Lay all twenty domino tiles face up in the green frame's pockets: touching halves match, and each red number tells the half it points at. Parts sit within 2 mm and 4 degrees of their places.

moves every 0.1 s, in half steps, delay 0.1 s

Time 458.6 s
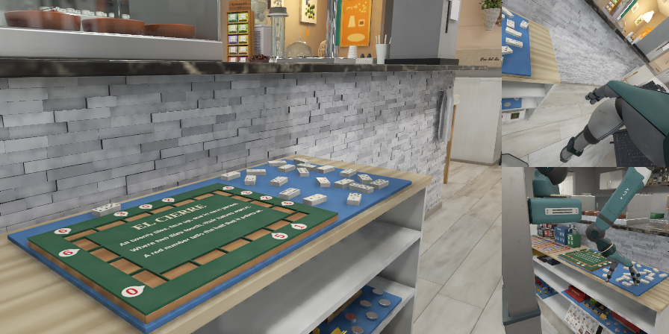C514 R663530496499600500498500600096t515488623i521606624m504606625e667400510

hold
B500500502
B500500506
B500500512
B499500519
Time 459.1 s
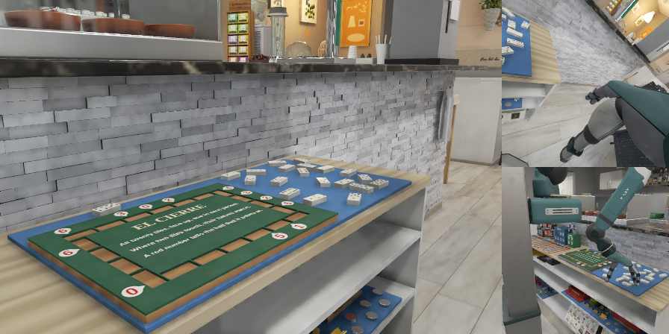C514 R662530496499600500497500600096t515488623i521606624m504606625e666400510

B499500525
B499500531
B499500536
B498500542
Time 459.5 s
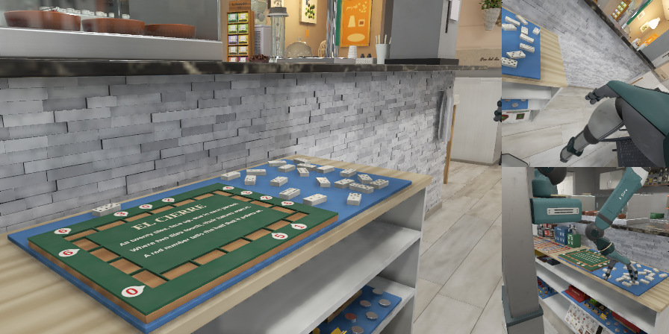C514 R657530494499600500490500599096t515488623i521606624m504606625e660400508

R498500499 B498500548
B498500554
B498500558
B498500563
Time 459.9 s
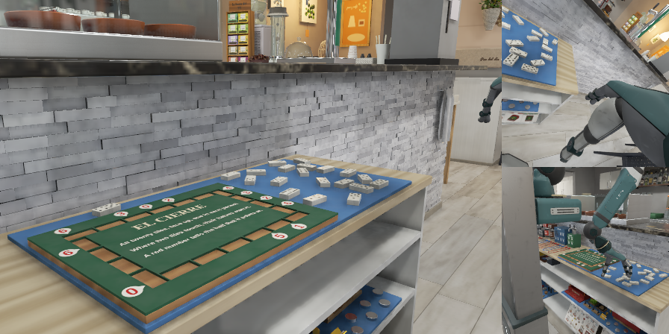C514 R646530489499600500476500597096t515488623i521606624m504606625e648400505

B497500567
B497500572
B497500575
B497500579
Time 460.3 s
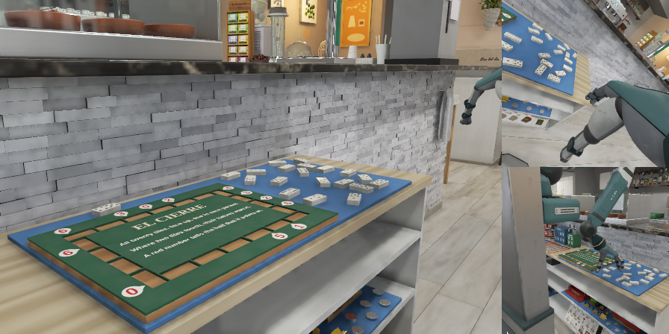C514 R634530482499600500460500592096t515488623i521606624m504606625e632400497

B497500581
B497500584
B497500586
B497500588
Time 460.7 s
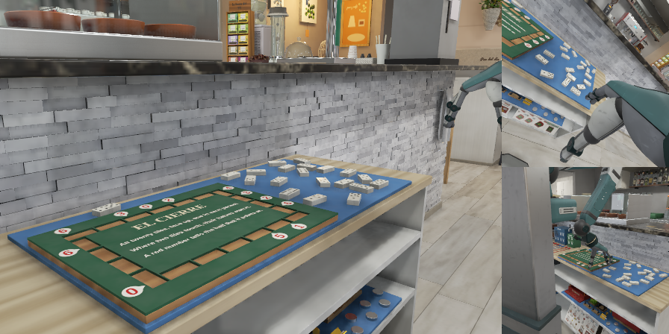C514 R619530468499600499437500578096t515488623i521606624m504606625e616400483

B497500589
B497500591
B496500591
B496500591
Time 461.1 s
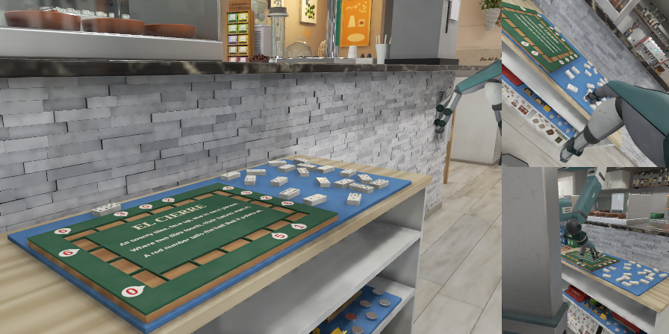C514 R608530450499600499420500560096t515488623i521606624m504606625e601400464

B496500591
B497500590
B497500589
B497500587
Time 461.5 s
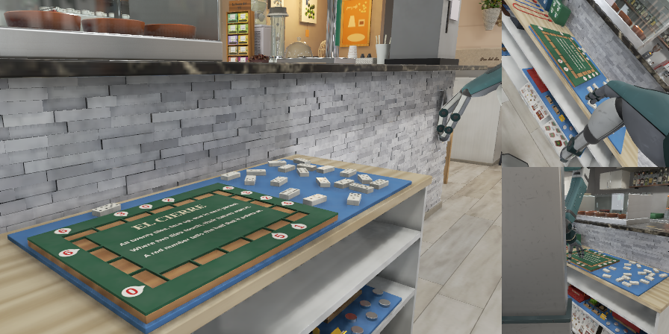C514 R603530431500600499407500537096t515488623i521606624m504606625e592400442

B497500585
B497500582
B497500579
B497500575
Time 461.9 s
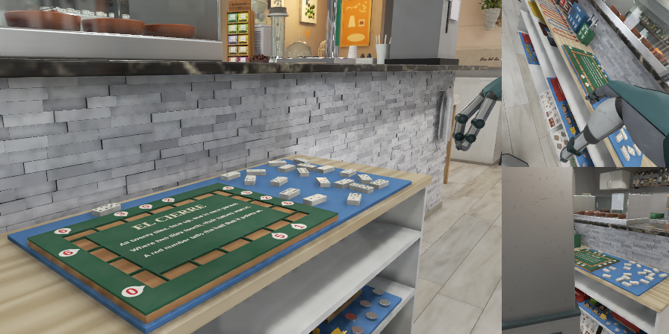C514 R602530411500600499401500514096t515488623i521606624m504606625e589400420

B497500571
B497500567
B497500563
B498500559
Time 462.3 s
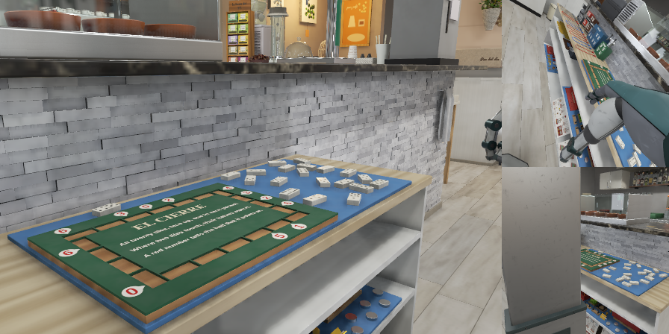C514 R605530395500600499400500494096t515488623i521606624m504606625e590400400

B498500554
B498500548
B498500542
B498500537
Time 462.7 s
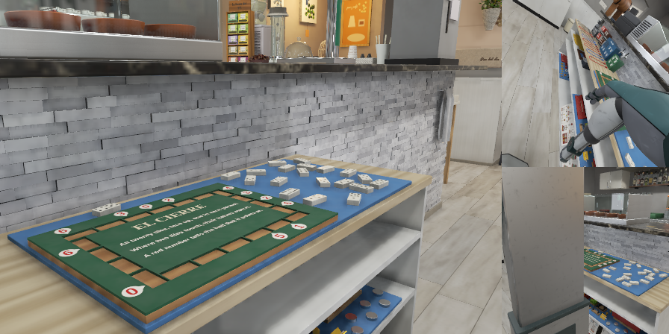C514 R609530384500600499402500479096t515488623i521606624m504606625e594400386

B499500531
B499500525
B499500518
R499500502 B499500512
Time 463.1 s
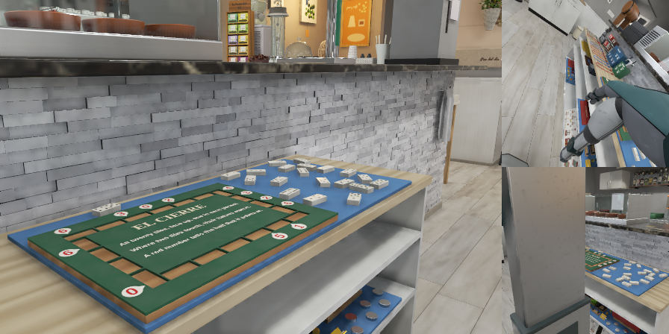C514 R612530378500600499404500471096t515488623i521606624m504606625e598400378

B500500506
hold
hold
hold
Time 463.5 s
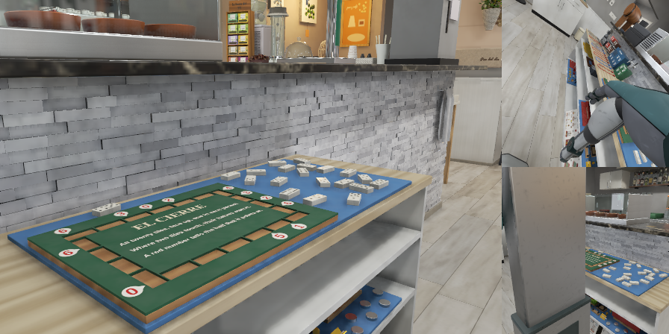C514 R613530377500600499405500469096t515488623i521606624m504606625e598400376

hold
hold
B502500496
B505500489
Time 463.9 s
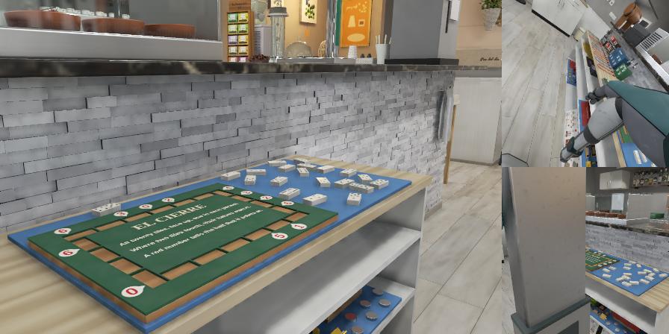C514 R613530377500600499405500469096t515488623i521606624m504606625e598400376

B509500480
B512500471
B515499464
B518499457
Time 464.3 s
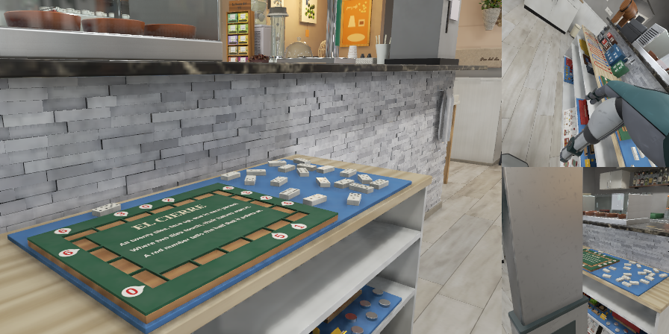C514 R608530379500600499403500475096t515488623i521606624m504606625e595400378

R499500502 B521499451
B524499445
B527498438
B529498433
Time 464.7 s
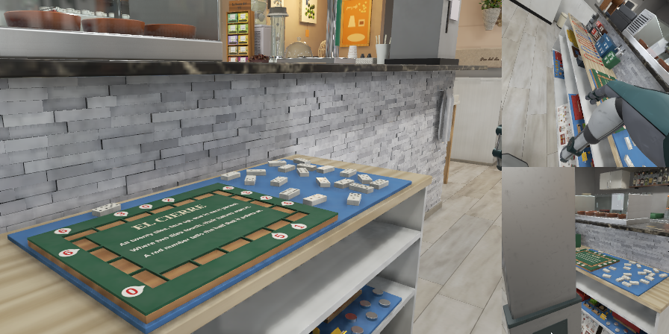C514 R598530384500600499401500489096t515488623i521606624m504606625e585400385

B531498429
B532498425
B534497420
B536497417
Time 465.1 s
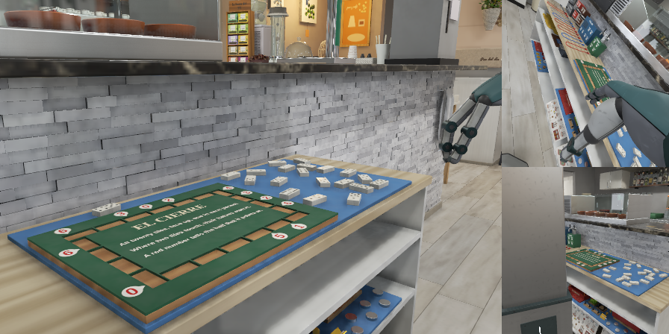C514 R585530393500600499401500510096t515488623i521606624m504606625e573400397

B537497416
B538497414
B539497412
B539497411
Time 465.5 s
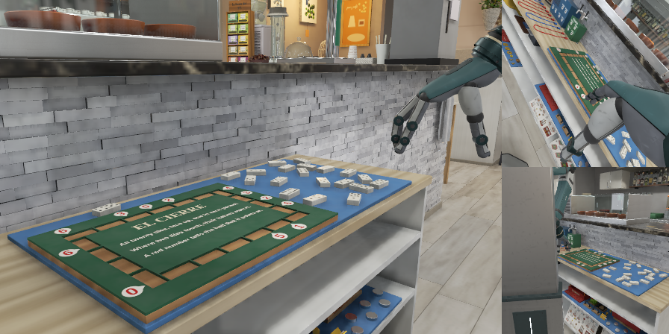C514 R572530408500600499406500534096t515488623i521606624m504606625e561400414

R499500502 B538496411
B538496412
B537497415
B536497419
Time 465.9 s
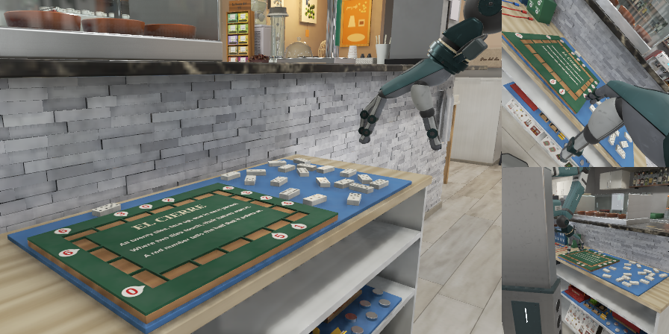C514 R563530426500600500418500557096t515488623i521606624m504606625e554400435

B535497420
B534497423
B532497427
B530497432
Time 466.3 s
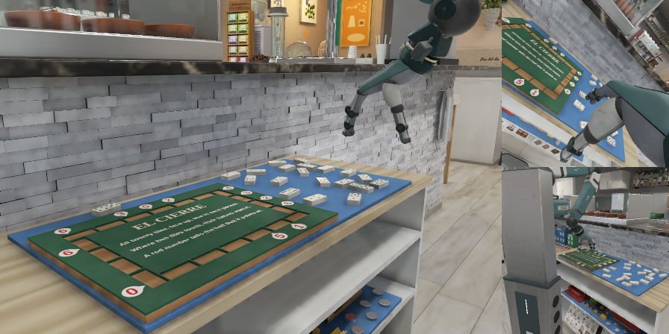C514 R558530444500600500433500574096t515488623i521606624m504606625e552400454

B528498438
B525498445
B522498449
B519498454
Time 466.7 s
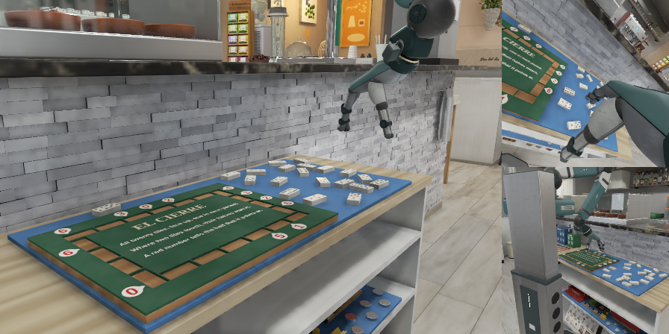C514 R558530458500600500447500585096t515488623i521606624m504606625e553400470

B517499462
B514499470
B510499476
B506499483
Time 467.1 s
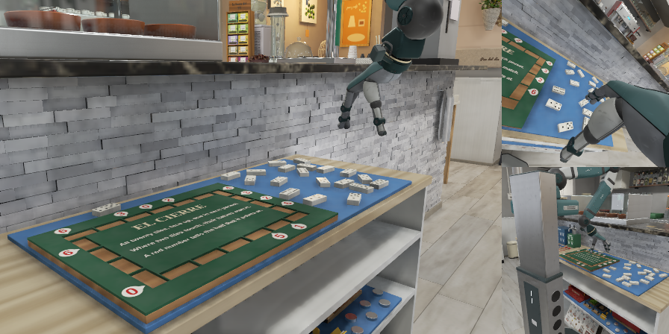C514 R558530466499600500456500590096t515488623i521606624m504606625e556400480

R501500498 B503499490
hold
hold
R497498501t500501500i500499500m500499500 B500500500
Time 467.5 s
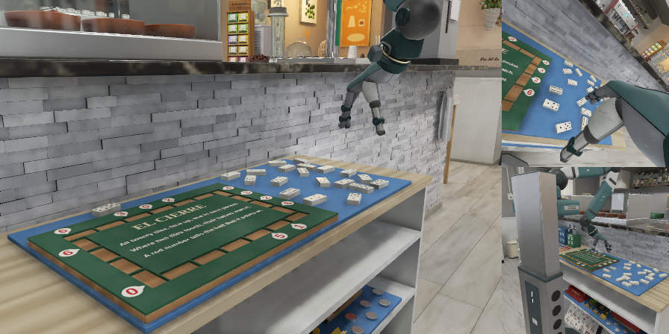C514 R559530467499600500458500591096t515488623i521606624m504606625e556400482

R489494511500498500500t500512501i500488501m500488500
R478486521500496500500t500512501i500486501
R463472526500492500500t500514501i500487500m500488500
R453456526500488500500t500512500i500490500m500488500
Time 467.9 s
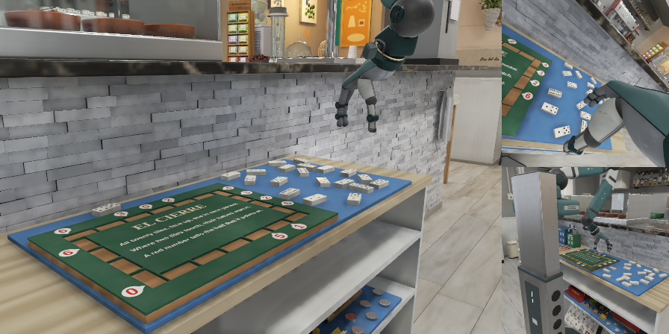C514 R556528470499600500456500590080t515499624i521593625m504595625e556397480

R441442528500484500500t500505500i500495500m500494500
R435436527500484500500t500504500i500496500m500495500
R439438523500486500500t500504500m500499500
R450448516500488500500t500513500i500493500m500497500
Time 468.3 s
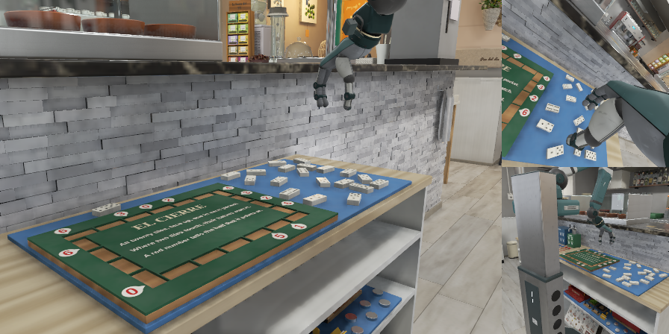C514 R544516476500600500447500585063t515508625i521585625m504586625e553379471

R465464512500492500500t500503500i500497500
R477478510500496500500t500497500i500501500
R487488505500498500500
hold
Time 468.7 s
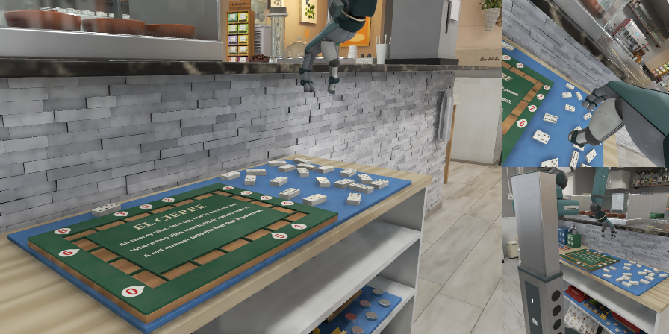C514 R538509479500600500443500582057t515511625i521582625m504584625e553369463

Ri500501500
hold
R500502500
R500508500e500508500
R500518500e500518500
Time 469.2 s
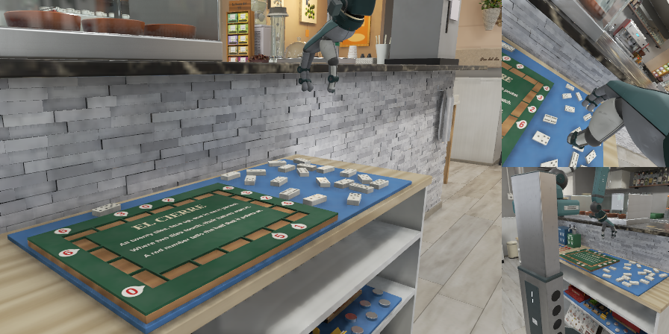C514 R537509479500600500443500582060t515509625i521584625m504584625e553369462

R500530500e500530500
R500540500e499540502
R500552500e496552505
R500554500e495556507
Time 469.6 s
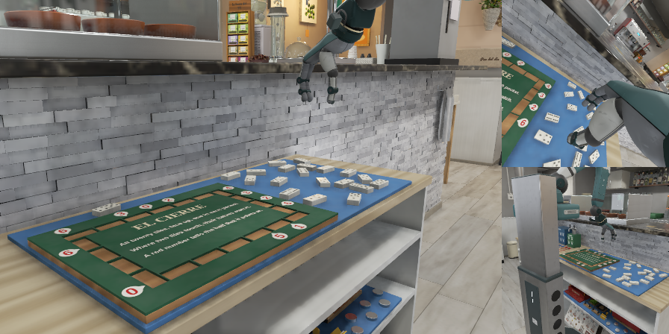C514 R537516479500600500443500582060t515509625i521584625m504584625e553374463

R500550500e498550504
R500544500e500544500
R500542500e501542498
R500542500e501542498
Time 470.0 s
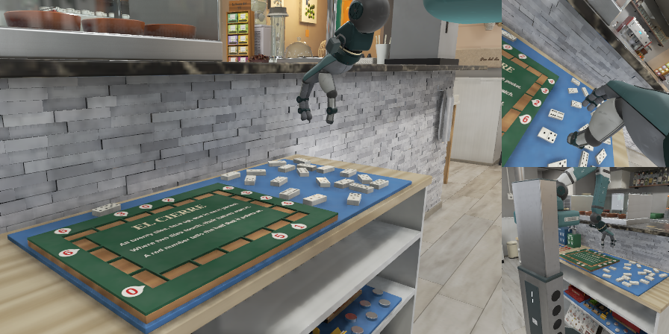C514 R537527479500600500443500582060t515509625i521584625m504584625e552385464

R500544500e501544498
R500546500e500546500
R500544500e500544500
R500542500e500542500
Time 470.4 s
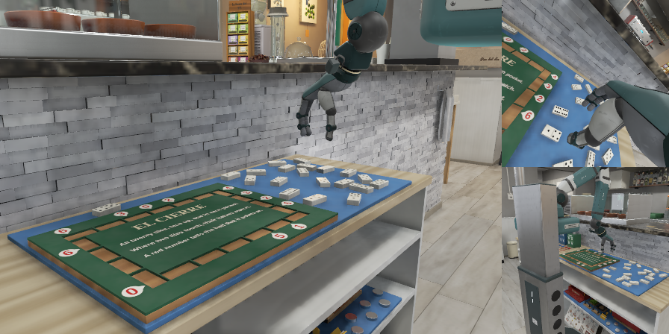C514 R537536479500600500443500582060t515509625i521584625m504584625e553394463

R500542500e500542500
R500544500e500542500
R500544500e500544500
R500540500e501540498
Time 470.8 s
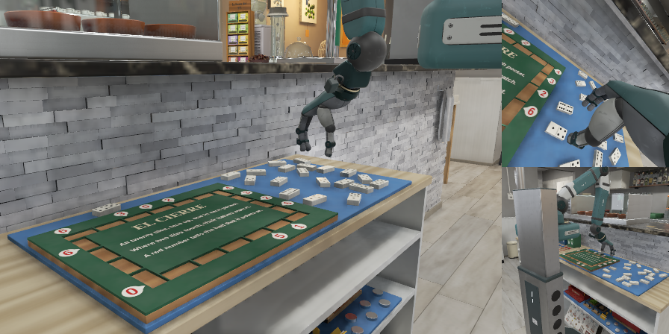C514 R537545479500600500443500582060t515509625i521584625m504584625e553403464

R500530500e505530493
R500518500e506518491
hold
hold
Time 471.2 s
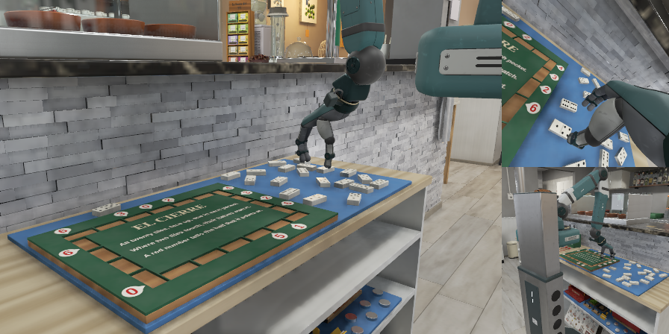C514 R537550479500600500443500582060t515509625i521584625m504584625e553410462

hold
hold
hold
R500510500t500504500i500495500m500495500
R500522500
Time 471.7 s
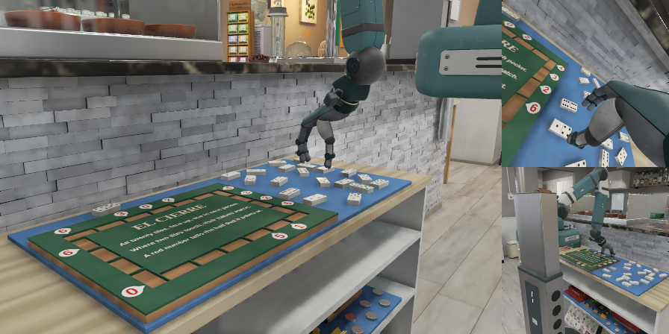C514 R537550479500600500443500582060t515509625i521584625m504584625e553410462

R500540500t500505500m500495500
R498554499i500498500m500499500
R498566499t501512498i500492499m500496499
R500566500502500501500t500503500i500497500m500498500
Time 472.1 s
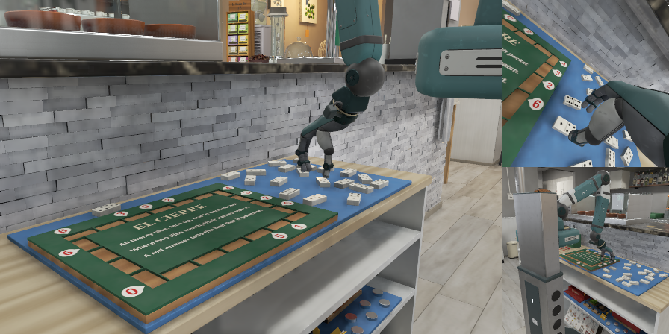C514 R537558479500600500443500582050t515514625i521579625m504579625e550417467

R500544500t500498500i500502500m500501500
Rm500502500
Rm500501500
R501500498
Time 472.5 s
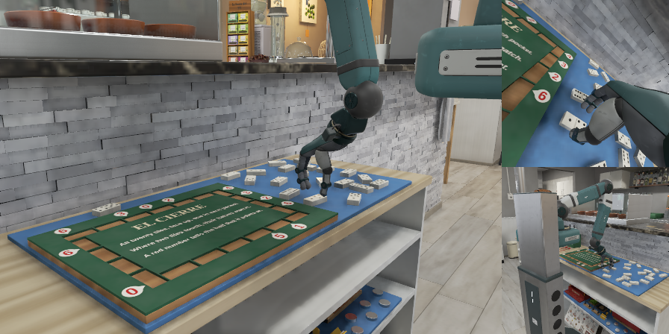C514 R537567479500600501443499582047t515516624i521578625m504579625e547428471

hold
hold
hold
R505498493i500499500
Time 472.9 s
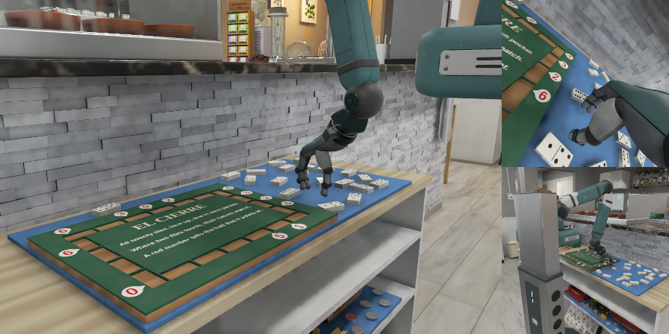C514 R537567479500600501443499582048t515515624i521578625m504578625e547428471

R508498486
R509500482
R509502482500498500500
R507502488
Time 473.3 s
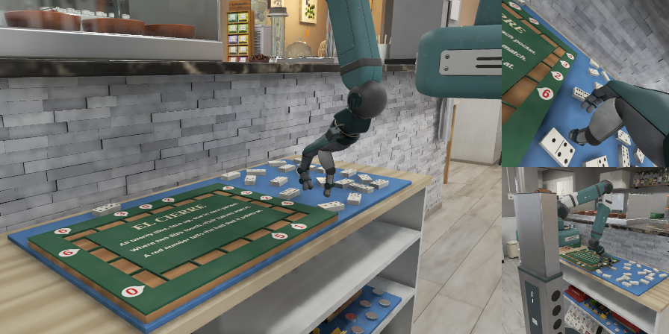C514 R538566476499600501443499582048t515515624i521578625m504578625e547428471

R502500494
hold
hold
R500488500
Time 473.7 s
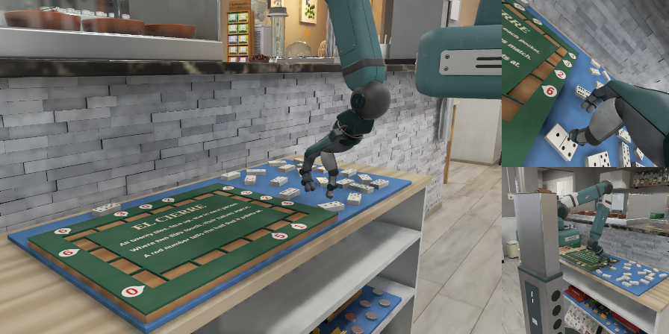C514 R539567475500600501442499581048t515515624i521578625m504578625e546429471

R501478498
R509474484
R515480469500498500500
R521506459500496500500
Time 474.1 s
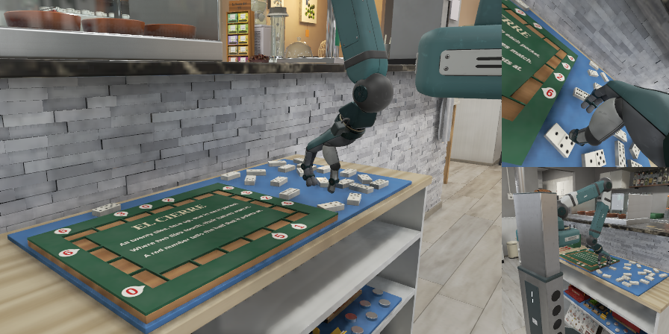C514 R540562473499600501442499581048t515515624i521578625m504578625e547425470

R523532455
R517530468
hold
R501502498
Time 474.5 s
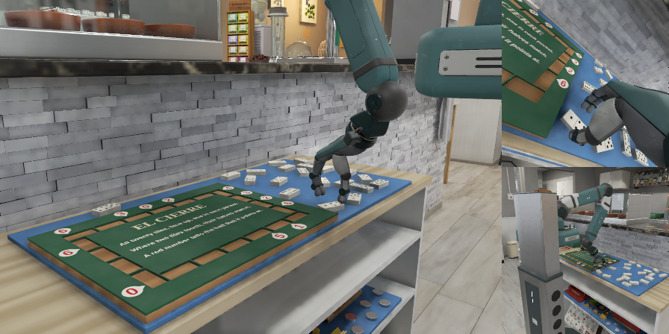C514 R544567466500600501441499580048t515515624i521578625m504578625e544432471

hold
hold
R500504500
R500508500
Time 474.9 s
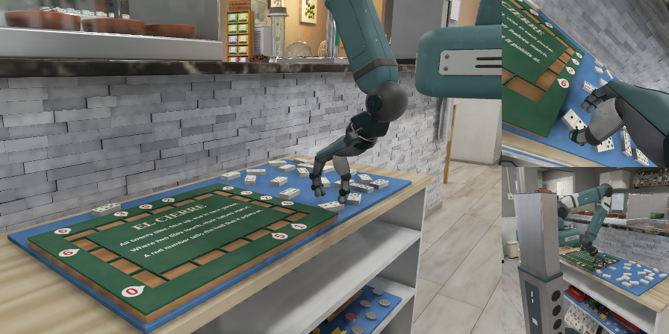C514 R544567465499600501441499580048t515515624i521578625m504578625e544433471

R500510500
R499510502
R499512502
R500512500
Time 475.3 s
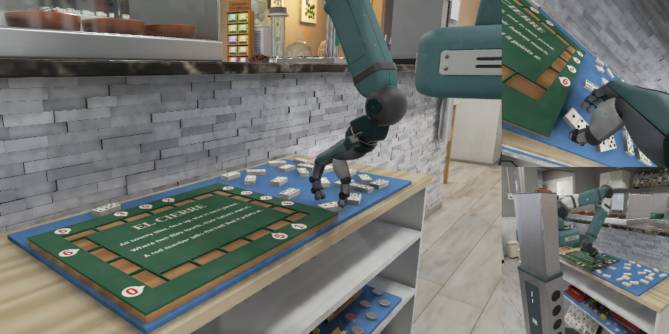C514 R544569466500600500441499580048t515515624i521578625m504578625e544435472

R500512500
R500512500
R500512500
R500512500
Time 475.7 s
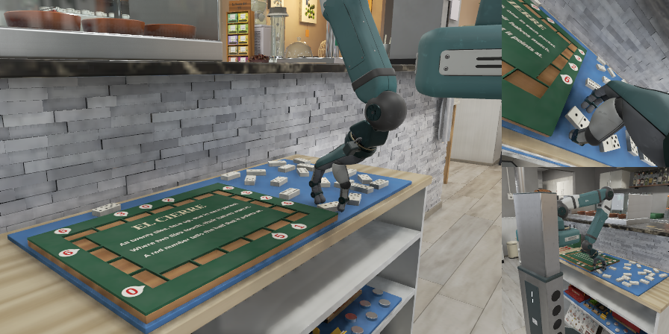C514 R544571466500600501441499580048t515515624i521578625m504578625e543438473

R500512500
R500512500
R500500500t500501500
hold
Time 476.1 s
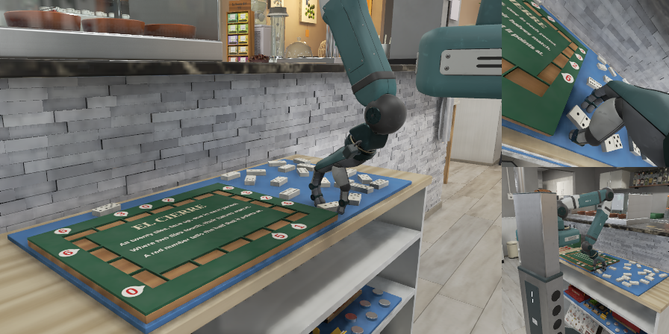C514 R544573466500600500441500580048t515515624i521578625m504578625e543439473

hold
hold
hold
hold
Rt500509500i500491500m500491500
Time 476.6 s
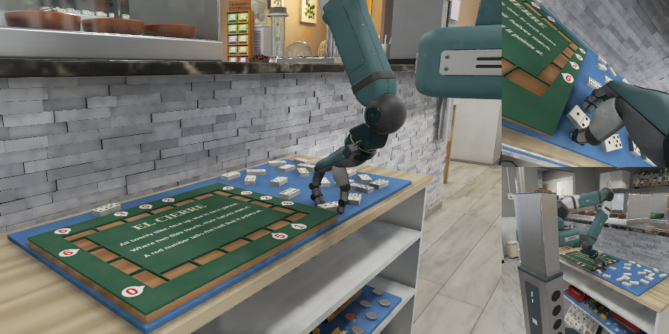C514 R544572466500600500441499580047t515516624i521578625m504578625e543439473

Rt500511500i500489500m500488500
Rt500512500i500488500m500488500
Rt500511500i500495500m500493500
Rt500506500i500495500m500495500
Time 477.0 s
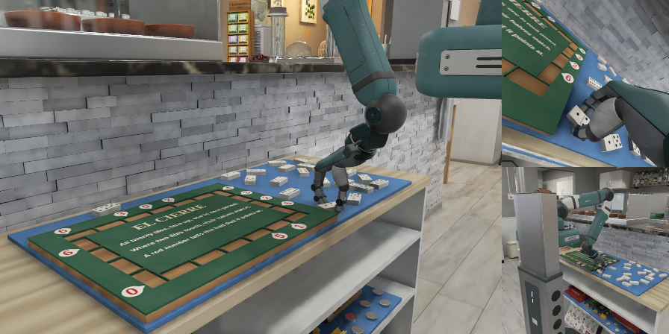C514 R544572465500600500441500580027t515524625i521566625m504566625e543439473

Rt500502499i500498499m500500499
Rt500506498i500495499m500499499
Rt501512497i500493498m500498499
Rt501513497i500492498m500497499
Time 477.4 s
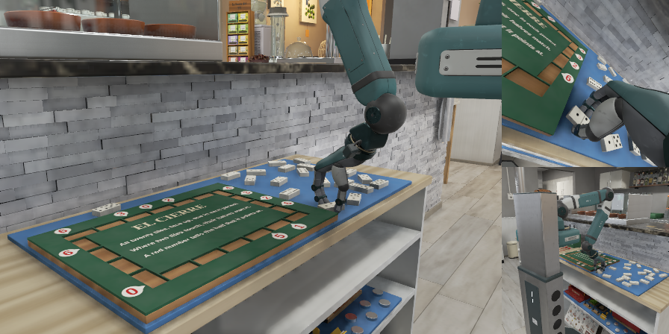C514 R544572465500600500441500580024t515525624i521565625m504564625e543439473

Rt501514497i499491498m500496499
hold
R500502500m500496499
hold
hold
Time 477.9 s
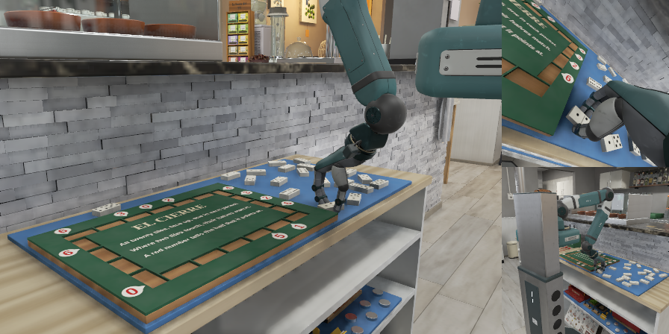C514 R544572466499600500441499580023t515526624i521564626m504563625e543439473

R500496500
R500482500
R495466502500498500500
R483456504500496500500
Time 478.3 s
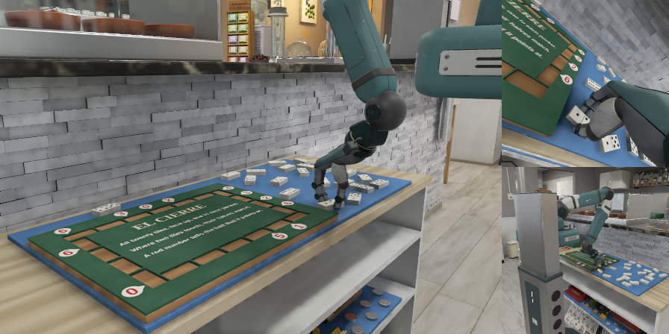C514 R543570466500600500440499580022t515526624i521564626m504563625e543438473

R466460504500490500500
R448478494500484500500
R428492486500478500500
R407500484500474500500
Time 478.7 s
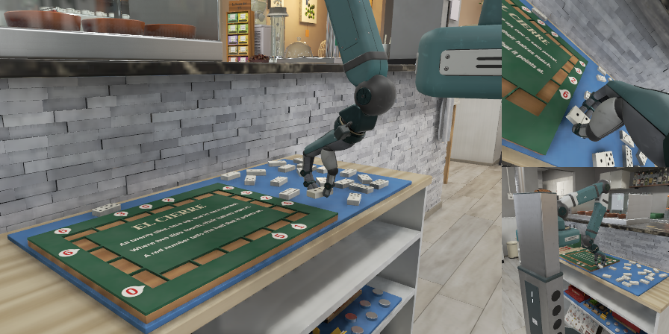C514 R536564465500600501434499575022t515526624i521564626m504563625e542427467

R391500486500472500500
R385500486500474500500
R388498484499476502500
R402498486499482502500
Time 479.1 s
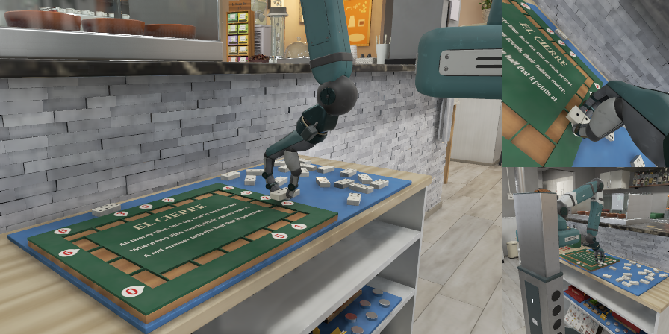C514 R514564463500600501421500561022t515526624i521564626m504563625e533424455

R422500490499486502500
R447506492500490500500
R470514494
R486520497
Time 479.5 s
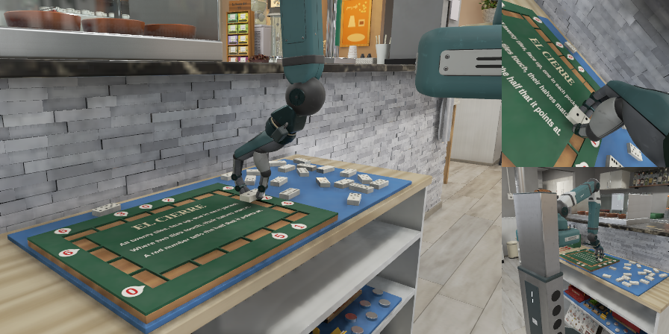C514 R500565462500600501416500554022t515526624i521564626m504563625e528424449

R496520498
R501514498
R500508500
hold
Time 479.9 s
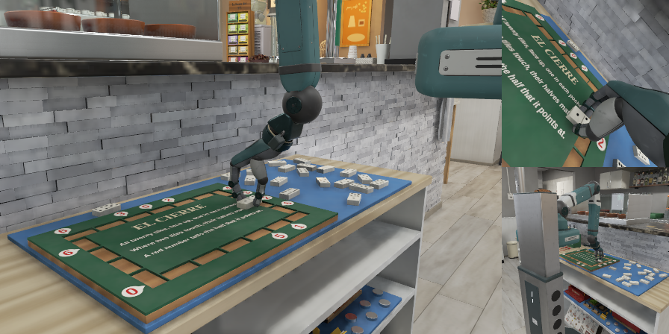C514 R499568461500600500415499553022t515526624i521564626m504563625e526427449

R500500500500500500500
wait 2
Rt501508498i500495498m500498499
Rt500501500i500499500m500499500
R500498500t500498500i500502500m500502500
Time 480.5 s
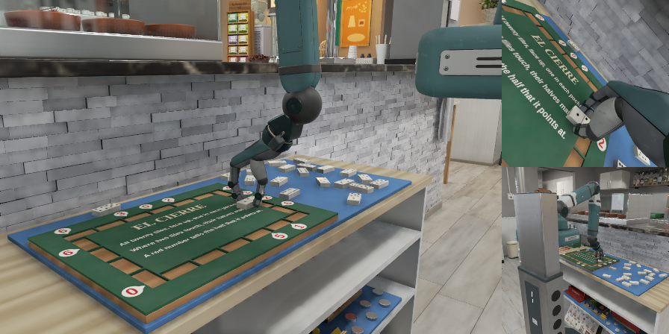C514 R499568461500600500415499553023t515526624i521564625m504564625e526428449

R500496500t500496500i500504500m500504500
R500488500t500493500i500509500m500509500
R500478500i500509500m500509500
R499474502494502493500t500497500i500505500m500506500
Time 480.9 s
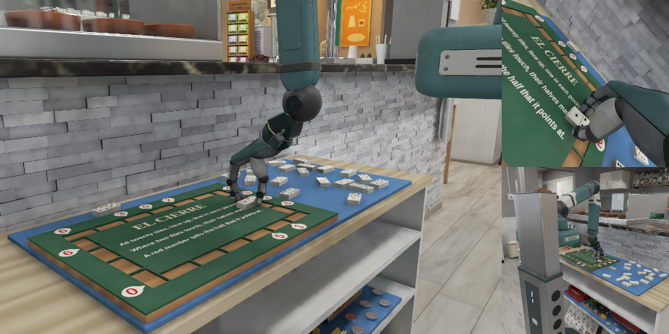C514 R499567461499600500415499553035t515520625i521571626m504570625e526427449

R497476503488502482500
R490482509477504467500t501501500
R487486512468506452500
R484486513462508444500
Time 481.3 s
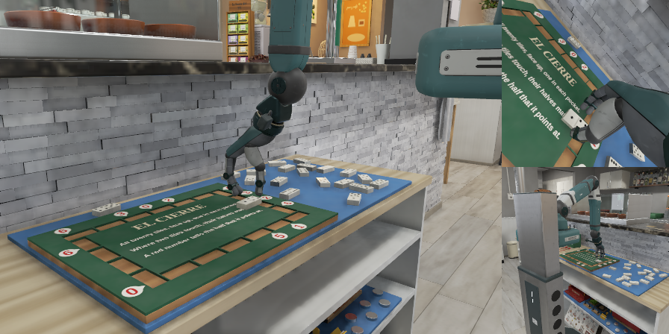C514 R498563462516598489418519554040t515519625i521574626m504574625e529420447

R487488512462508444500
R490496509472508456500
R493508506483506474500
R497520501493502486500
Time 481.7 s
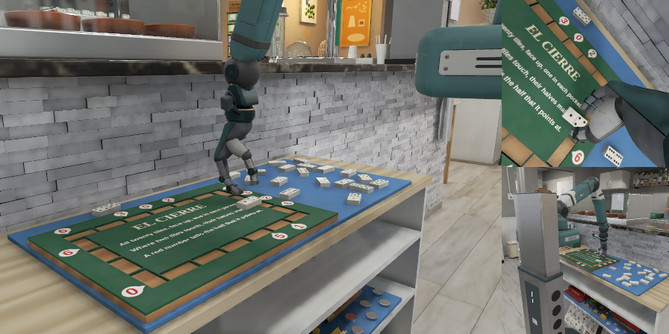C514 R497560463545582466434557550040t515520625i521574626m504574625e529421448

R500528500
R500520500
R500508500500500500500
R500500500
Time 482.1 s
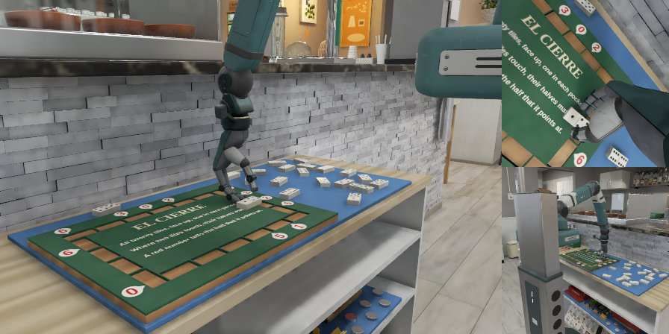C514 R497565463548580464436560548040t515520625i521574626m504574625e526427449

hold
R503500499
R512500492
R525500482500498500500
R536500476
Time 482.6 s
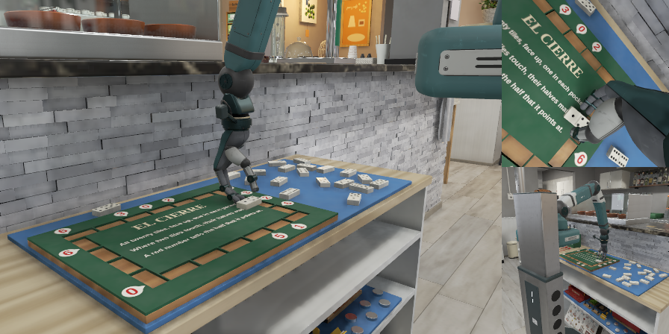C514 R498565462548580463437560548040t515520625i521574626m504574625e527427449

R542500472500500500500
R544500472500506500500
R541498474500512500500
R534500479500512500500
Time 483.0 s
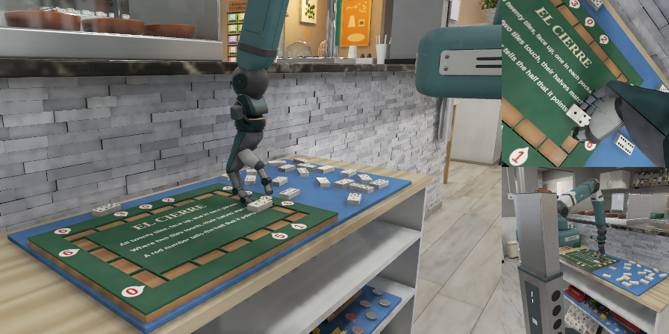C514 R506565457548580463437560549040t515520625i521574626m504574625e528423448

R523500486500508500500
R512500492
hold
hold
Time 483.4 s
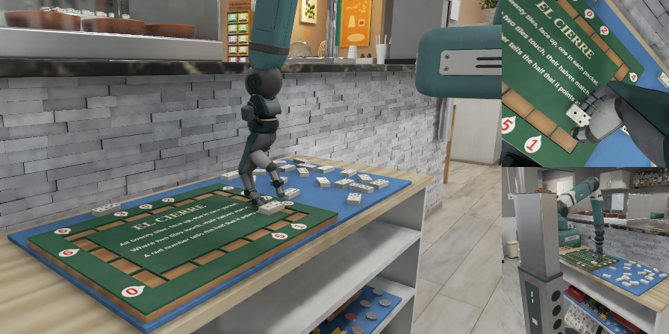C514 R511565454545580461440560553040t515520625i521574626m504574625e529421448

hold
R513500495
R527500487
R533500483
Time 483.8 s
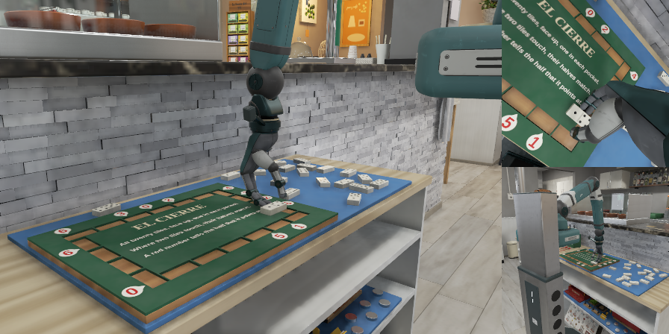C514 R512565453545580460440560553040t515520625i521574626m504574625e529421448

R530500484
R528500485
R525500486
R522500488
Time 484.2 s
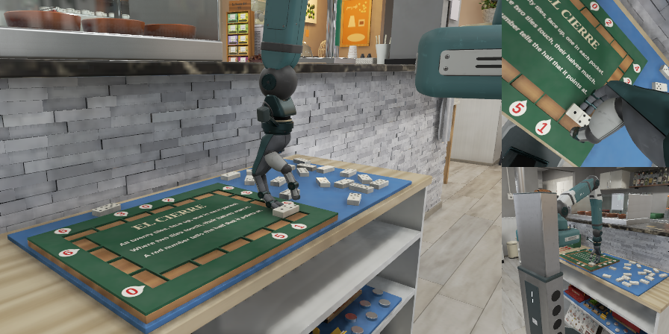C514 R518565449545580460440560553040t515520625i521574626m504574625e530419448

R520500489
R516500492
R515500495
R514500497
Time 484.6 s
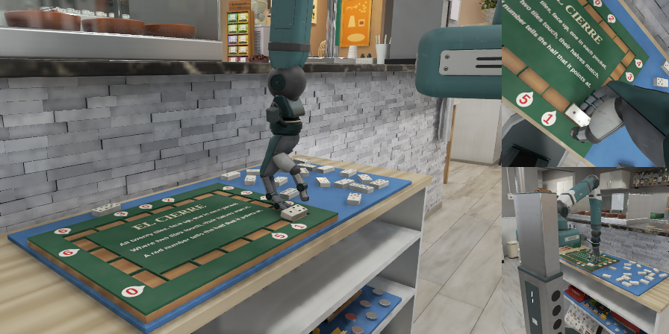C514 R522565447545580461440560553040t515520625i521574626m504574625e531419447

R512500498
R504498502
R498498506
R496498505
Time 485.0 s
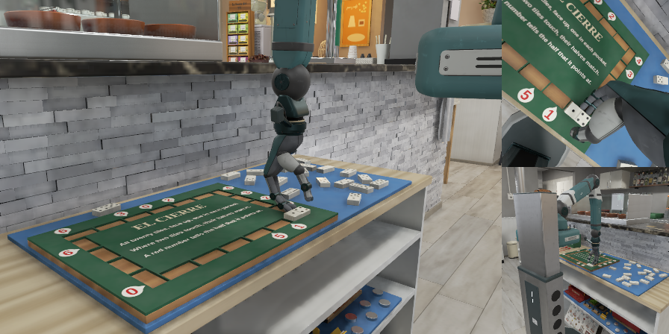C514 R524564447545580461440560553040t515520625i521574626m504574625e531418448

hold
hold
hold
R500482500t500488500i500511500m500511500
R501466503t500481500i500518500m500518500
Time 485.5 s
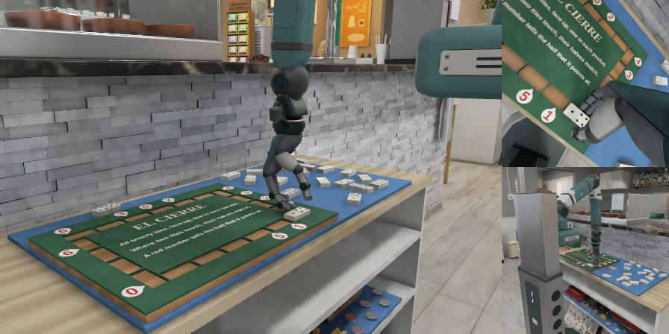C514 R523564448545580461440560553040t515520625i521574626m504574625e531418448

R504460510501504503500
R510468523504510506500
R520480547507518509500
R528490570511526515500
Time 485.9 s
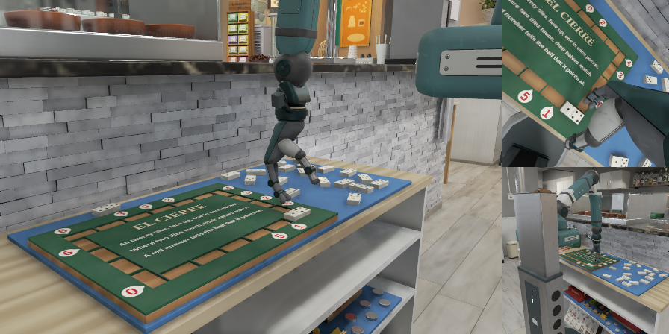C514 R524557450542581460440558555075t515502625i521592626m504592625e536412447

R538494591518534520500
R545496607521538522500
R550500615523540522500
R551506618526538521500
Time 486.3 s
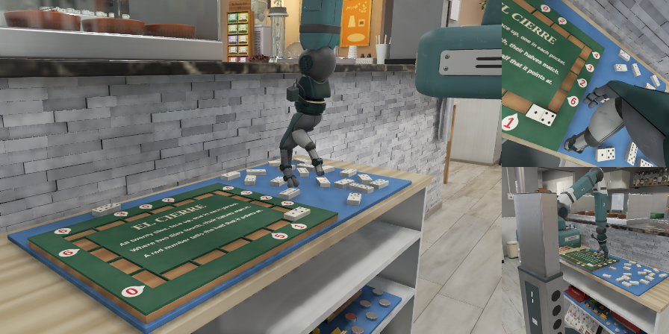C514 R530556467523590462448544574077t515501625i521592626m504592625e546410457

R551510618528534520500
R551514618529532518500
R552518616530530517500
R550522611530528517500
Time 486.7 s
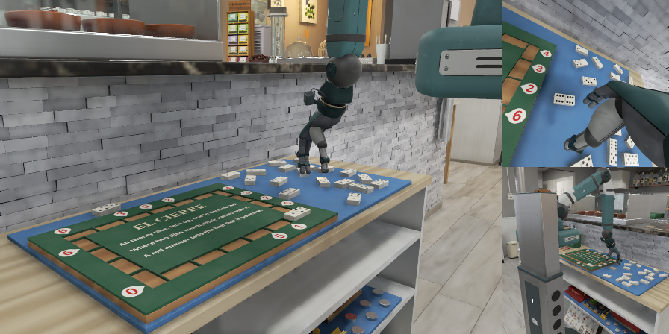C514 R539558491501597477465522591077t515501625i521592626m504592625e558413468

R544522600527524513500
R537522584524518510500
R528532559517512507500
R518542535511506505500
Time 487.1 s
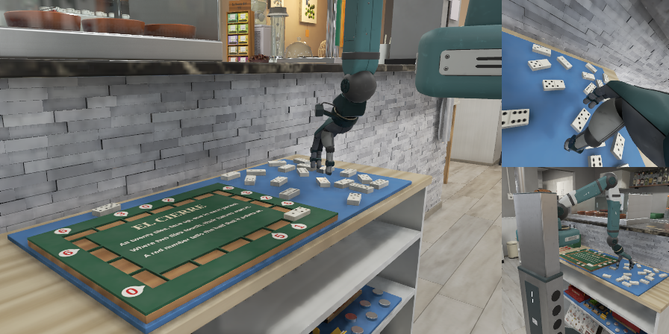C514 R547562512489599495480502598077t515501625i521592626m504592625e566422478

R508532516
R504512506
R504500502502500501500
R502500501
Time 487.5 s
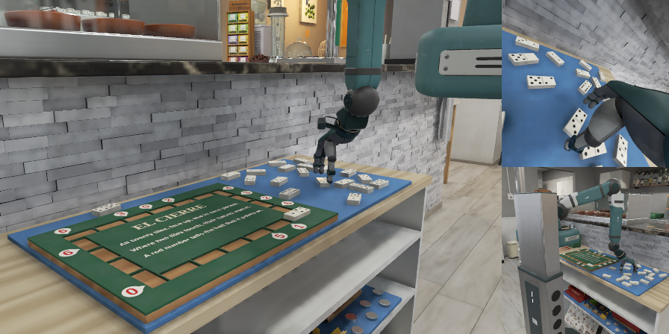C514 R549568517488599500483497598077t515501625i521592626m504592625e567429482

hold
hold
hold
R500516500t500511500i500489500m500488500
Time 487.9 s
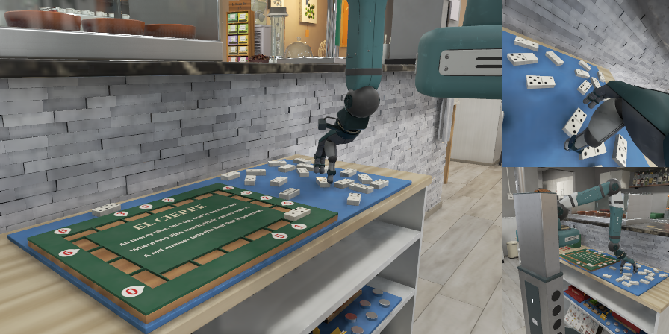C514 R549568517488599501483497598077t515501625i521592626m504592625e567430482

R500530500
R501526498t500511500i500490500m500488500
R501510498t500509500m500495500
Rt500503500i500495500m500496500
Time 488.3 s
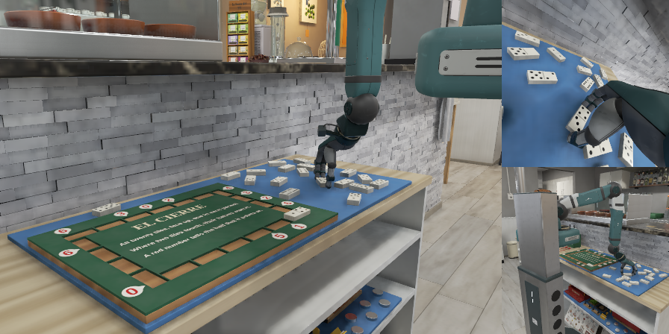C514 R549572517488599501483497598055t515511625i521581626m504579625e566433483

Rt500500499i500498500m500499500
Rt500505499i500495499m500498499
R500500500t500511499i500493499m500497499
R500486500t500513499i500493499m500496499
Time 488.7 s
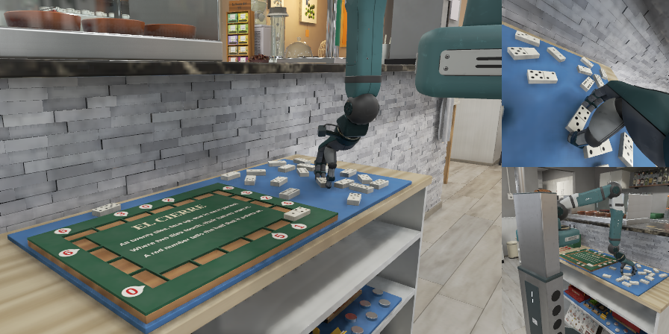C514 R549572517488599501483497598053t515511624i521579625m504578625e566433483

R498470499t500515499i500491499m500494500
R491458494500498500500t501514499
R480456485500494500500m500494499
R459470473500488500500
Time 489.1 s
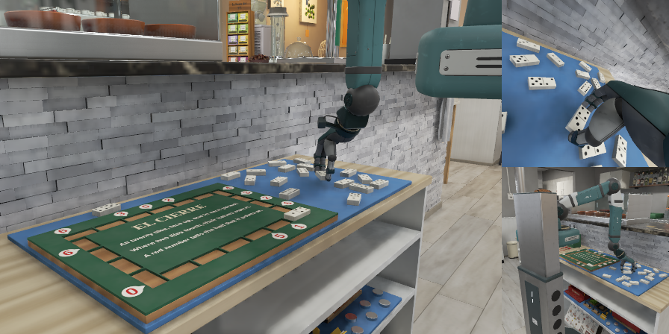C514 R548566516487599501482497598051t515512624i521579625m504578626e566429481

R439488458500482500500
R418500443500476500500
R404500433500472500500
R396500427500470500500
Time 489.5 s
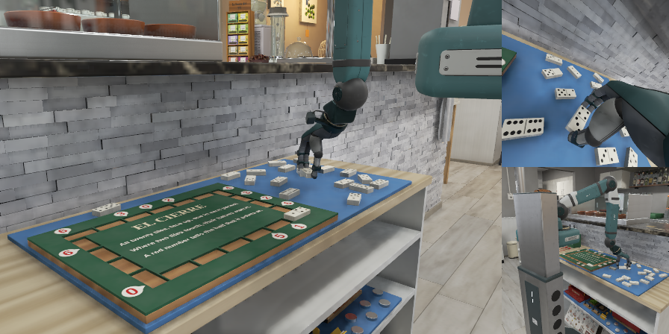C514 R538563508488599500471497596051t515512624i521579625m504577625e559425476

R394500427500468500500
R392500426500468500500
R393500424499468502500
R391500423499470502500
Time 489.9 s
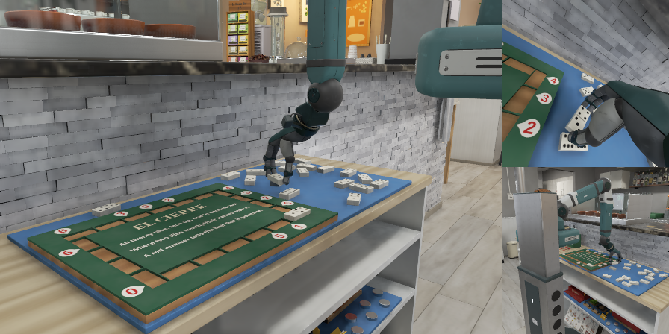C514 R514564492489599497448497585051t515512624i521579625m504577625e545425468

R391500423497470501500
R393500424498470499500
R393498424500472500500
R394498422499472502500
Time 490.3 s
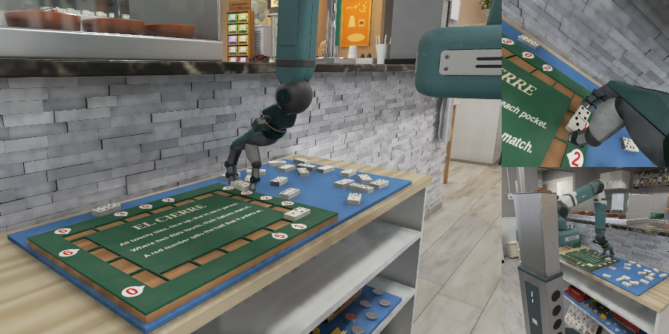C514 R493564478490599494431497572051t515512624i521579625m504577625e532425456

R397500424499474502500
R409500433499478502500
R423500445499482502500
R447504461499488502500
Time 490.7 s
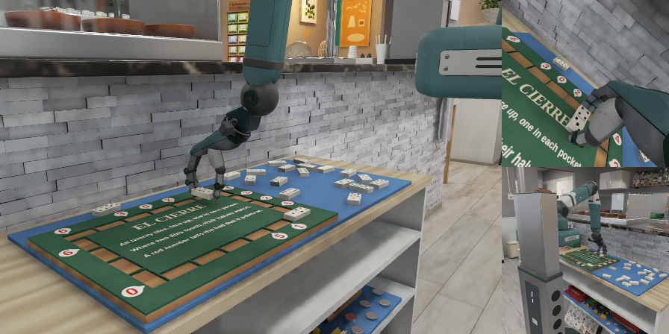C514 R473564464491599492420497559051t515512624i521579625m504577625e524427445

R467510474500492500500
R484518487
R493520495
R499518497
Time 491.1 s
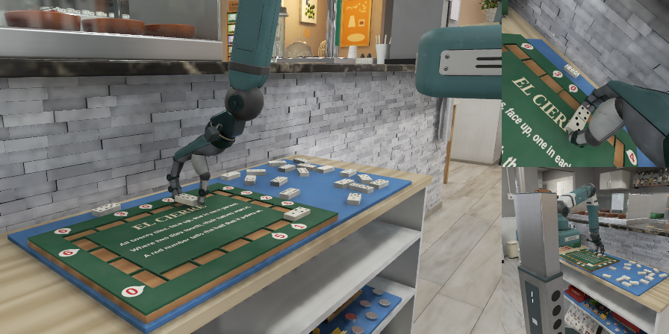C514 R467566460491599492417497555051t515512624i521579625m504577625e520430441

R501510498
R500504500
hold
hold
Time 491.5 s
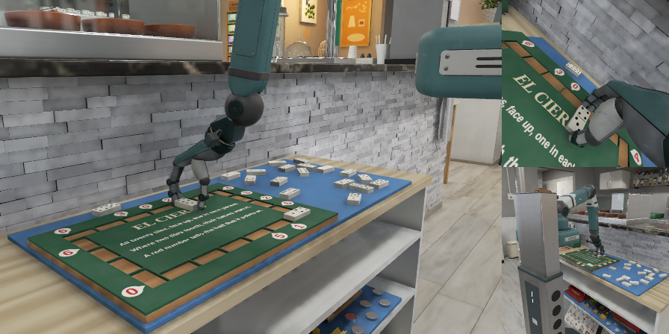C514 R467568460491599492417497555051t515512624i521579625m504577625e519433441

Rt501511499i499493499m500496499
R500498500t500504500i500498500m500499500
Rt500499500i500501500m500501500
R500496500t500497500i500503500m500503500
R500488500t500495500i500505500m500505500
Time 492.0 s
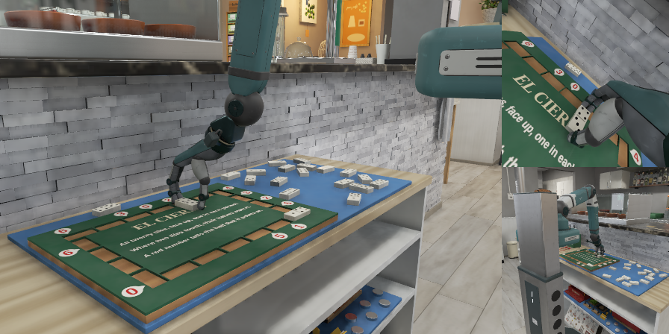C514 R467568460491599492417497555053t515511624i521580625m504578625e519432441

R500478500t500492500i500509500m500511500
R500476500502494494500t500496500i500507500m500508500
R501480498506486490500
R496486498513472479500
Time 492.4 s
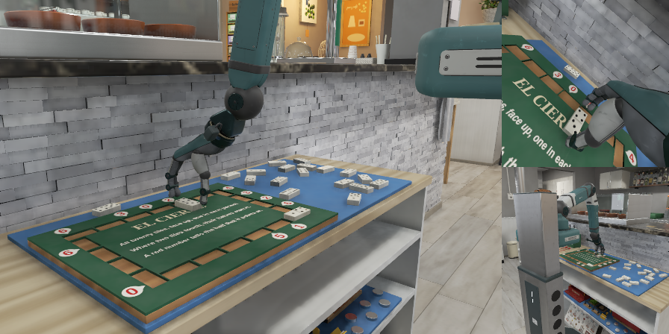C514 R467565460492599492416498554069t515504624i521588626m504588625e520429440

R497490497517458468500
R495490496521442459500
R496486494521428454500
R497486492519420454500
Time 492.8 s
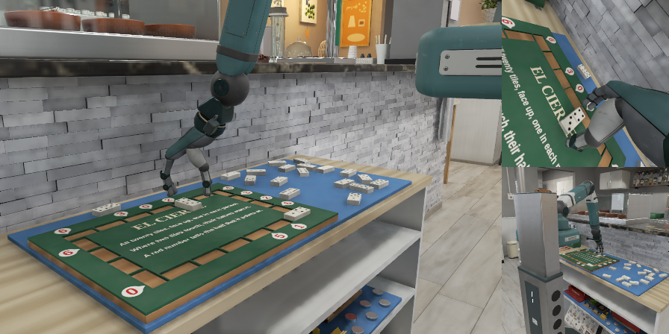C514 R467562460513599504405511529070t515504624i521589625m504588625e521426438

R499486493516418455500
R500488494511416457500
R502490494507416457500
R502492496502426464500
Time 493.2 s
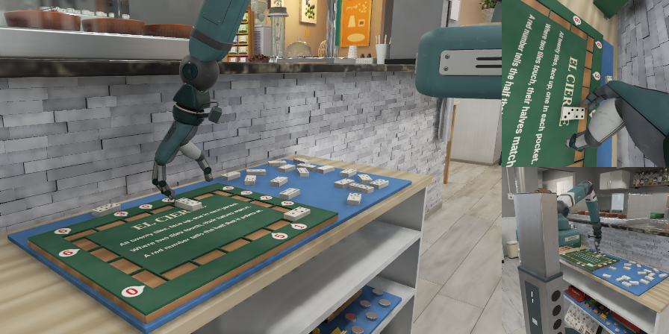C514 R468559459534589530412542477070t515504624i521589625m504588625e520426436

R503496497499438471500
R503504497499456482500
R501512498498472488500
R500522500
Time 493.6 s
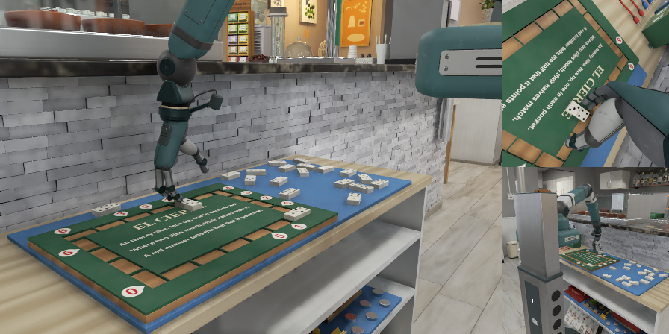C514 R468558459534582547441557443070t515504624i521589625m504588625e517430434

R501528503499496497500
R507520509500498500500
R513508516500494500500
R518500525501476498500
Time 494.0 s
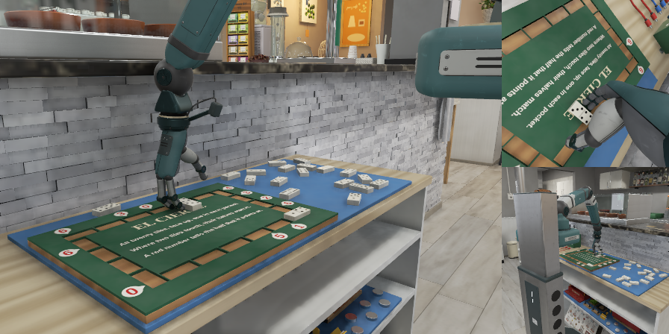C514 R469563460534581548447559439069t515504624i521588625m504588625e516435435

R521500532501462498500
R523500540502478501500
R529506546502506505500i501493501
R535512553501528507500i501486502
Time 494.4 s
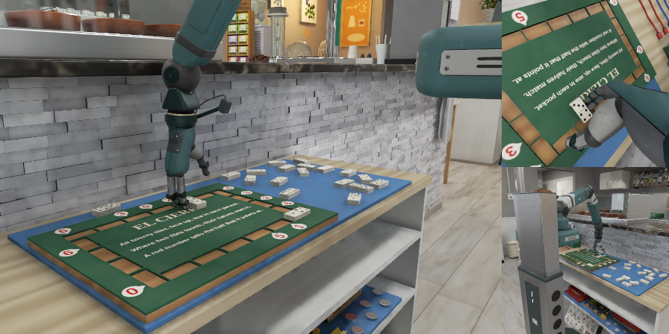C514 R471561464525580555458560432075t515504624i520600624m504589625e518432437

R536516560500536506500i500478503
R535518557499526502500i498470505
R533520557500512500500i496461506
Ri499494501
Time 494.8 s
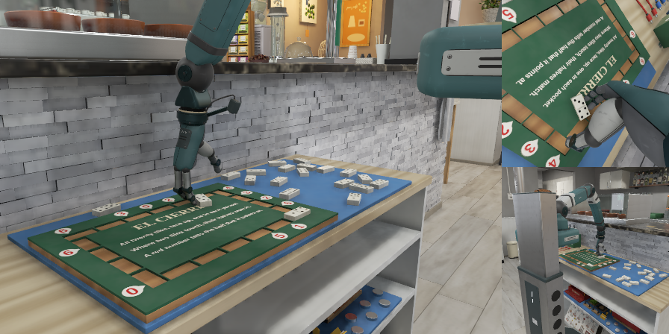C514 R477562471532581550443558442070t515504624i522590625m504589625e520431442

R505496504i500506500
Ri500509500
Ri500506499
hold
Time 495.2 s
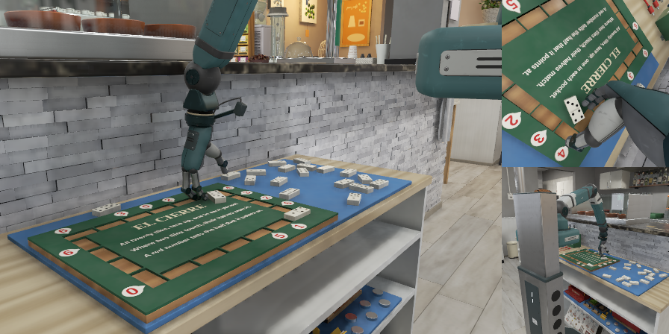C514 R479563474532581549442558443068t515504624i521586626m504589625e521431444

hold
R497488497t500503500i500498500m500499500
R497478497t500508500i500494500m500497499
R499474497500504504500t500513500i500491501m500496500
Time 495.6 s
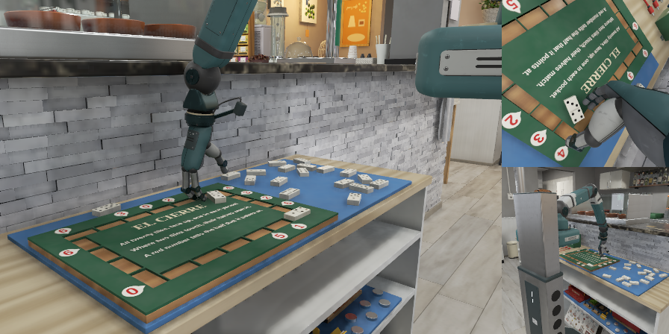C514 R478562474532581549442558443068t515505624i521588625m504588625e521431444

R501480498503512510500t500499500i500501500m500499500
R501488498505526519500
R504498495506540528500t500494500
R507506494504552538500
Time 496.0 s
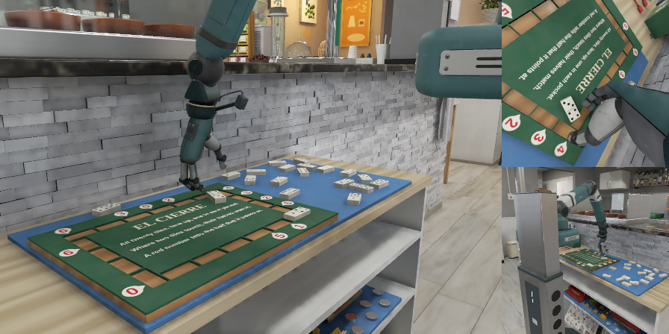C514 R478558474531582548433555449061t515509625i521585625m504586625e523426443

R507510492503560546500
R507514492499564551500
R509516493495562554500
R509516493492552551500
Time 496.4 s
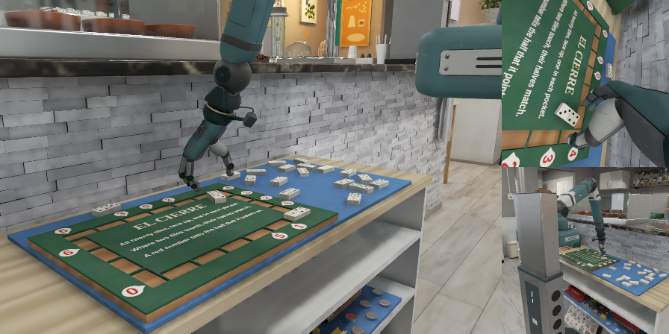C514 R479560472522590538406530484064t515507625i521587625m504586625e525422443

R509514493493540543500
R506514496494528530500
R505512498496518520500
R503508499498508510500
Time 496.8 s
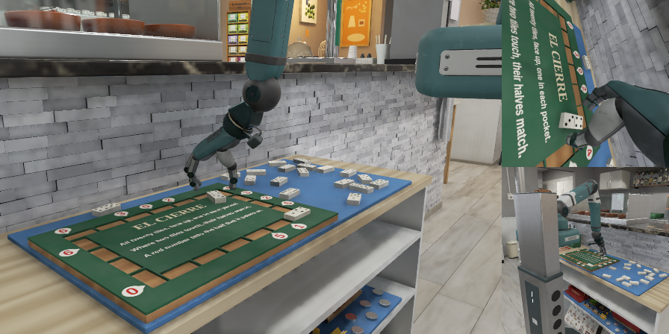C514 R480563471504595529401500514064t515507625i521587625m504586625e525426445

R500504500
hold
hold
hold
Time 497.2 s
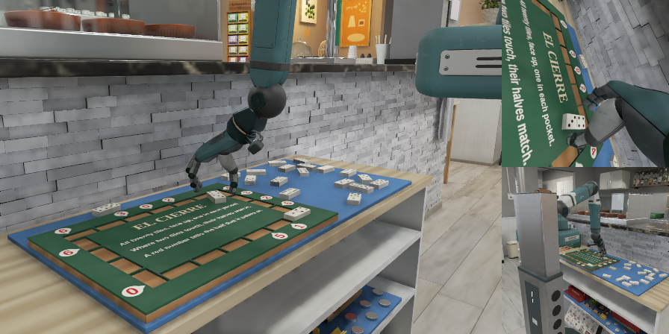C514 R480564470501596529402496517064t515507625i521587625m504586625e524427446

R500516500t500512500i500488500m500488500
R500532500
R500528500t500511500i500488500m500488500
Rt500510500i500488500m500488500
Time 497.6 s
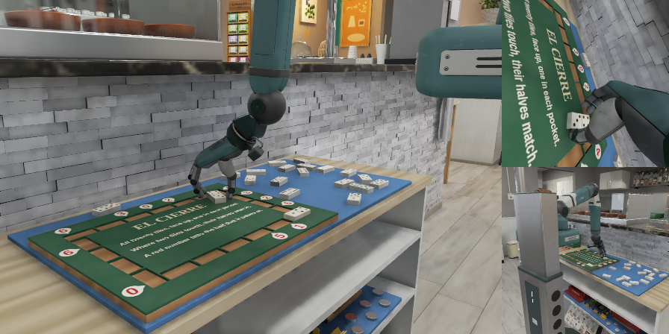C514 R480568470501596529402496517044t515517625i521576625m504576625e523430446

Rt501510500i500488500m500488500
Rt501511500i500488500m500489500
R498504499t501513500i500495500m500494500
Rt501504499i500499500m500499500
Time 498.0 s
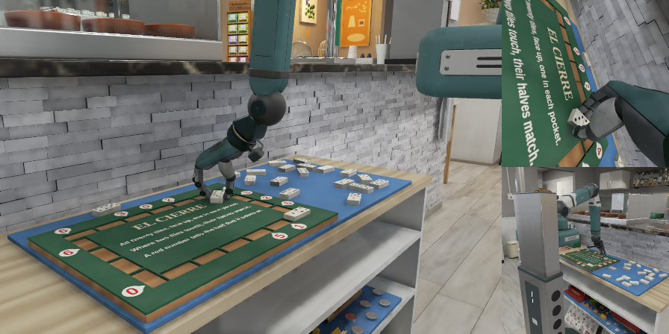C514 R480568470502596529402497517025t514523625i521562626m504563626e523431446

Rt502508497i500498498m501498498
R498504499t502512496i500494497m501496497
R498494499t502514497i500493498m500495498
R499484497t502514497
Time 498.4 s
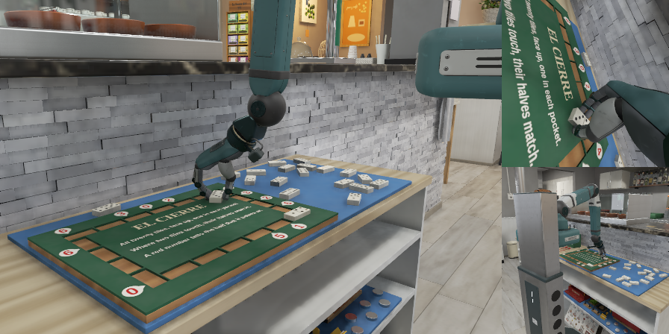C514 R480568470501596529402496517023t514525624i521562624m504564625e523431446

R493476491500498500500t501511498i499494499
R484476481500494500500t501508498i499495498
R466484462500490500500
R451494445500484500500t500509498m501496498
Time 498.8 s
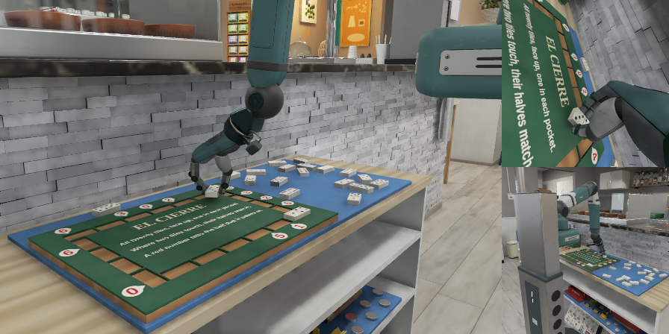C514 R478564468500596529401496514023t515525624i521562625m504563625e523428444

R434500428500480500500i500495499
R425500418500478500500
R427500419500480500500
R440500430500482500500t500511498i500494499m500496499
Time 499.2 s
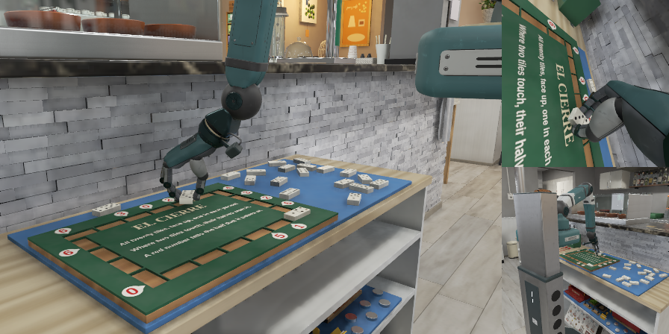C514 R464564454497596529400496500023t515525624i521562625m504563625e519428435

R458504450500488500500t500513497i500493498m500495498
R472510467499492502500t500511497i500494498
R486518481t500509498i500495498m500496498
R497522492
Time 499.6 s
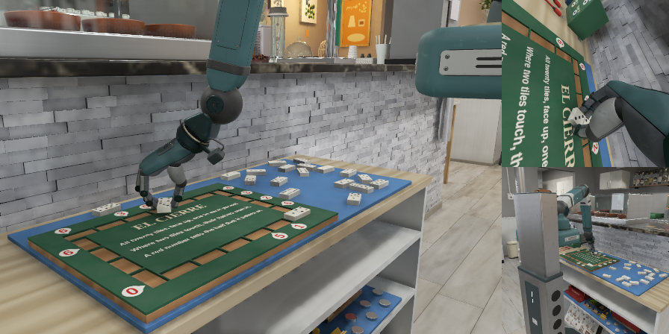C514 R456565445494596528400496492023t515525624i521562625m504563625e515431429

R501516498m500496499
R500510500
hold
hold
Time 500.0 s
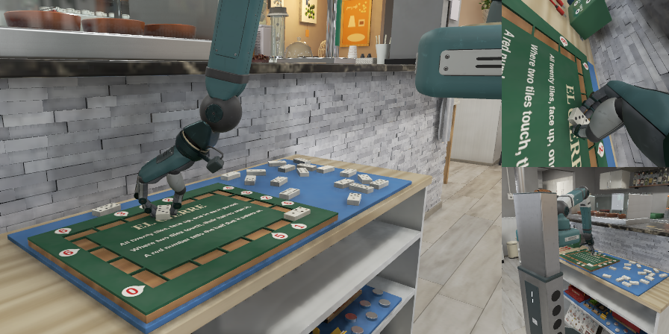C514 R456568444494596528400496492023t515525624i522562625m504564625e514434428

R500502500
hold
Rt500507499i499497500m500497499
R500500500t500502500i500499500m500499500
Rt500499500i500501500m500501500
Rt500497500i501504500m500503500
R500498500t500495500i500506500m500505500
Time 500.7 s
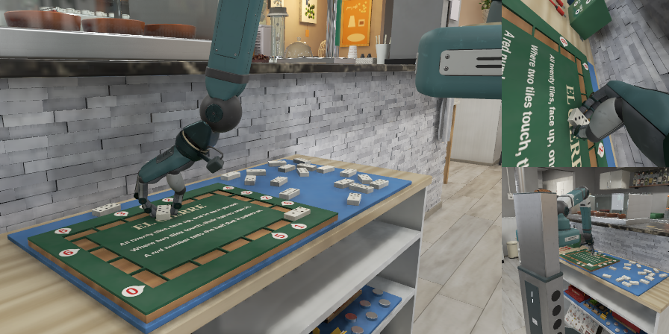C514 R456568444494596528400496492025t514523625i521562625m504564626e514434428

R500488500t501484500i500521500m500516500
R500476500499500497500t501488500m500516500
R499474502497500492500t501494500i500512500
R499476502494500483500
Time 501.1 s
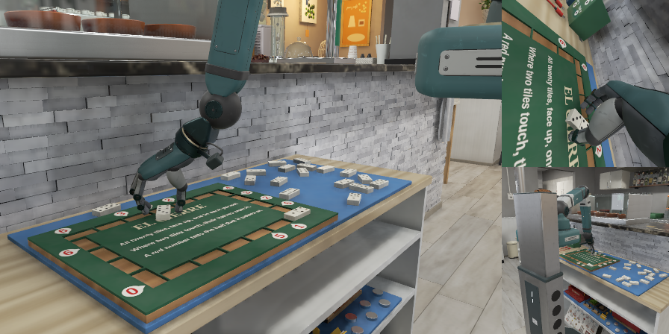C514 R456566444494596528400496492053t515511625i522580625m504578626e515432428

R496482505491502464500
R493482506486502449500
R496484505483502441500
R496488505483502441500
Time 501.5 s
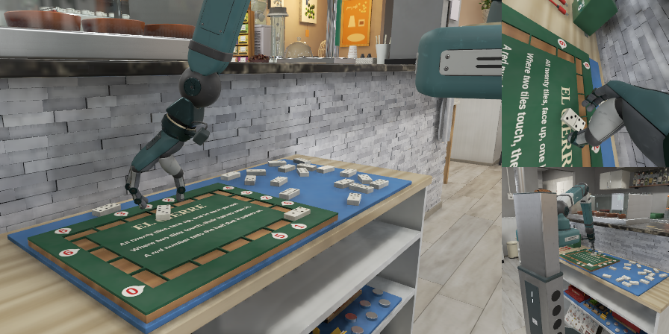C514 R456562445516596522402518492057t515511625i522583625m504583626e516428428

R498496504488502454500
R499506502492502471500
R502518501495500485500
R502526501
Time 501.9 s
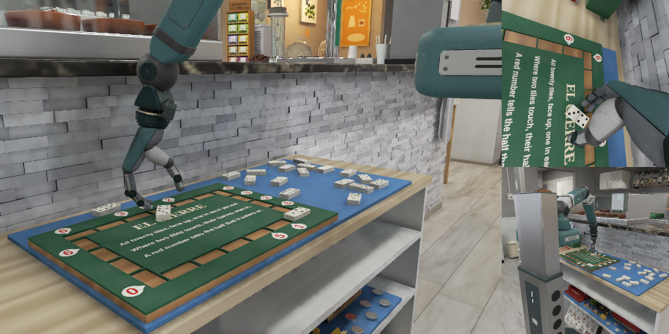C514 R457560445547588513413548490057t515511625i522583625m504583626e514435429

R510520502500494496500
R520508504500484494500
R527500507500462489500
R531498508502442486500i499500500
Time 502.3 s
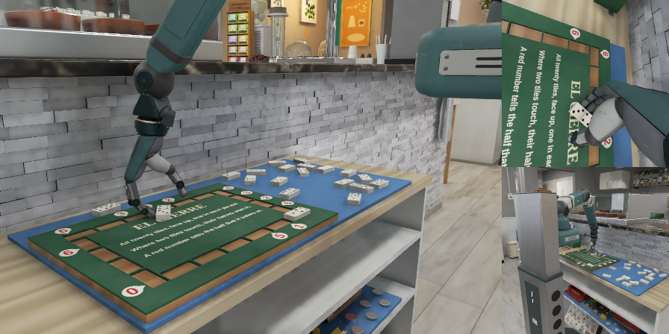C514 R459564445550585515416552486057t515511625i522583625m504583626e513438429

R531500513502432486500
R532500517500430489500i499499500
R530500521499430491500
R527498524500430496500
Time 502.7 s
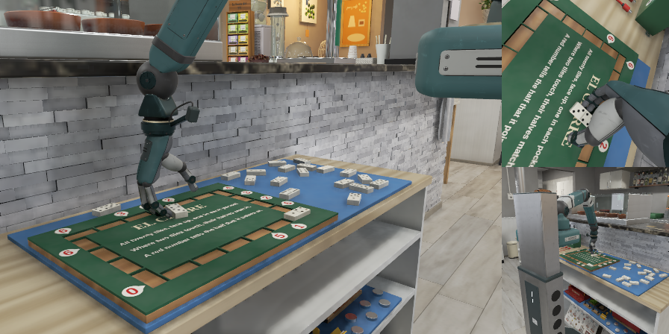C514 R465564449546581537435559452057t515511625i521582625m504583626e513437430

R524498527501430498500i501500500
R522500531500434500500
R520500541501454498500
R518500552500478500500
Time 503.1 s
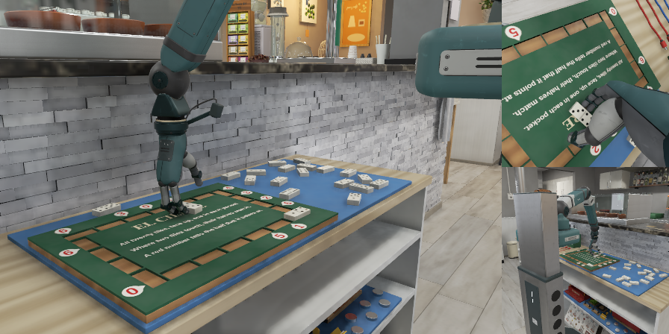C514 R469563455524580555466560427057t515511625i521582625m504583626e515435432

R518500557501506503500
R519500555501526507500
R520498551503546510500
R521500545504556512500
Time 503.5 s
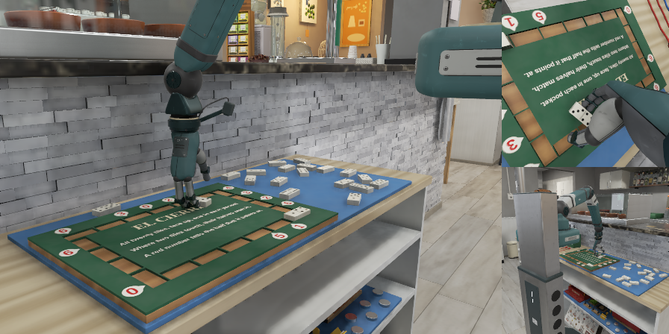C514 R473563466522580556466560428057t515511625i521582625m504583626e517434438

R520500536503544510500
R516500524500524504500
R510500513
hold
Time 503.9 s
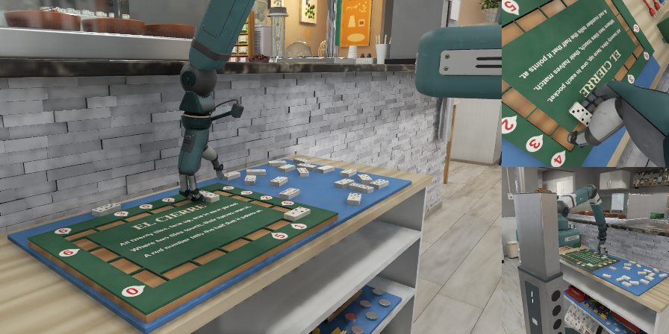C514 R478563473533581549443558442057t515511625i521582625m504583626e520432443

hold
hold
R505500513501500503500
R514500525503500503500
R518500531
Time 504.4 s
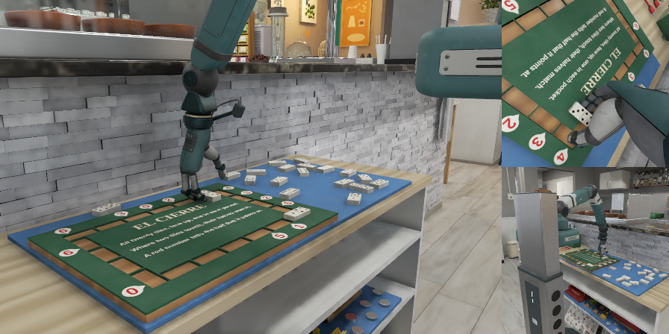C514 R478563474533581549442558443057t515511625i521582625m504583626e521432444

R516500530501500503500i500501500
R515500528501500503500
R515500526
R516500524502500501500
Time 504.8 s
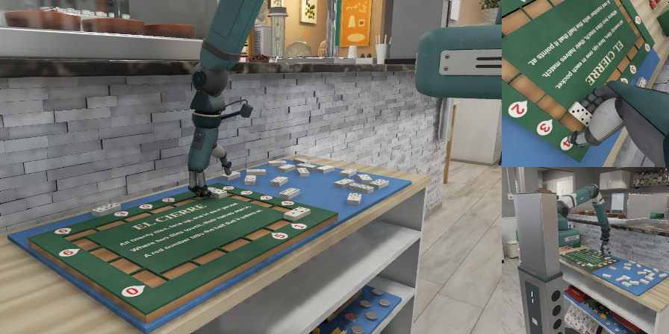C514 R482563480531581550441558444057t515511625i521582625m504583626e523432447

R511500520
R508500516501500503500
R506500517503500503500
R505500515i499501501
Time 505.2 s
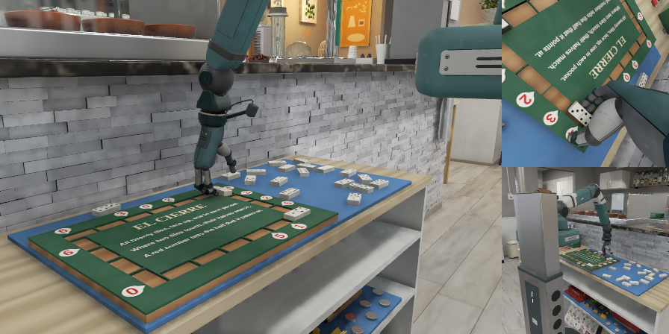C514 R484563484531580551441558444057t515511625i521583625m504583626e525431450

R504500512
R500500504502498501500
R496500498
R495500496500498500500
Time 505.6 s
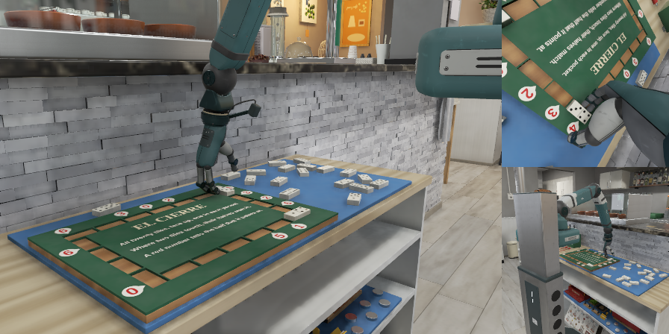C514 R485563486529580552440558445057t515511625i521582626m504583626e525431451

Ri500501499
hold
hold
R500488500i501500500m500499500
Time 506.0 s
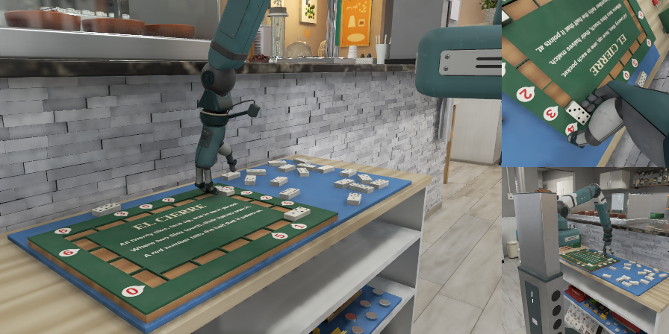C514 R484563486529580552441558444057t515511625i521583625m504583626e525431450

R500478500t500505499i500497500m500498499
R502480505501508503500t500500499i500499500m500499500
R505490513500520506500t500505500i500496500m500498500
R508498529500538511500t500499500i500499500m500500501
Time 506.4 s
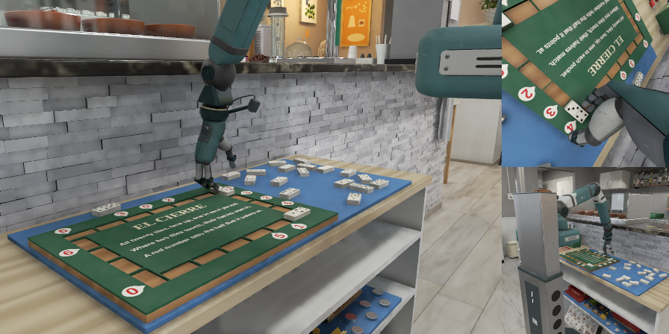C514 R484560486529580552439558445053t515513624i521582625m504581625e526429450

R509502542501556518500m500501500
R512504555500574526500i500501500m500501500
R515506564499584530500
R510514577497590533500
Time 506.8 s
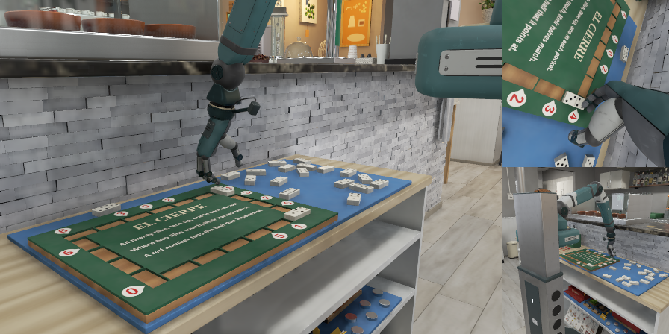C514 R486560494537584540417549473053t515513624i521580625m504582626e529428454

R503524588496590537500
R500522591496590542500
R500516591495588543500
R496508594495584545500
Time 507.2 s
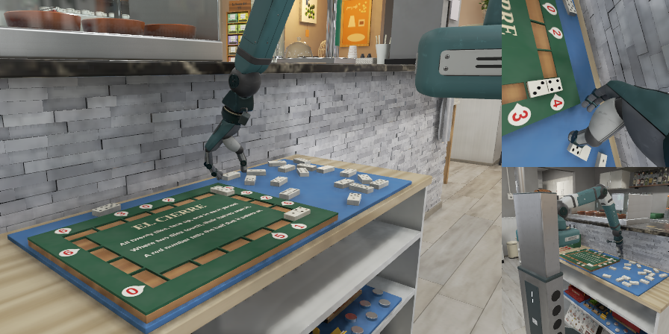C514 R487565509531594514408526530054t515512624i521581625m504582626e534434463

R493502597492580546500
R497490583493568543500
R504484564495556539500
R505502541497538529500
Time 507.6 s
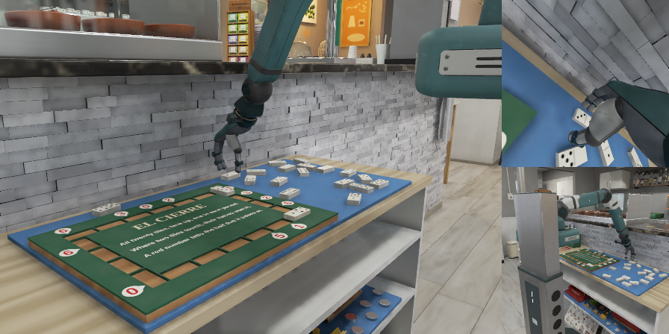C514 R485565527503600498435504575054t515512624i521581625m504582626e539440470

R505528526498524516500
R502530512499510508500
hold
R502500501
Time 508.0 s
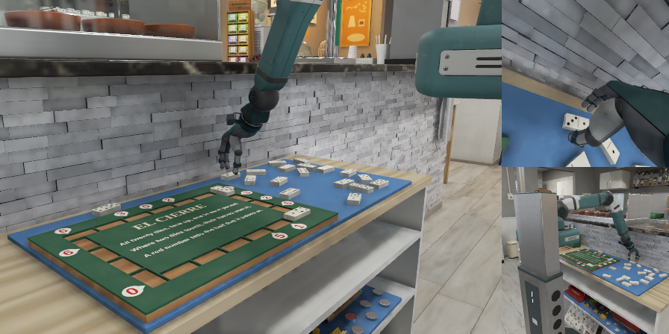C514 R485568533488599496451497587054t515512624i521581625m504582626e540445473

hold
hold
hold
R500516500t500512500i500488500m500488500
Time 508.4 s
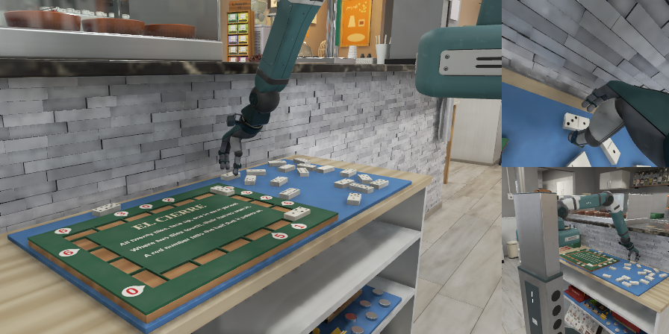C514 R486568533488599497451497587054t515512624i521581625m504582626e540445473

R500532500
R500528500t500511500i500488500m500487500
R499510502500500500500t500509500i500488500m500487500
Rt500509500i500495500m500495500
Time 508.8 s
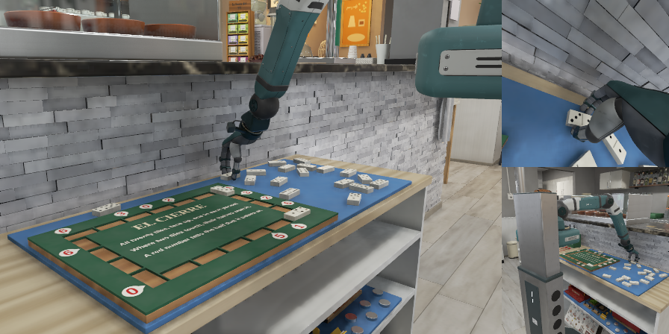C514 R485572534488599497451497587032t515523624i521569625m504570625e540448473

Rt500496500i500494500m500499499
Rt500503499i500497499m500496498
Rt500508498i500494498m500494498
Rt501514496i500493497m500494498
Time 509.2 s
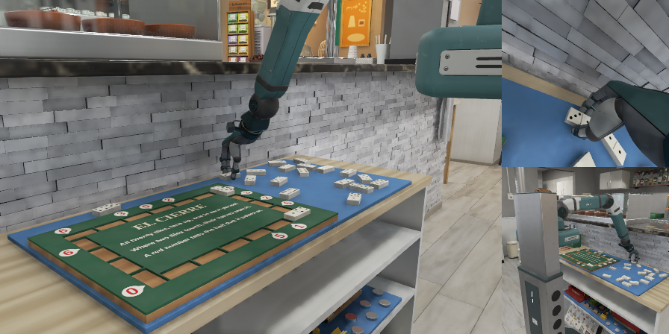C514 R485572534488599497451496587026t515524624i521563626m504567626e540449473

R501502498m500495499
R501488498t501514497i499492498m500495499
R502470496t501513497
R499456491500494496500
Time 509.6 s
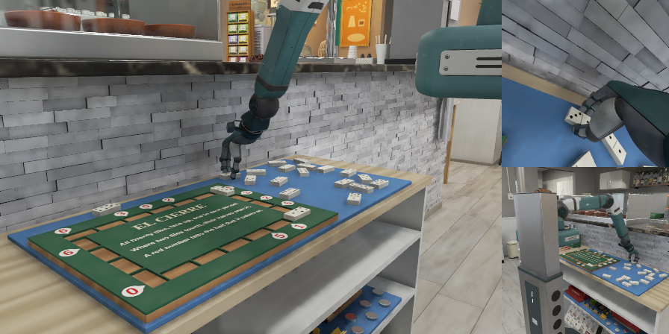C514 R486572534488599497451497587023t516526624i521563625m504566626e540448473

R497456481500486489500
R495480464503470477500
R496506440502456468500
R503508413502440458500
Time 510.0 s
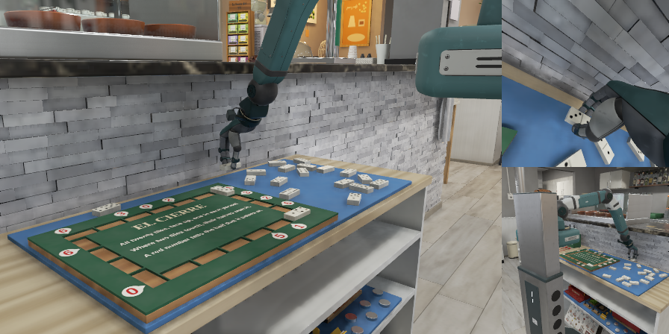C514 R486564530496600497442500581023t516526624i520563626m504565626e540440471

R511492392502426453500
R513480384500418452500
R507480386499414454500
R499488392498410456500
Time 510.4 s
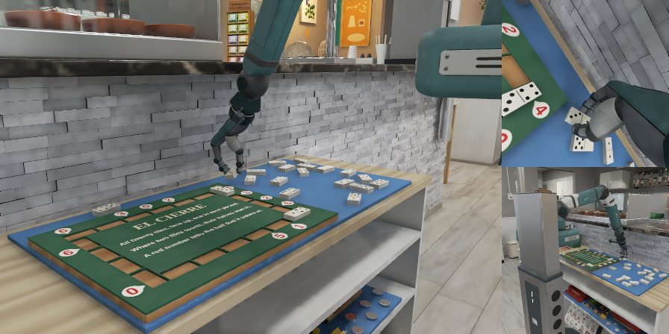C514 R489564510527596504413522545023t516526624i520563626m504565626e535433464

R492496397495408459500
R489500400494408461500
R487500404491406464500
R486500408490404466500t499513497i500491497
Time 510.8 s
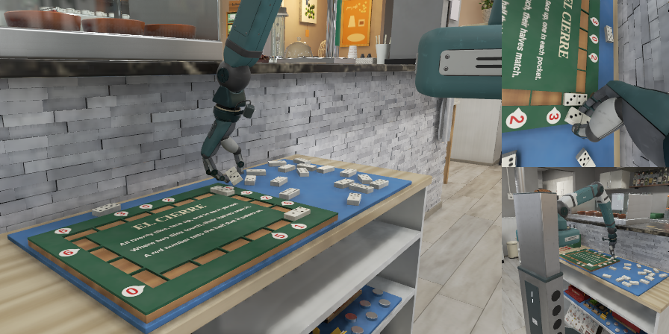C514 R488562490544586527414548485023t516526624i520563626m504565626e529429454

R482500411488404467500
R481498414484404470500
R479498420482404471500
R480496423479406472500
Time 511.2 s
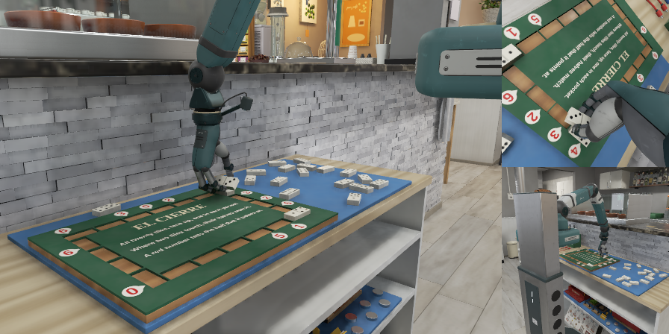C514 R485562472536580549456560434023t515526624i521562625m504565626e522431444

R482494423476408473500
R489496420474408474500
R495498416471408475500
R498502415467410476500
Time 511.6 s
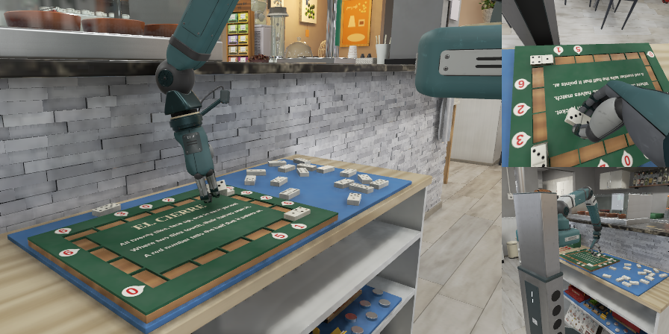C514 R480561456516583553519550415023t515526624i521562625m504565626e515435434

R499504413465412475500
R495506416460414475500
R496508420460418475500
R496508429462430478500
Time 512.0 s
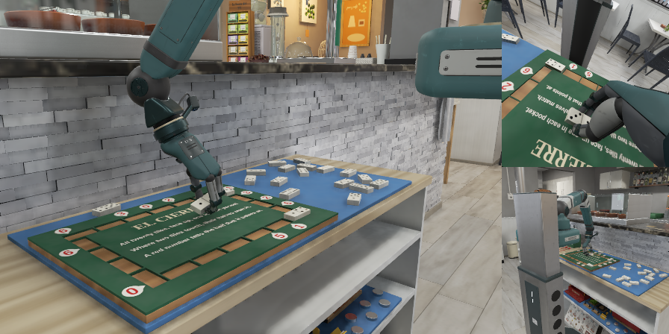C514 R479562437502593536575522437023t515526624i521562625m504565626e511440423

R496508442467444480500
R497512460476462486500t502513497
R499516476484476491500
R500520489
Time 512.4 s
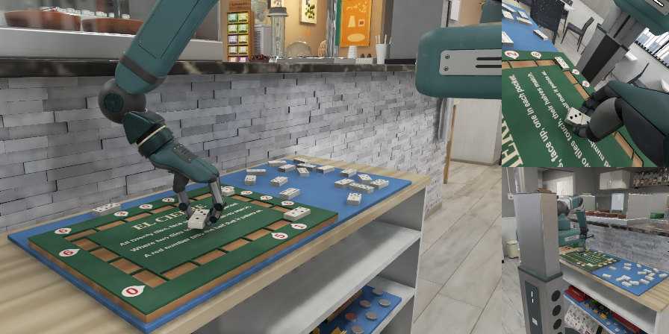C514 R478564424505599514596499471023t515526624i521562625m504565626e508449415

R499522497498496499500
R499518502
R499510502
hold
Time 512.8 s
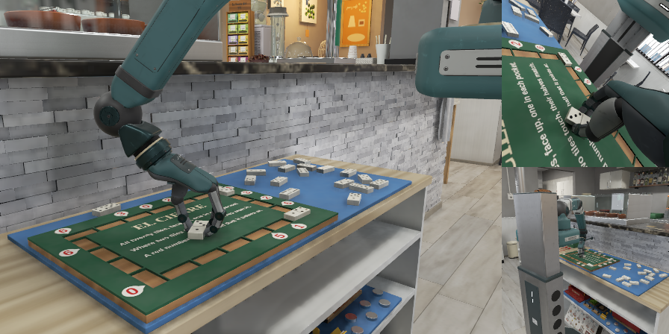C514 R478568422506599511597497476023t516526624i521562625m504565626e507453414

hold
Rt500507499i500496499m500498500
R500500500t499500500i500500501m500500501
R500498500t500498500i500502500m500502500
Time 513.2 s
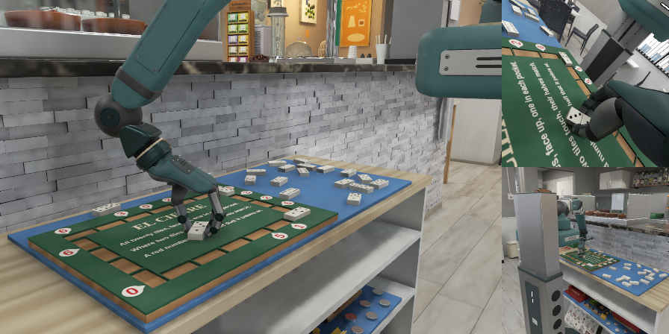C514 R478568422506599511597497476024t516525624i521563625m504565626e507454415

R500498500500500500500t500496500i500504500m500505500
R500488500t500491499i500514499m500511499
R500478500502502501500t500491500m500511500
R501474498506506502500t500496500i500509500
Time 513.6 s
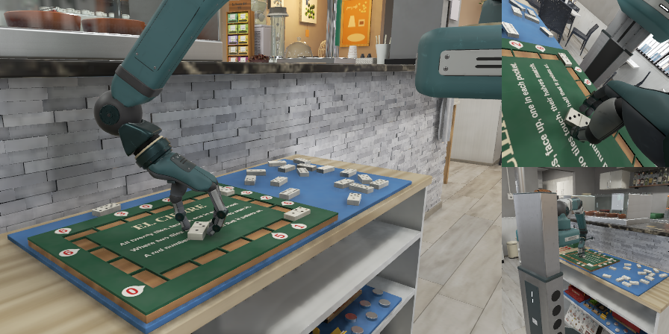C514 R478566422506599511597497476039t515518624i521572625m504573625e507453415

R501478498512512503500
R499484497523526507500
R500490496532540511500
R499490493542554513500
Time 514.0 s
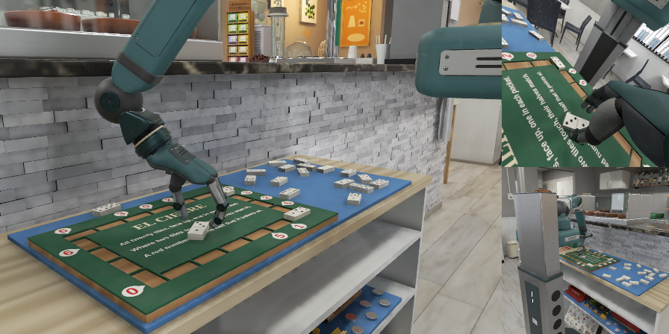C514 R478562422505597522593504463047t515516624i521578626m504578626e508447414

R498490495547566517500
R495490496548576520500
R496490498546580519500
R494492498544582520500
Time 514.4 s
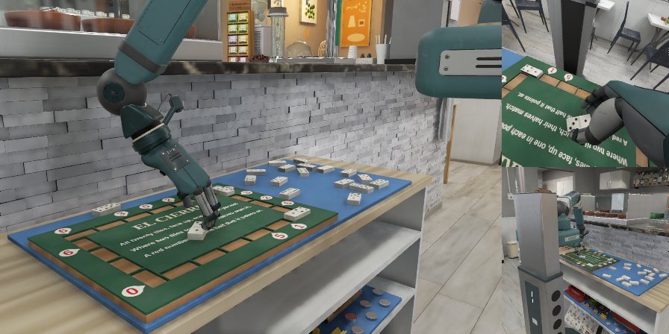C514 R477560422511586550564532430047t515516624i521578626m504578626e509442411

R494494500539584520500
R493494501537588520500
R491496505533590520500
R493498506530592521500
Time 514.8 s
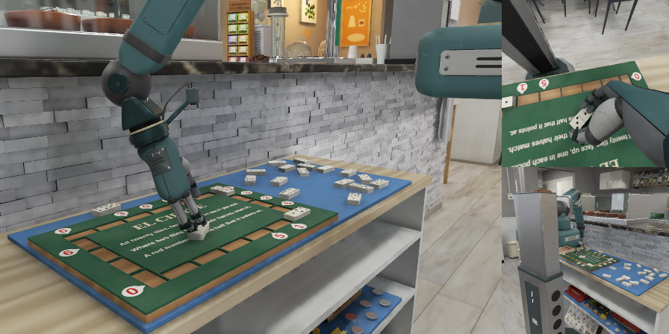C514 R477558422535573558510559420047t515516624i521578626m504578626e510438411

R493498508526594521500
R494500509524596521500
R494502509520598519500
R496502509518598520500
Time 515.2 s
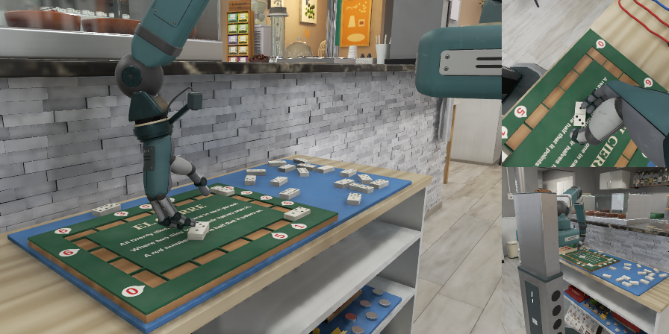C514 R476558422556571543459569440047t515516624i521578626m504578626e512434414

R497500507513596521500
R499500508510586519500
R500502506507572516500
R500508504504550512500
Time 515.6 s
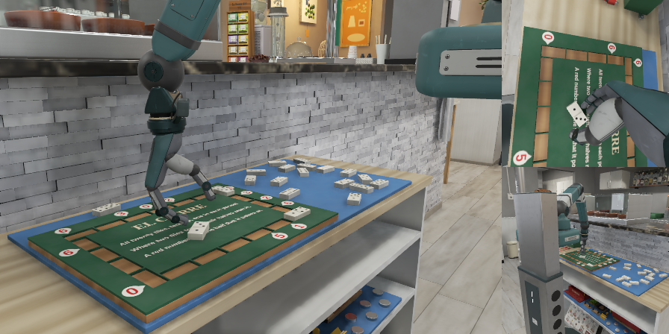C514 R476559422563577505423564493047t515516624i521578626m504578626e514428418

R501514503501530507500
R502522501501514503500
R503528499500506500500
R511520500500508500500
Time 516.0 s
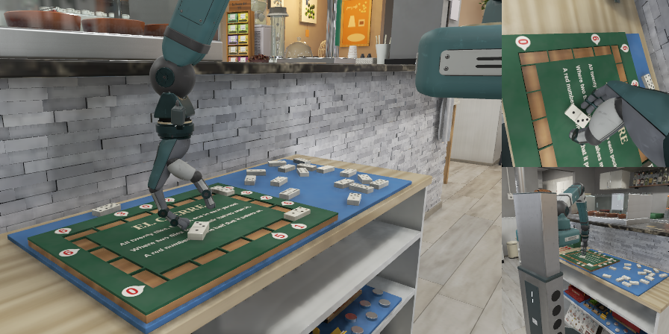C514 R476562422560580493421560509047t515516624i521578626m504578626e515428420

R522508500500518500500
R528500501500538500500
R530498499500558500500
R531500498500568500500
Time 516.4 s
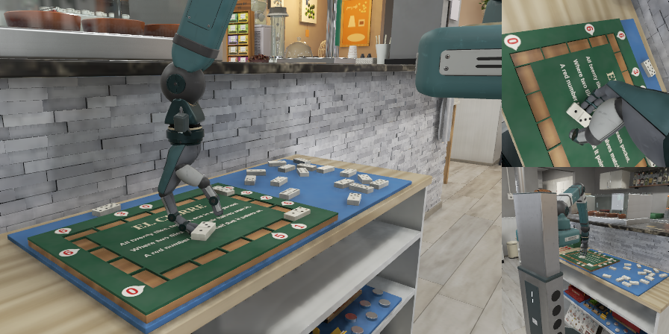C514 R480564422557580481424560525047t515516624i521578626m504578626e515428420

R530500495500566500500
R525500491500544500500
R518500488500522500500
R507500492500508500500
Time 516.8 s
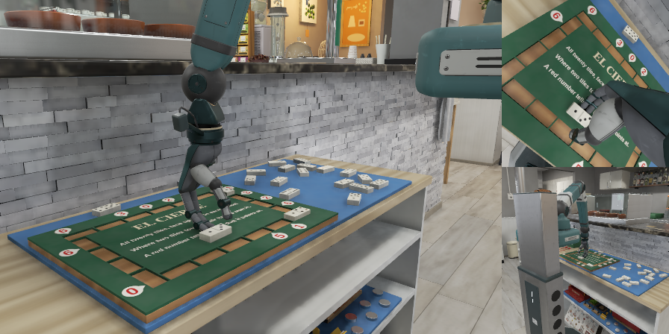C514 R485564420546580461439560551047t515516624i521578626m504578626e516425421

R503500497
hold
hold
R510498491
R520500482
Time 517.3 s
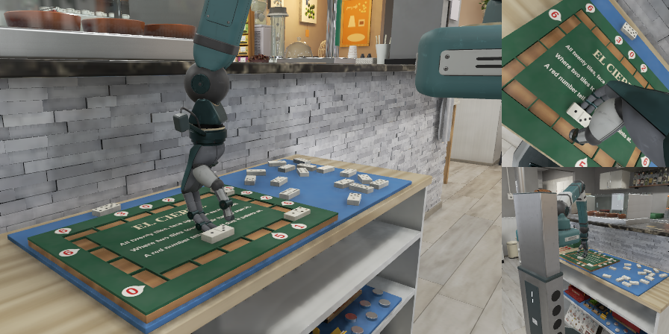C514 R486564419545580460440560553047t515516624i521578626m504578626e517424421

R526500478
R525500480
R522500483
R518500488
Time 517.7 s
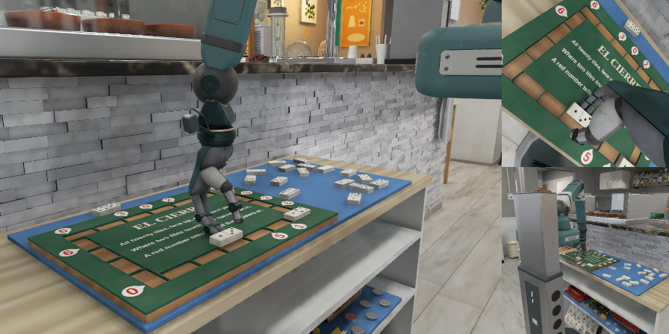C514 R490564415545580460440560553047t515516624i521578626m504578626e517422419

R516500492
R515498495
R515500495
R510500496
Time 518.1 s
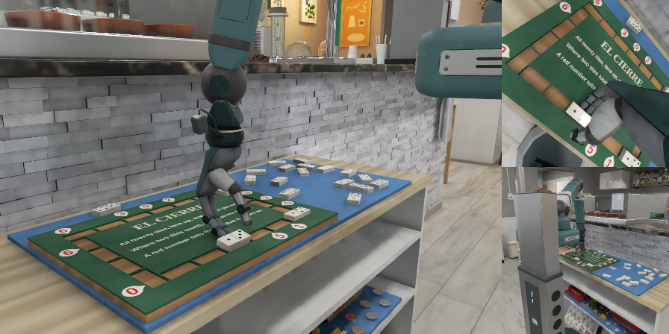C514 R493564413545580460440560553047t515516624i521578626m504578626e518421417

R504500502
R496498505500502500500
R496498505m501499500
hold
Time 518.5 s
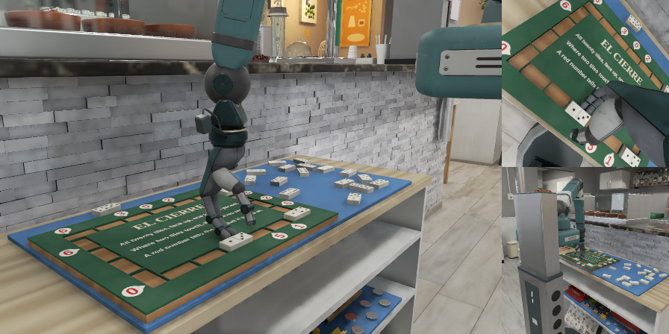C514 R495564413545580460440560553047t515516624i521578626m504578626e518421418

hold
R500488500
R499478502
R491474507501500503500
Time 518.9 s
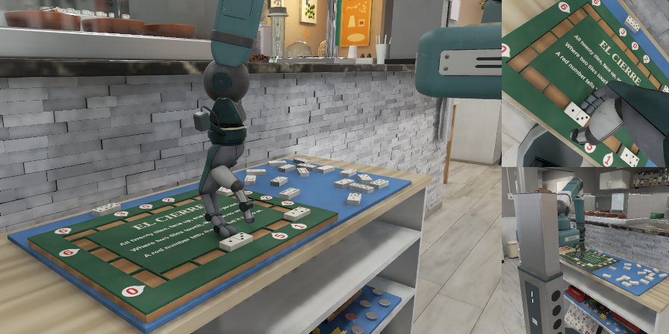C514 R494562413545580460440560553047t515516624i521578626m505577626e518420418

R479478513500500504500
R459484526502498512500
R440488540504498517500
R421490552504496521500
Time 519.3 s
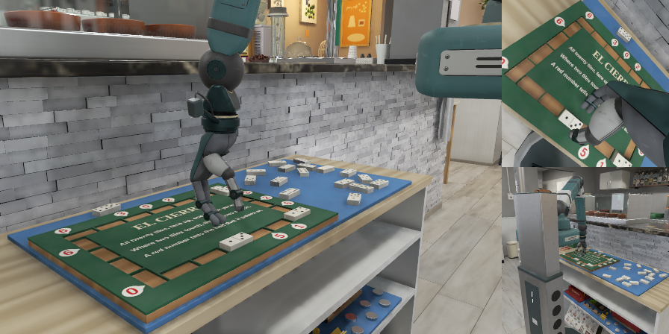C514 R488558417541583461437556553047t515516624i521578626m505577626e520417419

R409490560507496525500
R400492565508494527500
R399496567510494528500
R397502568512492529500
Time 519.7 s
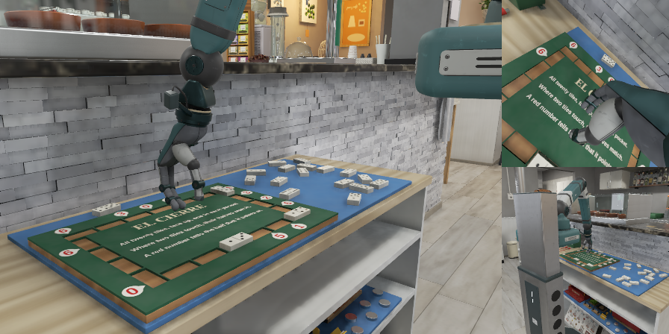C514 R469557430527590467427542553047t515516624i521578626m505577626e520420424

R399506569512492529500
R399508567513492527500
R399512567515492528500
R399518567515492528500
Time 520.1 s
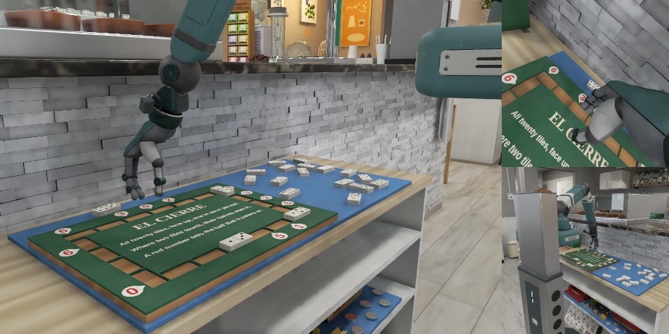C514 R447558444512596476418523552047t515516624i521578626m505577626e517428429

R403526564515492526500
R415536556514492523500
R432542546513494521500
R450536532511496515500
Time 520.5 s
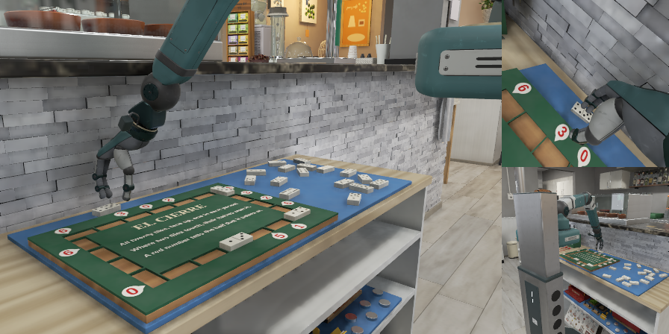C514 R428564457497599487413504548047t515516624i521578626m505577626e513444434

R467524523507498509500
R484510513
R495504507501500503500
hold
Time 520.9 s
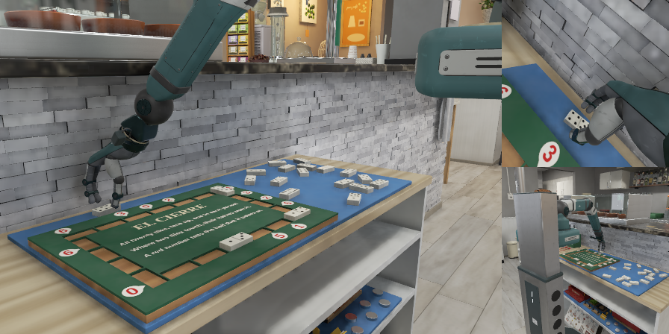C514 R422568461492599490412498547047t515516624i521578626m505577626e512454435

hold
R501516498t500506500i500494500m500494500
R501530498t500512500i500488500m500487500
R499526497t500512500i500487500m500487500
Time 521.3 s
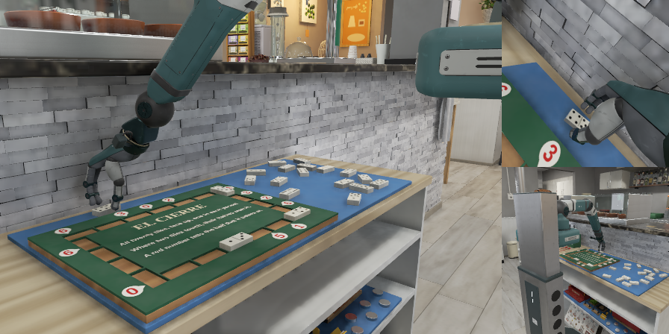C514 R422570461492599491412497547040t515519624i521574626m505574626e512455435

R498510499t500510500i500494500m499494500
Rt499500500i500495500m500495500
R503506499t500502499i500496499m500498499
Rt501507498i500493498m500496498
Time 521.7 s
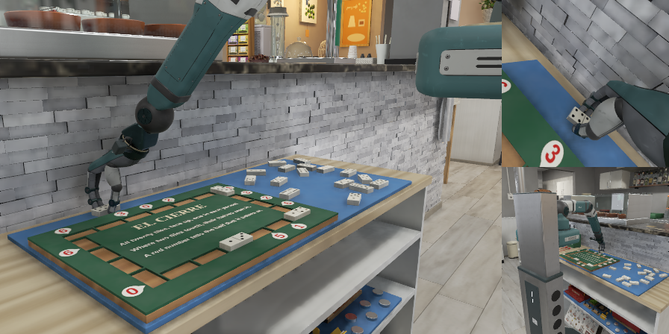C514 R421572461491599491412497547025t515526625i521566626m504566626e511458435

R503502499t502513496i500492497m500495498
R503488499
R503472499t501513497i499491498m500495499
R510464497t501512497
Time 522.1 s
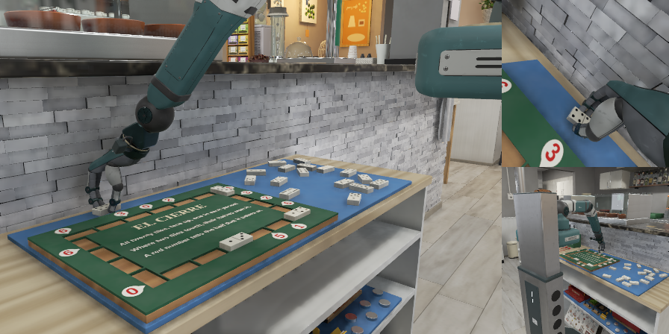C514 R422571461492599491412497547022t515527624i521565625m504565625e511458435

R523468496
R542474491
R564480487500502500500
R587488483
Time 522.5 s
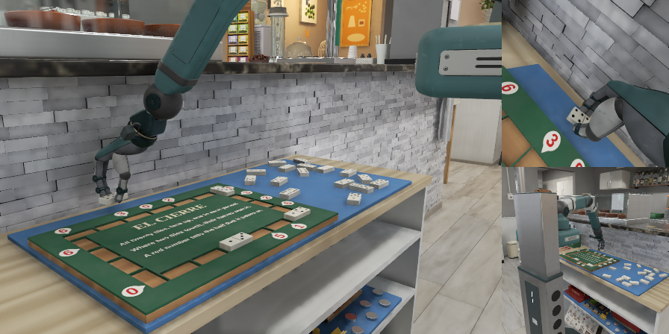C514 R428565459491599491412497547022t515527624i521565626m504564625e512448435

R600496482
R605500480499502497500
R606500478498504499500
R594500480
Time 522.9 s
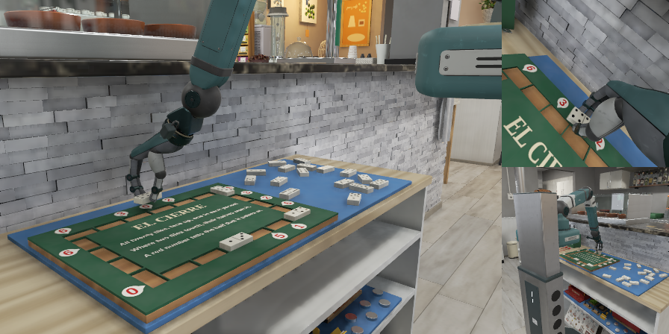C514 R448564456491599491413497549022t515527624i521565626m504564625e516435436

R578502484501502498500
R554508490499502497500
R533512494
R516518498
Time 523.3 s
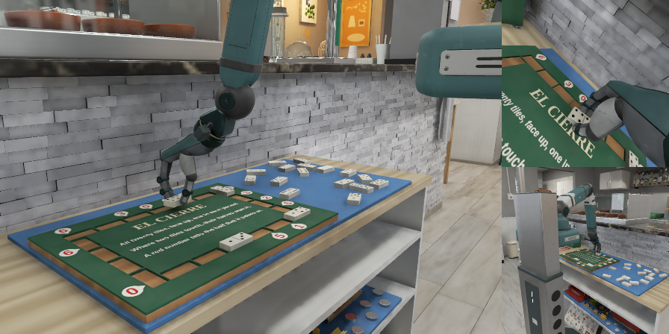C514 R463564452491599491414497551022t515527624i521565626m504564625e518430436

R504522500
R500518500
R500510500
hold
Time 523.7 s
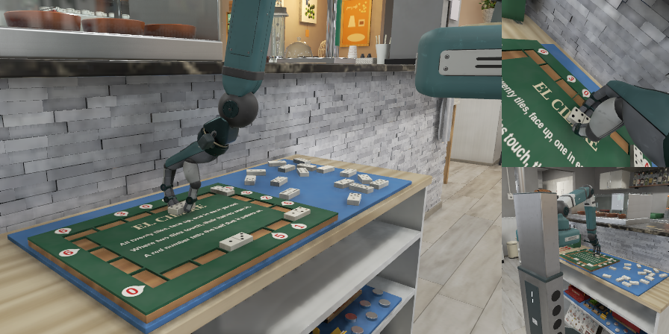C514 R464568452491599491414497551022t515527624i521565626m504564625e518432437

hold
Rt500509498i500493498m500497499
R500500500t500503499i500498499m500499499
Rt500499500i500501500m500501500
R500496500t500497500i500503500m500503500
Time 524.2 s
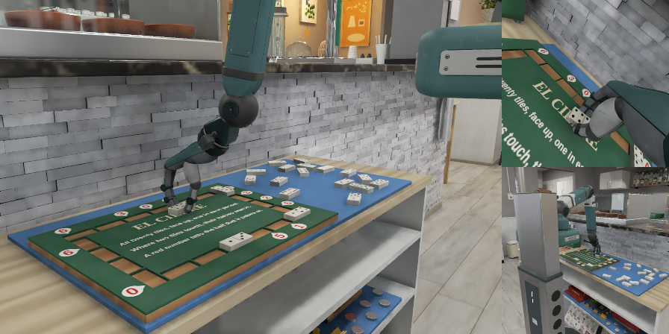C514 R464568452491599491414497551023t515527624i521564626m504564625e517433437

R500488500t500496500i500505500m500505500
R500478500t500492500i500509500m500509500
R497474501498500495500t500496500i500507500m500507500
R495478502493500484500i500503500m500503500
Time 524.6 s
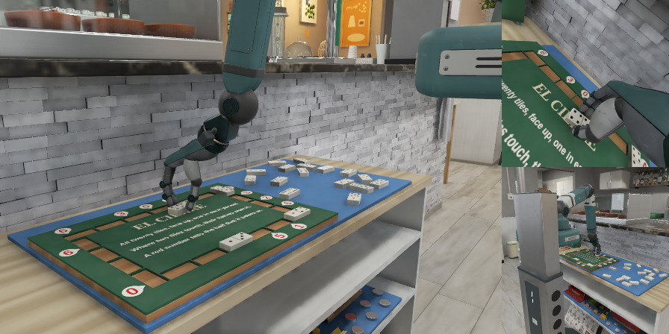C514 R464566452491599491414497551034t515522624i521571626m504570625e518430436

R492482503487500469500
R490488504481500456500
R488488504480502449500
R490490504480502449500
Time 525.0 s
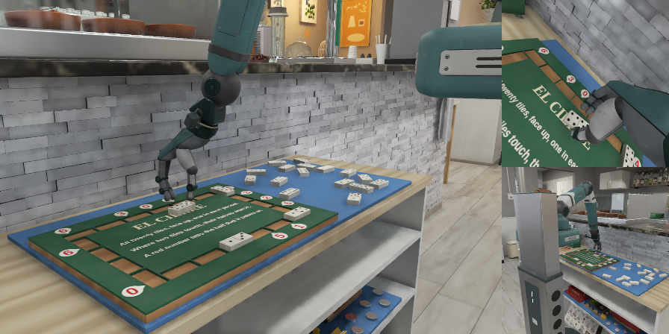C514 R463562452511598483416518551039t515520624i521574626m504574625e520427436

R492498503485500462500
R497508503491500475500
R499520502495500487500
R500526500
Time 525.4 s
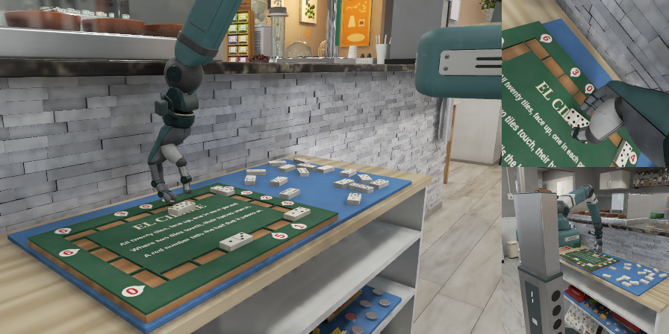C514 R462562453537589472425546547039t515520624i521574626m504573625e517432437

R509522493500494496500
R516508487499484491500
R520500482499462487500
R523498481499444487500
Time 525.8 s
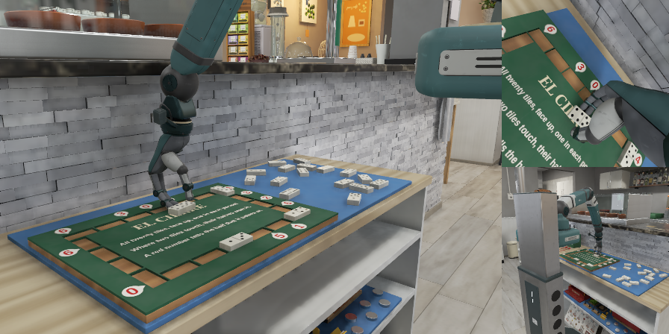C514 R464565451543586473425550543039t515520624i521574626m504573625e516436437

R524498484499434487500
R526498485498432488500
R529500488499432491500
R532500491500432496500
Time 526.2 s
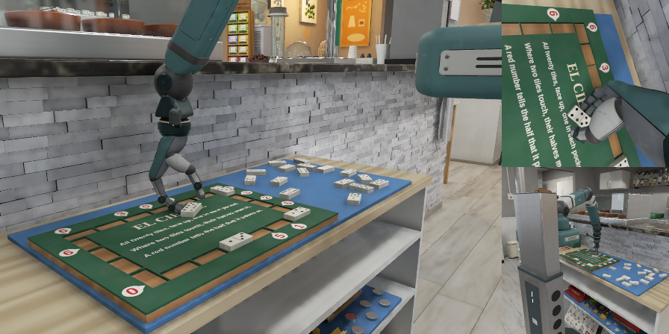C514 R470565449558582495419558508039t515520624i521574626m504573625e515436434

R534500496499432497500
R534500501499432497500
R533500505501432498500
R533500509501432498500
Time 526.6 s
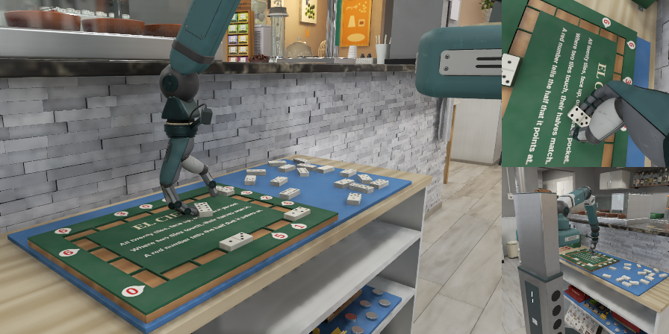C514 R476565449555580523426560470039t515520624i521574626m504573625e516433433

R531498513500432500500
R530498517500432500500
R528500520500432500500
R525500523501434498500
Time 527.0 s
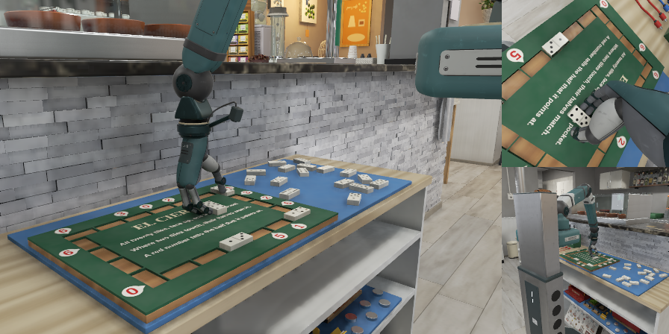C514 R482565452538580547449560439039t515520624i521574626m504573625e517430433

R522500526501434498500
R519500527500432500500
R516500530500432500500
R512500533500432500500
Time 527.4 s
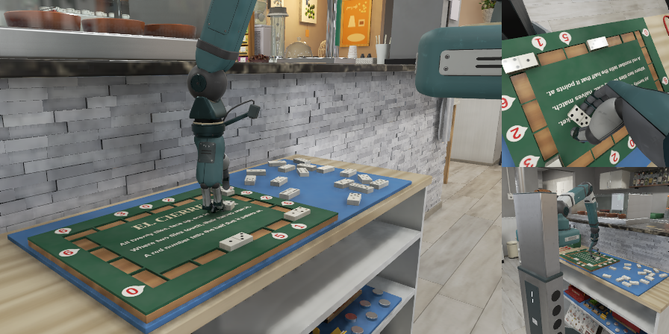C514 R486565458512580559483560422039t515520624i521574626m504573625e519427435

R508500533500432500500
R504500534500432500500
R500498532501432498500
R495500533500432500500
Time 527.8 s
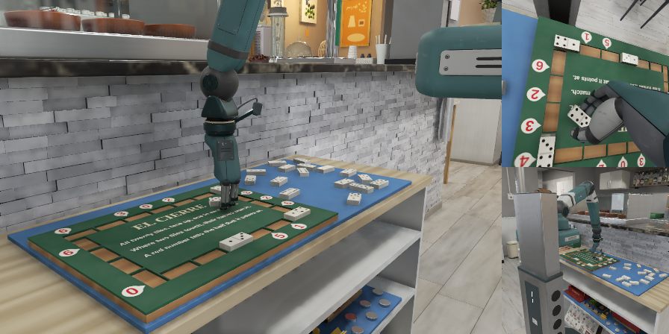C514 R487565464483580558522560423039t515520624i521574626m504573625e521426439

R491500533500432500500
R488500530500438500500
R486498524500456500500
R486500518500478500500
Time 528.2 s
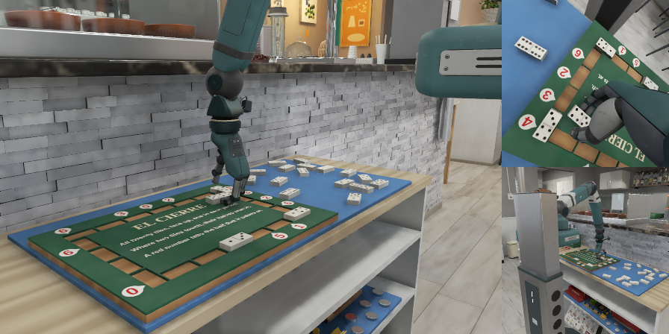C514 R484565470459580544554560442039t515520624i521574626m504573625e523427443

R492500510
R497500503
R500500500500500500500
hold
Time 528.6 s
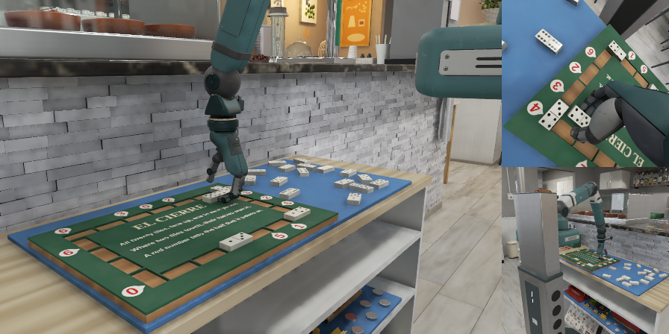C514 R482565473455580540560560447039t515520624i521574626m504573625e523428444

R497500501
R492500510
R484500519
R479500524
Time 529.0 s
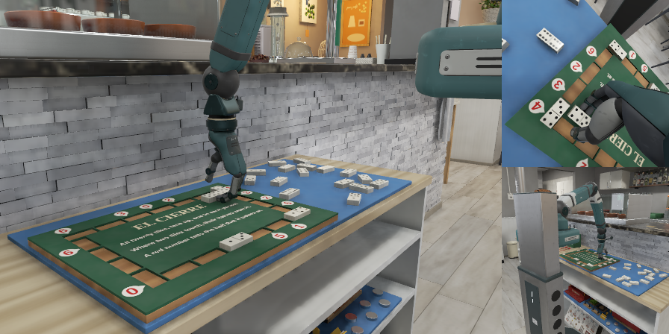C514 R481565474455580540560560447039t515520624i521574626m504573625e523428445

R478500523
R481500520
R487500516501500503500
R491500516
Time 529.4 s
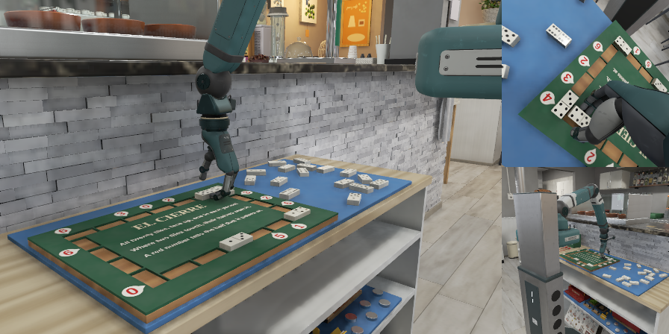C514 R477565479455580540560560447039t515520624i521574626m504573625e523431446

R492498514501500503500
R493500512
R496500509501500503500
R501498503
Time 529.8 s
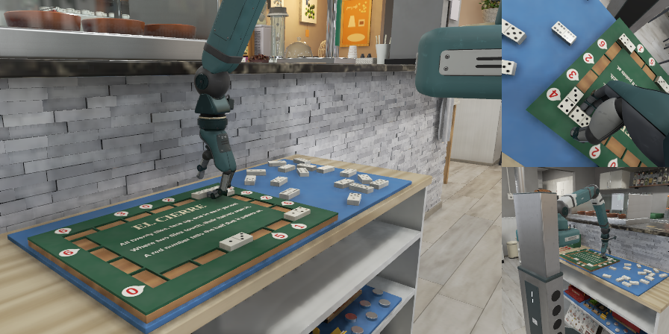C514 R475565481454579540559561448039t515520624i521574626m504573625e523432447

R505498498
R505498498
hold
hold
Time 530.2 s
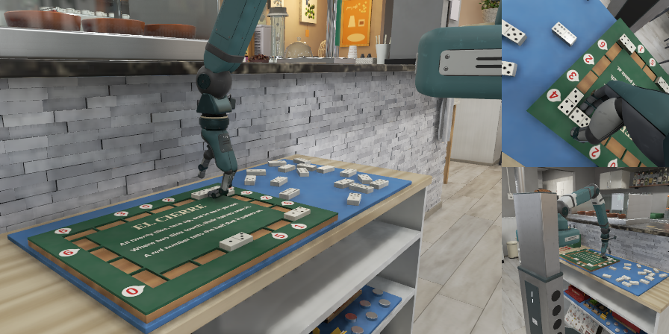C514 R476564481453578541559562448039t515520624i521574626m504574625e523432447

hold
R500482500t500489500i500512500m500512500
R502464501500502500500t500481500i500519500m500519500
R505458509501508503500
R512466518501518503500
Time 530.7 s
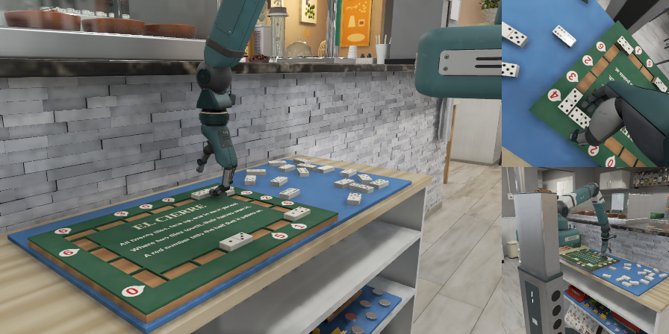C514 R476562481453578541559562448051t515514624i521581626m504580626e524429447

R522478535501536507500
R533486552504556510500
R546488573505574515500
R551488586505586519500
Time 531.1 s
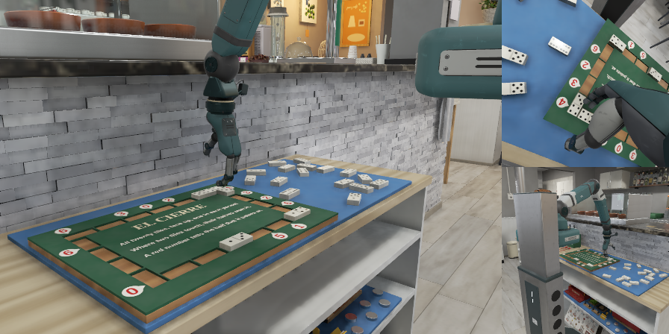C514 R481555488461576553541566437077t515501624i521592626m504592625e528424449

R556490592504594523500
R557492594501596524500
R558500597501596524500
R557512599500594526500
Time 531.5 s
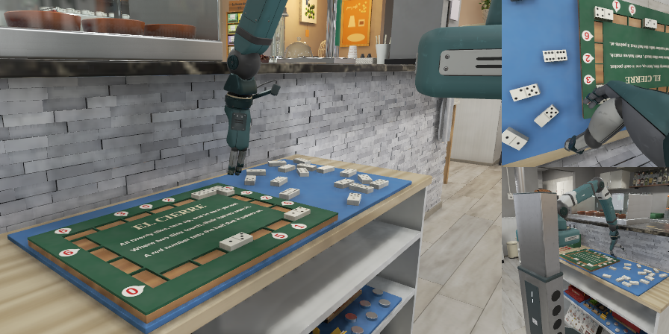C514 R493553507491570571486569429077t515501624i521592626m504592625e535423458

R558522601501594529500
R558528601501594530500
R561524600500592532500
R560518602499592534500
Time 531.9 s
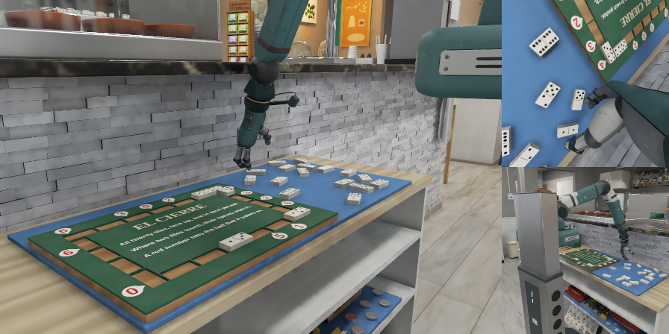C514 R506557527524572565432561458077t515501624i521592626m504592625e543428468

R562508603500590537500
R562502603501588539500
R564494604500586541500
R564490604502586544500
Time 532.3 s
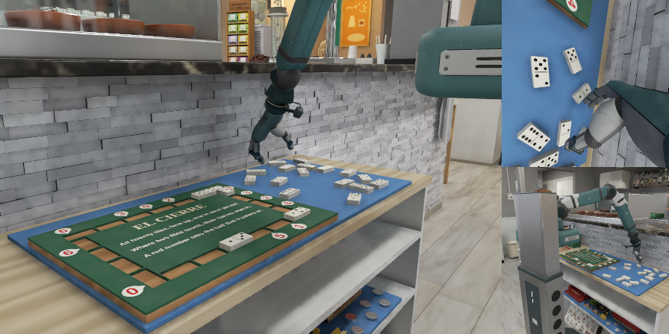C514 R520560547540581542409539511077t515501624i521592626m504592625e552435478

R567500601502584544500
R566512598503578545500
R560518587503568540500
R550520572503556536500
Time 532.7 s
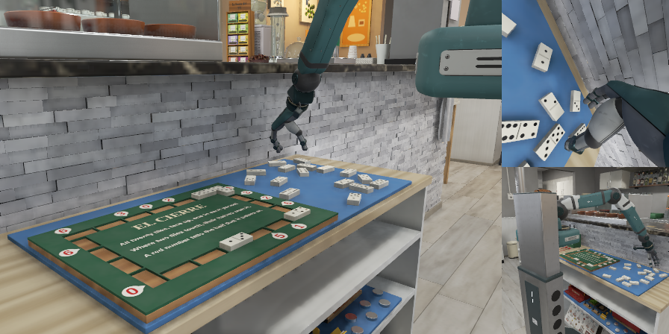C514 R533560567531593520424512564077t515501624i521593626m504592625e562442485

R536530549503538525500
R522540531504522517500
R509532515503510508500
hold
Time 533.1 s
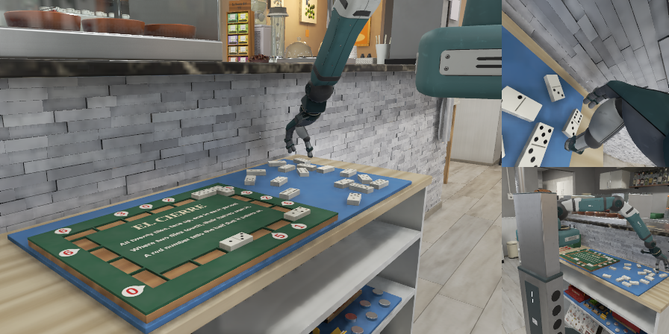C514 R540566578518597514446498584077t515501624i521593626m504592625e568453488

hold
hold
R500516500t500514501i500490500m500488500
R500532500
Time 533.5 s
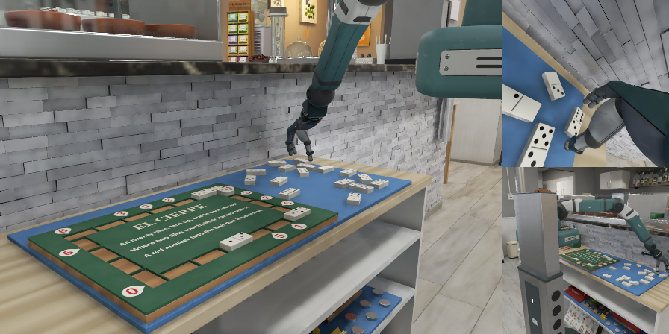C514 R541568579517597515447497585077t515501624i521593626m504592625e568455489

R501528498t500512500i500490500m500488500
Rt500506500i500496500m500495500
Rt501497500i500496500m500501500
Rt501499500i500499500m500498500
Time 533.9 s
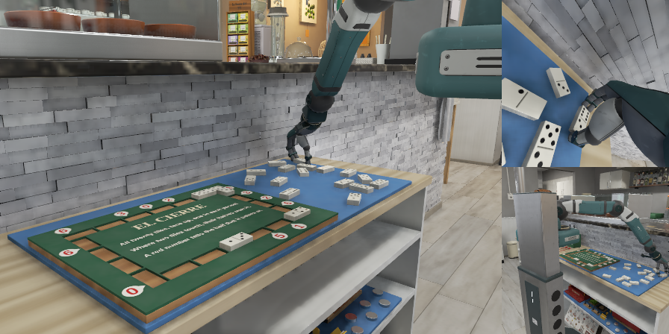C514 R541572579517597515447497585054t515512625i521581626m504581626e568459489

R498504499t501505499i500496499m500496499
R499502497t501511499i500493499m500495499
R498488499t501513499i500493499
R498472499t501515498i500492499m500494499
R496456490m500493499
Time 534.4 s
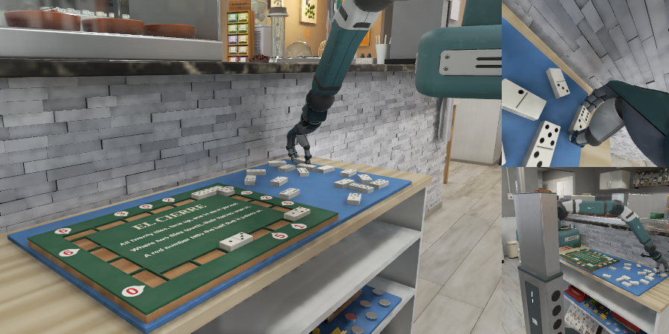C514 R541571579517597515447497585052t515513624i521579625m504580625e568458489

R489456474500498500500
R478470452500494500500
R468490431498490499500
R458498407498488499500
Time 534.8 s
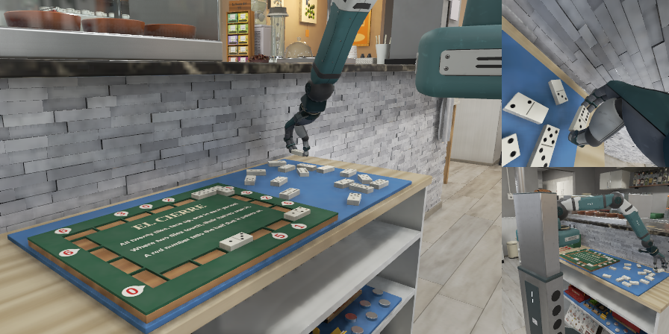C514 R538564572517597515444496583051t515513624i521579625m504579625e567447487

R451500392500486500500
R447500381500484500500
R445500380498482499500
R445500380498482499500
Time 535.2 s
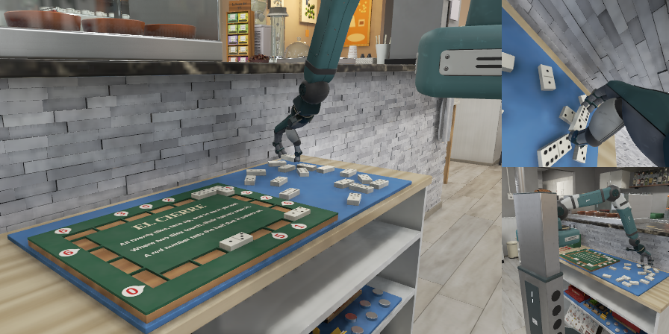C514 R528563550515597517436496577051t515513624i521579625m504579625e560437482

R445502380498480499500
R443502380500478500500
R443500380500478500500
R444500378498478499500
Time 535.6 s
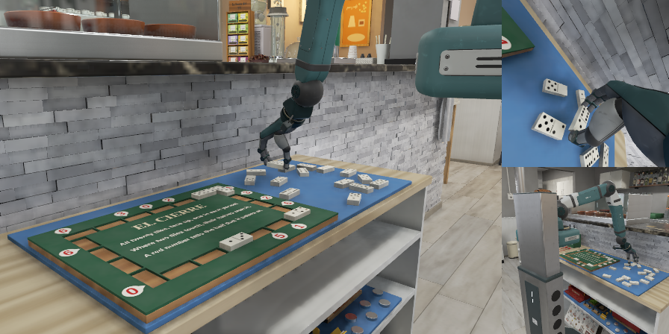C514 R517563526512597520425496566051t515513624i521579625m504579625e551430475

R443500380498476499500
R444502378498474499500
R444502378500474500500
R444500378499472502500
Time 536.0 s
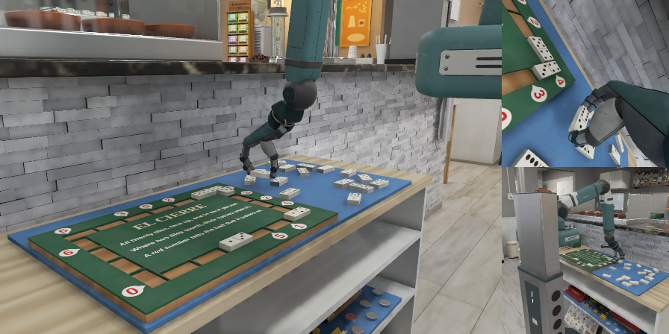C514 R505563501509597521415497552051t515513624i521579625m504579625e541427466

R444500378498472499500
R444500378498470499500
R444500378500470500500
R444500378499470502500
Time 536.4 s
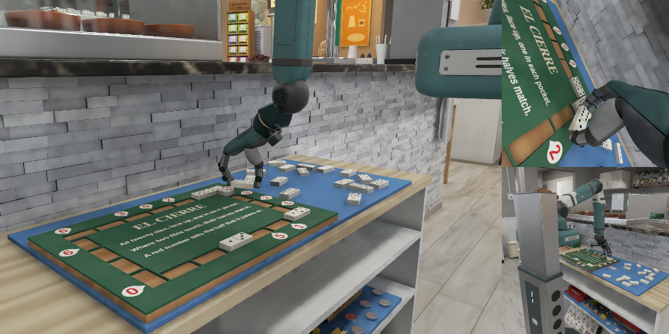C514 R494563477505597523406497534051t515513624i521579625m504579625e531425454

R442500377497470501500
R443502375498468499500t499513499
R445500376500468500500
R445500376500468500500
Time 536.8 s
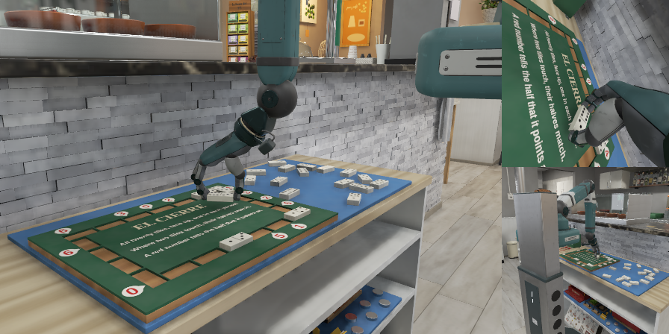C514 R483564453500597523401497512052t515513624i521579625m504579625e522425439

R443500375499468502500
R443500375498470499500
R445500376498470499500
R447500377497472501500
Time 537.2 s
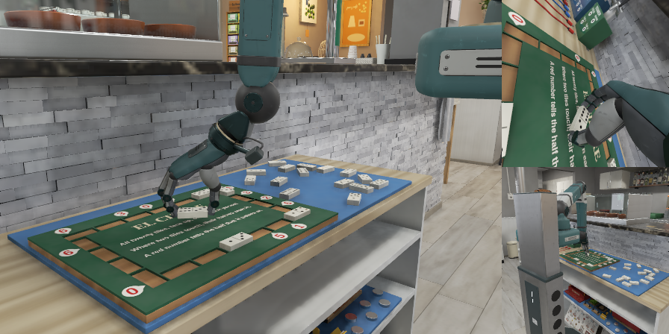C514 R471563429495597522401497490052t514512624i521578625m504579625e517425423

R448500379499474502500t501514499
R453500392500476500500
R462500409500480500500
R474504436499488502500
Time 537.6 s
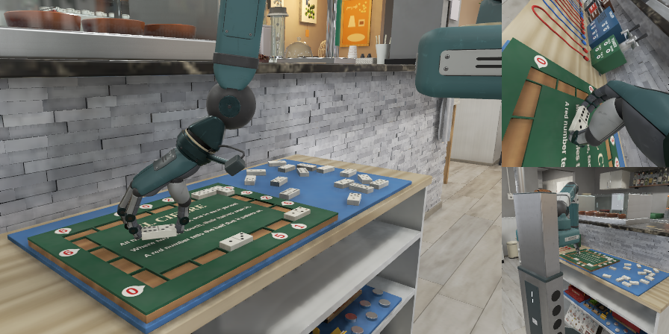C514 R461564407491597521404497472052t514512625i521578625m504579625e514427409

R484510459497492501500
R491518479
R497522490
R499518497
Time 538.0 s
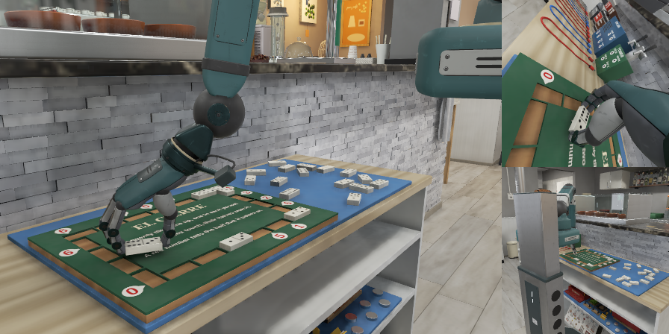C514 R458566399490597520405497468052t514512625i521578625m504579625e513430403

R503510499
hold
R500502500
hold
hold
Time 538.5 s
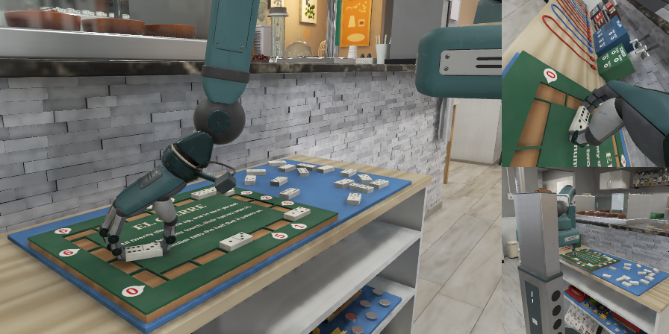C514 R458568399490597520405497468052t514512625i521578625m504579625e512432403

R500500500500500500500t501507500i500496500m500497500
Rt499500500i500499500m500499500
R500498500t500498500i500502500m500502500
R500496500t500496500i500504500m500504500
R500488500t500493500i500510500m500509500
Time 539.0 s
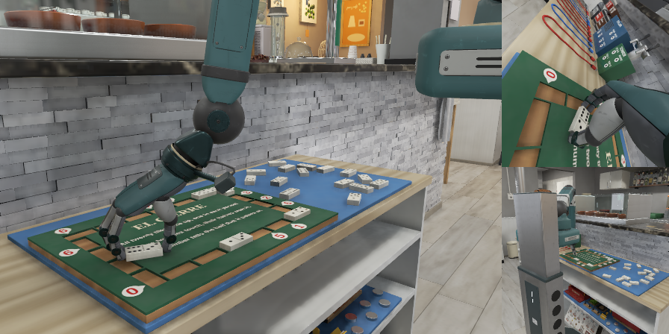C514 R458568399490597520405497468055t514510625i521580625m504581626e512432403

R500478500t501494500i500508500
R500476500505494498500t501497500m500504500
R500478500509488493500t501500500
R498484499518476488500
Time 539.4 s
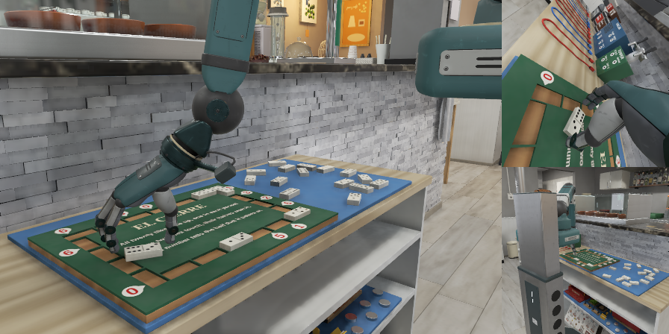C514 R458564399490597522406499465069t515504625i521588625m504588626e513429403

R498486499526464483500
R498486499534450475500
R500486500538440470500
R500486500536434469500
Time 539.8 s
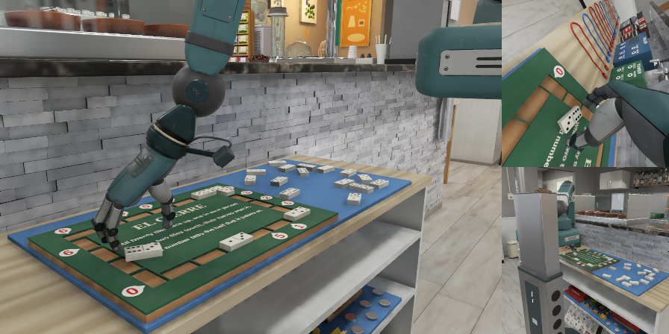C514 R458561400495593536418516446069t515505625i521588625m504588626e515425402

R502488501534432469500
R502490501530430469500
R504492502526428467500
R503494503522428468500
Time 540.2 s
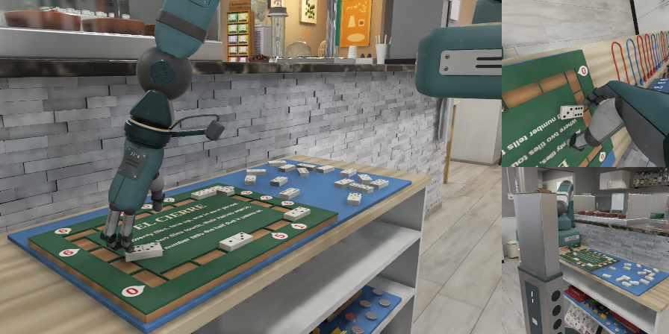C514 R458559401492583555458547422069t515505625i521588625m504588626e516424400

R502496505517430468500
R502498505512438470500
R502500505508448475500
R500506504505464483500
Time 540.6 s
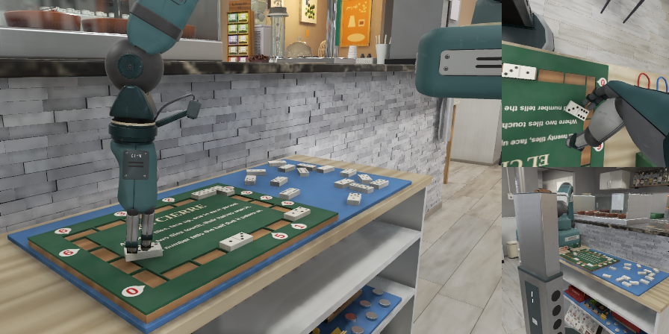C514 R458557401480579558515561422069t515505625i521588625m504588626e514428399

R501514503502478490500
R499522502500490496500
R499528502501496498500
R496520509500496500500
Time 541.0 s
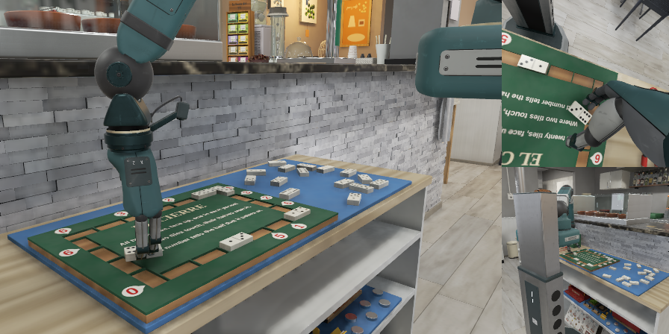C514 R458561402477580556530560426069t515505625i521588625m504588626e513432399

R492508519500490500500
R489500526500470500500
R487500527500450500500
R483500526499440502500
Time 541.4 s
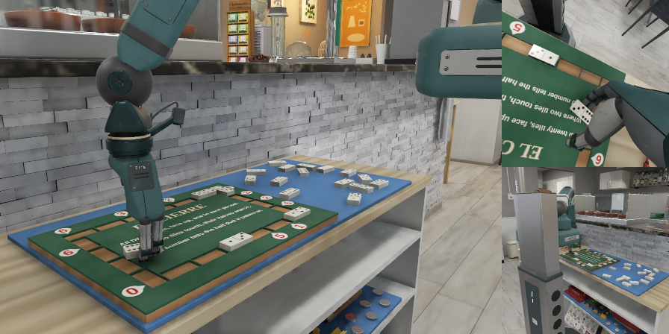C514 R456563406470580552541560431068t515505625i521588625m504588626e511434400

R479500524499438502500
R478500523500438500500
R474500522500440500500
R468500519500450500500
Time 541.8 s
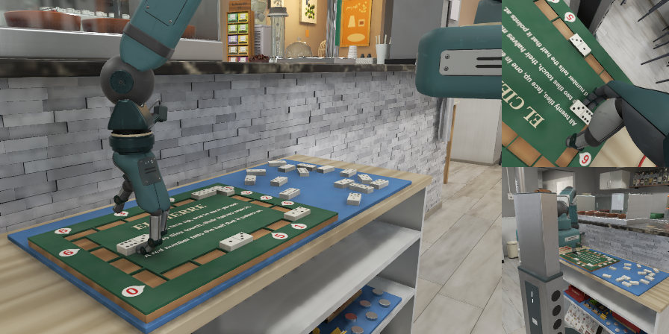C514 R451563410450580534566560455068t515505625i521588625m504588626e511434404

R463500517500466500500
R455500514500492500500
R453500515500518500500
R455500516500542500500
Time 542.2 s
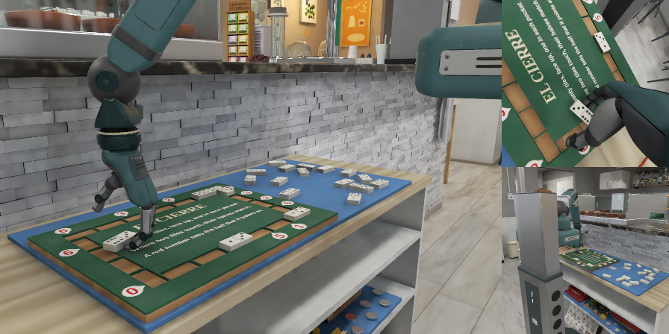C514 R443562413446580525573560467069t515505625i521588625m504588626e510438406

R460500518499552502500
R469500518499538502500
R479500515499518502500
hold
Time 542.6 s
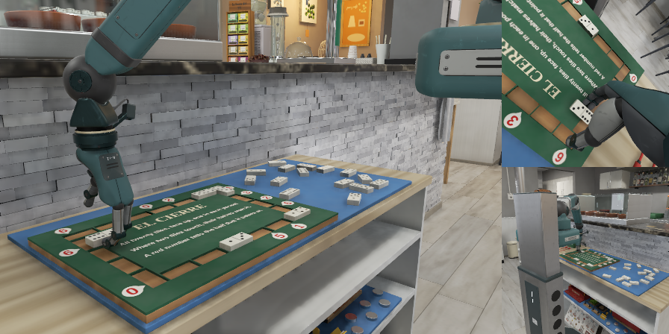C514 R436562417455580539561560448069t515505625i521588625m504588626e508446408

R497500503
R500500500500500500500
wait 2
R487500505
R473500513
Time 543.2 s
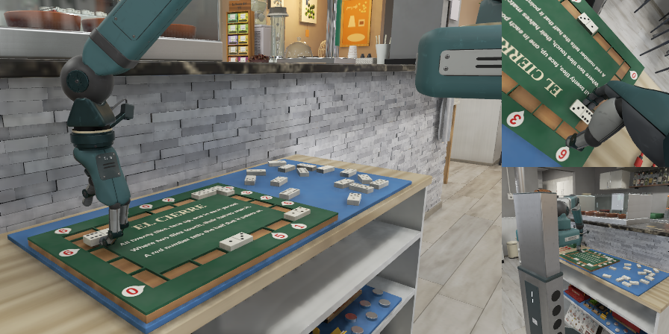C514 R435562418455580540560560447068t515505625i521588625m504588626e508448408

R468500515
R470500516499500502500
R472500515
R474500515500500504500
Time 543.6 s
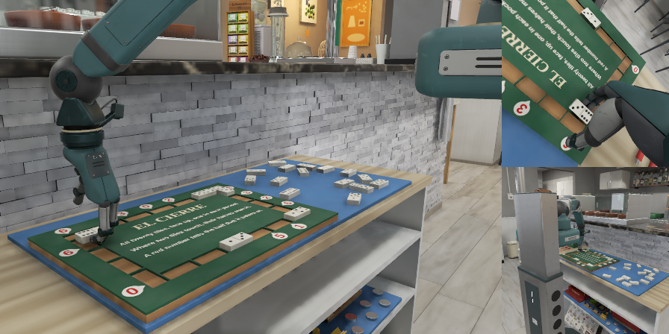C514 R429562420455580540560560447069t515505625i521588625m504588626e507454410

R478500512
R483500510500500504500
R484500507500500506500
R485500505501500509500
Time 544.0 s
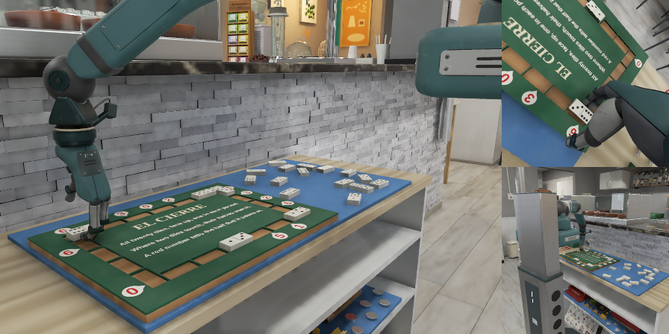C514 R425562423453579540559561447069t515505625i521588625m504588626e507459411

R488500504501500509500
R490500503
R498498499
R503498497499498502500
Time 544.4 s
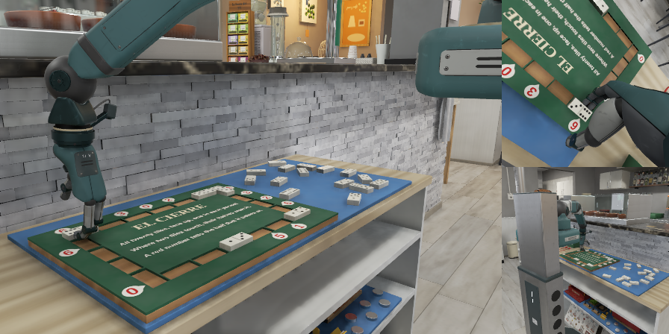C514 R422562424449576540556564447069t515505625i521588625m504589626e507459411

hold
R503498499
hold
hold
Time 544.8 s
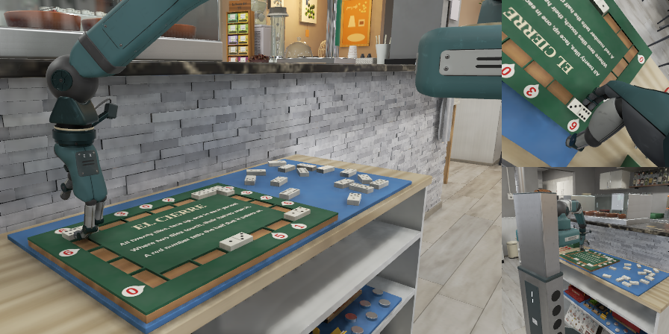C514 R423562423448576540556565448069t515505625i521588625m504588626e507457411

R500488500500500500500t500505500i500495500m500495500
R502478501t500509500
R509474506499506502500t500504500i500495500m500495500
R520478515498516504500t500503500i500495500m500495500
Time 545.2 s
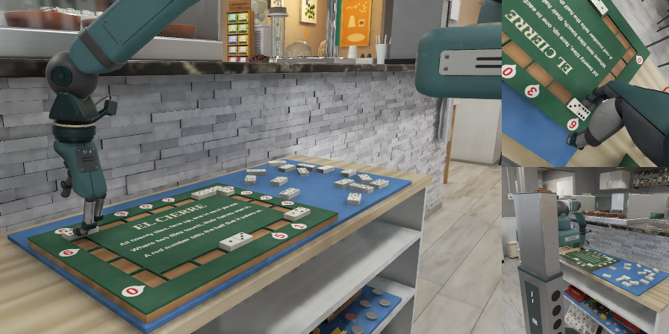C514 R423560423448576540556565448061t515509625i521585625m504585626e507455411

R539484527498532506500t500499500i500499500m500499500
R557488536496546509500t500504499i500497500m500499499
R575488548495562513500t500503500m500498500
R587488557491574516500t500503500i500497500m500497500
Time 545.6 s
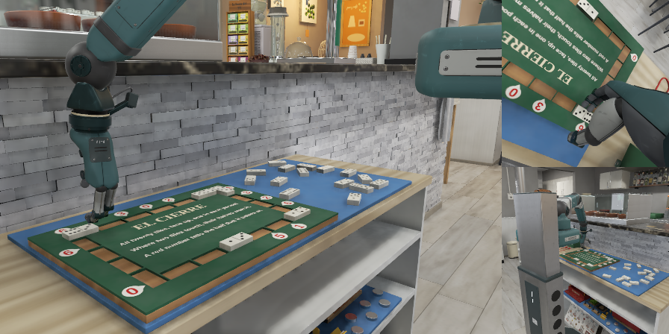C514 R430556429454574549541566437055t515512625i521581625m504582625e509443414

R593490564489580517500t500500501i500499500m501500500
R594494566489582517500t499500500m500499500
R594496566486582518500t500500499m500500499
R595498569486584518500m500499500
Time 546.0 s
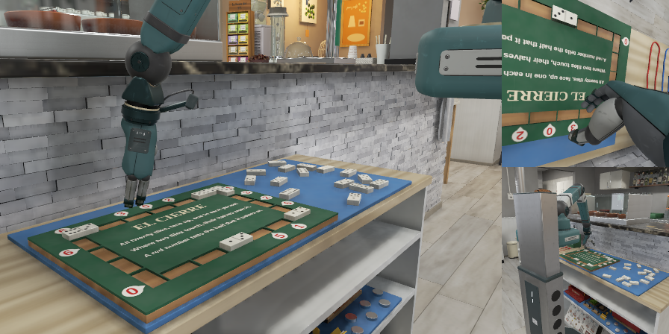C514 R449554441476574563493563423051t515514625i521579625m504580625e515428421

R595500569484586519500
R594502571483586521500
R595504573482588523500t500500501
R597508574481588525500
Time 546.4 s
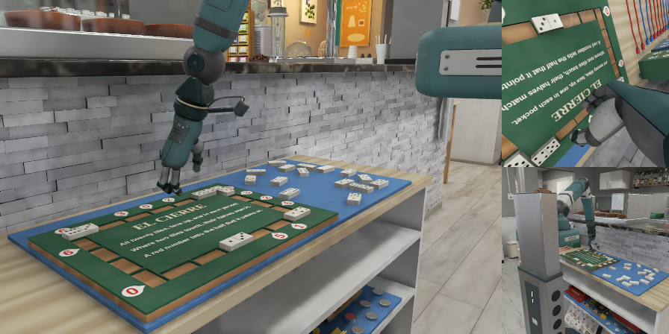C514 R470554455504579561440550438050t515514624i521579625m504579625e522419430

R599512575481590527500
R598512577481590527500
R600514577482592529500
R602518578483592532500
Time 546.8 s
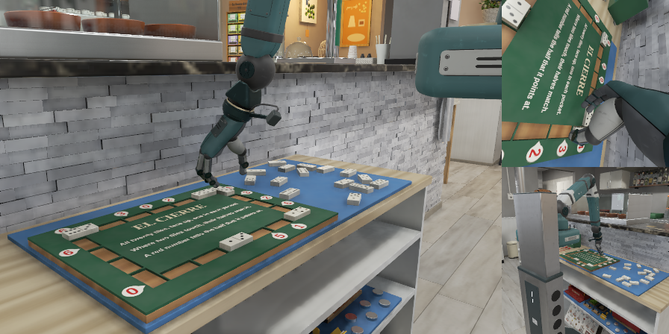C514 R491557468521589540406530484050t515514625i521579625m504579625e529416442

R605520577482592534500
R603520576484590534500
R593518568487578531500
R581520557491564527500
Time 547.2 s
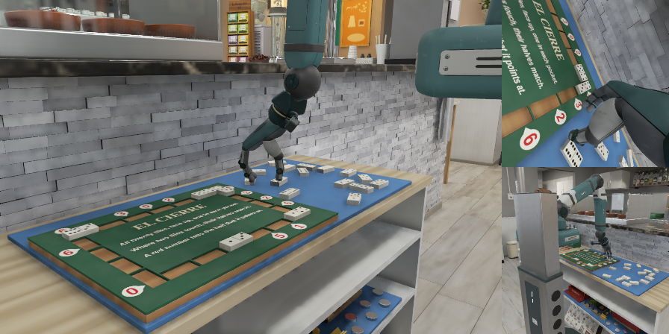C514 R508560480518597517408511537050t515514625i521579625m504579625e538419457

R558530539494546519500
R537540526497530512500
R518532514500514506500
R509514506
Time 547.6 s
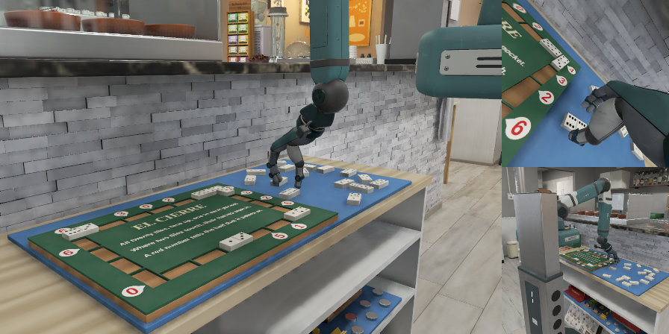C514 R523566490504600505431499572050t515514625i521579625m504579625e544426468

hold
hold
R500516500t500506500i500494500m500494500
R500532500t500512500i500488500m500488500
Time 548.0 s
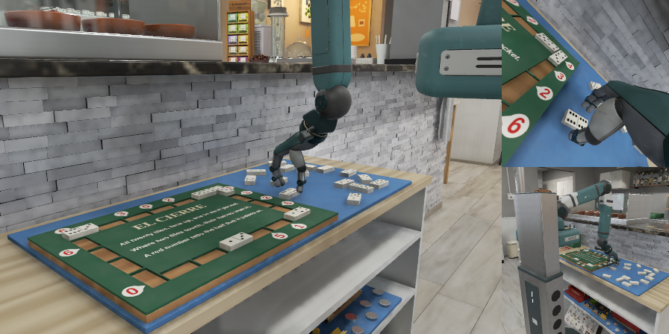C514 R524568490503600506433498574050t515514625i521579625m504579625e544428469

R500526500t500512500i500488500m500488500
R500510500t500512500i500488500m500488500
R500504500500500500500t500503499i500498500m500499500
Rt501507498i500498499m500499499
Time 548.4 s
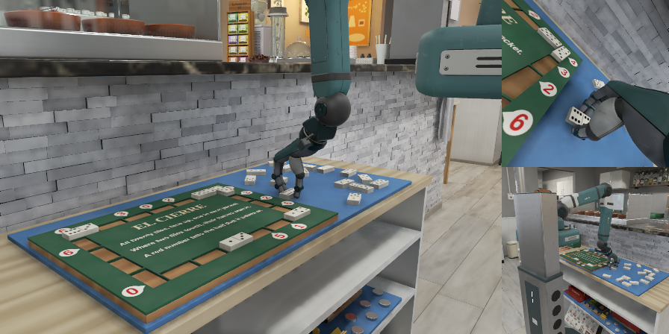C514 R524572490504600505432498574026t515525625i521565626m504567626e543432470

Rt501512496i500496498m500497498
R497500501t501513497i500494498m500496498
R497486501t501513497i500493498m500495498
R497470501
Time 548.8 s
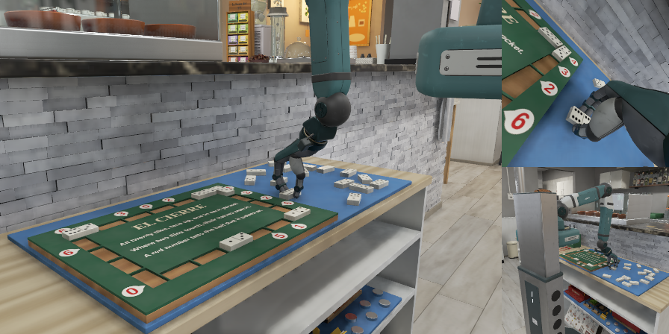C514 R524572490504600505432499574024t515527624i521564625m504567625e543432470

R491458494500498500500
R481456488500494500500
R462472478500488500500
R441490465500482500500
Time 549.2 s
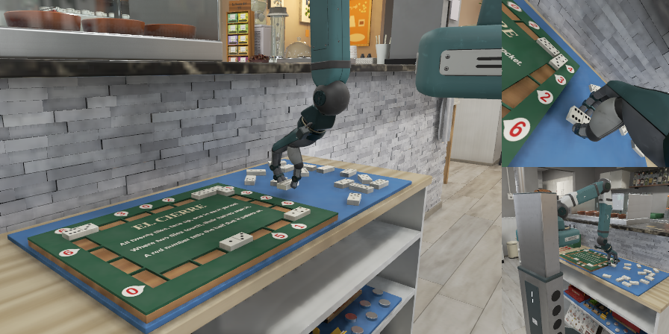C514 R522565489504600505431499572023t515527624i521564625m504567625e544425467

R422500453500476500500
R409500443500474500500
R401498440500474500500
R400500438500474500500
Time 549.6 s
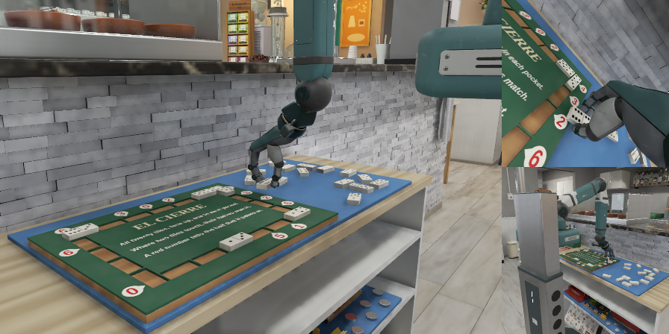C514 R507564481503600506421499561023t515527624i521564625m504567625e536424459

R400500438500474500500
R398500437500476500500
R398498437499476502500
R402498438499478502500
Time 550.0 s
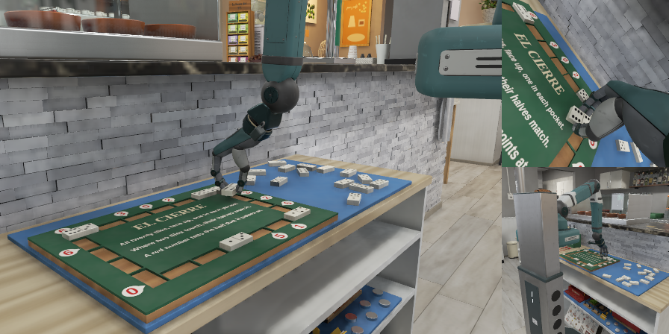C514 R487564469502600507411499545023t515527624i521564625m504567625e527425448

R414500446499482502500
R428500454500486500500
R449504466500490500500
R468510478499494502500
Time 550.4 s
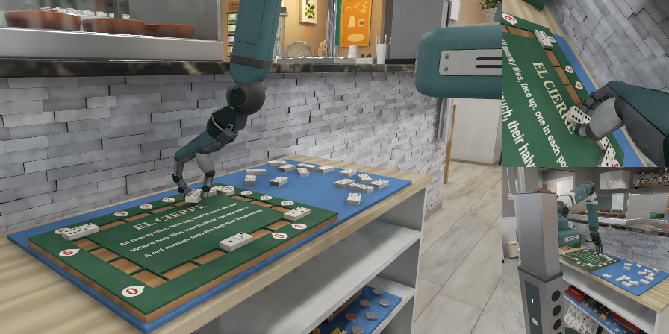C514 R469564459501600507406499533023t515527624i521564625m504567625e521427439

R486518488
R495522496
R498516499
R500510500
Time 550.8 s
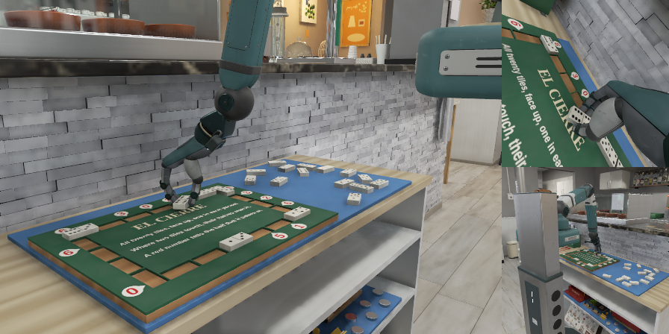C514 R465567456501600506405499530023t515527624i521564625m504567625e518431437

hold
hold
Rt500509498i499495499m500496499
Rt500503500i500498500m500499500
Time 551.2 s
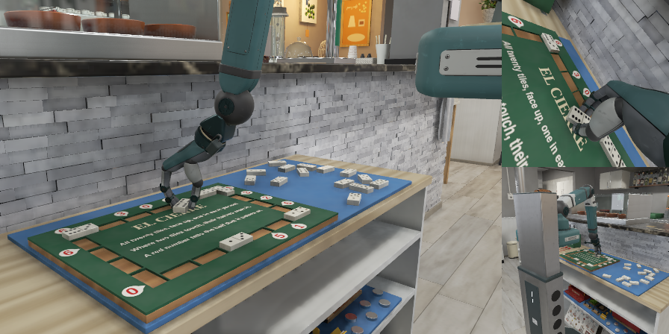C514 R465568456500600506405498531023t515527624i521564625m504567625e518432438

R500498500t500499500i500501500m500501500
R500496500t500497500i500503500m500503500
R500488500t500495500i500505500m500505500
R500478500501498498500t500492500i500509500m500507500
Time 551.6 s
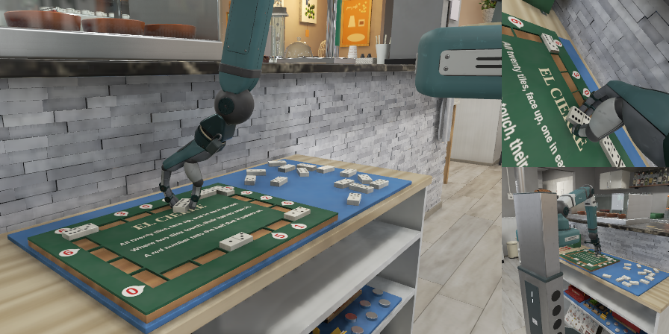C514 R465568456500600506405498531028t515525624i521567625m504569625e518432437

R499474502499498493500t500494500
R497478501495498485500
R493484501492494471500
R490488503489490459500
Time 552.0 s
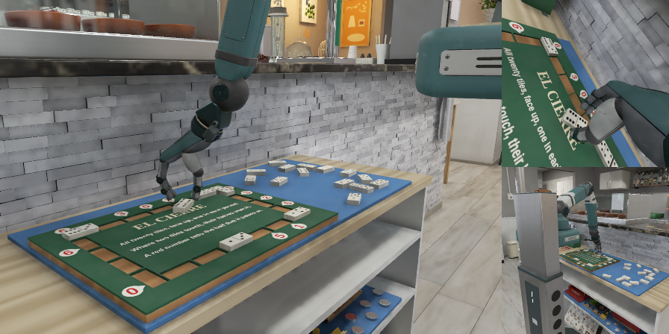C514 R465563456508600504405506529042t515518624i521575625m504575625e520428437

R490488504487490453500
R492490503487490453500
R495498502488492465500
R497508501492496477500
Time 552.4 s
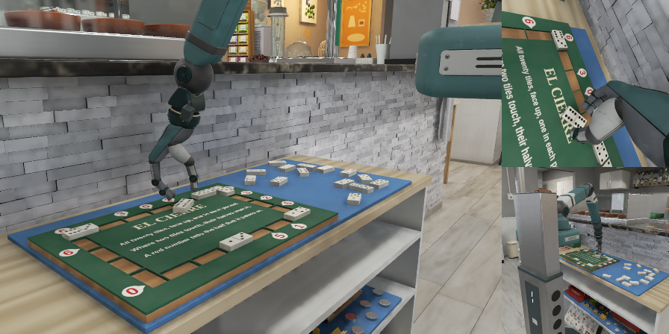C514 R464561457538592497410538520042t515518624i521575625m504575625e519429437

R498520499496498488500
R500526500498500495500
R511520500497506497500
R520508499496516494500
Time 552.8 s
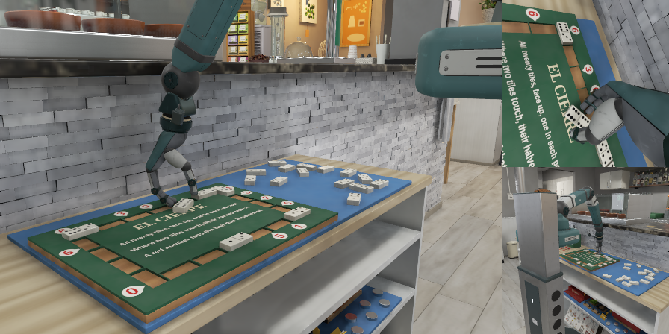C514 R464565457545589495413546518042t515518624i521575625m504575625e517435437

R526500500492538493500
R526498500489558491500
R526498500489566491500
R525498497489568489500
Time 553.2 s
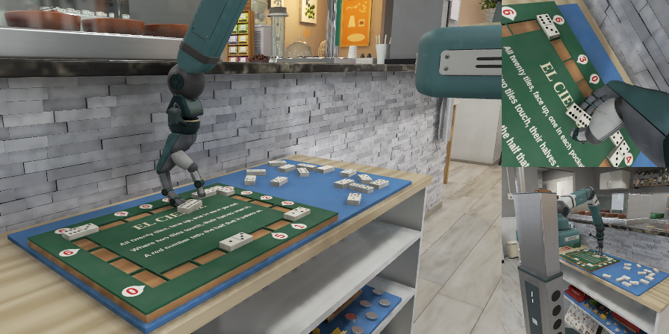C514 R469565456545585475424552540042t515518624i521575625m504575625e517435439

R525498491491568490500
R524498488493568491500
R523498486496568494500
R523500481497568497500
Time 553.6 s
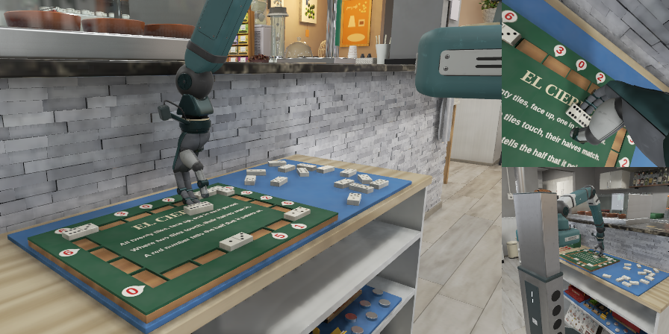C514 R474564453532581451454559567042t515518624i521575625m504575625e519433440

R520500478499568497500
R517500474499568497500
R513500473500568500500
R509500471500568500500
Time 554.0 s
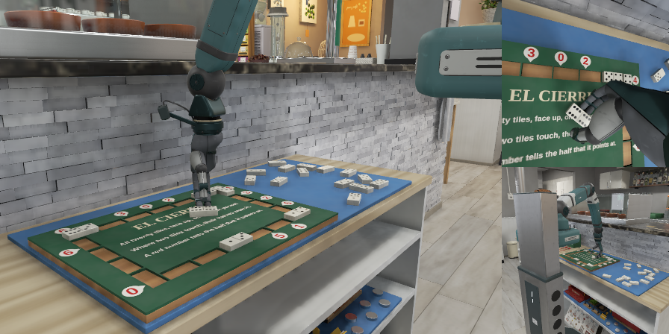C514 R476564448506580440492560579042t515518624i521575625m504575625e520429439

R506500470500568500500
R503500471500570500500
R499500470500570500500
R495500470500568500500
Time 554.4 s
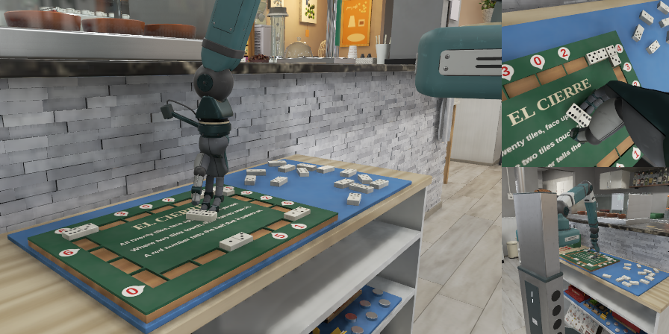C514 R476564442480580443525560576042t515518624i521575625m504575625e520426435

R491500470500568500500
R487500473500568500500
R485500474500568500500
R481500477501566498500
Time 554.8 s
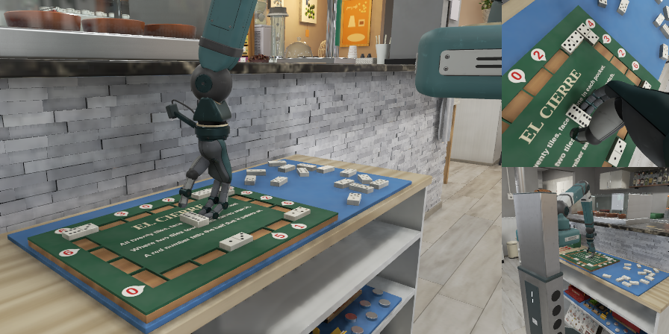C514 R473564437453580462561560551042t515518624i521575625m504575625e518425429

R472500480501552498500
R459500479500534500500
R450500480500518500500
R444500479
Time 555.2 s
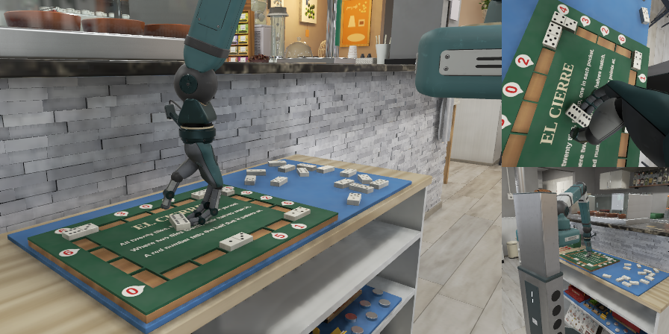C514 R466564433444580479575560528042t515518624i521575625m504575625e516427424

R441500480
R441500480
R443500481
R444500479500494500500
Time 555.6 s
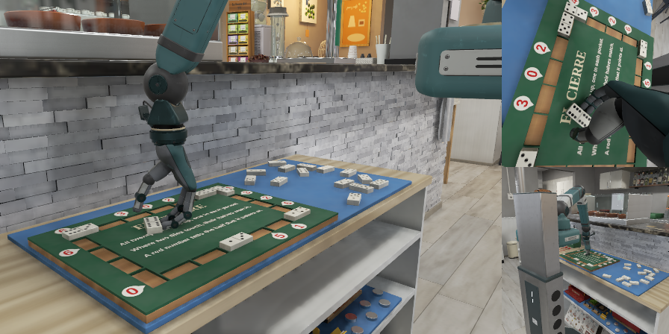C514 R454565429444580479575560527042t515518624i521575625m504575625e513432420

R447500483500474500500
R450498486499452502500
R455500484499438502500
R460500482499438502500
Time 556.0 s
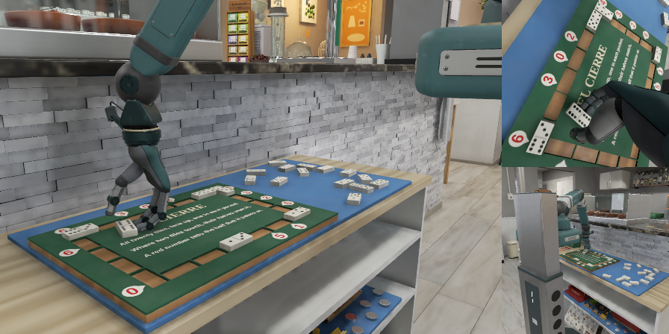C514 R443564425450580467567560544042t515518624i521575625m504575625e511438418

R469500481499456502500
R479500483499478502500
R489498489499492502500
hold
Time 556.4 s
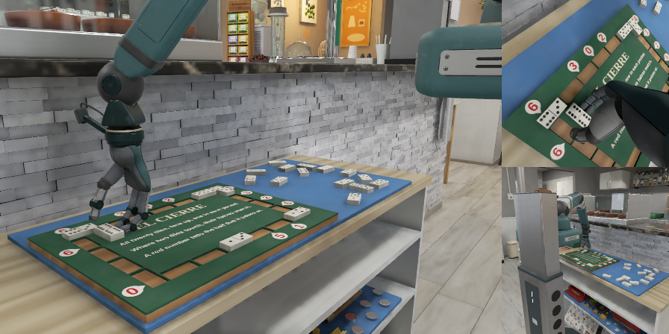C514 R438564421460580455553560560042t515518624i521575625m504575625e509443417

R502500501500500500500
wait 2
R499500502
R495500496
R486500486
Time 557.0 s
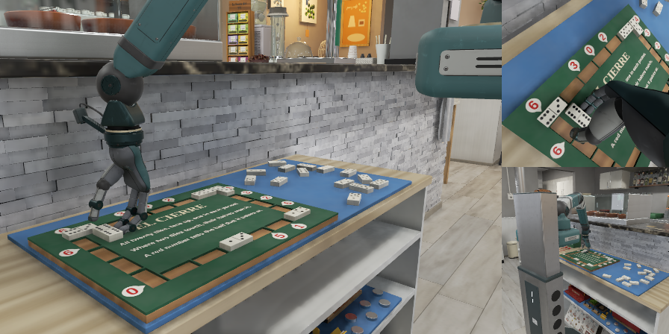C514 R438564421460580455552560560042t515518624i521575625m504575625e509443417

R479500476
R477500476
R480500479
R483500484
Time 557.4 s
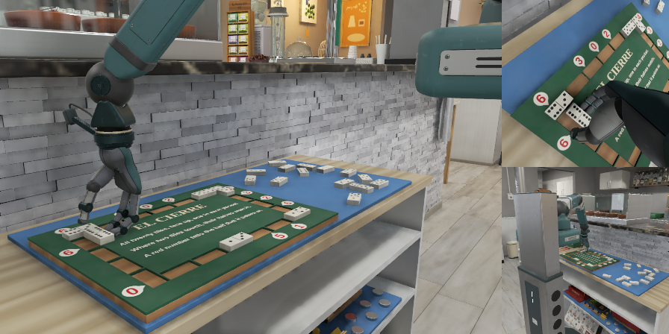C514 R434564417461580455553560560042t515518624i521575625m504575625e508446415

R486498488
R487500490
R486500492
R488500493
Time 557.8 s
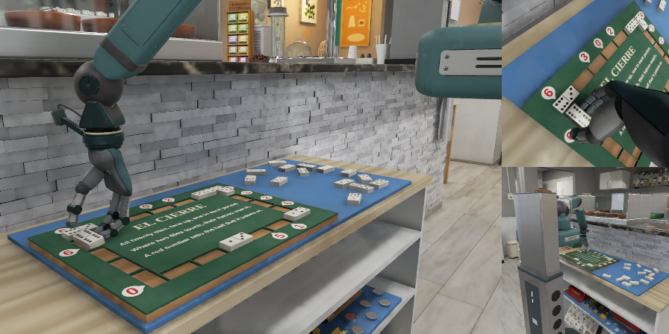C514 R431564414460580455553560560042t515518624i521575625m504575625e508449413

R493498497
R500498504
R504498506499502502500
hold
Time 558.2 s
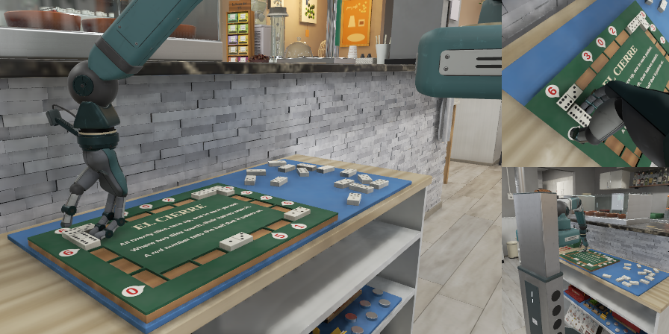C514 R430564414460580455553560560042t515518624i521575625m504576625e507450413

hold
hold
R500484500t500489500i500511500m500511500
R501470503
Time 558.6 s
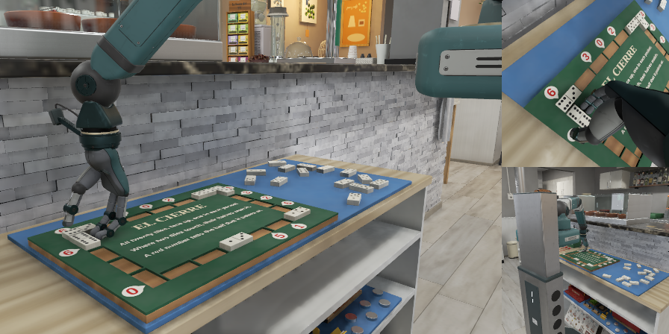C514 R430564414460580455553560560043t515518624i521576625m504576625e508450413

R506464511499496502500
R514472523500490504500
R526480543501480507500
R539486563503472510500
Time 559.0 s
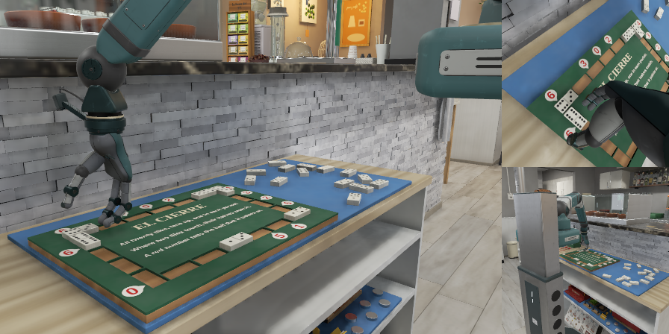C514 R432558417460579453548561562064t515508624i521586625m504586625e509443414

R553492586505464513500
R562496603508458516500
R566500609513456516500
R566500609516454515500
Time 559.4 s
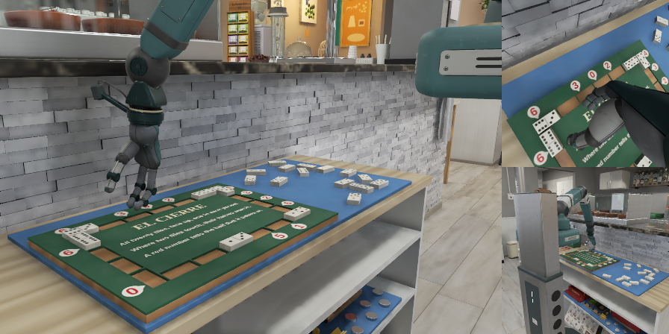C514 R443556435466578447524561575064t515507624i521586625m504586625e513433424

R567498607520454515500
R567496607523456514500
R568492608524458510500
R566492609527458509500
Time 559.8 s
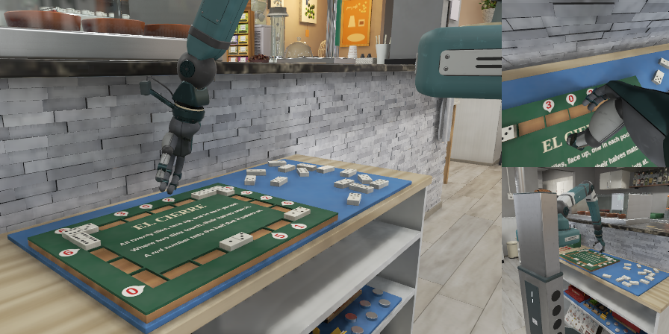C514 R457556456474582449492550586064t515507624i521586625m504586625e520426437

R567498607530456506500
R567506607533458503500
R567512607534458501500
R567516605536458497500
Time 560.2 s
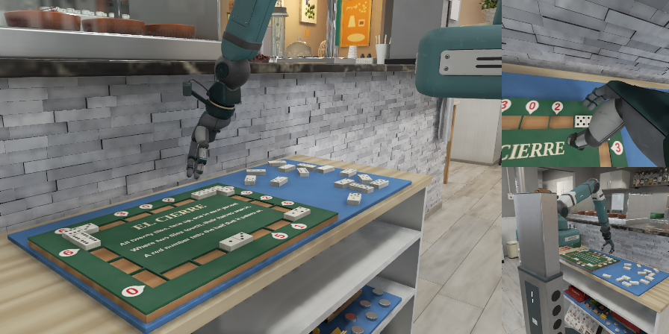C514 R471556478485591462464531588064t515507624i521586625m504586625e528423448

R567516605538460496500
R568518603540460492500
R568520603541460489500
R567520601542462487500
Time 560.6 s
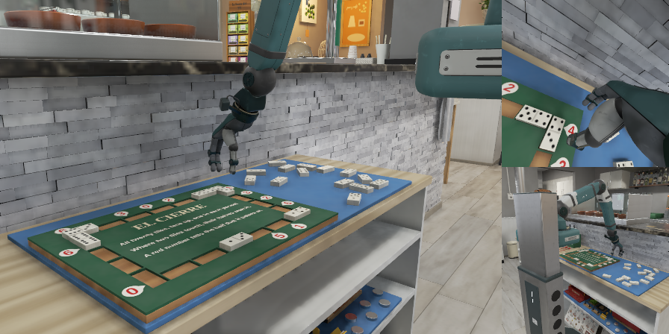C514 R485560500497599486440510579064t515507624i521586625m504586625e535426459

R559514589538468487500
R550514574531474487500
R535524553522482489500
R523538533514488493500
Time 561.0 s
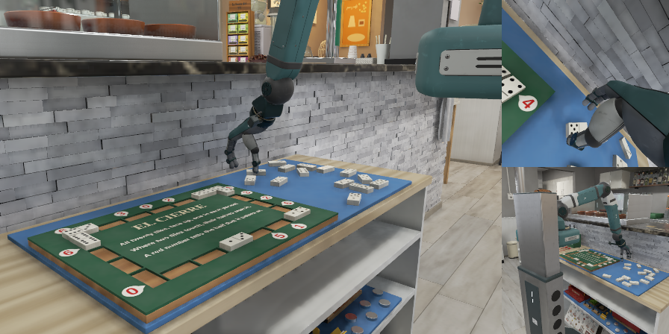C514 R497563518507599511424498565064t515507624i521586625m504586625e540431467

R513530516508494497500
hold
hold
hold
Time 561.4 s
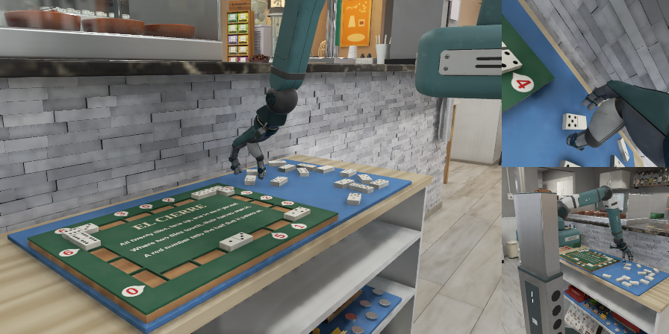C514 R499568521509598516422497562064t515507624i521586625m504586625e541436470

R500518500t500507500i500493500m500494500
R500532500t500513500i500487500m500488500
R500526500t500512500i500488500m500488500
Rt500511500i500488500m500488500
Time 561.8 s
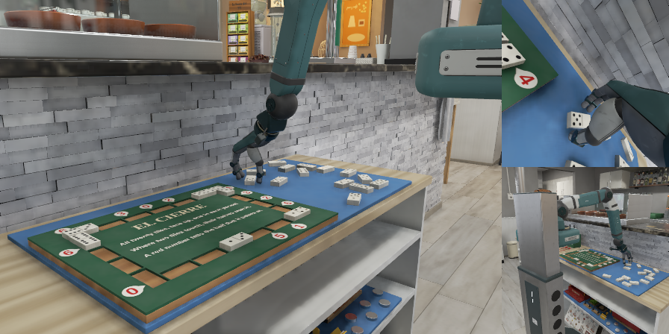C514 R499572521509598515422497562047t515515624i521577625m504578625e541439471

Rt500510500i500488500m500488500
R497504501t500511500i500488500m500488500
R497504501t500512500i500495500m500494500
Rt501503499m500499499
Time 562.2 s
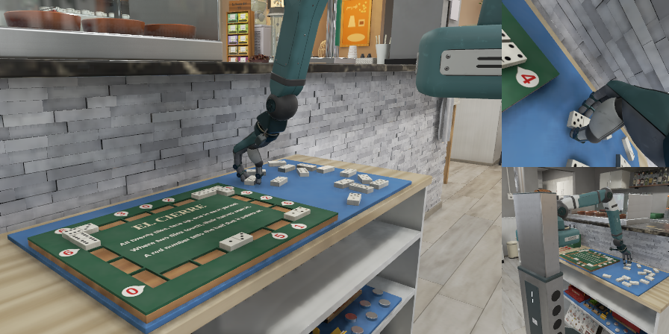C514 R499572521509598515422498562030t514518625i521562626m504564626e541439471

Rt501508498i500498499m500499499
R497502503t501512497i499495498m500497498
R497488501t502519496i499490497m500494498
R496470498t501515497m500493498
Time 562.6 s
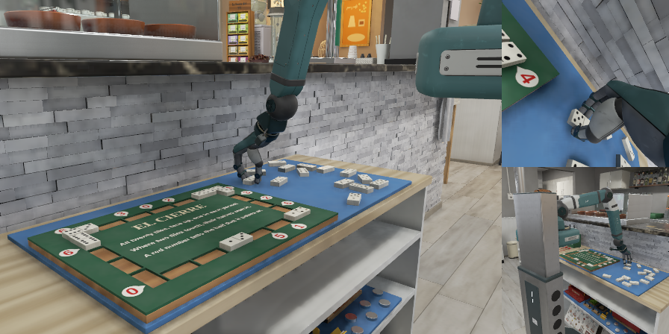C514 R499572521509598515422498562024t515523624i521560625m504563625e541439471

R495456487500498500500t500511498i500492498m500494499
R491456475500496500500t500509498i500494498m500495499
R483472452500490500500
R474490431500486500500
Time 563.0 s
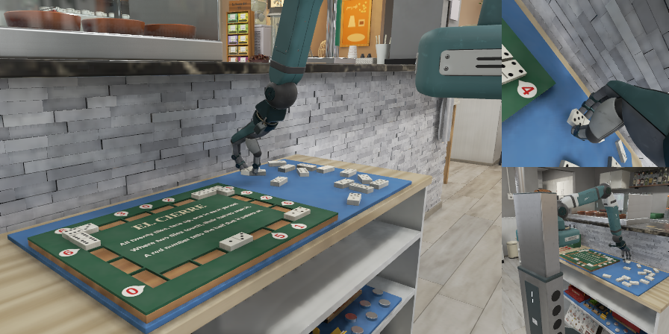C514 R498564518508598516421497561023t515523624i521560625m504562625e541432469

R464500408500482500500
R458500390500478500500
R455500382500476500500
R455500378500474500500t500512498m501496498
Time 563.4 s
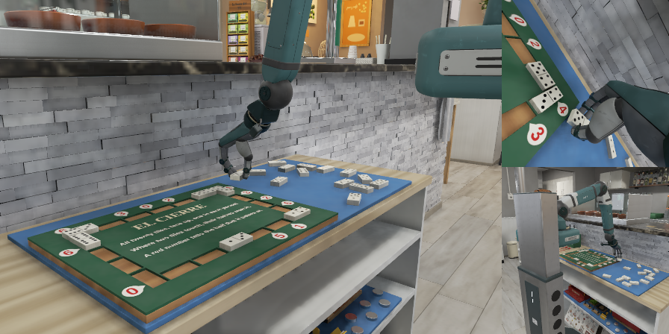C514 R490563498506598517413497549023t515523624i521560625m504562625e535429461

R455500378498474499500t500513497i500493498m501495498
R453500377498474499500t500514497i500492498
R453500377500472500500
R454500375500472500500
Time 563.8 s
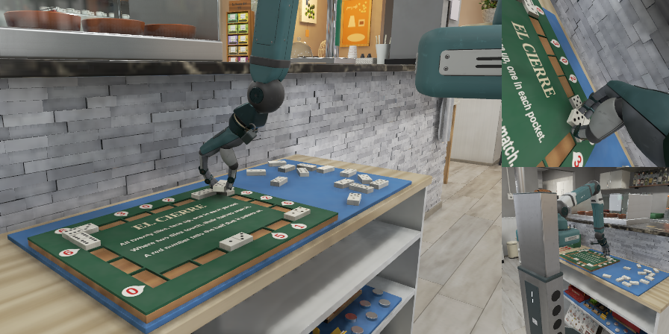C514 R481564474503598518405498532023t515523624i521559625m504562625e527427450

R453500377499472502500
R454500375497472501500
R454500375498472499500
R454500375498472499500
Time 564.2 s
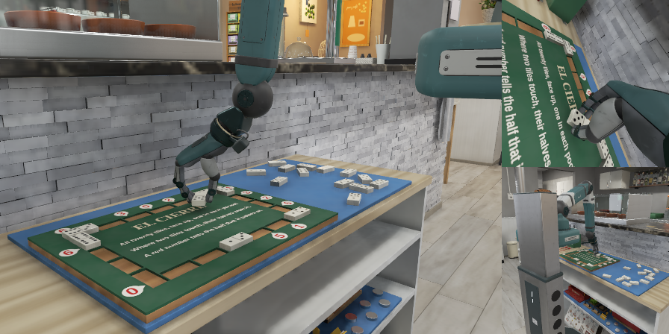C514 R471564450500598518401497512023t515523624i522559625m504562625e520426436

R455500378500472500500
R456500381500474500500
R461500394499476502500
R468502409499480502500
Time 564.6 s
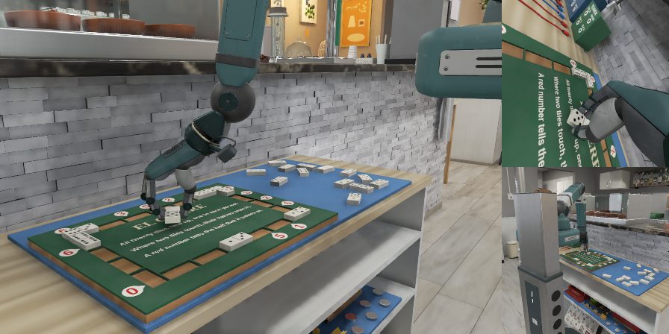C514 R462564426496598518400498493023t515523624i522559625m504562625e515427421

R477506434500486500500
R485510457498492499500t500513498i499493498
R496516479t499510498i499495498m500496498
R499520491
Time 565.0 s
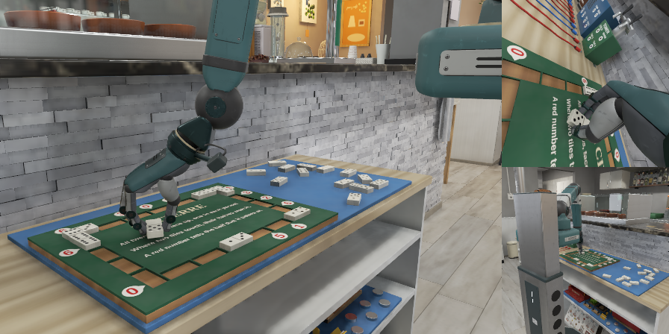C514 R458565415495598517401498484023t515523624i521560625m504562625e513429413

R501518498t500510498
R500512500
hold
hold
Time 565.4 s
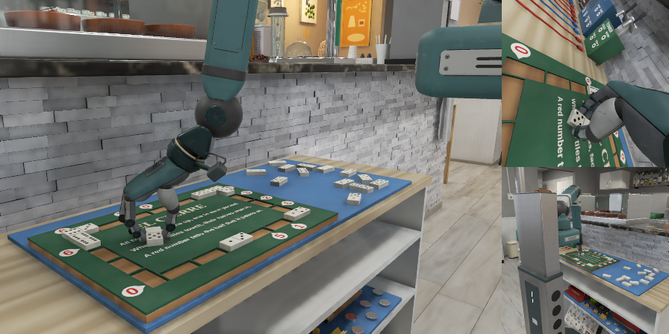C514 R458568414495598517401498484023t514523624i521560625m504562625e512432412

Rt500505499i500497499m500498499
R500500500t500501500i500500501m500499500
Rt500498500i500502500m500502500
R500496500t500496500i500504500m500504500
R500488500t500491500i500516500m500514500
R499478502t501486500i500521500m500516500
R499474502499500491500t501493500i500516500m500514500
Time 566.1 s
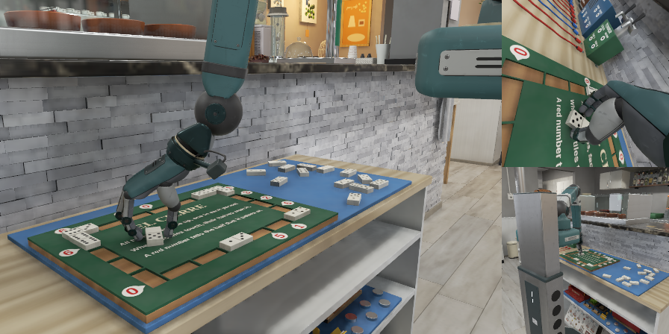C514 R457566414495598517401497484041t514515625i521570625m504572625e513431412

R497476503500498478500
R493478506500496457500t500502500
R491482507500494437500
R491482507499494428500
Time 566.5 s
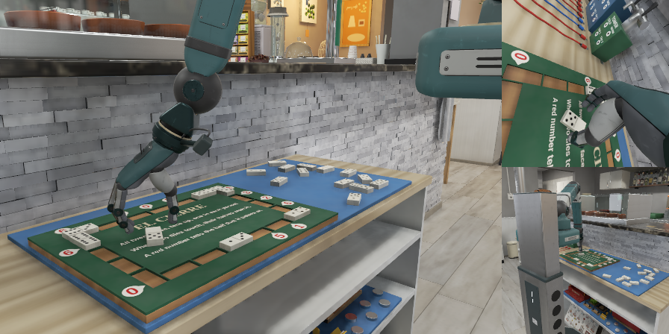C514 R458562415515597517403518482056t515511625i521582625m504582625e515426412

R493486508498494430500
R495494507498496445500
R498506504497496464500
R499518502499498482500
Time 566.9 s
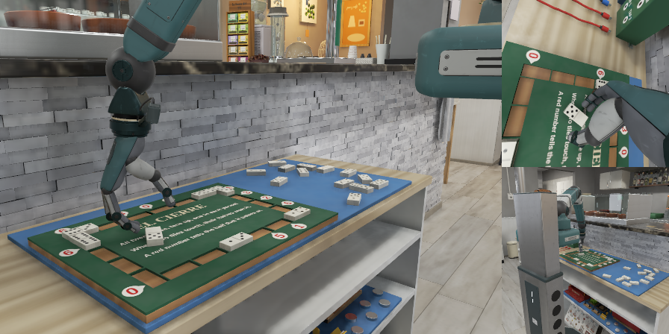C514 R458560416554583517420556478056t515511625i521582625m504582625e512433413

R502526501
R509520504500506500500
R519508508500514500500
R524500510500534500500
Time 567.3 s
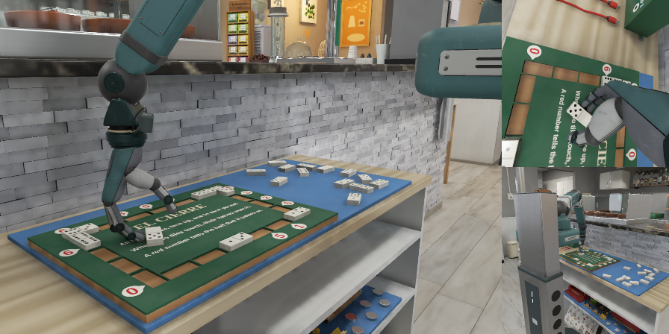C514 R459563417558580515423560480056t515511625i521582625m504582625e510440413

R527500509500554500500
R527500507500564500500
R528500505500566500500
R530500501500564500500
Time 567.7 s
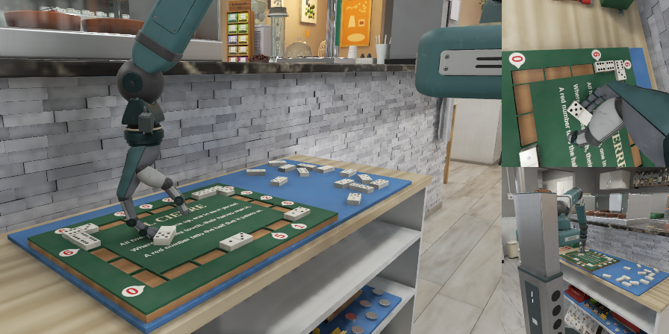C514 R465563417560580493421560509056t515511625i521582625m504582625e511436416

R529500497500564500500
R528500494500564500500
R527500492500566500500
R526498489500566500500
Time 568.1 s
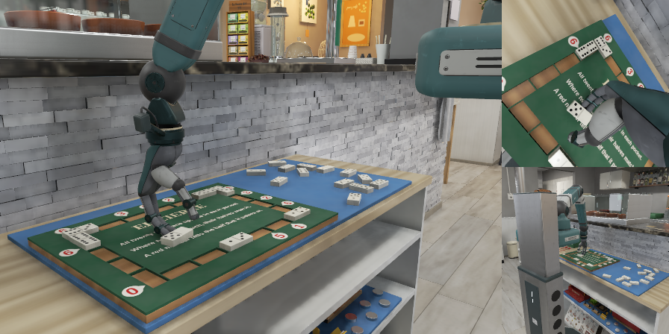C514 R470564416552580470431560540056t515511625i521582625m504582625e513431417

R526500485500566500500
R523500481500564500500
R521500480500564500500
R515498478500564500500
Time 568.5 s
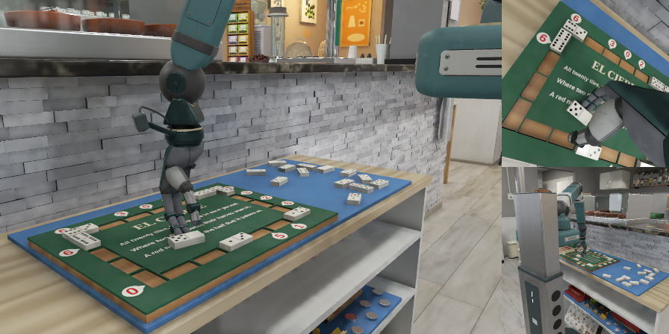C514 R474564411530580448460560569056t515511625i521582625m504582625e515427416

R514500476500566500500
R511500472500566500500
R509500471500564500500
R505500472500564500500
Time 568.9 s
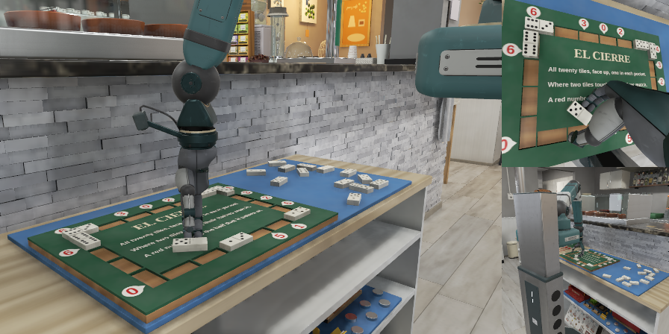C514 R476563406503580440496560580056t515511625i521582625m504582625e516424413

R502500473501566498500
R499500471501566498500
R496500472500564500500
R491500470500560500500
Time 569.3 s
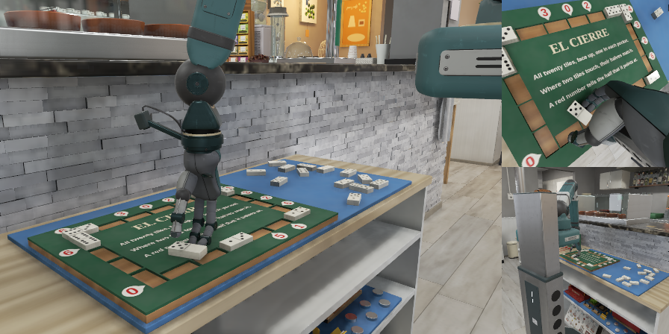C514 R475563400476580445532560573056t515511625i521582625m504582625e516423407

R485500472500552500500
R484500476500532500500
R486500481
R491500490
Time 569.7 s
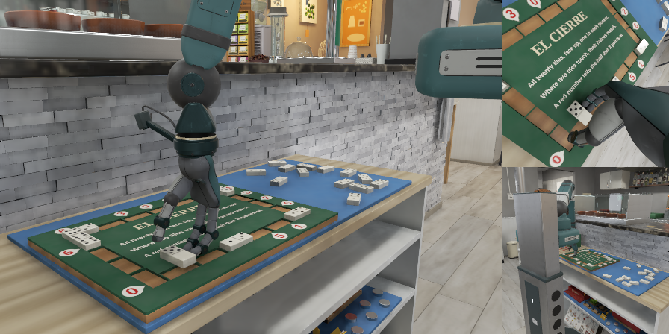C514 R472563395460580455553560560056t515511625i521582625m504582625e516424402

R497500497
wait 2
R495500487
R490500472
R486500466
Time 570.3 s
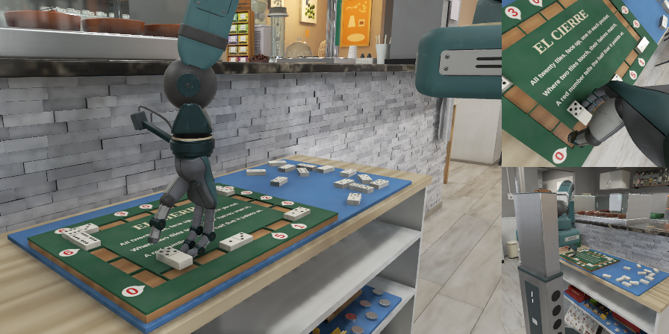C514 R470563394460580455553560560056t515511625i521582625m504582625e516424401

R484498470
R485500472
R486500475
R489500478
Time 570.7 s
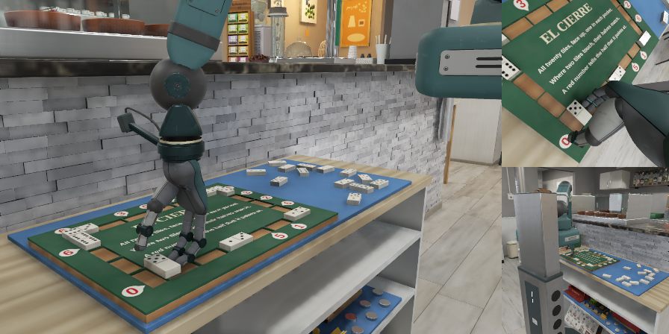C514 R467563387460580455553560560056t515511625i521582625m504582625e515426397

R490500481
R492500484
R495500485
R497500486
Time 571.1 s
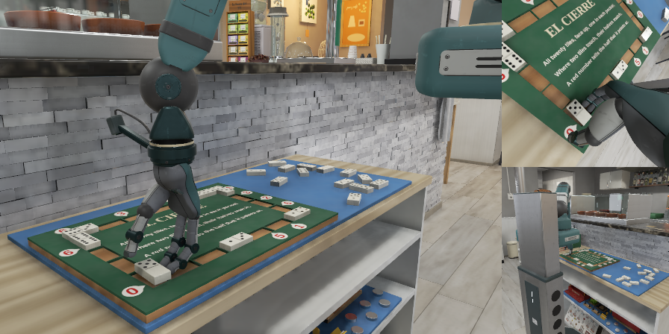C514 R465564383461580455553560560056t515511625i521582625m504582625e515427394

R498498488
R502498496
R503498503500502500500
R505498504
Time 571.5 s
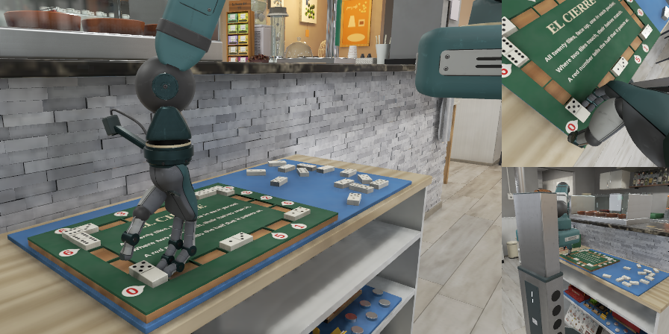C514 R465563381460580455553560560056t515511625i521582625m504583625e515427393

hold
hold
hold
R501490498500498500500t500505500i500495500m500495500
R502480494
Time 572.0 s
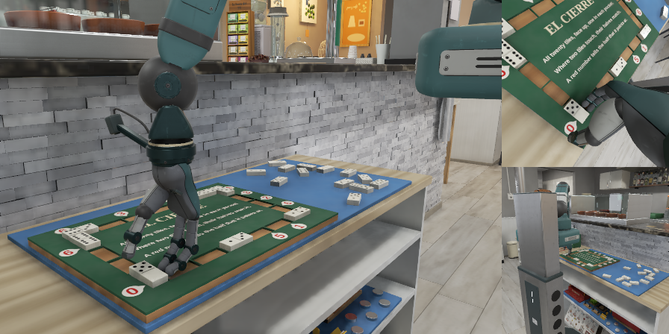C514 R465563381460580455553560560056t515511625i521582625m504582625e516426393

R504476495t500505500i500495500m500495500
R503480499500498500500t500504500i500496500m500496500
R499486502500494500500t500502500i500498500m500499500
R497494503500486500500t500507499i500496500m500498500
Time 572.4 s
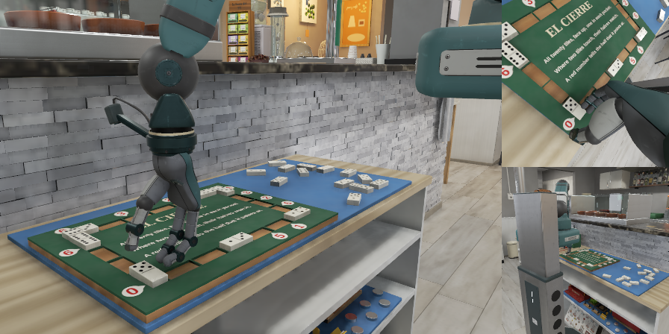C514 R466559380461580454552560560044t515517625i521576625m504576625e517423393

R493498506500472500500t500502500i500498500m500499500
R490500509500458500500t500506499i500495499m500497499
R487500512500442500500t500498500i500501500m500499500
R484500513500432500500
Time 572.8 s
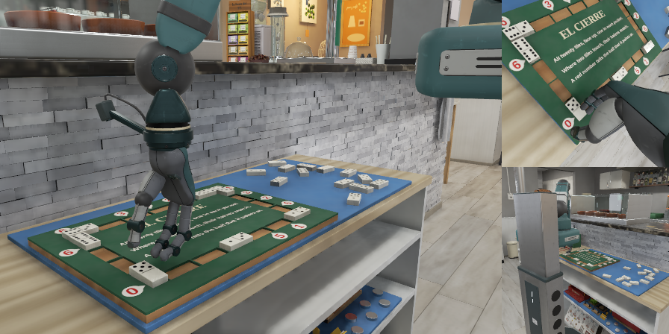C514 R465558381470580448540560569037t515521624i521572625m504574625e517423394

R482500512500428500500
R483500510500426500500
R481500510500424500500
R481500510500424500500
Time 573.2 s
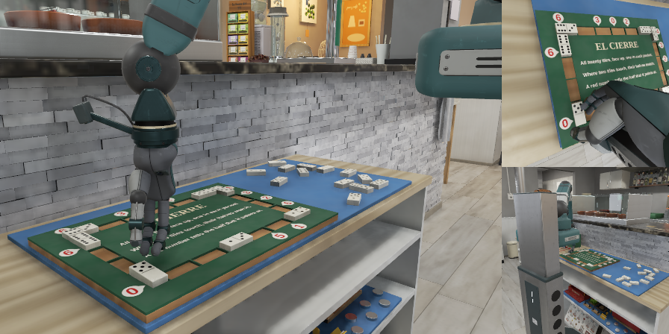C514 R463558383499580440502560580040t515520624i521574625m504574625e515426398

R484500508500422500500
R484498508499424502500
R486500507499432502500
R488500504500444500500
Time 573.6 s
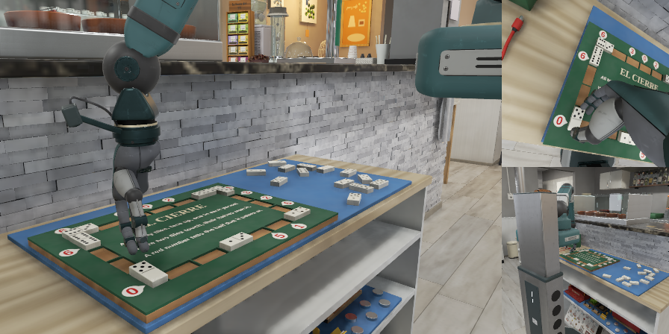C514 R460558386530580448460560569040t515519624i521574625m504574625e513429400

R493504501500460500500
R496510500500474500500
R497520501
R500524500
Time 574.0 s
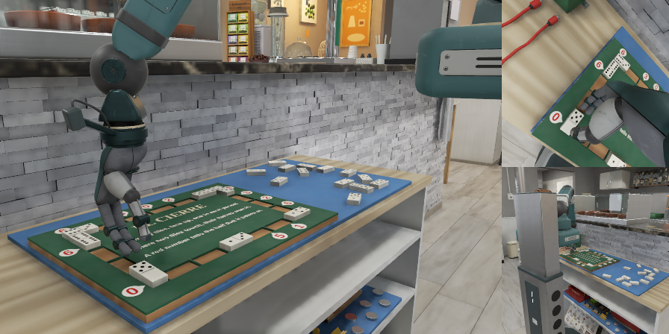C514 R459559387545580460441560554040t515519624i521574625m504574625e512432400

R506518496
R510506491
R510500491
R509498493
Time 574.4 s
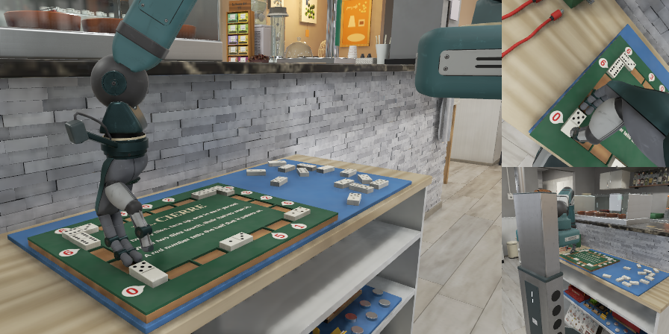C514 R460563386545580460440560553040t515519624i521574625m504574625e511435399

R509500495
R507500494
R503500497
hold
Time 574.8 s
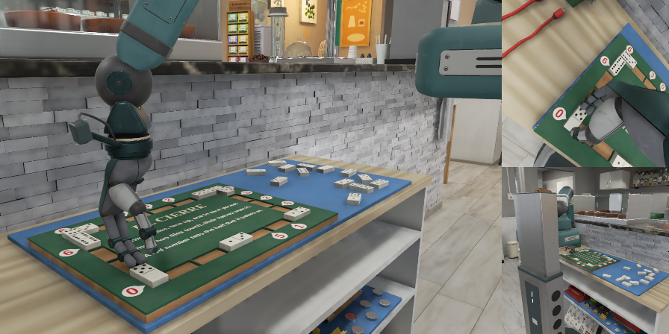C514 R462563384545580460440560553040t515519624i521574625m504574625e512434399

R493496506
R487490512
R489492511
hold
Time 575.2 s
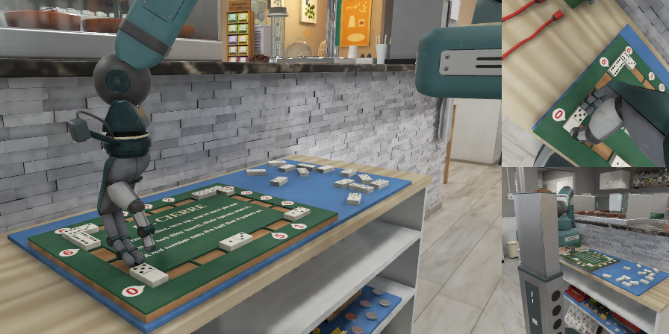C514 R460562385545580460440560553040t515519624i521574625m504574625e512434399

hold
hold
R500492500t500492500i500508500m500509500
R501486503
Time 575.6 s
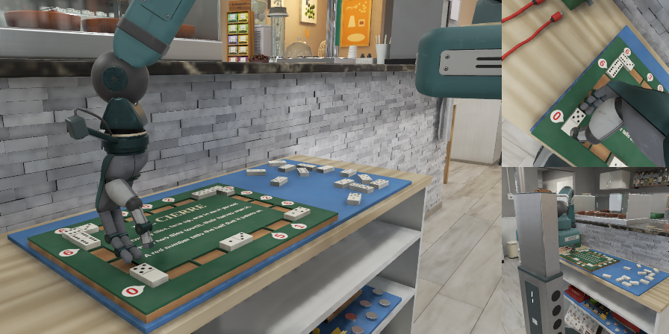C514 R460561386545580460440560553041t515519624i521575625m504574625e512434400

R504484510499500502500t500493500
R512486524498500504500
R521488550500500506500i500501500
R532492571501500509500
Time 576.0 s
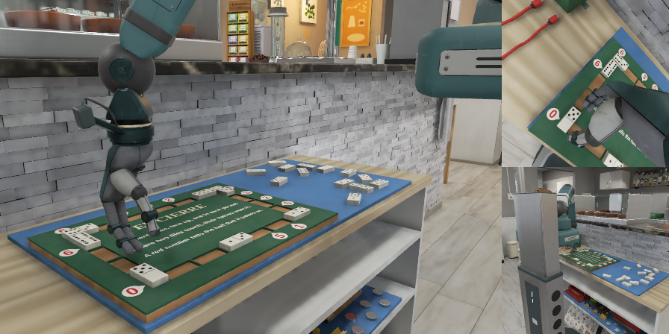C514 R461558389544581460439559553056t515511624i521582625m504583625e513430401

R541492595501502513500
R550492611502504516500
R555492620504504517500
R556494622505506515500
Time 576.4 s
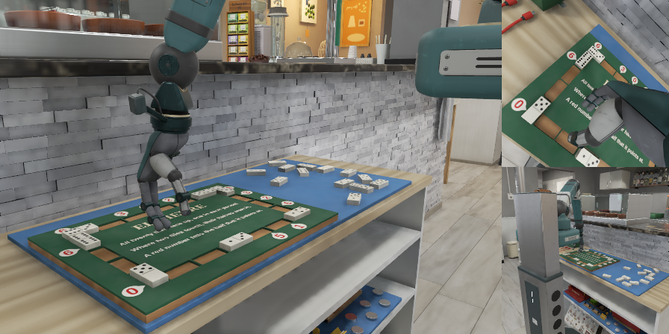C514 R470557409535585460435552555057t515511624i521582625m504583625e517422412

R554496621507506516500
R554496621508508516500
R556498622509508515500
R556500622512508513500
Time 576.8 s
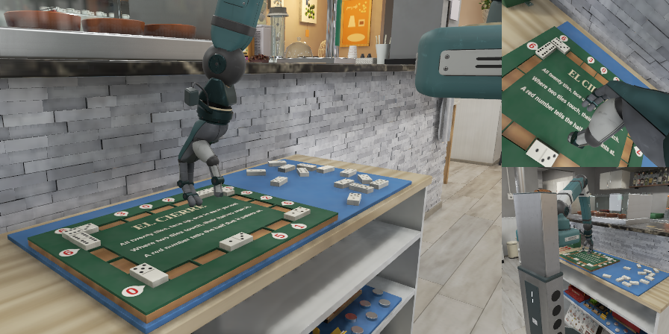C514 R481556433522590463432542560057t515511624i521582625m504583625e523416426

R555502624513508512500
R555504624514510512500
R555506624517510511500
R558508623518508509500
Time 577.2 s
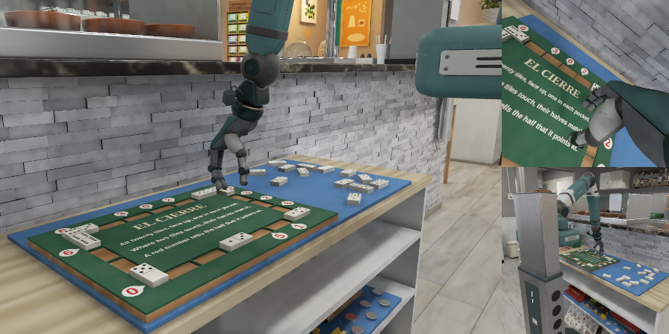C514 R492557458512595471433530568057t515511624i521582625m504583625e529415441

R558510623519508508500
R556512622519508506500
R555514624519508506500
R555514624522508505500
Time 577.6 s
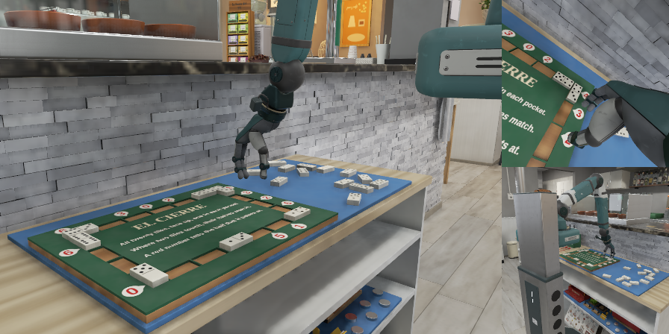C514 R503559483506598483436517575057t515511624i521582625m504583625e537417455

R556516622523506503500
R556516618522504500500
R548514604520504499500
R540514588517504500500
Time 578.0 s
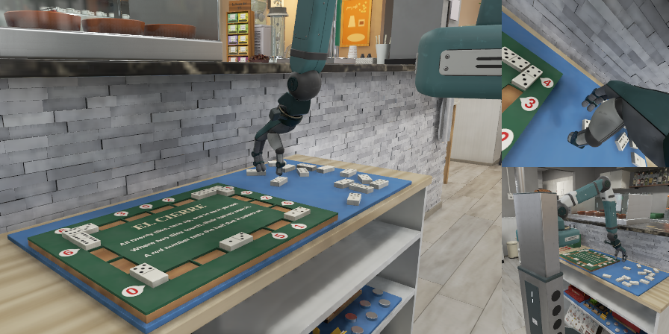C514 R513562507504600497439505579057t515511624i521582625m504583625e546423467

R529526561513502499500
R518538540
R510530519504500500500
hold
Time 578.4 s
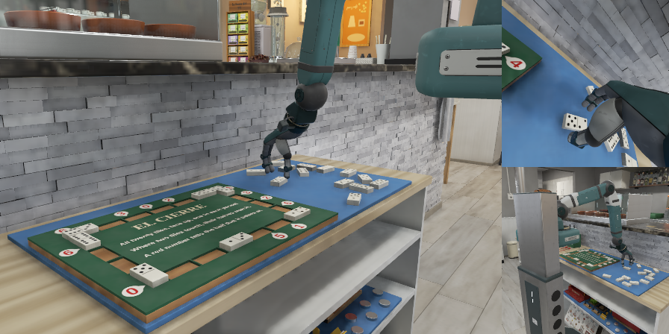C514 R518568518505600504440499580057t515511624i521582625m504583625e550430474

hold
hold
R499518502t500507500i500494500m500494500
R499532502t500513500i500488500m500488500
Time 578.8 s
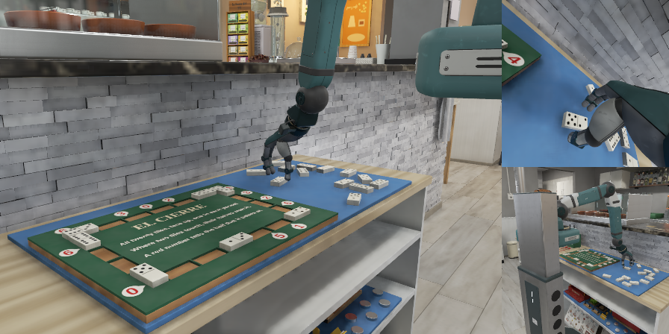C514 R519568519504600505440498580057t515511624i521582625m504583625e550431475

R500526500t500512500i500488500m500488500
Rt500510500i500488500m500488500
R500504500t500510500i500488500m500488500
Rt500511500i500495500m500495500
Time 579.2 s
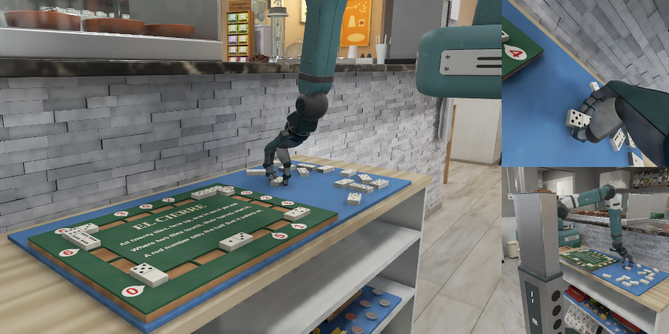C514 R519572519504600505440499580031t515521625i521567626m504568626e549435476

Rt500504500i500497500m500499500
Rt501506498i500498499m500500499
Rt501511497i500495498m500497498
R499502502t501515496i500493497m500496498
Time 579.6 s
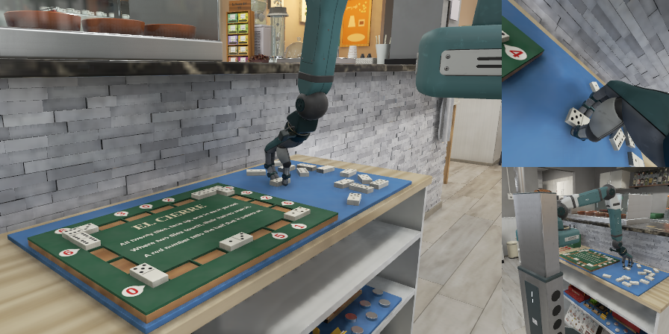C514 R519572519505600504440499580026t515522625i521562625m504565625e549435476

R499488502i500495498
R497472501t501514497i500493498m500495499
R492456493500498500500
R485456479500494500500i499492498
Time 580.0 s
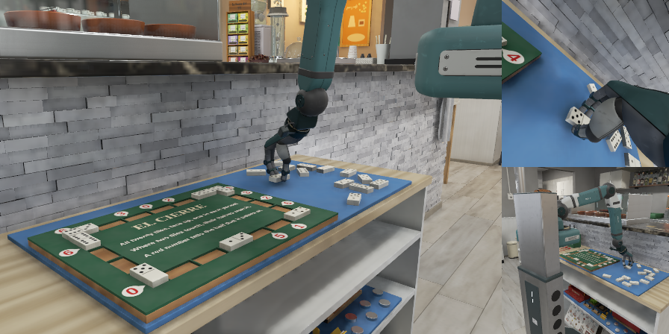C514 R519569519504600505440499580023t515525624i521562625m504564625e549433475

R471470460500490500500
R458490440500486500500
R444500421500480500500
R432500407500476500500
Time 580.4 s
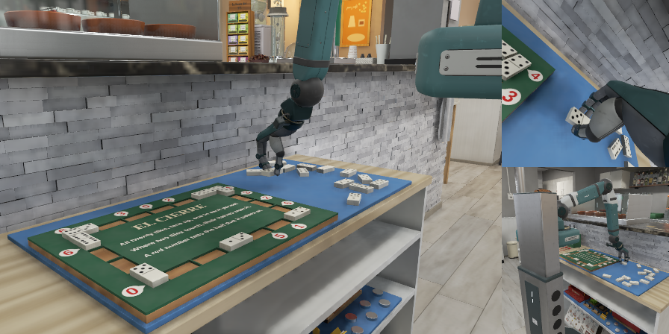C514 R512564509504600506434498575023t515525624i521561625m504564625e547427470

R427500399500472500500
R426500396500472500500
R426500396500472500500
R424500396498472499500
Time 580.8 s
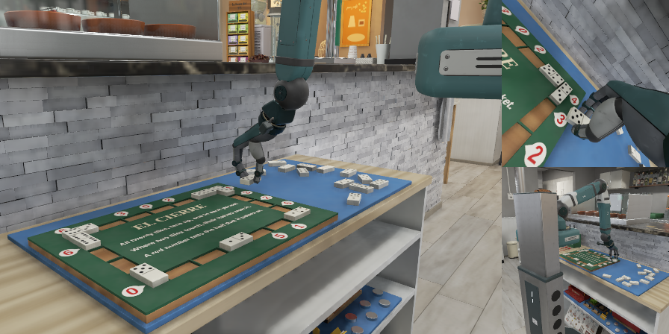C514 R497564490503600507421498561023t515525624i521561625m504564625e536426461

R425500394498472499500
R425500394499472502500
R425500394499472502500
R425500394500472500500
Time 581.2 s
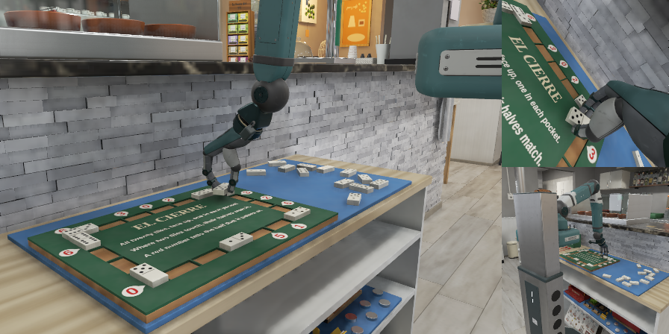C514 R484564472502600507411499546023t515525624i521561625m504564625e527425448

R425500394500472500500
R427500397500474500500t500512498
R436500409499478502500
R445500424499482502500
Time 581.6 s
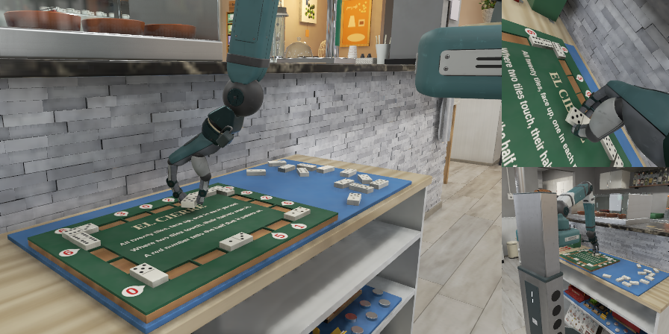C514 R467564449501600507403499525023t515524624i521561625m504564625e519427435

R462504446498488499500
R476510464498492499500
R490518481
R497522492
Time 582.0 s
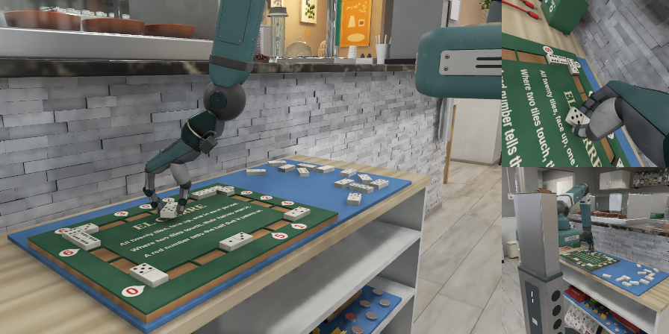C514 R460565439500600507402499517023t515524625i521561625m504563625e516429428

R499518497
R500510500
R500502500
hold
R500502500
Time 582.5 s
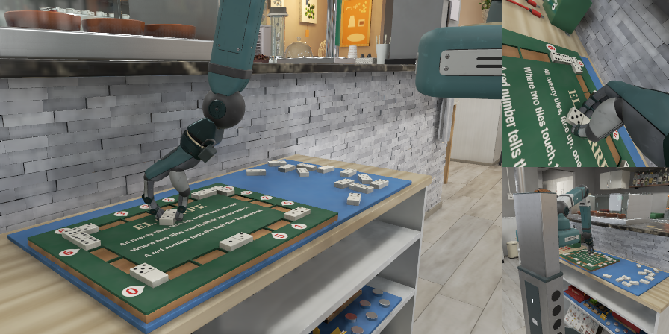C514 R460568439500600506402499517023t515524625i521561625m504563625e515432428

hold
Rt500510497i500495498
Rt500503499i500498499m500499499
R500500500t500499500i500501500m500501500
Rt500497500i500503500m500503500
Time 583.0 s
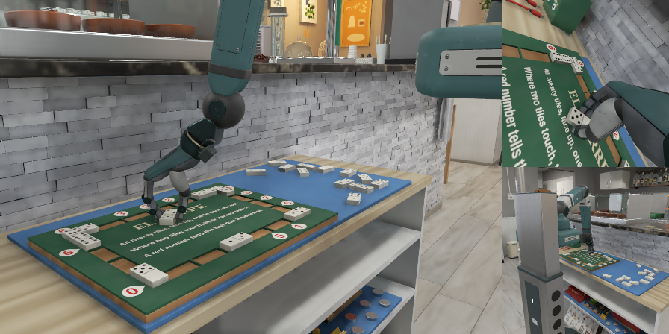C514 R460568439500600506402499517024t515524624i521562625m504564625e515432427

R502496501t500495500i500505500m500505500
R501488503t500487500i500516500m500514500
R499478502500500500500t500492500m500512500
R498474499499498493500t500497500i500509500
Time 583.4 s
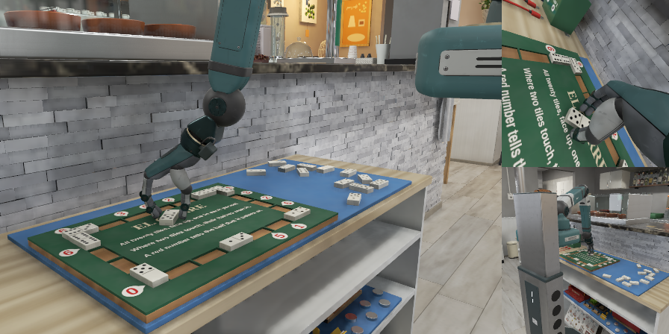C514 R460567439500600507402499517044t515515625i521573625m504574625e515431427

R498476499497498481500
R494480500492494460500
R489484500490492444500
R488484497487490436500
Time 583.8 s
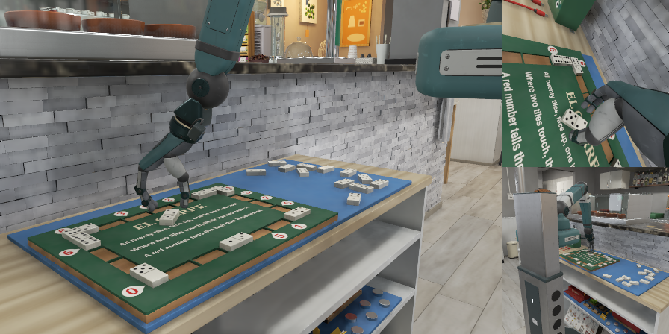C514 R460562439519598503403518514049t515514624i521578625m504579625e517427427

R492488499487492436500
R494496498490494451500
R496506498493496469500
R500520500497498486500
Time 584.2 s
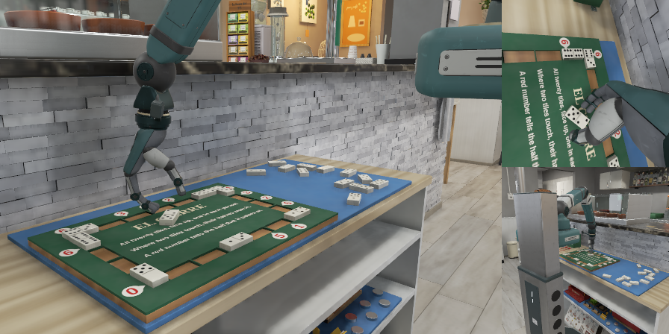C514 R460560438554584497416554506049t515515624i521578625m504579625e514434427

R502526501498498495500
R511520500499494497500
R520508499500484496500
R527500498500464496500
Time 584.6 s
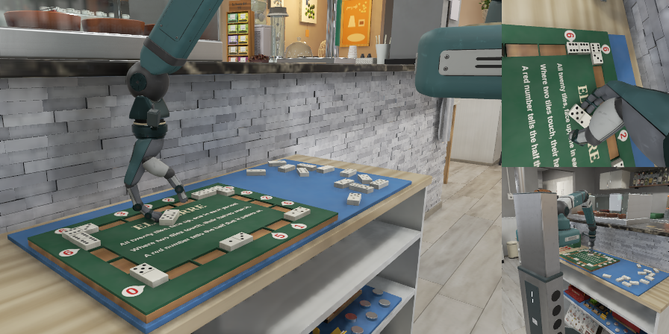C514 R461564438559581498419559503049t515515624i521578625m504579625e512440427

R531498498499446497500
R533500498500436500500
R533500503500432500500
R532500507501432498500
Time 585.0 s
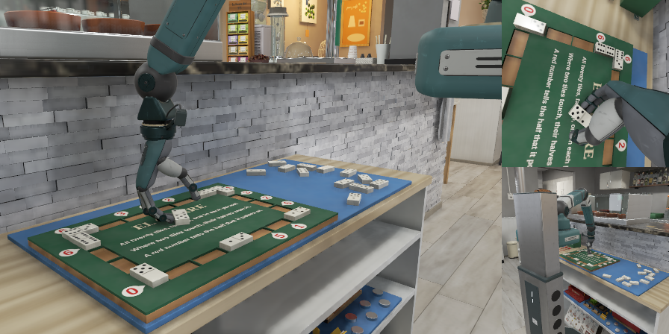C514 R467564439556580521425560472049t515515624i521578625m504579625e513437426

R530500510501432498500
R529500514500434500500
R527498518500434500500
R526500521501434498500
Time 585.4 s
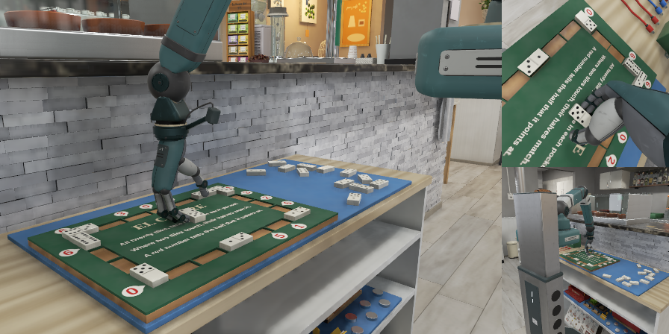C514 R473564442540580545446560441049t515515624i521578625m504579625e514433426

R523500524501432498500
R519500527500432500500
R517500528500434500500
R514500529500434500500
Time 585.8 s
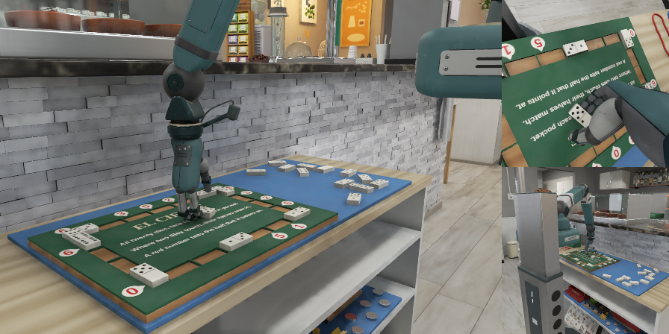C514 R476564447514580558480560423049t515515624i521578625m504579625e515430428

R509500532501432498500
R504498532500432500500
R502500533500434500500
R498500532500434500500
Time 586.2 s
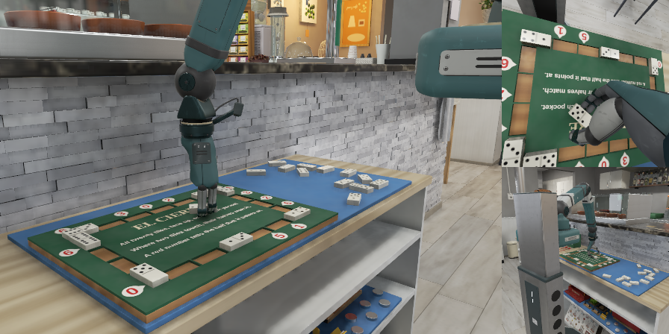C514 R477564454486580559518560422049t515515624i521578625m504579625e517428431

R493500532500434500500
R490500530500434500500
R486500529500438500500
R485500522500456500500
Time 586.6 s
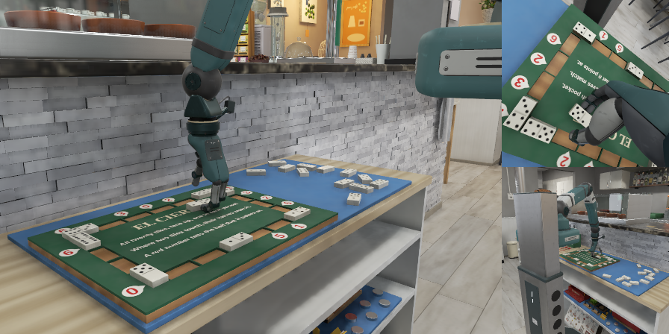C514 R475564460461580546551560439049t515515624i521578625m504579625e518428435

R487500516500478500500
R490500509
hold
hold
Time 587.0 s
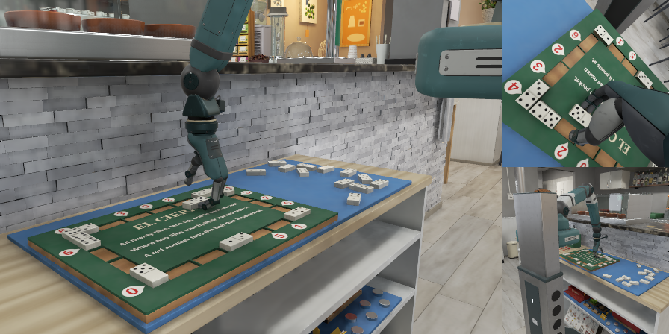C514 R472564463455580540560560448049t515515624i521578625m504579625e519430437

hold
R490498509
R480498518
R476500523
R477502519
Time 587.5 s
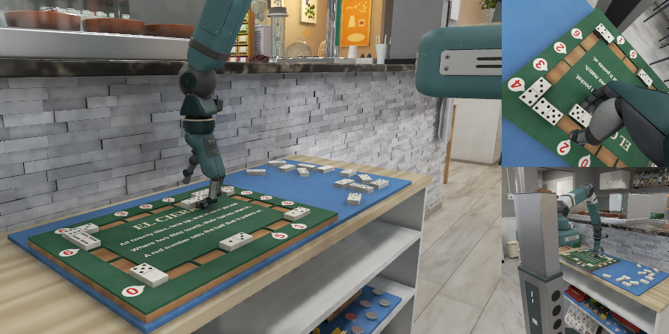C514 R470564464455580540560560447049t515515624i521578625m504579625e518431437

R482500518
R487500516501500503500
R490500515
R492500514501500503500
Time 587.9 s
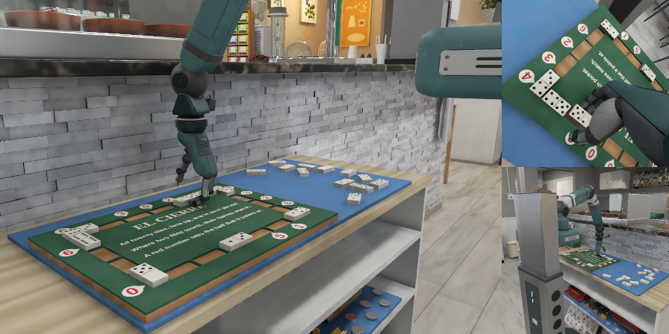C514 R466564468454580540560561448049t515515624i521578625m504579625e518433439

R493498512501500503500
R496498509502500505500
R501498503
R506498496
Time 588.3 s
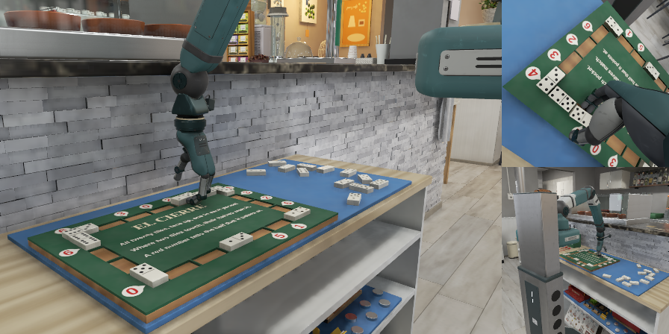C514 R465564471453578541558563448049t515515624i521578625m504579625e518434440

hold
R503500497
hold
hold
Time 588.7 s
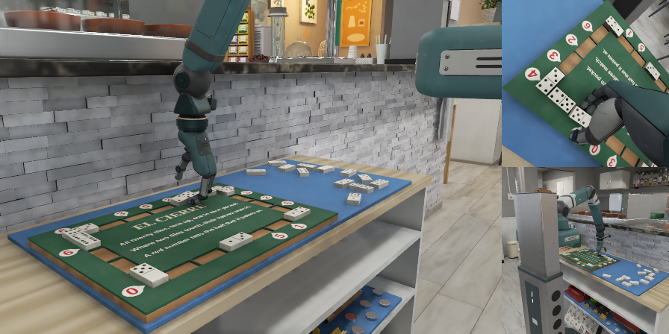C514 R465564470452578541558563448049t515515624i521578625m504579625e519433440

R503490503t500505500i500496500m500495500
R504480506t501505500i500498500m500499500
R504474506t500504500i500497500m500497500
R501478503500502500500t500504499i500498500
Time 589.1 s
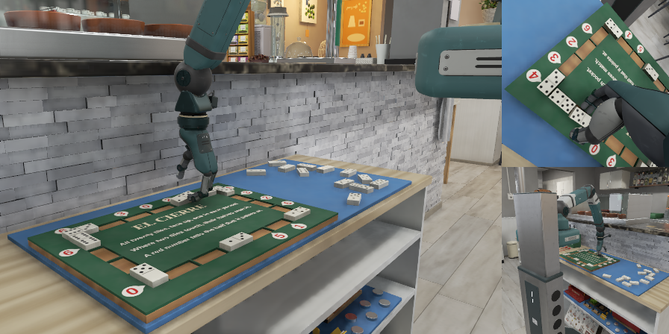C514 R466562471452578541558563448043t515518625i521576625m504576625e519431440

R500488500500508500500t500500499i500501500m501500500
R499494497499516502500t500505499i500498500m500499500
R497498497500532504500t500499500i500500501
R495498496499550508500i500499500
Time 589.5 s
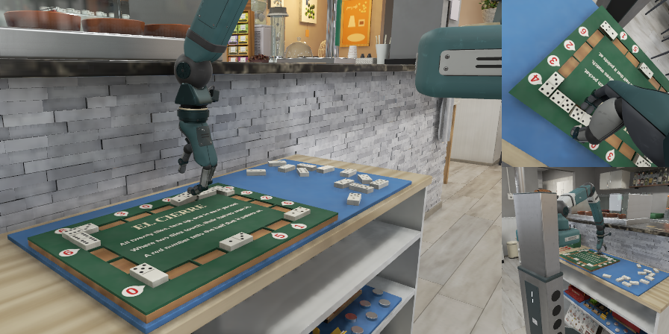C514 R466559471454577544555563445040t515521624i521575625m504575625e520429439

R493498495500566511500
R491498494497578512500
R491500494497584514500
R491502494494586515500
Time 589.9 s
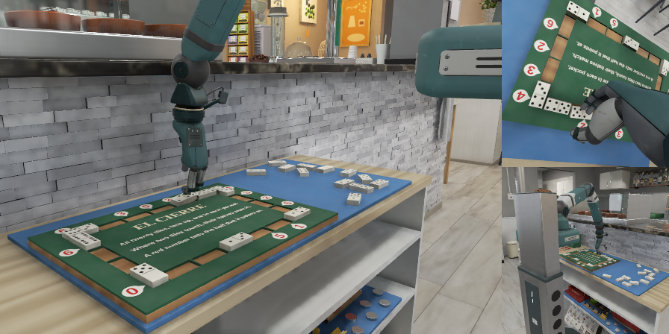C514 R465558470472575560522566428039t515520624i521574625m504574625e519429438

R489500495493588517500
R490500498491588518500
R489502500489588517500
R491502501486588518500
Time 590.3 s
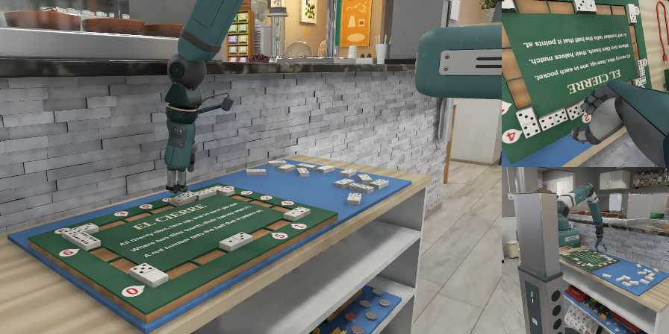C514 R465558470499576564474562426039t515520624i521574625m504574625e519430438

R491502501485588520500
R493504501484590519500
R495504502481590520500
R496504505480590522500
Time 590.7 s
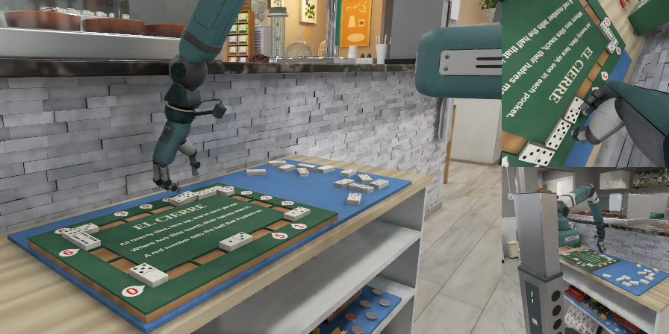C514 R464559470528585545422547458039t515520624i521574625m504574625e519431439

R496504505480588522500
R498504504478588523500
R498504504477588525500
R500504504477586525500
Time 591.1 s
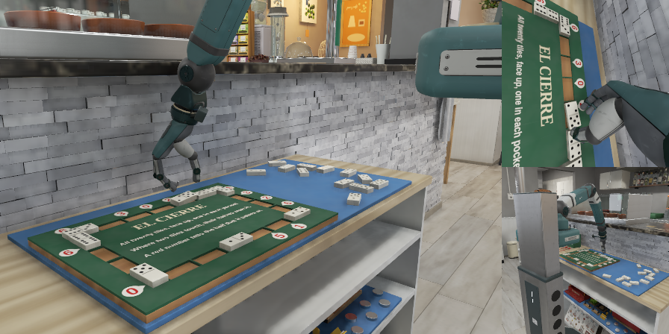C514 R463560469532594512405531509039t515520624i521574625m504574625e521430442

R502502505478574523500
R503502503482560518500
R501504503486542514500
R501508503492528510500
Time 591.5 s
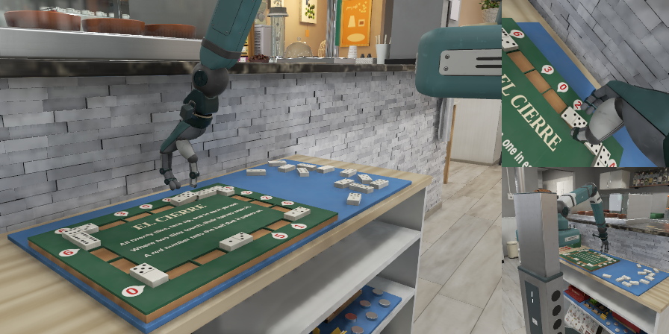C514 R463561469515598484418522554039t515520624i521574625m504574625e522429444

R502514501
R503518499499504502500
R507514494500500500500
R513506490
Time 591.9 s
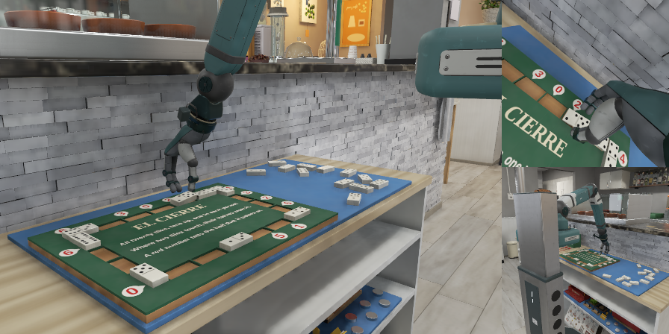C514 R463564469508597478425520563039t515520624i521574625m504574625e522431444

R513500490
R509500493
R507500494
R507500494
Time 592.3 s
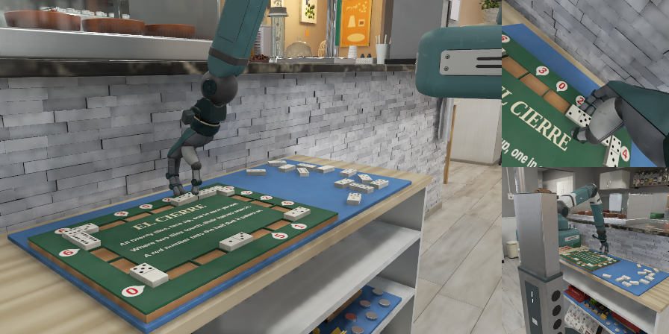C514 R465565467508597478425520563039t515520624i521574625m504574625e522430444

hold
hold
R494498504m500497500
R487494510
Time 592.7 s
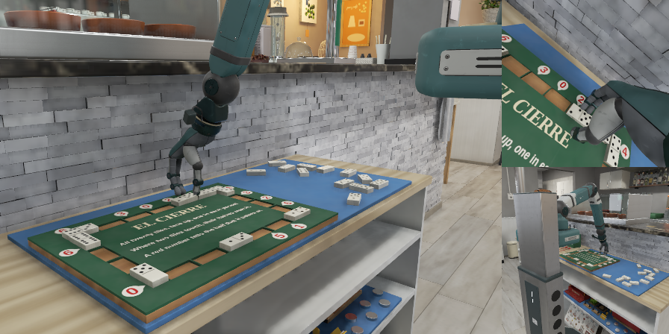C514 R466564467508597478425520563041t515520624i521574625m504577625e522430444

R490492509
hold
hold
Rm500501500
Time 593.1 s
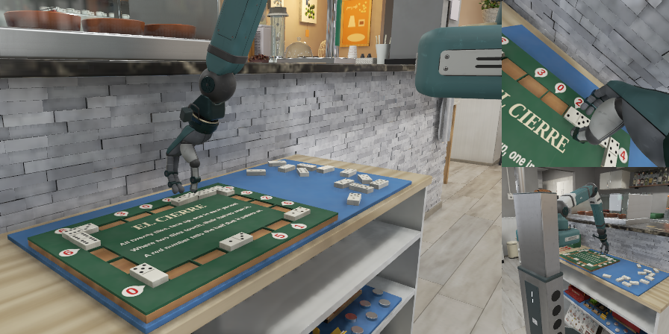C514 R464563468509597478425521563039t515520624i521574625m504574625e522430444

hold
R503496499
R505492498
R505490498
R502492501500502500500
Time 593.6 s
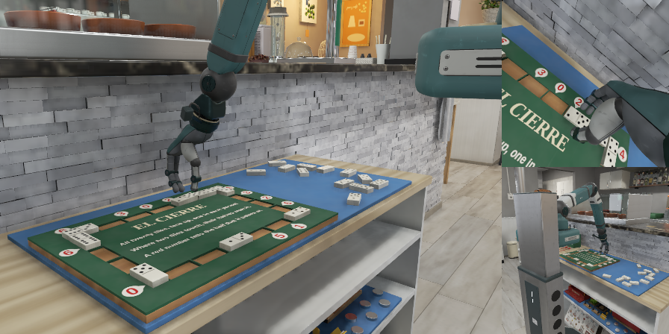C514 R465563468509597478425521563040t515520624i521574625m504575625e522429444

R501496503496508500500
R500498504492518499500
R503496508483534500500
R504496510477550499500
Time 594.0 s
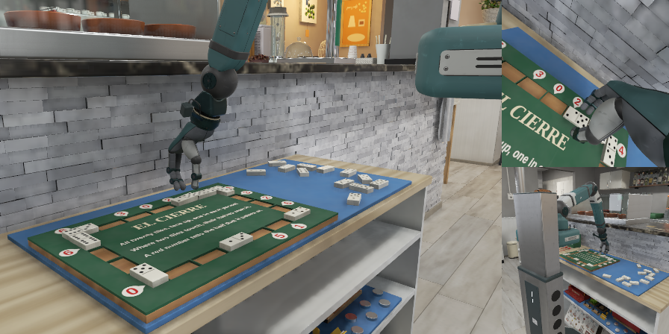C514 R465561468507597475429522566040t515520624i521574625m504575625e523428444

R508494512470568499500
R509494515467580497500
R509494515467586495500
R509496515468586493500
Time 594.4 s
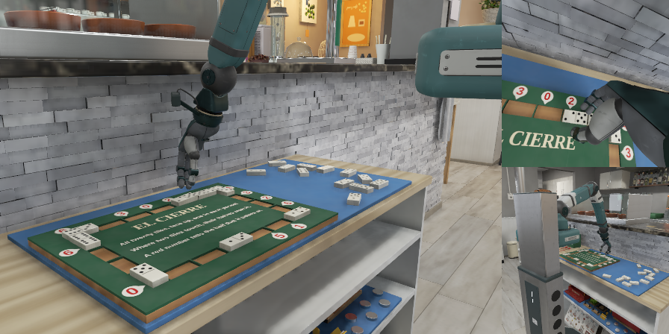C514 R466560470492590456464538585040t515520624i521574625m504575625e524428446

R512498513471586492500
R511498511475584492500
R510500508480576492500
R506500507484562491500
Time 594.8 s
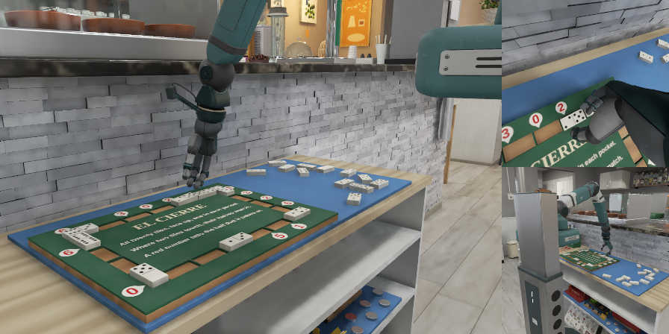C514 R467559472466581451518556580040t515520624i521574625m504575625e525428447

R505504504490544494500
R501508503493526495500
R502516501496512498500
R500518500
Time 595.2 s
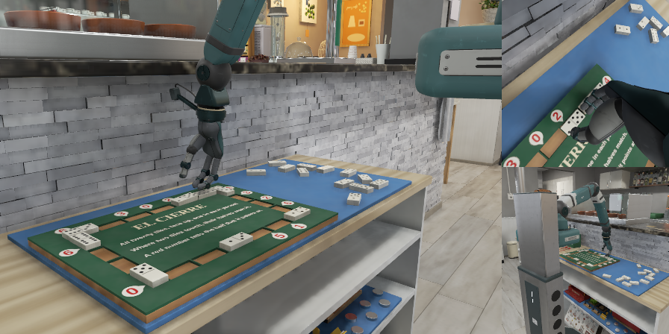C514 R467560473454578458546561564040t515520624i521574625m504575625e524429448

R495512496500500500500
R491504490
R492502488
R493502491
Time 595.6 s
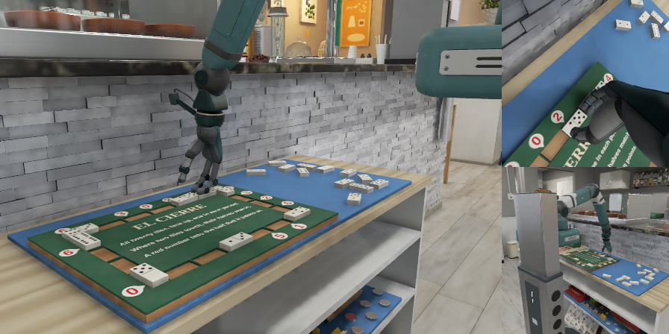C514 R466562472454578459548561563039t515520624i521574625m504574625e523431447

R493502491
R493502491
R494502493
R497500497
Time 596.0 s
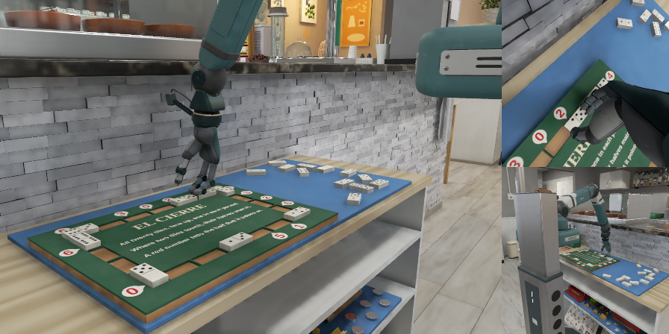C514 R465562470454578458548561563039t515520624i521574625m504574625e523432447

R504496506
R510492513
R511492511
hold
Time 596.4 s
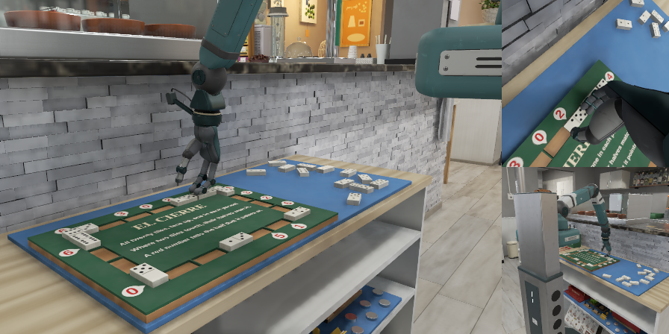C514 R466561471454578458547561563040t515520624i521574625m504574625e523431447

hold
hold
R500494500t500493500i500507500m500506500
R501488503
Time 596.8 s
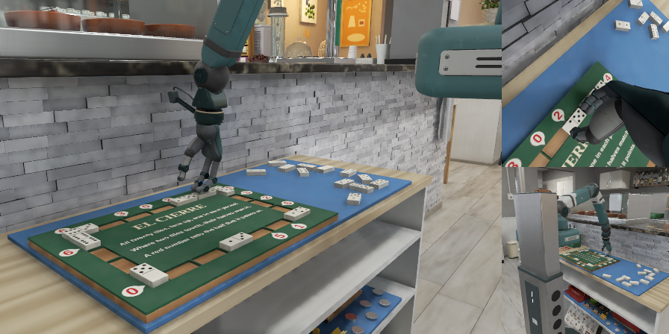C514 R466561472454578458547561563040t515520624i521574625m504575625e524430447

R505484509502496501500
R511484522503492503500
R522486541508484507500
R532490560511476509500
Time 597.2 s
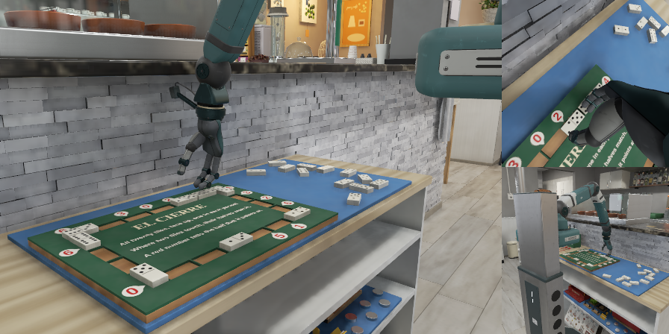C514 R467559473454578458546561564052t515513624i521580625m504580625e525428448

R540496581518466509500
R547502597522460509500
R551502603527458509500
R552498605530458506500
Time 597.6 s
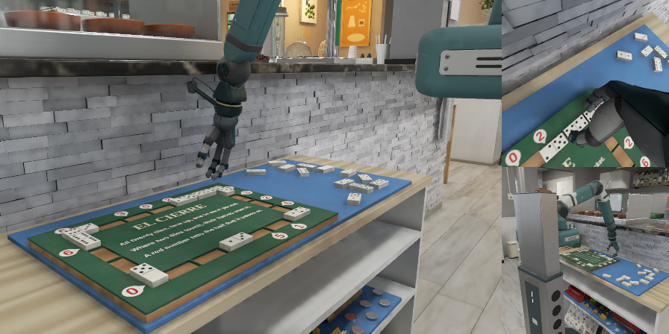C514 R475557489459581458525555580053t515513624i521581625m504580625e531427456

R553496604532458502500
R553496604535458499500
R551502603536458497500
R552510601537458494500
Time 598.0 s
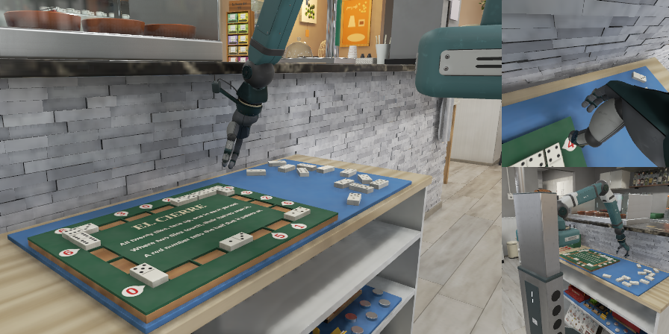C514 R485557508468588464501538592053t515513624i521581625m504580625e539428465

R553518599539458490500
R551520598539460488500
R544520587536464486500
R538520572529470486500
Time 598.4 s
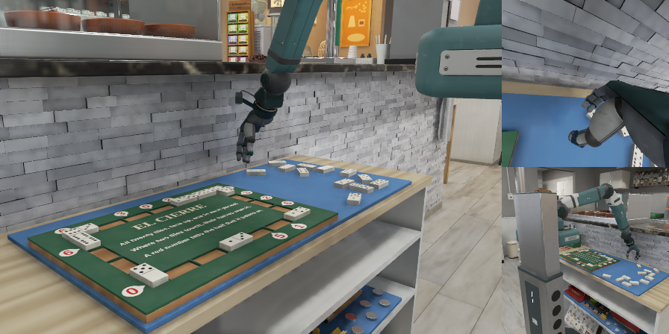C514 R497560532484597484471511595053t515513624i521581625m504580625e546434473

R528532548522480489500
R518542531513488495500
R509532515508494497500
hold
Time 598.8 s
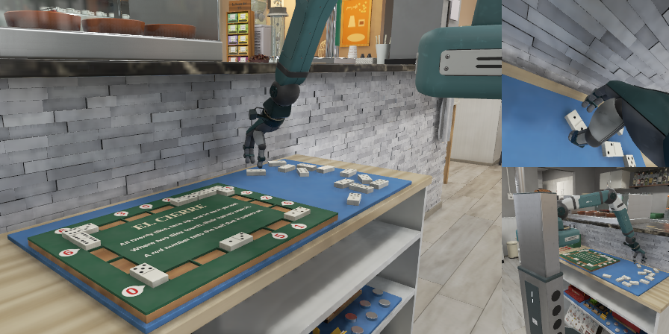C514 R503567543493600497456499590053t515513624i521581625m504580625e549442478

hold
hold
R500518500t500506500i500494500m500494500
R500532500t500513500i500488500m500488500
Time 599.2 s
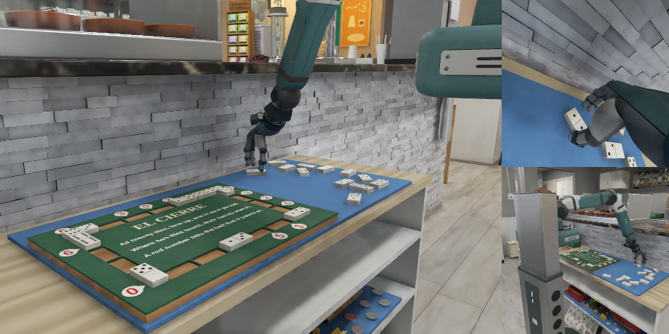C514 R504568544494600499455498589053t515513624i521581625m504580625e549443478

R500526500i500488500m500488500
R500510500t500510500i500489500m500488500
Rt500509500i500489500m500488500
Rt500499500i500500499m500500499
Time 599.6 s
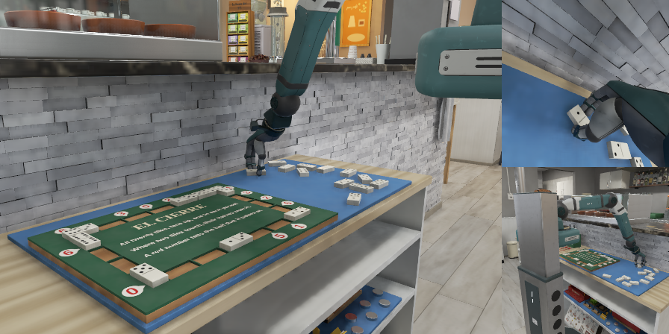C514 R504572544493600499455498589029t515525624i521568625m504569626e548447479

Rt501503499i500498499m500502499
Rt501509497i500495498m500502499
R501502498t501508498m500498499
R500500500t501510498i500491498m500495499
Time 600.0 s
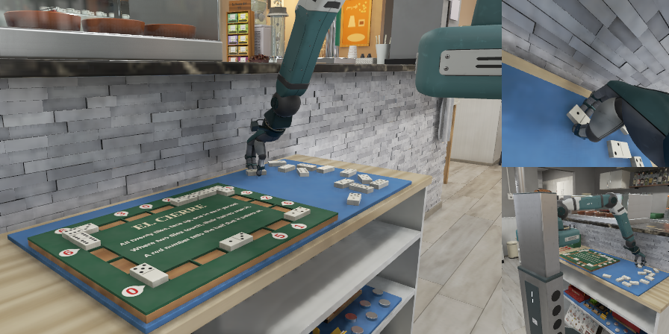C514 R504572544493600499455498589025t515527624i521567625m504567625e548447479

R500486500i499490498
R499468497
R496456488t502511498
R493456475500498500500t502512497i500491497m501497499
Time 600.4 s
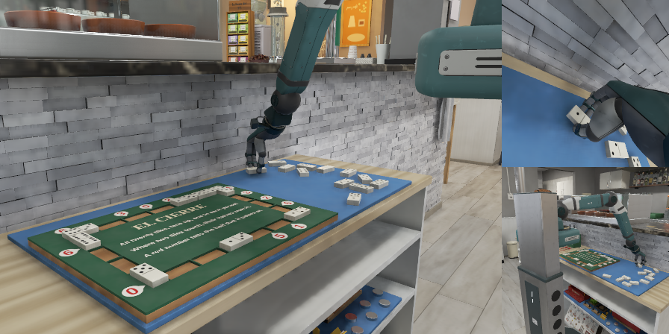C514 R504570544494600499455498589023t515527624i521566625m504564625e549445479

R487472453500494500500
R481488430500490500500
R476500406500486500500
R469500390500482500500
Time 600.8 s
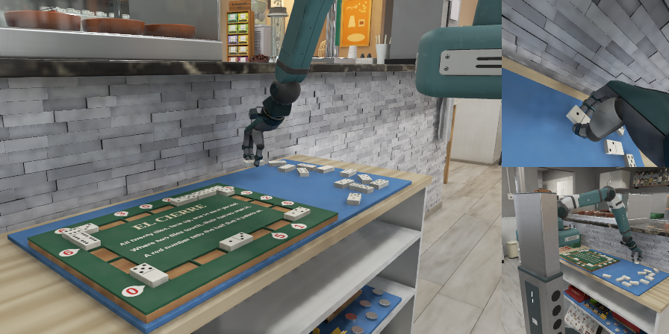C514 R502564535493600499452498588023t515527624i521566625m505564625e547436475

R468500381498480499500
R467500379498480499500
R465500378498480499500
R465500378498478499500
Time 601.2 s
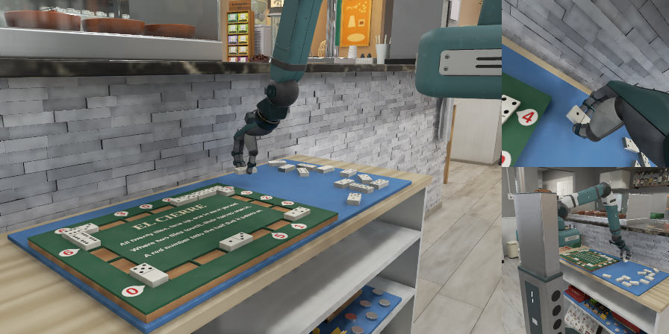C514 R495564512494600498441498581023t515527624i521566625m505564625e540430467

R466500376500476500500
R466502376500476500500
R466500376498476499500
R464500375498474499500
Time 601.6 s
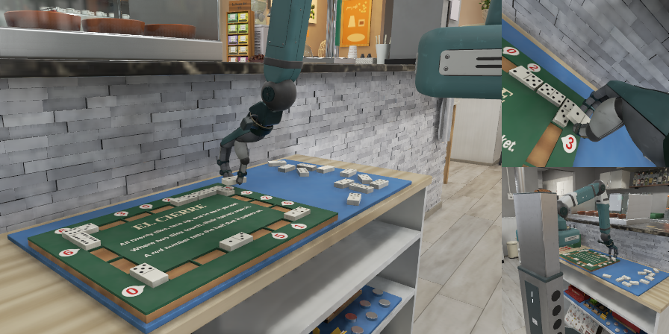C514 R489564487494600497428498570023t515527624i521566625m505564625e532427457

R464500375500474500500t503512497i499491498m500496499
R464500375499472502500
R466500376500472500500
R467500374498472499500
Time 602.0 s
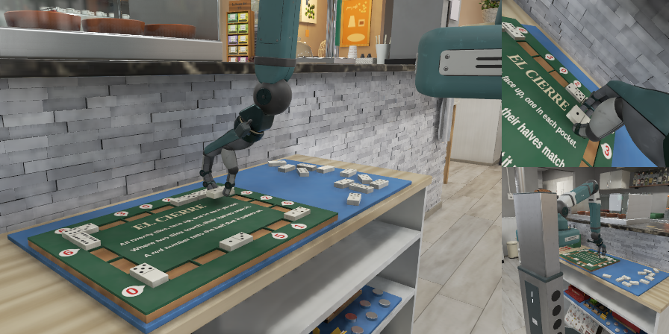C514 R482564463495600496417498555023t515527624i521566625m504564625e524425444

R467500374498472499500
R465500374500470500500
R466500376499470502500
R467500379499472502500
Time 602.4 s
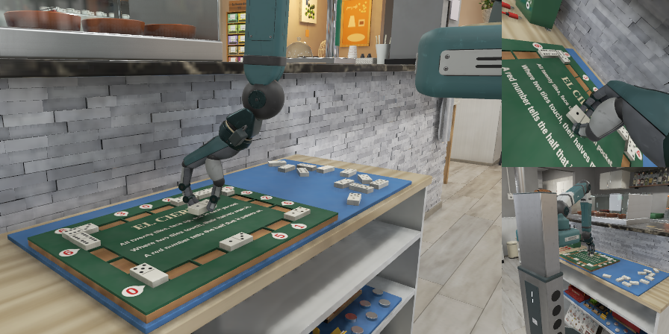C514 R475564438496600495407498536023t516527624i521566625m504564625e518425430

R471500391498476499500
R477500408498480499500
R483504435500486500500
R489510457500490500500
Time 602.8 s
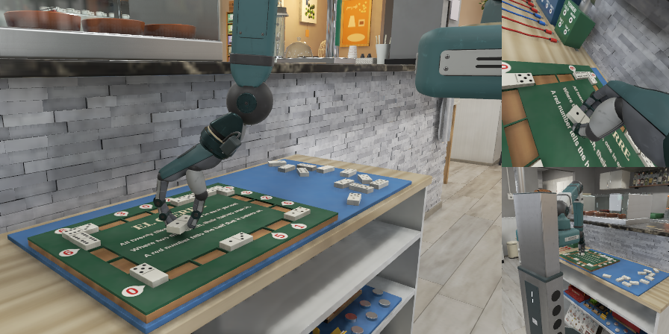C514 R469564417497600494402498519023t516527624i521566625m504564625e515425416

R496518479
R499522491
R499518497
R501510498499500502500
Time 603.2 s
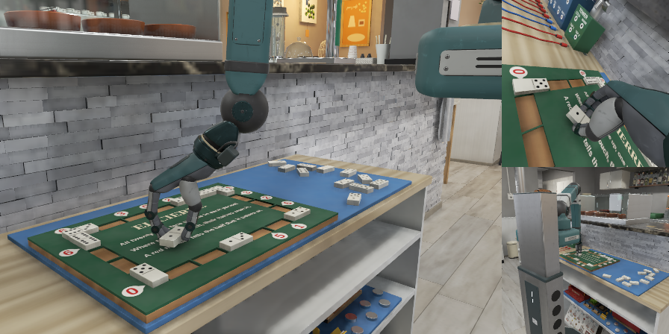C514 R468567411498600494401499515023t516527624i521566625m504564625e514428413

hold
R500500500
hold
hold
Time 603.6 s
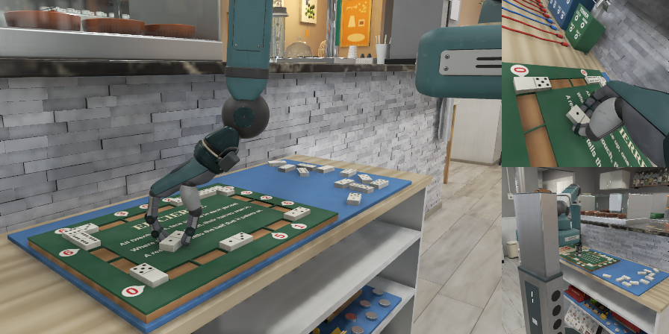C514 R468568411497600494401498515023t516527624i521566625m504564625e513430412

Rt501509498i500493498m500498499
R500498500t500503500i500498500m500499500
Rt500499500i500501500m500501500
R502496501t500497500i500503500m500503500
R502488501t500495500i500505500m500505500
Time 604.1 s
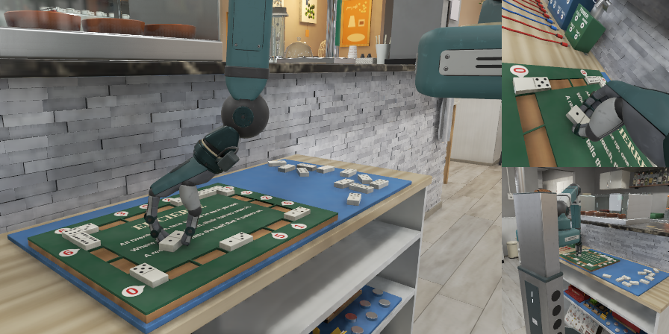C514 R468568411497600494401498515025t515526624i521567626m504564625e513430412

R500478500499500497500t500490500i500510500m500512500
R497474501497502490500t500493500i500508500
R495476502496504479500
R490480503492510460500
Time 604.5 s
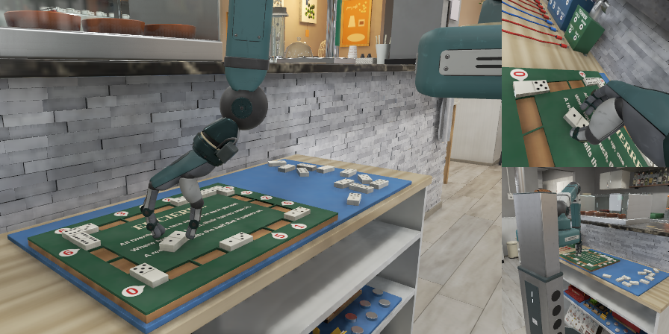C514 R468565411499600493401501516043t515518624i521576626m504575625e515426412

R488484504489514442500
R486486503489516431500
R486488503491516432500
R490496504495512448500
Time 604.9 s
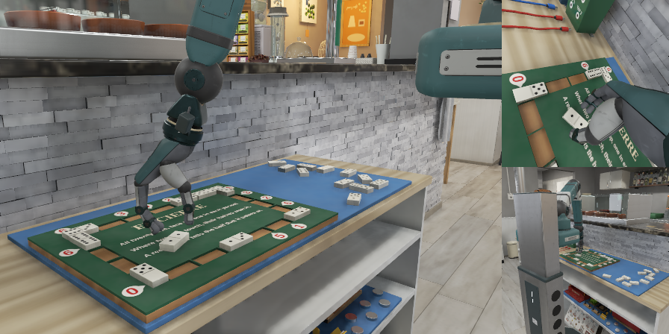C514 R467561411534593485410537523046t515517624i521577626m504577625e516423413

R494506504496508466500
R499520502498504484500
R502528501
R508520497500500500500
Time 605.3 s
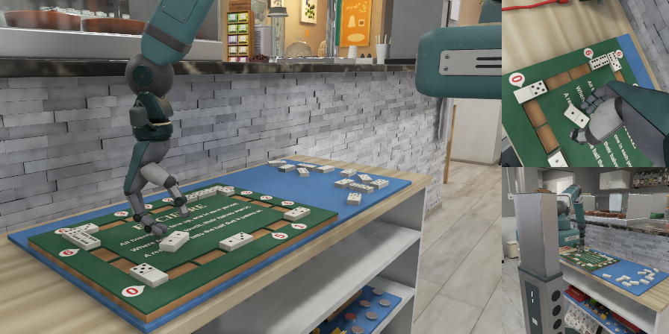C514 R467562411556580480425560527046t515517624i521577626m504577625e512431414

R515508495500504500500
R524500495500522500500
R528500496500540500500
R528500494500548500500
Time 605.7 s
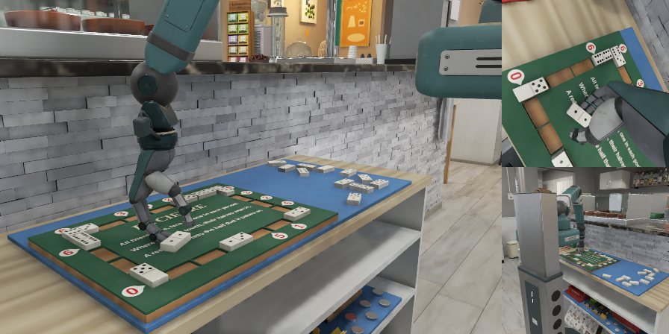C514 R470564410556580476427560531046t515517624i521577626m504577625e512432413

R529500492500546500500
R523500490500532500500
R516500492
R509500495
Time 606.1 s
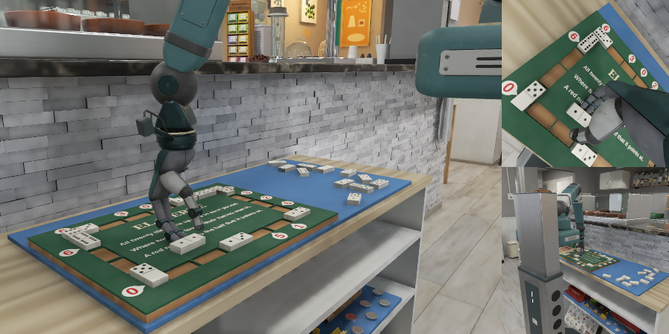C514 R475564408546580461439560552046t515517624i521577626m504577625e514428413

hold
hold
hold
R511500489
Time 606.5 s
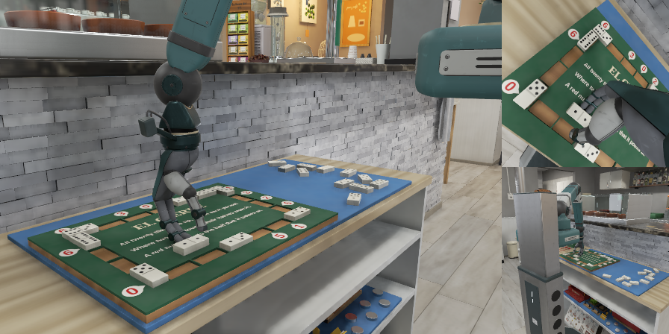C514 R476564408545580460440560552046t515517624i521577626m504577625e514428413

R523500481
R526498478
R525498482
R521500485
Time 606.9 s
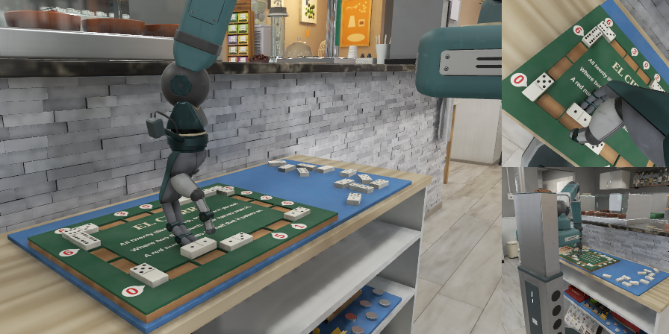C514 R480564404545580461440560552046t515517624i521577626m504577625e515426411

R520500489
R516500492
R513500495
R515500495
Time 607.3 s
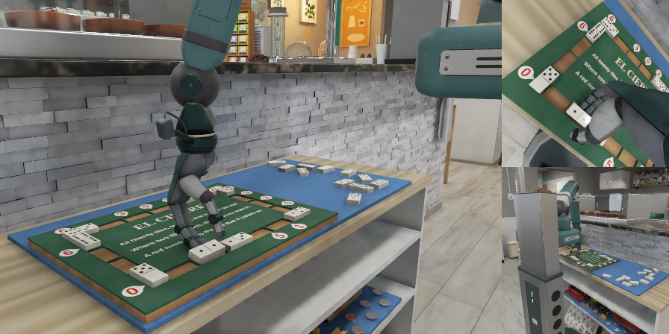C514 R483564402545580461440560552046t515517624i521577626m504577625e515424409

R512500496
R504498502500502500500
R496498505
Ri500499500
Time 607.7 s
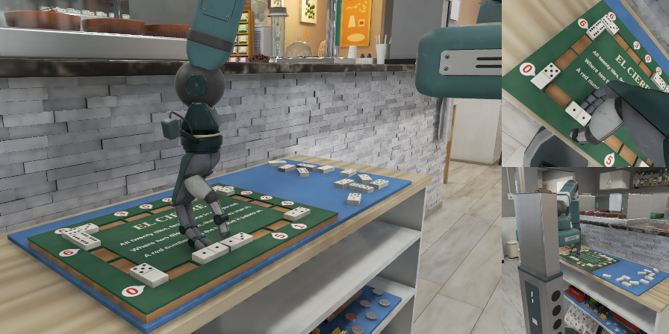C514 R485564401545580460440560553046t515517624i521577626m504577625e516424409

hold
hold
R500488500t500498500i500502500m500502500
R501476503
R502472512500502500500
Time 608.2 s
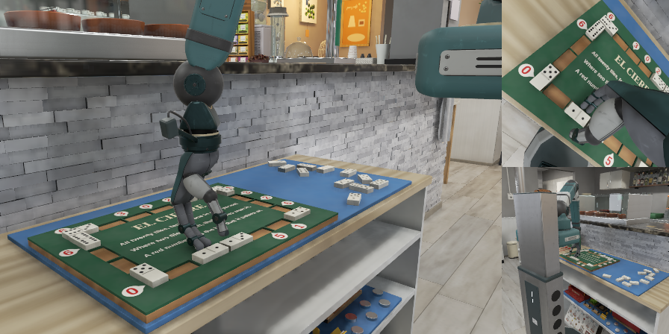C514 R484563402545580460440560553046t515516624i521577626m504578625e516423409

R505478524499504502500
R511486548500508504500
R516490571501510509500
R521492597502514512500
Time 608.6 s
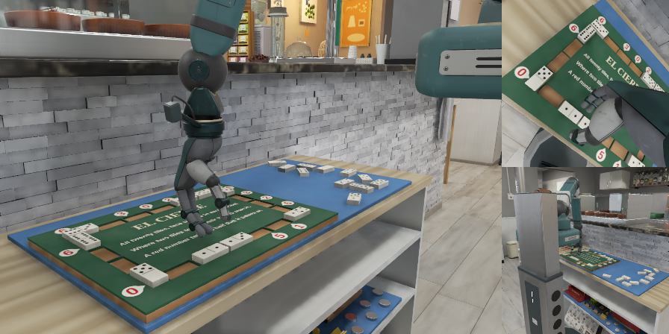C514 R485559407543581459441559555049t515515624i521579626m504579625e518419413

R526494612502518512500
R527494619504518512500
R528494622505518513500
R527494623506518511500
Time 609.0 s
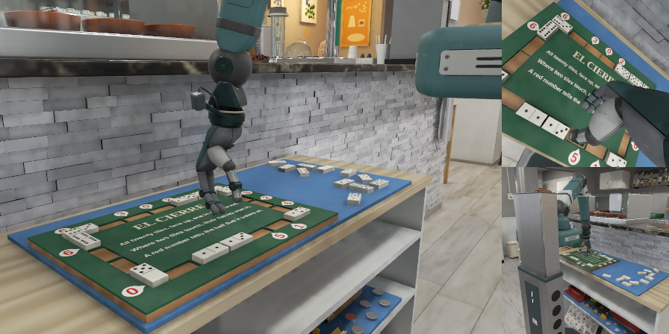C514 R490557428531584456443553563049t515515624i521579626m504579625e523416427

R527496623506518511500
R527498623509518510500
R530498622509516510500
R529498624511516511500
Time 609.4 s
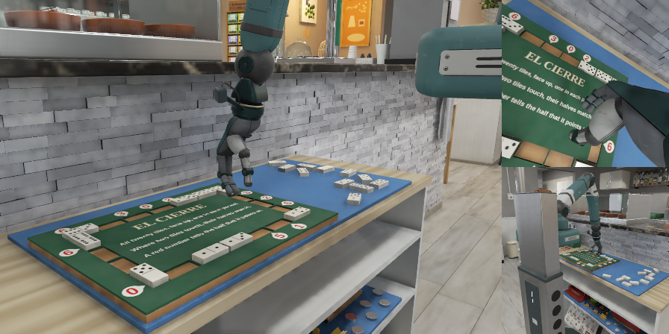C514 R495557453518589457448546572049t515515624i521579626m504579625e530415442

R527498623511514509500
R527500623511514509500
R529502624512512507500
R530504622512510507500
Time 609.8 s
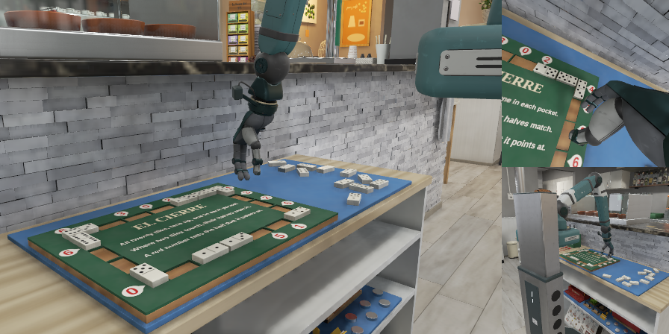C514 R500556477508592462454537581049t515515624i521579626m504579625e538416454

R530504622513510505500
R528504622515508506500
R528506622516506504500
R528508622516506504500
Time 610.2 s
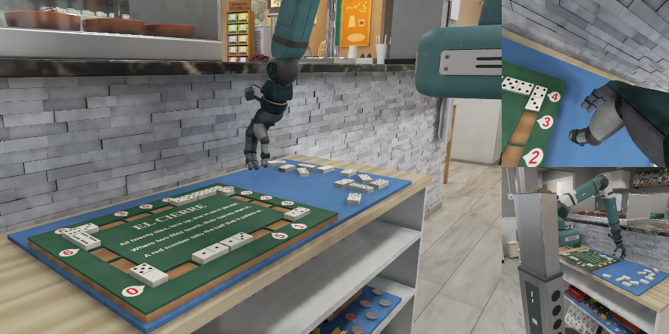C514 R506557502502596470458528587049t515515624i521579626m504579625e545420465

R528508622516506504500
R529508620516504502500
R527510619516502502500
R526510621517502500500
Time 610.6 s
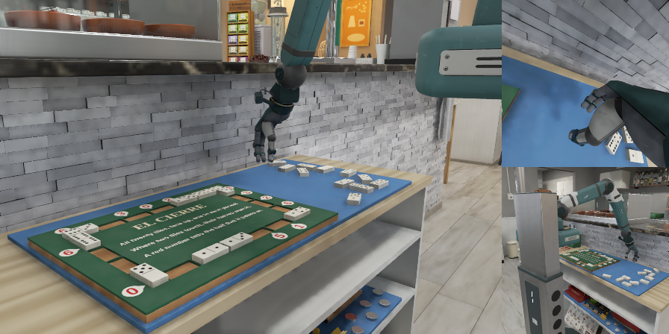C514 R511559527499598481461518591049t515515624i521579626m504579625e551428473

R526512621515502500500
R527516619515502500500
R525520614517500500500
R521524602515500500500
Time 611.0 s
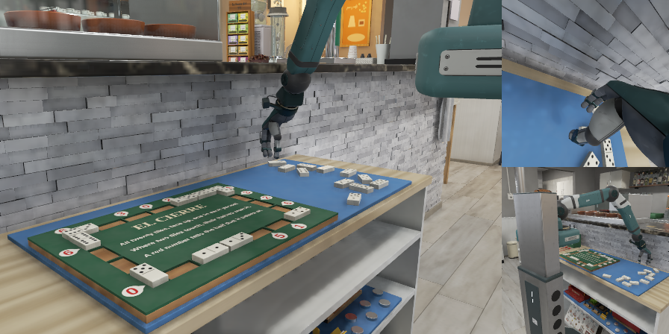C514 R517562552499600490463508592049t515515624i521579626m504579625e556439481

R517526585513500499500
R513526559511500500500
R507522535
R501512518
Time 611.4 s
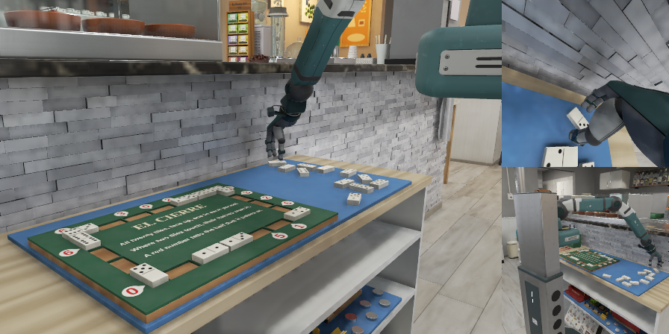C514 R521567570500600499463501593049t515515624i521579626m504579625e560454486

hold
hold
R501502498
hold
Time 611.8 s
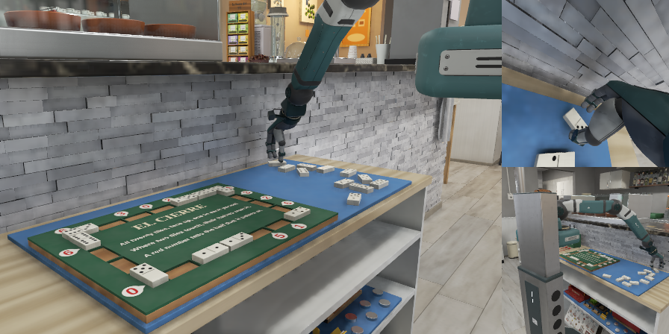C514 R521568572500600500463500593049t515515624i521579626m504579625e560457486

hold
R501516498t500512500i500488500m500489500
R503530499
R503526499t500512500i500487500m500488500
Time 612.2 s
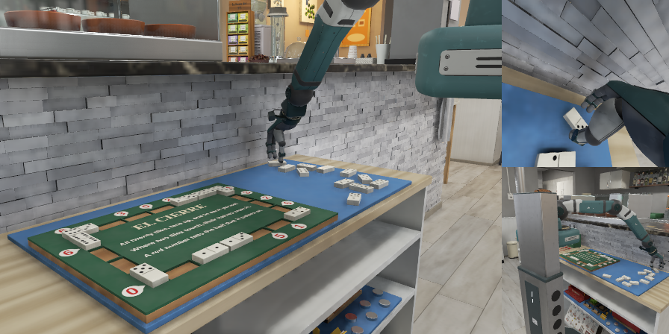C514 R521569572500600500463500593044t515517624i521576626m504577625e560458486

R500510500t500510500i500494500m500489500
Rt500501499i500498499m500501500
Rt501504498i500494498m500503499
R500504500t501508497i499491497m500501499
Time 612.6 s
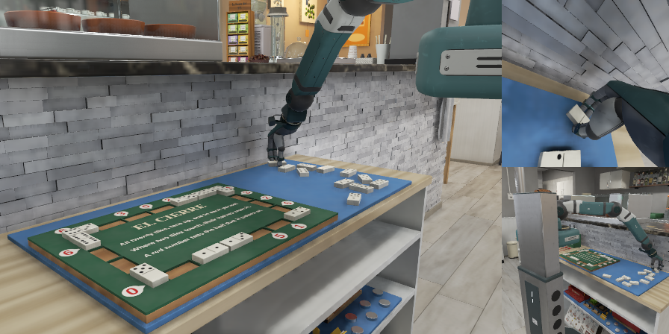C514 R521572572499600501463499593025t515527625i521567626m504565626e560461486

R500500500t501510497m500498499
R501486498t501511498i499490498m500497500
R501472498i500489497
R496462490500498500500t502510498m500498499
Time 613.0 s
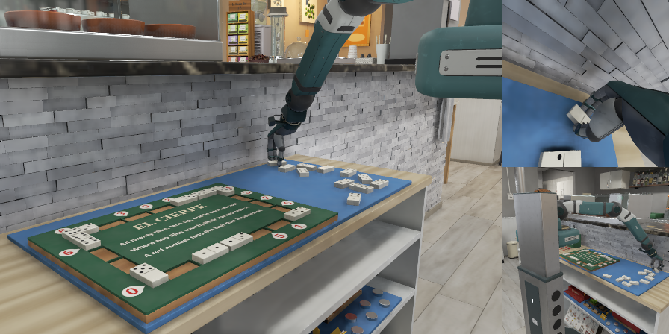C514 R521572572500600500463500593023t514528623i521566625m504566624e560460486

R490466477500496500500t503512497i500489497m500497499
R480474453500494500500
R472482430500490500500
R462490407498488499500
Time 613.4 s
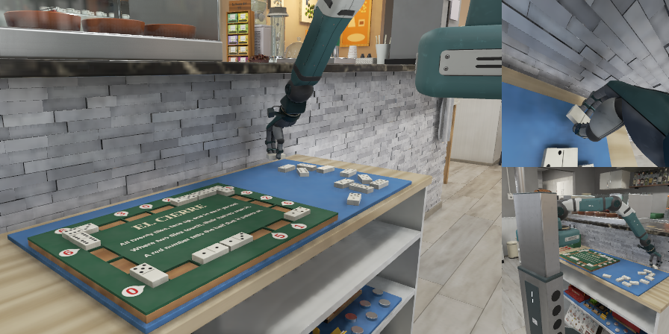C514 R519565567499600501461499592023t514527624i522565625m504565624e559450485

R455496393498486499500
R452500385500484500500
R451500383500482500500
R449500380498480499500
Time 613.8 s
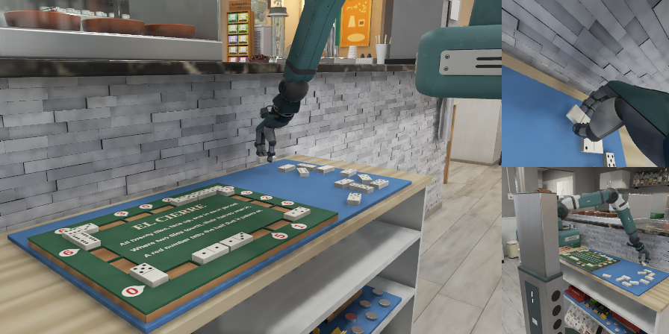C514 R511564547499600501452499588023t515527624i522565625m504565624e552439479

R448500379498480499500
R448500379498480499500
R449500380498478499500
R449500382498478499500
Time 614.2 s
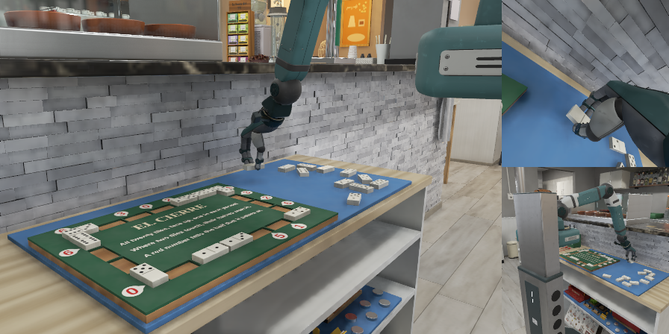C514 R501564523500600501440499580023t515527624i522565625m504565624e544432471

R449500382500476500500
R448500379500476500500
R448500377500476500500
R448502377498474499500
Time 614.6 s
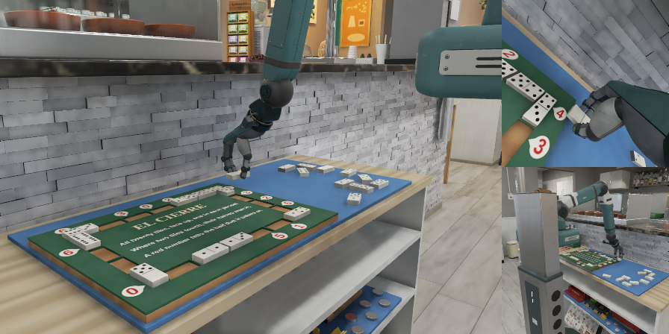C514 R491564499500600501427499569023t515527624i522565625m504565624e535428461

R448500379498474499500
R448500379499474502500
R448500377499474502500t504512497
R450500378500472500500
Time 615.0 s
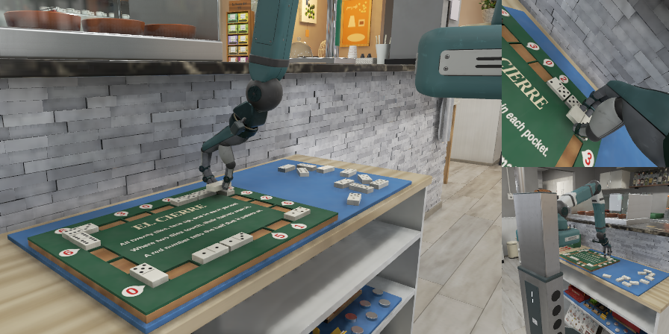C514 R480564475500600501416499554023t515527624i522565625m504565624e527427449

R450500378498472499500
R450500378498472499500
R448500377500472500500
R448500377499472502500
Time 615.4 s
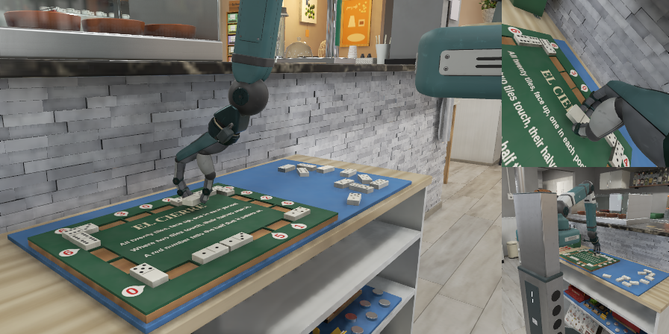C514 R470564451500600500407500536023t516527624i522565625m504564624e520426435

R451500376499472502500
R451498376498474499500
R453498382498474499500
R459500395500478500500
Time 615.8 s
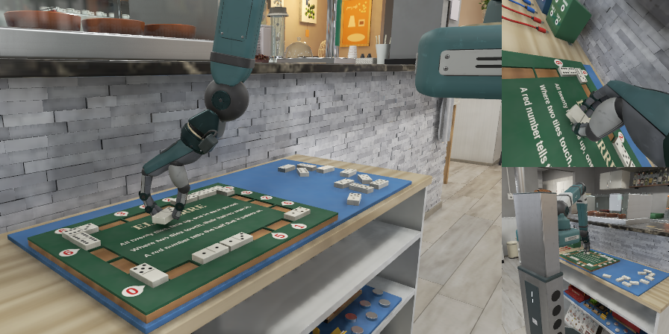C514 R460564427500600500401500517023t516527624i522565625m504564624e515427421

R467502411499482502500
R476506436499488502500
R484510459500492500500
R493516480
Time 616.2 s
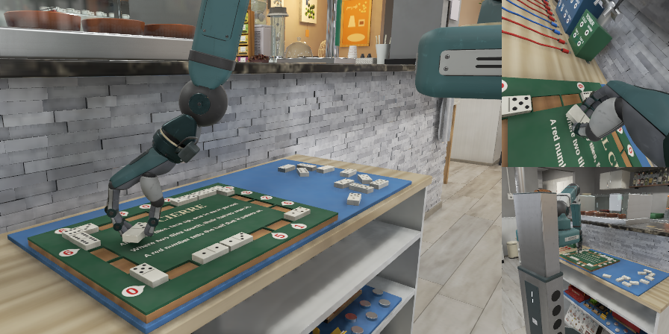C514 R453564409499600500400499504023t516527624i522565625m504564624e513430410

R497520492
R501518498
R500510500499500502500
hold
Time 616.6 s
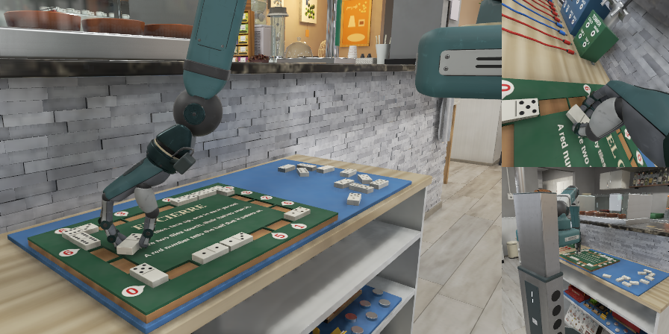C514 R452568407500600500400500502023t516527624i522565625m504564624e512433409

hold
Rt501509498i499492498
R500498500t500503500i500497500m500499500
Rt500499500i500501500m500501500
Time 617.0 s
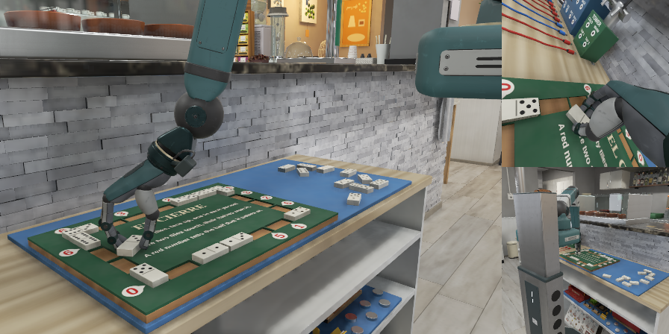C514 R452568407499600500400499502023t516527624i522566626m504564624e511433409

R500496500t500497500i500503500m500503500
R500488500t500495500i500505500m500506500
R500478500499500497500t500492500i500509500m500508501
R497474501497502490500t500495500i500506500m500507501
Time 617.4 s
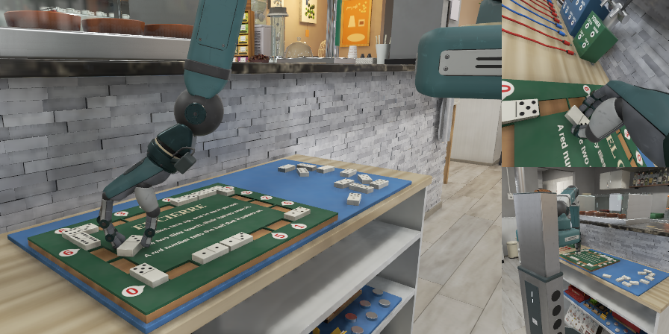C514 R452567406499600500400499502032t516523624i522570626m504569625e512432409

R496476500498504480500
R489482500495508459500i499500500m500502500
R484484498493512443500
R481486499495514433500
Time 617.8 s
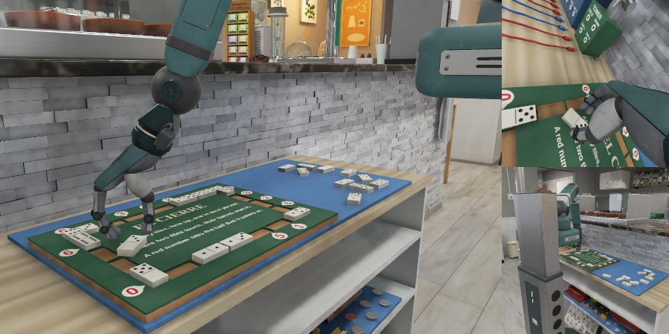C514 R451562406520598497402520506041t516519624i521575626m504574625e513429409

R484490498497514434500
R492498499497510449500
R496508500498506467500
R500520500500504483500
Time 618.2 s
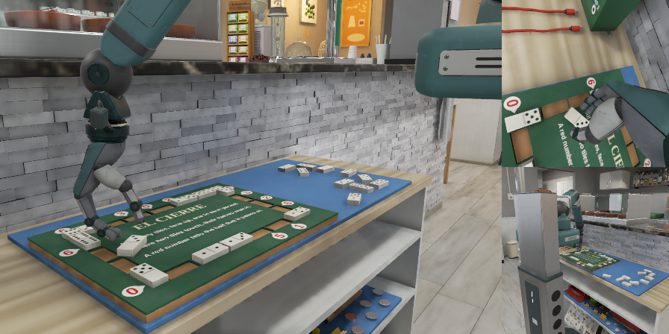C514 R449561406556583491418556513041t516519624i521575626m504575625e510439409

R502526501
R512520498500494500500
R521508496499484502500
R529500492500464500500
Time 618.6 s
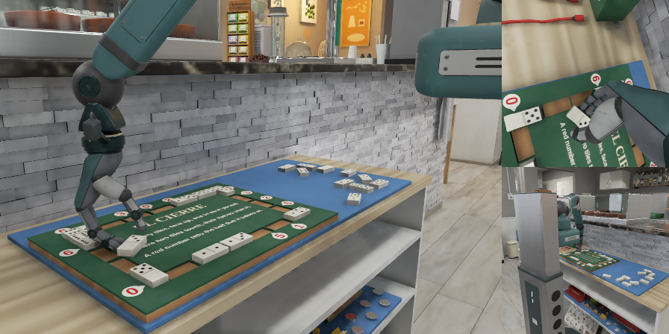C514 R451565405560580492421560511041t516519624i521575626m504575625e508446409

R532500491500446500500
R533500494500436500500
R533500498500432500500
R533498503500432500500
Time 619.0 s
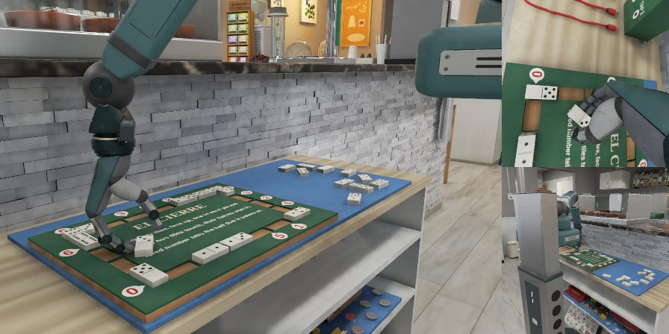C514 R457565405558580514422560481041t516519624i521574626m504575625e509442407

R532500507500434500500
R530500510500434500500
R531500513501434498500
R530500517501434498500
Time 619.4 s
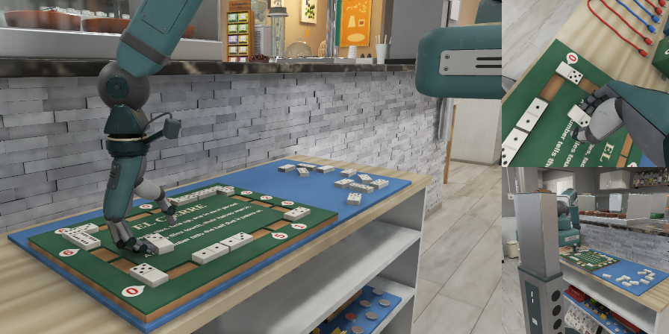C514 R463565407545580540440560447041t516519624i521574626m504575625e510437406

R527500519500434500500
R523500524500432500500
R522498526500432500500
R518500529501434498500
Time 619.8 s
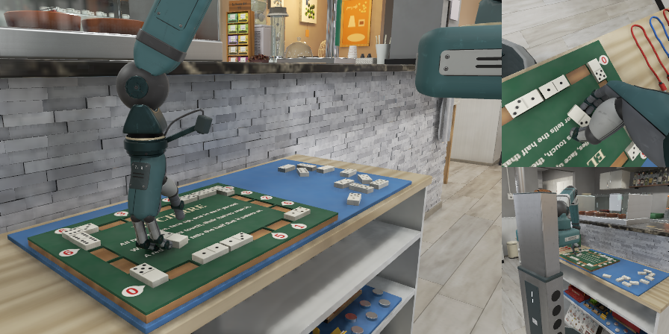C514 R468565412521580556471560425041t516519624i521574626m504575625e511433406

R514500529501434498500
R511500532501434498500
R506500533500434500500
R504500534500434500500
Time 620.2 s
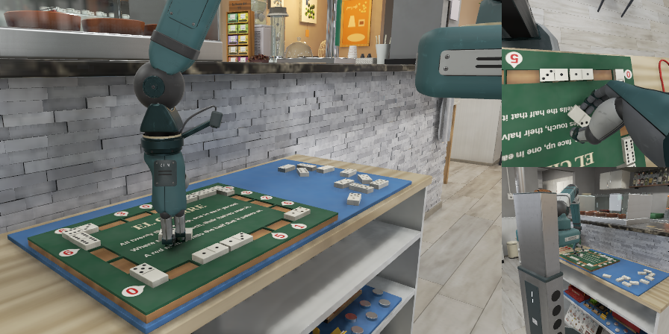C514 R469565419494580560509560421041t516519624i521574626m504575625e513430408

R499498534500432500500
R493498532500432500500
R489500532500434500500
R483500532500444500500
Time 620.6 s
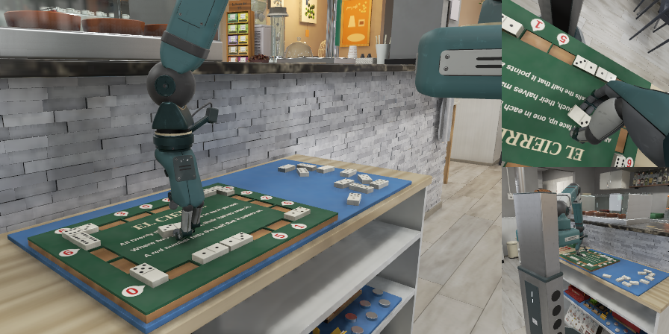C514 R468564425466580550544560434041t516519624i521574626m504575625e513429412

R476500533500456500500
R466500536500476500500
R459500537
R454500538
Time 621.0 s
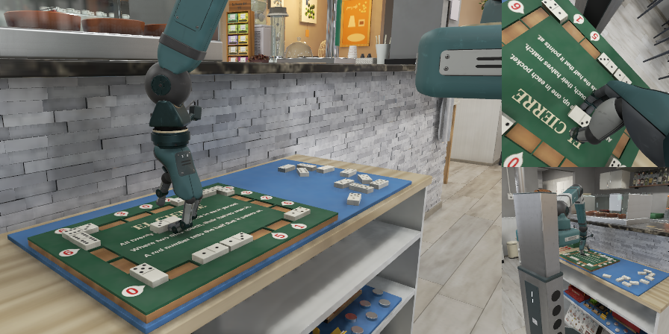C514 R462564432455580540560560447041t516519624i521574626m504575625e513431417

R457500537500500500500
R466500530
R476500521
hold
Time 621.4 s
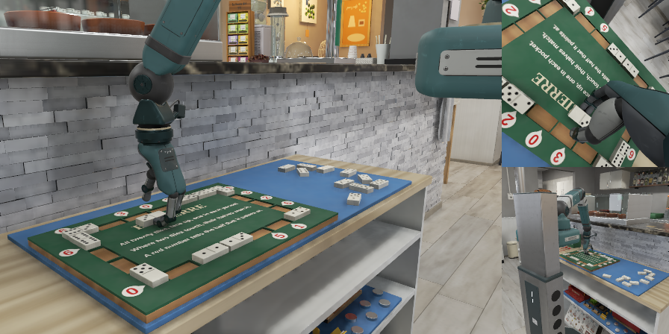C514 R454564439455580540560560447041t516519624i521574626m504575625e512436421

R497500503
hold
hold
R498500495
R495500491
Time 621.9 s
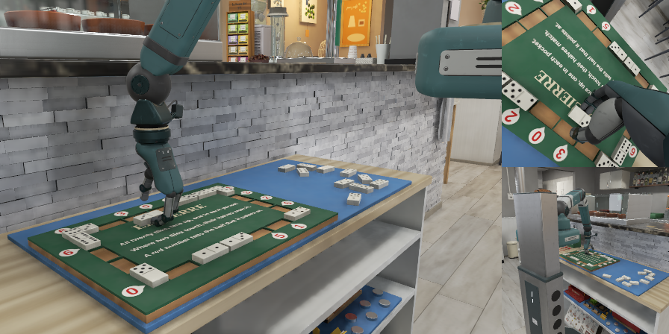C514 R453565439455580540560560447041t516519624i521574626m504575625e512437421

R486500503
R478498517
R475500524
R478500523
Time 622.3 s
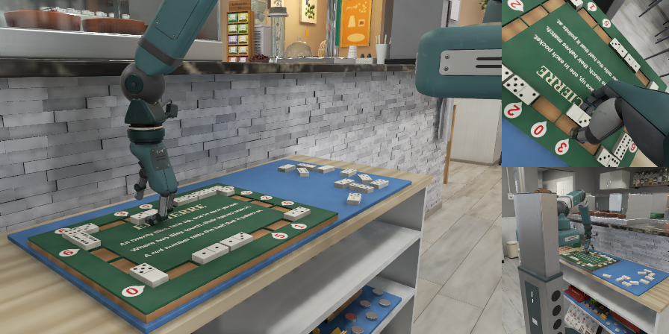C514 R449564441455580540560560447041t516519624i521574626m504575625e511439422

R482500518501500503500
R485500516
R490500515
R492500514501500503500
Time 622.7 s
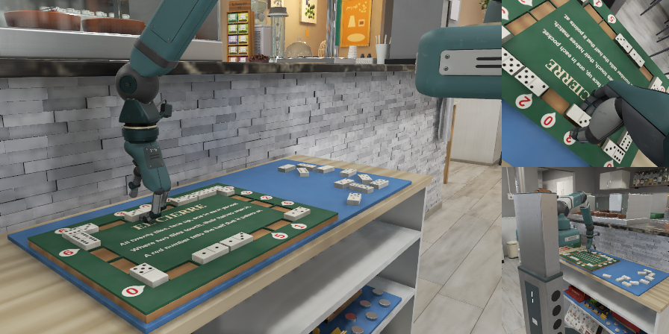C514 R446565444454579540560561448041t516519624i521574626m504575625e511442424

R495500513
R496498509501500503500
R500498504
R505498498
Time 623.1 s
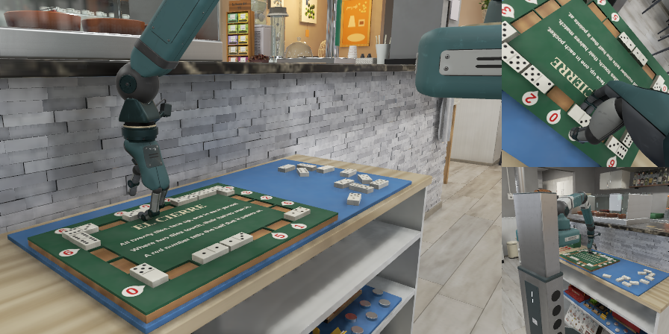C514 R445564447453579540559562448041t516519624i521575626m504575625e511443425

Ri500500499
hold
hold
hold
R500486500t500494500i500506500m500506500
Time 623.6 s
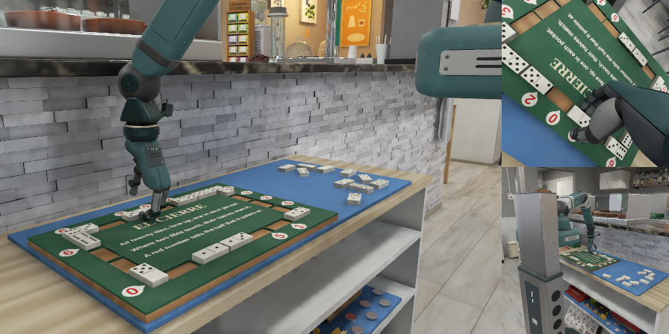C514 R445564446453578540559562448041t516519624i521575625m504575625e511442425

R502472501500502500500t500493500i500507500m500507500
R505468509499508502500
R514474519500516504500
R528482537500534506500
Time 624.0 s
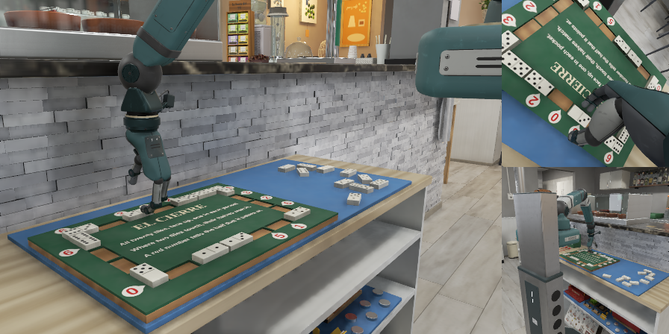C514 R446559447454578542556563446054t515512624i521581625m504581625e512438425

R540486555501550509500
R554490574499566513500
R561490588498578516500
R565490595497586518500
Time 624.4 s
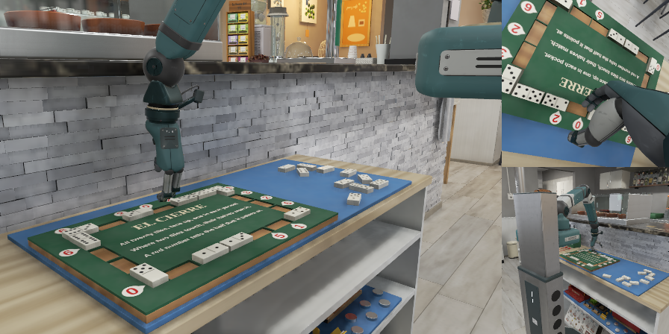C514 R456557460467575557527566429055t515512624i521582625m504582625e516431430

R567492596497588518500
R568494599494590519500
R567494601494590521500
R566496603494588521500
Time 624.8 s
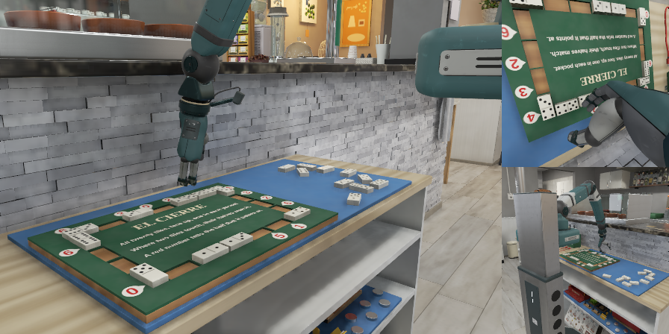C514 R471555480497574567470563429055t515512624i521582625m504582625e522426441

R568500603493588523500
R569504606494590526500
R570508604493590527500
R572508605493588527500
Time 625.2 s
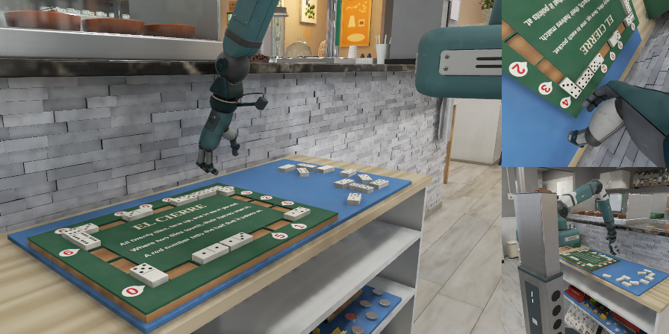C514 R486555501525579556423551461055t515512624i521582625m504582625e531425453

R571504607492588529500
R573506607493586532500
R575510606493586532500
R577512607495584535500
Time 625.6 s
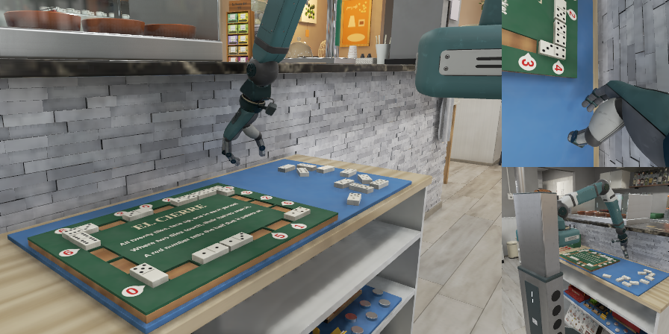C514 R501557521535588532406532515055t515512624i521582625m504582625e540427465

R577514607496584535500
R578516605496582537500
R578516601498578538500
R572516590499568534500
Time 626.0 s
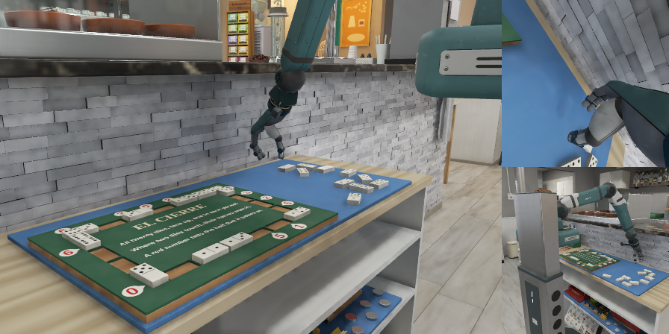C514 R516560542523597510425511566055t515512624i521582625m504582625e551432476

R559516574501554530500
R542528552501538520500
R526540532501522513500
R513532516502510505500
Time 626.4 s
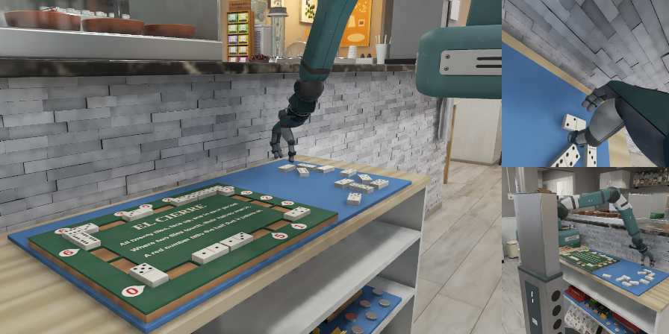C514 R526565555507600504452500588055t515512624i521582625m504582625e559439483

hold
hold
R501500498500500500500
hold
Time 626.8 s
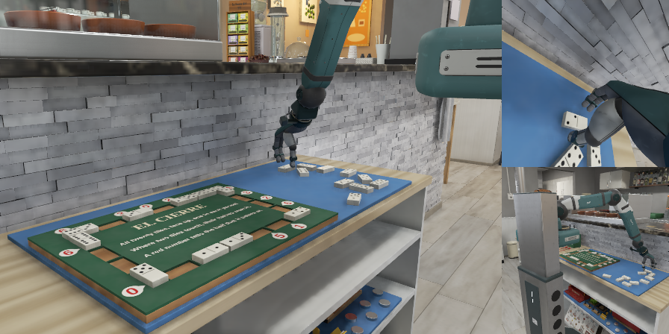C514 R527568556505600504454498589055t515512624i521582625m504582625e560443484

R500502500t500508500i500494501m500494500
R500516500t500514500i500488501m500488500
R500530500i500488500m500488500
R500526500t500511500i500487500m500488500
Rt500501500i500491500m500494500
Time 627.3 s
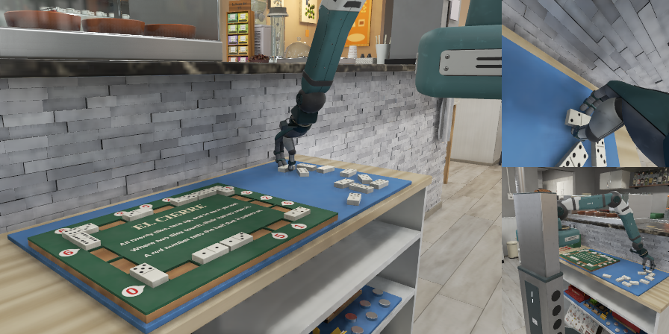C514 R527572556505600504454499589031t515524624i521570626m504570625e560446485

Rt500503499i500497499m500500499
Rt501508498i500498498m500501499
Rt501512497i500496498m500499499
Rm500498499
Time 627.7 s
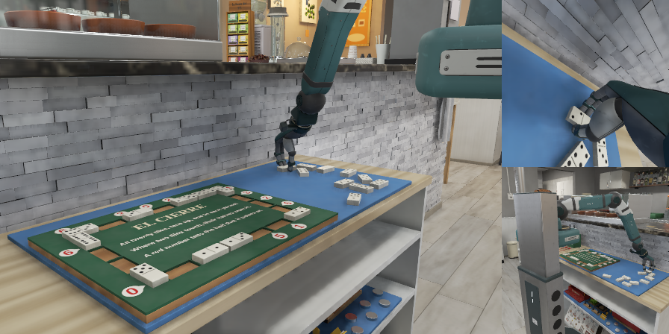C514 R527572556505600504454499589026t515526624i521565625m504568625e560447485

Rt501512498i500494499m500496499
R500500500
R500486500t501511497i500493498m500496499
R498470499t501512497i499492498m500495499
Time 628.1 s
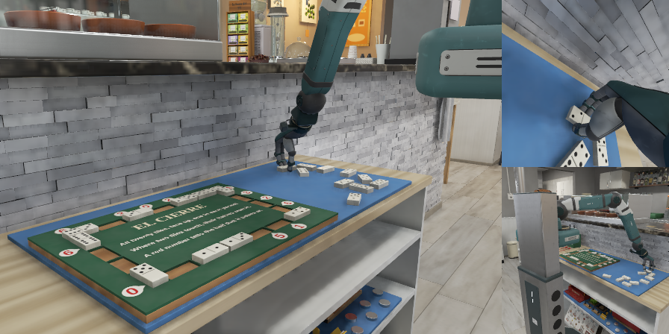C514 R527572556505600504454499589023t515528624i521565625m504567625e560447485

R495458491500498500500m500494499
R487456479500496500500
R476472458500492500500
R463488437500490500500
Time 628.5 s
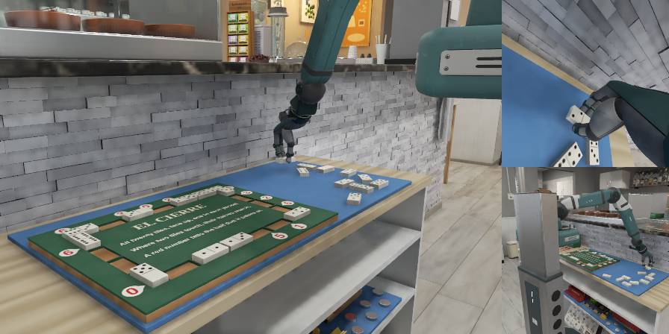C514 R526564553505600504453498588023t516527624i520564625m504566625e560440483

R452498416500486500500
R442500403500482500500
R438502393498480499500
R436500392498478499500
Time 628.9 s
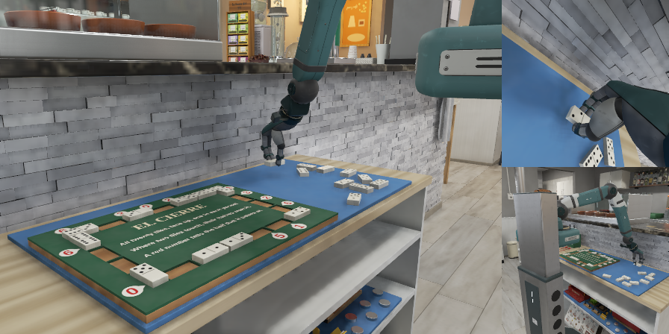C514 R515564536504600505443498582023t516527624i520564625m504566625e553434478

R436500392500478500500
R434500391500478500500
R435500389498476499500
R435500389498476499500
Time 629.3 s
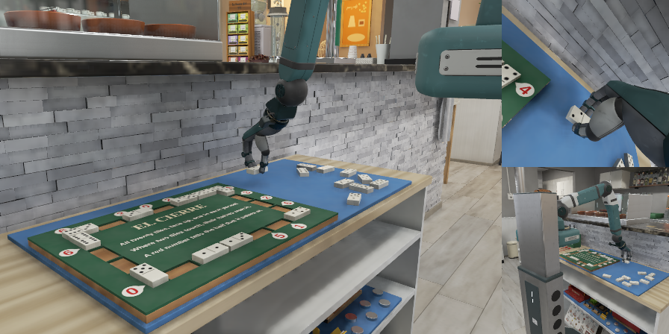C514 R503564514504600506431498572023t516527624i520564625m504566625e544429470

R435500389500476500500
R435500389499474502500
R435500389500474500500
R435500389498474499500
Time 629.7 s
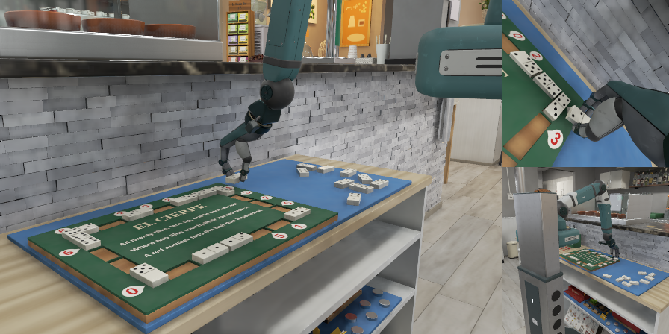C514 R490564492503600507419498559023t516527624i520564625m504566625e534427460

R435500389498474499500t499512497i500492498
R435500389500474500500
R435500389499474502500
R436500387499474502500
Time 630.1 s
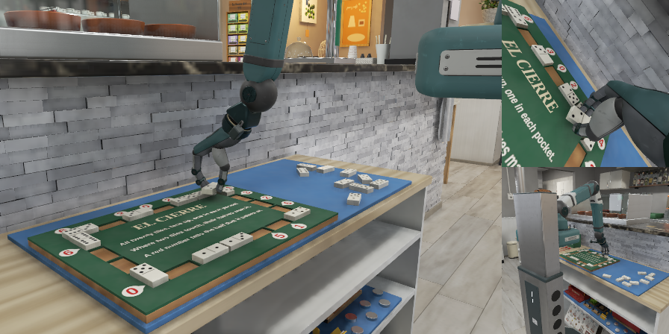C514 R477564470502600507409499542023t515527624i521564625m504566625e526427448

R438500388500474500500
R438500388500474500500
R438500388500474500500
R438498393500476500500
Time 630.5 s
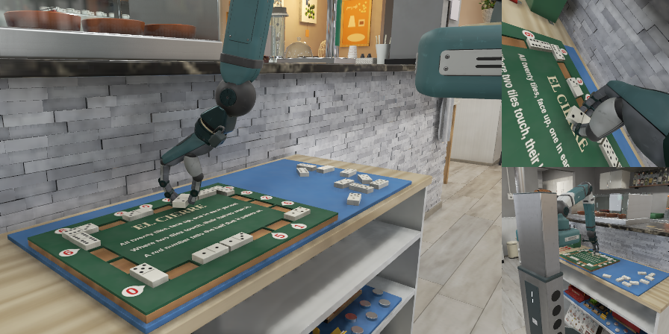C514 R464564449500600507403499524023t515527624i521564625m504566625e519428434

R447500403500478500500
R455500419500482500500
R470506442499488502500
R478510463499494502500
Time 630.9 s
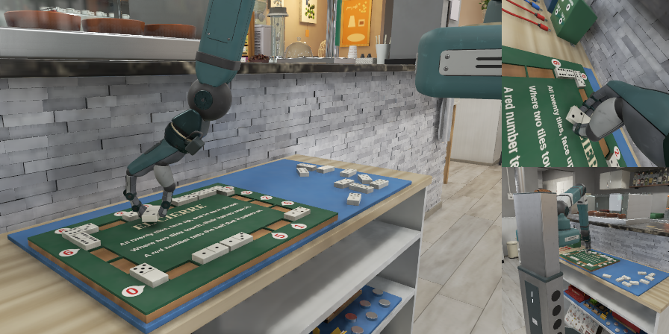C514 R453564431500600507400499510023t515527624i521564625m504566625e515429423

R490518481
R497520492
R501516498
R501510498500500500500i500493498m500494497
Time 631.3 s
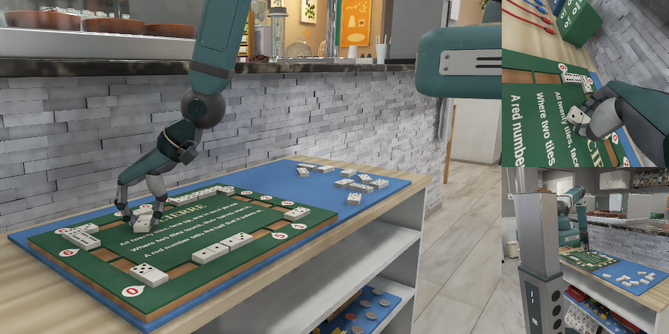C514 R451567428499600507400498508023t515527624i521564625m504566625e513433420

hold
hold
hold
Rt501509498i500495499m501496499
Rt500503500i500498500m500499500
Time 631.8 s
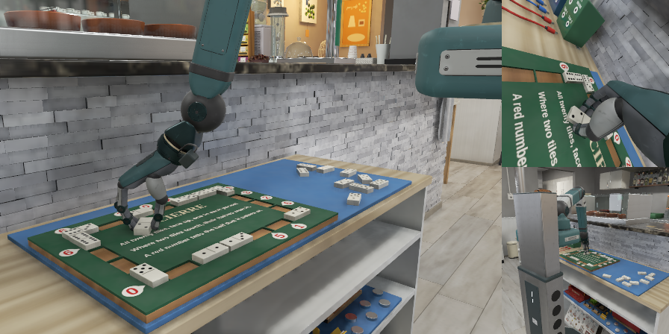C514 R451568427499600507400499508023t515527624i521564625m504566625e512434420

R500498500t500499500i500501500m500501500
R500496500t500497500i500503500m500503500
R499488502t500495500i500505500m500505500
R500478500501500498500t500489500i500513500m500511500
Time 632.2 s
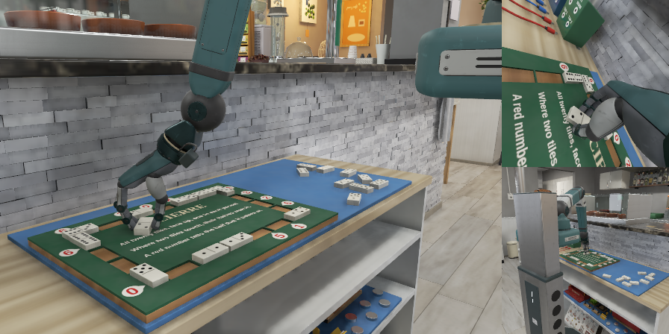C514 R451568427499600507400499508027t515525624i521566625m504568625e512434420

R500474500499500491500t500492500i500511500m500508500
R496476498498498480500m500505500
R492482499497494460500
R487484499495492444500
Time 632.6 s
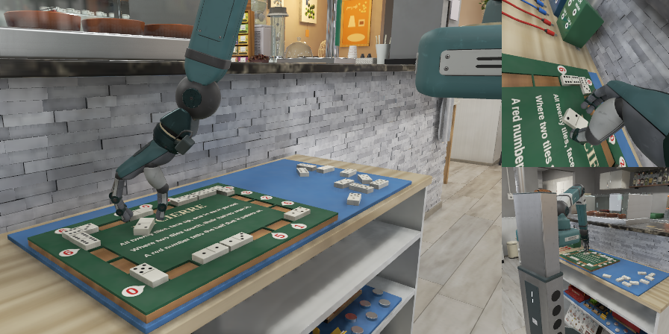C514 R451563427506600506400505507046t515516624i521578626m504577625e514430420

R486486497494492435500
R486488497492492434500
R493496497494492450500
R496506498496494468500
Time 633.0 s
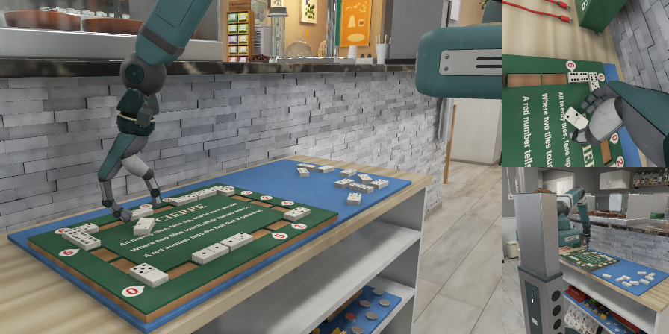C514 R450560426546589503411546501048t515516624i521578625m504578625e511436419

R500518500498498484500
R502526501
R511522500499494497500
R522508500501486498500
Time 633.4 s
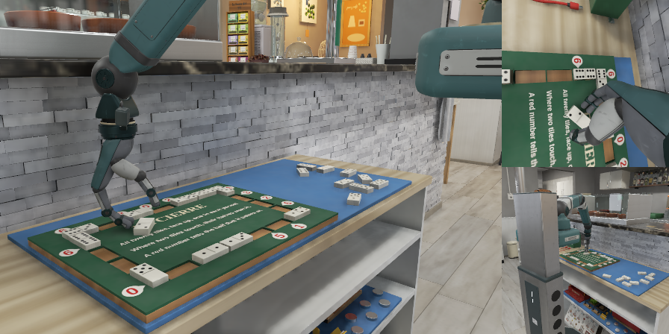C514 R450563426559581502419559497048t515516624i521578625m504578625e509446420

R529500499501466498500
R530500499501448498500
R532500502501438498500
R533500505501436498500
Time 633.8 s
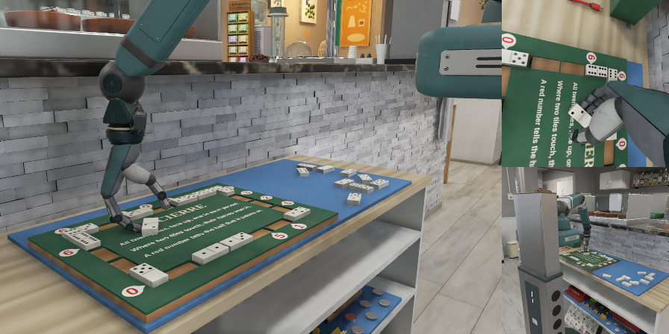C514 R455564427558580515422560480047t515516624i521578625m504578625e509443419

R531498508500434500500
R530500512500434500500
R528500516501436498500
R527500519501436498500
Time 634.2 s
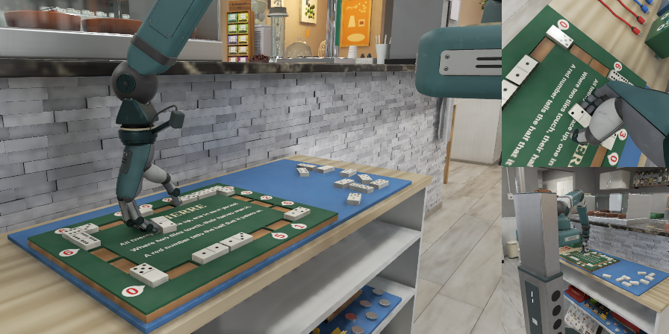C514 R461564429545580540440560447047t515516624i521578625m504578625e511438418

R525500523500436500500
R523500524500436500500
R519500527500436500500
R515498528500436500500
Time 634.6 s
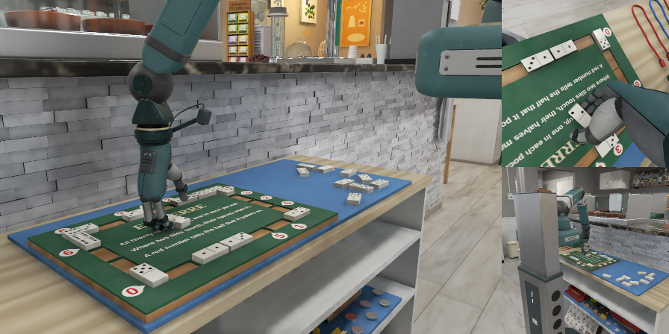C514 R466564434522580556470560426047t515516624i521578625m504578625e512435420

R511498531501436498500
R509500530501434498500
R504500532500434500500
R502500533500436500500
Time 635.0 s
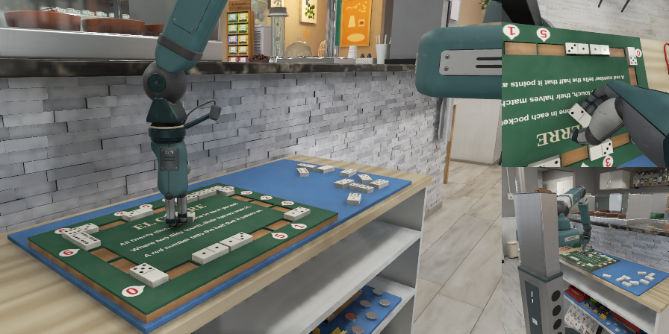C514 R467564440495580560506560420047t515516624i521578625m504578625e513432422

R496500531500436500500
R494500530500436500500
R491500529500436500500
R489500528500440500500
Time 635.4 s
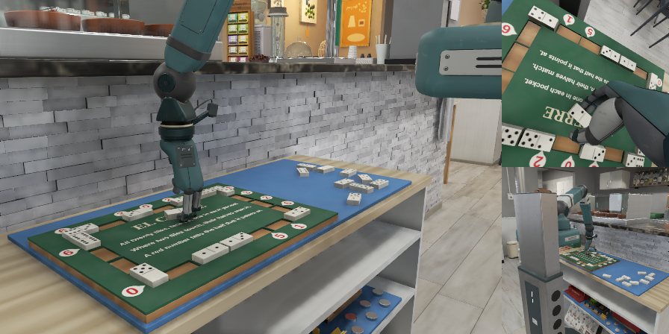C514 R466564446469580552541560432047t515516624i521578625m504578625e514431426

R486500523500460500500
R487500516500480500500
R490500509
hold
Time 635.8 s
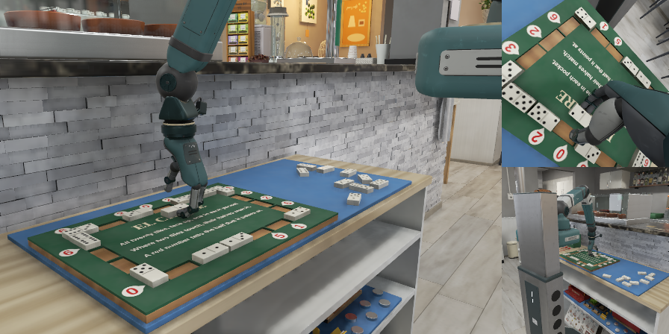C514 R463564451455580540560560447047t515516624i521578625m504578625e515432429

hold
hold
R492500510
R484500519
R477500525
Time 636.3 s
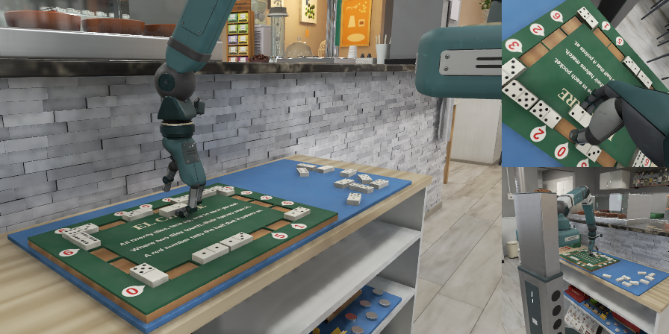C514 R462564452455580540560560447047t515516624i521578625m504578625e515433429

R478500523
R479498515501500503500
R483500510
R484500507
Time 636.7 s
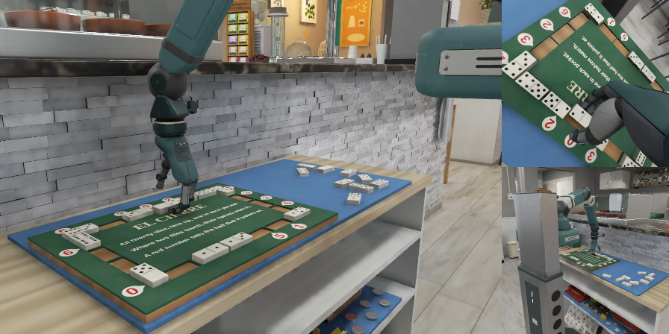C514 R457564456455580540560560447047t515516624i521578625m504578625e514436431

R486500507501500503500
R487498505
R492500503500500504500
R498500499
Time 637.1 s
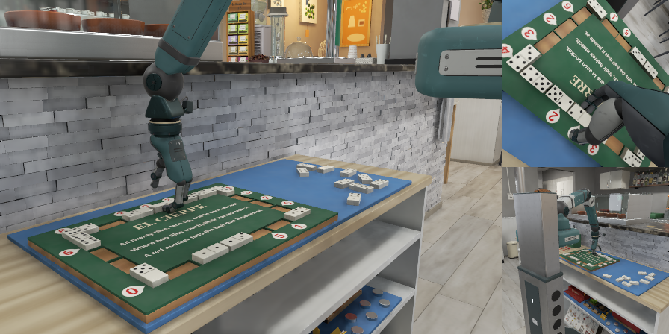C514 R454564458453579540559562448047t515516624i521578625m504578625e514438432

R504498495501498503500
hold
R503498499500500500500
hold
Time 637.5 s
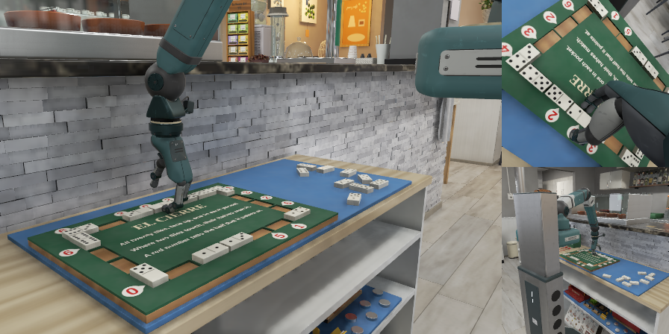C514 R454564457452578540558563448048t515516624i521578625m504578625e514437431

R500500500
R500498500t500494500i500505500m500506500
R500486500t500492500i500508500m500508500
R502472501
R511468505499508502500i500503500
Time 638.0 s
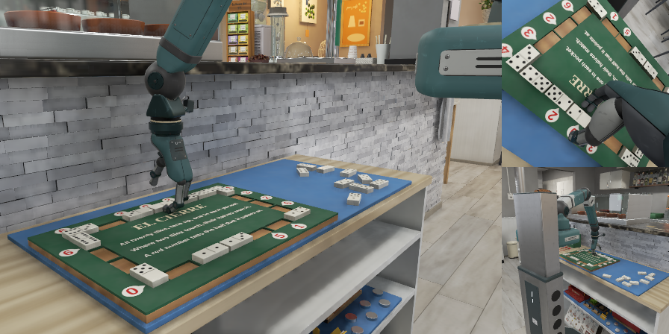C514 R454563457452578540558563448057t515511624i521583626m504583625e514436431

R521474511500518504500
R542482524500536506500
R562488534501552509500
R584490543499570513500
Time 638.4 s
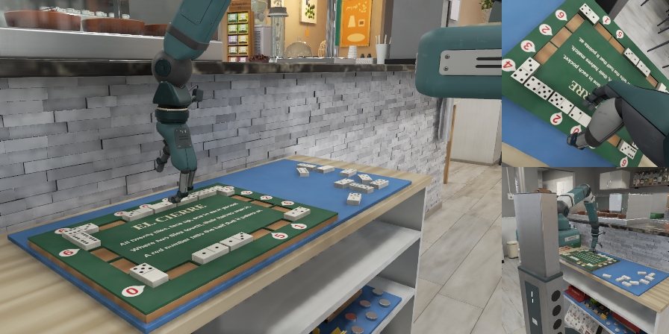C514 R459557460455576547549565441063t515508624i521586625m504586625e517429432

R597490553498584516500
R604490557497592518500
R603490559496594520500
R605494560494596521500
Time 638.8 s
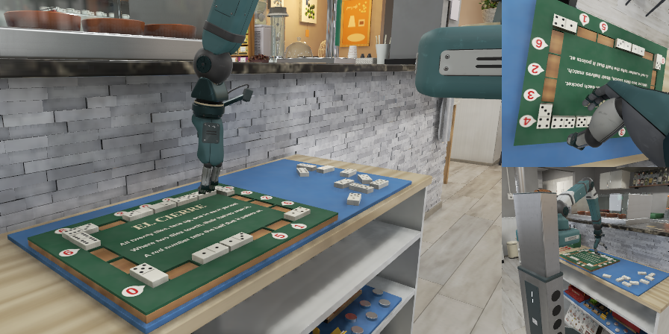C514 R479555470479573565503567426063t515508624i521586625m504586625e524420439

R606496563494598521500
R605498565493600523500
R607500567492600525500
R606502569491602527500
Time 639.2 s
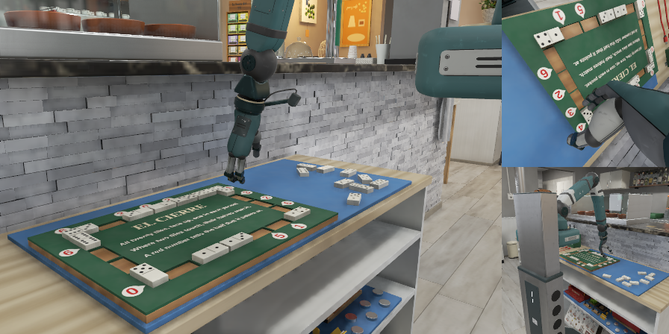C514 R502554482514576564444559442063t515508624i521586625m504586625e534415448

R608504570492604529500
R611506571494604530500
R613510572493604532500
R616512571495604535500
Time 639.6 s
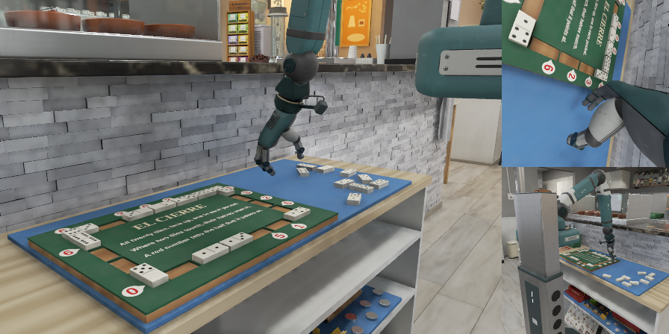C514 R521555493535583543411544488063t515508624i521586625m504586625e546413460

R618514572496604535500
R620516571499604539500
R622516571501602539500
R624518568503600540500
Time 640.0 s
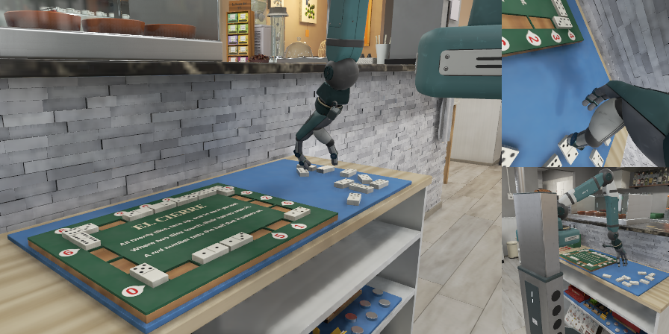C514 R547558507532594510424520562063t515508624i521586625m504586625e562416472

R621518564505596541500
R609516555506584537500
R591516546507568531500
R565528531506548522500
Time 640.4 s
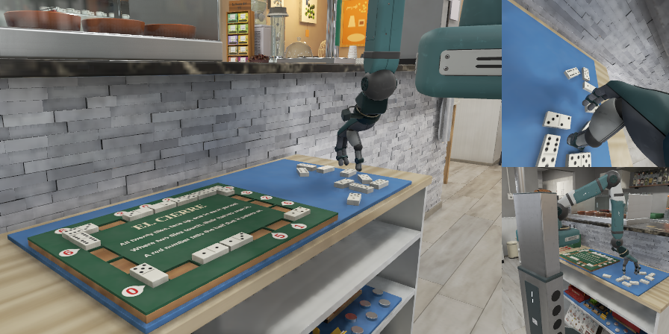C514 R569562519505600499477502597063t515508624i521586625m504586625e579421481

R544538520505530513500
R522530509502514505500
R509512504
hold
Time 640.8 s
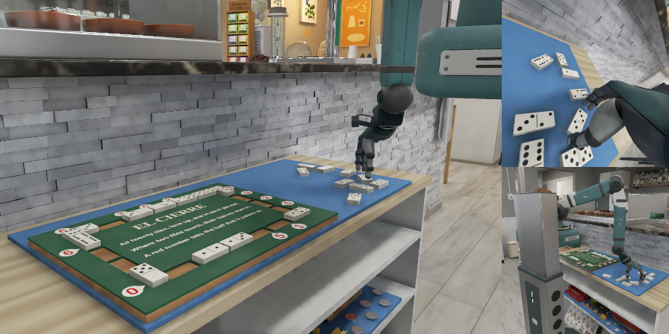C514 R578568524493600502501498600063t515508624i521586625m504586625e586429485

hold
R502516501
R502528501
R500524500
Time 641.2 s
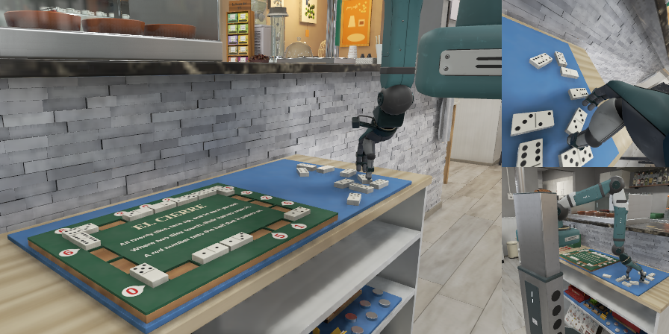C514 R579569524493600502501498600063t515508624i521586625m504586625e586430486

R500508500
hold
hold
R500502500t500506500i500495500m500495500
R500504500
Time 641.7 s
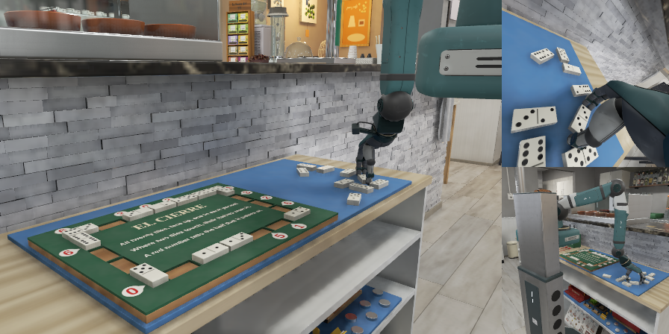C514 R579572524494600502501498600063t515508624i521586625m504586625e586433487

Ri500495500m500495500
R500502500t500504500i500495500m500495500
Rt501500500i500499500m501500500
R500500500t501506500i500498500m500499500
R500486500t501511499i500495499m500498499
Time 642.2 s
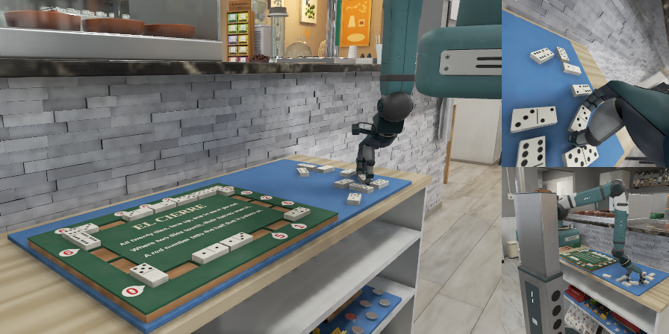C514 R579572524494600502501498600054t515511624i521580626m504581625e586433487

R498470499t501514498i500492499m500496499
R490456492500498500500
R480456481500494500500t500513498i500490499m500494499
R462472465500490500500
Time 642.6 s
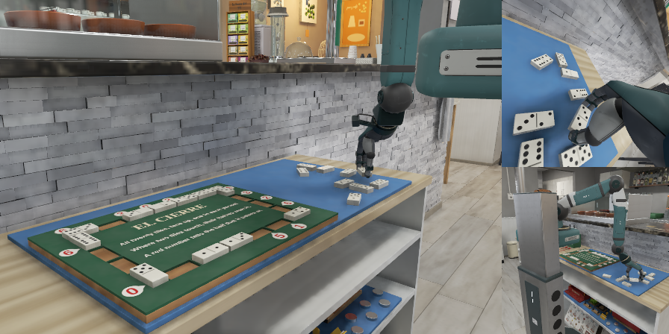C514 R578566523494600502500498600052t515514624i521580625m504581625e586428485

R444490447500484500500t500513499
R425500430500478500500
R410500418500474500500
R404500411500470500500
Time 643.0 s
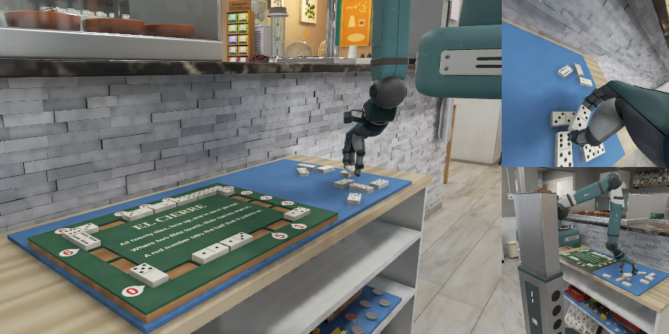C514 R565564512494600501487498599051t515513624i521579625m504580625e578424482

R401500410500468500500
R399500409499466502500
R399500409497464501500
R400502407498462499500
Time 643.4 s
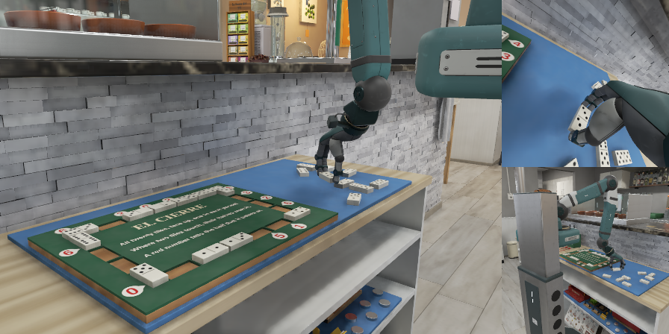C514 R546563494493600500465498594051t515513624i521579625m504580625e562424477

R400500407500460500500
R398500407499460502500
R398500407499462502500
R398500407499462502500
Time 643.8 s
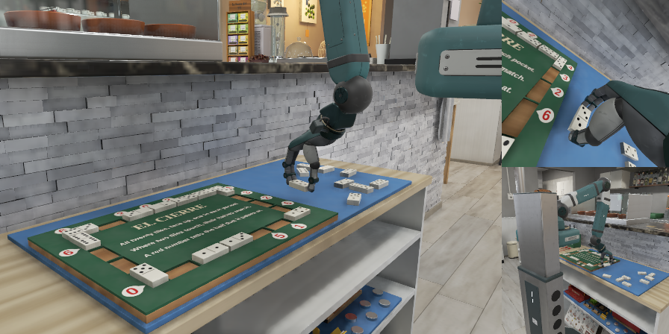C514 R526564476494600498441498580051t515513624i521579625m504580625e544424467

R398500407499460502500
R398500407499462502500
R398500405497464501500
R398500405497464501500
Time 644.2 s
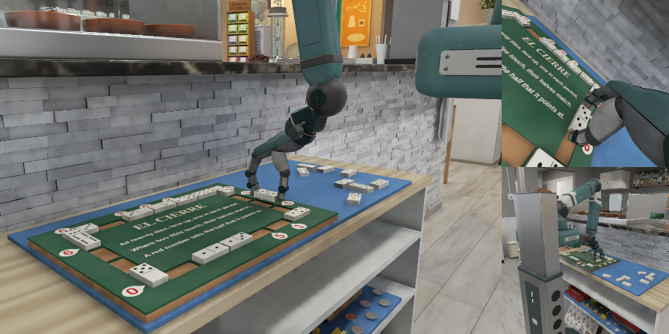C514 R507564458495600497421498561051t515513624i521579625m504580625e529424451

R398500405500464500500
R400498405499466502500
R400498405499470502500
R400500405497472501500
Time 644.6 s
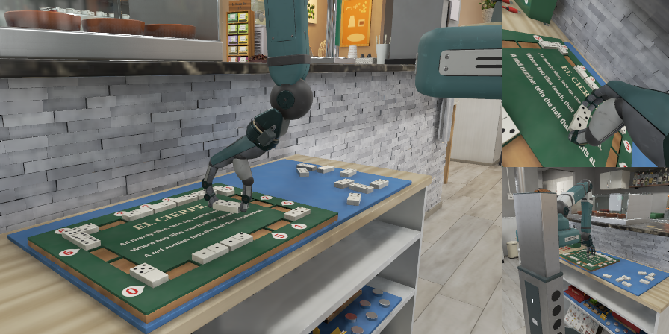C514 R487564440496600495409498541051t515513624i521579625m504580625e521424435

R401500404498472499500
R401498404500474500500
R404498407499476502500
R417498419499482502500
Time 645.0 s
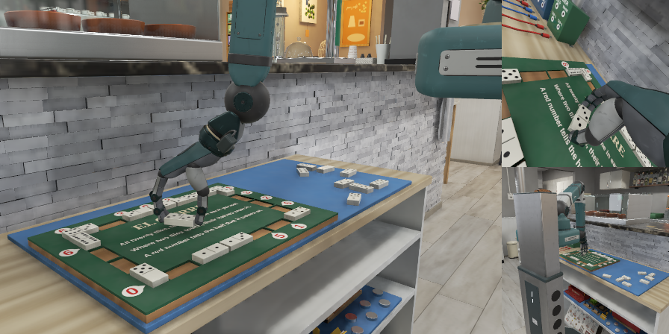C514 R467564421497600495403499523051t515513624i521579625m504580625e516425420

R430500433499486502500
R451504452499490502500t502514498
R470510468500494500500
R487518484
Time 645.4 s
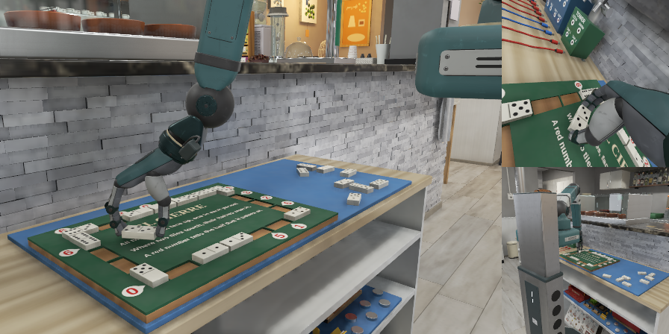C514 R454564409498600494401498513051t515513624i521579625m504580625e513429412

R494520493
R501518498499500502500
R500508500
R500504500
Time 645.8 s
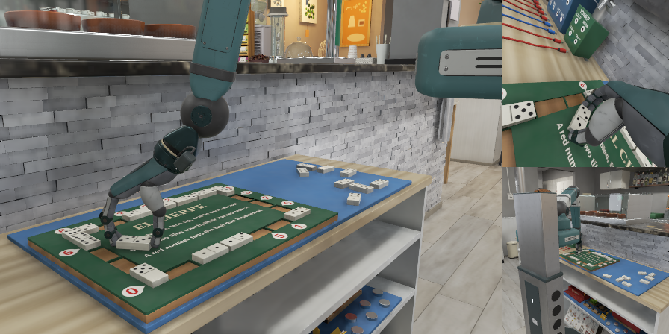C514 R453568408497600494401498513051t516513624i521579625m504580625e512433410

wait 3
Rt500507500i500496500m500498500
R502498501t500499500i500499500m500499500
Rt500498500i500502500m500502500
R500496500t500496500i500504500m500504500
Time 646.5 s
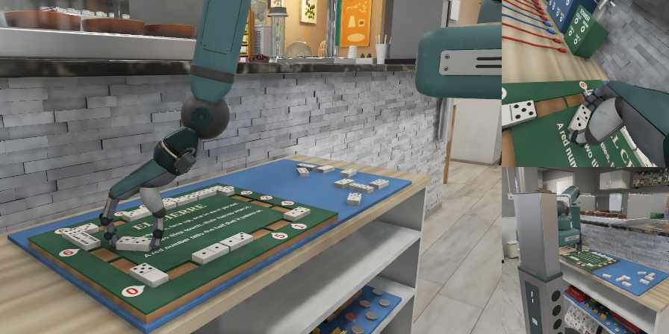C514 R453568408497600494401498513053t515512624i521580625m504580625e512433410

R500488500t500493500i500508500m500509500
R500478500t500494500m500506500
R500476500503494497500t500497500
R498480499509488493500
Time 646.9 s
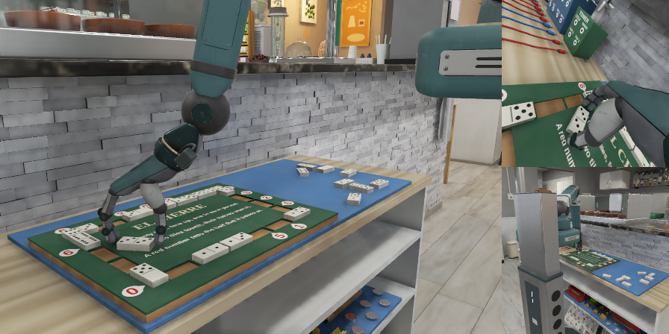C514 R453566408497600494401498513067t515506624i521587626m504588625e512431410

R499486497517474485500
R497488497524462479500
R497488497529450475500
R500488496532440470500
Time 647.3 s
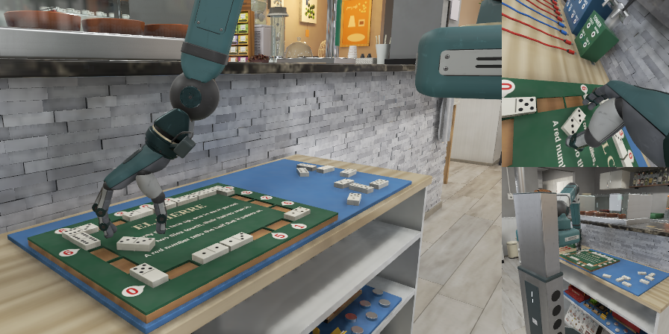C514 R453563408506600505400507496068t515505624i521588625m504588625e514428409

R500486496533432468500
R500486496528428468500
R500488496525428469500
R502492496522426468500
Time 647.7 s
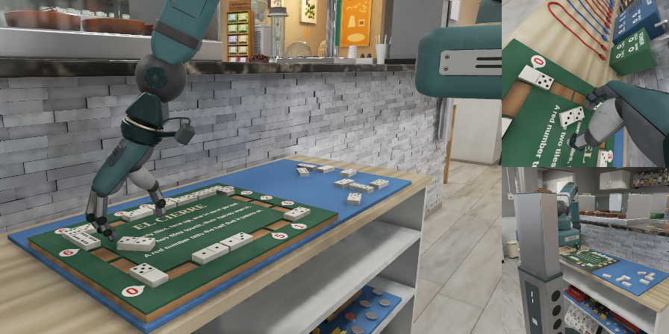C514 R453560408519593533416532456068t515505624i521588625m504588625e514427407

R503494497517426468500
R505494498513428469500
R505496498509436471500
R504498500505446476500
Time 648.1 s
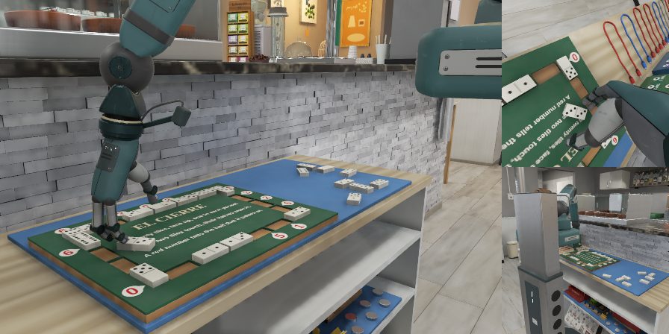C514 R454558409515583554457555428068t515505624i521588625m504588625e512431405

R502504501502462484500
R502512501502478490500
R500522500500490496500
R501528503501496498500
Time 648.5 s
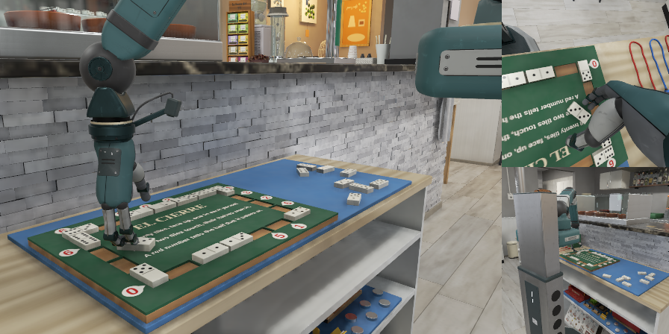C514 R454559409509580559487560421068t515505624i521588625m504588625e511436404

R502520512500494500500
R504508523500486500500
R502500531500466500500
R502500533500446500500
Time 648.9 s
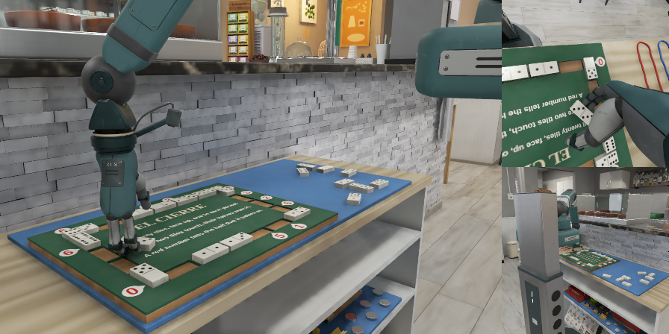C514 R454562411506580560493560421068t515505624i521588625m504588625e510439405

R497500533500436500500
R495500535500434500500
R490500535500434500500
R485500533500432500500
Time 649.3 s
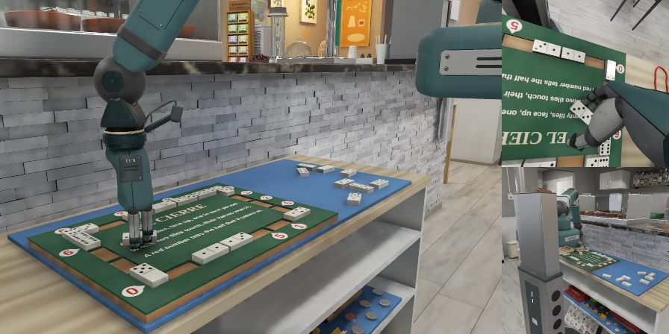C514 R453563418481580557526560424068t515505624i521588625m504588625e510437408

R481500531500434500500i499500500
R476500531500440500500
R467500532500462500500
R460500534
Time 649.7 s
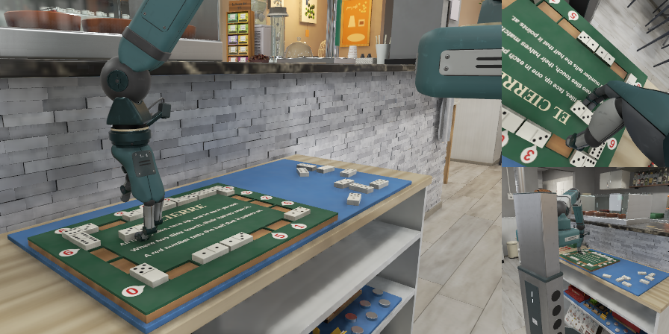C514 R448562424458580542557560444068t515505624i521588625m504588625e510437412

R465500527
R475500518i501500500
R489500511
hold
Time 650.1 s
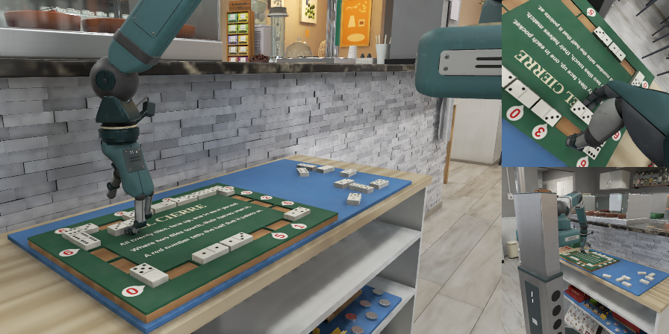C514 R442563429455580539561560448068t515505624i521588625m504588625e509443415

hold
hold
R490500509499500502500
R480500518
R476500523499500502500
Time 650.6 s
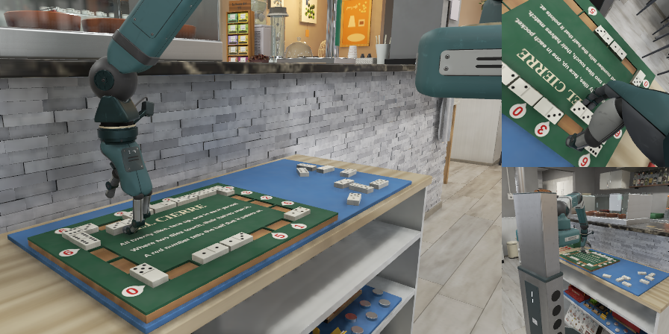C514 R440562430455580540560560447068t515505624i521588625m504588625e509443416

R477500519501500503500
R481500516500500504500
R484500513500500504500
R485498509500500506500
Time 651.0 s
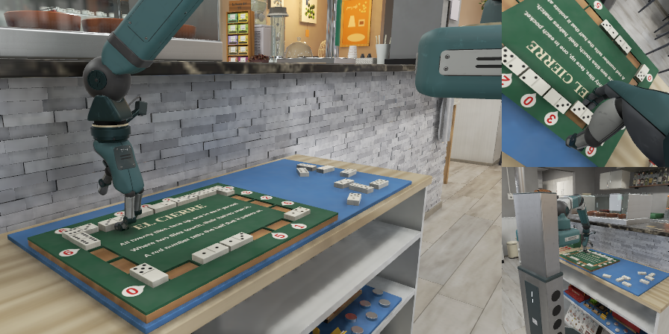C514 R436562434454579540559561448068t515505624i521588625m504588625e508447417

R487500505501500507500
R488500504501500507500i499500500
R490500503
R498498499500500504500
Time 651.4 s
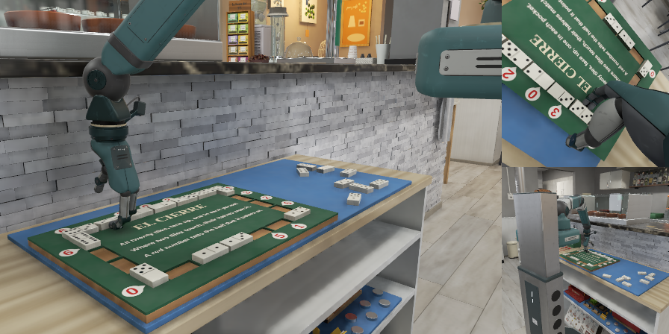C514 R433562436450577540557564448068t515505624i521588625m504588625e508448418

R504498495
hold
R503500499
Ri501500500
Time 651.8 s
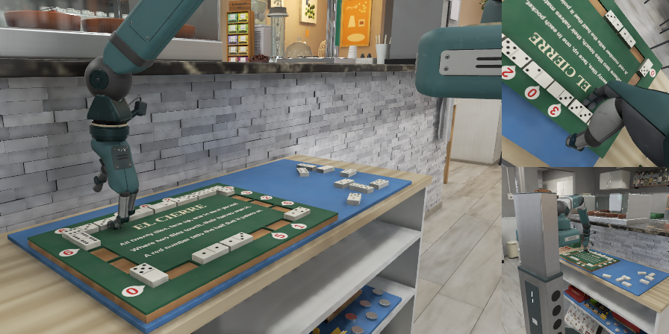C514 R433562435449576540555565448068t515505624i521588625m504588625e509446418

hold
R500498500t500506500i500494500m500494500
R500488500t500502500i500499500m500499500
R502478501t500506500i500496500m500498500
R508474507499506502500i500495500m500495500
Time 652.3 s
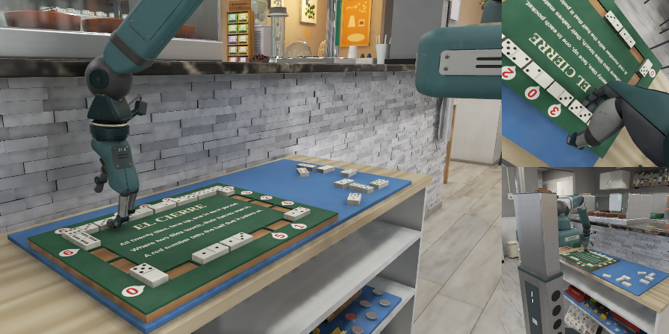C514 R433561435449576540555565448062t515508624i521585625m504585625e509446418

R517478518499514502500t500504500i500495500m500495500
R536486534498528506500t500504500i500495500m500495500
R552490552499542508500t500504500i500496500m500496500
R570490567497556512500t500499500i500499500m500499500
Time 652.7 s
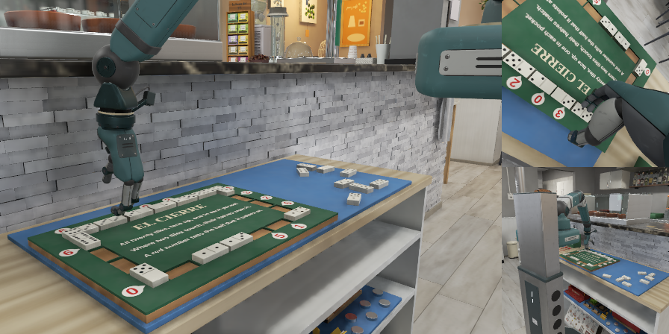C514 R437557439452575545548566443052t516513624i521580625m504580625e511439419

R580490578495566511500t500504500i500496500m500498500
R588492586495572513500t500502500i500499500
R589492590494574515500t500505500i500497500m500498500
R587492589494574515500t500501500i500501500m500499500
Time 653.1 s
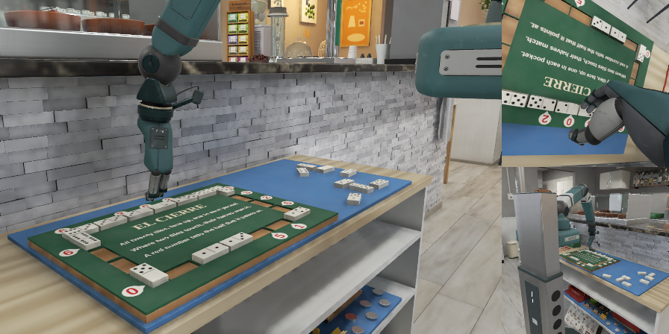C514 R453555455469573561513567427046t516516625i521576625m504578625e516429428

R587494589492576514500
R588496592491578516500
R589498595493578517500
R589500595492578519500
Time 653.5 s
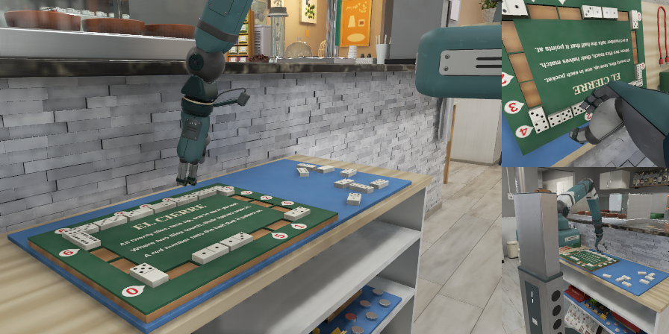C514 R473554473497574567465562430045t516517625i521577625m504577625e524422439

R589502595492580519500
R588502596492580520500
R590504597494580521500
R592506598493580523500
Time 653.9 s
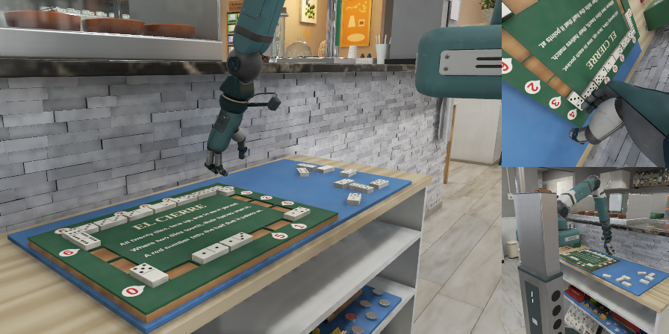C514 R492554491522579557424551459045t516517625i521577625m504577625e533419451

R594506599495580524500
R596508599495580524500
R596510598496578526500
R598512598498578527500
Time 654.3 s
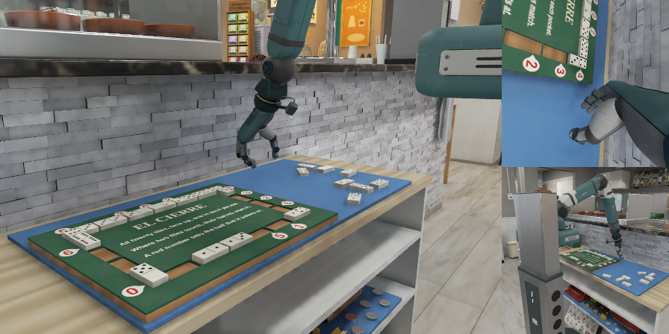C514 R511556510535586536407535507045t516517625i521577625m504577625e544420464

R598514598497578529500
R600514599497576529500
R599514596499574530500
R600516595501572530500
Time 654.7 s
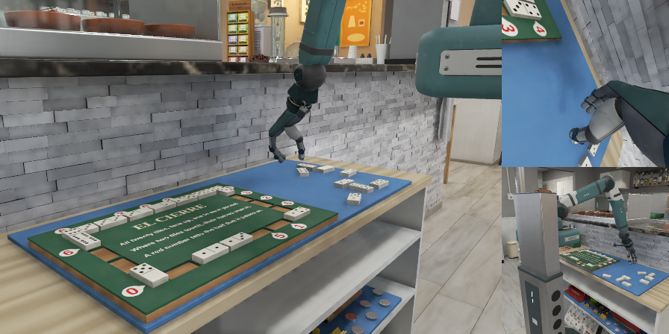C514 R530559529531594514420518557045t516517625i521577625m504577625e557424475

R599514592502570531500
R588514581504560528500
R574514567504550523500
R552526547504534517500
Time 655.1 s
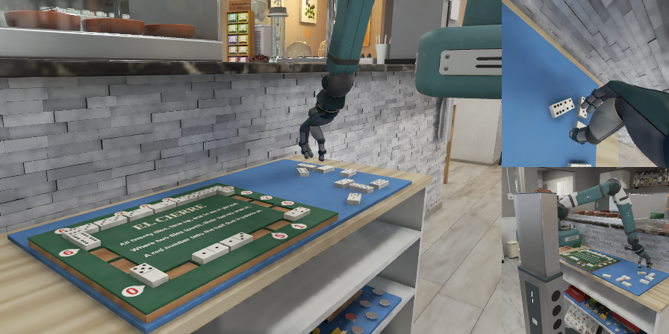C514 R549562546514599503454504589045t516517625i521577625m504577625e569430483

R534538529503520510500
R516530513502508505500
R507512505
R502500501502500501500
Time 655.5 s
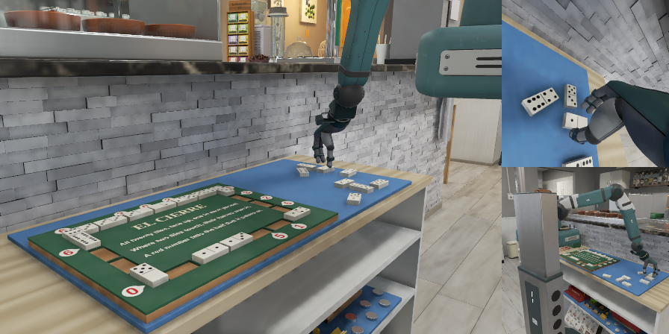C514 R556568553506600503470499595045t516517625i521577625m504577625e574437487

hold
R500502500
R500516500
R500526500
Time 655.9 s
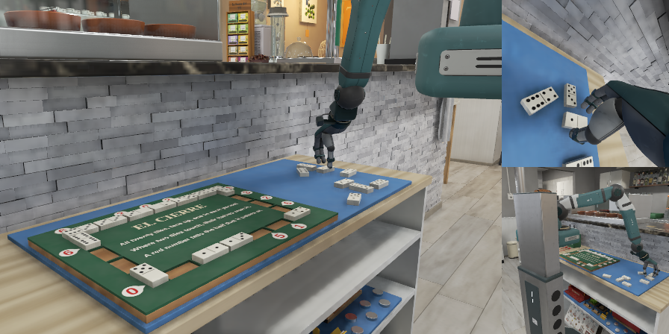C514 R556568553505600503471498596045t516517625i521577625m504577625e574437487

R500522500
hold
hold
hold
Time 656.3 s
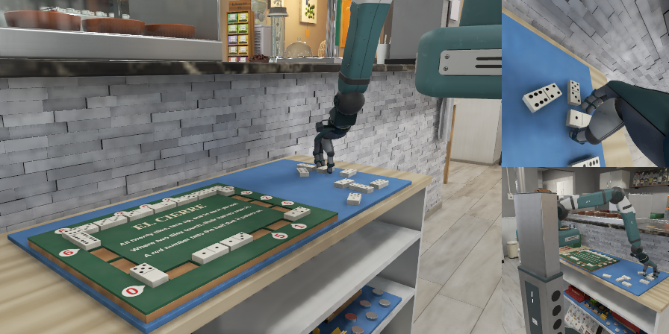C514 R556572553506600503470498596045t516517625i521577625m504577625e574440488

R500502500t500512500i500488500m500488500
R500504500
R500504500t500512500i500487500m500488500
Rt500512499i500494500m500495500
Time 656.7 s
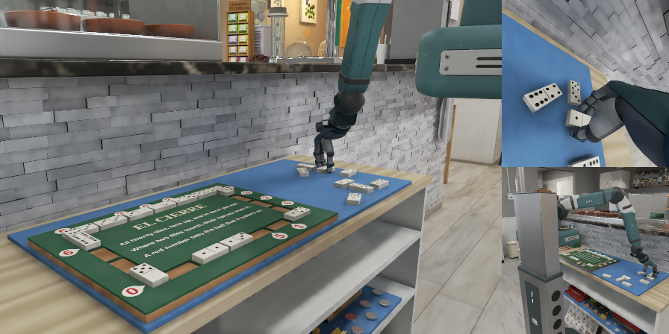C514 R556572553506600503470498596032t515522625i521568626m504568626e574440488

Rt500504499i500499500m500499500
Rt500509498i500498499m500499499
Rt501513496i500494498m500497498
R499502502t501517495i500492497m500496498
R499488502t501516496
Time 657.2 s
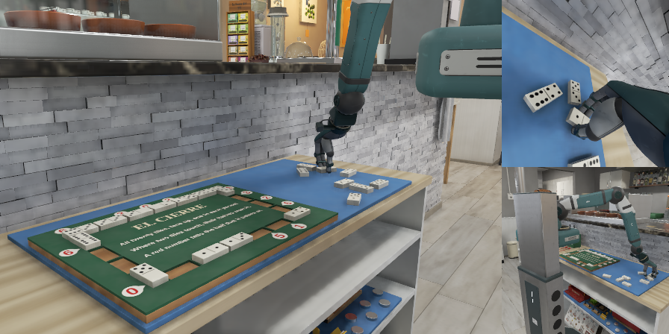C514 R556572553506600503470499596024t515524625i521562625m504565625e574441488

R500472500i499491497m500494498
R493458491500498500500
R486456477500496500500
R470470457500492500500
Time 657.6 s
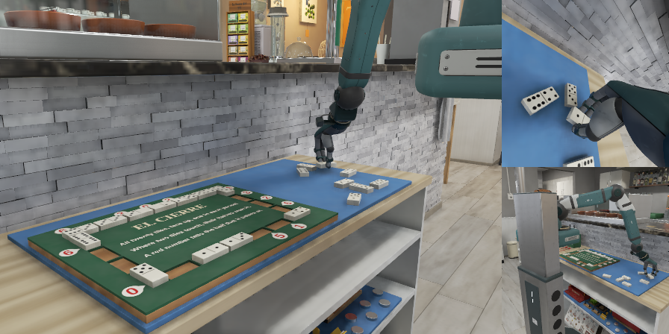C514 R556567552506600503470498595023t515526624i521563625m504565625e574436486

R457488437500488500500
R439500417500484500500
R430500402500480500500
R425500394498478499500
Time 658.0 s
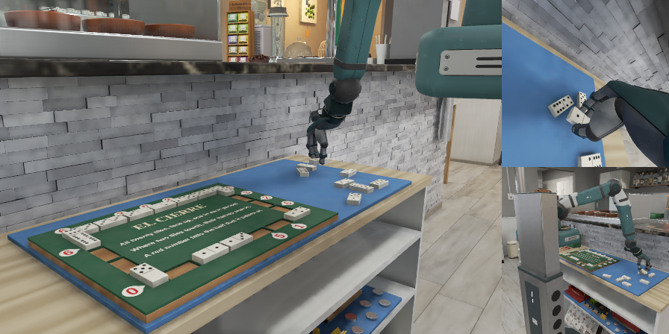C514 R547564540505600504462498593023t515526624i521563625m504565625e568430482

R422500390498476499500
R420502390500474500500
R419500391500472500500
R420500390498472499500
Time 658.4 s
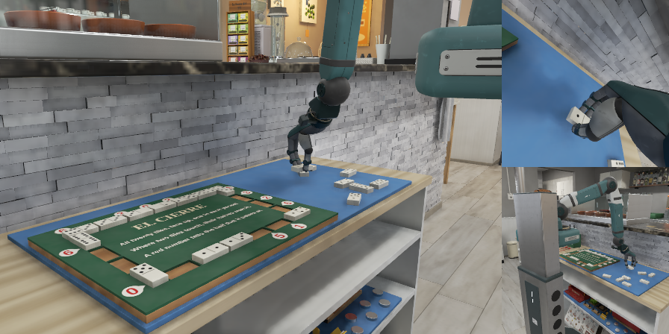C514 R532564519505600505447498585023t515526624i521563625m504565625e557426476

R420500390498472499500
R420500390499470502500
R420500390499470502500
R420500388500468500500
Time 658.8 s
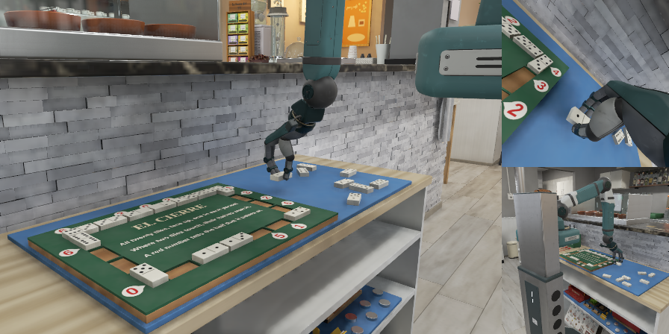C514 R518564500504600506433499574023t515526624i521563625m504565625e544424467

R419500387498466499500
R419502387498466499500
R419502387499468502500
R419500387499468502500
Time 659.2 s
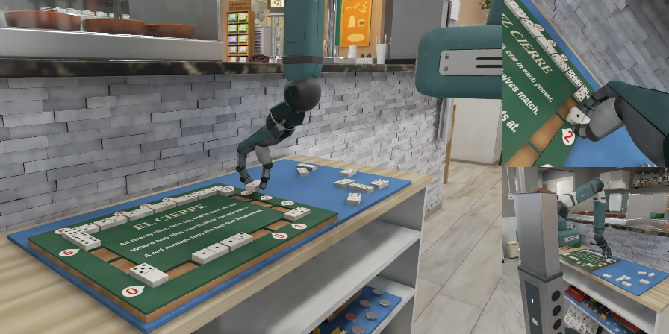C514 R501564475503600507416499554023t515526624i521563625m504565625e532424454

R419500387500468500500
R419500387498468499500
R421500386500468500500
R421500386499468502500
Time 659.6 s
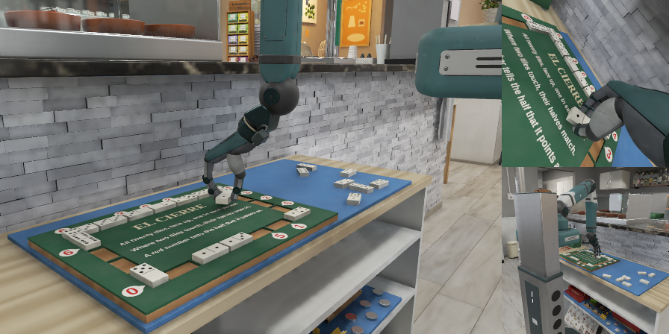C514 R485564453501600507406499534023t515526624i521563625m504565625e523424439

R419500385499470502500
R421500386498472499500
R422500388498474499500
R432500401499478502500
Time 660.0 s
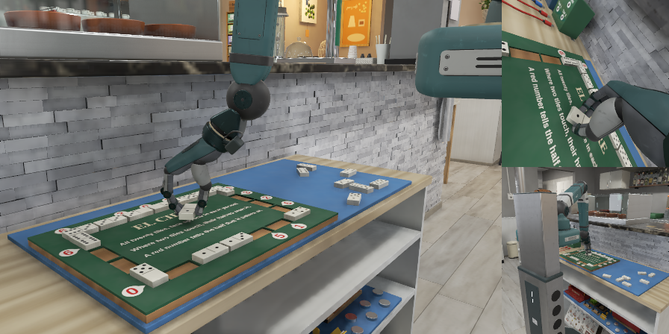C514 R469564431500600507401499513023t515526624i521563625m504565625e517425424

R445500417499482502500
R461504441499488502500t499514497m501494498
R475510462500492500500
R488518482
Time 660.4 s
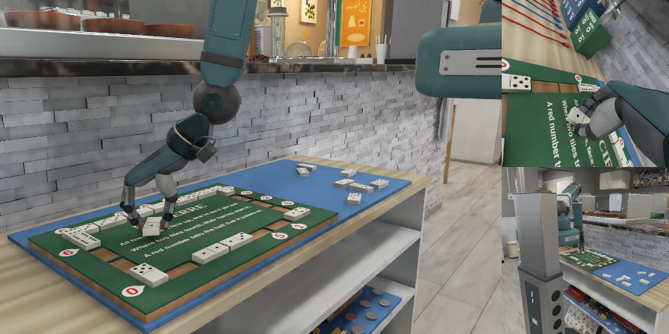C514 R457564415499600507400499500023t515526624i521563625m504565625e514428413

R495520491
R499516497
R501510498
hold
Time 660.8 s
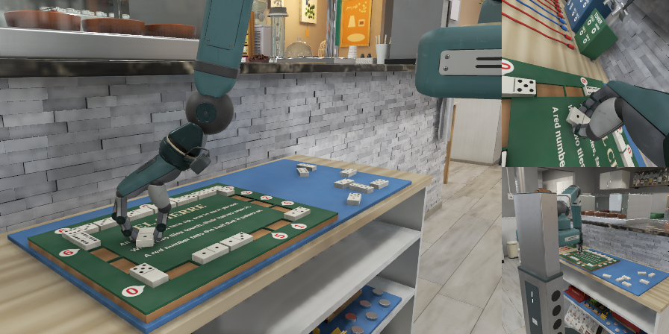C514 R455568413499600507400499498023t514526625i521562625m504565625e512432412

R502502501
Rt502515496i500492498
hold
Rt501511497i500494498m500495498
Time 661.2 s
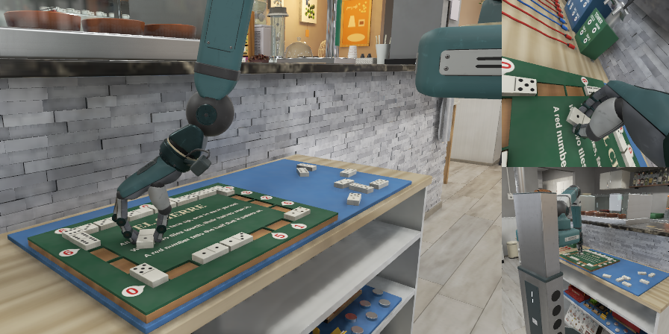C514 R455568413499600506400499498023t514526625i521562625m504565625e512432412

R500500500t500504499i500498499m500498499
Rt500499500i500501500m500501500
Rt500497500i500503500m500503500
R500496500t500495500i499505500m500505500
R500488500t500487500i499515500m500513500
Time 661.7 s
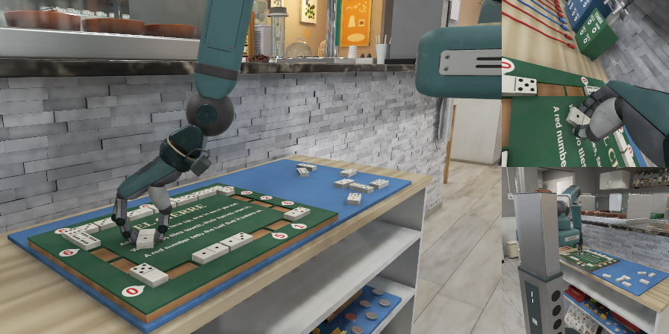C514 R455568413499600506400499498028t514523624i521565625m504567625e512432412

R500478500t501490500i500513500m500511500
R498474499501498492500t501495500
R496476500500496478500
R490480498502494458500t500501500
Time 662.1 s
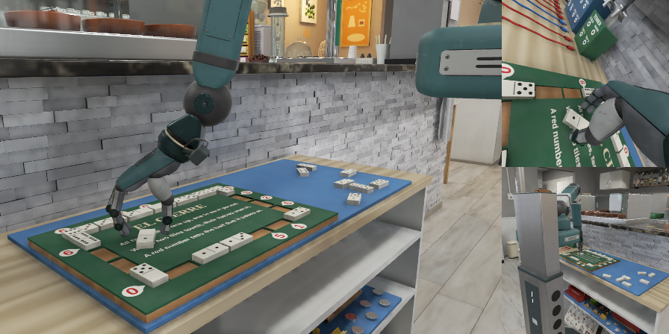C514 R455564413502600507400503497050t515514624i521578625m504579625e513429412

R490484498503490441500
R488484497502488432500
R488486497499488433500
R492494499500490448500
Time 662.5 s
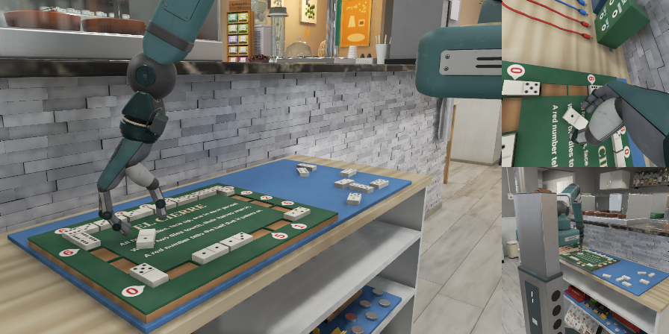C514 R455561412541591509410542490050t515514625i521579625m504579625e513429411

R496506498498492467500
R500520500500496485500
R502528501
R510520502501498498500
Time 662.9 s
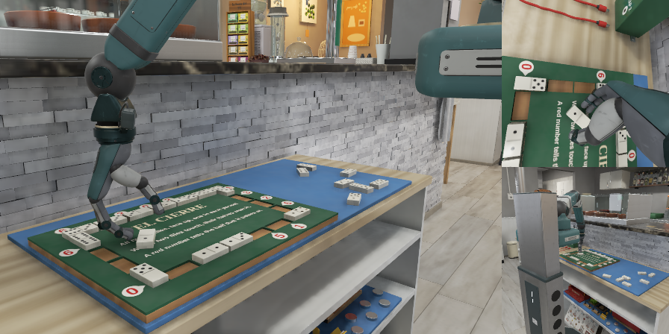C514 R455562412559580511421560486050t515514625i521579625m504579625e509440411

R519508501500490500500
R527500502500472500500
R533500503500452500500
R535500505500442500500
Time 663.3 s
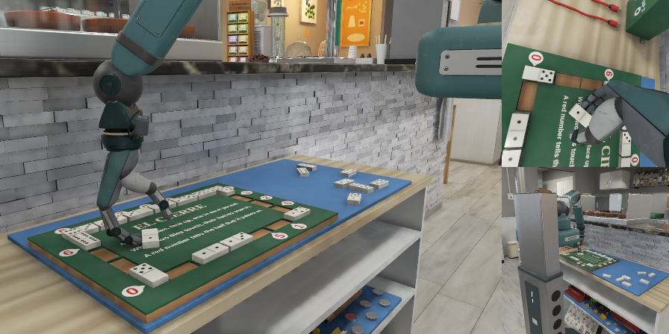C514 R459564413558580518424560476050t515514625i521579625m504579625e509440411

R531498508500440500500
R532500511500442500500
R529500514500446500500
R524500514500464500500
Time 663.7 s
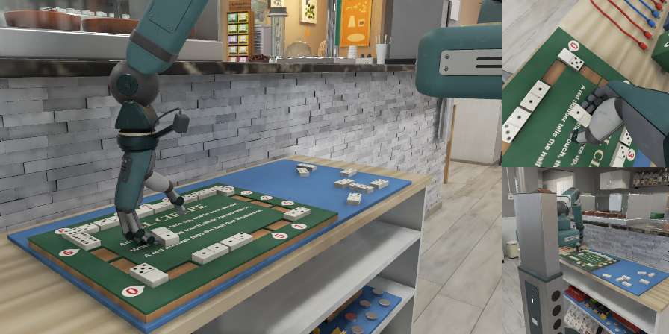C514 R465564415545580540440560447050t515514625i521579625m504579625e511436410

R516500513500484500500
R510500508
hold
R502500501501500498500
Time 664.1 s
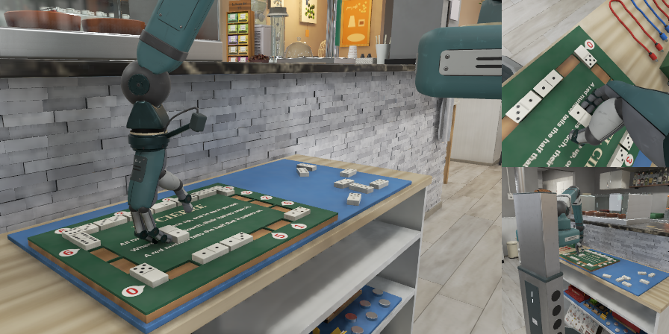C514 R468564418539580545447560440050t515515625i521579625m504579625e512433411

hold
hold
R500500500500500500500
R498494499
R497482497
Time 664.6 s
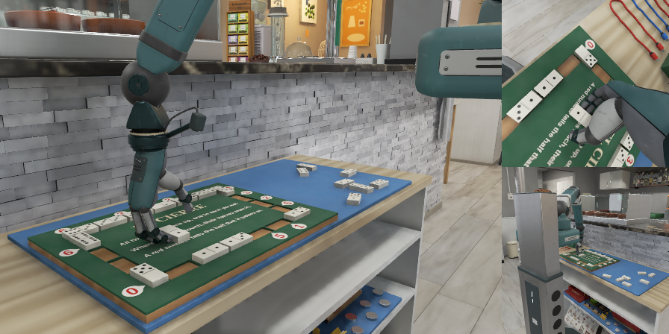C514 R468564418540580545447560440050t515514625i521579625m504579625e511434411

R497474497500502500500
R498476499500510500500
R497482503500526500500
R496492505500544500500
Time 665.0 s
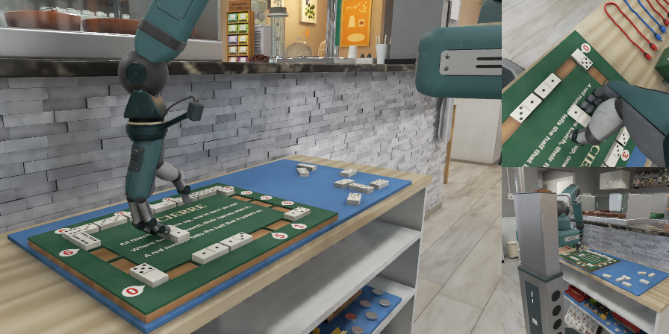C514 R467559417542580543445560443050t515515625i521579625m504579625e513431411

R495498507500562500500
R494500509500578500500
R495500511500590500500
R495500511500594500500
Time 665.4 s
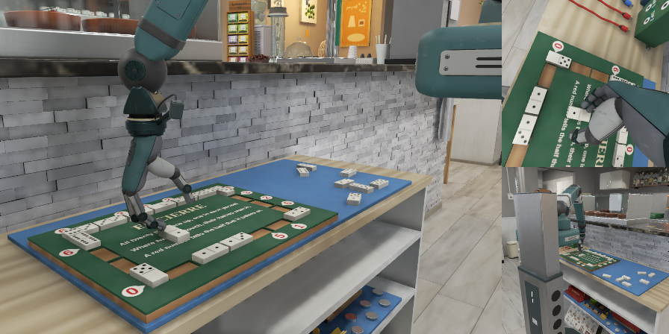C514 R467559418557580519424560474050t515515625i521579625m504579625e513431413

R497500512500594500500
R500500511500592500500
R502500512500594500500
R502500512500594500500
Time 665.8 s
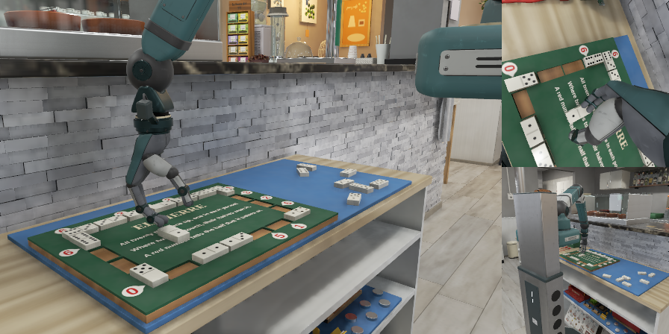C514 R467559419557580480425561527050t515515625i521579625m504579625e513430417

R503500510500592500500
R505500509500590500500
R506500507500590500500
R507500505500588500500
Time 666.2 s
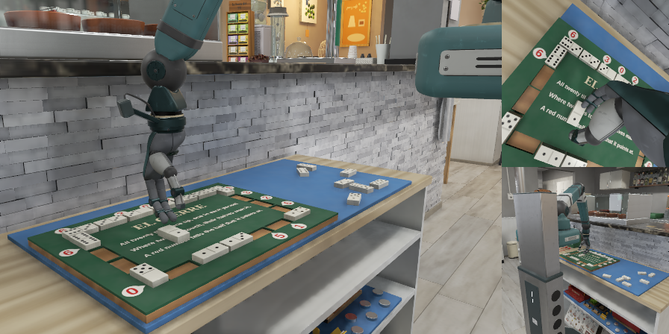C514 R466559419537580452452560564050t515515625i521579625m504579625e515428420

R505498504500588500500
R505498504500588500500
R506500502500586500500
R506500500500584500500
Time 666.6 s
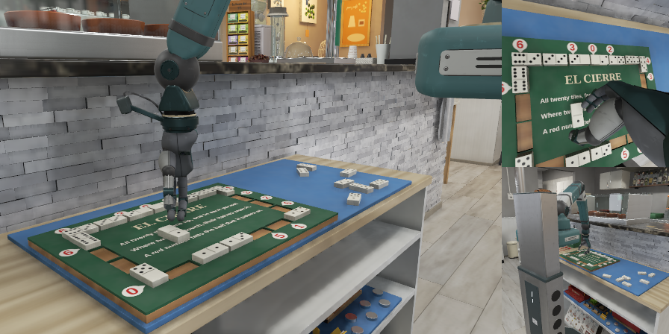C514 R466559420497580440505560580050t515515625i521579625m504579625e516425420

R504500500500578500500
R504500500500568500500
R504504500500552500500
R503508499500534500500
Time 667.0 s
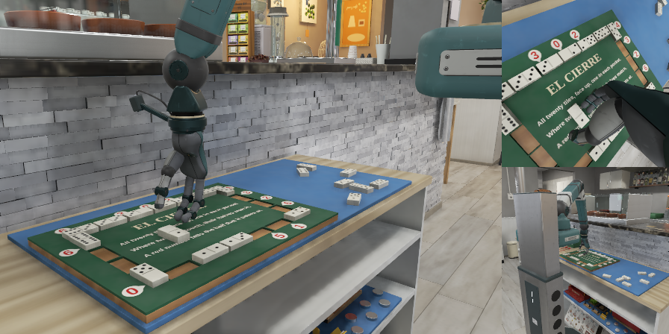C514 R466559420467580450544560567050t515515625i521579625m504579625e517423419

R503516499500520500500
R500526500
R497526497
R487514488500500500500
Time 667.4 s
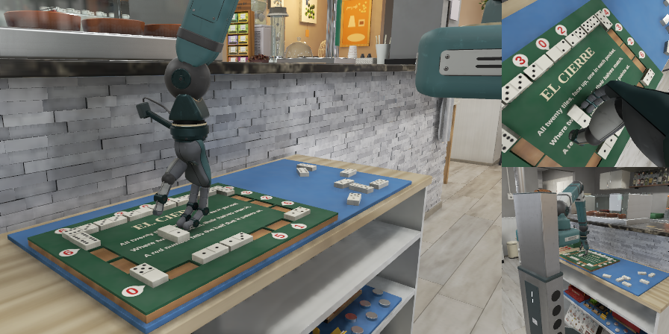C514 R466563420461580454552560561050t515515625i521579625m504579625e516425418

R482504480500490500500
R477500476500472500500
R476500475500454500500
R478500474500442500500
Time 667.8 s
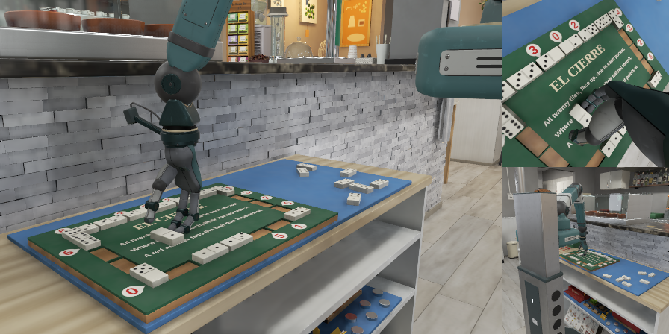C514 R462564416467580450544560567050t515515625i521579625m504579625e514428416

R483500474500436500500
R485498472500436500500
R488498471500436500500
R492500471500438500500
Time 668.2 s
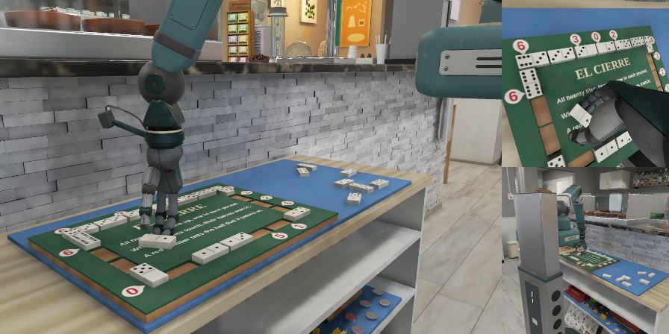C514 R460564410492580440511560579050t515515625i521579625m504579625e513431414

R497500471499438502500
R499500470499436502500
R501500470500436500500
R506500470500436500500
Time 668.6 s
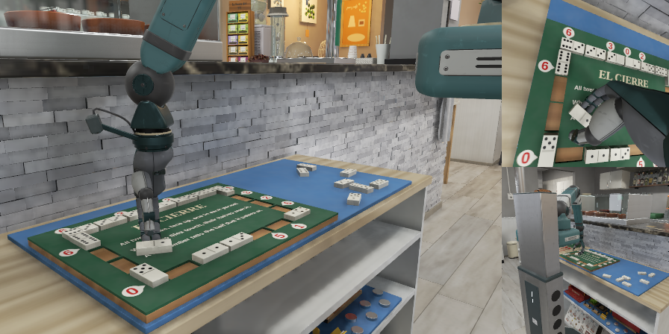C514 R460564404519580443475560576050t515515625i521579625m504579625e512432411

R509500471500438500500
R513500473500438500500
R514500476500448500500
R515500480500470500500
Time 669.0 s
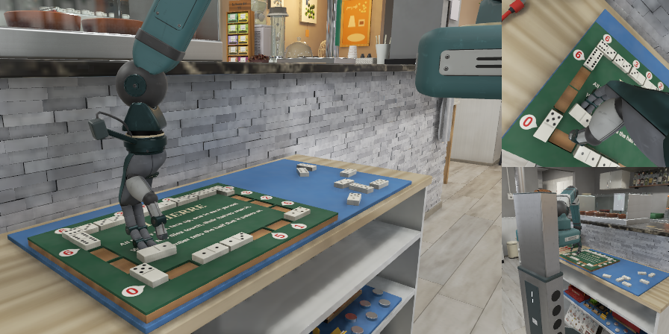C514 R463564399542580457445560557050t515515625i521579625m504579625e511433408

R513500488500490500500
R509498495
hold
hold
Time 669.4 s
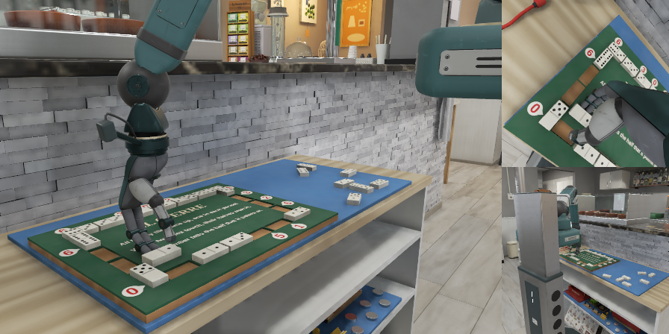C514 R465564396545580460440560553050t515515625i521579625m504579625e512433406

hold
R513500488
R525500476
R529500471
R525500476
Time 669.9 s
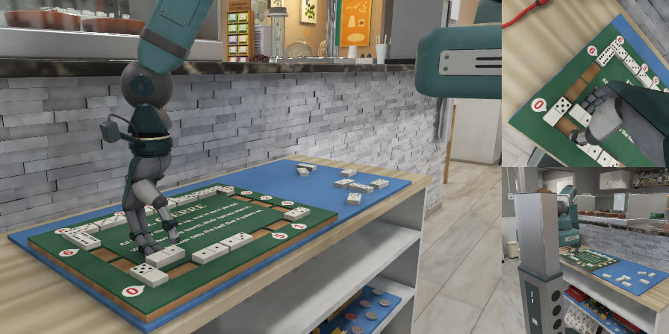C514 R467564394545580460440560553050t515515625i521579625m504579625e512431404

R521500480
R515500484
R510500485
R508500486
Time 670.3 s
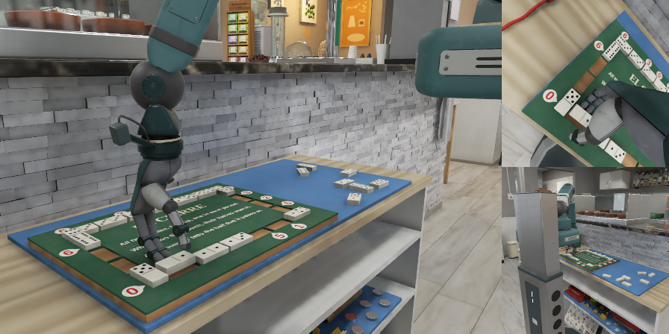C514 R472564389545580460440560553050t515515625i521579625m504579625e513429401

R507498488
R506498491
R501498498
R494500504
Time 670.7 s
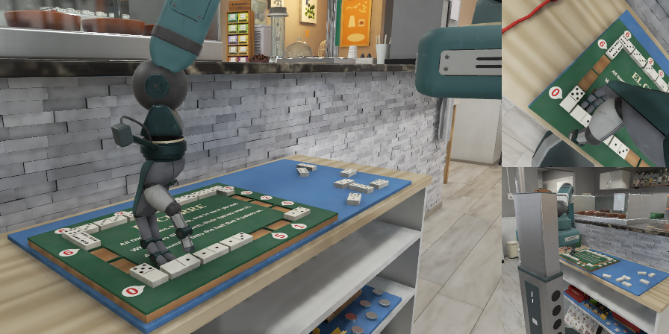C514 R473564387545580460440560553050t515515625i521579625m504579625e514428400

R494500504500502500500
hold
hold
R500486500t500494500i500506500m500506500
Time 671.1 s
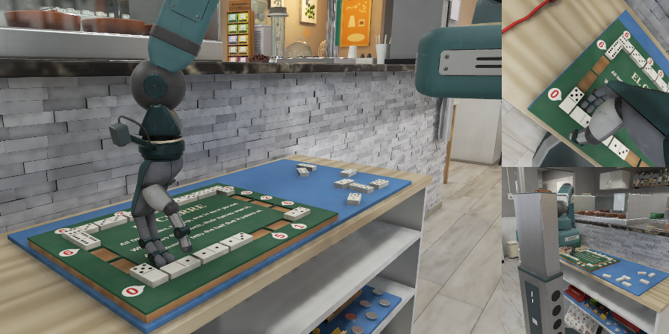C514 R472564387545580460441560553050t515515625i521579625m504579625e514429400

R499472502t500492500i500508500m500508500
R507468509499498502500
R518472518500498504500
R535480536500496506500
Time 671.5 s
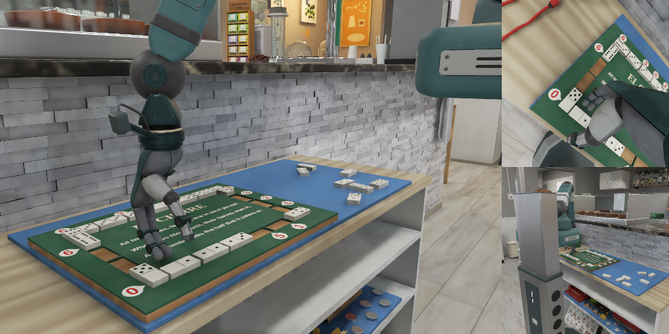C514 R473559388545580460440560553063t515508625i521586625m504586625e515425401

R552488553500494511500
R569492574500492515500
R580492584503492519500
R586492591505494519500
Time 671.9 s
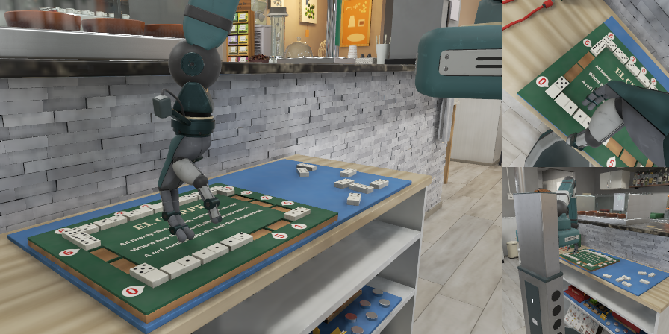C514 R482557398540583462433555551065t515507625i521587625m504587625e519417407

R588496592506496517500
R590498593508498516500
R590500593510502517500
R589500595513504516500
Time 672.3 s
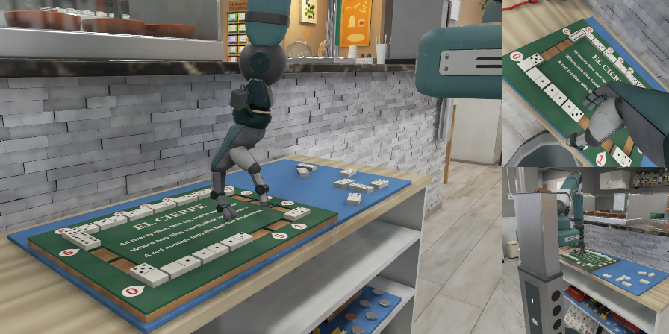C514 R500556417529590467425543551065t515507625i521587625m504587625e525410419

R591504595516506515500
R588506596518508514500
R585510599519512512500
R577512609521514511500
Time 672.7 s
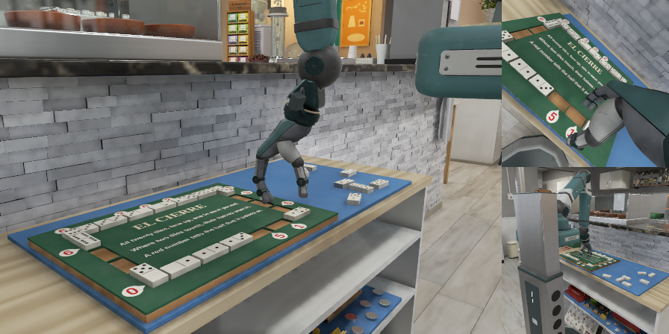C514 R518556435517595475423529558065t515507625i521587625m504587625e530410436

R571514617523516507500
R575514617524518505500
R584516612524518503500
R592516602528518501500
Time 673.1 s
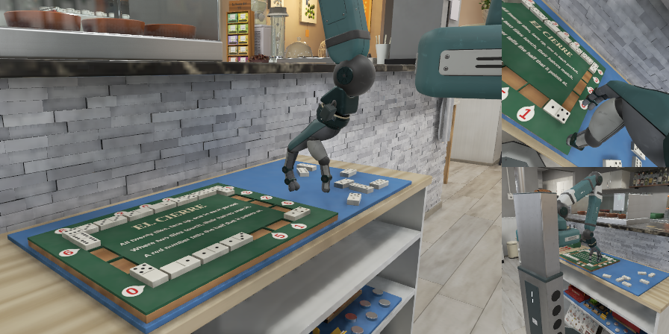C514 R532559457509599489429514569065t515507625i521587625m504587625e539416456

R597518591527518498500
R592516572524516495500
R580518552520512493500
R561528529515508495500
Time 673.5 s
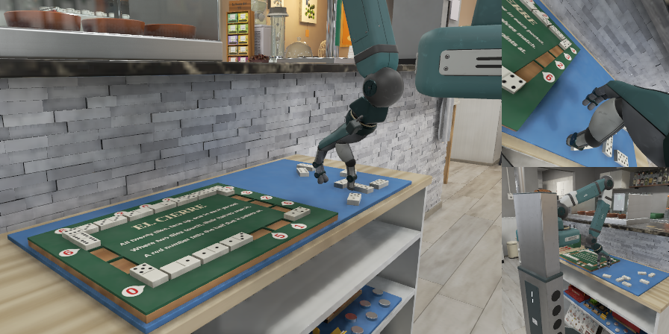C514 R550562475510599505438502579065t515507625i521587625m504587625e554424473

R540540512510506496500
R522530505
hold
hold
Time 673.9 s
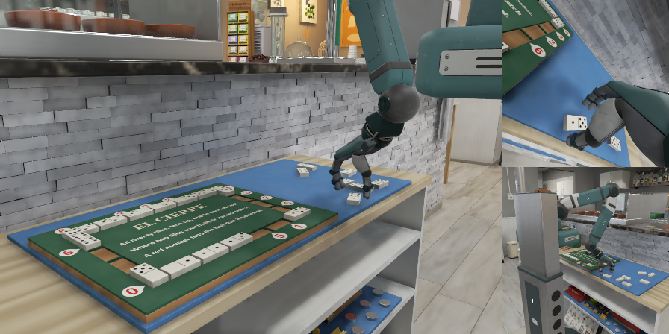C514 R559568479512598512441497581065t515507625i521587625m504587625e560434481

hold
R500518500t500506500i500493500m500494500
R500532500t500512500i500487500m500488500
R500528500t500512500i500487500m500488500
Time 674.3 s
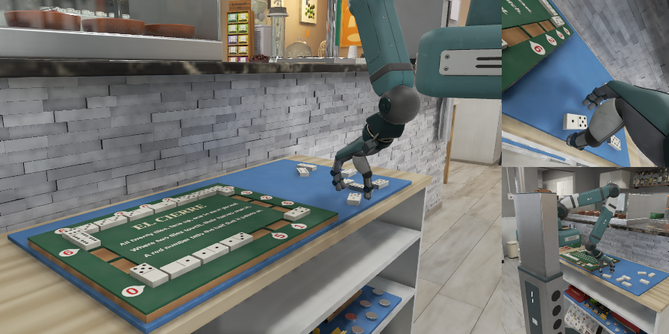C514 R560569479513598512442497581063t515508625i521585625m504586625e560435482

Rt500511500i500488500m500488500
Rt500510500i500488500m500488500
Rt500510500i500488500m500488500
Rt500512500i500495500m500494500
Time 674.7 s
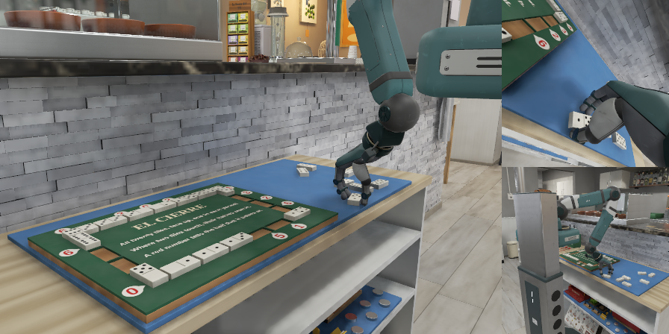C514 R560572479513598512442498581037t515518625i521568625m504570626e560439483

Ri500496500
Rt501509498i500496499m500497499
Rt501513496i500493498m500495498
Rt502517496i500492498m500494498
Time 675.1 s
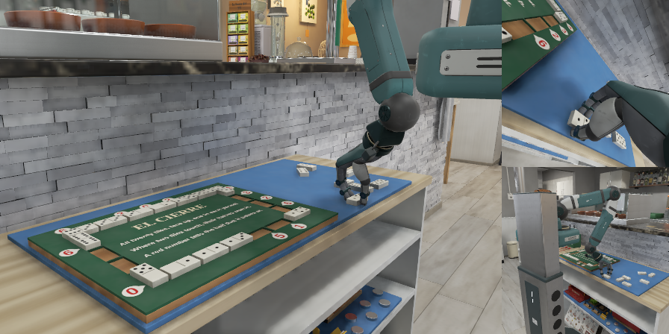C514 R560572479513598512442498581027t515521626i521561625m504564626e560438483

R497500501i499493498
R497486501i499493498m500494498
R497470501i499492497
R494456500497504503500t500510498i500494498m500496499
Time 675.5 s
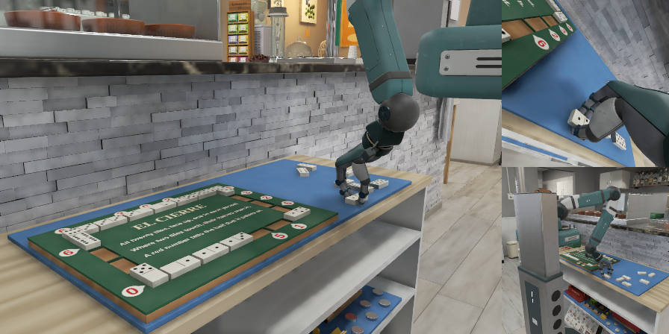C514 R560571479513598512442498581023t515523625i521560625m504563625e560438482

R489454500491510507500
R481464494480518511500
R473480487472528515500
R464488481463538517500
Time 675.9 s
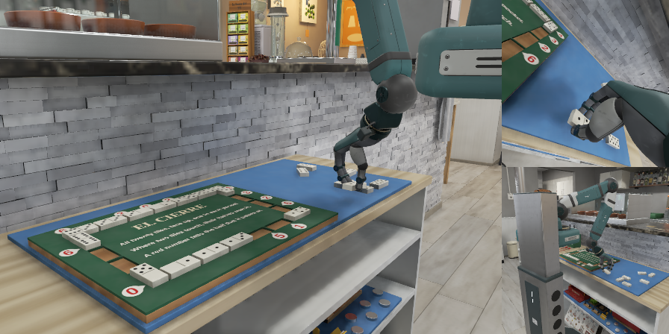C514 R557563479509599505447501585023t516523625i521560625m504563626e560426478

R456488480456546517500
R452490480455550514500t499511498i500493498m501495498
R451492478457554511500t499513497i500492497
R449496477458554507500t500514497m500494498
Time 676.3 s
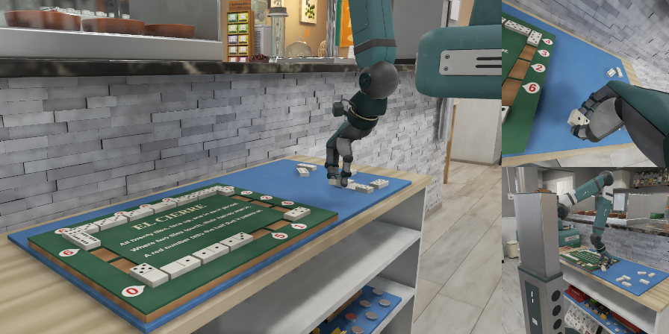C514 R549561474494597476474522594023t515523625i521560625m504563626e557417471

R449498477461554501500i499492497m500494497
R450502475462556498500
R450504475464556492500
R450504475469556487500
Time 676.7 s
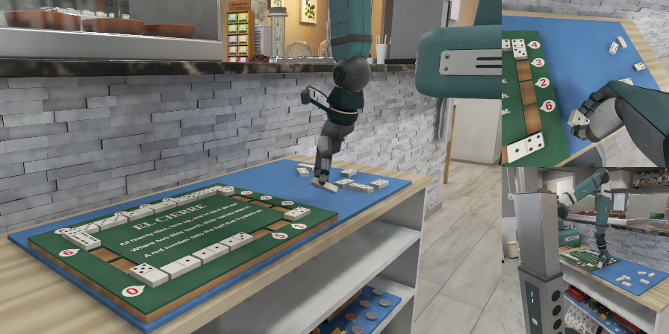C514 R538560468478587455510548587023t515523625i521559625m504562625e551414464

R450504473473554482500
R450502473476554479500
R449500473478554474500
R449500473482554471500
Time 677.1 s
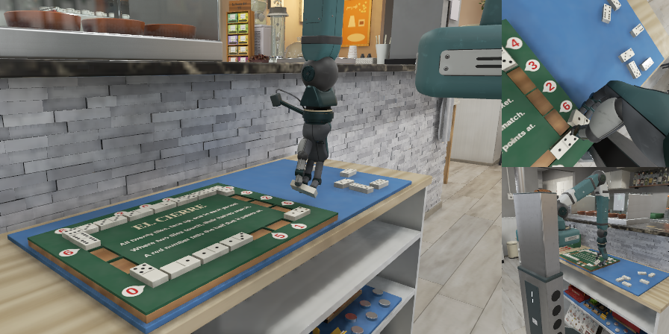C514 R527561462467580449546561565023t515523625i521559625m504562625e543414458

R449500471488552467500
R449502471493550465500
R449502473498548462500
R446504474501548460500
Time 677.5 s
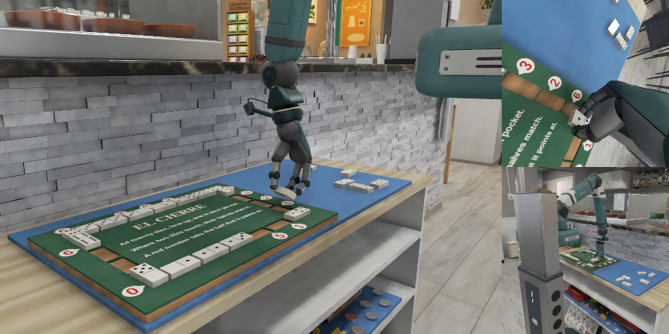C514 R516561456467582453578551535023t515523625i521559625m504562625e534418451

R447504472507548457500
R447506472512546455500
R449506473515542457500
R454506475518536462500
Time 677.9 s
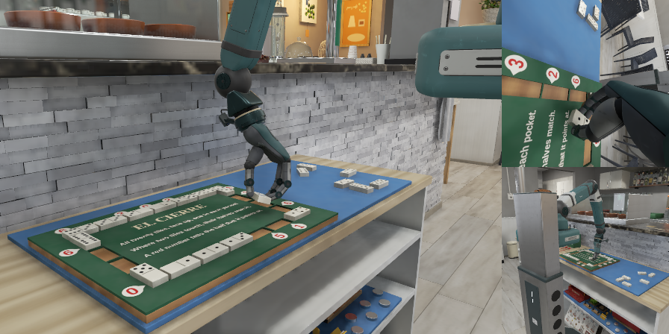C514 R505562451480592467597523507023t515523625i521559625m504562625e523427444

R463506480518528466500
R475510488514520477500
R485516494508512486500t500513497m500495498
R492520499505506493500t500511498i500493498
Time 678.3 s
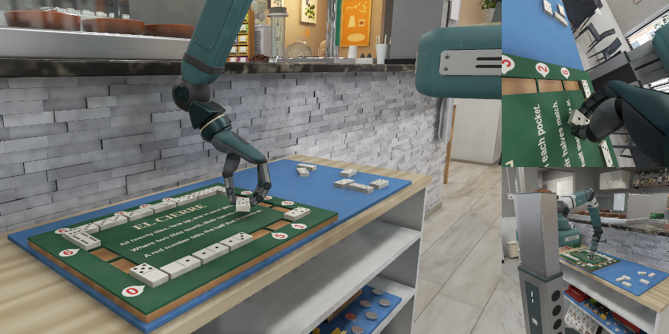C514 R497564446498598480599500487023t515523625i521559625m504562625e516438438

R497522501t500510498i500494498m500496499
R501518503
R501510503
Rm500495498
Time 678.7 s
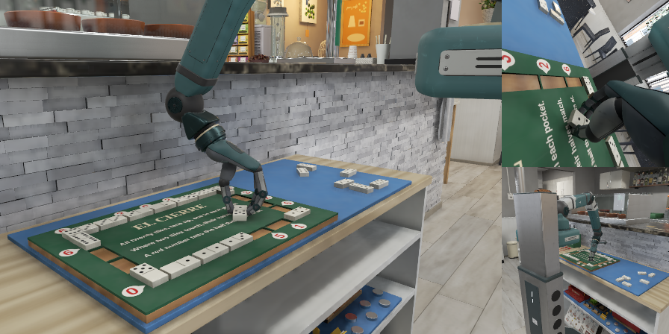C514 R496568446500598482599497484023t515523625i521559625m504563625e514444438

R500502500
Rt501512498i499493498
Rt501513497i499492497m501494497
Rt501511498i499494498m501495498
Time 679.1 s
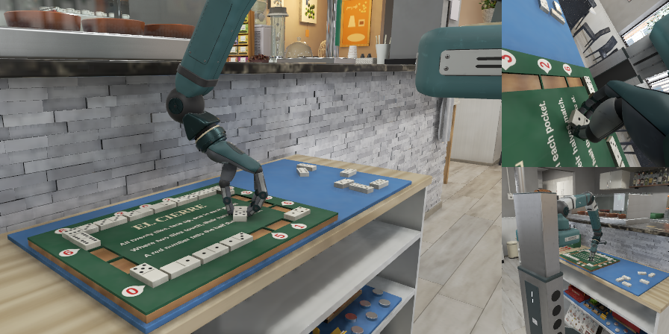C514 R496568446500598482599497484023t514523625i521559625m504563625e514444438

Rt500504499i500498499m500499499
R500500500t500499500i501501500m499501500
Rt500497500i501503500m499503500
R500496500t500495500i500505500m500505500
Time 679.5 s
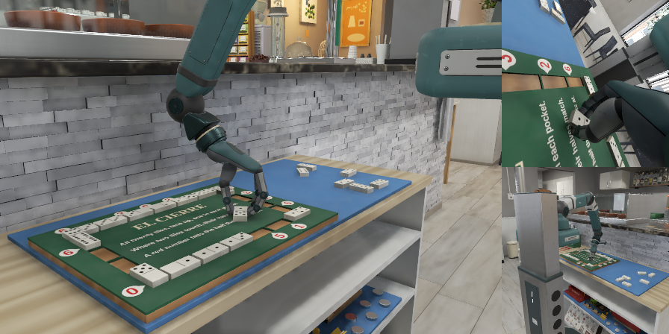C514 R496568446500598482599497484025t514522625i521561625m504564625e514444438

R500488500t501484499i500521500m500517500
R500478500t501487499i500520500m500517500
R502476501495494502500t501494500
R502478501490486509500t500501500
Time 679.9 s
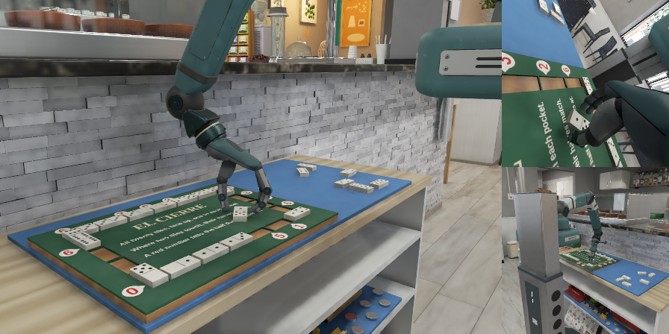C514 R496566446500598482599497484054t515510624i522578625m504578625e515442438

R501486503482474517500
R500490504474462522500
R501490503466448530500
R500488504464438535500m501500500
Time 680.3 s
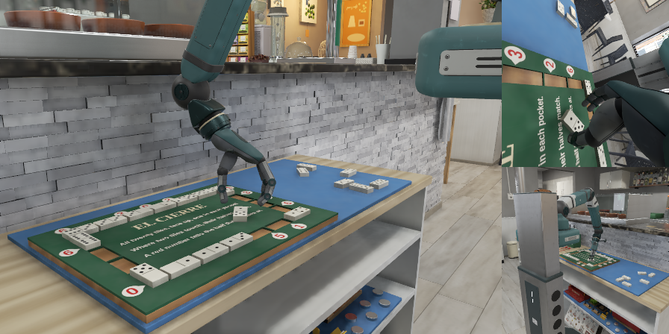C514 R496562446494595470600507501058t515510624i522583625m503583625e517436439

R498488504463432537500
R497490503466428536500
R495492502468424537500
R495492502470422535500
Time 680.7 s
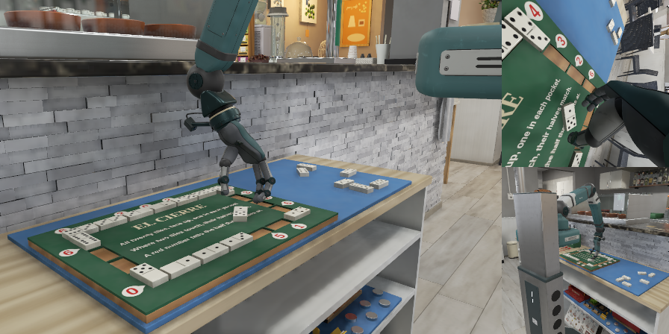C514 R496560446492582443584536540057t515510624i522583625m504583625e521430441

R496492500475420535500
R494494500478418534500
R493494497480414533500
R493496497482412529500
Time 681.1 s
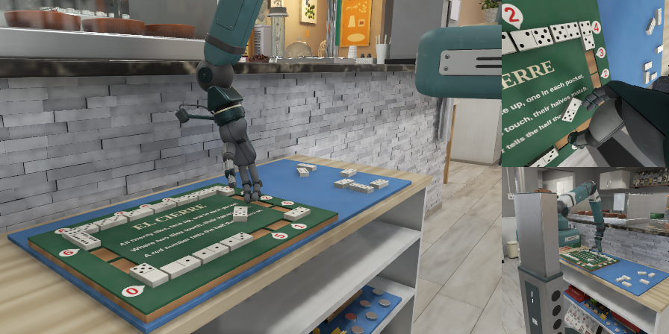C514 R496558446510570429539563567057t515510624i522583625m504583625e523426442

R493498495484408528500
R493500495489406528500
R493500495491406527500
R494500493494404526500
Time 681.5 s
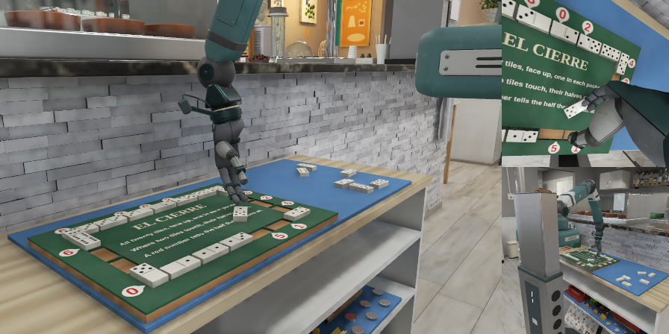C514 R495557445540567438480572566057t515510624i522583625m504583625e523424441

R495500491495402524500
R497502490498404521500
R499502491501414518500
R499502493503428514500
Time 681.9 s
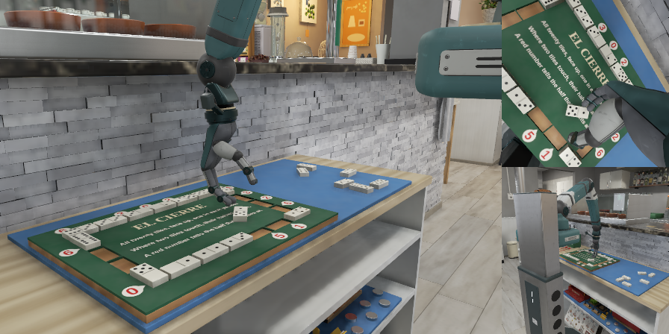C514 R495558444561575472433567532057t515510624i522583625m504583625e523422437

R500506494503450510500
R502514496502470505500
R501522498501486503500
R502528501
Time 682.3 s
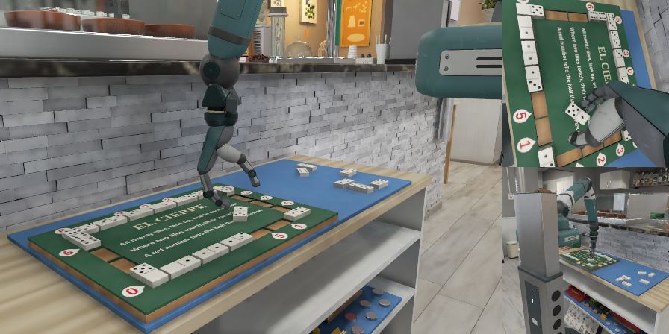C514 R495559444560580497420561504057t515510624i522583625m504583625e522421434

R510520502500502500500
R519508501500512500500
R525500502500530500500
R527500502500548500500
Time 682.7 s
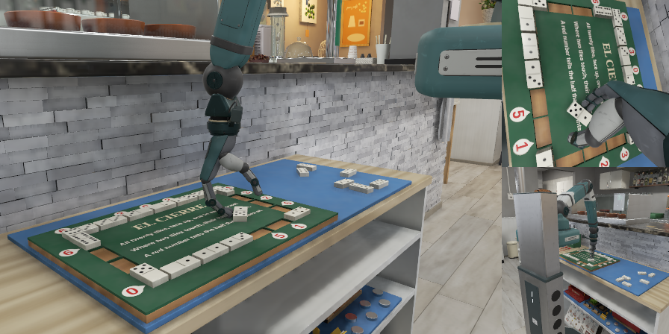C514 R496563444560580497420560504057t515510624i522583625m504583625e521423435

R527500502500558500500
R529500499500560500500
R526498495500560500500
R525500493500556500500
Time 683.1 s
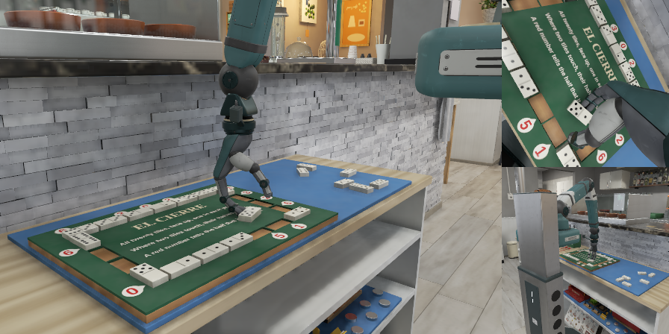C514 R502563444555580475428560534057t515510624i522583625m504583625e523421438

R521500491500538500500
R519500490500516500500
R509498493500504500500
R503500497
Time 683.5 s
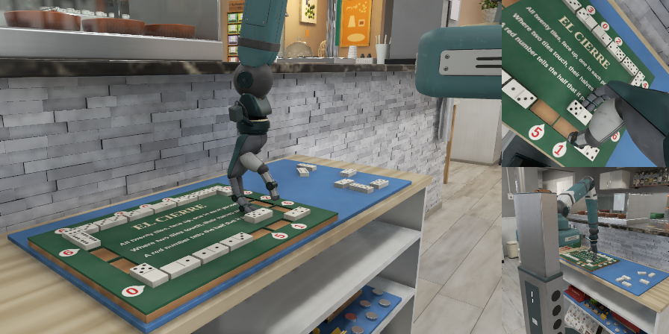C514 R506563441545580461440560552057t515510624i522583625m504583625e525420439

hold
hold
R494500498
R491500494
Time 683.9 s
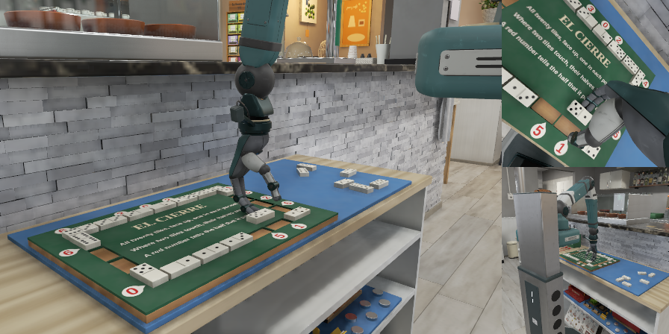C514 R506563441545580460440560553057t515510624i522583625m504583625e525420439

R505500487
R523500481
R531498478
R526498478
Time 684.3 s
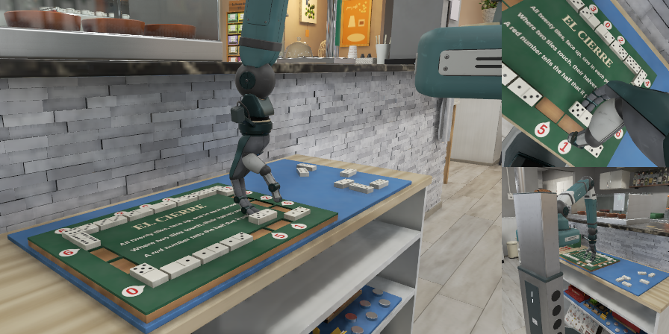C514 R507563439545580460440560553057t515510624i522583625m504583625e525419437

R521500485
R519500490
R518500492
R516500493
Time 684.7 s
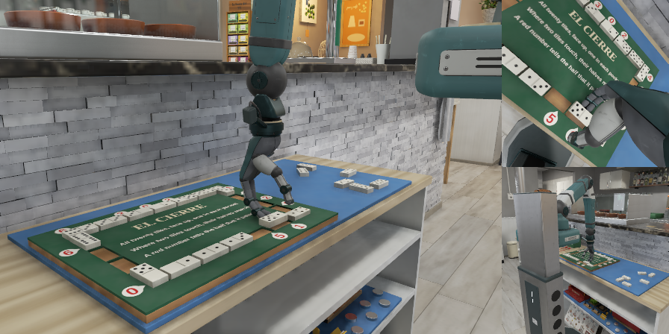C514 R512563435545580460440560553057t515510624i522583625m504583625e525418436

R513500495
R510500497
R503498503
R496498505
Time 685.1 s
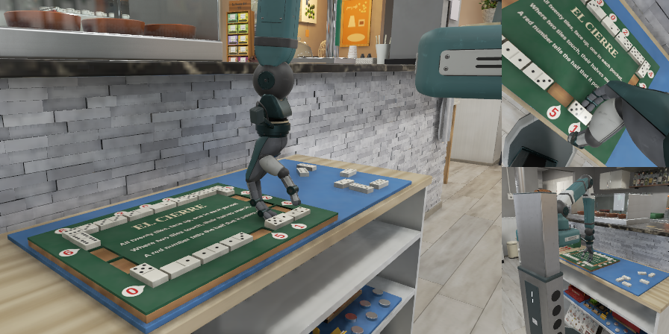C514 R515563434545580460440560553058t515510624i522583625m504583625e525417436

hold
R497500501
hold
hold
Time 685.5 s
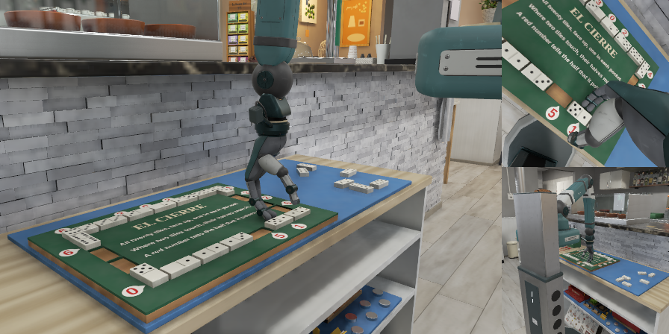C514 R514563435545580460440560553058t515510624i522583625m504583625e525417436

R500488500t500502500i500499500
R500478500t500506500i499496500m500498500
R507474509501504503500t500501500i500499500m499500500
R514478523502508505500m500499500
R529484546505514509500i500501500
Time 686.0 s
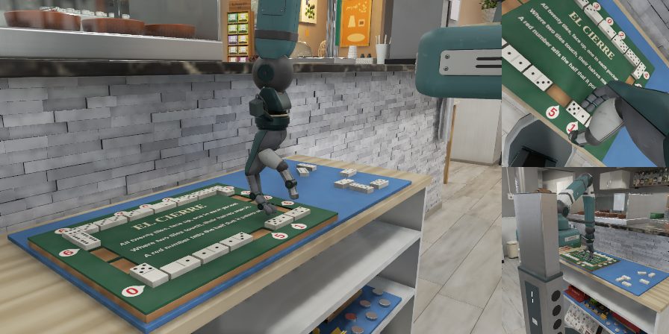C514 R514560435545580460440560553053t515514624i521581625m504582625e528414436

R542488567507522514500m500499500
R556490590512530518500
R565492604516534519500
R571494613518536520500
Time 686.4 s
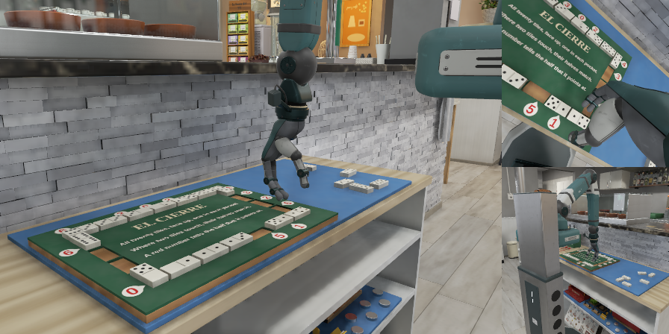C514 R522557448531586459444551565055t515512624i521581625m504581625e536410445

R572498614520534519500
R574502614524532516500
R576506615524532514500
R576510615525530512500
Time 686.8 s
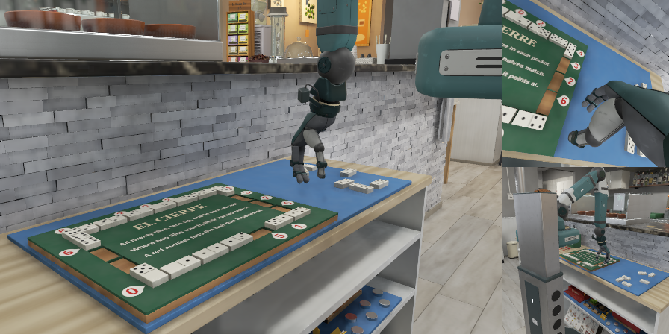C514 R535557470509594467456534583054t515512624i521581625m504581625e550410460

R574514614526528511500
R573518612527524509500
R571520611527522507500
R566520598526518504500
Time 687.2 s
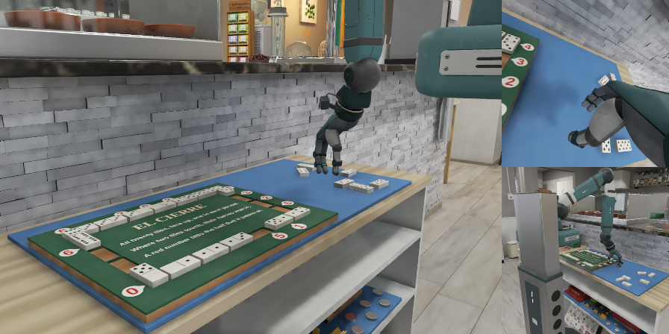C514 R548559493497599483473515595054t515512624i521581625m504581625e563415472

R554522580523514503500
R538532556516510502500
R524542536511506500500
R514532519
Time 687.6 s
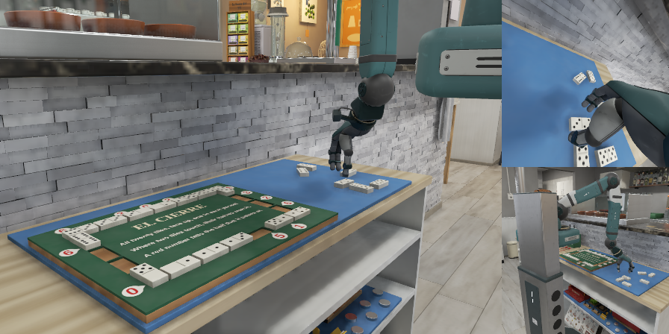C514 R559564510493600498483500599054t515512624i521581625m504581625e572424481

hold
hold
R501500498
R500504500
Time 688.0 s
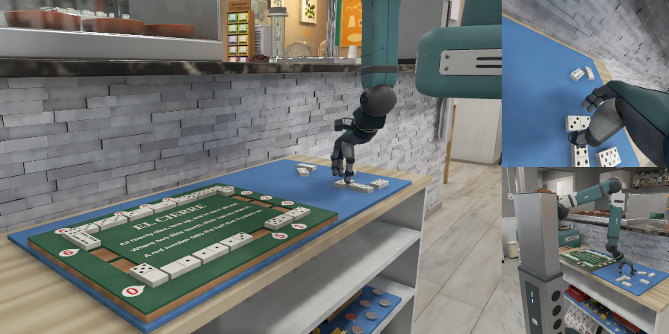C514 R561568513493600501484498599054t515512624i521581625m504581625e573428483

R501516498
R501526498
R498520499
R498508499
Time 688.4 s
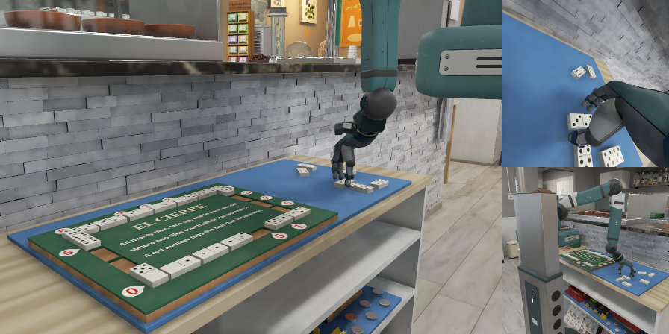C514 R561571512493600501484498599054t515512624i521581625m504581625e573431484

hold
hold
R500502500t500506500i500494500m500494500
R500504500t500512500i500488500m500488500
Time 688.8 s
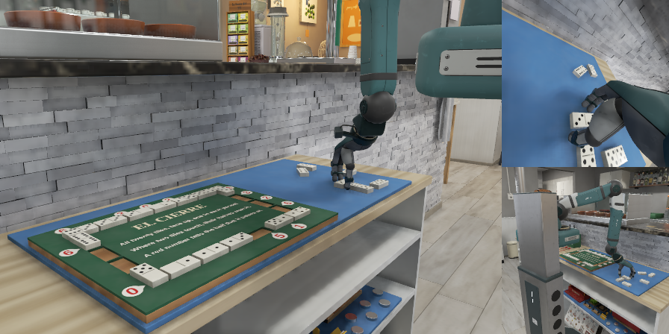C514 R561572512493600501484498599054t515512624i521581625m504581625e572432485

R500504500t500512500i500488500m500488500
Rt500510500i500489500m500488500
Rt500509500i500489500m500487499
Rt500510500i500493500
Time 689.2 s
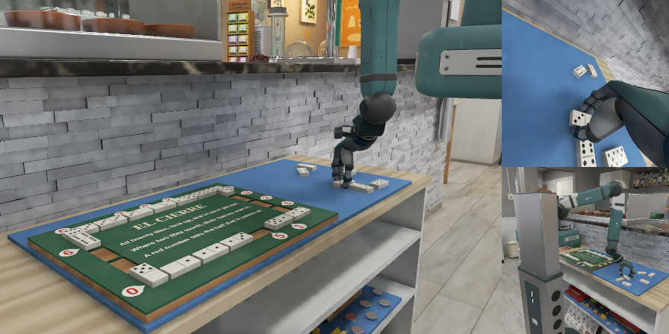C514 R561572513493600501484498599031t515524624i521568625m504571626e572433485

Rt500499500i500501500m500498499
Rt501504499i500498499m500498499
Rt501509497i500494498m500496498
R501500498t501513496i499492497m500494498
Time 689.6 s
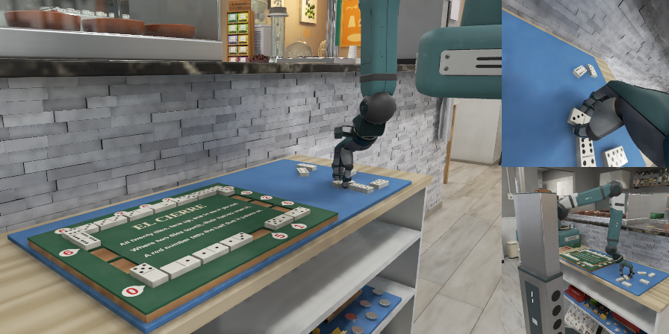C514 R561572513493600501484498599026t515526625i521565625m504568626e572433485

R501486498i499492498
R499470497t501513497i499491498m500494498
R490458494500498500500
R480458485500494500500
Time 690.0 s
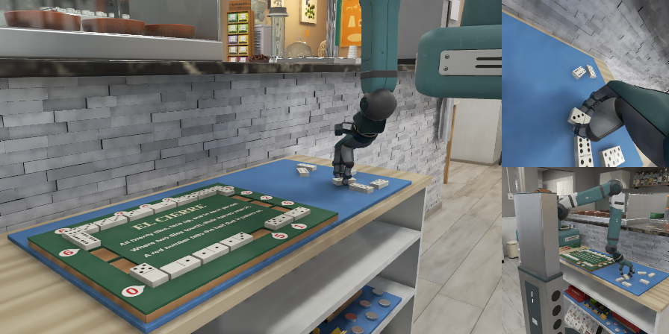C514 R561569512493600501484498599023t515527624i521564625m504566625e573430484

R459472473500488500500
R439490458500482500500
R419498443500474500500
R406500434500470500500
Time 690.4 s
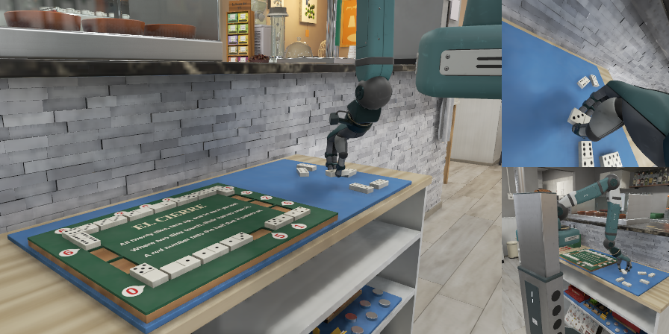C514 R553564507493600501476498597023t515527624i521563625m503566625e567424479

R398500428500468500500
R395500425499466502500
R393500424500466500500
R393500424500466500500
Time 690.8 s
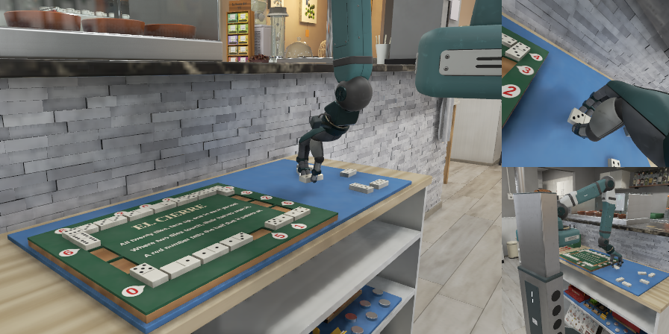C514 R534564494494600499455498589023t515527624i521563625m503566625e552424472

R393500424499466502500t500513497m501495499
R393500424497466501500
R393500424498468499500
R393500424499468502500
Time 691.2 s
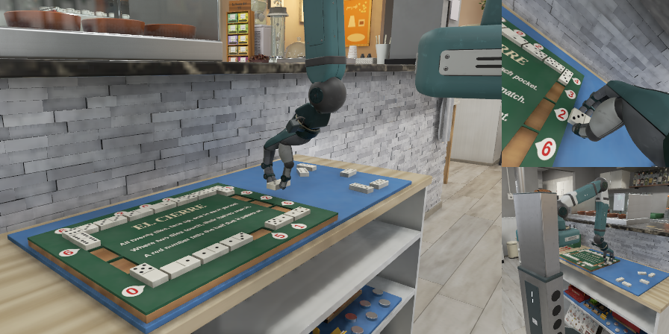C514 R513564479494600497435498576023t515527624i521563625m504566626e538424461

R394500422499470502500
R397500424499470502500
R409500433500474500500
R424500443499480502500
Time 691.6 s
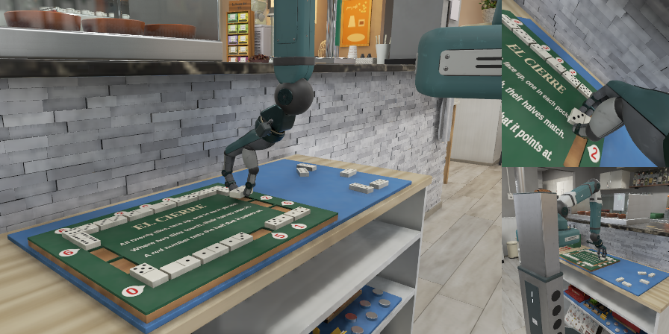C514 R492564465495600496420498560023t515527624i521563625m504566626e527424448

R445504460499488502500
R465510475499492502500
R484518487
R494520493
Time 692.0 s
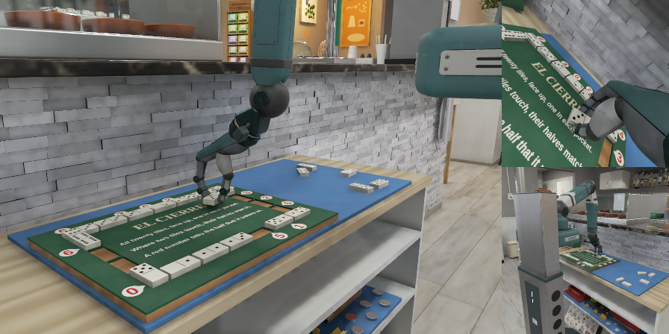C514 R480565456495600496414498551023t515527624i521563625m504566626e522426441

R499516497
R501510498
R500504500
hold
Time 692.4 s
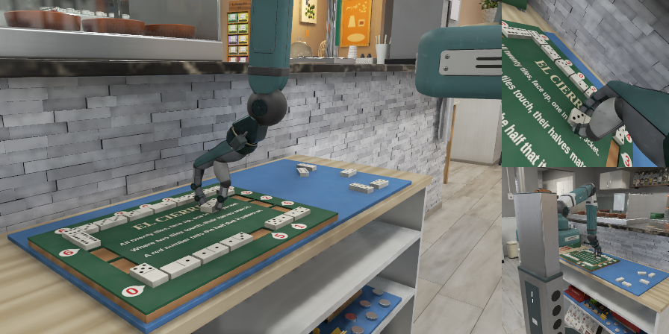C514 R479568455495600495414498550023t515527624i521563625m504566626e521430441

hold
Rt500507499i500496499m500498500
R500500500t500501500i500501500m500500501
Rt500498500i500502500m500502500
R500498500t500496500i500504500m500505500
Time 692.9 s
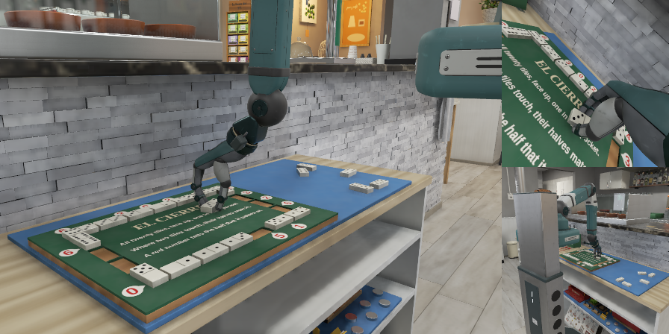C514 R479568456495600496414498550024t515526625i521564625m504566626e521430441

R500488500t500490500i500512500m500511500
R500476500499500497500t500485499i500518500m500517499
R497472501497498490500t500489500m500512499
R497476501493496480500
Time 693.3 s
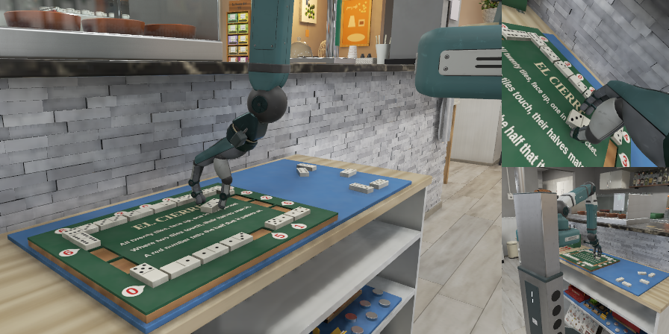C514 R479566456495600495414498551046t515516625i521576626m504577626e522427441

R494482504488492461500
R493482508481488445500
R493482508476484436500
R493484508476484436500
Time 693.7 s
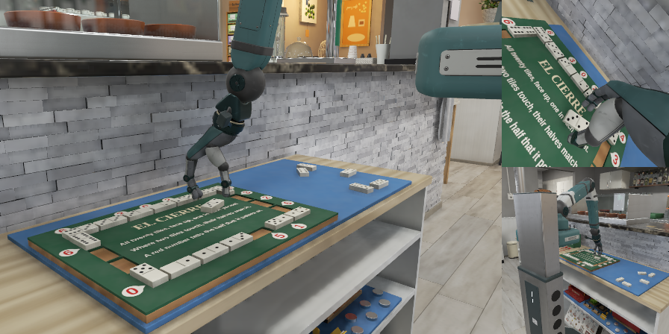C514 R479562456520597487414524545059t515510625i521583625m504583625e524422439

R496492505481488451500
R498504504487492469500
R499520502493496484500
R502528501
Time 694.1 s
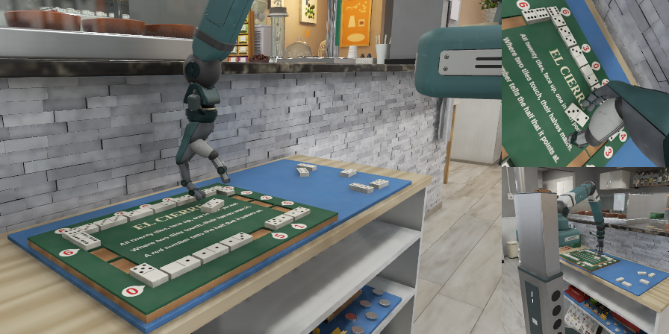C514 R480559457551583478424556533059t515510625i521584625m504584625e521428441

R508520497500504500500
R517508494500512500500
R523500492500530500500
R523500492500548500500
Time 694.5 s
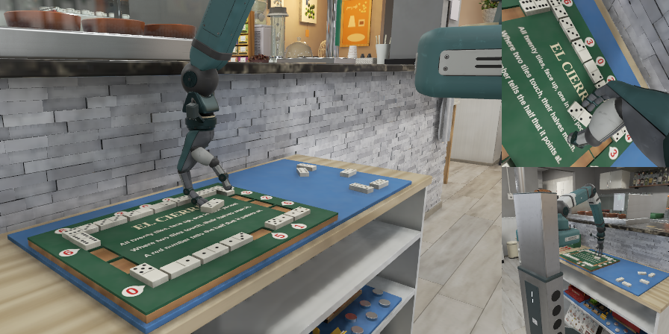C514 R481563456554580475427560533059t515510625i521584625m504584625e520431441

R523500490500558500500
R522500488500560500500
R521500485500560500500
R518500483500556500500
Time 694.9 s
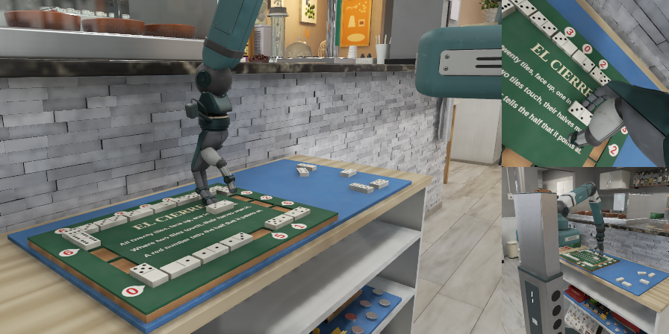C514 R485563453541580457444560558059t515510625i521583625m504584625e522428442

R513500484500538500500
R510500485499518497500
R506500490
R502500496500500500500
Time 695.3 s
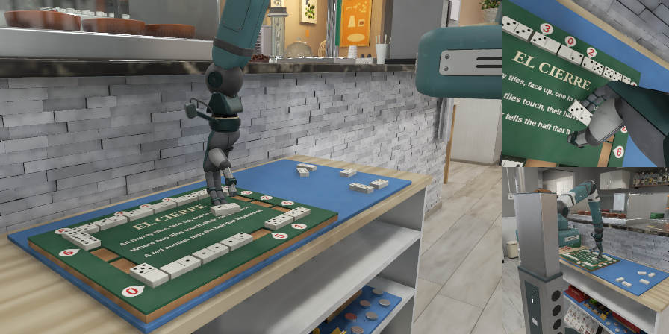C514 R488563449528580447463560571059t515510625i521583625m504584625e523425441

hold
Ri501500500
R500498500
R499488502
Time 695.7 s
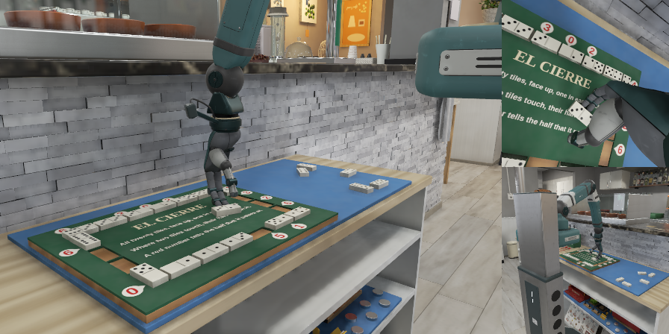C514 R488563449528580447463560571059t515510625i521583625m504584625e523425441

R498476504
R497474503500492500500
R497480501500482500500
R496488498500466500500
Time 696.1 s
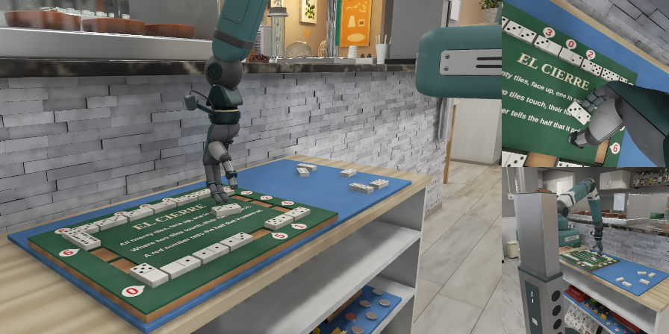C514 R488559449530580448460560569059t515510625i522583625m504584625e524422441

R494496498500448500500
R495500496500428500500
R495500496500416500500
R496500494500410500500
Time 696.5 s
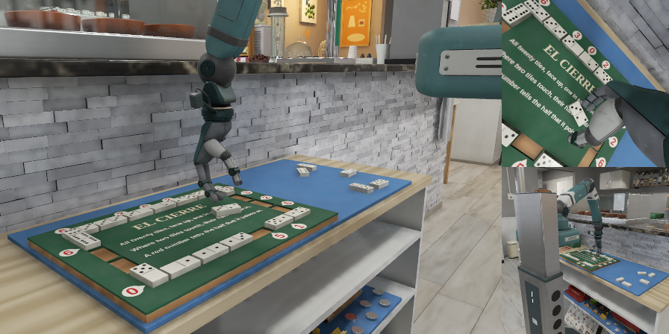C514 R488558449548580464436560548059t515510625i522583625m504584625e523422439

R497500492500408500500
R497500490500408500500
R499500491500408500500
R501500492500408500500
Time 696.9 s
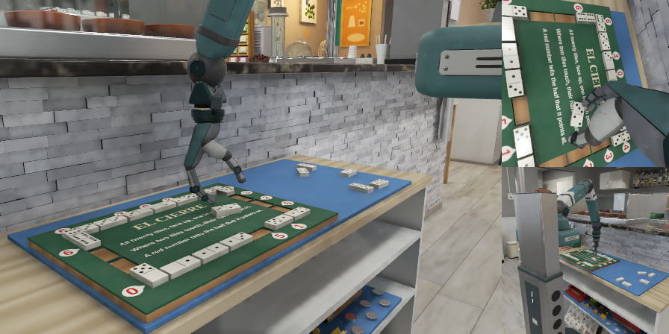C514 R487558449560580501420560499059t515510625i522583625m504584625e522423436

R503500493500408500500
R504500495500408500500
R504500495501408498500
R506500496501408498500
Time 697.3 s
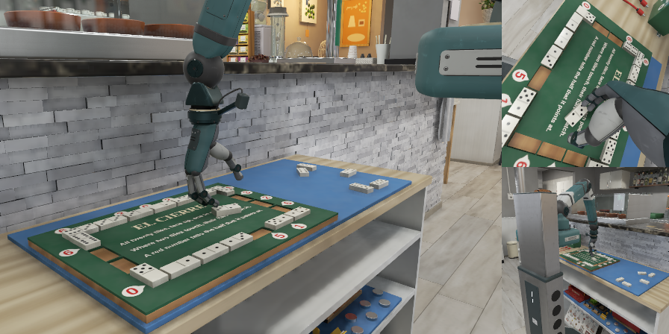C514 R487558449547580538437560450059t515510625i522583625m504584625e521423433

R506500496500410500500
R508500497500412500500
R507498499500412500500
R509500499501412498500
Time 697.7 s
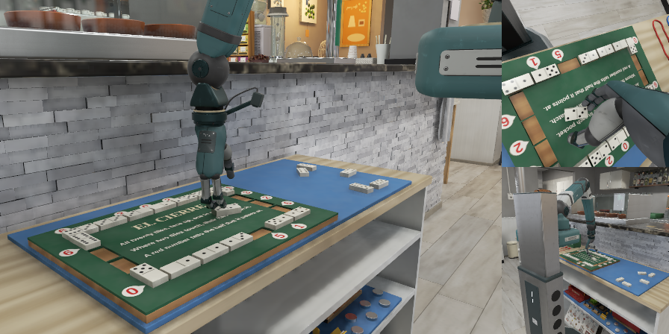C514 R487558449515580558480560423059t515510625i522583625m504584625e521421430

R508500501500416500500
R506500502500426500500
R506500502500440500500
R504506502500458500500
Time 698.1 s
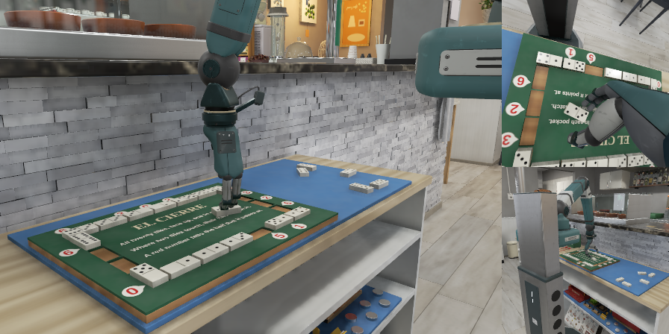C514 R487558450481580557524560424059t515510625i522583625m504584625e522419429

R504512502500474500500
R502522501
R499528502
R493520512500500500500
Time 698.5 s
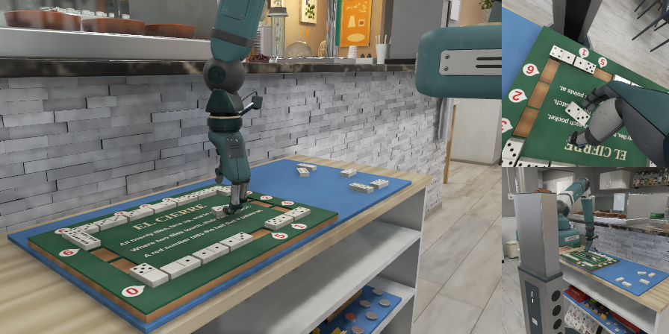C514 R488562450472580554536560429059t515510625i522583625m504584625e521420430

R488508523500504500500
R484500528500524500500
R482500529500544500500
R484500528500560500500
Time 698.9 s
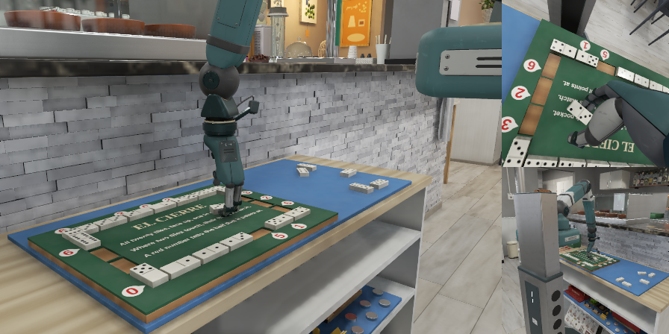C514 R485563454478580556528560425059t515510625i522583625m504584625e520424432

R488500530500566500500
R492500529500566500500
R497500529500566500500
R499500530500568500500
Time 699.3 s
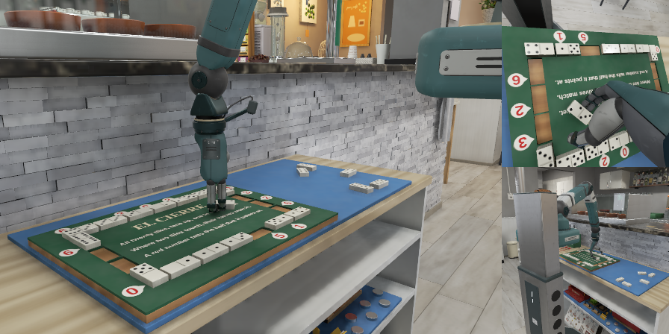C514 R484563460506580560493560420059t515510625i522583625m504584625e520427436

R503500529500568500500
R506500528500566500500
R508500527500560500500
R510500523500542500500
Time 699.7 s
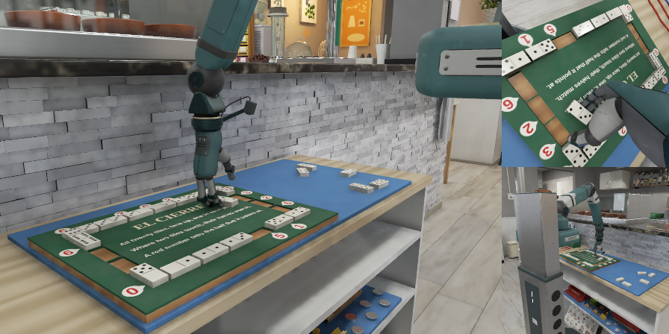C514 R486563466533580550457560433059t515510625i522583625m504584625e520429440

R512500518501520503500
R509500510502506501500
R503500503500502500500i499500500
hold
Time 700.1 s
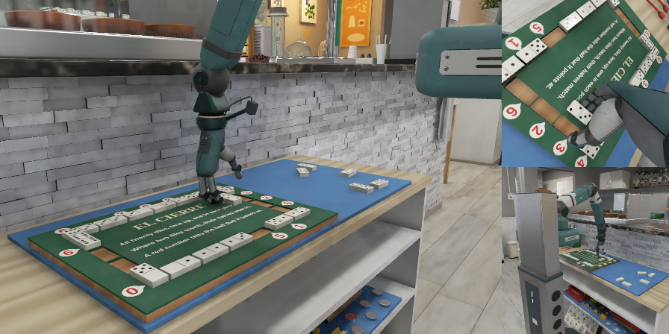C514 R488563469539580545447560440059t515510625i522583625m504584625e522429443

hold
R502498494
R505498493i500501500
R513500505
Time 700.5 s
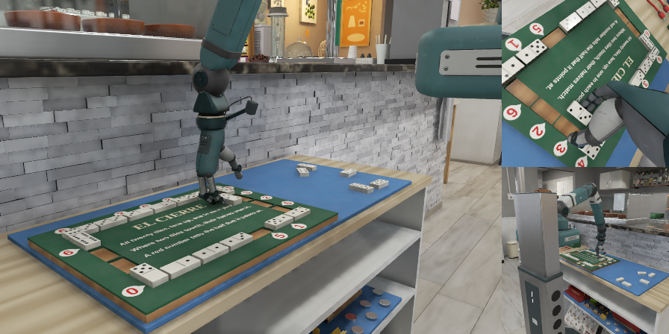C514 R488563468540580545447560440058t515510625i521583625m504584625e522429443

R521500522
R525500529
R522500526
R515500521
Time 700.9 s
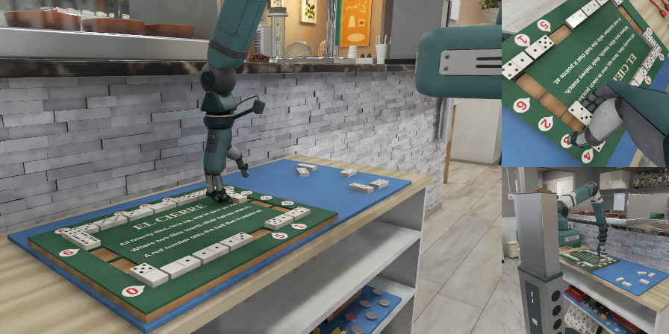C514 R492563472540580545447560440059t515510625i521584625m504584625e523428445

R510500517
R508500516
R507500516
R505500513
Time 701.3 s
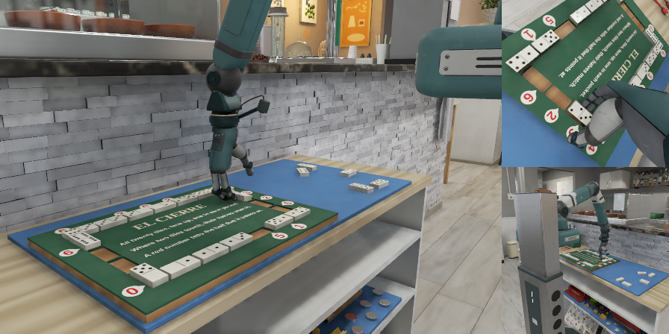C514 R495563476540580545447560440059t515510625i521584625m504584625e525428448

R504500510
R498498504500498500500
R495498496
hold
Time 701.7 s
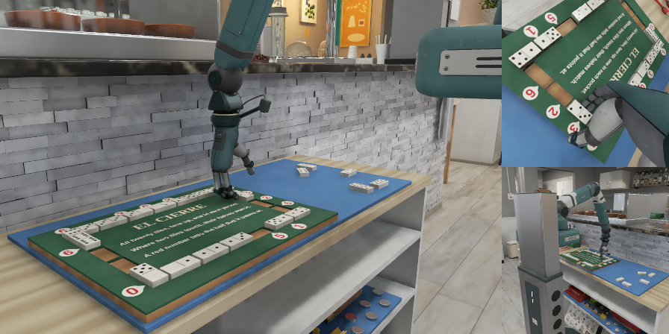C514 R495563477539580546448560440059t515510625i521584625m504584625e526429449

hold
hold
R500488500t500497500i500503500m500503500
R500476500500502500500
R505470509501508503500
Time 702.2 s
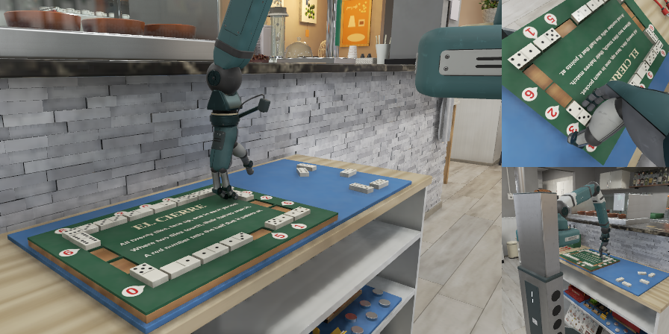C514 R495562477539580546448560439060t515509625i521584625m504584625e525428448

R511474520502520505500
R525484540505538509500
R533488561507556514500
R547492580509576521500
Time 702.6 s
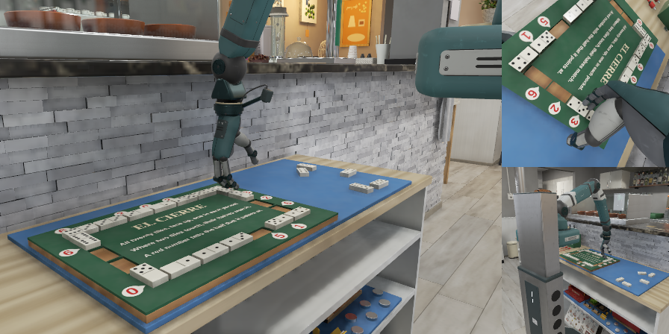C514 R497557481543580541438559449064t515507625i521586625m504586625e529423450

R557492594511588526500
R563496601510594528500
R566498603509594530500
R568502603511594532500
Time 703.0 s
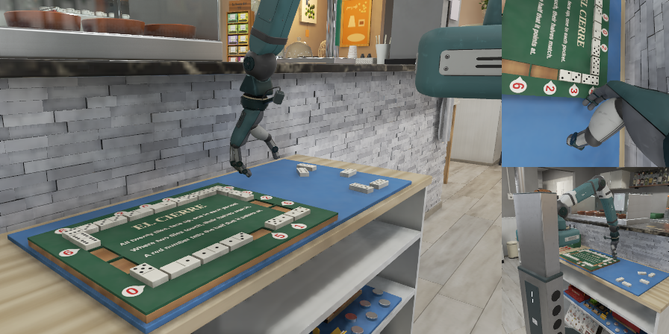C514 R508556498547586520413548499064t515507625i521586625m504586625e539420460

R568506603512592535500
R571512602511590537500
R573516603510588539500
R571520600509584541500
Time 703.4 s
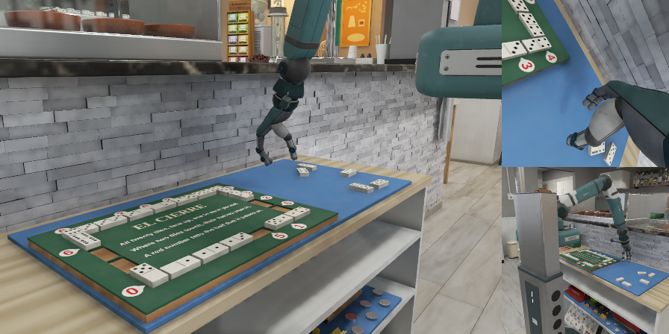C514 R521558517531595499423526559064t515507625i521586625m504586625e551421470

R571522596511580541500
R566520583510570539500
R556520570510556534500
R538530550508538523500
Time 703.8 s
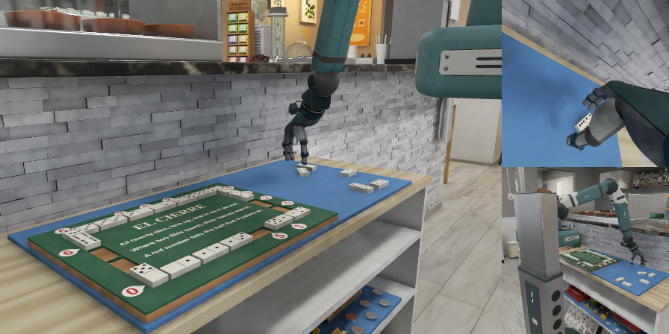C514 R534562536500600495463504593064t515507625i521587625m504586625e562428479

R525540529505522515500
R514530514504510506500
hold
hold
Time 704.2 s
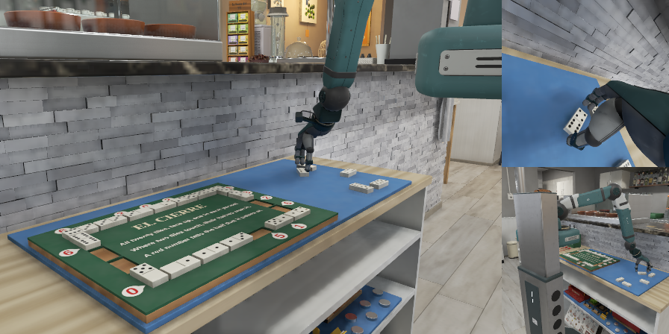C514 R539568544488599500482497598064t515507625i521587625m504586625e565436484

R501500498500500500500
hold
R500504500
R499516502
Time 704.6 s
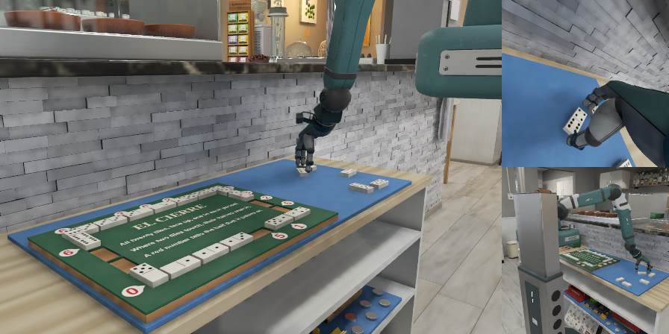C514 R539568544487599501482497598064t515507625i521587625m504586625e565436484

R499526502
R499520502
R500508500
hold
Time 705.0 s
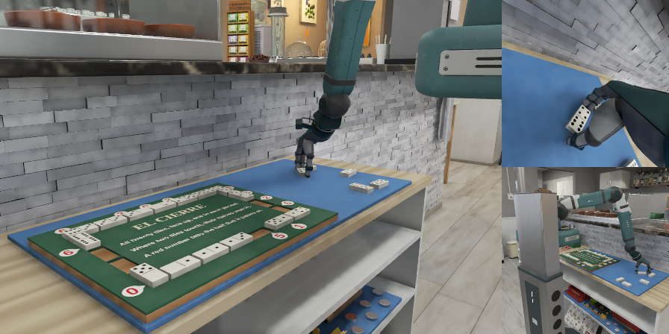C514 R539572544488599501482497598064t515507625i521587625m504586625e565439485

hold
R500502500t500505500i500494500m500494500
R500504500t500501500i500499500m500499500
Rt501505500i500496500m500498500
Rt501511500i500494500m500498500
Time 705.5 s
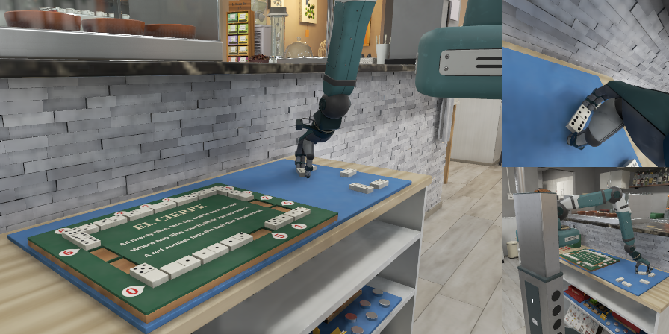C514 R539572544488599501482497598060t515508625i521583625m504583625e565440485

Rt501514499i500492500m500496500
R499500502t501515499i500493500m500496500
R499486502t501514498i500492499m500495499
R499470502t501513498i500490498m500495499
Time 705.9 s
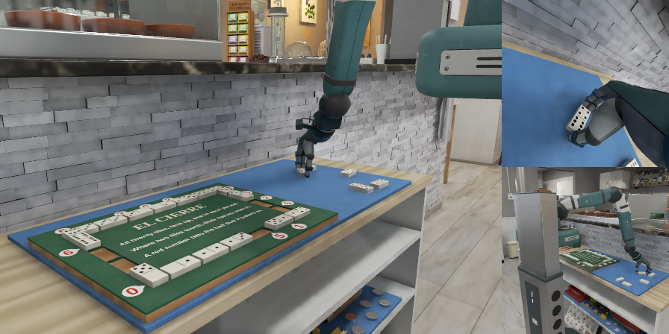C514 R539572544488599500482497598053t515513625i521581626m504581625e565439485

R497456492500494496500i500489498
R490454481498484488500
R478468463494468478500
R471484445491454468500
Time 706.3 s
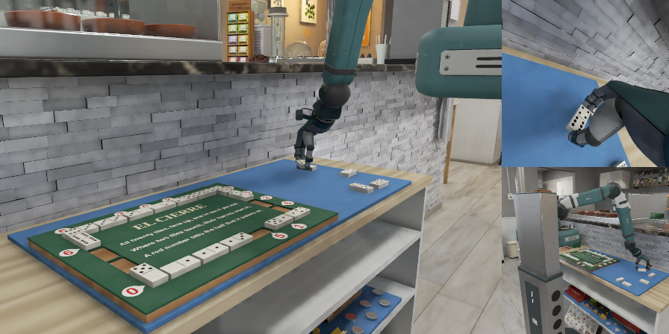C514 R538564542491600500477498597052t515513624i521580625m504579625e565432482

R461490426488436461500
R454490412488422456500
R450490404486414455500
R450492400485410457500
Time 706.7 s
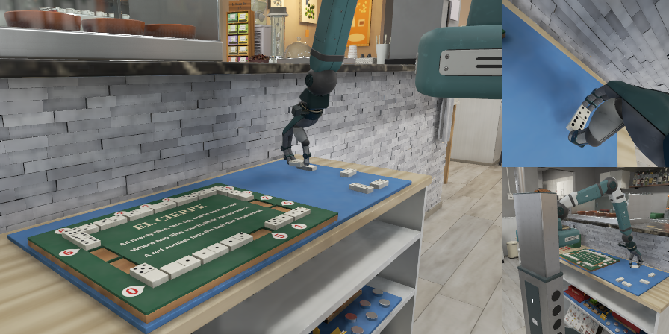C514 R532562528519598495441515579052t515513624i521580625m504579625e559426477

R450492400486406460500
R451494398485402462500
R452496396484400465500
R454500395483400467500
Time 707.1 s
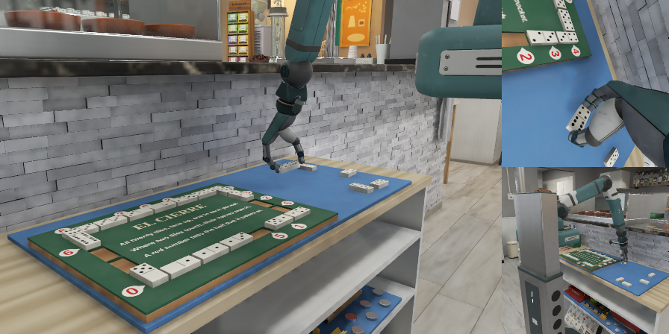C514 R524560509546588509413543525052t515513624i521580625m504579625e548422468

R456502396481398468500
R458502396480396470500
R460502397478396474500
R462504398477396476500
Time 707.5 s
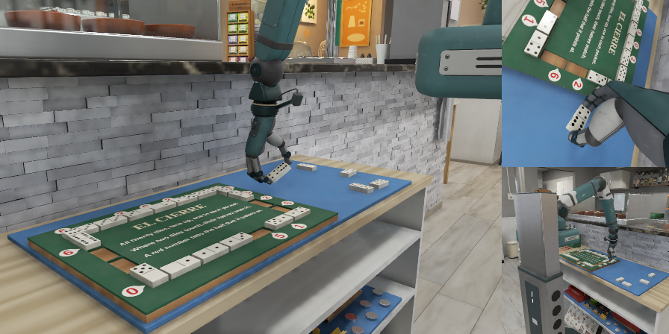C514 R515559489549580534431559459052t515513624i521580625m504579625e537422458

R465504400475396477500
R466504402472398478500
R467502407470400479500
R466502408466400478500
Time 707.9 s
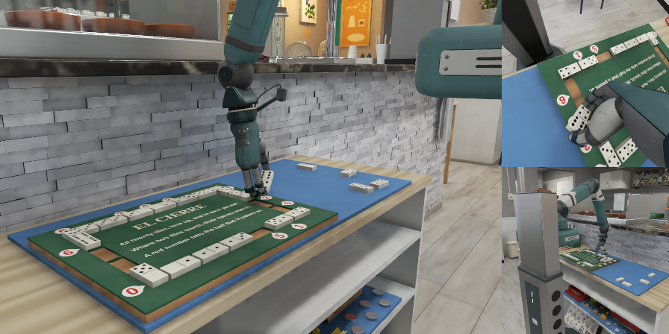C514 R506560468530581550489555417052t515513624i521580625m504579625e526424446

R465504410463402479500
R465506410461404480500
R464508414458408481500
R464508418456412480500
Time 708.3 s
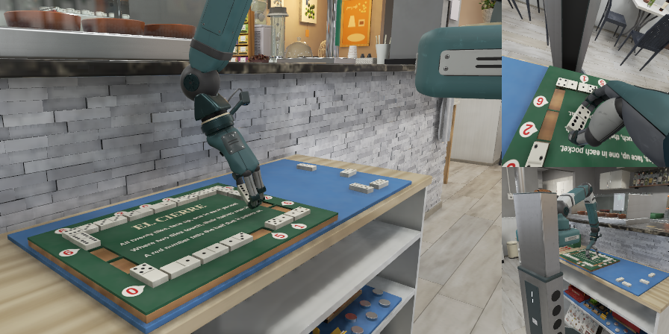C514 R498561449509591541555530422052t515513624i521580625m504579625e517430433

R467510426460424482500
R473510439466440484500
R481512458475460488500
R488516476484476491500
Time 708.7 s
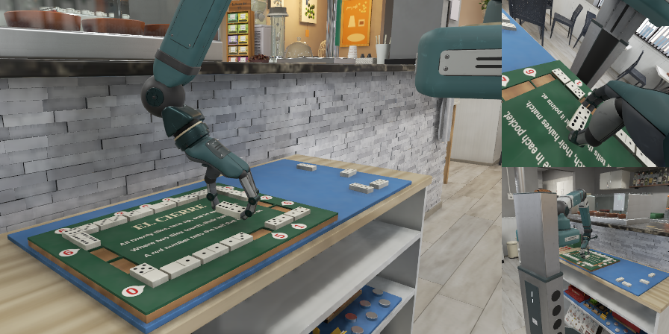C514 R491563432505598517591503459052t515513624i521579625m504579625e511439422

R495520491493488497500
R498522499
R499516502
R500510500
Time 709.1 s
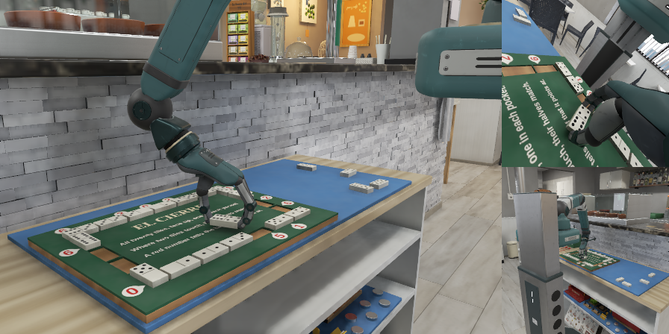C514 R489567428507599511595496470052t515513624i521579625m504579625e509445420

hold
R502502501
hold
hold
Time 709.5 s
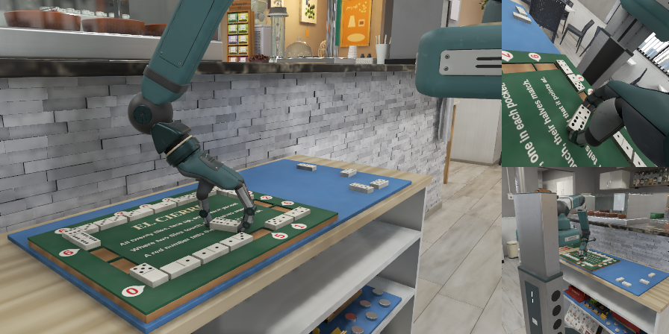C514 R489568428507599511595497470052t515513624i521579625m504579625e509446420

Rt502510500i499493500m500497500
R500498500t501504500i500498500m500499500
Rt500499500i500501500m500501500
R499496502t500497500i500503500m500503500
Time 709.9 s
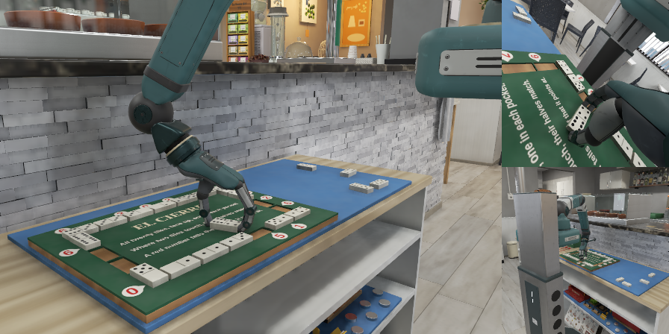C514 R489568428507599511595497470053t515512624i521580625m504579625e509446420

R499488502t500495500i500505500m500505500
R500478500t500493500i500508500m500508500
R501476498506504502500t500495500i500505500m500506500
R501478498511512505500t500498500
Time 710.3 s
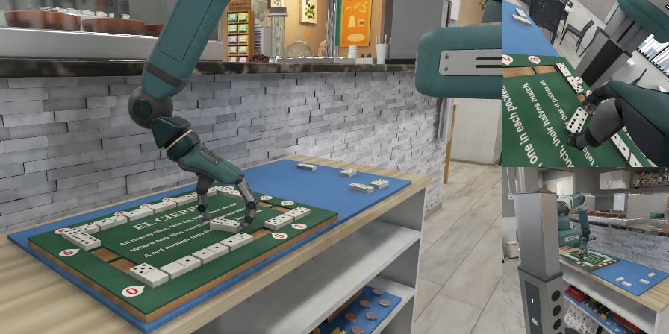C514 R489565428506599511595497469066t515506624i521587625m504586625e509444420

R503484499520524510500
R503486499528534516500
R502486496537548521500
R502484496540558525500
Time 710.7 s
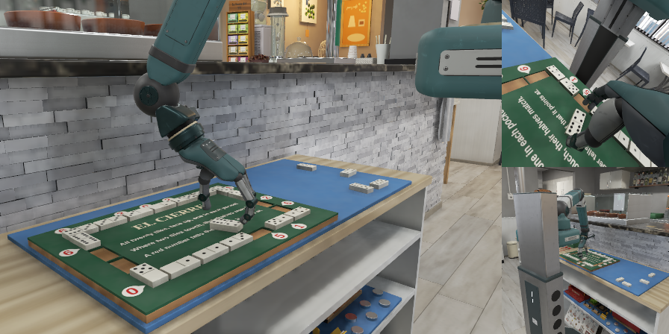C514 R489562429502596526587511452068t515505624i521588625m504588625e511437419

R502484496539566527500
R501486498535570530500
R499490502531572530500
R499492502527574530500
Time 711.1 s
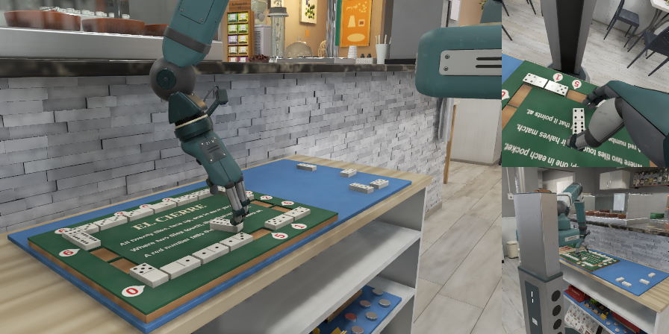C514 R489559428502586551552542426068t515505624i521588625m504588625e514427416

R500494504522578531500
R498496504518578531500
R498498506513570527500
R498502504508558523500
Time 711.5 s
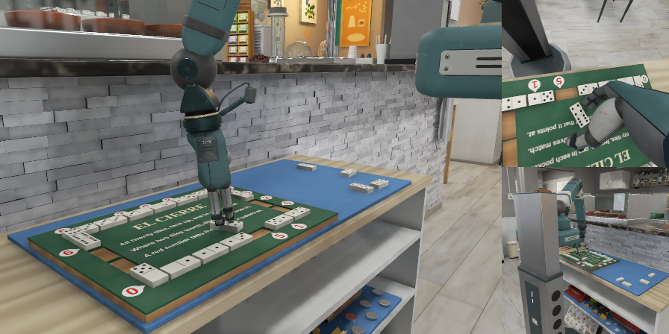C514 R489557429516579559497560420068t515505624i521588625m504588625e518421416

R498506504504540517500
R502512501503524510500
R500522500500512504500
R501528503
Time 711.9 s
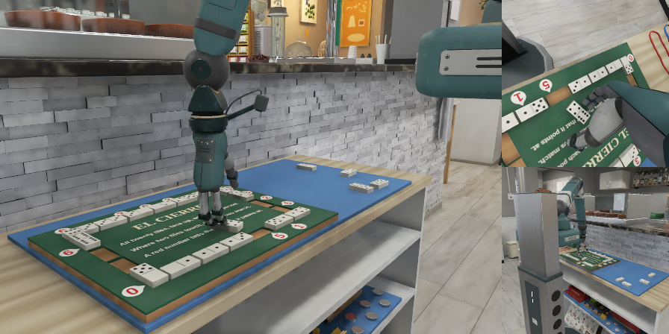C514 R490559429523580556471560426068t515505624i521588625m504588625e519419418

R504520510500504500500
R509508521500512500500
R513500531500532500500
R518500535500550500500
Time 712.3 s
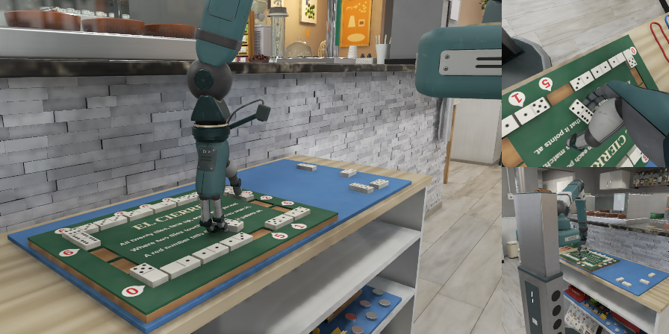C514 R491562432527580554465560428068t515505624i521588625m504588625e517422420

R524500538500558500500
R527500535500560500500
R533500531500554500500
R538500528500540500500
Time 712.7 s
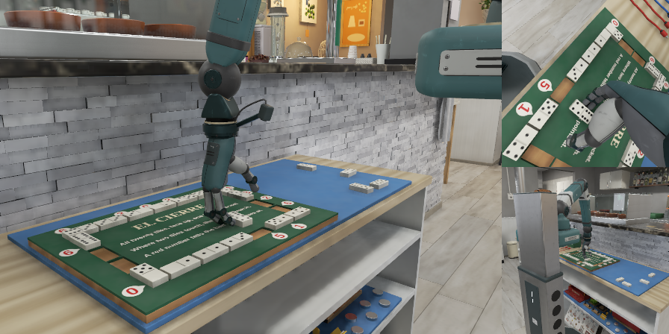C514 R497563439546580539439560448068t515505624i521588625m504588625e519422426

R544498529500512500500
R546500530500484500500
R545500531500464500500
R541500532500458500500
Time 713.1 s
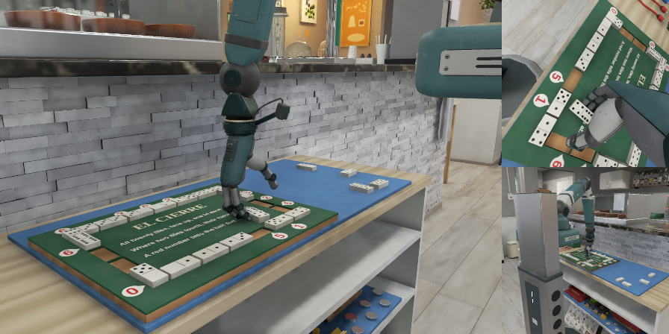C514 R506563445547580537437560450068t515505624i521588625m504588625e522420432

R530498527500470500500
R520500519500486500500
R511500511
hold
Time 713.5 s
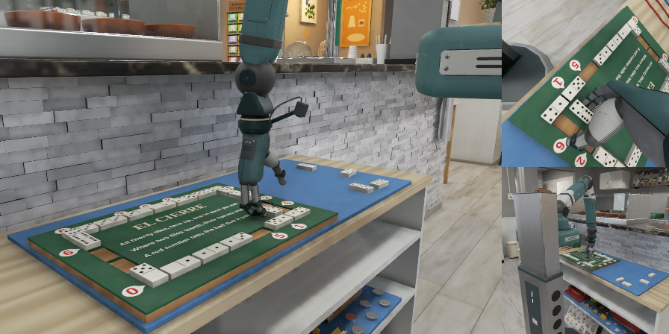C514 R511563450540580545447560440068t515505624i521588625m504588625e525418436

hold
hold
R510500508
R518500518
R525500523
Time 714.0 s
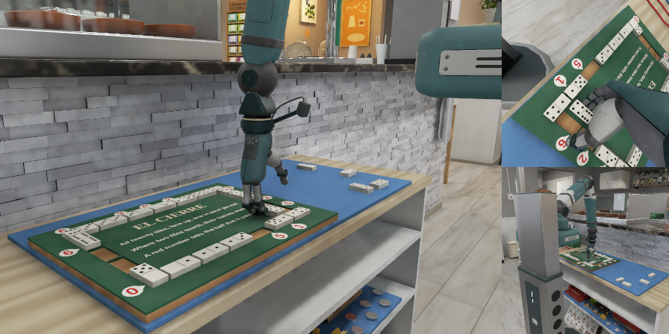C514 R513563451540580545447560440068t515505624i521588625m504588625e525418437

R523500522
R520500519
R516500515
R515500510
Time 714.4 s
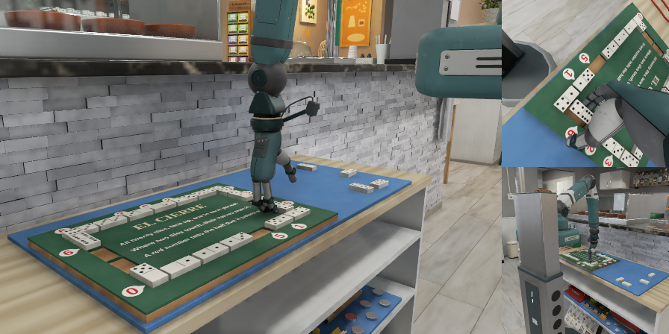C514 R517563455540580545447560440068t515505624i521588625m504588625e527418441

R514500508
R512498507
R509498504
R504498500500498500500
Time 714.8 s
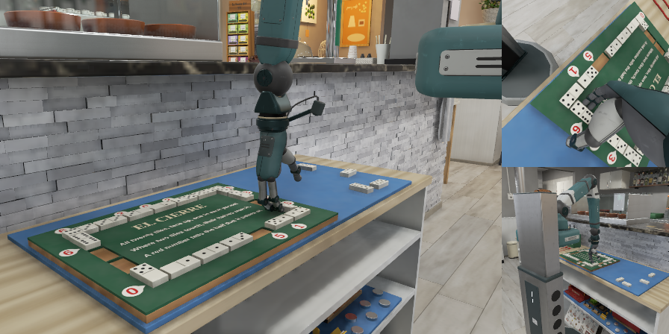C514 R520562457540580545447560440068t515505624i521588625m504588625e529417443

R498498495500496500500
hold
hold
hold
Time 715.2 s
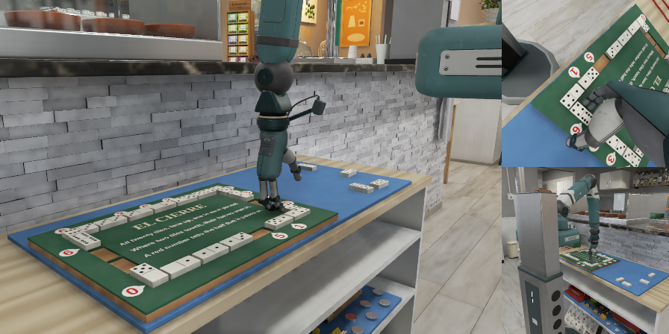C514 R520562456539580546448560439068t515505624i521588625m504588625e529417443

R500490500t500501500i500499500
R500478500500502500500t500505500i500497500m500498500
R508474507501508503500t500503500m500497500
R517478518502518505500t500505500i500497500m500498500
R536484534505534509500t501500500i500499500
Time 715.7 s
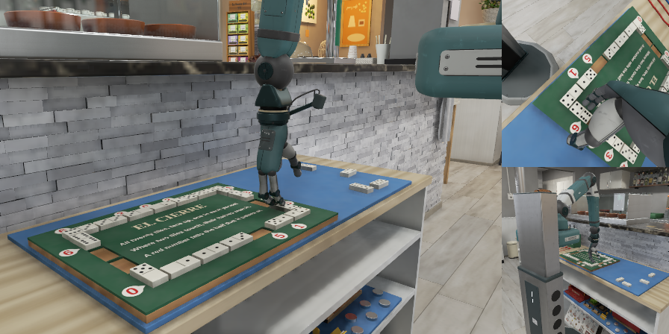C514 R520559457539580545447560441063t515508624i521586625m504587625e531414442

R553488550507552514500t500499500m500499500
R572490566511568520500t500499500
R582490579514582525500
R591494584515588526500
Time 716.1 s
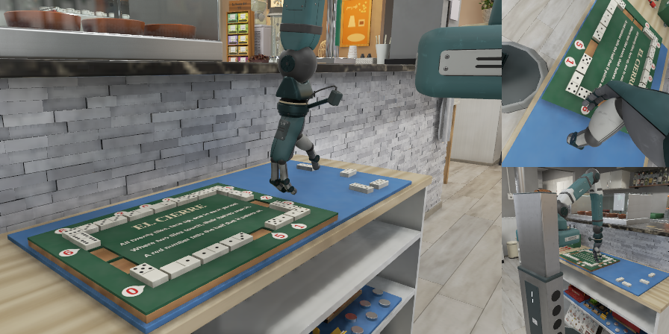C514 R530556466546582535425556466062t515509624i521585625m504585625e540410450

R594498588515588526500
R598502589517588526500
R600506588517588528500
R601512586519586527500
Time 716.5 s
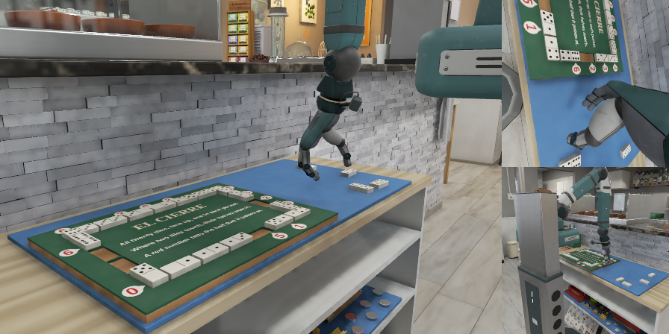C514 R548556482545588514412541525061t515509624i521585625m504585625e556409463

R603516587521582528500
R603520585521578528500
R601522582521574528500
R590522571522564526500
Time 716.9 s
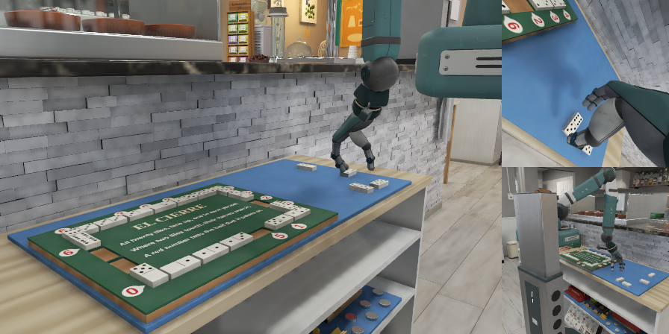C514 R568559498531595503437518575061t515509624i521585625m504585625e573415475

R575522559520552521500
R555532540514534514500
R535542525510520508500
R517532511506510502500
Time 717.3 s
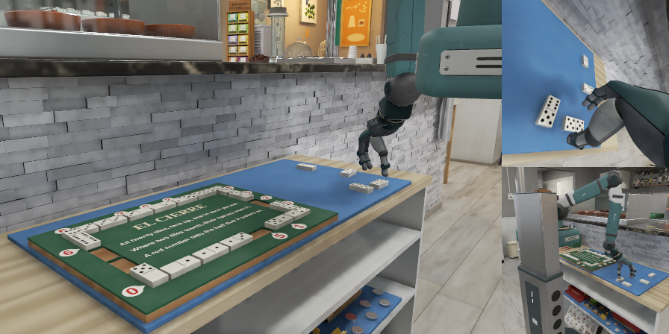C514 R581563510518598505466501594061t515509624i521585625m504585625e585423483

R507514505504504502500
hold
hold
R502516501t500506500i500494500m500494500
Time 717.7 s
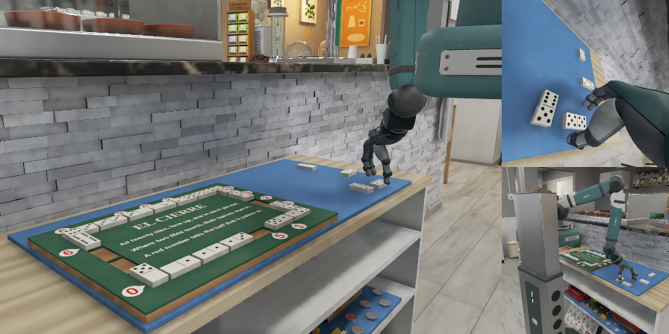C514 R584568512516598508473497596061t515509624i521585625m504585625e587429485

R502532501t500512500i500488500m500488500
R500526500t500512500i500488500m500488500
Rt500511500i500488500m500488500
Rt500510500i500488500m500488500
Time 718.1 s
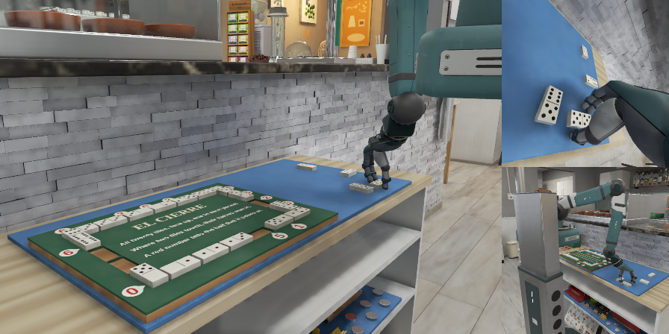C514 R584572512516598507473497596042t515518624i521574625m504575625e587432487

Rt500510500i500489500m500488500
R499504502t500512500i500494500m500495500
Rt500504499i500499500m500500499
Rt501509498i500498499m500499499
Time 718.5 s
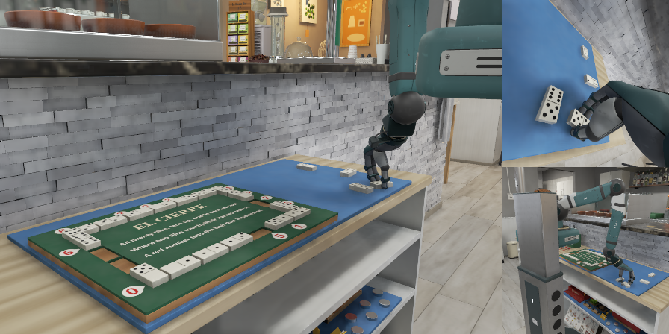C514 R584572512516598507473498596026t515522626i521562626m504563626e587432487

R498502504t501513496i500494498m500496498
R498488504t501516496i500494497
R497472501500500500500t501515496i500492497m500494498
R492456493497502503500t500510498i499493498m500495499
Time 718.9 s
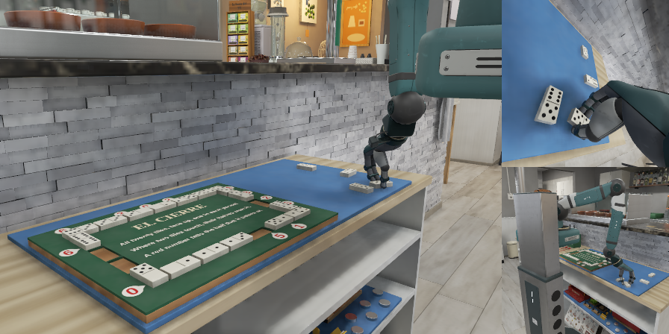C514 R584572512516598507473497596023t515525624i521562625m504564625e587432487

R483452484494506509500t500509498
R467466469487514516500
R453482457480520522500
R435490441472526525500
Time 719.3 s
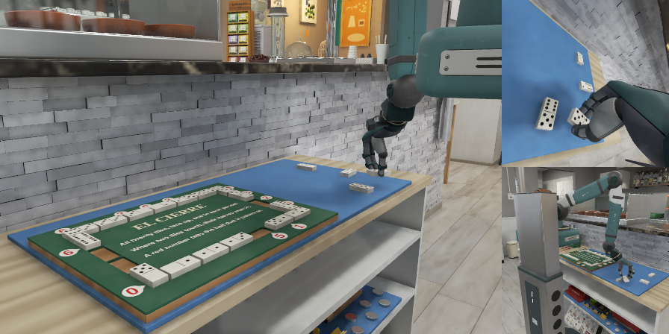C514 R581563509510599502477500597023t515524624i521561625m504563626e585422482

R424490432467530528500t500512498i500493498
R416490425463534526500t500513497i500492498m500495498
R412494423463534522500t500515497
R412496423461534516500m501494498
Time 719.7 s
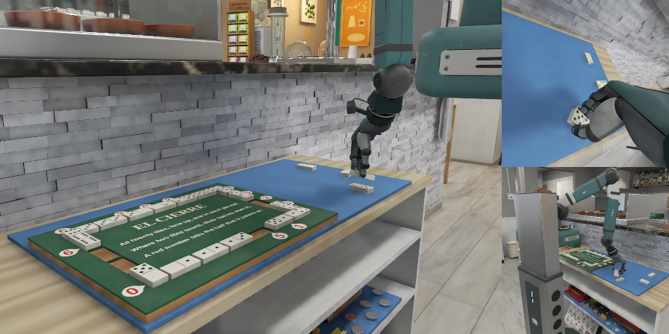C514 R565561495490598481496519598023t515524624i521561625m504563626e575417477

R411498421461532510500t500514497
R409500420464532505500i500491497
R409502420465530501500
R408504419467530495500
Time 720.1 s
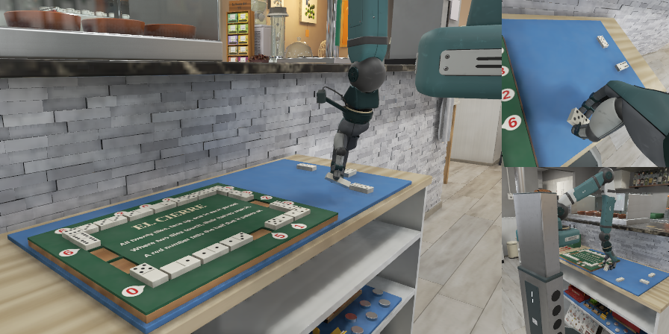C514 R547560478475588461516544588023t515525625i521561625m505563626e561414470

R408502419470528490500
R408502419474528485500
R408500419478526480500
R408500419482526475500
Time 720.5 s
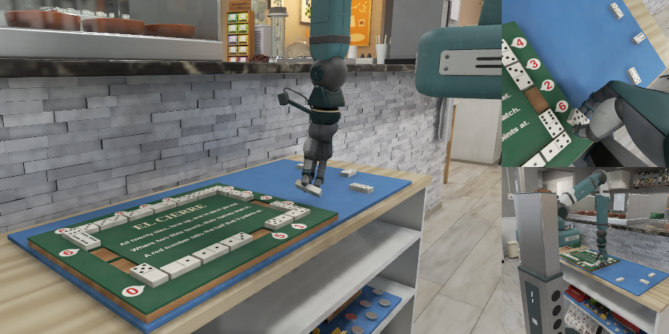C514 R529561462470580449536559572023t515524625i521561625m505563626e544414459

R409500420488526471500
R409502420491526468500
R411502421498526467500
R411502421503528467500
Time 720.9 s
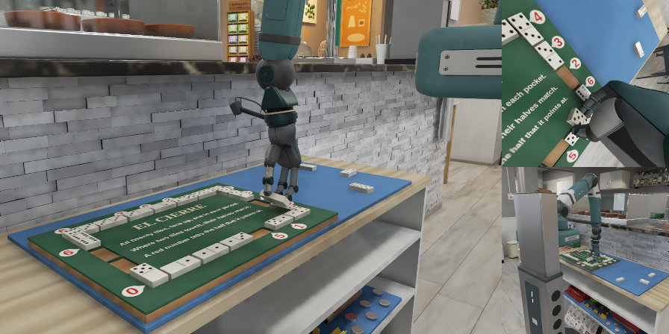C514 R510561444475580446560557557023t515524625i521561625m505563626e529417443

R411502423510528465500
R409504422514528465500
R409506422519528464500
R409506422525530465500
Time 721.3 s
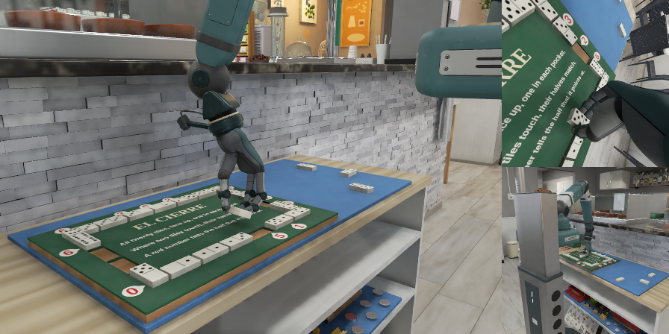C514 R492562428486588454582536545023t515524625i521561625m505563626e517426426

R412506423528528468500
R422506432528526473500
R436506444526522478500
R457510463519514486500
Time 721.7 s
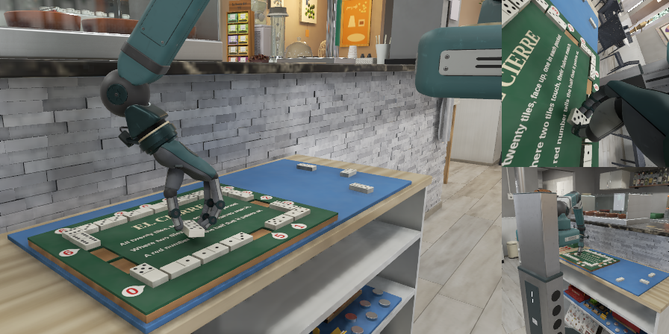C514 R474563412501596474595507531023t515524625i521561625m505563626e508445411

R474516479512508492500
R487520495
R495522502502502501500t500510498i499494498m500495498
R498518504
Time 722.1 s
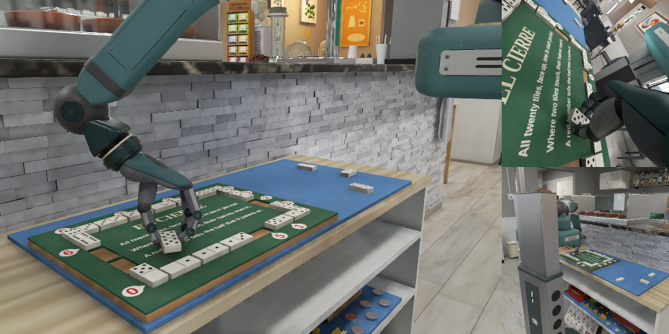C514 R468566406507598484597497524023t515524625i521561625m505563626e506459406

R499512502
hold
hold
Rt500509498i500495498m500496498
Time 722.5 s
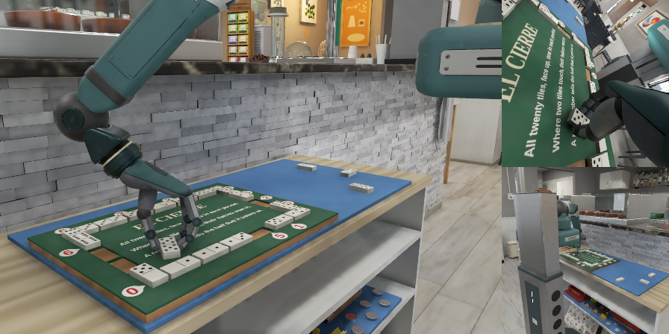C514 R468568406507598484597497523023t515524625i521561625m504563626e506461406

R500500500t500503500i500498500m500499500
Rt500499500i500501500m500501500
R500498500t500497500i500503500m500503500
R502488501t500495500i500505500m500505500
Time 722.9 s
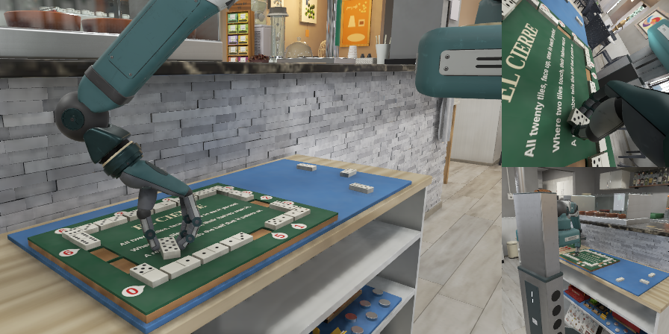C514 R467568406506598484597498523026t515523625i521562625m504565626e506461406

R502478501t500485499i500519499m500517499
R500474500499500508500t501490500i500516500m500514500
R503476499498498521500t501495500
R505478498498498542500t500501500
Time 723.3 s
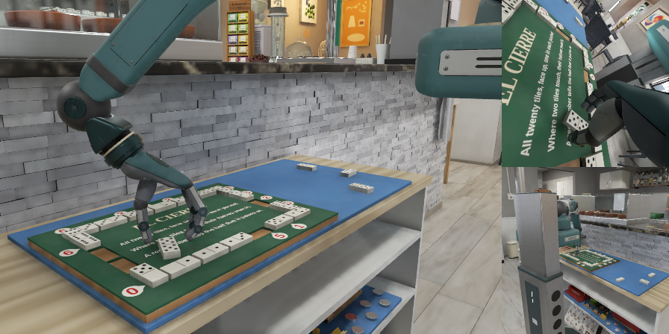C514 R467564406503599483597501524053t515511625i521579625m504580625e507456406

R507480499497496561500
R510482497497494572500
R510486497495494569500
R507494499498496553500
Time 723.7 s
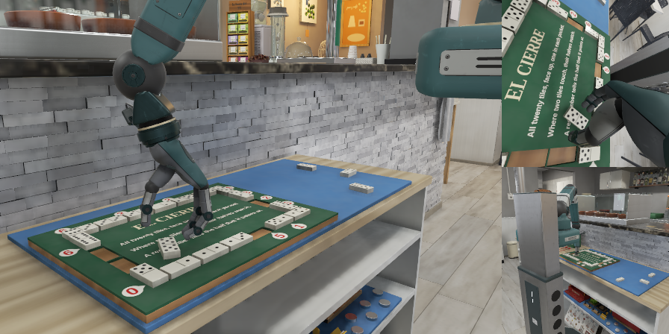C514 R467560406462590481587542526053t515513624i521580625m504581626e513431406

R504506500499498534500
R502520501500500517500
R498528499500498504500
R490520498500494500500
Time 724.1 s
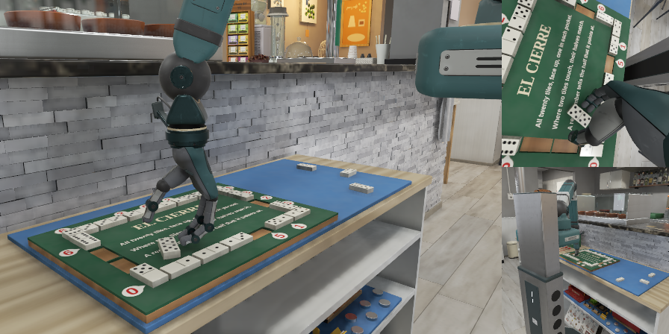C514 R467562406443580480575560527053t515513624i521580625m504581626e516423406

R483508495500488500500
R476500495500470500500
R472500495500450500500
R470500494500440500500
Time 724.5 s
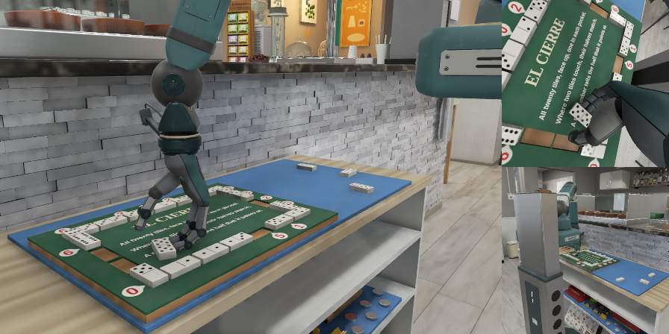C514 R463564404447580471570560538053t515513624i521580625m504581626e514426406

R473500491500442500500
R480500490500462500500
R485500490500482500500
R492500493
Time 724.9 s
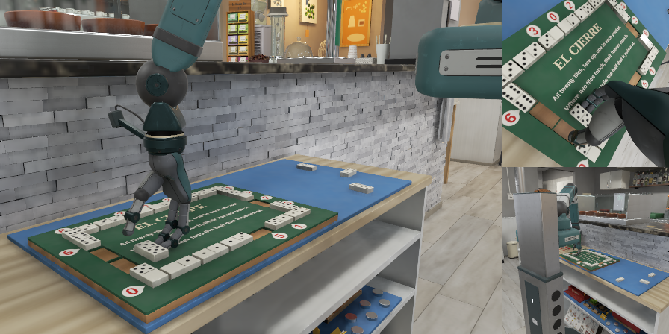C514 R459564402460580455554560559053t515513624i521580625m504581626e513429406

R497500497
hold
hold
R490500492
R481500484
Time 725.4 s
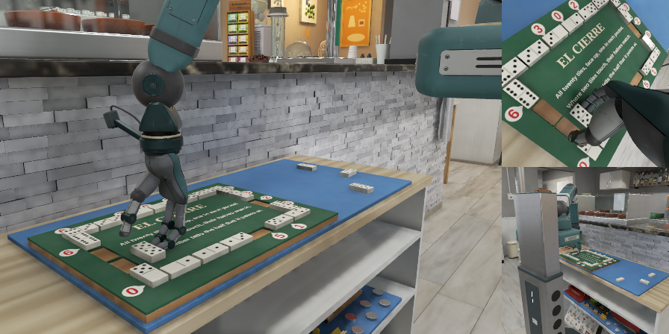C514 R458564401461580455553560560053t515513624i521580625m504581626e513430406

R477500478
R479500476
R483500478
R488498482
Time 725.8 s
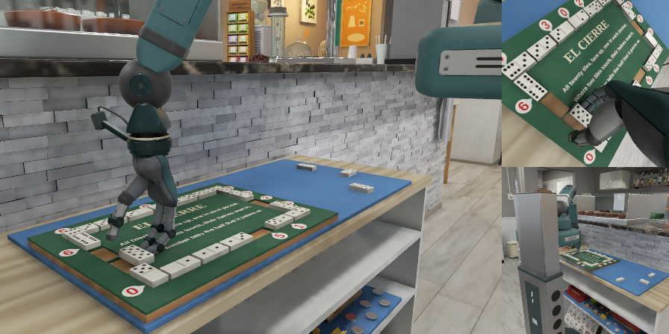C514 R454564397461580455553560560053t515513624i521580625m504581626e512432403

R493500484
R495500485
R495500487
R496500490
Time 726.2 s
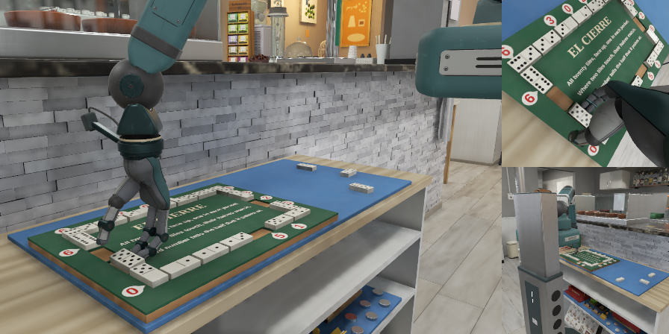C514 R452564394461580455553560560053t515513624i521580625m504581626e512433401

R502500496
R506498502
R505498504
hold
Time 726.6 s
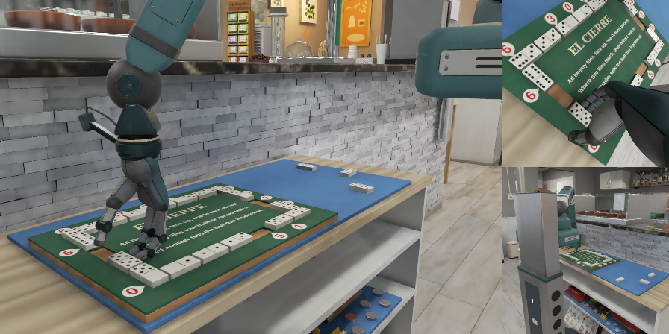C514 R452564393461580455553560560053t515513624i521581625m504581626e512433401

hold
hold
R500488500t500496500i500504500m500504500
R499474502
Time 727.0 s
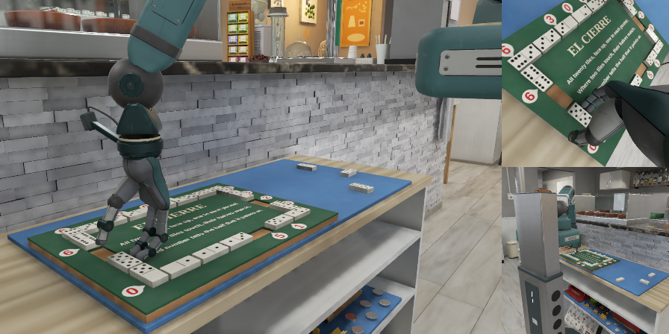C514 R452563393461580455553560560053t515513624i521581625m504581626e512433401

R505470509500498500500
R516476519499494502500
R531484541500490504500
R545490559501486509500
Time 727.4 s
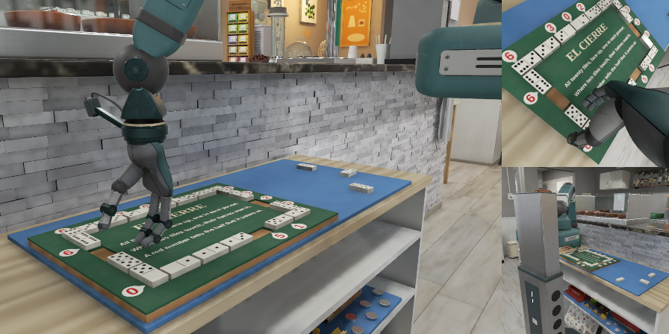C514 R454558395461580454551560561060t515509624i521584625m504585626e514428402

R561492579500480511500
R571490591502478512500
R577490598504478510500
R578492601506478511500
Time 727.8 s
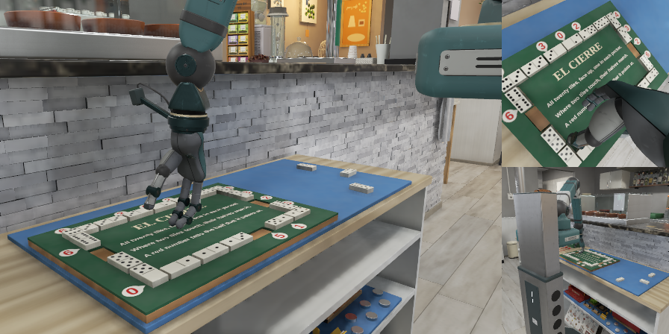C514 R467556412462577449537563568061t515509624i521584625m504585626e518420412

R578494601508480512500
R578494601511480511500
R579496599511482509500
R579496599513484510500
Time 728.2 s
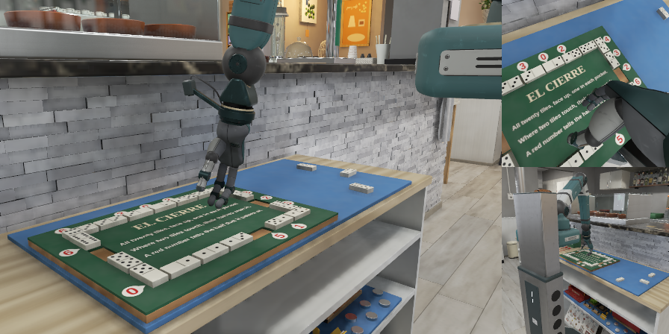C514 R483555432463577449521561577061t515509624i521584625m504585626e524413426

R578498601514486508500
R578500601517486507500
R578500601517488505500
R578502601518488503500
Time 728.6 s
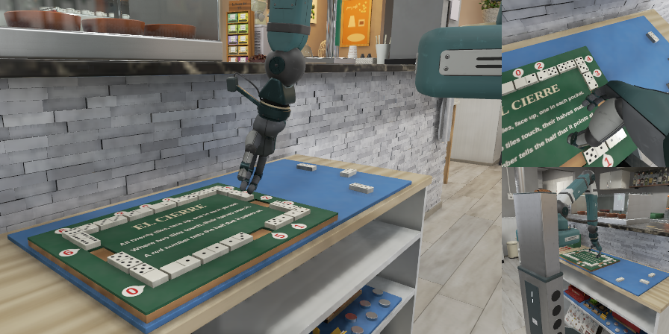C514 R499554452464581454509553585061t515509624i521584625m504585626e532411440

R580502602521488502500
R580504602522488500500
R580506602521488496500
R580508602522488494500
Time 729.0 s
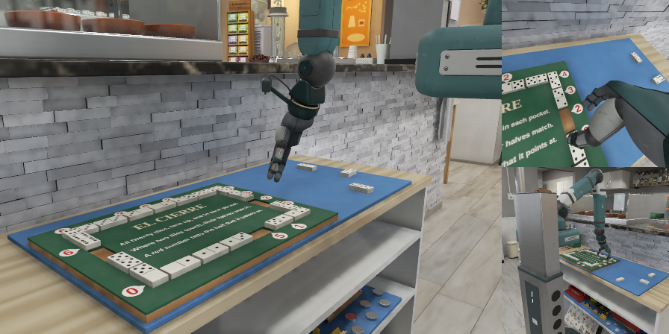C514 R515555472467587463502540592061t515509624i521584625m504585626e542412454

R580510602523488492500
R580510602523486490500
R580510600524486488500
R579512599525484486500
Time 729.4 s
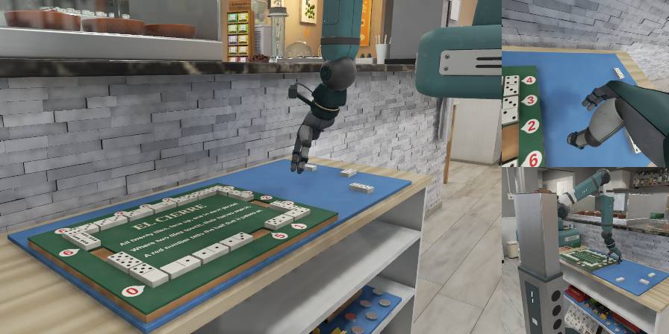C514 R531557492476594474494525597061t515509624i521584625m504585626e554414466

R579512599524484484500
R579512599523482481500
R579512599523482481500
R579514599522480479500
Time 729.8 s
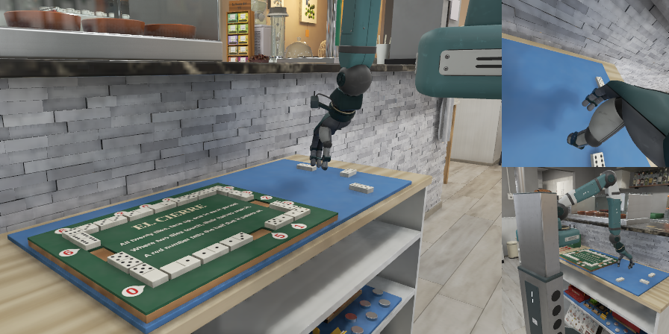C514 R545560510487598486486512598061t515509624i521584625m504585626e565418475

R577514596521480476500
R574512593521480476500
R568508582518482477500
R556508568515484480500
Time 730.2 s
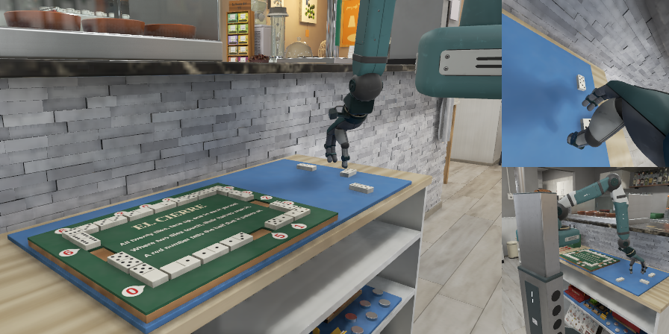C514 R563563532506600501471500596061t515509624i521584625m504585626e575424482

R539522548510488485500
R525536529507494492500
R514530514504498495500
hold
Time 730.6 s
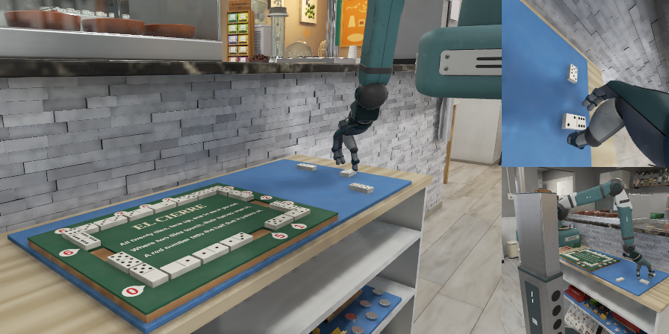C514 R570568541515599508465498594061t515509624i521584625m504585626e580431486

hold
hold
R500516500t500507500i500494500m500494500
R499532502500500500500t500513500i500488500m500488500
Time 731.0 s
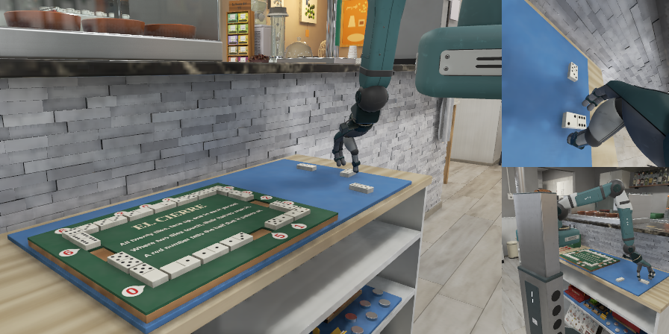C514 R571568542515598509464497593061t515509624i521584625m504585626e580432486

R499528502i500488500m500488500
Rt500511500i500488500m500487500
Rt501510500i500488500m500487500
Rt501512500i500488500m500488500
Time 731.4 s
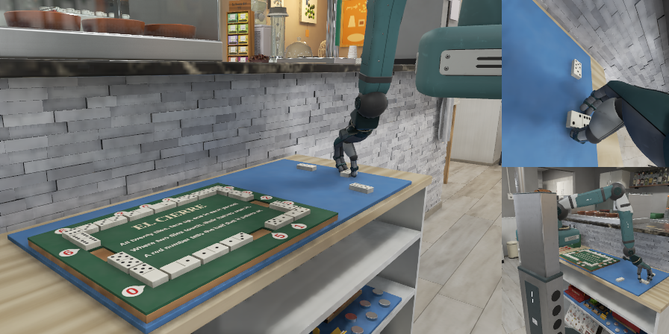C514 R571572542516598508464498593035t514519625i521569626m504569626e580436487

Rt501507499i500494499m500493499
Ri500499500m500499499
Rt501511497i500498499m500499498
R499502502t501516496i500495498m500498498
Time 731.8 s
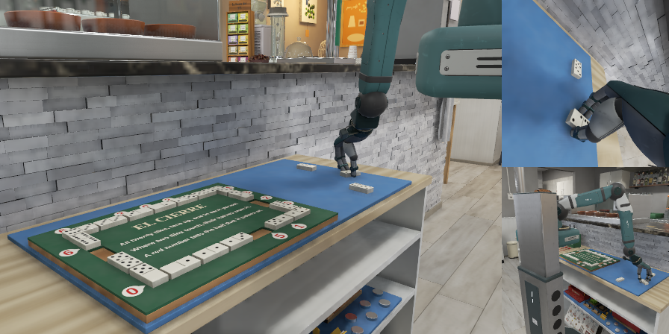C514 R571572542516598508464498593027t515520625i521562625m504562626e580436487

R499488502t501515496i500493497m500496498
R498470499t501514497m500494498
R492456493498504504500t500508499i499494499m500495499
R485452483493510508500
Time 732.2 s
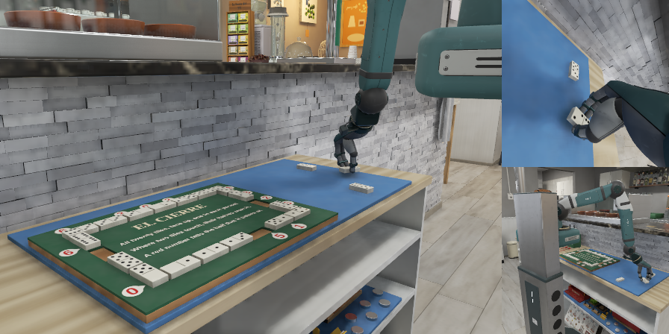C514 R571568542515598509464497593023t515524624i521561625m504563625e580434487

R472464467483518515500
R459480453476526523500t500510498i500495498m500496499
R444490436468536526500
R434492423463544528500
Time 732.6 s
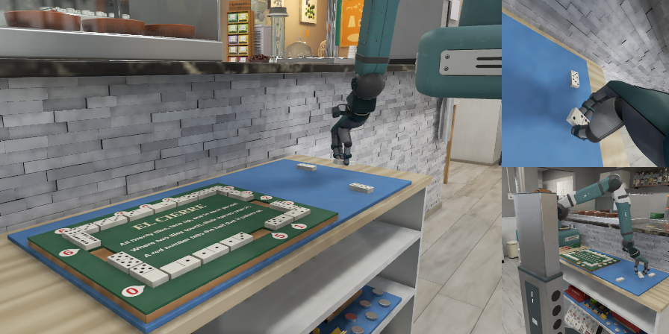C514 R564562534503600495478506597023t515523624i521561625m504562626e578425483

R430492417460548525500
R427494414459548520500t501512498i500494498m500496498
R424496415459548516500t501513497i500493498m500495498
R425500413461550510500
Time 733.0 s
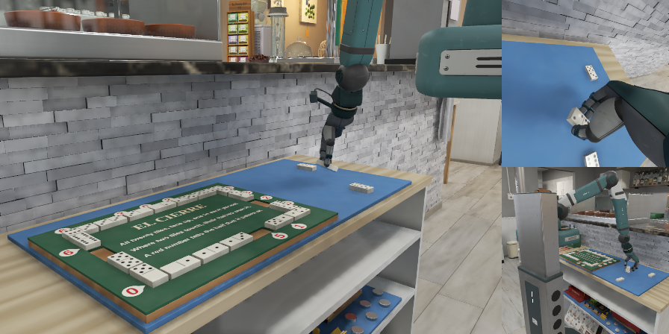C514 R548561516480593470508532595023t515524624i521561625m504562626e570420478

R423502413462548504500t500513497
R423504413464546498500i499492497
R423502413466546493500
R422502410469546487500
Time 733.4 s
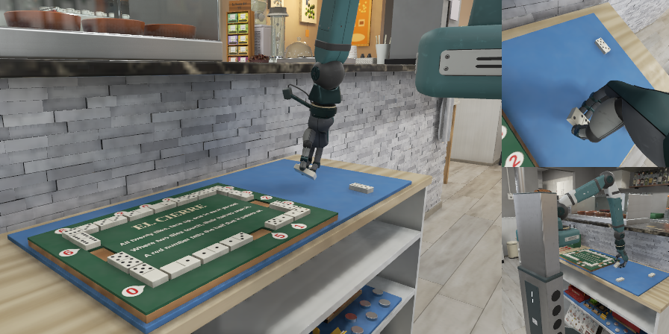C514 R532561498465583457537555575022t515524624i521561625m504562626e559418472

R422500410473544482500
R422500410475540477500
R421500412481538473500
R423500413485538468500
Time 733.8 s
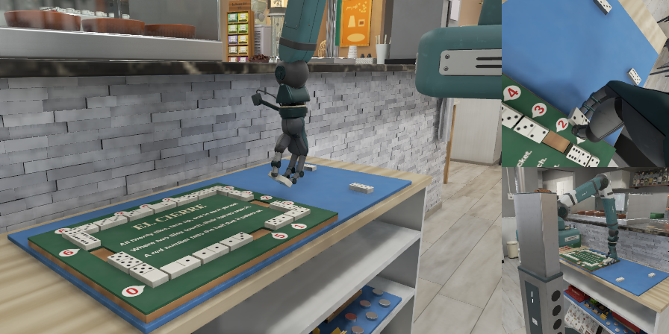C514 R516561479462579453564560548022t515524624i520561625m504562626e544419464

R423502413491536464500
R423502413496534462500
R421504414501534460500
R421504414508532458500
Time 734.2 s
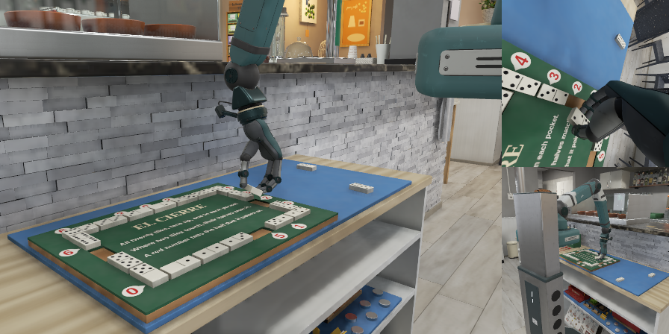C514 R500561460471586457587542526022t515524624i520561625m504562626e529424451

R421506412514530456500
R424506415519528458500
R433508425521524463500
R442508440521520470500
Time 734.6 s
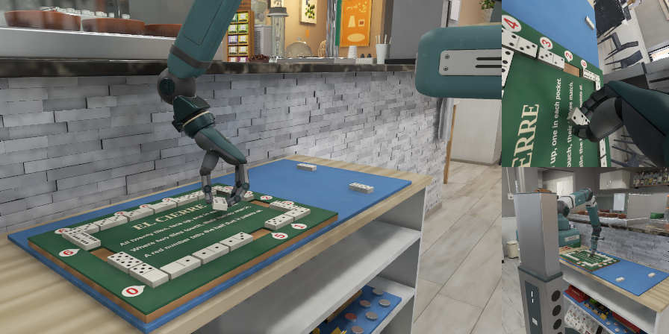C514 R484563442491596472599512508022t515524624i520561625m504562626e515437435

R460510460517514479500
R477514478512508487500
R490520492
R498522499t499509498i500495498m501496498
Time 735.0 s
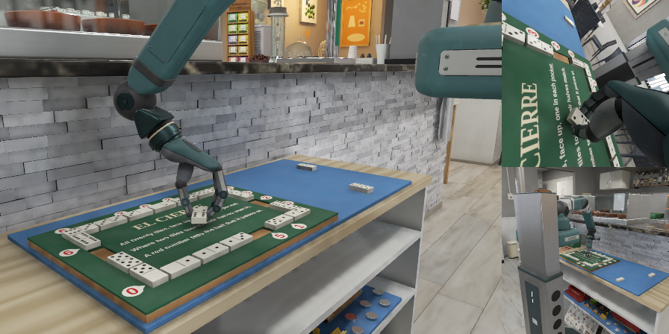C514 R477565434503598483600497500022t515524624i520561625m504562626e509451426

R500518504
R500512504
Ri500495499
R500502500
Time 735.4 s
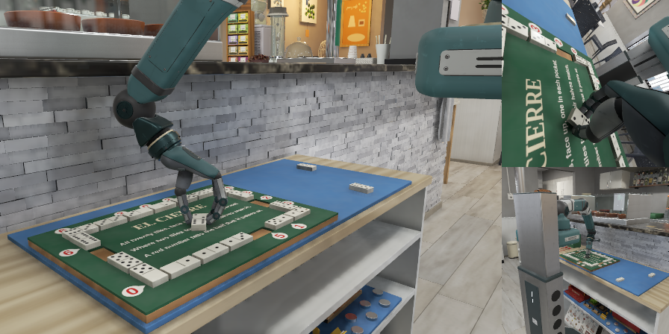C514 R477568435503598482600497500023t514524624i521561624m505562625e509455426

R500502500500500500500t501510498i500494498
Rt501512498i500493498m500495498
Rt501509498i500495498m500496498
R501500498t500503500i500498500m500499500
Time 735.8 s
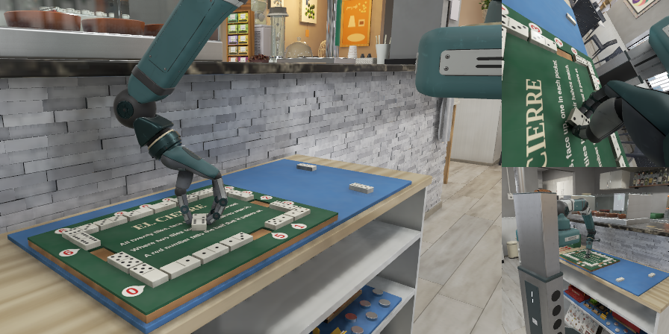C514 R477568435502598482600497500023t513524624i521561625m505562625e509455426

Rt500499500i500502500m500501500
R498500499t500497500i500504500m500503500
R500498500t500495500i500505500m500505500
R500488500t501485500i500518501m500517500
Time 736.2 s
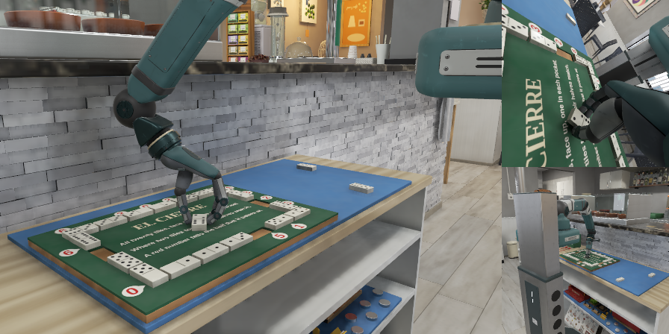C514 R477568435503598482600497500028t513522624i521564625m504565625e509455426

R500478500t501488500
R500474500495494502500t501495500i500511500
R502478501489488506500t501501500
R501486503480476511500
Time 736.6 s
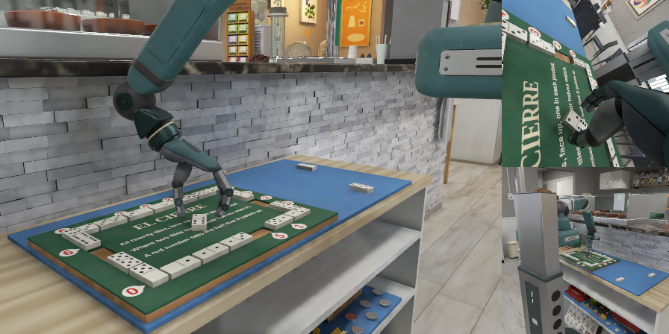C514 R477564434502598480600499503055t514511624i521580626m504581625e509451426

R499490502471462518500i500501500
R499490502464448524500
R498490504460438529500
R498490504459432531500
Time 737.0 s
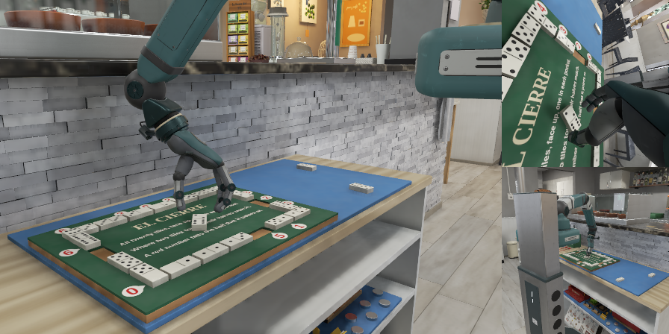C514 R477562434497591460594516530054t515512625i521581625m504581625e511444428

R498490504459428531500
R496490500464424531500
R496492500466422530500
R494492500469420528500
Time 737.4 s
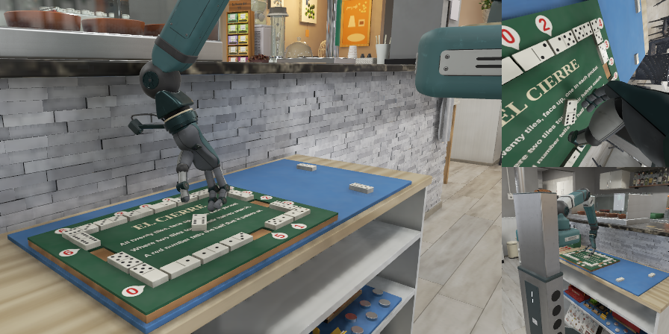C514 R476559434506577437561547563054t515512625i521581625m504581625e514437430

R494494498472418527500
R493496497475416529500
R493498495478414528500
R493498495481412527500
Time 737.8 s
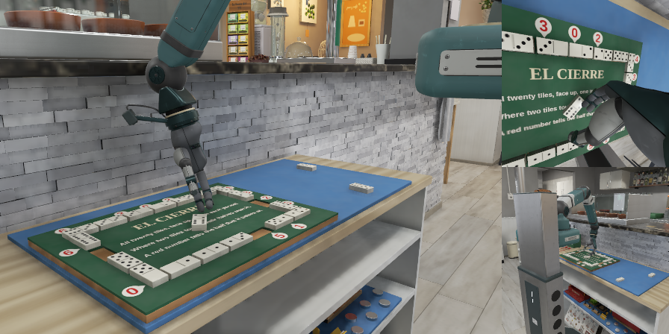C514 R476558433531568434508568573054t515512625i521581625m504581625e515434431

R494498493483410526500
R495500491486408524500
R495500491490406524500
R496500490493404523500
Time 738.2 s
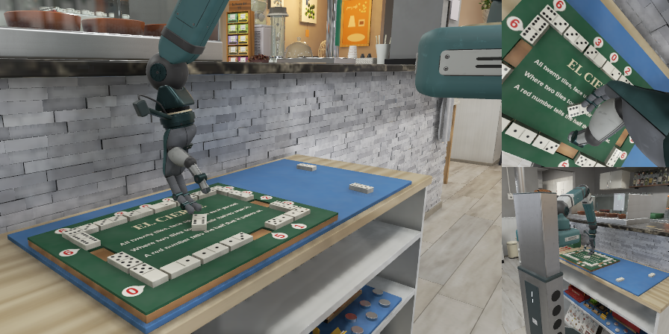C514 R476558432556569455453572552054t515512625i521581625m504581625e515431429

R497500490495406522500
R500502489497416518500
R501502492501430513500
R500508496501452509500
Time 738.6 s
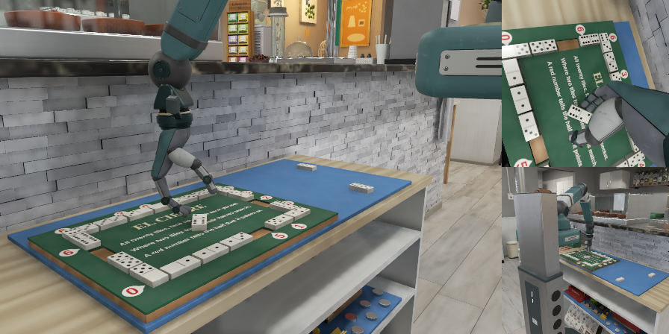C514 R475558431563578492423563509054t515512625i521581625m504581625e516428425

R501514498500470506500
R501522498501486503500
R503526499
R513520501500494500500
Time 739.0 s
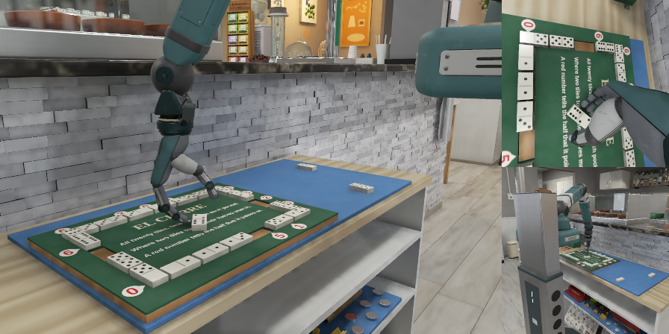C514 R475562431560580505421560494054t515512625i521581625m504581625e515429424

R523508503500486500500
R533500503500466500500
R537500504500448500500
R537500509500438500500
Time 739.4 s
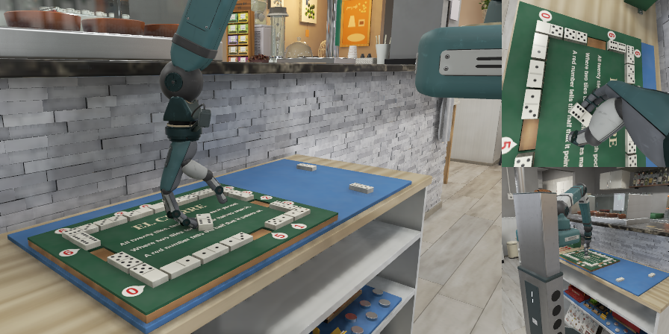C514 R480564432558580515423560480054t515512625i521581625m504581625e515429424

R538500513500436500500
R538498518500434500500
R537500521500434500500
R533500524500436500500
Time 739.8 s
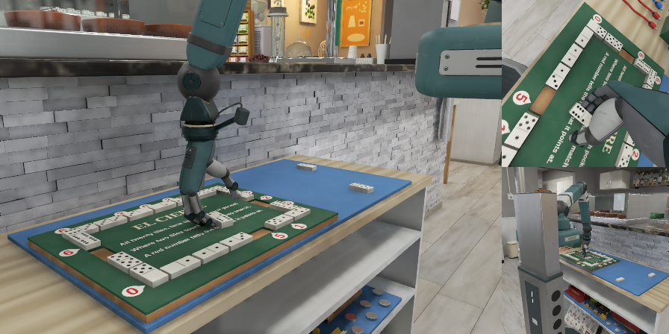C514 R487564436545580539439560448054t515512625i521581625m504581625e517426424

R529500529501438498500
R524500536501450498500
R523500544500468500500
R521500550500490500500
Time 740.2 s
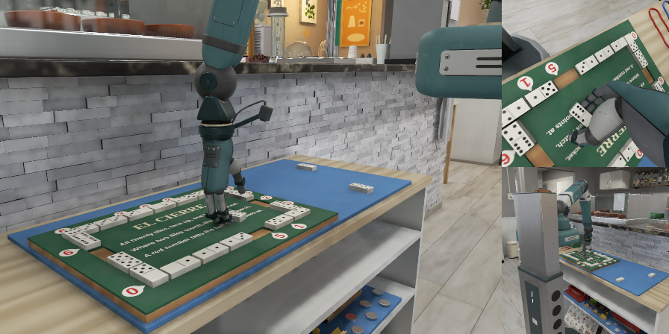C514 R493564443527580554464560429054t515512625i521581625m504581625e518423427

R522500552500508500500
R520500551500532500500
R522500548500548500500
R519500538500538500500
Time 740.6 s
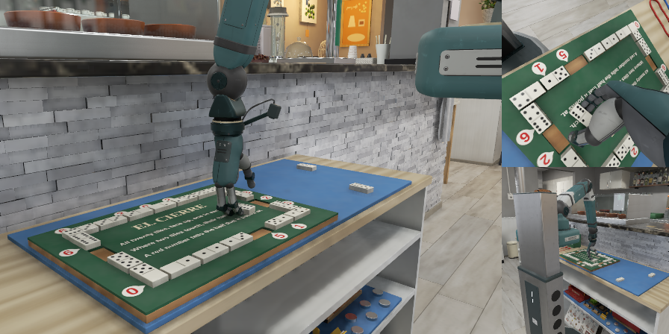C514 R497564453533580550456560433054t515512625i521581625m504581625e521423434

R515500526500520500500
hold
R503500503
hold
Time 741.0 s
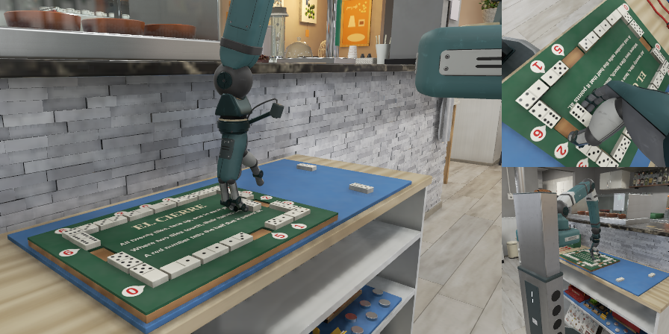C514 R500564458539580545447560440054t515512625i521581625m504581625e523423439

hold
R494500500
R491500501
R504500512
R520500525
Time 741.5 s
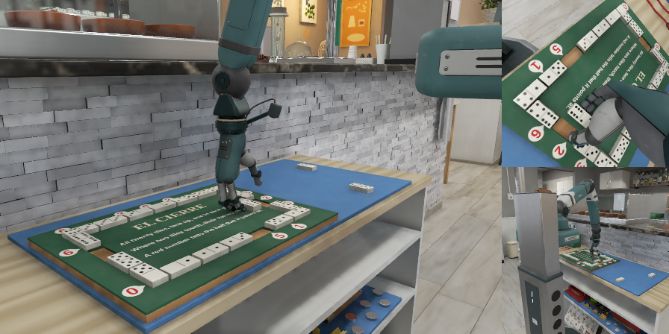C514 R499564458539580545447560440054t515512625i521581625m504581625e523423439

R527500530
R524500527
R518500518
R516498513
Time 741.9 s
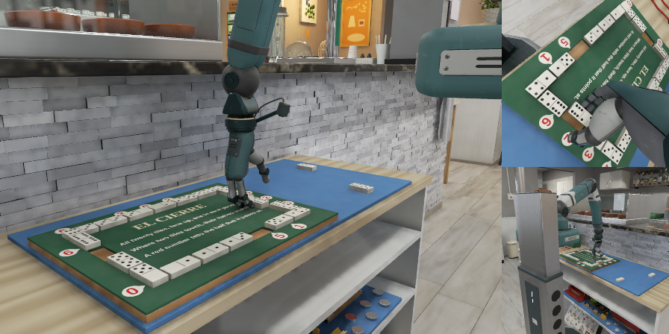C514 R504564463539580545447560440054t515512625i521581625m504581625e525423443

R515498510
R513500510
R512500507
R509500506
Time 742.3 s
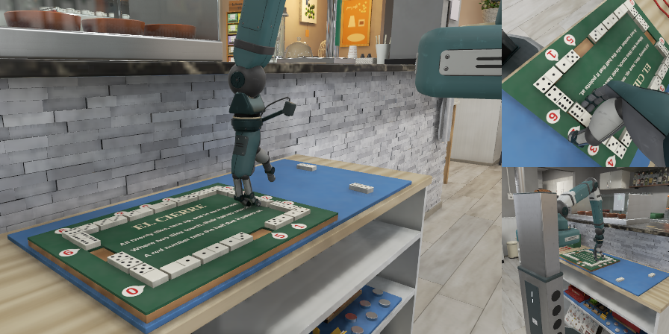C514 R507564465539580545447560440054t515512625i521581625m504581625e527422445

R502498501
R498498495500498500500
hold
R499500497
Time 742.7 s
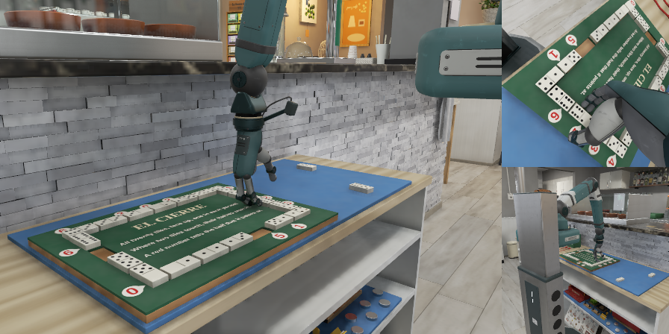C514 R507563465539580546448560439054t515512625i521581625m504581625e527422445

hold
hold
R500484500t500488500i500512500m500512500
R500468500500502500500
R509464506501508503500
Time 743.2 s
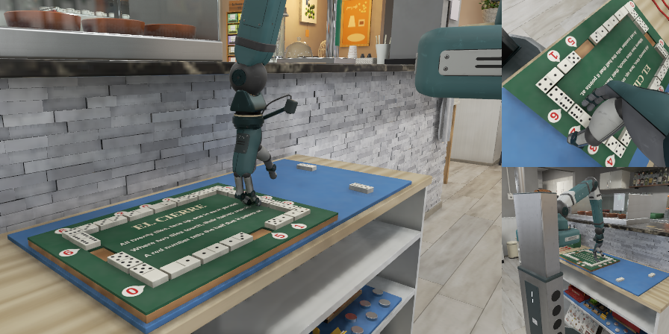C514 R507561465539580546448560440067t515506625i521588626m504588626e527421445

R521470513504516506500
R541480527506532511500
R560488539510546519500
R580492552514564525500
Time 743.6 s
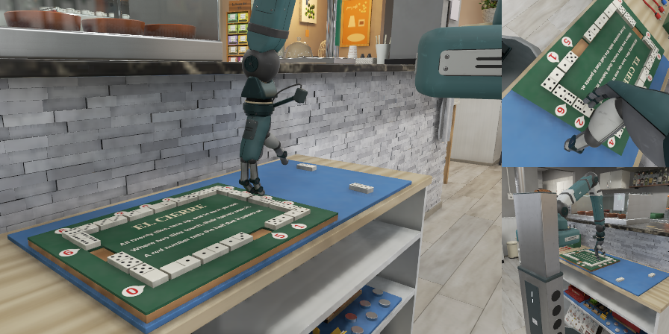C514 R513556469541581542435558451078t515500625i521593625m504593625e532415446

R596494561514576529500
R605498565515582532500
R607502567517582533500
R610510569518582535500
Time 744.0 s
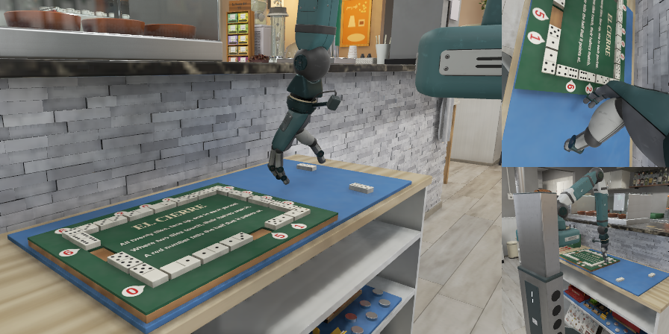C514 R532555480543586528410544500078t515500625i521593625m504593625e545410455

R612516569520584536500
R613520568520582536500
R612524565522578535500
R600524558522568531500
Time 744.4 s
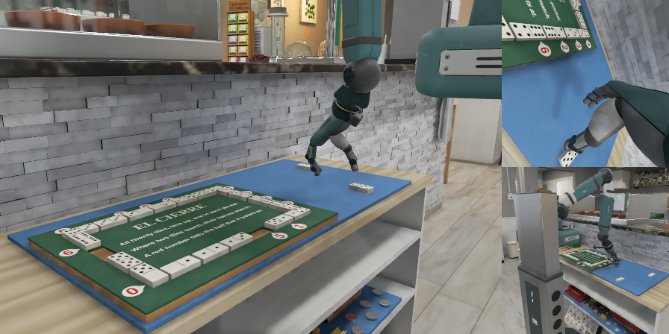C514 R554559492532593517419518556078t515500625i521593625m504593625e559414470

R584526547519556527500
R560536533514538519500
R539544520509524510500
R521532511505510504500
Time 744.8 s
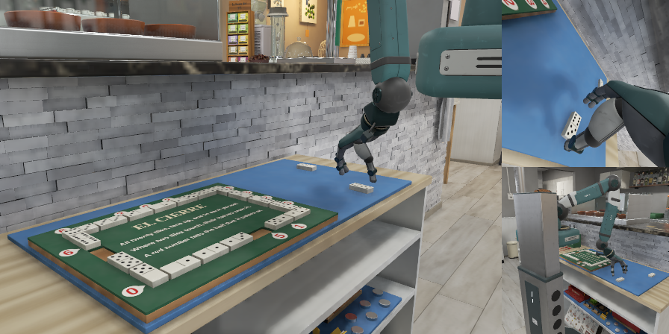C514 R567564500523596518442499581078t515500625i521593625m504593625e572425481

hold
hold
hold
R500518500t500505500i500494500m500494500
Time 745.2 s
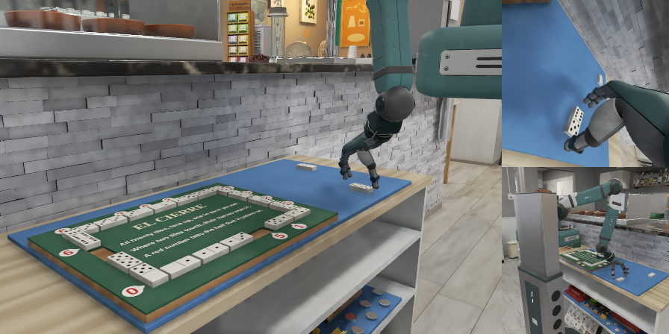C514 R570568501522596519445496584078t515500625i521593625m504593625e574431484

R500532500t500511500i500488500m500488500
R500526500t500511500i500488500m500488500
R500510500t500511500i500489500m500489500
Rt500510500i500495500m500495500
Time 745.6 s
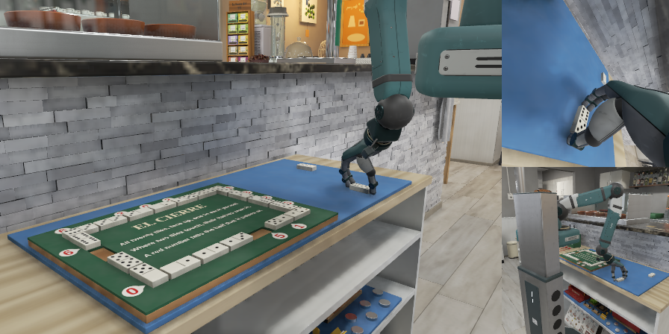C514 R570572501522596518445496584058t515509625i521581626m504582626e573435486

Rt501500500i500499500m500500499
Rt501505500i500498500m500499499
R497500501t501510499i500495499m500497499
R497486501t501513499i499493499m500496499
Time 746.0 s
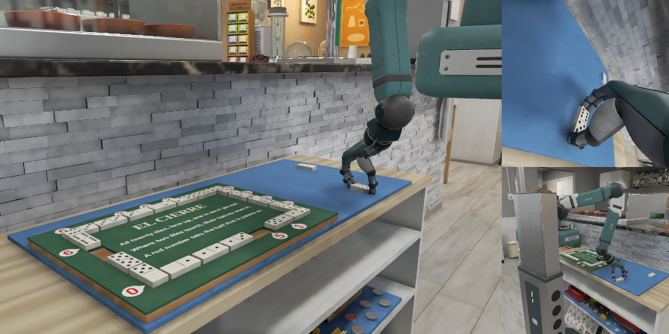C514 R570572501522596518445497584055t515510625i521578626m504580625e573435486

R496470500t501514499i499491499m500494500
R490458494500498500500m500493499
R478458485500492500500t500514499
R457472472500486500500
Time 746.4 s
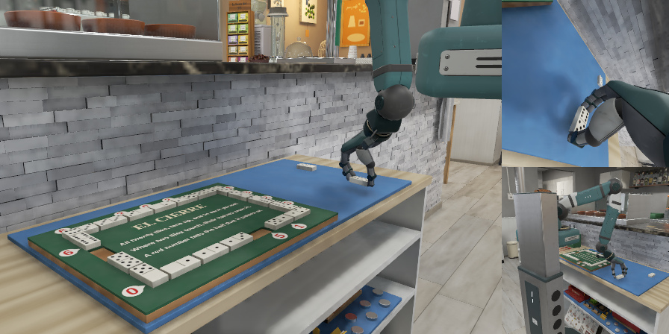C514 R568566500521596519444496583052t515511624i521577625m504579625e573430484

R439488458500478500500
R417498445500470500500
R402502432500464500500
R393500428500462500500
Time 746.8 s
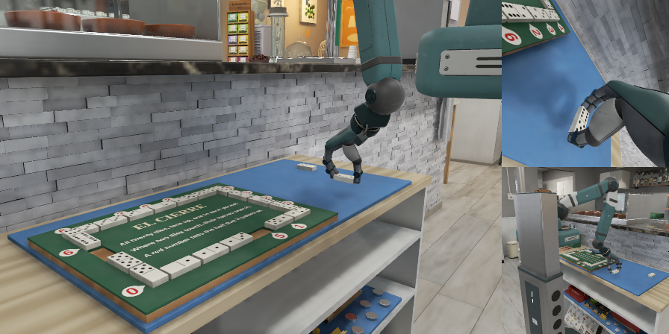C514 R555563492518596522431496572052t515511624i521577625m504579625e563426479

R392500426499460502500
R390500425499460502500
R388500424499460502500
R388500424499460502500
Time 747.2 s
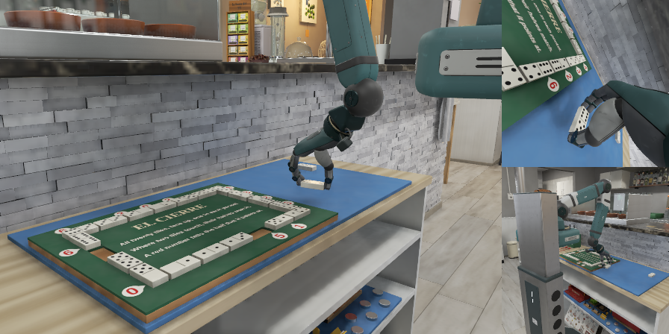C514 R533563478511596527414496550052t515511624i521577625m504579625e544427468

R388500424499462502500
R388500424499462502500
R388500424498464499500
R389500422498466499500
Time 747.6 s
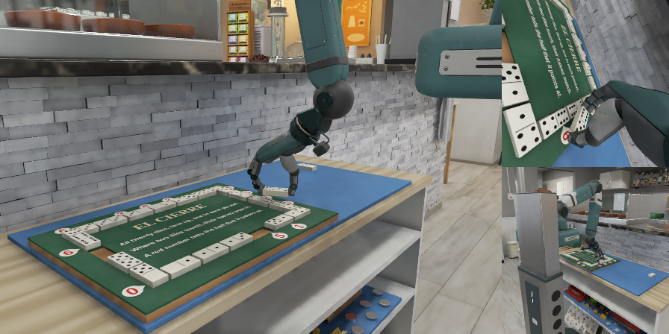C514 R511563464504596529403496525052t515511624i521577625m504579625e530426453

R389500422499468502500t499514498
R389500422499470502500
R391500423499472502500
R391498423499474502500
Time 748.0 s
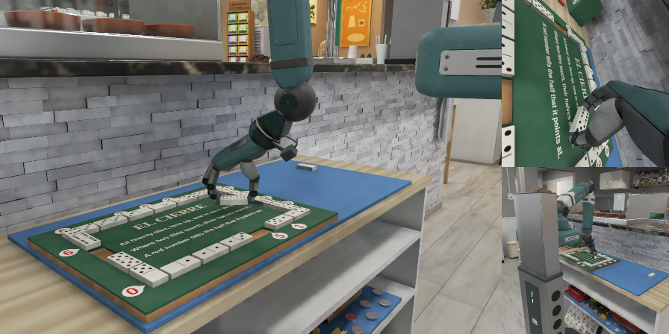C514 R488564449498596529400497503052t514511624i521577625m504579625e521425438

R391498423497476501500
R390500425498478499500
R394500427500480500500
R408498434499484502500
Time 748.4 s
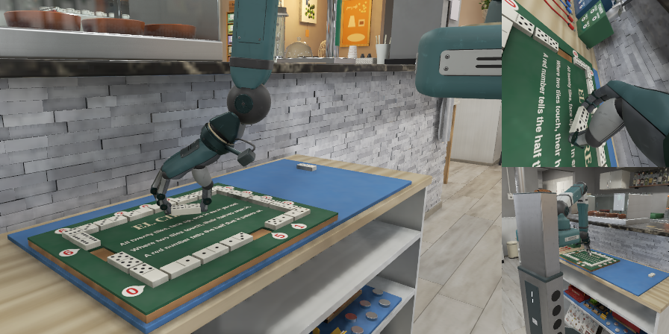C514 R466564435494596528401497487052t514511624i521577625m504579625e516427425

R424498443499488502500
R448504459499492502500
R467510476499494502500
R484518487
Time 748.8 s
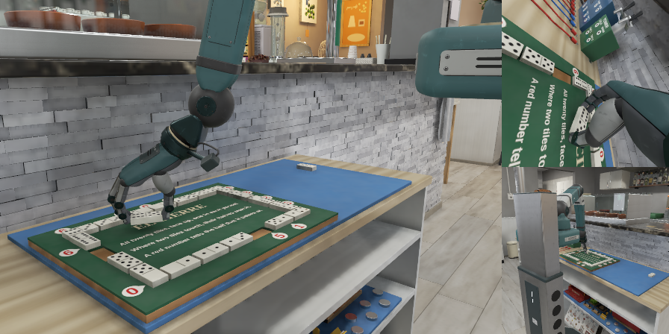C514 R452564426491596527402497479052t514511624i521577625m504579625e513430418

R494522493
R501516498
R502510501
hold
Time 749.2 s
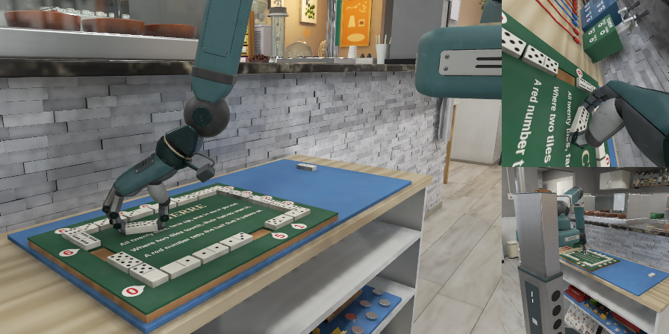C514 R450568424490596527403496478052t514511624i521577625m504579625e512434417

hold
R500500500t501511499i500494499m500496499
Rt500504500i500498500m500499500
R500498500t500499500i500501500m500501500
R500496500t500497500i500503500m500503500
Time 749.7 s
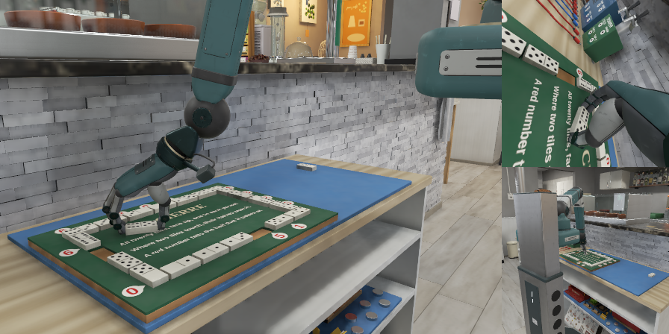C514 R450568424490596527403496478053t514511624i521577625m504579625e512435417

R500488500t500495500i500505500m500505500
R500478500t501491500i500512500m500509500
R499476502495504496500t501496500i500510500
R499482502490512494500t501499500i500505500
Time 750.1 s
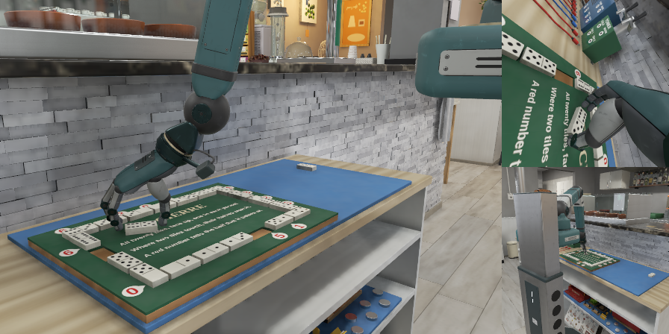C514 R450566424490596527403496478061t514506624i521581626m504583625e512432417

R496488505481524488500
R498492506473536482500t500501500
R497492507464550477500
R495490507459560473500
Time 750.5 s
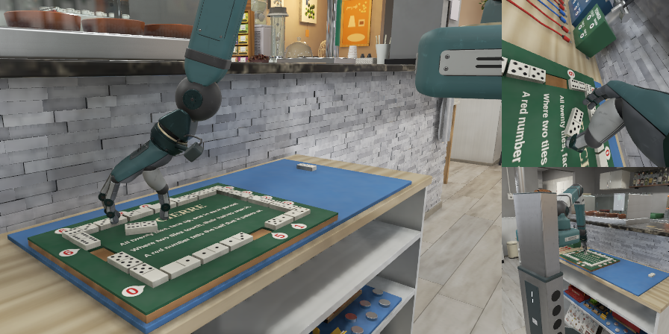C514 R450563424501599515400502493071t515504624i521589626m504589625e514429418

R494486509460568471500
R496486509463570470500
R499486508467570469500
R501488509472572469500
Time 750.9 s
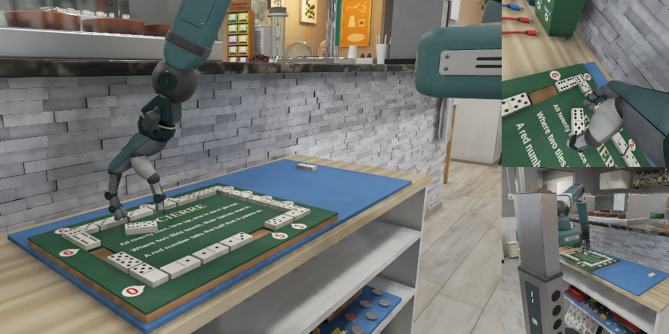C514 R450561424520596482410525535070t515504624i521589626m504589625e514429420

R501490509476572469500
R501492507481572468500
R502494505486564471500
R502496505490552477500
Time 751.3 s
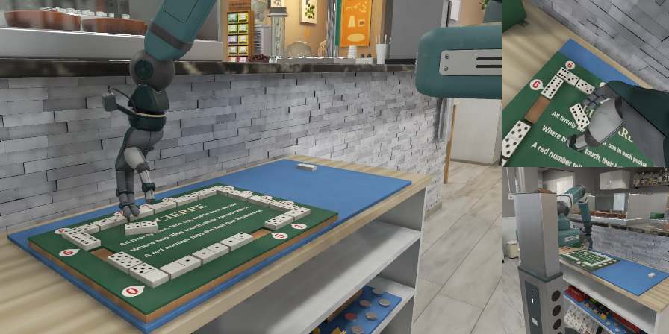C514 R451558425523585453445551566070t515504624i521589626m504589625e513432422

R501504503496536483500
R502512501497522490500
R500522500500510496500
R501528498499504497500
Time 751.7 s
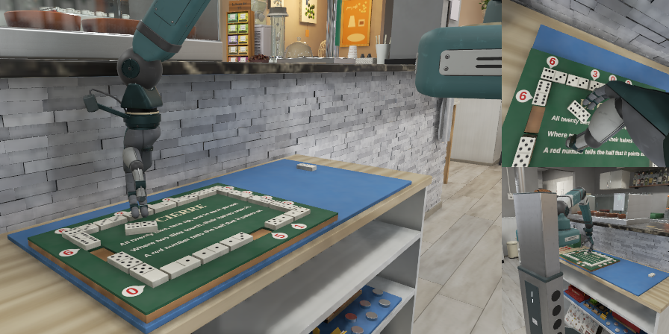C514 R451559425519580443473560576070t515504624i521589626m504589625e512435422

R504520491500506500500
R506508481500516500500
R509500473500536500500
R509500471500556500500
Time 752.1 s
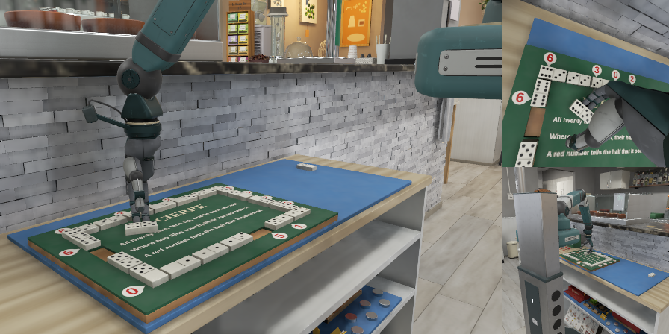C514 R451562423516580442479560577070t515504624i521589626m504589625e511438422

R506500470500566500500
R504500469500568500500
R499500470500568500500
R495500470500568500500i500501499
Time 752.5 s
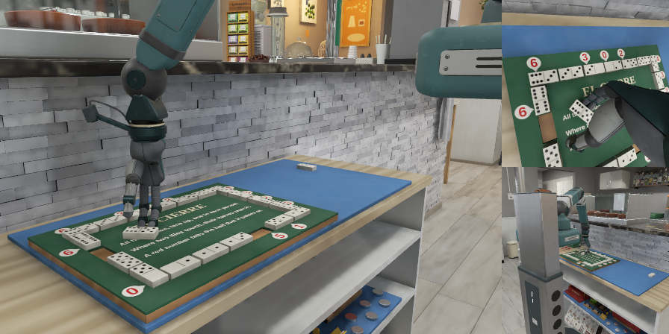C514 R451562417490580441513560579070t515504624i521589626m504589625e512434417

R490500472500566500500
R487500473500562500500
R488500478501542498500
R488500482501518498500
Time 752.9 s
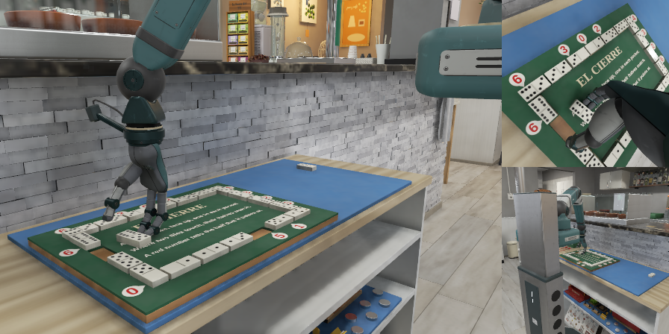C514 R449562411464580452547560564071t515504624i521589625m504589625e511434412

R491500490500504500500
Ri500500501
hold
hold
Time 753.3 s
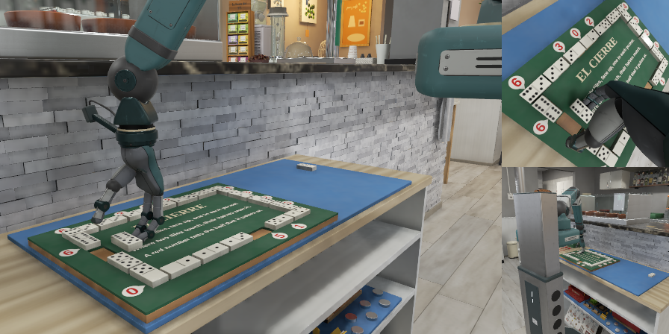C514 R447562409460580455553560560071t515504624i521590625m504589625e511435411

Ri500499500
R497500497
R487500488
R480500481
R477502478i500501500
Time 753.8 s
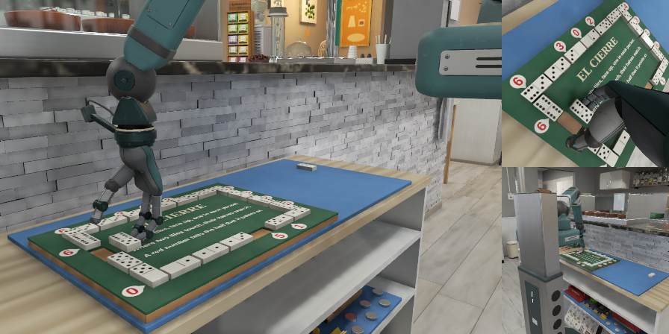C514 R446562408460580455553560560070t515504624i521589626m504589625e511435410

R481500477
R485500479
R490500481
R493500484
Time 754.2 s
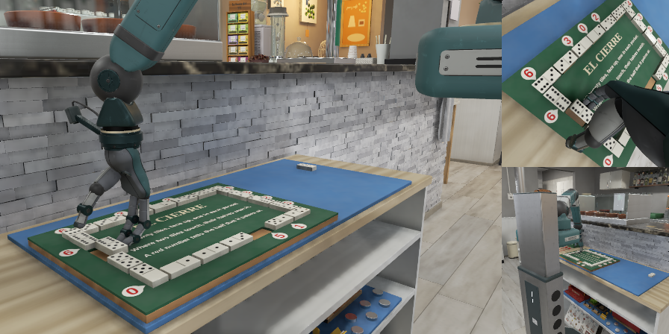C514 R442562403460580455553560560070t515504624i521589626m504589625e510438407

R495500487
R496500488
R497500492
R501500498
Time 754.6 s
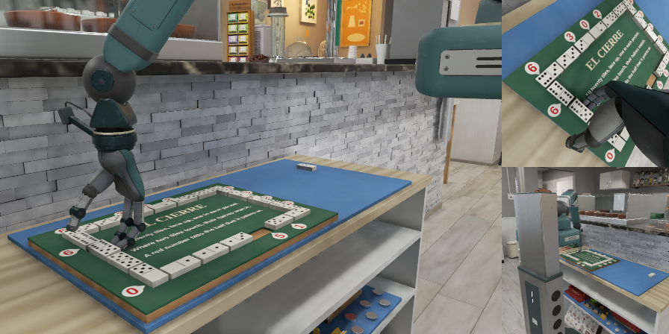C514 R440562401460580455553560560070t515504624i521589626m504589625e510439406

R505500504
R503500503500502500500
Ri501500499
hold
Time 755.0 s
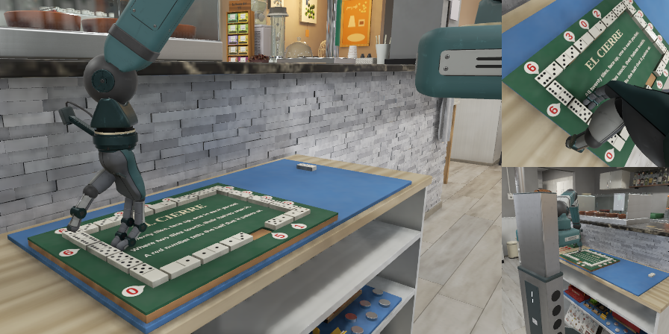C514 R441562401460580455553560560071t515504624i521589626m504590625e510439406

Ri501500500
R500494500t500501500i500499500m500499500
R500484500
R501476503i499499500
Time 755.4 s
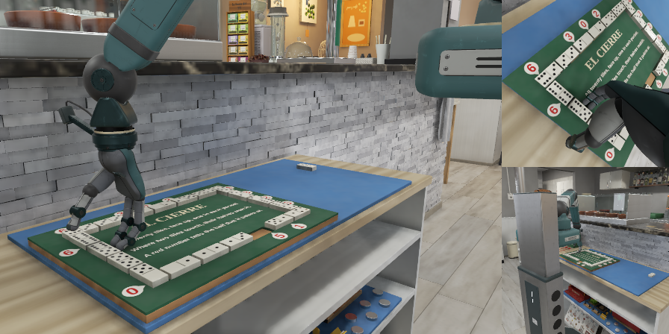C514 R441561401460580455553560560070t515504624i522589625m504589625e510438406

R508476512499498502500t500501500
R517480528500496504500
R530486549500494506500
R543490569501490507500
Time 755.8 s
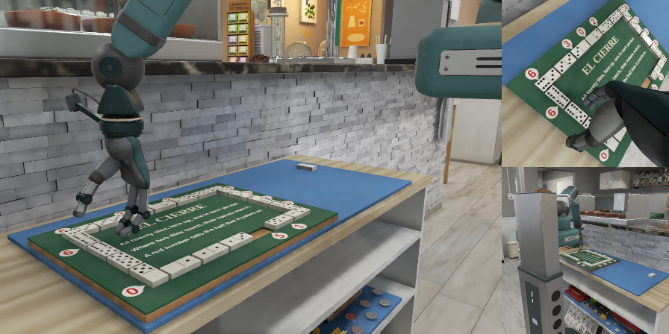C514 R443557404459579454551561561069t515505624i521588625m504589625e511433407

R557492588503488510500
R565492600504486512500
R567492605505488513500
R567492607506488511500
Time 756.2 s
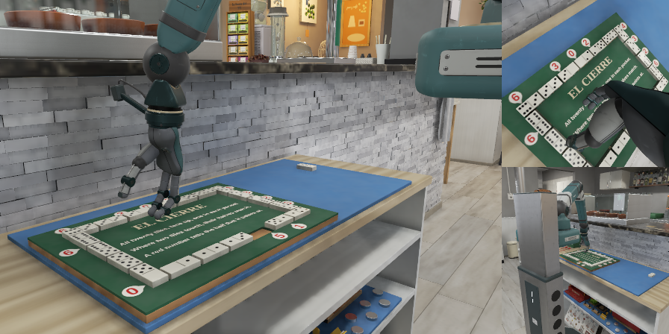C514 R453556420458577452542563565068t515505624i521588625m504589625e516425417

R568492608509490510500
R568494608509490510500
R569496606511492511500
R569498606511492509500
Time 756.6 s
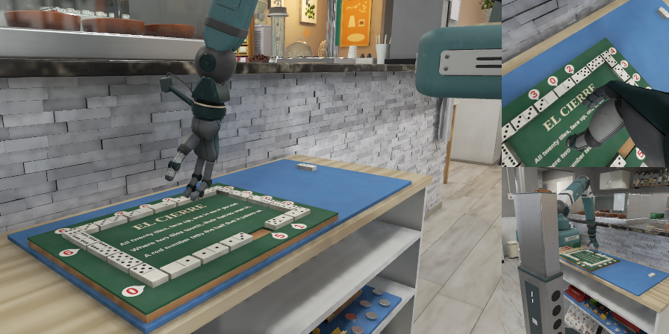C514 R469554444455576454530562572068t515505624i521588625m504589625e523418430

R568496608514492508500
R568498608515492506500
R569500606517494507500
R569502606517494505500
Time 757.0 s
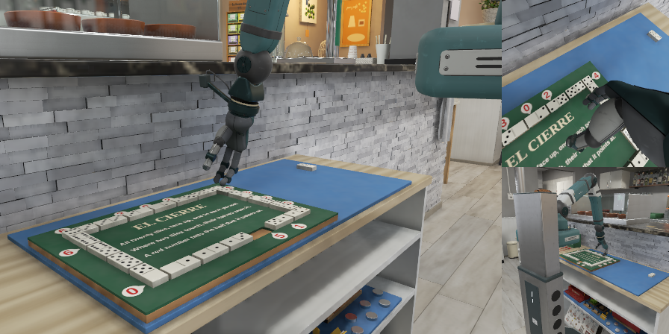C514 R483553465453578459522556580068t515505624i521588625m504589625e530416444

R570502609518494503500
R570504609519494501500
R571506607520494499500
R569508606520492498500
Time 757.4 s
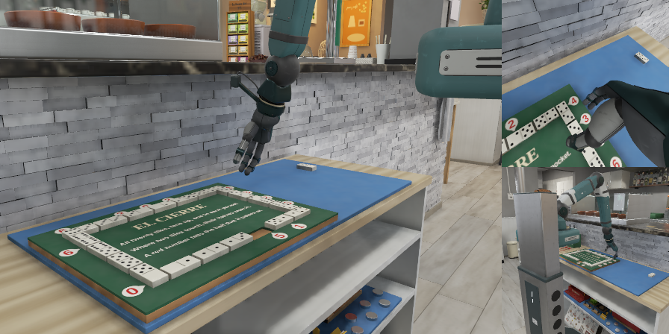C514 R497554487453582467518545587068t515505624i521588625m504589625e539416456

R569508606520492498500
R570508609521492496500
R571510607522492494500
R571512607523490492500
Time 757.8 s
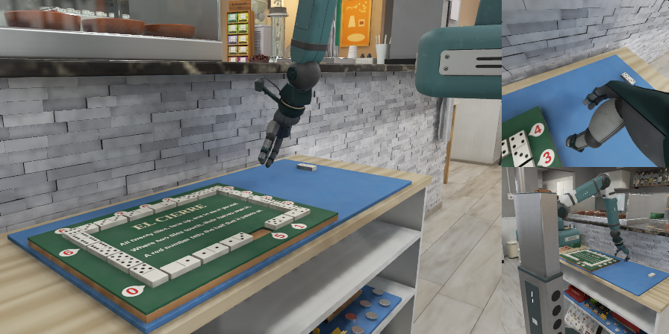C514 R511556509457587476513532594068t515505624i521588625m504589625e548419467

R569512606523490490500
R570514604522490489500
R570514604522490488500
R570514604521488485500
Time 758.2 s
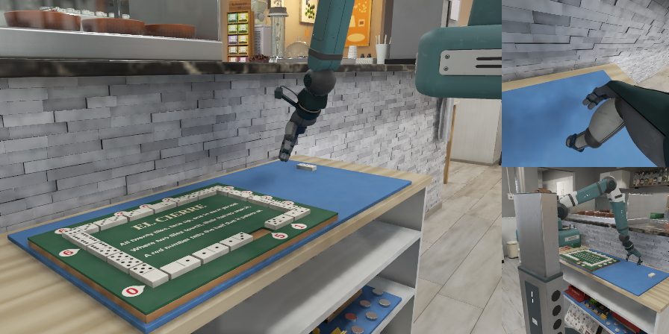C514 R525559530465593487508516598068t515505624i521588625m504589625e558425476

R568514603521488485500
R564514597521488485500
R556512585519490486500
R546516568513492488500
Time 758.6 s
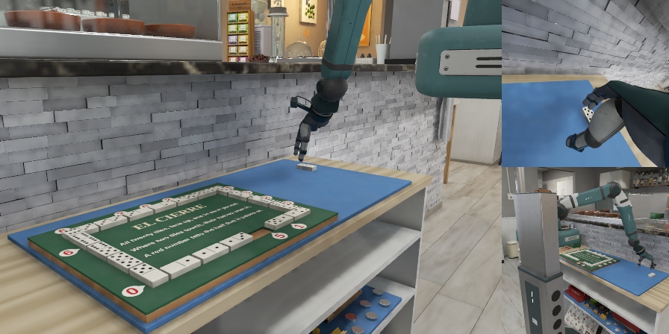C514 R538562551476597498500502600068t515505624i521588625m504589625e566433483

R531530545510494491500
R520536525507496494500
R511524511
hold
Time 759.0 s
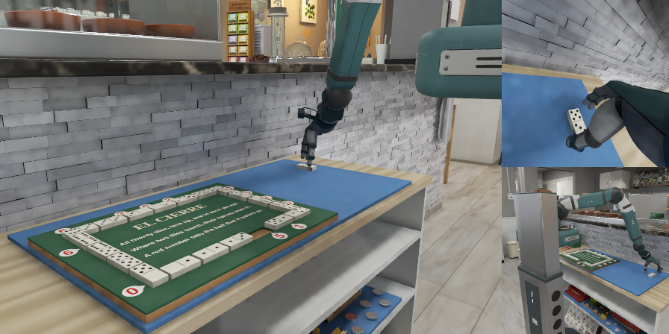C514 R544568559482598503496496600068t515505624i521588625m504589625e570441487

hold
hold
R499516502t500511500i500489500m500490500
R497532501t500513500i500487500m500488500
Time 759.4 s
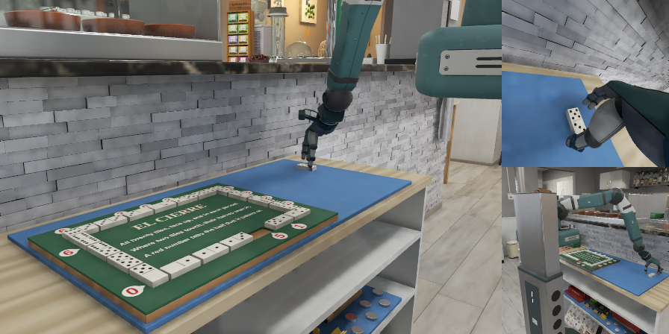C514 R544568560482598503496496600067t515506624i521588625m504588625e570442487

R498528499t500512500i500487500m500488500
Rt500510500i500488500m500488500
Rt500510500i500489500m500488500
Rt500510500i500488500m500487500
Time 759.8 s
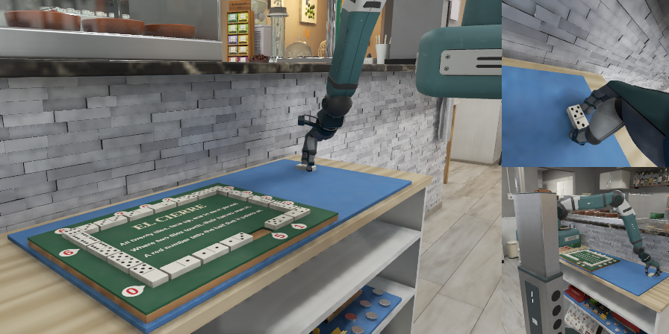C514 R544572560482598503496496600039t515518625i521570625m504572626e570445488

Rt500498500i500489500m500487500
Rt500501499i500500499m500499499
Rt501508498i500500498m500501498
Rt502515497i500499498m500501498
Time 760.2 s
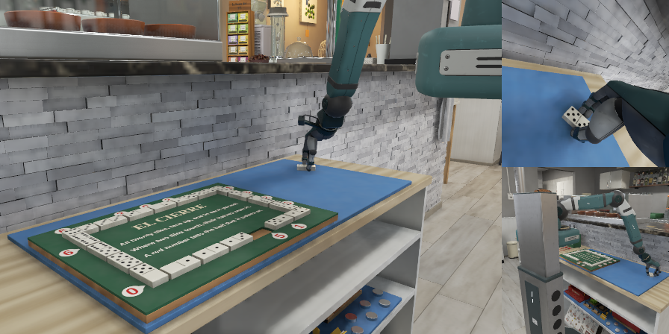C514 R544572560482598504496495600028t515521624i521563625m504566626e570446488

Rt501511498i500496499
R500500500t501509498i500491498m500495499
R500486500
R499468497t501506499i499491498
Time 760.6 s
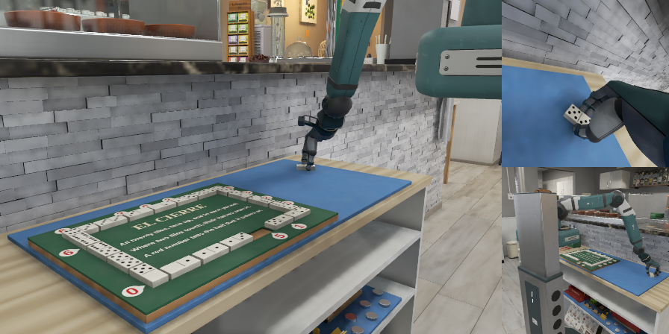C514 R544572560482598503496496600023t515527623i522565625m504565624e570446488

R495454491498494495500t501505499i499494498m500499500
R489452480496484488500
R479466461492470477500i500494499
R468480440489456469500t502508499m500499500
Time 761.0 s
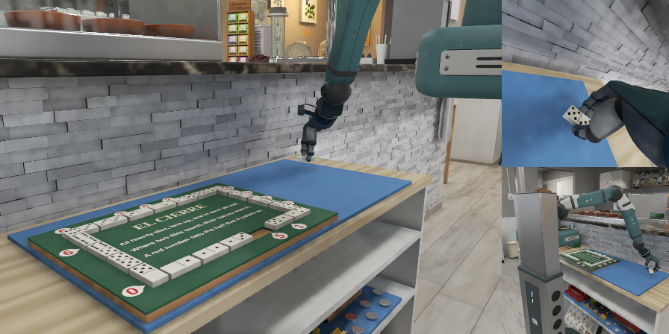C514 R543563557487599501488498599024t515525624i521564625m504564624e570438486

R459488421486438460500t502510499i500492499m500498500
R450488404484424455500t502511498i499491498
R448490395482416454500i499491497m500497499
R447494392481410456500t502513497i499489497m500495499
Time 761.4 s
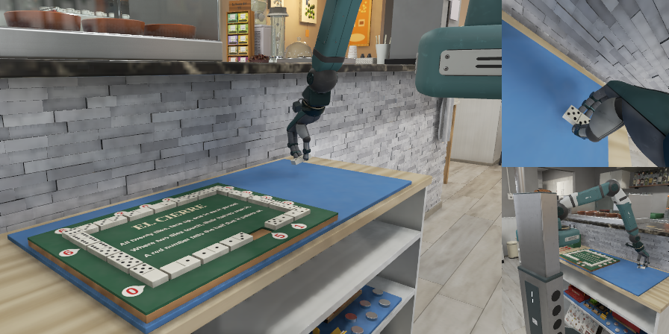C514 R536561540518598492447516583023t515526624i521564626m504563625e563430481

R446498389480406459500
R446500388481404462500m500496499
R449502386479402466500
R451504387479400468500
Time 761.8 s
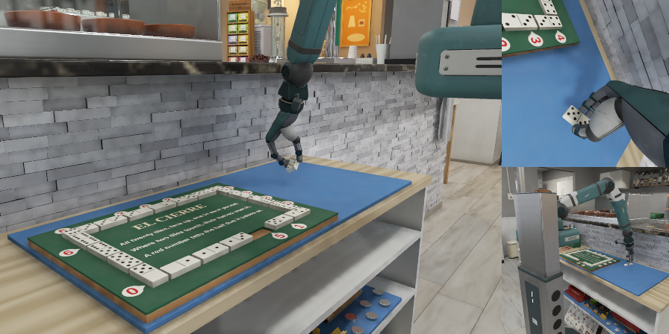C514 R527560518547588503416544531022t515526624i521563626m504562625e553425473

R454504386478398469500
R454504386476396473500
R455502387476396475500
R459500388475396477500
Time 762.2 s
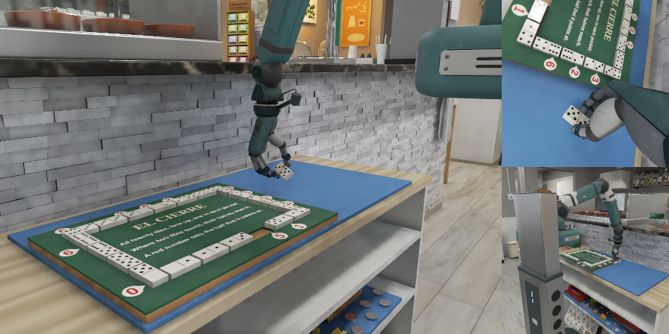C514 R517560496553580528429560463022t515526624i521563626m504562625e541425464

R461500389472396478500
R465500391470396479500
R464502392465396479500
R465504395463396480500
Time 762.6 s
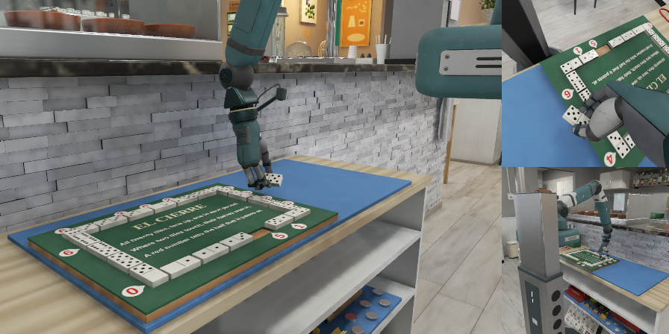C514 R508560474536581546484554417022t515526624i521563626m504562625e529426452

R463504399460398482500
R465506401458400481500
R462506402456404482500
R462508407454410481500
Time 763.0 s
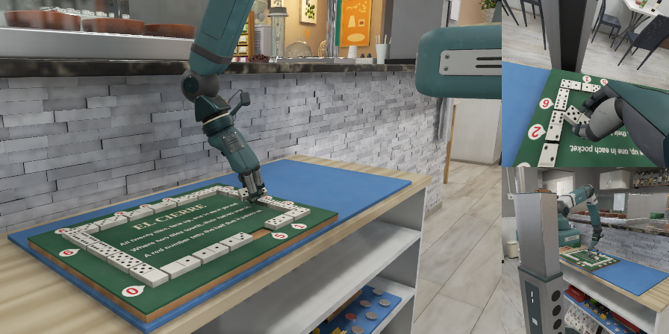C514 R499561452515590540552527419022t515526624i521563626m504562625e518431438

R467508417457422483500
R471508432463438485500
R479510455474458489500
R487514473483474493500
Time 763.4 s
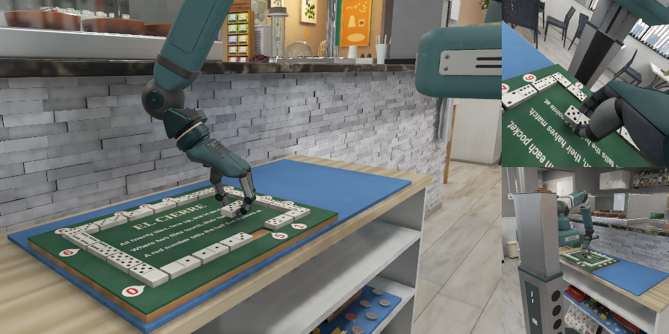C514 R492563435510598519588500453022t515526624i521563626m504562625e511440425

R494520489
R499522497t502509498i499492497
R501518503500500500500
R501512503
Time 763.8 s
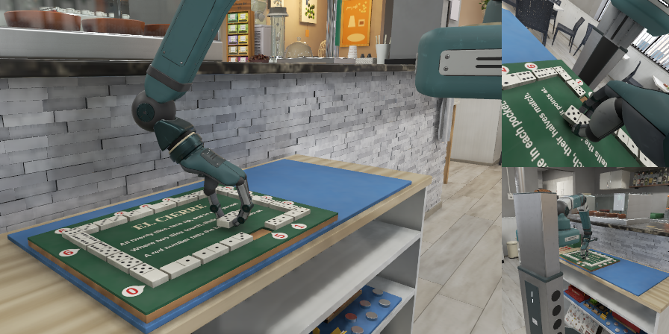C514 R491567432511598515592496460023t515525624i521563625m504562625e509446423

Rt501510498i500492498m500498499
hold
Rt501511498i500491498
Rt501513497i500490497m500497498
Rt501510498i500492498m500497499
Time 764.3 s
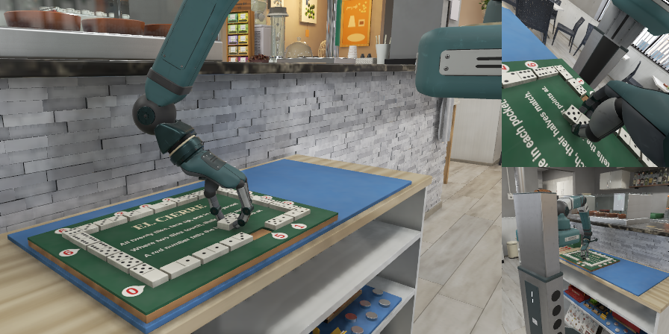C514 R491568432511598515592496460023t515525624i521563626m504562625e509447423

R500500500t500503499i500498499m500499500
Rt500499500i500501500m500501500
R500498500t500497500i499503500m500503500
R500496500t500495500i499505500m500505500
R500488500t500484499i500520499m500517500
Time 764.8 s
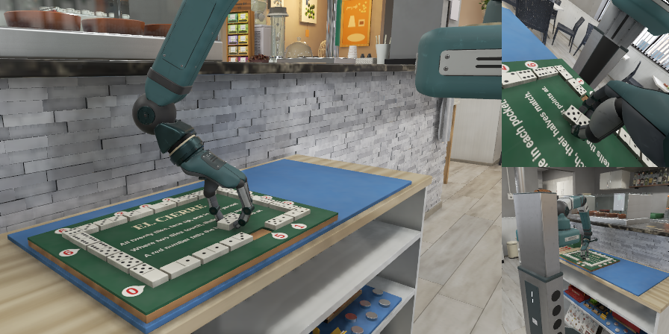C514 R491568432511598515592496460027t515522624i521565626m504564625e509447423

R500478500t500487500m500517501
R500476500504506500500t500492500i500512500m500514500
R501480498513512501500
R501486498524524505500
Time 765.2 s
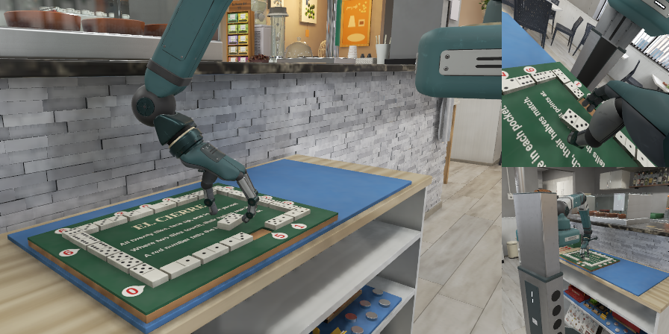C514 R491564432511598517591497458059t515510624i521584625m504582625e510444423

R500488496534538507500
R499488497544552509500
R498488495548562509500
R495488496549570511500
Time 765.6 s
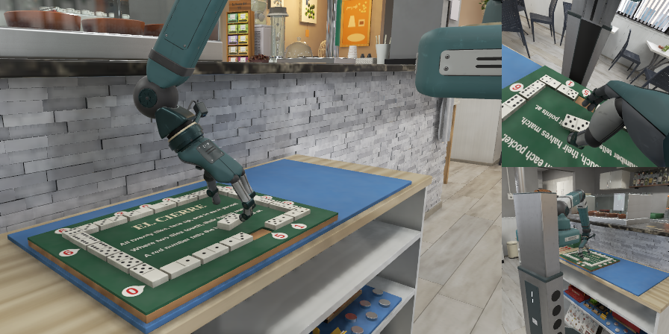C514 R491561432515591538574515434060t515509624i521584626m504584625e511439421

R496488498549574513500
R496490500546576514500
R497492503542580513500
R496492505540582514500
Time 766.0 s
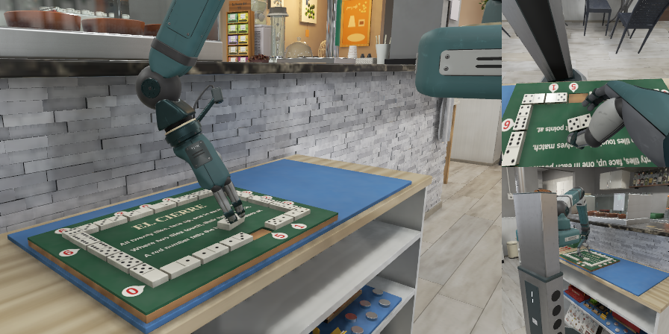C514 R491558432533577554530546417060t515509624i521584626m504584625e512434419

R495494507537586515500
R495496507534588516500
R495496507531588515500
R497498507528590516500
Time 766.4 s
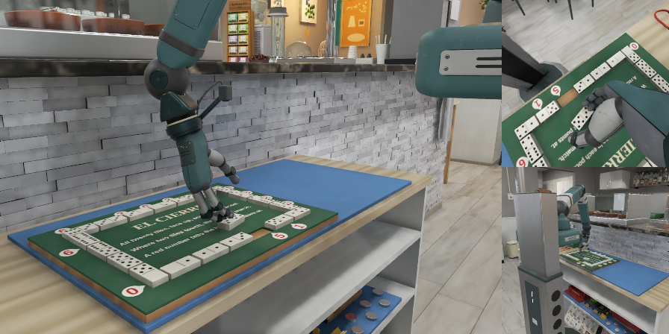C514 R490557432557568545475567430060t515509624i521584626m504584625e514431421

R496500509526592515500
R498500510524594516500
R500502511521596517500
R501502509517596518500
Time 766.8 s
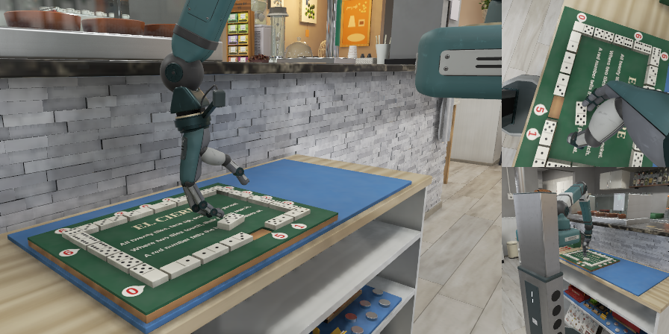C514 R490557433570570514435571474060t515509624i521584626m504584625e516426425

R503502510515592517500
R503502508511582515500
R504502506507568514500
R503506503504548510500
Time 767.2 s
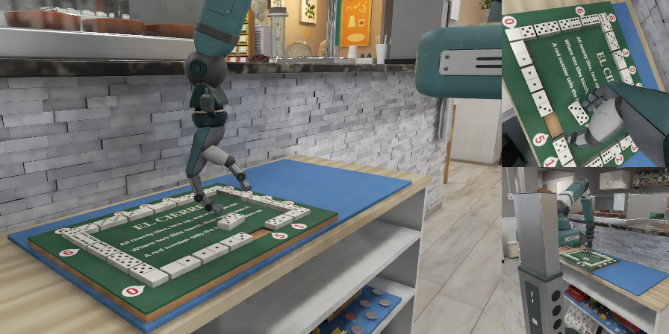C514 R491558433560577479427563526060t515509624i521584626m504584625e520421428

R502514501502530505500
R502524501501514503500
R503528499
R508520497
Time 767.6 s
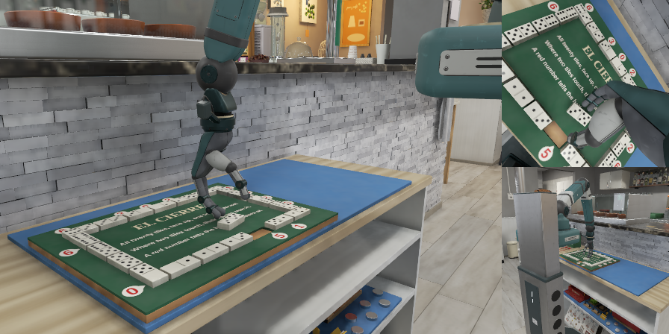C514 R491561433552580470431560541060t515509624i521584626m504584625e520421430

R514508493500504500500
R522500489500522500500
R525500486500536500500
R521500487500528500500
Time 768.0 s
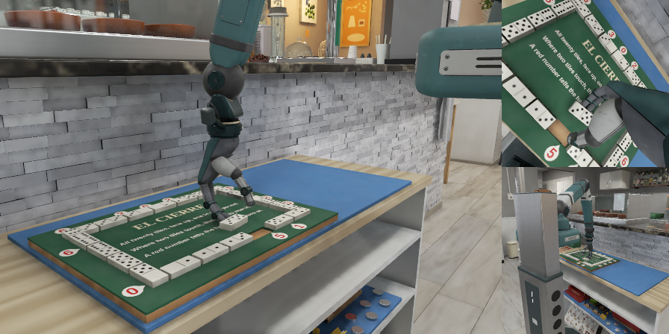C514 R494563431549580465435560547060t515509624i521584626m504584625e520422430

R515500489500512500500
R509500493
R503500497
hold
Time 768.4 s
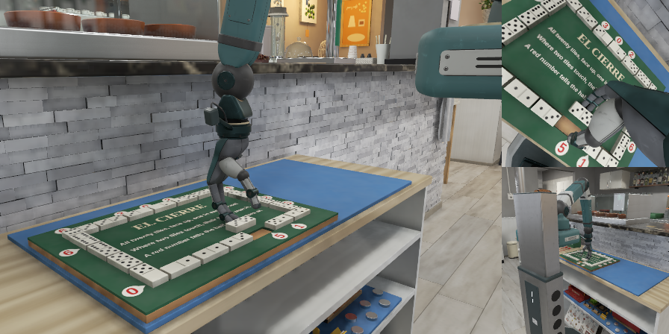C514 R496563429545580460440560553060t515509624i521584626m504584625e520421429

hold
R510500491
R520500482
R524500477
R524500477
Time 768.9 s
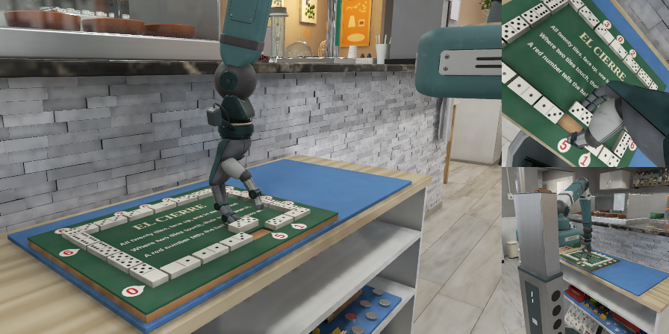C514 R498563427545580460440560553060t515509624i521584626m504584625e521420428

R522500483
R520498489
R518500492
R516500493
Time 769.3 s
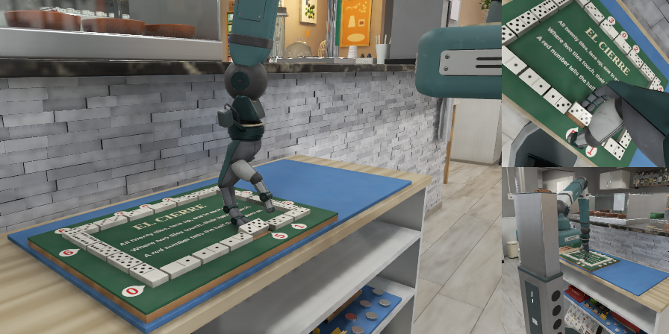C514 R502563424545580460440560553060t515509624i521584626m504584625e521419426

R513500495
R510500497
R504498502
R498498506
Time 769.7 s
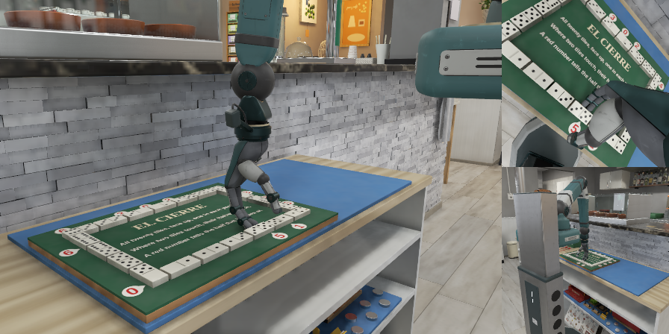C514 R505563422545580460440560553060t515509624i521584626m504584625e521418426

R496498505
hold
hold
hold
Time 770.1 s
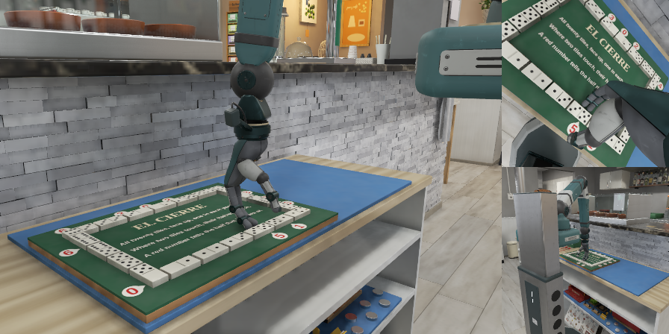C514 R505563423545580460440560553060t515509624i521584626m504584625e521418426

R500484500t500492500i500508500m500508500
R499468502500502500500
R506458507500508500500t500494500
R518458514500514500500
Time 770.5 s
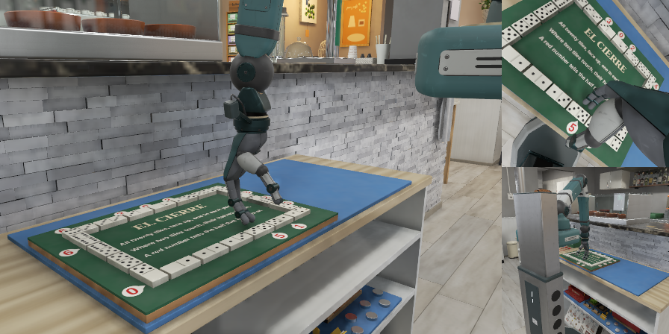C514 R505559423545580460440560553073t515503624i521591626m504591625e523415426

R533464531500526500500
R548472546500540500500
R565476559499554497500
R576474568499564497500
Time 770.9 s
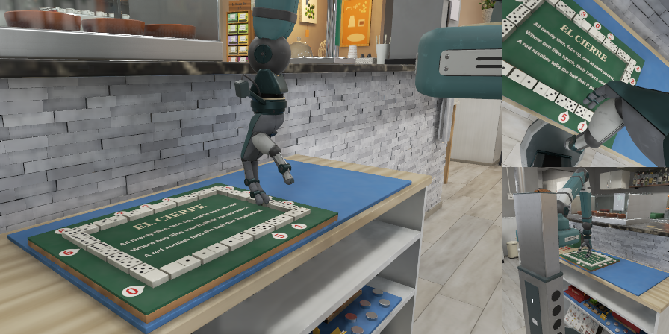C514 R512552430534580451454560565075t515502624i521592626m504592625e530408430

R581472572500572500500
R584472571500574500500
R584472571500576500500
R581472567500574500500
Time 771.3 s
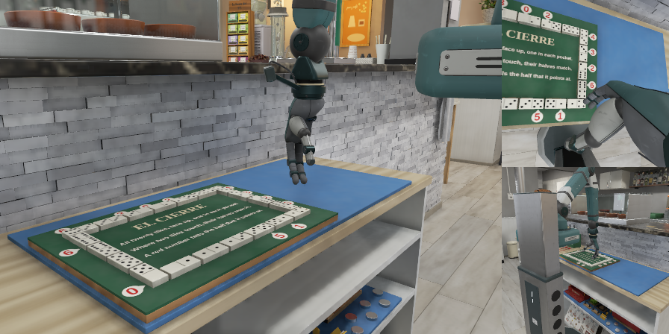C514 R528546444506580440492560579075t515502624i521592626m504592625e543401441

R573474560500566500500
R560480548500556500500
R540486534498540499500
R524492521498524499500
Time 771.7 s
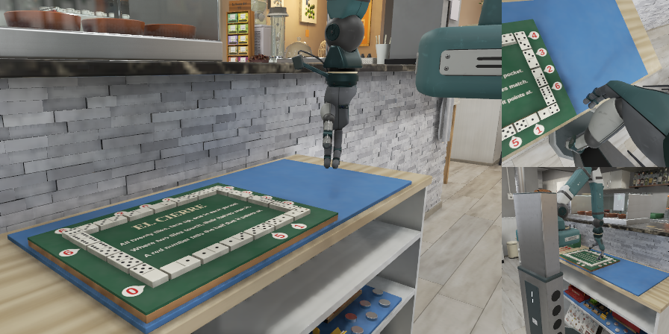C514 R541541455479580444527560575075t515502624i521592626m504592625e557396448

R511496509500510500500
hold
R500500500500500500500
hold
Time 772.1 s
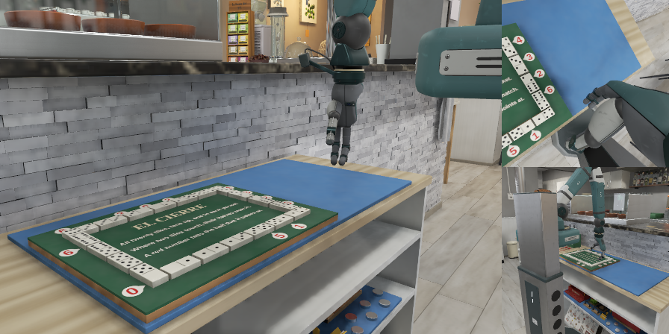C514 R543540457475580445532560573075t515502624i521592626m504592625e561395449

hold
hold
hold
hold
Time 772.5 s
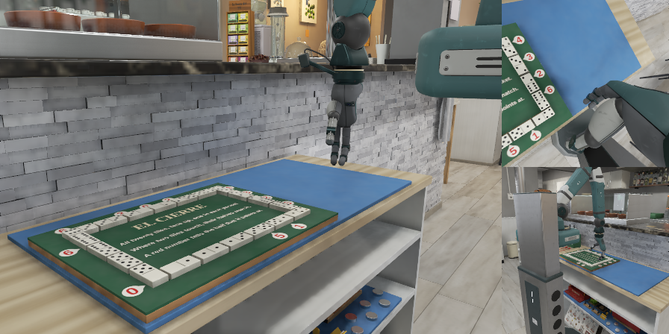C514 R543540457475580445533560573075t515502624i521592626m504592625e560395449

hold
hold
hold
hold
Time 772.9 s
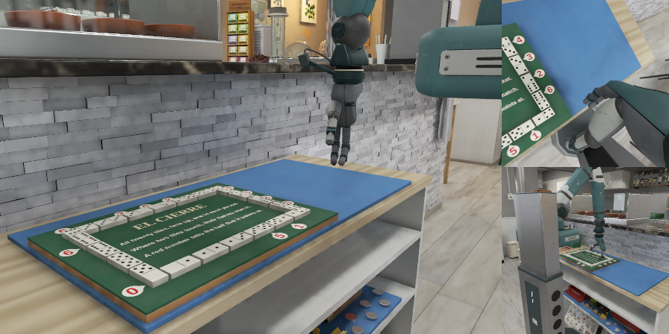C514 R543540457475580445533560573075t515502624i521592626m504592625e560395449

done
